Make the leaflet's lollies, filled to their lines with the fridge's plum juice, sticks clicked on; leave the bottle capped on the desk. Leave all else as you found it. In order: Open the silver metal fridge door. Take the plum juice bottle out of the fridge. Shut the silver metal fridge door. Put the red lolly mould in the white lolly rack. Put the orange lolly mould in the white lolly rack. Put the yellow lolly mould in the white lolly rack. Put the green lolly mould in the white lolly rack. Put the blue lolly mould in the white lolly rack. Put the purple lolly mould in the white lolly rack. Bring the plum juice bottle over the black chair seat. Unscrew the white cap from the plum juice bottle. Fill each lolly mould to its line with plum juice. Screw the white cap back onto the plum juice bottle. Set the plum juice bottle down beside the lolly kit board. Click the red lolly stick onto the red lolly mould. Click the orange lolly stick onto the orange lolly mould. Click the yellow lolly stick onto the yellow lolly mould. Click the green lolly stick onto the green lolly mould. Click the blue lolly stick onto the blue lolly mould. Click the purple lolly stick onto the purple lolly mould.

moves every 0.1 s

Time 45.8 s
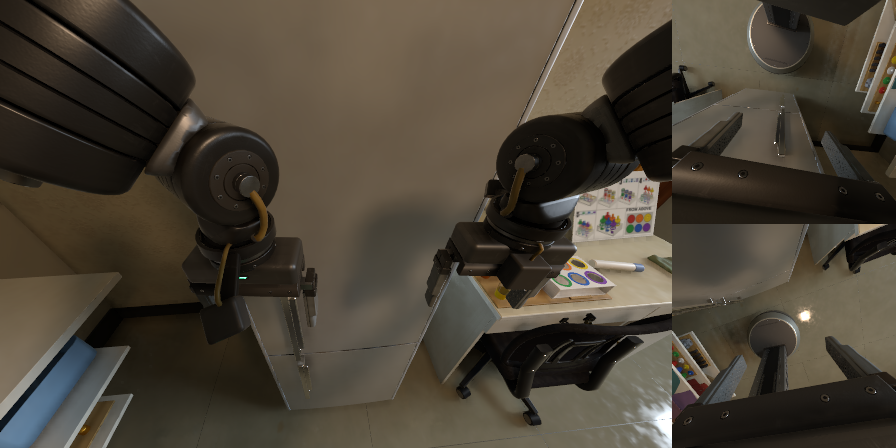C537 R549572298500600500600500497110e611499292 L475572292500600500400500503110e413491303 E501537

hold
E490502
E465506
E433511
E409515
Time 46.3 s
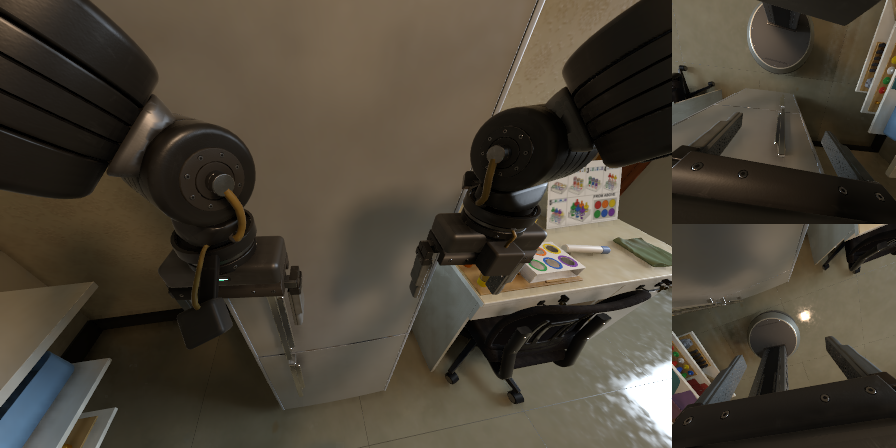C538 R541571304500600500600500508110e604499304 L469571290500600500400500492110e406490293 E495538

E404516
E421514
hold
hold
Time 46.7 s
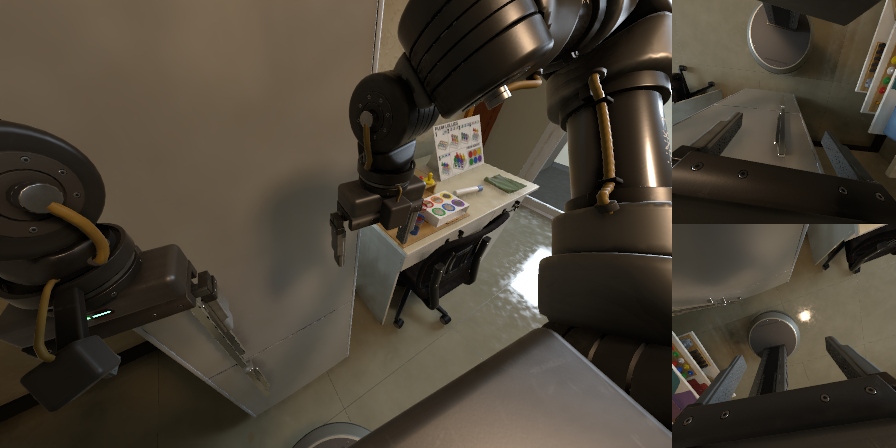C542 R512570314500600500591500542110e571498337 L450570276500600500409500459110e389489258 E475542

hold
hold
hold
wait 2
R500498500 L500498500
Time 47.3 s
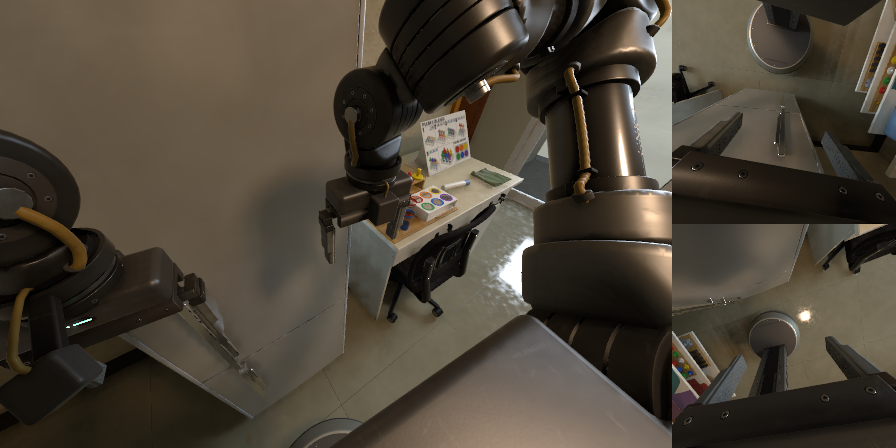C542 R510570315500600500590500544110e568498339 L448570275500600500410500456110e388489255 E473542

R500493500e500493500 L500493500e500493500
R500484500e500484500 L500484500e500484500
R500476499e500477500 L500476500e500477499
R500473499e501475499 L500473499e500475498
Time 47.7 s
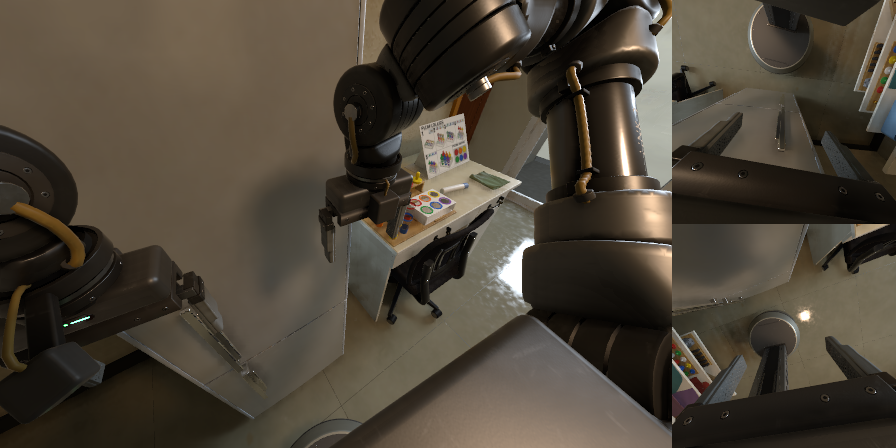C542 R510569315500600500590500544110e569499338 L448569275500600500410500456110e388490255 E473542

R500475499e500476499 L500475499e500476499
R500481500e499479501 L500480500e500479502
R500489500e499487502 Le500487503
L500497501
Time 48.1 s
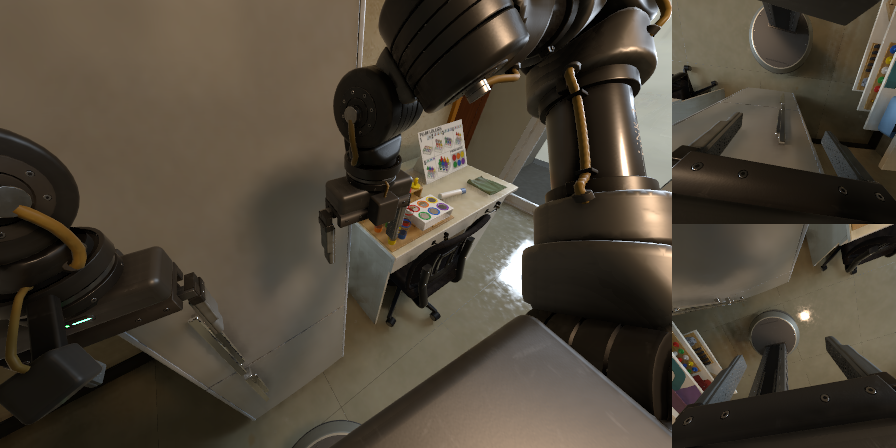C542 R510570315500600500590500544110e568498339 L448570275500600500410500456110e388489255 E473542

hold
hold
L500499499
hold
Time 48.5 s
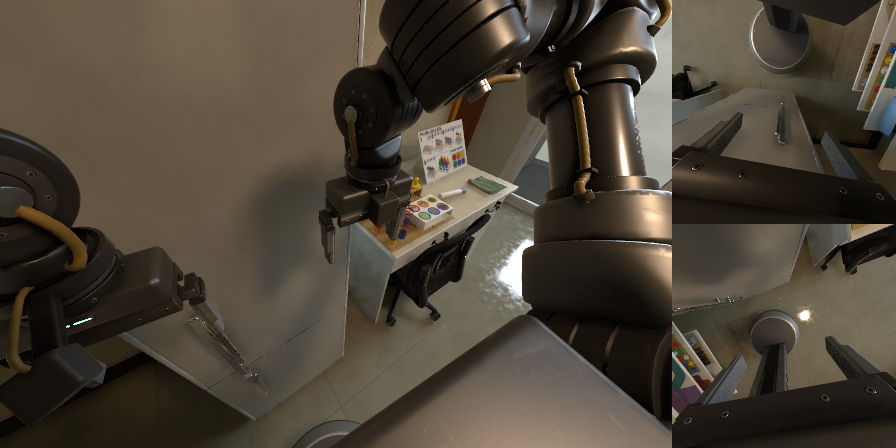C542 R510570315500600500590500544110e568498339 L448570275500600500410500456110e388489255 E473542

R500500500 B497500500
B486500500
B471500500
B457500499
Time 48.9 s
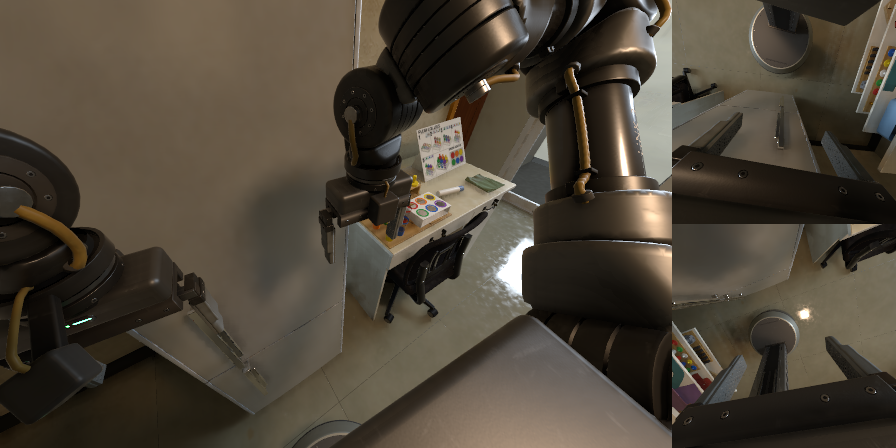C542 R510570314500600499590500544110e569498338 L449570275500600499410500456110e388489255 E473542

B451500499
B453500499
B465500500
B481500500
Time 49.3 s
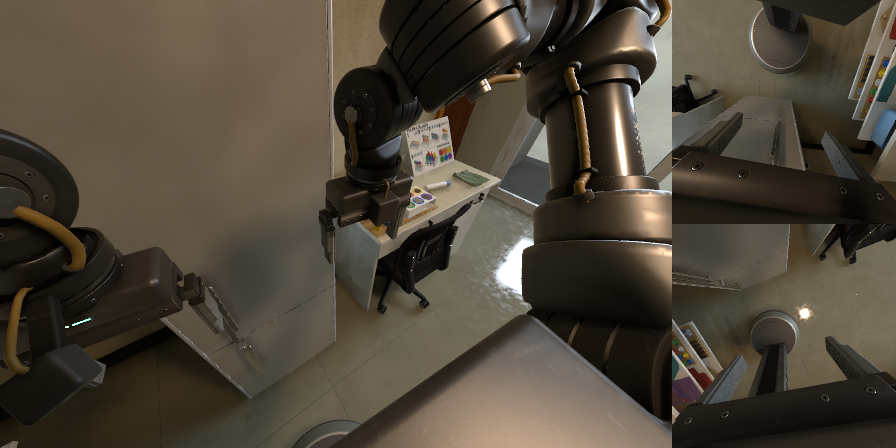C541 R510569315499600501590500544110e567498342 L448569276499600501410500456110e387489259 E473542

hold
hold
hold
hold
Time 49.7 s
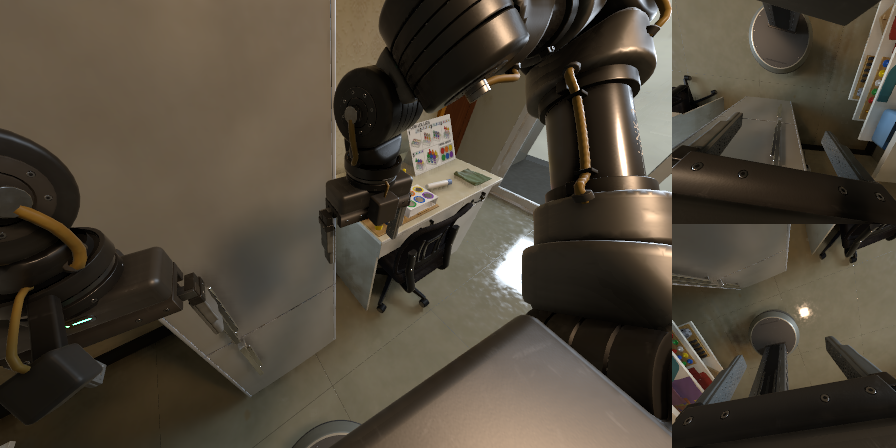C542 R510570315500600500590500544110e569498337 L448570275500600500410500456110e389489254 E473542

hold
hold
hold
hold
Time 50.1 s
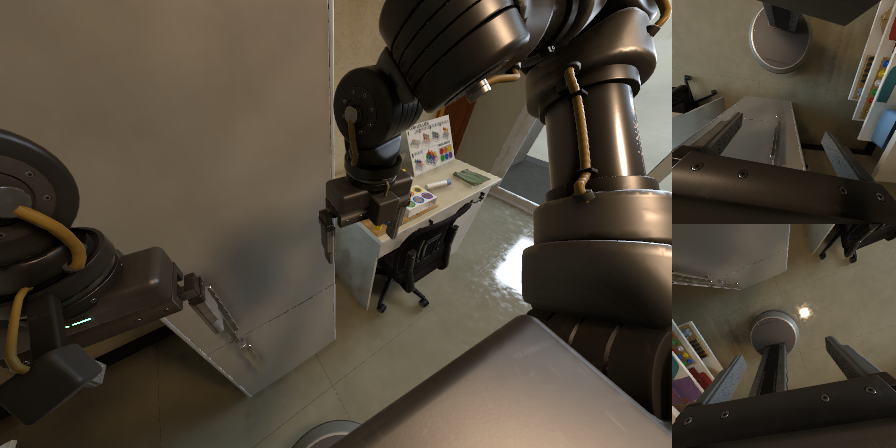C542 R510570315500600500590500544110e569498339 L448570275500600500410500456110e388489255 E473542

hold
hold
L498505494495495497500
L495510490489490494500
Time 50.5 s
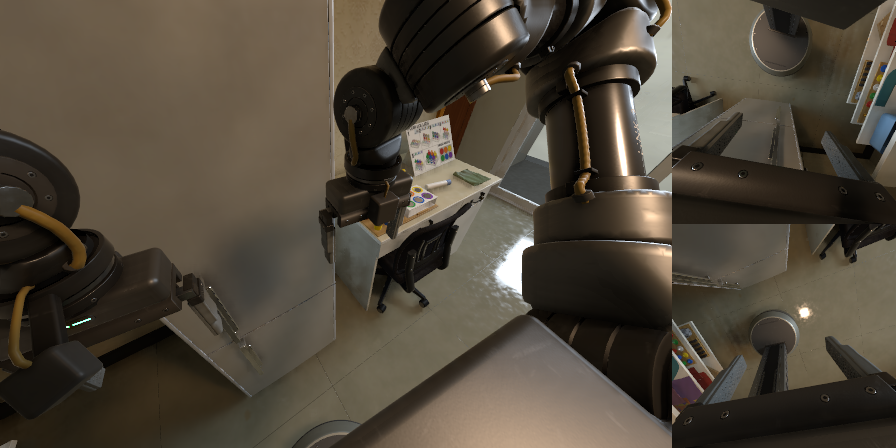C542 R510570315499600500590500544110e568498339 L448571274502600496412500453110e387490256 E473542

L491514489486487491500
L491514489486487491500
L492514488487487490500
L494514488488487490500
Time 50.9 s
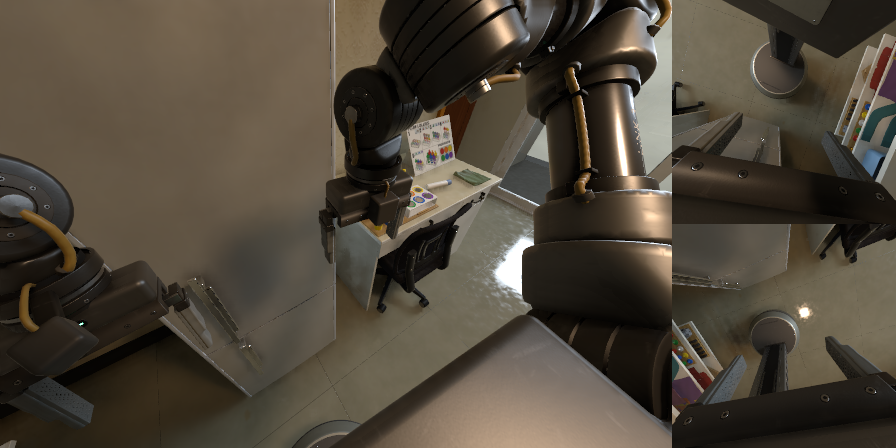C542 R510570315500600500590500544110e569498338 L445576269517596479422500438110e377501256 E473542

L494514488488486490500
L493514489489486489500
L492513489489486489500
L492514489490486488500
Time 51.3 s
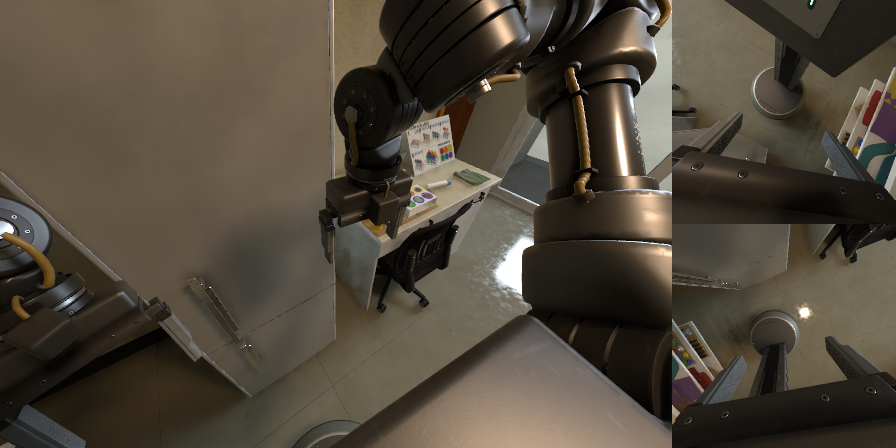C542 R510570315499600500590501544110e568498338 L442581266533590471433500425110e364515251 E473542

L493514489491486488500
L493514490492485488500e472534469
L493513490492485487500e474533464
L493513491493485487500
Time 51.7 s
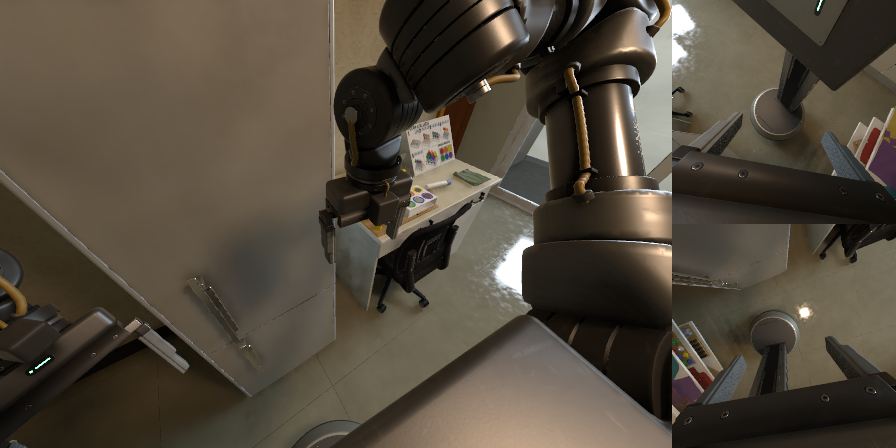C542 R510570315499600500590500544110e568498339 L439587262553579469450500414110e352528240 E473542

L492514491494485487500
L492515492494484487500
L491515492495484487500
L491514491496484487500
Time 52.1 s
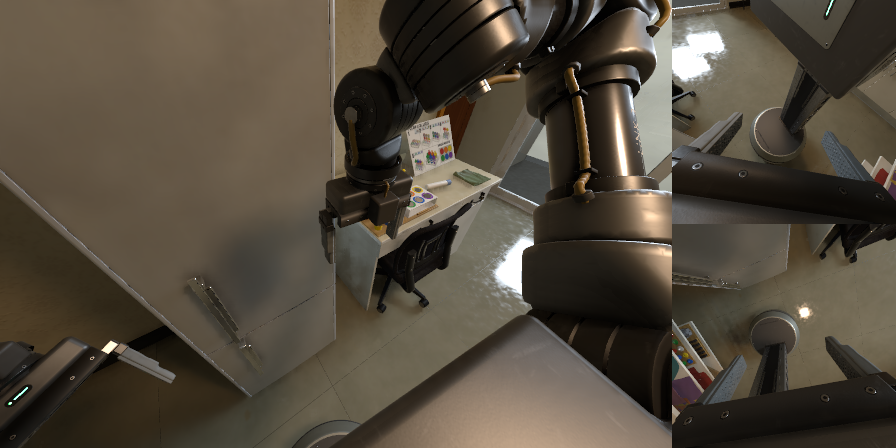C542 R510570315500600500590500544110e569498339 L436592259572565476469500405110e345542223 E473542

L491514491497484488500
L491515492498484488500
L490515493499484487500
L489516493499483487500
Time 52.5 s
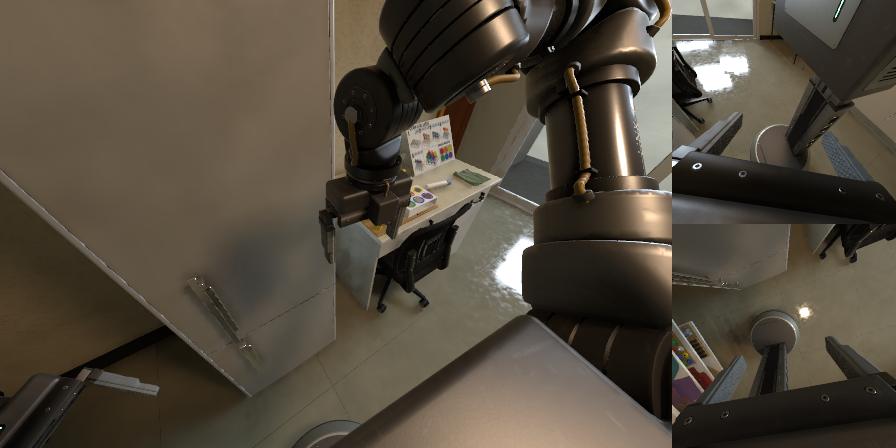C542 R510570315500600500590500544110e569498339 L433598256586551492490500400110e343552203 E473542

L489516492500483488500
L488516492501483489500
L487516493502482489500
L487517493502482489500
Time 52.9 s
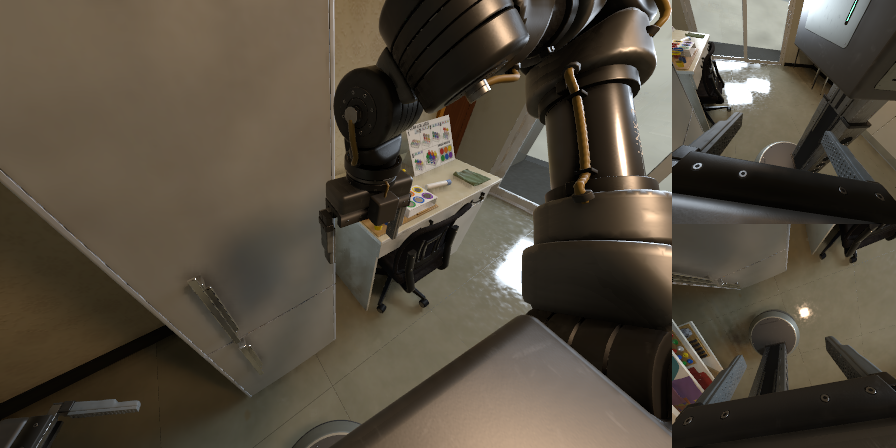C542 R510570315500600500590500544110e569498339 L427605252592535516517501401110e346557182 E473542

L487517492502482490500
L486518492502482491500
L485518493503482491500
L485518493504481491500
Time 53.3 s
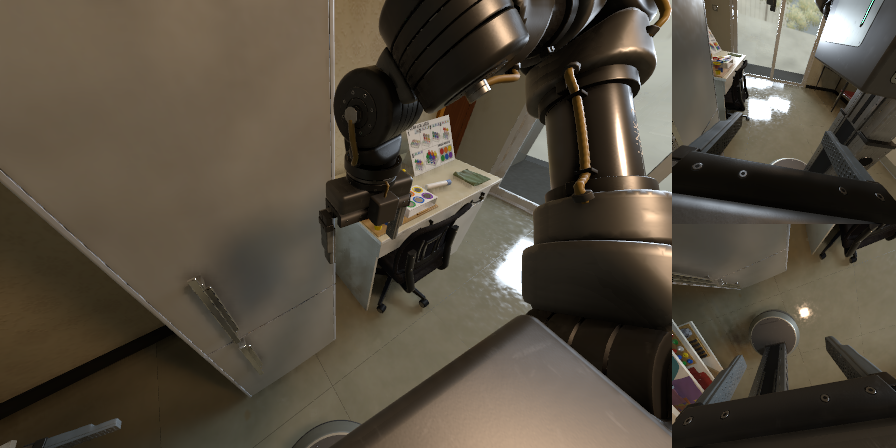C542 R510570315500600500590500544110e569498339 L422612250589521540541500409110e350557168 E473542

L484518492504481492500
L484519491504481494500
L483520491504480494500
L483520492504480495500
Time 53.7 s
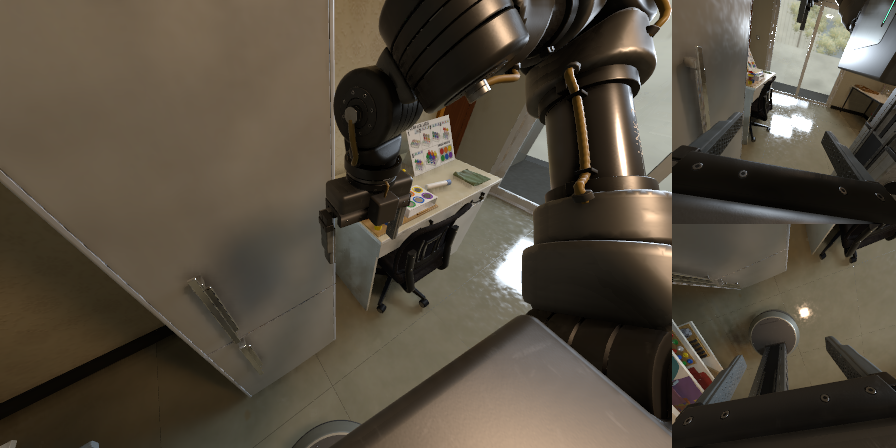C542 R510570315500600500590500544110e569498339 L415620246577511563563500423110e353557163 E473542

L482520491504480495500
L481520491504480496500
L480521490504479497500
L481521490504479498500e497528514
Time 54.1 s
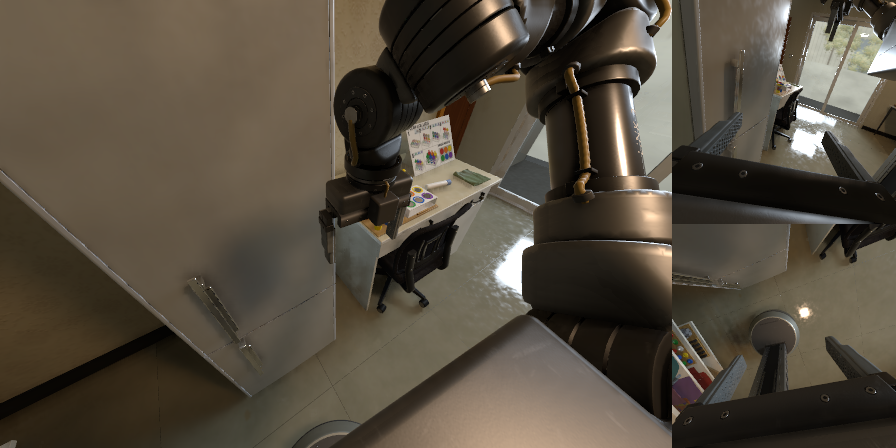C542 R510570315500600500590500544110e569498339 L407628242557504582582500442110e352562166 E473542

L481522490503479498500e500535511
L480522489502478498500e505539505
L479522489502478499500e508542504
L481520490502480500500e511539499
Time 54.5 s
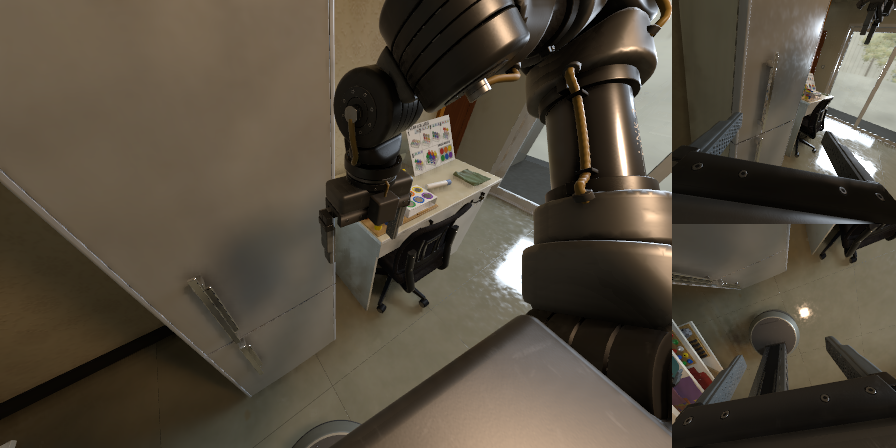C542 R510570315500600500590500544110e569498339 L399637238533501594594500467110e353575169 E473542

L488514494501486500500e509527498
L495506498
hold
hold
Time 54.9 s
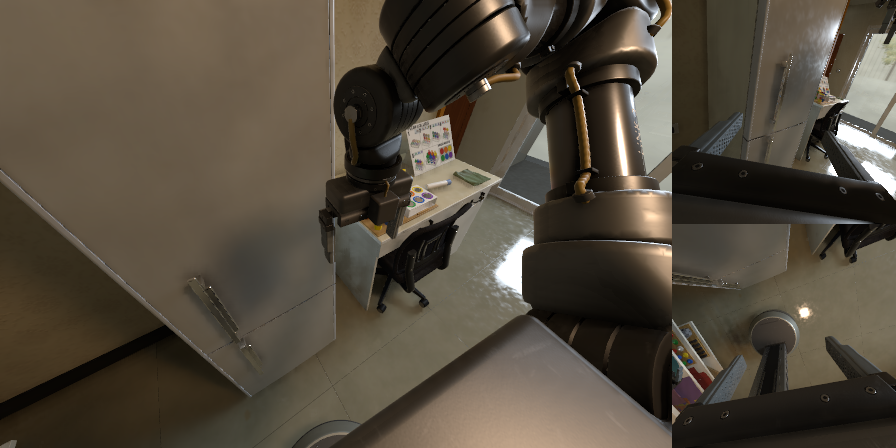C542 R510570315500600500590500544110e569498339 L397639237524501597597500476110e355581168 E473542

hold
L500500500
B500500501
B499500507
B498500520
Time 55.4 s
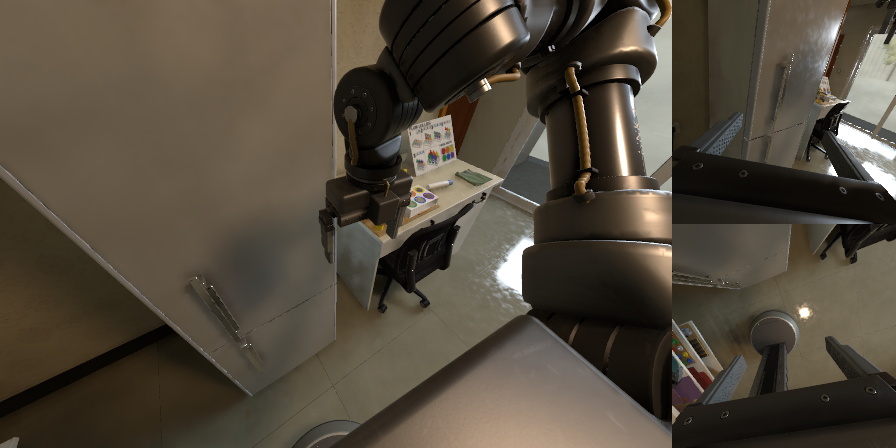C542 R510570315500600500590500544110e569498338 L397639237524501597597500476110e355581169 E473542

B497500536
R499500499 B495500550
L499500498 B494500561
R499499499 B493500569
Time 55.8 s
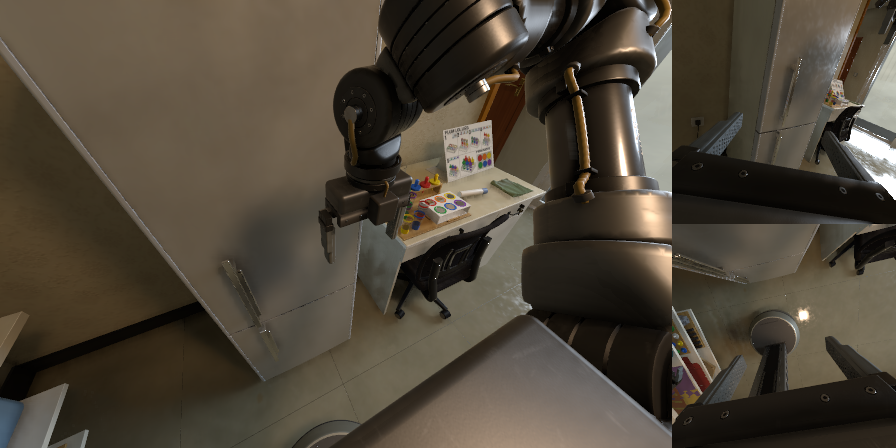C542 R510570315500600500590500544110e572498337 L397639237524501597597500476110e354581172 E473542

B492499575
R500500500 B492499576
B493499575
B493500571
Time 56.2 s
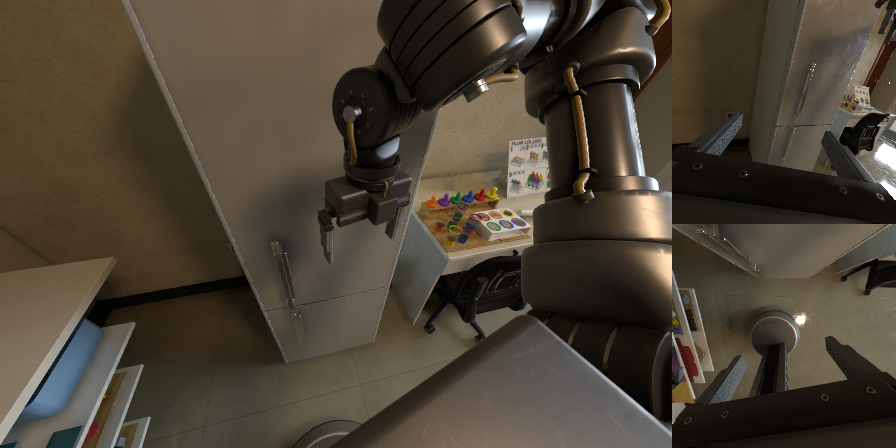C542 R510570315500600500590500544110e568498339 L397639237524501597597500476110e355581168 E473542

L500500500 B493500563
B494500553
L501500500 B496500541
L501500501 B498500526
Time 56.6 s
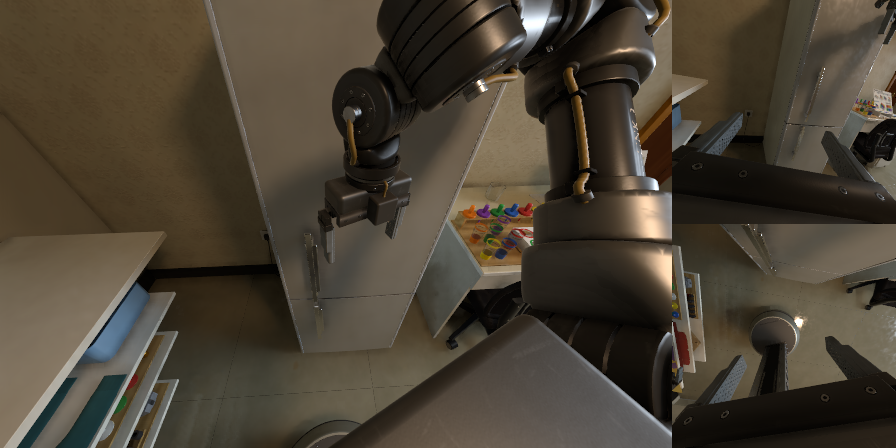C542 R510570315500600500590500544110e569498339 L397639237524500597597500476110e355581170 E473542

R501500501
L500500503 B503500496
R502500501 B509500482
B515499469
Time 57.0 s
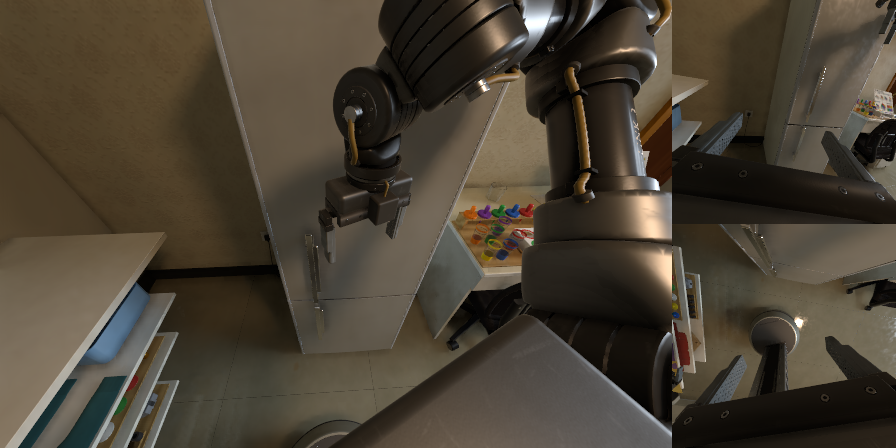C542 R510570315500600500590500544110e567498340 L397639237524500597597500476110e356582167 E473542

B521499458
L500500503 B527499449
R501501502 B533498440
B537498430
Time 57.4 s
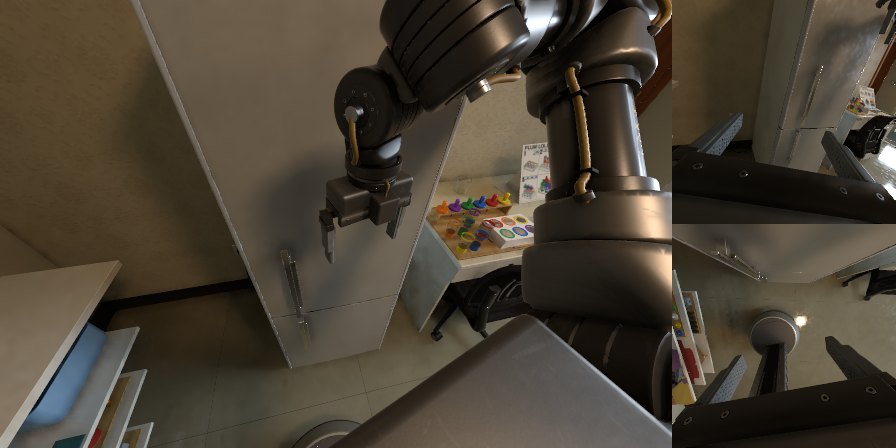C542 R510570315500600500590500544110e569498339 L397639237524500597597500476110e355582169 E473542

B539497426
B541497422
R501500500 L501499501 B543497420
B543497420
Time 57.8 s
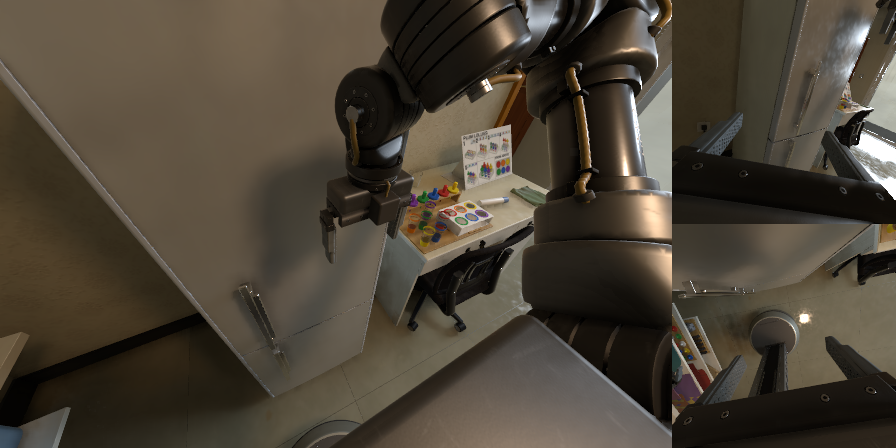C542 R510570315500600500590500544110e569498339 L397639237524501597597500476110e355582168 E473542

B542497421
B540497424
B537497432
B533498439
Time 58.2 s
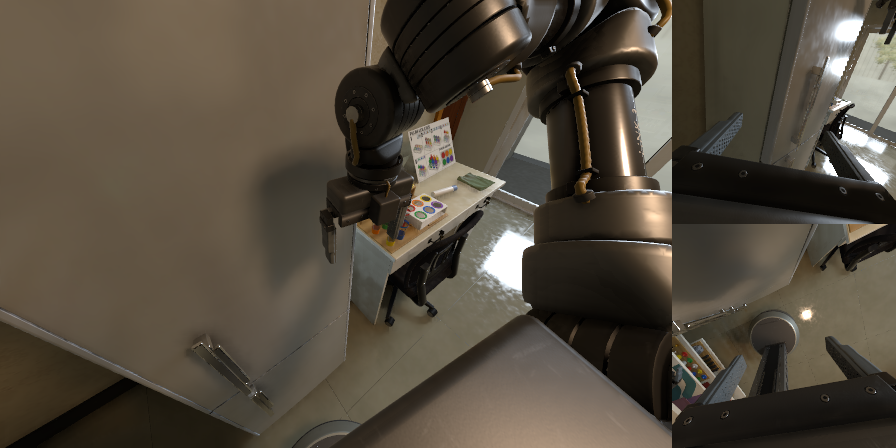C542 R510570315500600500590500544110e569498338 L397639237524501597597500476110e355581168 E473542

B528498449
B523499458
L500500498 B516499470
R500499498 B510499482
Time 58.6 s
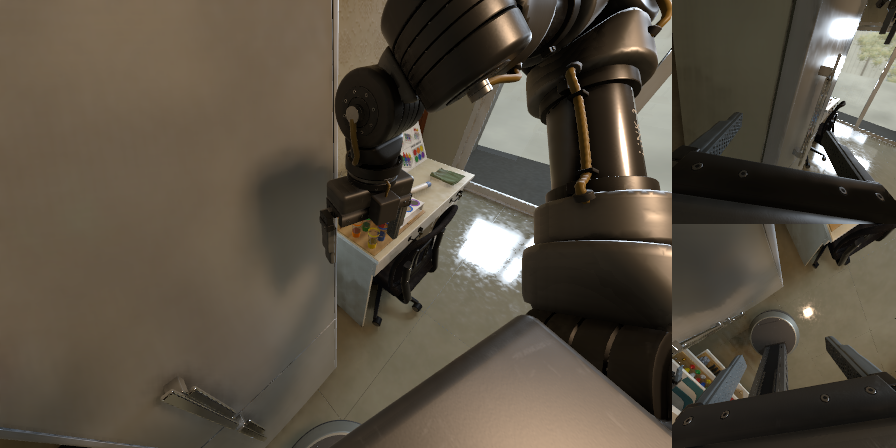C542 R510570315500600500590500544110e569498338 L397639237524501597597500476110e355581167 E473542

R500499498
L501500497
hold
L500500499
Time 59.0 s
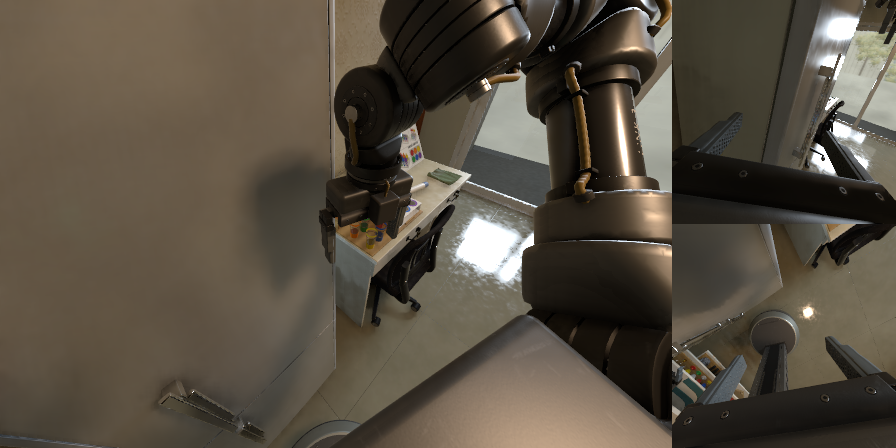C542 R510570315500600500590500544110e569498339 L397639237524501597597500476110e355582168 E473542

hold
hold
R500500500
hold
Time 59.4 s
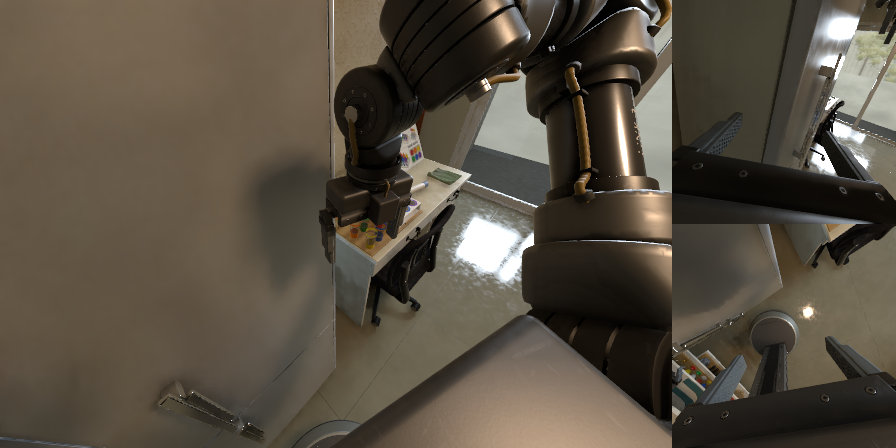C542 R510570315500600500590500544110e569498339 L397639237524501597597500476110e355582168 E473542

hold
hold
hold
B498500499
B491500492
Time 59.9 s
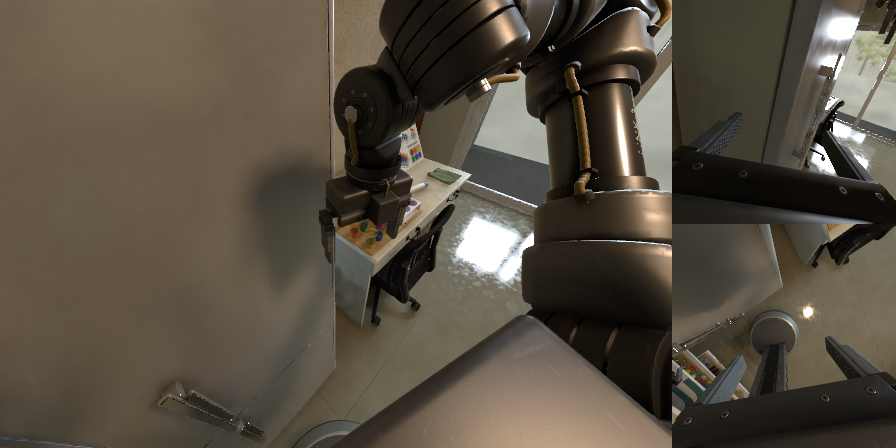C542 R510570315500600500590500544110e569498338 L397639237524501597597500476110e355582168 E473542

B478500479
B464501464
R504498495 L503498497 B451503450
B442504442
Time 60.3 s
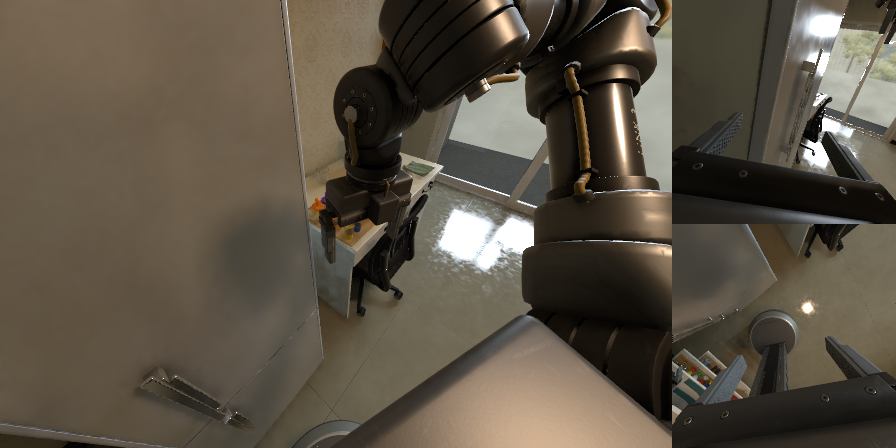C542 R510570315500600500590500544110e569498338 L398639236524501597597500476110e356581167 E473542

R504499497 L502499499 B438504440
B436504440
B439504443
B444504448
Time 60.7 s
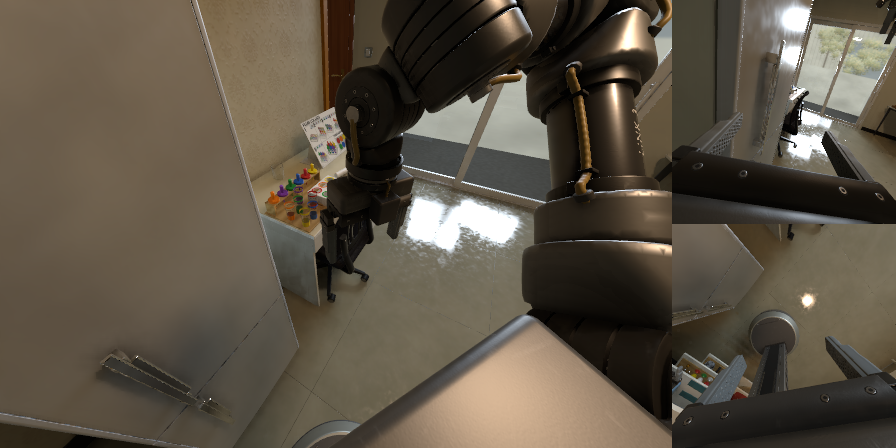C542 R510570315499600500590500544110e565498343 L397639237524501597597500476110e355582168 E473542

B453503458
B464502469
R497501503 B478502483
L498501501
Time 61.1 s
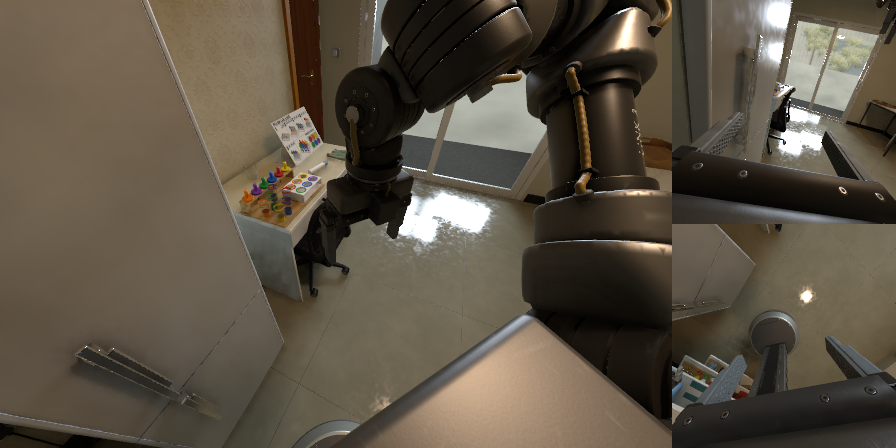C542 R510570315499600501590501544110e568498340 L397639238524500597597500476110e354582169 E473542

hold
hold
hold
hold
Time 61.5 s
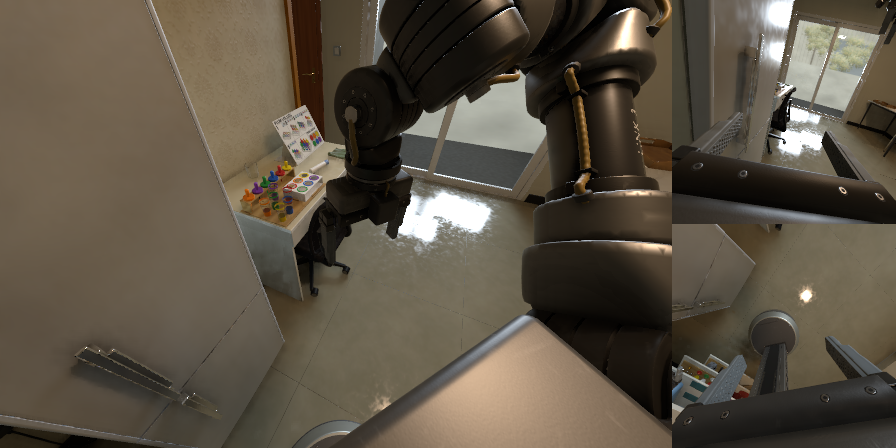C542 R510570315500600500590500544110e569498338 L397639237524501597597500476110e356582168 E473542

L501499498
hold
hold
hold
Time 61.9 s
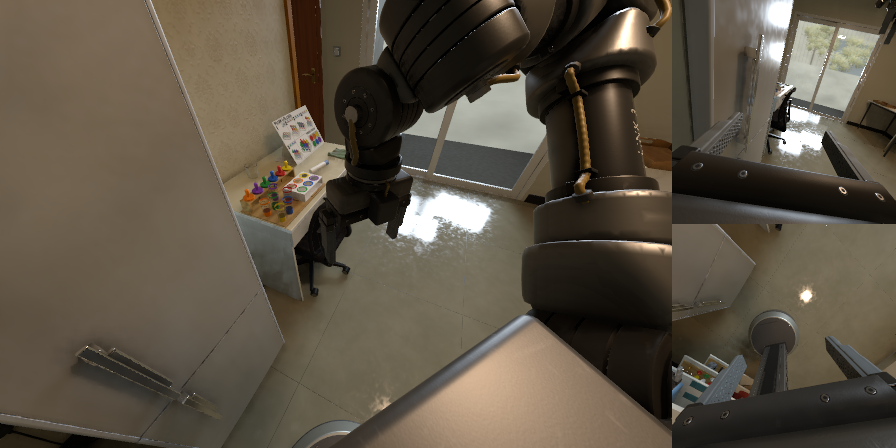C542 R510570315500600500590500544110e569498338 L397639237524501597597500476110e355582168 E473542

hold
hold
B500500500 E505501
E526505
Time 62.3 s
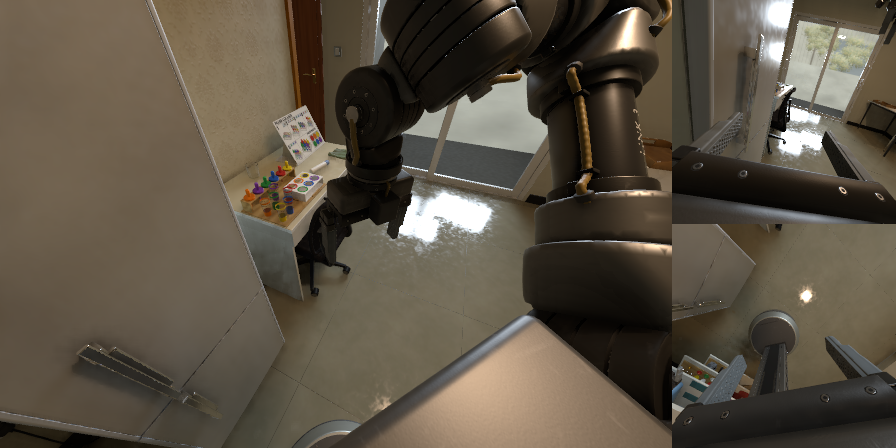C542 R511570315500600500590500543110e570498338 L397639238525501597597500475110e355582170 E474542

E558511
E589517
E604520
E598518
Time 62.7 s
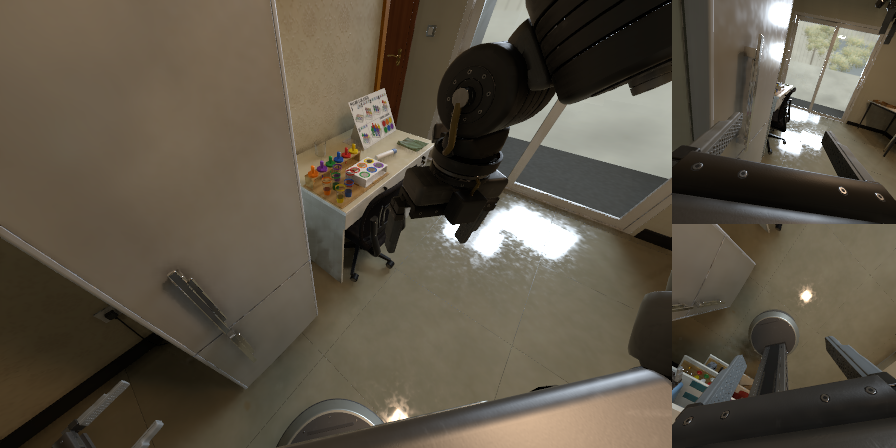C546 R539568306500600500600500510110e602496308 L406638273557501582582500443110e343580223 E494546

E572513
hold
hold
hold
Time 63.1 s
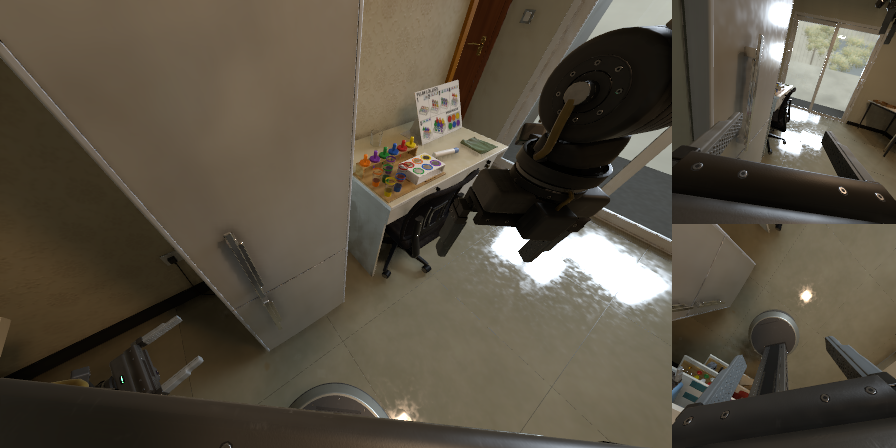C548 R553568297500600500600500491110e615496287 L416637290571501570570500429110e344580253 E505548

hold
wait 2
R499501501499501500496
R492506506497507500500e491497505 L498500500
R484512512494513501492e484494508 L497500500501499499500
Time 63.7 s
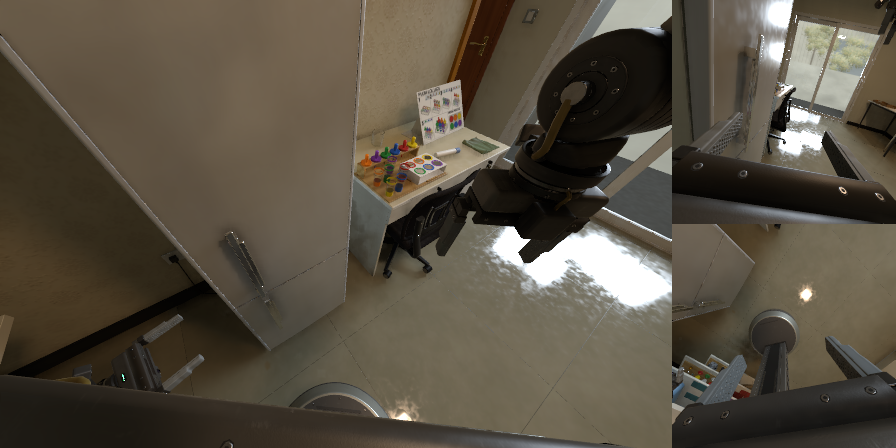C548 R552569298500600498599500487109e614496288 L416637290572501570570500428110e344580254 E505548

R479516516492517501500e480492509
R477516516491518502495e482500513 L498501500
R478516515492518503500e485509518 L499500500
R478516514492518504496
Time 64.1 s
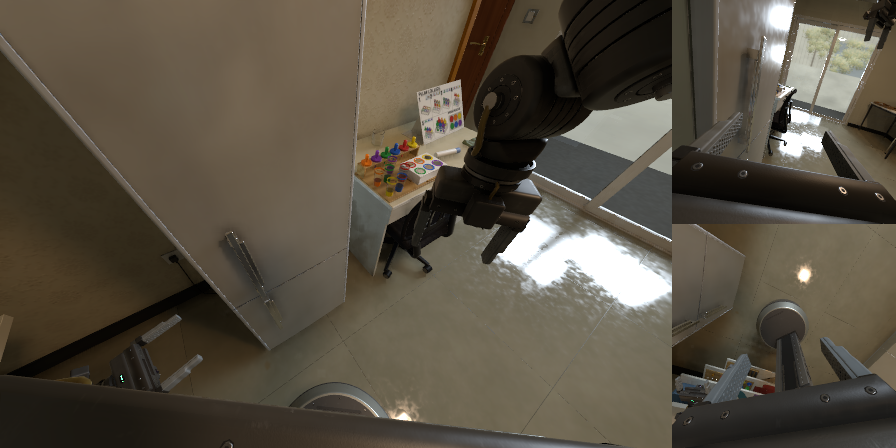C548 R544575304496599487593500464097e607495293 L415637290571499570570500429110e345580253 E505548

R478516513493518504500
R477516512493518504496
R476516512493518505500
R476516511493518506496
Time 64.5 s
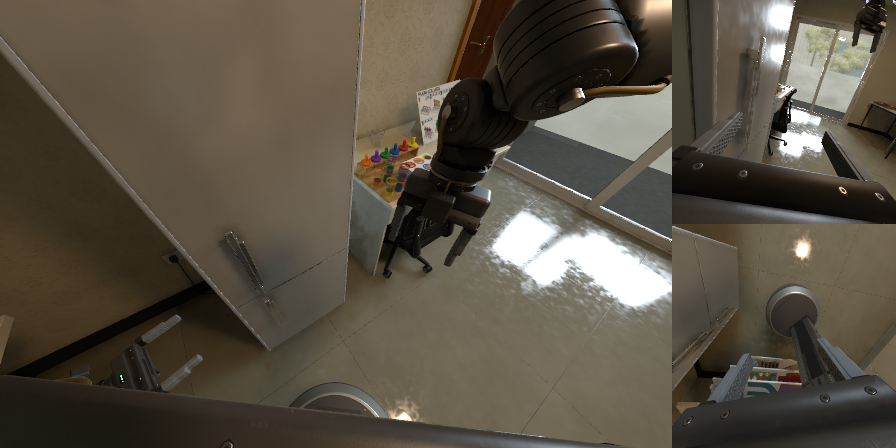C548 R534581309486597480582499442089e603503301 L415637290571499571571500429110e344580253 E505548

R476516510494518506500
R476516510494518506496
R475515509494518507500
R475515509495518507495
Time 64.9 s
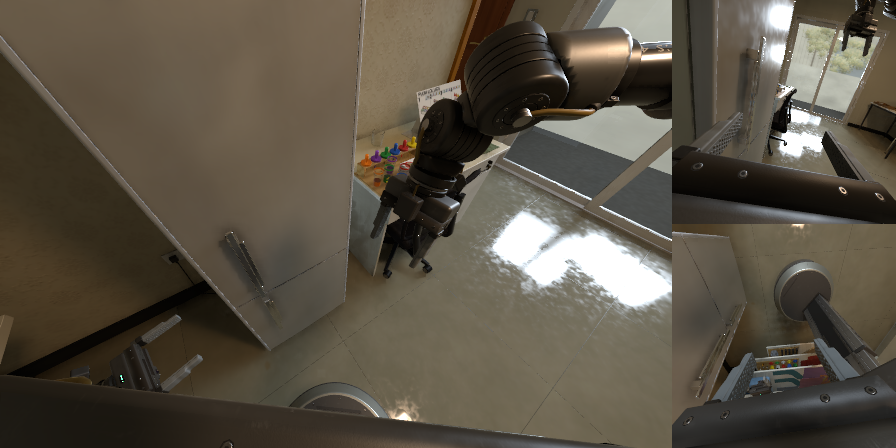C548 R526587313475594476568500426081e603513307 L415637290571499570570500429110e344580253 E505548

R475515508496518507500
R475515507496518508496
R475515507496518508500
R475515507496518508500
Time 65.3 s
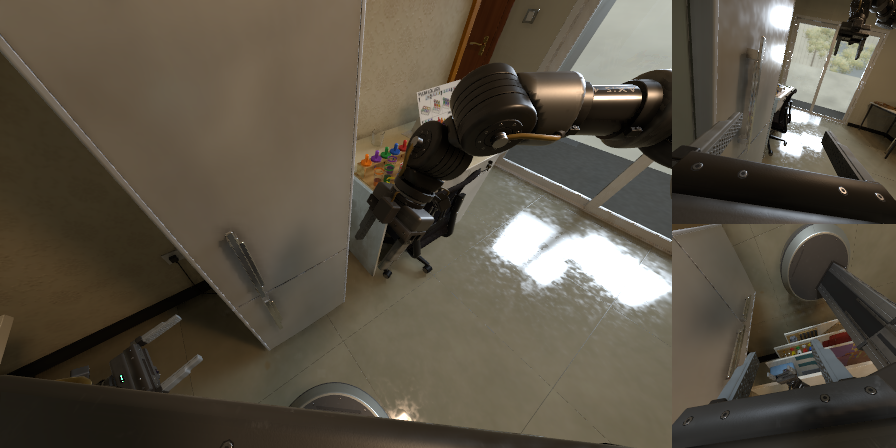C548 R515594317458588479545500410072e604524311 L415637290571499570570500429110e344580253 E505548

R474515506497518508500e502526507
R474515505498518509500e502524505
R474515505498518509500 L500500500
R475515504499518509497
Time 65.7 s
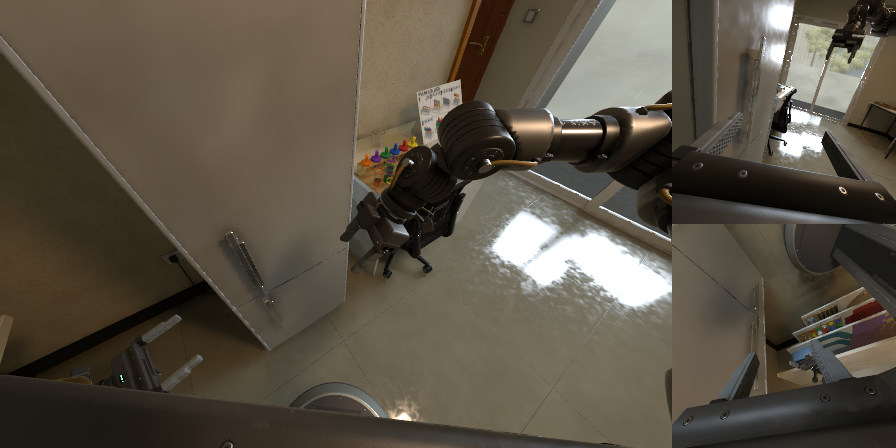C548 R506599319446583486524500403072e604534314 L415637290571499570570500429110e344580253 E505548

R475515504499518509500
R475515503500518509500
R474515502500518509500
R474515502501518509500
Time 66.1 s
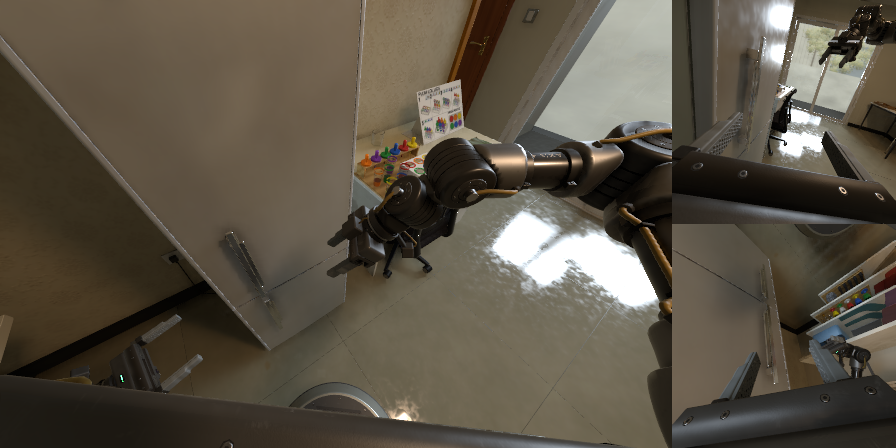C548 R494606321434575502497500400069e602545316 L415637290571499570570500429110e344580253 E505548

R474515501501518509500
R475515501502518509500
R475514499503518509500
R476514499503518508500
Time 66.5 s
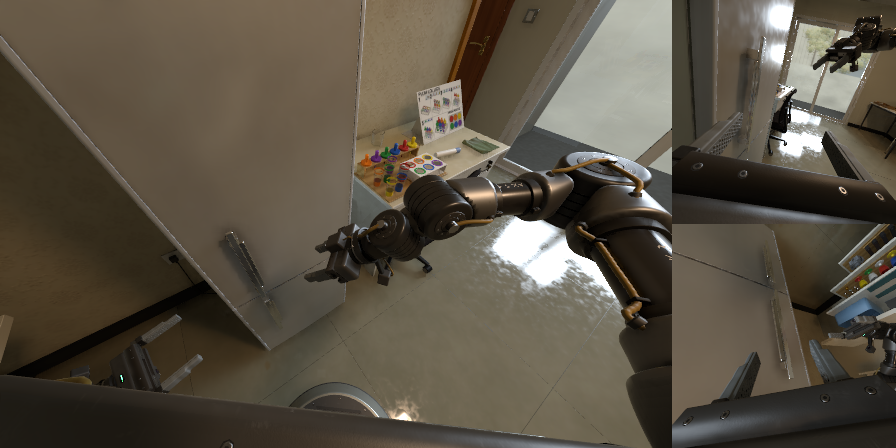C548 R485611321428568518475500403069e596558319 L415637290571499570570500429110e344580253 E505548

R475515498503518508500
R475515498504518508500
R475515497505518508500e468541500
R477513496505518508500
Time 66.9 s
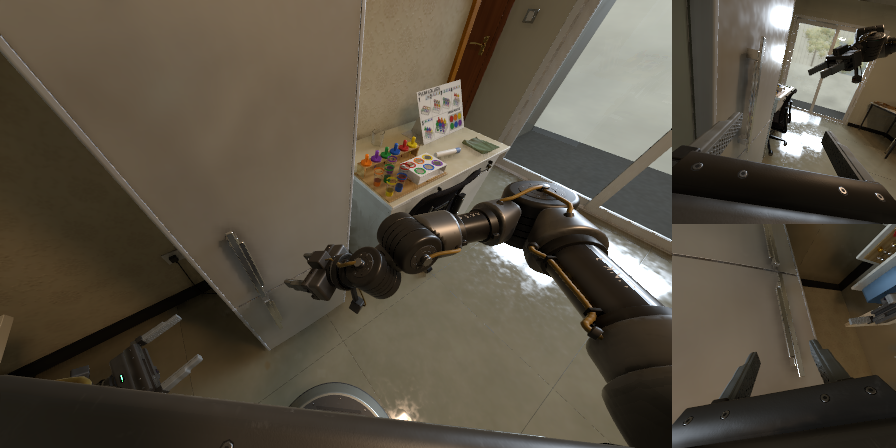C548 R474617321429557541450500413069e584572320 L415637290571499570570500429110e344580253 E505548

R481511496504515506500
R485509496504512505500
R487506496504509504500e486529491
R489507495503508503500e481509499
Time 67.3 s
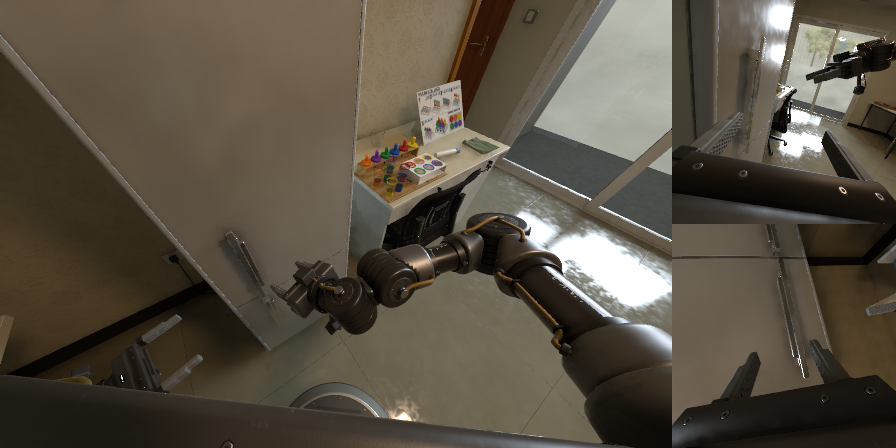C548 R468622319434550556435500424069e576588316 L415637290571499570570500429110e345580253 E505548

R488505495503508503500e465477511
R489506497502508503500e447452518
R491505499503508503500e430436515
R492505500503508502500e429441508
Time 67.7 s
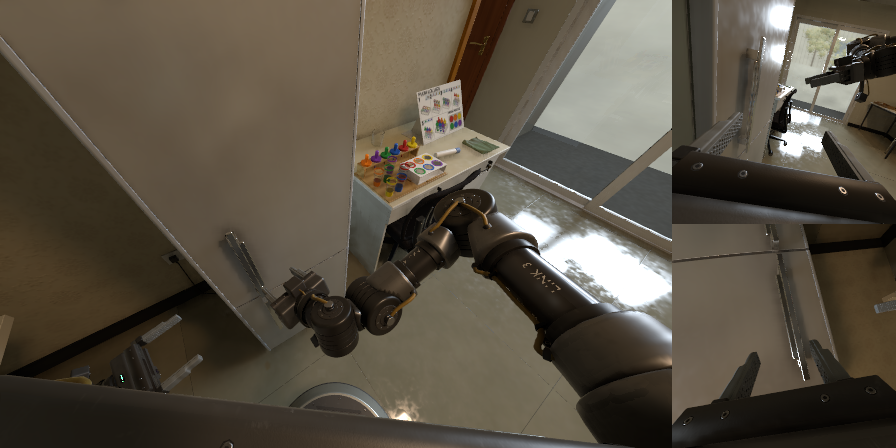C548 R464624318438545564428500431069e557573322 L415637290571499570571500429110e344580253 E505548

R493505499503508502500e438458498
R495502499e463479496
Re486495498
Re499502501
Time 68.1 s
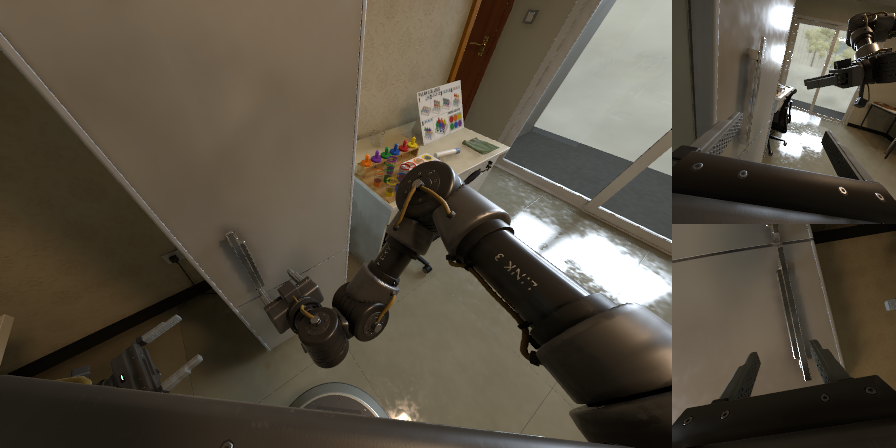C548 R462626317442542570423500436069e541562321 L415637290571499570570500429110e345581254 E505548

hold
hold
hold
hold
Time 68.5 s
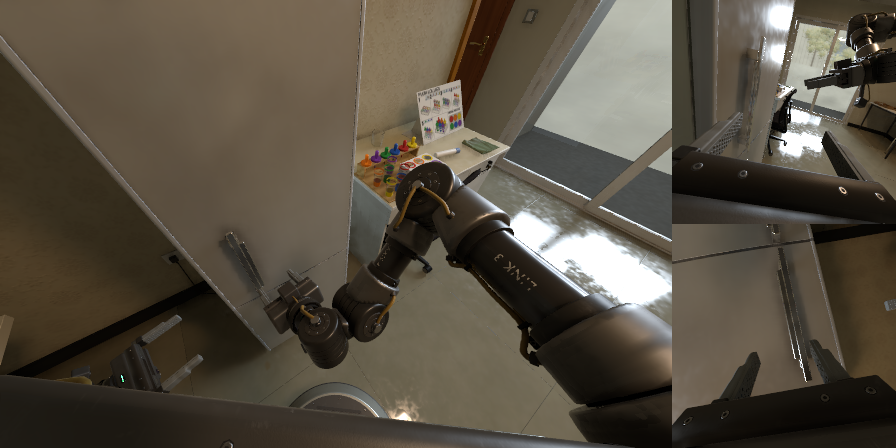C548 R462626317442543569423500436069e541562321 L415637290571499570570500429110e345581253 E505548

R482503509500503501500
R466506521500505501500
R459510530500507500500
R460508531500506500500
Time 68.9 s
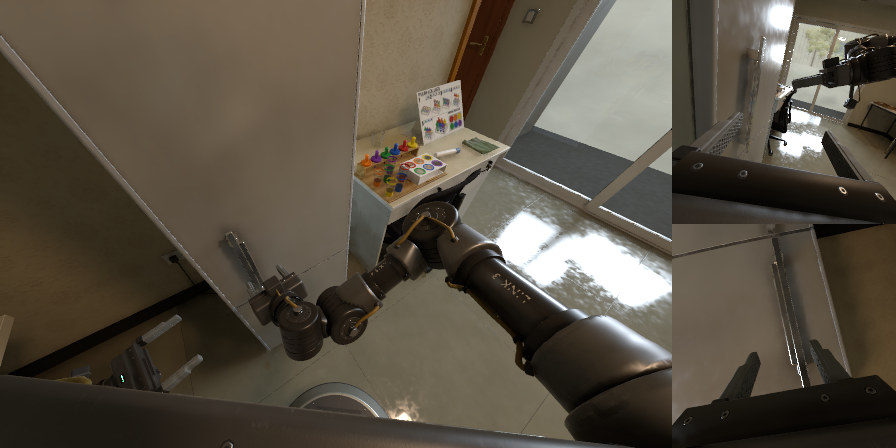C548 R451628324446542573420500440069e547585317 L415637290571500570570500429110e344581253 E505548

R460508530500505500500
R464508531500504500500
R470507534
R475507534
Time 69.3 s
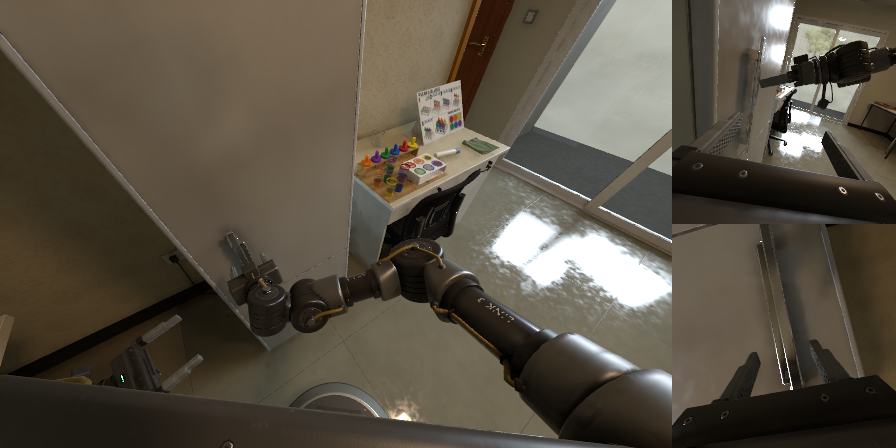C548 R438631337451543576416500446069e540599309 L415637290571499571571500429110e345581254 E505548

R483504526
R490502515500500501460
R494499507500500501460
R497499504501500500460
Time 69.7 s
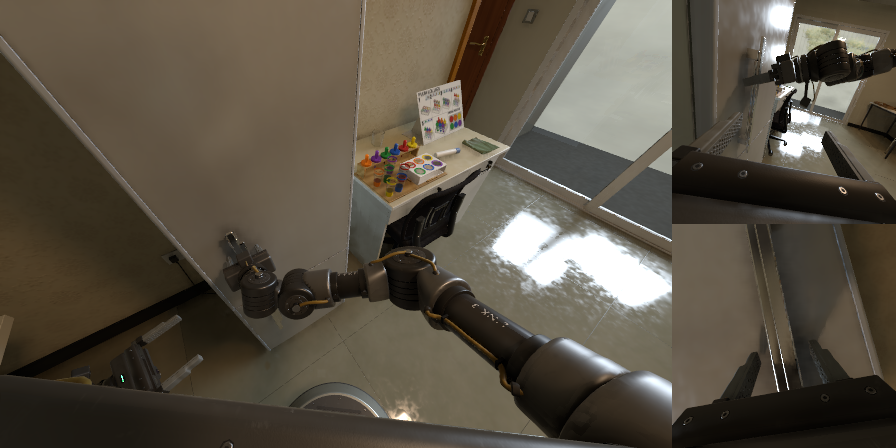C548 R432633344451543576416500446060e536600306 L415637290571499570570500429110e345581253 E505548

R499499502501499500460
R500500501500500500460
R500500500500500500468
hold
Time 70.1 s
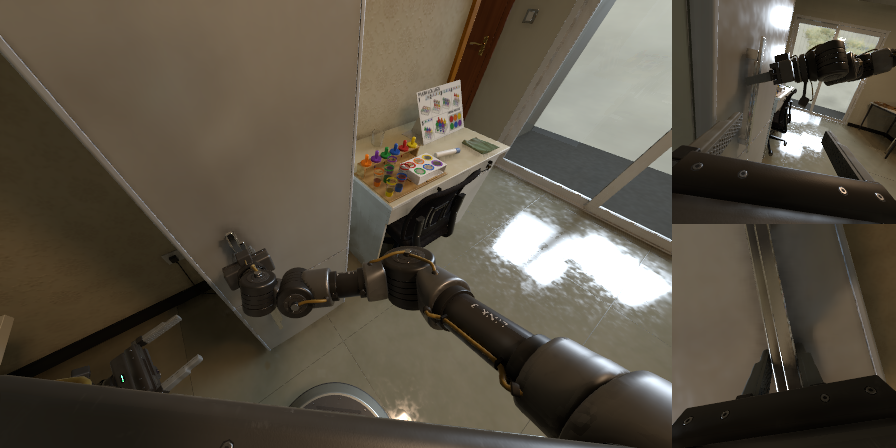C548 R432632345451542576416500446032e536600306 L415637290571499570570500429110e345581253 E505548

hold
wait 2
R503500496500498500500
R507499492500496500500
R513499485500493500500
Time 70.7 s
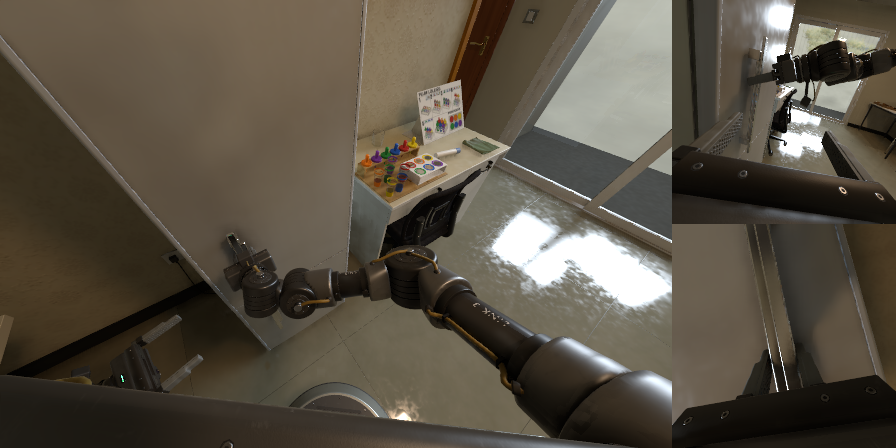C548 R433632344450542576417500445032e538600306 L415638290571499570570500429110e345581253 E505548

R521500477500490500500
R531500467500486500500 L503498499500500501500
R538500464500484500500
R540500466500484500500e551494511
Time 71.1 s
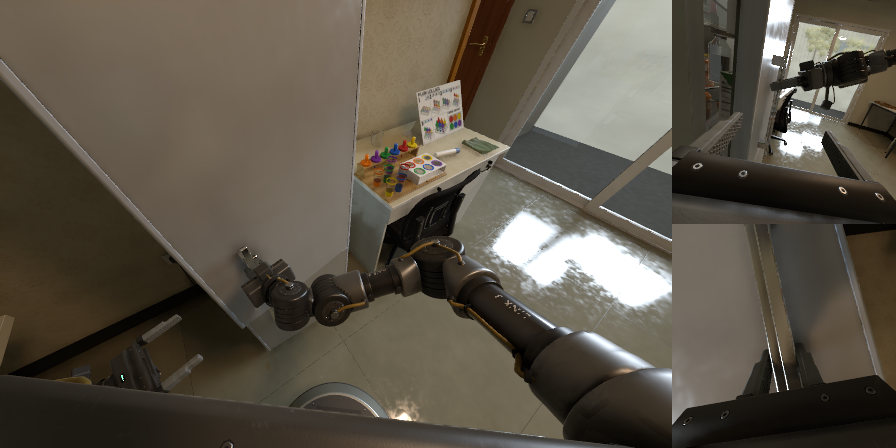C548 R445632331437542565428500430032e551598311 L415637290571500570570500429110e344580254 E505548

R540500470500485500500
R541500473500485500500
R543500475500485500500
R546500476500484499500
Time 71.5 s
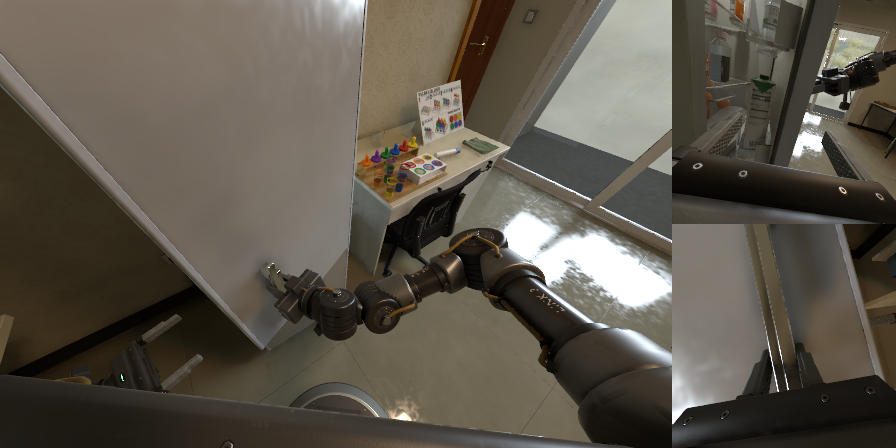C548 R462632320425542551444500417032e573595314 L415637290571500570570500429110e345580254 E505548

R548500478500484499500
R549500482500485499500
R549500485500485499500
R550500487500485499500e556469491
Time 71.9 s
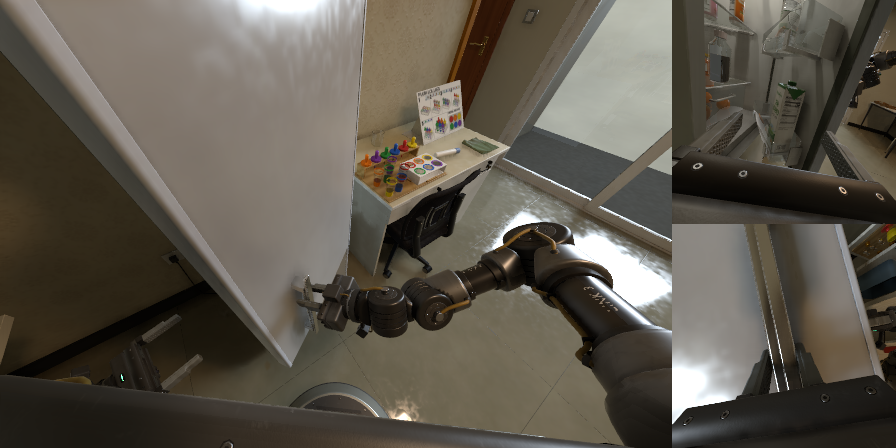C548 R478632312416542535461500408032e596588311 L415637290571500570570500429110e344580254 E505548

R551500490500485499500
R551500493500485499500e555474479
R552500496500485499500e553475474
R552500499500486499500 L500500500
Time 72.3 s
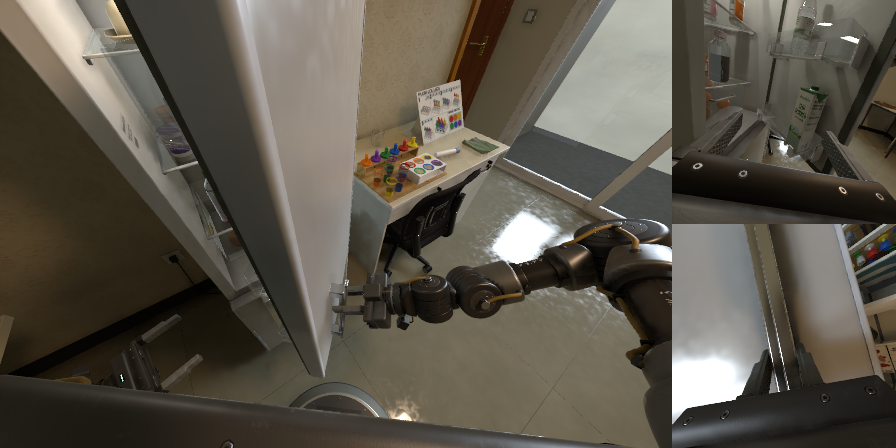C548 R501632308410542514485500401032e618577303 L415637290571500570570500429110e344580254 E505548

R551500502500486500500e542476473
R551500505500486500500e536479473
R551500507500486500500e528478478
R551500510500486500500e521477483
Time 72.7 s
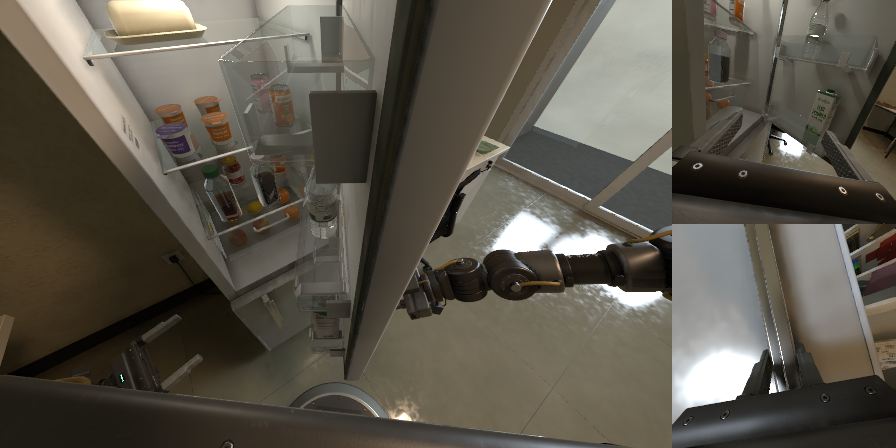C548 R522632308409542495506500400032e632567293 L415637290571500570570500429110e344580254 E505548

R549500512500486499500e516486485
R542500513500488499500
R535500513500490499500
R525500511500493499500
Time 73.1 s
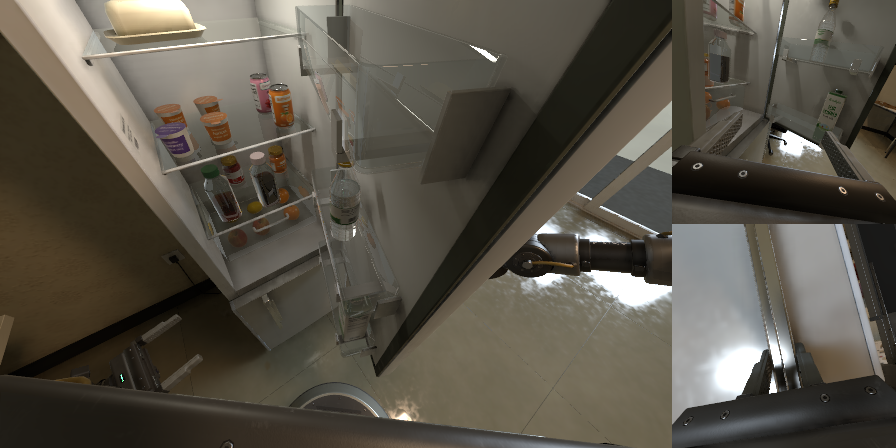C548 R539632312412542479524500403032e637562289 L415637290571500570570500429110e344580254 E505548

R516500509500495499500
R507500506
R502500504
hold
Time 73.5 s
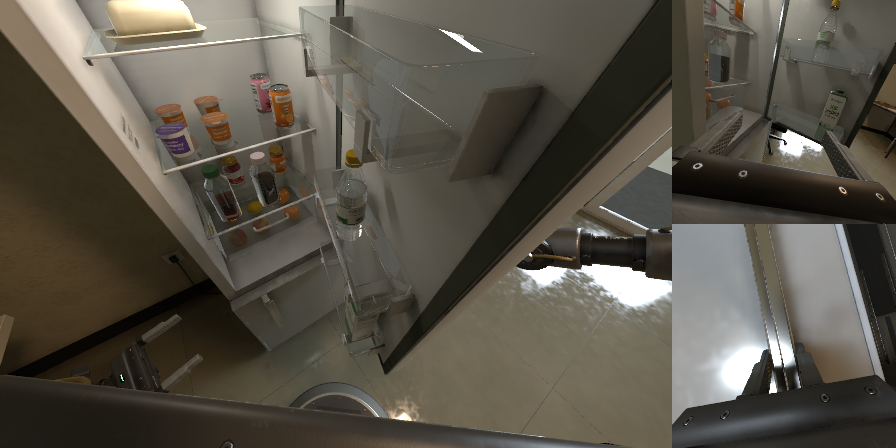C548 R542632313412542476527500404032e637561289 L415637290571500570570500429110e344580254 E505548

hold
hold
L507497523500495500500e500501498
L515494545500490500500
L519491559500487500500
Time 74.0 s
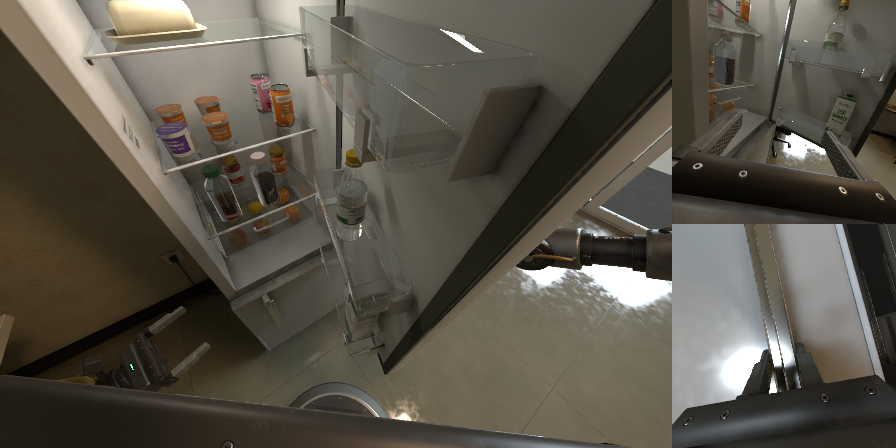C548 R542632313412542476527500404032e637561289 L418636298566500575575500434110e345581254 E505548

L519492559499486500500
L519492560499486500500
L519492559500486500500
L519491559500486500500
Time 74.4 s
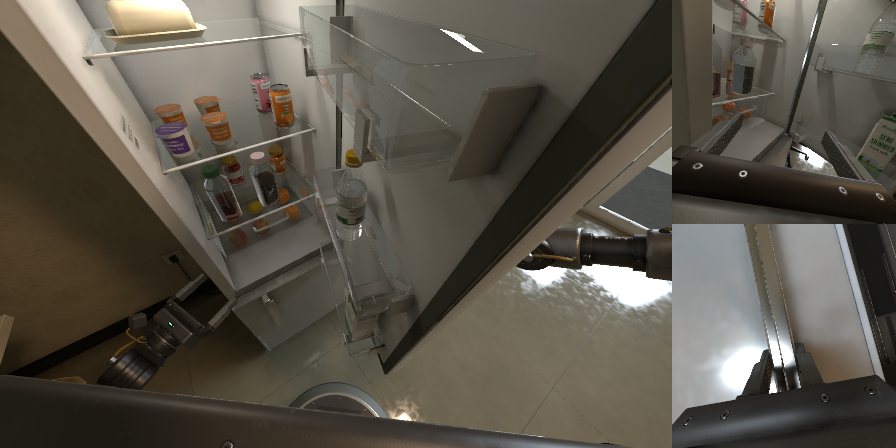C548 R542632313412542476527500404032e637560289 L425633321552500586586500448110e348588260 E505548

L518491559500486500500e519527527
L517492559499486500500e523527531
L516493559499486500500e527528533
L514495559500486500500e530528532
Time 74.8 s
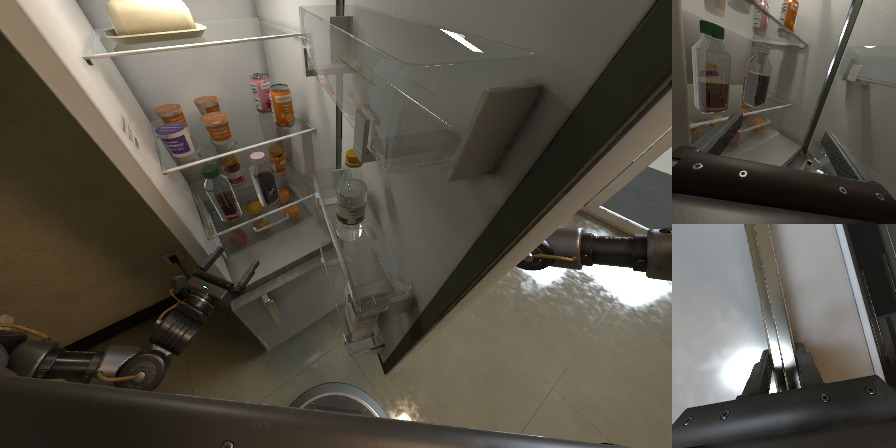C548 R542632313413542476527500404032e637560289 L432630341537500593593500463110e357599271 E505548

L512495560500485500500e533527533
L510497561500484501500e537525535
L509498561499484500500
L507499561499484500500
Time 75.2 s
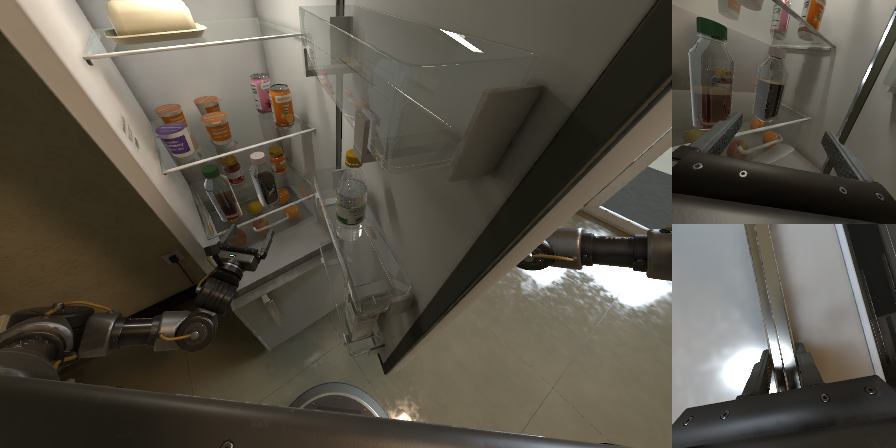C548 R542632313413542476527500404032e637560289 L437628364518499598598500482110e371609284 E505548

L506499562499484500500
L505500562500484500500
L505500558500484500500e548510534
L503500538499489500500
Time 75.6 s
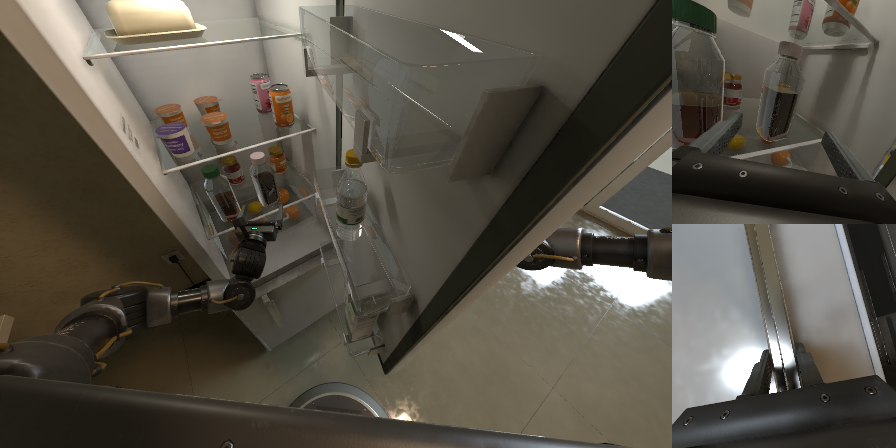C548 R542632313413542476526500404032e637560289 L440628390495499600600500505110e389615296 E505548

hold
hold
hold
hold
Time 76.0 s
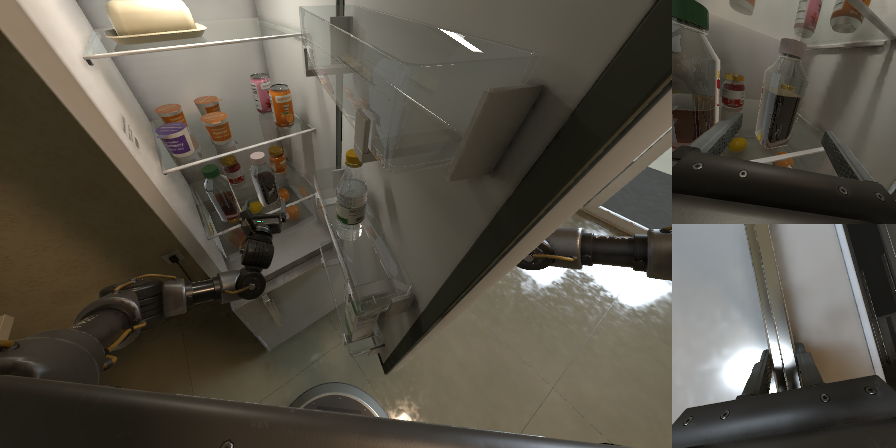C548 R542632313413542476526500404032e637560289 L440628394490500600600500510110e393615299 E505548

hold
L500501502
L500501502
L500501502
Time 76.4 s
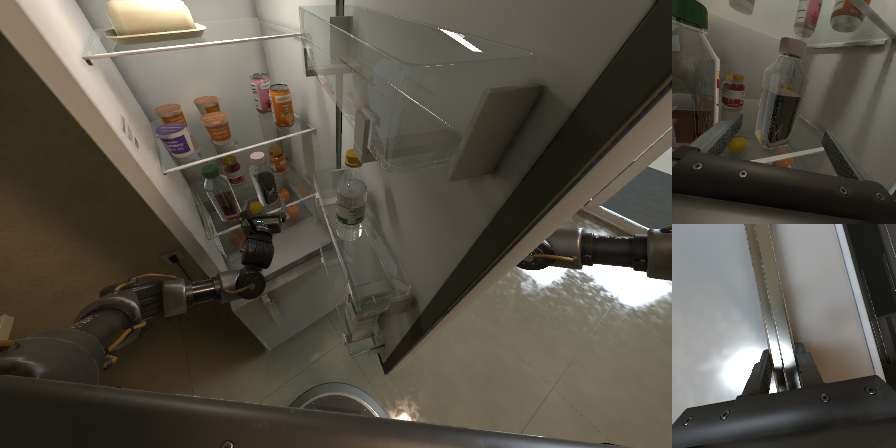C548 R542632313413542476527500404032e637560289 L440628395490500600600500510110e392615299 E505548

hold
hold
L498501523500493500500
L495501545500485500500
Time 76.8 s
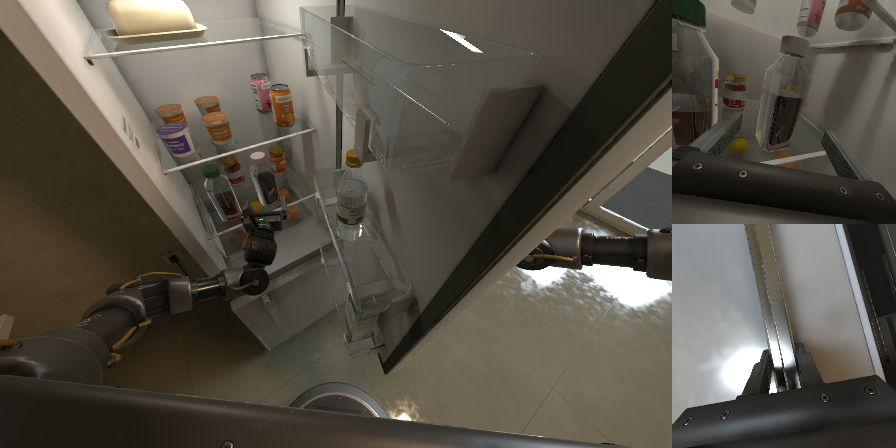C548 R542632314413542476526500404032e637560289 L440628400485500599599500515110e395616301 E505548

L494500557500480500500
L493501554500480500500
L490500545500480500500
L486500536500480500500
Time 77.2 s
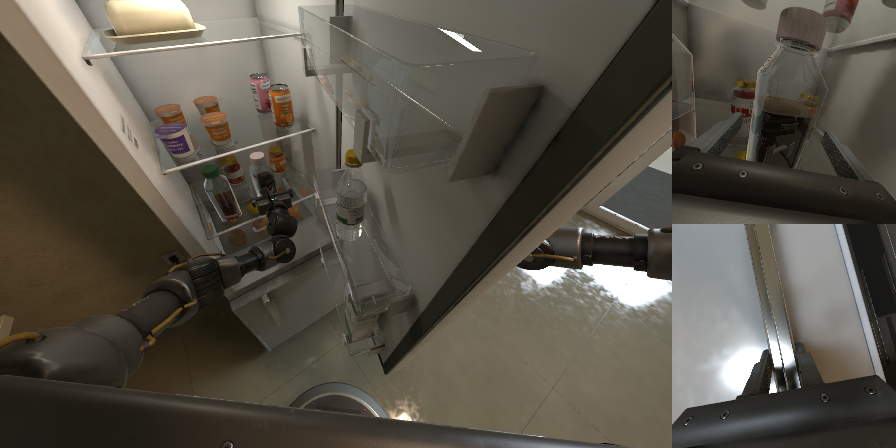C548 R542632313413542476527500404032e637560289 L436628419459499591591500541110e420615311 E505548

L483501526499480499500
L483501519499481499500e564477519
L487500510499487500500e544481513
Le521490506
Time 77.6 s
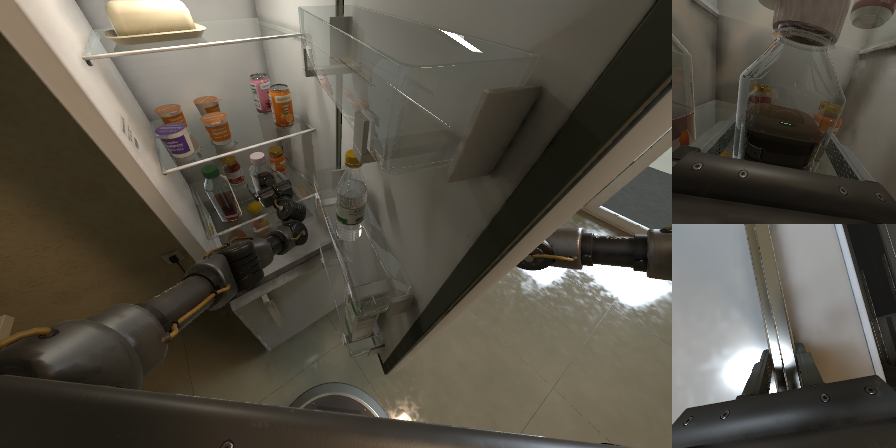C548 R542632313413543476527500404032e637560289 L431628426441499581581500559110e443608318 E505548

L497501501499498500500
L498501501500499499460
L500501501500500499460
L501501500500500500460
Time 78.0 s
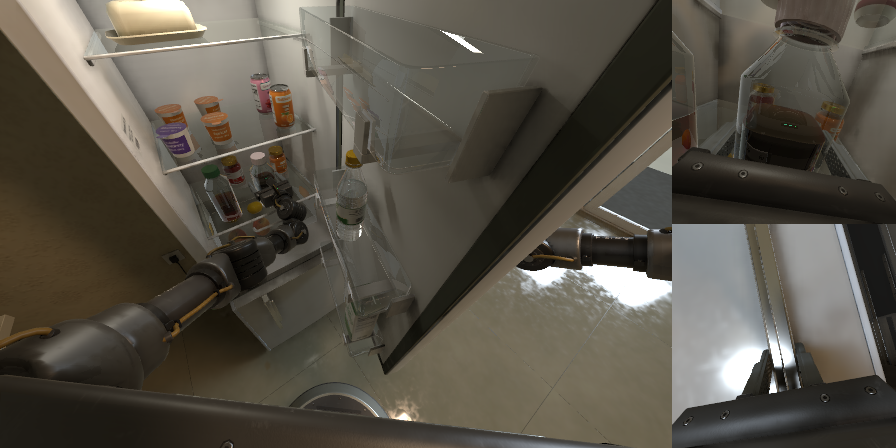C548 R542632313413542476526500404032e637560289 L431628426440500580580500560090e445607318 E505548

L500501500500500500460
L500500501500500500460
L499500501500500500490
L499500501500500500490
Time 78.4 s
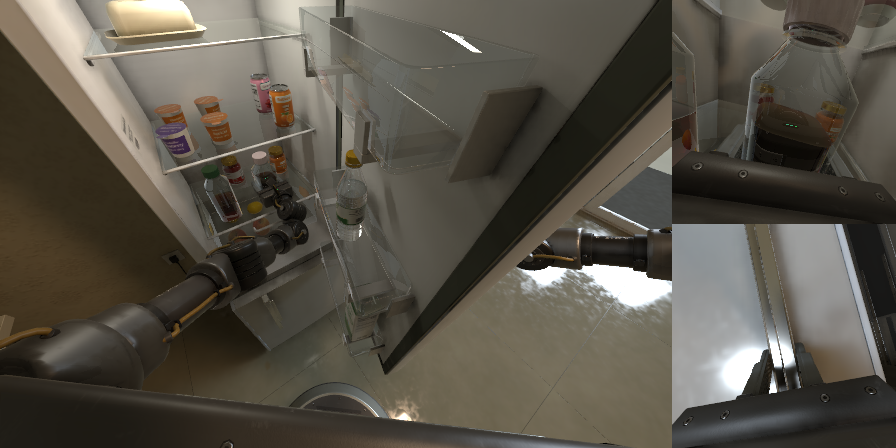C548 R542632313413542476526500404032e637560289 L431628426440500580580500560073e445607318 E505548

L499498501500500500490
L499495501
L500491501
L500488501
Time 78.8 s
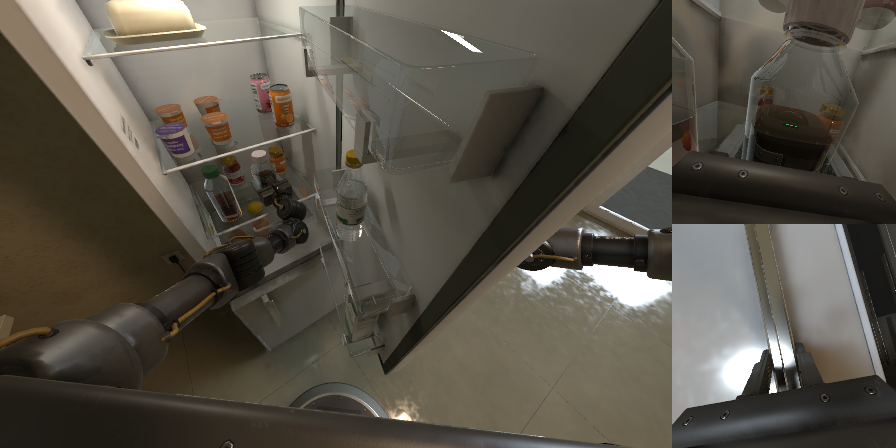C548 R542632313413542476526500404032e637560289 L431626426440500580580500560073e444607318 E505548

L500490500
L499494500
hold
hold
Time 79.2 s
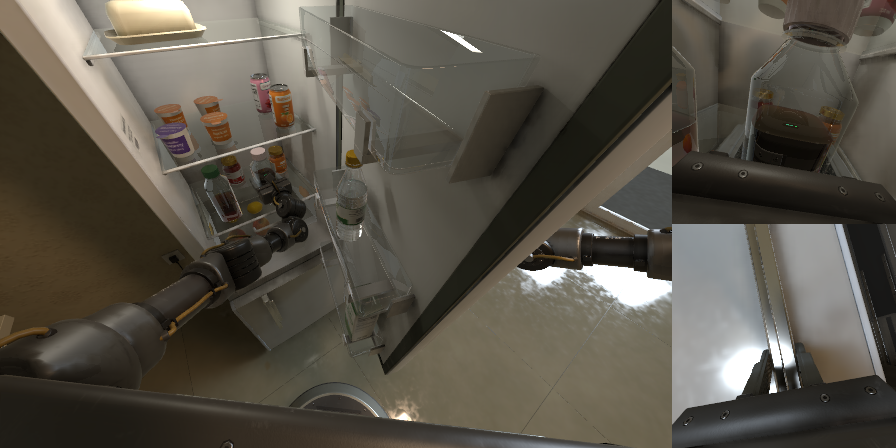C548 R542632313413542476526500404032e637560289 L431624426440500580580500560073e442607319 E505548

hold
hold
hold
hold
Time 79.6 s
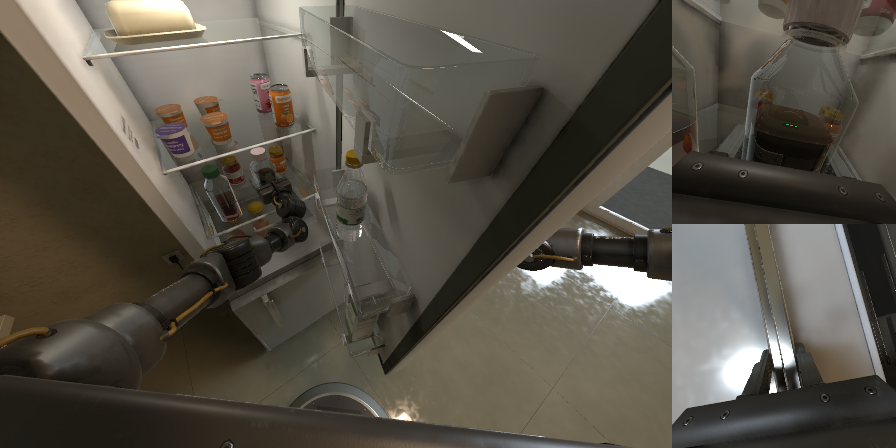C548 R542632313413542476526500404032e637560289 L431624426440500580580500560073e442607319 E505548

L500499500
hold
hold
hold
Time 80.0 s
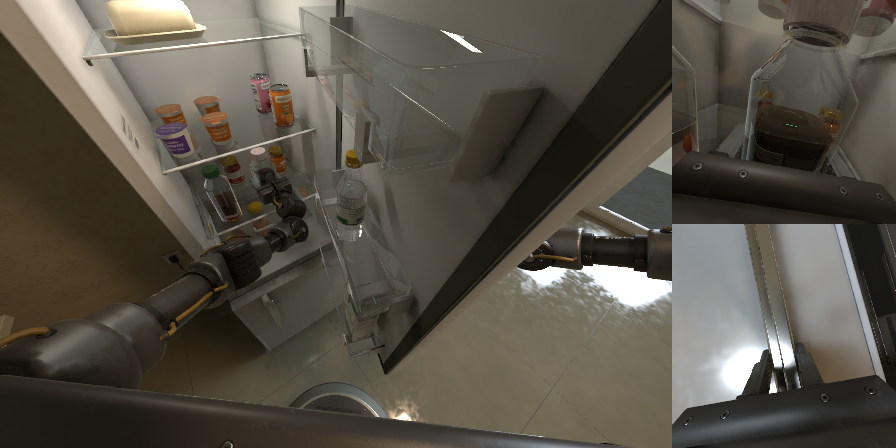C548 R542632313413542476526500404032e637560289 L431624426440500580580500560073e442607319 E505548

L507499495500508500500
L515499487500516500500
L517500476500520500500e432518483
L516499469500521500500
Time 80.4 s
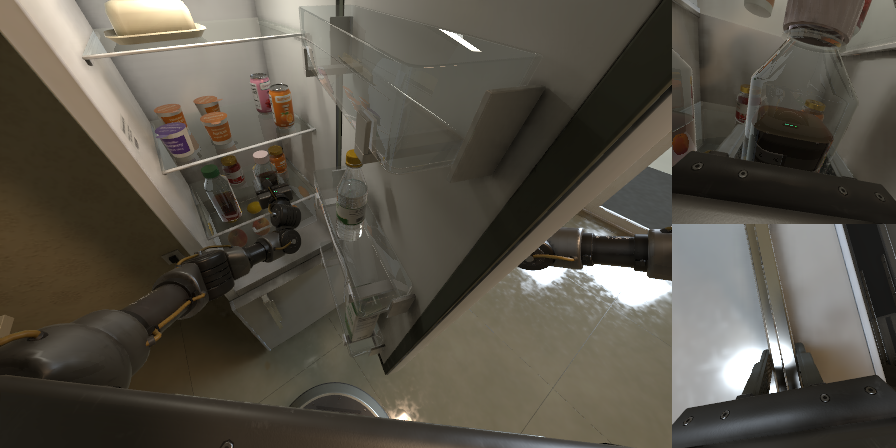C548 R542632313413542476527500404032e637560289 L436624421454500589589500546073e426612315 E505548

L513499459500521500500
L511499450500521500500
L507499444501520500500
L504499442501520500500
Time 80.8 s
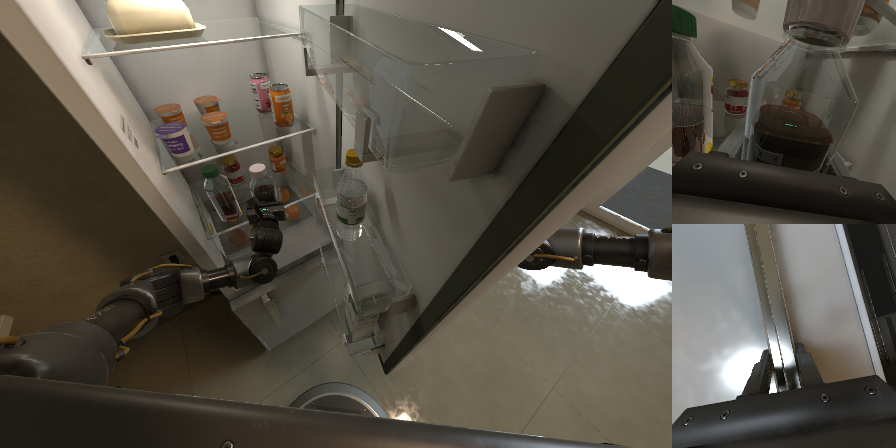C548 R542632313413542476526500404032e637560289 L440624399483500599599500517073e400614305 E505548

L500499442501518500500e445492469
R498500502 L497500441500517500500e448492464
R493500500500502500500 L495500441500517500500e451492459
R485500498500504500500 L493500441500517500500
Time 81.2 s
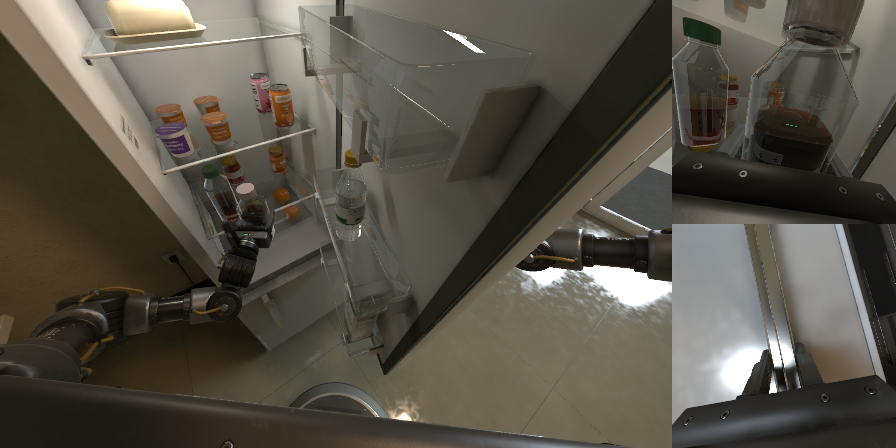C548 R541632313412542477525500403032e637560288 L439624376507501600600500493073e380612291 E505548

R474500495500508500500 L490498441501516500500
R465500493500510500500 L487498442501516500500
R456500492500513500500 L484500444501516500500
R450500493500514500500e487519511 L481500446500517500500
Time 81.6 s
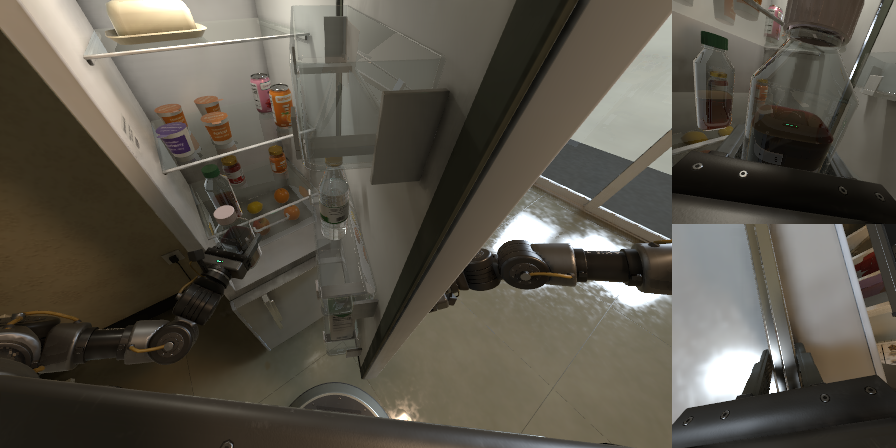C548 R526632309410543492509500400032e637566288 L434624354528500596596500472073e362603276 E505548

R446500495500515500500e479523517 L477500447500517500500
R445500498500515501500e472527521 L473499448500517500500
R445500501500515501500e466531523 L471500449500516500500
R445500504500514501500e459532525 L469500450500517500500
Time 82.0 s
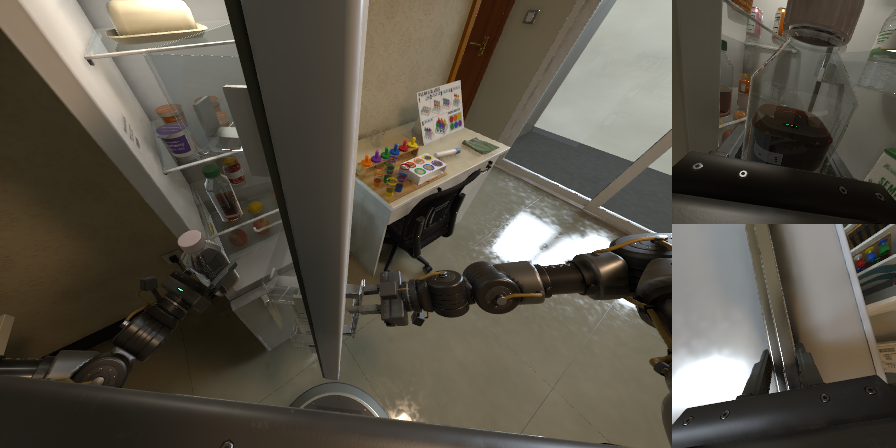C548 R507632308410543511488500401032e627577296 L425624336546500589589500454073e348585263 E505548

R445500507500514500500 L468499450500517500500
R446500510500514500500 L467499450500517500500
R446500513500514501500 L467499450500516500500
R446500516500514501500e441530516 L467500449500516500500
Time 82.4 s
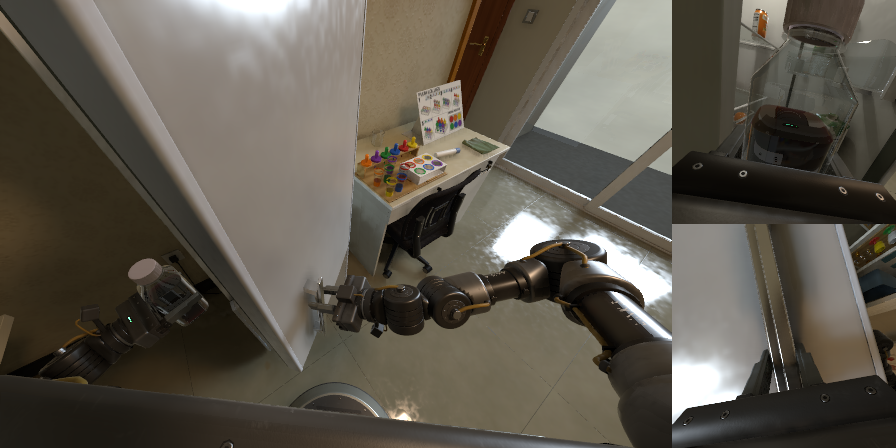C548 R483632311416543533464500407032e607591304 L410624313566500575575500434073e341567255 E505548

R447500519500514501500e438526514 L467499449500517500500
R448500522500515500500e436522511 L469499451500516500500
R449501525500515500500e437519507 L480499468500511500500
R451501527500514500500e438514503 L492499486
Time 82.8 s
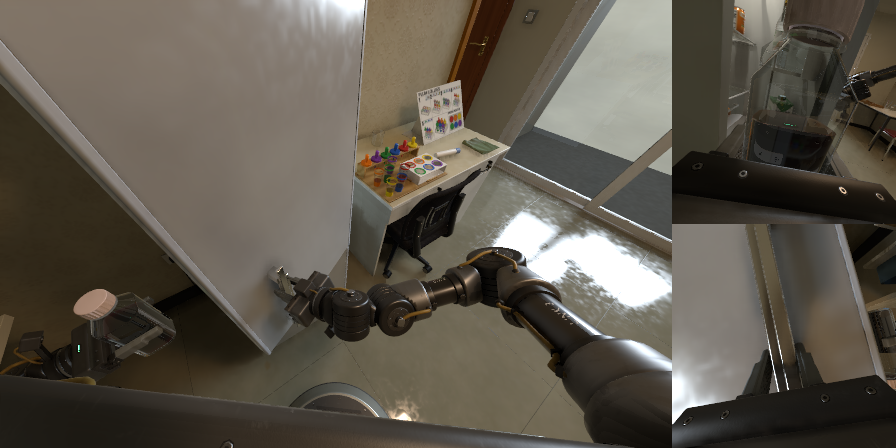C548 R462632320426543551443500418032e582602308 L400624298578500562562500422073e340560252 E505548

R453501529500514500500e440509501
R455501532500514500500
R457501535501514500500
R460501535501514500500
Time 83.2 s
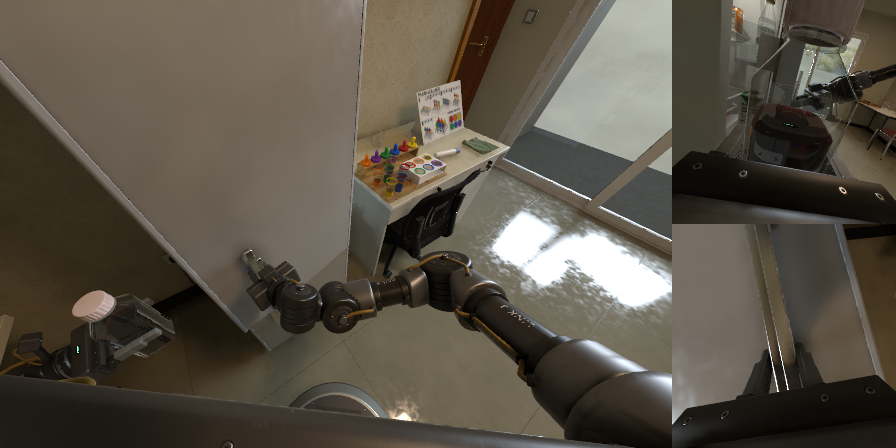C548 R446632330437543565428500430032e557605307 L400624297579500562562500421073e340561251 E505548

R466501532500512500500
R474501527500509500500
R483501520500506500500
R488501514501504500500
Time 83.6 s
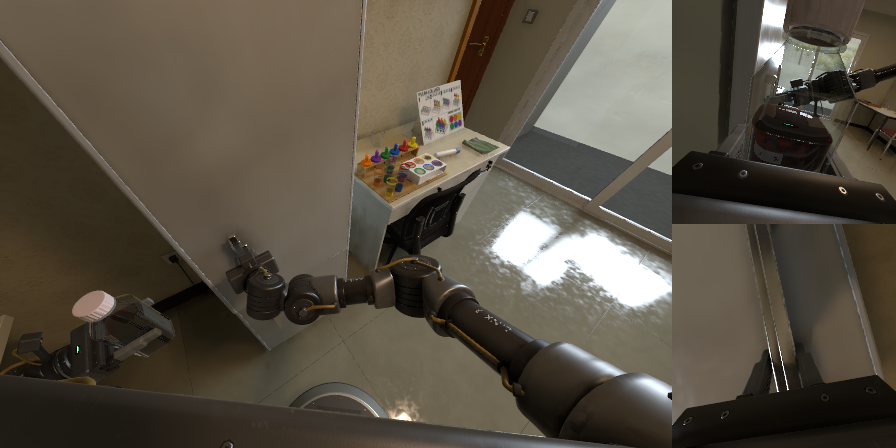C548 R435632342448543574418500443032e540605304 L400624297579500562562500421073e340561251 E505548

R492501510501502500500 L501499500
R496501505501501500500
R498500502
hold
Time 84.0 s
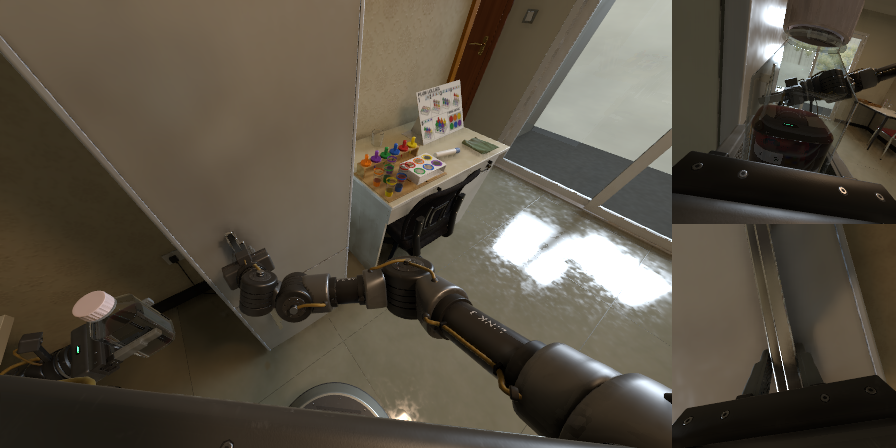C548 R432632345451543576416500446032e535604304 L399624297579500562562500421073e340561252 E505548

hold
hold
hold
R499501502500499500538
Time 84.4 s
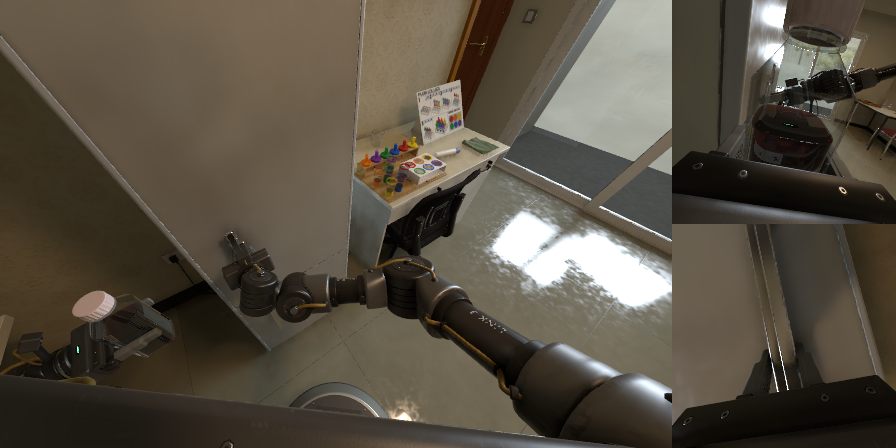C548 R432632345451542576416500446032e536604304 L399624297579500562562500421073e340561251 E505548

hold
hold
R500499500
L501498499500500501500
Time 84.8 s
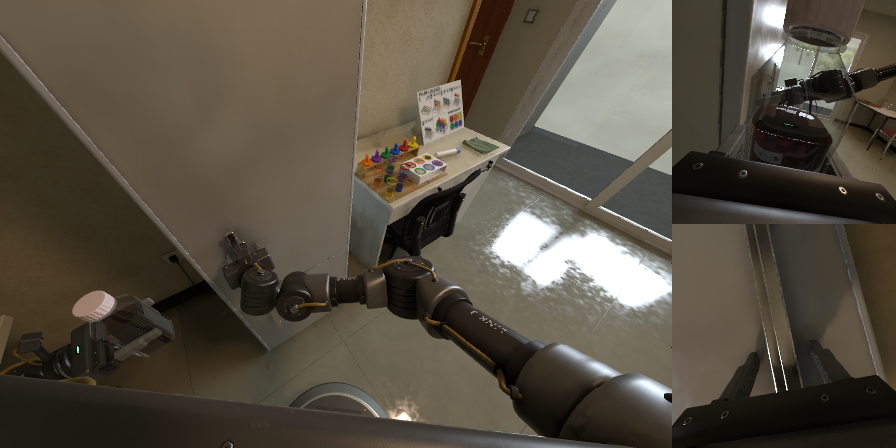C548 R432632345451543576416500445070e536604303 L400624297579500562562500421073e340561251 E505548

hold
R505500492 L510498503
R514500480 L526498508
R529499476501497501500e528497511 L541497512
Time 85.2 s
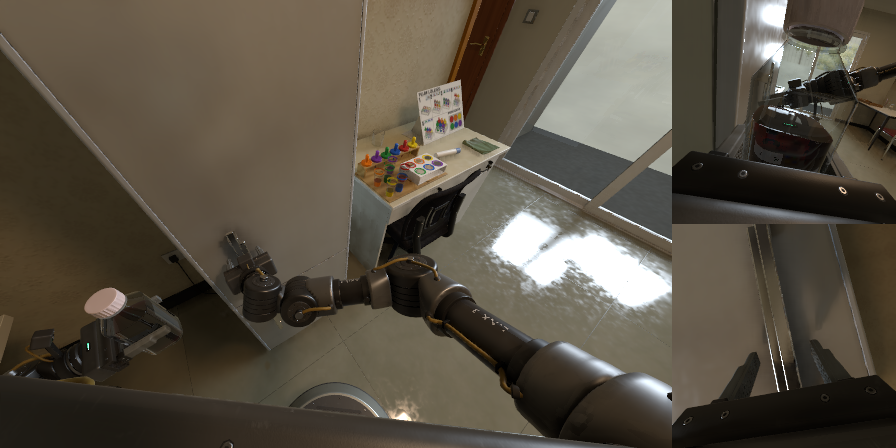C548 R435632340450542576417500445070e539604304 L406624299578500562562500422073e341560251 E505548

R545497484502491502500 L548496513500501500500
R556497495503487502500 L549496512
R560497499503485503500 L548496513
R560497499502485503500 L547496513
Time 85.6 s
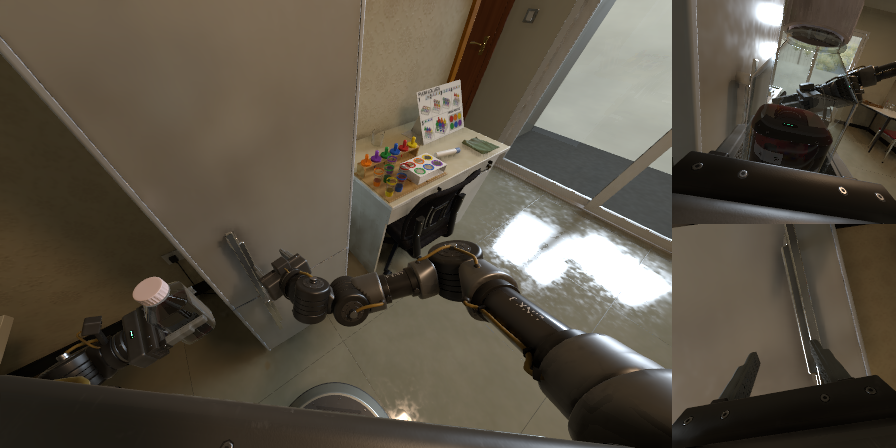C548 R455631337437538567427500432070e561601310 L424623304579500562562500421073e341565253 E505548

R559497498501486502500 L546496512
R558496498500488500500 L547496512
R558497498499490499500 L547496512e509528516
R558498498497492496500 L547496513500501500500
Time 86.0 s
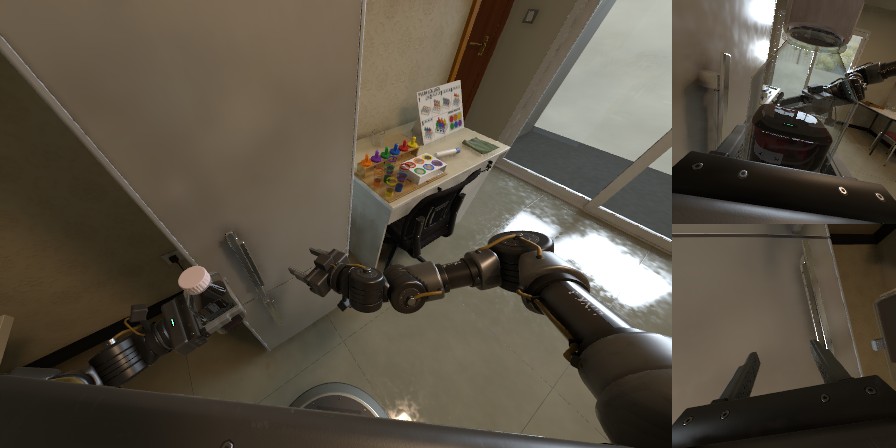C548 R475630336428538558437500422070e590593311 L440622309579500562562500421073e344575258 E505548

R558500499494495494500e554457498 L547497513
R558500500492498491500 L547496513
R558500500490500488500 L547496512499501500500
R557500499488502486500 L546496512
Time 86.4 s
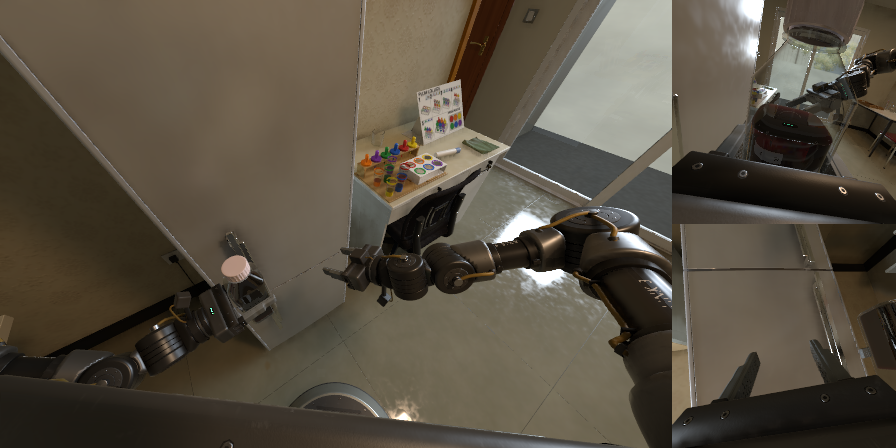C548 R500630336432553550440498420070e609576309 L460621314580500560560500420073e350589265 E505548

R557501499487504485500e520438501 L546497512
R557501500487505484500e513436501 L546497512
R558501500487505483500 L546496513
R559500499486505483500 L547495513e535532527
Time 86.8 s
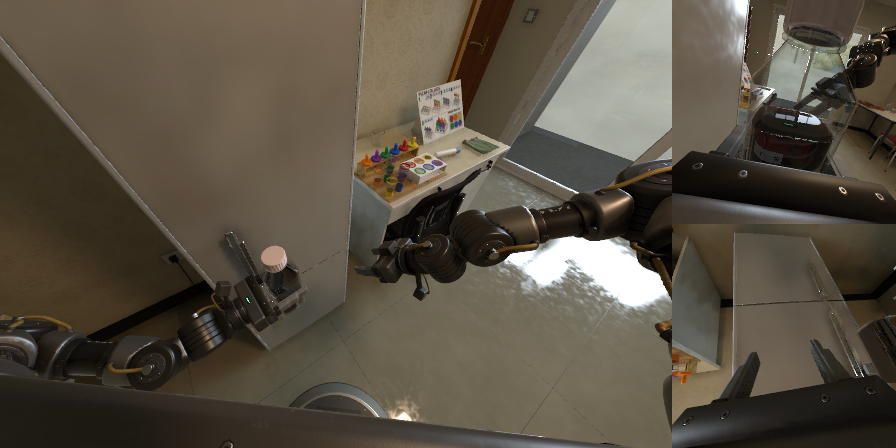C548 R522630335448574543435498424070e616553308 L478620319580500560560500420073e361603274 E505548

R560500499486506483500 L547496513500501500500
R560499499487507484500 L547497512
R560499499488508485500 L547497513
R560499498490509488496 L547496512
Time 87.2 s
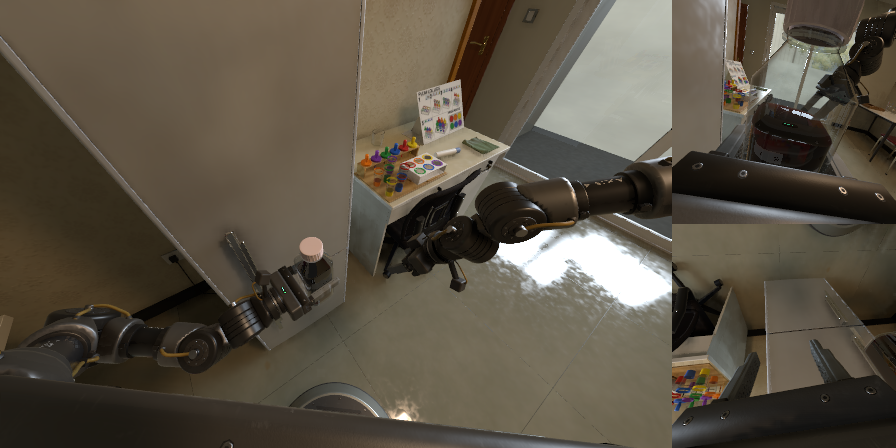C548 R545630334467588533428499431070e621538304 L497620324580500560560500420073e376614283 E505548

R561498498492512491500e525490477 L546496513e544519524
R562497498494514494496 L538497510
R563497497496517496500 L522497505
R563497497498518498496
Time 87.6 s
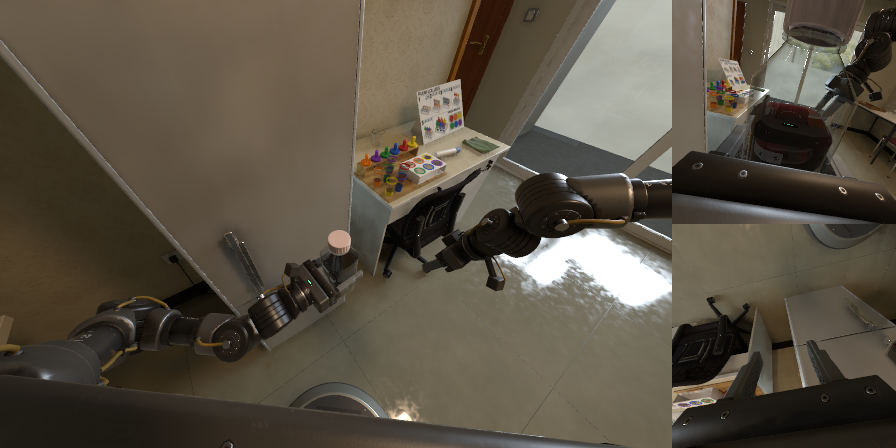C548 R566629333478592531417499444062e632535293 L508619327580500560560500420073e390620290 E505548

R562497496499519498500
R548497497500515499500
R526498498500509500500
R509500499500503500500
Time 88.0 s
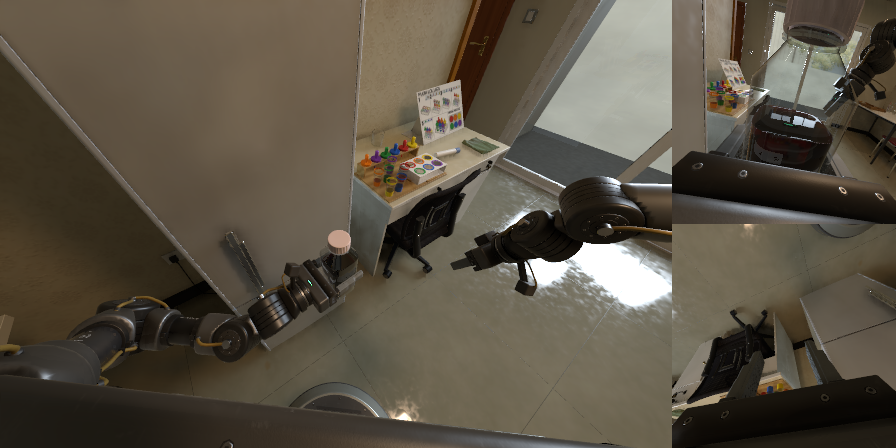C548 R585628332485593534408499462058e642536280 L509619328580500560560500420073e390620290 E505548

hold
hold
hold
hold
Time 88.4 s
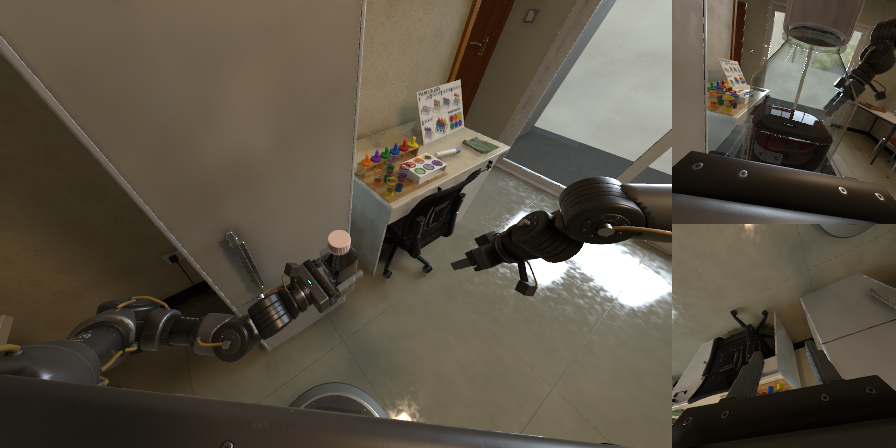C548 R585628332486593534407500462058e643536280 L509619327580500560560500420073e390620290 E505548

hold
L500499499
R499499499
hold
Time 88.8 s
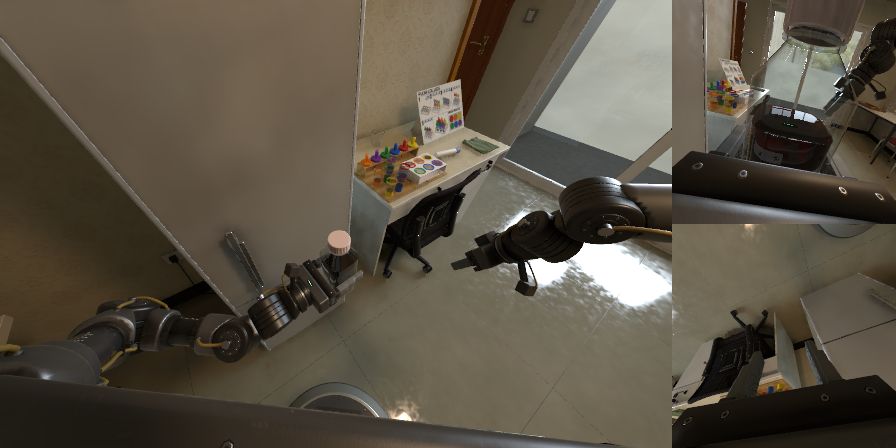C548 R585628332486593534408500462058e643536280 L509619327580500560560500420073e390620290 E505548

hold
hold
hold
B497500494
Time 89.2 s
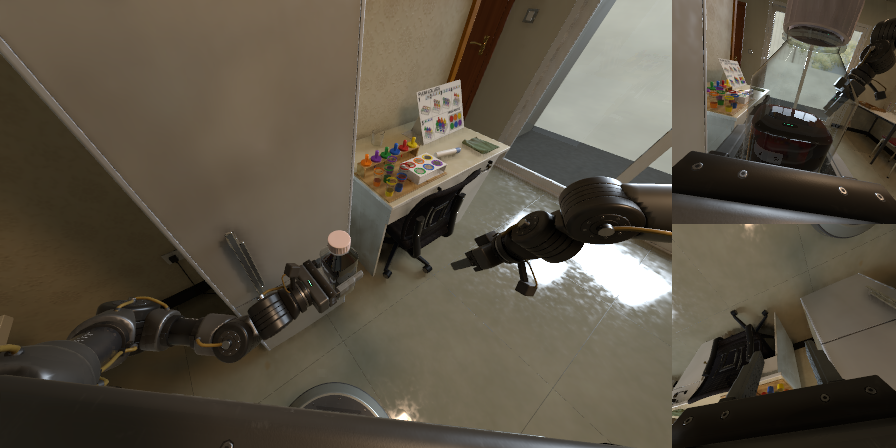C548 R585628332486593534408500462058e642536280 L509619327580500560560500420073e390620290 E505548

B491500483
B483500470
R502498496 L502497496 B477501458
R502498496 B471501446
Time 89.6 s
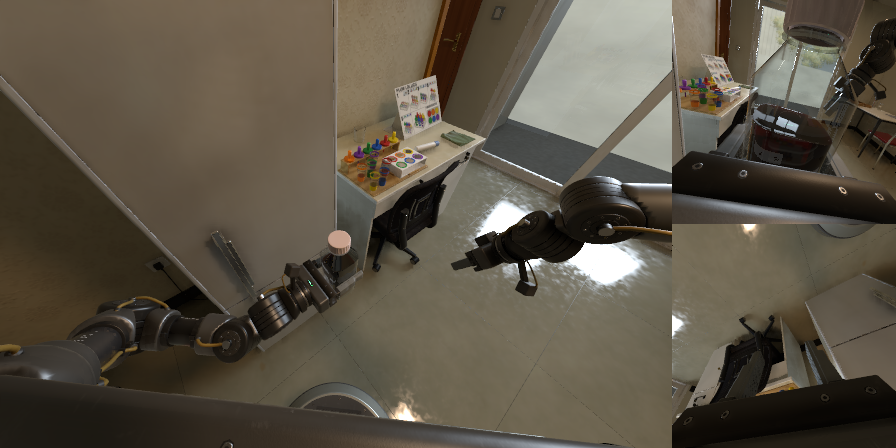C548 R585628332486593534407500462058e642536284 L509619327580500559559500420073e389620289 E505548

B466502438
R500500499 L500499499500501501500 B461502430
R500499498 B459503425
B457503422
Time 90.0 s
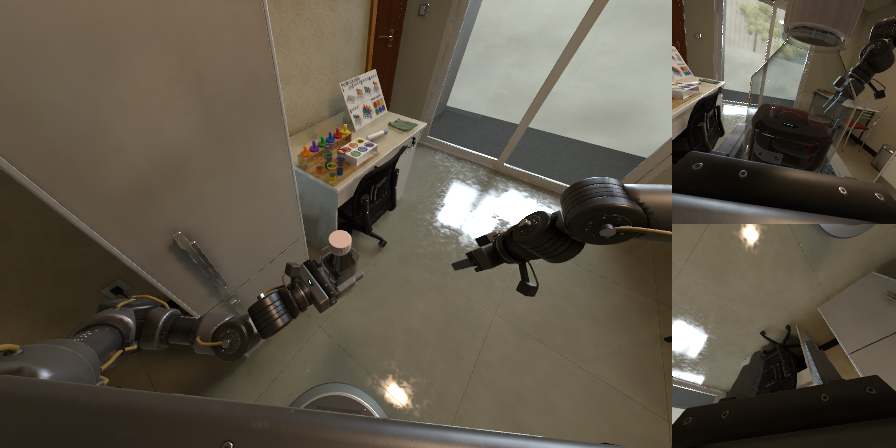C548 R585628332486593534408500462058e643536279 L509619327581500559559500419073e390620290 E505548

B456503420
B456503420
B457503421
B460503427
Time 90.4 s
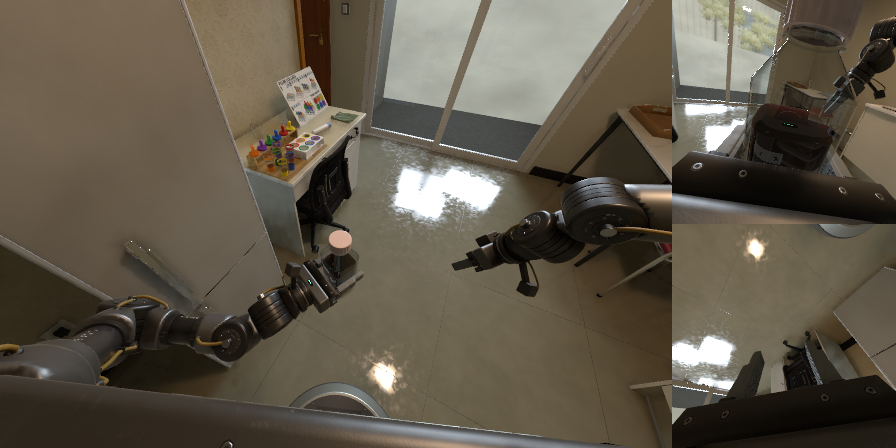C548 R585628332485593534408500462058e641536285 L509619327581500559559500419073e388620290 E505548

B463503434
L499499501 B468502442
B473502453
B480501464
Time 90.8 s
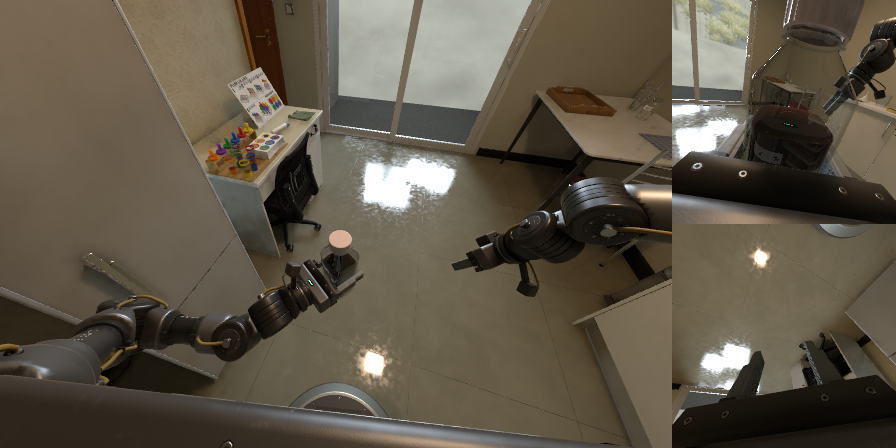C548 R585628332485593535408500462058e643536280 L509619327581500559559500419073e390620291 E505548

R498500502 B486501476
L498500502 B493501488
R498500503 B499501496
B505501499
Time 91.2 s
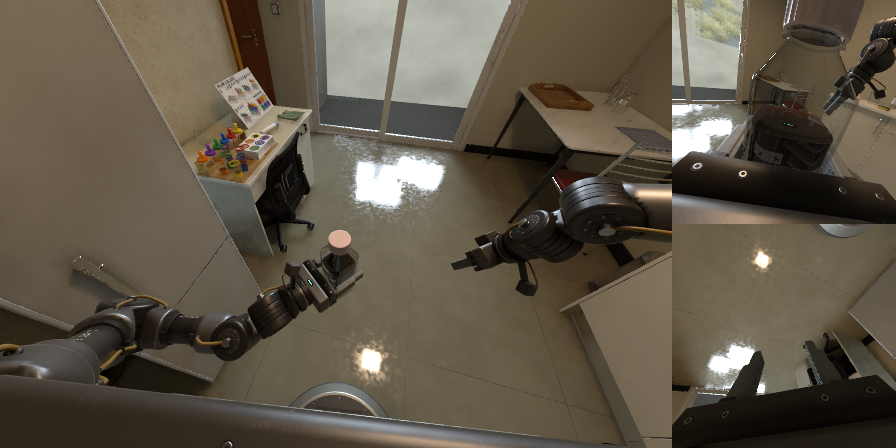C548 R585628332485593535408500462058e643536280 L509619328581500559559500419073e390620291 E505548

L499499500 B510501499
L500499500 B514501497
B518500496
B522500495
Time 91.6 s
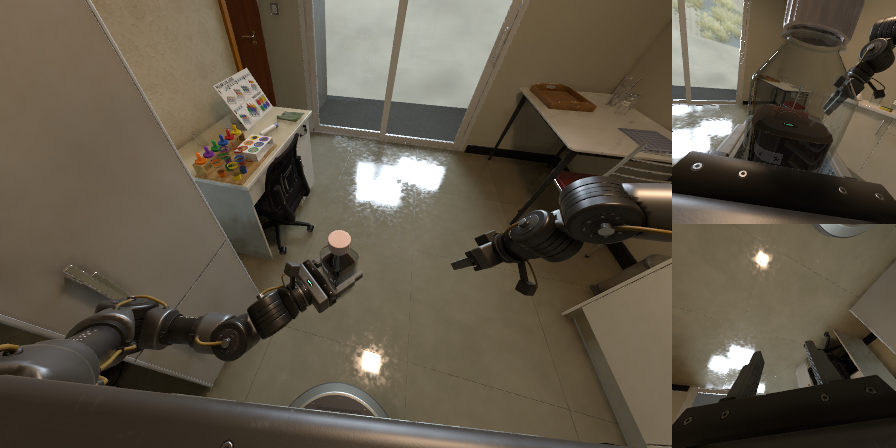C548 R585628332486593534408500462058e642536279 L509619327581500559559500419073e389620289 E505548

B527500495
B531500495
B536500494
R500501500 B540500494
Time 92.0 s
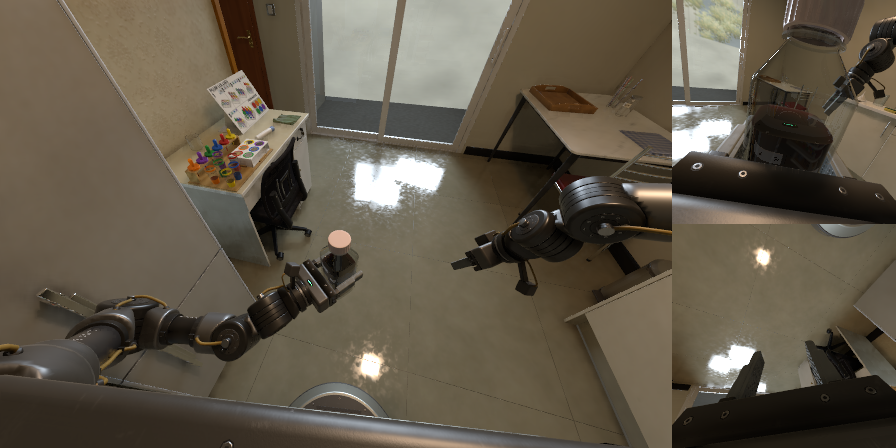C548 R585628332486593535408500462058e643536280 L509619327581500559559500419073e390620291 E505548

B543500494
B546500494
B550500494
B554500493
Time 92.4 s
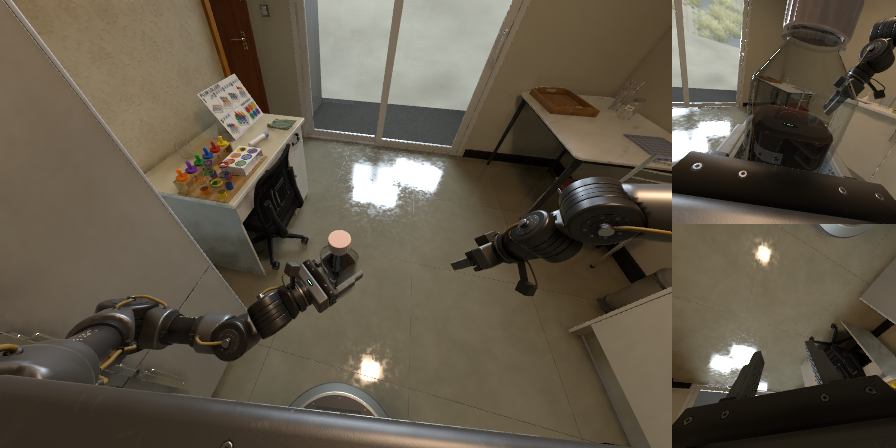C548 R585628332486593535408500462058e642536278 L509619327581500559559500419073e389620288 E505548

B557499493
B560499493
B563499494
L500499500500499500500 B565499495
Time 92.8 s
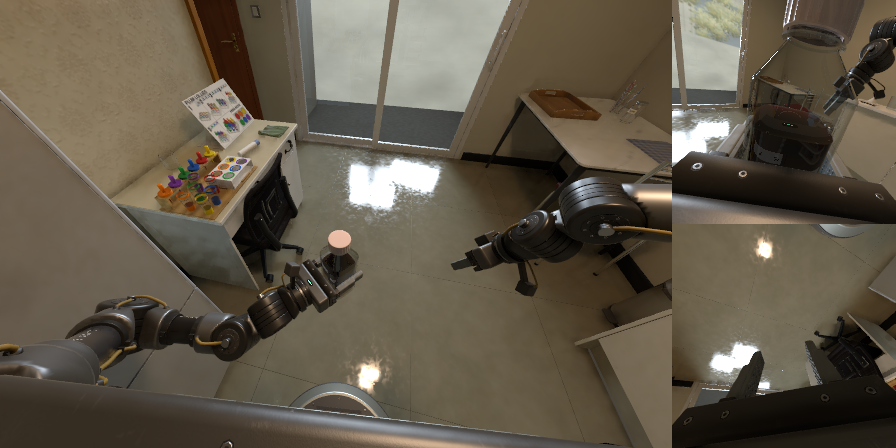C548 R585628332486593534408500462058e642536280 L509619327581500559559500419073e390620291 E505548

B568499494
B570499495
B573499495
B575499495
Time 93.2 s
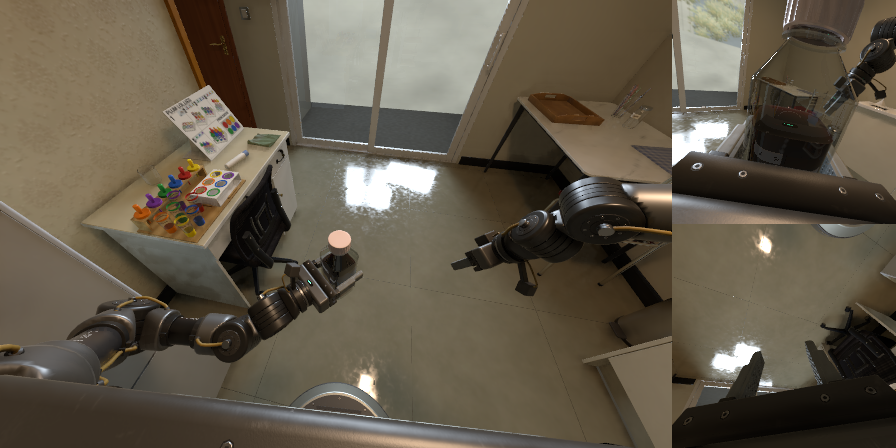C548 R585628332486593534408500462058e642536276 L509619327580500559559500420073e389620286 E505548

B575499495
B577499495
B578500495
B579500495
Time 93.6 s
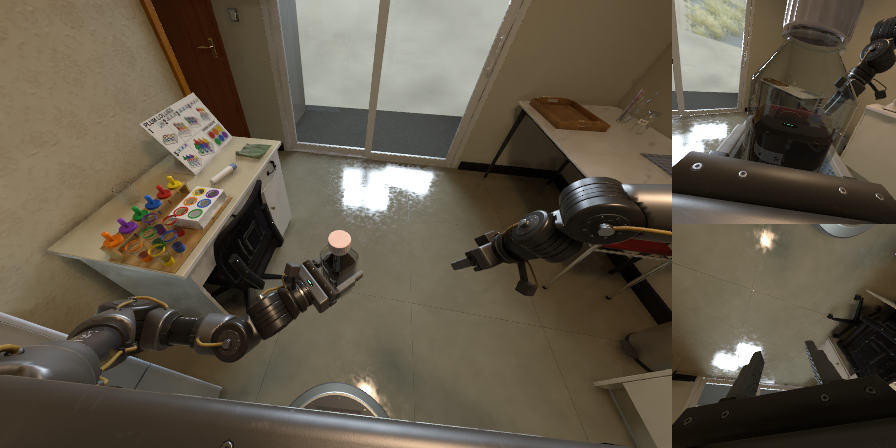C548 R585628332486593534408500462058e642536276 L509619327580500560560500420073e389620286 E505548

B579499493
B578499492
B578499495
B580500496
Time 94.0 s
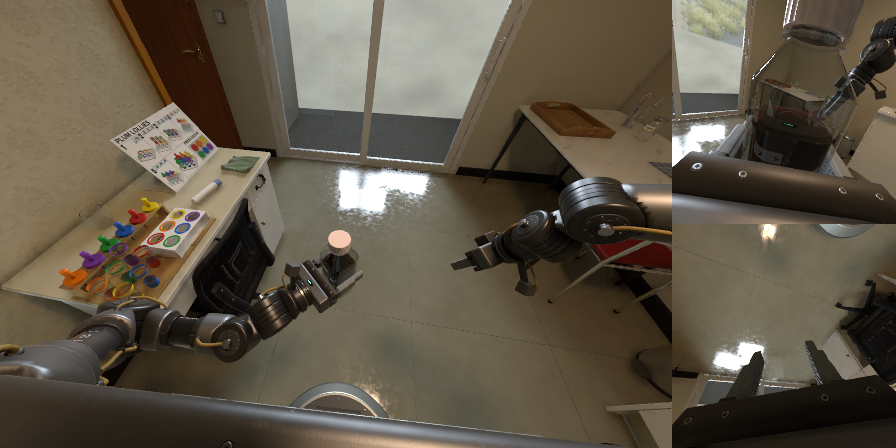C548 R585628332486593535408500462058e642536276 L509619327580500559559500420073e389620286 E505548

B579500494
B577499494
B576499493
B575499494
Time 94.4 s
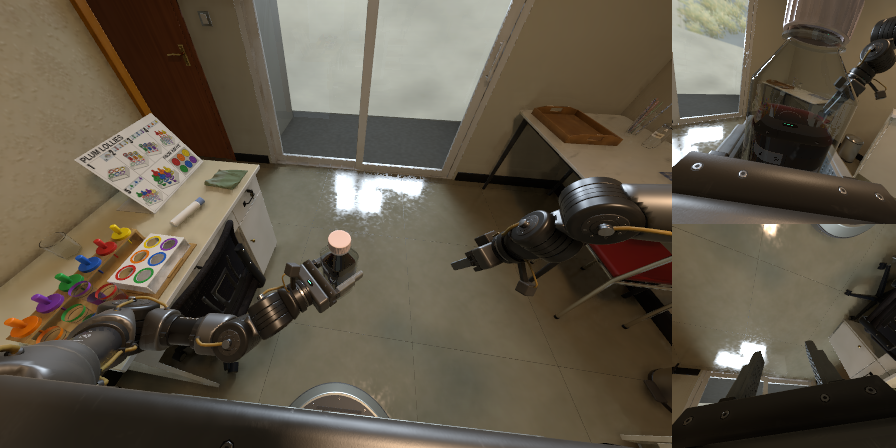C548 R585628332486593534408500462058e642536276 L509619327580500559559500420073e389620286 E505548

B574500495
B572500495
B569500495
B566499494
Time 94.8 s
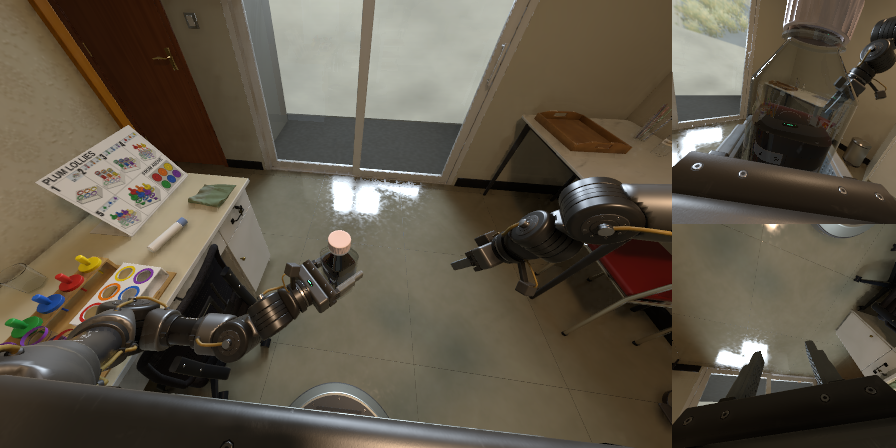C548 R585629332486593534408500462058e642536276 L509619327580500559559500420073e390620286 E505548

B565500494
B562500495
B559500496
B556500495
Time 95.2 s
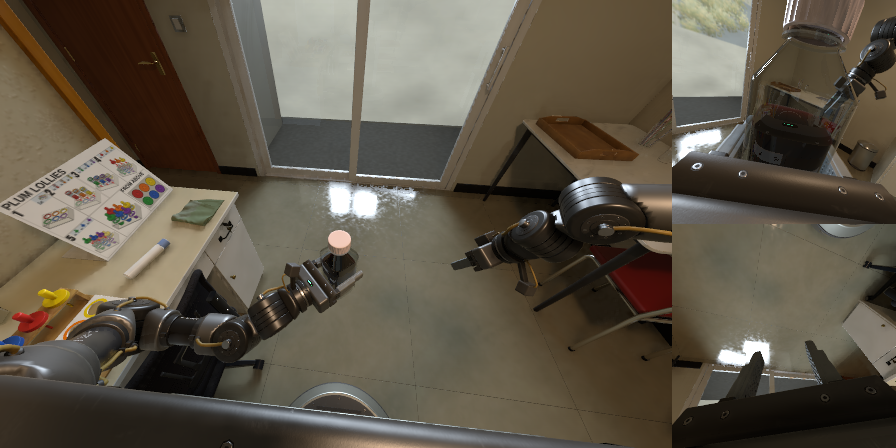C548 R585628332486593534408500462058e642536277 L509619327580500560560500420073e390620287 E505548

B553500495
B550500495
B545500496
B541500497
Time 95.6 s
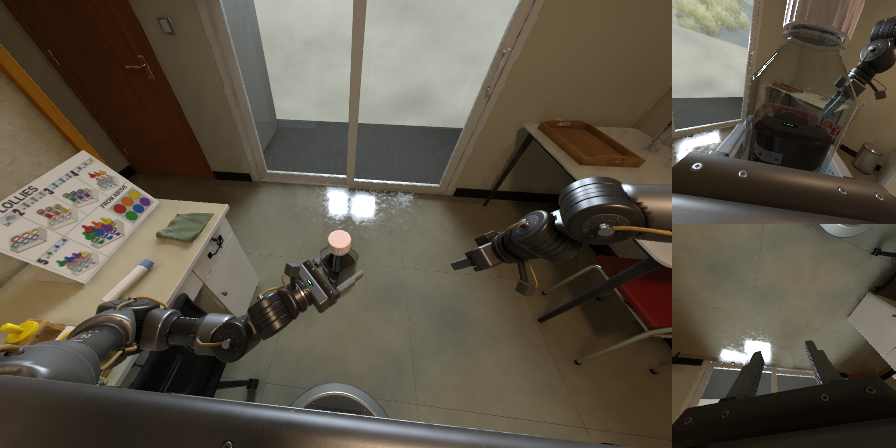C548 R585629332486593534408500462058e642536279 L509619327580500559559500420073e390620290 E505548

B538500496
B534500497
R500499499 B530500497
B525500498
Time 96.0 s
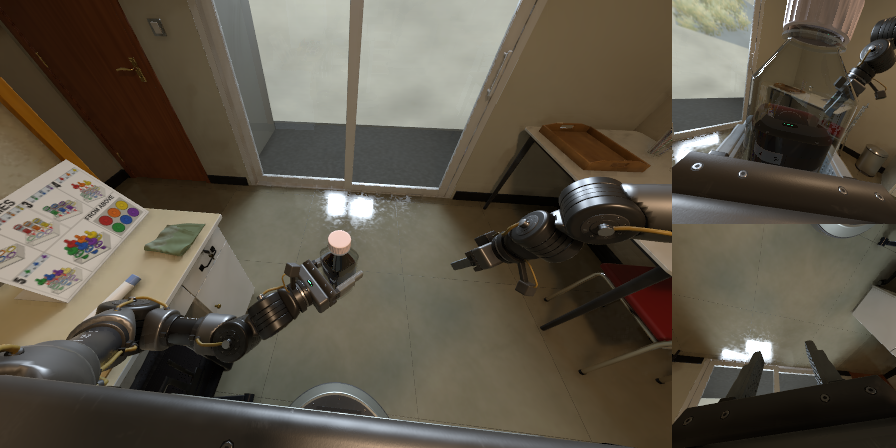C548 R585628332486593534408500462058e642536278 L509619327580500559559500420073e390620288 E505548

B520500498
B516500499
B512500499
B508500500
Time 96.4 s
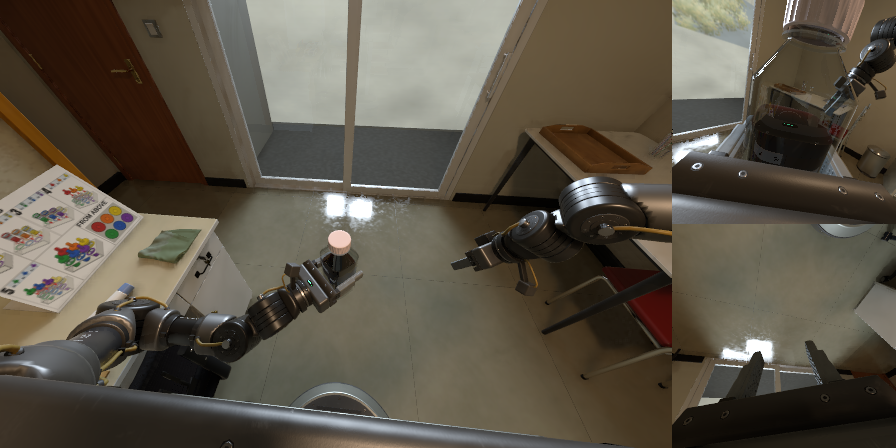C548 R585628332486593534408500462058e643536279 L509619327580500559559500420073e390620289 E505548

hold
hold
hold
hold
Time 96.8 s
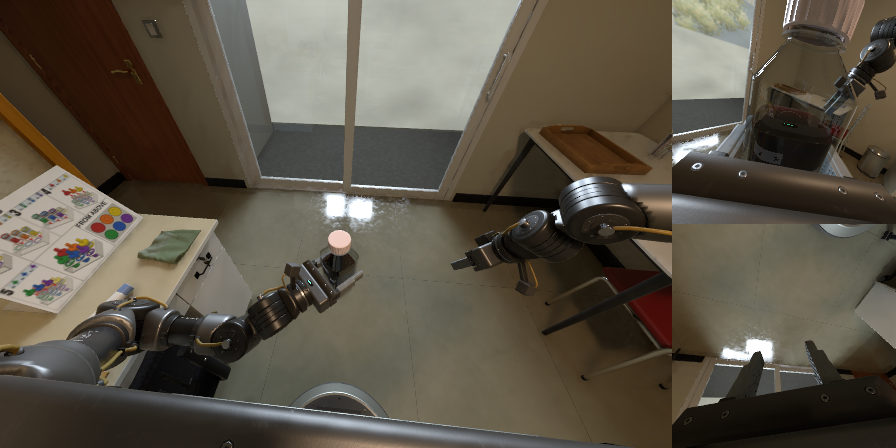C548 R585628332486593534408500462058e643536280 L509619327580500559559500420073e390620290 E505548

hold
hold
B500500501
B501500504
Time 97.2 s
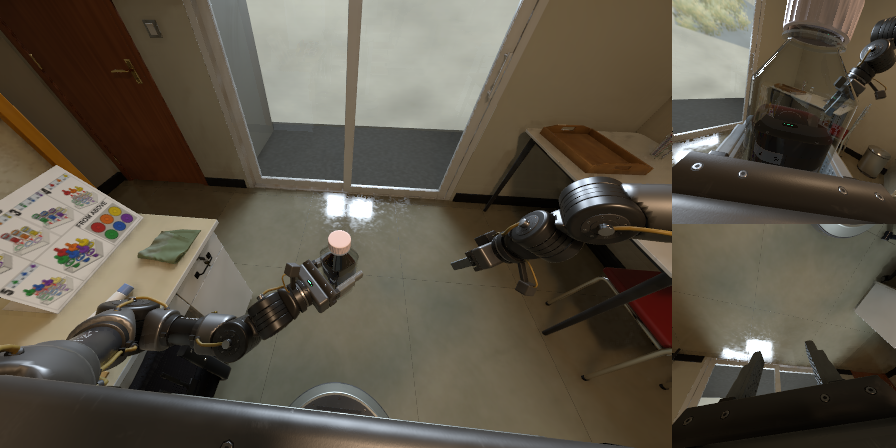C548 R585628332486593534408500462058e643536280 L509619327580500559559500420073e390620290 E505548

B501500510
B502500516
B503500522
B503500527
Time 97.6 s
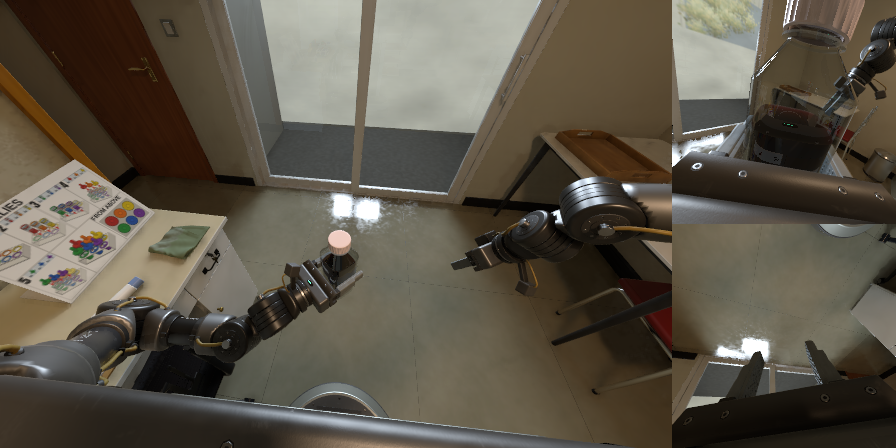C548 R585628332486593534408500462058e643536278 L509619327580500560560500420073e391620291 E505548

R499500500 L499499500 B504500532
B504500537
R499499500 B505500542
L499499500 B506500546
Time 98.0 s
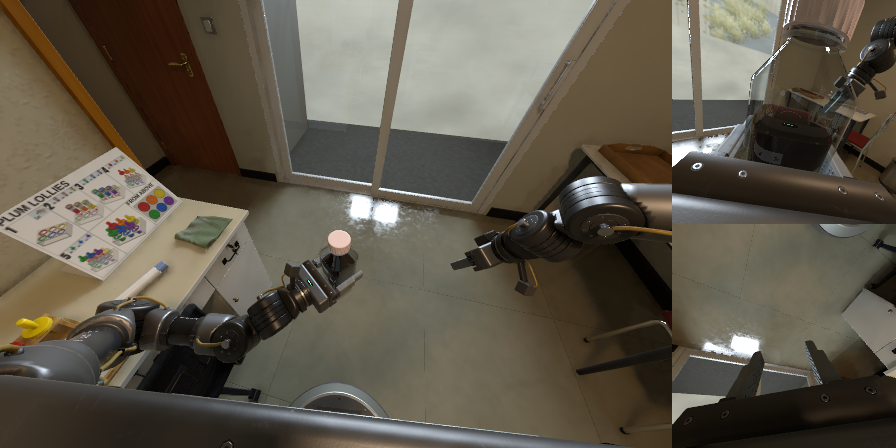C548 R585628332485593534408500462058e642536280 L508619327580500560560500420073e390620290 E505548

B507500551
B507500556
R499500500 B507500560
B508501564
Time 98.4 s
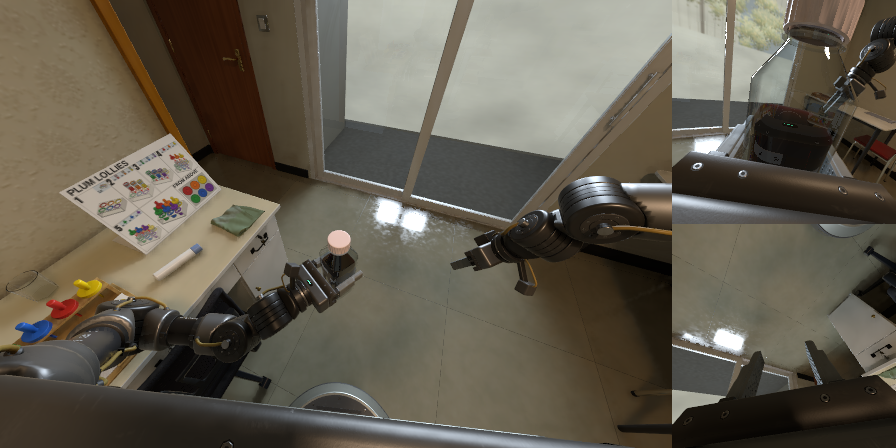C548 R585628332485593534408500462058e644536276 L508619327580500560559500420073e391620292 E505548

B508501568
L499499500 B509501571
B509501573
B509501577
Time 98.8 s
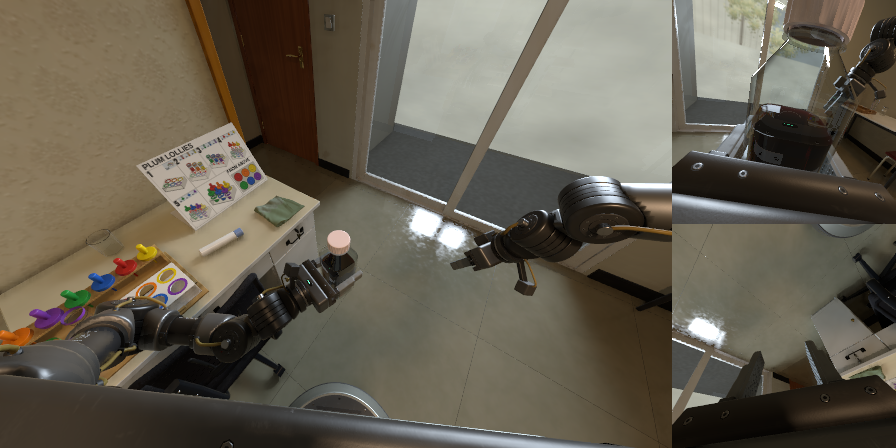C548 R585628332486593534408500462058e642536280 L508619327580500560560500420073e389620290 E505548

R499499500 B509501580
B510501583
B511501584
B511501585
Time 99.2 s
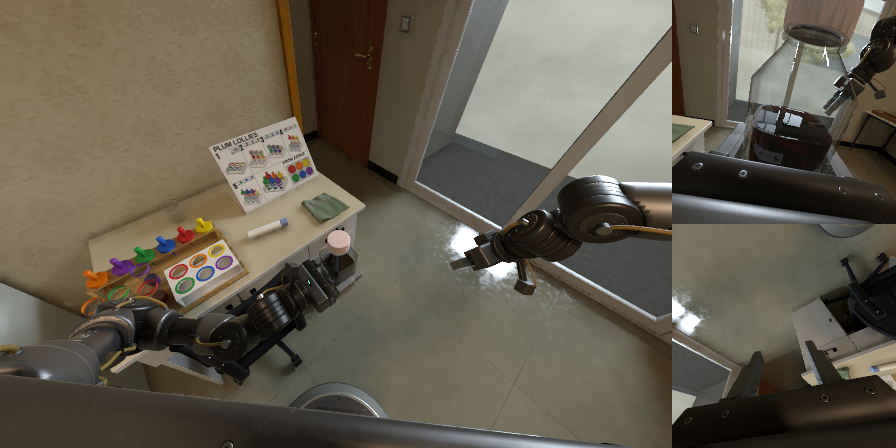C548 R585628333486593534408500462058e644536275 L508619327580500559559500420073e392620293 E505548

B511501589
B511501589
B511501589
B511501590
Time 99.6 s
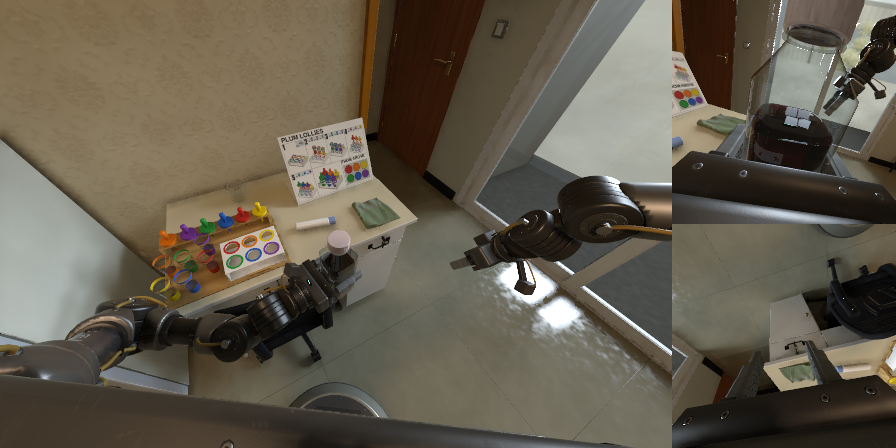C548 R585628333486593534408500462058e642536280 L508619327580500559559500420073e389620290 E505548

B510501589
B511501590
B511501589
B511501588
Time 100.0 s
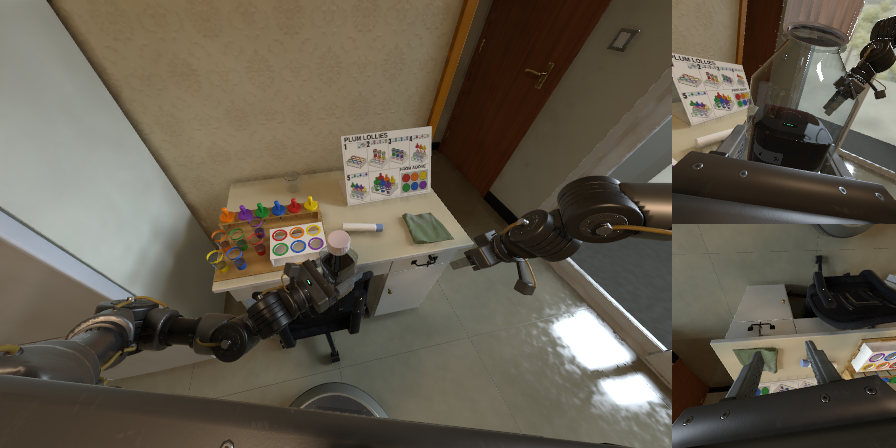C548 R585628333486593534408500462058e644536275 L508619327580500559559500420073e392620293 E505548

B510501588
B510501584
B510501584
B510501581
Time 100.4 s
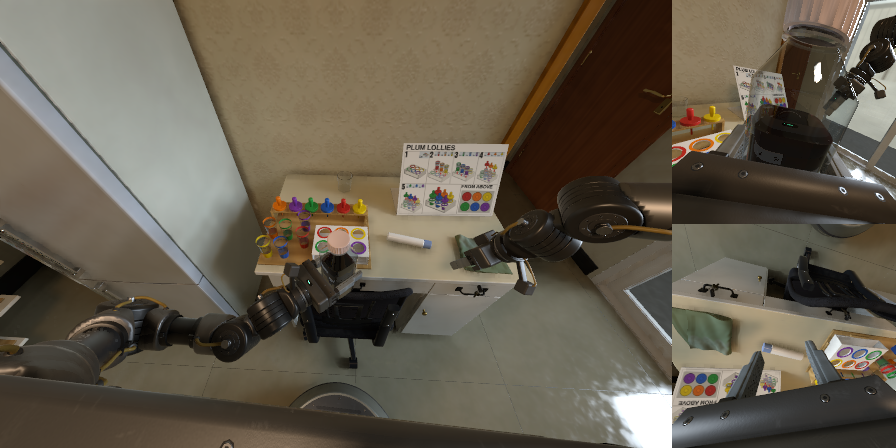C548 R585628333486593534408500462058e644536275 L508619327580500559559500420073e392620293 E505548

B510501579
B509501576
B509501573
B508501570
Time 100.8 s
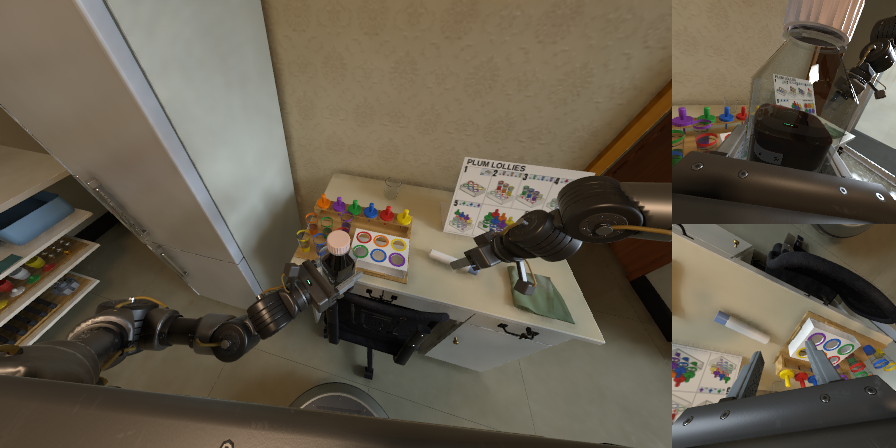C548 R585628333486593534408500462058e644536276 L508619327580500559559500420073e391620292 E505548

B508501565
B507501561
R501500499 B507501557
B507501554
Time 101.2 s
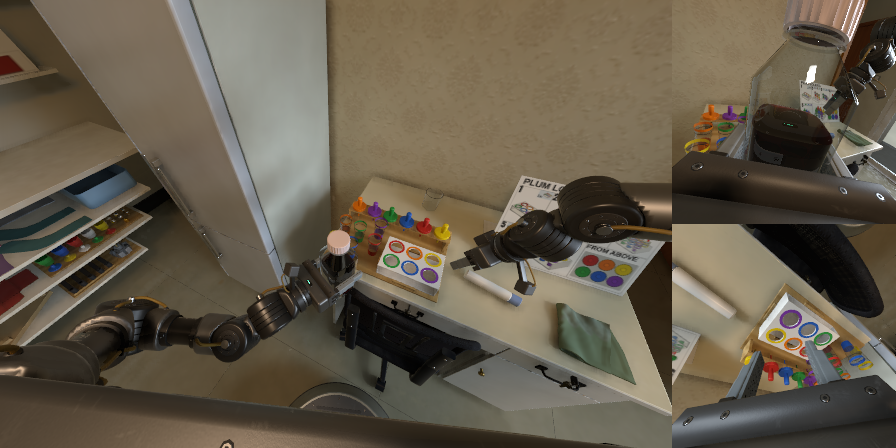C548 R585628332486593534408500462058e643536277 L508619327580500559559500420073e391620292 E505548

B506501549
B505501545
B504501539
R500499498 B504501534
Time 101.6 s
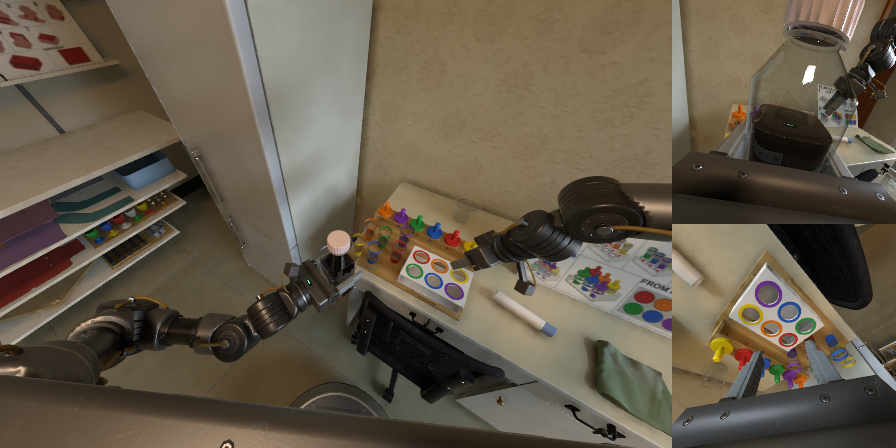C548 R585628332486593534408500462058e643536278 L508619327580500559559500420073e391620291 E505548

L501498499 B504501529
B503501525
R501500500 B502501518
L500499499 B501501513
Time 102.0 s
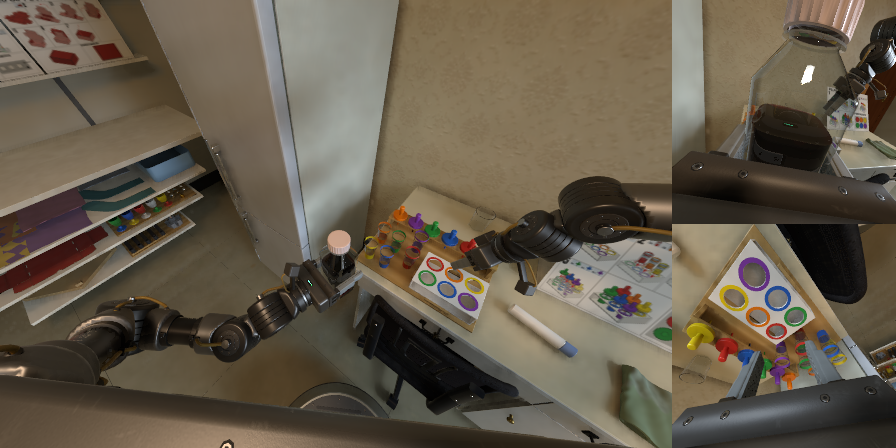C548 R585628332486593534408500462058e643536279 L508619327580500559559500420073e390620290 E505548

R501499498 L501499498 B501501508
hold
hold
hold
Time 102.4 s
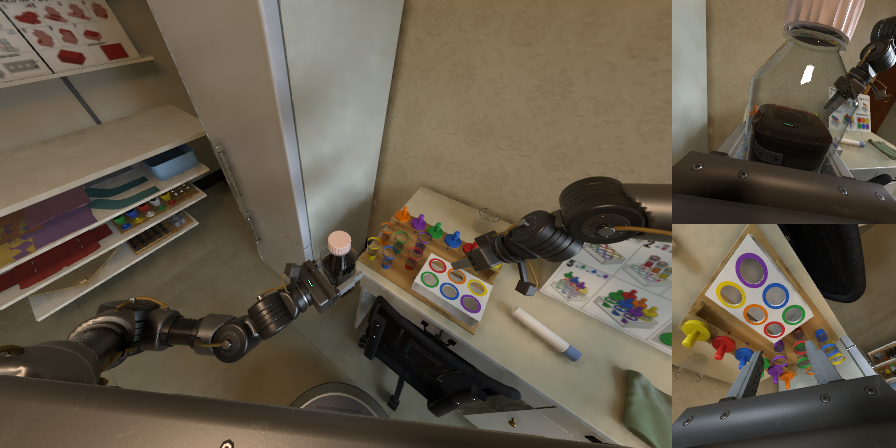C548 R585628332486593534408500462058e643536280 L509619327580500559559500420073e390620290 E505548

hold
R490509512495504499500 B500500500
R481518524490508497500
R474524533486510496500
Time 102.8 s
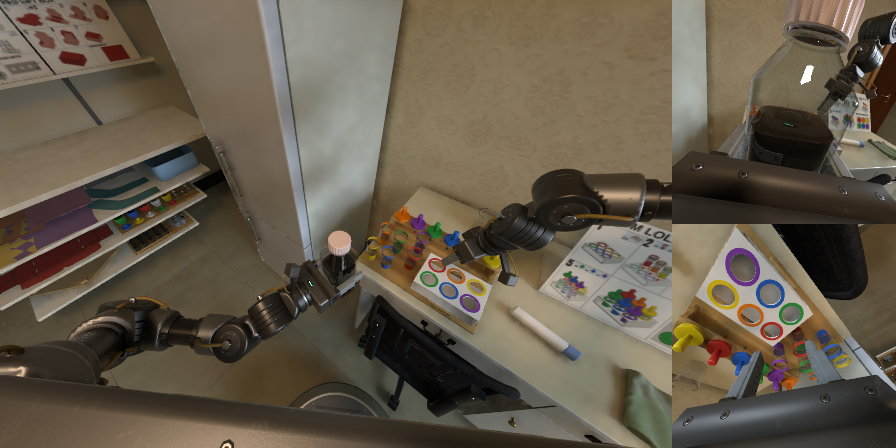C548 R580633339490596527405499468058e636536289 L508619327580500560560500420073e390620290 E505548

R473524534486511496500
R474523532487511496500
R475523530487510496500
R476523530487510496500
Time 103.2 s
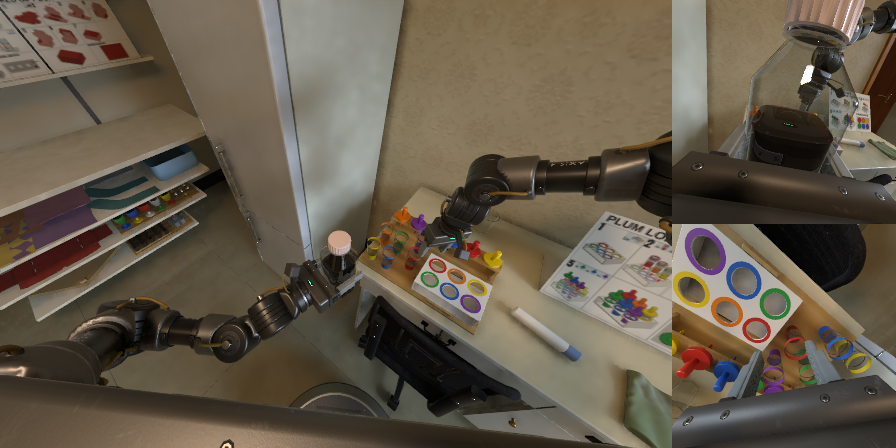C548 R571642351497600509402499482058e615540309 L509619327580500560560500420073e390620290 E505548

R476522529488510497500
R483514520492507497500
hold
hold
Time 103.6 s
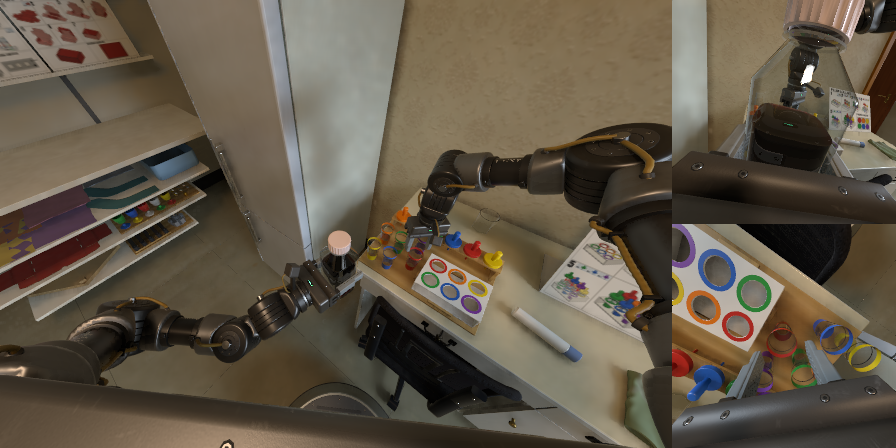C548 R565647357500600499400500490058e599545317 L509619327580500559559500420073e391620289 E505548

hold
hold
hold
R499500501
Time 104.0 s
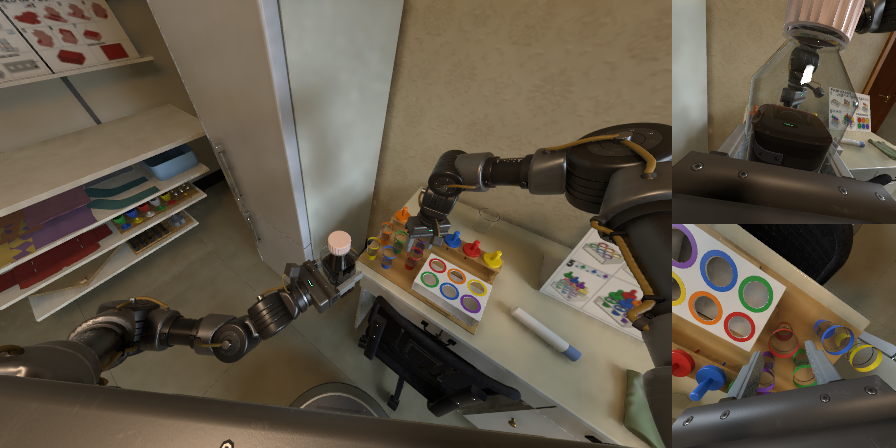C548 R565647357500600500400500490058e599545317 L509619327580500560560500420073e390620290 E505548

R499500501
hold
hold
hold
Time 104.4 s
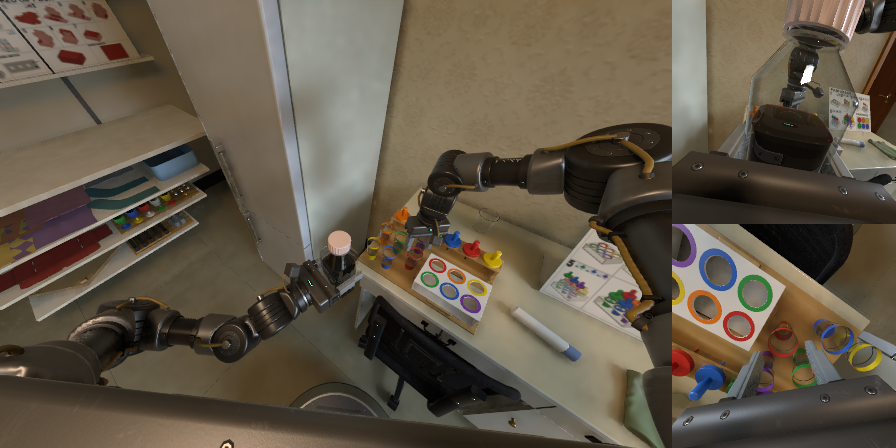C548 R565647358500600500400500490058e598546318 L509619327580500560560500420073e390620290 E505548

hold
R500508499
R501518499
R501526498
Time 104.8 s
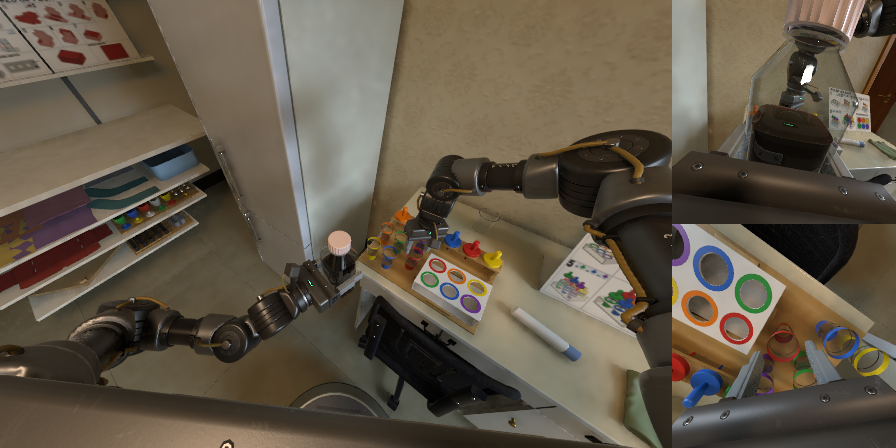C548 R565650358500600500400500490058e598548318 L509619327580500560560500420073e390620290 E505548

R500526499
R500520499
R500511500501500500497
R500505500501500500496
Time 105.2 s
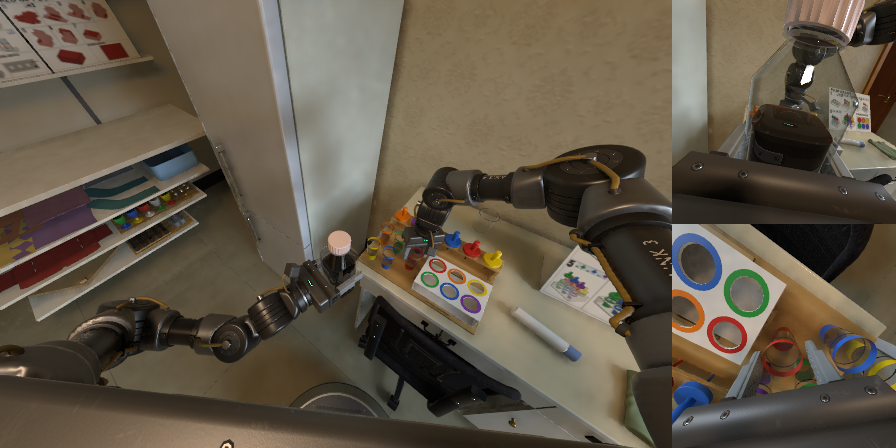C548 R565659358500600500400500490055e597554318 L509619327580500560560500420073e390620290 E505548

hold
R501501499500500500497
hold
R500500499500500500497
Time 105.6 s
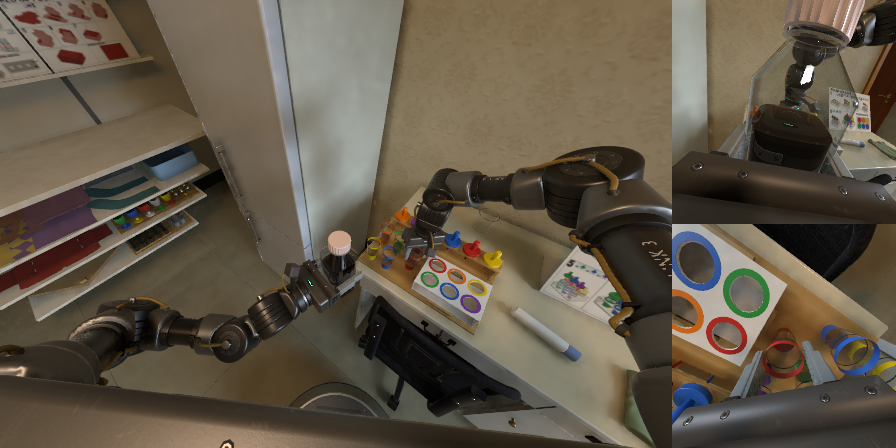C548 R566659357500600500401500490048e597554318 L509619327580500560560500420073e390620290 E505548

hold
R500500500500500500497
R500500500
R500500500500500500497
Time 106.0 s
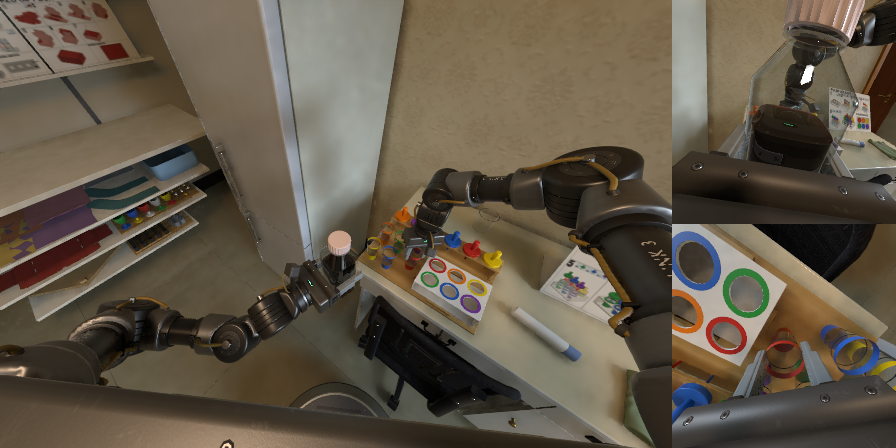C548 R565659358500600500401500490046e597554318 L509619327580500560560500420073e390620290 E505548

hold
hold
R500486499500500500496e502487501
R500472499500500500508e503477498
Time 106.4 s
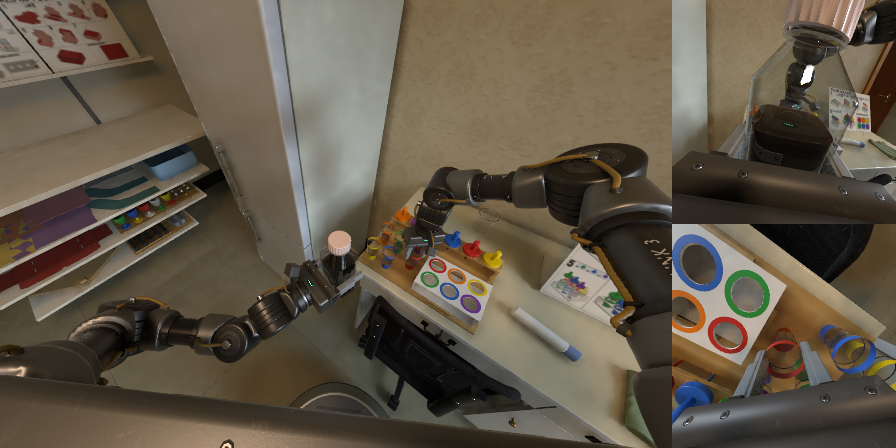C548 R565656357500600500400500490045e597553318 L509619327580500560560500420073e390620290 E505548

R500457500
R500452499
R500449499
R503450499
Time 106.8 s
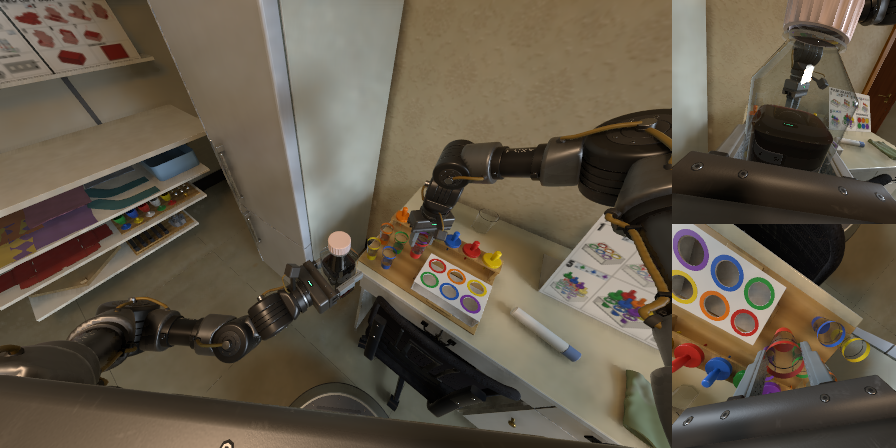C548 R566638357500600501401500490045e600541316 L509619327580500559559500420073e390620290 E505548

R512460496
R524471492
R537486487
R544497486
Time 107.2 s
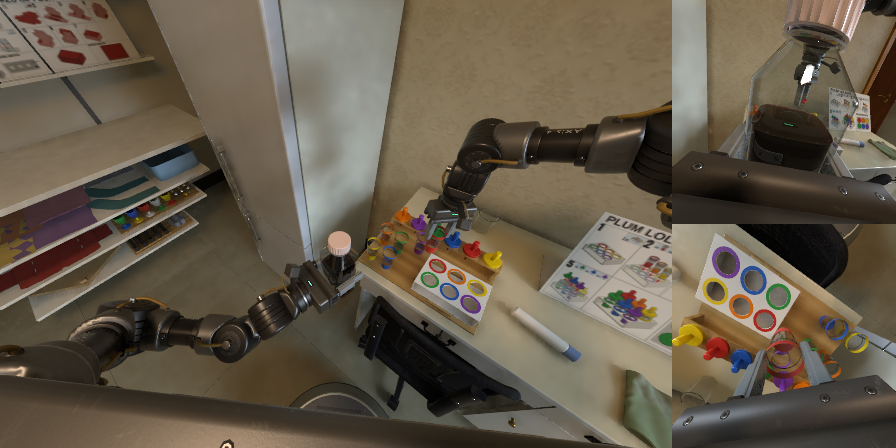C548 R576628354500600500401500490045e608532311 L509619327580500559559500420073e390620290 E505548

R538511488e526503485
R526521492
R512530495
R504534498
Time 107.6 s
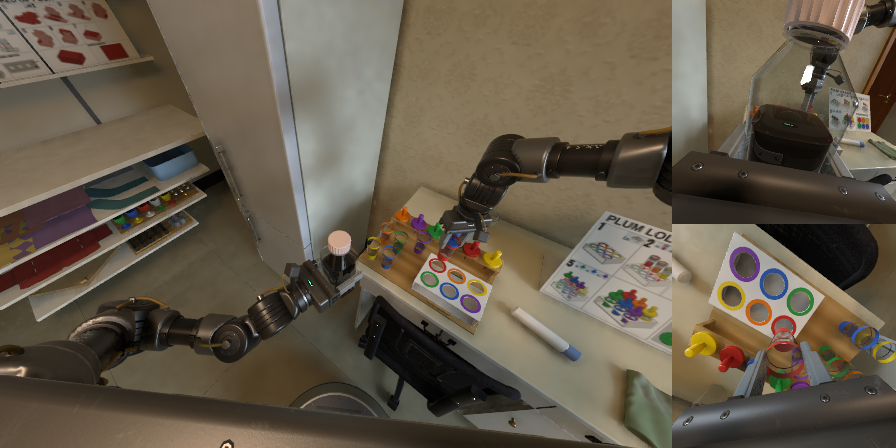C548 R585637351500600500401500490045e616535307 L509619327580500560560500420073e390620290 E505548

R500525499
R500510500
hold
hold
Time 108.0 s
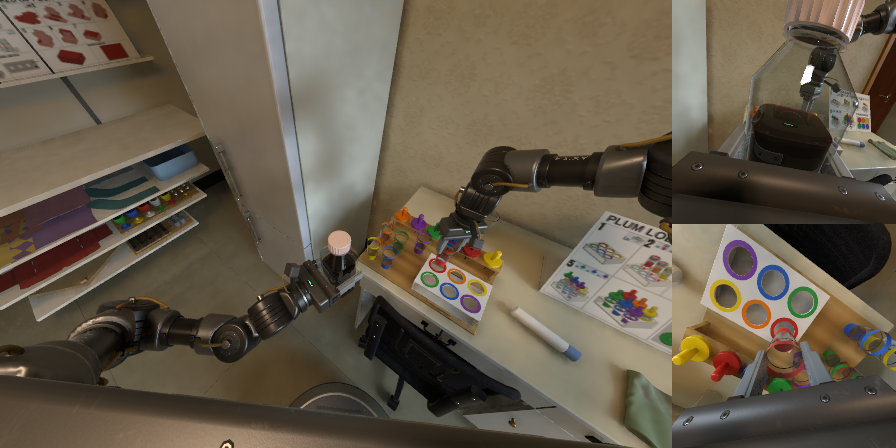C548 R585642351500600500401500490045e615540308 L509619327580500560560500420073e390620290 E505548

hold
hold
hold
R501500499
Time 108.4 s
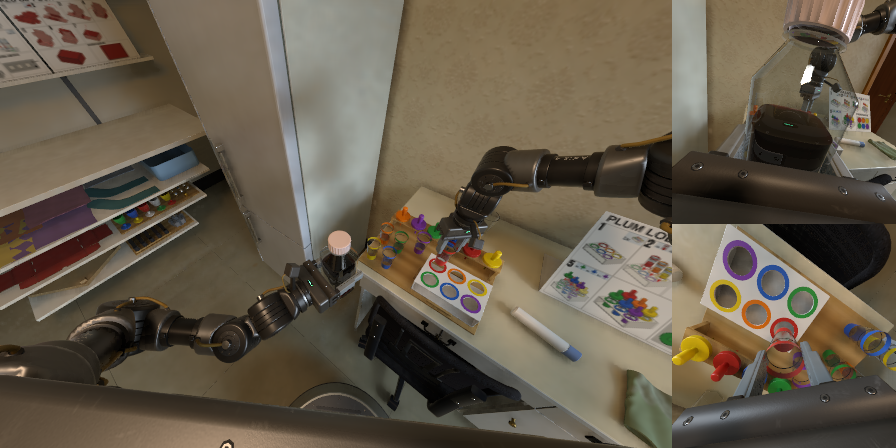C548 R585641351500600500401500490045e615540308 L509619327580500560560500420073e390620290 E505548

hold
hold
hold
R500507499
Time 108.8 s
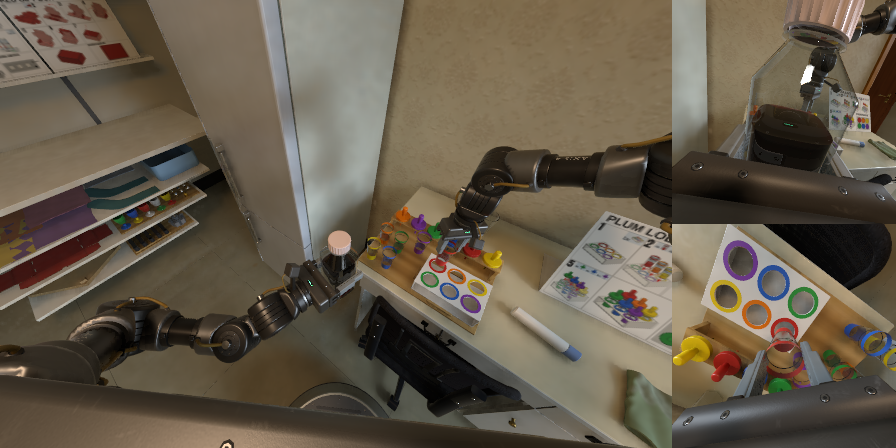C548 R585642351500600500401500490045e616540308 L509619327580500560560500420073e390620290 E505548

R500515499
R500522499
R500525500
R500527500
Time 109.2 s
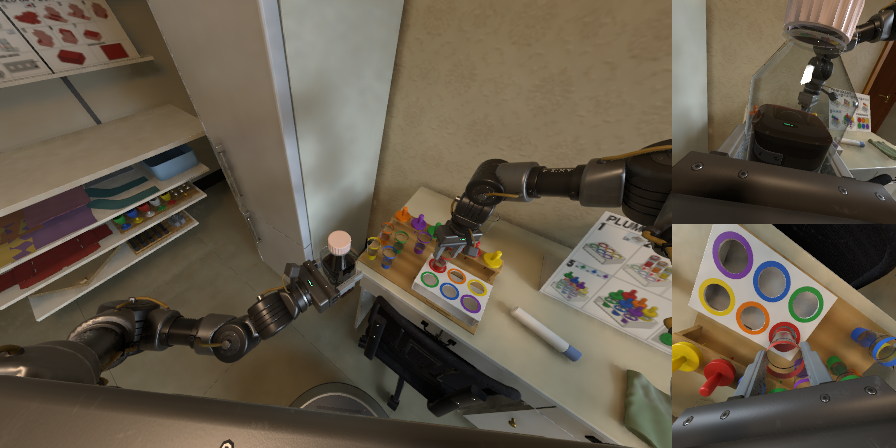C548 R585651351500600500400500490045e615545309 L509619327580500560560500420073e390620290 E505548

R500526500
R500519500e500519501
R500511499500500500512
R500506499
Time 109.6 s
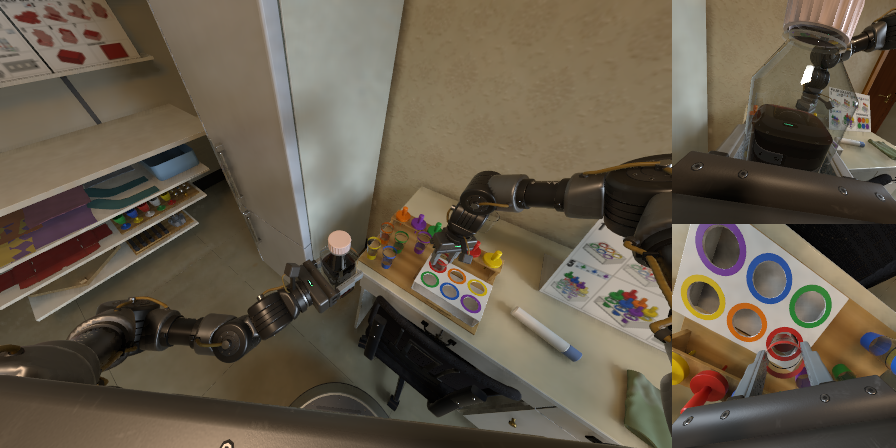C548 R585657351500600500400500490053e614552310 L509619327580500559559500420073e390620290 E505548

hold
hold
R500500500
hold
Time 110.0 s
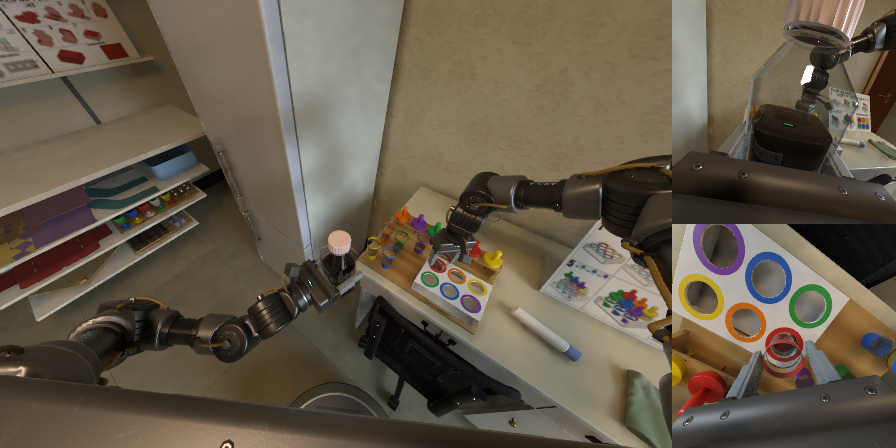C548 R585658351500600500401500490057e614553310 L509619327580500560559500420073e390620290 E505548

hold
R500500499
hold
hold
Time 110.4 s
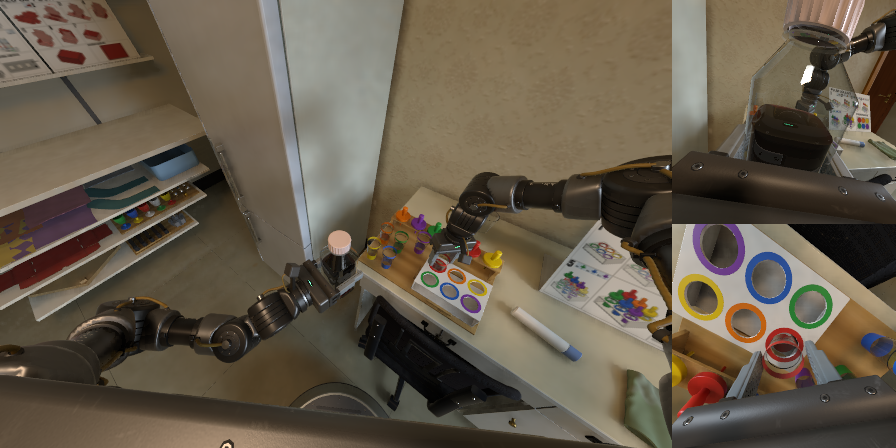C548 R585658351500600500401500490057e614553310 L509619327580500560560500420073e390620290 E505548

hold
R500483500
R499469501
R491465508
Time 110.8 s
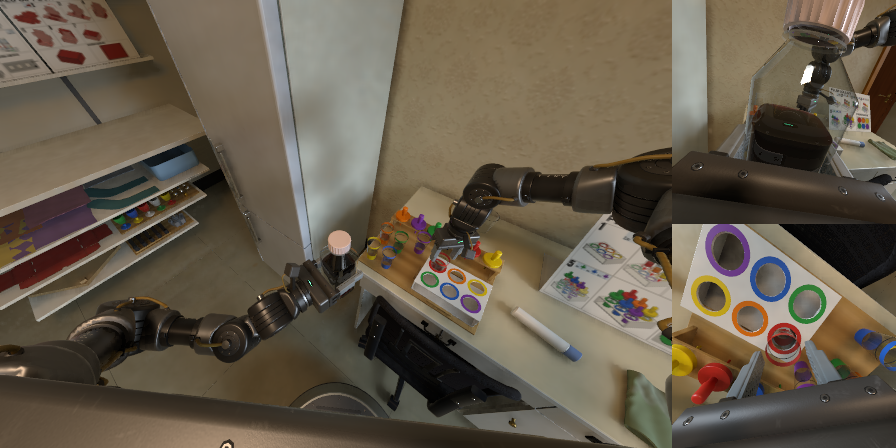C548 R585651351500600500401500490057e615549309 L509619327580500559559500420073e390620290 E505548

R482475515
R469486527
R462496535500500500500
R456501539
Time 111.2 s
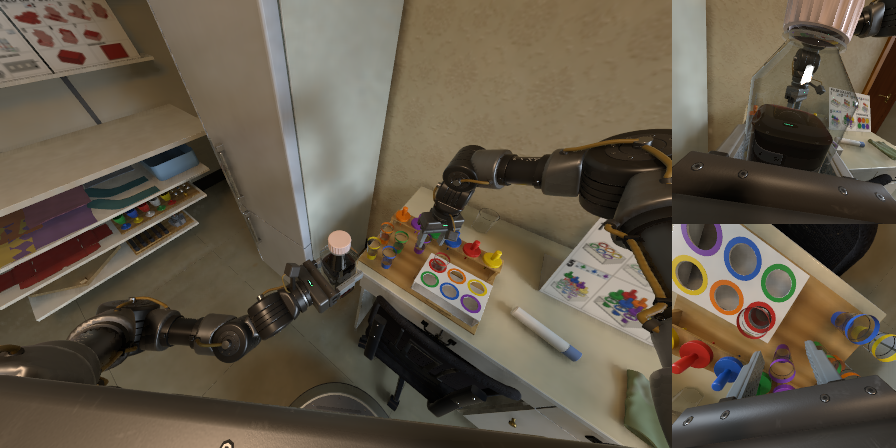C548 R573646362500600500401500490057e604546315 L509619327580500560560500420073e390620290 E505548

R455502540
R455501539
R456501539
R459502537
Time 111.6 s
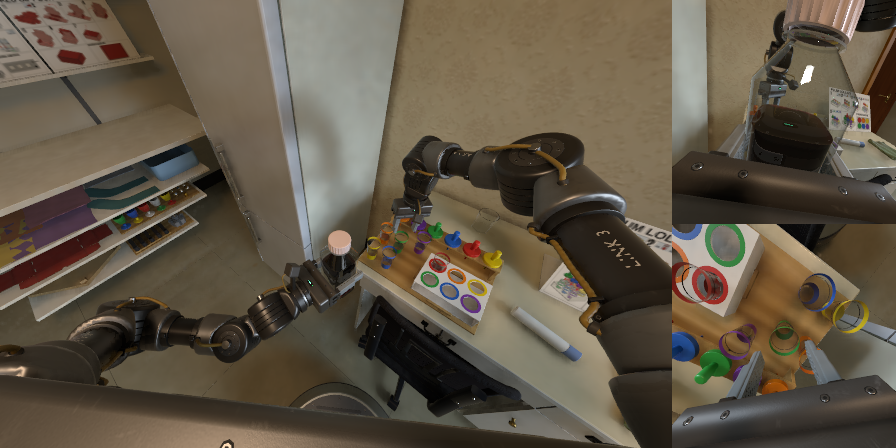C548 R558647376500600499401500490057e578552323 L509619327580500560560500420073e390620290 E505548

R463503534e419524502
R472501526e435522497
R484498514e464513497
hold
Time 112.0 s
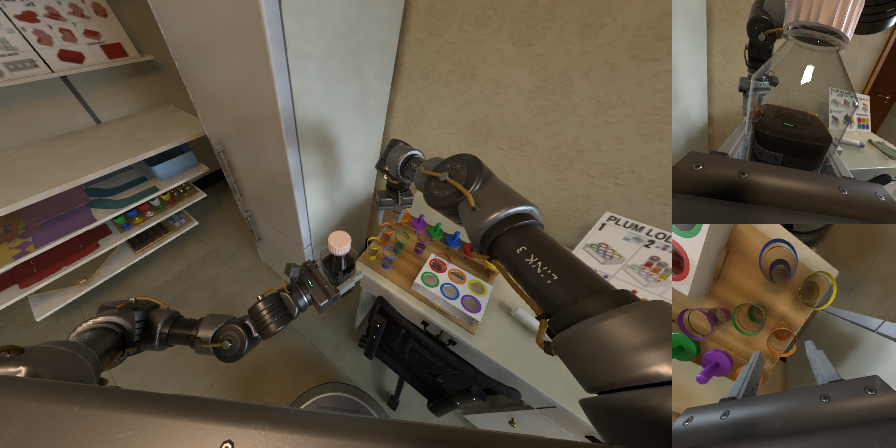C548 R547647386500600499401500490057e554560323 L509619327580500560560500420073e391620290 E505548

hold
hold
hold
hold
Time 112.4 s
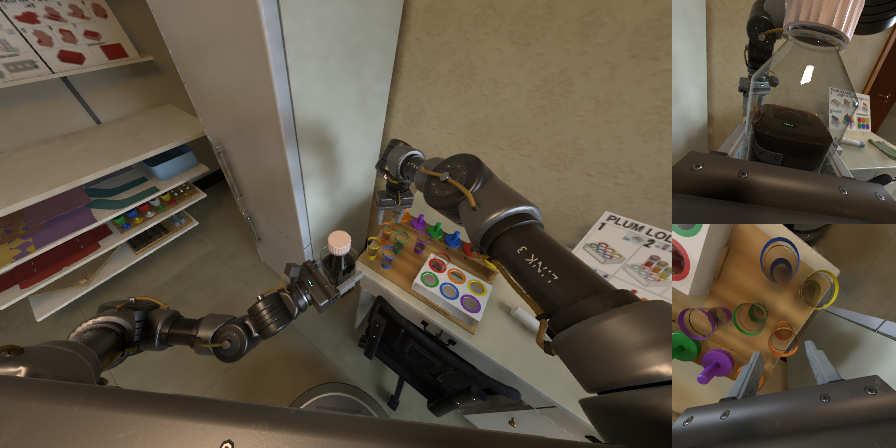C548 R547647386500600500401500490057e553560323 L509619327580500560560500420073e390620290 E505548

R501510500506500501500
R502518500510500501500
R503523500509500501500
R501524501505500501500
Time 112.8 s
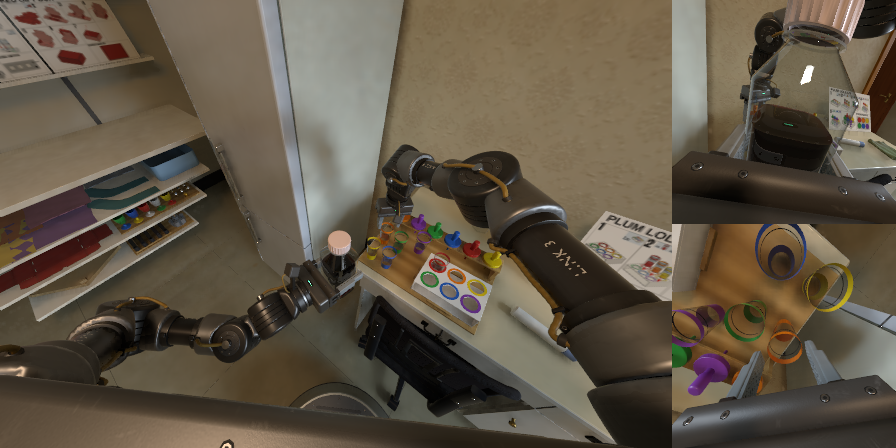C548 R547654387499600510401500490057e562560324 L508619327580500559559500420073e389620290 E505548

R499520500
R498511500500500500497
R499505500500500500496
hold
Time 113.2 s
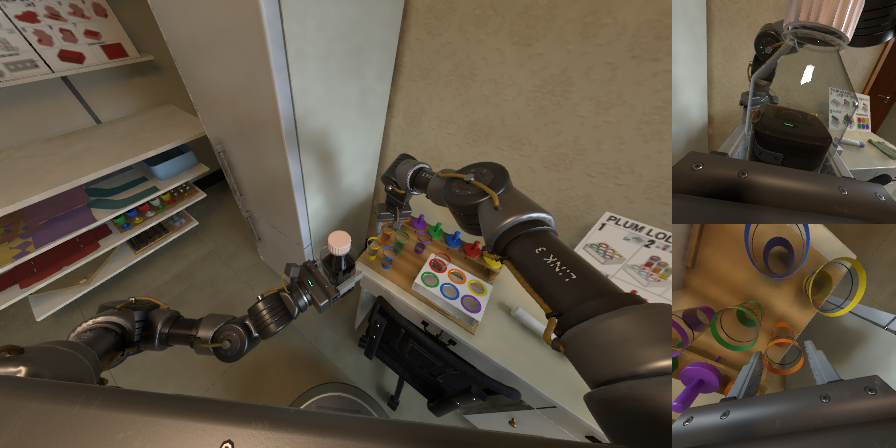C548 R547659387499599510401500490056e562564323 L509619327580500559559500420073e390620290 E505548

R501502499
R501500499500500500497
R500500499
R500499500500500500497
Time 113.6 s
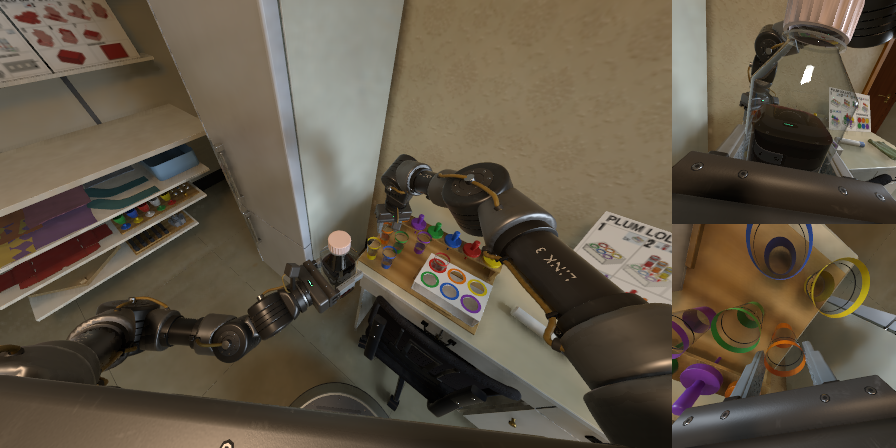C548 R547659387499599510401500490047e562565323 L509619327580500560560500420073e390620290 E505548

hold
R500500499500500500497
R500500499
hold
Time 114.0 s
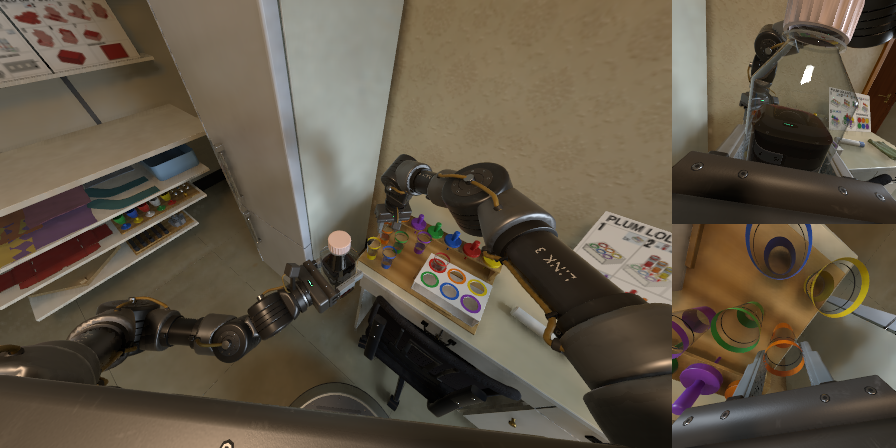C548 R547659387499599510401500490046e562565323 L509619327580500560560500420073e390620290 E505548

hold
R500486500
R500471500
R501455500
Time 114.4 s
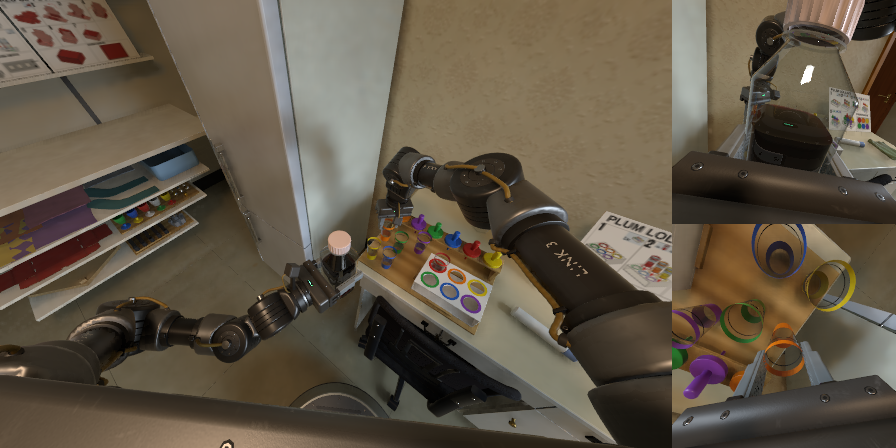C548 R547652387499599510400500490046e564560324 L509619327580500559559500420073e390620290 E505548

R500450498
R501446499
R503449496
R513461489
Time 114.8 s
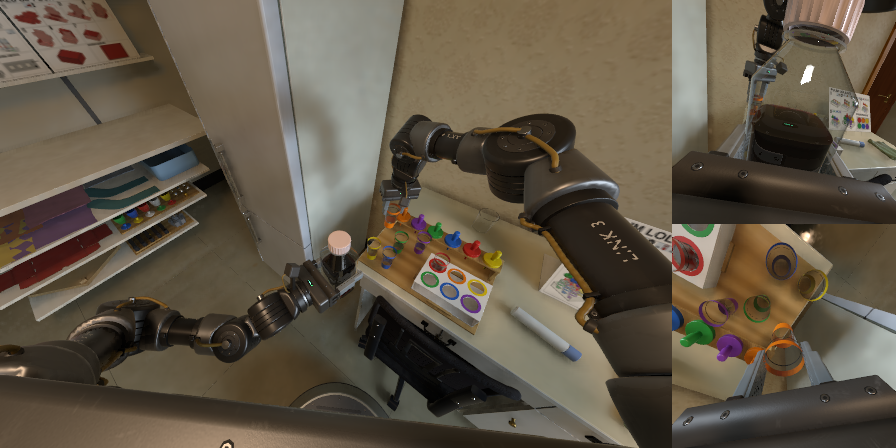C548 R548634387499599511400500490046e570545324 L509619327580500559559500420073e390620290 E505548

R523475479
R534488471
R540495465
R542499462
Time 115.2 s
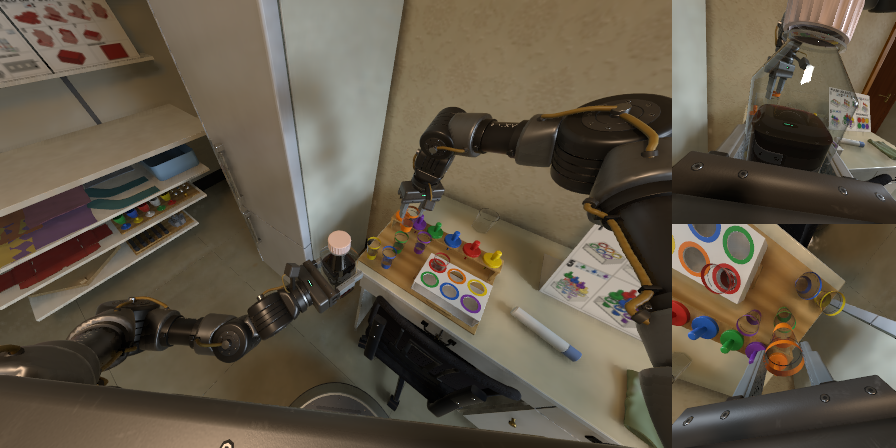C548 R561628374499599511401500490046e590537320 L509619327580500559559500420073e390620290 E505548

R542499462
R542500462
R542500462
R542500462
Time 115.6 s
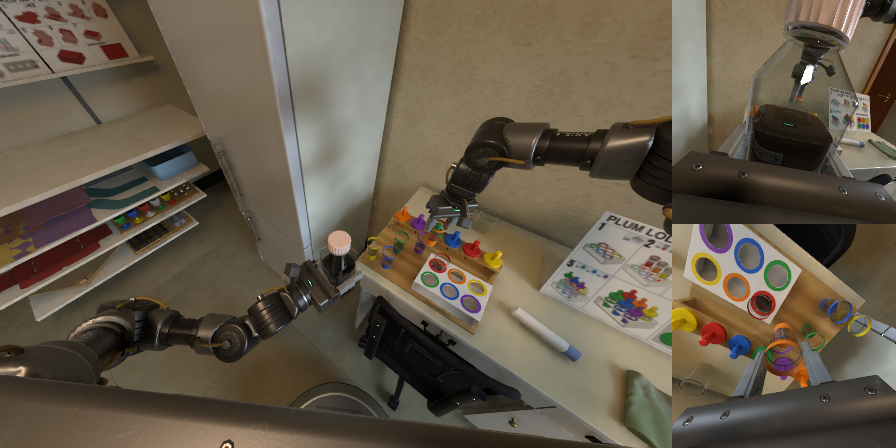C548 R577628360499599511401500490046e612536310 L509619327580500559559500420073e390620290 E505548

R543500462
R542501463
R540502464
R532510471
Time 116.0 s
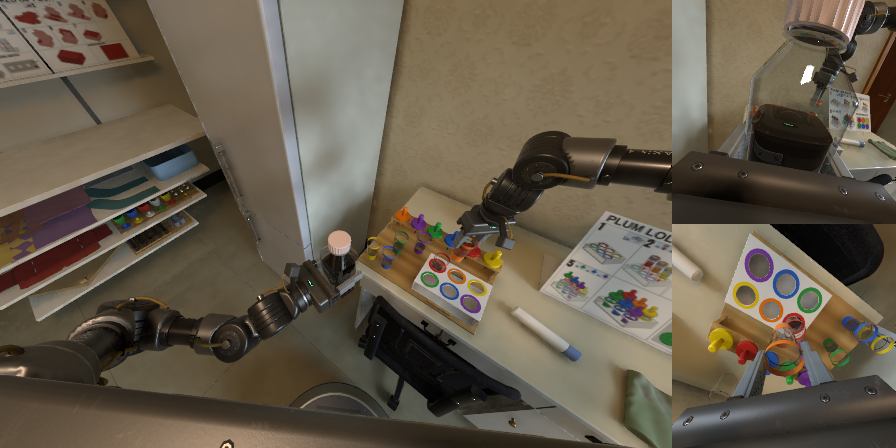C548 R593628345499599511401500490046e629536297 L509619327580500559559500420073e390620290 E505548

R522519480e519509483
R511531490e508515495
R504535496e500518503
R500526499
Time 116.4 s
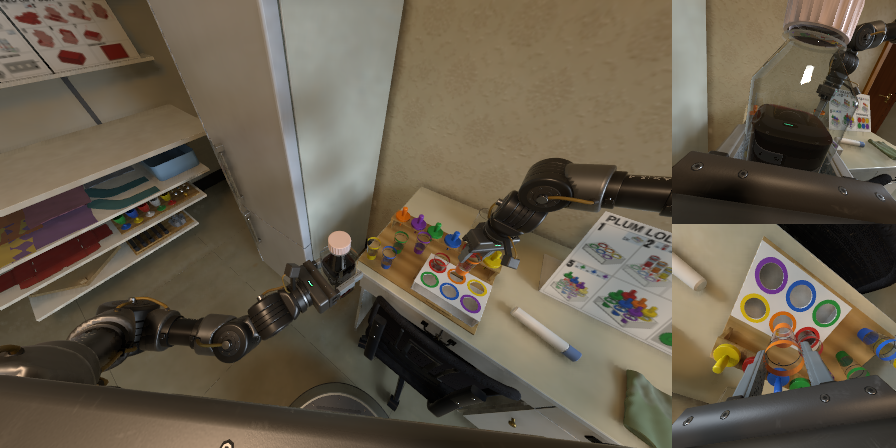C548 R598639341499599510400500490046e633541293 L509619327580500560560500420073e390620290 E505548

hold
hold
hold
hold
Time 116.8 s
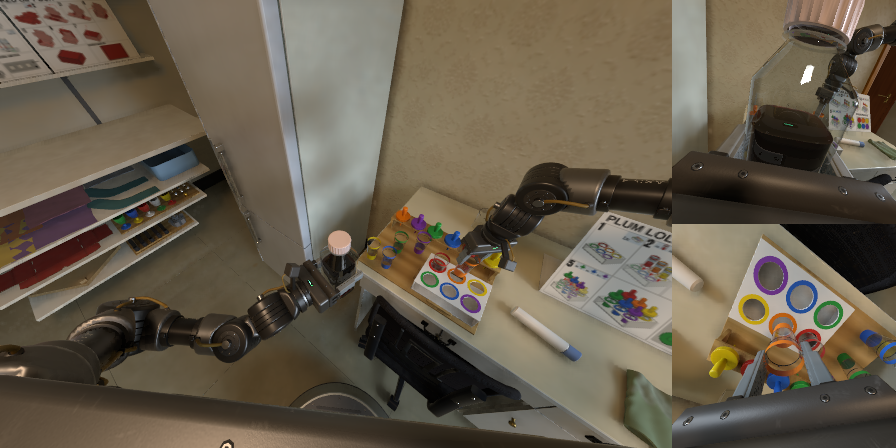C548 R598641342499599510401500490046e633543294 L509619327580500559559500420073e390620290 E505548

hold
R500507500
R500515500
R500523499
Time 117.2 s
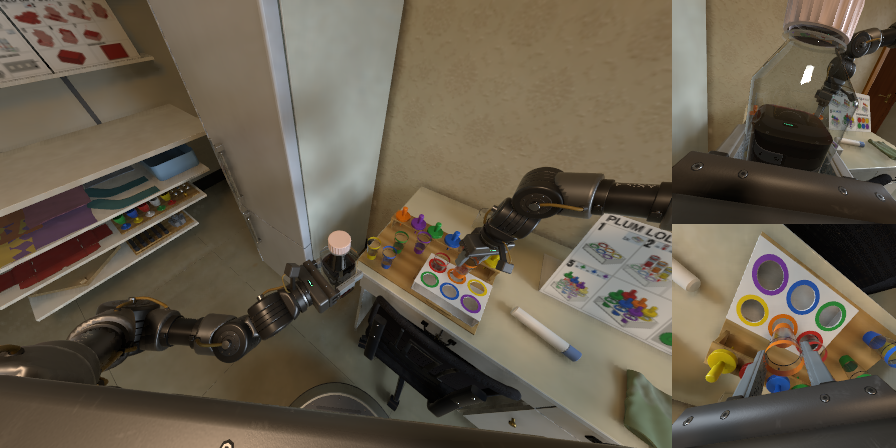C548 R598644342499599510400500490046e633544294 L509619327580500560560500420073e390620290 E505548

R500525500
R500527499
R500526500
R500520499
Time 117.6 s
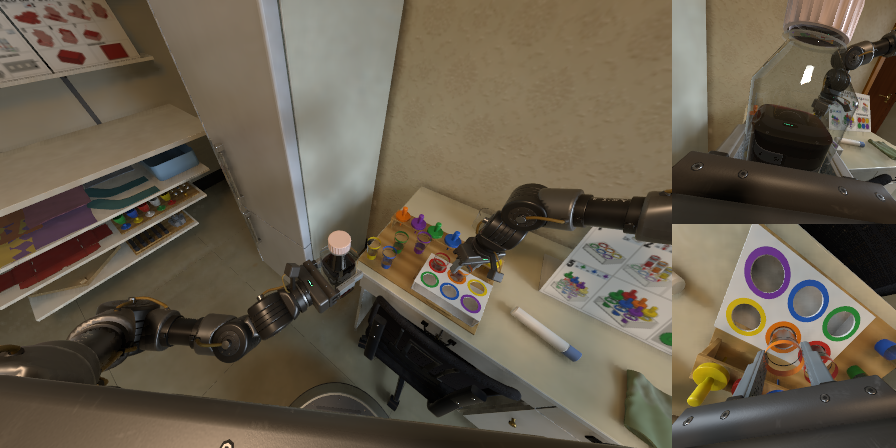C548 R598656342499599510400500490046e631551296 L509619327580500560560500420073e390620290 E505548

R500512499501500500512
R500505499
R500503499
hold
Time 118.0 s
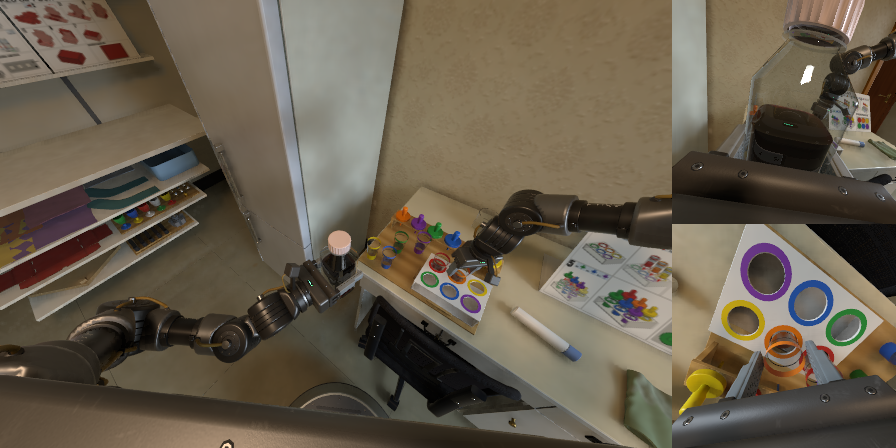C548 R598658341499599511401500490058e631553296 L509619327580500559559500420073e390620290 E505548

hold
hold
hold
hold
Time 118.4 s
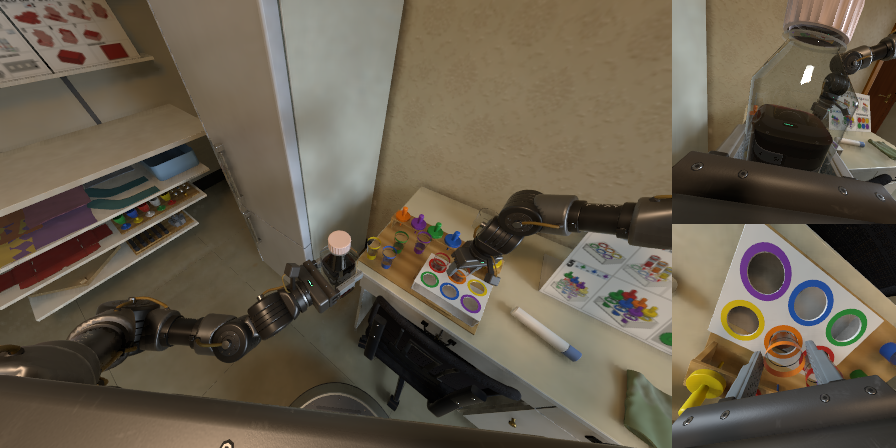C548 R598658341499599511401500490058e631554296 L509619327580500560560500420073e390620290 E505548

R500484500
R499470500
R491465503499500500500
R481474506e488482511
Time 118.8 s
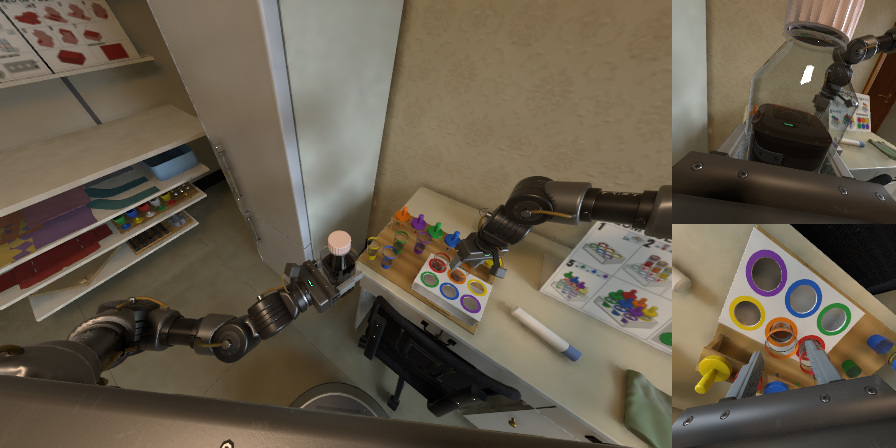C548 R597650342499599511400500490058e632549295 L509619327580500559559500420073e390620290 E505548

R466485514498500499500
R456496518498500499500
R448501521498500500500
R447501521497500500500
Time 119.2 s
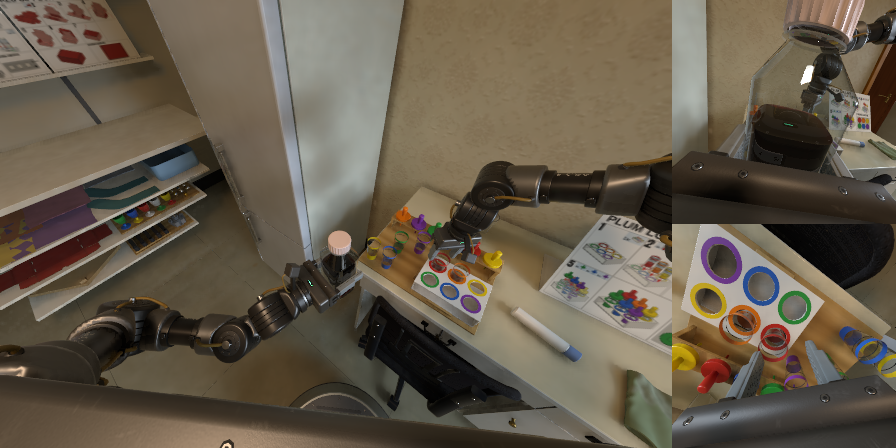C548 R578646349499600508400500490058e620547306 L509619327580500560560500420073e390620290 E505548

R448500521
R448501520498500500500
R448501521498500500500e447504524
R447501521498500500500e445502522
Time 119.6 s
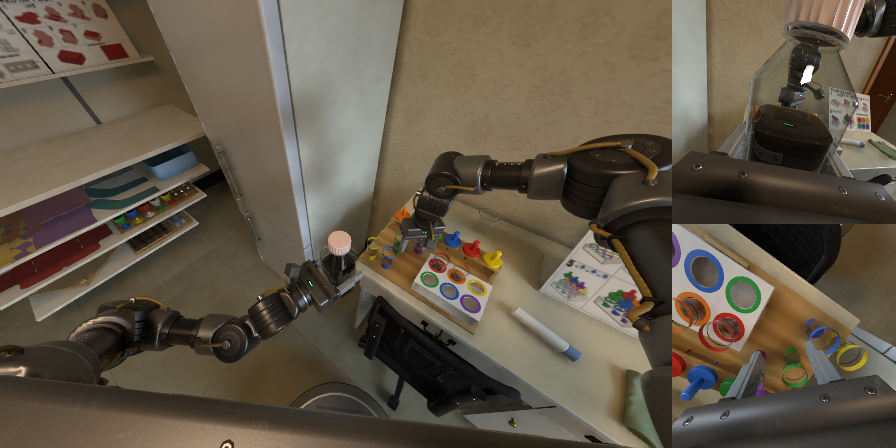C548 R558647358499600504400500490058e600549317 L509619327580500560560500420073e390621290 E505548

R448500521498500499500
R448501520498500499500
R447500521498500500500
R451501519498500500500
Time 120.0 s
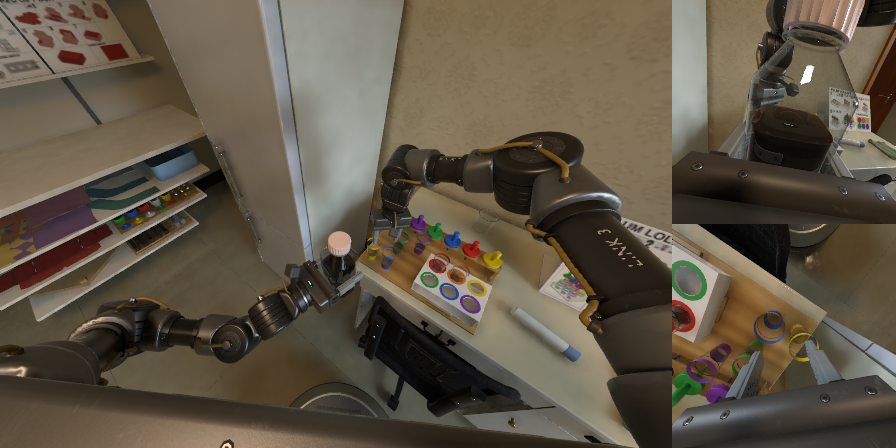C548 R537648367500600500400500490058e577551323 L509620327580500560560500420073e390621290 E505548

R468500512
R487500505
R500499501
hold
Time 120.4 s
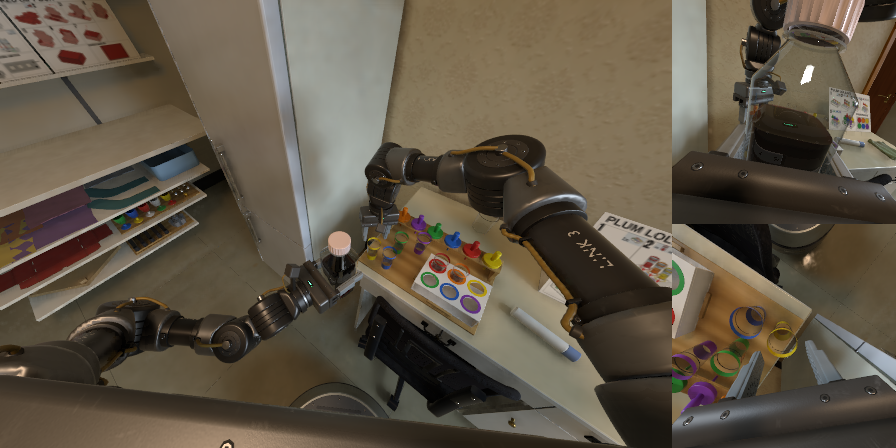C548 R532648369500600500400500490058e566553324 L509620327580500559559500420073e390620290 E505548

hold
hold
hold
hold
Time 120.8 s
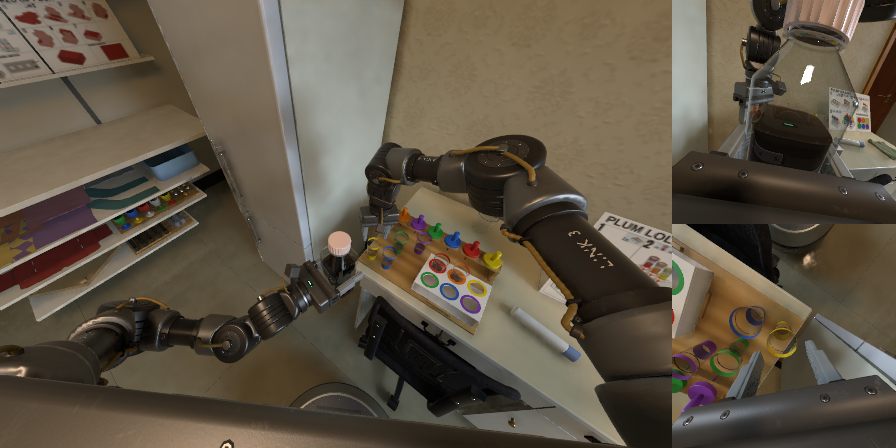C548 R532648369500600500400500490058e566553324 L509620327580500560560500420073e390620290 E505548

R500499500
hold
hold
hold
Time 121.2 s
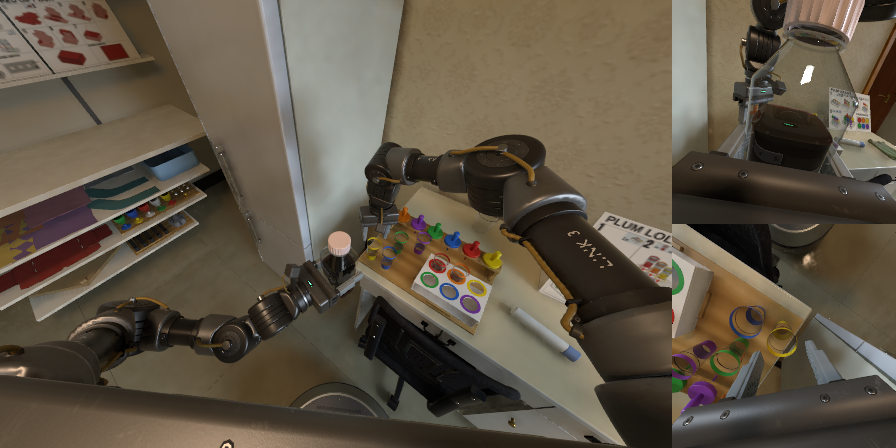C548 R532648369500600500400500490058e566553324 L509620327580500560560500420073e390620290 E505548

R501509499
R502518498
R502526498
R501526499
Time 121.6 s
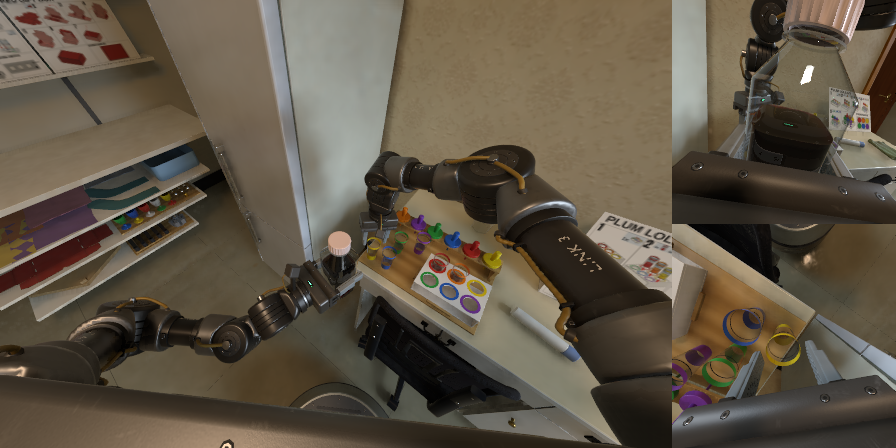C548 R532654369500600500400500490058e565557324 L509620327580500560560500420073e390620290 E505548

R500520499
R500512499500500500497
R500505500500500500496
R500503500
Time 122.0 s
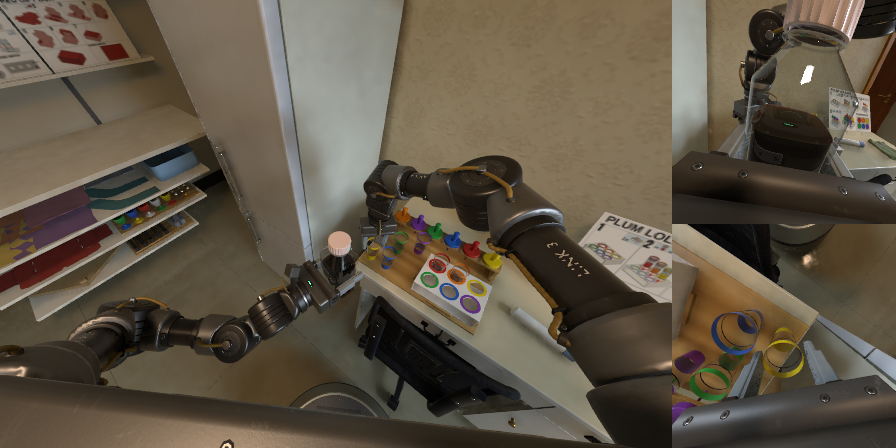C548 R532660369500600500400500490054e563562324 L509620327580500560560500420073e390620290 E505548

R500501500501500500497
hold
R500499499500500500497
hold
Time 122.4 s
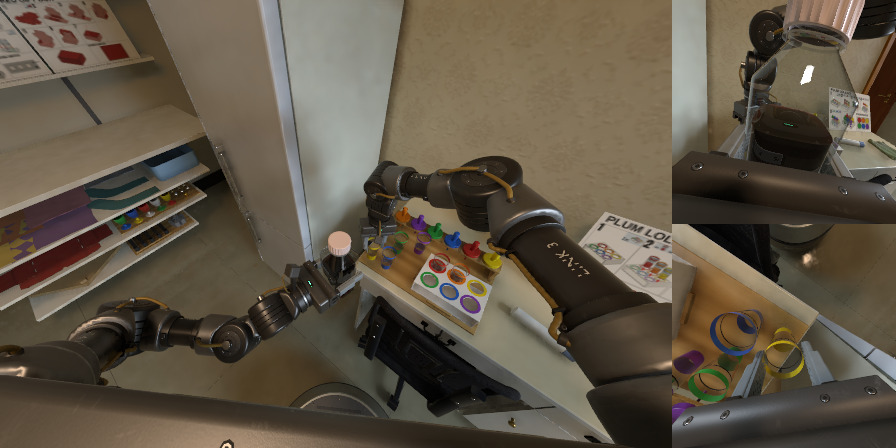C548 R532660369500600500400500490048e563562324 L509620327580500559559500420073e390620290 E505548

R500499499500500500497
R500500500
R500500500500500500497
hold
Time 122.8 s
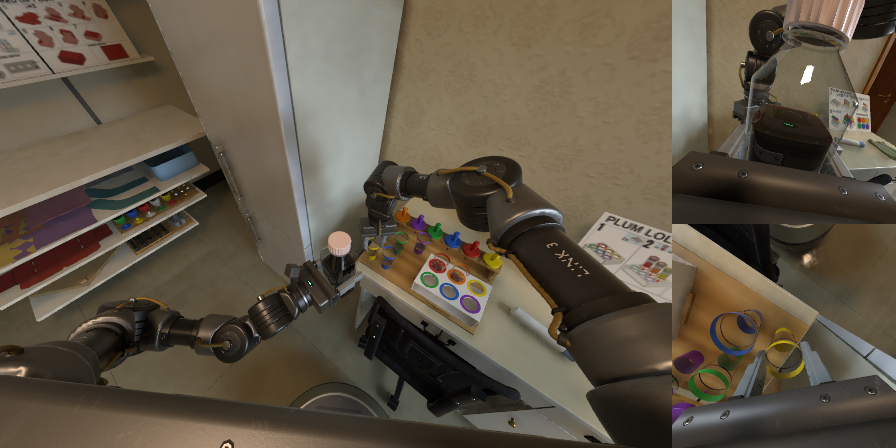C548 R532660369500600500400500490045e563562324 L509620327580500560560500420073e390620290 E505548

hold
R500500499500500500496
R500497499500500500508
R500485499
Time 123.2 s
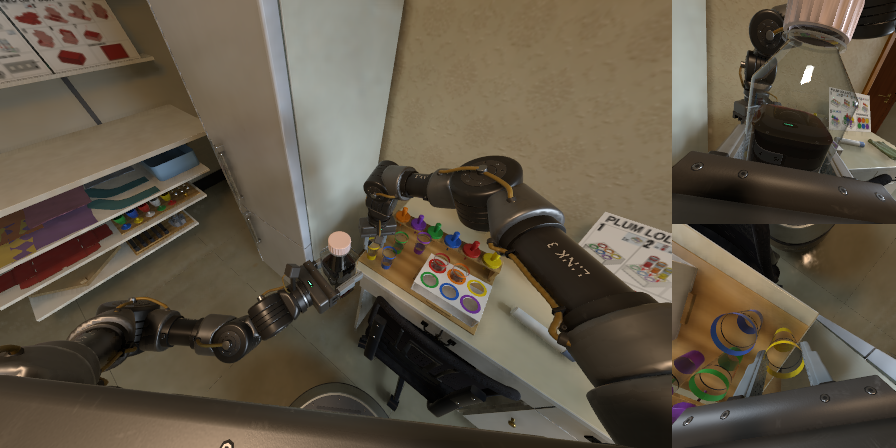C548 R532659369500600500400500490045e563562324 L509620327580500560560500420073e390620290 E505548

R500469500
R500454500
R501447499
R502445498
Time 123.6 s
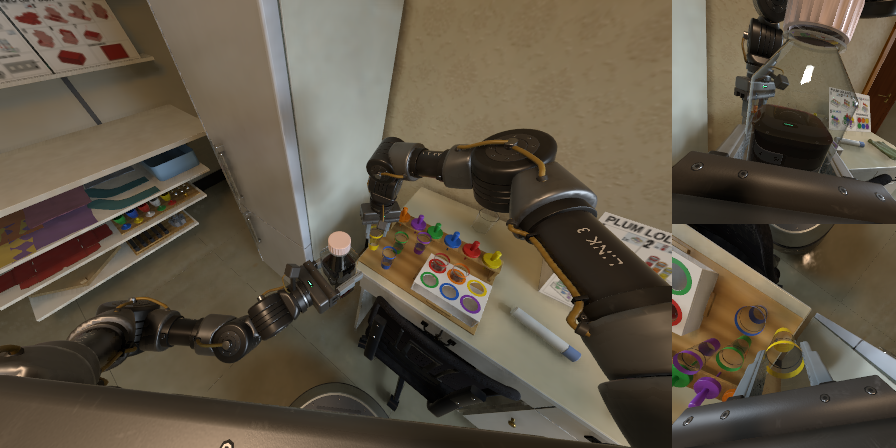C548 R532644369500600500400500490045e567551324 L509620327580500559559500420073e390620290 E505548

R507450496
R520464490
R535478484
R547491477e554487489
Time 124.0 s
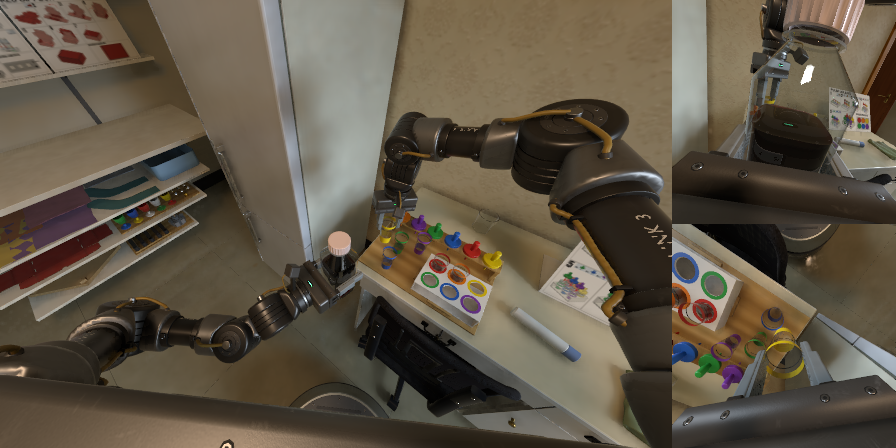C548 R542629364500600500400500490045e579540323 L509620327580500559559500420073e390620290 E505548

R552497475e557490485
R553500473
R553499474
R553499474
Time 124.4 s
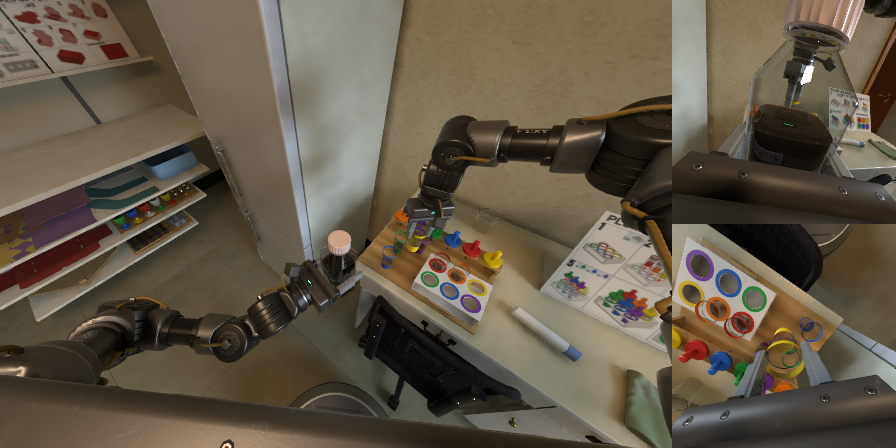C548 R562628354500600500400500490045e601536316 L509619327580500559559500420073e390620290 E505548

R554500474
R555500473
R555500473
R554500473e544497466
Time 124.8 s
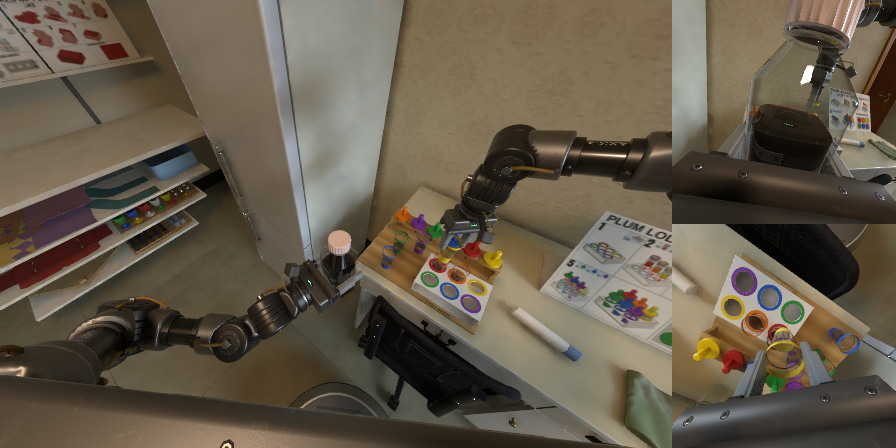C548 R581628345500600500400500490045e620536304 L509619327580500559559500420073e390620290 E505548

R553500474e540497465
R552499474
R550501475
R542509480
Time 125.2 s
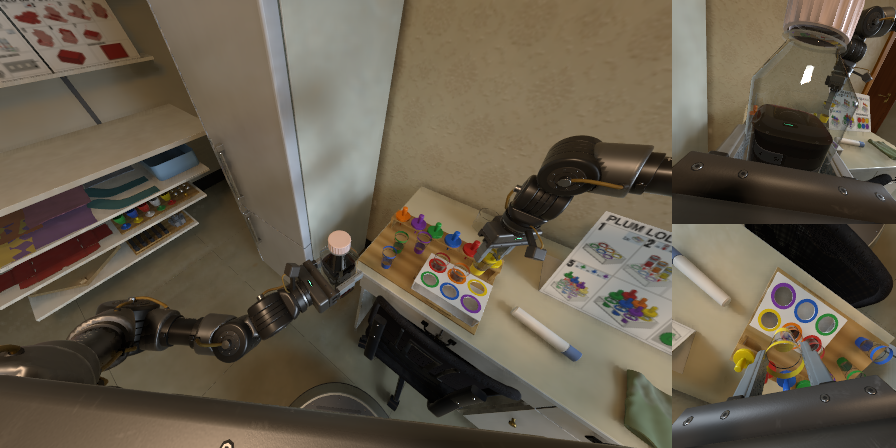C548 R604628334500600500400500490045e635536290 L509619327580500559559500420073e390620290 E505548

R531519485
R517531491
R506536497
R501526500
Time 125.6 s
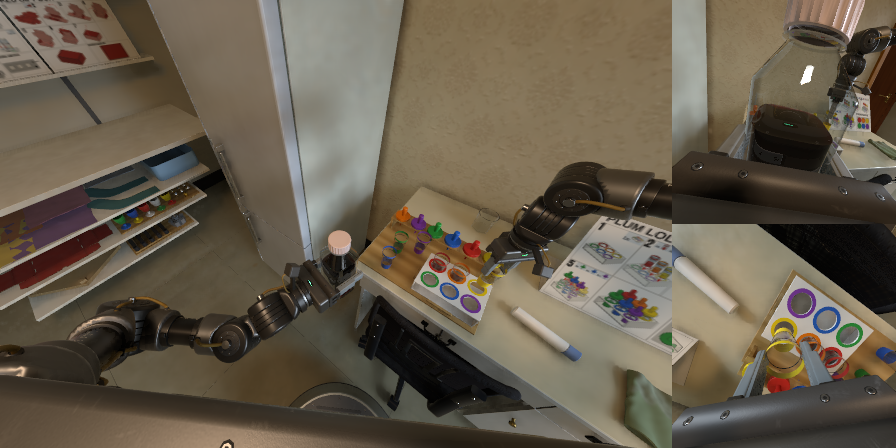C548 R610640330500600499400500490045e640542285 L509619327580500560560500420073e390620290 E505548

hold
hold
hold
hold
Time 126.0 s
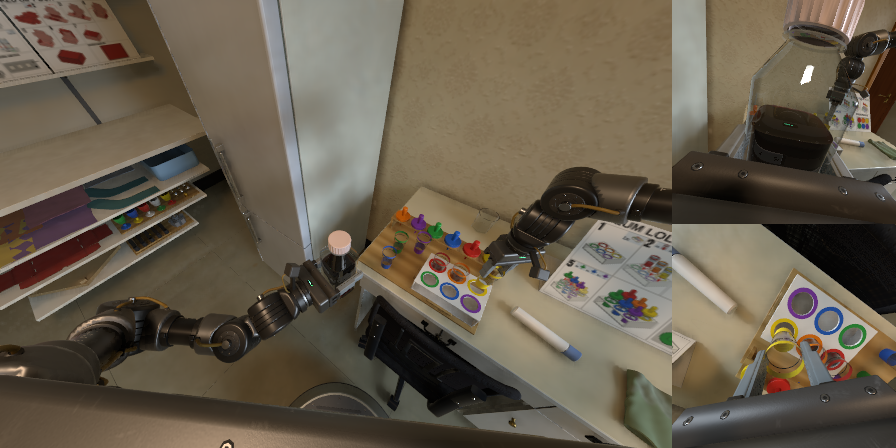C548 R610641331500600500400500490045e640544286 L509619327580500559559500420073e390620290 E505548

R499508500
R499516500
R500523499e497510505
R501525499
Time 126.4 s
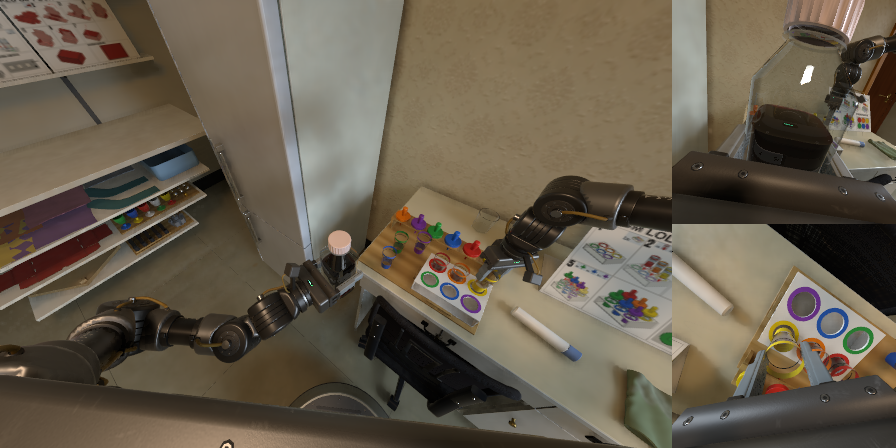C548 R610648331500600500400500490045e639547287 L509619327580500560560500420073e390620290 E505548

R500526499
R500525499
R500519500
R500512500501500500512
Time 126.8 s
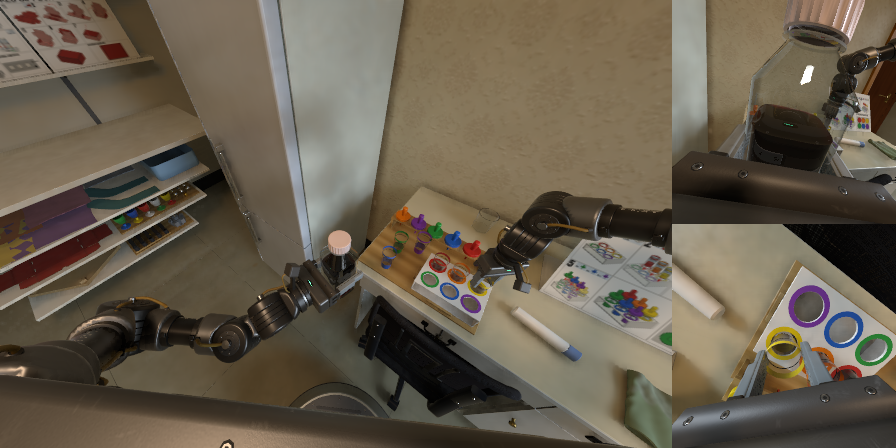C548 R610657331500600500400500490045e637552289 L509619327580500560560500420073e390620290 E505548

R499506500
R500503499
hold
hold
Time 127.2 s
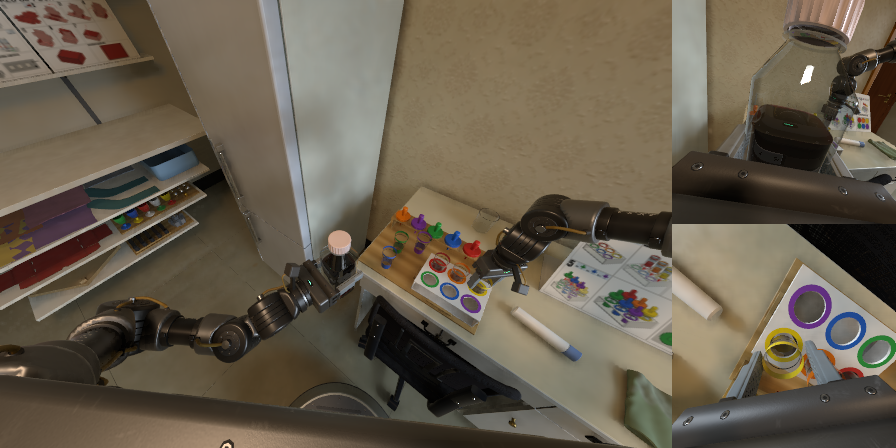C548 R610658331500600500400500490057e638553289 L509619327580500560560500420073e390620290 E505548

hold
hold
hold
hold
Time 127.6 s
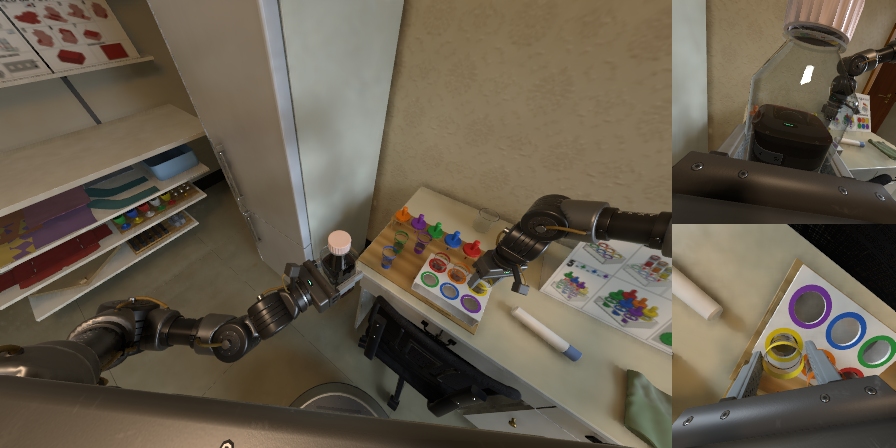C548 R610658331500600500400500490057e638553289 L509619327580500560560500420073e390620290 E505548

R500485500
R499471501
R493466505
R486473510
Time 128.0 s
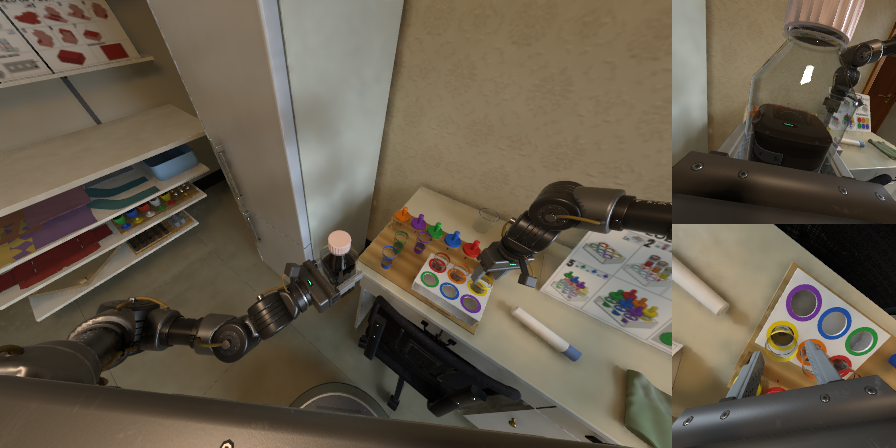C548 R609648332500600501400500490057e638548288 L509619327580500559559500420073e390620290 E505548

R474485521
R464495531499500500500e469495534
R458500536
R457500536
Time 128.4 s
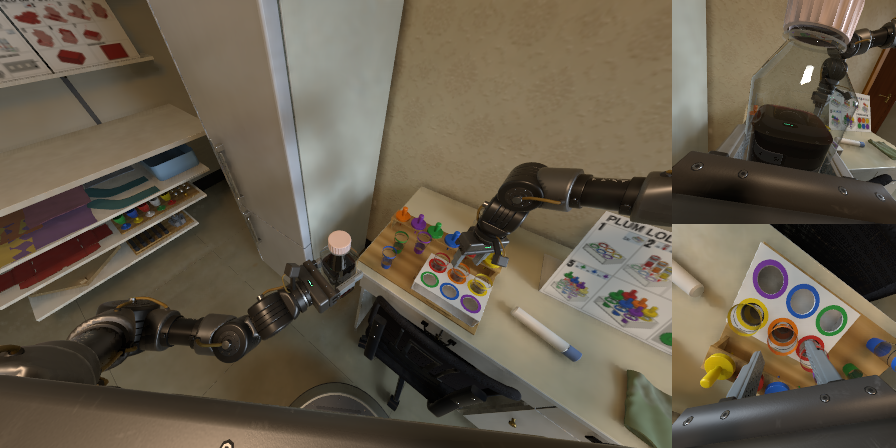C548 R595646344500600500400500490057e628546299 L509619327580500560560500420073e390620290 E505548

R457501535
R458501534
R458501535
R458500536
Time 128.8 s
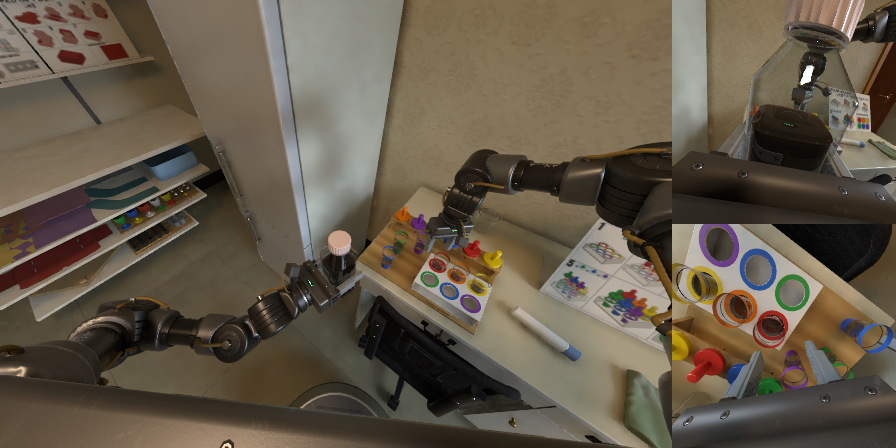C548 R578647358500600499400500490057e611549312 L509619327580500560560500420073e390620290 E505548

R458501535
R458501535
R458501535
R460500533
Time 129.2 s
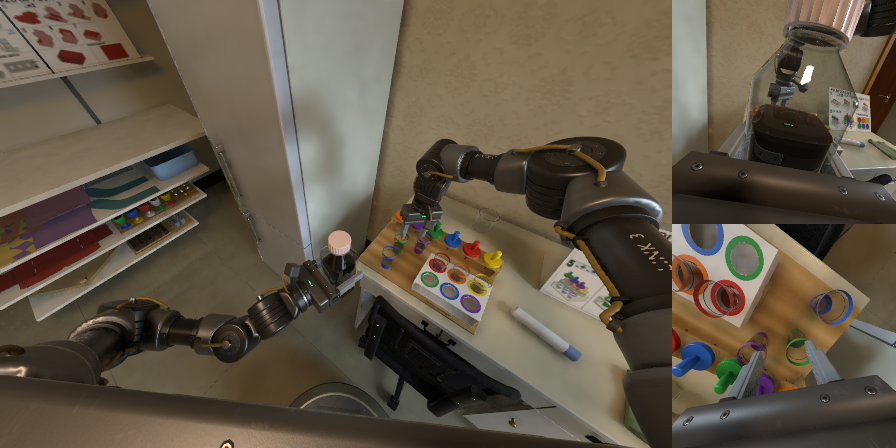C548 R562647372500600499400500490057e589552321 L509619327580500560560500420073e390620290 E505548

R474500521
R489499509
hold
hold
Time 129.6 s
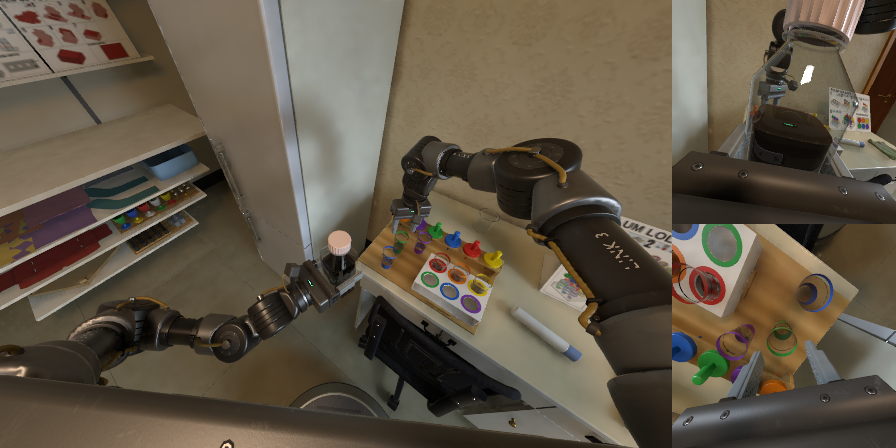C548 R557647376500600500400500490057e578554323 L509619327580500559559500420073e390620290 E505548

hold
hold
R500509498
R502518497
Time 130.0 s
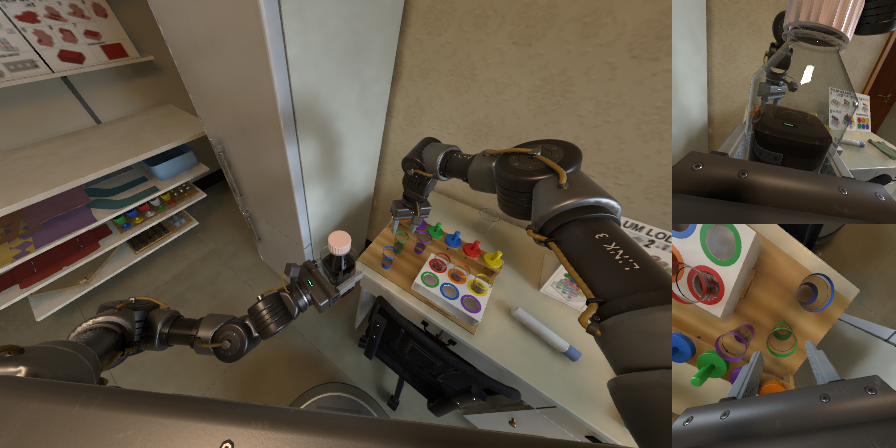C548 R557648376500600500401500490057e579554323 L509619327580500560560500420073e390620290 E505548

R503526497
R501526499
R500520499
R499511499500500500497
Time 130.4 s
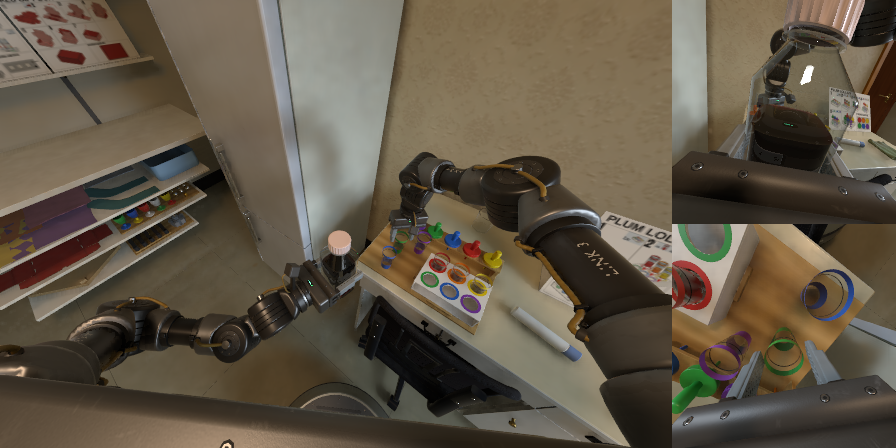C548 R558658375500600500400500490057e577561323 L509619327580500560560500420073e390620290 E505548

R500504500
R500503500501500500496
hold
R501501499500500500497
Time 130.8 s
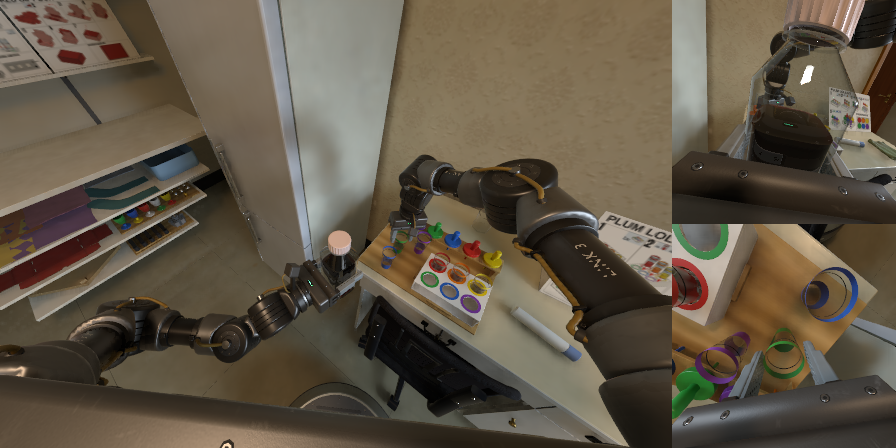C548 R558659375500600500400500490050e577562323 L509619327580500559559500420073e390620290 E505548

hold
R500499499500500500497
hold
R500499500500500500497
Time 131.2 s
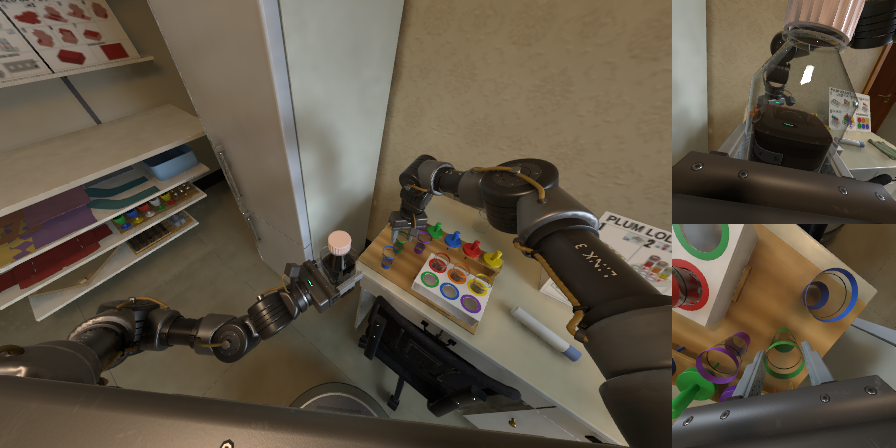C548 R558659375500600500400500490046e577562323 L509619327580500559559500420073e390620290 E505548

hold
hold
R500484500
R500468500
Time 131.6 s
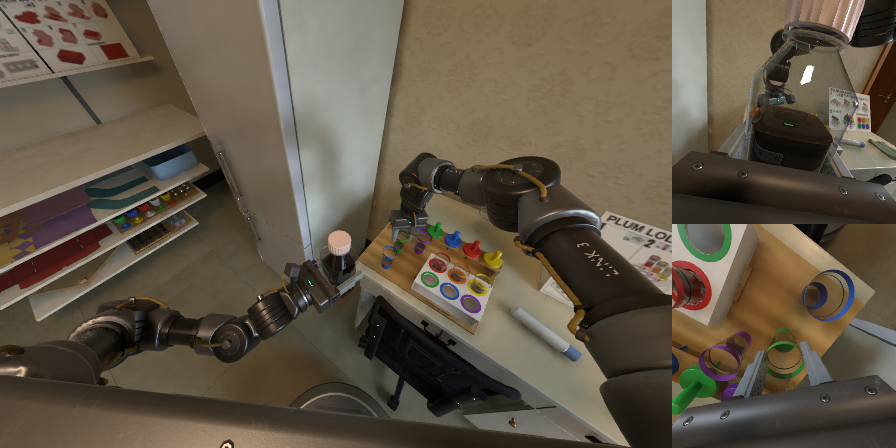C548 R558658375500600500400500490046e577561323 L509619327580500560560500420073e390620290 E505548

R500451500
R500447498
R502445496e513459497
R503449492
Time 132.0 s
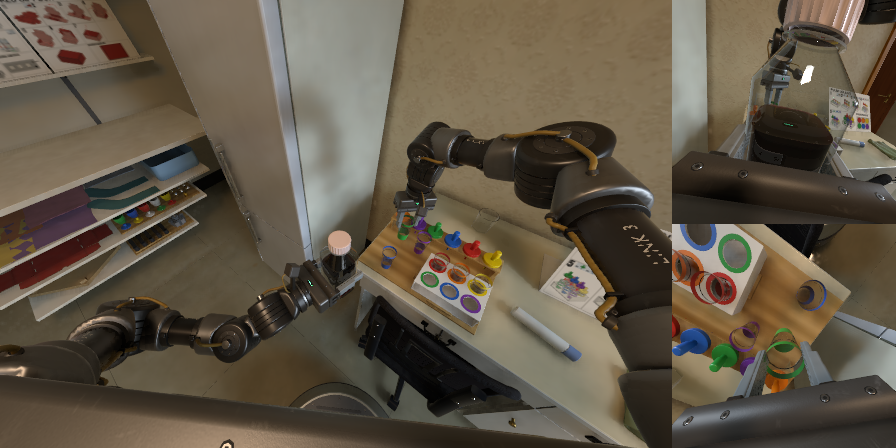C548 R558638375500600500401500490046e582547322 L509619327580500559559500420073e390620290 E505548

R510464478
R516479464
R523492452
R526497447e552486477
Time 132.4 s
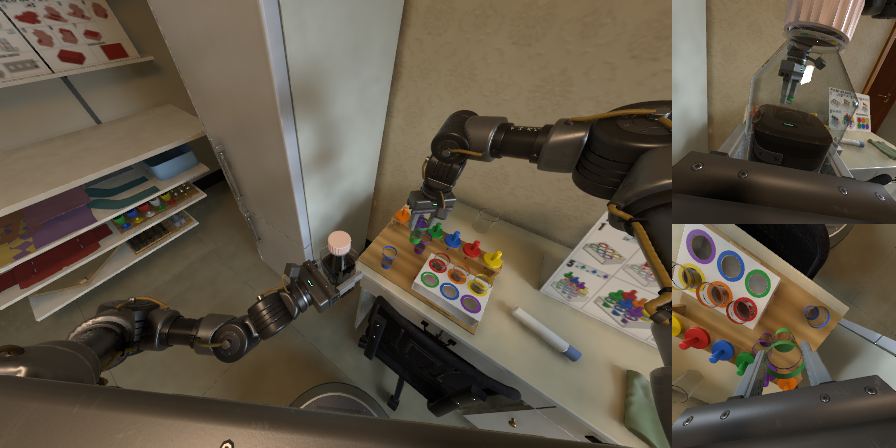C548 R565628360500600500400500490046e598538317 L509619327580500559559500420073e390620290 E505548

R526500444e550486474
R524502445e544489474
R520509455e536503479
R515519467e523511487
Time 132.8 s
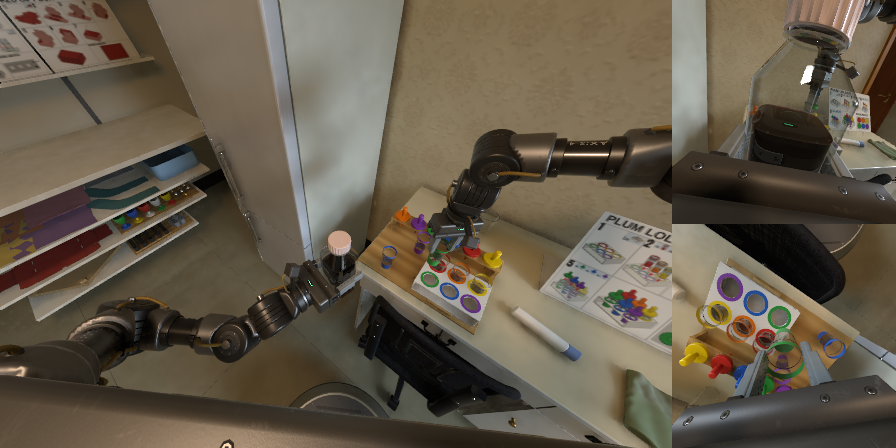C548 R573630342500600501400500490046e616535307 L509619327580500559559500420073e390620290 E505548

R509532482
R503538492
R500527498e500524503
R499511500
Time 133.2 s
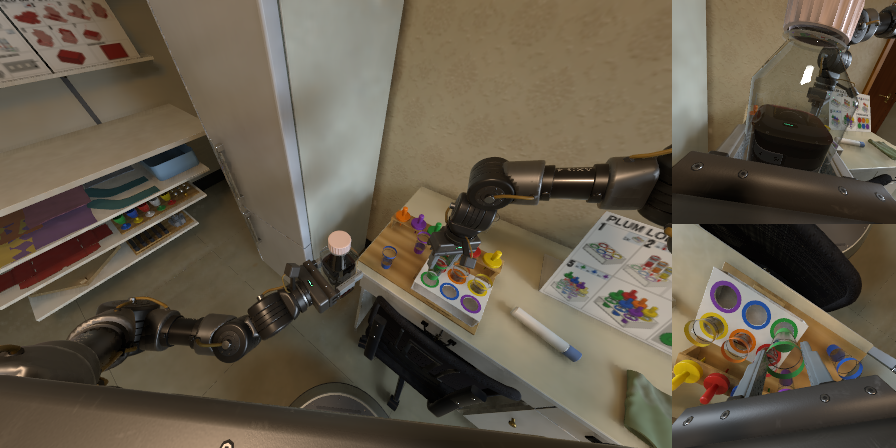C548 R575642338500600500400500490046e618543306 L509619327580500560560500420073e390620290 E505548

hold
hold
hold
R500507500
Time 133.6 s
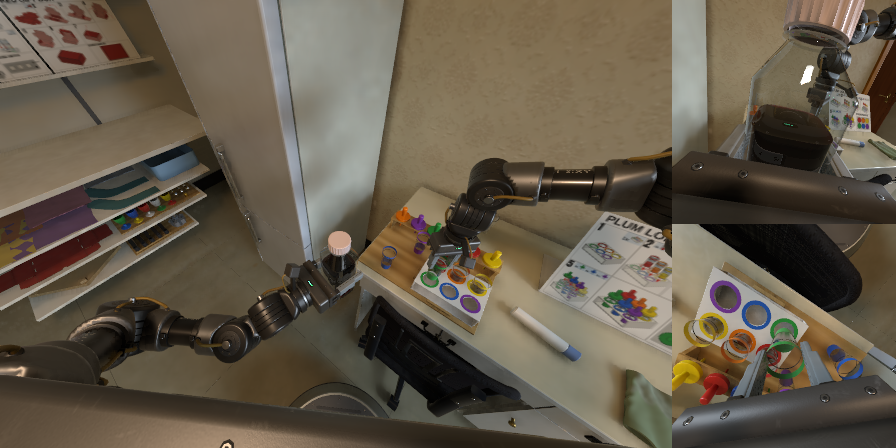C548 R575642338500600500400500490046e618545307 L509619327580500560560500420073e390620290 E505548

R500515500
R500523499
R500525499
R500526499
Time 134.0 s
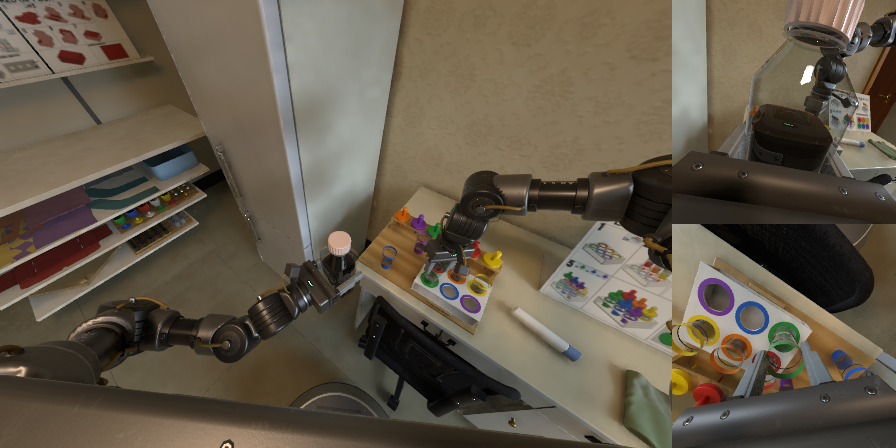C548 R575651338500600500400500490046e618550307 L509619327580500560560500420073e390620290 E505548

R500526499
R500520499
R500512500501500500512
R500505500
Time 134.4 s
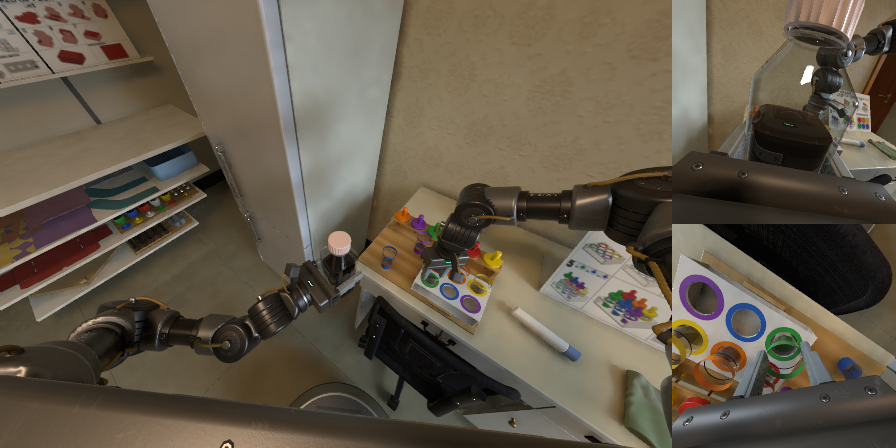C548 R575658338500600500400500490046e616556308 L509619327580500560560500420073e390620290 E505548

R500503500
hold
hold
hold
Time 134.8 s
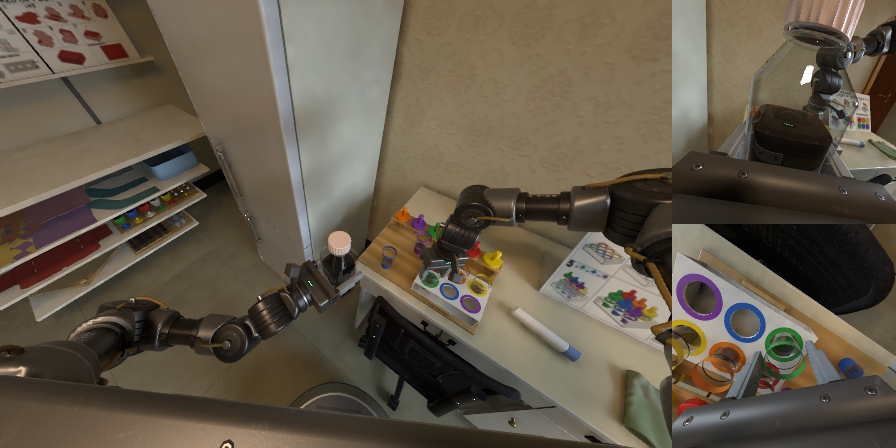C548 R575659338500600500400500490058e616556308 L509619327580500560560500420073e390620290 E505548

hold
R500499499
hold
hold
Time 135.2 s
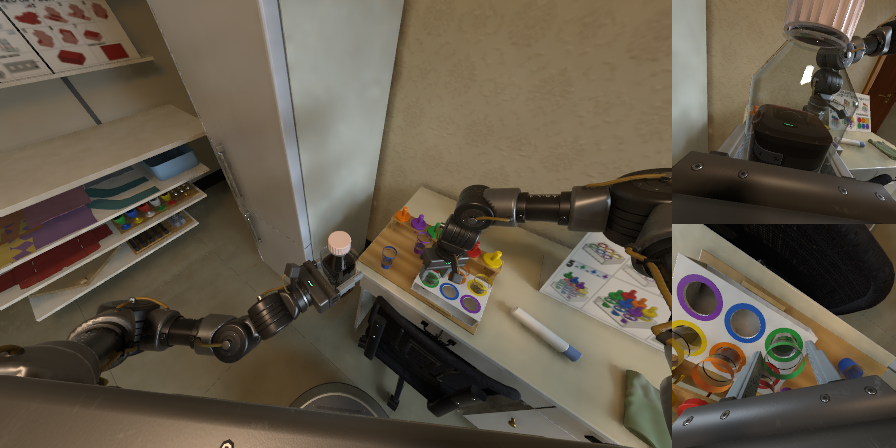C548 R575658338500600500400500490058e617556308 L509619327580500560560500420073e390620290 E505548

hold
R500485500
R499471500
R493466505
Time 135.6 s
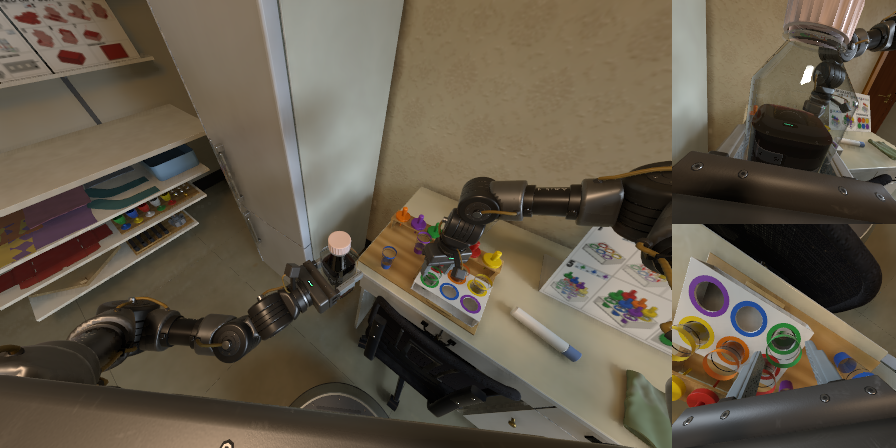C548 R574652338500600501400500490058e617553307 L509619327580500559559500420073e390620290 E505548

R484473509e488481508
R470485519e472489517
R460495527e458497523 Le500500500
R454502531
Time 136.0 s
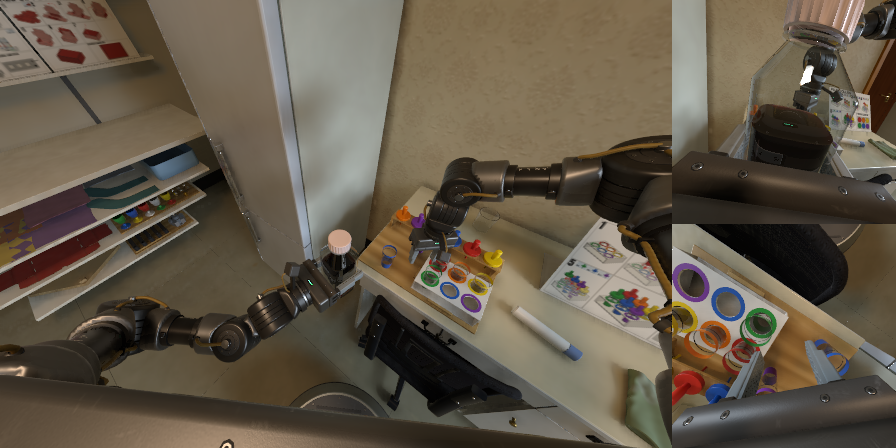C548 R565645345500600500400500490058e608547313 L509618327580500560560500420073e390620290 E505548

R453502531
R454503529
R456501528
R471501519
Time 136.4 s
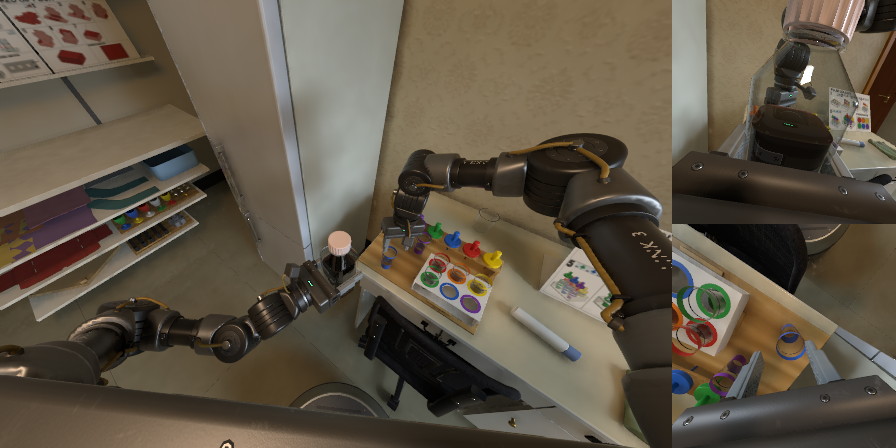C548 R545647358500600500400500490058e588551321 L509619327580500560560500420073e390620290 E505548

hold
hold
R502499499
hold
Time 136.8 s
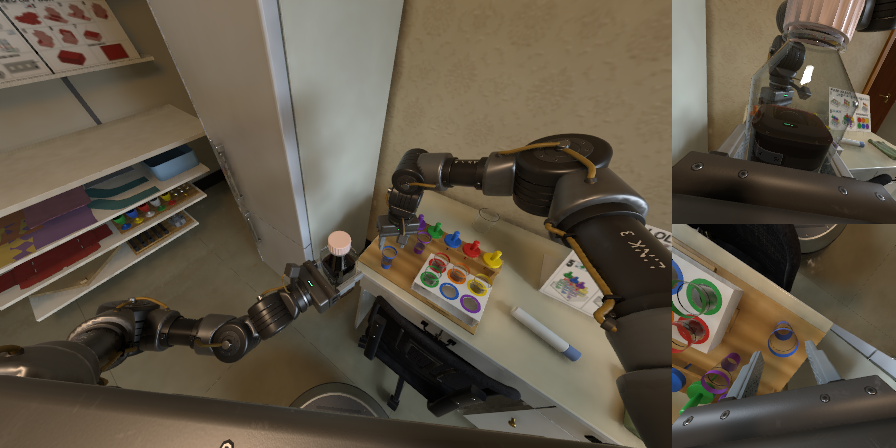C548 R544647359500600500400500490058e584551322 L509619327580500559559500420073e390620290 E505548

hold
R500509499
R501518498
R502526497
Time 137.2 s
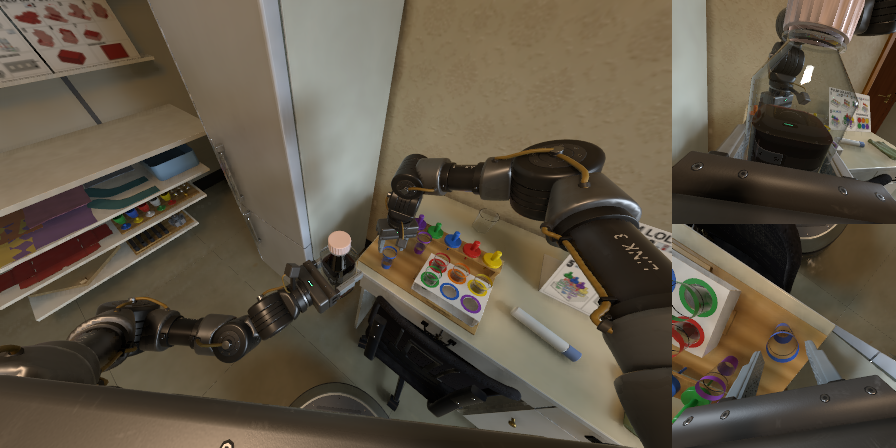C548 R544652359500600500400500490058e584553322 L509619327580500559559500420073e390620290 E505548

R502526499
R500520499
R499511500500500500497
R499504500
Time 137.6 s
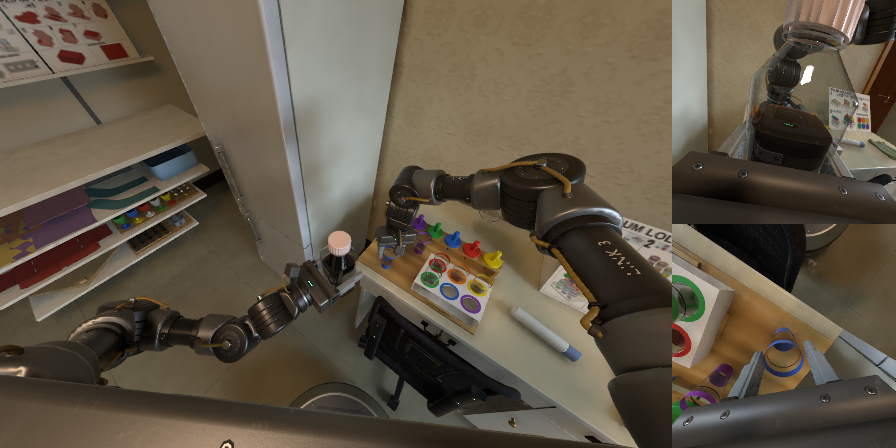C548 R544659359500600500400500490055e583559322 L509619327580500560560500420073e390620290 E505548

R500503499500500500497
hold
R500501500500500500497
R500499500
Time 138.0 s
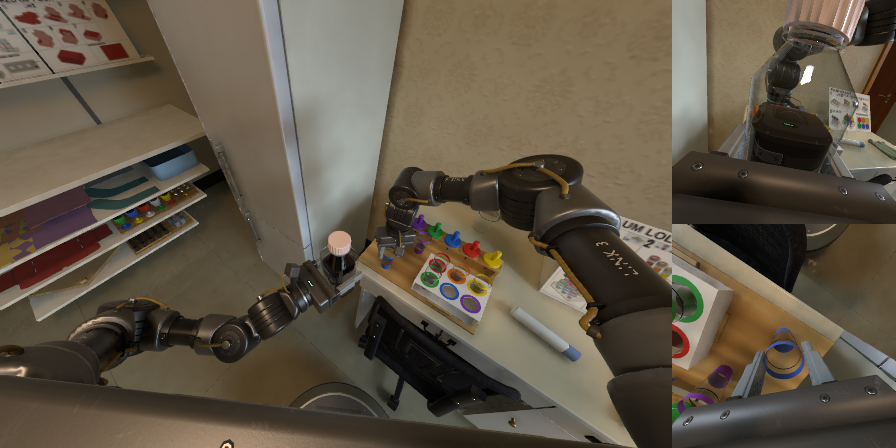C548 R544660359500600500400500490048e583560322 L509619327580500560560500420073e390620290 E505548

R500499499500500500497
hold
R500500500500500500497
R500500500
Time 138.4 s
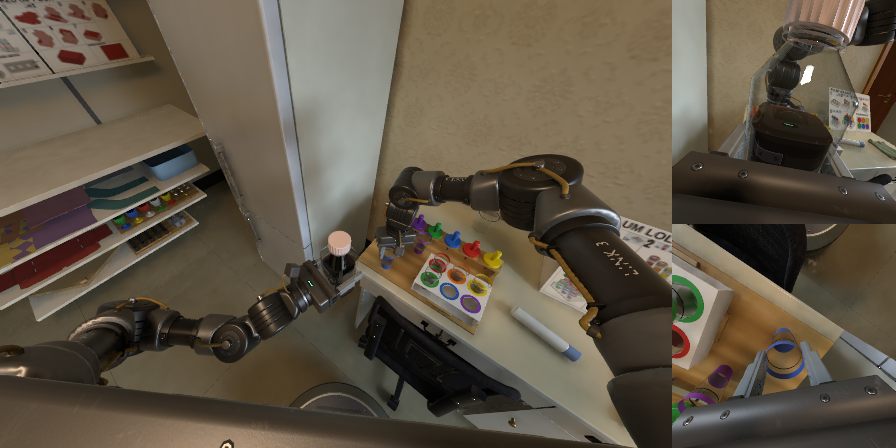C548 R544660359500600500400500490045e583560322 L509619327580500560560500420073e390620290 E505548

hold
R500499499500500500496
R500499499500500500508
R500497500
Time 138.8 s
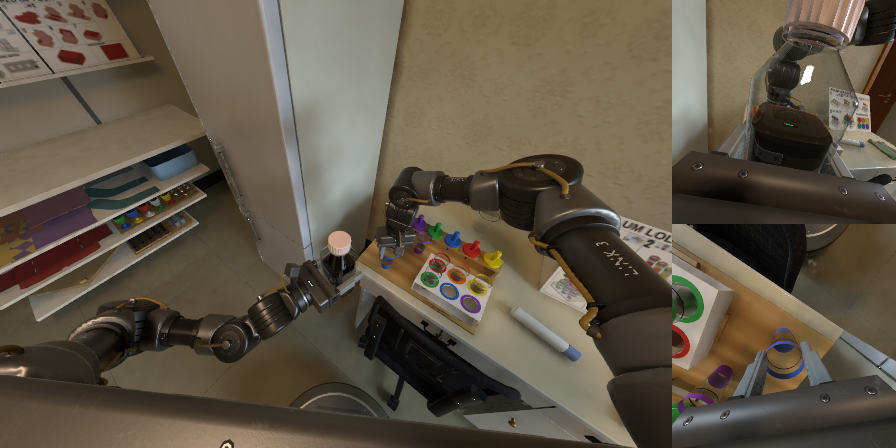C548 R544659359500600500400500490045e583560322 L509619327580500559559500420073e390620290 E505548

R500484500
R500468500
R500453500
R501447498e508462498
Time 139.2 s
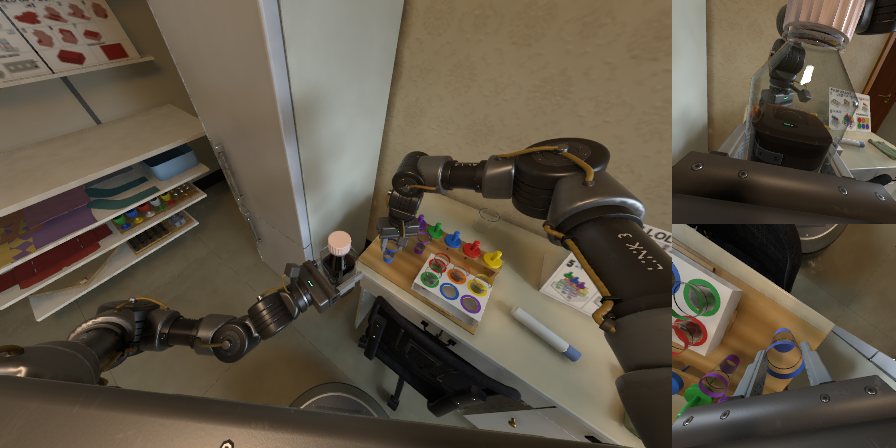C548 R544646359500600500400500490045e585553322 L509619327580500559559500420073e390620290 E505548

R503445498e510459496
R507450494e512462494
R519464486e522466490
R533479477e536475485
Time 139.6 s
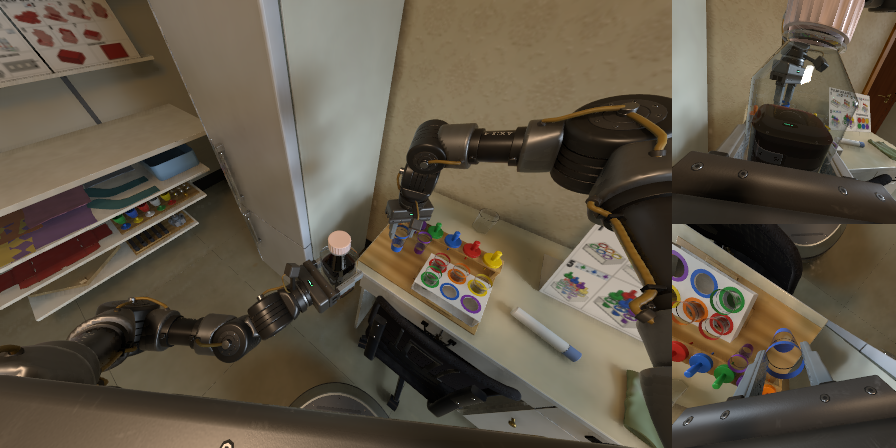C548 R548630356500600500400500490045e591537319 L509619327580500559559500420073e390620290 E505548

R543493469e548486480
R548498466
R550500465
R549500465
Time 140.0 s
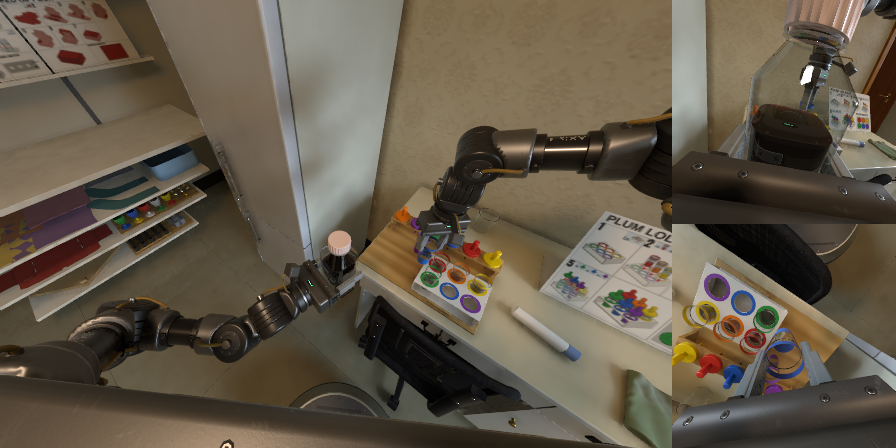C548 R567628342500600500400500490045e609534311 L509619327580500559559500420073e390620290 E505548

R549499464
R546501466
R539509472
R530519479
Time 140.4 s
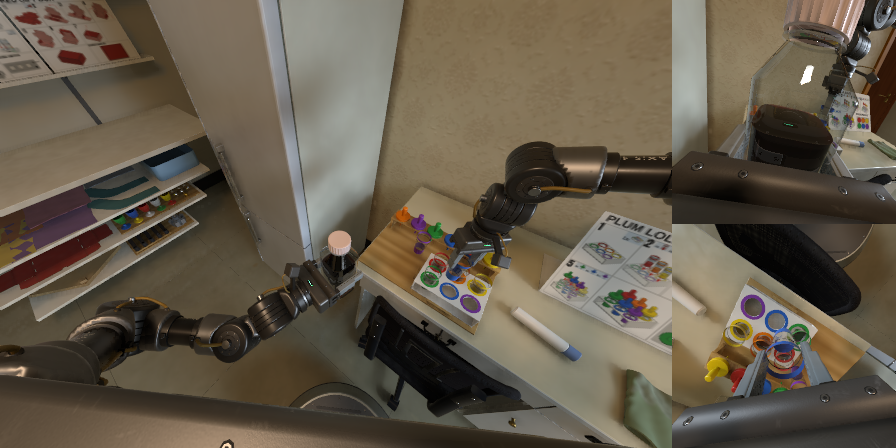C548 R584630330500600500400500490045e627535298 L508619327580500559559500420073e390620290 E505548

R516531488
R506536495
R500527499
hold
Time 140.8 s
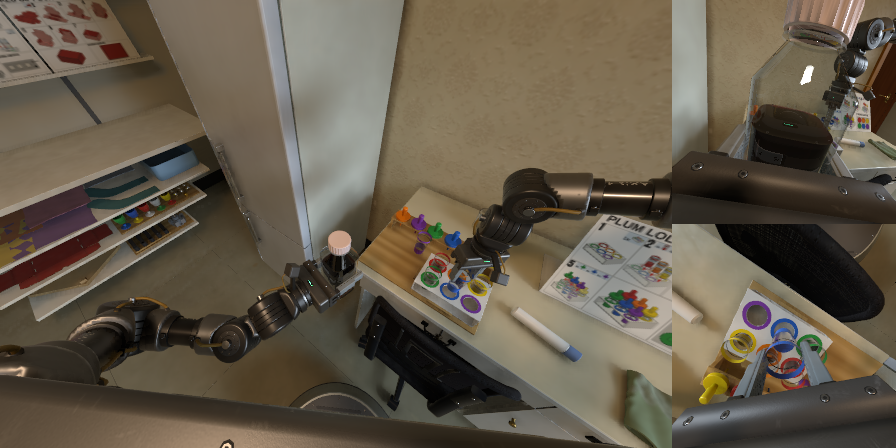C548 R587641328500600499400500490045e630543296 L509619327580500560560500420073e390620289 E505548

hold
hold
hold
R500508500
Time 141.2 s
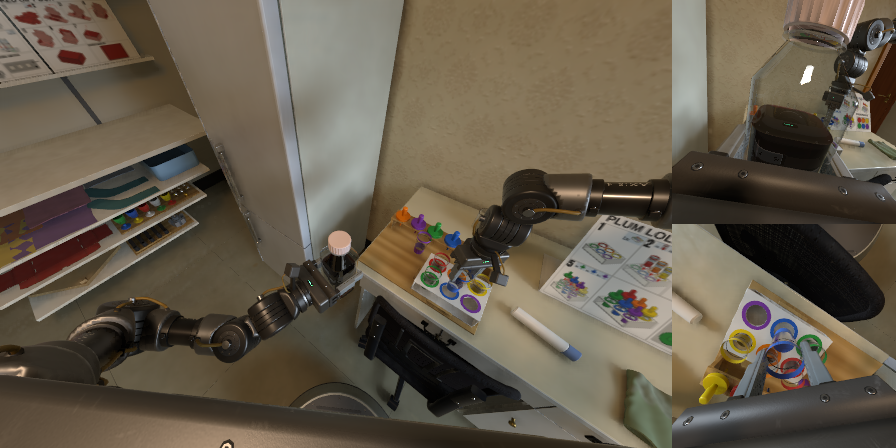C548 R587641328500600500400500490045e630543297 L509619327580500560560500420073e390620290 E505548

R500516500
R500523499
R500524500
R500526500
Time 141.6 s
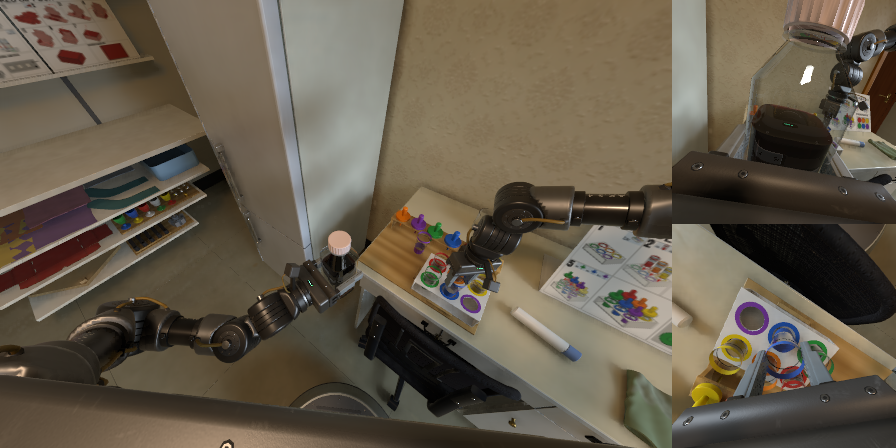C548 R587651328500600499400500490045e629548298 L509619327580500560560500420073e390620290 E505548

R500525500
R500520499
R500512499501500500512
R500506500
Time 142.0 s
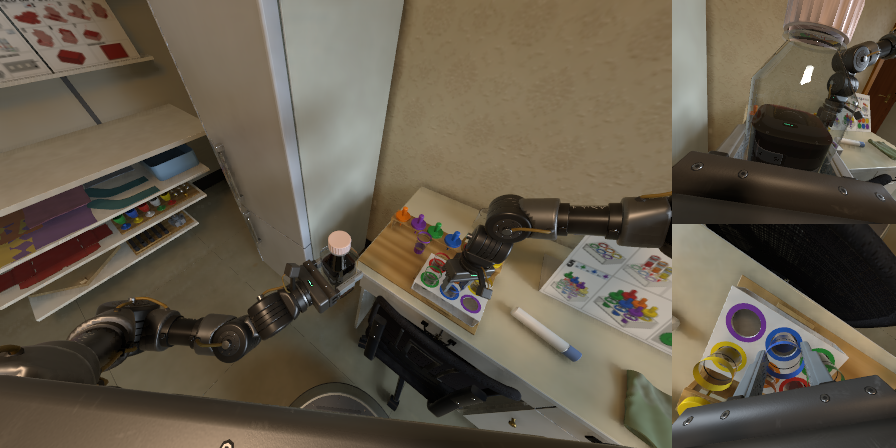C548 R587658328500600500400500490053e628554298 L509619327580500560560500420073e390620290 E505548

hold
R500501499
hold
hold
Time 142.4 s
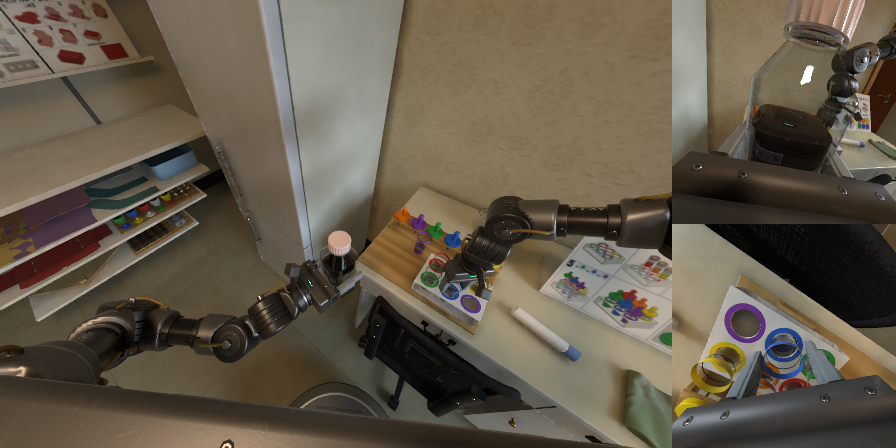C548 R587658328500600500400500490057e628555299 L509619327580500560560500420073e390620290 E505548

hold
hold
hold
R500485500
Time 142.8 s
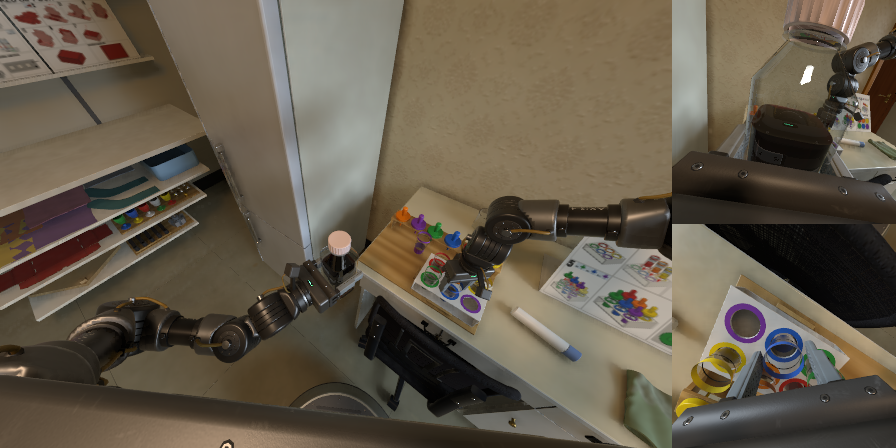C548 R587658328500600500400500490057e628555299 L509619327580500560560500420073e390620290 E505548

R500471501
R498466508
R496473517500502500500e493481506
R492485533499503500500e480489517
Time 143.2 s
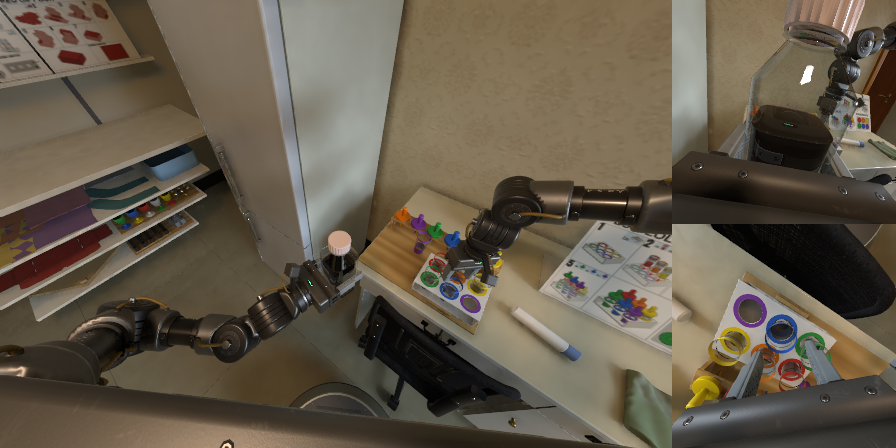C548 R587647331500600501400500491057e628548299 L509619327580500560560500420073e390620290 E505548

R490495546499504500500e471496524
R489501553500504500500
R489502555501504500500
R489502554501504500500
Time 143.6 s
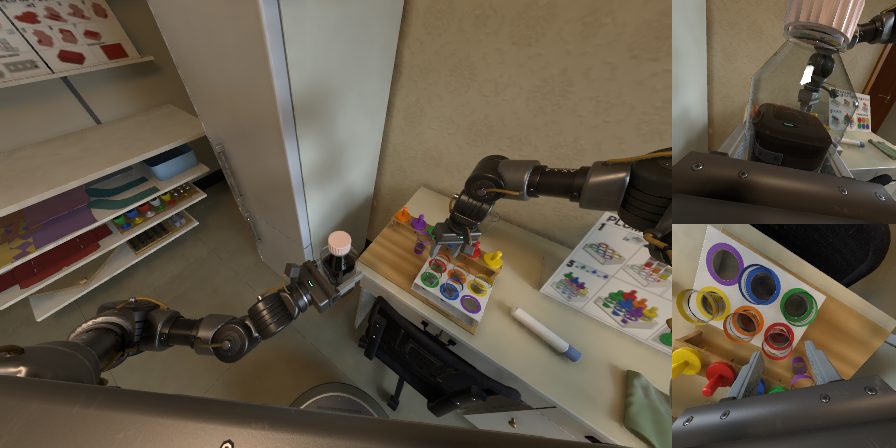C548 R582647353500600500400500497057e616548308 L509619327580500560560500420073e390620290 E505548

R488501554500504500500
R488501554500504499500
R489502551501504499500
R493501534
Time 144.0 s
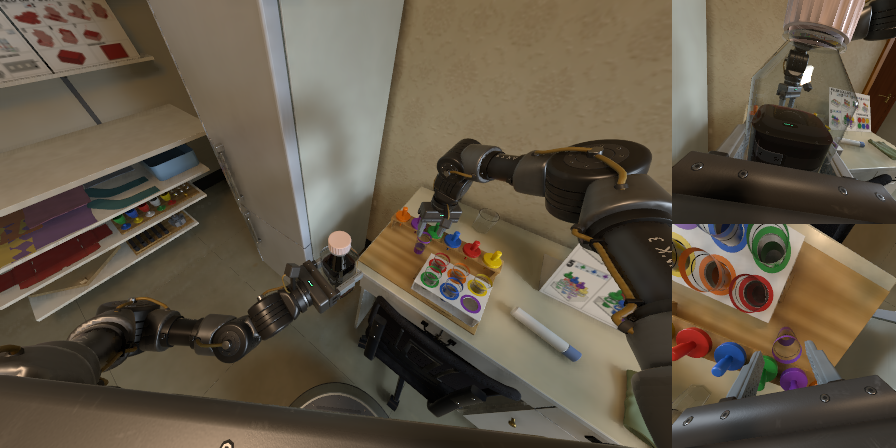C548 R578647373500600499400500502057e596552318 L509619327580500560560500420073e390620289 E505548

R498500514501501500500
hold
hold
hold
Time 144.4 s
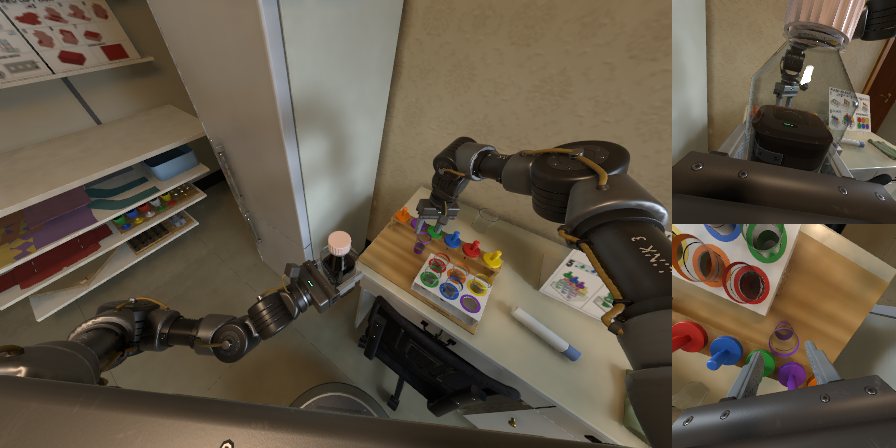C548 R578647375500600500400500503057e591553320 L508619327580500560560500420073e390620290 E505548

R499500500
R499501500
R500509498
R501518497
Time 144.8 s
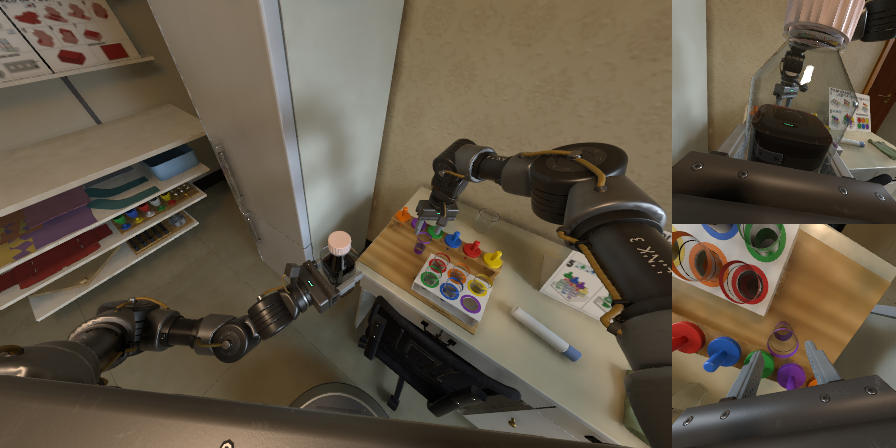C548 R578650375500600500400500503057e592554320 L509619327580500559559500420073e390620290 E505548

R501525498
R500526499
R499520500
R500511499500500500497
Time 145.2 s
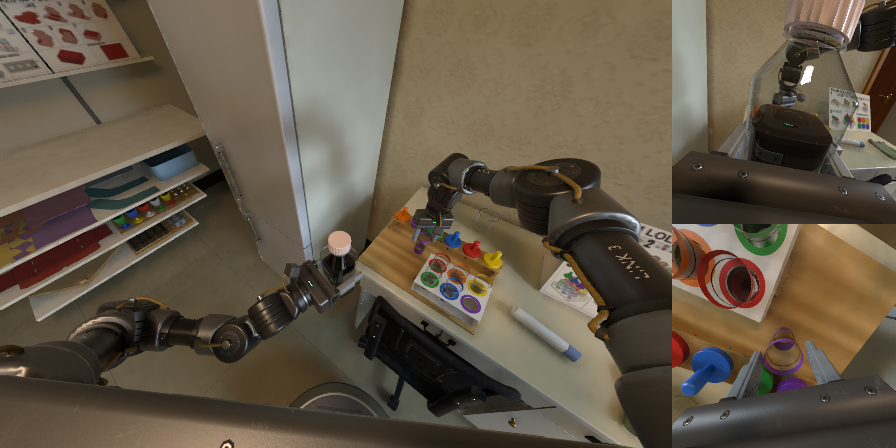C548 R578658374500600500400500503057e590560320 L509619327580500560560500420073e390620290 E505548

R500504499500500500496
R500503499
R500502500500500500497
hold
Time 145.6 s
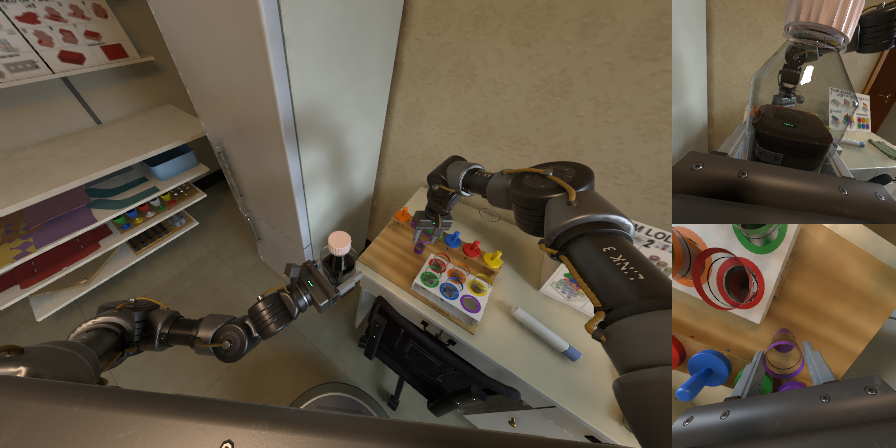C548 R578660375500600499400500503050e589562320 L509619327580500560560500420073e390620290 E505548

R500499500501500500497
hold
R500499499500500500497
hold
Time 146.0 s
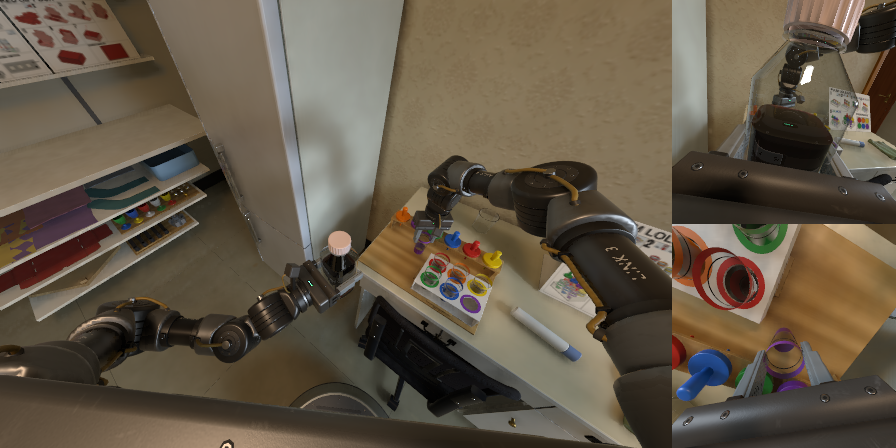C548 R578660375500600500400500503046e589562320 L509619327580500560560500420073e390620290 E505548

hold
hold
hold
hold
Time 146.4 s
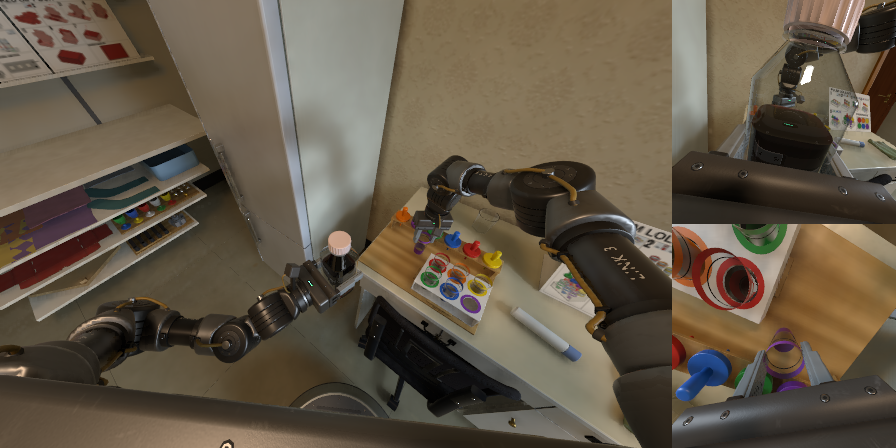C548 R578660375500600500400500503046e589562320 L509619327580500559559500420073e390620290 E505548

hold
hold
R501499499
hold
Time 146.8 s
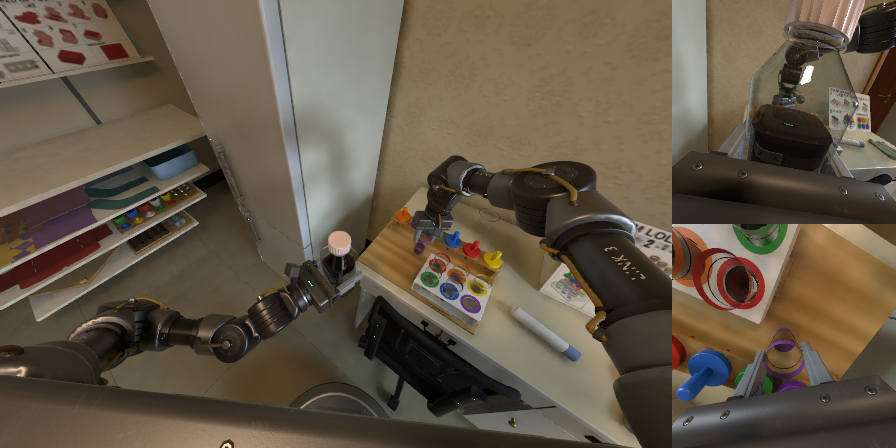C548 R578660374500600500400500503046e589562320 L509619327580500560560500420073e390620290 E505548

hold
R500500500
hold
R500497500
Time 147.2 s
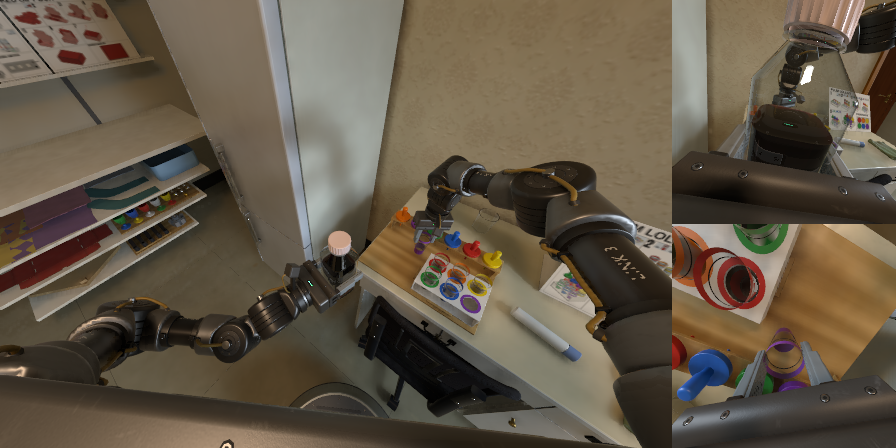C548 R578660374500600500400500503046e589562320 L509619327580500560560500420073e390620290 E505548

R500485499
R500470500
R500455500
R500448499
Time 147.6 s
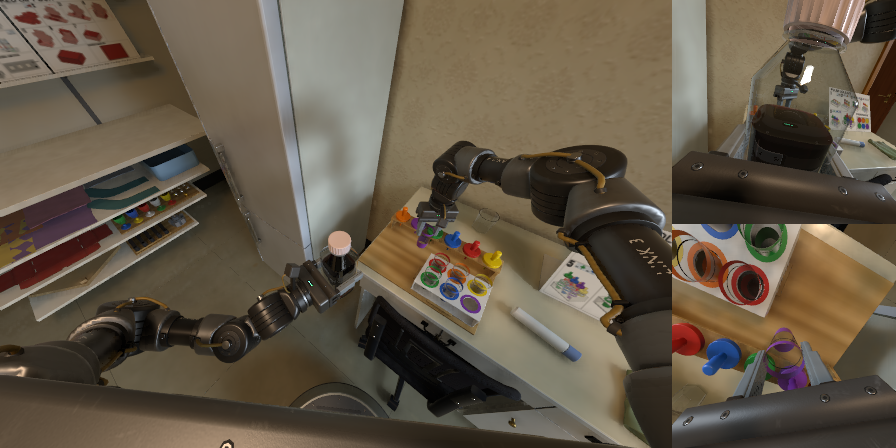C548 R578647375500600500400500503046e592555320 L509619327580500559559500420073e390620290 E505548

R501446497
R502449493e514462493
R507462481e526468487
R513477467
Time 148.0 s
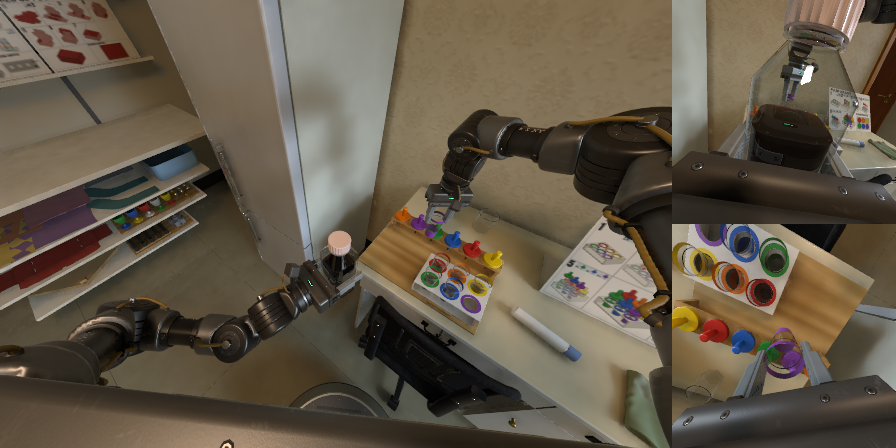C548 R579630372500600500400500503046e599540317 L509619327580500559559500420073e390620290 E505548

R519490454
R521496448
R522500444
R521500444
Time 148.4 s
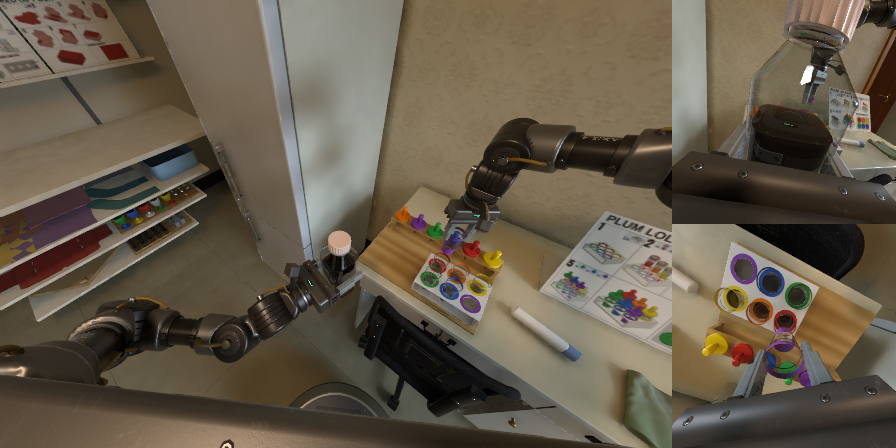C548 R587628350500600500400500503046e618537305 L509619327580500559559500420073e390620290 E505548

R521500445
R521500445e538498464
R521501445e535498463
R520502447
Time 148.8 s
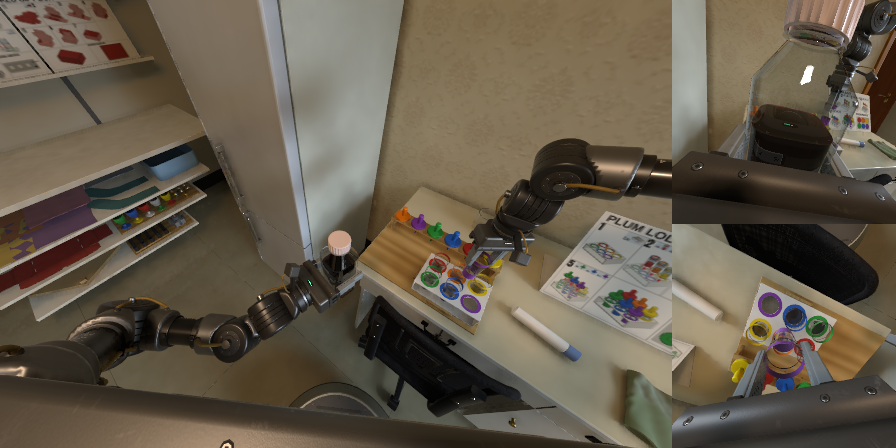C548 R595628331500600500400500503046e634536291 L509619327580500559559500420073e390620290 E505548

R516510456
R512519469
R506531483
R502537494
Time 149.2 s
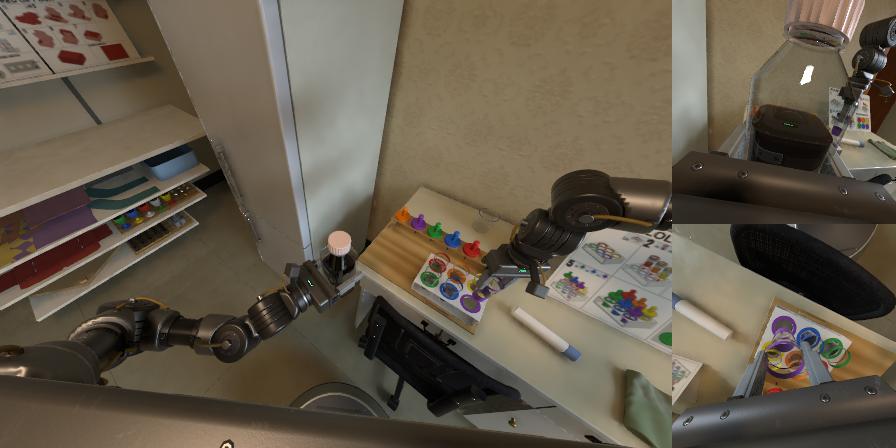C548 R600637318500600500400500503046e642541282 L509619327580500560560500420073e390620290 E505548

R500526499
R500511500
hold
hold
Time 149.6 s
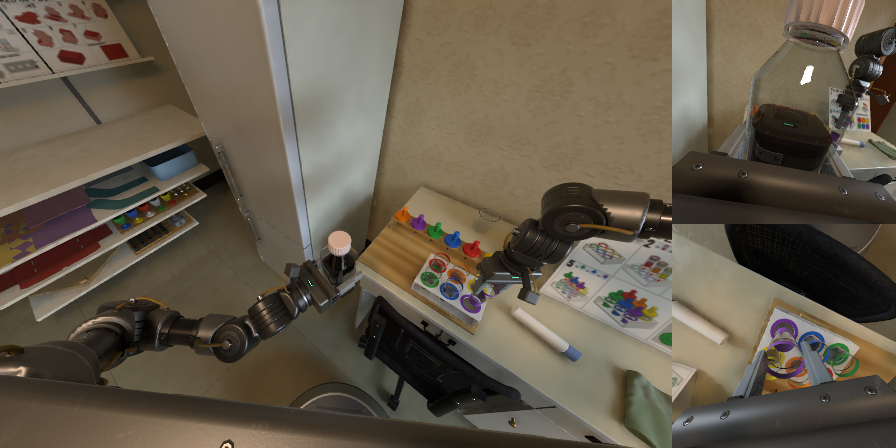C548 R600642318500600500400500503046e641545283 L509619327580500559559500420073e390620290 E505548

hold
R500507500
R500516500
R500523500
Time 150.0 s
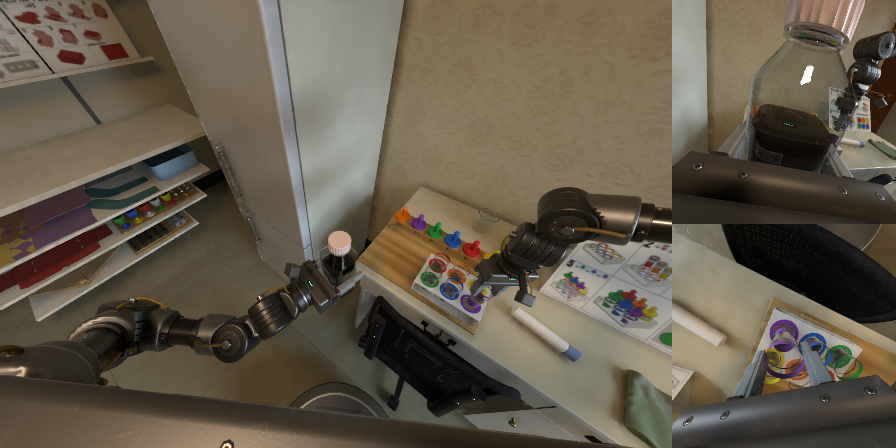C548 R600644318500600500400500503046e641547284 L509619327580500560560500420073e390620290 E505548

R500525499
R500526499e496513506
R500525499
R500519500
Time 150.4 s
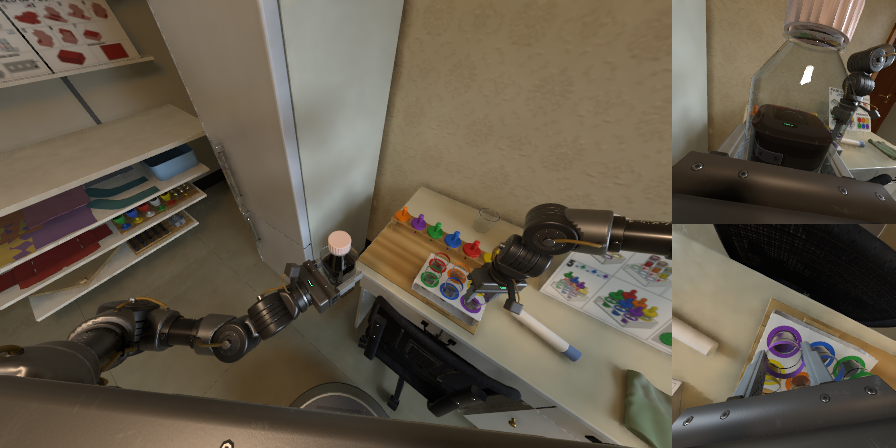C548 R600656318500600500400500503046e640552286 L509619327580500560560500420073e390620290 E505548

R500512500501500500512
R500506499
R500503499
hold
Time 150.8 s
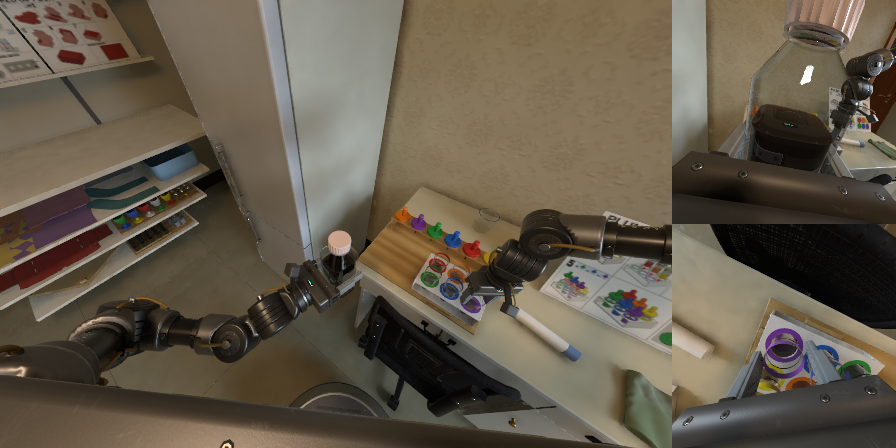C548 R600658318500600500400500503058e639555286 L509619327580500560560500420073e390620290 E505548

R500500500
hold
hold
hold
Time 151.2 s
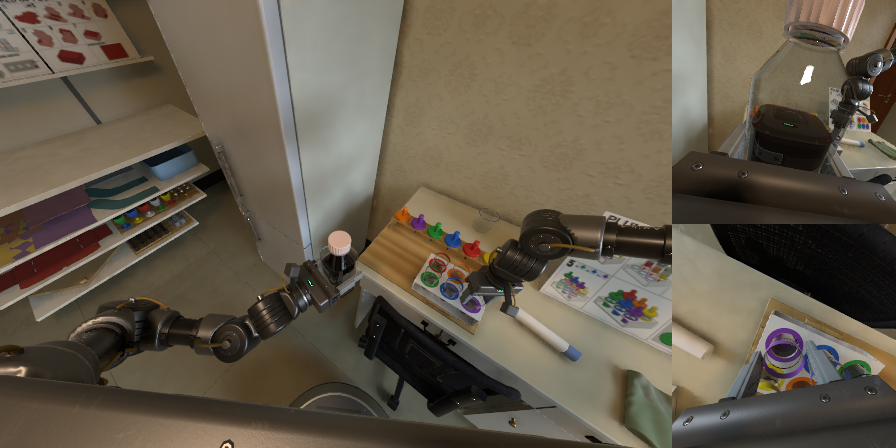C548 R600658318500600500400500503058e639555286 L509619327580500560560500420073e390620290 E505548

hold
R500477500
R499455500500502500500
R492441501500509500500
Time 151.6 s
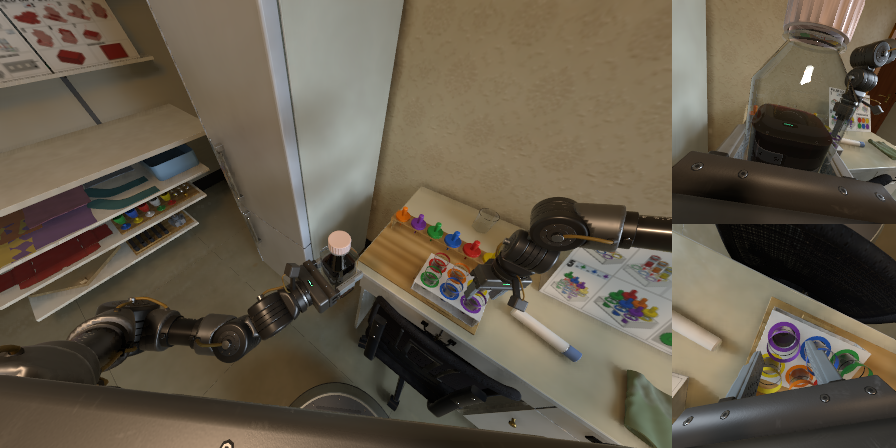C548 R599647318500600500400500505058e641550284 L509619327580500560560500420073e390620290 E505548

R485442501500516500500e497466501
R481442503499520500500e491462506
R481442504499521500500e488455506
R481442503499522500500e486454504
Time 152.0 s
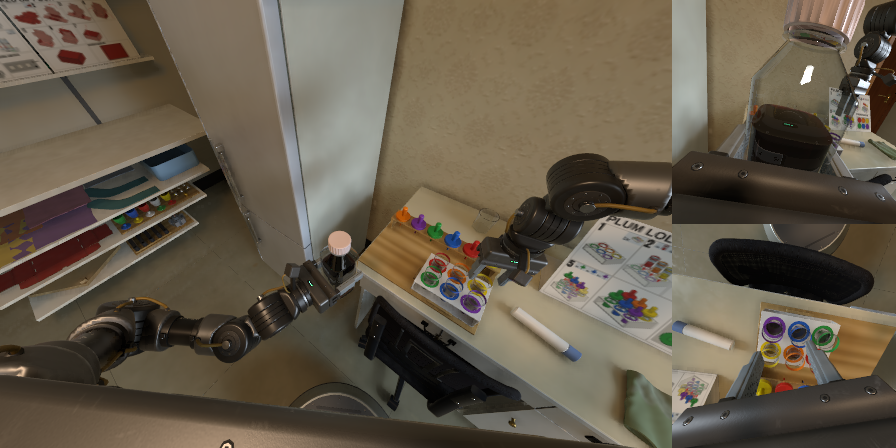C548 R593628319500600500404500527058e639536285 L509619327580500560560500420073e390620290 E505548

R481441503500522500500e482449502 L502499500
R479443503500521500500e481453501 L512502502
R478445504499521500500e479453500 L524504505500499500500
R474453504499521500500e476457502 L532506508
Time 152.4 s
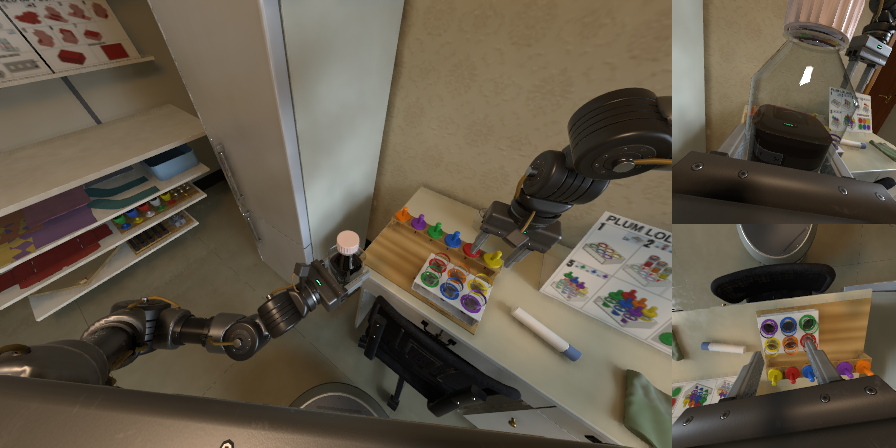C548 R584603321500600500418500557058e632517286 L515620329580500560560500420073e395622291 E505548

R471460505499522500500e473463506 L534507508500498500500
R464468506500522500500 L533506508
R459474507500521500500 L533507507499498500500
R453483508500521500500 L532506508
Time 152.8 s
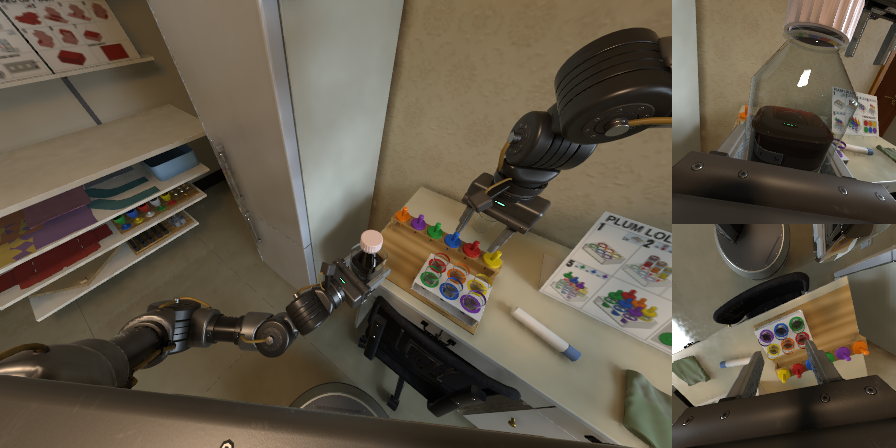C548 R570591324500600500438500578058e621505290 L528624332579500562562500421073e409627293 E505548

R448490510500521500503 L533507507500499501500
R444498511500521500500e454494528 L533507508500499501500
R442501511500521501500e451497527 L530506507500498500500
R440503510500522501500e449500526 L520503504
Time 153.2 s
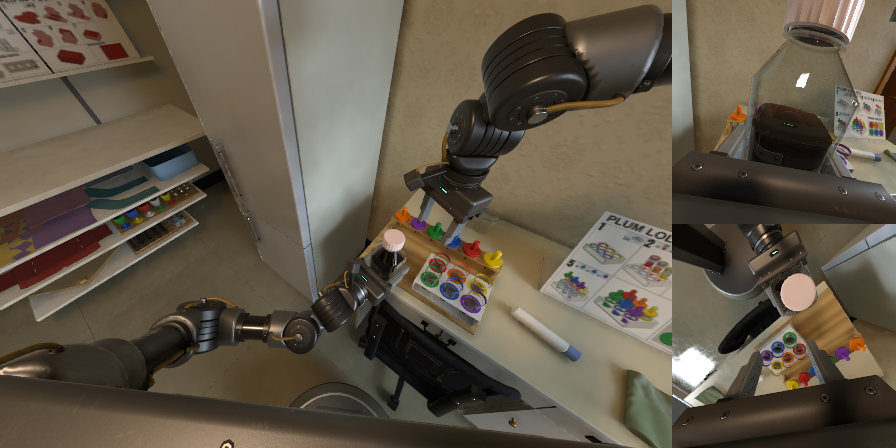C548 R548590328500600500463500593061e603502300 L540626335577500563563500423073e422630293 E505548

R444503509500520501500e452502523
R462502506500513500500
hold
hold
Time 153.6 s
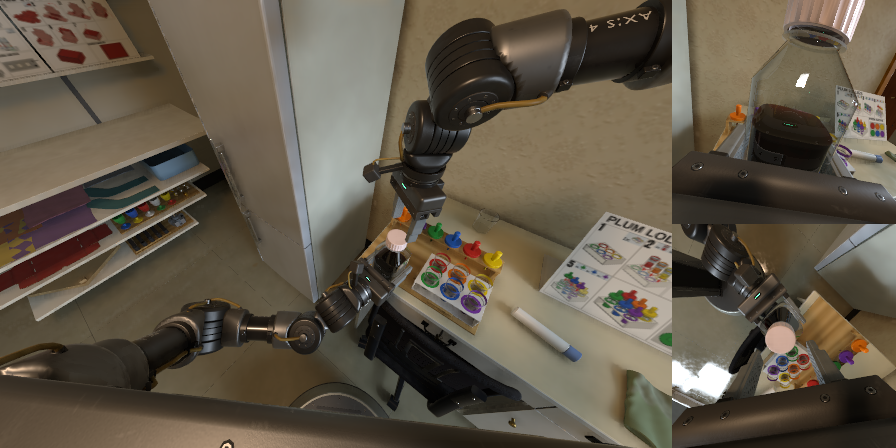C548 R536591330501600500478501598061e590502307 L542627335577500563563500423073e425631293 E505548

hold
hold
R499499499
hold
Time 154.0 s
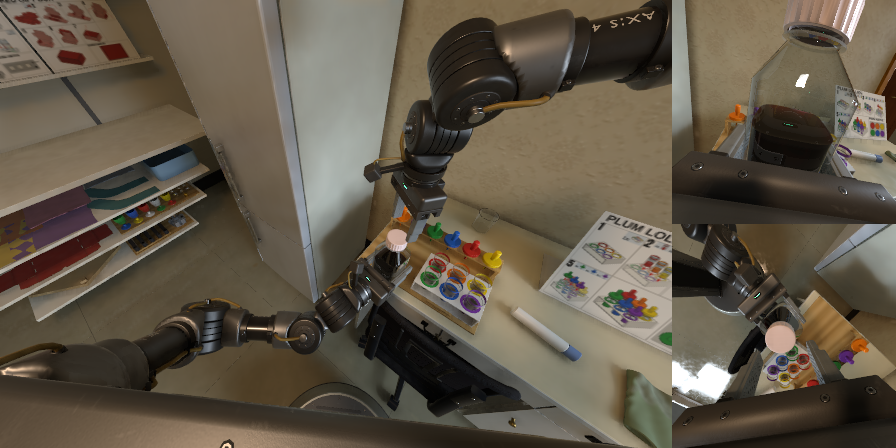C548 R535591330500600500478500598061e590502307 L541627335577500563563500423073e425631293 E505548

L498499501
hold
hold
hold
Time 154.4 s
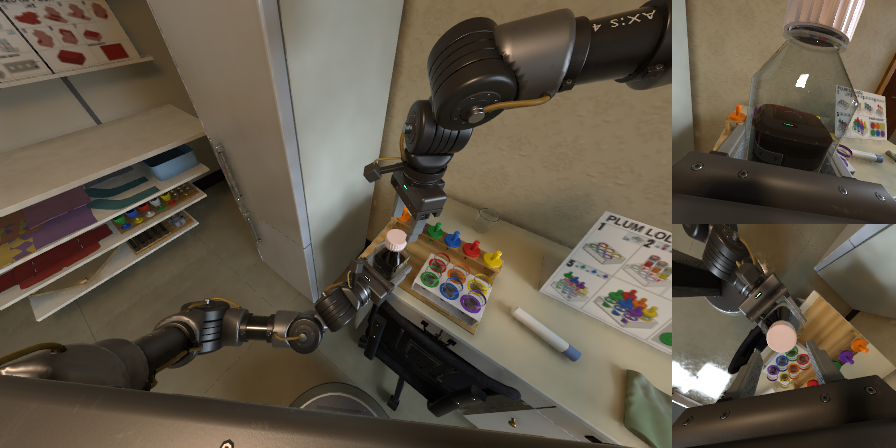C548 R535590330500600500478500597061e589502307 L541627335577500563563500423073e424630293 E505548

hold
hold
B500500494
B500500484
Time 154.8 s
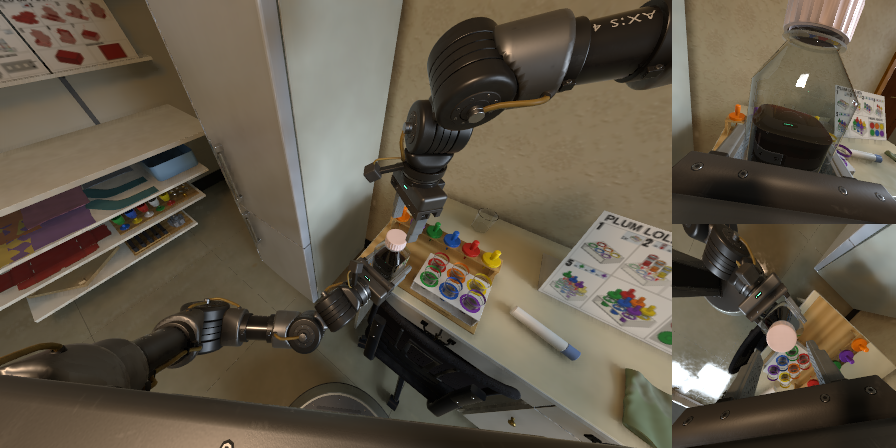C548 R535590330500600500478500597061e590502307 L541627335577500563563500423073e425630293 E505548

B500500472
R502500499 B500500461
R502500499500501500500 B500500451
L501498499 B500500441
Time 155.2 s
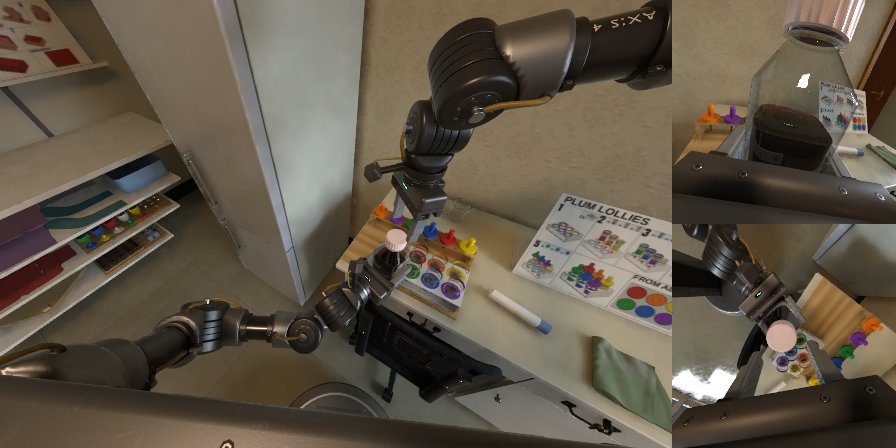C548 R536591330500600500478500598061e590502306 L541627335577500563563500423073e424630293 E505548

L501498499 B500500434
B500500427
R501499499 L501499499 B500500423
B500500419
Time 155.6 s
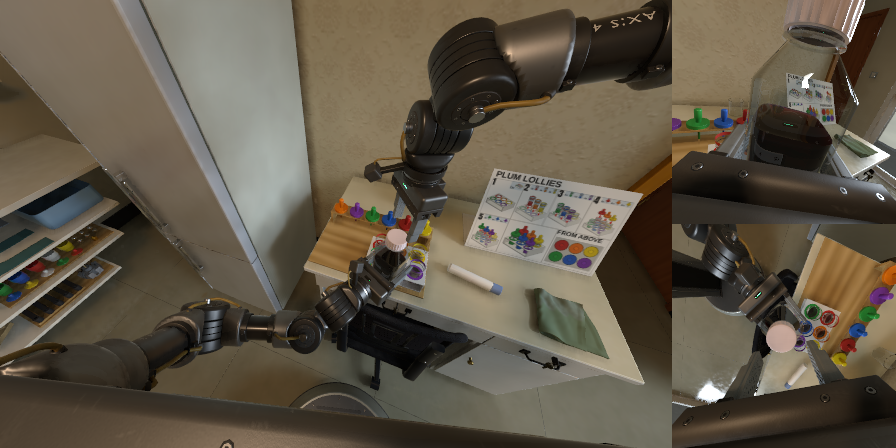C548 R536591330500600500479500598061e587502309 L541627335577500563563500423073e422630291 E505548

L501499498500501500500 B500500418
B500500419
B500500420
B500500424
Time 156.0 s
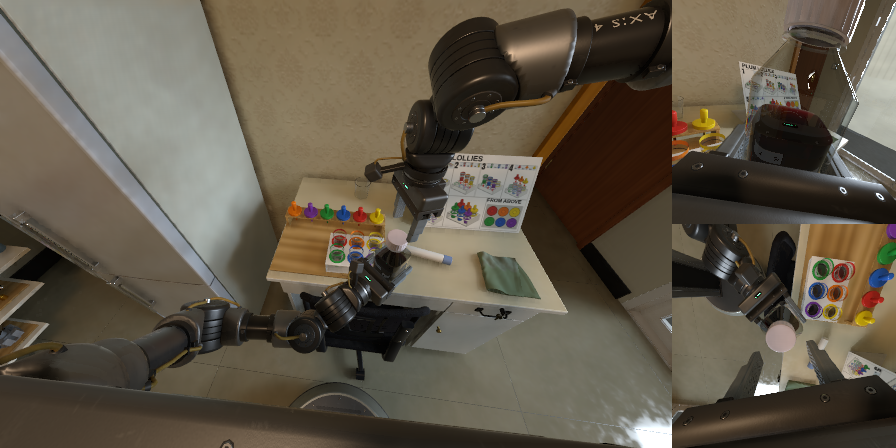C548 R536590330500600500479500598061e590502306 L541627335578500563563500422073e424630293 E505548

B500500430
R499500499 B500500435
L499498500 B500500444
B500500454
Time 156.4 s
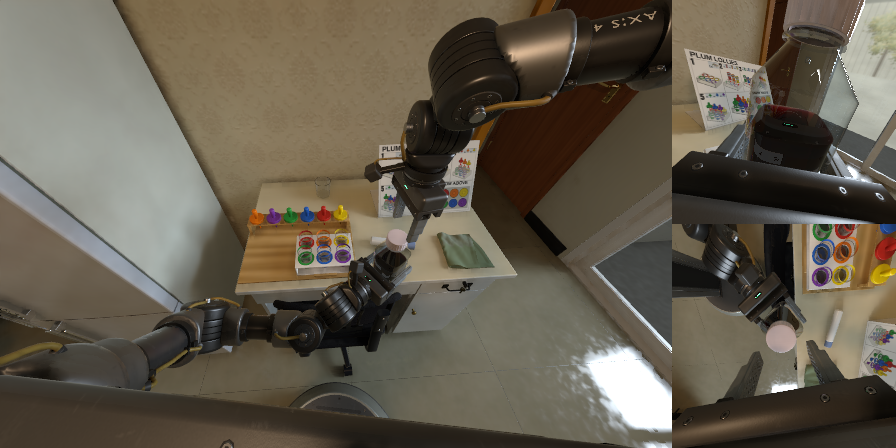C548 R536591330500600500479500598061e588502308 L541627335578500563563500422073e423630292 E505548

L498498500 B500500465
L498499500 B500500475
R498499500 L498499500 B500500487
L498499500
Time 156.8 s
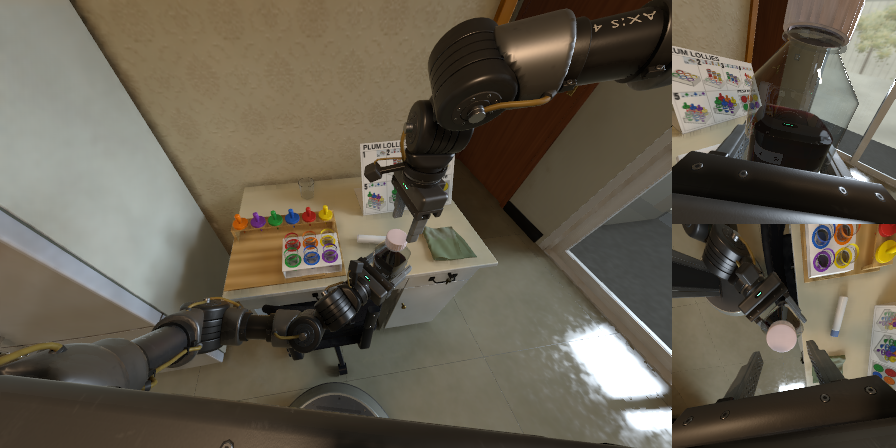C548 R536591330500600500479500598061e590502307 L541627335578500563563500422073e424630294 E505548

hold
hold
R499500499
R500500499 L500499499500499501500
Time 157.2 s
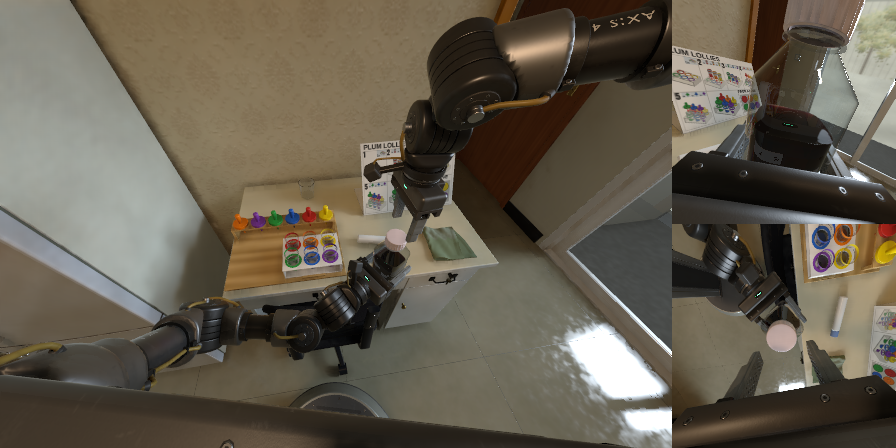C548 R535591330500600500479500598061e590502307 L541627335578500563563500422073e424630294 E505548

hold
hold
L500498500
hold
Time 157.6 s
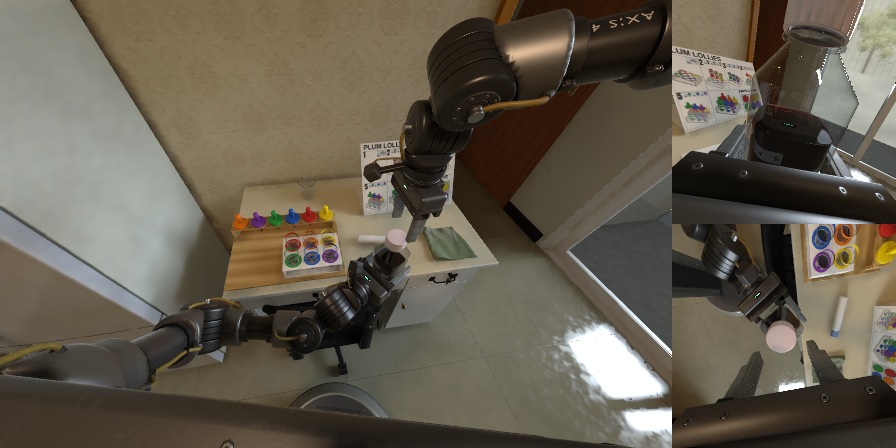C548 R535591330500600500479500598061e590502307 L541627335577500563563500423073e424630293 E505548

hold
R499501499
R495507497
R491515495
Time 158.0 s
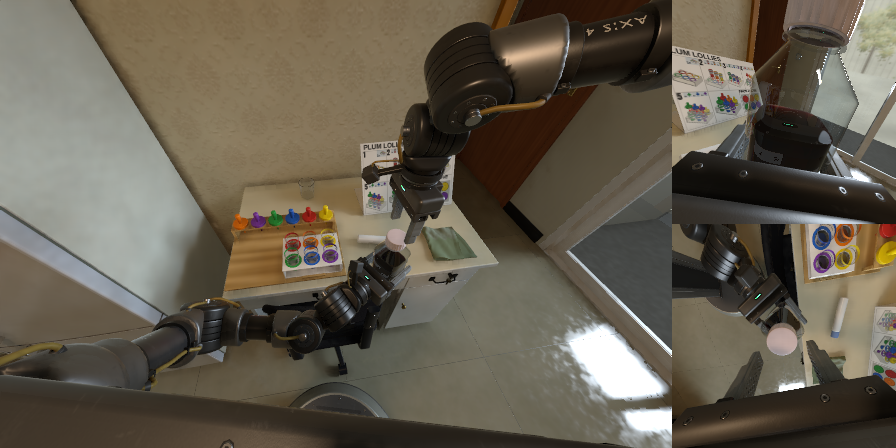C548 R534592330500600500479500598061e589503307 L541627335577500563563500423073e424630293 E505548

R492524496
R496527498
R500522499
R501512499500500500460
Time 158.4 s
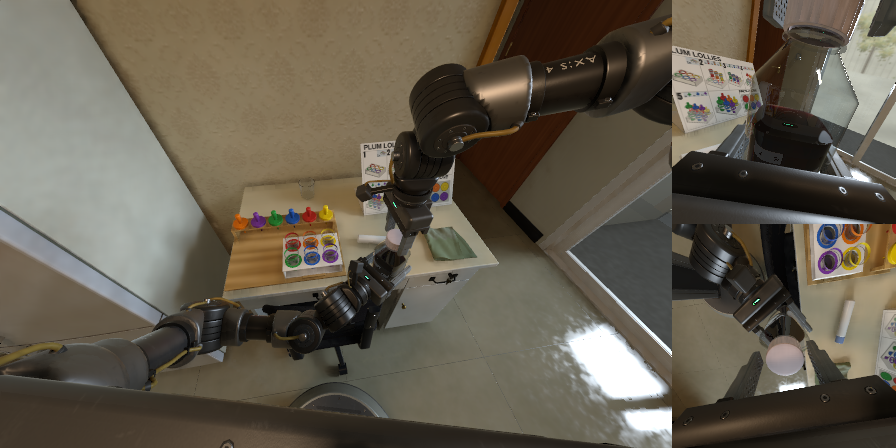C548 R533601329500600500479501598061e587509311 L541627335577500563563500423073e424630293 E505548

R500504499500500500460
R499502499500500500460
R499501500500500500460
R500501500500500500490
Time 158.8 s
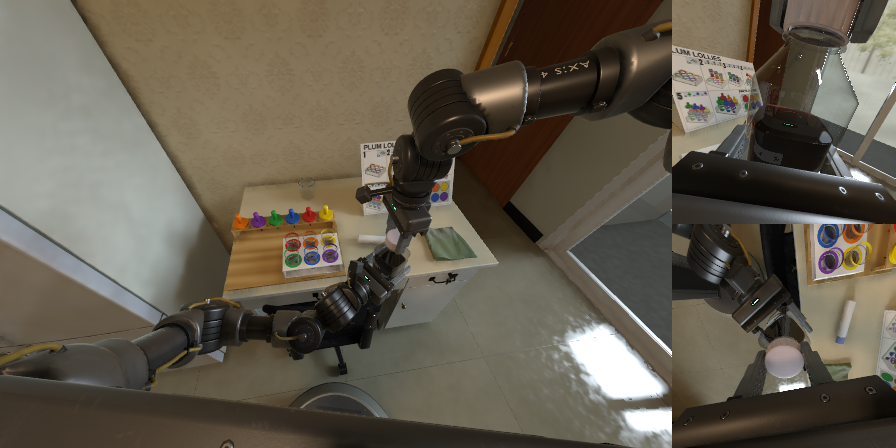C548 R533602329500600499479501598046e587510312 L541627335577500563563500423073e424630293 E505548

R501500499500500500490
R501500499500500500490
R500500499
hold
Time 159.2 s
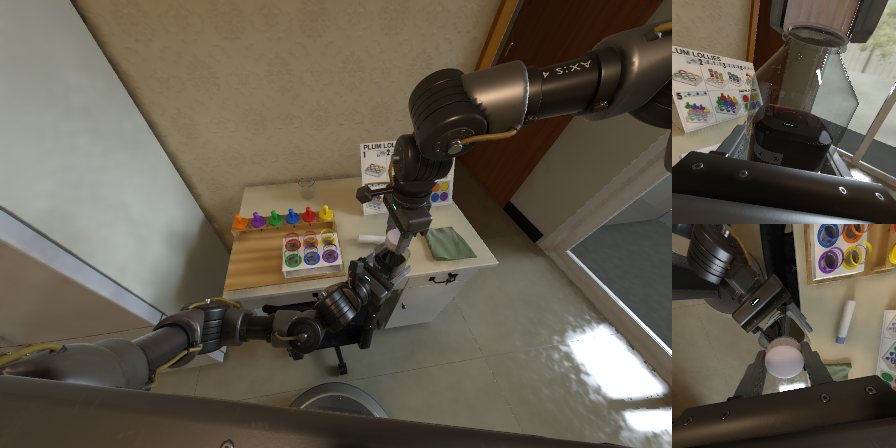C548 R533602329500600499479501598045e587510312 L541627335577500563563500423073e424630293 E505548

hold
R500501499500497500500
R500501499500493500500
R500500499500486500500
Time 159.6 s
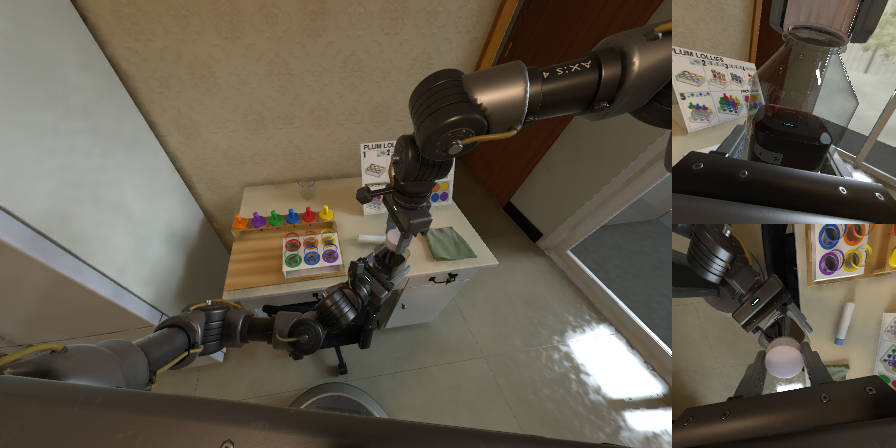C548 R533602329500600500475500597045e588510312 L541627336576500565565501424073e425631293 E505548

R500500499500477500500
R500500499500461500500e497493497
R500500499500447500500
R499500499500439500500
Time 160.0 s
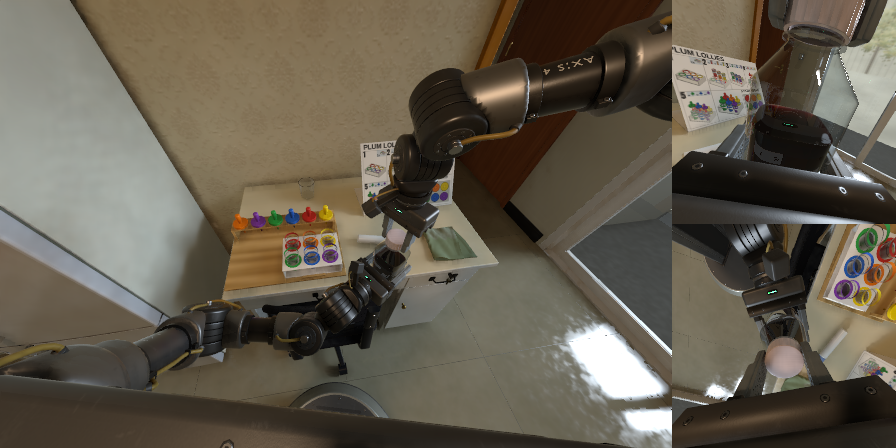C548 R533602329500600500429501571045e587508311 L541627335576501565565500424073e425631292 E505548

R499500499500439500500
R499500500500440500500e496492497
R500500500500441501500
R500500500499441501500
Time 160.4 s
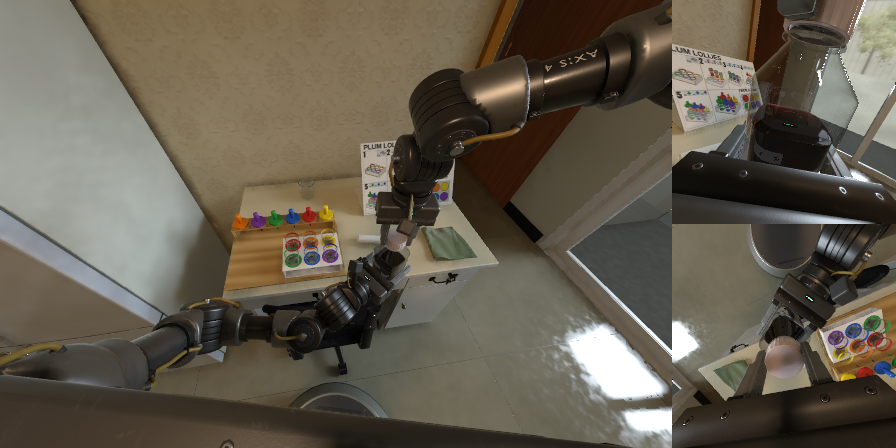C548 R533602329501600500400501507045e585505310 L541627335577500563563499423073e424630293 E505548

R499500500499441500500e496493497
R499500500499440500500
R499500499500440500500
R499500499499441500500e496493497
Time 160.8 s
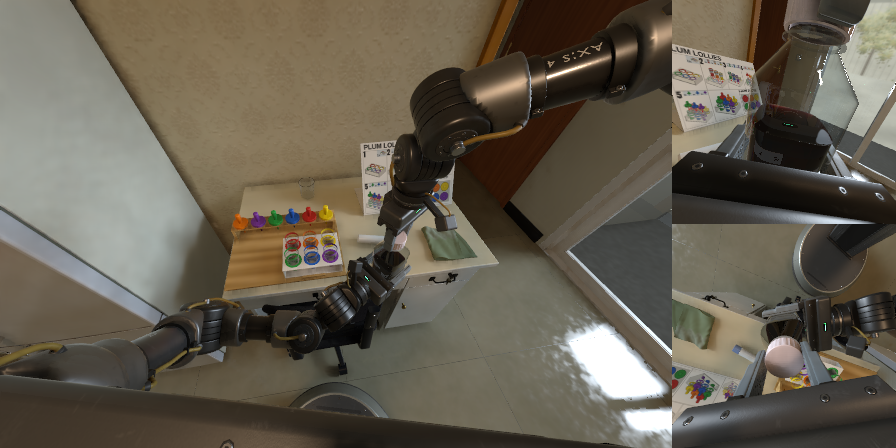C548 R533602329500600500433501426045e584503308 L541627335577500563563499423073e424630293 E505548

R499500499499441500500
R499500499499440500500
R499500499499440500500e494493497
R499500499499440500500
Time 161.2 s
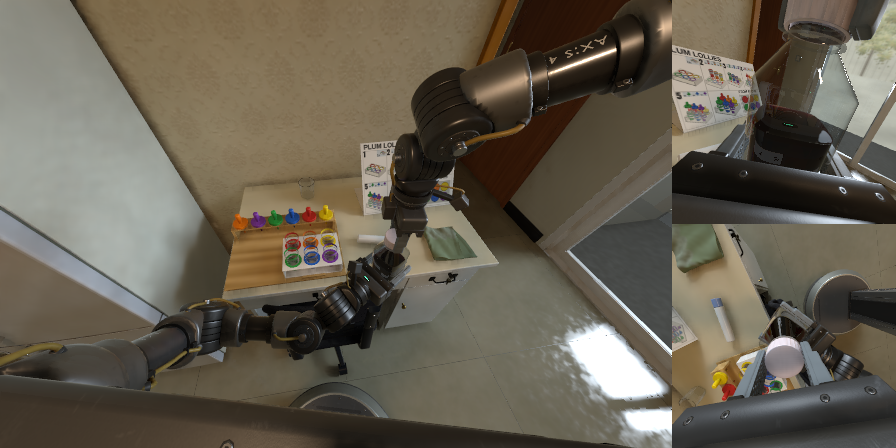C548 R533601329500600500507500400045e583500307 L541627335577499563563499423073e424631293 E505548

R499500499499441500500
R499500498499441499500e491493497
R499501498499441499500
R499500498499440499500
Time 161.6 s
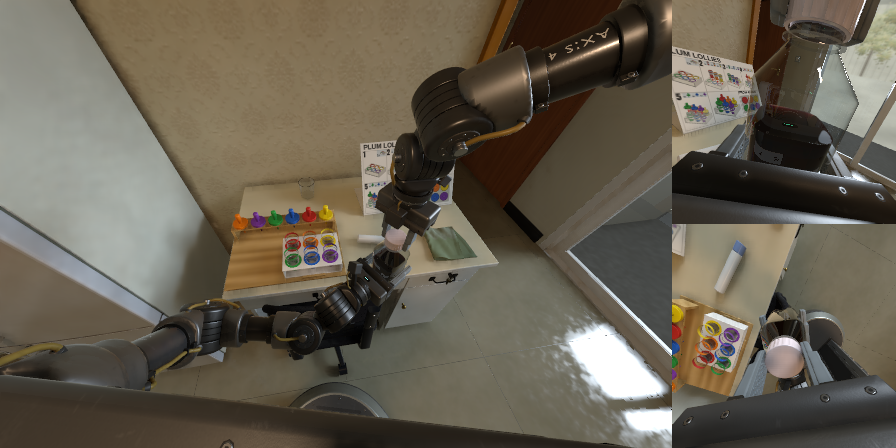C548 R533601329500600500577500436045e581497306 L541626335577498563563500423073e424631293 E505548

R499500499499445499516e492493497
R499500499500463499500
hold
R500500499500497500500
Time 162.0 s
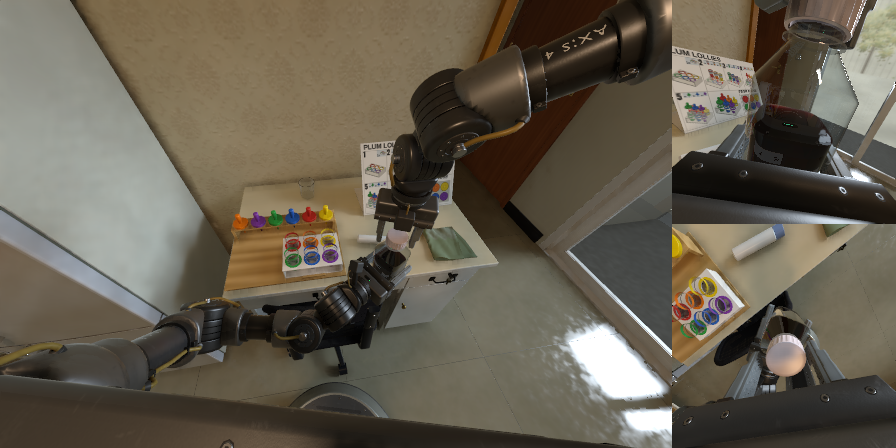C548 R533602329500600500596500474061e579495305 L541626335577500563563500423073e424630294 E505548

R500500499500504500500
R500500499500522500500
R500499500500542500500
R500499500500555500500e504505503
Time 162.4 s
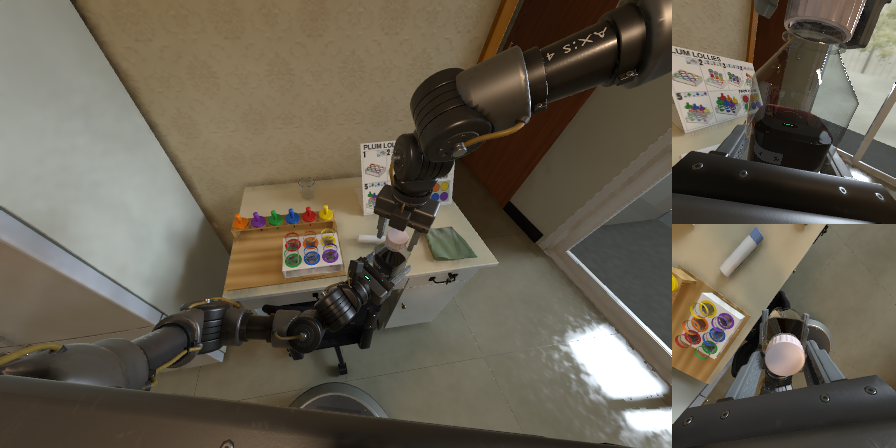C548 R533601329500600500581500441061e580497305 L541627335577500563563500423073e424630294 E505548

R500500500500557500500
R500500499500558500500
R500500499500558500500
R500500499500558500500e503505503
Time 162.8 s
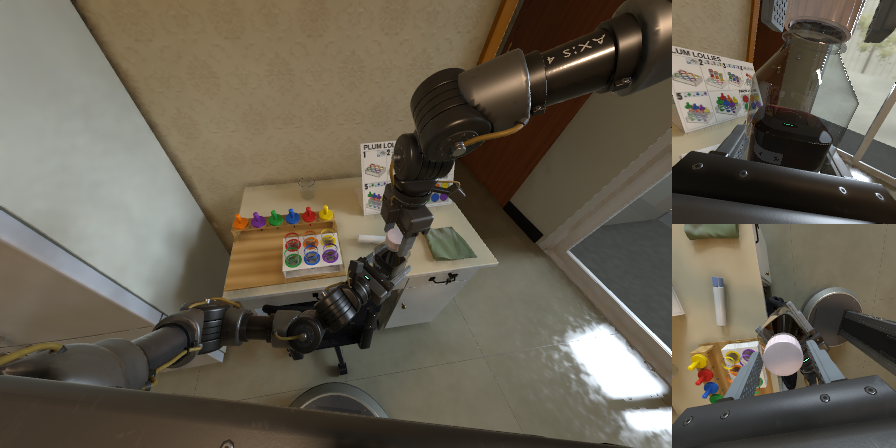C548 R533602329500600499515499401061e582499307 L541627335577500563563500423073e424630293 E505548

R500500500500558499500
R499499500501557499500
R499499499501558500500
R500500499501558500500
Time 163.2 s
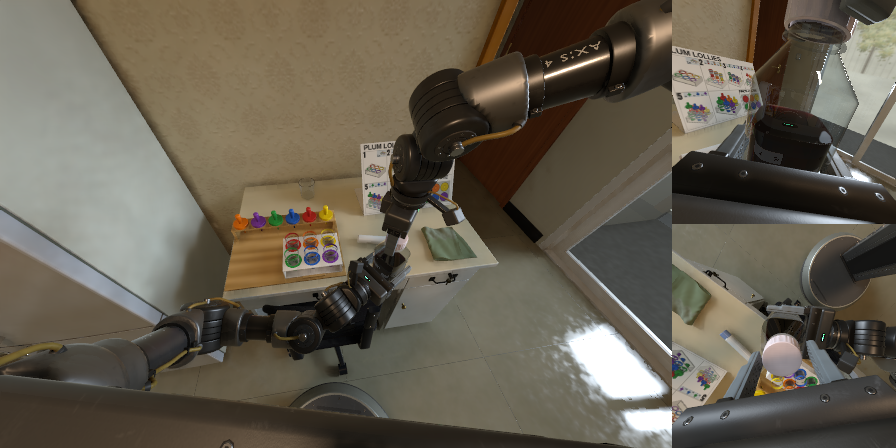C548 R533602329500600500441500420061e584502308 L541627335577500563563500423073e424630293 E505548

R501500499500558500500e504506502
R500500500500557500500
R500500499500558500500
R499500499500558500500
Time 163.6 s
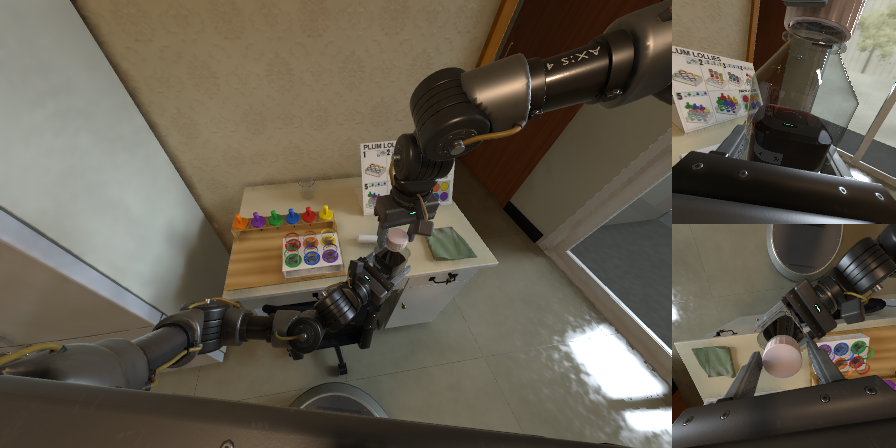C548 R533602329500600500401500485061e585504309 L541627335577500563563500423073e424630293 E505548

R500499499500557499500e502505503
R500499500500557499500
R500500500501557500500
R499500500501558500500e503506502
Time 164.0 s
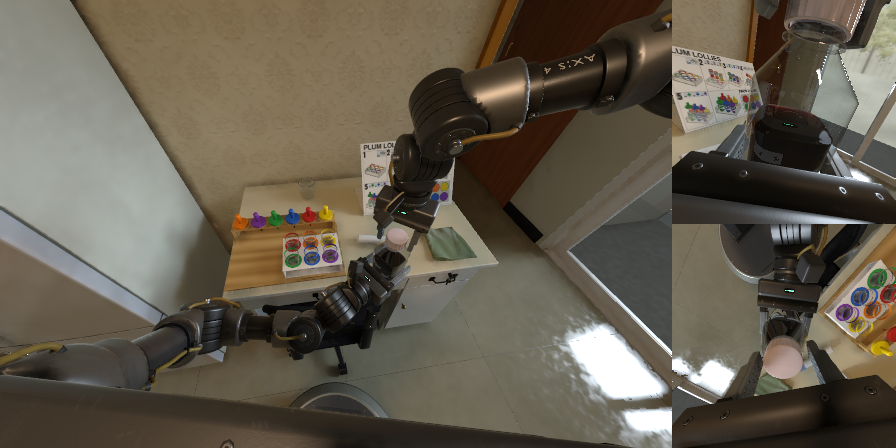C548 R533602329500600500419500559061e587507311 L541627335577500563563500423073e424630293 E505548

R500500499500558500500
R500499499500558500500
R500500499500557500500e502505502
R499500500500557500500
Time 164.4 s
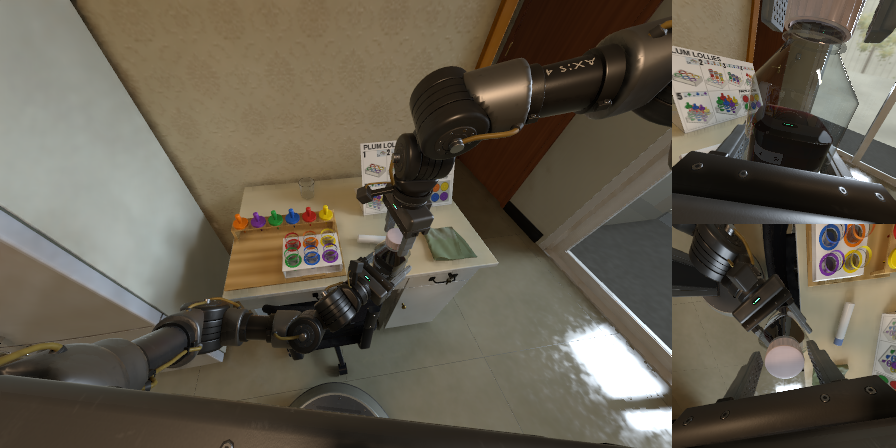C548 R533602329500600500485500599061e588510311 L541627335577500563563500423073e424630293 E505548

R500500499500558499500
R500499499500558499500
R500499499500554500500e502505502
R500500500500536500500
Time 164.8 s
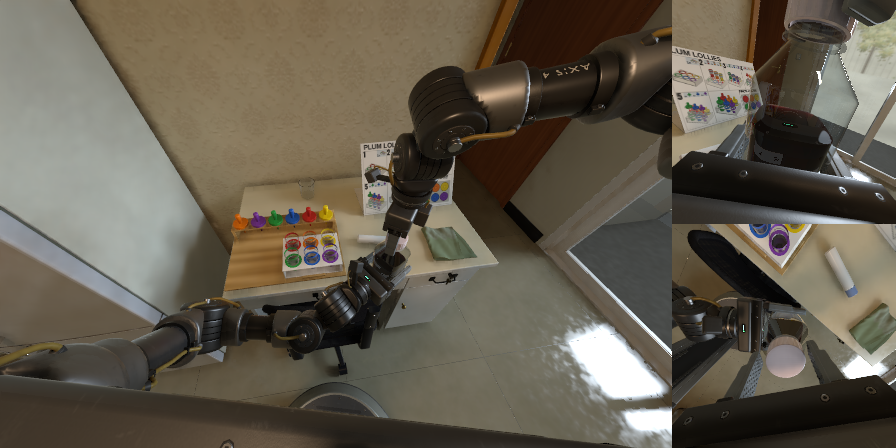C548 R533602329500600500550500586061e588512312 L541627335577500563563500423073e424630293 E505548

R500500499500515500500
hold
hold
hold
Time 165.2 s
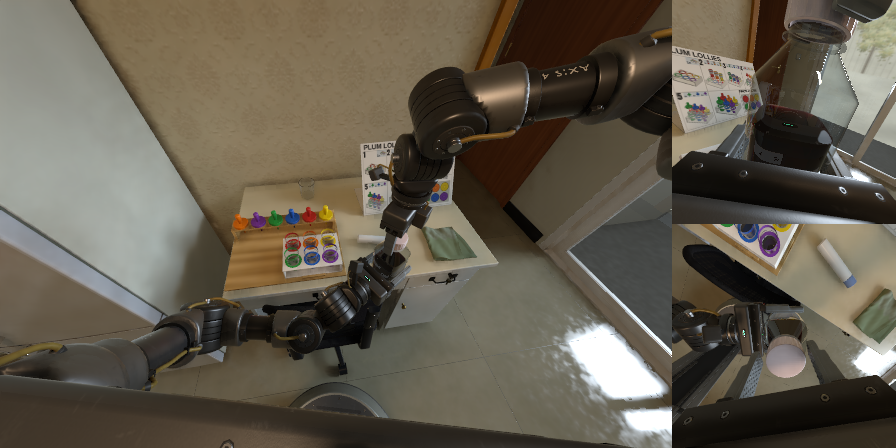C548 R533602329500600499561500579061e588512312 L541627335577500563563500423073e424630293 E505548

R500500500500500500460
R500499500500500500460
R500499500500500500460
R499500499500500500460
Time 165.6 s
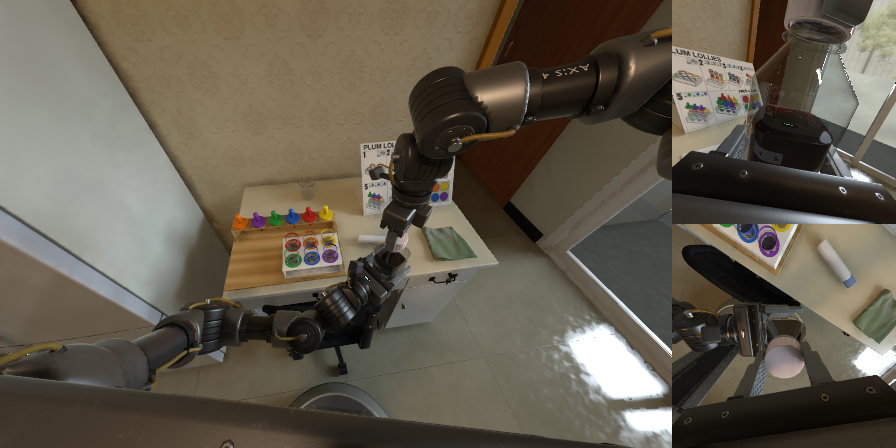C548 R533602329500600499561500579046e588512312 L541627335577500564564500423073e424630293 E505548

R499500499500500500490
R499500499500500500490
R499499499500488500490
R499499499500467500500
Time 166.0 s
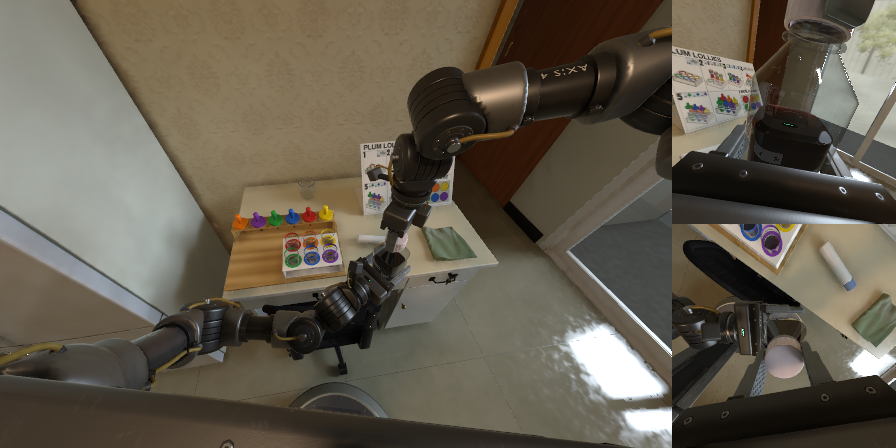C548 R533602329501600500558500581045e588512313 L541627335577500564564500423073e424630293 E505548

R500499499500450501500
R500499499500443501500e499492496
R500499499499443500500
R499499499499443500500
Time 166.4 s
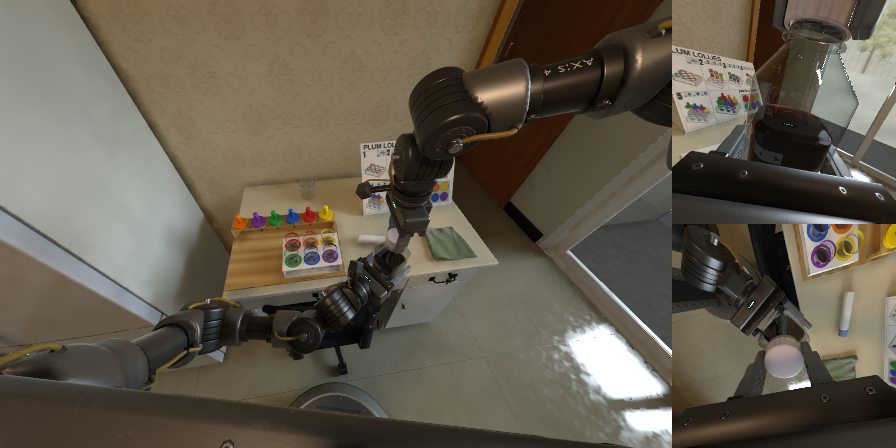C548 R533602329501600500481500598045e587510311 L541627335577500564564500423073e424630293 E505548

R499499499499442500500
R499499499499442501500e498493497
R500499499499442500500
R500499498499442500500
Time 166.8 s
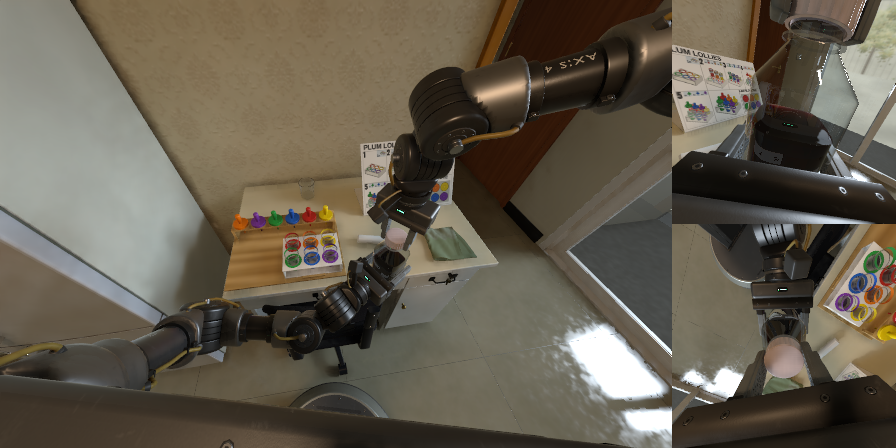C548 R533602329500600501417500555045e586507310 L541627335577500564564499423073e424630293 E505548

R500499498499443500500
R500499499499443500500e496492496
R500499499499442500500
R500499499499442499500
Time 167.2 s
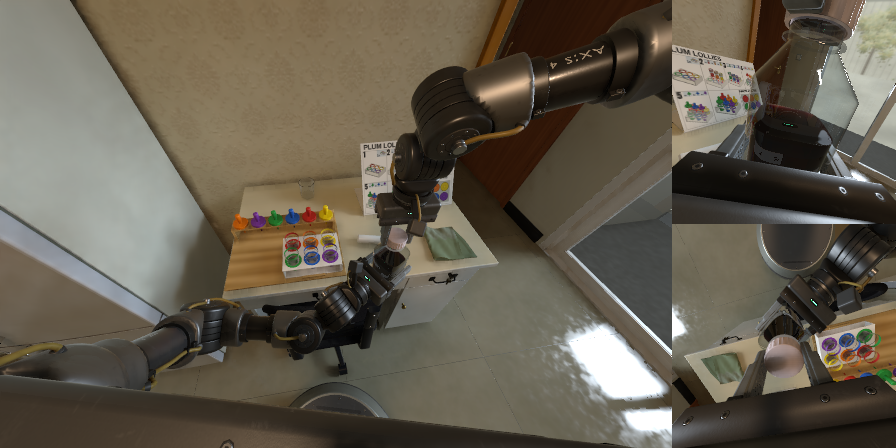C548 R533601329500600501402500480045e586504309 L541627335577500564564499423073e424631293 E505548

R499499499499442499500
R499500499499443499500e494492497
R500500499499443499500
R500499499499442499500
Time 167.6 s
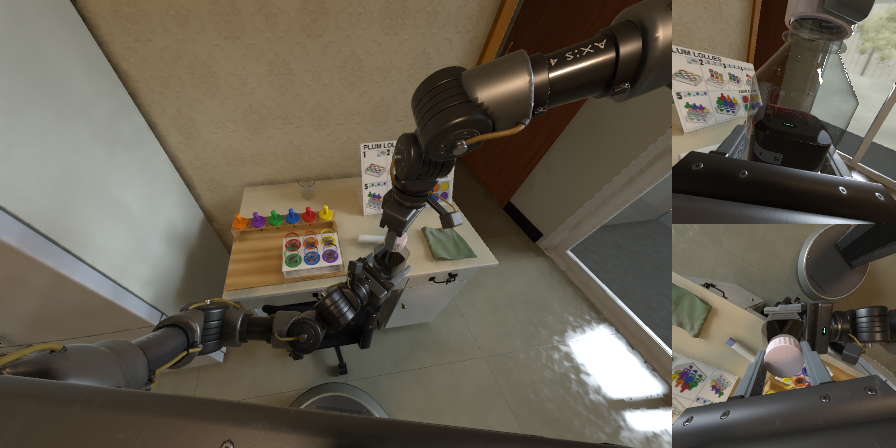C548 R533601329500600500436500423045e584502308 L541627335577499564564499423073e424631293 E505548

R500499499499442499500
R500499499499442499500e492491496
R500499499500442499500
R500499499500442499500
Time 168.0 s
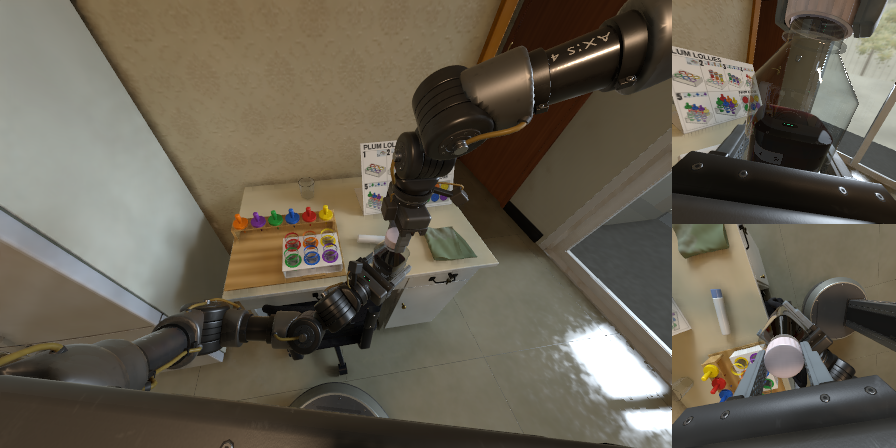C548 R533601329500600500520500402045e583499306 L541626335577499564564500423073e424631293 E505548

R499499499500442499500
R500499499500442499500e491492496
R500499500500442499500
R500499500500443500500
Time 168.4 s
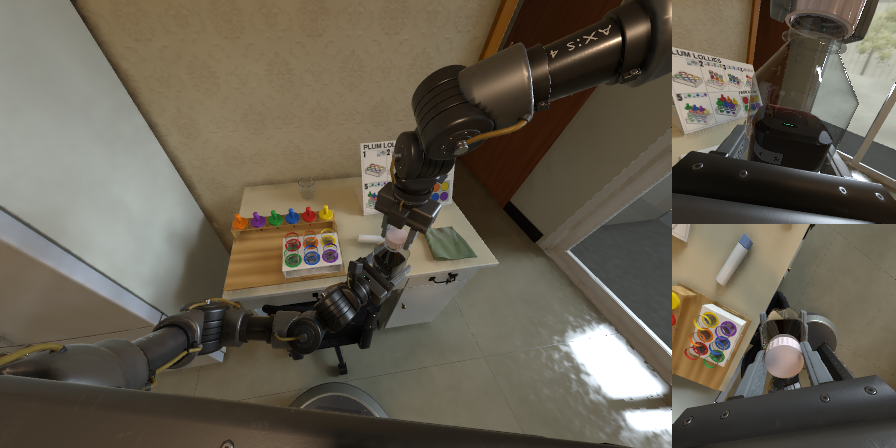C548 R533601329500600499583500445045e580496305 L541626335577499564564500423073e424631293 E505548

R499499499500454500517
R499499499500475500500
hold
hold
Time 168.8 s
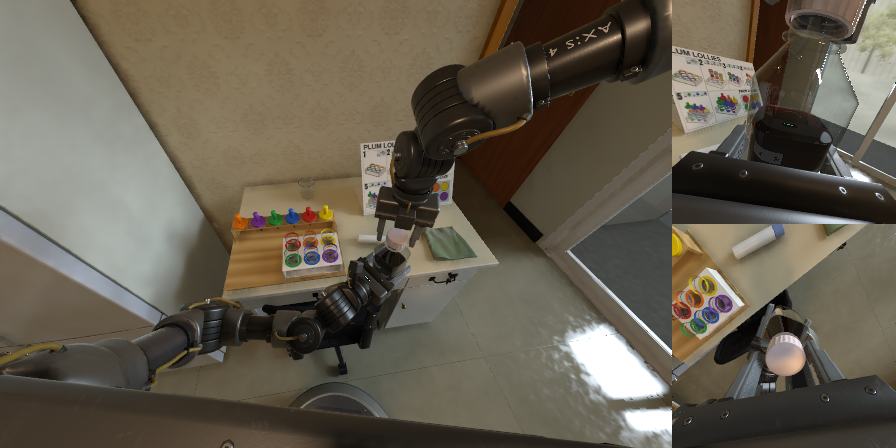C548 R533601329500600499596500474062e580495305 L541627335577500563563500423073e424630293 E505548

hold
hold
R500500500501512500500e498498500
R500500500501532499500
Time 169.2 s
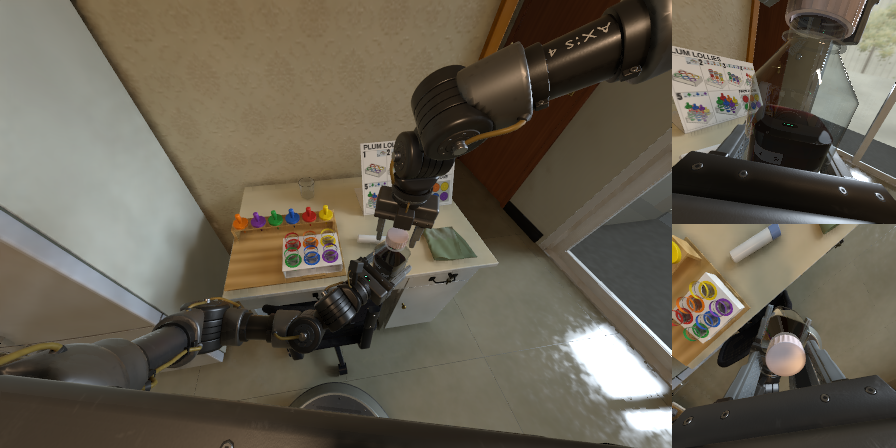C548 R533601329500600500593500464062e579496305 L541627335577500563563500423073e424631293 E505548

R500500499500549499500
R500500499500557500500
R501500499500558500500
R501500500501558500500e505506502
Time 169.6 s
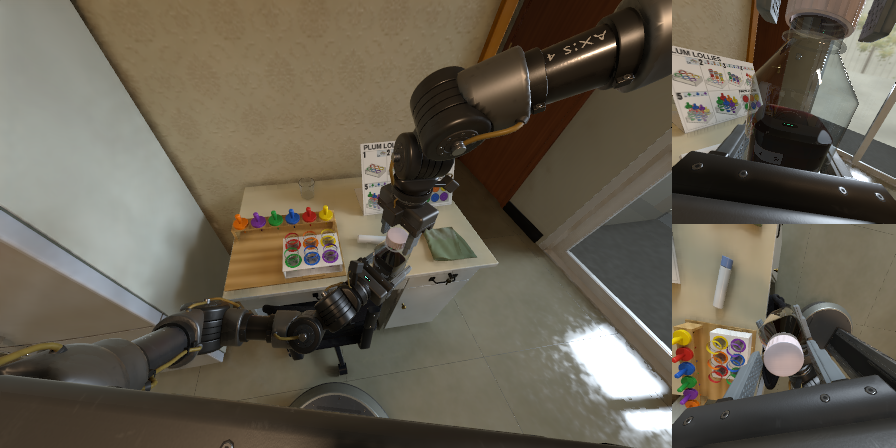C548 R533601329500600499551499414062e581498306 L541627335577500563563500423073e424630293 E505548

R500499500501557500500
R499499499500558500500
R499499499500558500500
R500500499500558500500e503505503
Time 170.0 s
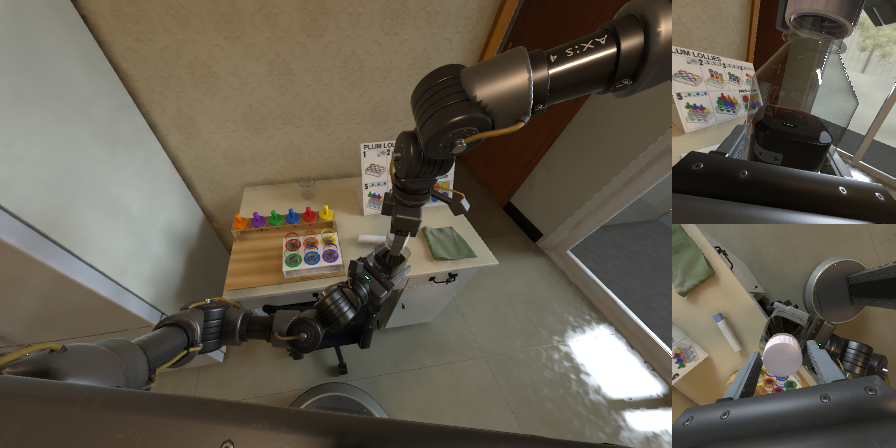C548 R533601329500600499466500406062e583501307 L541627335577500563563500423073e424630293 E505548

R500500500501557500500
R500500499501557499500
R500500499500557499500
R499499500500558500500e503506503
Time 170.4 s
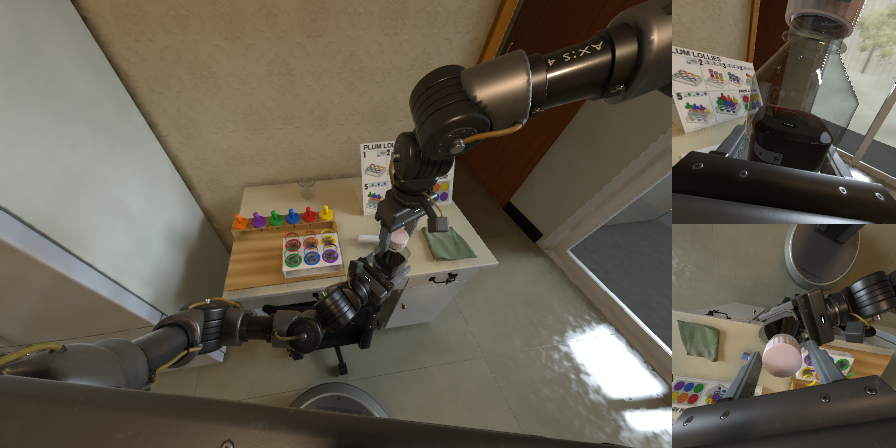C548 R533601329501600500410500457062e585503309 L541627335577500563563500423073e424630293 E505548

R500500500500546500500
R500500499500525500500
R500500499500508500500
hold
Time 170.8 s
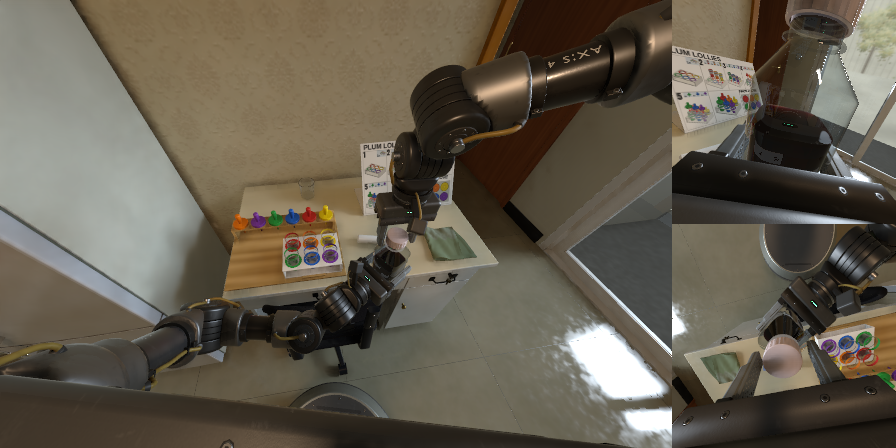C548 R533601329500600499401500488062e585504309 L541627335577500563563500423073e424630293 E505548

hold
R500500499500521500500
R500499499500543500500
R500499499501556500500e502505502
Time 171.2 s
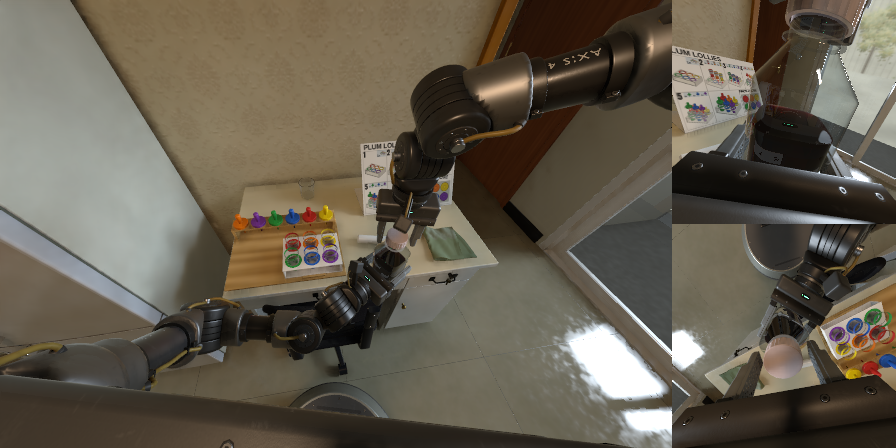C548 R533601329500600499403500524062e586506310 L541627335577500563563500423073e424630293 E505548

R500500500501557499500
R499500499500558499500
R499500500500558500500e502507503
R500499500500558500500
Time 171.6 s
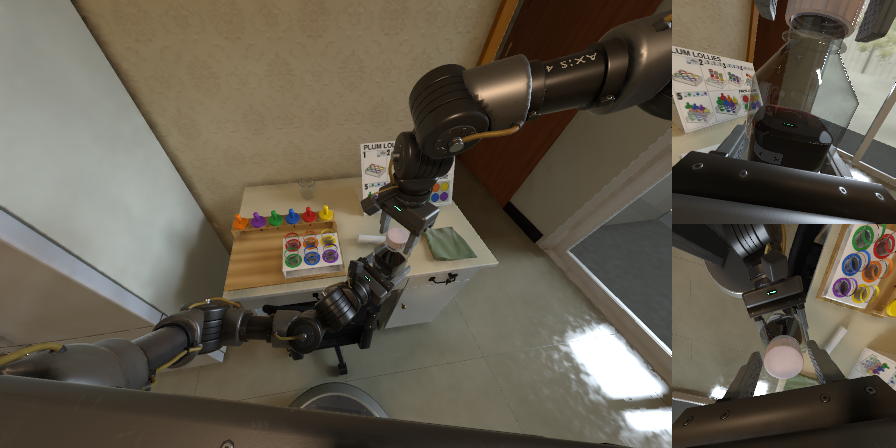C548 R533601329500600500448500585062e587508311 L541627335577500563563500423073e424630293 E505548

R501500500500558500500
R500500499500558500500e502506502
R500500499501558500500
R499499499501557499500
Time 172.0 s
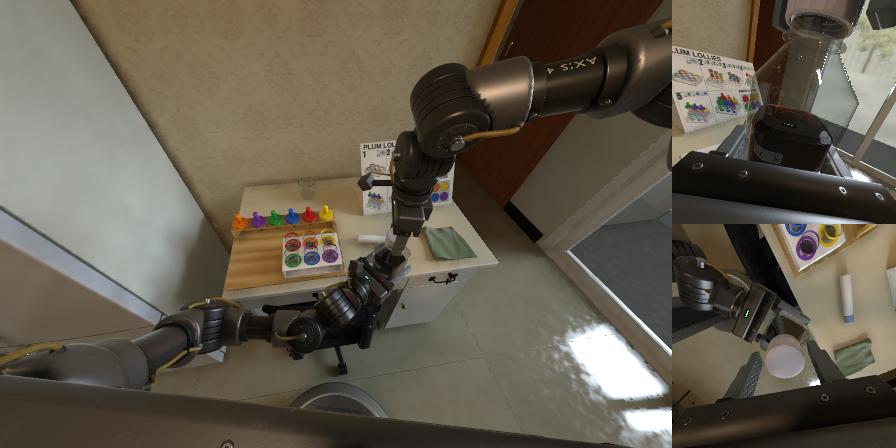C548 R533601329500600500514500599062e588510311 L541627335577500563563500423073e424630293 E505548

R499499499500554500500
R500500499500536500500
R500500499500516500500
hold
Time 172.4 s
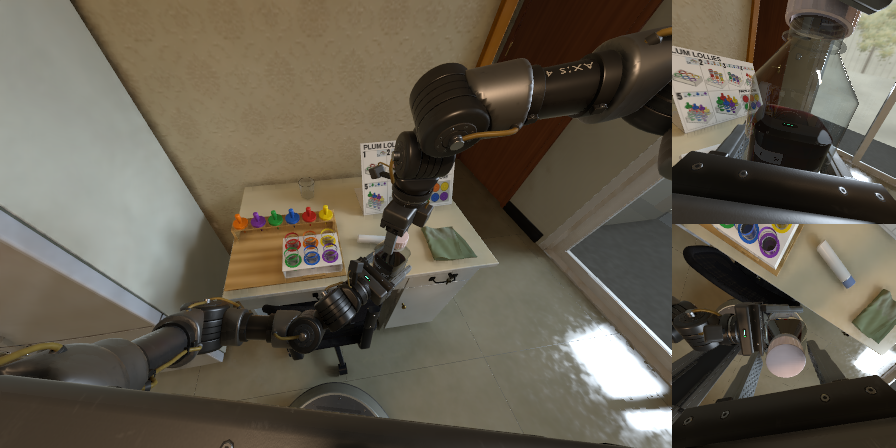C548 R533601329500600500562500579062e589512312 L541627335577500563563500423073e424630293 E505548

R499500499500500500460
R500500500500499500460
R500500500500499500460
R500499500500500500460
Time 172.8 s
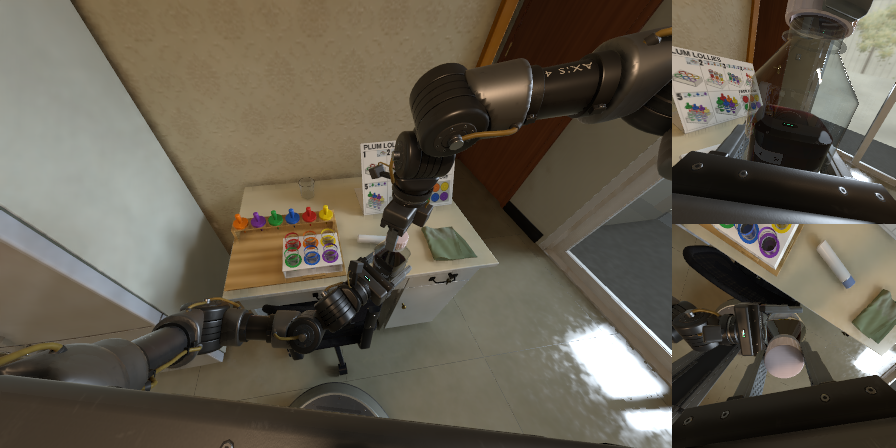C548 R533601329500600500561500579045e589512312 L541627335577500564564500423073e424630293 E505548

R499499499500500500490
R499499499500500500490
R499500499500496500490
R500500499500478500500e499495498
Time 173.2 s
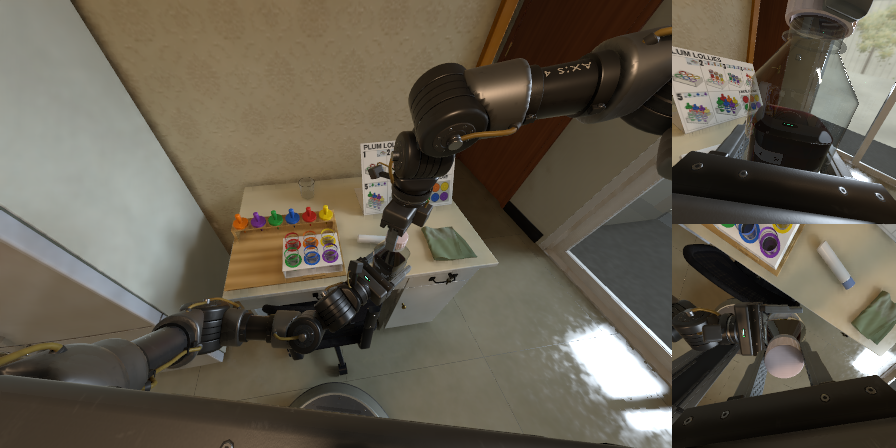C548 R533601329501600500558500581045e588512312 L541627335577500564564500423073e424630293 E505548

R500499499499458500500
R500499499499446500500
R499499499499442500500e498492497
R499499499499442500500
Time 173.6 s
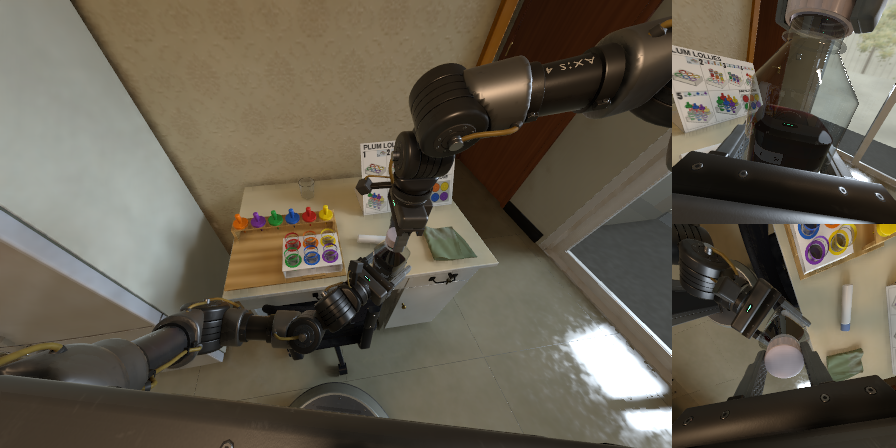C548 R533601329501600500490500599045e588510311 L541627335577500564564500423073e424630293 E505548

R500499499499442500500
R500499498499443500500
R500499499499443500500e498492497
R500499499499442500500
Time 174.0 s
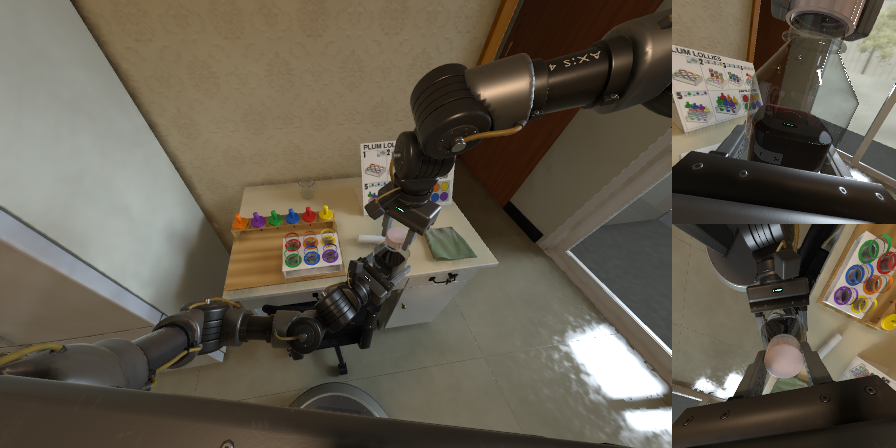C548 R533601329500600500423500563045e587507310 L541627335577500564564499423073e424631293 E505548

R500499499499442500500
R499499499499443500500e496493497
R500499499499442500500
R500499499499442499500
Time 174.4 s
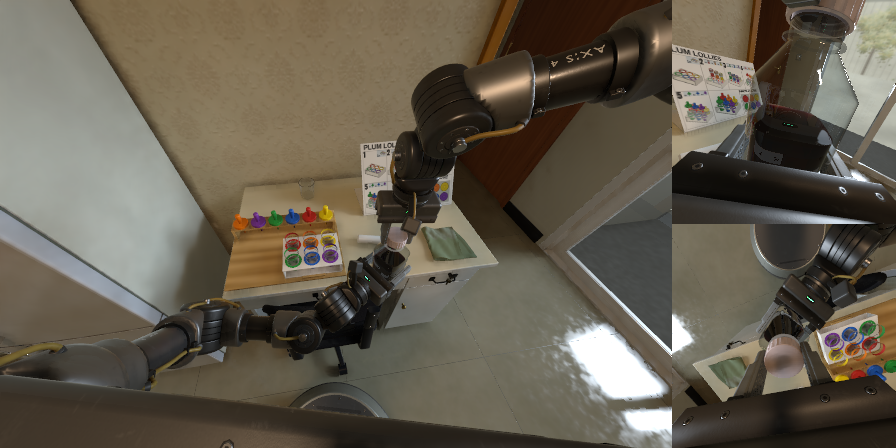C548 R533601329500600500400500490045e586505309 L541627335577500564564499423073e424631293 E505548

R500499499499442499500e494492497
R500499499499442499500
R500499499499442499500
R500499499500442499500e493492496
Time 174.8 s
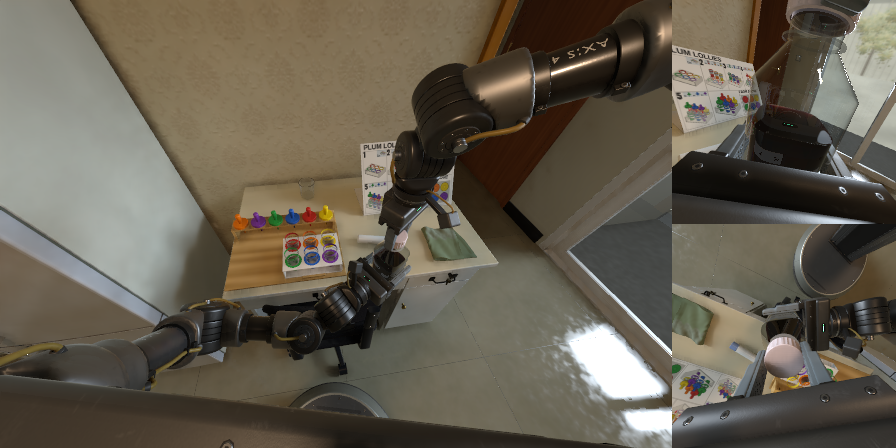C548 R533600329500600500437500422045e585502308 L541627335577499564564499423073e424631293 E505548

R500499499500443499500
R500499499500443499500
R499499499500442499500e493492497
R499499500500442499500
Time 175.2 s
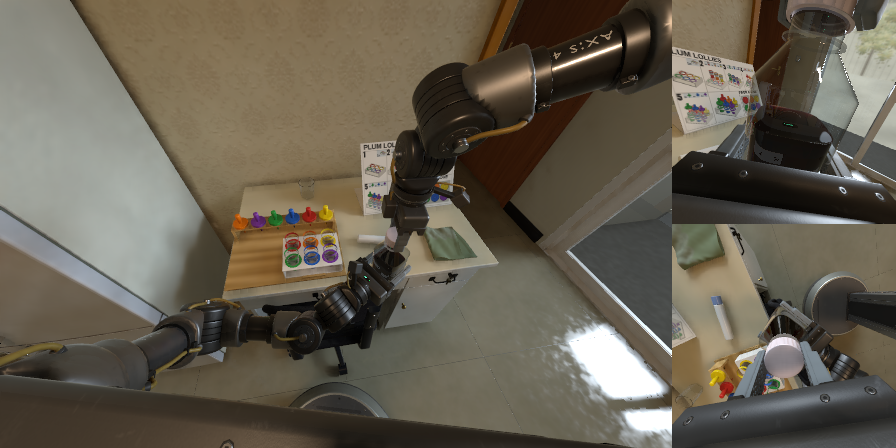C548 R533600329500600500510500400045e583499307 L541627335577499564564500423073e424631293 E505548

R499499500500442500500
R499499499500442500500e493492496
R500499499500442500500
R499499499500442500500
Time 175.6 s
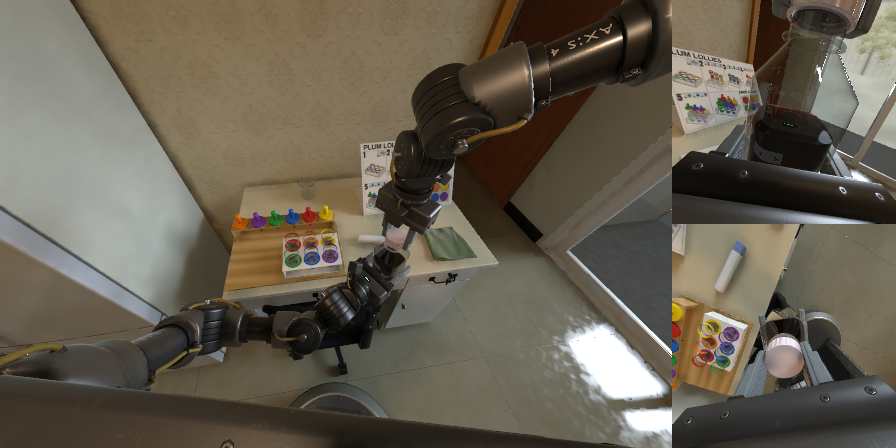C548 R533600329500600500577500436045e581496305 L541627335577499564564500423073e424631293 E505548

R499499499500445500500
R499496499500464500500e495493495
R500494499500485500500e497493495
hold
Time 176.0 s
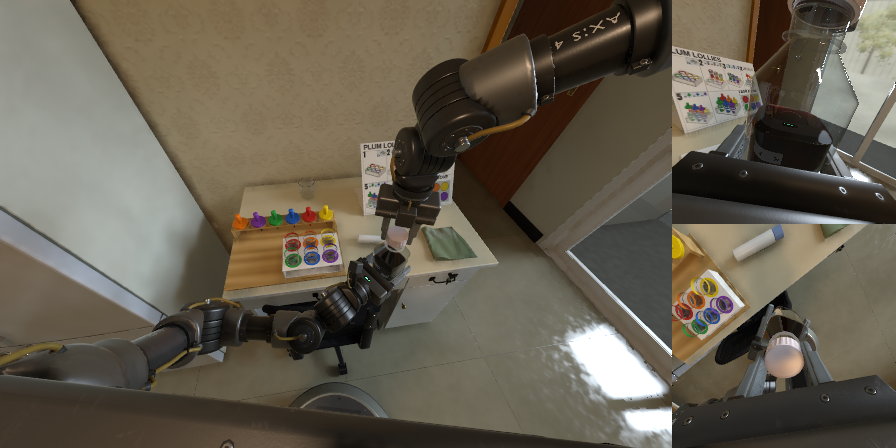C548 R533599329501600500596499474045e579494304 L541627335577500563563500423073e424631293 E505548

hold
hold
hold
R499489500
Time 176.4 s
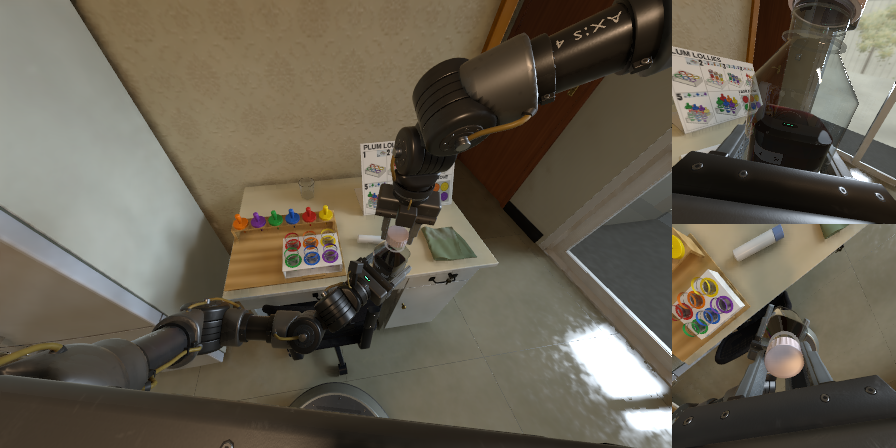C548 R533599329501600500596499474045e579494303 L541627335577500563563501423073e424630293 E505548

R499479499
R499472499
R500474499 L497498499499500501500
R500483500 L481500497496501505500
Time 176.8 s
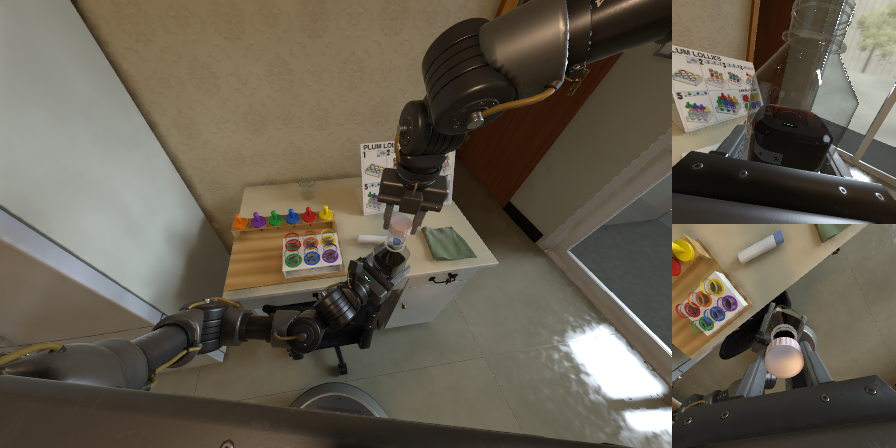C548 R533590329500600500596500474045e580489299 L541627335577501563563500423073e424630294 E505548

R500493500 L462501496492501510500
L450502495489501514500
L447502495488501514500
L448502495489502514500e447464518
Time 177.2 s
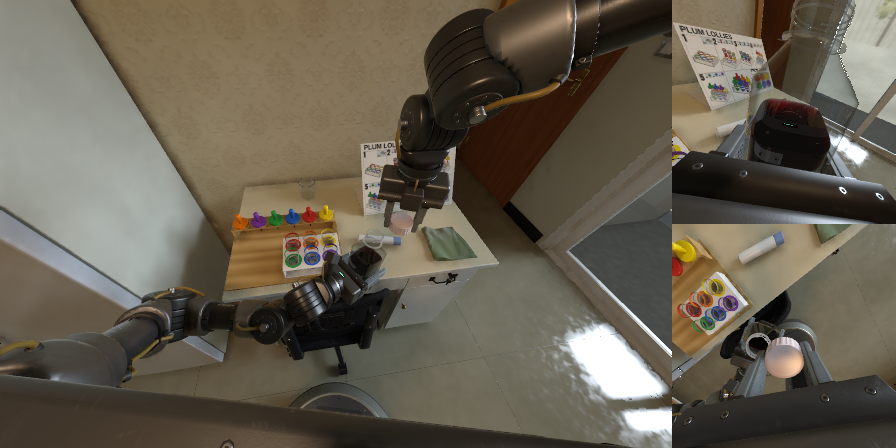C548 R533588329501600500596499473045e580488298 L522628333576524560562500422073e407624297 E505548

L449503496489502514500e447454522
L451504498489503514500e450443527
L451506501489503515500e455434528
L450508504489503515500e461428527
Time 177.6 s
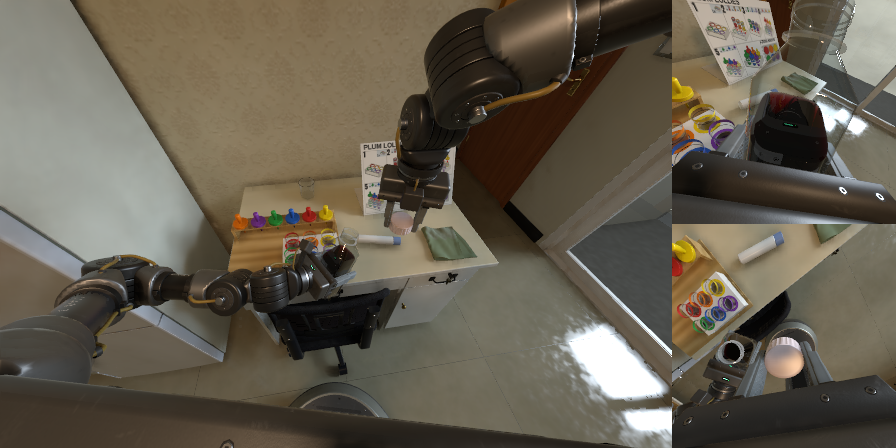C548 R533588329500600500596499473045e580488298 L503630333572546553559501419073e388604306 E505548

L449509507490503515500e467426523
L450512510490503515500
L450513512490504516500
L450514515489504516500
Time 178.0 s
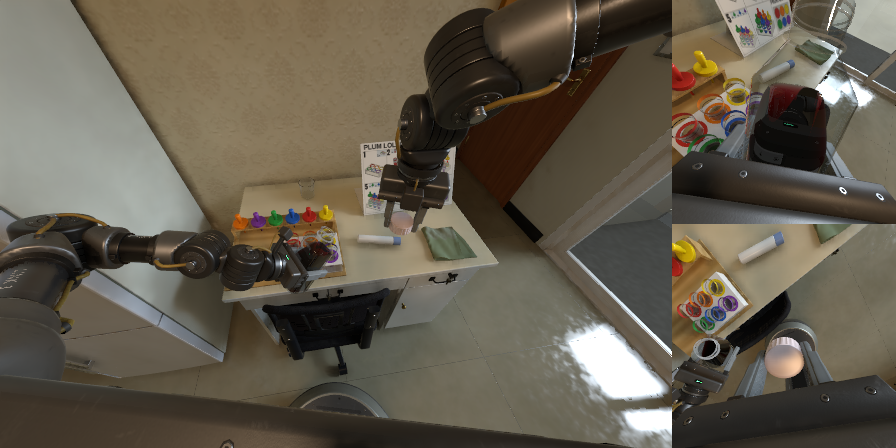C548 R533588329501600500596499473045e580488298 L484635337563565542555501416073e376579312 E505548

L450515517490505516500
L451515518490505515500
L452515518491505515500
L454514516491504515500e497477502
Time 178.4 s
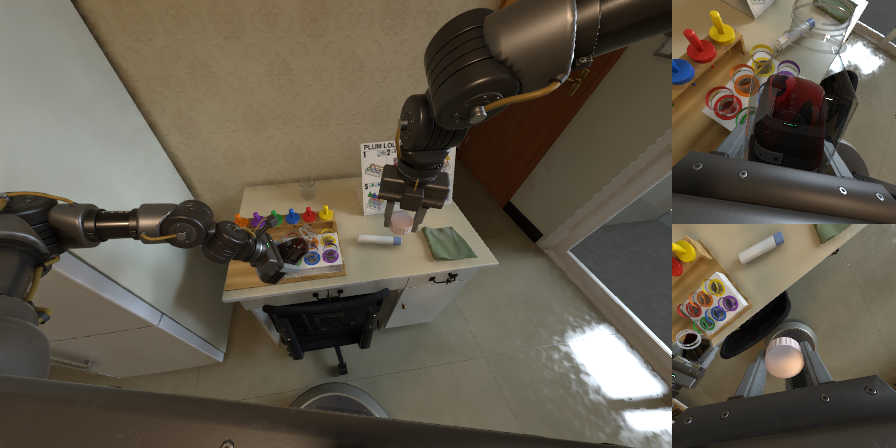C548 R533588329501600500596499473045e580488298 L465641344551581529548501412073e371567311 E505548

L458514513492503514500e499481503
L463514508493501512500e500488502
L469514503494499509500e499494500
L476515497495497507500e499500499
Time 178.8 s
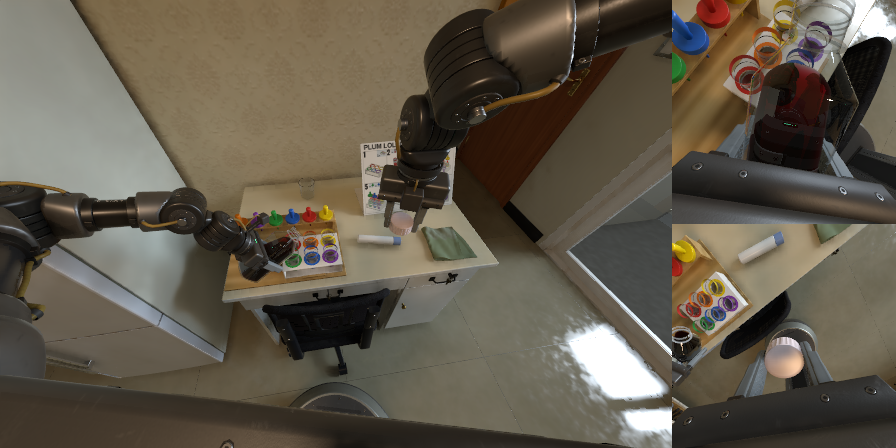C548 R533588329500600500596499473045e580488298 L453647347541589522547500412073e370562312 E505548

L481515493497496505500e498503497
L486515490498496504500e499506497
L486515489498495504500e498504497
L487514489498495504500
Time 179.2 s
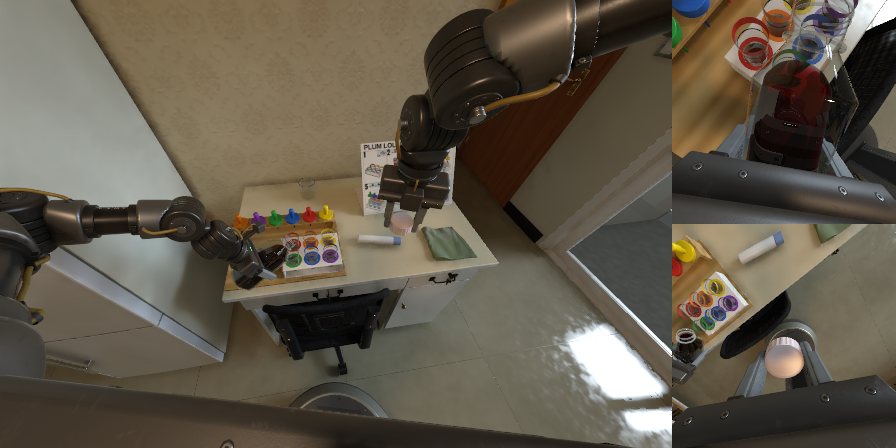C548 R533588329501600500596499473045e580488298 L446654344533592520553500415073e369564310 E505548

L487514489498495504500
L487515489498495504500
L487514489498495503500
L492508493498497502500
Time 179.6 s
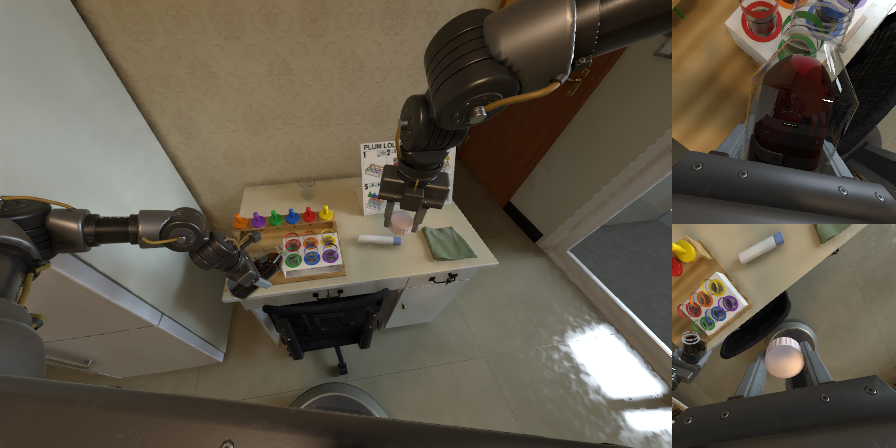C548 R533588329500600500596499473045e580488298 L441661340528594520558500419073e368567309 E505548

hold
L500498499
hold
hold
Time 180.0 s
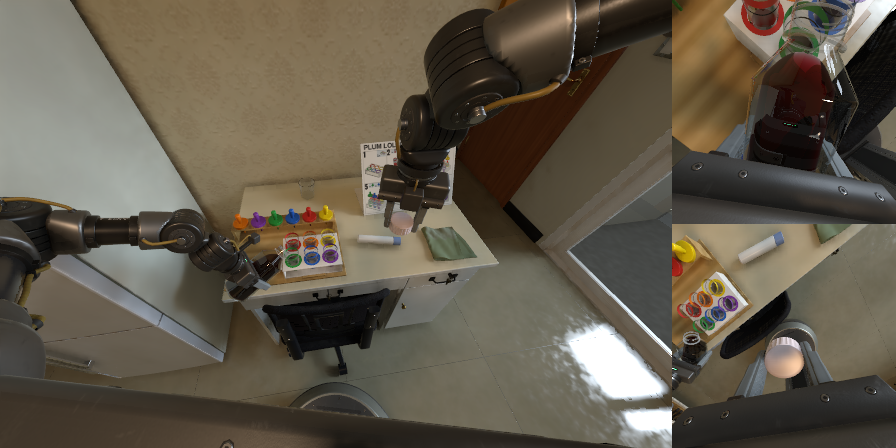C548 R533588329500600500596499473045e580488298 L440661340528594519559500419073e368567309 E505548

hold
hold
L502497499
hold
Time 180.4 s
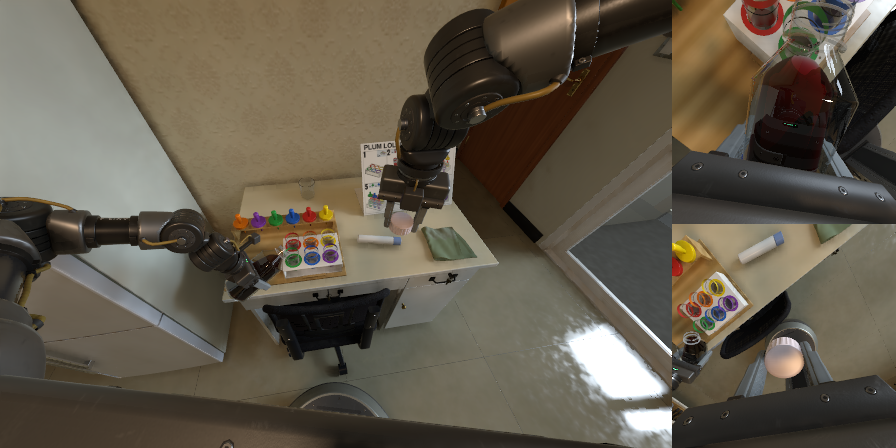C548 R533588329501600500596499473045e580488298 L441661339528594519558500419073e368567309 E505548

hold
hold
hold
hold
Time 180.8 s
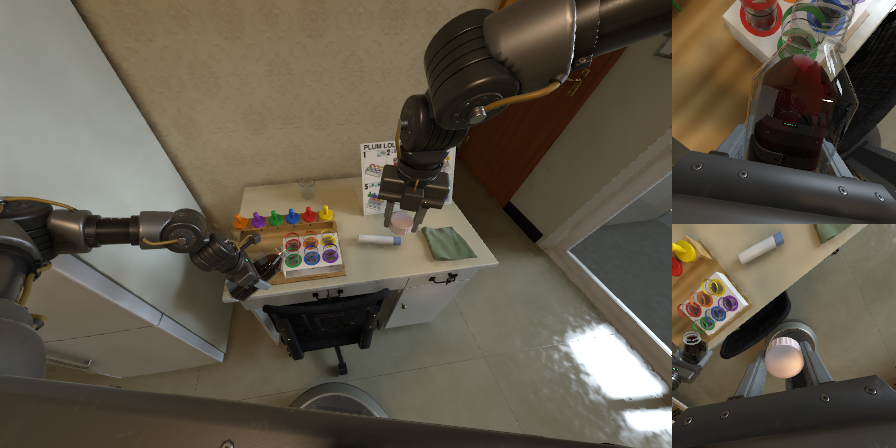C548 R533588329501600500596499473045e580488298 L441661339528594519558500419073e369567309 E505548

L499497499500500501500
L499496499499500502500
L499495499498500504500
L499494498497500504500
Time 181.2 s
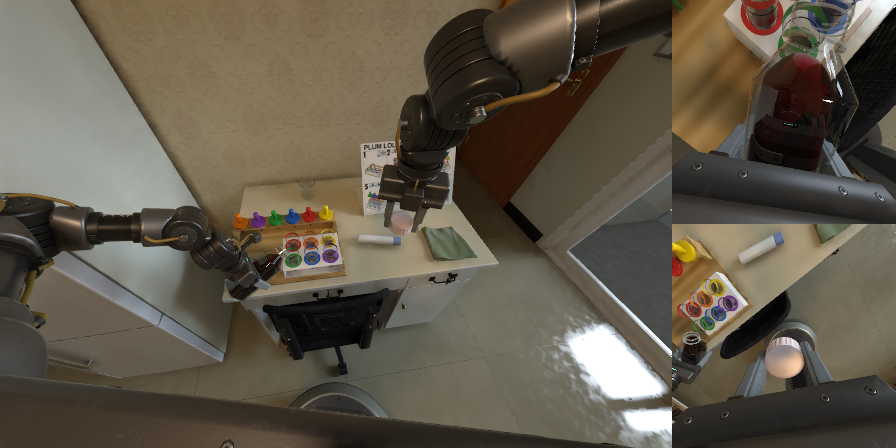C548 R533588329501600500596499473045e580488298 L440660339526595518558500419073e370567310 E505548

L498494498497500504500
L498493498497500504500
L498493498497500505500
L498493498497500505500
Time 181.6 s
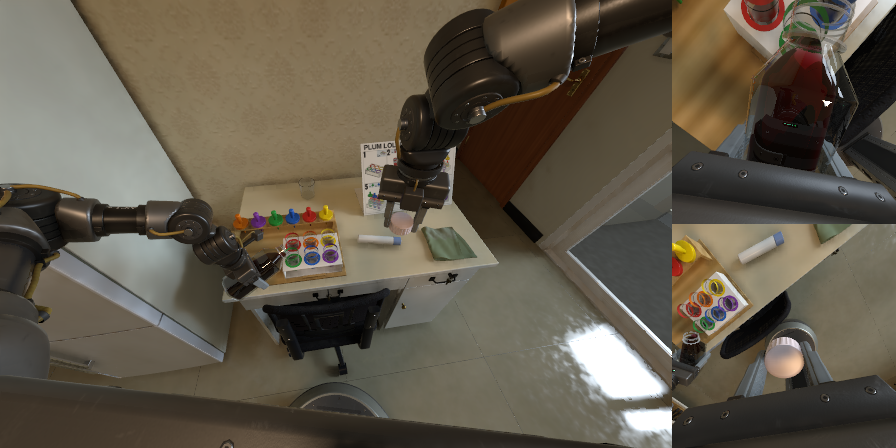C548 R533588329501600500596499473045e580488298 L440659339520597515559500419073e372564313 E505548

L499494499497500504500
L500495499
L500496499498500502500
hold
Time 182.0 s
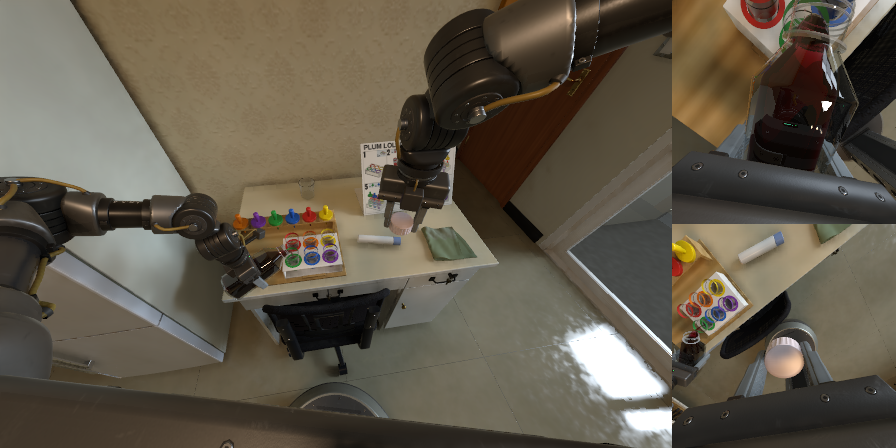C548 R533588329501600500596499473045e580488298 L439657338516598511559500419073e375563315 E505548

L499496499499500502500
hold
L500496499499500501500
L500497499499500501500
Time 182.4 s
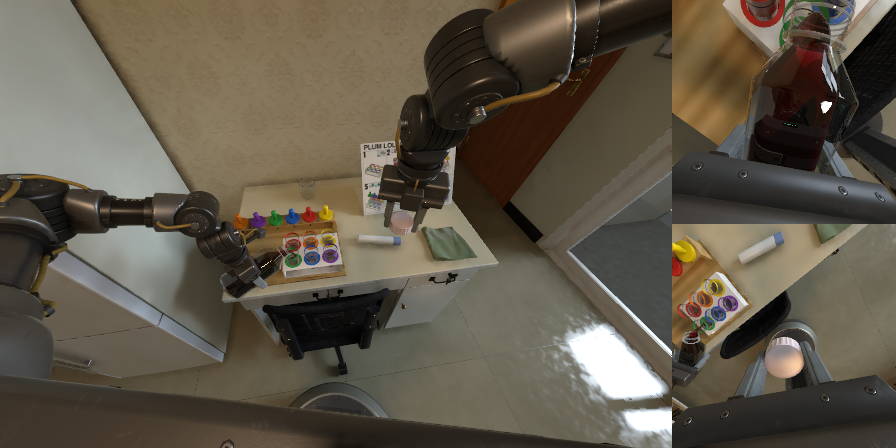C548 R533588329501600500596499473045e580488298 L439657338515598510559500419073e375562316 E505548

hold
hold
hold
L500499499501500499500
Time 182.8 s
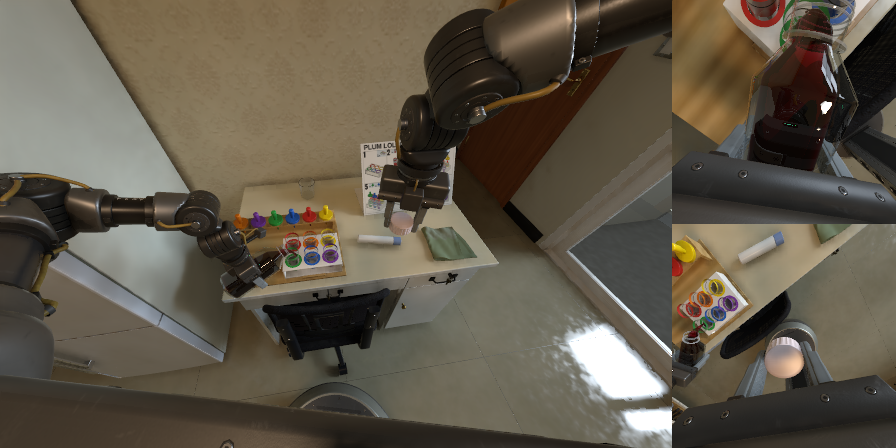C548 R533588329501600500596499473045e580488298 L439657338514598510559500419073e376562316 E505548

L501500500
L501502500502500497500
L501502501503500496500
L501502500503500496500
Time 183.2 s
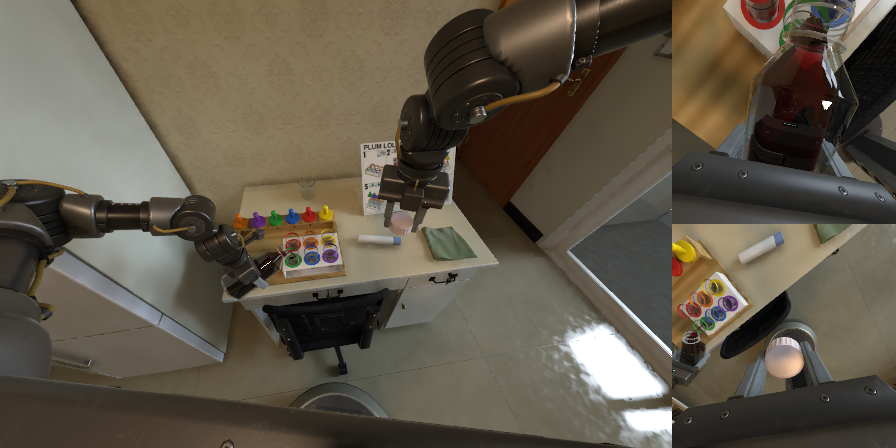C548 R533588329500600500596499473045e580488298 L439658339518597513559500419073e374563314 E505548

L501502500503500497500
L502502500502500497500
L502501501502500497500
hold
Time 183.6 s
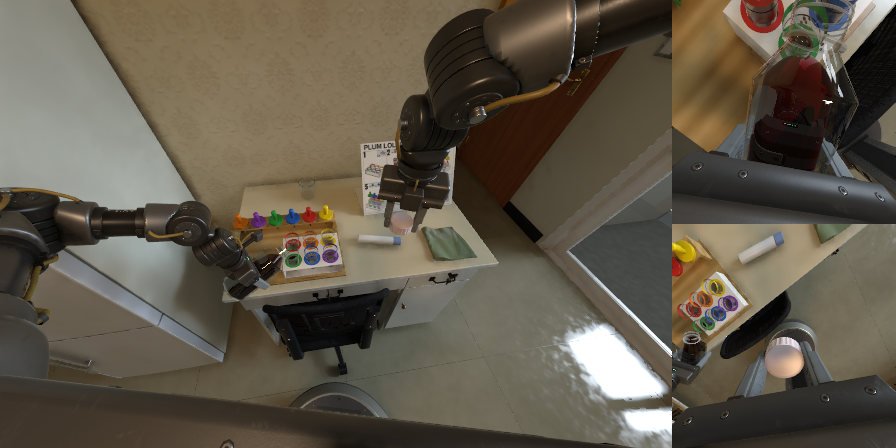C548 R533588329500600500596499473045e580488298 L440660339523596516559500419073e371565312 E505548

L500499500501500499500
hold
hold
L501498499
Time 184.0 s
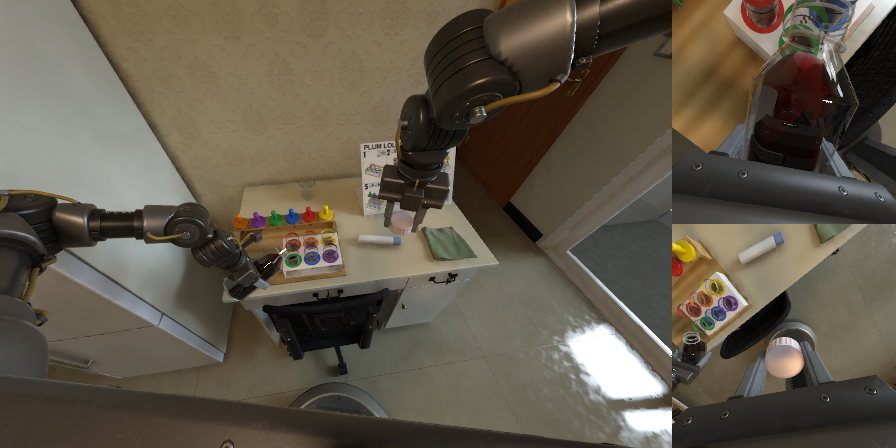C548 R533588329501600500596499473045e580488298 L440660339523596517559500419073e371566311 E505548

hold
hold
hold
hold
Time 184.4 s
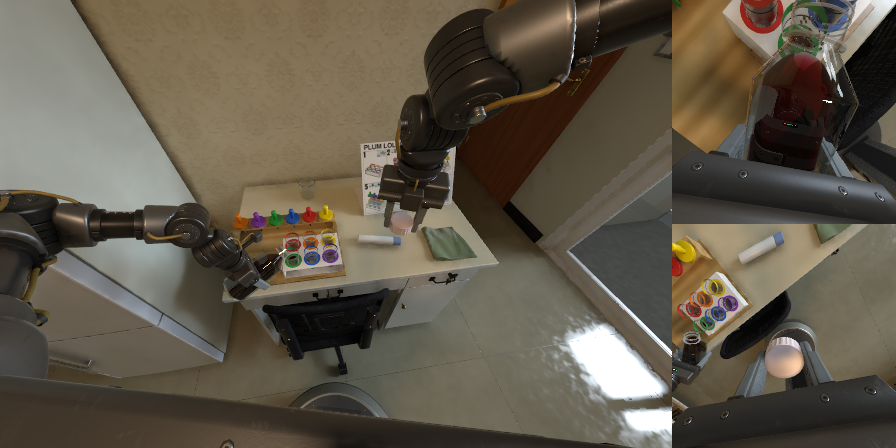C548 R533588329501600500596499473045e580488298 L440660339523596517559500419073e371566311 E505548

hold
hold
hold
hold
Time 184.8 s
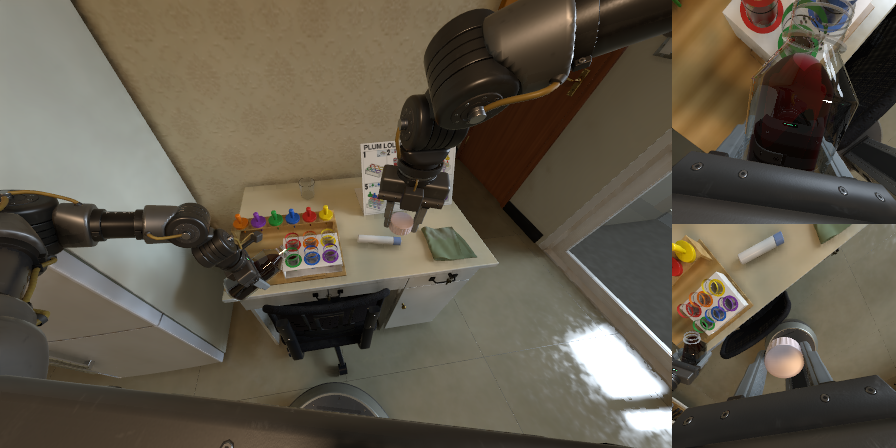C548 R533588329501600500596499473045e580488298 L440660339523596517559500419073e371566311 E505548

hold
hold
hold
hold
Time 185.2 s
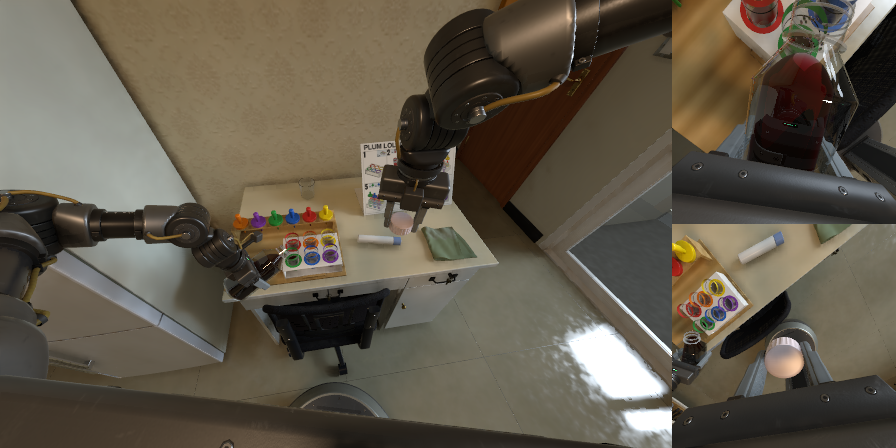C548 R533588329501600500596499473045e580488298 L440660339523596517559500419073e371566311 E505548

L499497499499500501500
L499496499499500502500
L499494499498500503500
L499494498497500504500
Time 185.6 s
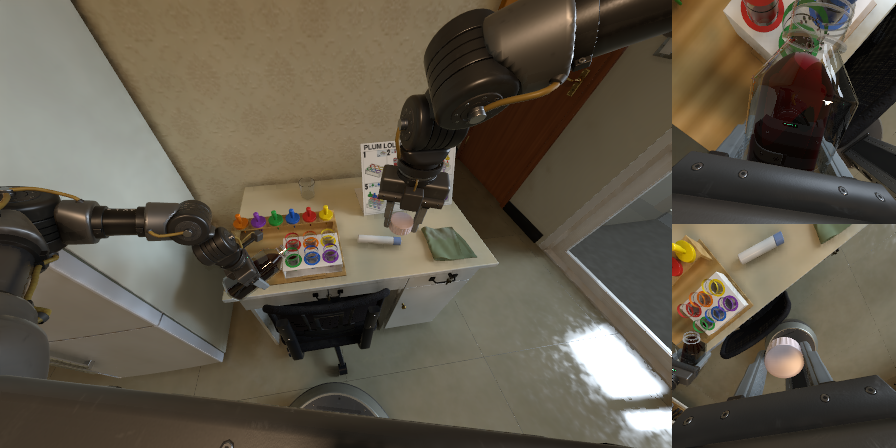C548 R533588329501600500596499473045e580488298 L440659339521597515559500419073e372565312 E505548

L498493498497500504500
L498494498497500504500
L499495499498500504500
L500496499
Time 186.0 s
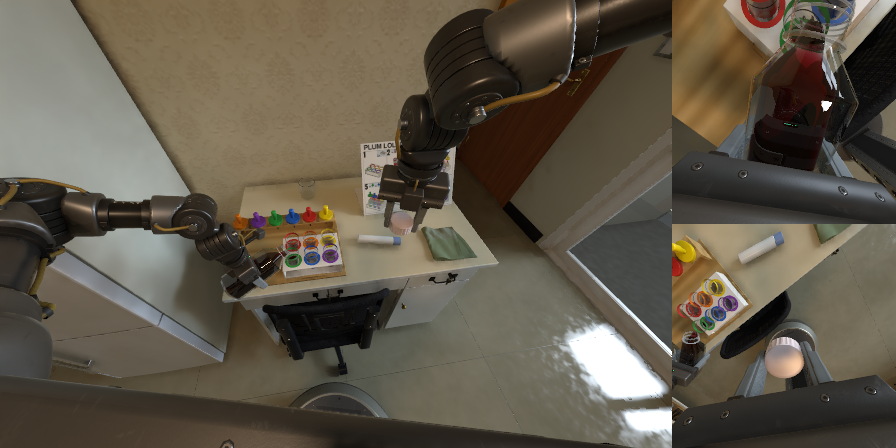C548 R533588329501600500596499473045e580488298 L439657338516598512559500419073e374563315 E505548

L500497499499500501500
L500497499499500501500
hold
hold
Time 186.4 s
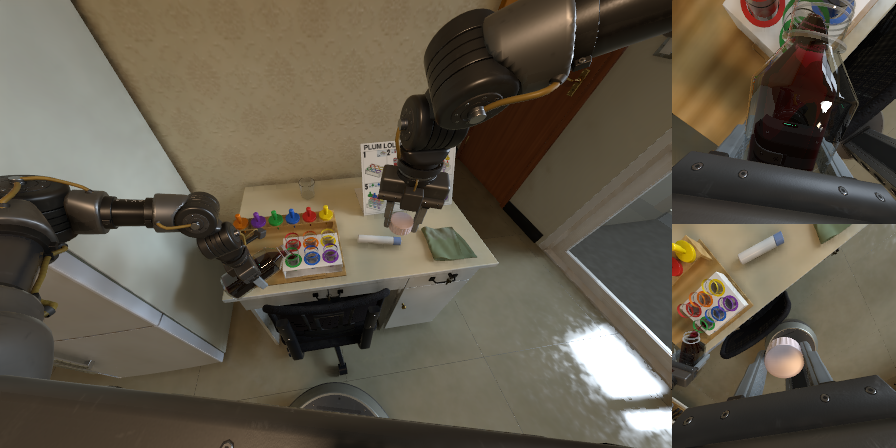C548 R533588329501600500596499473045e580488298 L439657338515598511559500419073e376563316 E505548

hold
hold
hold
hold
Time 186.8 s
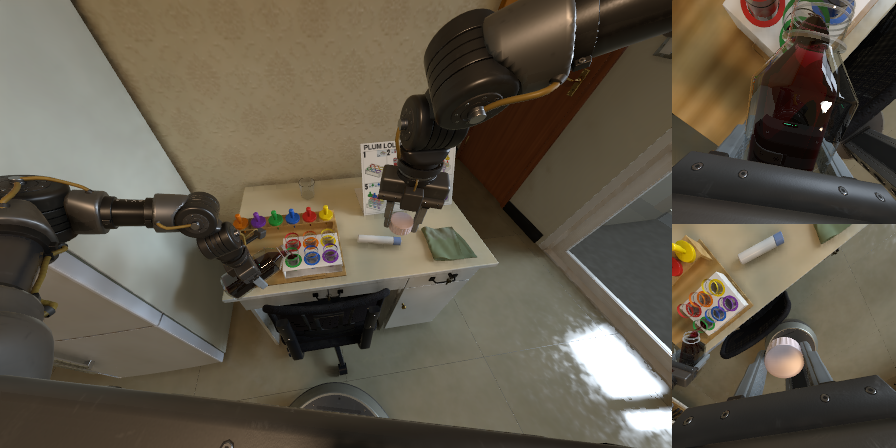C548 R533588329501600500596499473045e580488298 L439657338515598511559500419073e375563316 E505548

hold
hold
hold
hold
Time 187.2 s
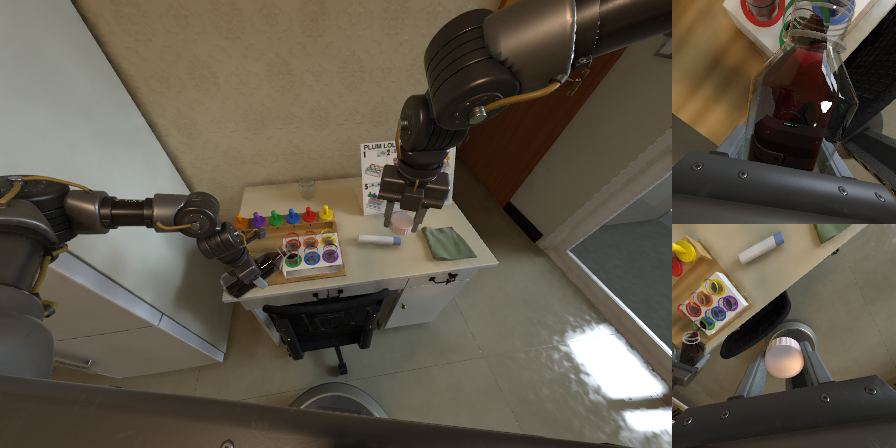C548 R533588329501600500596499473045e580488298 L439657338515598511559500419073e375563316 E505548

hold
hold
hold
hold
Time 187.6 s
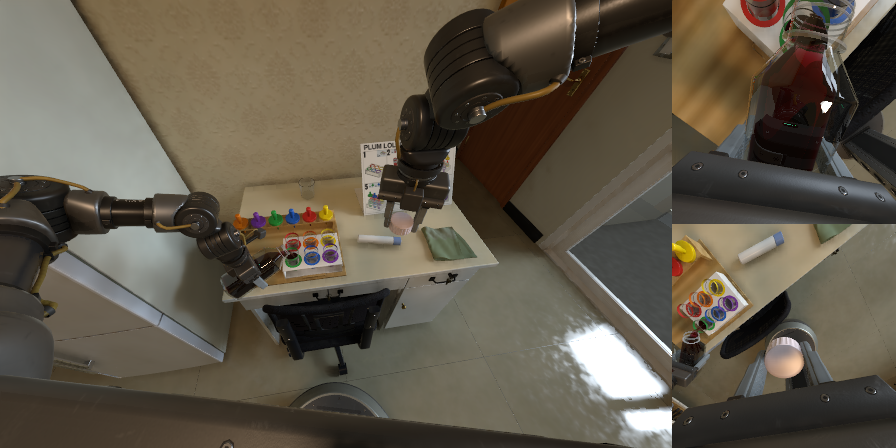C548 R533588329501600500596499473045e580488298 L439657338515598511559500419073e375563316 E505548

hold
hold
hold
hold
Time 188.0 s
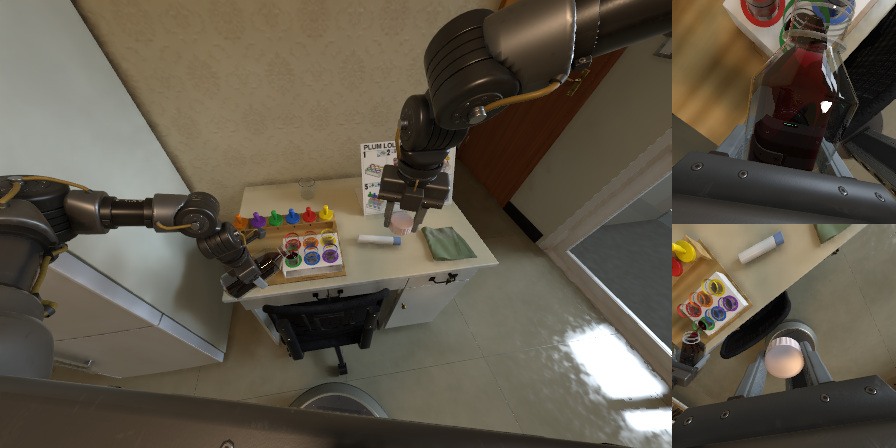C548 R533588329501600500596499473045e580488298 L439657338515598511559500419073e375563316 E505548

hold
L500499500501500499500
L501500500502500498500
L501502500502500497500
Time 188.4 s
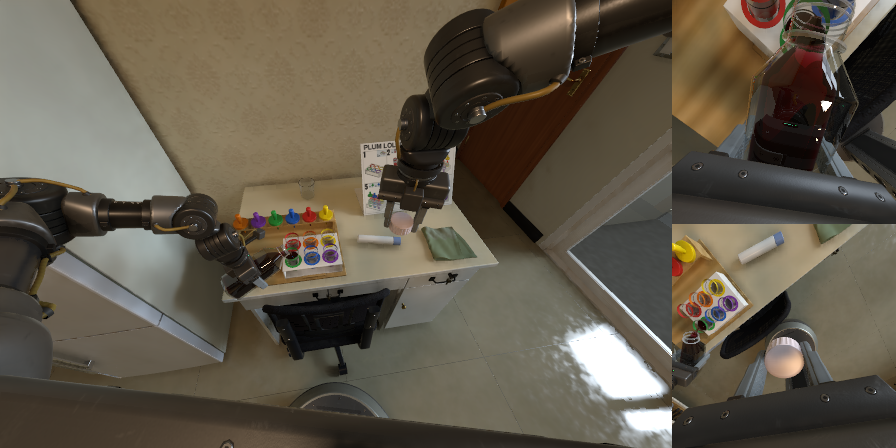C548 R533588329500600500596499473045e580488298 L439657338516598512559500419073e374563315 E505548

L502502501503500496500
L501503501503500496500
L501502501503500496500
L502501500502500497500
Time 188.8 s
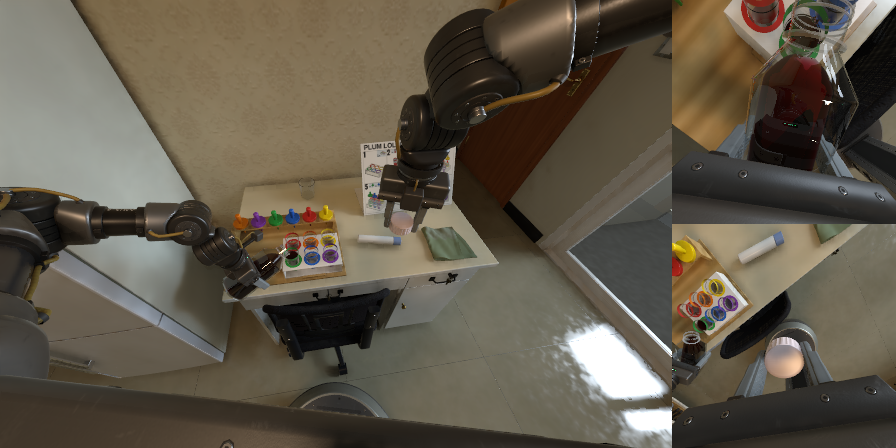C548 R533588329501600500596499473045e580488298 L440659339522596516559500419073e372565312 E505548

L501501500502500498500
L501500500501500498500
hold
L501499499
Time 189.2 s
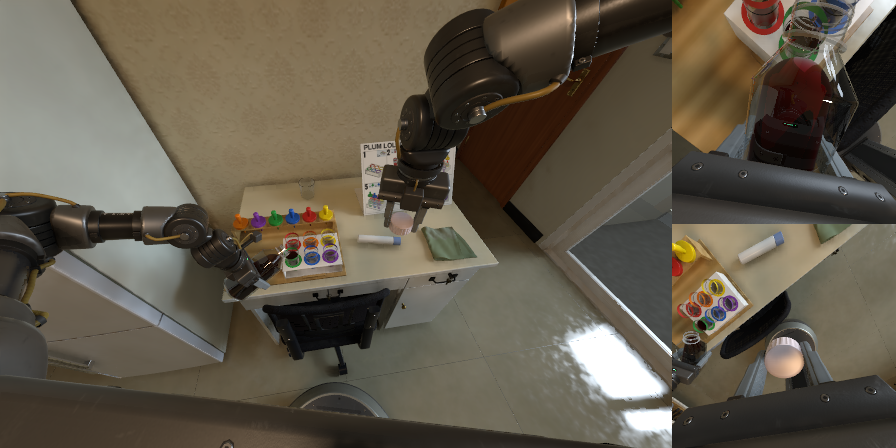C548 R533588329501600500596499473045e580488298 L440660339524595517559500419073e370566310 E505548

L500499499
hold
hold
hold
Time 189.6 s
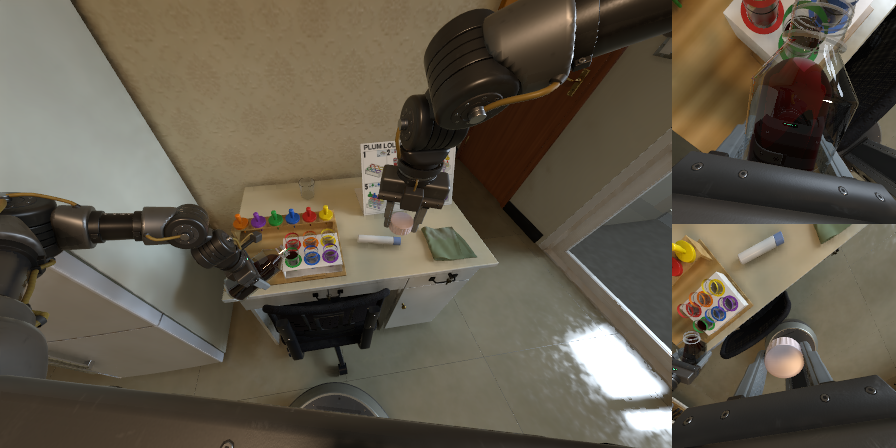C548 R533588329501600500596499473045e580488298 L440660339524595517559500419073e370567310 E505548

hold
hold
hold
hold
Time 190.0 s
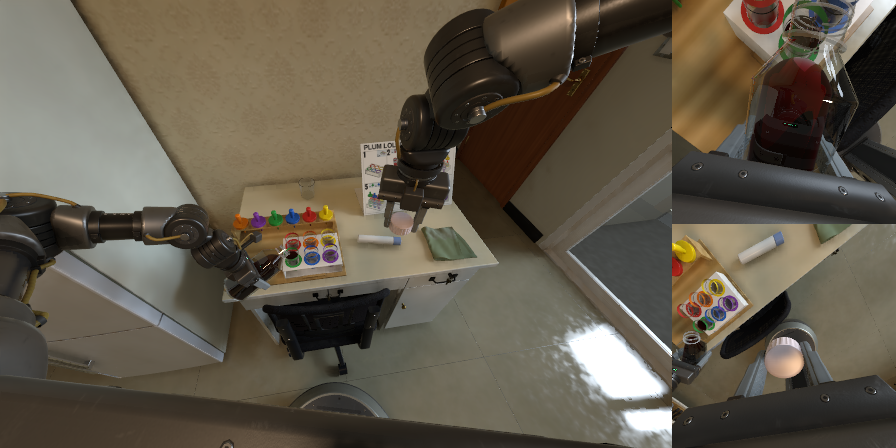C548 R533588329501600500596499473045e580488298 L440660339524595517559500419073e370567310 E505548

L499498506500501500500
L497498513500502501500
L496497518500502501500e505494506
L496497518500502501500e505494506
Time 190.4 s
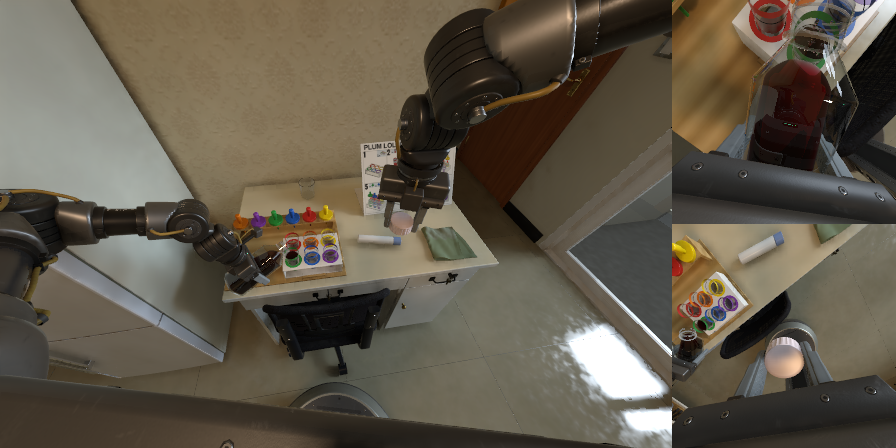C548 R533588329501600500596499473045e580488298 L439660344524596517557500418073e371566312 E505548

L496497518500502500500e505495505
L496498518500502501500
L496497518500502501500
L497497517500502501500
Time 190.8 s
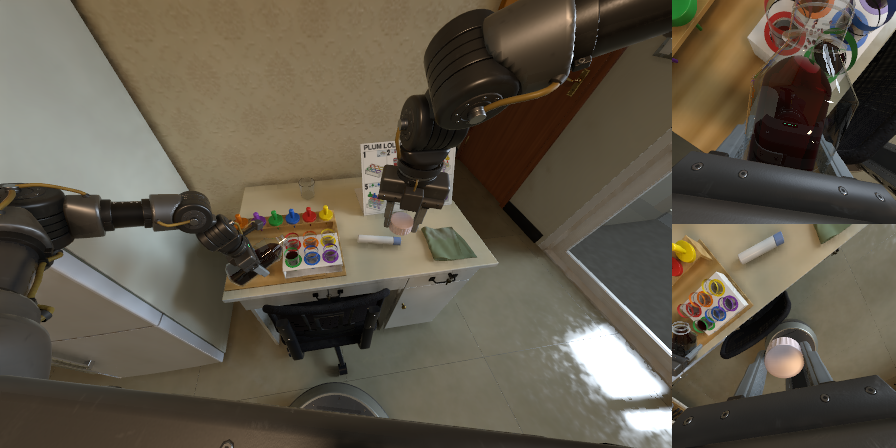C548 R533588329501600500596499473045e580488298 L438660352524596516554500416073e373565314 E505548

L496497518500502500500
L496497517500502501500
L497497510499501502500
L499495503499500503500
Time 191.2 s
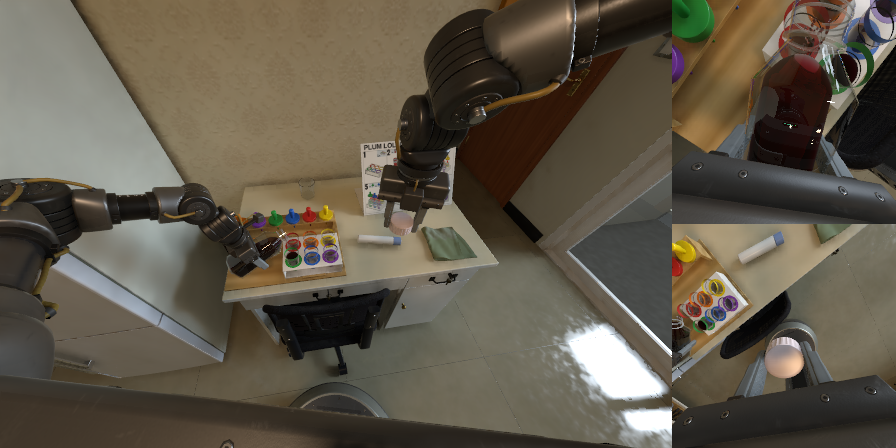C548 R533588329501600500596499473045e580488298 L437660357523596514553500415073e375564315 E505548

L499495499498500503500
L499494498498500504500
L498493498497500505500
L498492498497500505500
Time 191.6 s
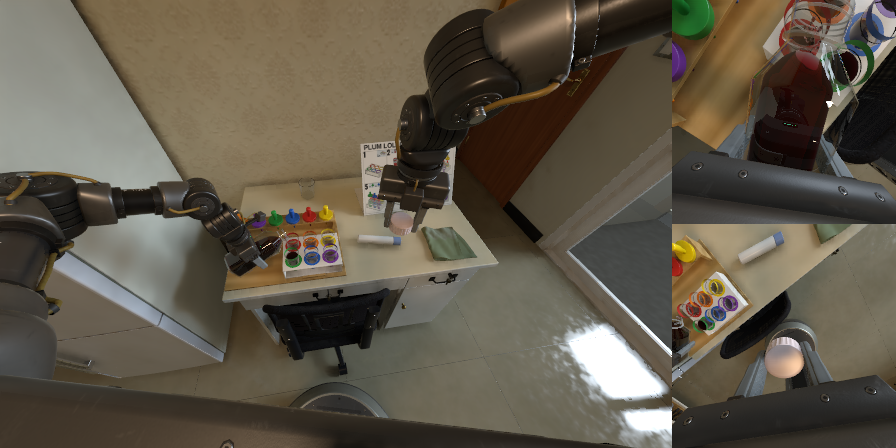C548 R533588329501600500596499473045e580488298 L436658357519597512553500415073e378562318 E505548

L499493499497500504500
L499495499498500503500
L499495499498500503500
hold
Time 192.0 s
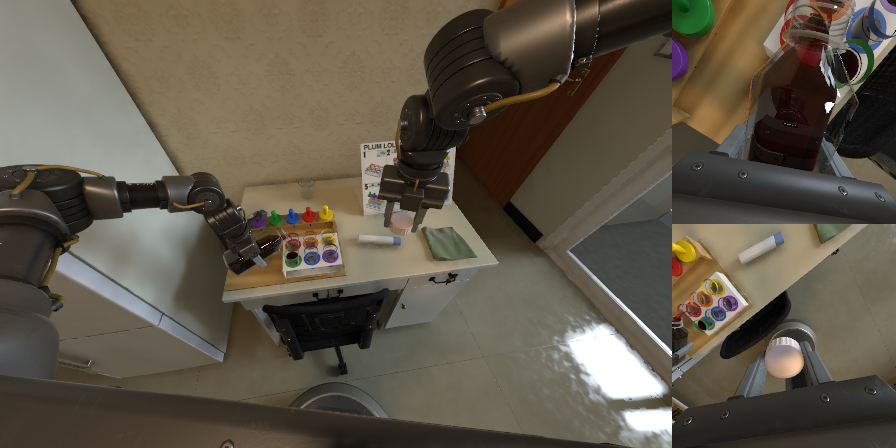C548 R533588329501600500596499473045e580488298 L435657356514599509553500415073e380560320 E505548

L500496499499500502500
L500497499499500502500
L500496499
hold
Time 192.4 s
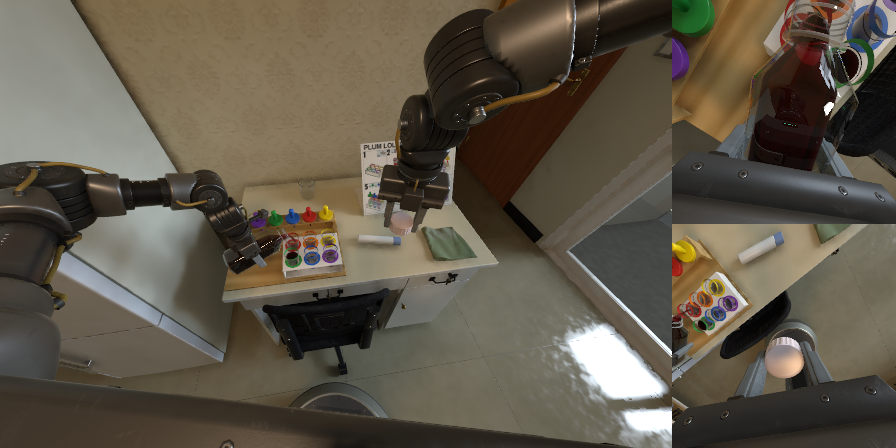C548 R533588329501600500596499473045e580488298 L435656356512599508553500415073e381560321 E505548

hold
hold
hold
L500497500499500501500
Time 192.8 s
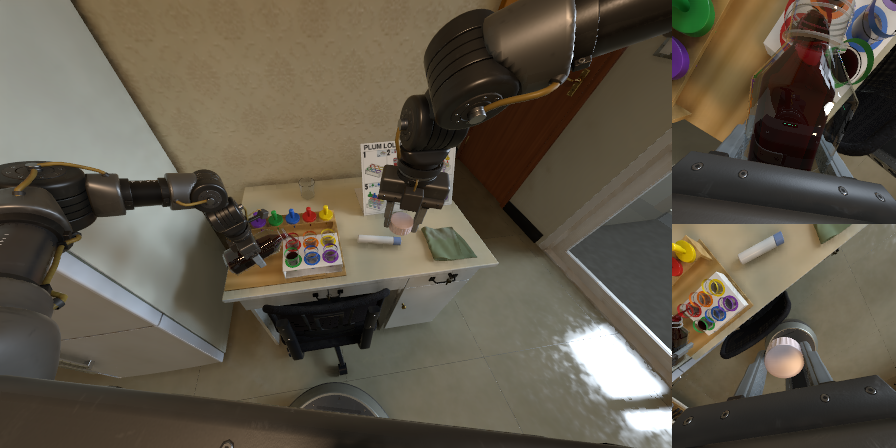C548 R533588329501600500596499473045e580488298 L435656356512599507553500415073e381560321 E505548

hold
hold
hold
hold
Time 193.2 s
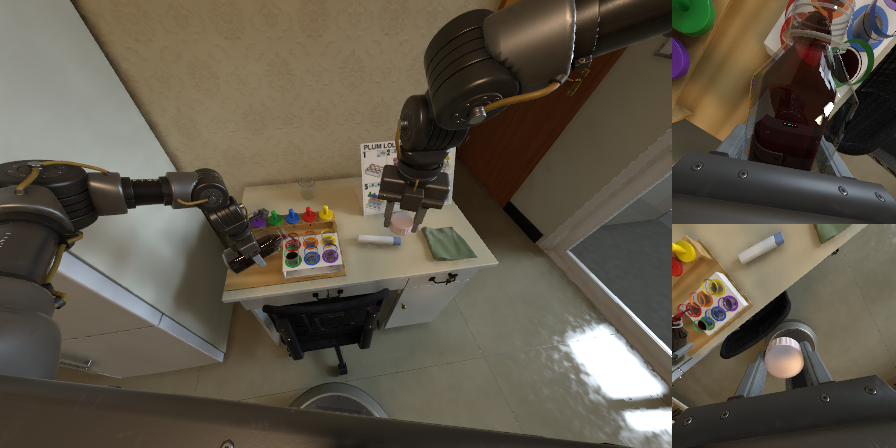C548 R533588329500600500596499473045e580488298 L435655356511599507553500415073e382559321 E505548

hold
hold
hold
hold
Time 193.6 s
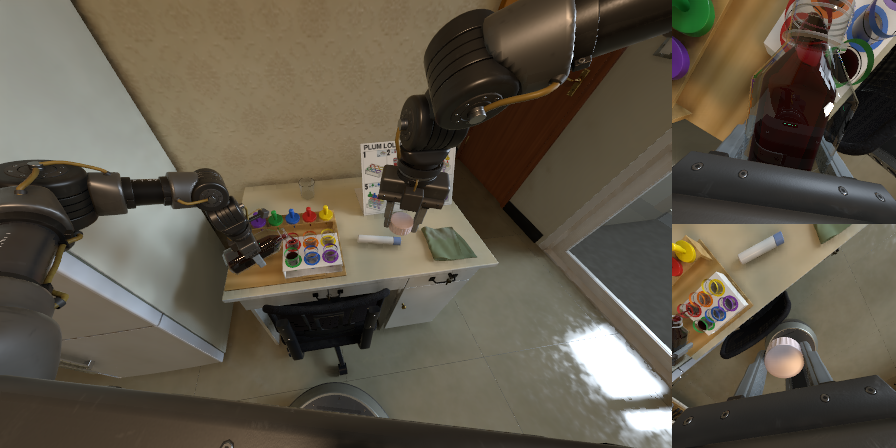C548 R533588329501600500596499473045e580488298 L435655356511599507553500415073e382559321 E505548

hold
hold
hold
hold
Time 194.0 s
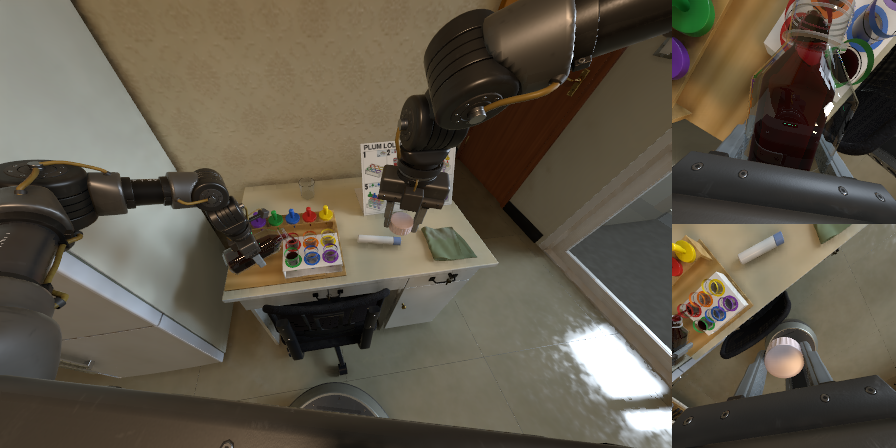C548 R533588329501600500596499473045e580488298 L435655356511599507553500415073e382559321 E505548

hold
hold
hold
hold
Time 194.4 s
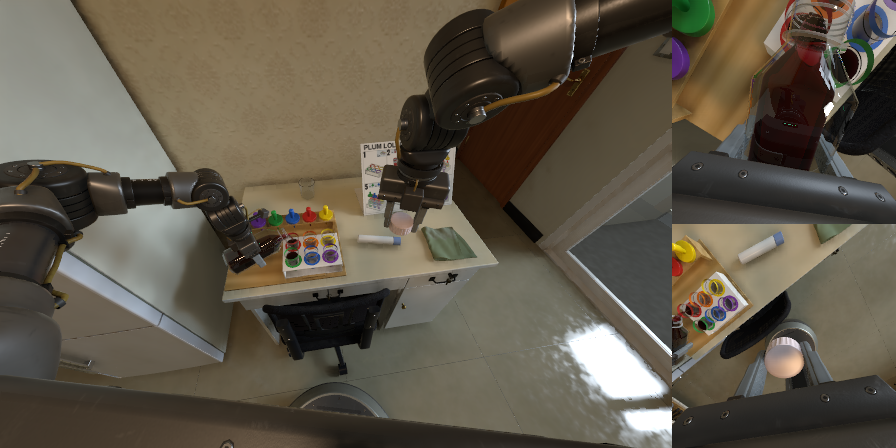C548 R533588329501600500596499473045e580488298 L435655356511599507553500415073e382559321 E505548

hold
hold
hold
L500499499501500499500
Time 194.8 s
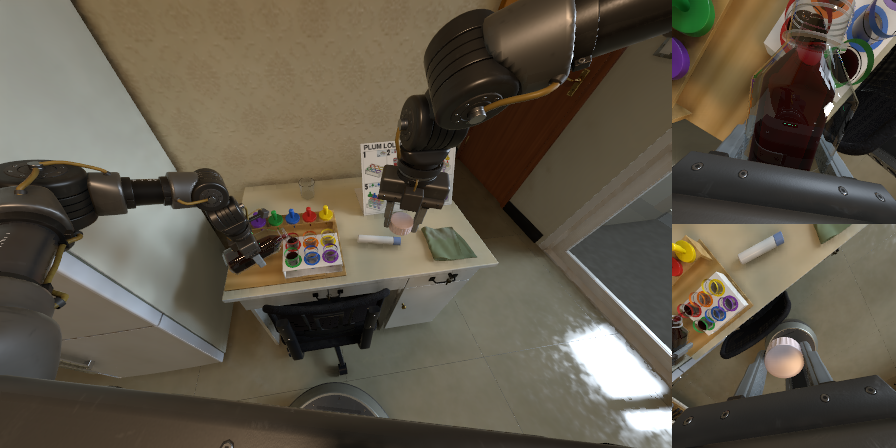C548 R533588329501600500596499473045e580488298 L435655356511599507553500415073e382559321 E505548

L501500499501500498500
L501501500502500498500
L501502501502500497500
L501503500503500496500
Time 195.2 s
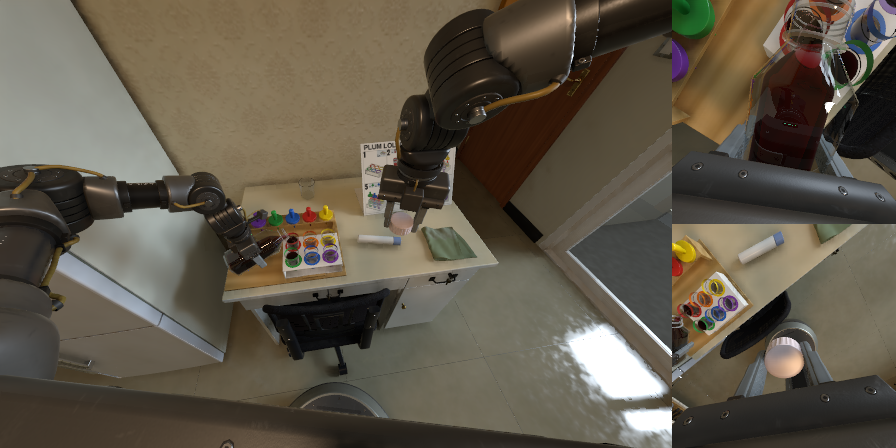C548 R533588329500600500596499473045e580488298 L436657356515598509553500415073e380560320 E505548

L501503500502500496500
L502502500502500496500
L501501501502500497500
L501501500502500498500
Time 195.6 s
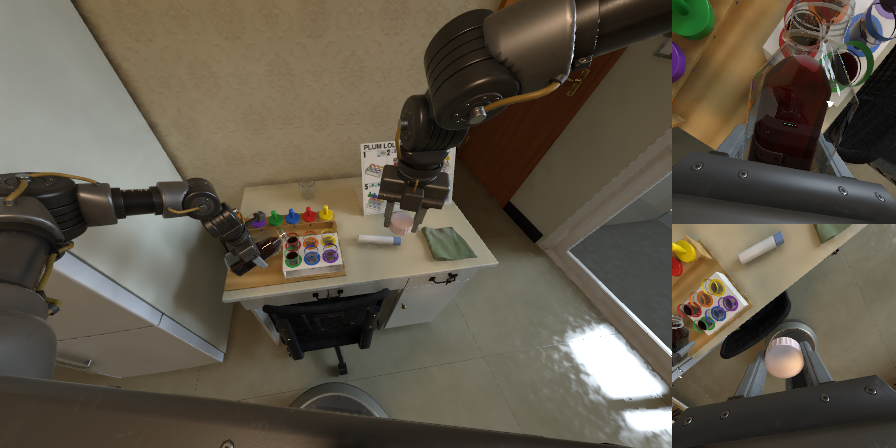C548 R533588329500600500596499473045e580488298 L436658357520597512553500415073e377562317 E505548

L501500500
L501499499501500499500
hold
hold
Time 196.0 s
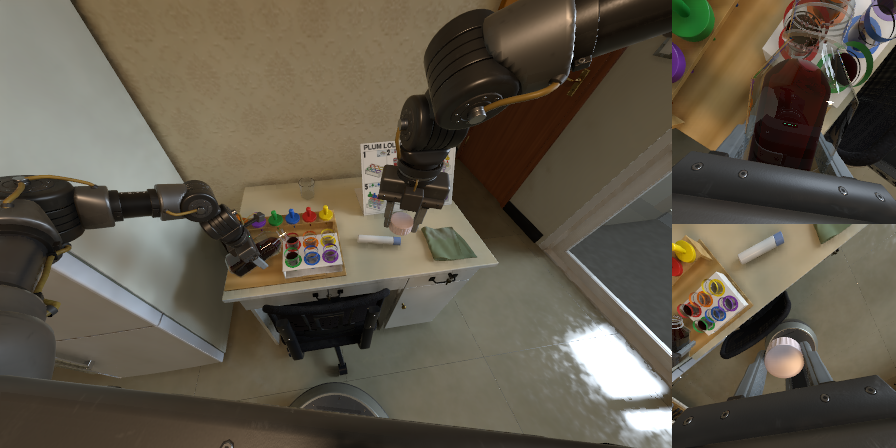C548 R533588329500600500596499473045e580488298 L436659357521597513553500415073e376563316 E505548

hold
L500499500
hold
hold
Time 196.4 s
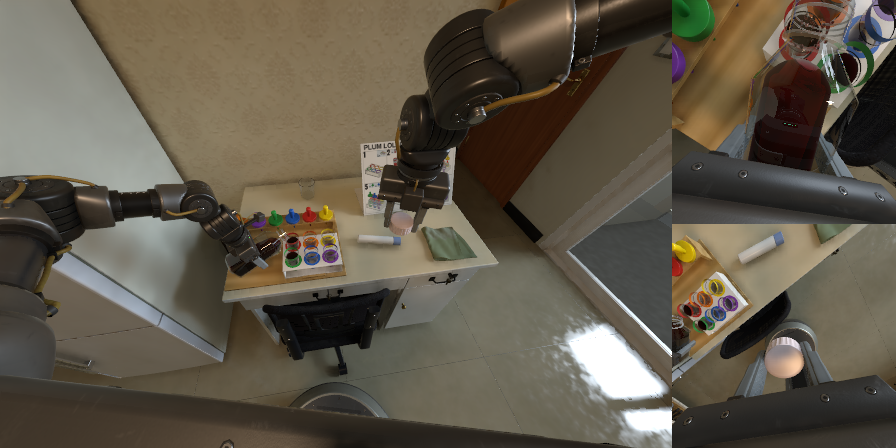C548 R533588329501600500596499473045e580488298 L436659357521597513553500415073e376563317 E505548

hold
hold
hold
hold
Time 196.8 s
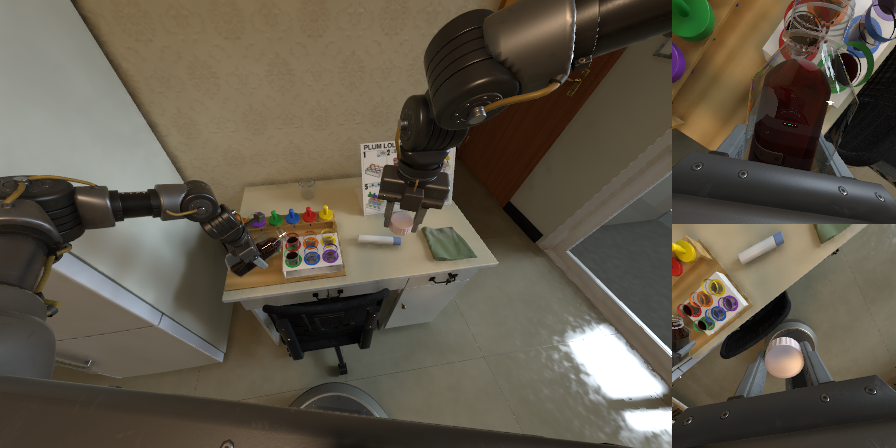C548 R533588329501600500596499473045e580488298 L436659357521597513553500415073e376563317 E505548

hold
hold
L505496495500499500500
L510494491500497500500
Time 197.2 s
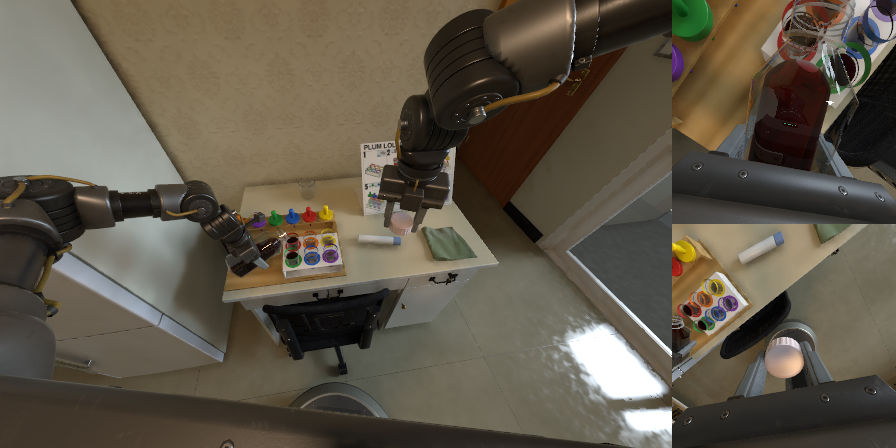C548 R533588329501600500596499473045e580488298 L437659356521597513553500415073e376563317 E505548

L513492489500496500500
L513492489500496501500
L513493489499496501500
L513493489499496500500
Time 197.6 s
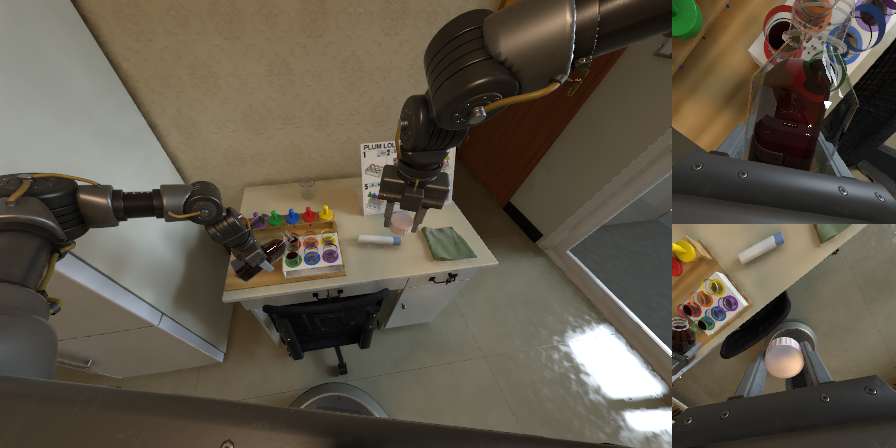C548 R533588329501600500596499473045e580488298 L442656352520597514558500419073e378563318 E505548

L513494489500496500500
L513494489500497500500
L513495488500497500500e508496506
L513496488500496500500
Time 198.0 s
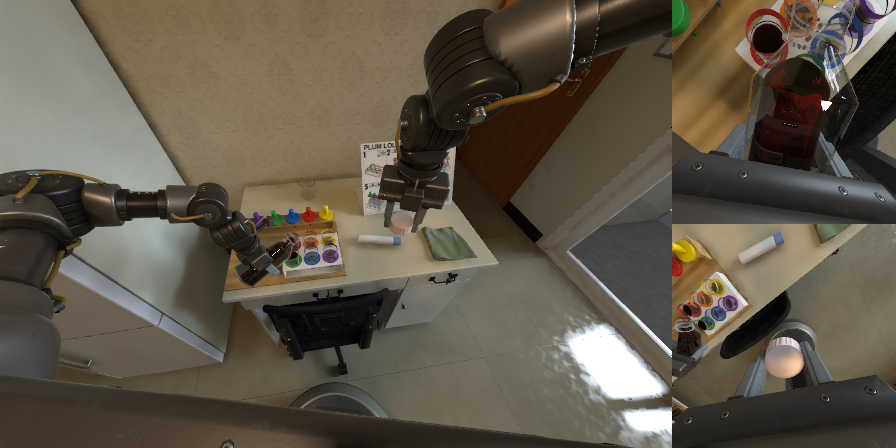C548 R533588329501600500596499473045e580488298 L447655348520597515562500421073e380563319 E505548

L513497488500496500500
L513498488499496501500
L513498488499496501500
L513498489500496500500
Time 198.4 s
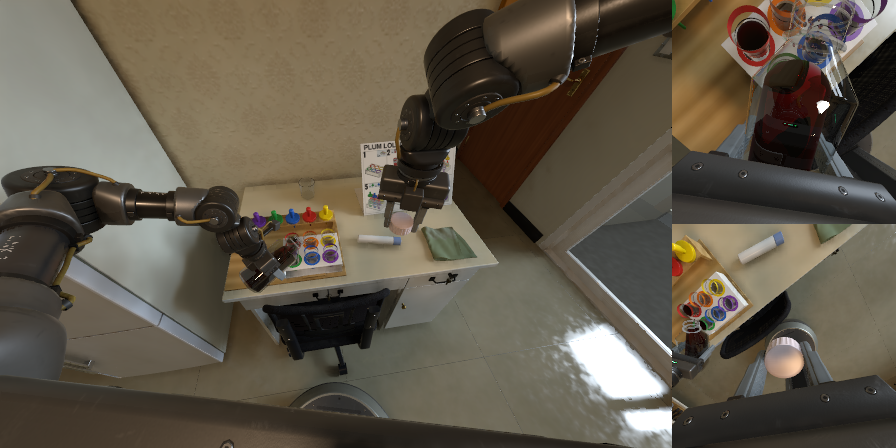C548 R533588329501600500596499473045e580488298 L452654343518597516567500426073e384563322 E505548

L513499488500496500500
L514500488500496500500
L514500488500496500500
L512500489500497501500
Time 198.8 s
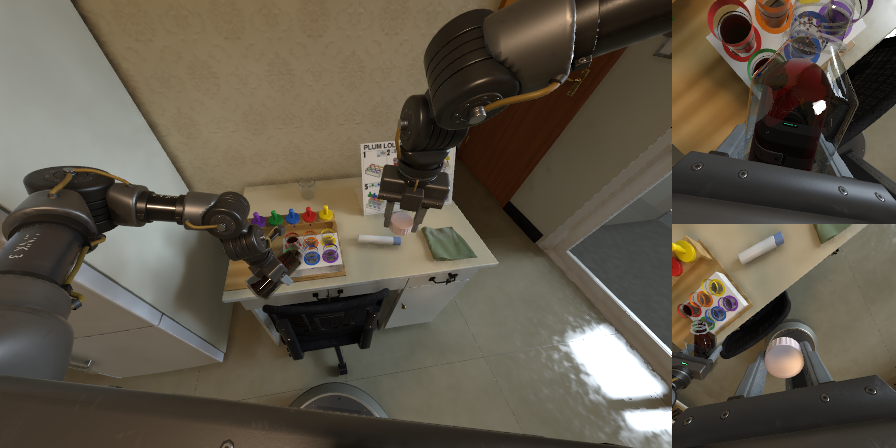C548 R533588329501600500596499473045e580488298 L458655338517597517571500429073e388564324 E505548

L508499492499498501500
L503499496498499502500
L499498498497500503500
L498497498496500504500
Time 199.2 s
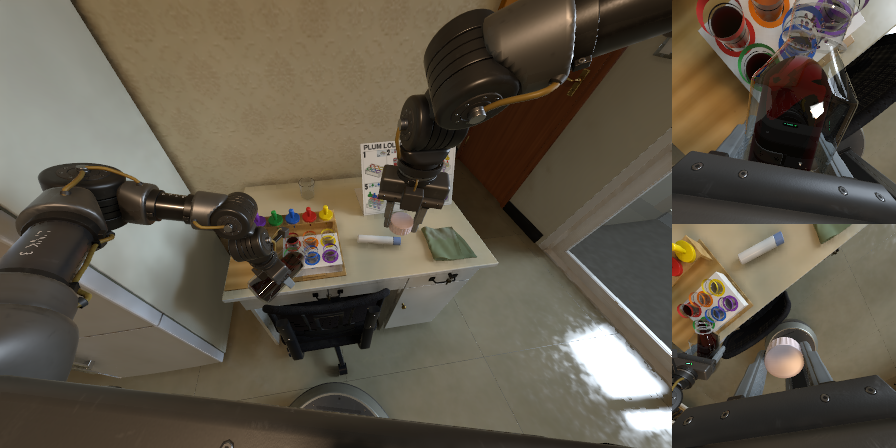C548 R533588329501600500596499473045e580488298 L459655337514598515572500430073e392564326 E505548

L499495498496500504500
L499495498495500504500
L499496498496500503500
L499497499497500503500
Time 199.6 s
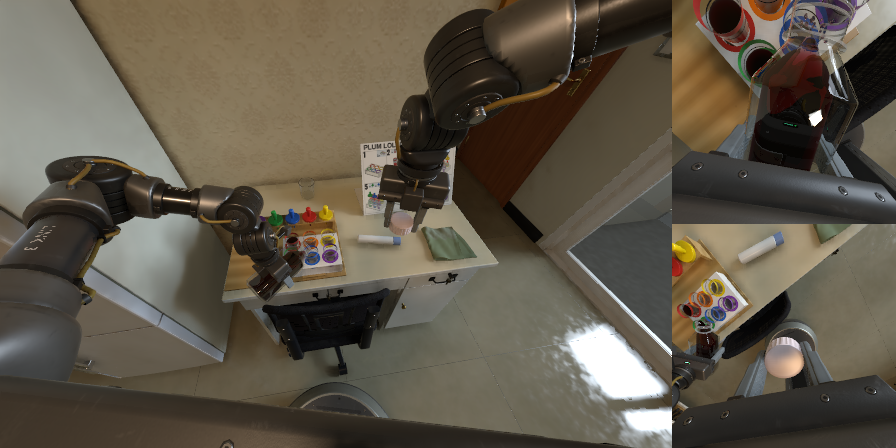C548 R533588329500600500596499473045e580488298 L458654336510599510572500430073e395562328 E505548

hold
L500497499499500502500
L499497499499500502500
L500497499498500501500
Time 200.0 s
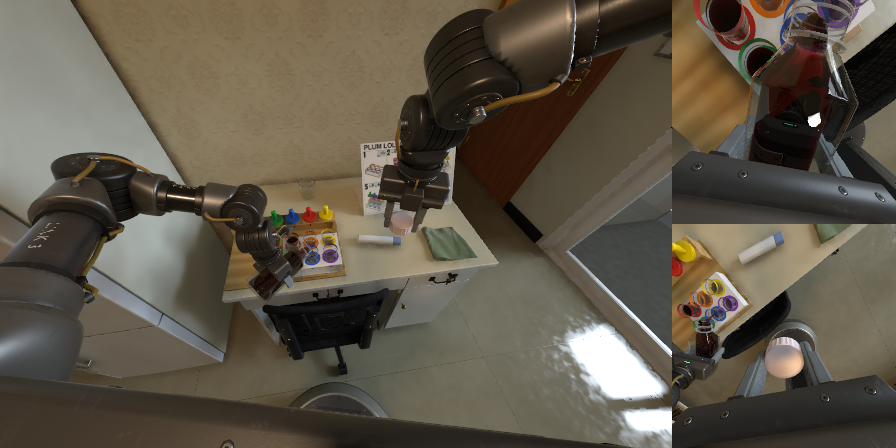C548 R533588329501600500596499473045e580488298 L458653336507599508572500430073e397561329 E505548

hold
L500498500499500501500
hold
hold
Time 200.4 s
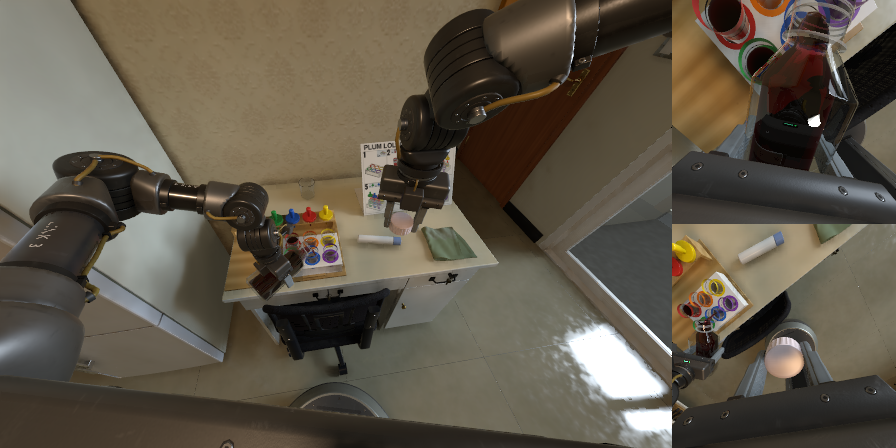C548 R533588329501600500596499473045e580488298 L458653336506600506572500430073e398561329 E505548

hold
hold
hold
hold
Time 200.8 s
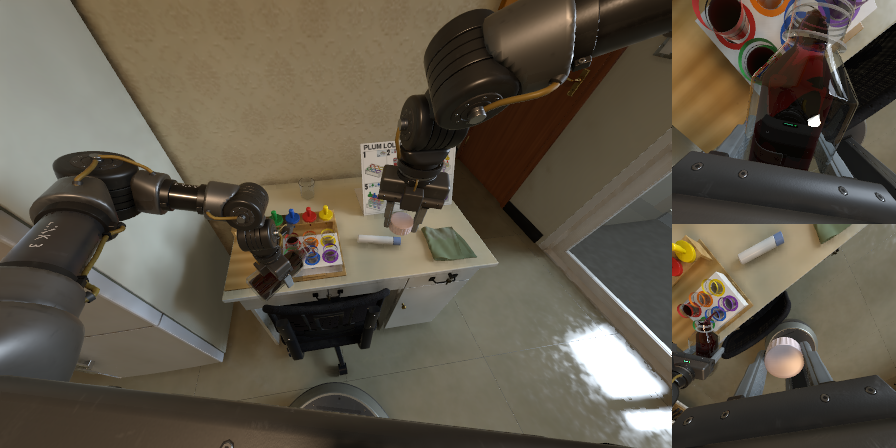C548 R533588329500600500596499473045e580488298 L458653336506600506572500430073e398561330 E505548

hold
hold
hold
hold
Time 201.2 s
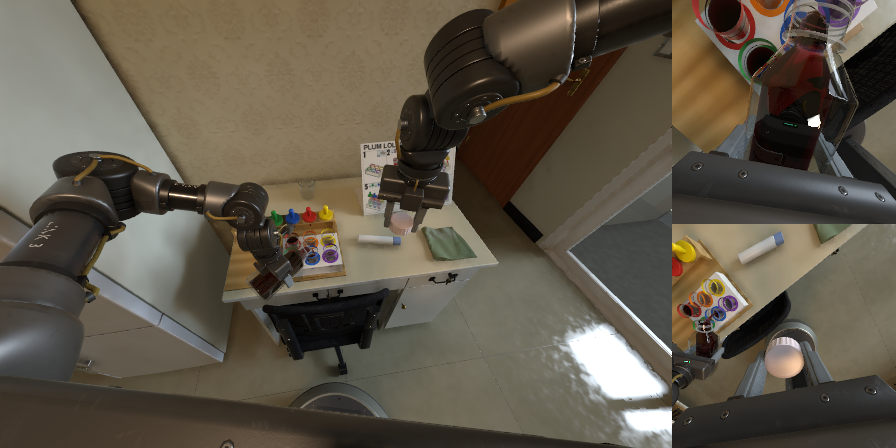C548 R533588329500600500596499473045e580488298 L458653336506600506572500430073e398561329 E505548

hold
hold
hold
hold
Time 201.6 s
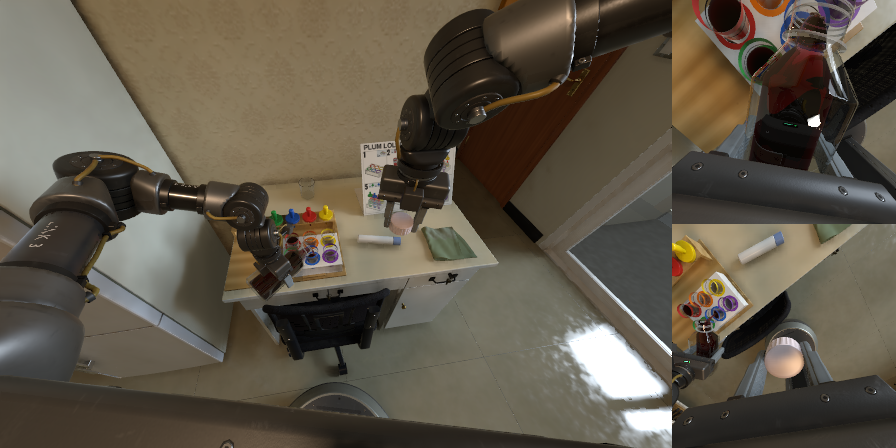C548 R533588329500600500596499473045e580488298 L458653336506600506572500430073e398561329 E505548

hold
hold
hold
hold
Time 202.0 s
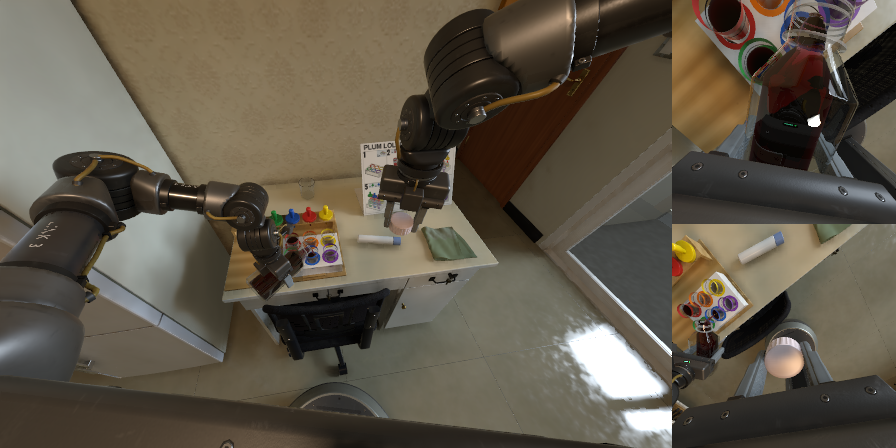C548 R533588329500600500596499473045e580488298 L458653336506600506572500430073e398561329 E505548

hold
hold
hold
hold
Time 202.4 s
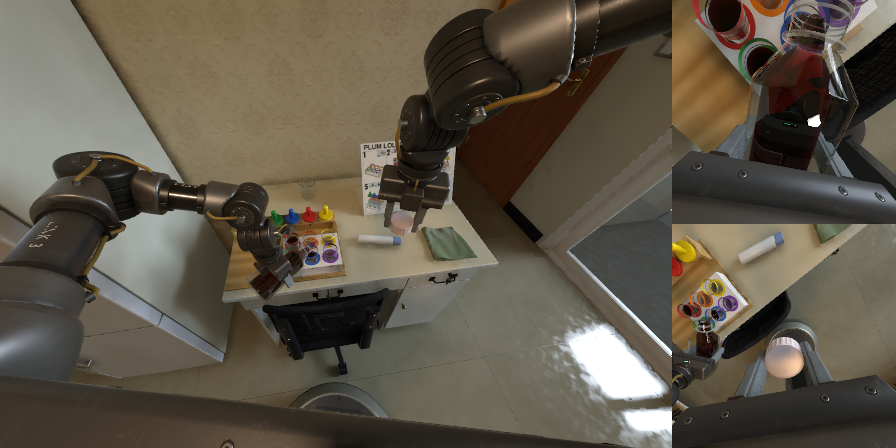C548 R533588329500600500596499473045e580488298 L458653336506600506572500430073e398561329 E505548

hold
hold
hold
hold
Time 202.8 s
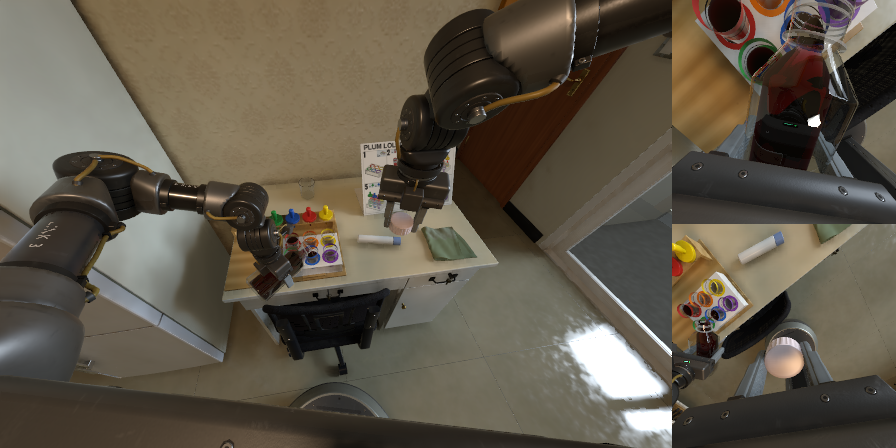C548 R533588329500600500596499473045e580488298 L458653336506600506572500430073e398561329 E505548

hold
hold
hold
L500499499501500499500
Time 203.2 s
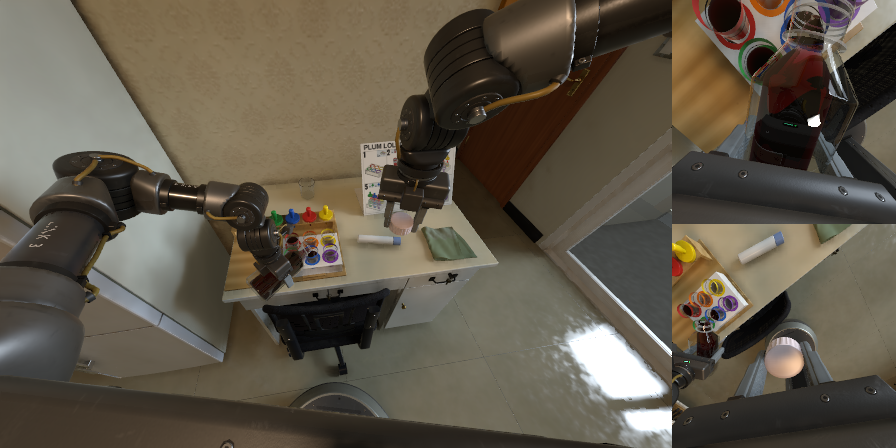C548 R533588329500600500596499473045e580488298 L458653336506600507572500430073e398561329 E505548

hold
L501500500502500498500
L501500501503500497500
L501500501504500497500
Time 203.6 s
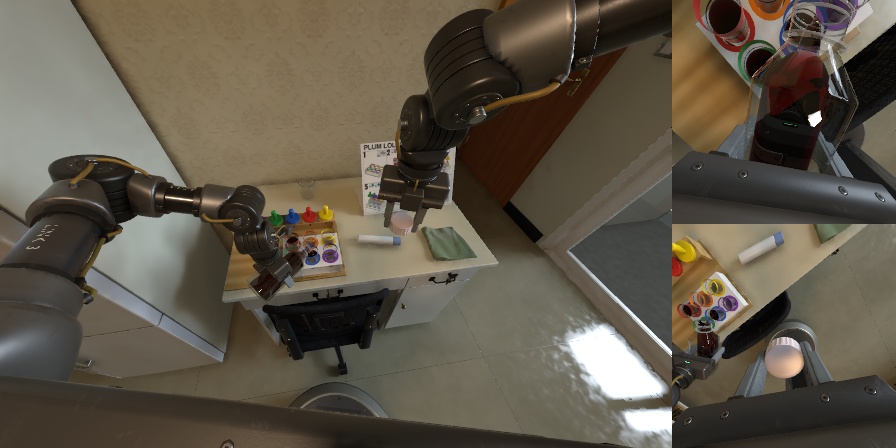C548 R533588329500600500596499473045e580488298 L458654336509599510572500430073e396562329 E505548

L501500500503500497500
L501501501503500497500
L501501501503500497500
hold
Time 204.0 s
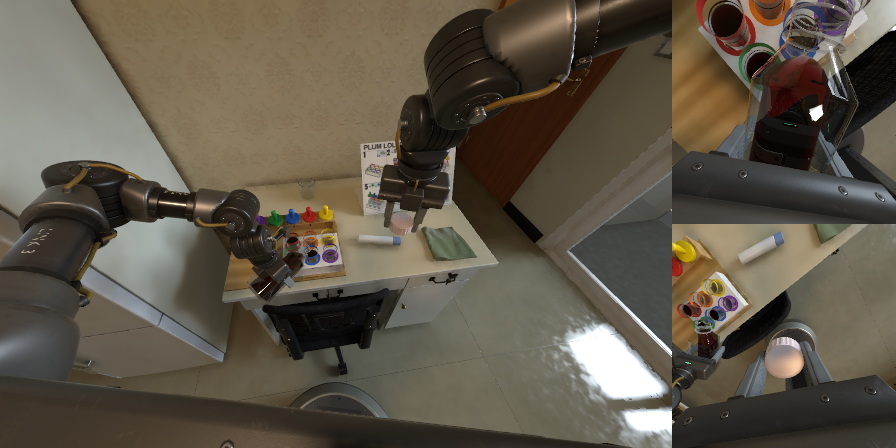C548 R533588329500600500596499473045e580488298 L458654337513598514572500430073e393563327 E505548

L501499499501500499500
L501499500501500499500
hold
hold
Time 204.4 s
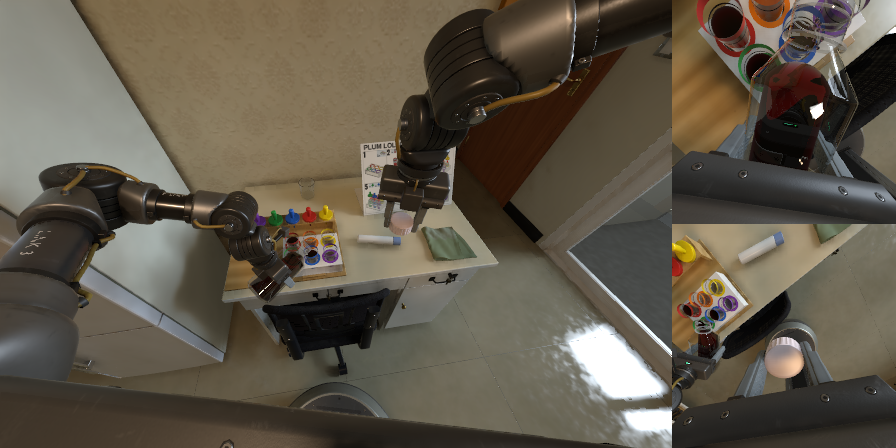C548 R533588329500600500596499473045e580488298 L459655337514598515572500430073e392564326 E505548

hold
hold
hold
hold
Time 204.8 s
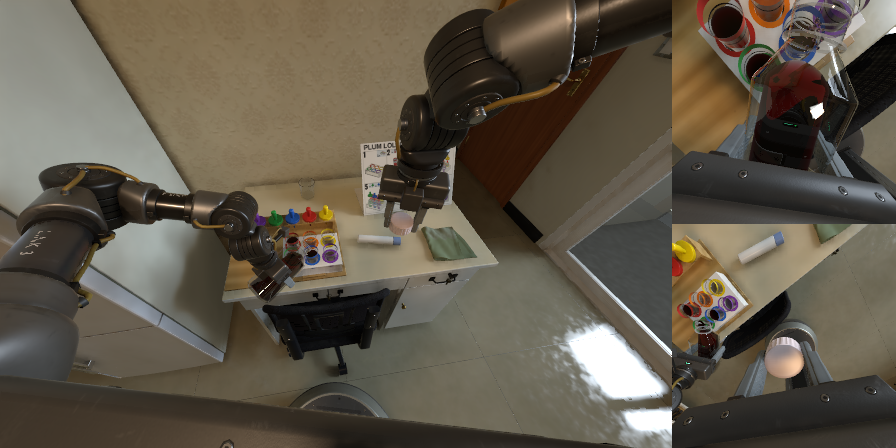C548 R533588329500600500596499473045e580488298 L459655337514598515572500430073e392564326 E505548

hold
hold
L499497505500499500500
L499496511
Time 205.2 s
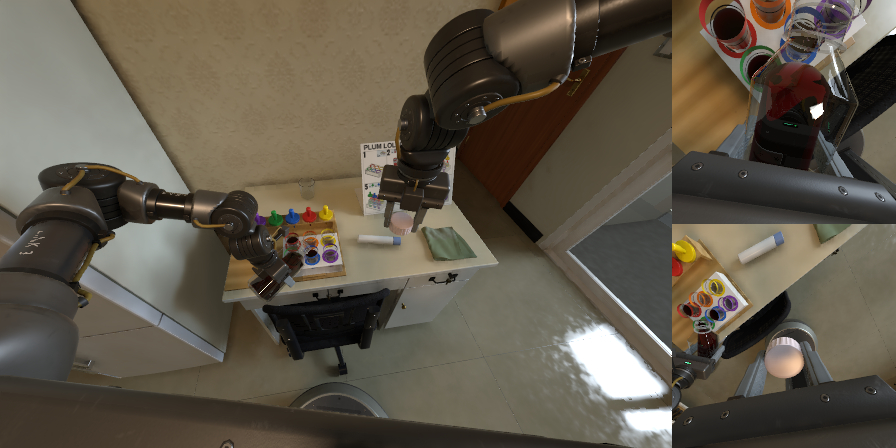C548 R533588329500600500596499473045e580488298 L459654338514598515572500431073e392564326 E505548

L499496514499498500500
L499496515499498501500
L499496515500498501500
L500495515500498500500
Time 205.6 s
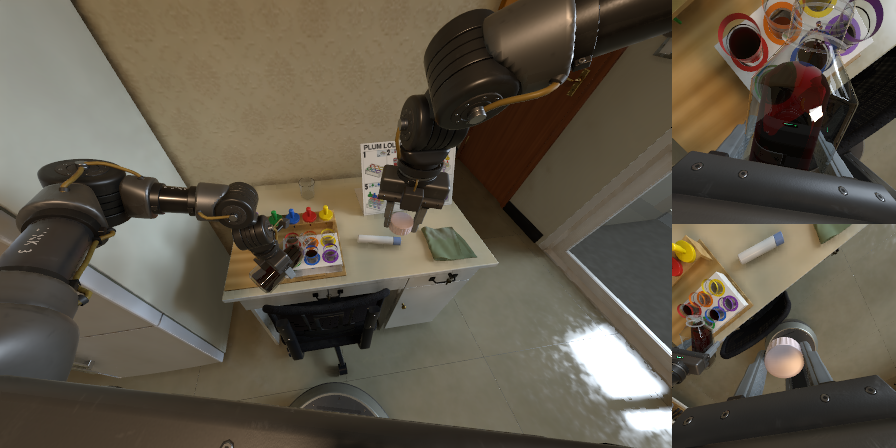C548 R533588329501600500596499473045e580488298 L458653344513598515574500433073e393563327 E505548

L499496514500498500500
L499495514500498500500
L499496514500498501500
L499496514500498501500e504494503
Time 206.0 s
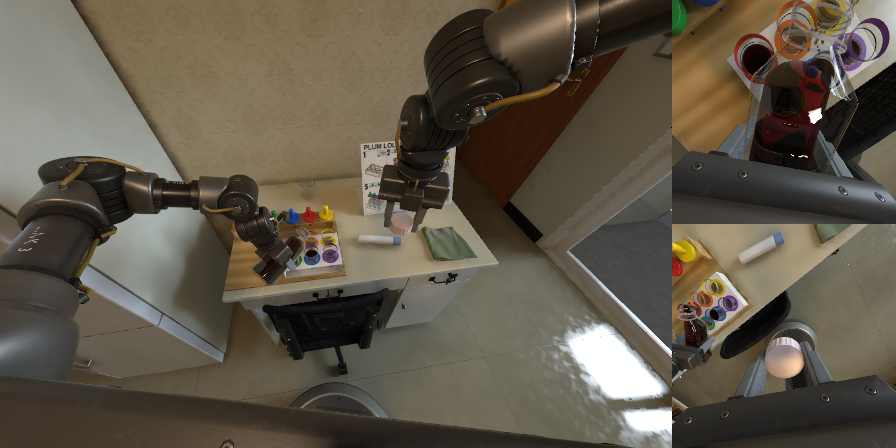C548 R533588329501600500596499473045e580488298 L458652349513598515575500434073e394562327 E505548

L499497509499498501500e505494503
L499497503498499502500
L500498499497500502500
L499498498497500503500
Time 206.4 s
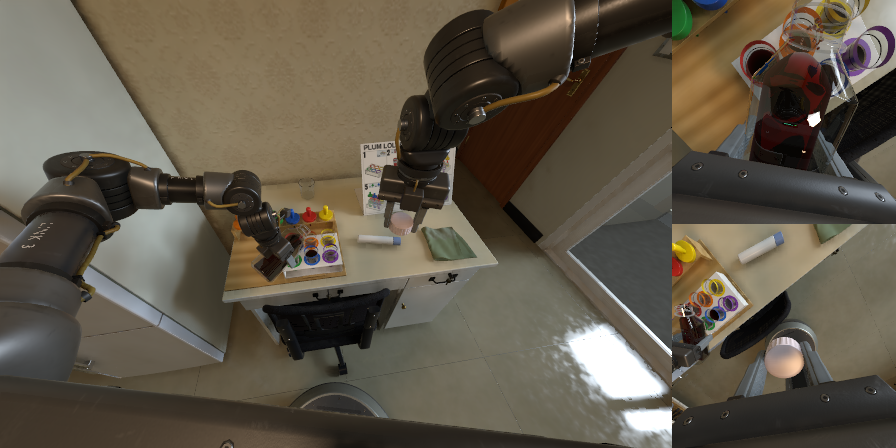C548 R533588329500600500596499473045e580488298 L458652352511599513576500436073e396560329 E505548

L499498498496500504500
L499498498495500504500
L499498499496500503500
L499498499497500503500
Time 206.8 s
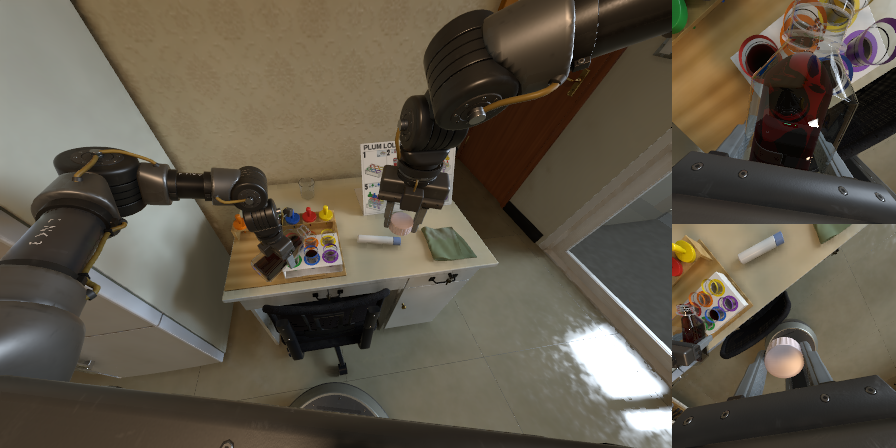C548 R533588329500600500596499473045e580488298 L457652351506600507576500436073e399559330 E505548

L499499499498500502500
L500499499498500502500
hold
L501498499499500501500
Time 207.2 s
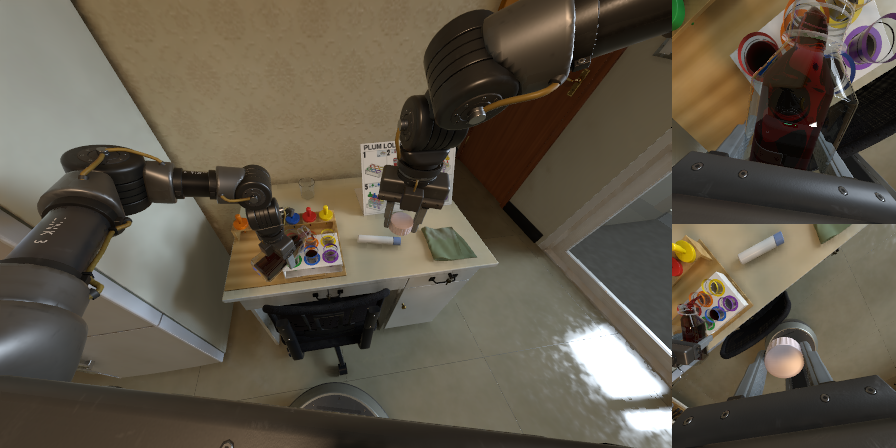C548 R533588329501600500596499473045e580488298 L457652351504600505576500435073e402559331 E505548

L500498499499500501500
L500498500499500501500
L499498500
hold
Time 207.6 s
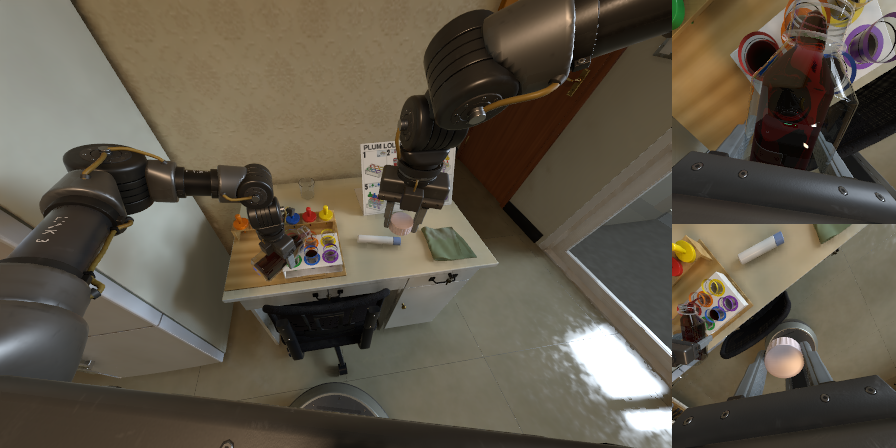C548 R533588329500600500596499473045e580488298 L457652351503600503576500436073e403559331 E505548

hold
hold
hold
hold
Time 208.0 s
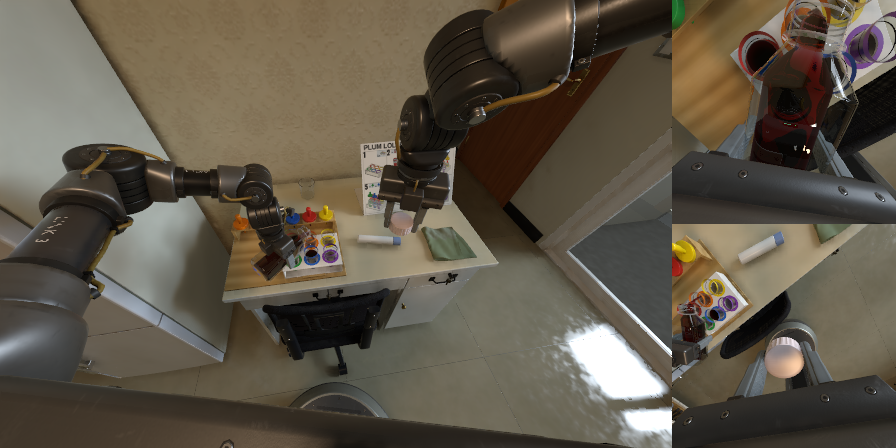C548 R533588329500600500596499473045e580488298 L457652351503600503576500436073e402559331 E505548

hold
hold
hold
hold
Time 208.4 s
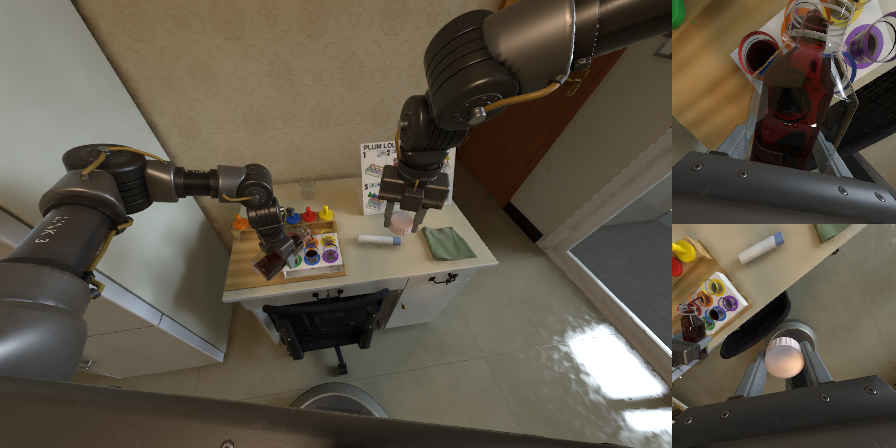C548 R533588329500600500596499473045e580488298 L457652351503600503576500436073e402558331 E505548

hold
hold
hold
hold
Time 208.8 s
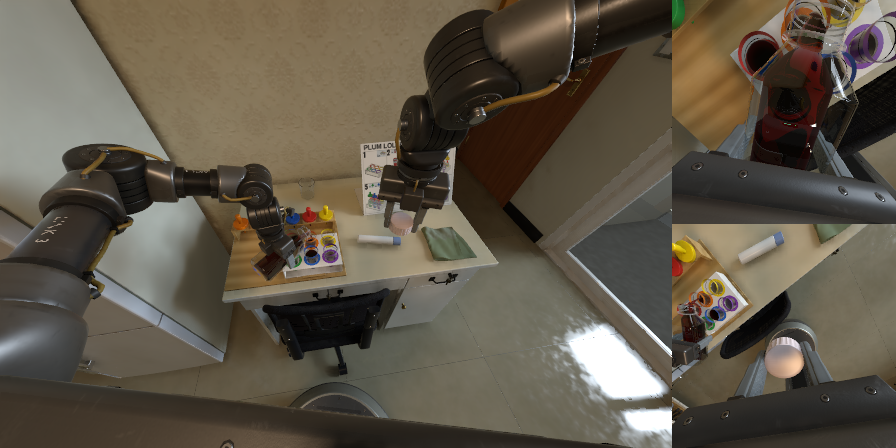C548 R533588329500600500596499473045e580488298 L457652351503600503576500436073e402558331 E505548

hold
hold
hold
hold
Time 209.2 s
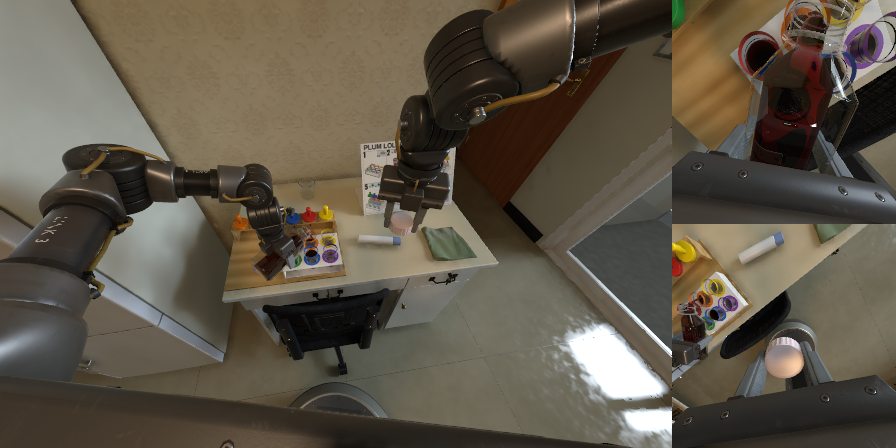C548 R533588329500600500596499473045e580488298 L457652351503600503576500436073e402558331 E505548

hold
hold
hold
hold
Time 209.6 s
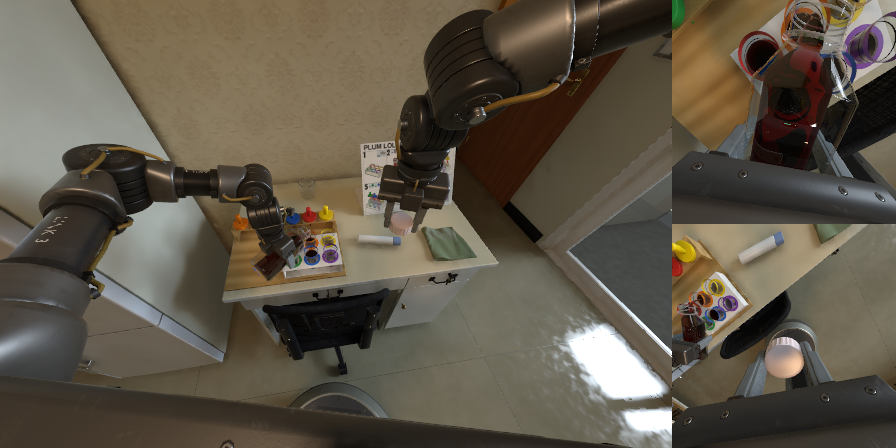C548 R533588329500600500596499473045e580488298 L457652351503600503576500436073e402558331 E505548

hold
hold
hold
hold
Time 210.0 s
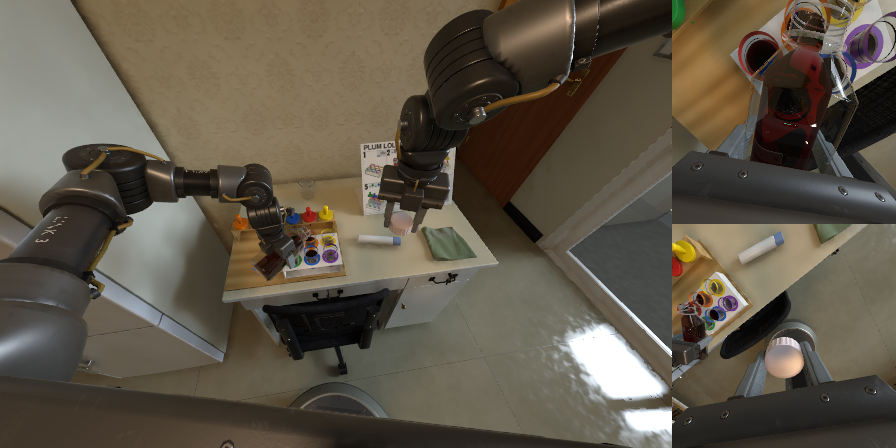C548 R533588329500600500596499473045e580488298 L457652351503600503576500436073e402558331 E505548

hold
hold
hold
hold
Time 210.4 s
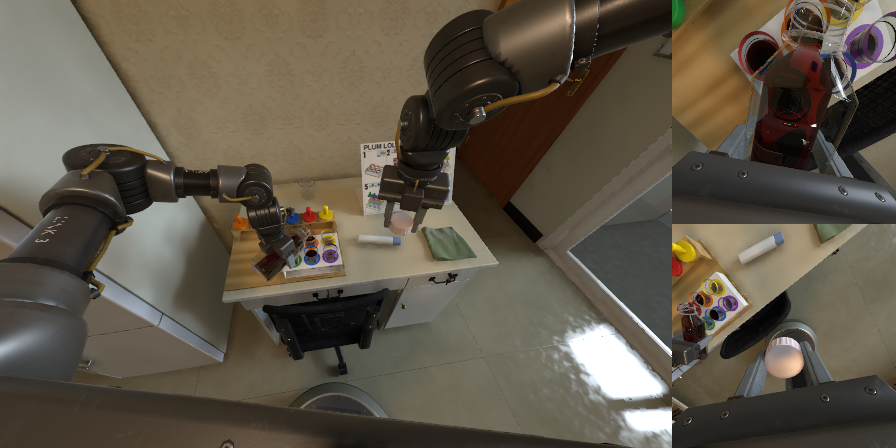C548 R533588329500600500596499473045e580488298 L457652351503600503576500436073e402558331 E505548

hold
hold
hold
hold
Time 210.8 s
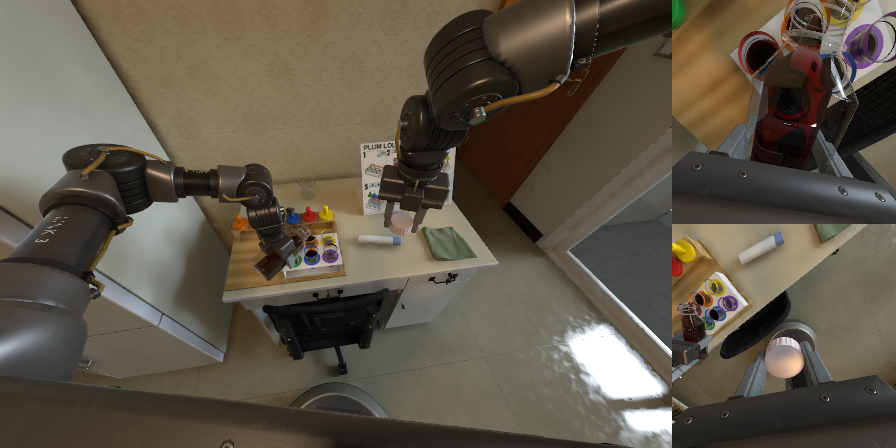C548 R533588329500600500596499473045e580488298 L457652351503600503576500436073e402558331 E505548

L501499500501500499500
L501499500502500498500
L501499500503500498500
L500498500503500497500
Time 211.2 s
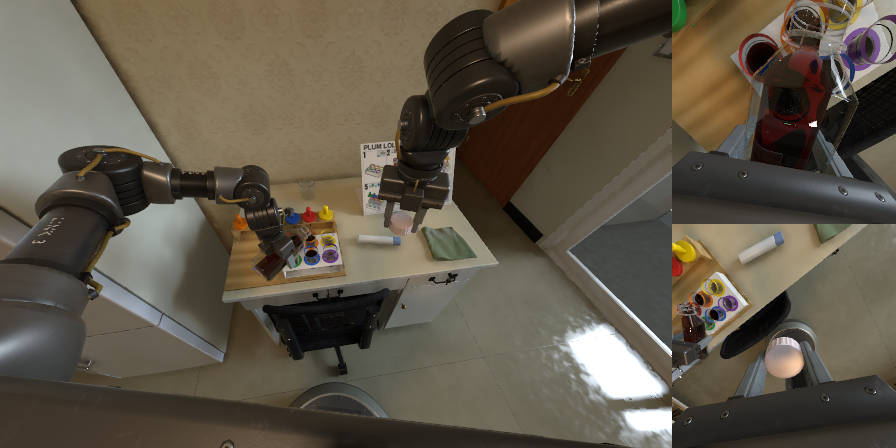C548 R533588329500600500596499473045e580488298 L457652351504600506576500436073e401559331 E505548

L501498500504500497500
L501499501504500497500
L501499501503500498500
L501499501502500498500
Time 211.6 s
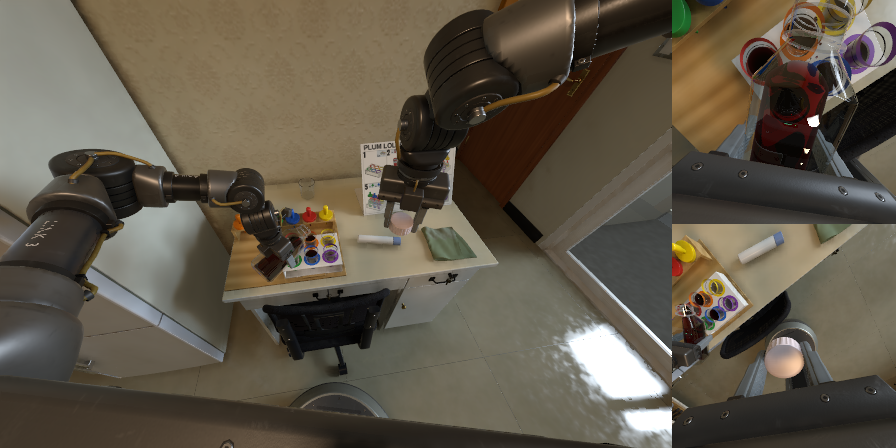C548 R533588329500600500596499473045e580488298 L458652351508599511576500436073e398560330 E505548

hold
L500499499501500499500
hold
hold
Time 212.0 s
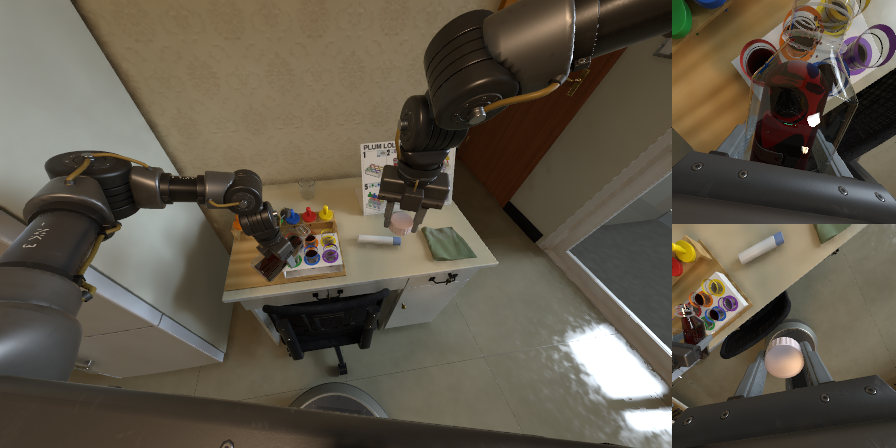C548 R533588329500600500596499473045e580488298 L458652351510599512576500436073e396560329 E505548

hold
L500499500
hold
hold
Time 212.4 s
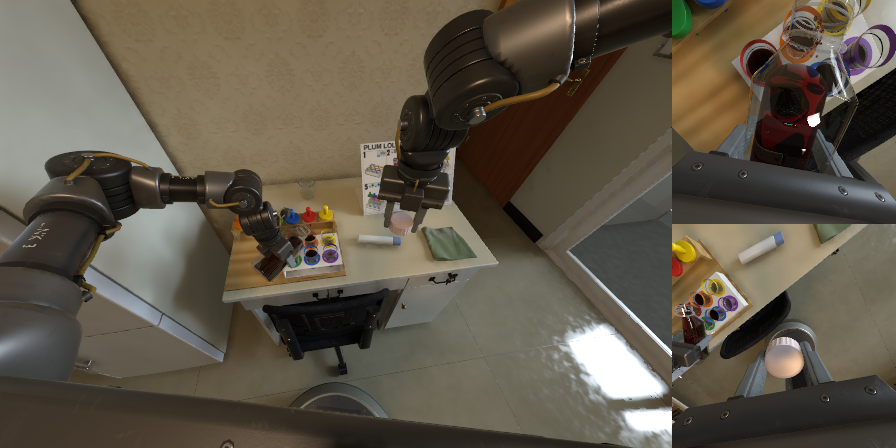C548 R533588329500600500596499473045e580488298 L458652351510599512577500436073e396560329 E505548

hold
hold
hold
L506497495
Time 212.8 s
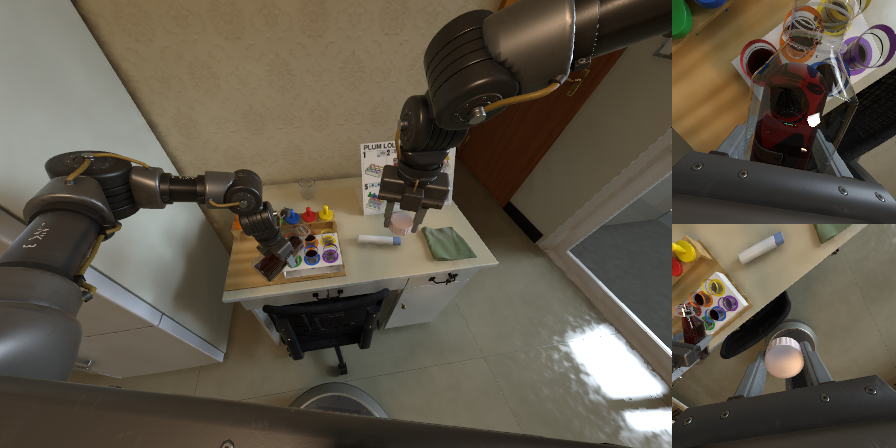C548 R533588329500600500596499473045e580488298 L458652351510599512576500436073e397560329 E505548

L511495491
L515494488500499500500
L515494488
L515495489
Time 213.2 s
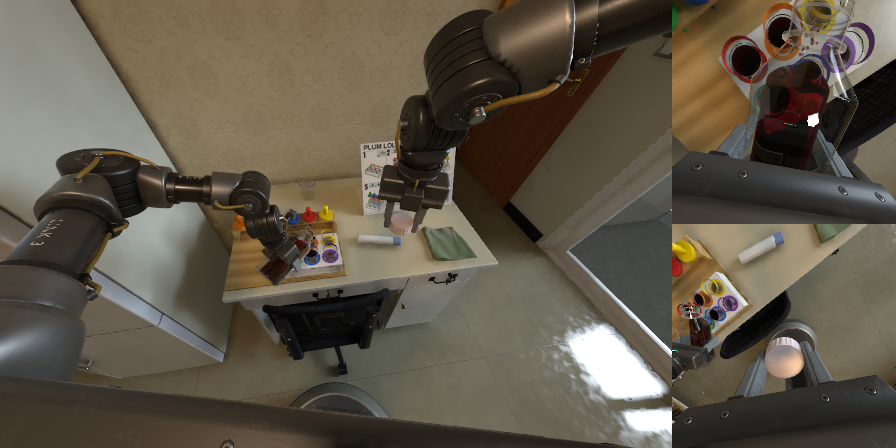C548 R533588329500600500596499473045e580488298 L463650347510599512577500436073e400560330 E505548

L514497489
L514499489
L514501489499499500500
L514502489
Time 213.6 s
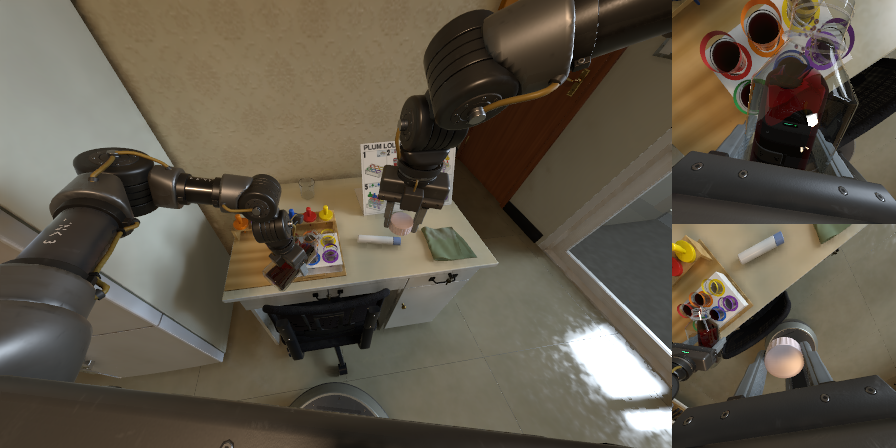C548 R533588329501600500596499473045e580488298 L468650343510599512577500437073e405560332 E505548

L514504489500499500500
L513505489
L513507489500499501500
L513507489
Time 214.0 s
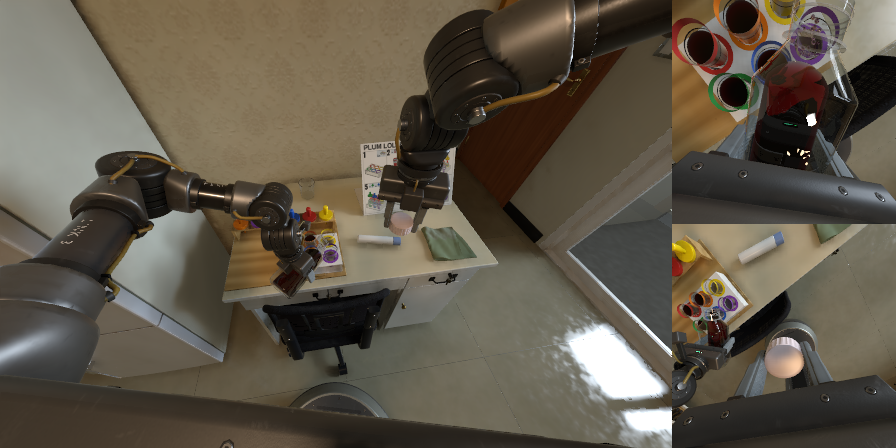C548 R533588329501600500596499473045e580488298 L474653339509599512578500438073e410563333 E505548

L513507490
L508503493499500501500e511500503
L503499496498499501500e507497502
L499496499497499502500e505494502
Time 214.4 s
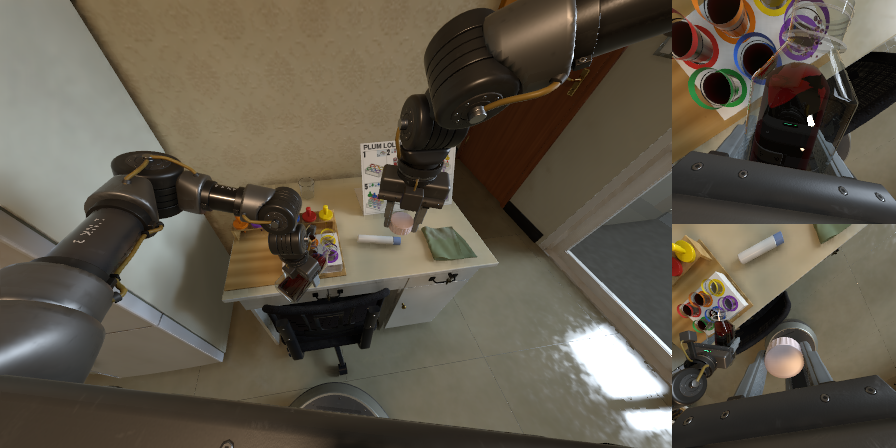C548 R533588329500600500596499473045e580488298 L476654336508599510579500438073e415564334 E505548

L499497499496500503500e506495502
L499496498495501504500
L500494498495500504500e510489503
L499494499496500503500e509486503
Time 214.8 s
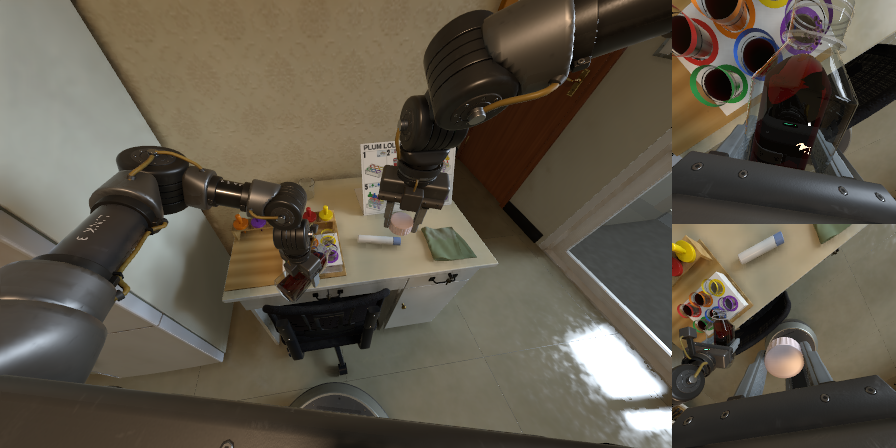C548 R533588329501600500596499473045e580488298 L476654336504600505579500438073e418562335 E505548

L500495500497500502500e509485503
L499496499497500502500e506491502
L500495499498500502500e504495501
Le505496501
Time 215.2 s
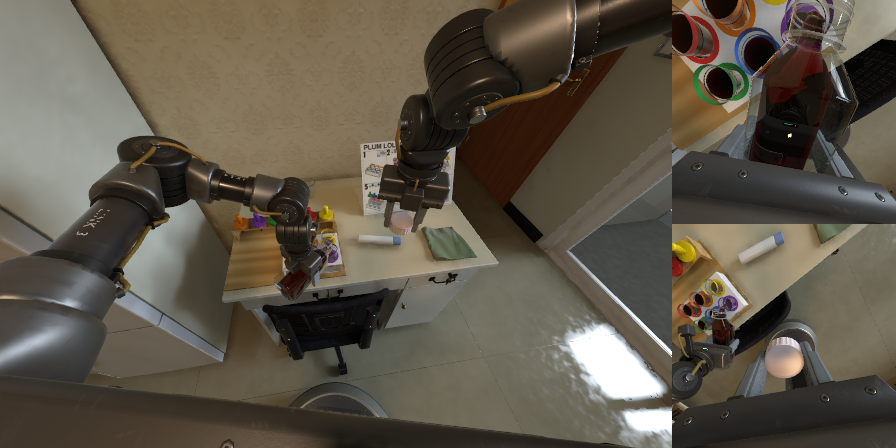C548 R533588329500600500596499473045e580488298 L476652336501600501579500438073e420558336 E505548

L500497499499500501500
L500497500498500501500
hold
hold
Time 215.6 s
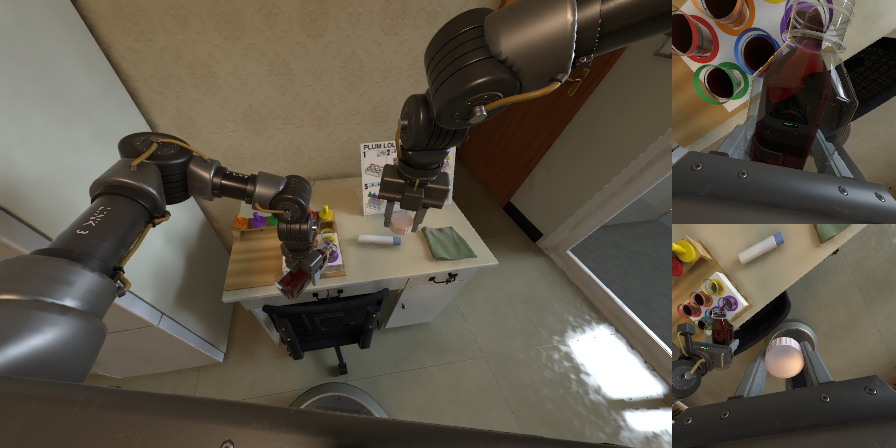C548 R533588329500600500596499473045e580488298 L476651336499600499579500438073e422556336 E505548

hold
hold
hold
hold
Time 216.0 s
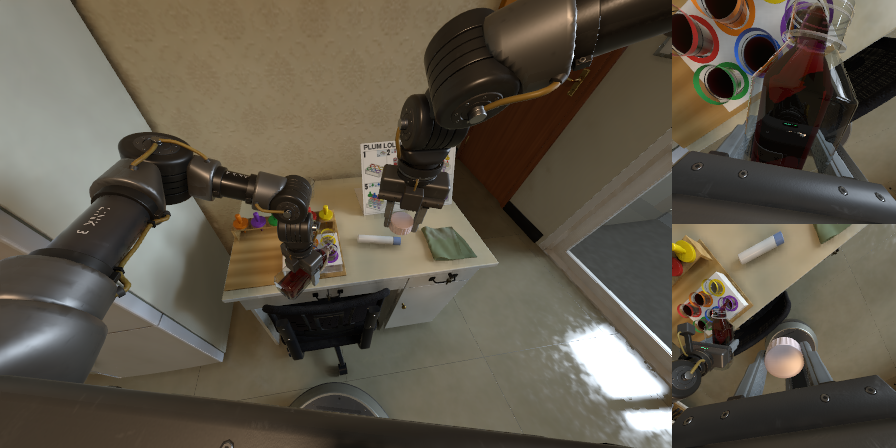C548 R533588329500600500596499473045e580488298 L476651336499600499579500438073e422556336 E505548

hold
hold
hold
hold
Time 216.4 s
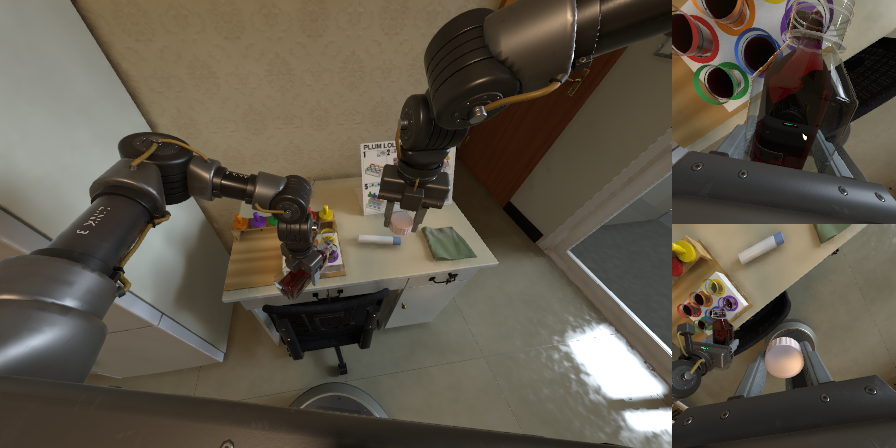C548 R533588329500600500596499473045e580488298 L476651336499600499579500438073e422556336 E505548

hold
hold
hold
hold
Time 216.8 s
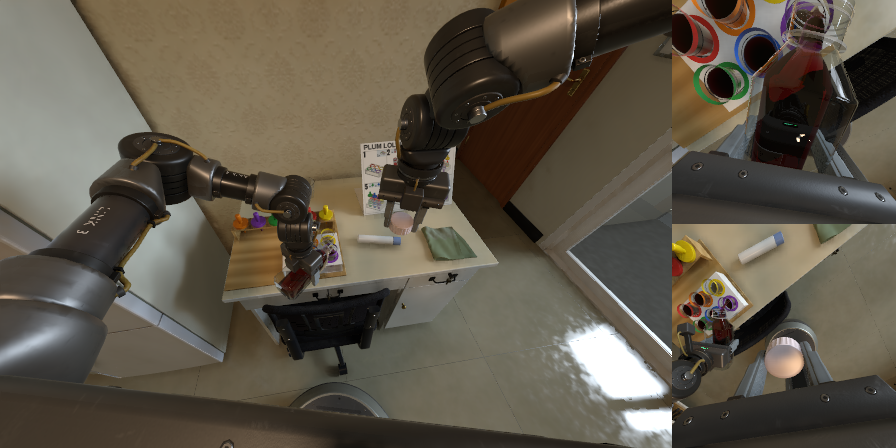C548 R533588329500600500596499473045e580488298 L476651336499600499579500438073e422556336 E505548

L500500500501500500500
L500501500502500499500
L500502499503500498500
L500503500503500497500
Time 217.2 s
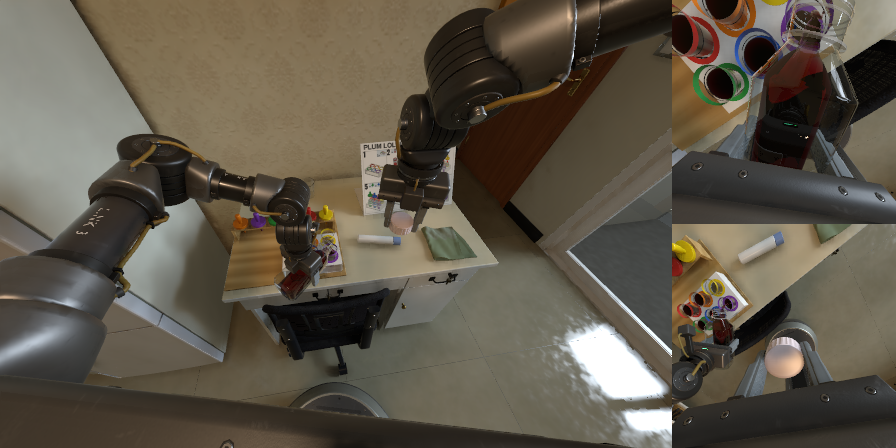C548 R533588329500600500596500473045e580488298 L476652336501600502579500438073e421557336 E505548

L501503500503500497500
L501503501504500497500
L501503500504500498500
L500502500503500498500
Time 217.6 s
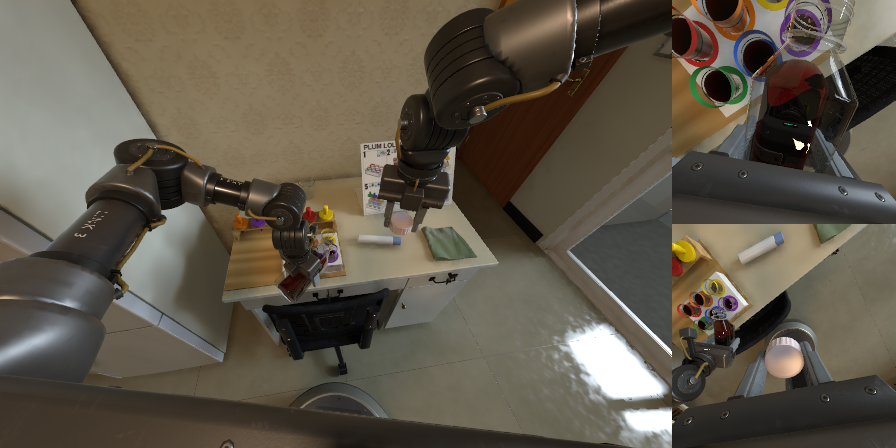C548 R533588329500600500596499473045e580488298 L476654336505600507579500438073e418559336 E505548

L500500500502500498500
L500499500
hold
hold
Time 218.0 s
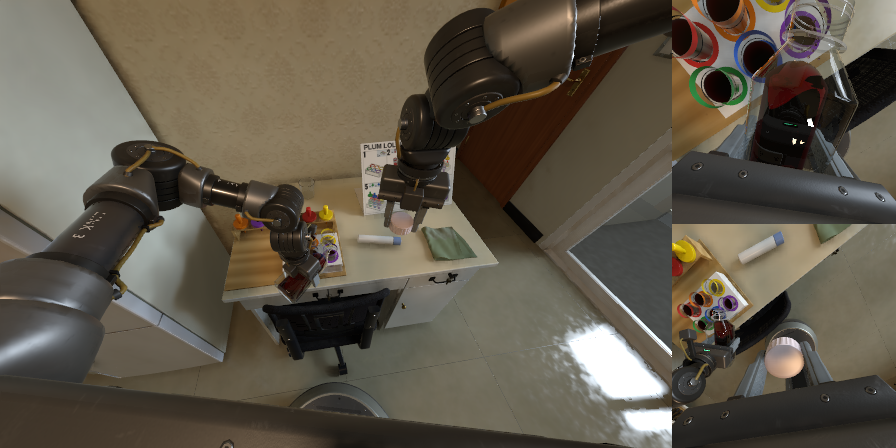C548 R533588329501600500596499473045e580488298 L476654336506599508579500438073e417559335 E505548

hold
hold
L500499500
hold
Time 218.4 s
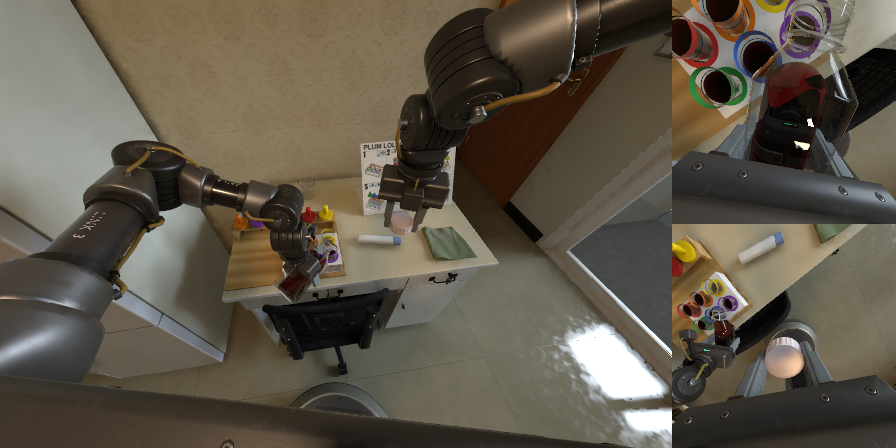C548 R533588329500600500596499473045e580488298 L476654336506599508579500438073e417559335 E505548

hold
hold
L500499499499500501500
L500498499
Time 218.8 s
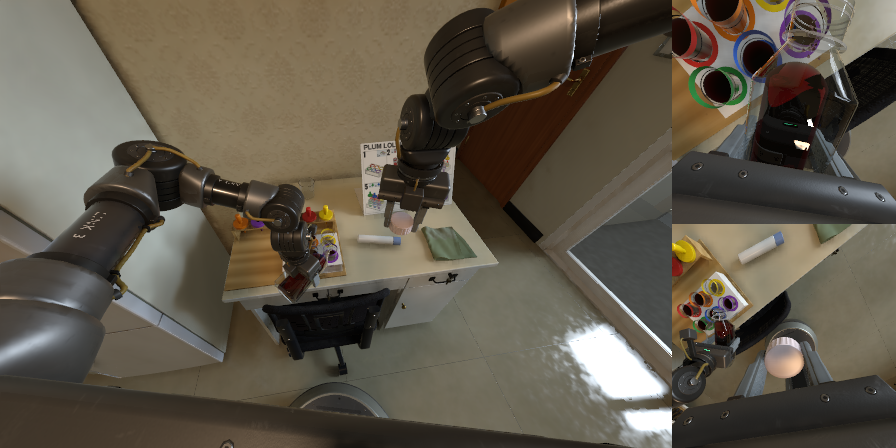C548 R533588329500600500596499473045e580488298 L476654336506600507579500438073e417559335 E505548

L499497499497500502500
L499495499496500503500
L500494499496500503500
L500494499497500503500
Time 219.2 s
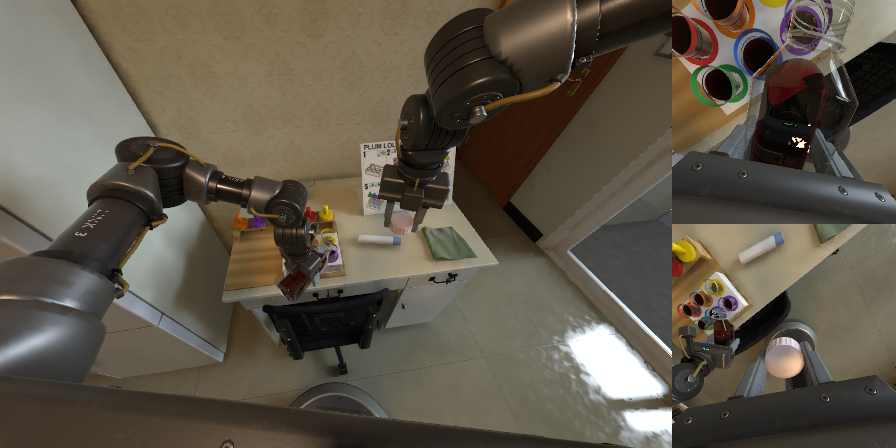C548 R533588329501600500596499473045e580488298 L476652336502600503579500438073e419558336 E505548

L499495499497500502500
hold
L500498500499500501500
hold
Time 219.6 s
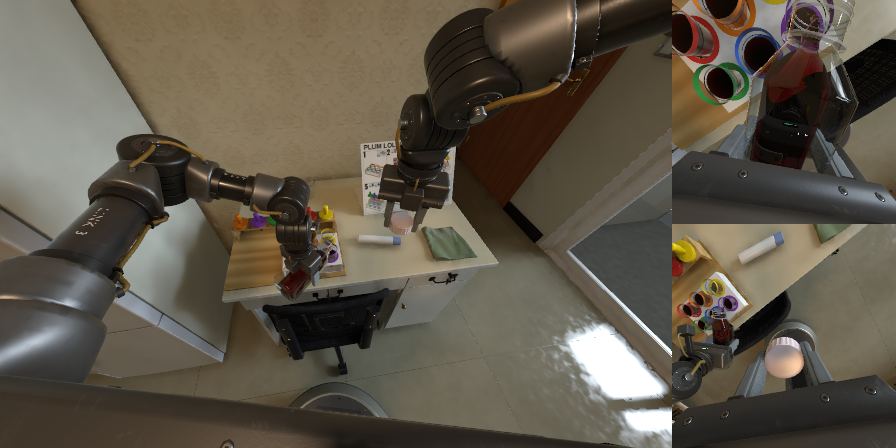C548 R533588329501600500596499473045e580488298 L476652336500600500579500438073e421557336 E505548

hold
hold
hold
hold
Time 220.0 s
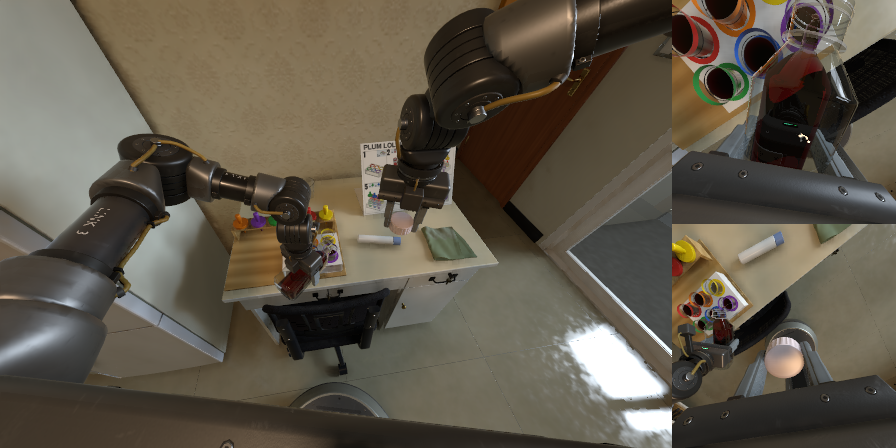C548 R533588329500600500596499473045e580488298 L476652336500600500579500438073e421557336 E505548

hold
hold
hold
hold
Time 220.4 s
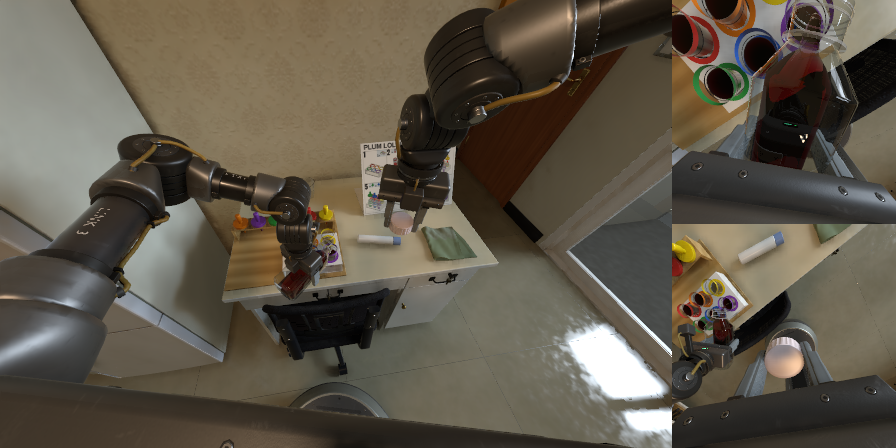C548 R533588329500600500596499473045e580488298 L476652336500600500579500438073e421557336 E505548

hold
hold
hold
hold
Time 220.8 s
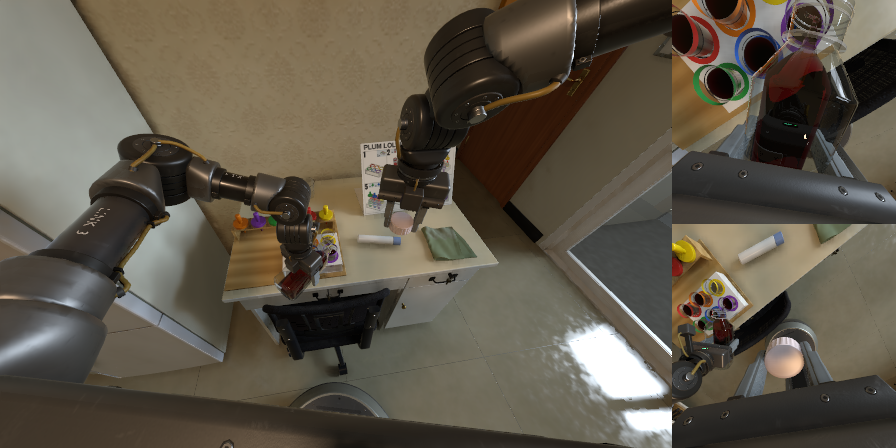C548 R533588329500600500596499473045e580488298 L476652336500600500579500438073e421557336 E505548

hold
hold
hold
hold
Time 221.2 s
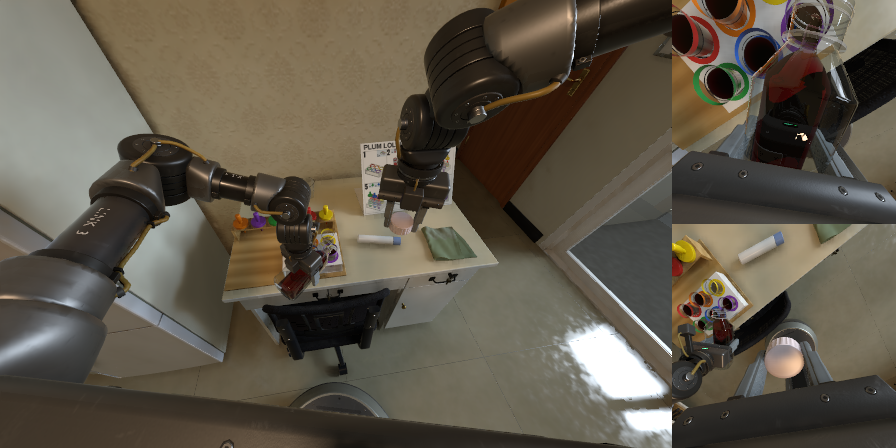C548 R533588329500600500596499473045e580488298 L476652336500600500579500438073e421557336 E505548

hold
hold
hold
hold
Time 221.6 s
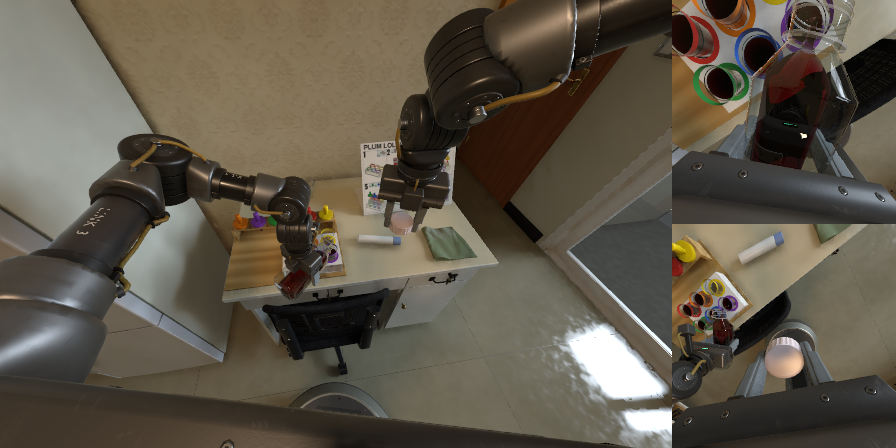C548 R533588329500600500596499473045e580488298 L476652336500600500579500438073e421557336 E505548

hold
hold
hold
hold
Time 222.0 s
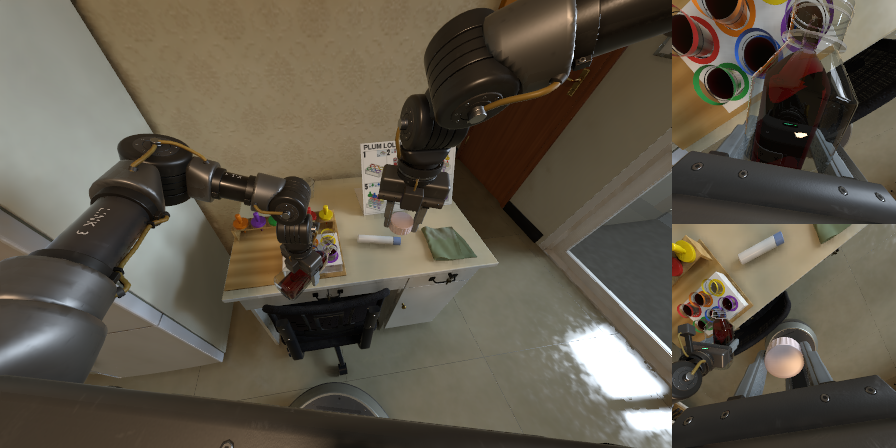C548 R533588329500600500596499473045e580488298 L476652336500600500579500438073e421557336 E505548

hold
hold
hold
hold
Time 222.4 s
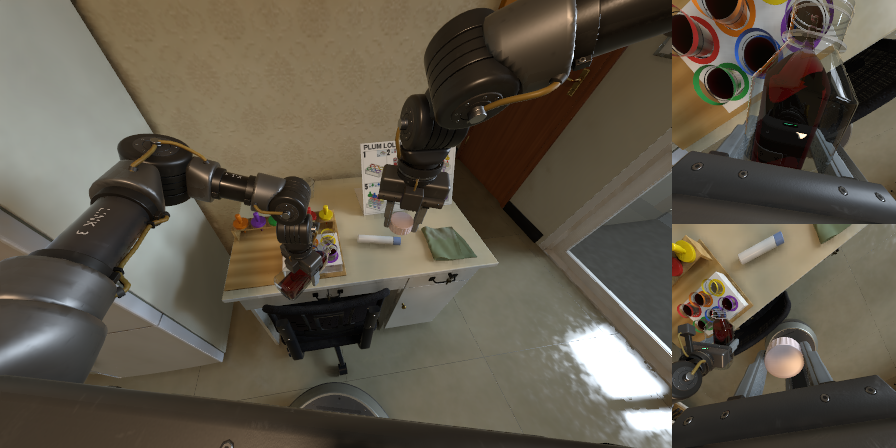C548 R533588329500600500596499473045e580488298 L476652336500600500579500438073e421557336 E505548

hold
L500500499501500499500
L500501500502500499500
L500502500503500498500
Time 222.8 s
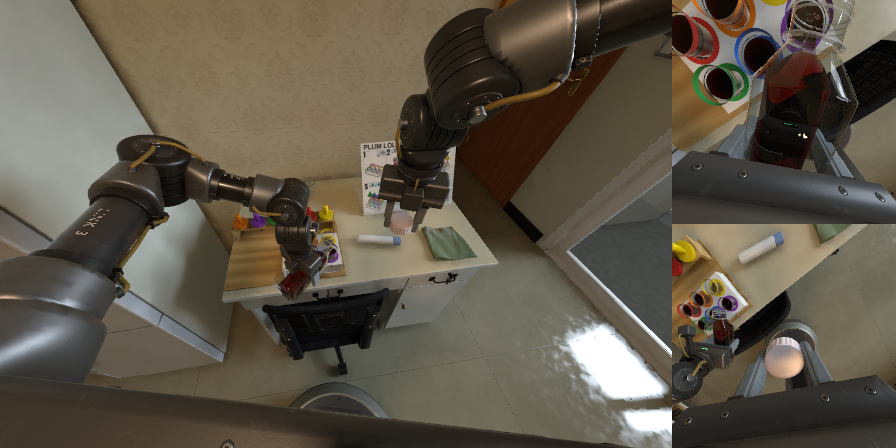C548 R533588329500600500596499473045e580488298 L476652336501600502579500438073e420557336 E505548

L501503500503500497500
L501504500503500497500
L500503501503500497500
L500502501504500498500
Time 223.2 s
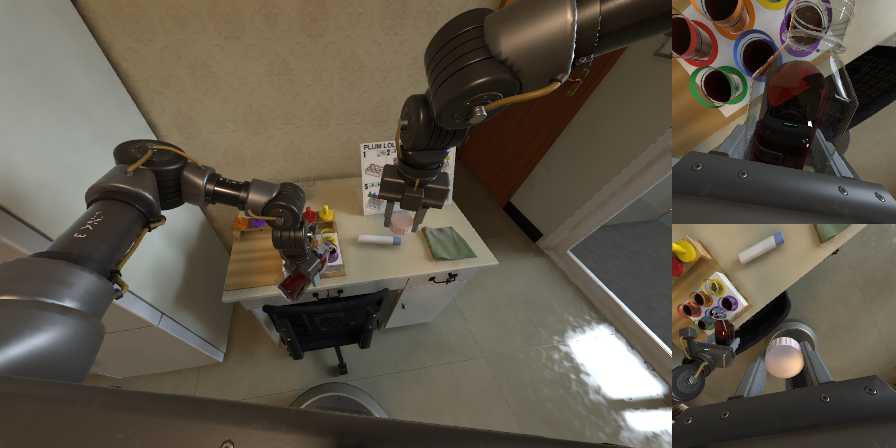C548 R533588329500600500596499473045e580488298 L476654336505600506579500438073e418559335 E505548

L501501500503500498500
L501500500502500498500
hold
hold
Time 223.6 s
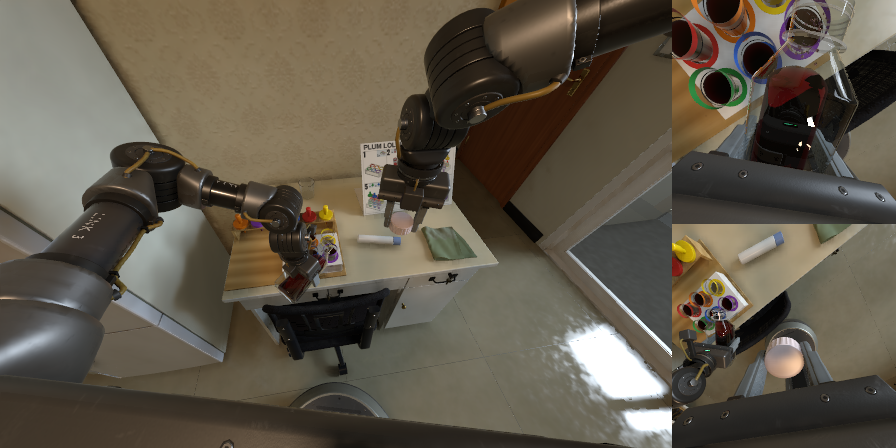C548 R533588329500600500596499473045e580488298 L476654336507599509579500438073e416560335 E505548

hold
hold
hold
L500499500501500500500
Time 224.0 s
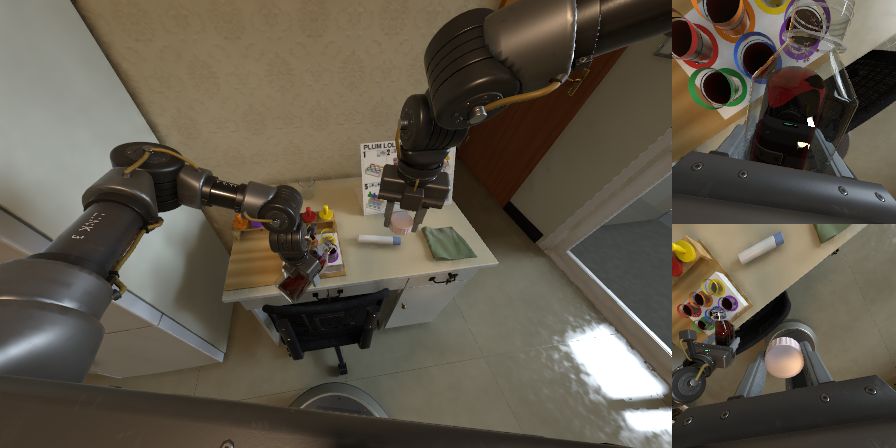C548 R533588329500600500596499473045e580488298 L476654336507599509579500438073e416560335 E505548

hold
hold
hold
L499496505
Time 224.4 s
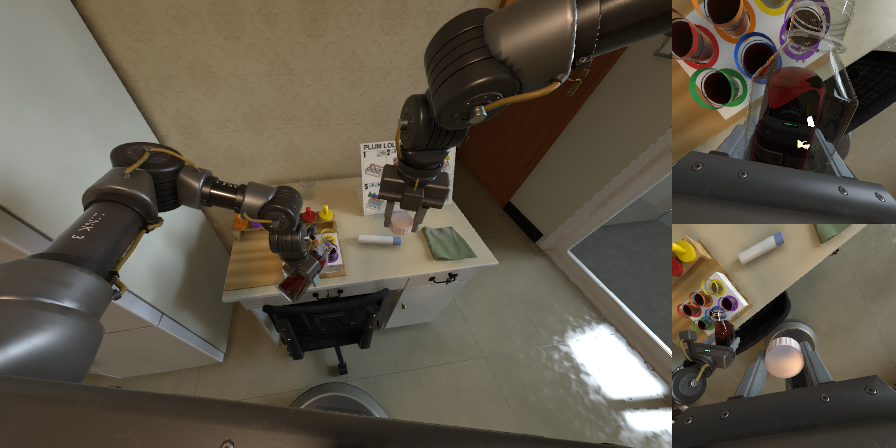C548 R533588329500600500596499473045e580488298 L476654336508599510578500438073e416560335 E505548

L498494511
L498492516499500500500
L498493516
L498494516
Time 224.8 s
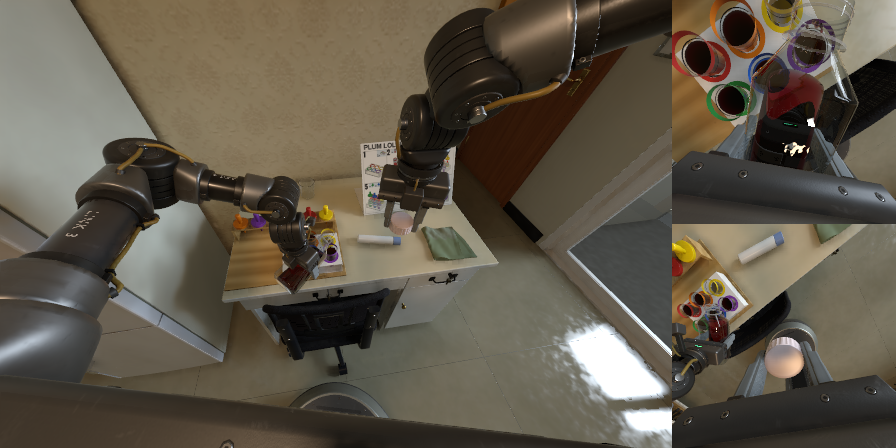C548 R533588329500600500596499473045e580488298 L476652342508599509578500438073e415558335 E505548

L497495516500500501500
L497495516
L498496516
L498497517
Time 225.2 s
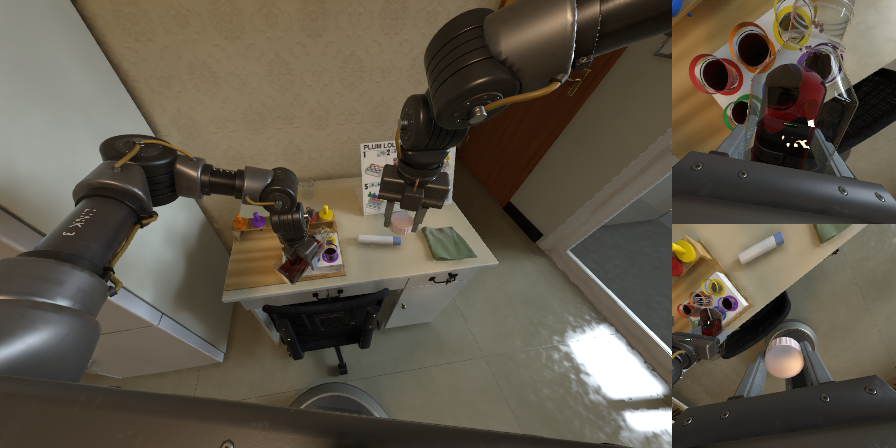C548 R533588329500600500596499473045e580488298 L475650348507599509578500438073e415557335 E505548

L498498516499500500500
L498499510499500501500
L499499503498500502500
L499499499497500503500
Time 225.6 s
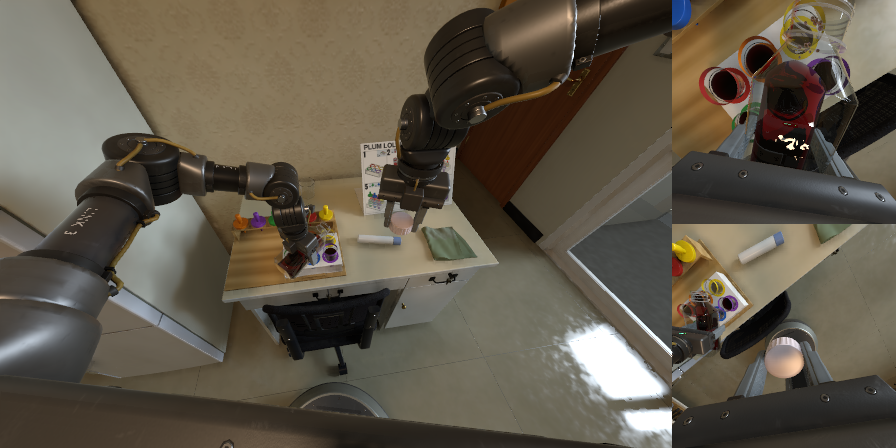C548 R533588329501600500596499473045e580488298 L474650352505600507578500438073e416556335 E505548

L500499499496500503500
L499500499496500504500
L499500498495500504500
L499499499495500504500
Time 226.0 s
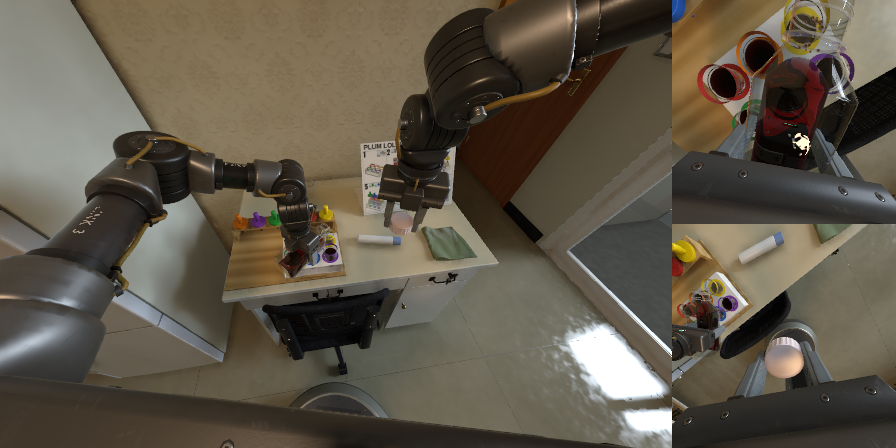C548 R533588329501600500596499473045e580488298 L474651352500600500579500438073e420556336 E505548

L500499499496500503500
L500498499497500502500
L499497499498500502500
L499496499498500502500e507492501
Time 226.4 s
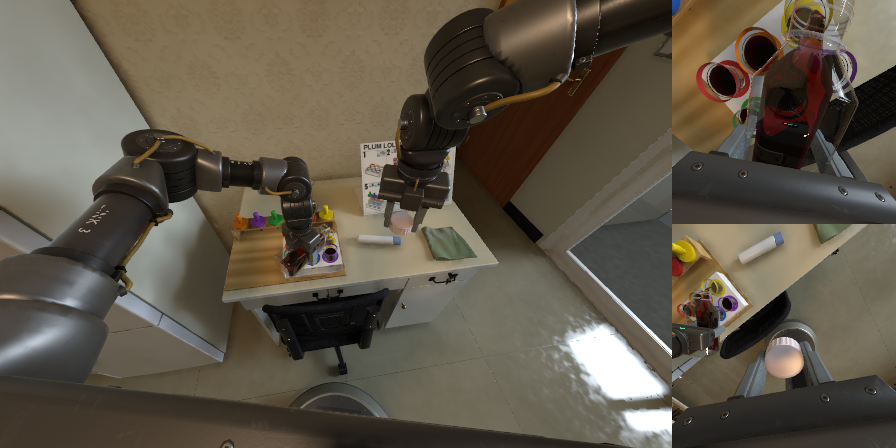C548 R533588329500600500596499473045e580488298 L474650352497600497578500438073e423555336 E505548

Le507490502
L501497500499500501500
L500498499499500501500e505493501
L500497500e504493501
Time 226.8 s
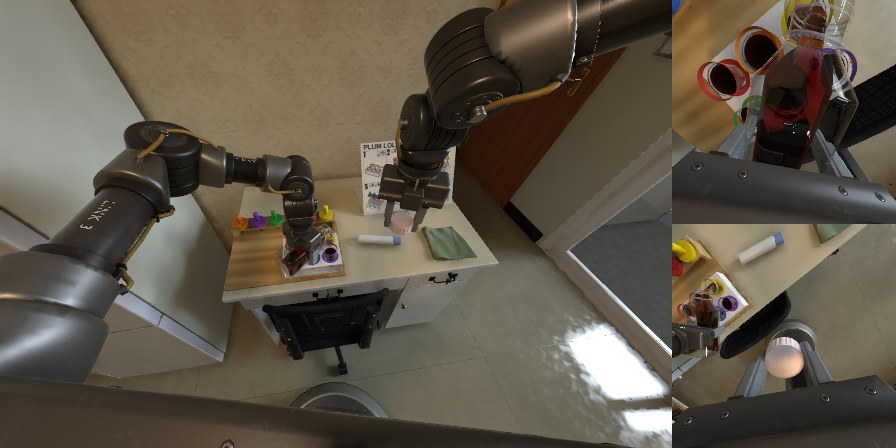C548 R533588329500600500596500473045e580488298 L473650352495600495579500438073e426553337 E505548

hold
hold
hold
hold
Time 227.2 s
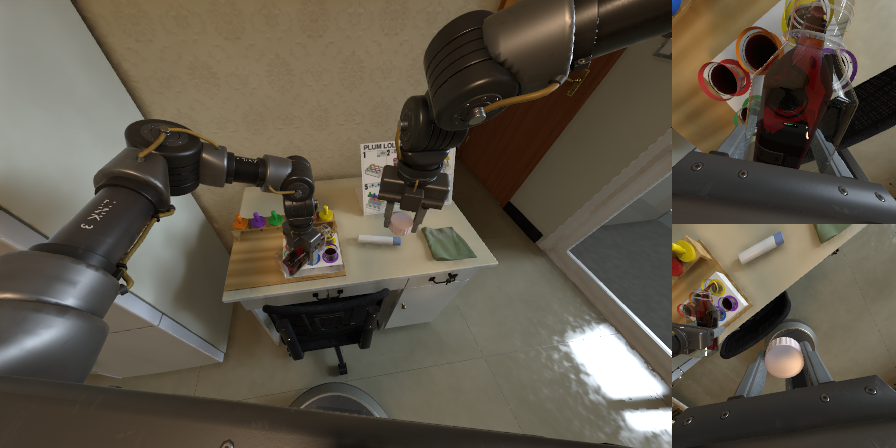C548 R533589329500600500596499473045e580488298 L474650352495600495578500438073e427552337 E505548

hold
hold
hold
hold
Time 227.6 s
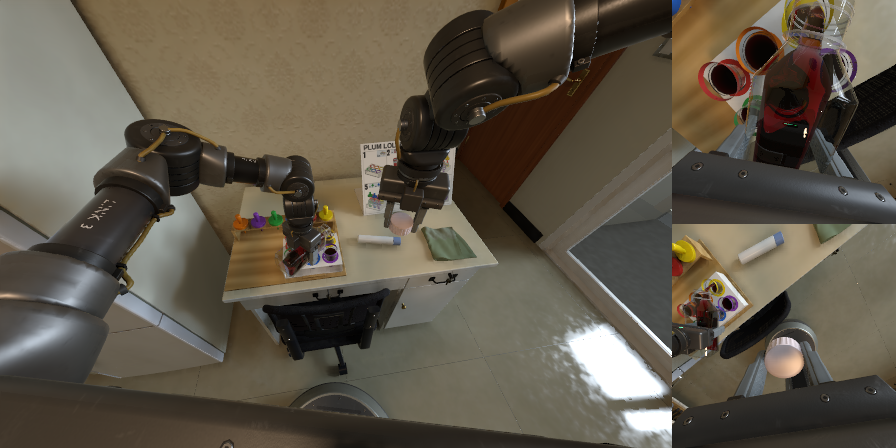C548 R533588329500600500596499473045e580488298 L474650352495600495578500438073e427552337 E505548

hold
hold
hold
hold
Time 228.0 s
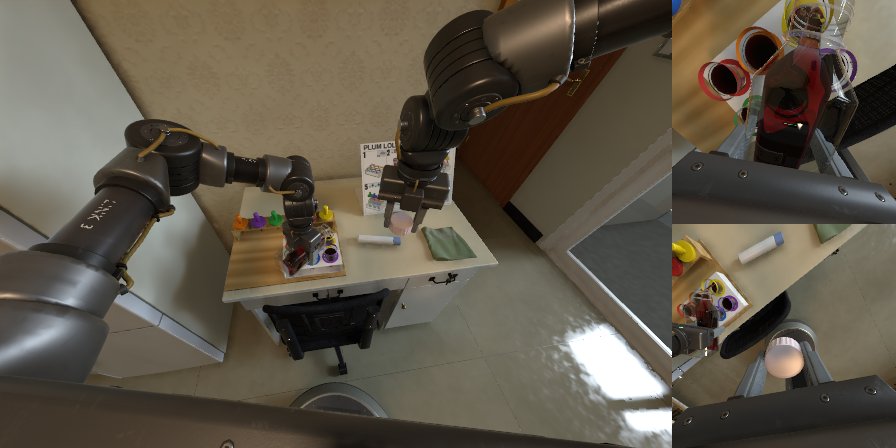C548 R533588329500600500596499473045e580488298 L474650352495600495578500438073e427552337 E505548

hold
hold
hold
hold
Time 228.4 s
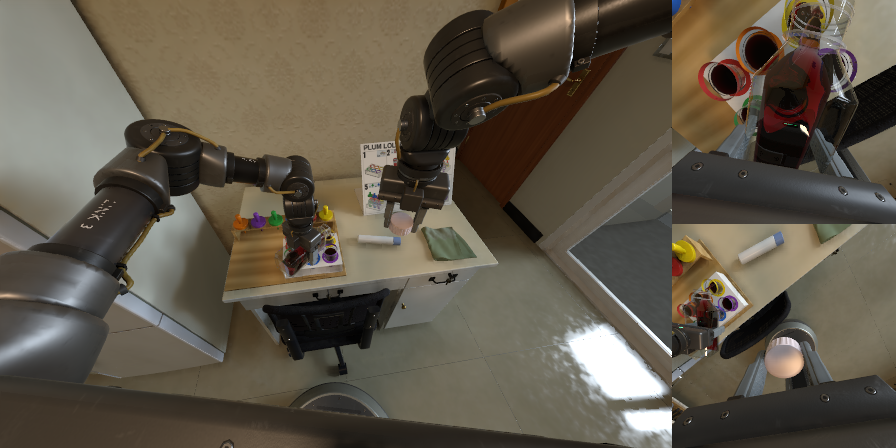C548 R533588329500600500596499473045e580488298 L474650352495600495578500438073e427552337 E505548

hold
hold
hold
hold
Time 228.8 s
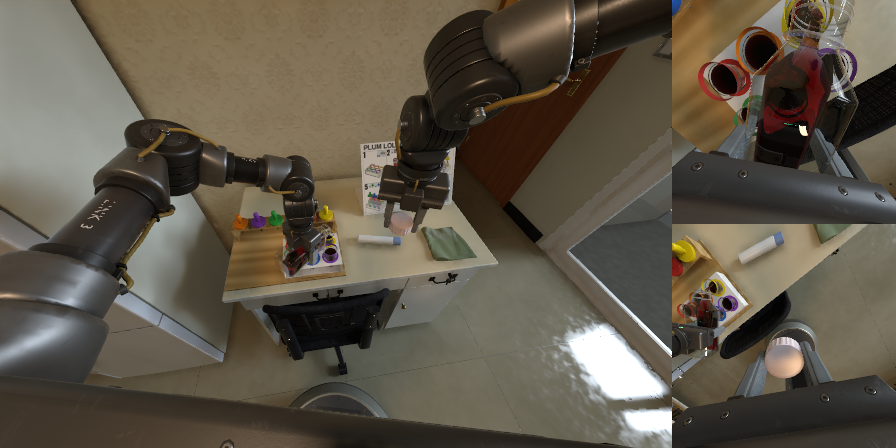C548 R533588329500600500596499473045e580488298 L474650352495600495578500438073e427552337 E505548

hold
hold
hold
L500501500501500499500
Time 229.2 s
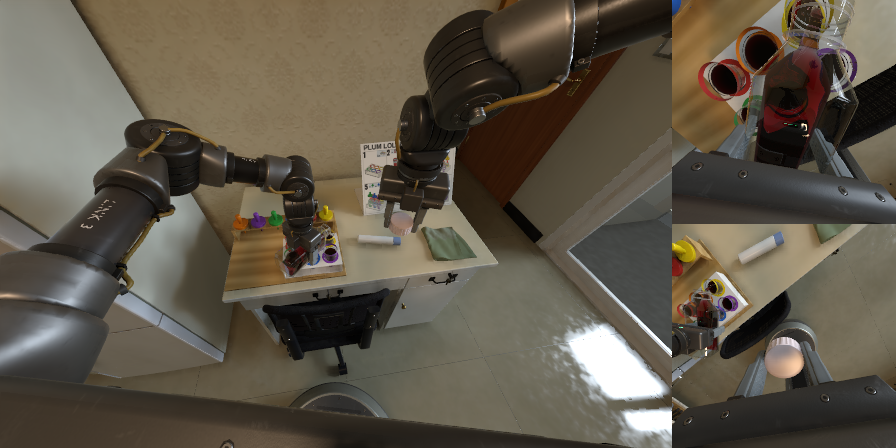C548 R533588329500600500596499473045e580488298 L474650352495600495578500438073e427552337 E505548

L500502500502500498500
L500502500503500497500
L501501500504500497500
L501500500504500497500
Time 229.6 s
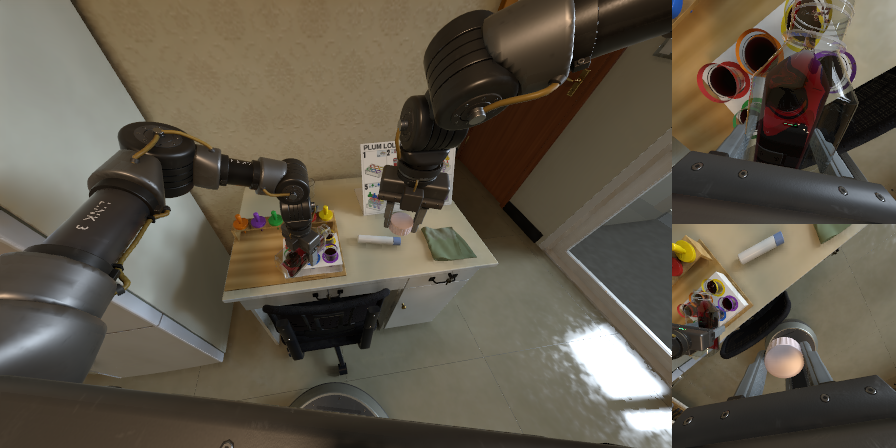C548 R533588329500600500596499473045e580488298 L474651352499600499578500438073e424552337 E505548

L501499500504500497500
L501499500503500497500
L500499501502500498500
L500499500501500499500
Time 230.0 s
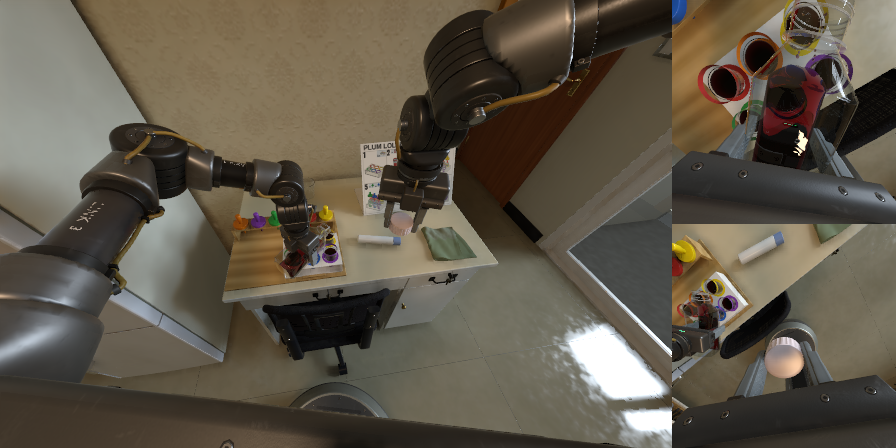C548 R533588329500600500596499473045e580488298 L474651352502600503578500438073e421553336 E505548

L500499500501500499500
hold
hold
hold
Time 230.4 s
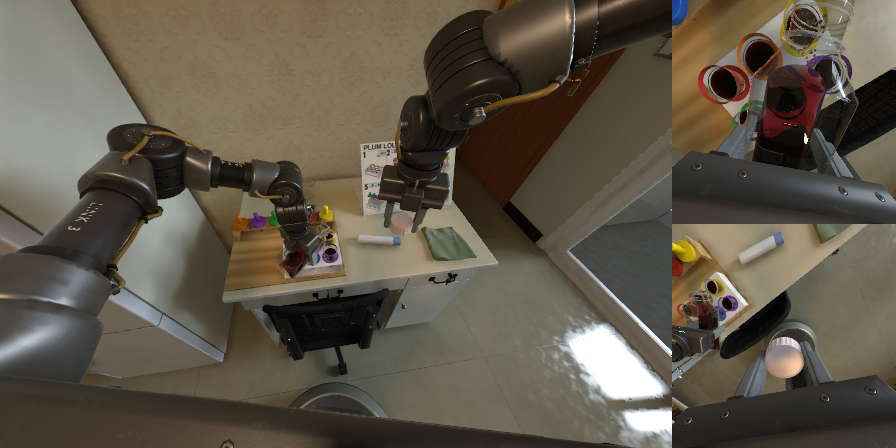C548 R533588329500600500596499473045e580488298 L474651352503600503578500438073e420553336 E505548

hold
hold
hold
hold
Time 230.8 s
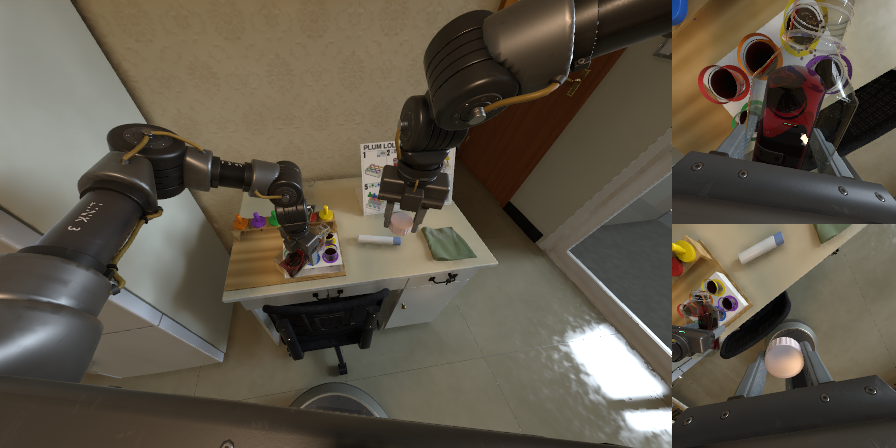C548 R533588329500600500596499473045e580488298 L474651352503600503578500438073e420553336 E505548

hold
hold
hold
hold
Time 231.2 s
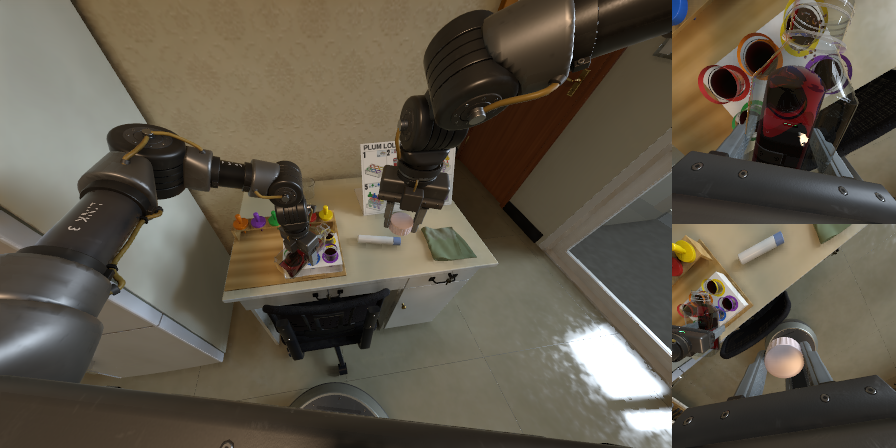C548 R533588329500600500596499473045e580488298 L474651352503600503578500438073e420553336 E505548

L499499500501500500500
L492496498505502497500
L485493496509505493500
L488490494511507489500
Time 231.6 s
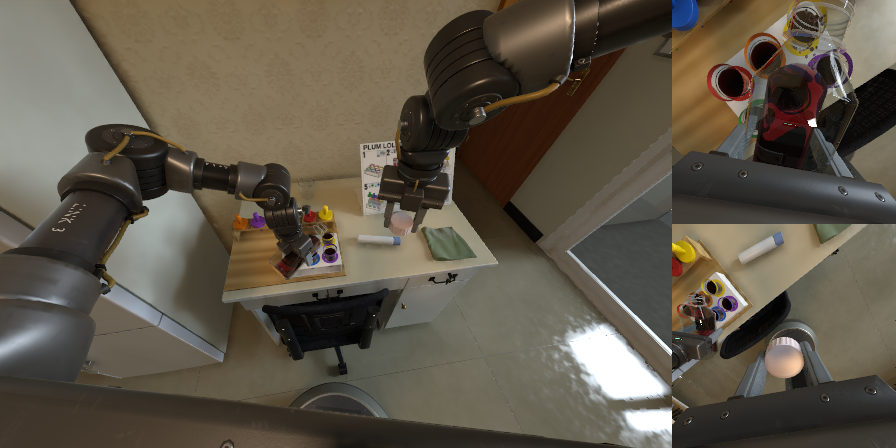C548 R533589329500600500596500473045e580488298 L470649351509599511576500435073e413552335 E505548

L498490493511507488500
L512491492512507487500
L522492492512507486500
L528491492512508485500
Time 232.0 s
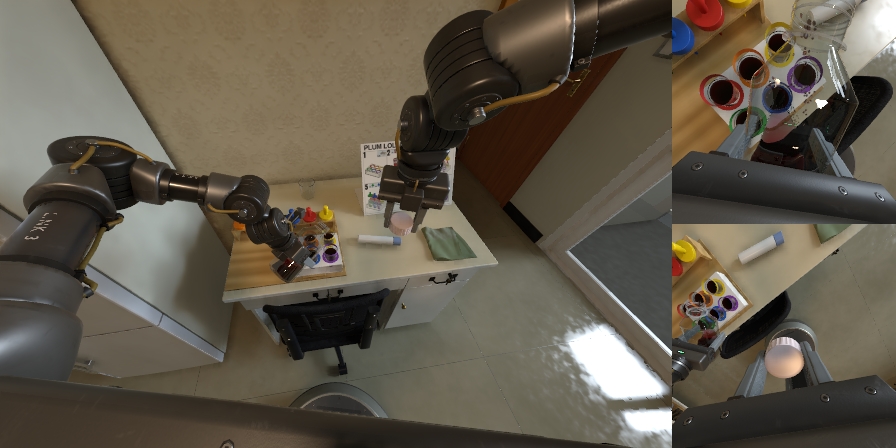C548 R533588329500600500596499473045e580488298 L475646349529593525569498427073e400555331 E505548

L528491492512508485500
L527491491512508485500e480521490
L527491491512507484500e483524488
L529490491512507485500
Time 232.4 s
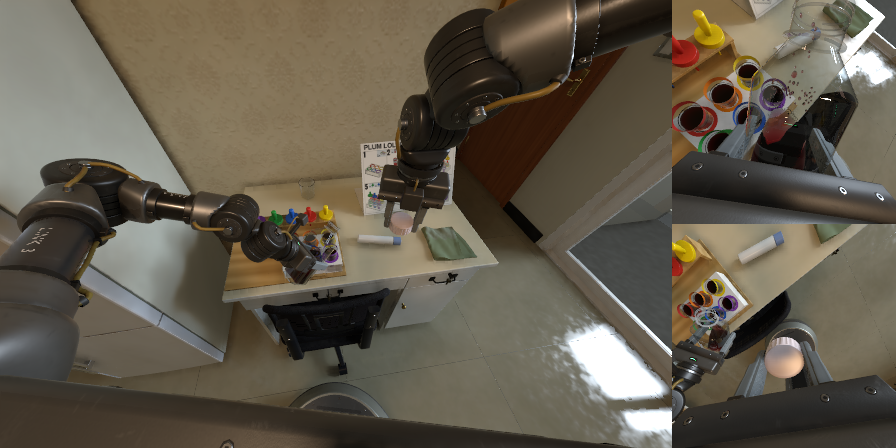C548 R533588329501600500596499473045e580488298 L487642345550579535560497420073e393563327 E505548

L531490491512506485500
L533490491512505485500
L534490492513503485500
L535490492513502485500
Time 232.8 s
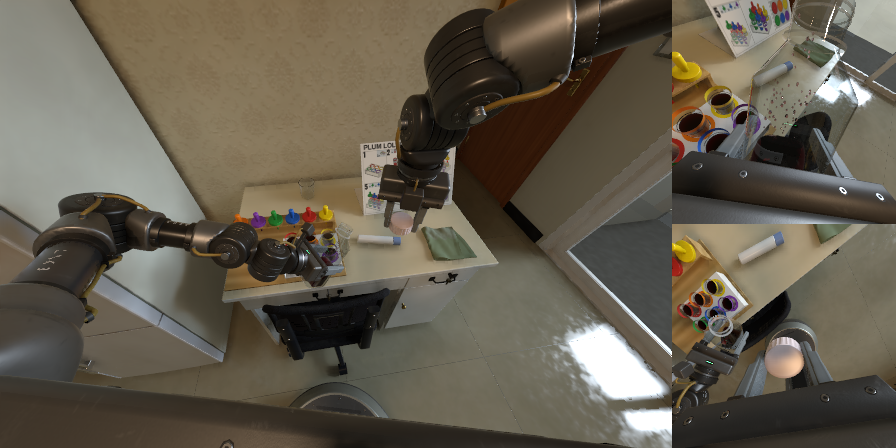C548 R533588329500600500596500473045e580488298 L498639342564564542555499417073e390577322 E505548

L538489492512501485500
L540488493512500484500e517552484
L542488493512498484500e525554484
L543488493512497484500
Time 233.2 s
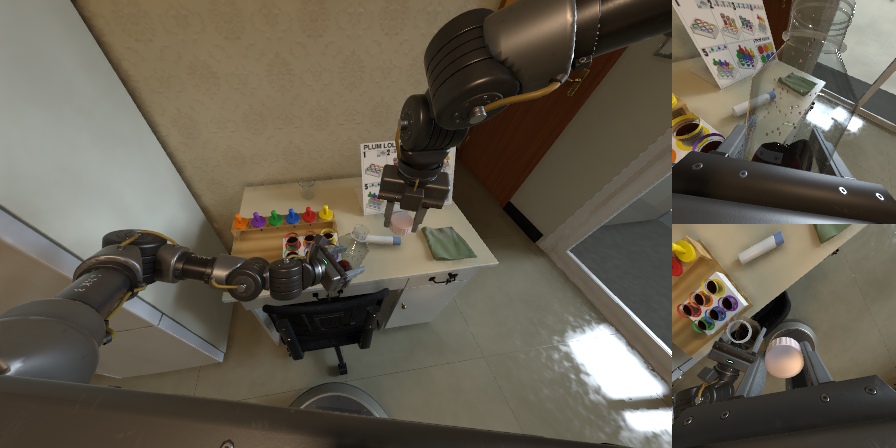C548 R533588329501600500596499473045e580488298 L513634340575542551556501417073e396596316 E505548

L545488493511496484500
L546488493512496484500
L546487493512496484500
L546487493512495484500e554539477
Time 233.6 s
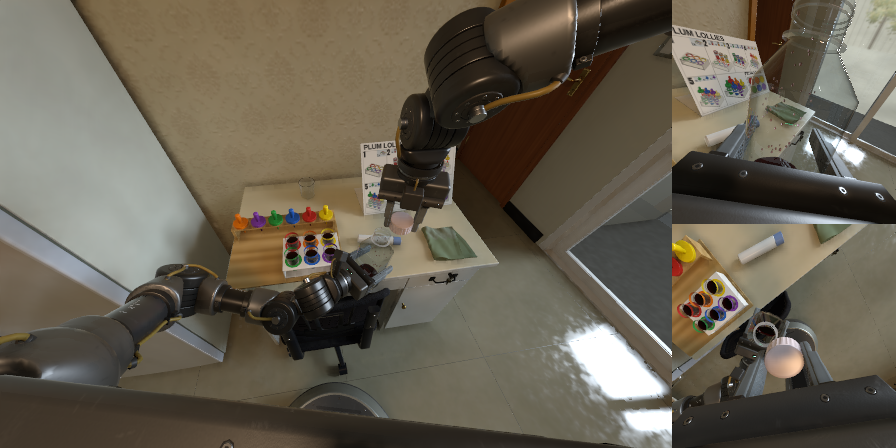C548 R533588329501600500596499473045e580488298 L532629337579514560561501420073e412616308 E505548

L542488493511495485500
L528492494507497490500
L512496497
L502498499
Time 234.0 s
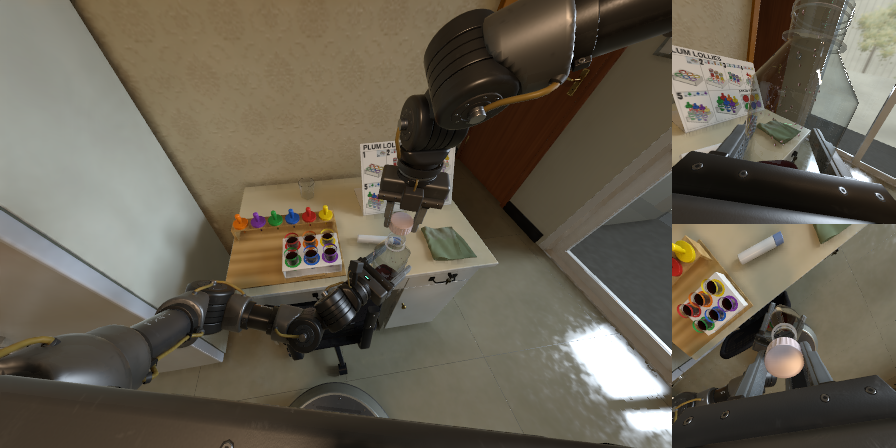C548 R533588329500600500596500473045e580488299 L541627335577501564564500423073e425624302 E505548

hold
hold
hold
R501507500
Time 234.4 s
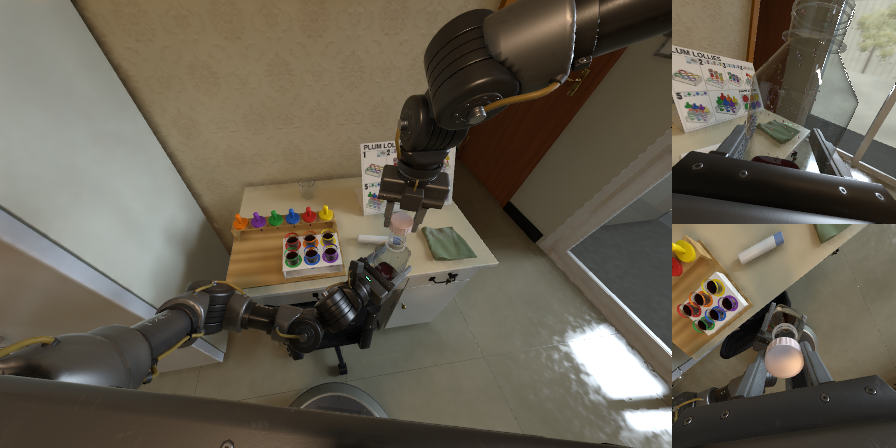C548 R533588329500600500596499473045e580488298 L541627335577500564564500423073e426624302 E505548

R501514501
R502519502
R502518502
R501516501
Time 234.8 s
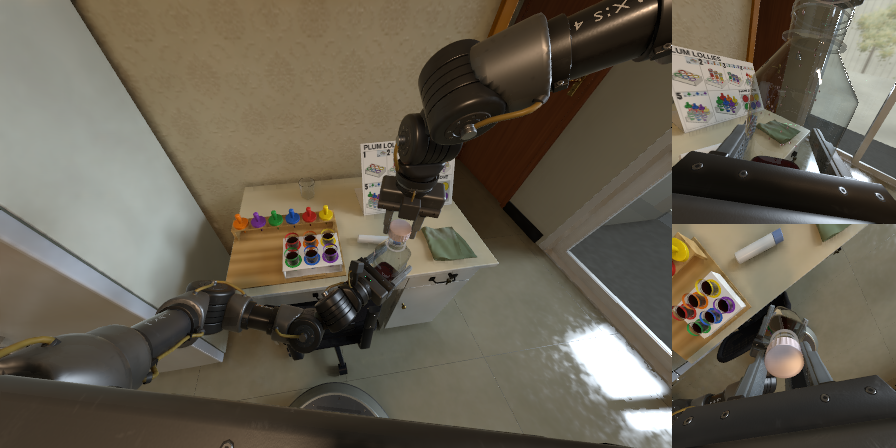C548 R534595330501600500596499473045e580492301 L541627335577500564564500423073e426624302 E505548

R500514500
R500511499
R500509499
R500509500
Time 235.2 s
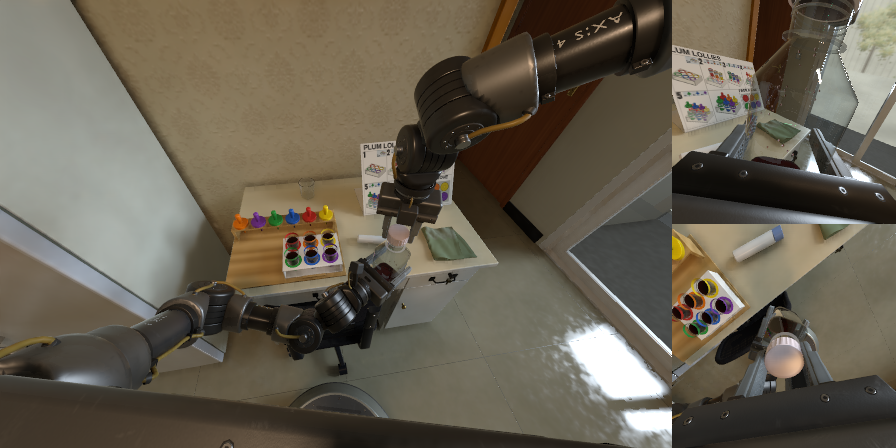C548 R534599330500600499596499473045e580494304 L541628335577500563563501423073e426625302 E505548

R500509500500502500500
R500508500501512500500e499504503
R500507500502524500500e500504503
R500507500502539500500e503506504
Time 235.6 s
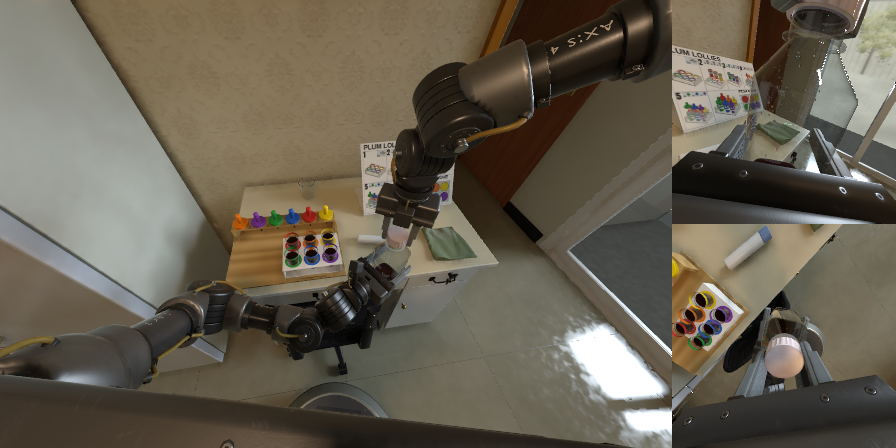C548 R534600330500600499589499454045e580495305 L541627335577500563563500423073e426624302 E505548

R500503500501550500500
R500502501501556499500
R500502501501557500500
R500502501501556500500
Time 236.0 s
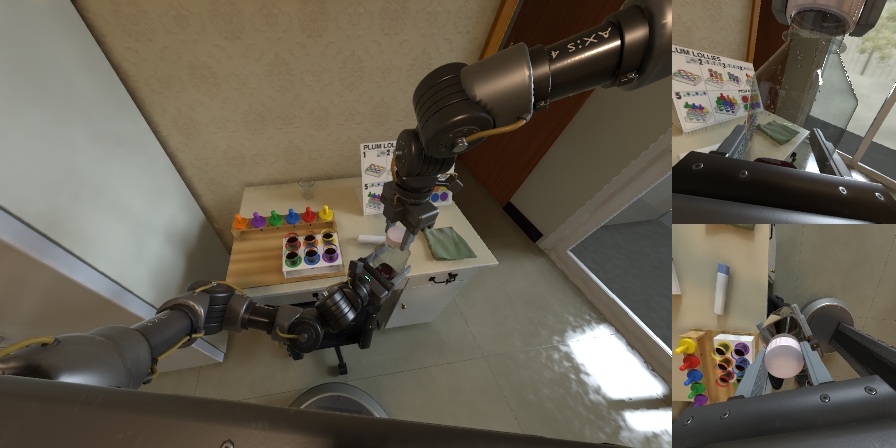C548 R534600330500600499535499406045e582498306 L541627335577500563563499423073e426624302 E505548

R500502500501557499500e503506503
R500502500501557499500
R500502500501557499500
R500502501501557499500 L500499499
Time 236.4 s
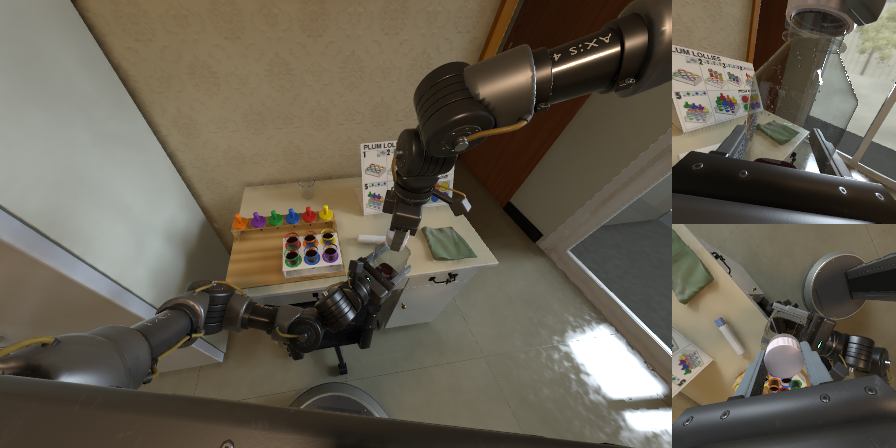C548 R534600330500600499460499408045e584501307 L541626335577500563563499423073e426624302 E505548

R500502501501557499500e501506504
R500502501501557499500
R500502500501557499500
R500502500501557499500
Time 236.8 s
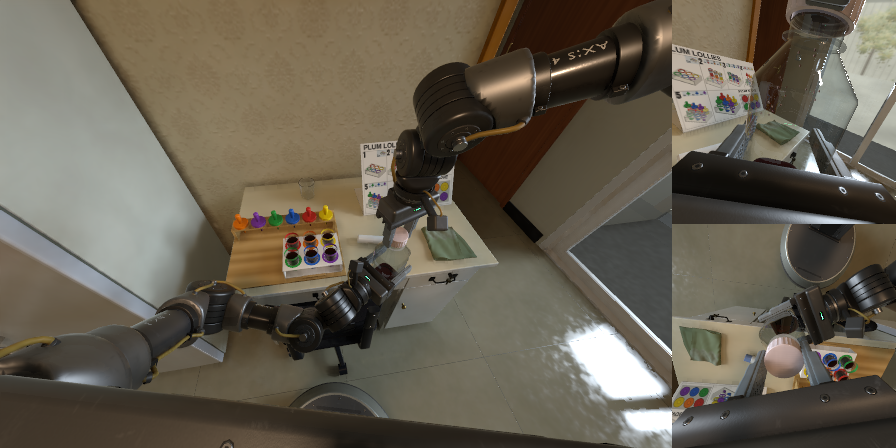C548 R534600330500600499412499453045e586503309 L541627335577500563563499423073e426624302 E505548

R501502501501557499500e501506503
R501502501500558499500
R501502501500557499500
R500501500500556499500
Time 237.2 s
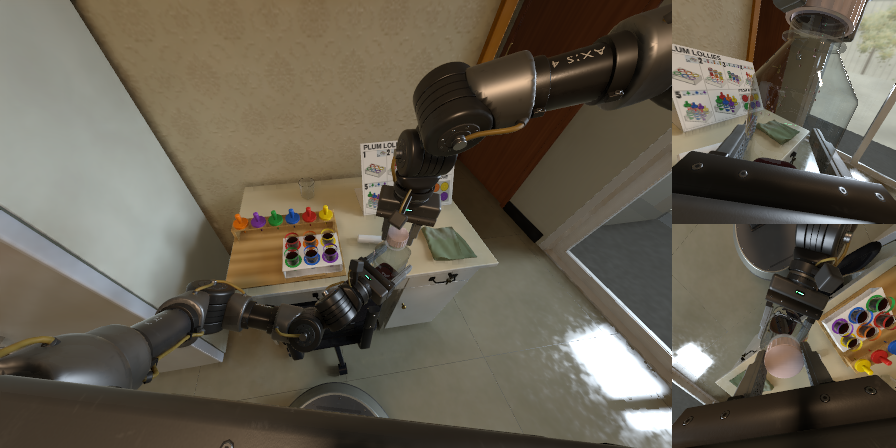C548 R534600330500600499404500528045e587506310 L541627335577500563563499423073e426624302 E505548

R500502500501557499500e501506503
R500502500500557499500
R501502500500557499500
R501501501500557500500
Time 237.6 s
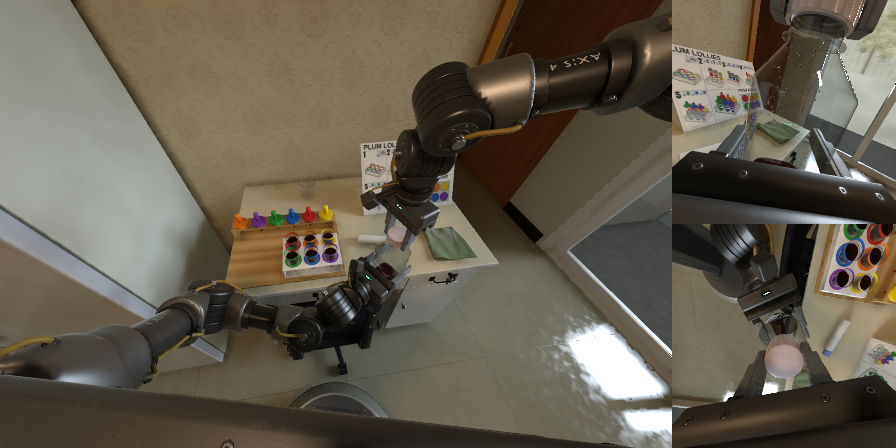C548 R534600330500600500450500587045e588508311 L541626335577501563563499423073e426624302 E505548

R501501501500557500500e501506503
R501501500500557499500
R500501500500557499500
R500502500500557500500e501504501
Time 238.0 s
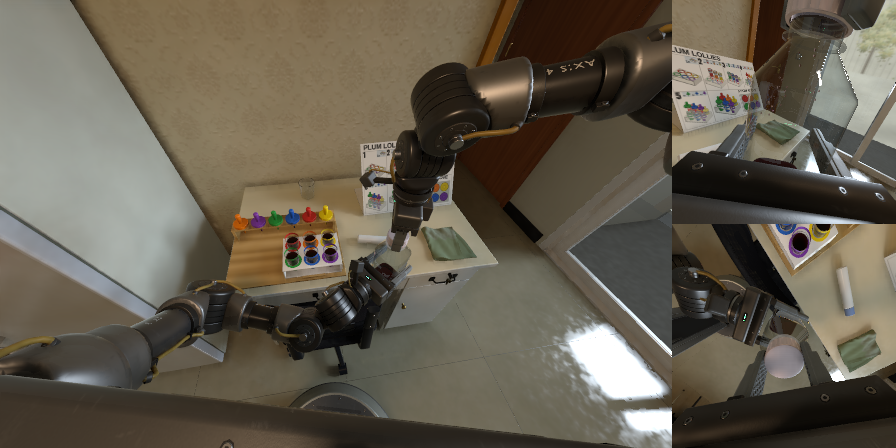C548 R534601330500600500524500597045e589511312 L541627335577501563563500423073e426624302 E505548

R500501500501557500500e498495498
R500500500501557500500
R500500500501554500517e499501500
R500501500500536500500
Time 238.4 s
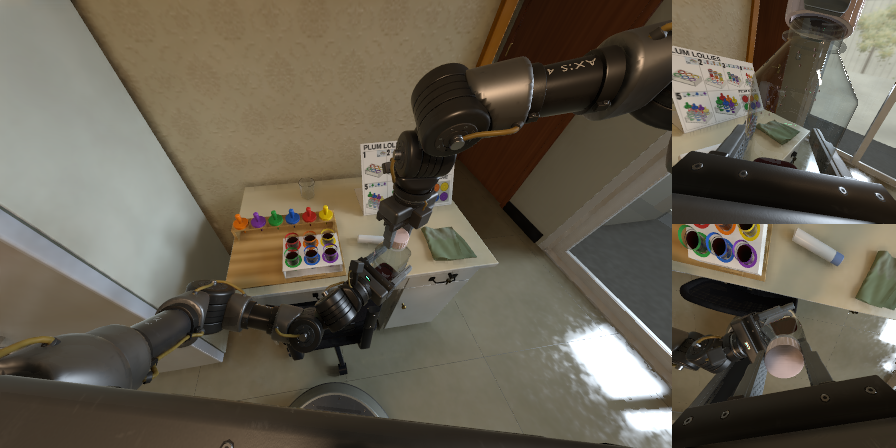C548 R534601330500600500584500554045e589511312 L541627335577500563563500423073e426624302 E505548

R500500501500516500500
R500500500
R500500499500497500500
R500500499500478500500
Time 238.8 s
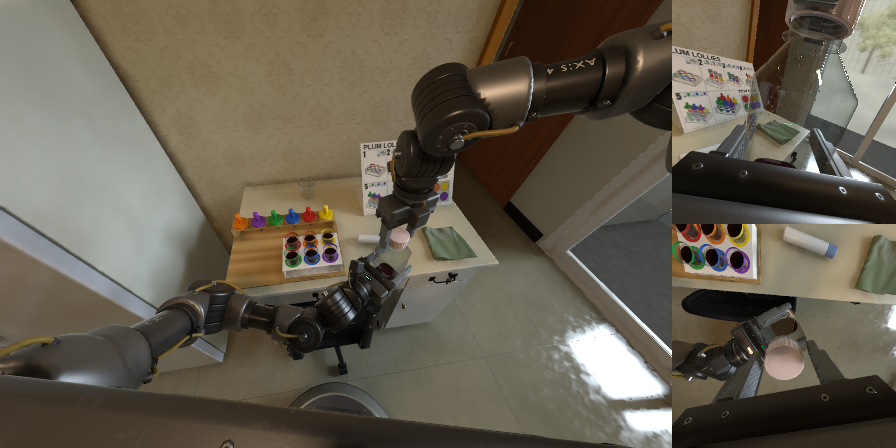C548 R534601330500600499589500545062e589511312 L541626335577500563563500423073e426624302 E505548

R500499500500457500500
R500499500500445500500e497492497
R500499500500443500500
R499500499500443500500
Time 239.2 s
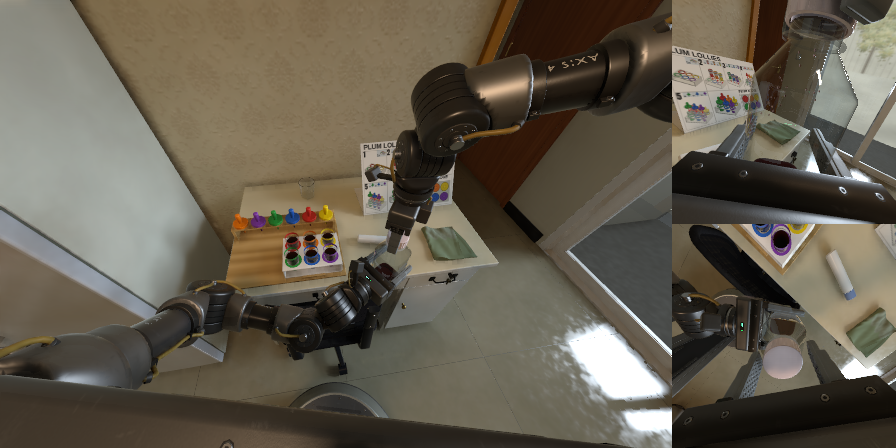C548 R534601330501600500546500589062e588509311 L541626335577500563563500423073e426624302 E505548

R499500499500442500500e497492497
R500500500500442500500
R501499500500442500500
R500499500499442501500e498493497
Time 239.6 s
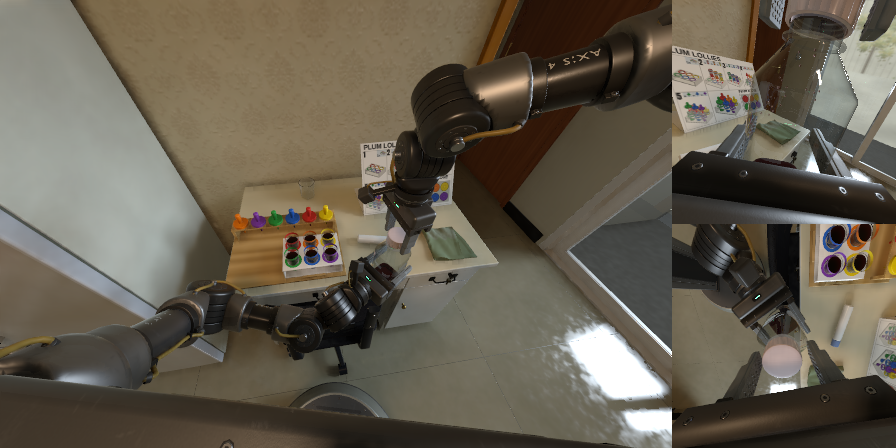C548 R534601330500600500460500592062e587506310 L541627335577500563563500423073e426624302 E505548

R500500500499442500500
R500500500500442500500
R500500499500442500500
R500499499500443501500e497493496
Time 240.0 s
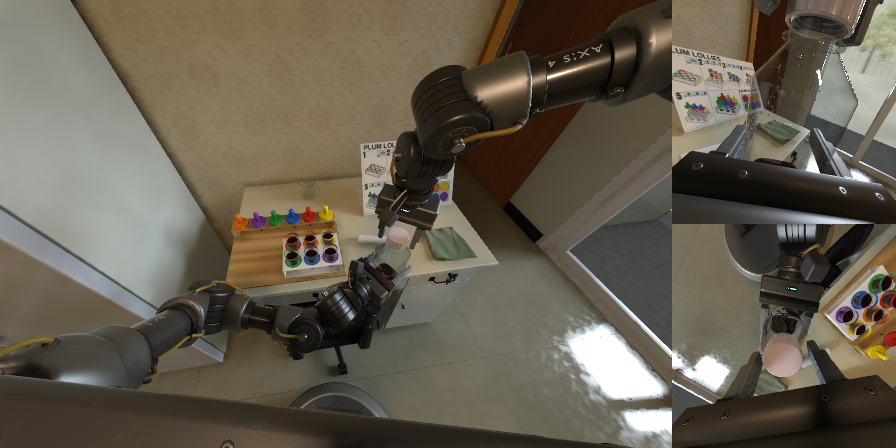C548 R534601330501600500411501545062e585504309 L541627335577500564564500423073e426624302 E505548

R500499500500443501500
R500500500500442500500
R499500500500442500500e494492496
R499500500500442500500
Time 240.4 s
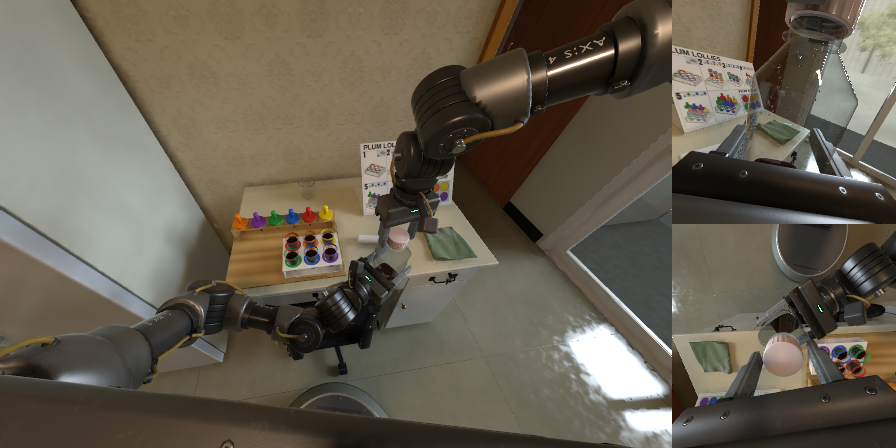C548 R534601330500600500408500460062e584501308 L541627335577500563563500423073e426624302 E505548

R500499500500443500500
R501499500500443500500
R500500500500442500500e495492496
R500500499499442500500
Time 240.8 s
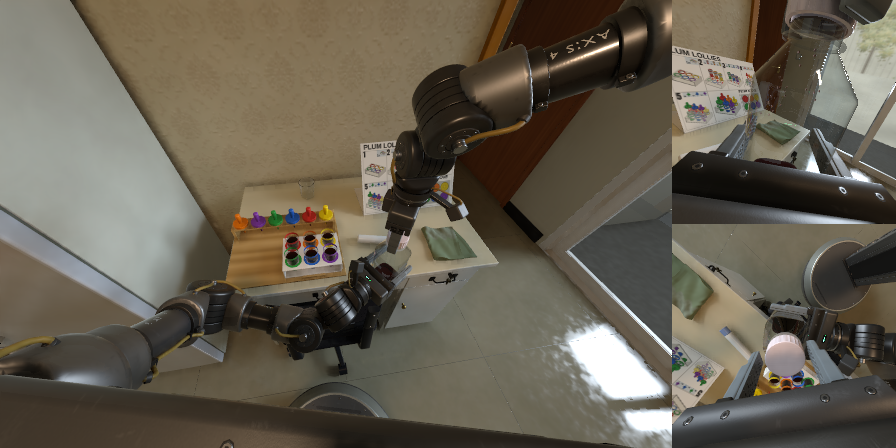C548 R534601330501600500463500407062e582498306 L541626335577500563563500423073e426624302 E505548

R500500499499446500500
R500499500500464500500
R500500500
R500500500500497500500
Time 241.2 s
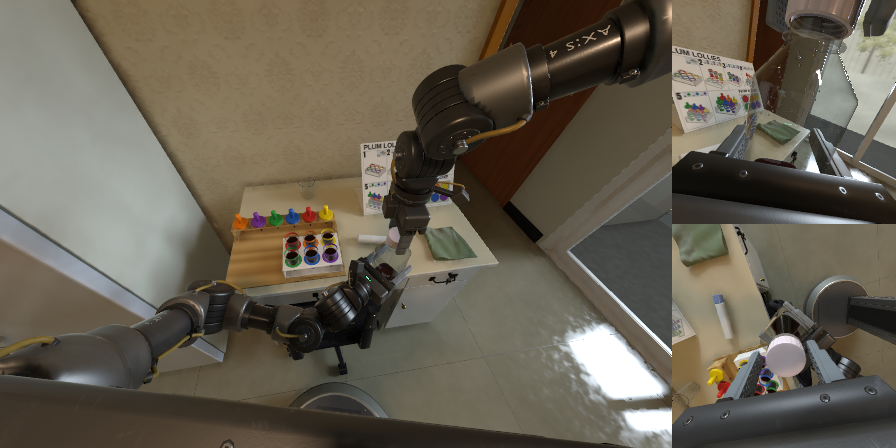C548 R534601330501600500504500400062e581496305 L541626335577500563563500423073e426624302 E505548

hold
hold
hold
R500500499500500500496
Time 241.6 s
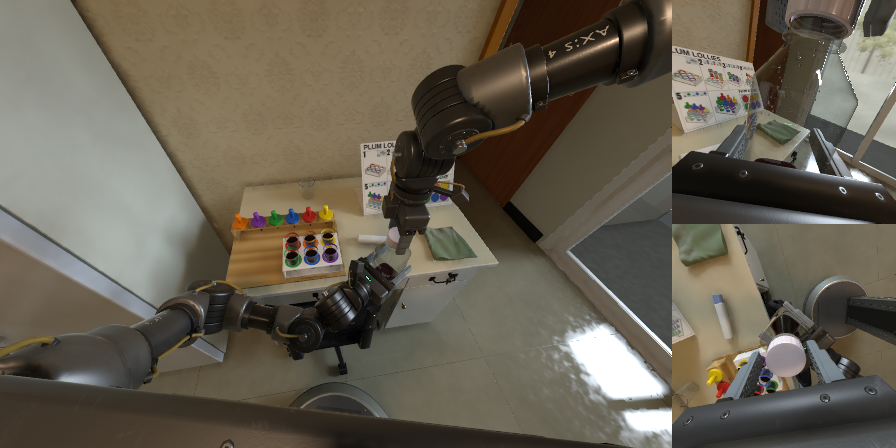C548 R534601330501600500504500400062e581497305 L541626335577500563563500423073e426624302 E505548

hold
R500500500500500500496
R500499500500500500496
hold
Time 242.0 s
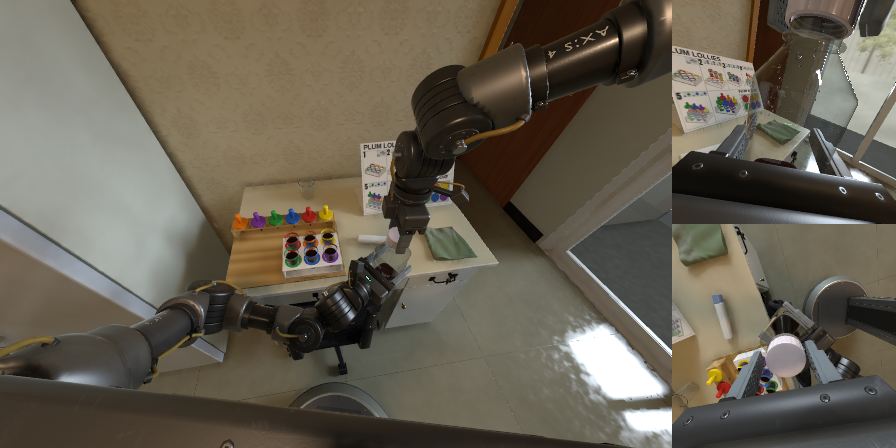C548 R534601330501600500504500400055e580497305 L541626335577500563563500423073e426624302 E505548

R500500499500500500496
R500500500500500500496
R500500500
R500500500500500500496
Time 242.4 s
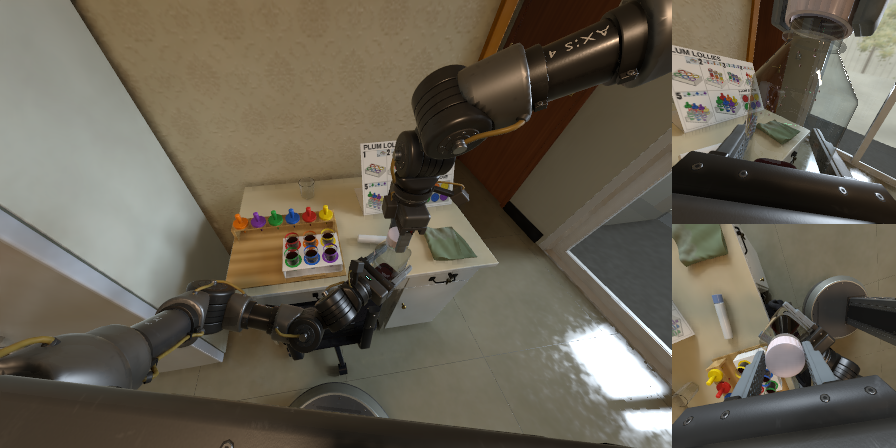C548 R534601330501600499504499400047e580497305 L541626335577501564564500423073e426624302 E505548

hold
R500500500500501500496
hold
R500500500501508500496
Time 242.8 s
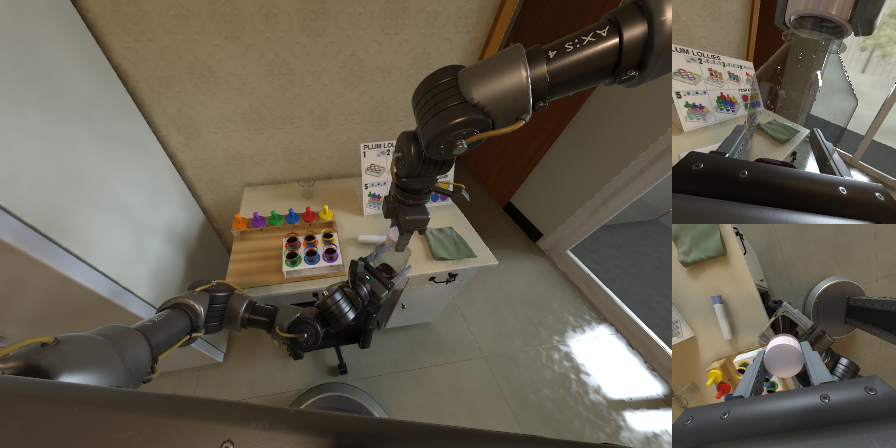C548 R534601330501600499503499400046e581497305 L541626335577501563563500423073e426624302 E505548

R499500501501528500505e502501501
R499500501501547500500
R500500501501557500500
R500500501501558500500e506506503
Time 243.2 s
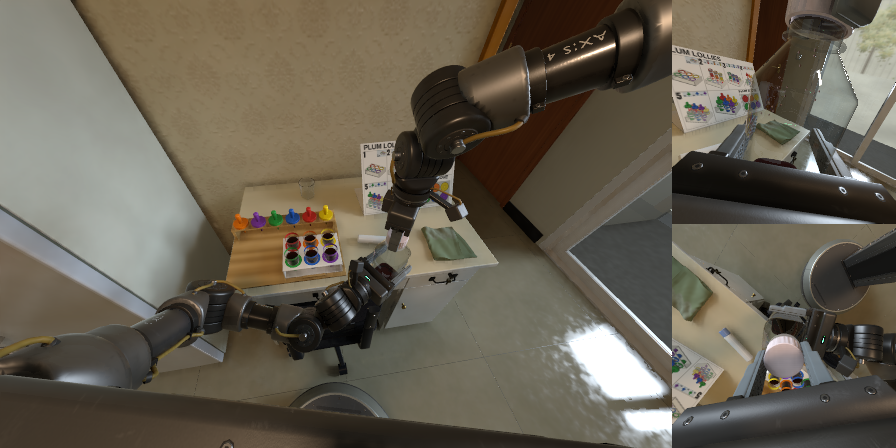C548 R534601330501600499445499416046e582499306 L541627335577500563563500423073e426624302 E505548

R500500501501558500500
R500500500501558500500
R500500500502558500500e504507503
R500500501502558500500
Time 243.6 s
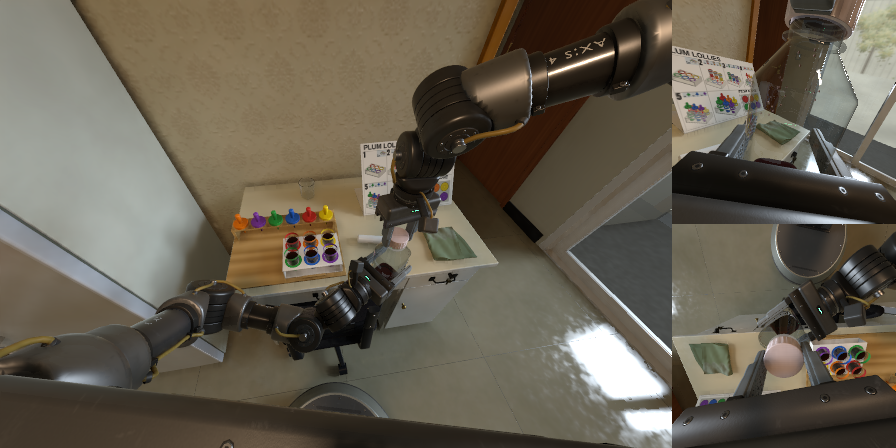C548 R534601330500600499402500480046e584501308 L541627335577500563563500423073e426624302 E505548

R500500501501558499500
R500500501501558499500e502506503
R500500501502558499500
R500500501502558499500
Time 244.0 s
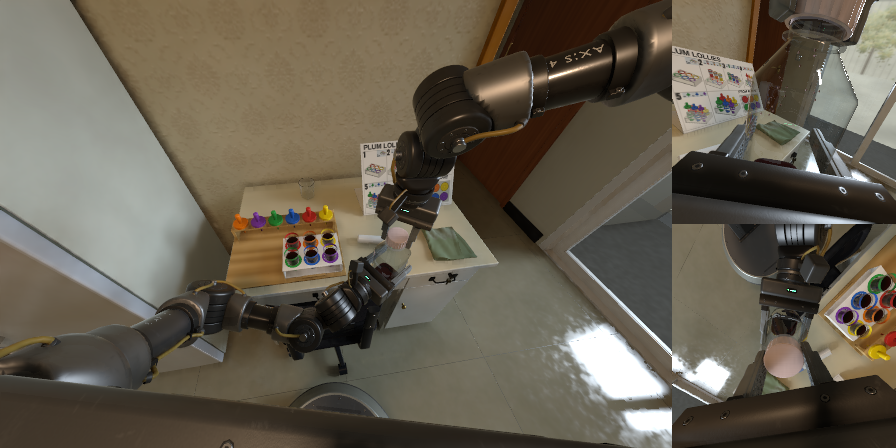C548 R534601330499600499416500555046e586504309 L541626335577500563563500423073e426624302 E505548

R500500501501557499500e501505503
R500500501501558499500
R500500501501558498500
R500501500501558498500
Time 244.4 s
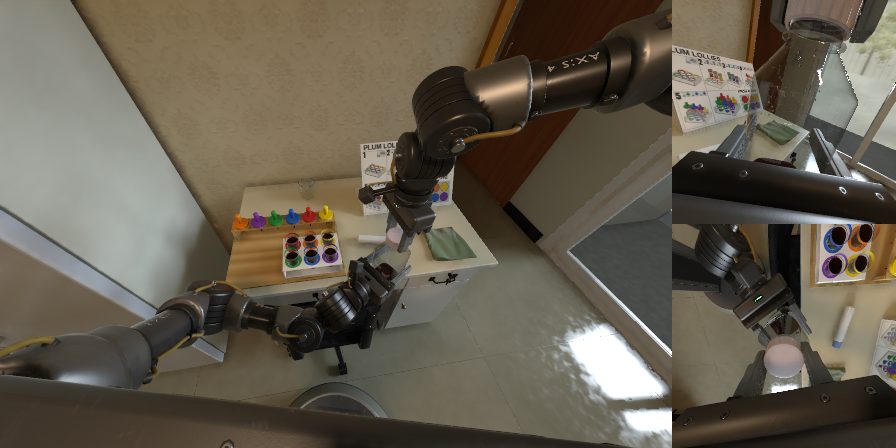C548 R533602330500600499479501598046e587507310 L541627335577500563563499423073e426624302 E505548

R501500501501558499500e500505502
R501500501501559499500
R501500500501558499500
R500500500501558498500
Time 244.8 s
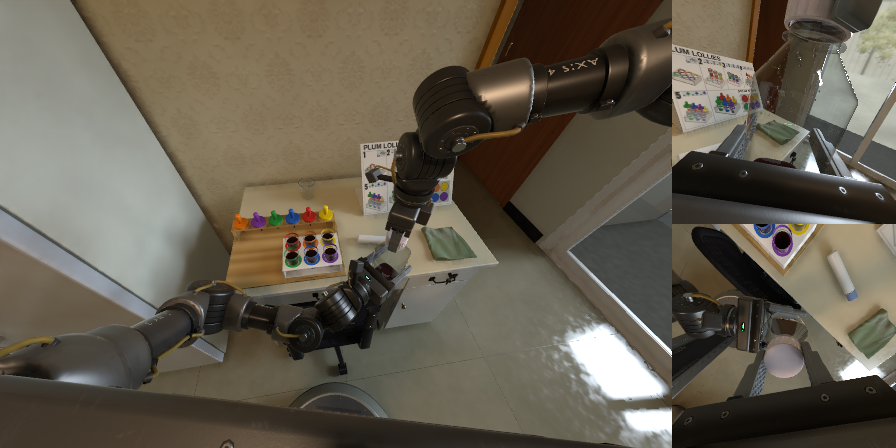C548 R534602330499600500555501584046e589510311 L541627335577500563563499423073e426624302 E505548

R500500500500558498500e499505503
R500500501500550499516
R500500500500530499500
R501500500
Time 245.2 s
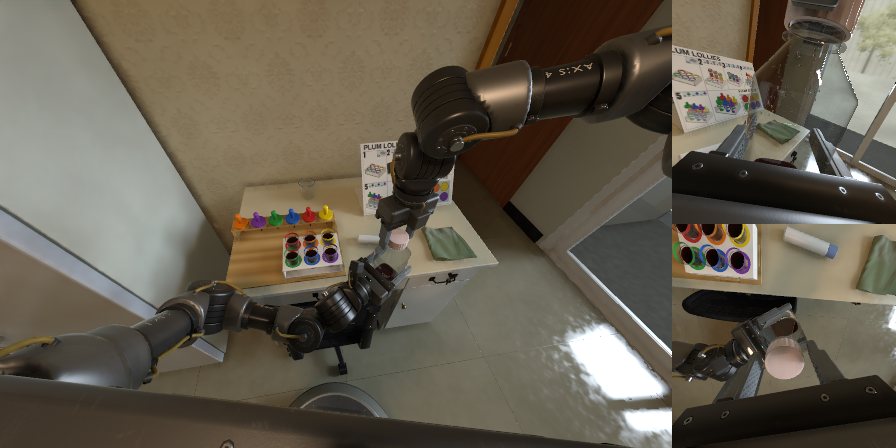C548 R534602330500600500591500542062e589512312 L541627335577500563563500423073e426624302 E505548

hold
R500500500500491500500
R500500499500472500500e498495498
R500500499500453500500
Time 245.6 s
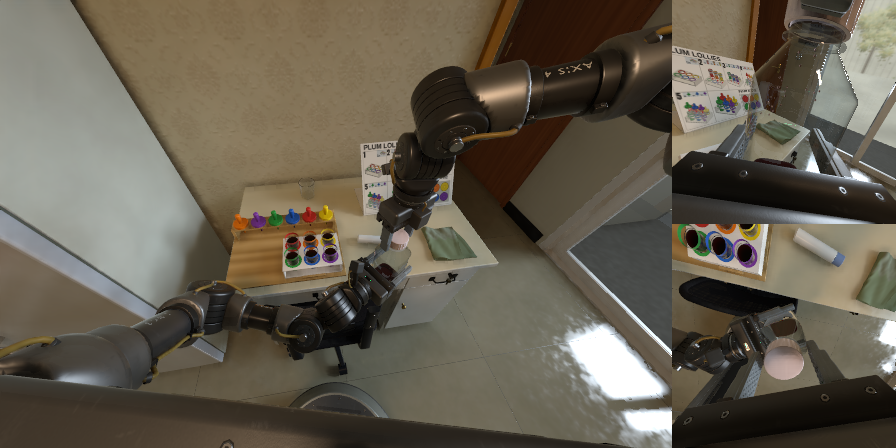C548 R534602330500600500579500562062e589511312 L541627335577500563563500423073e426624302 E505548

R500499499500444500500
R499500500500442500500e496493497
R500500500500443500500
R500500500500442500500
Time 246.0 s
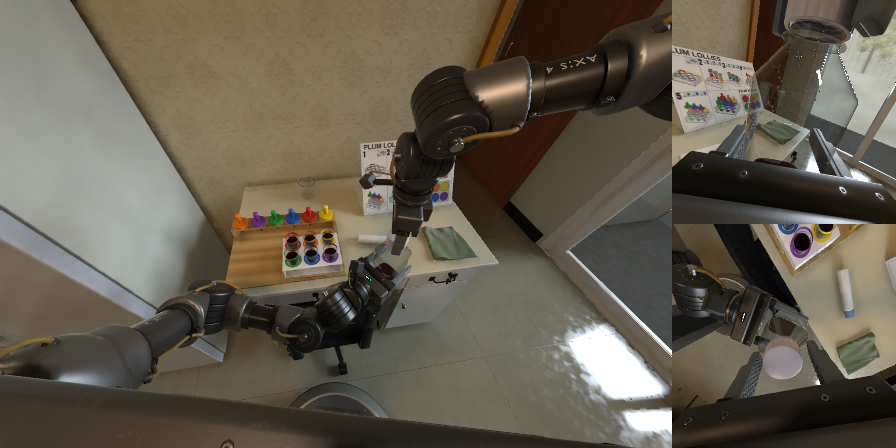C548 R534601330500600500521500598062e587508311 L541626335577500563563500423073e426624302 E505548

R500499499500443500500e497492497
R500500500500442500500
R500499500500442500500
R500500500500443500500e496493497
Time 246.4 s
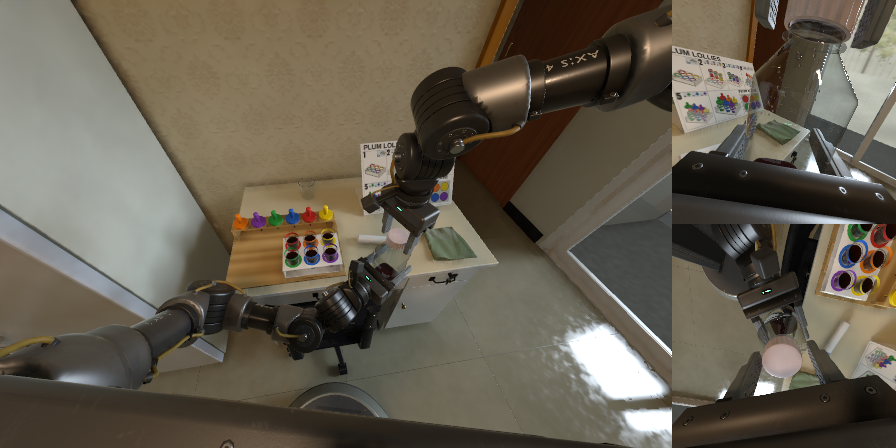C548 R534602330500600500446500584062e586506310 L541627335577500563563500423073e426624302 E505548

R500499500500442500500
R500500500500443500500
R499499499499443500500e496493497
R500500499499443500500
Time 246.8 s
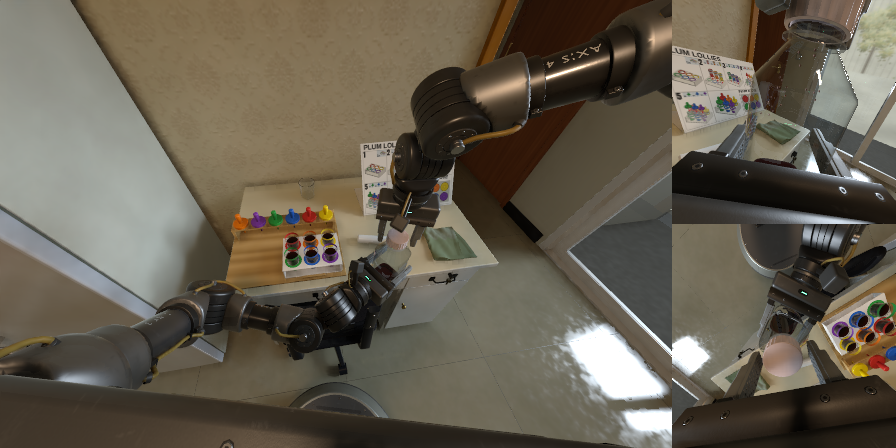C548 R534602330501600500401501512062e585503309 L541627335577500563563500423073e426624302 E505548

R500500500500442500500
R500500500500442501500e496492496
R500499500500442501500
R500499500500443500500
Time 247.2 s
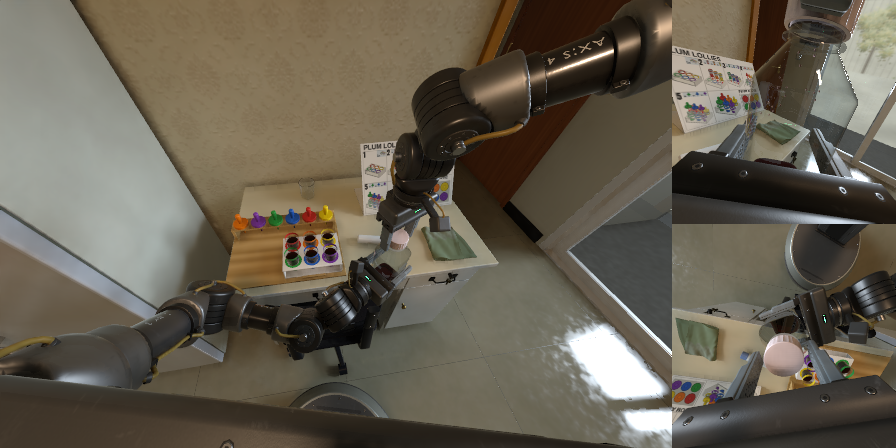C548 R534602330500600500421500438062e583500307 L541627335577500563563500423073e426624302 E505548

R500500500500443500500
R500500500500442500500e494493496
R500500500500442500500
R500500499500450500500
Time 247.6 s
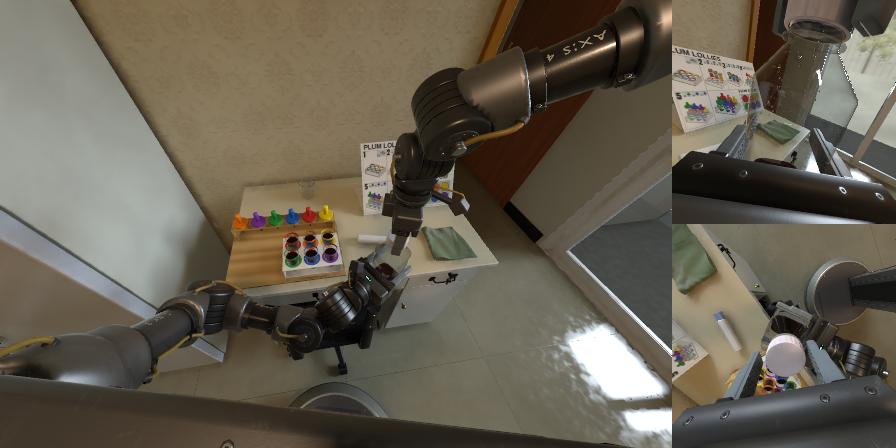C548 R534602330500600500487500401062e581498306 L541627335577500563563500423073e426624302 E505548

R500499499500471500500
hold
hold
R500500500499500500496
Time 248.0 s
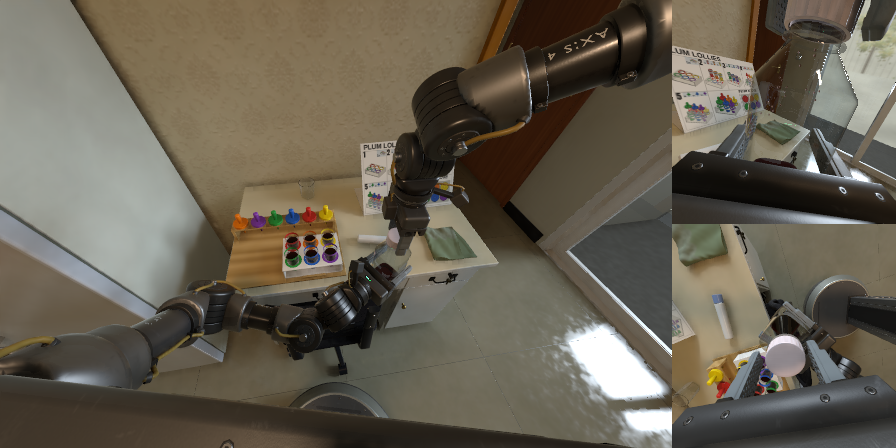C548 R534601330500600500504500400062e581497306 L541626335577500563563500423073e426624302 E505548

hold
R500500500500500500496
hold
R500500499500500500496
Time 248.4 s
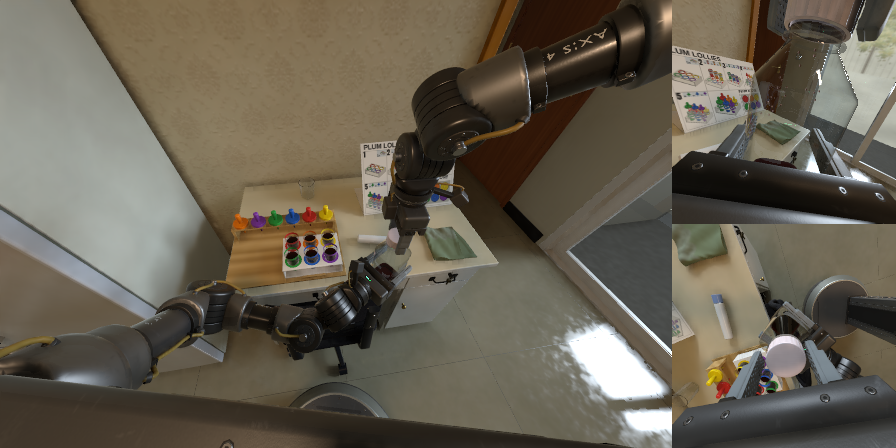C548 R534601330500600500504500400058e581497306 L541626335577500563563500423073e426624302 E505548

hold
R500500500500500500496
R500500500500500500496
hold
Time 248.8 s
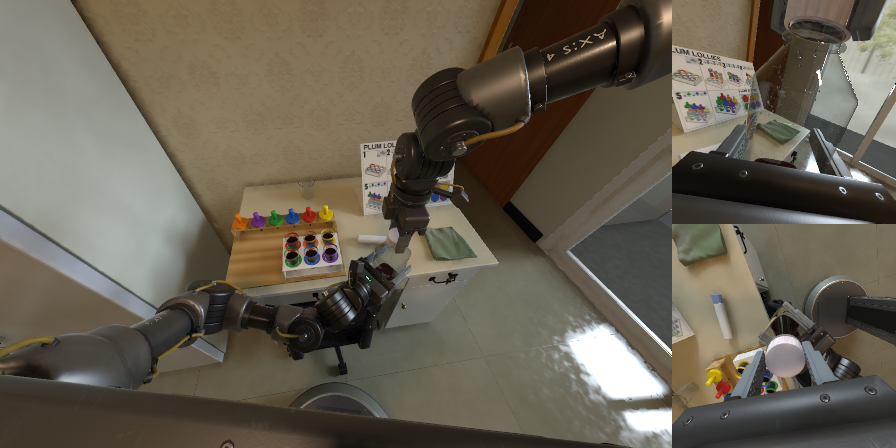C548 R534602330500600499504499400050e581497306 L541627335577500563563500423073e426624302 E505548

R500500500500500500496
hold
R500499500500500500496
hold
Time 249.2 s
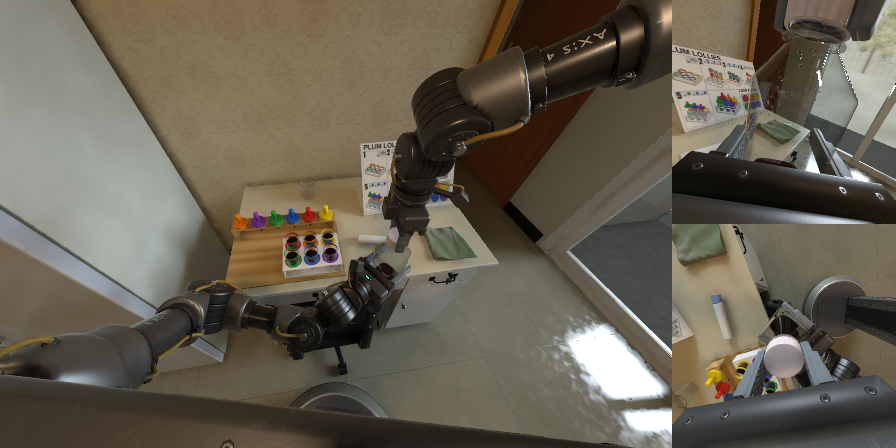C548 R534601330500600499504499400046e581497306 L541626335577501564564500423073e426624302 E505548

R500500500501500500496
R499500500501508500505
R499500501501528500500e501502501
R500500501501547500500
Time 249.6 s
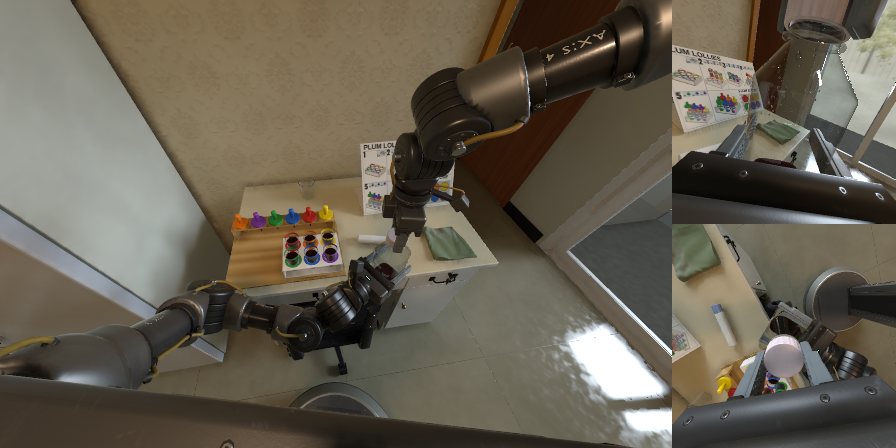C548 R534601330501600499481499402046e581497306 L541626335577500563563500423073e426624302 E505548

R500500501501557500500
R500500501501558500500e505506503
R500500501501559500500
R500500501501559500500
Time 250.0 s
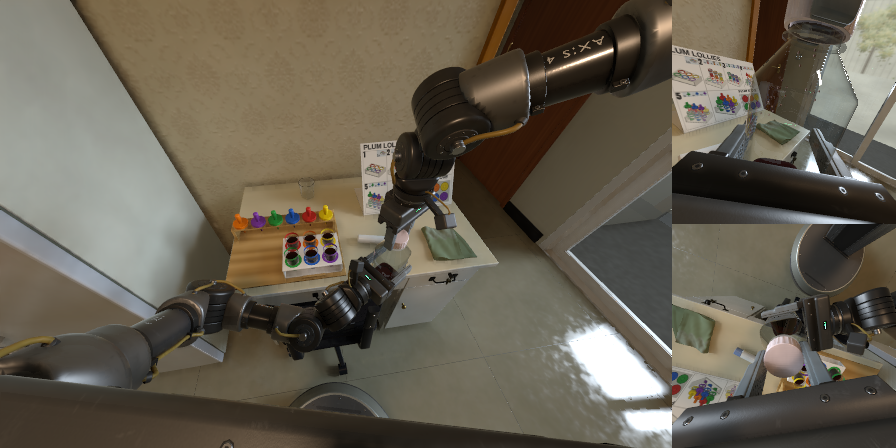C548 R534602330500600499417499444046e583500307 L541626335577500563563500423073e426624302 E505548

R499500501501558499500
R500500501501558499500e503505503
R500500501502558499500
R500500501502558499500
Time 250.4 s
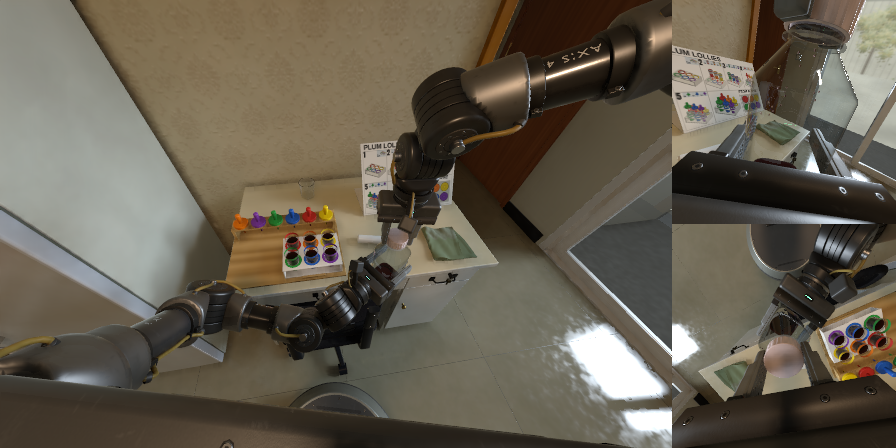C548 R534602330500600499400500508046e585503308 L541626335577500563563500423073e426624302 E505548

R500500500502558499500e502506503
R500500501501559499500
R500500501501559499500
R500500501501559499500e501506503
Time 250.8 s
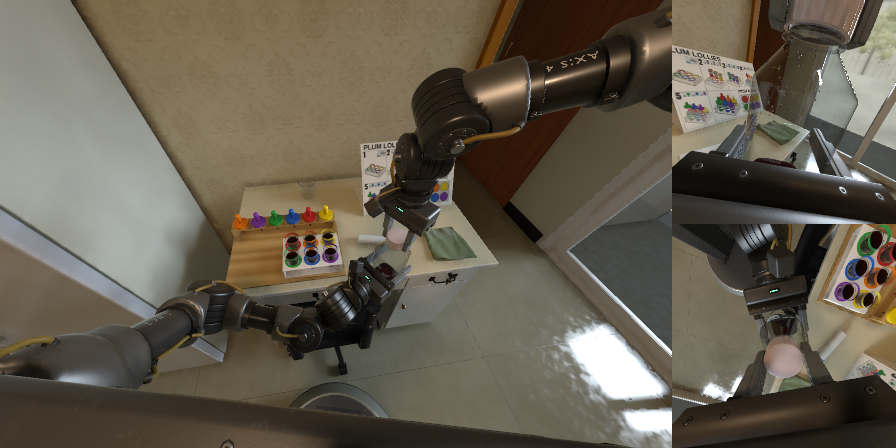C548 R534602330500600499443501582046e587506310 L541627335577500563563499423073e426624302 E505548

R501500501501558499500
R501500501501558499500
R500500500501558499500e500505502
R500500501501559498500
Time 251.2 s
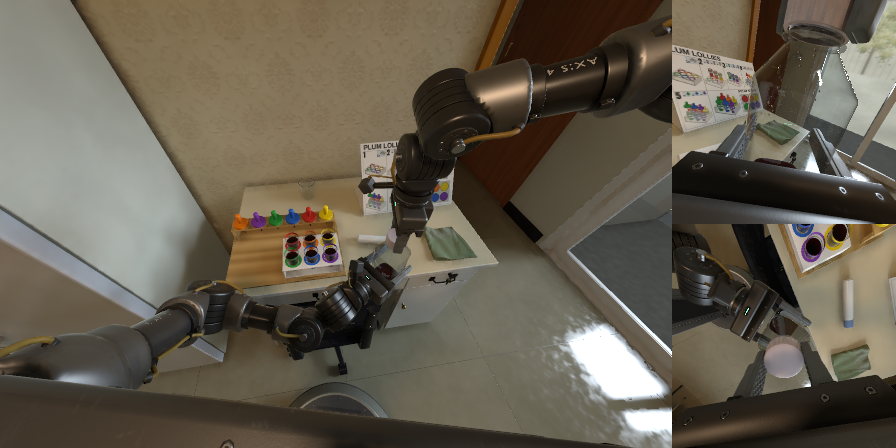C548 R534602330499600499517501599046e588509311 L541626335577500563563499423073e426624302 E505548

R500500500501559498500
R500500501500556499500
R501500500500548499500e500504502
R501500501500538499500
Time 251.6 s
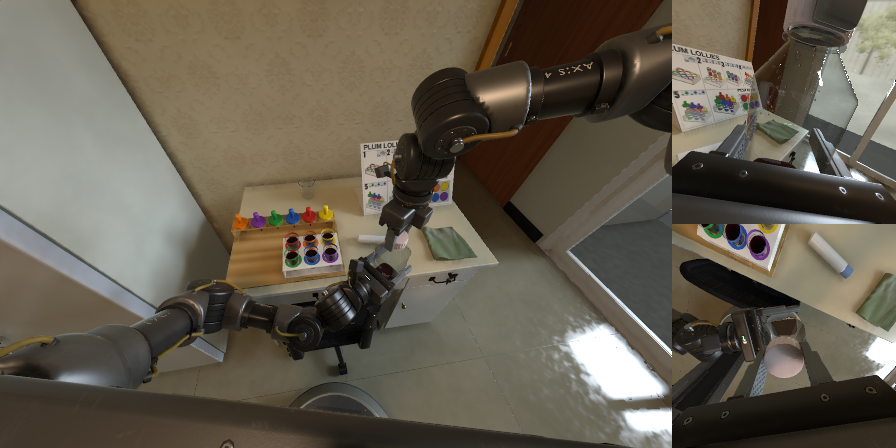C548 R534602330500600499572501570046e589511312 L541626335578500563563499422073e426624302 E505548

R500500500501531499500
R500500500501525499500
R500500501501516499500
hold
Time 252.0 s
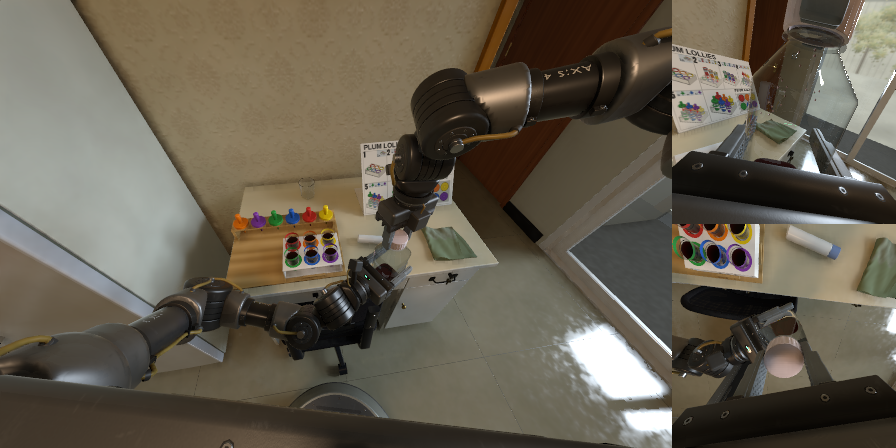C548 R534602330500600500589500545046e589512312 L542626335579500561561499421073e425623303 E505548

hold
hold
hold
hold
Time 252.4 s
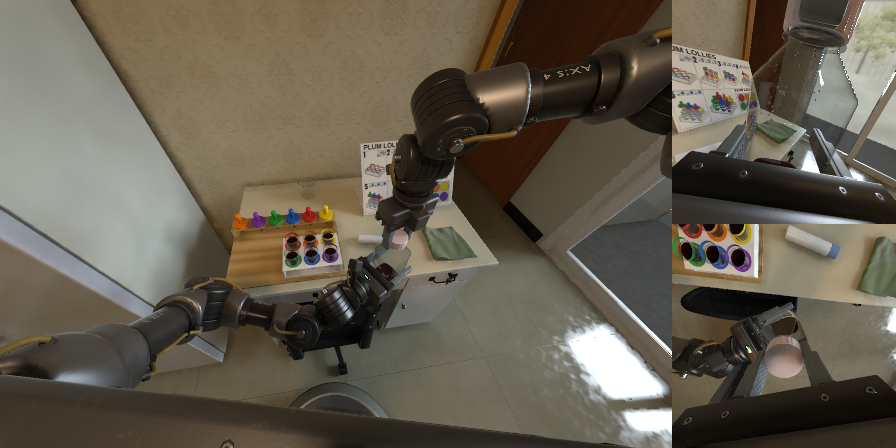C548 R534602330500600499589500545046e589512312 L541626335579500561561499421073e425623303 E505548

hold
hold
hold
hold
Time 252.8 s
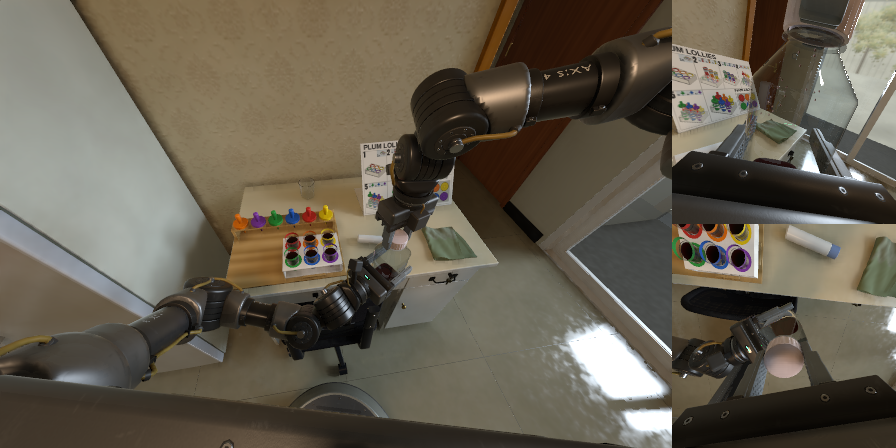C548 R534602330500600499589500545046e589512312 L541627335579500561561499421073e425623303 E505548

R500500501500504499490 L499500501502496501537
hold
hold
hold
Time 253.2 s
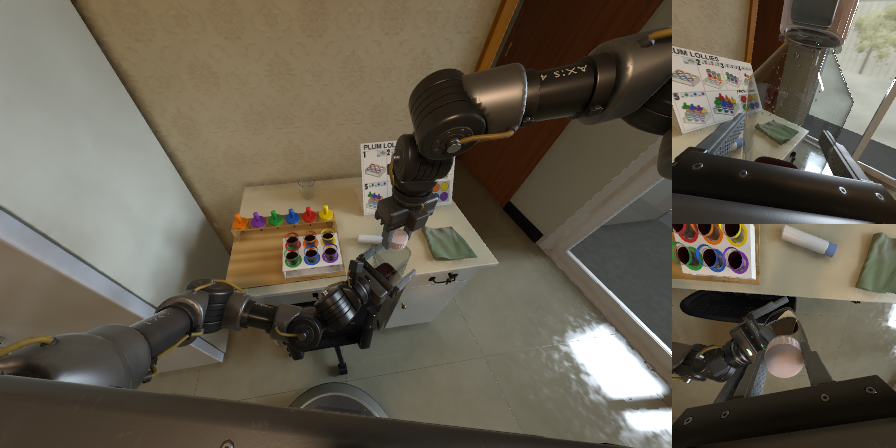C548 R534602330501600499591500542045e588512312 L541626335578500563563500422108e425624303 E505548

hold
hold
L499500499
L490500491
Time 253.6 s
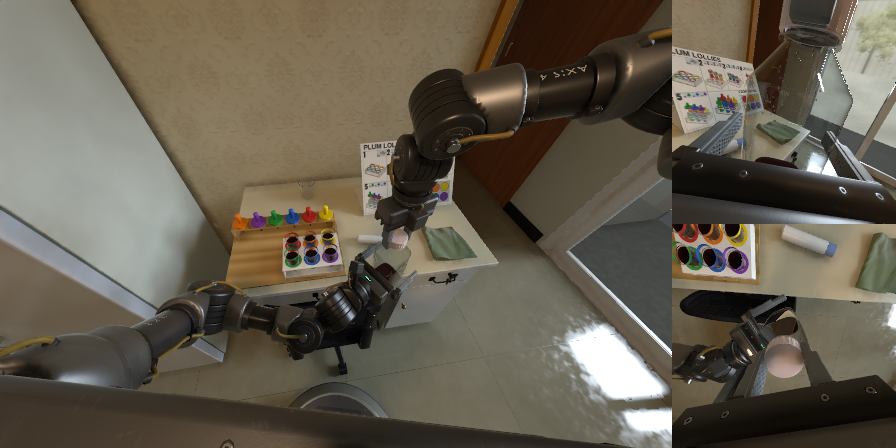C548 R534602330501600499591500542045e588512312 L541627335577500564564501423110e426624302 E505548

L477500481
L465500472498500502500
R500498500 L459499470495500505500
R500498514500505500500 L466501489493501508500e466488504
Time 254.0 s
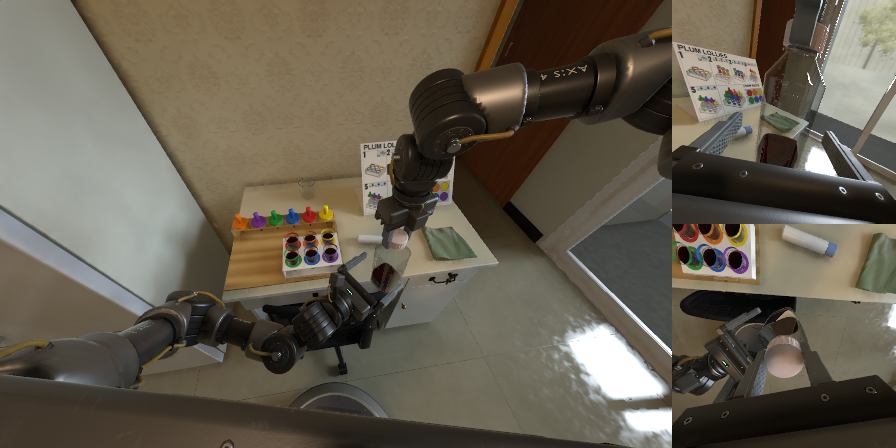C548 R534602330501600499591500542045e589512313 L528627325577506563563500423110e416627297 E505548

R501499533500511500500 L476505515491502510500
R502500547500515500500 L487509540491503512500
R503501552501516500500e484505506 L491512553490504513500
R503502548501515500500e482505506 L491512558489503514500
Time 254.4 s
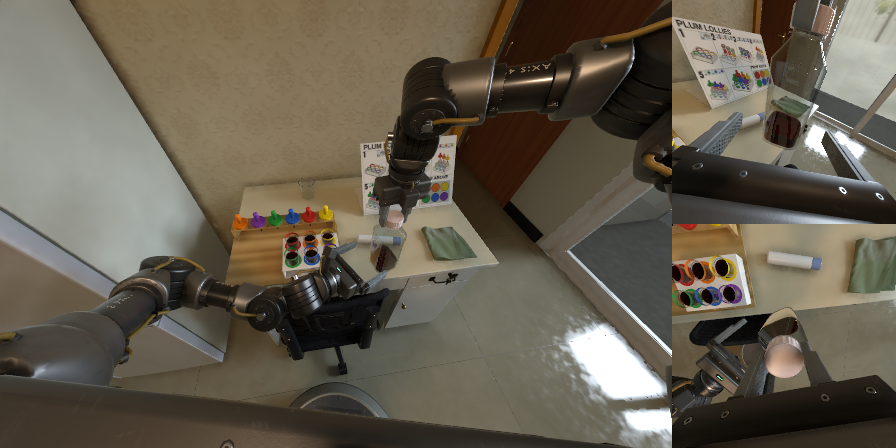C548 R534602345500600499597500526045e584514314 L523630337577523559560500420110e406611310 E505548

R501502544502515500500 L489511558489502514495
R501507536501512500500 L485511555489501514500
R502514530501510500500 L482510555489499513488
R501524520501507500500 L477509554488496512500
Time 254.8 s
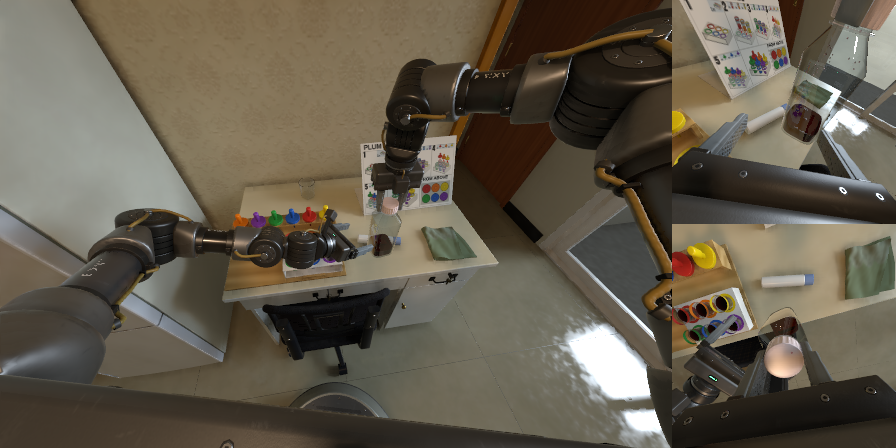C548 R535607362500600500600500507045e577519318 L517635362571547553560499420097e404589324 E505548

R500530512501504500500 L474508550489493511489
R500534504 L469506547489491510500e505468513
R500537501 L465505545490488510487
R500539499 L461504545490486509500
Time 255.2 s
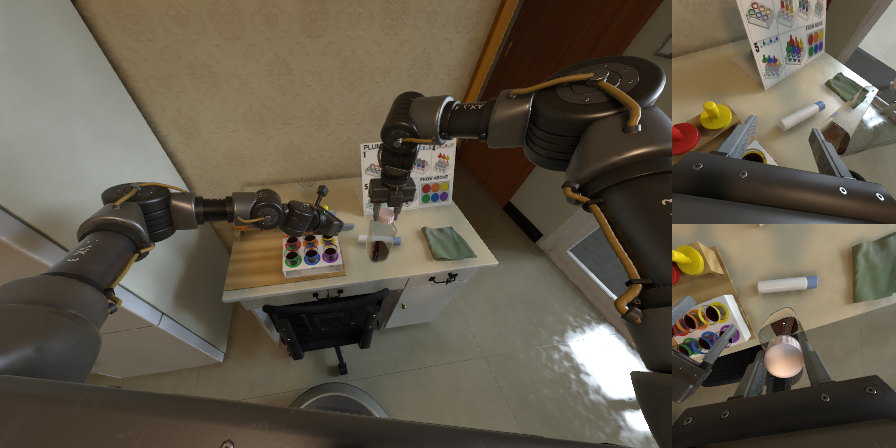C548 R535621364500600500600500505045e575529321 L504637381556563554571497429073e405576329 E505548

R500538499e498523505 L459505542490484508487
R500529499 L456504542490483508500
R500518500 L456503541491483508486
R500508500 L456502541491483508500
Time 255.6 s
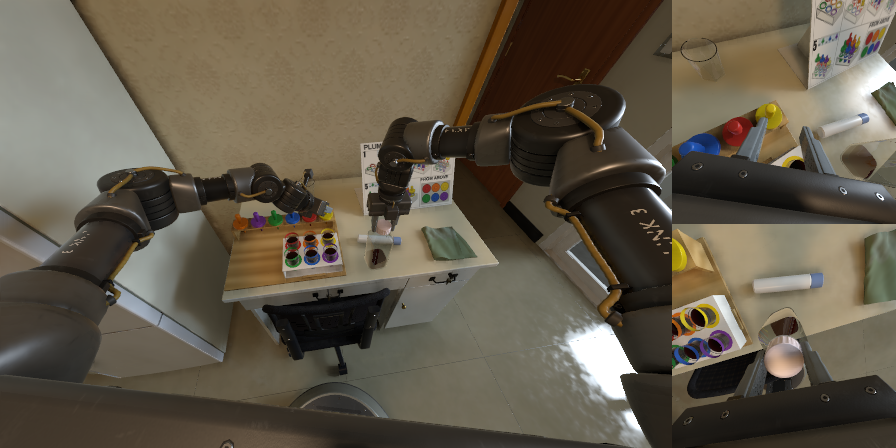C548 R535631364500600500600500505045e574536323 L488639398537575555585497447045e407570331 E505548

R500504499500500500517 L458504539491484508497
R500503499 L465510532493487507500
R500502500 L478518520495491505500
L489517509
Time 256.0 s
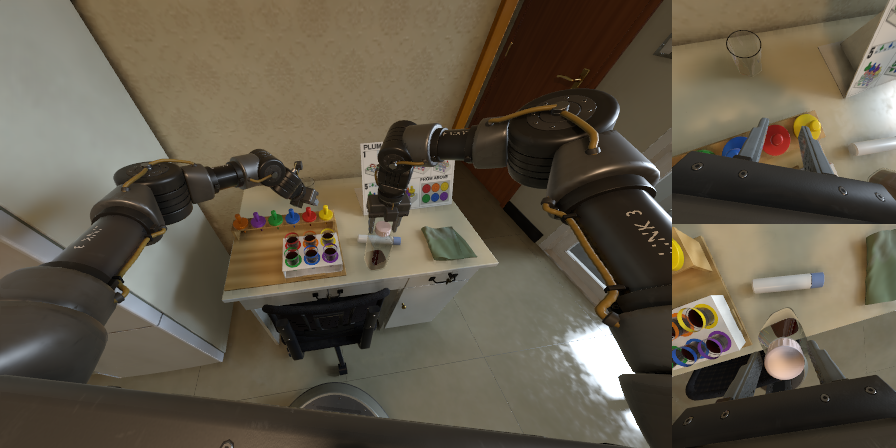C548 R535632364500600500600500505062e574537323 L476644410522582553592500462042e414568334 E505548

hold
R500500499
hold
hold
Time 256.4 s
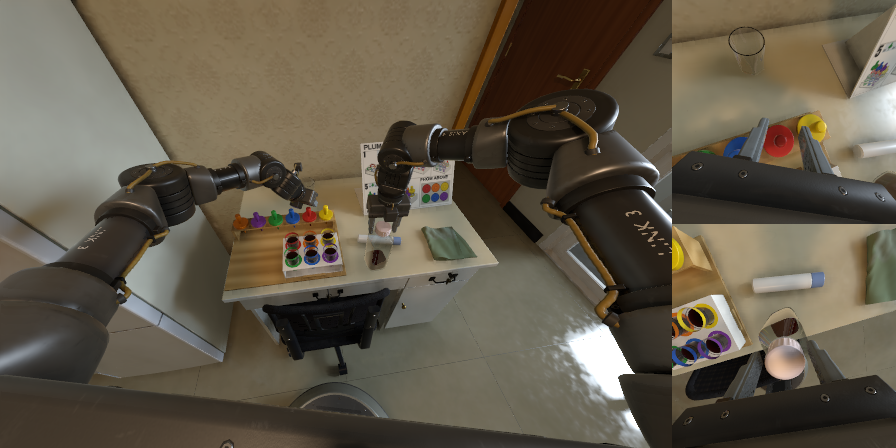C548 R535633364500600500600500505062e574537323 L475645410522582553592500462042e415569334 E505548

hold
hold
L500500500
hold
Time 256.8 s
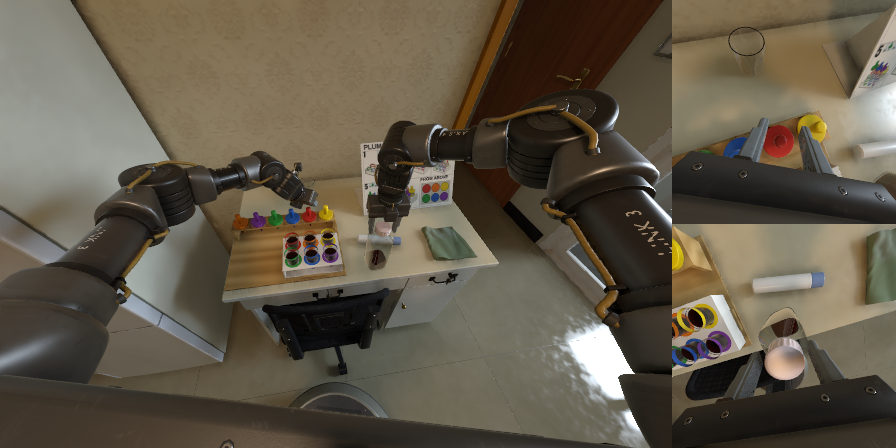C548 R535633364500600500600500505062e574537323 L475645410522582553592500462042e415569334 E505548

hold
hold
hold
hold
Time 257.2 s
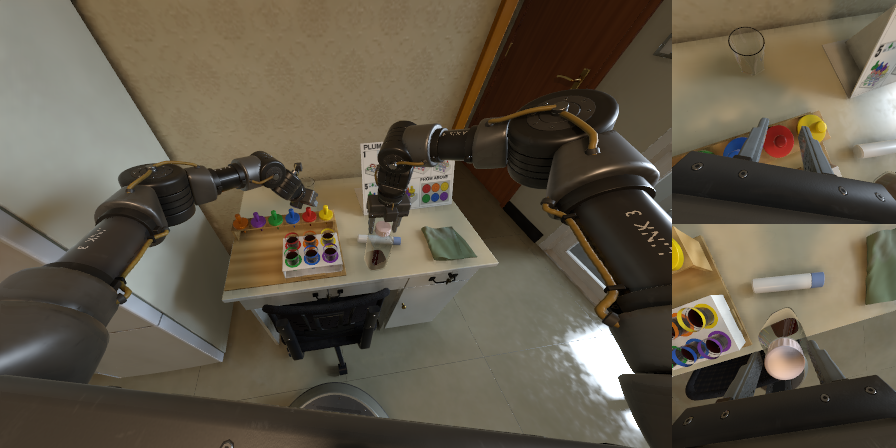C548 R535633364500600500600500505062e574537323 L475645410522582553592500462042e415569334 E505548

hold
hold
R500486500 L500508500
R500473500 L500517499
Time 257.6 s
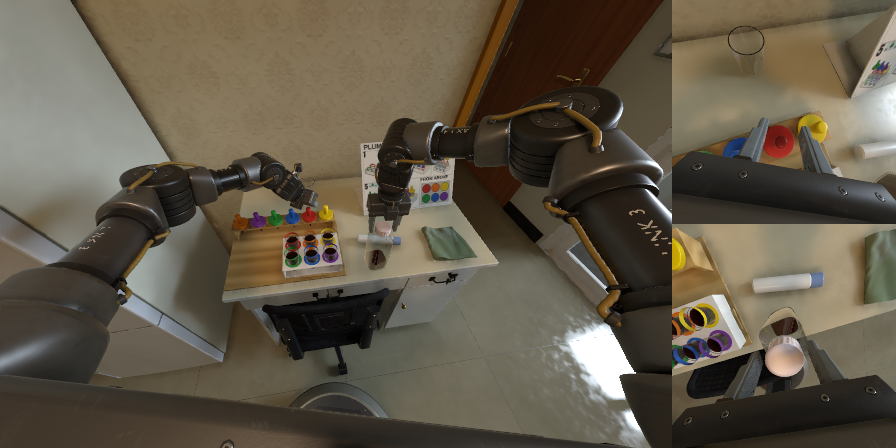C548 R535629364500600500600500505062e574537323 L475647410522582553592500462042e416569334 E505548

R500465500 L500524499
R500467496 L500524499
R499474485 L500519499
R500483473e516484494 L500511500500499500460
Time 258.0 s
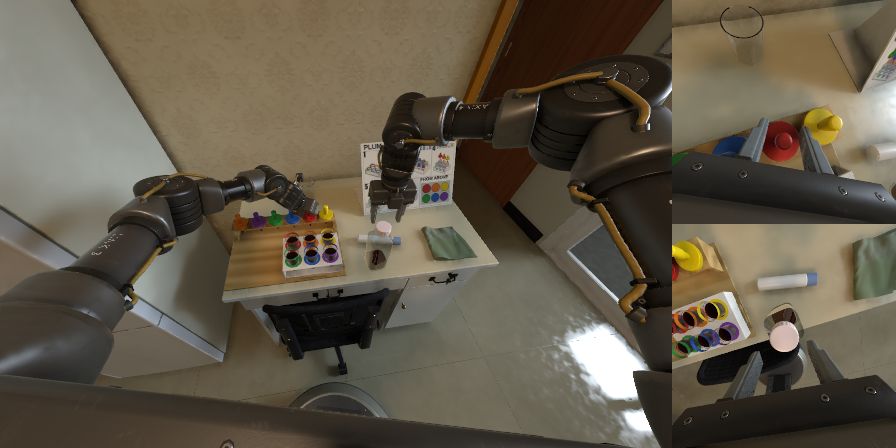C548 R535618360500600500600500505062e577528321 L475655410522582553592500462042e418575333 E505548

R500493461e522487493 L500504500500499500460
R500497454 L501502500500500500460
R499500450 L500501499500500500472
R499500453e521508497
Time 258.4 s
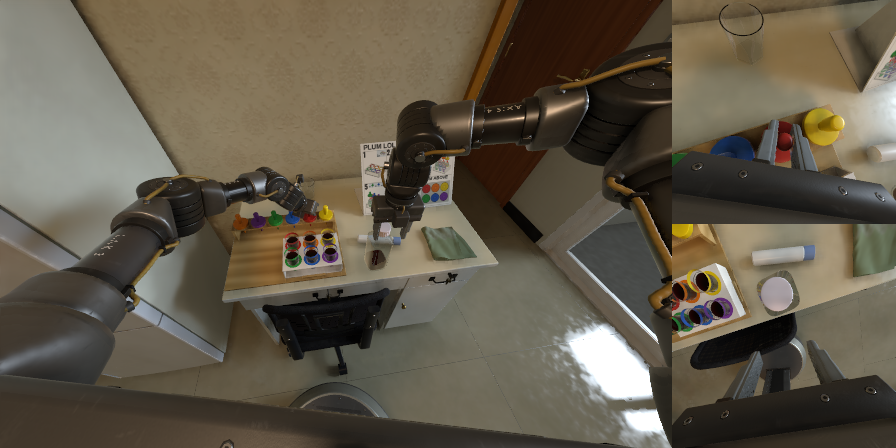C548 R535617345500600501600500505062e585525318 L475656410521582553593500462017e418576333 E505548

R499500469e515513500
R500500487
hold
hold
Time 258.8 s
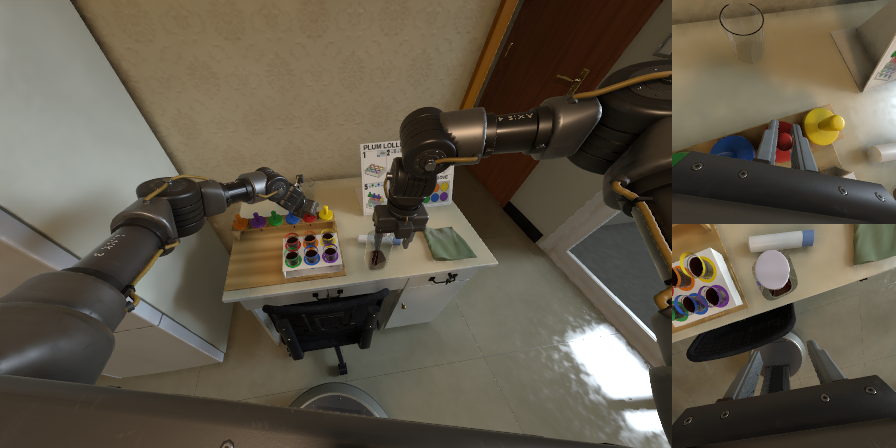C548 R535617337500600500600500505062e589528318 L475656410521582553593500463017e418576333 E505548

hold
hold
hold
L500486500
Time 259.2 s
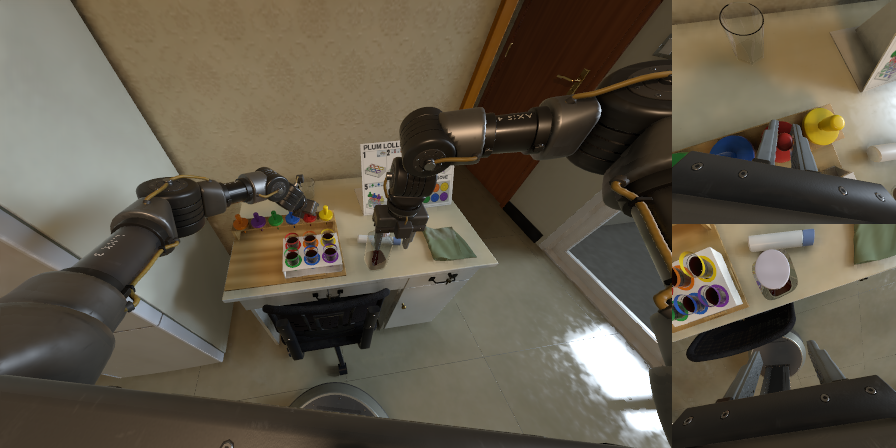C548 R535617337500600500600500505062e589528318 L475656410521582553593500462017e418576333 E505548

L500471500
L500454501
L500449498
L497451491
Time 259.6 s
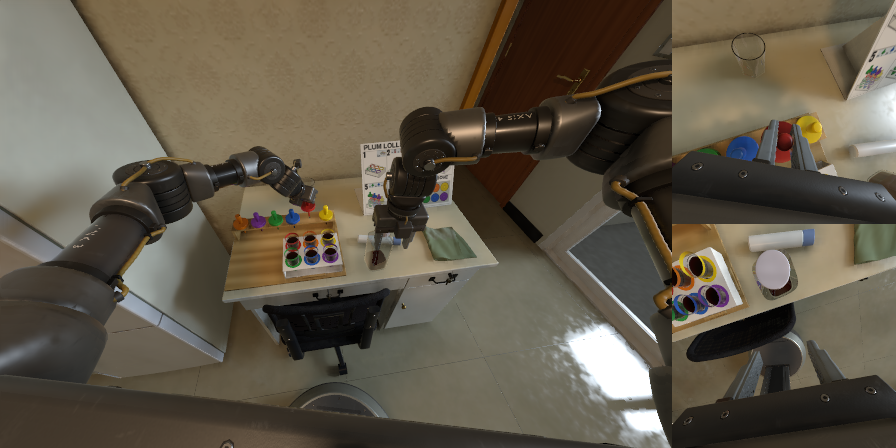C548 R535617337500600500600500505062e589528318 L475639409521582553593500463017e415567334 E505548

L493463481
L486478467
L482490455e460493488
L480498447e458497485
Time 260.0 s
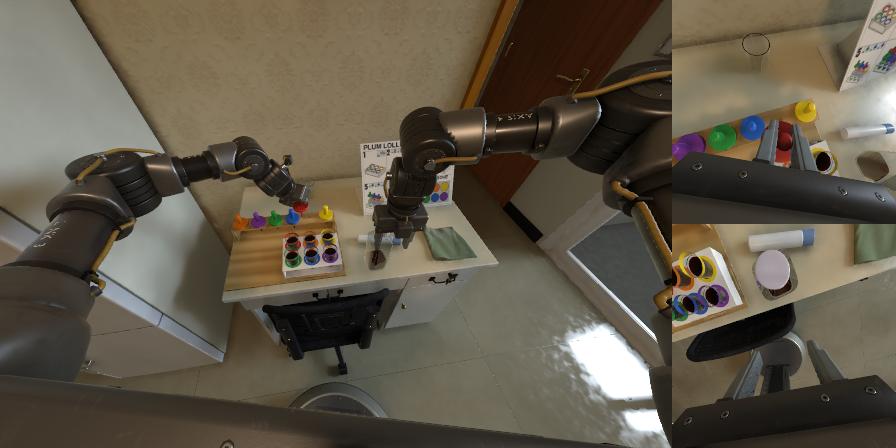C548 R535617337500600500600500505062e589528318 L470631398521582553593500463017e403561331 E505548

L480501447e462497485
L483508453
L486517462
L492530477
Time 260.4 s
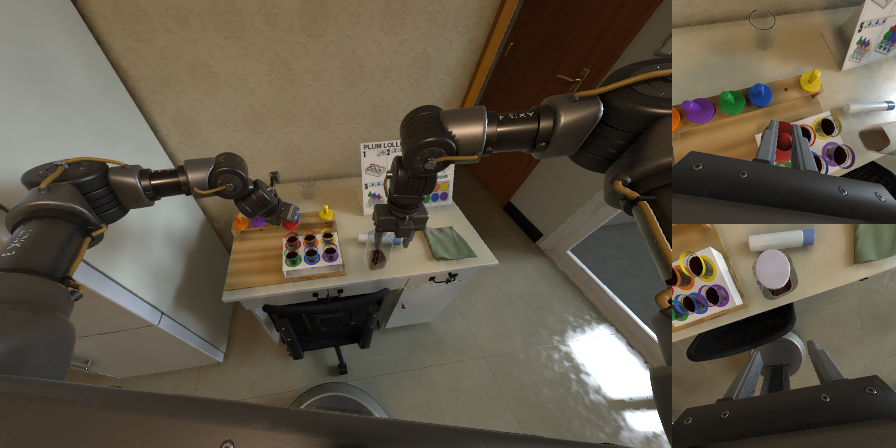C548 R535616337500600500600500505062e589528318 L464632380521582553593500463017e390562326 E505548

L496539490
L499530498
hold
hold
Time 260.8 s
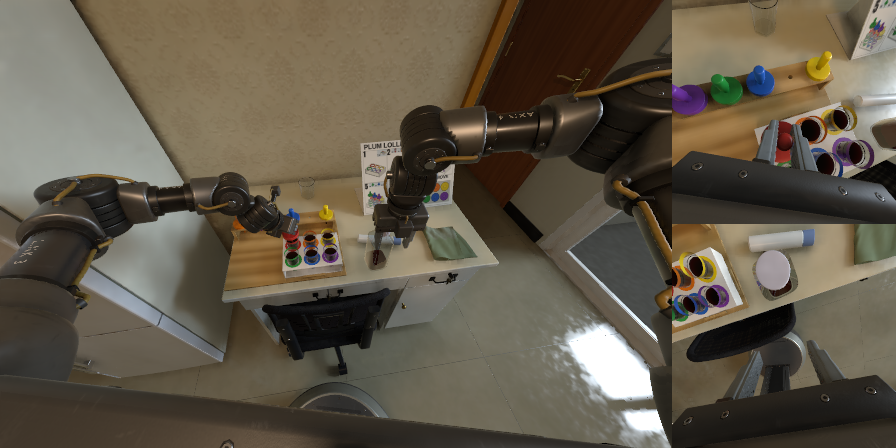C548 R535616337500600500600500505062e589528318 L462643378521582553593500462017e389569324 E505548

hold
hold
hold
hold
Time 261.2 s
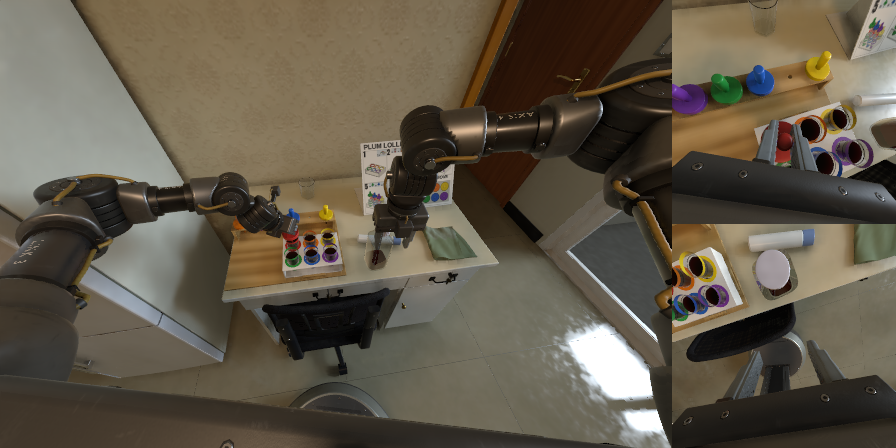C548 R535616337500600500600500505062e589528318 L462643378521582553593500462017e389569324 E505548

hold
L501506499
L502512499
L502514500
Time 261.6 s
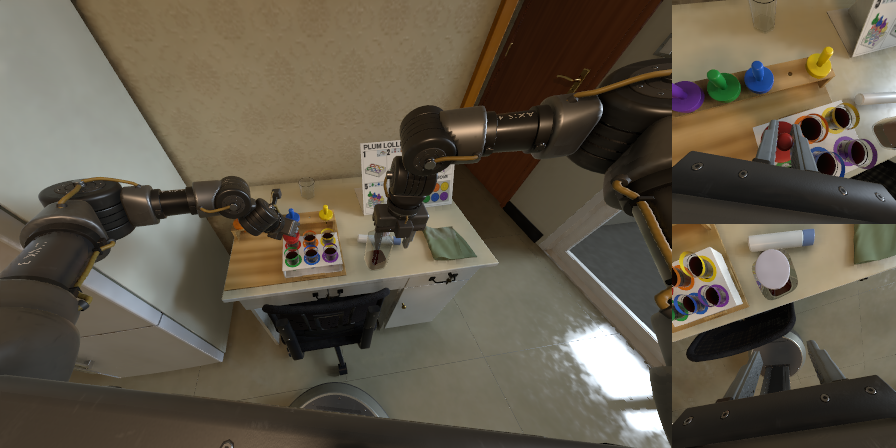C548 R535616337500600500600500505062e589528318 L463646377521582553593500462017e389570324 E505548

L500511501
L500509500
L500508500
L501506501
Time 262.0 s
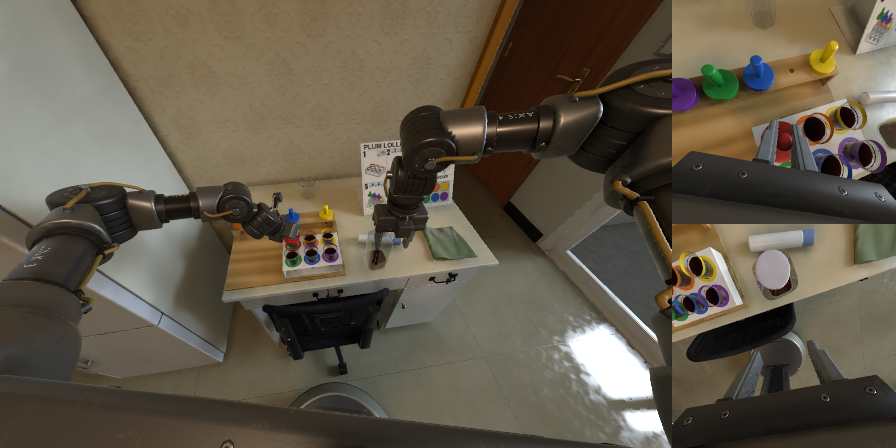C548 R535616337500600500600500505062e589528318 L463649378521582553593500462017e390573324 E505548

L501507501
L501508501
L501509501
hold
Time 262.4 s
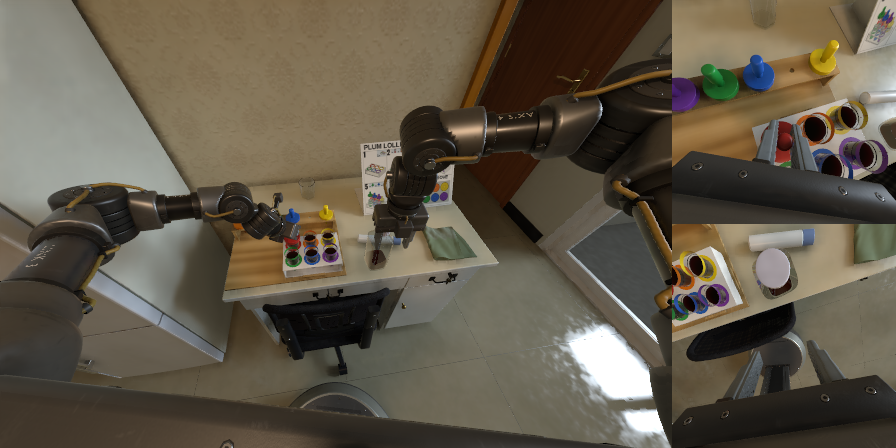C548 R535616337500600500600500505062e589528319 L463649378521582553593500463017e390573324 E505548

hold
L501504500
L500500500
L500496500
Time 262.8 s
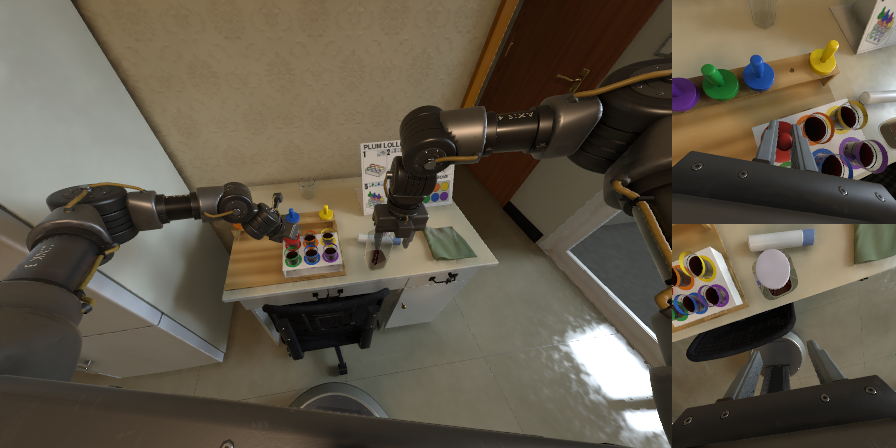C548 R535616337500600500600500505062e589528318 L463649378521582553593500463017e390573324 E505548

L501491499
L501491499
hold
hold
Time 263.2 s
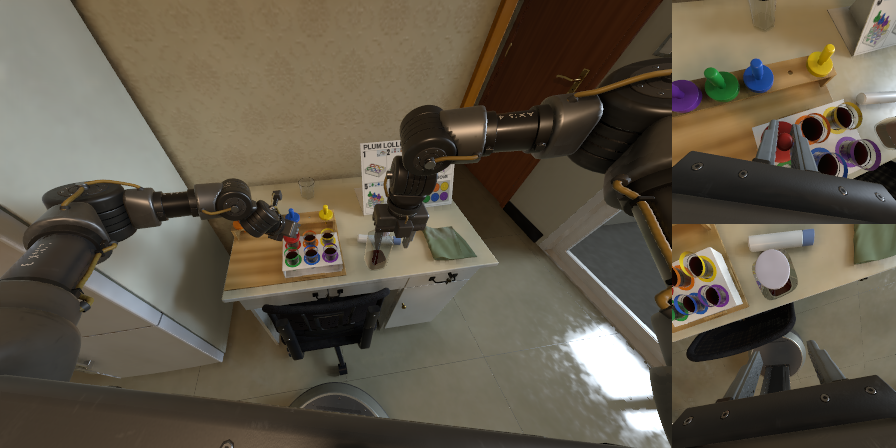C548 R535616337500600500600500505062e589528318 L463647378521582553593500462017e390571324 E505548

hold
hold
L500499500
hold
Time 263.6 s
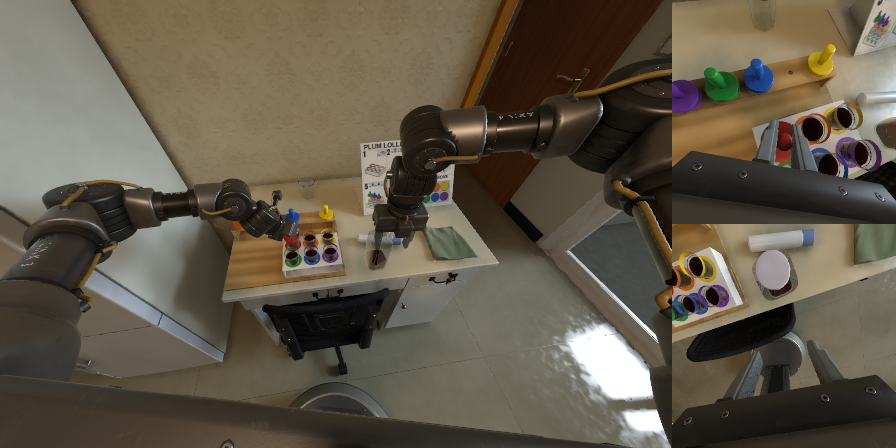C548 R535616337500600500600500505062e589528318 L463647377521582553593500462017e390571324 E505548

L500502500
L500506500500500500525
L500507499
L500505499
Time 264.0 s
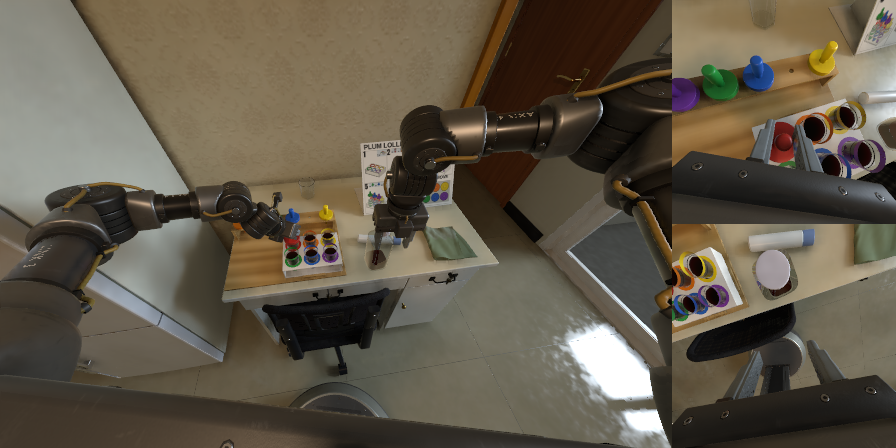C548 R535616337500600500600500505062e589528318 L463649377521582553593500462033e390572323 E505548

hold
L500501500
hold
hold
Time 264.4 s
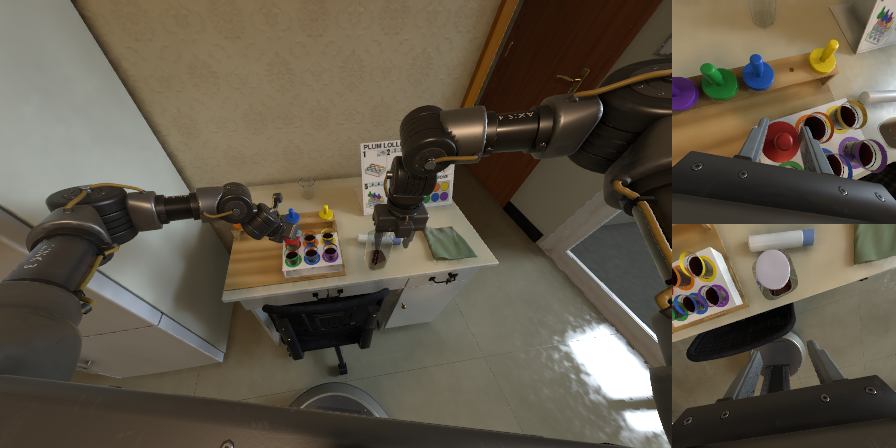C548 R535616337500600500600500505062e589528318 L463649378521582553593500462042e390573323 E505548

hold
hold
L500482500
L498466501
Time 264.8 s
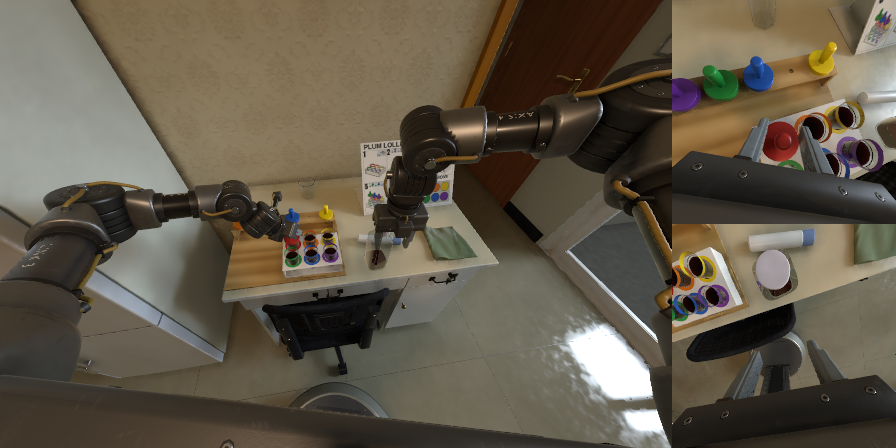C548 R535616337500600500600500505062e589528318 L463646378522582553593500462042e390572323 E505548

L489462505
L477475509
L463489515500500500500e476487487
L453498520
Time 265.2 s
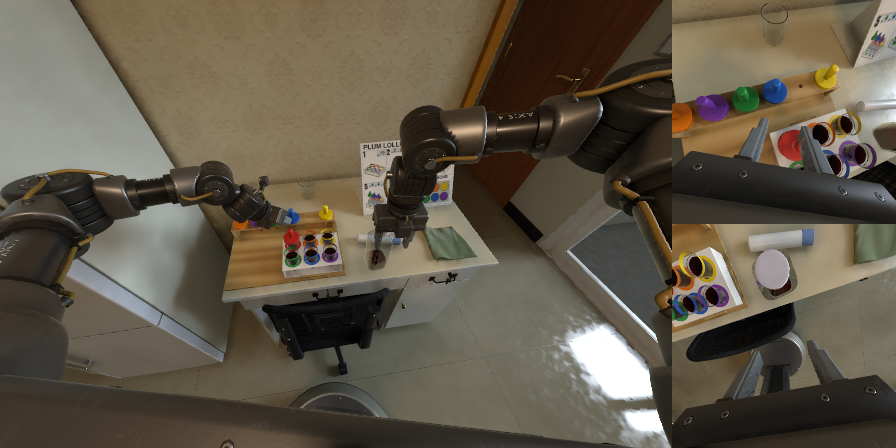C548 R535617337500600500600500505062e589528318 L452637382521582553593500462042e383565322 E505548

L448503522
L448503522
L449502521
L449503521
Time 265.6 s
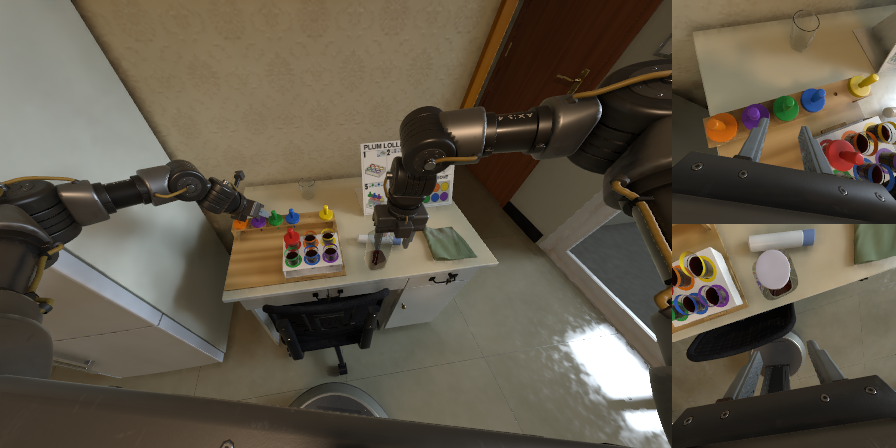C548 R535617337500600500600500505062e589528318 L435638390522582553593500462042e374564314 E505548

L450504522
L450507521
L454512519
L462517515
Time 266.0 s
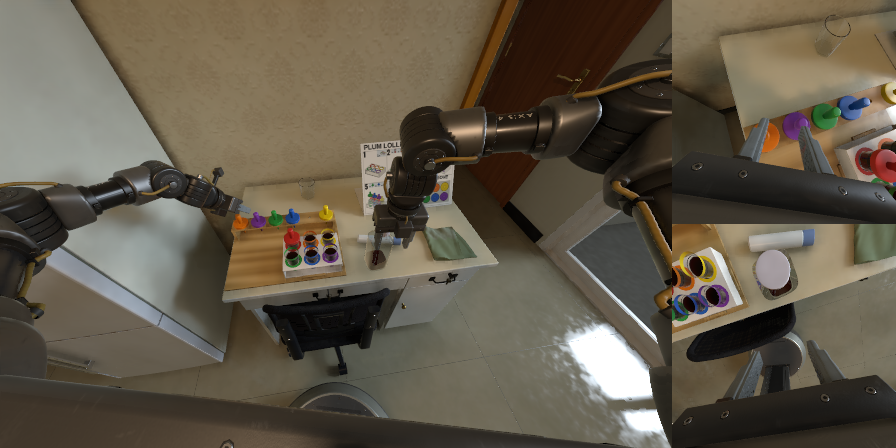C548 R535617337500600500600500505062e589528318 L414642399522582553593500462042e370565311 E505548

L477514510
L491506504
hold
hold
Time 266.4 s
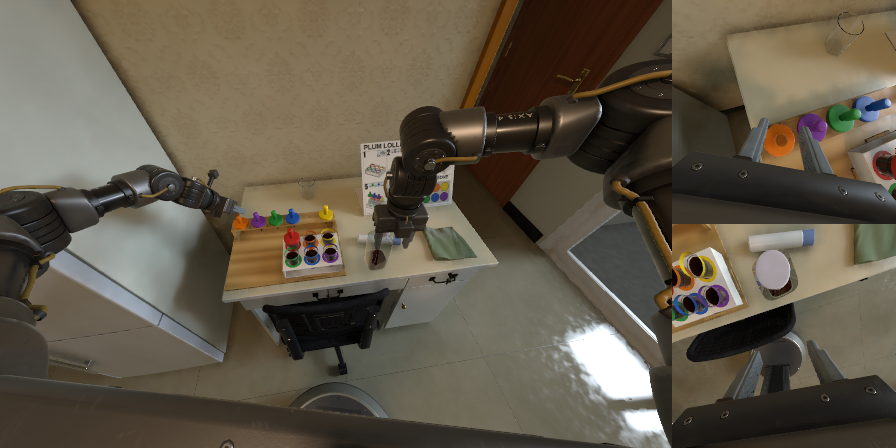C548 R535617337500600500600500505062e589528318 L409645401522582553593500462042e370566311 E505548

hold
L501508500
L502517500
L502525500
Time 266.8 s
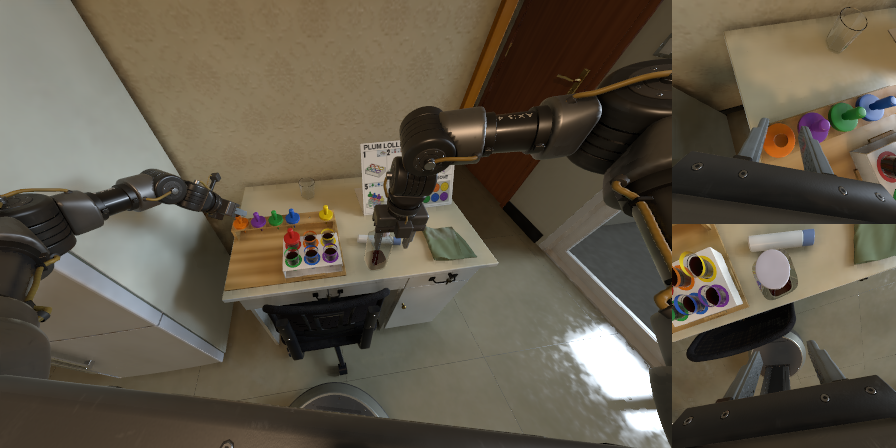C548 R535617337500600500600500505062e589528318 L410649401522582553593500462042e371568311 E505548

L501525500
L500518500
L500510499500500500460
L500504500500500500460
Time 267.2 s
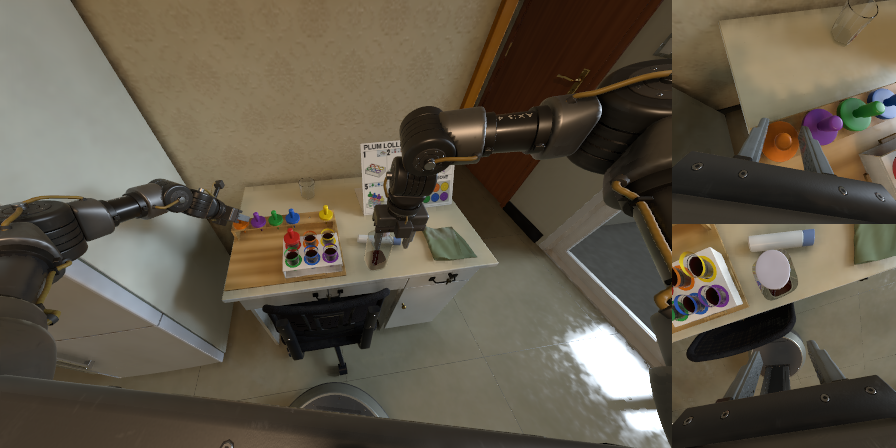C548 R535617337500600500600500505062e589528318 L410655401522582553593500462042e373572312 E505548

L500503499500500500460
L500502500500500500466
hold
hold
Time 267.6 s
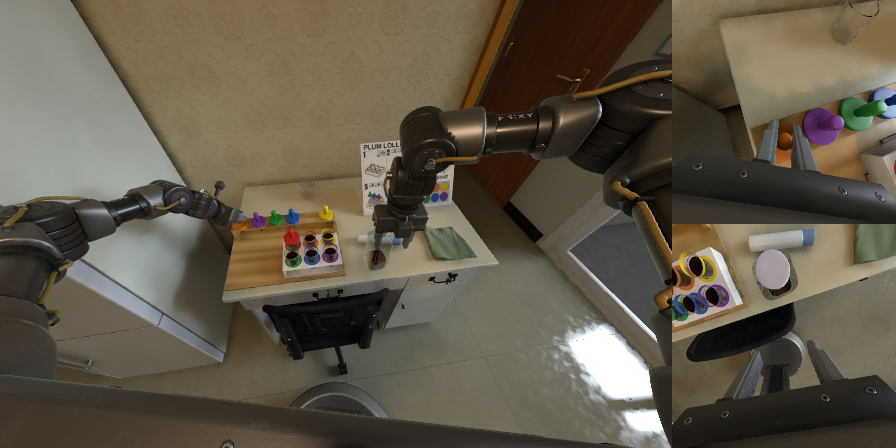C548 R535617337500600500600500505062e589528318 L410656401522582553593500462017e373573312 E505548

hold
hold
L500486500e496488499
L500470500
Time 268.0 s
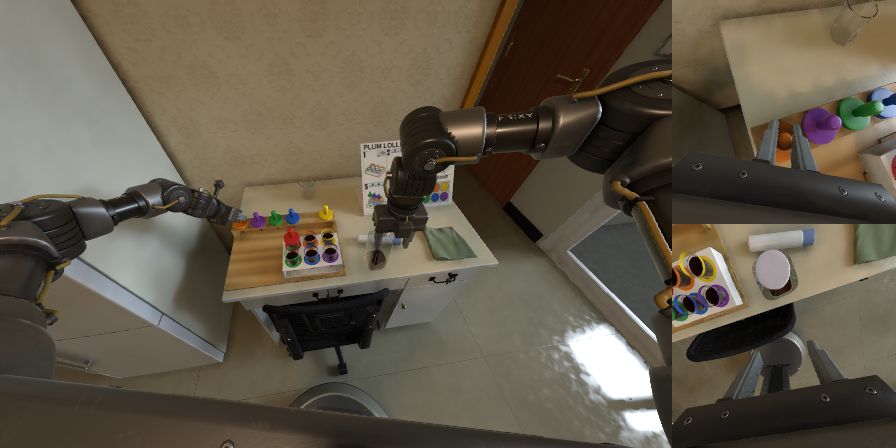C548 R535617337500600500600500505062e589528318 L410653401522582553593500462017e373572312 E505548

L500453500
L503448498
L511452496
L523463494
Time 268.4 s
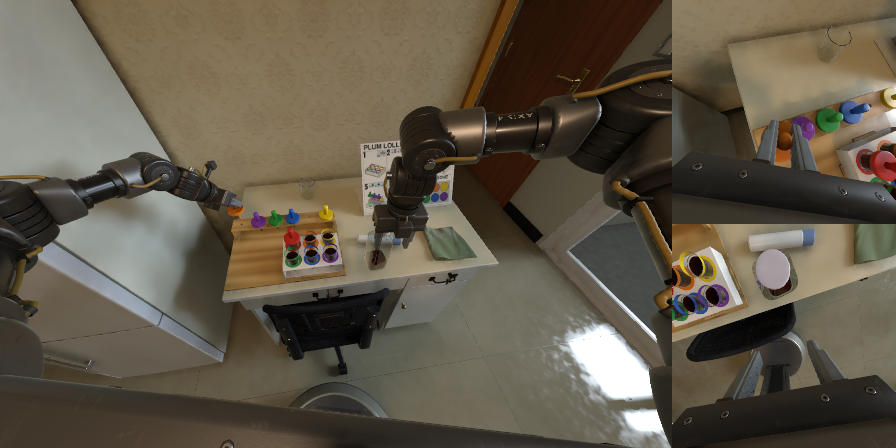C548 R535617337500600500600500505062e589528318 L412635400522582553593500462017e369562311 E505548

L537479490
L549490486
L555497483
L557499483
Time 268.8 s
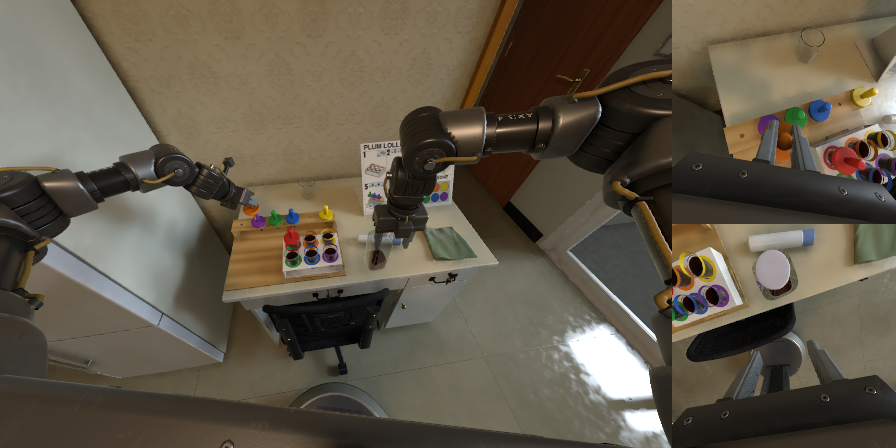C548 R535617337500600500600500505062e589528318 L431630394522582553593500462017e372560314 E505548

L557500483e523500519
L557500483e527498521
L558499483
L558500482
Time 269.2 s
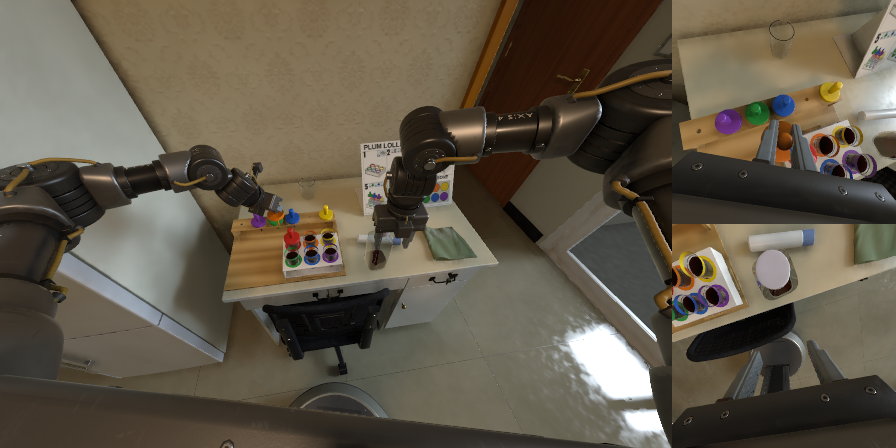C548 R535617337500600500600500505062e589528318 L453630387522582553593500462017e383560322 E505548

L558500483
L556501483
L550507485
L540515487
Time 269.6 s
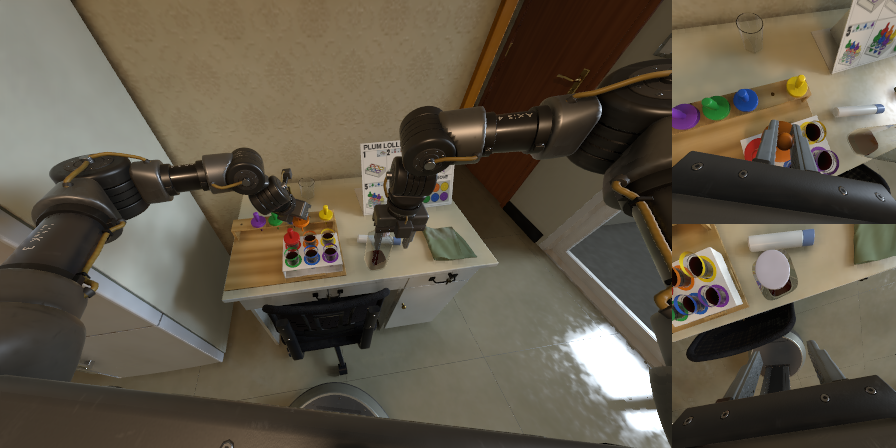C548 R535617337500600500600500505062e589528318 L474632381522582553593500462017e398561330 E505548

L523529492
L509537497
R499500500 L501529499
L499512500
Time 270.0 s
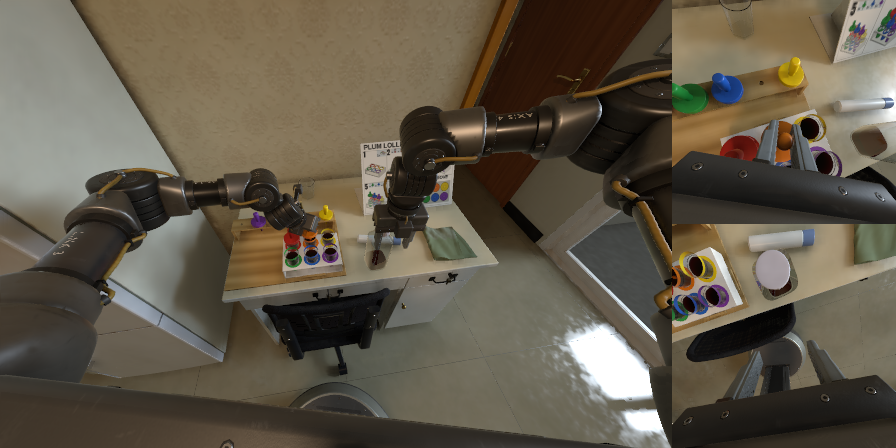C548 R535617337500600500600500505062e589528318 L479643379522582553593500462017e404570330 E505548

hold
hold
hold
hold
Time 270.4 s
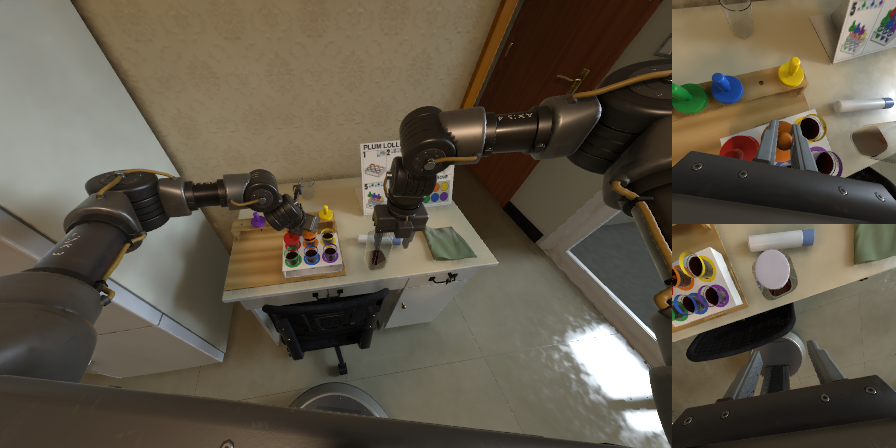C548 R535617337500600500600500505062e589528318 L478643379522582553593500462017e403570330 E505548

hold
hold
hold
L500506500
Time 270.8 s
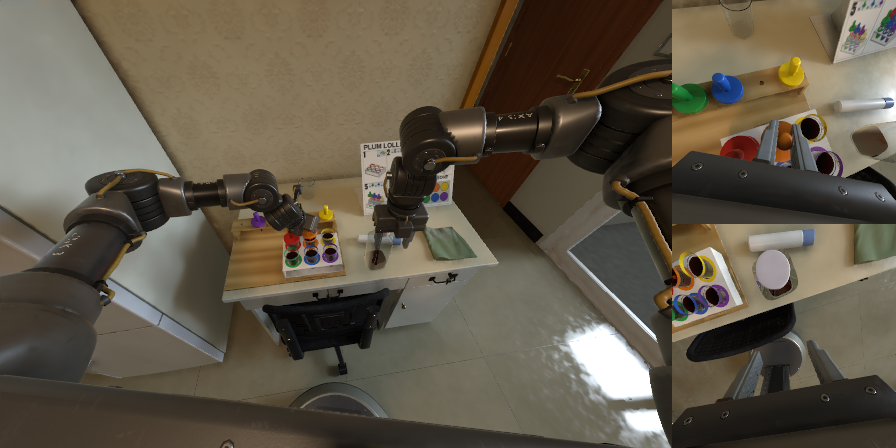C548 R535617337500600500600500505062e589528318 L478643380522582553593500462017e403570330 E505548

L500512500
L499515500
L500511500
L500508500
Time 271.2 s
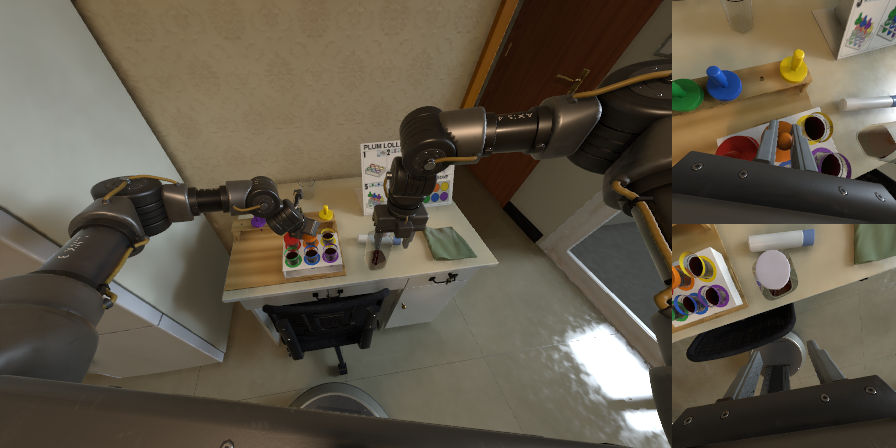C548 R535617337500600500600500505062e589528318 L478648380522582553593500462017e404573329 E505548

L501508500
L501507501
L500507501
L500509501
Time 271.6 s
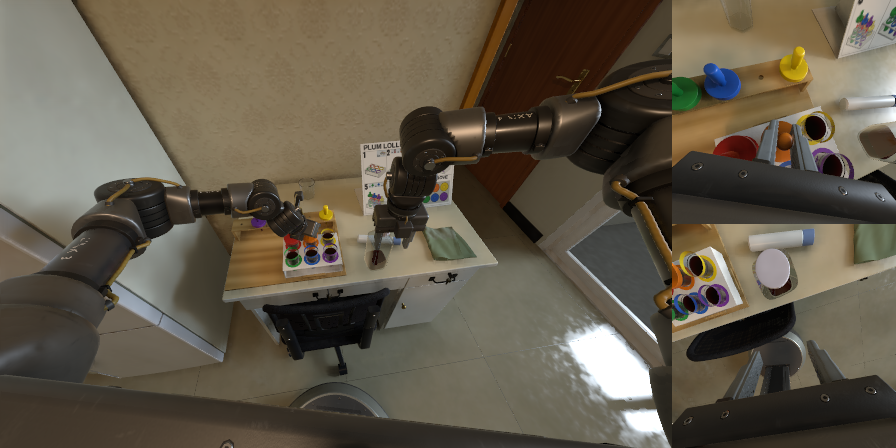C548 R535617337500600500600500505062e589528319 L478650380522582553593500462017e404574330 E505548

hold
hold
hold
L500505501
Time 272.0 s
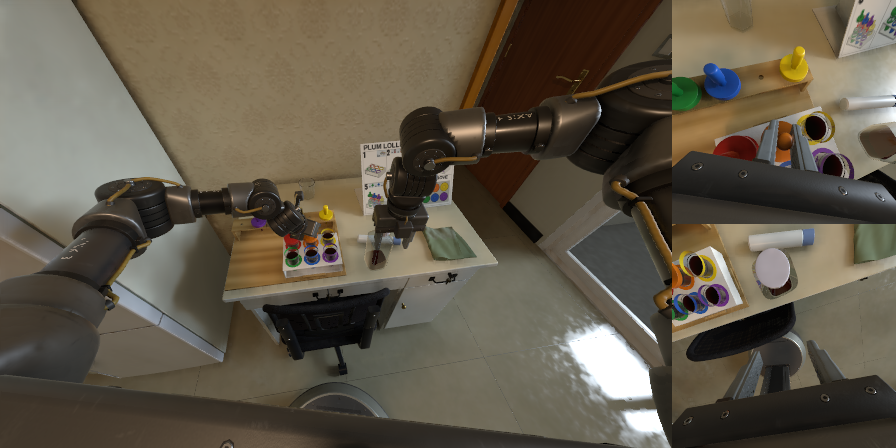C548 R535617337500600500600500505062e589528319 L478650380521582553593500462017e404574330 E505548

L499501500
L499496500e498493501
L500492500
L500491499
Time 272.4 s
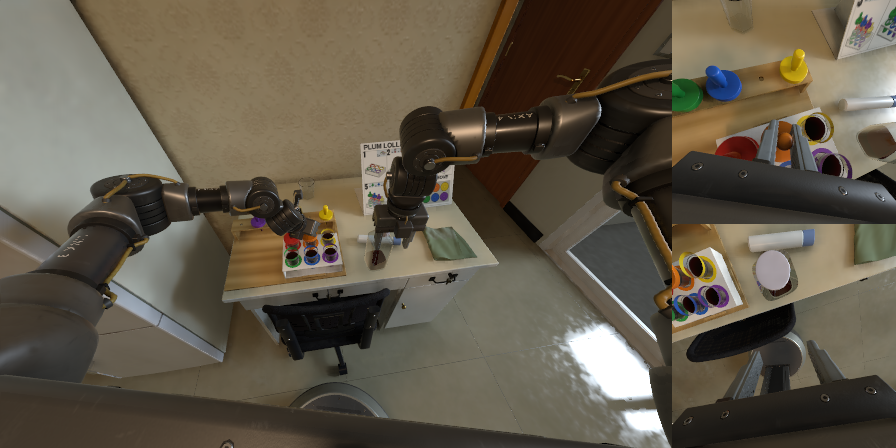C548 R535617337500600500600500505062e589528318 L478648379522582553593499462017e404572329 E505548

hold
hold
hold
L500500501
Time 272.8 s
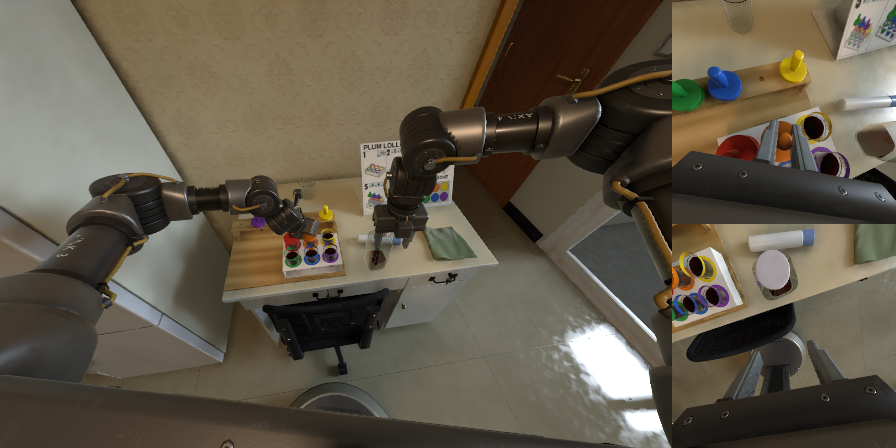C548 R535617337500600500600500505062e589528318 L478647379522582553593500462017e403572330 E505548

hold
L501502500
L501505499500500500525
L500507499
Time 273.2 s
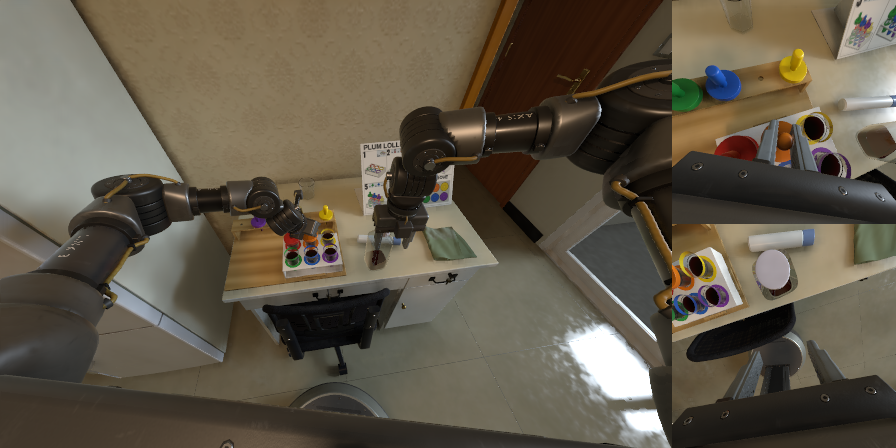C548 R535617337500600500600500505062e589528318 L478649380522582553593500462017e404572330 E505548

L499505500
L499503500
hold
hold
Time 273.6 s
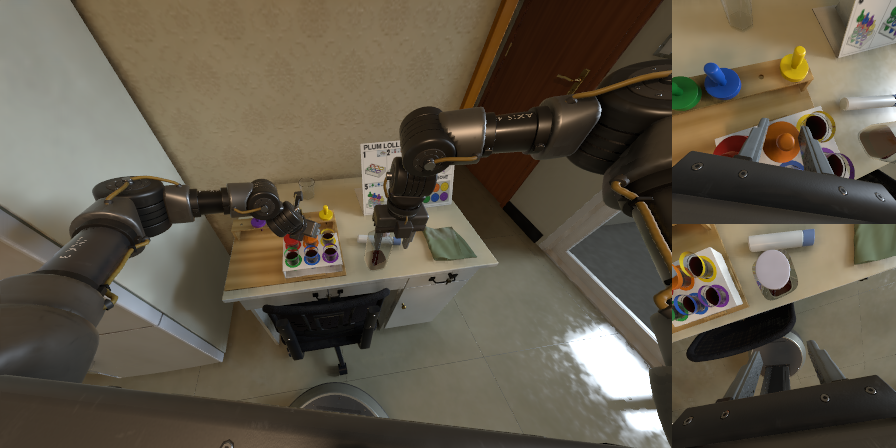C548 R535617337500600500600500505062e589528318 L478650380522582553593500462042e404573330 E505548

hold
hold
hold
L500482500
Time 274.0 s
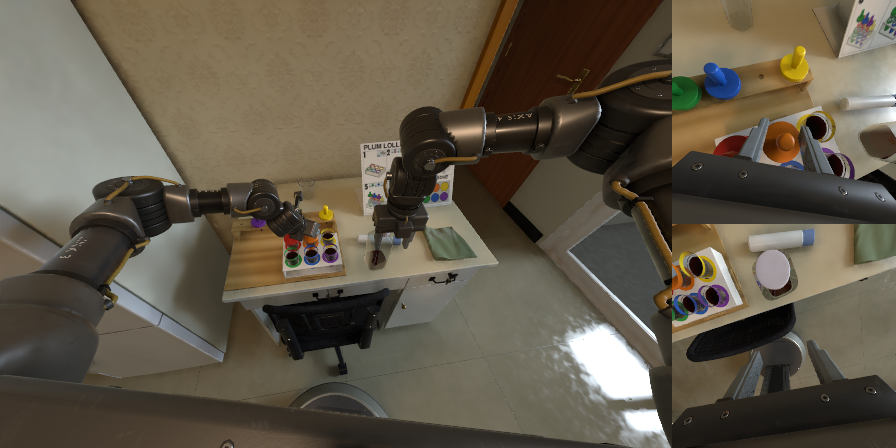C548 R535617337500600500600500505062e589528318 L478650379522582552593500462042e404573330 E505548

L501466501
L505463511
L510476521
L516491535
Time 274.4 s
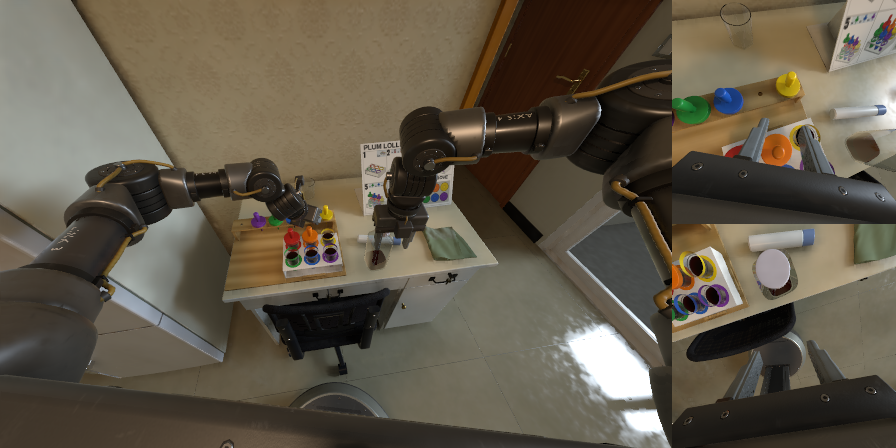C548 R535617337500600500600500505062e589528319 L480638384522582553593500462042e406566332 E505548

L519501545
L520506550
L520508549
L519513545
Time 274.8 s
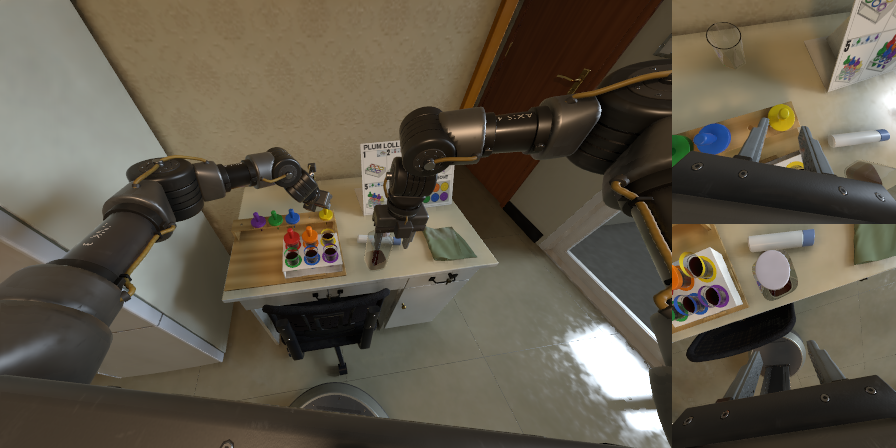C548 R535617337500600500600500505062e589528318 L488640404522583552593499462042e420567335 E505548

L516518538
L510514523
hold
hold
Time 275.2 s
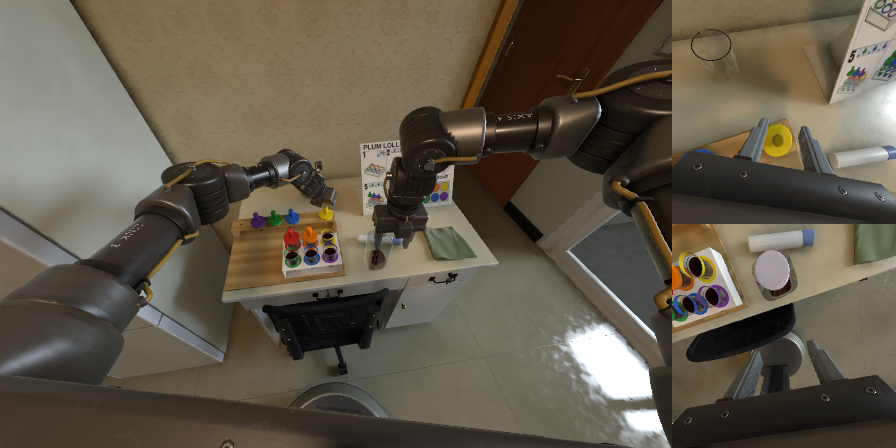C548 R535617337500600500600500505062e589528318 L492645411522582552593500462042e432570335 E505548

hold
L499500500
L500505501
L499513501
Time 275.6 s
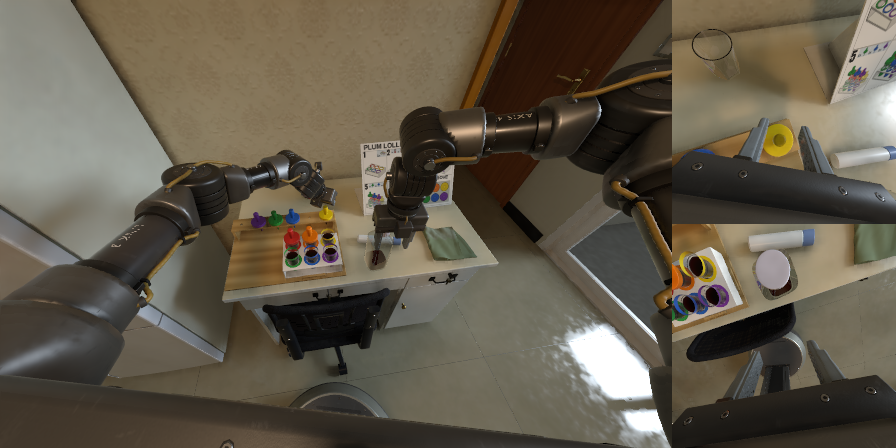C548 R535617337500600500600500505062e589528318 L492645412522582553593500462042e432570335 E505548

L499521500
L499525500
L500522499
L500514500
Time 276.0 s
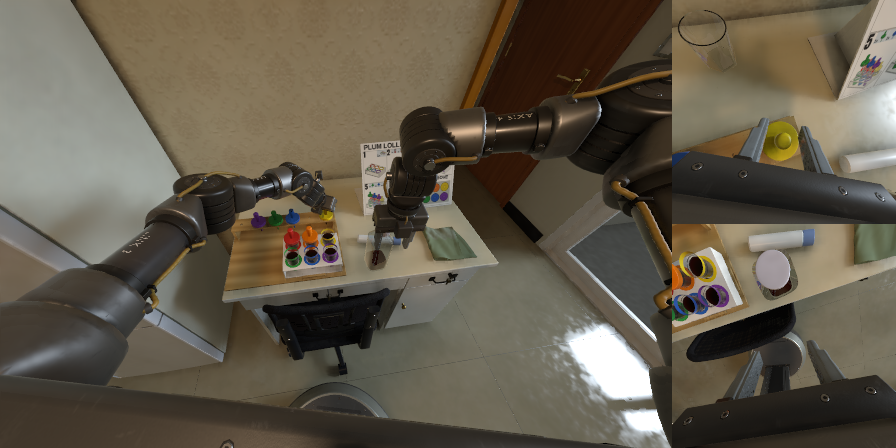C548 R535617337500600500600500505062e589528318 L492654412522582552593499462042e435575334 E505548

L500507500501500500460
L500503500501500500460
L500502499500500500460
hold
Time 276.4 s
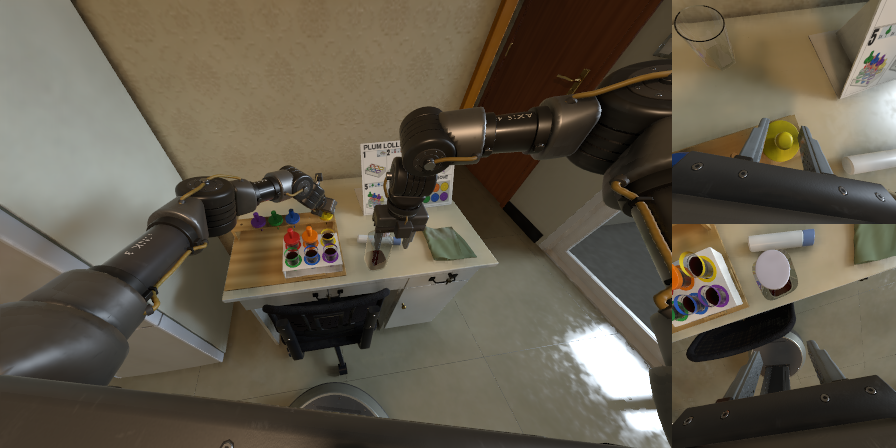C548 R535617337500600500600500505062e589528318 L492656412522582553593500462034e435577334 E505548

L500500500500500500460
hold
hold
hold
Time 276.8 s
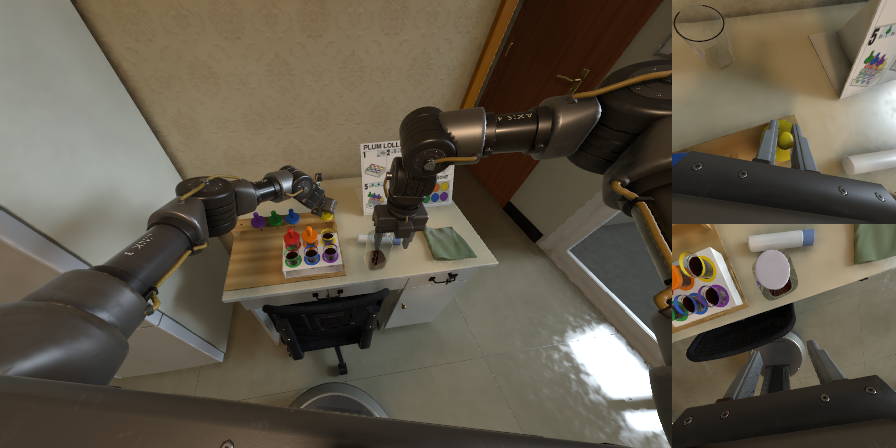C548 R535617337500600500600500505062e589528318 L492656412522582553593500462017e435577334 E505548

hold
hold
hold
hold
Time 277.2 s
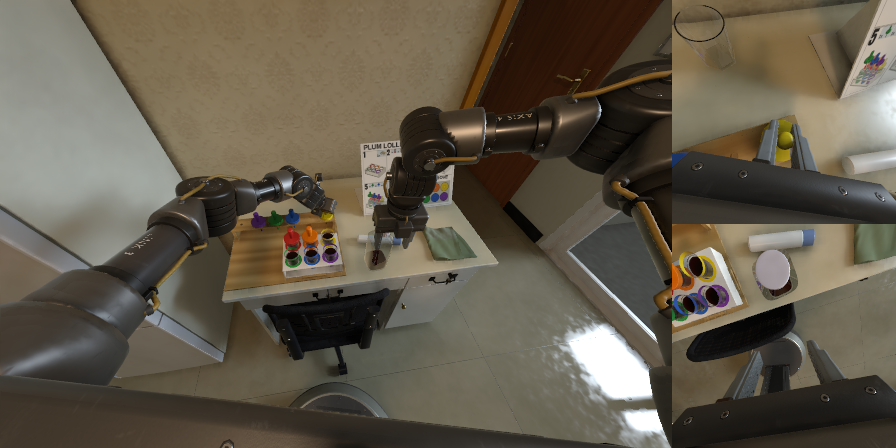C548 R535617337500600500600500505062e589528318 L492656412522582553593500462017e435577334 E505548

hold
L500487500
L500473500
L500457500
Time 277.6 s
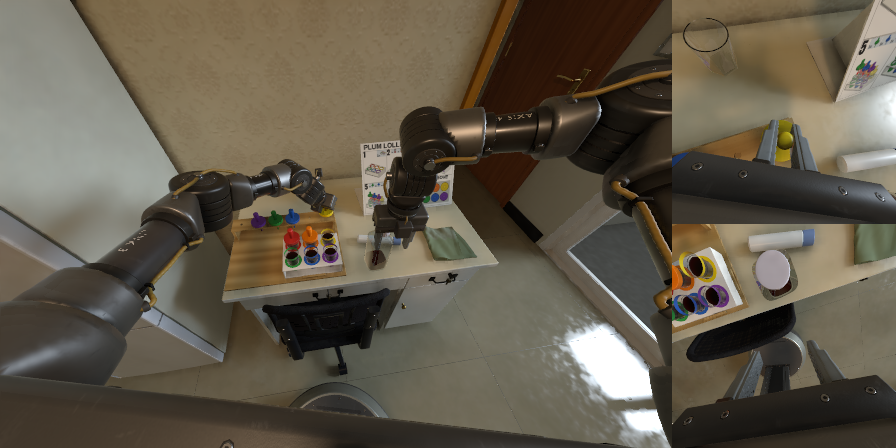C548 R535617337500600500600500505062e589528318 L492650412522582553593500462017e433574334 E505548

L500452498
L501451493
L501459485
L503475471
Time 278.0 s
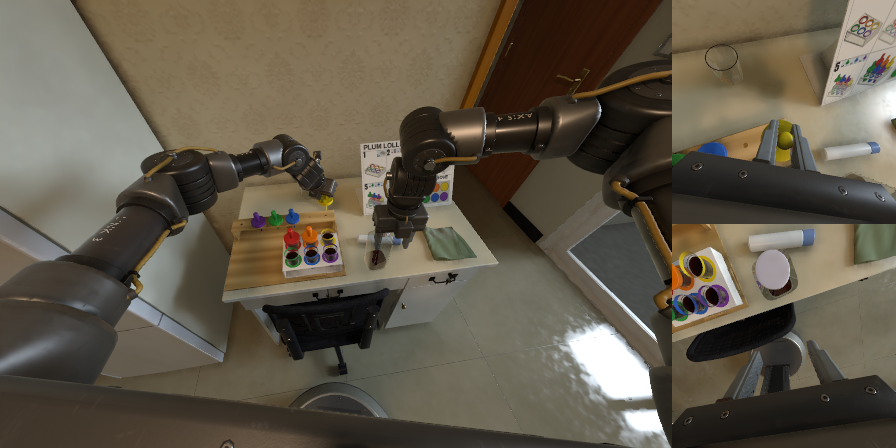C548 R535617337500600500600500505062e589528318 L492632408522582553593500462017e428564336 E505548

L504488459e480491499
L505497449
L505501448
L504509454
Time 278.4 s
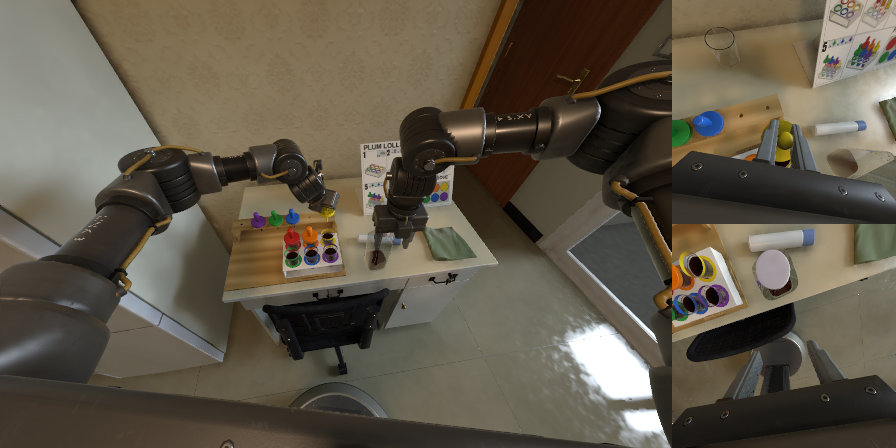C548 R535617337500600500600500505062e589528318 L494631389522582553593500462017e420562336 E505548

L504518464
L502531480
L501538492
L500529498
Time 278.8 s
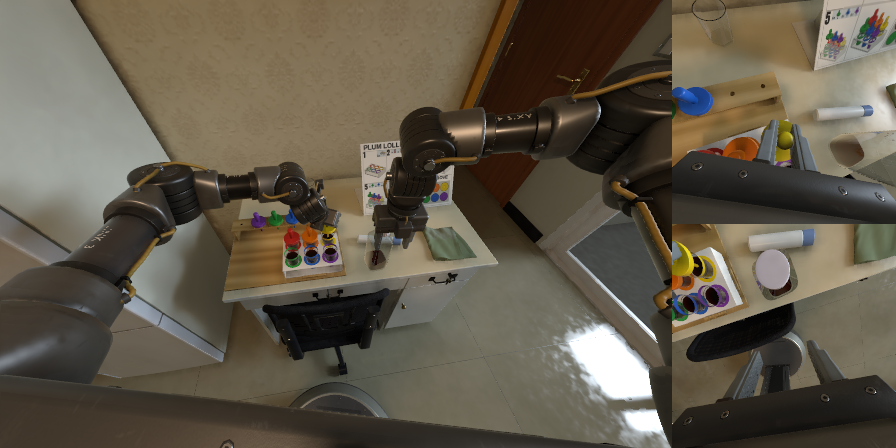C548 R535617337500600500600500505062e589528318 L494641382521582553593500462017e419569334 E505548

hold
hold
hold
hold
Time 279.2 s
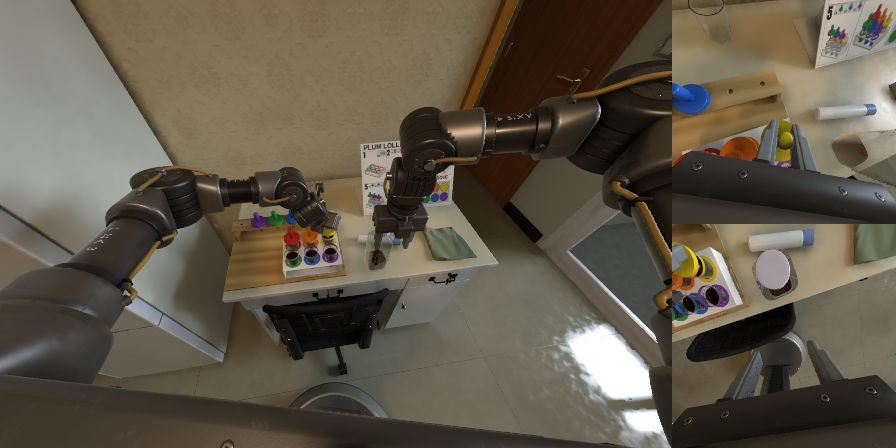C548 R535617337500600500600500505062e589528318 L494644382522582553593500462017e419571334 E505548

hold
hold
hold
L500506499
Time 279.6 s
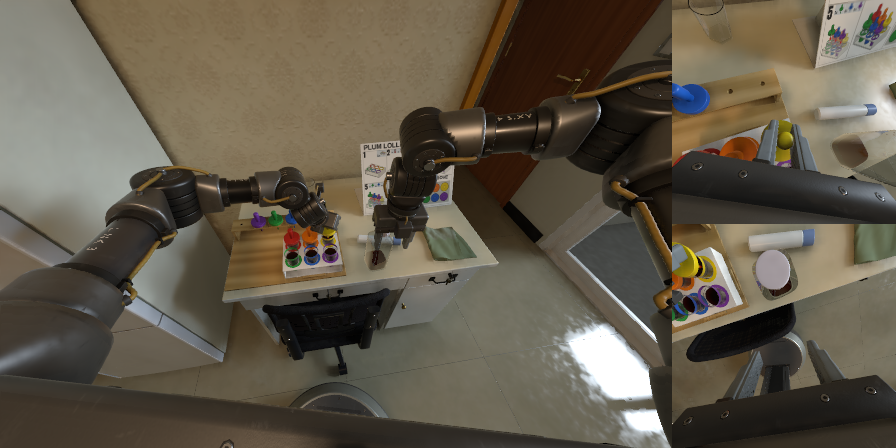C548 R535617337500600500600500505062e589528318 L494644382522582553593500462017e419571334 E505548

L500512498
L500514498
L500511500
L500508500
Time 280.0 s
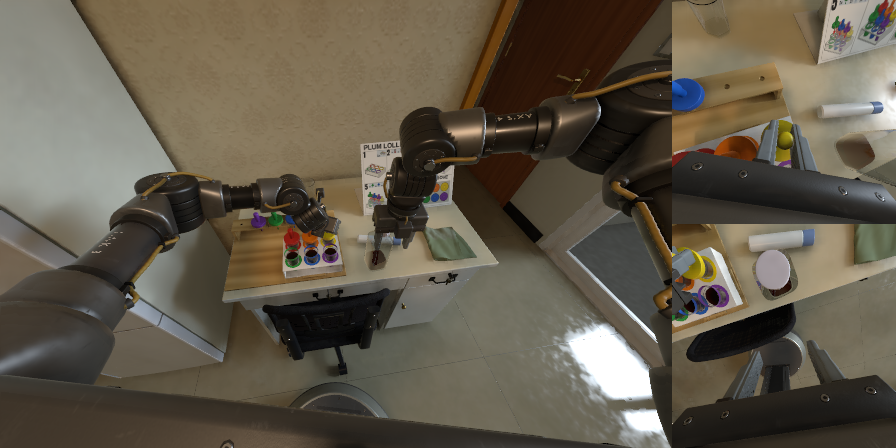C548 R535617337500600500600500505062e589528318 L494649382522582553593500462017e419574333 E505548

L500508500
L501507501
L500506501
L500507501
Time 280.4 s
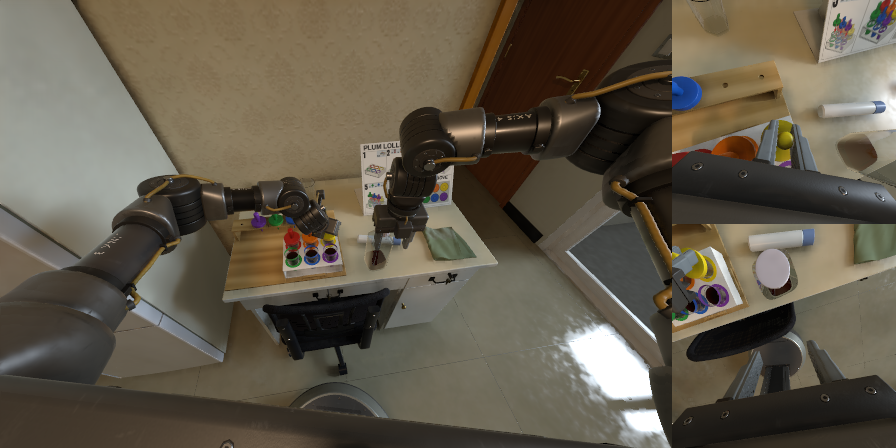C548 R535617337500600500600500505062e589528319 L494650382522582553593500462017e420575334 E505548

L500508502
hold
hold
L500503501
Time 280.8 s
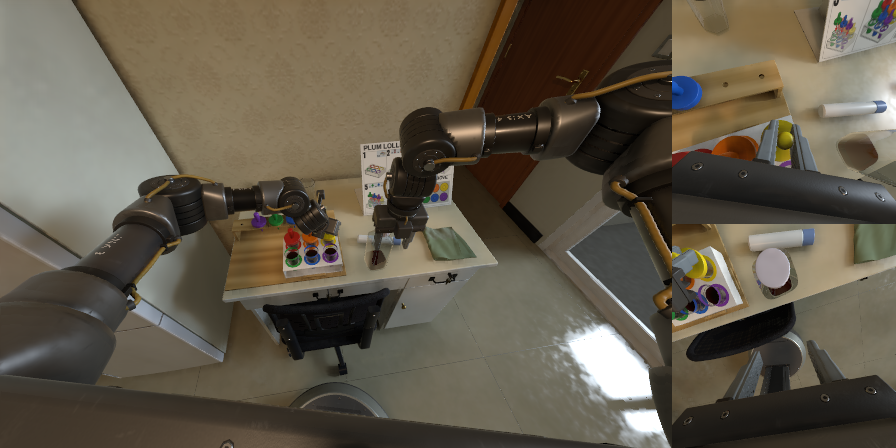C548 R535617337500600500600500505062e589529319 L494650382521582553593500462017e420575334 E505548

L500499500
L500495500
L500490500
hold
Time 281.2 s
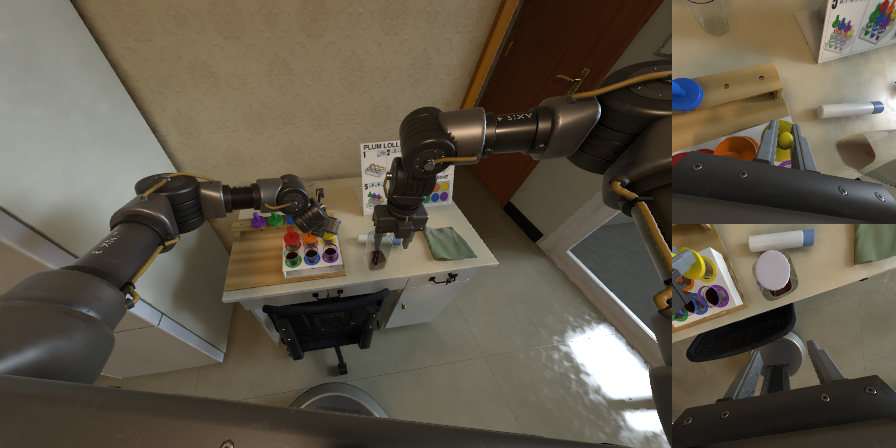C548 R535617337500600500600500505062e589528318 L494649381522582553593500462017e419574333 E505548

L500495499
hold
hold
hold
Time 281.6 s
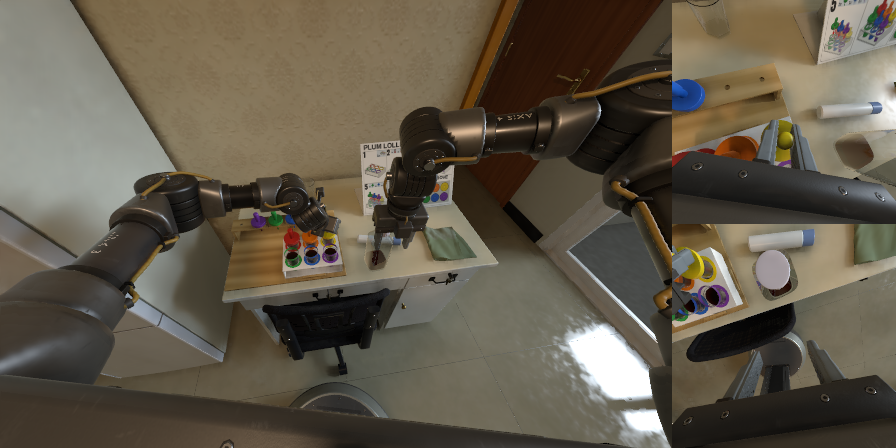C548 R535617337500600500600500505062e589528318 L494648381522582553593500462017e419573333 E505548

hold
L500502499
L500506499500500500525
L500507500
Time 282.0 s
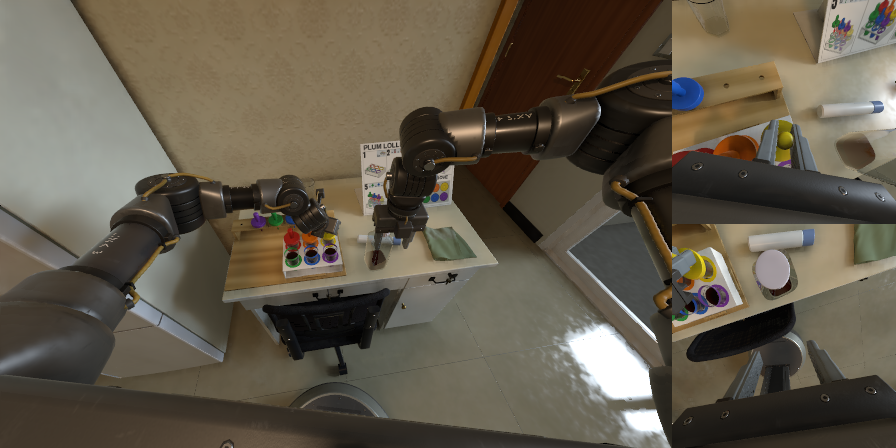C548 R535617337500600500600500505062e589528318 L494649381522582553593500462017e419574333 E505548

L500505500
hold
hold
hold
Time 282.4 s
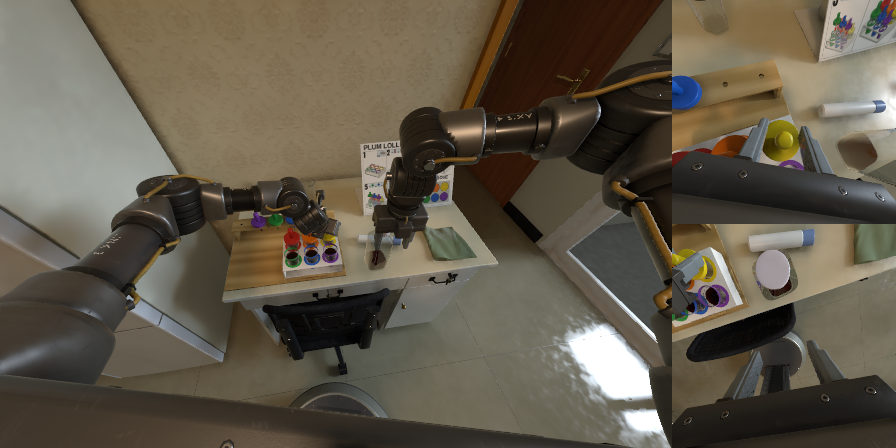C548 R535617337500600500600500505062e589528318 L494650381522582553593500462042e419575333 E505548

hold
hold
hold
L500482500
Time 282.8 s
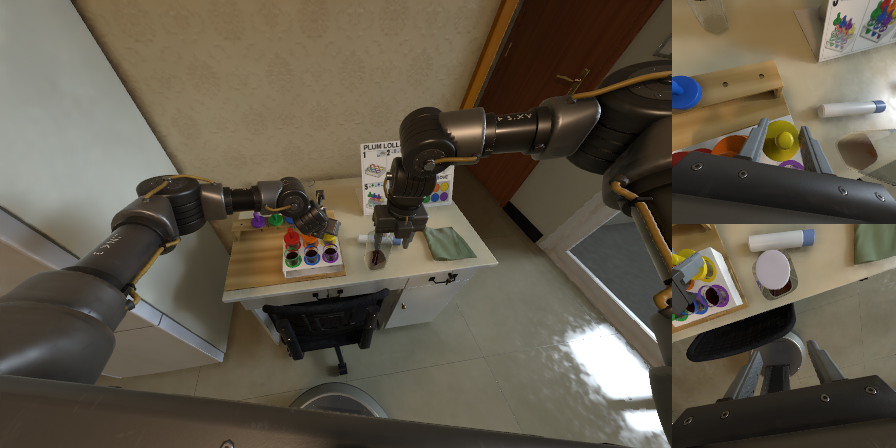C548 R535617337500600500600500505062e589528318 L494650381522582553593500462042e419575333 E505548

L498466501
L490462506
L478475509
L464489516
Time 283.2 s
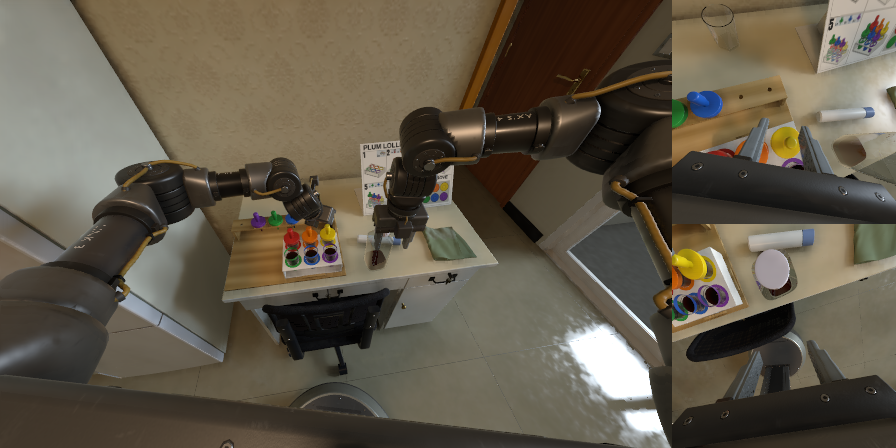C548 R535617337500600500600500505062e589528318 L488637384522582553593500462042e415568334 E505548

L454498520e465492492
L449503523
L450503523
L450503522
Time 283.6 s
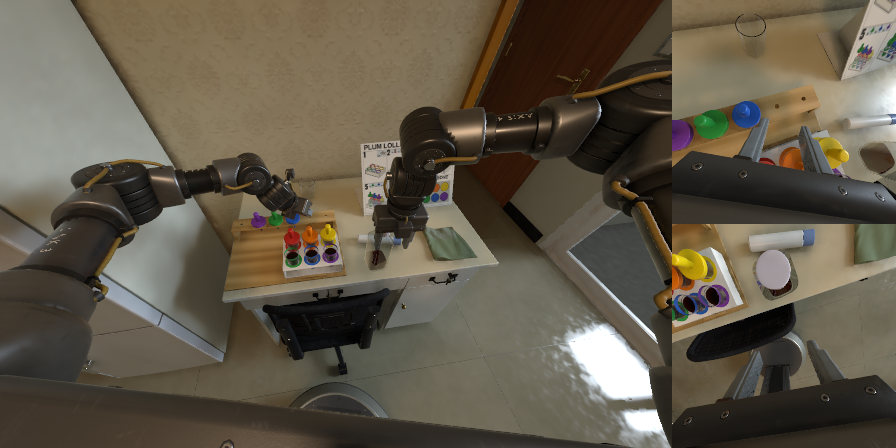C548 R535617337500600500600500505062e589528318 L470638393522582553593500462042e402566330 E505548

L450503522
L451504522
L452506522
L455513520
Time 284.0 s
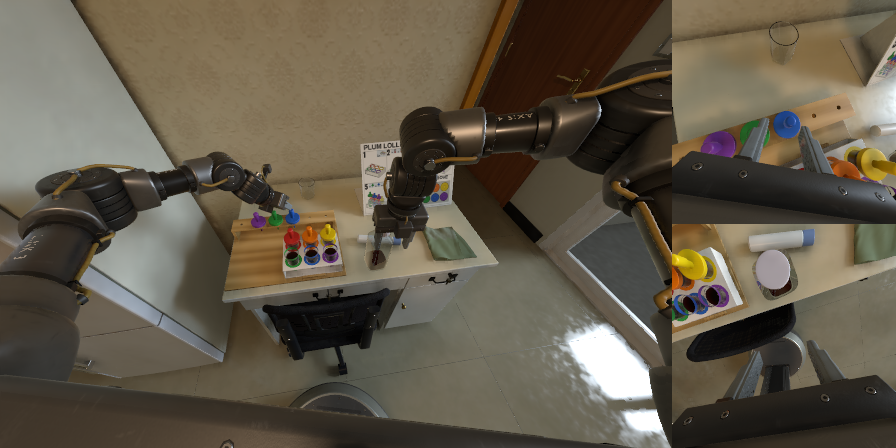C548 R535617337500600500600500505062e589528318 L450640402522582553593500462042e391566326 E505548

L462518516
L477514509
L491505504
hold
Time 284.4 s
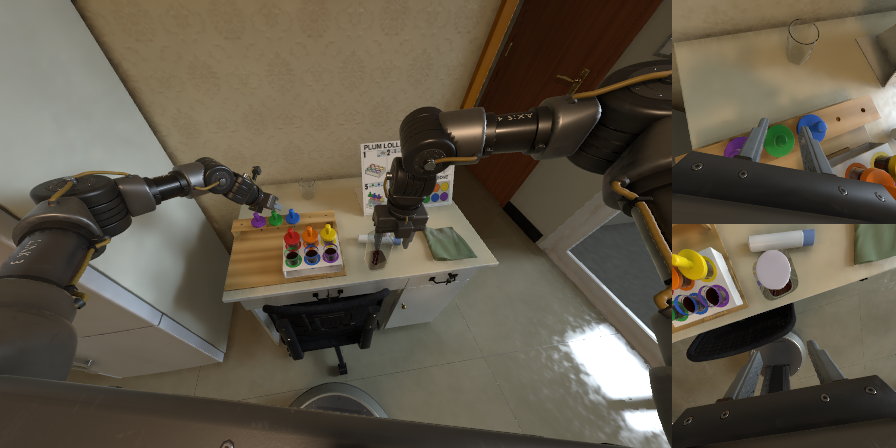C548 R535617337500600500600500505062e589528318 L442645405522582553593500462042e389568324 E505548

hold
hold
L501509500
L501518500
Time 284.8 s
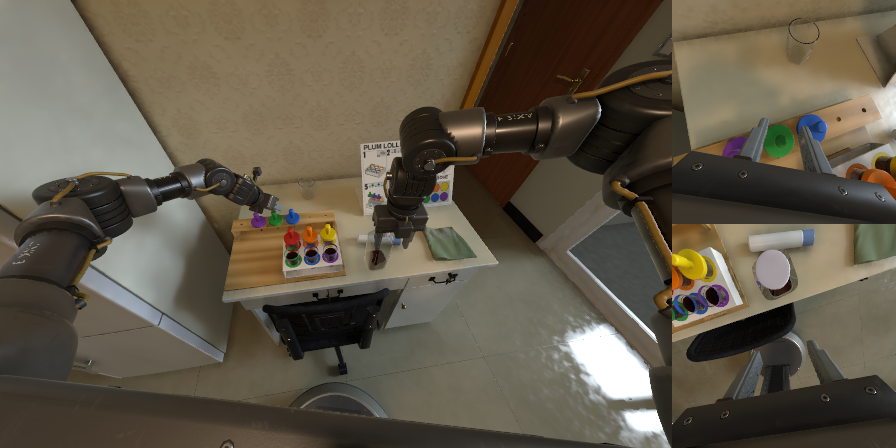C548 R535617337500600500600500505062e589528318 L442646406522582553593500462042e389569324 E505548

L501525499
L501523500
L501518499
L500509500500500500460
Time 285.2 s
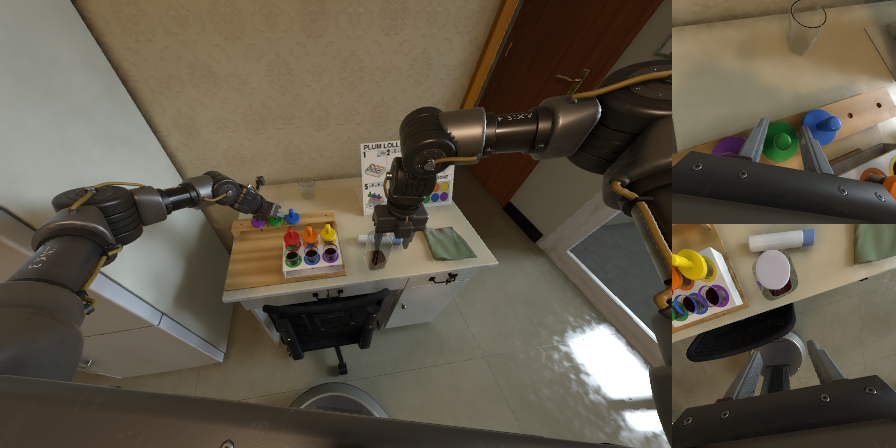C548 R535617337500600500600500505062e589528318 L443655405522582553593500462042e391574324 E505548

L499505500500500500460
L500503500500500500463
hold
hold
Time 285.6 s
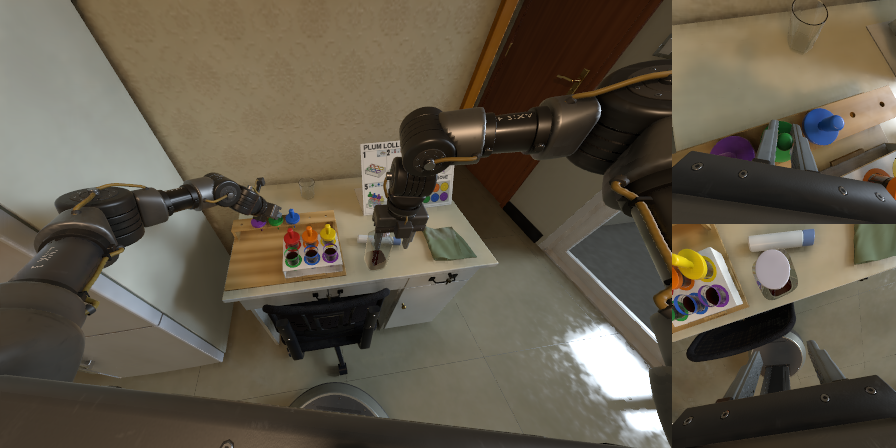C548 R535617337500600500600500505062e589528318 L443656406522582553593500462017e391575324 E505548

hold
hold
L500486500
L500470500
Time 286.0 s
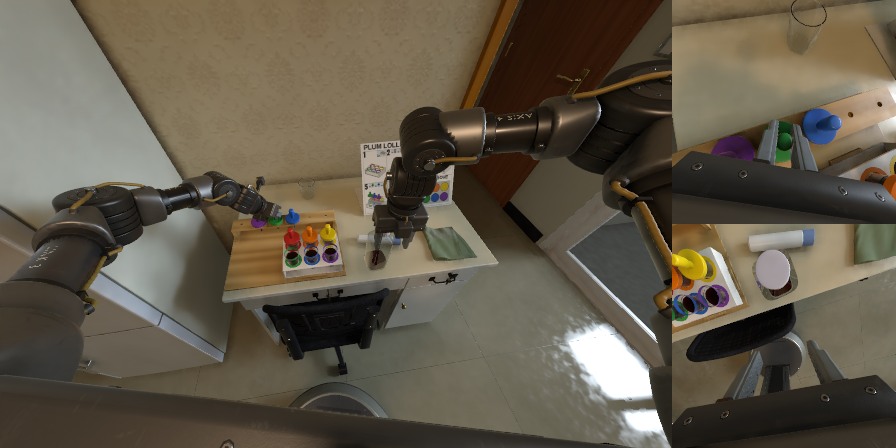C548 R535617337500600500600500505062e589528318 L443653405522582553593500462017e391574324 E505548

L500452500
L501447496e490468501
L504452487e486470497
L507464476
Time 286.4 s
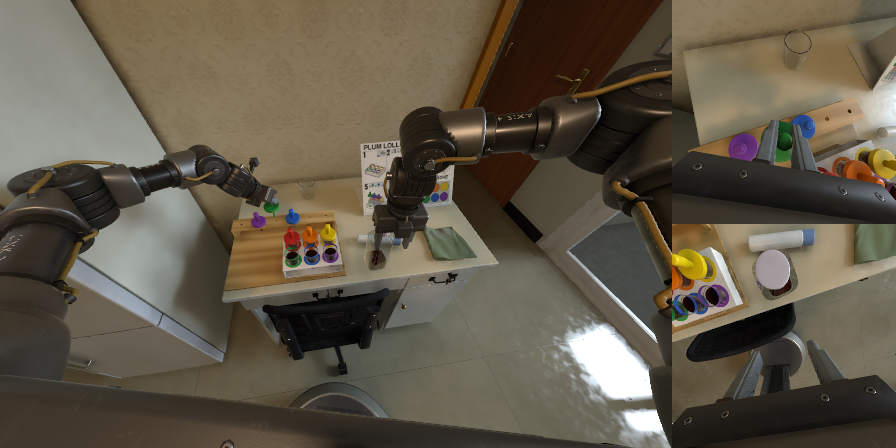C548 R535617337500600500600500505062e589528318 L443634402522582553593500462017e386563324 E505548

L512480461
L515490451
L520498445
L524500445
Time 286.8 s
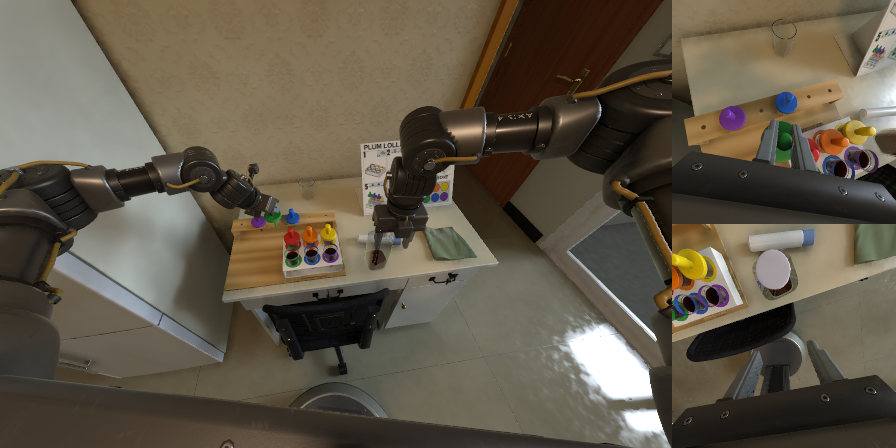C548 R535617337500600500600500505062e589528318 L448630386522582553593500462017e380560320 E505548

L531501447
L534502451e516499511
L533508456e522502514
L528515464e523508513
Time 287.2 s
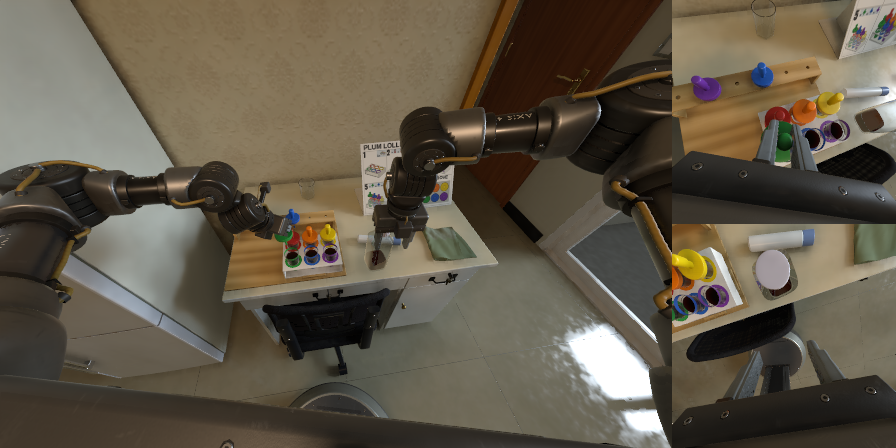C548 R535617337500600500600500505062e589528318 L461632365522582553593500462017e384561323 E505548

L517530478e515520506
L507538490
L500530498
hold
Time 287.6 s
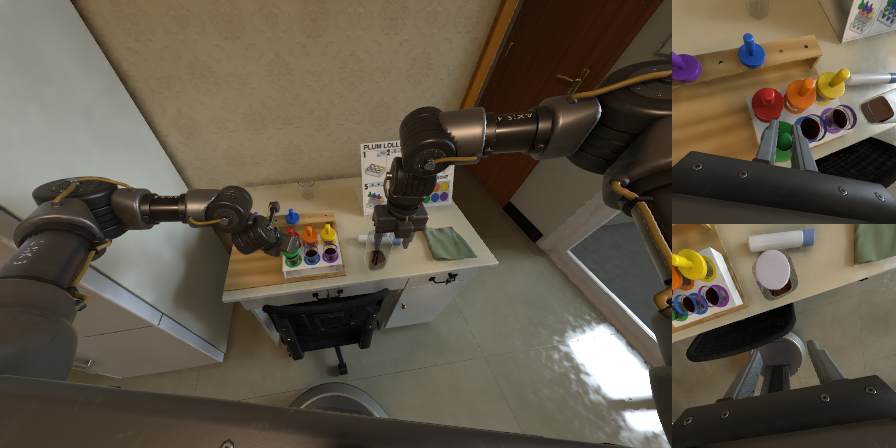C548 R535617337500600500600500505062e589528318 L464644361522582552593500462017e388569323 E505548

hold
hold
hold
hold
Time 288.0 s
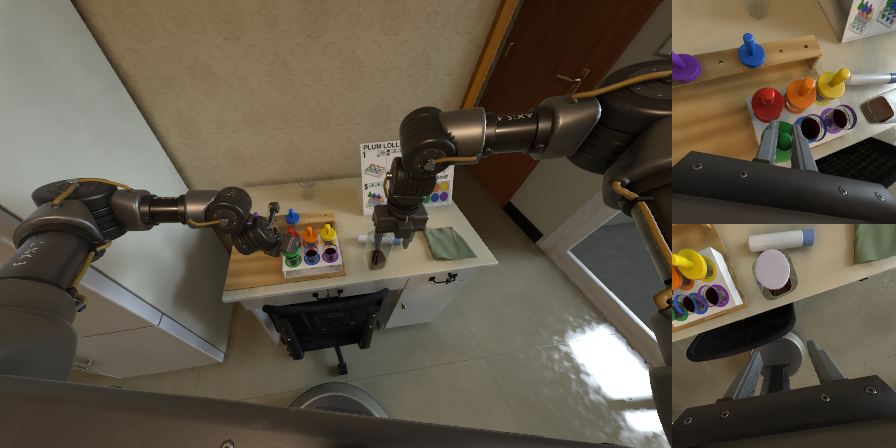C548 R535617337500600500600500505062e589528318 L464643361522582553593500462017e388569323 E505548

hold
L500500501
hold
hold
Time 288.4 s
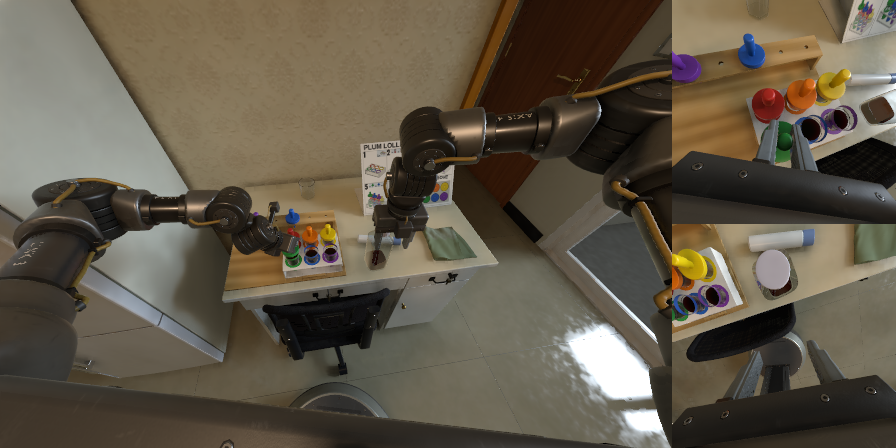C548 R535617337500600500600500505062e589528318 L464643361522582553593500462017e388569323 E505548

hold
hold
hold
L500507500
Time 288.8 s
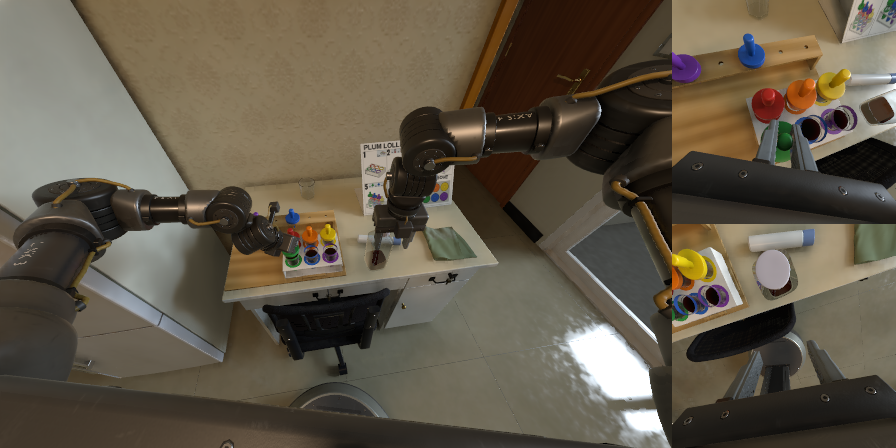C548 R535617337500600500600500505062e589528318 L464644361522582553593500462017e388569323 E505548

L500513499
L500514499
L499511500
L500508501
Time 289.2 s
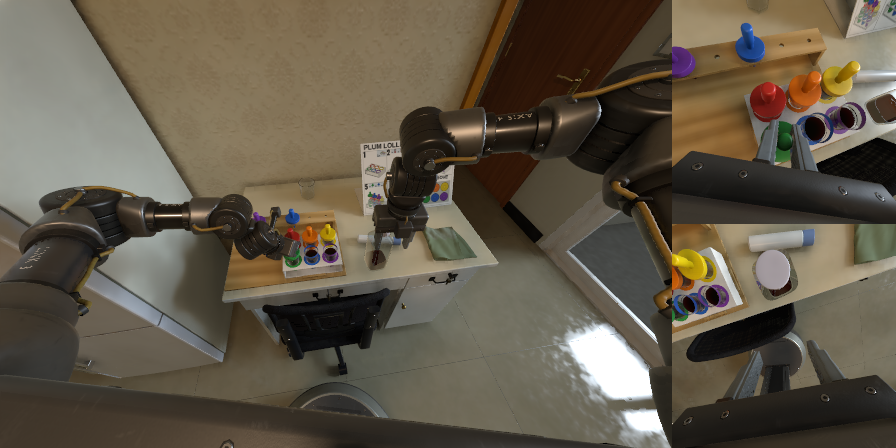C548 R535617337500600500600500505062e589528318 L464649361522582553593500462017e388573322 E505548

L500507500
L501507500
L500508501
L500509501500500500500
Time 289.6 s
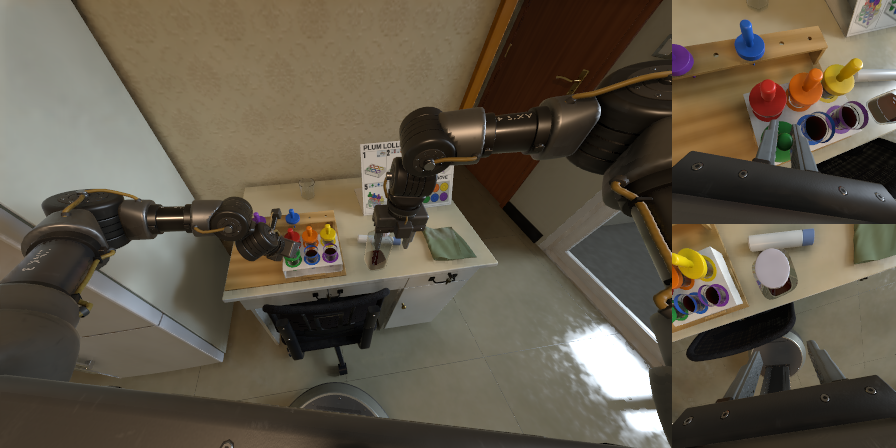C548 R535617338500600500600500505062e589528319 L464650362522582553593500462017e388574323 E505548

L500509502
hold
hold
L500505501
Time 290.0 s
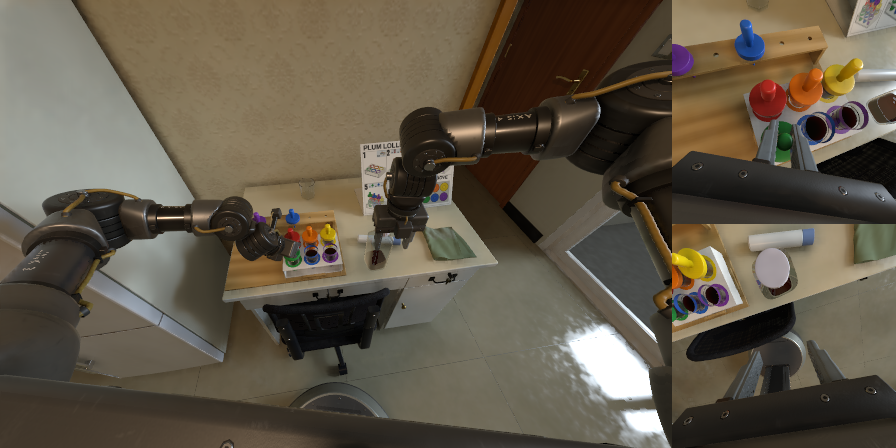C548 R535617338500600500600500505062e589528319 L464650362522582553593500462017e388574323 E505548

L500501500
L500497500
L500493500
L500492500
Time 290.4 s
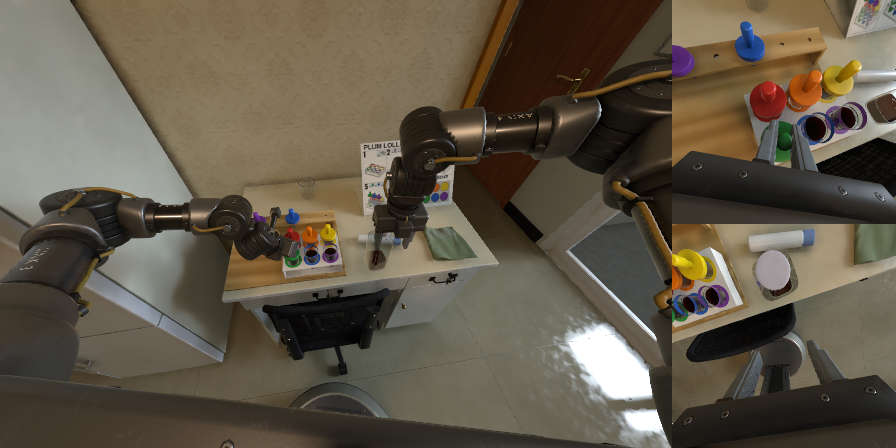C548 R535617337500600500600500505062e589528318 L464649361522582552593500462017e388573322 E505548

hold
hold
hold
hold
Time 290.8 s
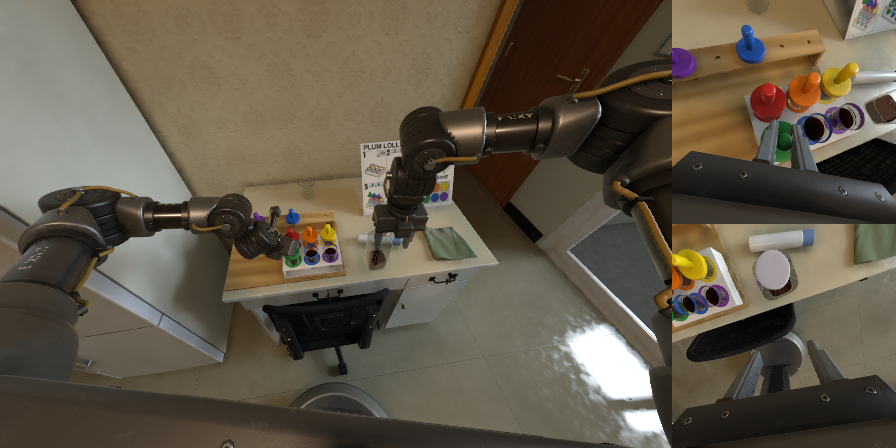C548 R535617337500600500600500505062e589528318 L464648361522582553593500462017e388573322 E505548

L500503499
L500506499500500500525
L500506499
L500504500
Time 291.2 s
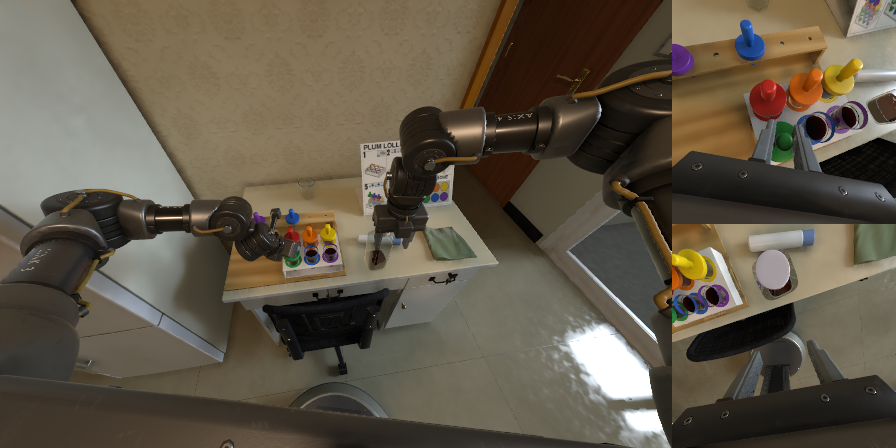C548 R535617337500600500600500505062e589528318 L464649361522582553593500462030e387574322 E505548

hold
L500501500
hold
hold
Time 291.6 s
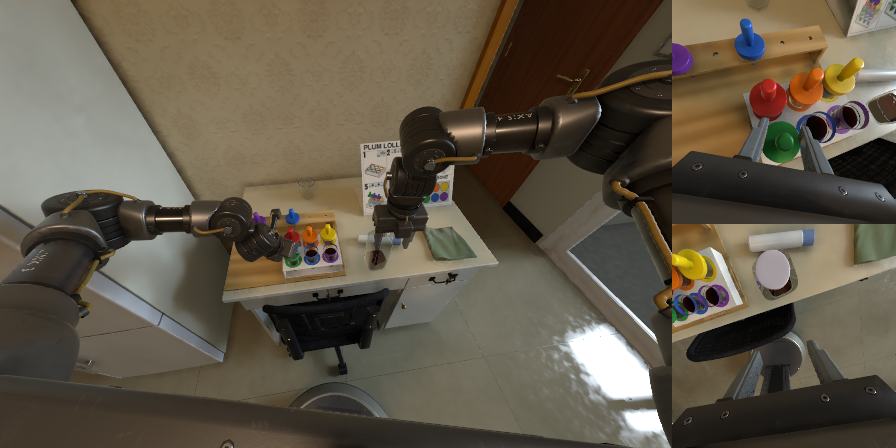C548 R535617337500600500600500505062e589528318 L464650361522582553593500462042e387575322 E505548

hold
hold
L500482500
L500466502
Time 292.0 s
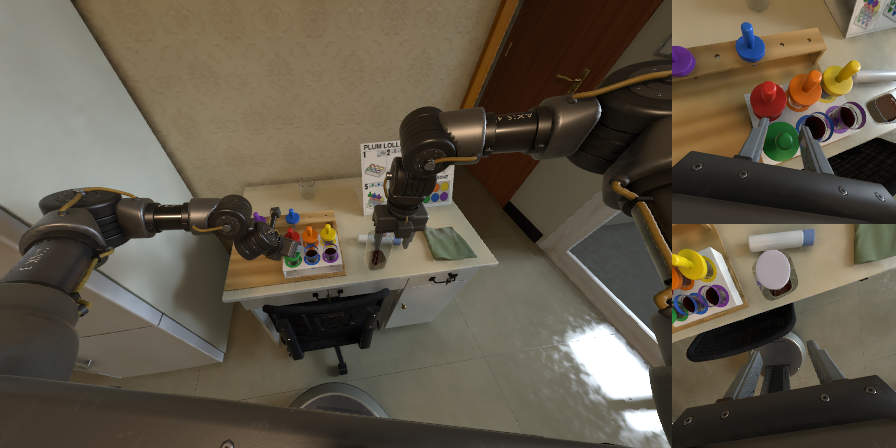C548 R535617337500600500600500505062e589528318 L464648361522582553593500462042e387573322 E505548

L499463512
L497476524e502479505
L495489540
L493499550
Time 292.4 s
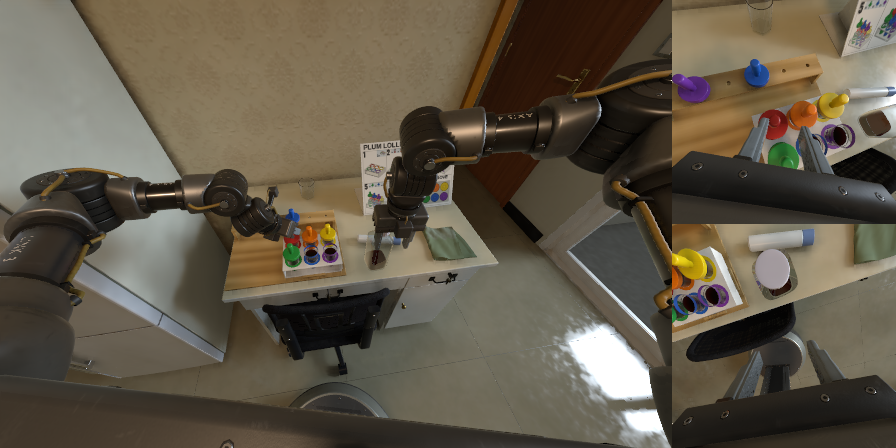C548 R535617337500600500600500505062e589528318 L463637370522582553593500462042e388565324 E505548

L493503555
L492504556
L493504555
L493507553
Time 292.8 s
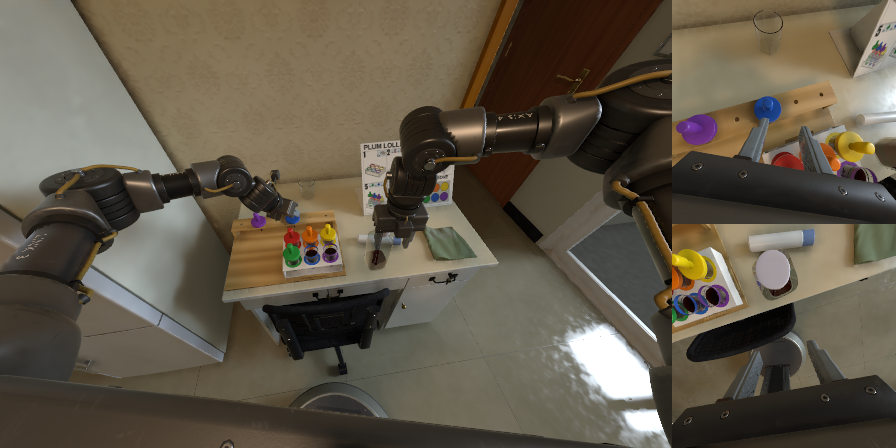C548 R535617337500600500600500505062e589528318 L460639394522582552593499462042e392566326 E505548

L494513549
L494518541
L496514525
hold
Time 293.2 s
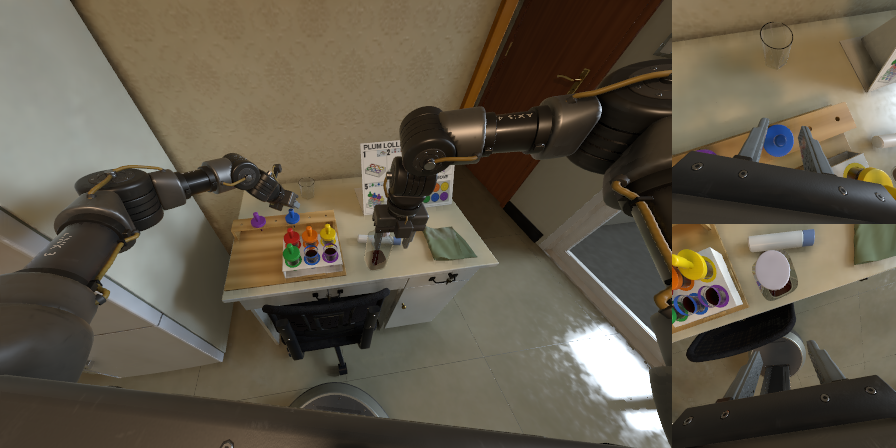C548 R535617337500600500600500505062e589528318 L459645408522582552593499462042e401569329 E505548

hold
L500500499
hold
hold
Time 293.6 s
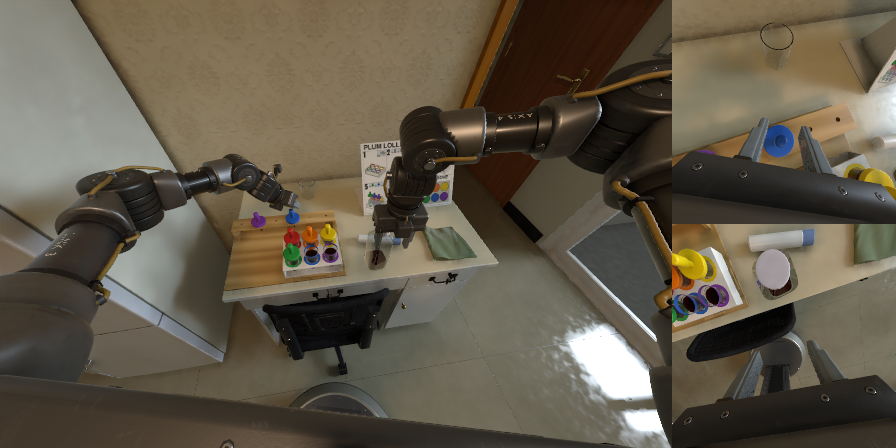C548 R535617337500600500600500505062e589528318 L459645408522582553593500462042e401569330 E505548

hold
L501509500
L501517500
L501524499
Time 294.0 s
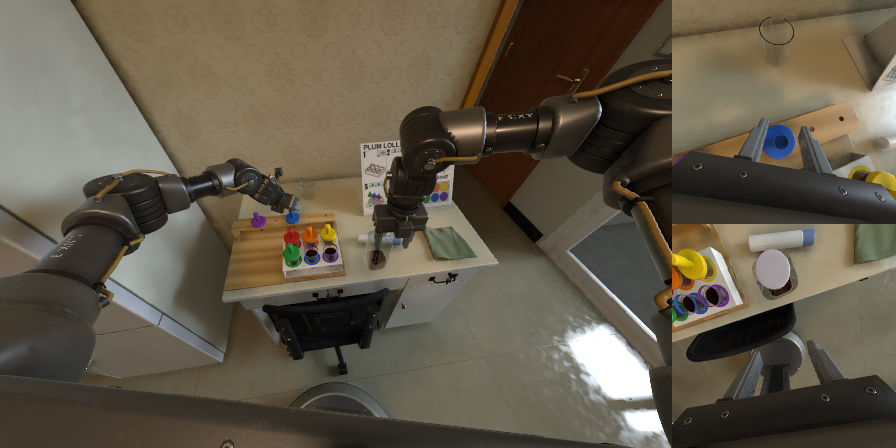C548 R535617337500600500600500505062e589528318 L459649408522582553593500462042e402571330 E505548

L500524500
L500519500
L500511500500500500460
L500504499500500500460
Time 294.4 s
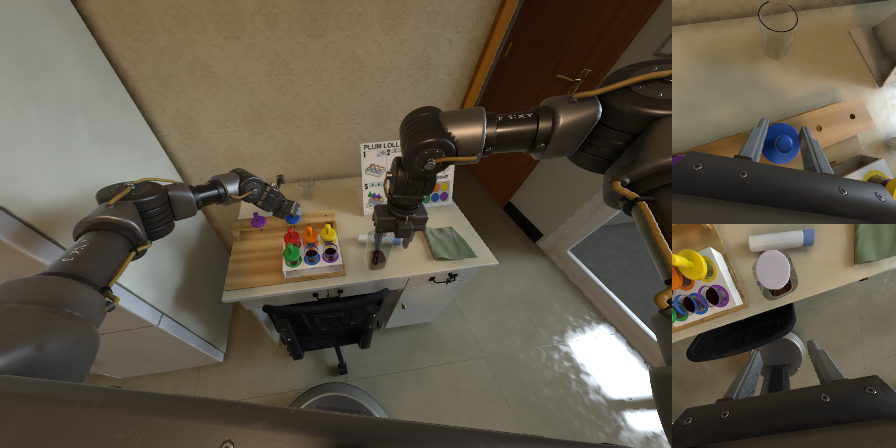C548 R535617337500600500600500505062e589528318 L459656408522582553593500462042e404575329 E505548

L500502499500500500460
L500501500500500500462
hold
hold
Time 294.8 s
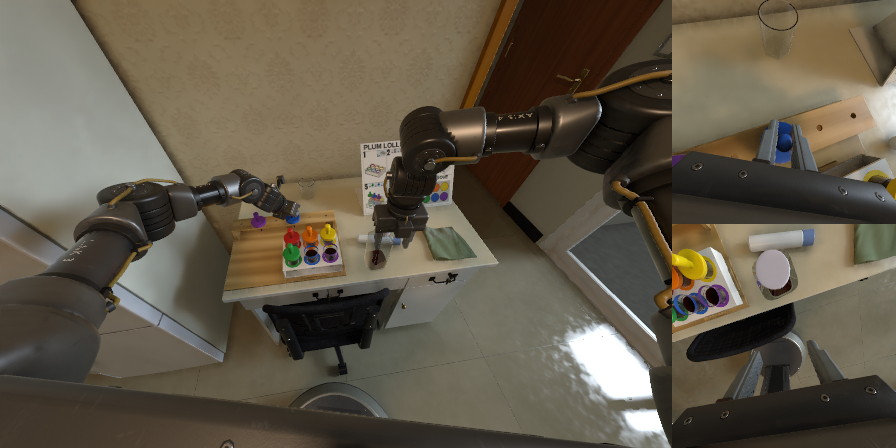C548 R535617337500600500600500505062e589528318 L459656408522582553593500462017e404576329 E505548

hold
hold
hold
L500485500
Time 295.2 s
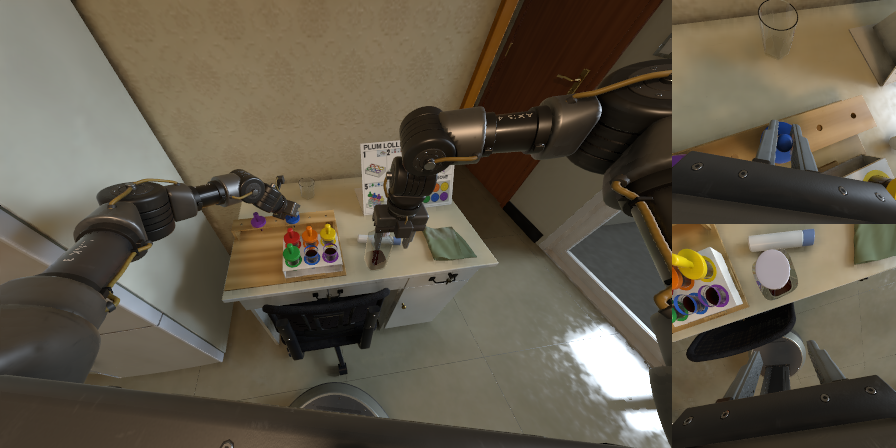C548 R535617337500600500600500505062e589528318 L459656408522582553593500462017e404576329 E505548

L500469500e493478503
L501452500
L501448496
L504452487
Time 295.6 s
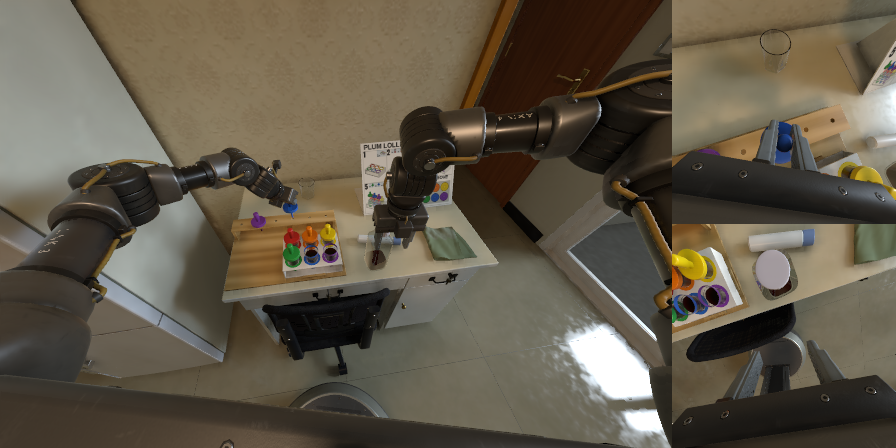C548 R535617337500600500600500505062e589528318 L459638407522582553593500462017e400566330 E505548

L507464475
L511479461
L514491451500500500500
L519499445
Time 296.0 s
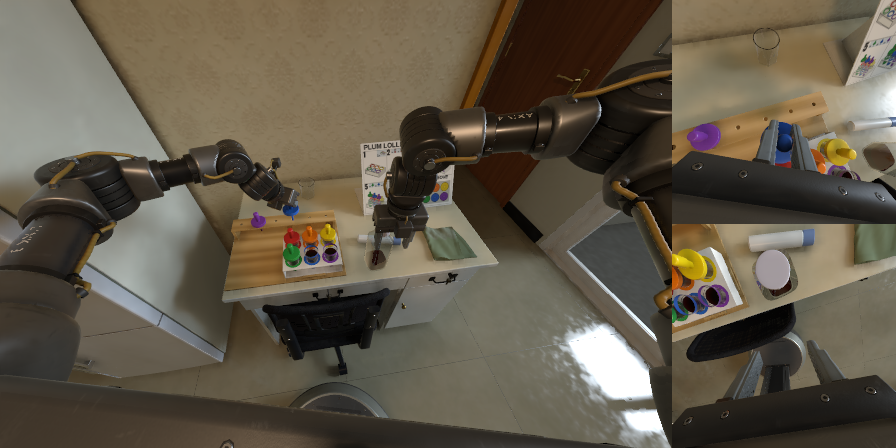C548 R535617337500600500600500505062e589528318 L464630391522582553593500462017e394561328 E505548

L524500445
L530501447
L534502449e524499510
L533507456e529500512
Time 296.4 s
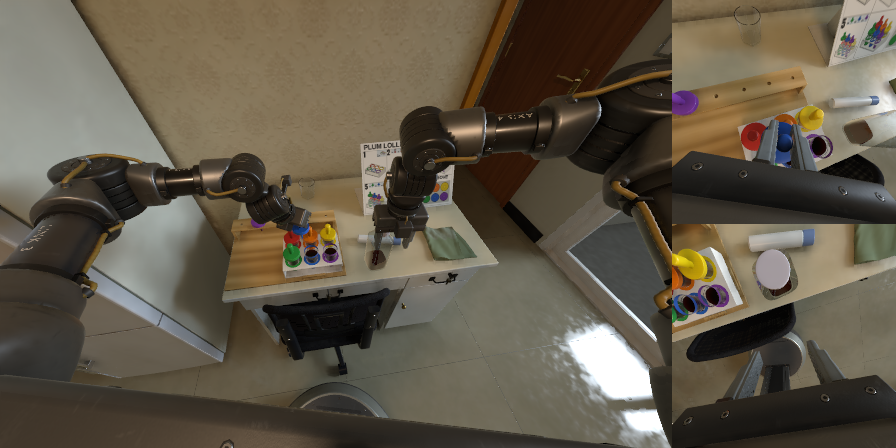C548 R535617337500600500600500505062e589528318 L473631373522582553593500462017e397562329 E505548

L528514464
L517529478
L507539490
L501530498
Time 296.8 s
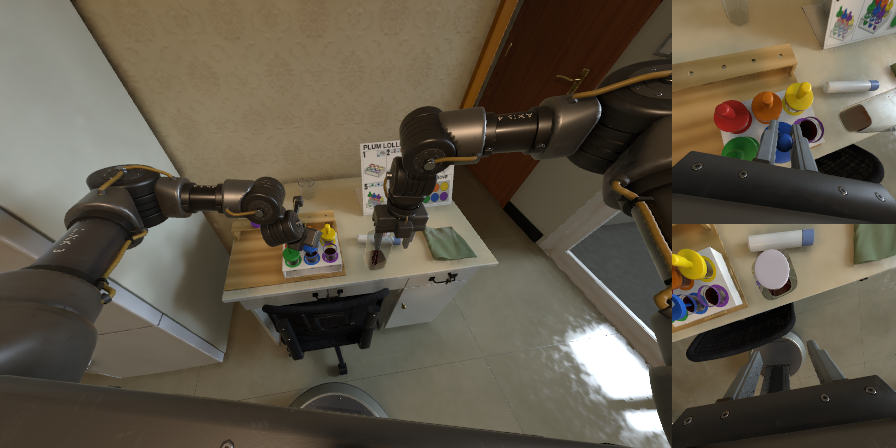C548 R535617337500600500600500505062e589528318 L480640364521582553593500462017e405568331 E505548

L499513500
hold
hold
L501499499
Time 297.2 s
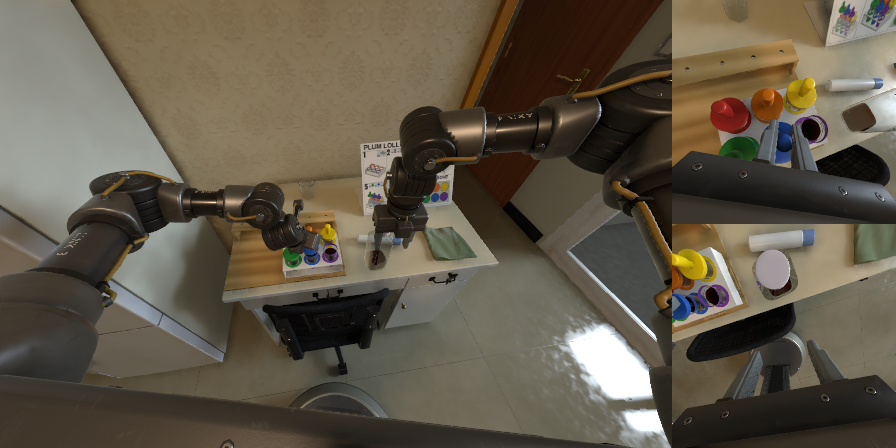C548 R535617337500600500600500505062e589528318 L480644364522582553593500462017e404571331 E505548

hold
hold
hold
hold
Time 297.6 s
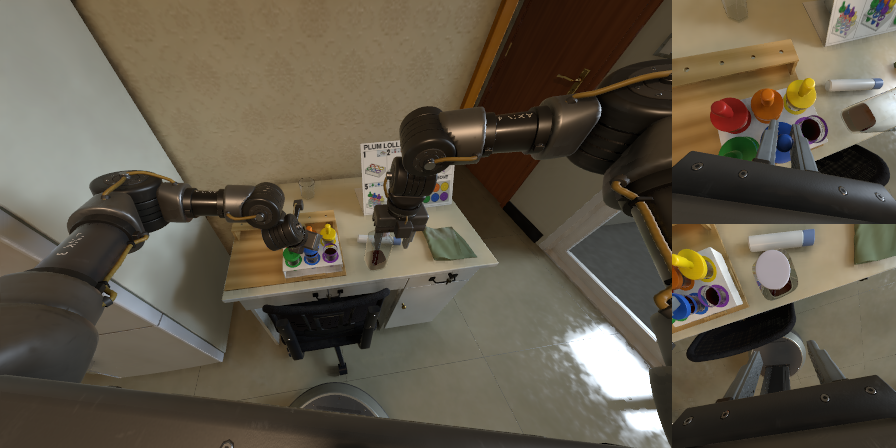C548 R535617337500600500600500505062e589528318 L480644363522582553593500462017e404570330 E505548

L501506500
L501512501
L500515500
L499511501
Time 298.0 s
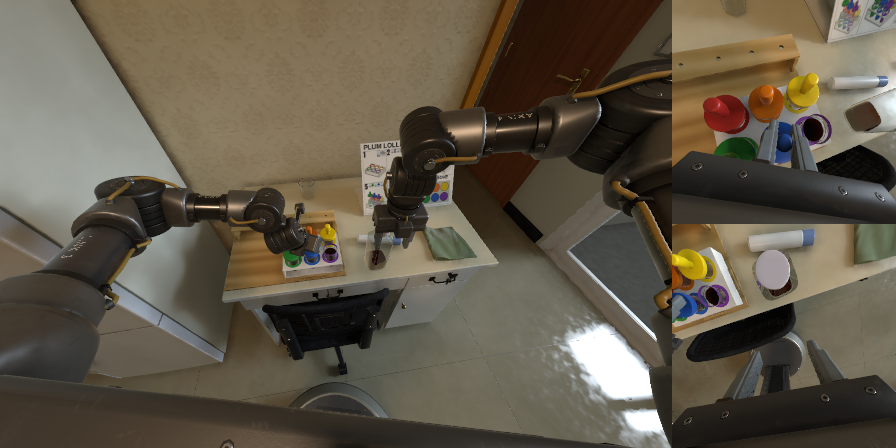C548 R535617337500600500600500505062e589528318 L481648364522582553593500462017e404573330 E505548

L499508500
L500507500
L501507501
L501507501
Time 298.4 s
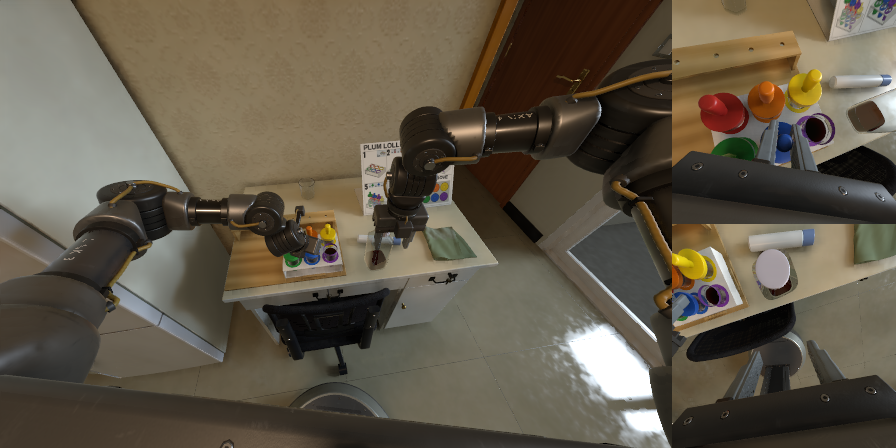C548 R535617337500600500600500505062e589528319 L481650364522582553593500462017e404575330 E505548

L500508501
L500509502
hold
L501508502
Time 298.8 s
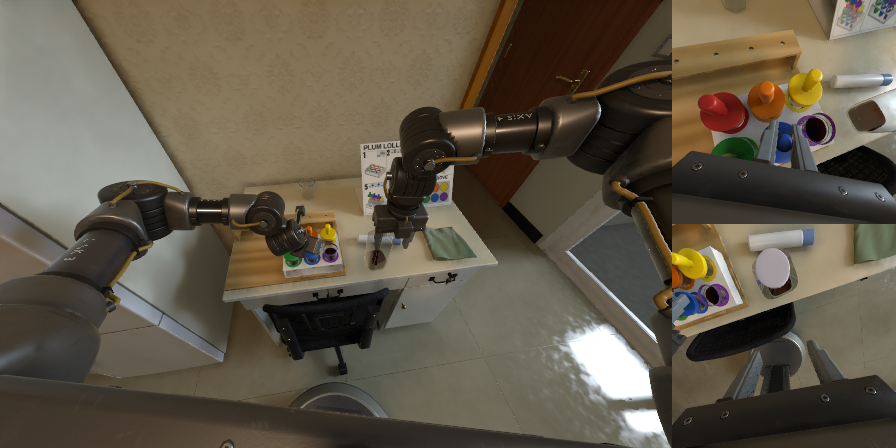C548 R535617338500600500600500505062e589528319 L481650365522582553593500462017e404575330 E505548

L500505501
L500501500
L499496500
L500492500
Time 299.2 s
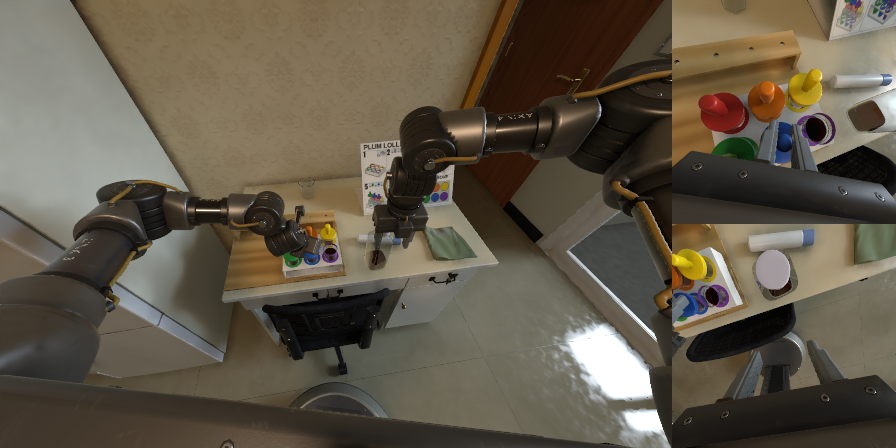C548 R535617337500600500600500505062e589528318 L480649363522582552593500462017e404575329 E505548

L500491499
hold
hold
hold
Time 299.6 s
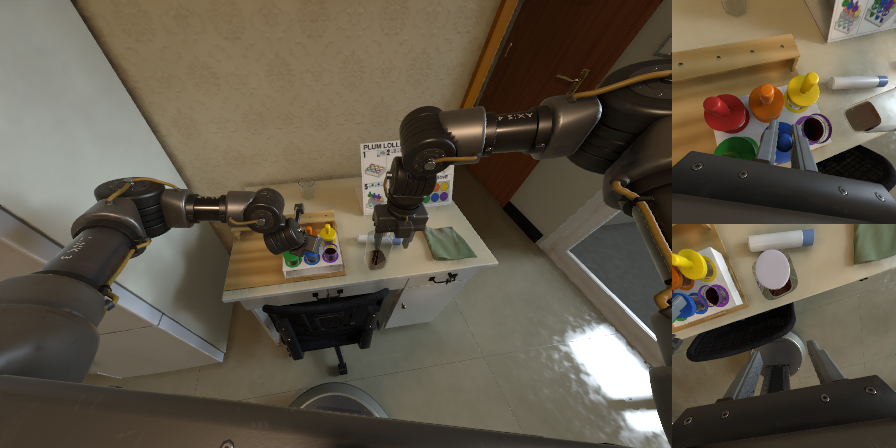C548 R535617337500600500600500505062e589528318 L481647364522582553593500462017e404574330 E505548

hold
L500503500
L500506500500500500525
L500507500
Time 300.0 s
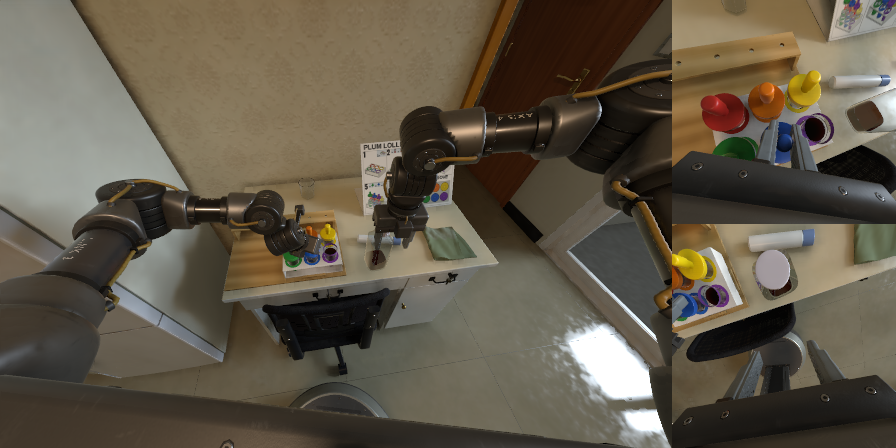C548 R535617337500600500600500505062e589528318 L481649364522582553593500462017e404574329 E505548

L500504500
hold
L500501499
hold
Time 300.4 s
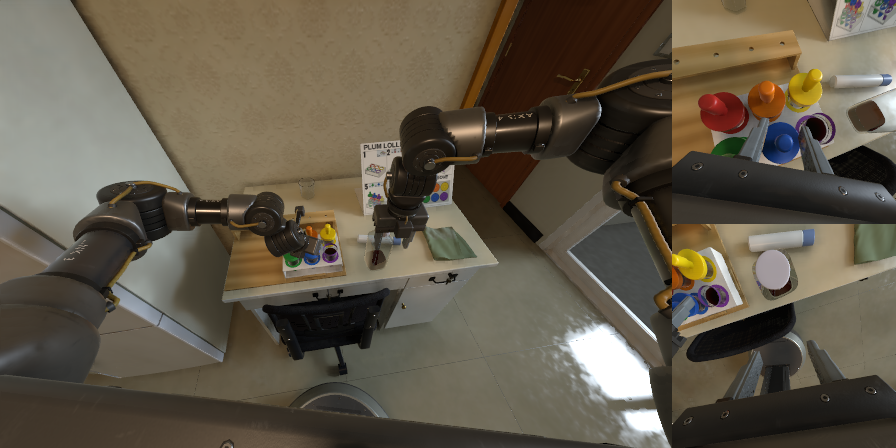C548 R535617337500600500600500505062e589528318 L481650364522582553593500462042e404575329 E505548

hold
L500500500
hold
hold
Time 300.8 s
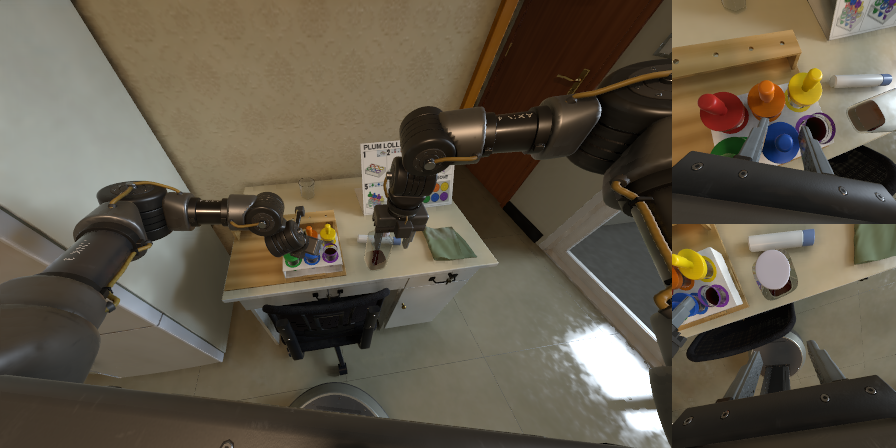C548 R535617337500600500600500505062e589528318 L481650364522582553593500462042e404575329 E505548

L500483500
L498467501
L491462507
L481473513
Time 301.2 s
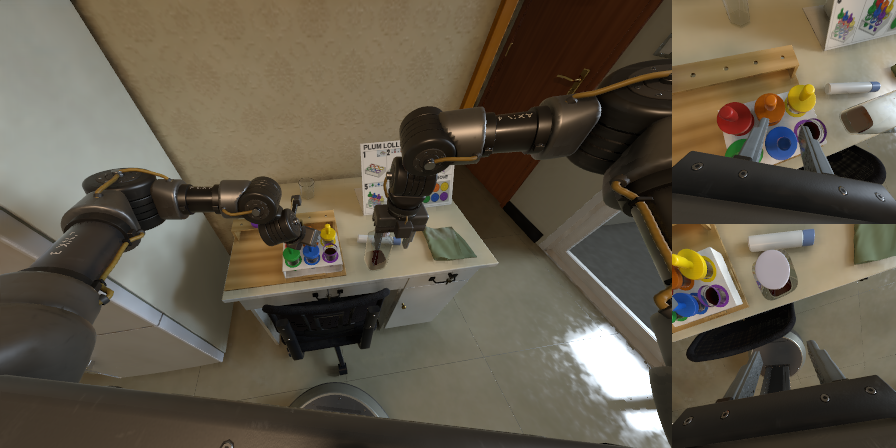C548 R535617337500600500600500505062e589528318 L478639365522582553593500462042e403569330 E505548

L469488522e471486491
L460497529
L455502532
L455502532
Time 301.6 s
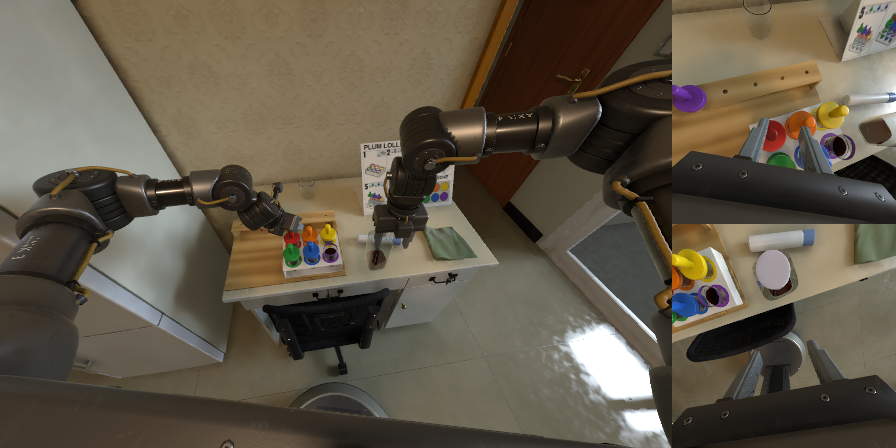C548 R535617337500600500600500505062e589528318 L463638376522582553593500462042e391565325 E505548

L455502532
L455502531
L455503531
L454503532
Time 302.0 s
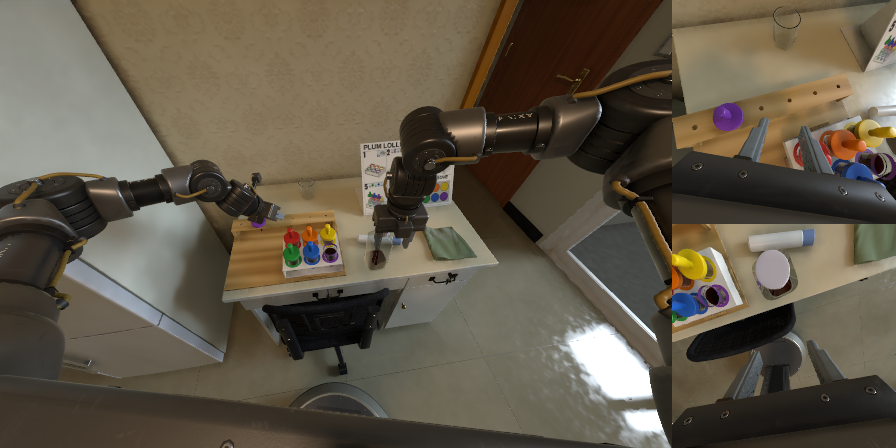C548 R535617337500600500600500505062e589528318 L448639388522582552593500462042e381565320 E505548

L456504531
L457505530
L461512527
L466517523
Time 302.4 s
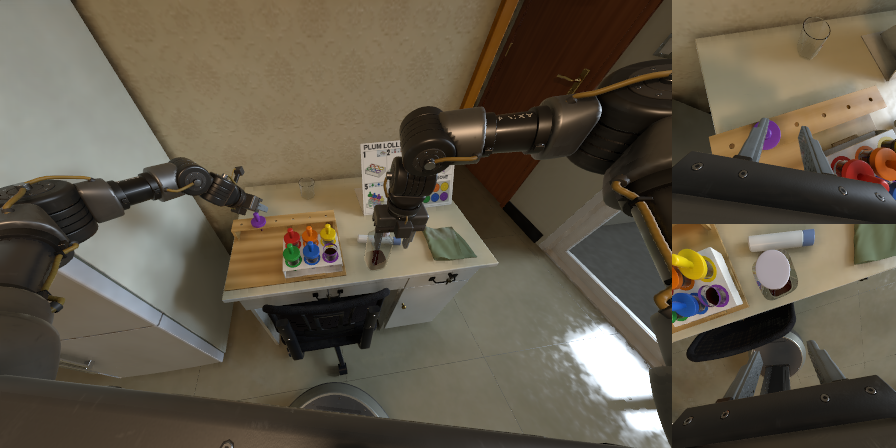C548 R535617337500600500600500505062e589528318 L429642401522582552593499462042e378566317 E505548

L480514514
hold
hold
hold
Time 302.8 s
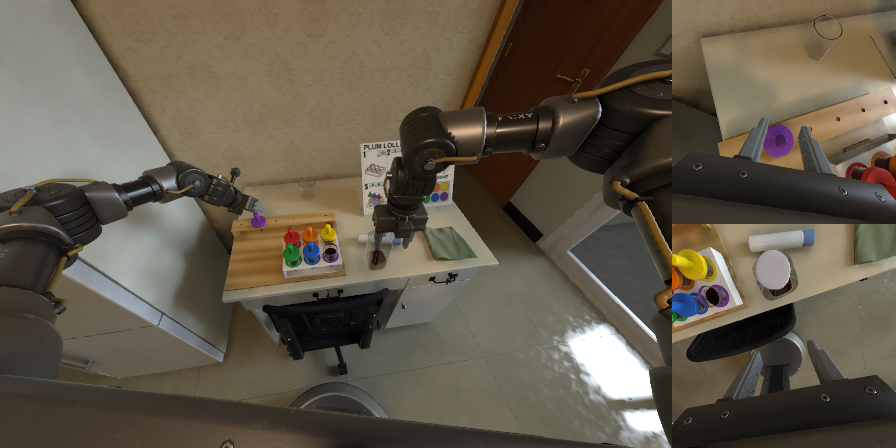C548 R535617337500600500600500505062e589528318 L426645403522582553593499462042e378568317 E505548

hold
hold
L500509500
L501518500
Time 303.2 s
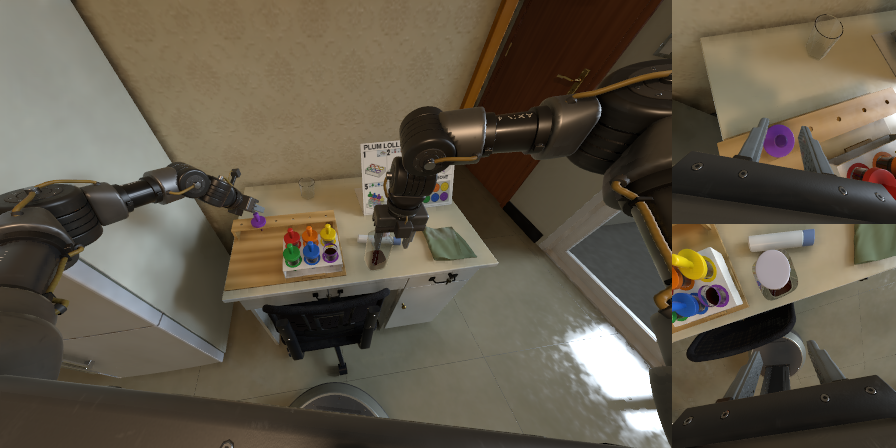C548 R535617337500600500600500505062e589528318 L426647403522582553593499462042e378568317 E505548

L502525500
L501524500
L500518500e505507502
L500511500500500500460
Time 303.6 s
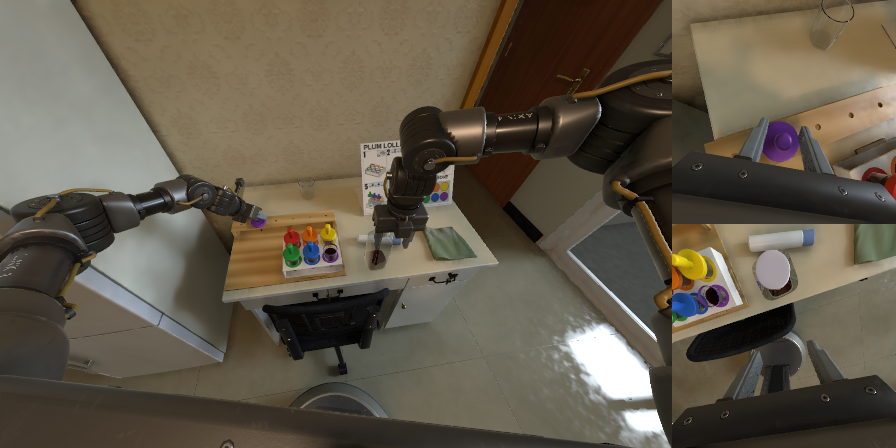C548 R535617337500600500600500505062e589528318 L426655403522582553593499462042e381573318 E505548

L500504500501500500460
L501502500500500500460
L500501500500500500472
L500500500
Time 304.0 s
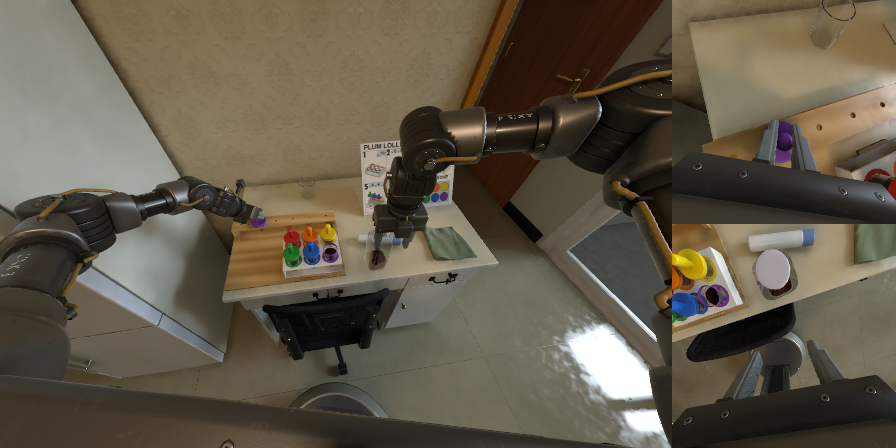C548 R535617337500600500600500505062e589528318 L426656404522582553593499462017e381573318 E505548

hold
hold
hold
hold
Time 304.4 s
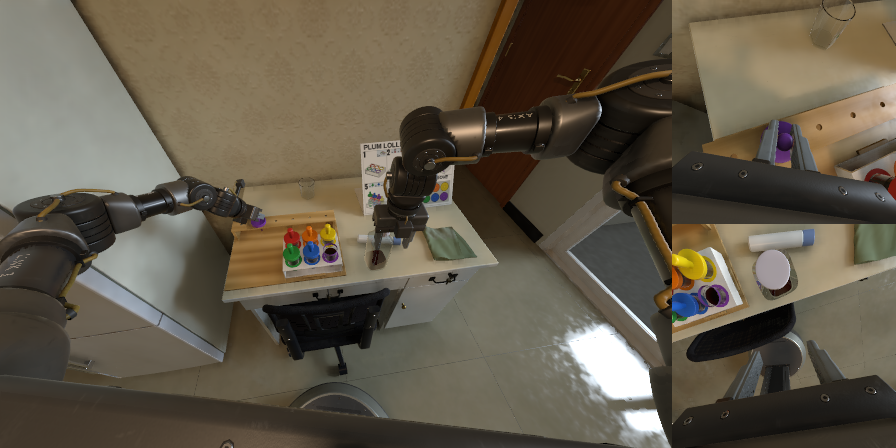C548 R535617337500600500600500505062e589528318 L426656403522582553593499462017e381573318 E505548

L500486500
L500471500
L500454501
L501448499
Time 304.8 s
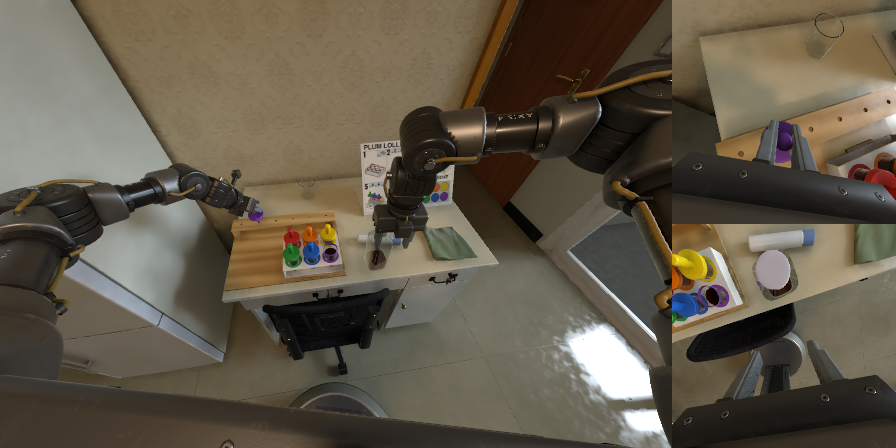C548 R535617337500600500600500505062e589528318 L426644403522582553593500462017e379568317 E505548

L502444499
L503446498
L511455495
L521465490
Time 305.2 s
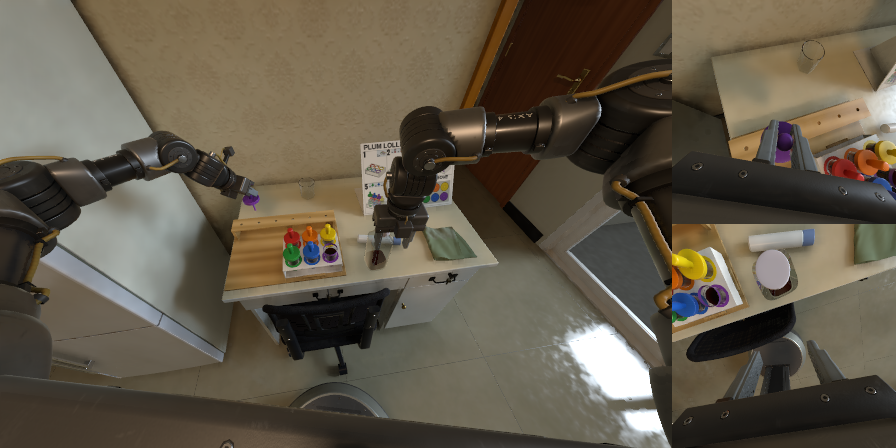C548 R535617337500600500600500505062e589528318 L428626402522582553593500462017e376558317 E505548

L534479483
L543491477
L549498474e516495512
L552500473e520496515
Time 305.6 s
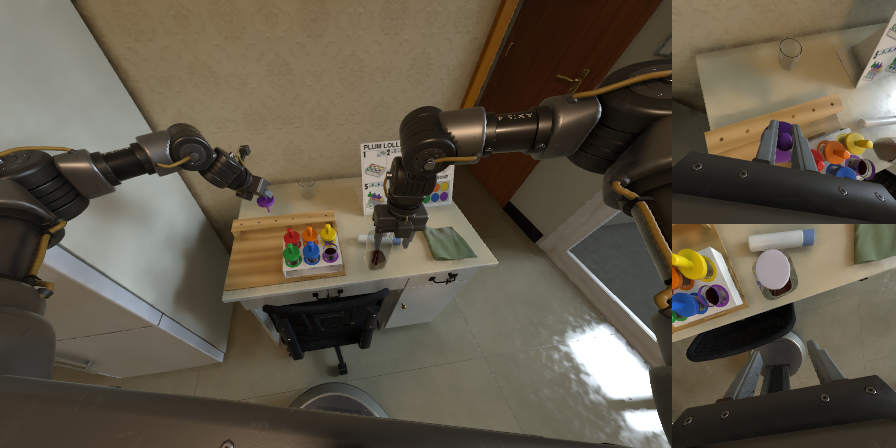C548 R535617337500600500600500505062e589528318 L445620393522582553593500462017e380555320 E505548

L551500474
L552500473
L551499474
L551500473
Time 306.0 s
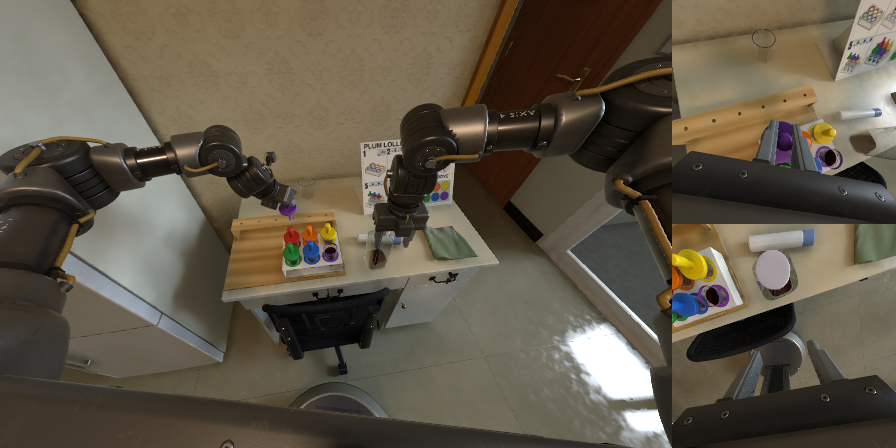C548 R535616337500600500600500505062e589527318 L466620382522582553593500462017e390553327 E505548

L551500473
L551500473
L551500473e549492517
L550501474e552485516
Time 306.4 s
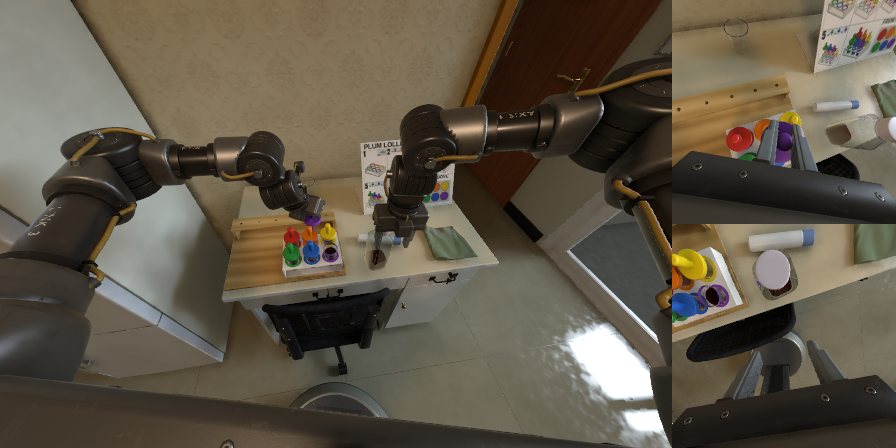C548 R535616337500600500600500505062e589528318 L483620373522582553593499462017e408553333 E505548

L542508478e547488512
L533517482e537503507
L518531490e520520503
L506540496
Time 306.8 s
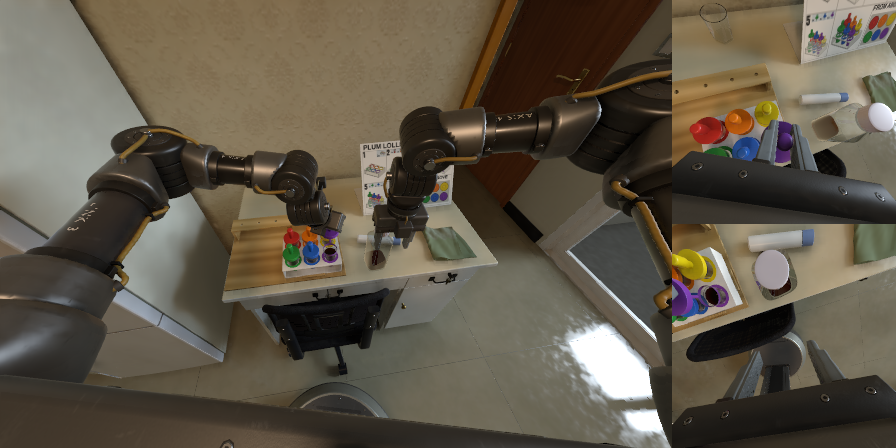C548 R534617337500600500600500505062e588528318 L496629366521582553593500462017e422553337 E505548

L499548499e497540497
L499545500e495540495
L499529500e497527495
hold
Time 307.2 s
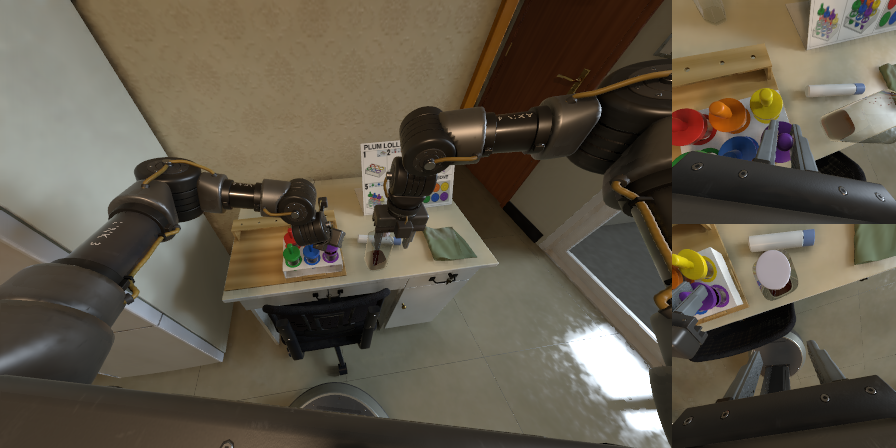C548 R535617337500600500600500505062e589528318 L497644365522582553593500462017e422567335 E505548

L499501500
hold
hold
hold
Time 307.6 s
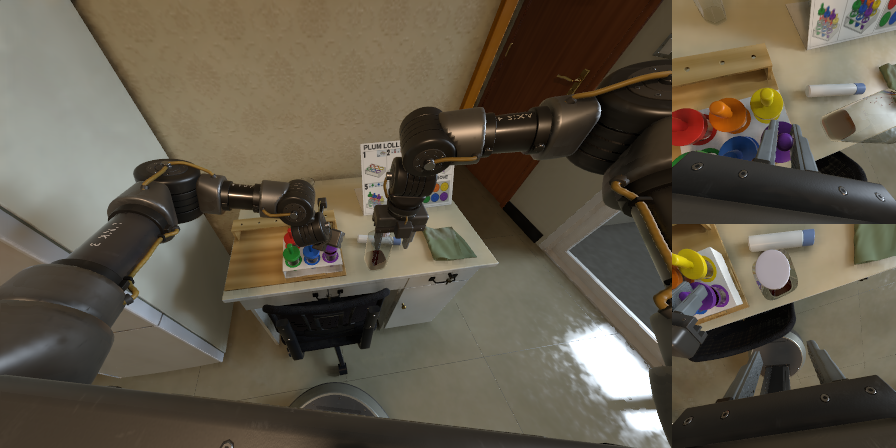C548 R535617337500600500600500505062e589528318 L496644366522582553593500462017e422568335 E505548

hold
L501506499
L501512499
L500514499
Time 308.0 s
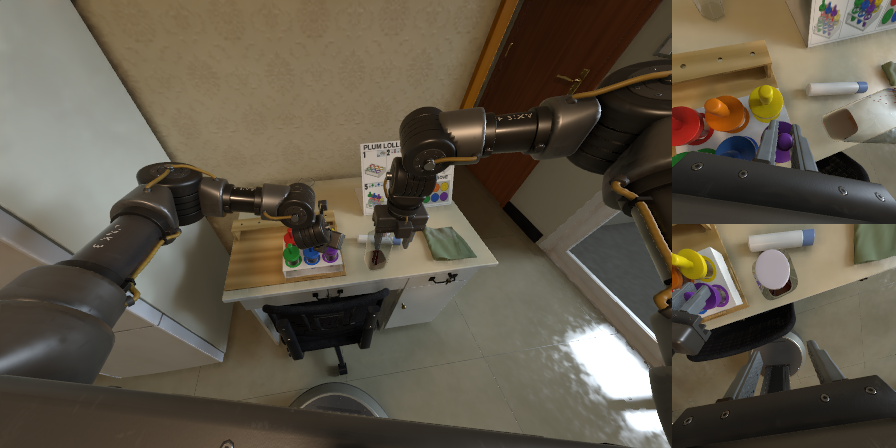C548 R535617337500600500600500505062e589528318 L497647365522582553593500462017e422569335 E505548

L500511500
L500508500
L500507500
L500506501
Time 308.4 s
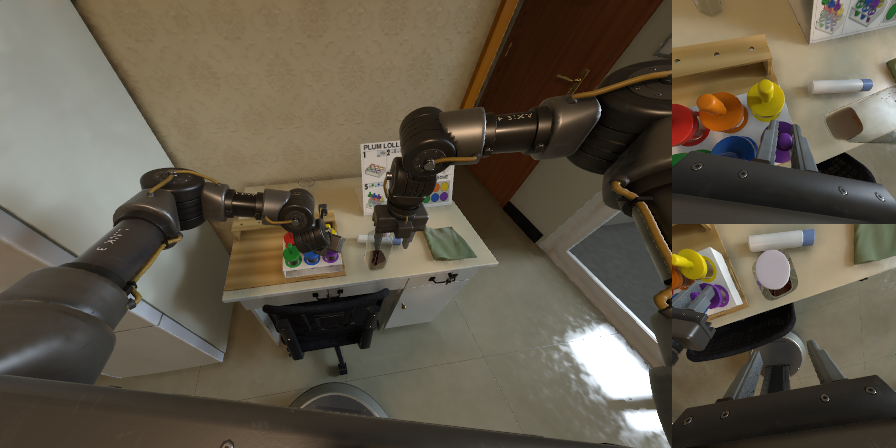C548 R535617337500600500600500505062e589528318 L497650366522582553593500462017e422572334 E505548

L500507501
L500508501
L500509501
L501508502
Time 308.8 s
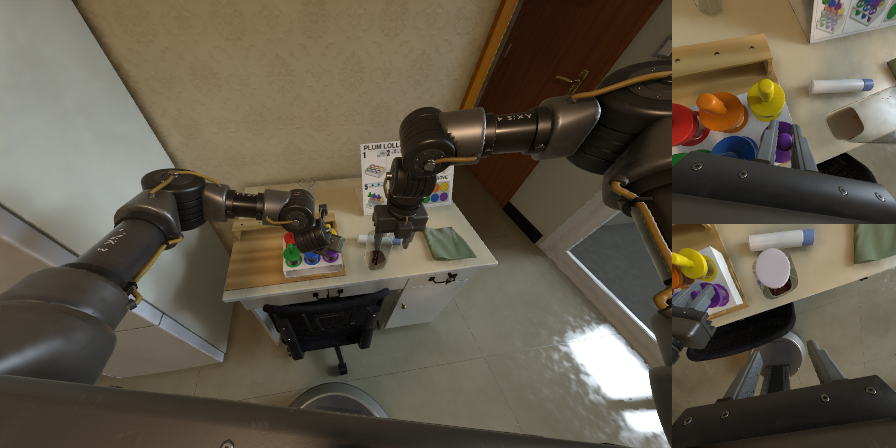C548 R535617337500600500600500505062e589528319 L497650366522582553593500462017e422572335 E505548

hold
L500504501
L500500500
L500495500
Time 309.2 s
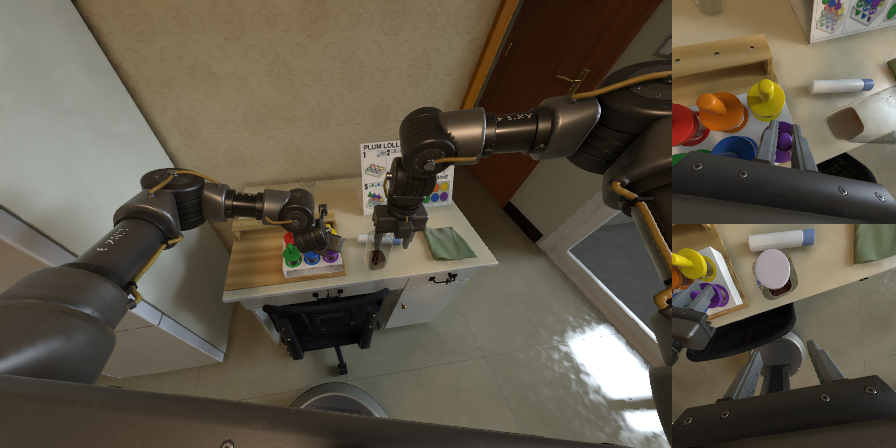C548 R535617337500600500600500505062e589528318 L497650366522582553593500462017e422572334 E505548

L500491499
L500491499
hold
hold
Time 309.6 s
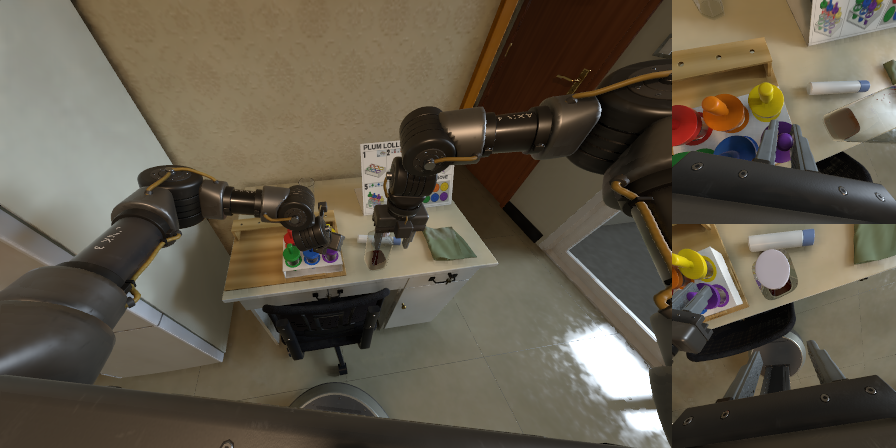C548 R535617337500600500600500505062e589528318 L497647366522582553593500462017e421571335 E505548

hold
hold
L500503500
L500506499500500500525
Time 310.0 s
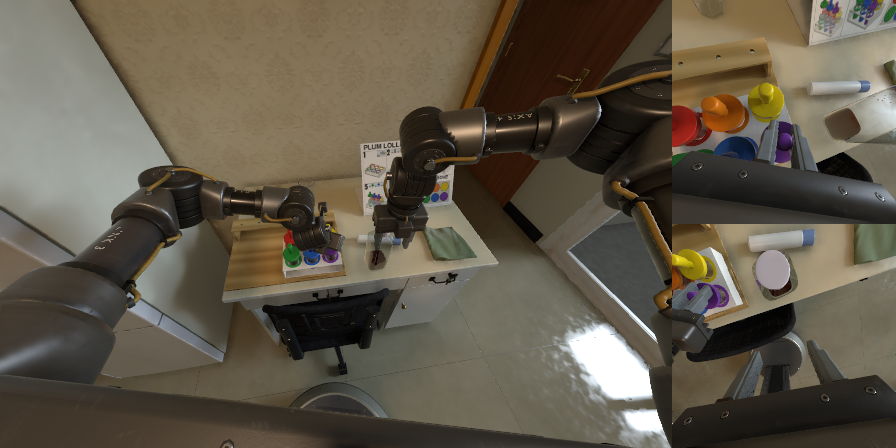C548 R535617337500600500600500505062e589528318 L497648366522582553593499462017e421571334 E505548

L500507499
L500504500
L500502500
hold
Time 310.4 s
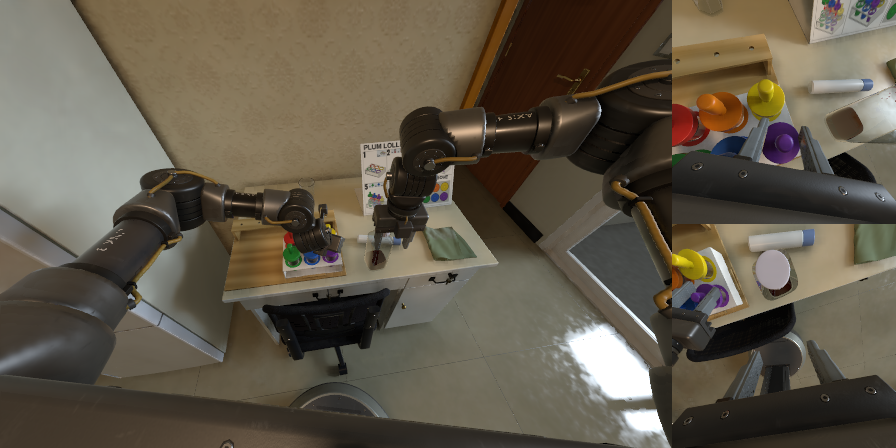C548 R535617337500600500600500505062e589528318 L497650365522582553593500462042e421572334 E505548

hold
hold
hold
hold
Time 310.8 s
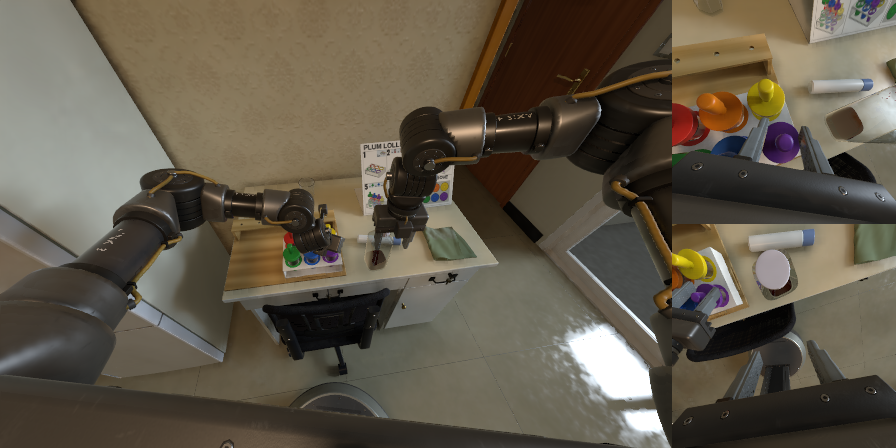C548 R535617337500600500600500505062e589528318 L497650365522582553593500462042e421572334 E505548

L500481500
L499462499500500500503
L496451496
L491455490500500500515e497464503
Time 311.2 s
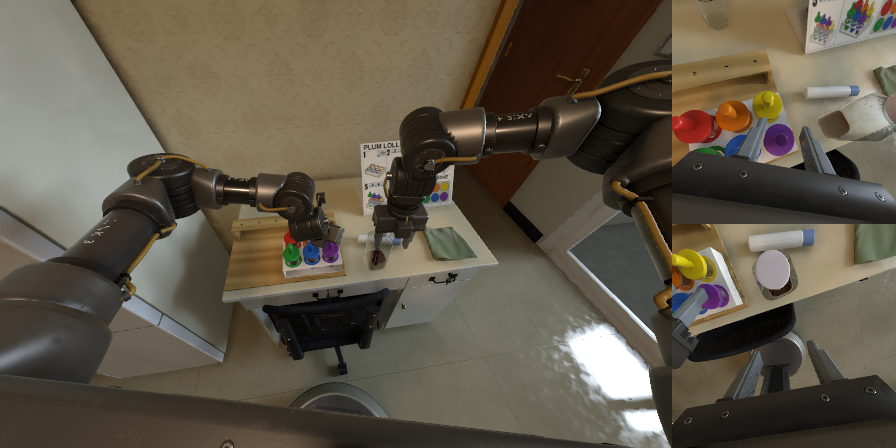C548 R535617337500600500600500505062e589528318 L495636364522582553593499462052e421565335 E505548

L480463479e490456502
L468471468500500501513e486451501
L460476461e483447496
L462478462e488445494
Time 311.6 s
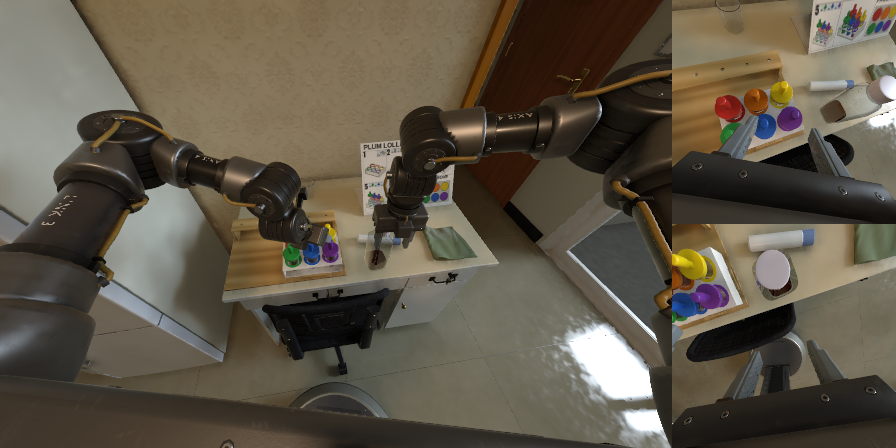C548 R535617337500600500600500505062e589528318 L486626354522582553593500462070e416547335 E505548

L474486475e494461495
L489494489e497480497
L498500498
hold
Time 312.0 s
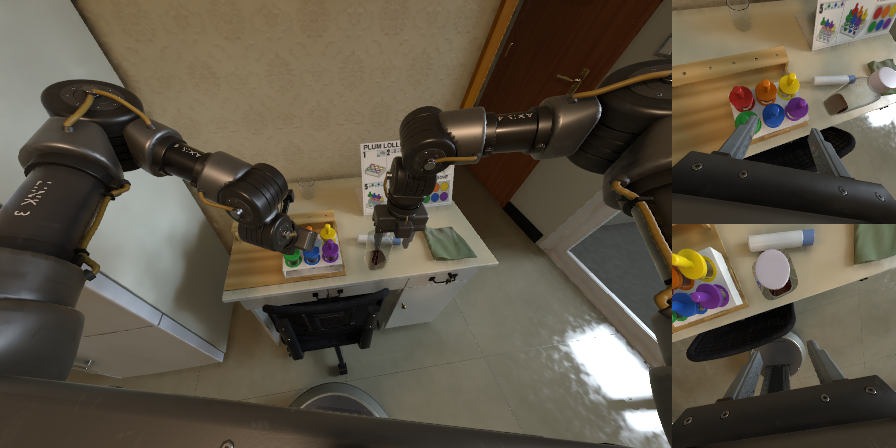C548 R535617337500600500600500505062e589528318 L479622348522582553593500462070e414537334 E505548

hold
hold
hold
hold
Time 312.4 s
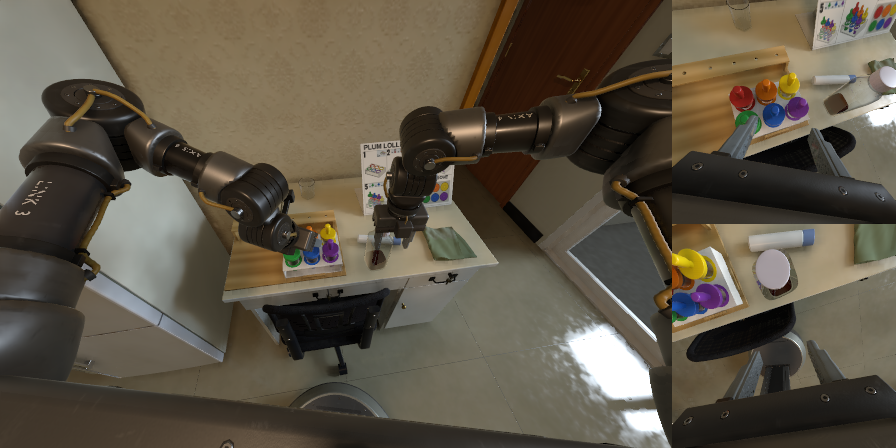C548 R535617337500600500600500505062e589528318 L479622348522582553593500462070e414537334 E505548

hold
hold
hold
hold
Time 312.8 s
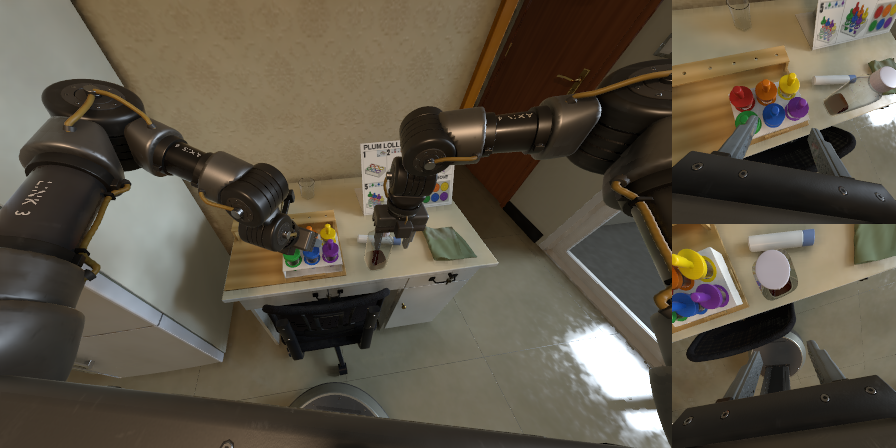C548 R535617337500600500600500505062e589528318 L479622348521582553593500462070e414537334 E505548

hold
hold
hold
hold
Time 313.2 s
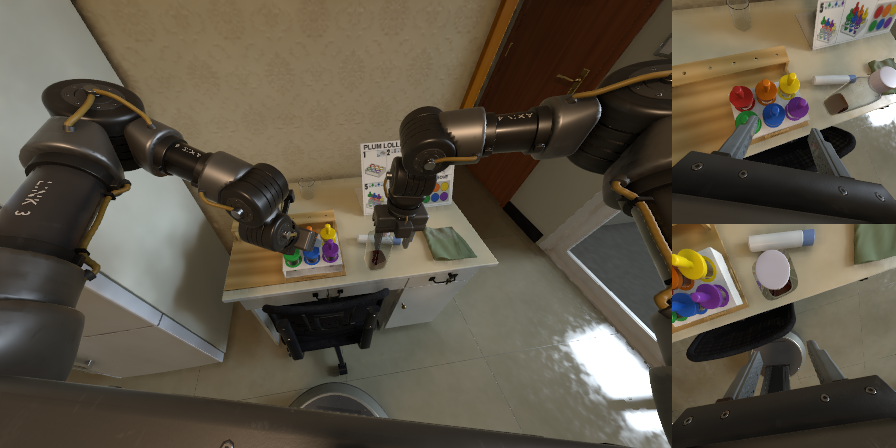C548 R535617337500600500600500505062e589528318 L479622348521582553593500462070e414537334 E505548

done
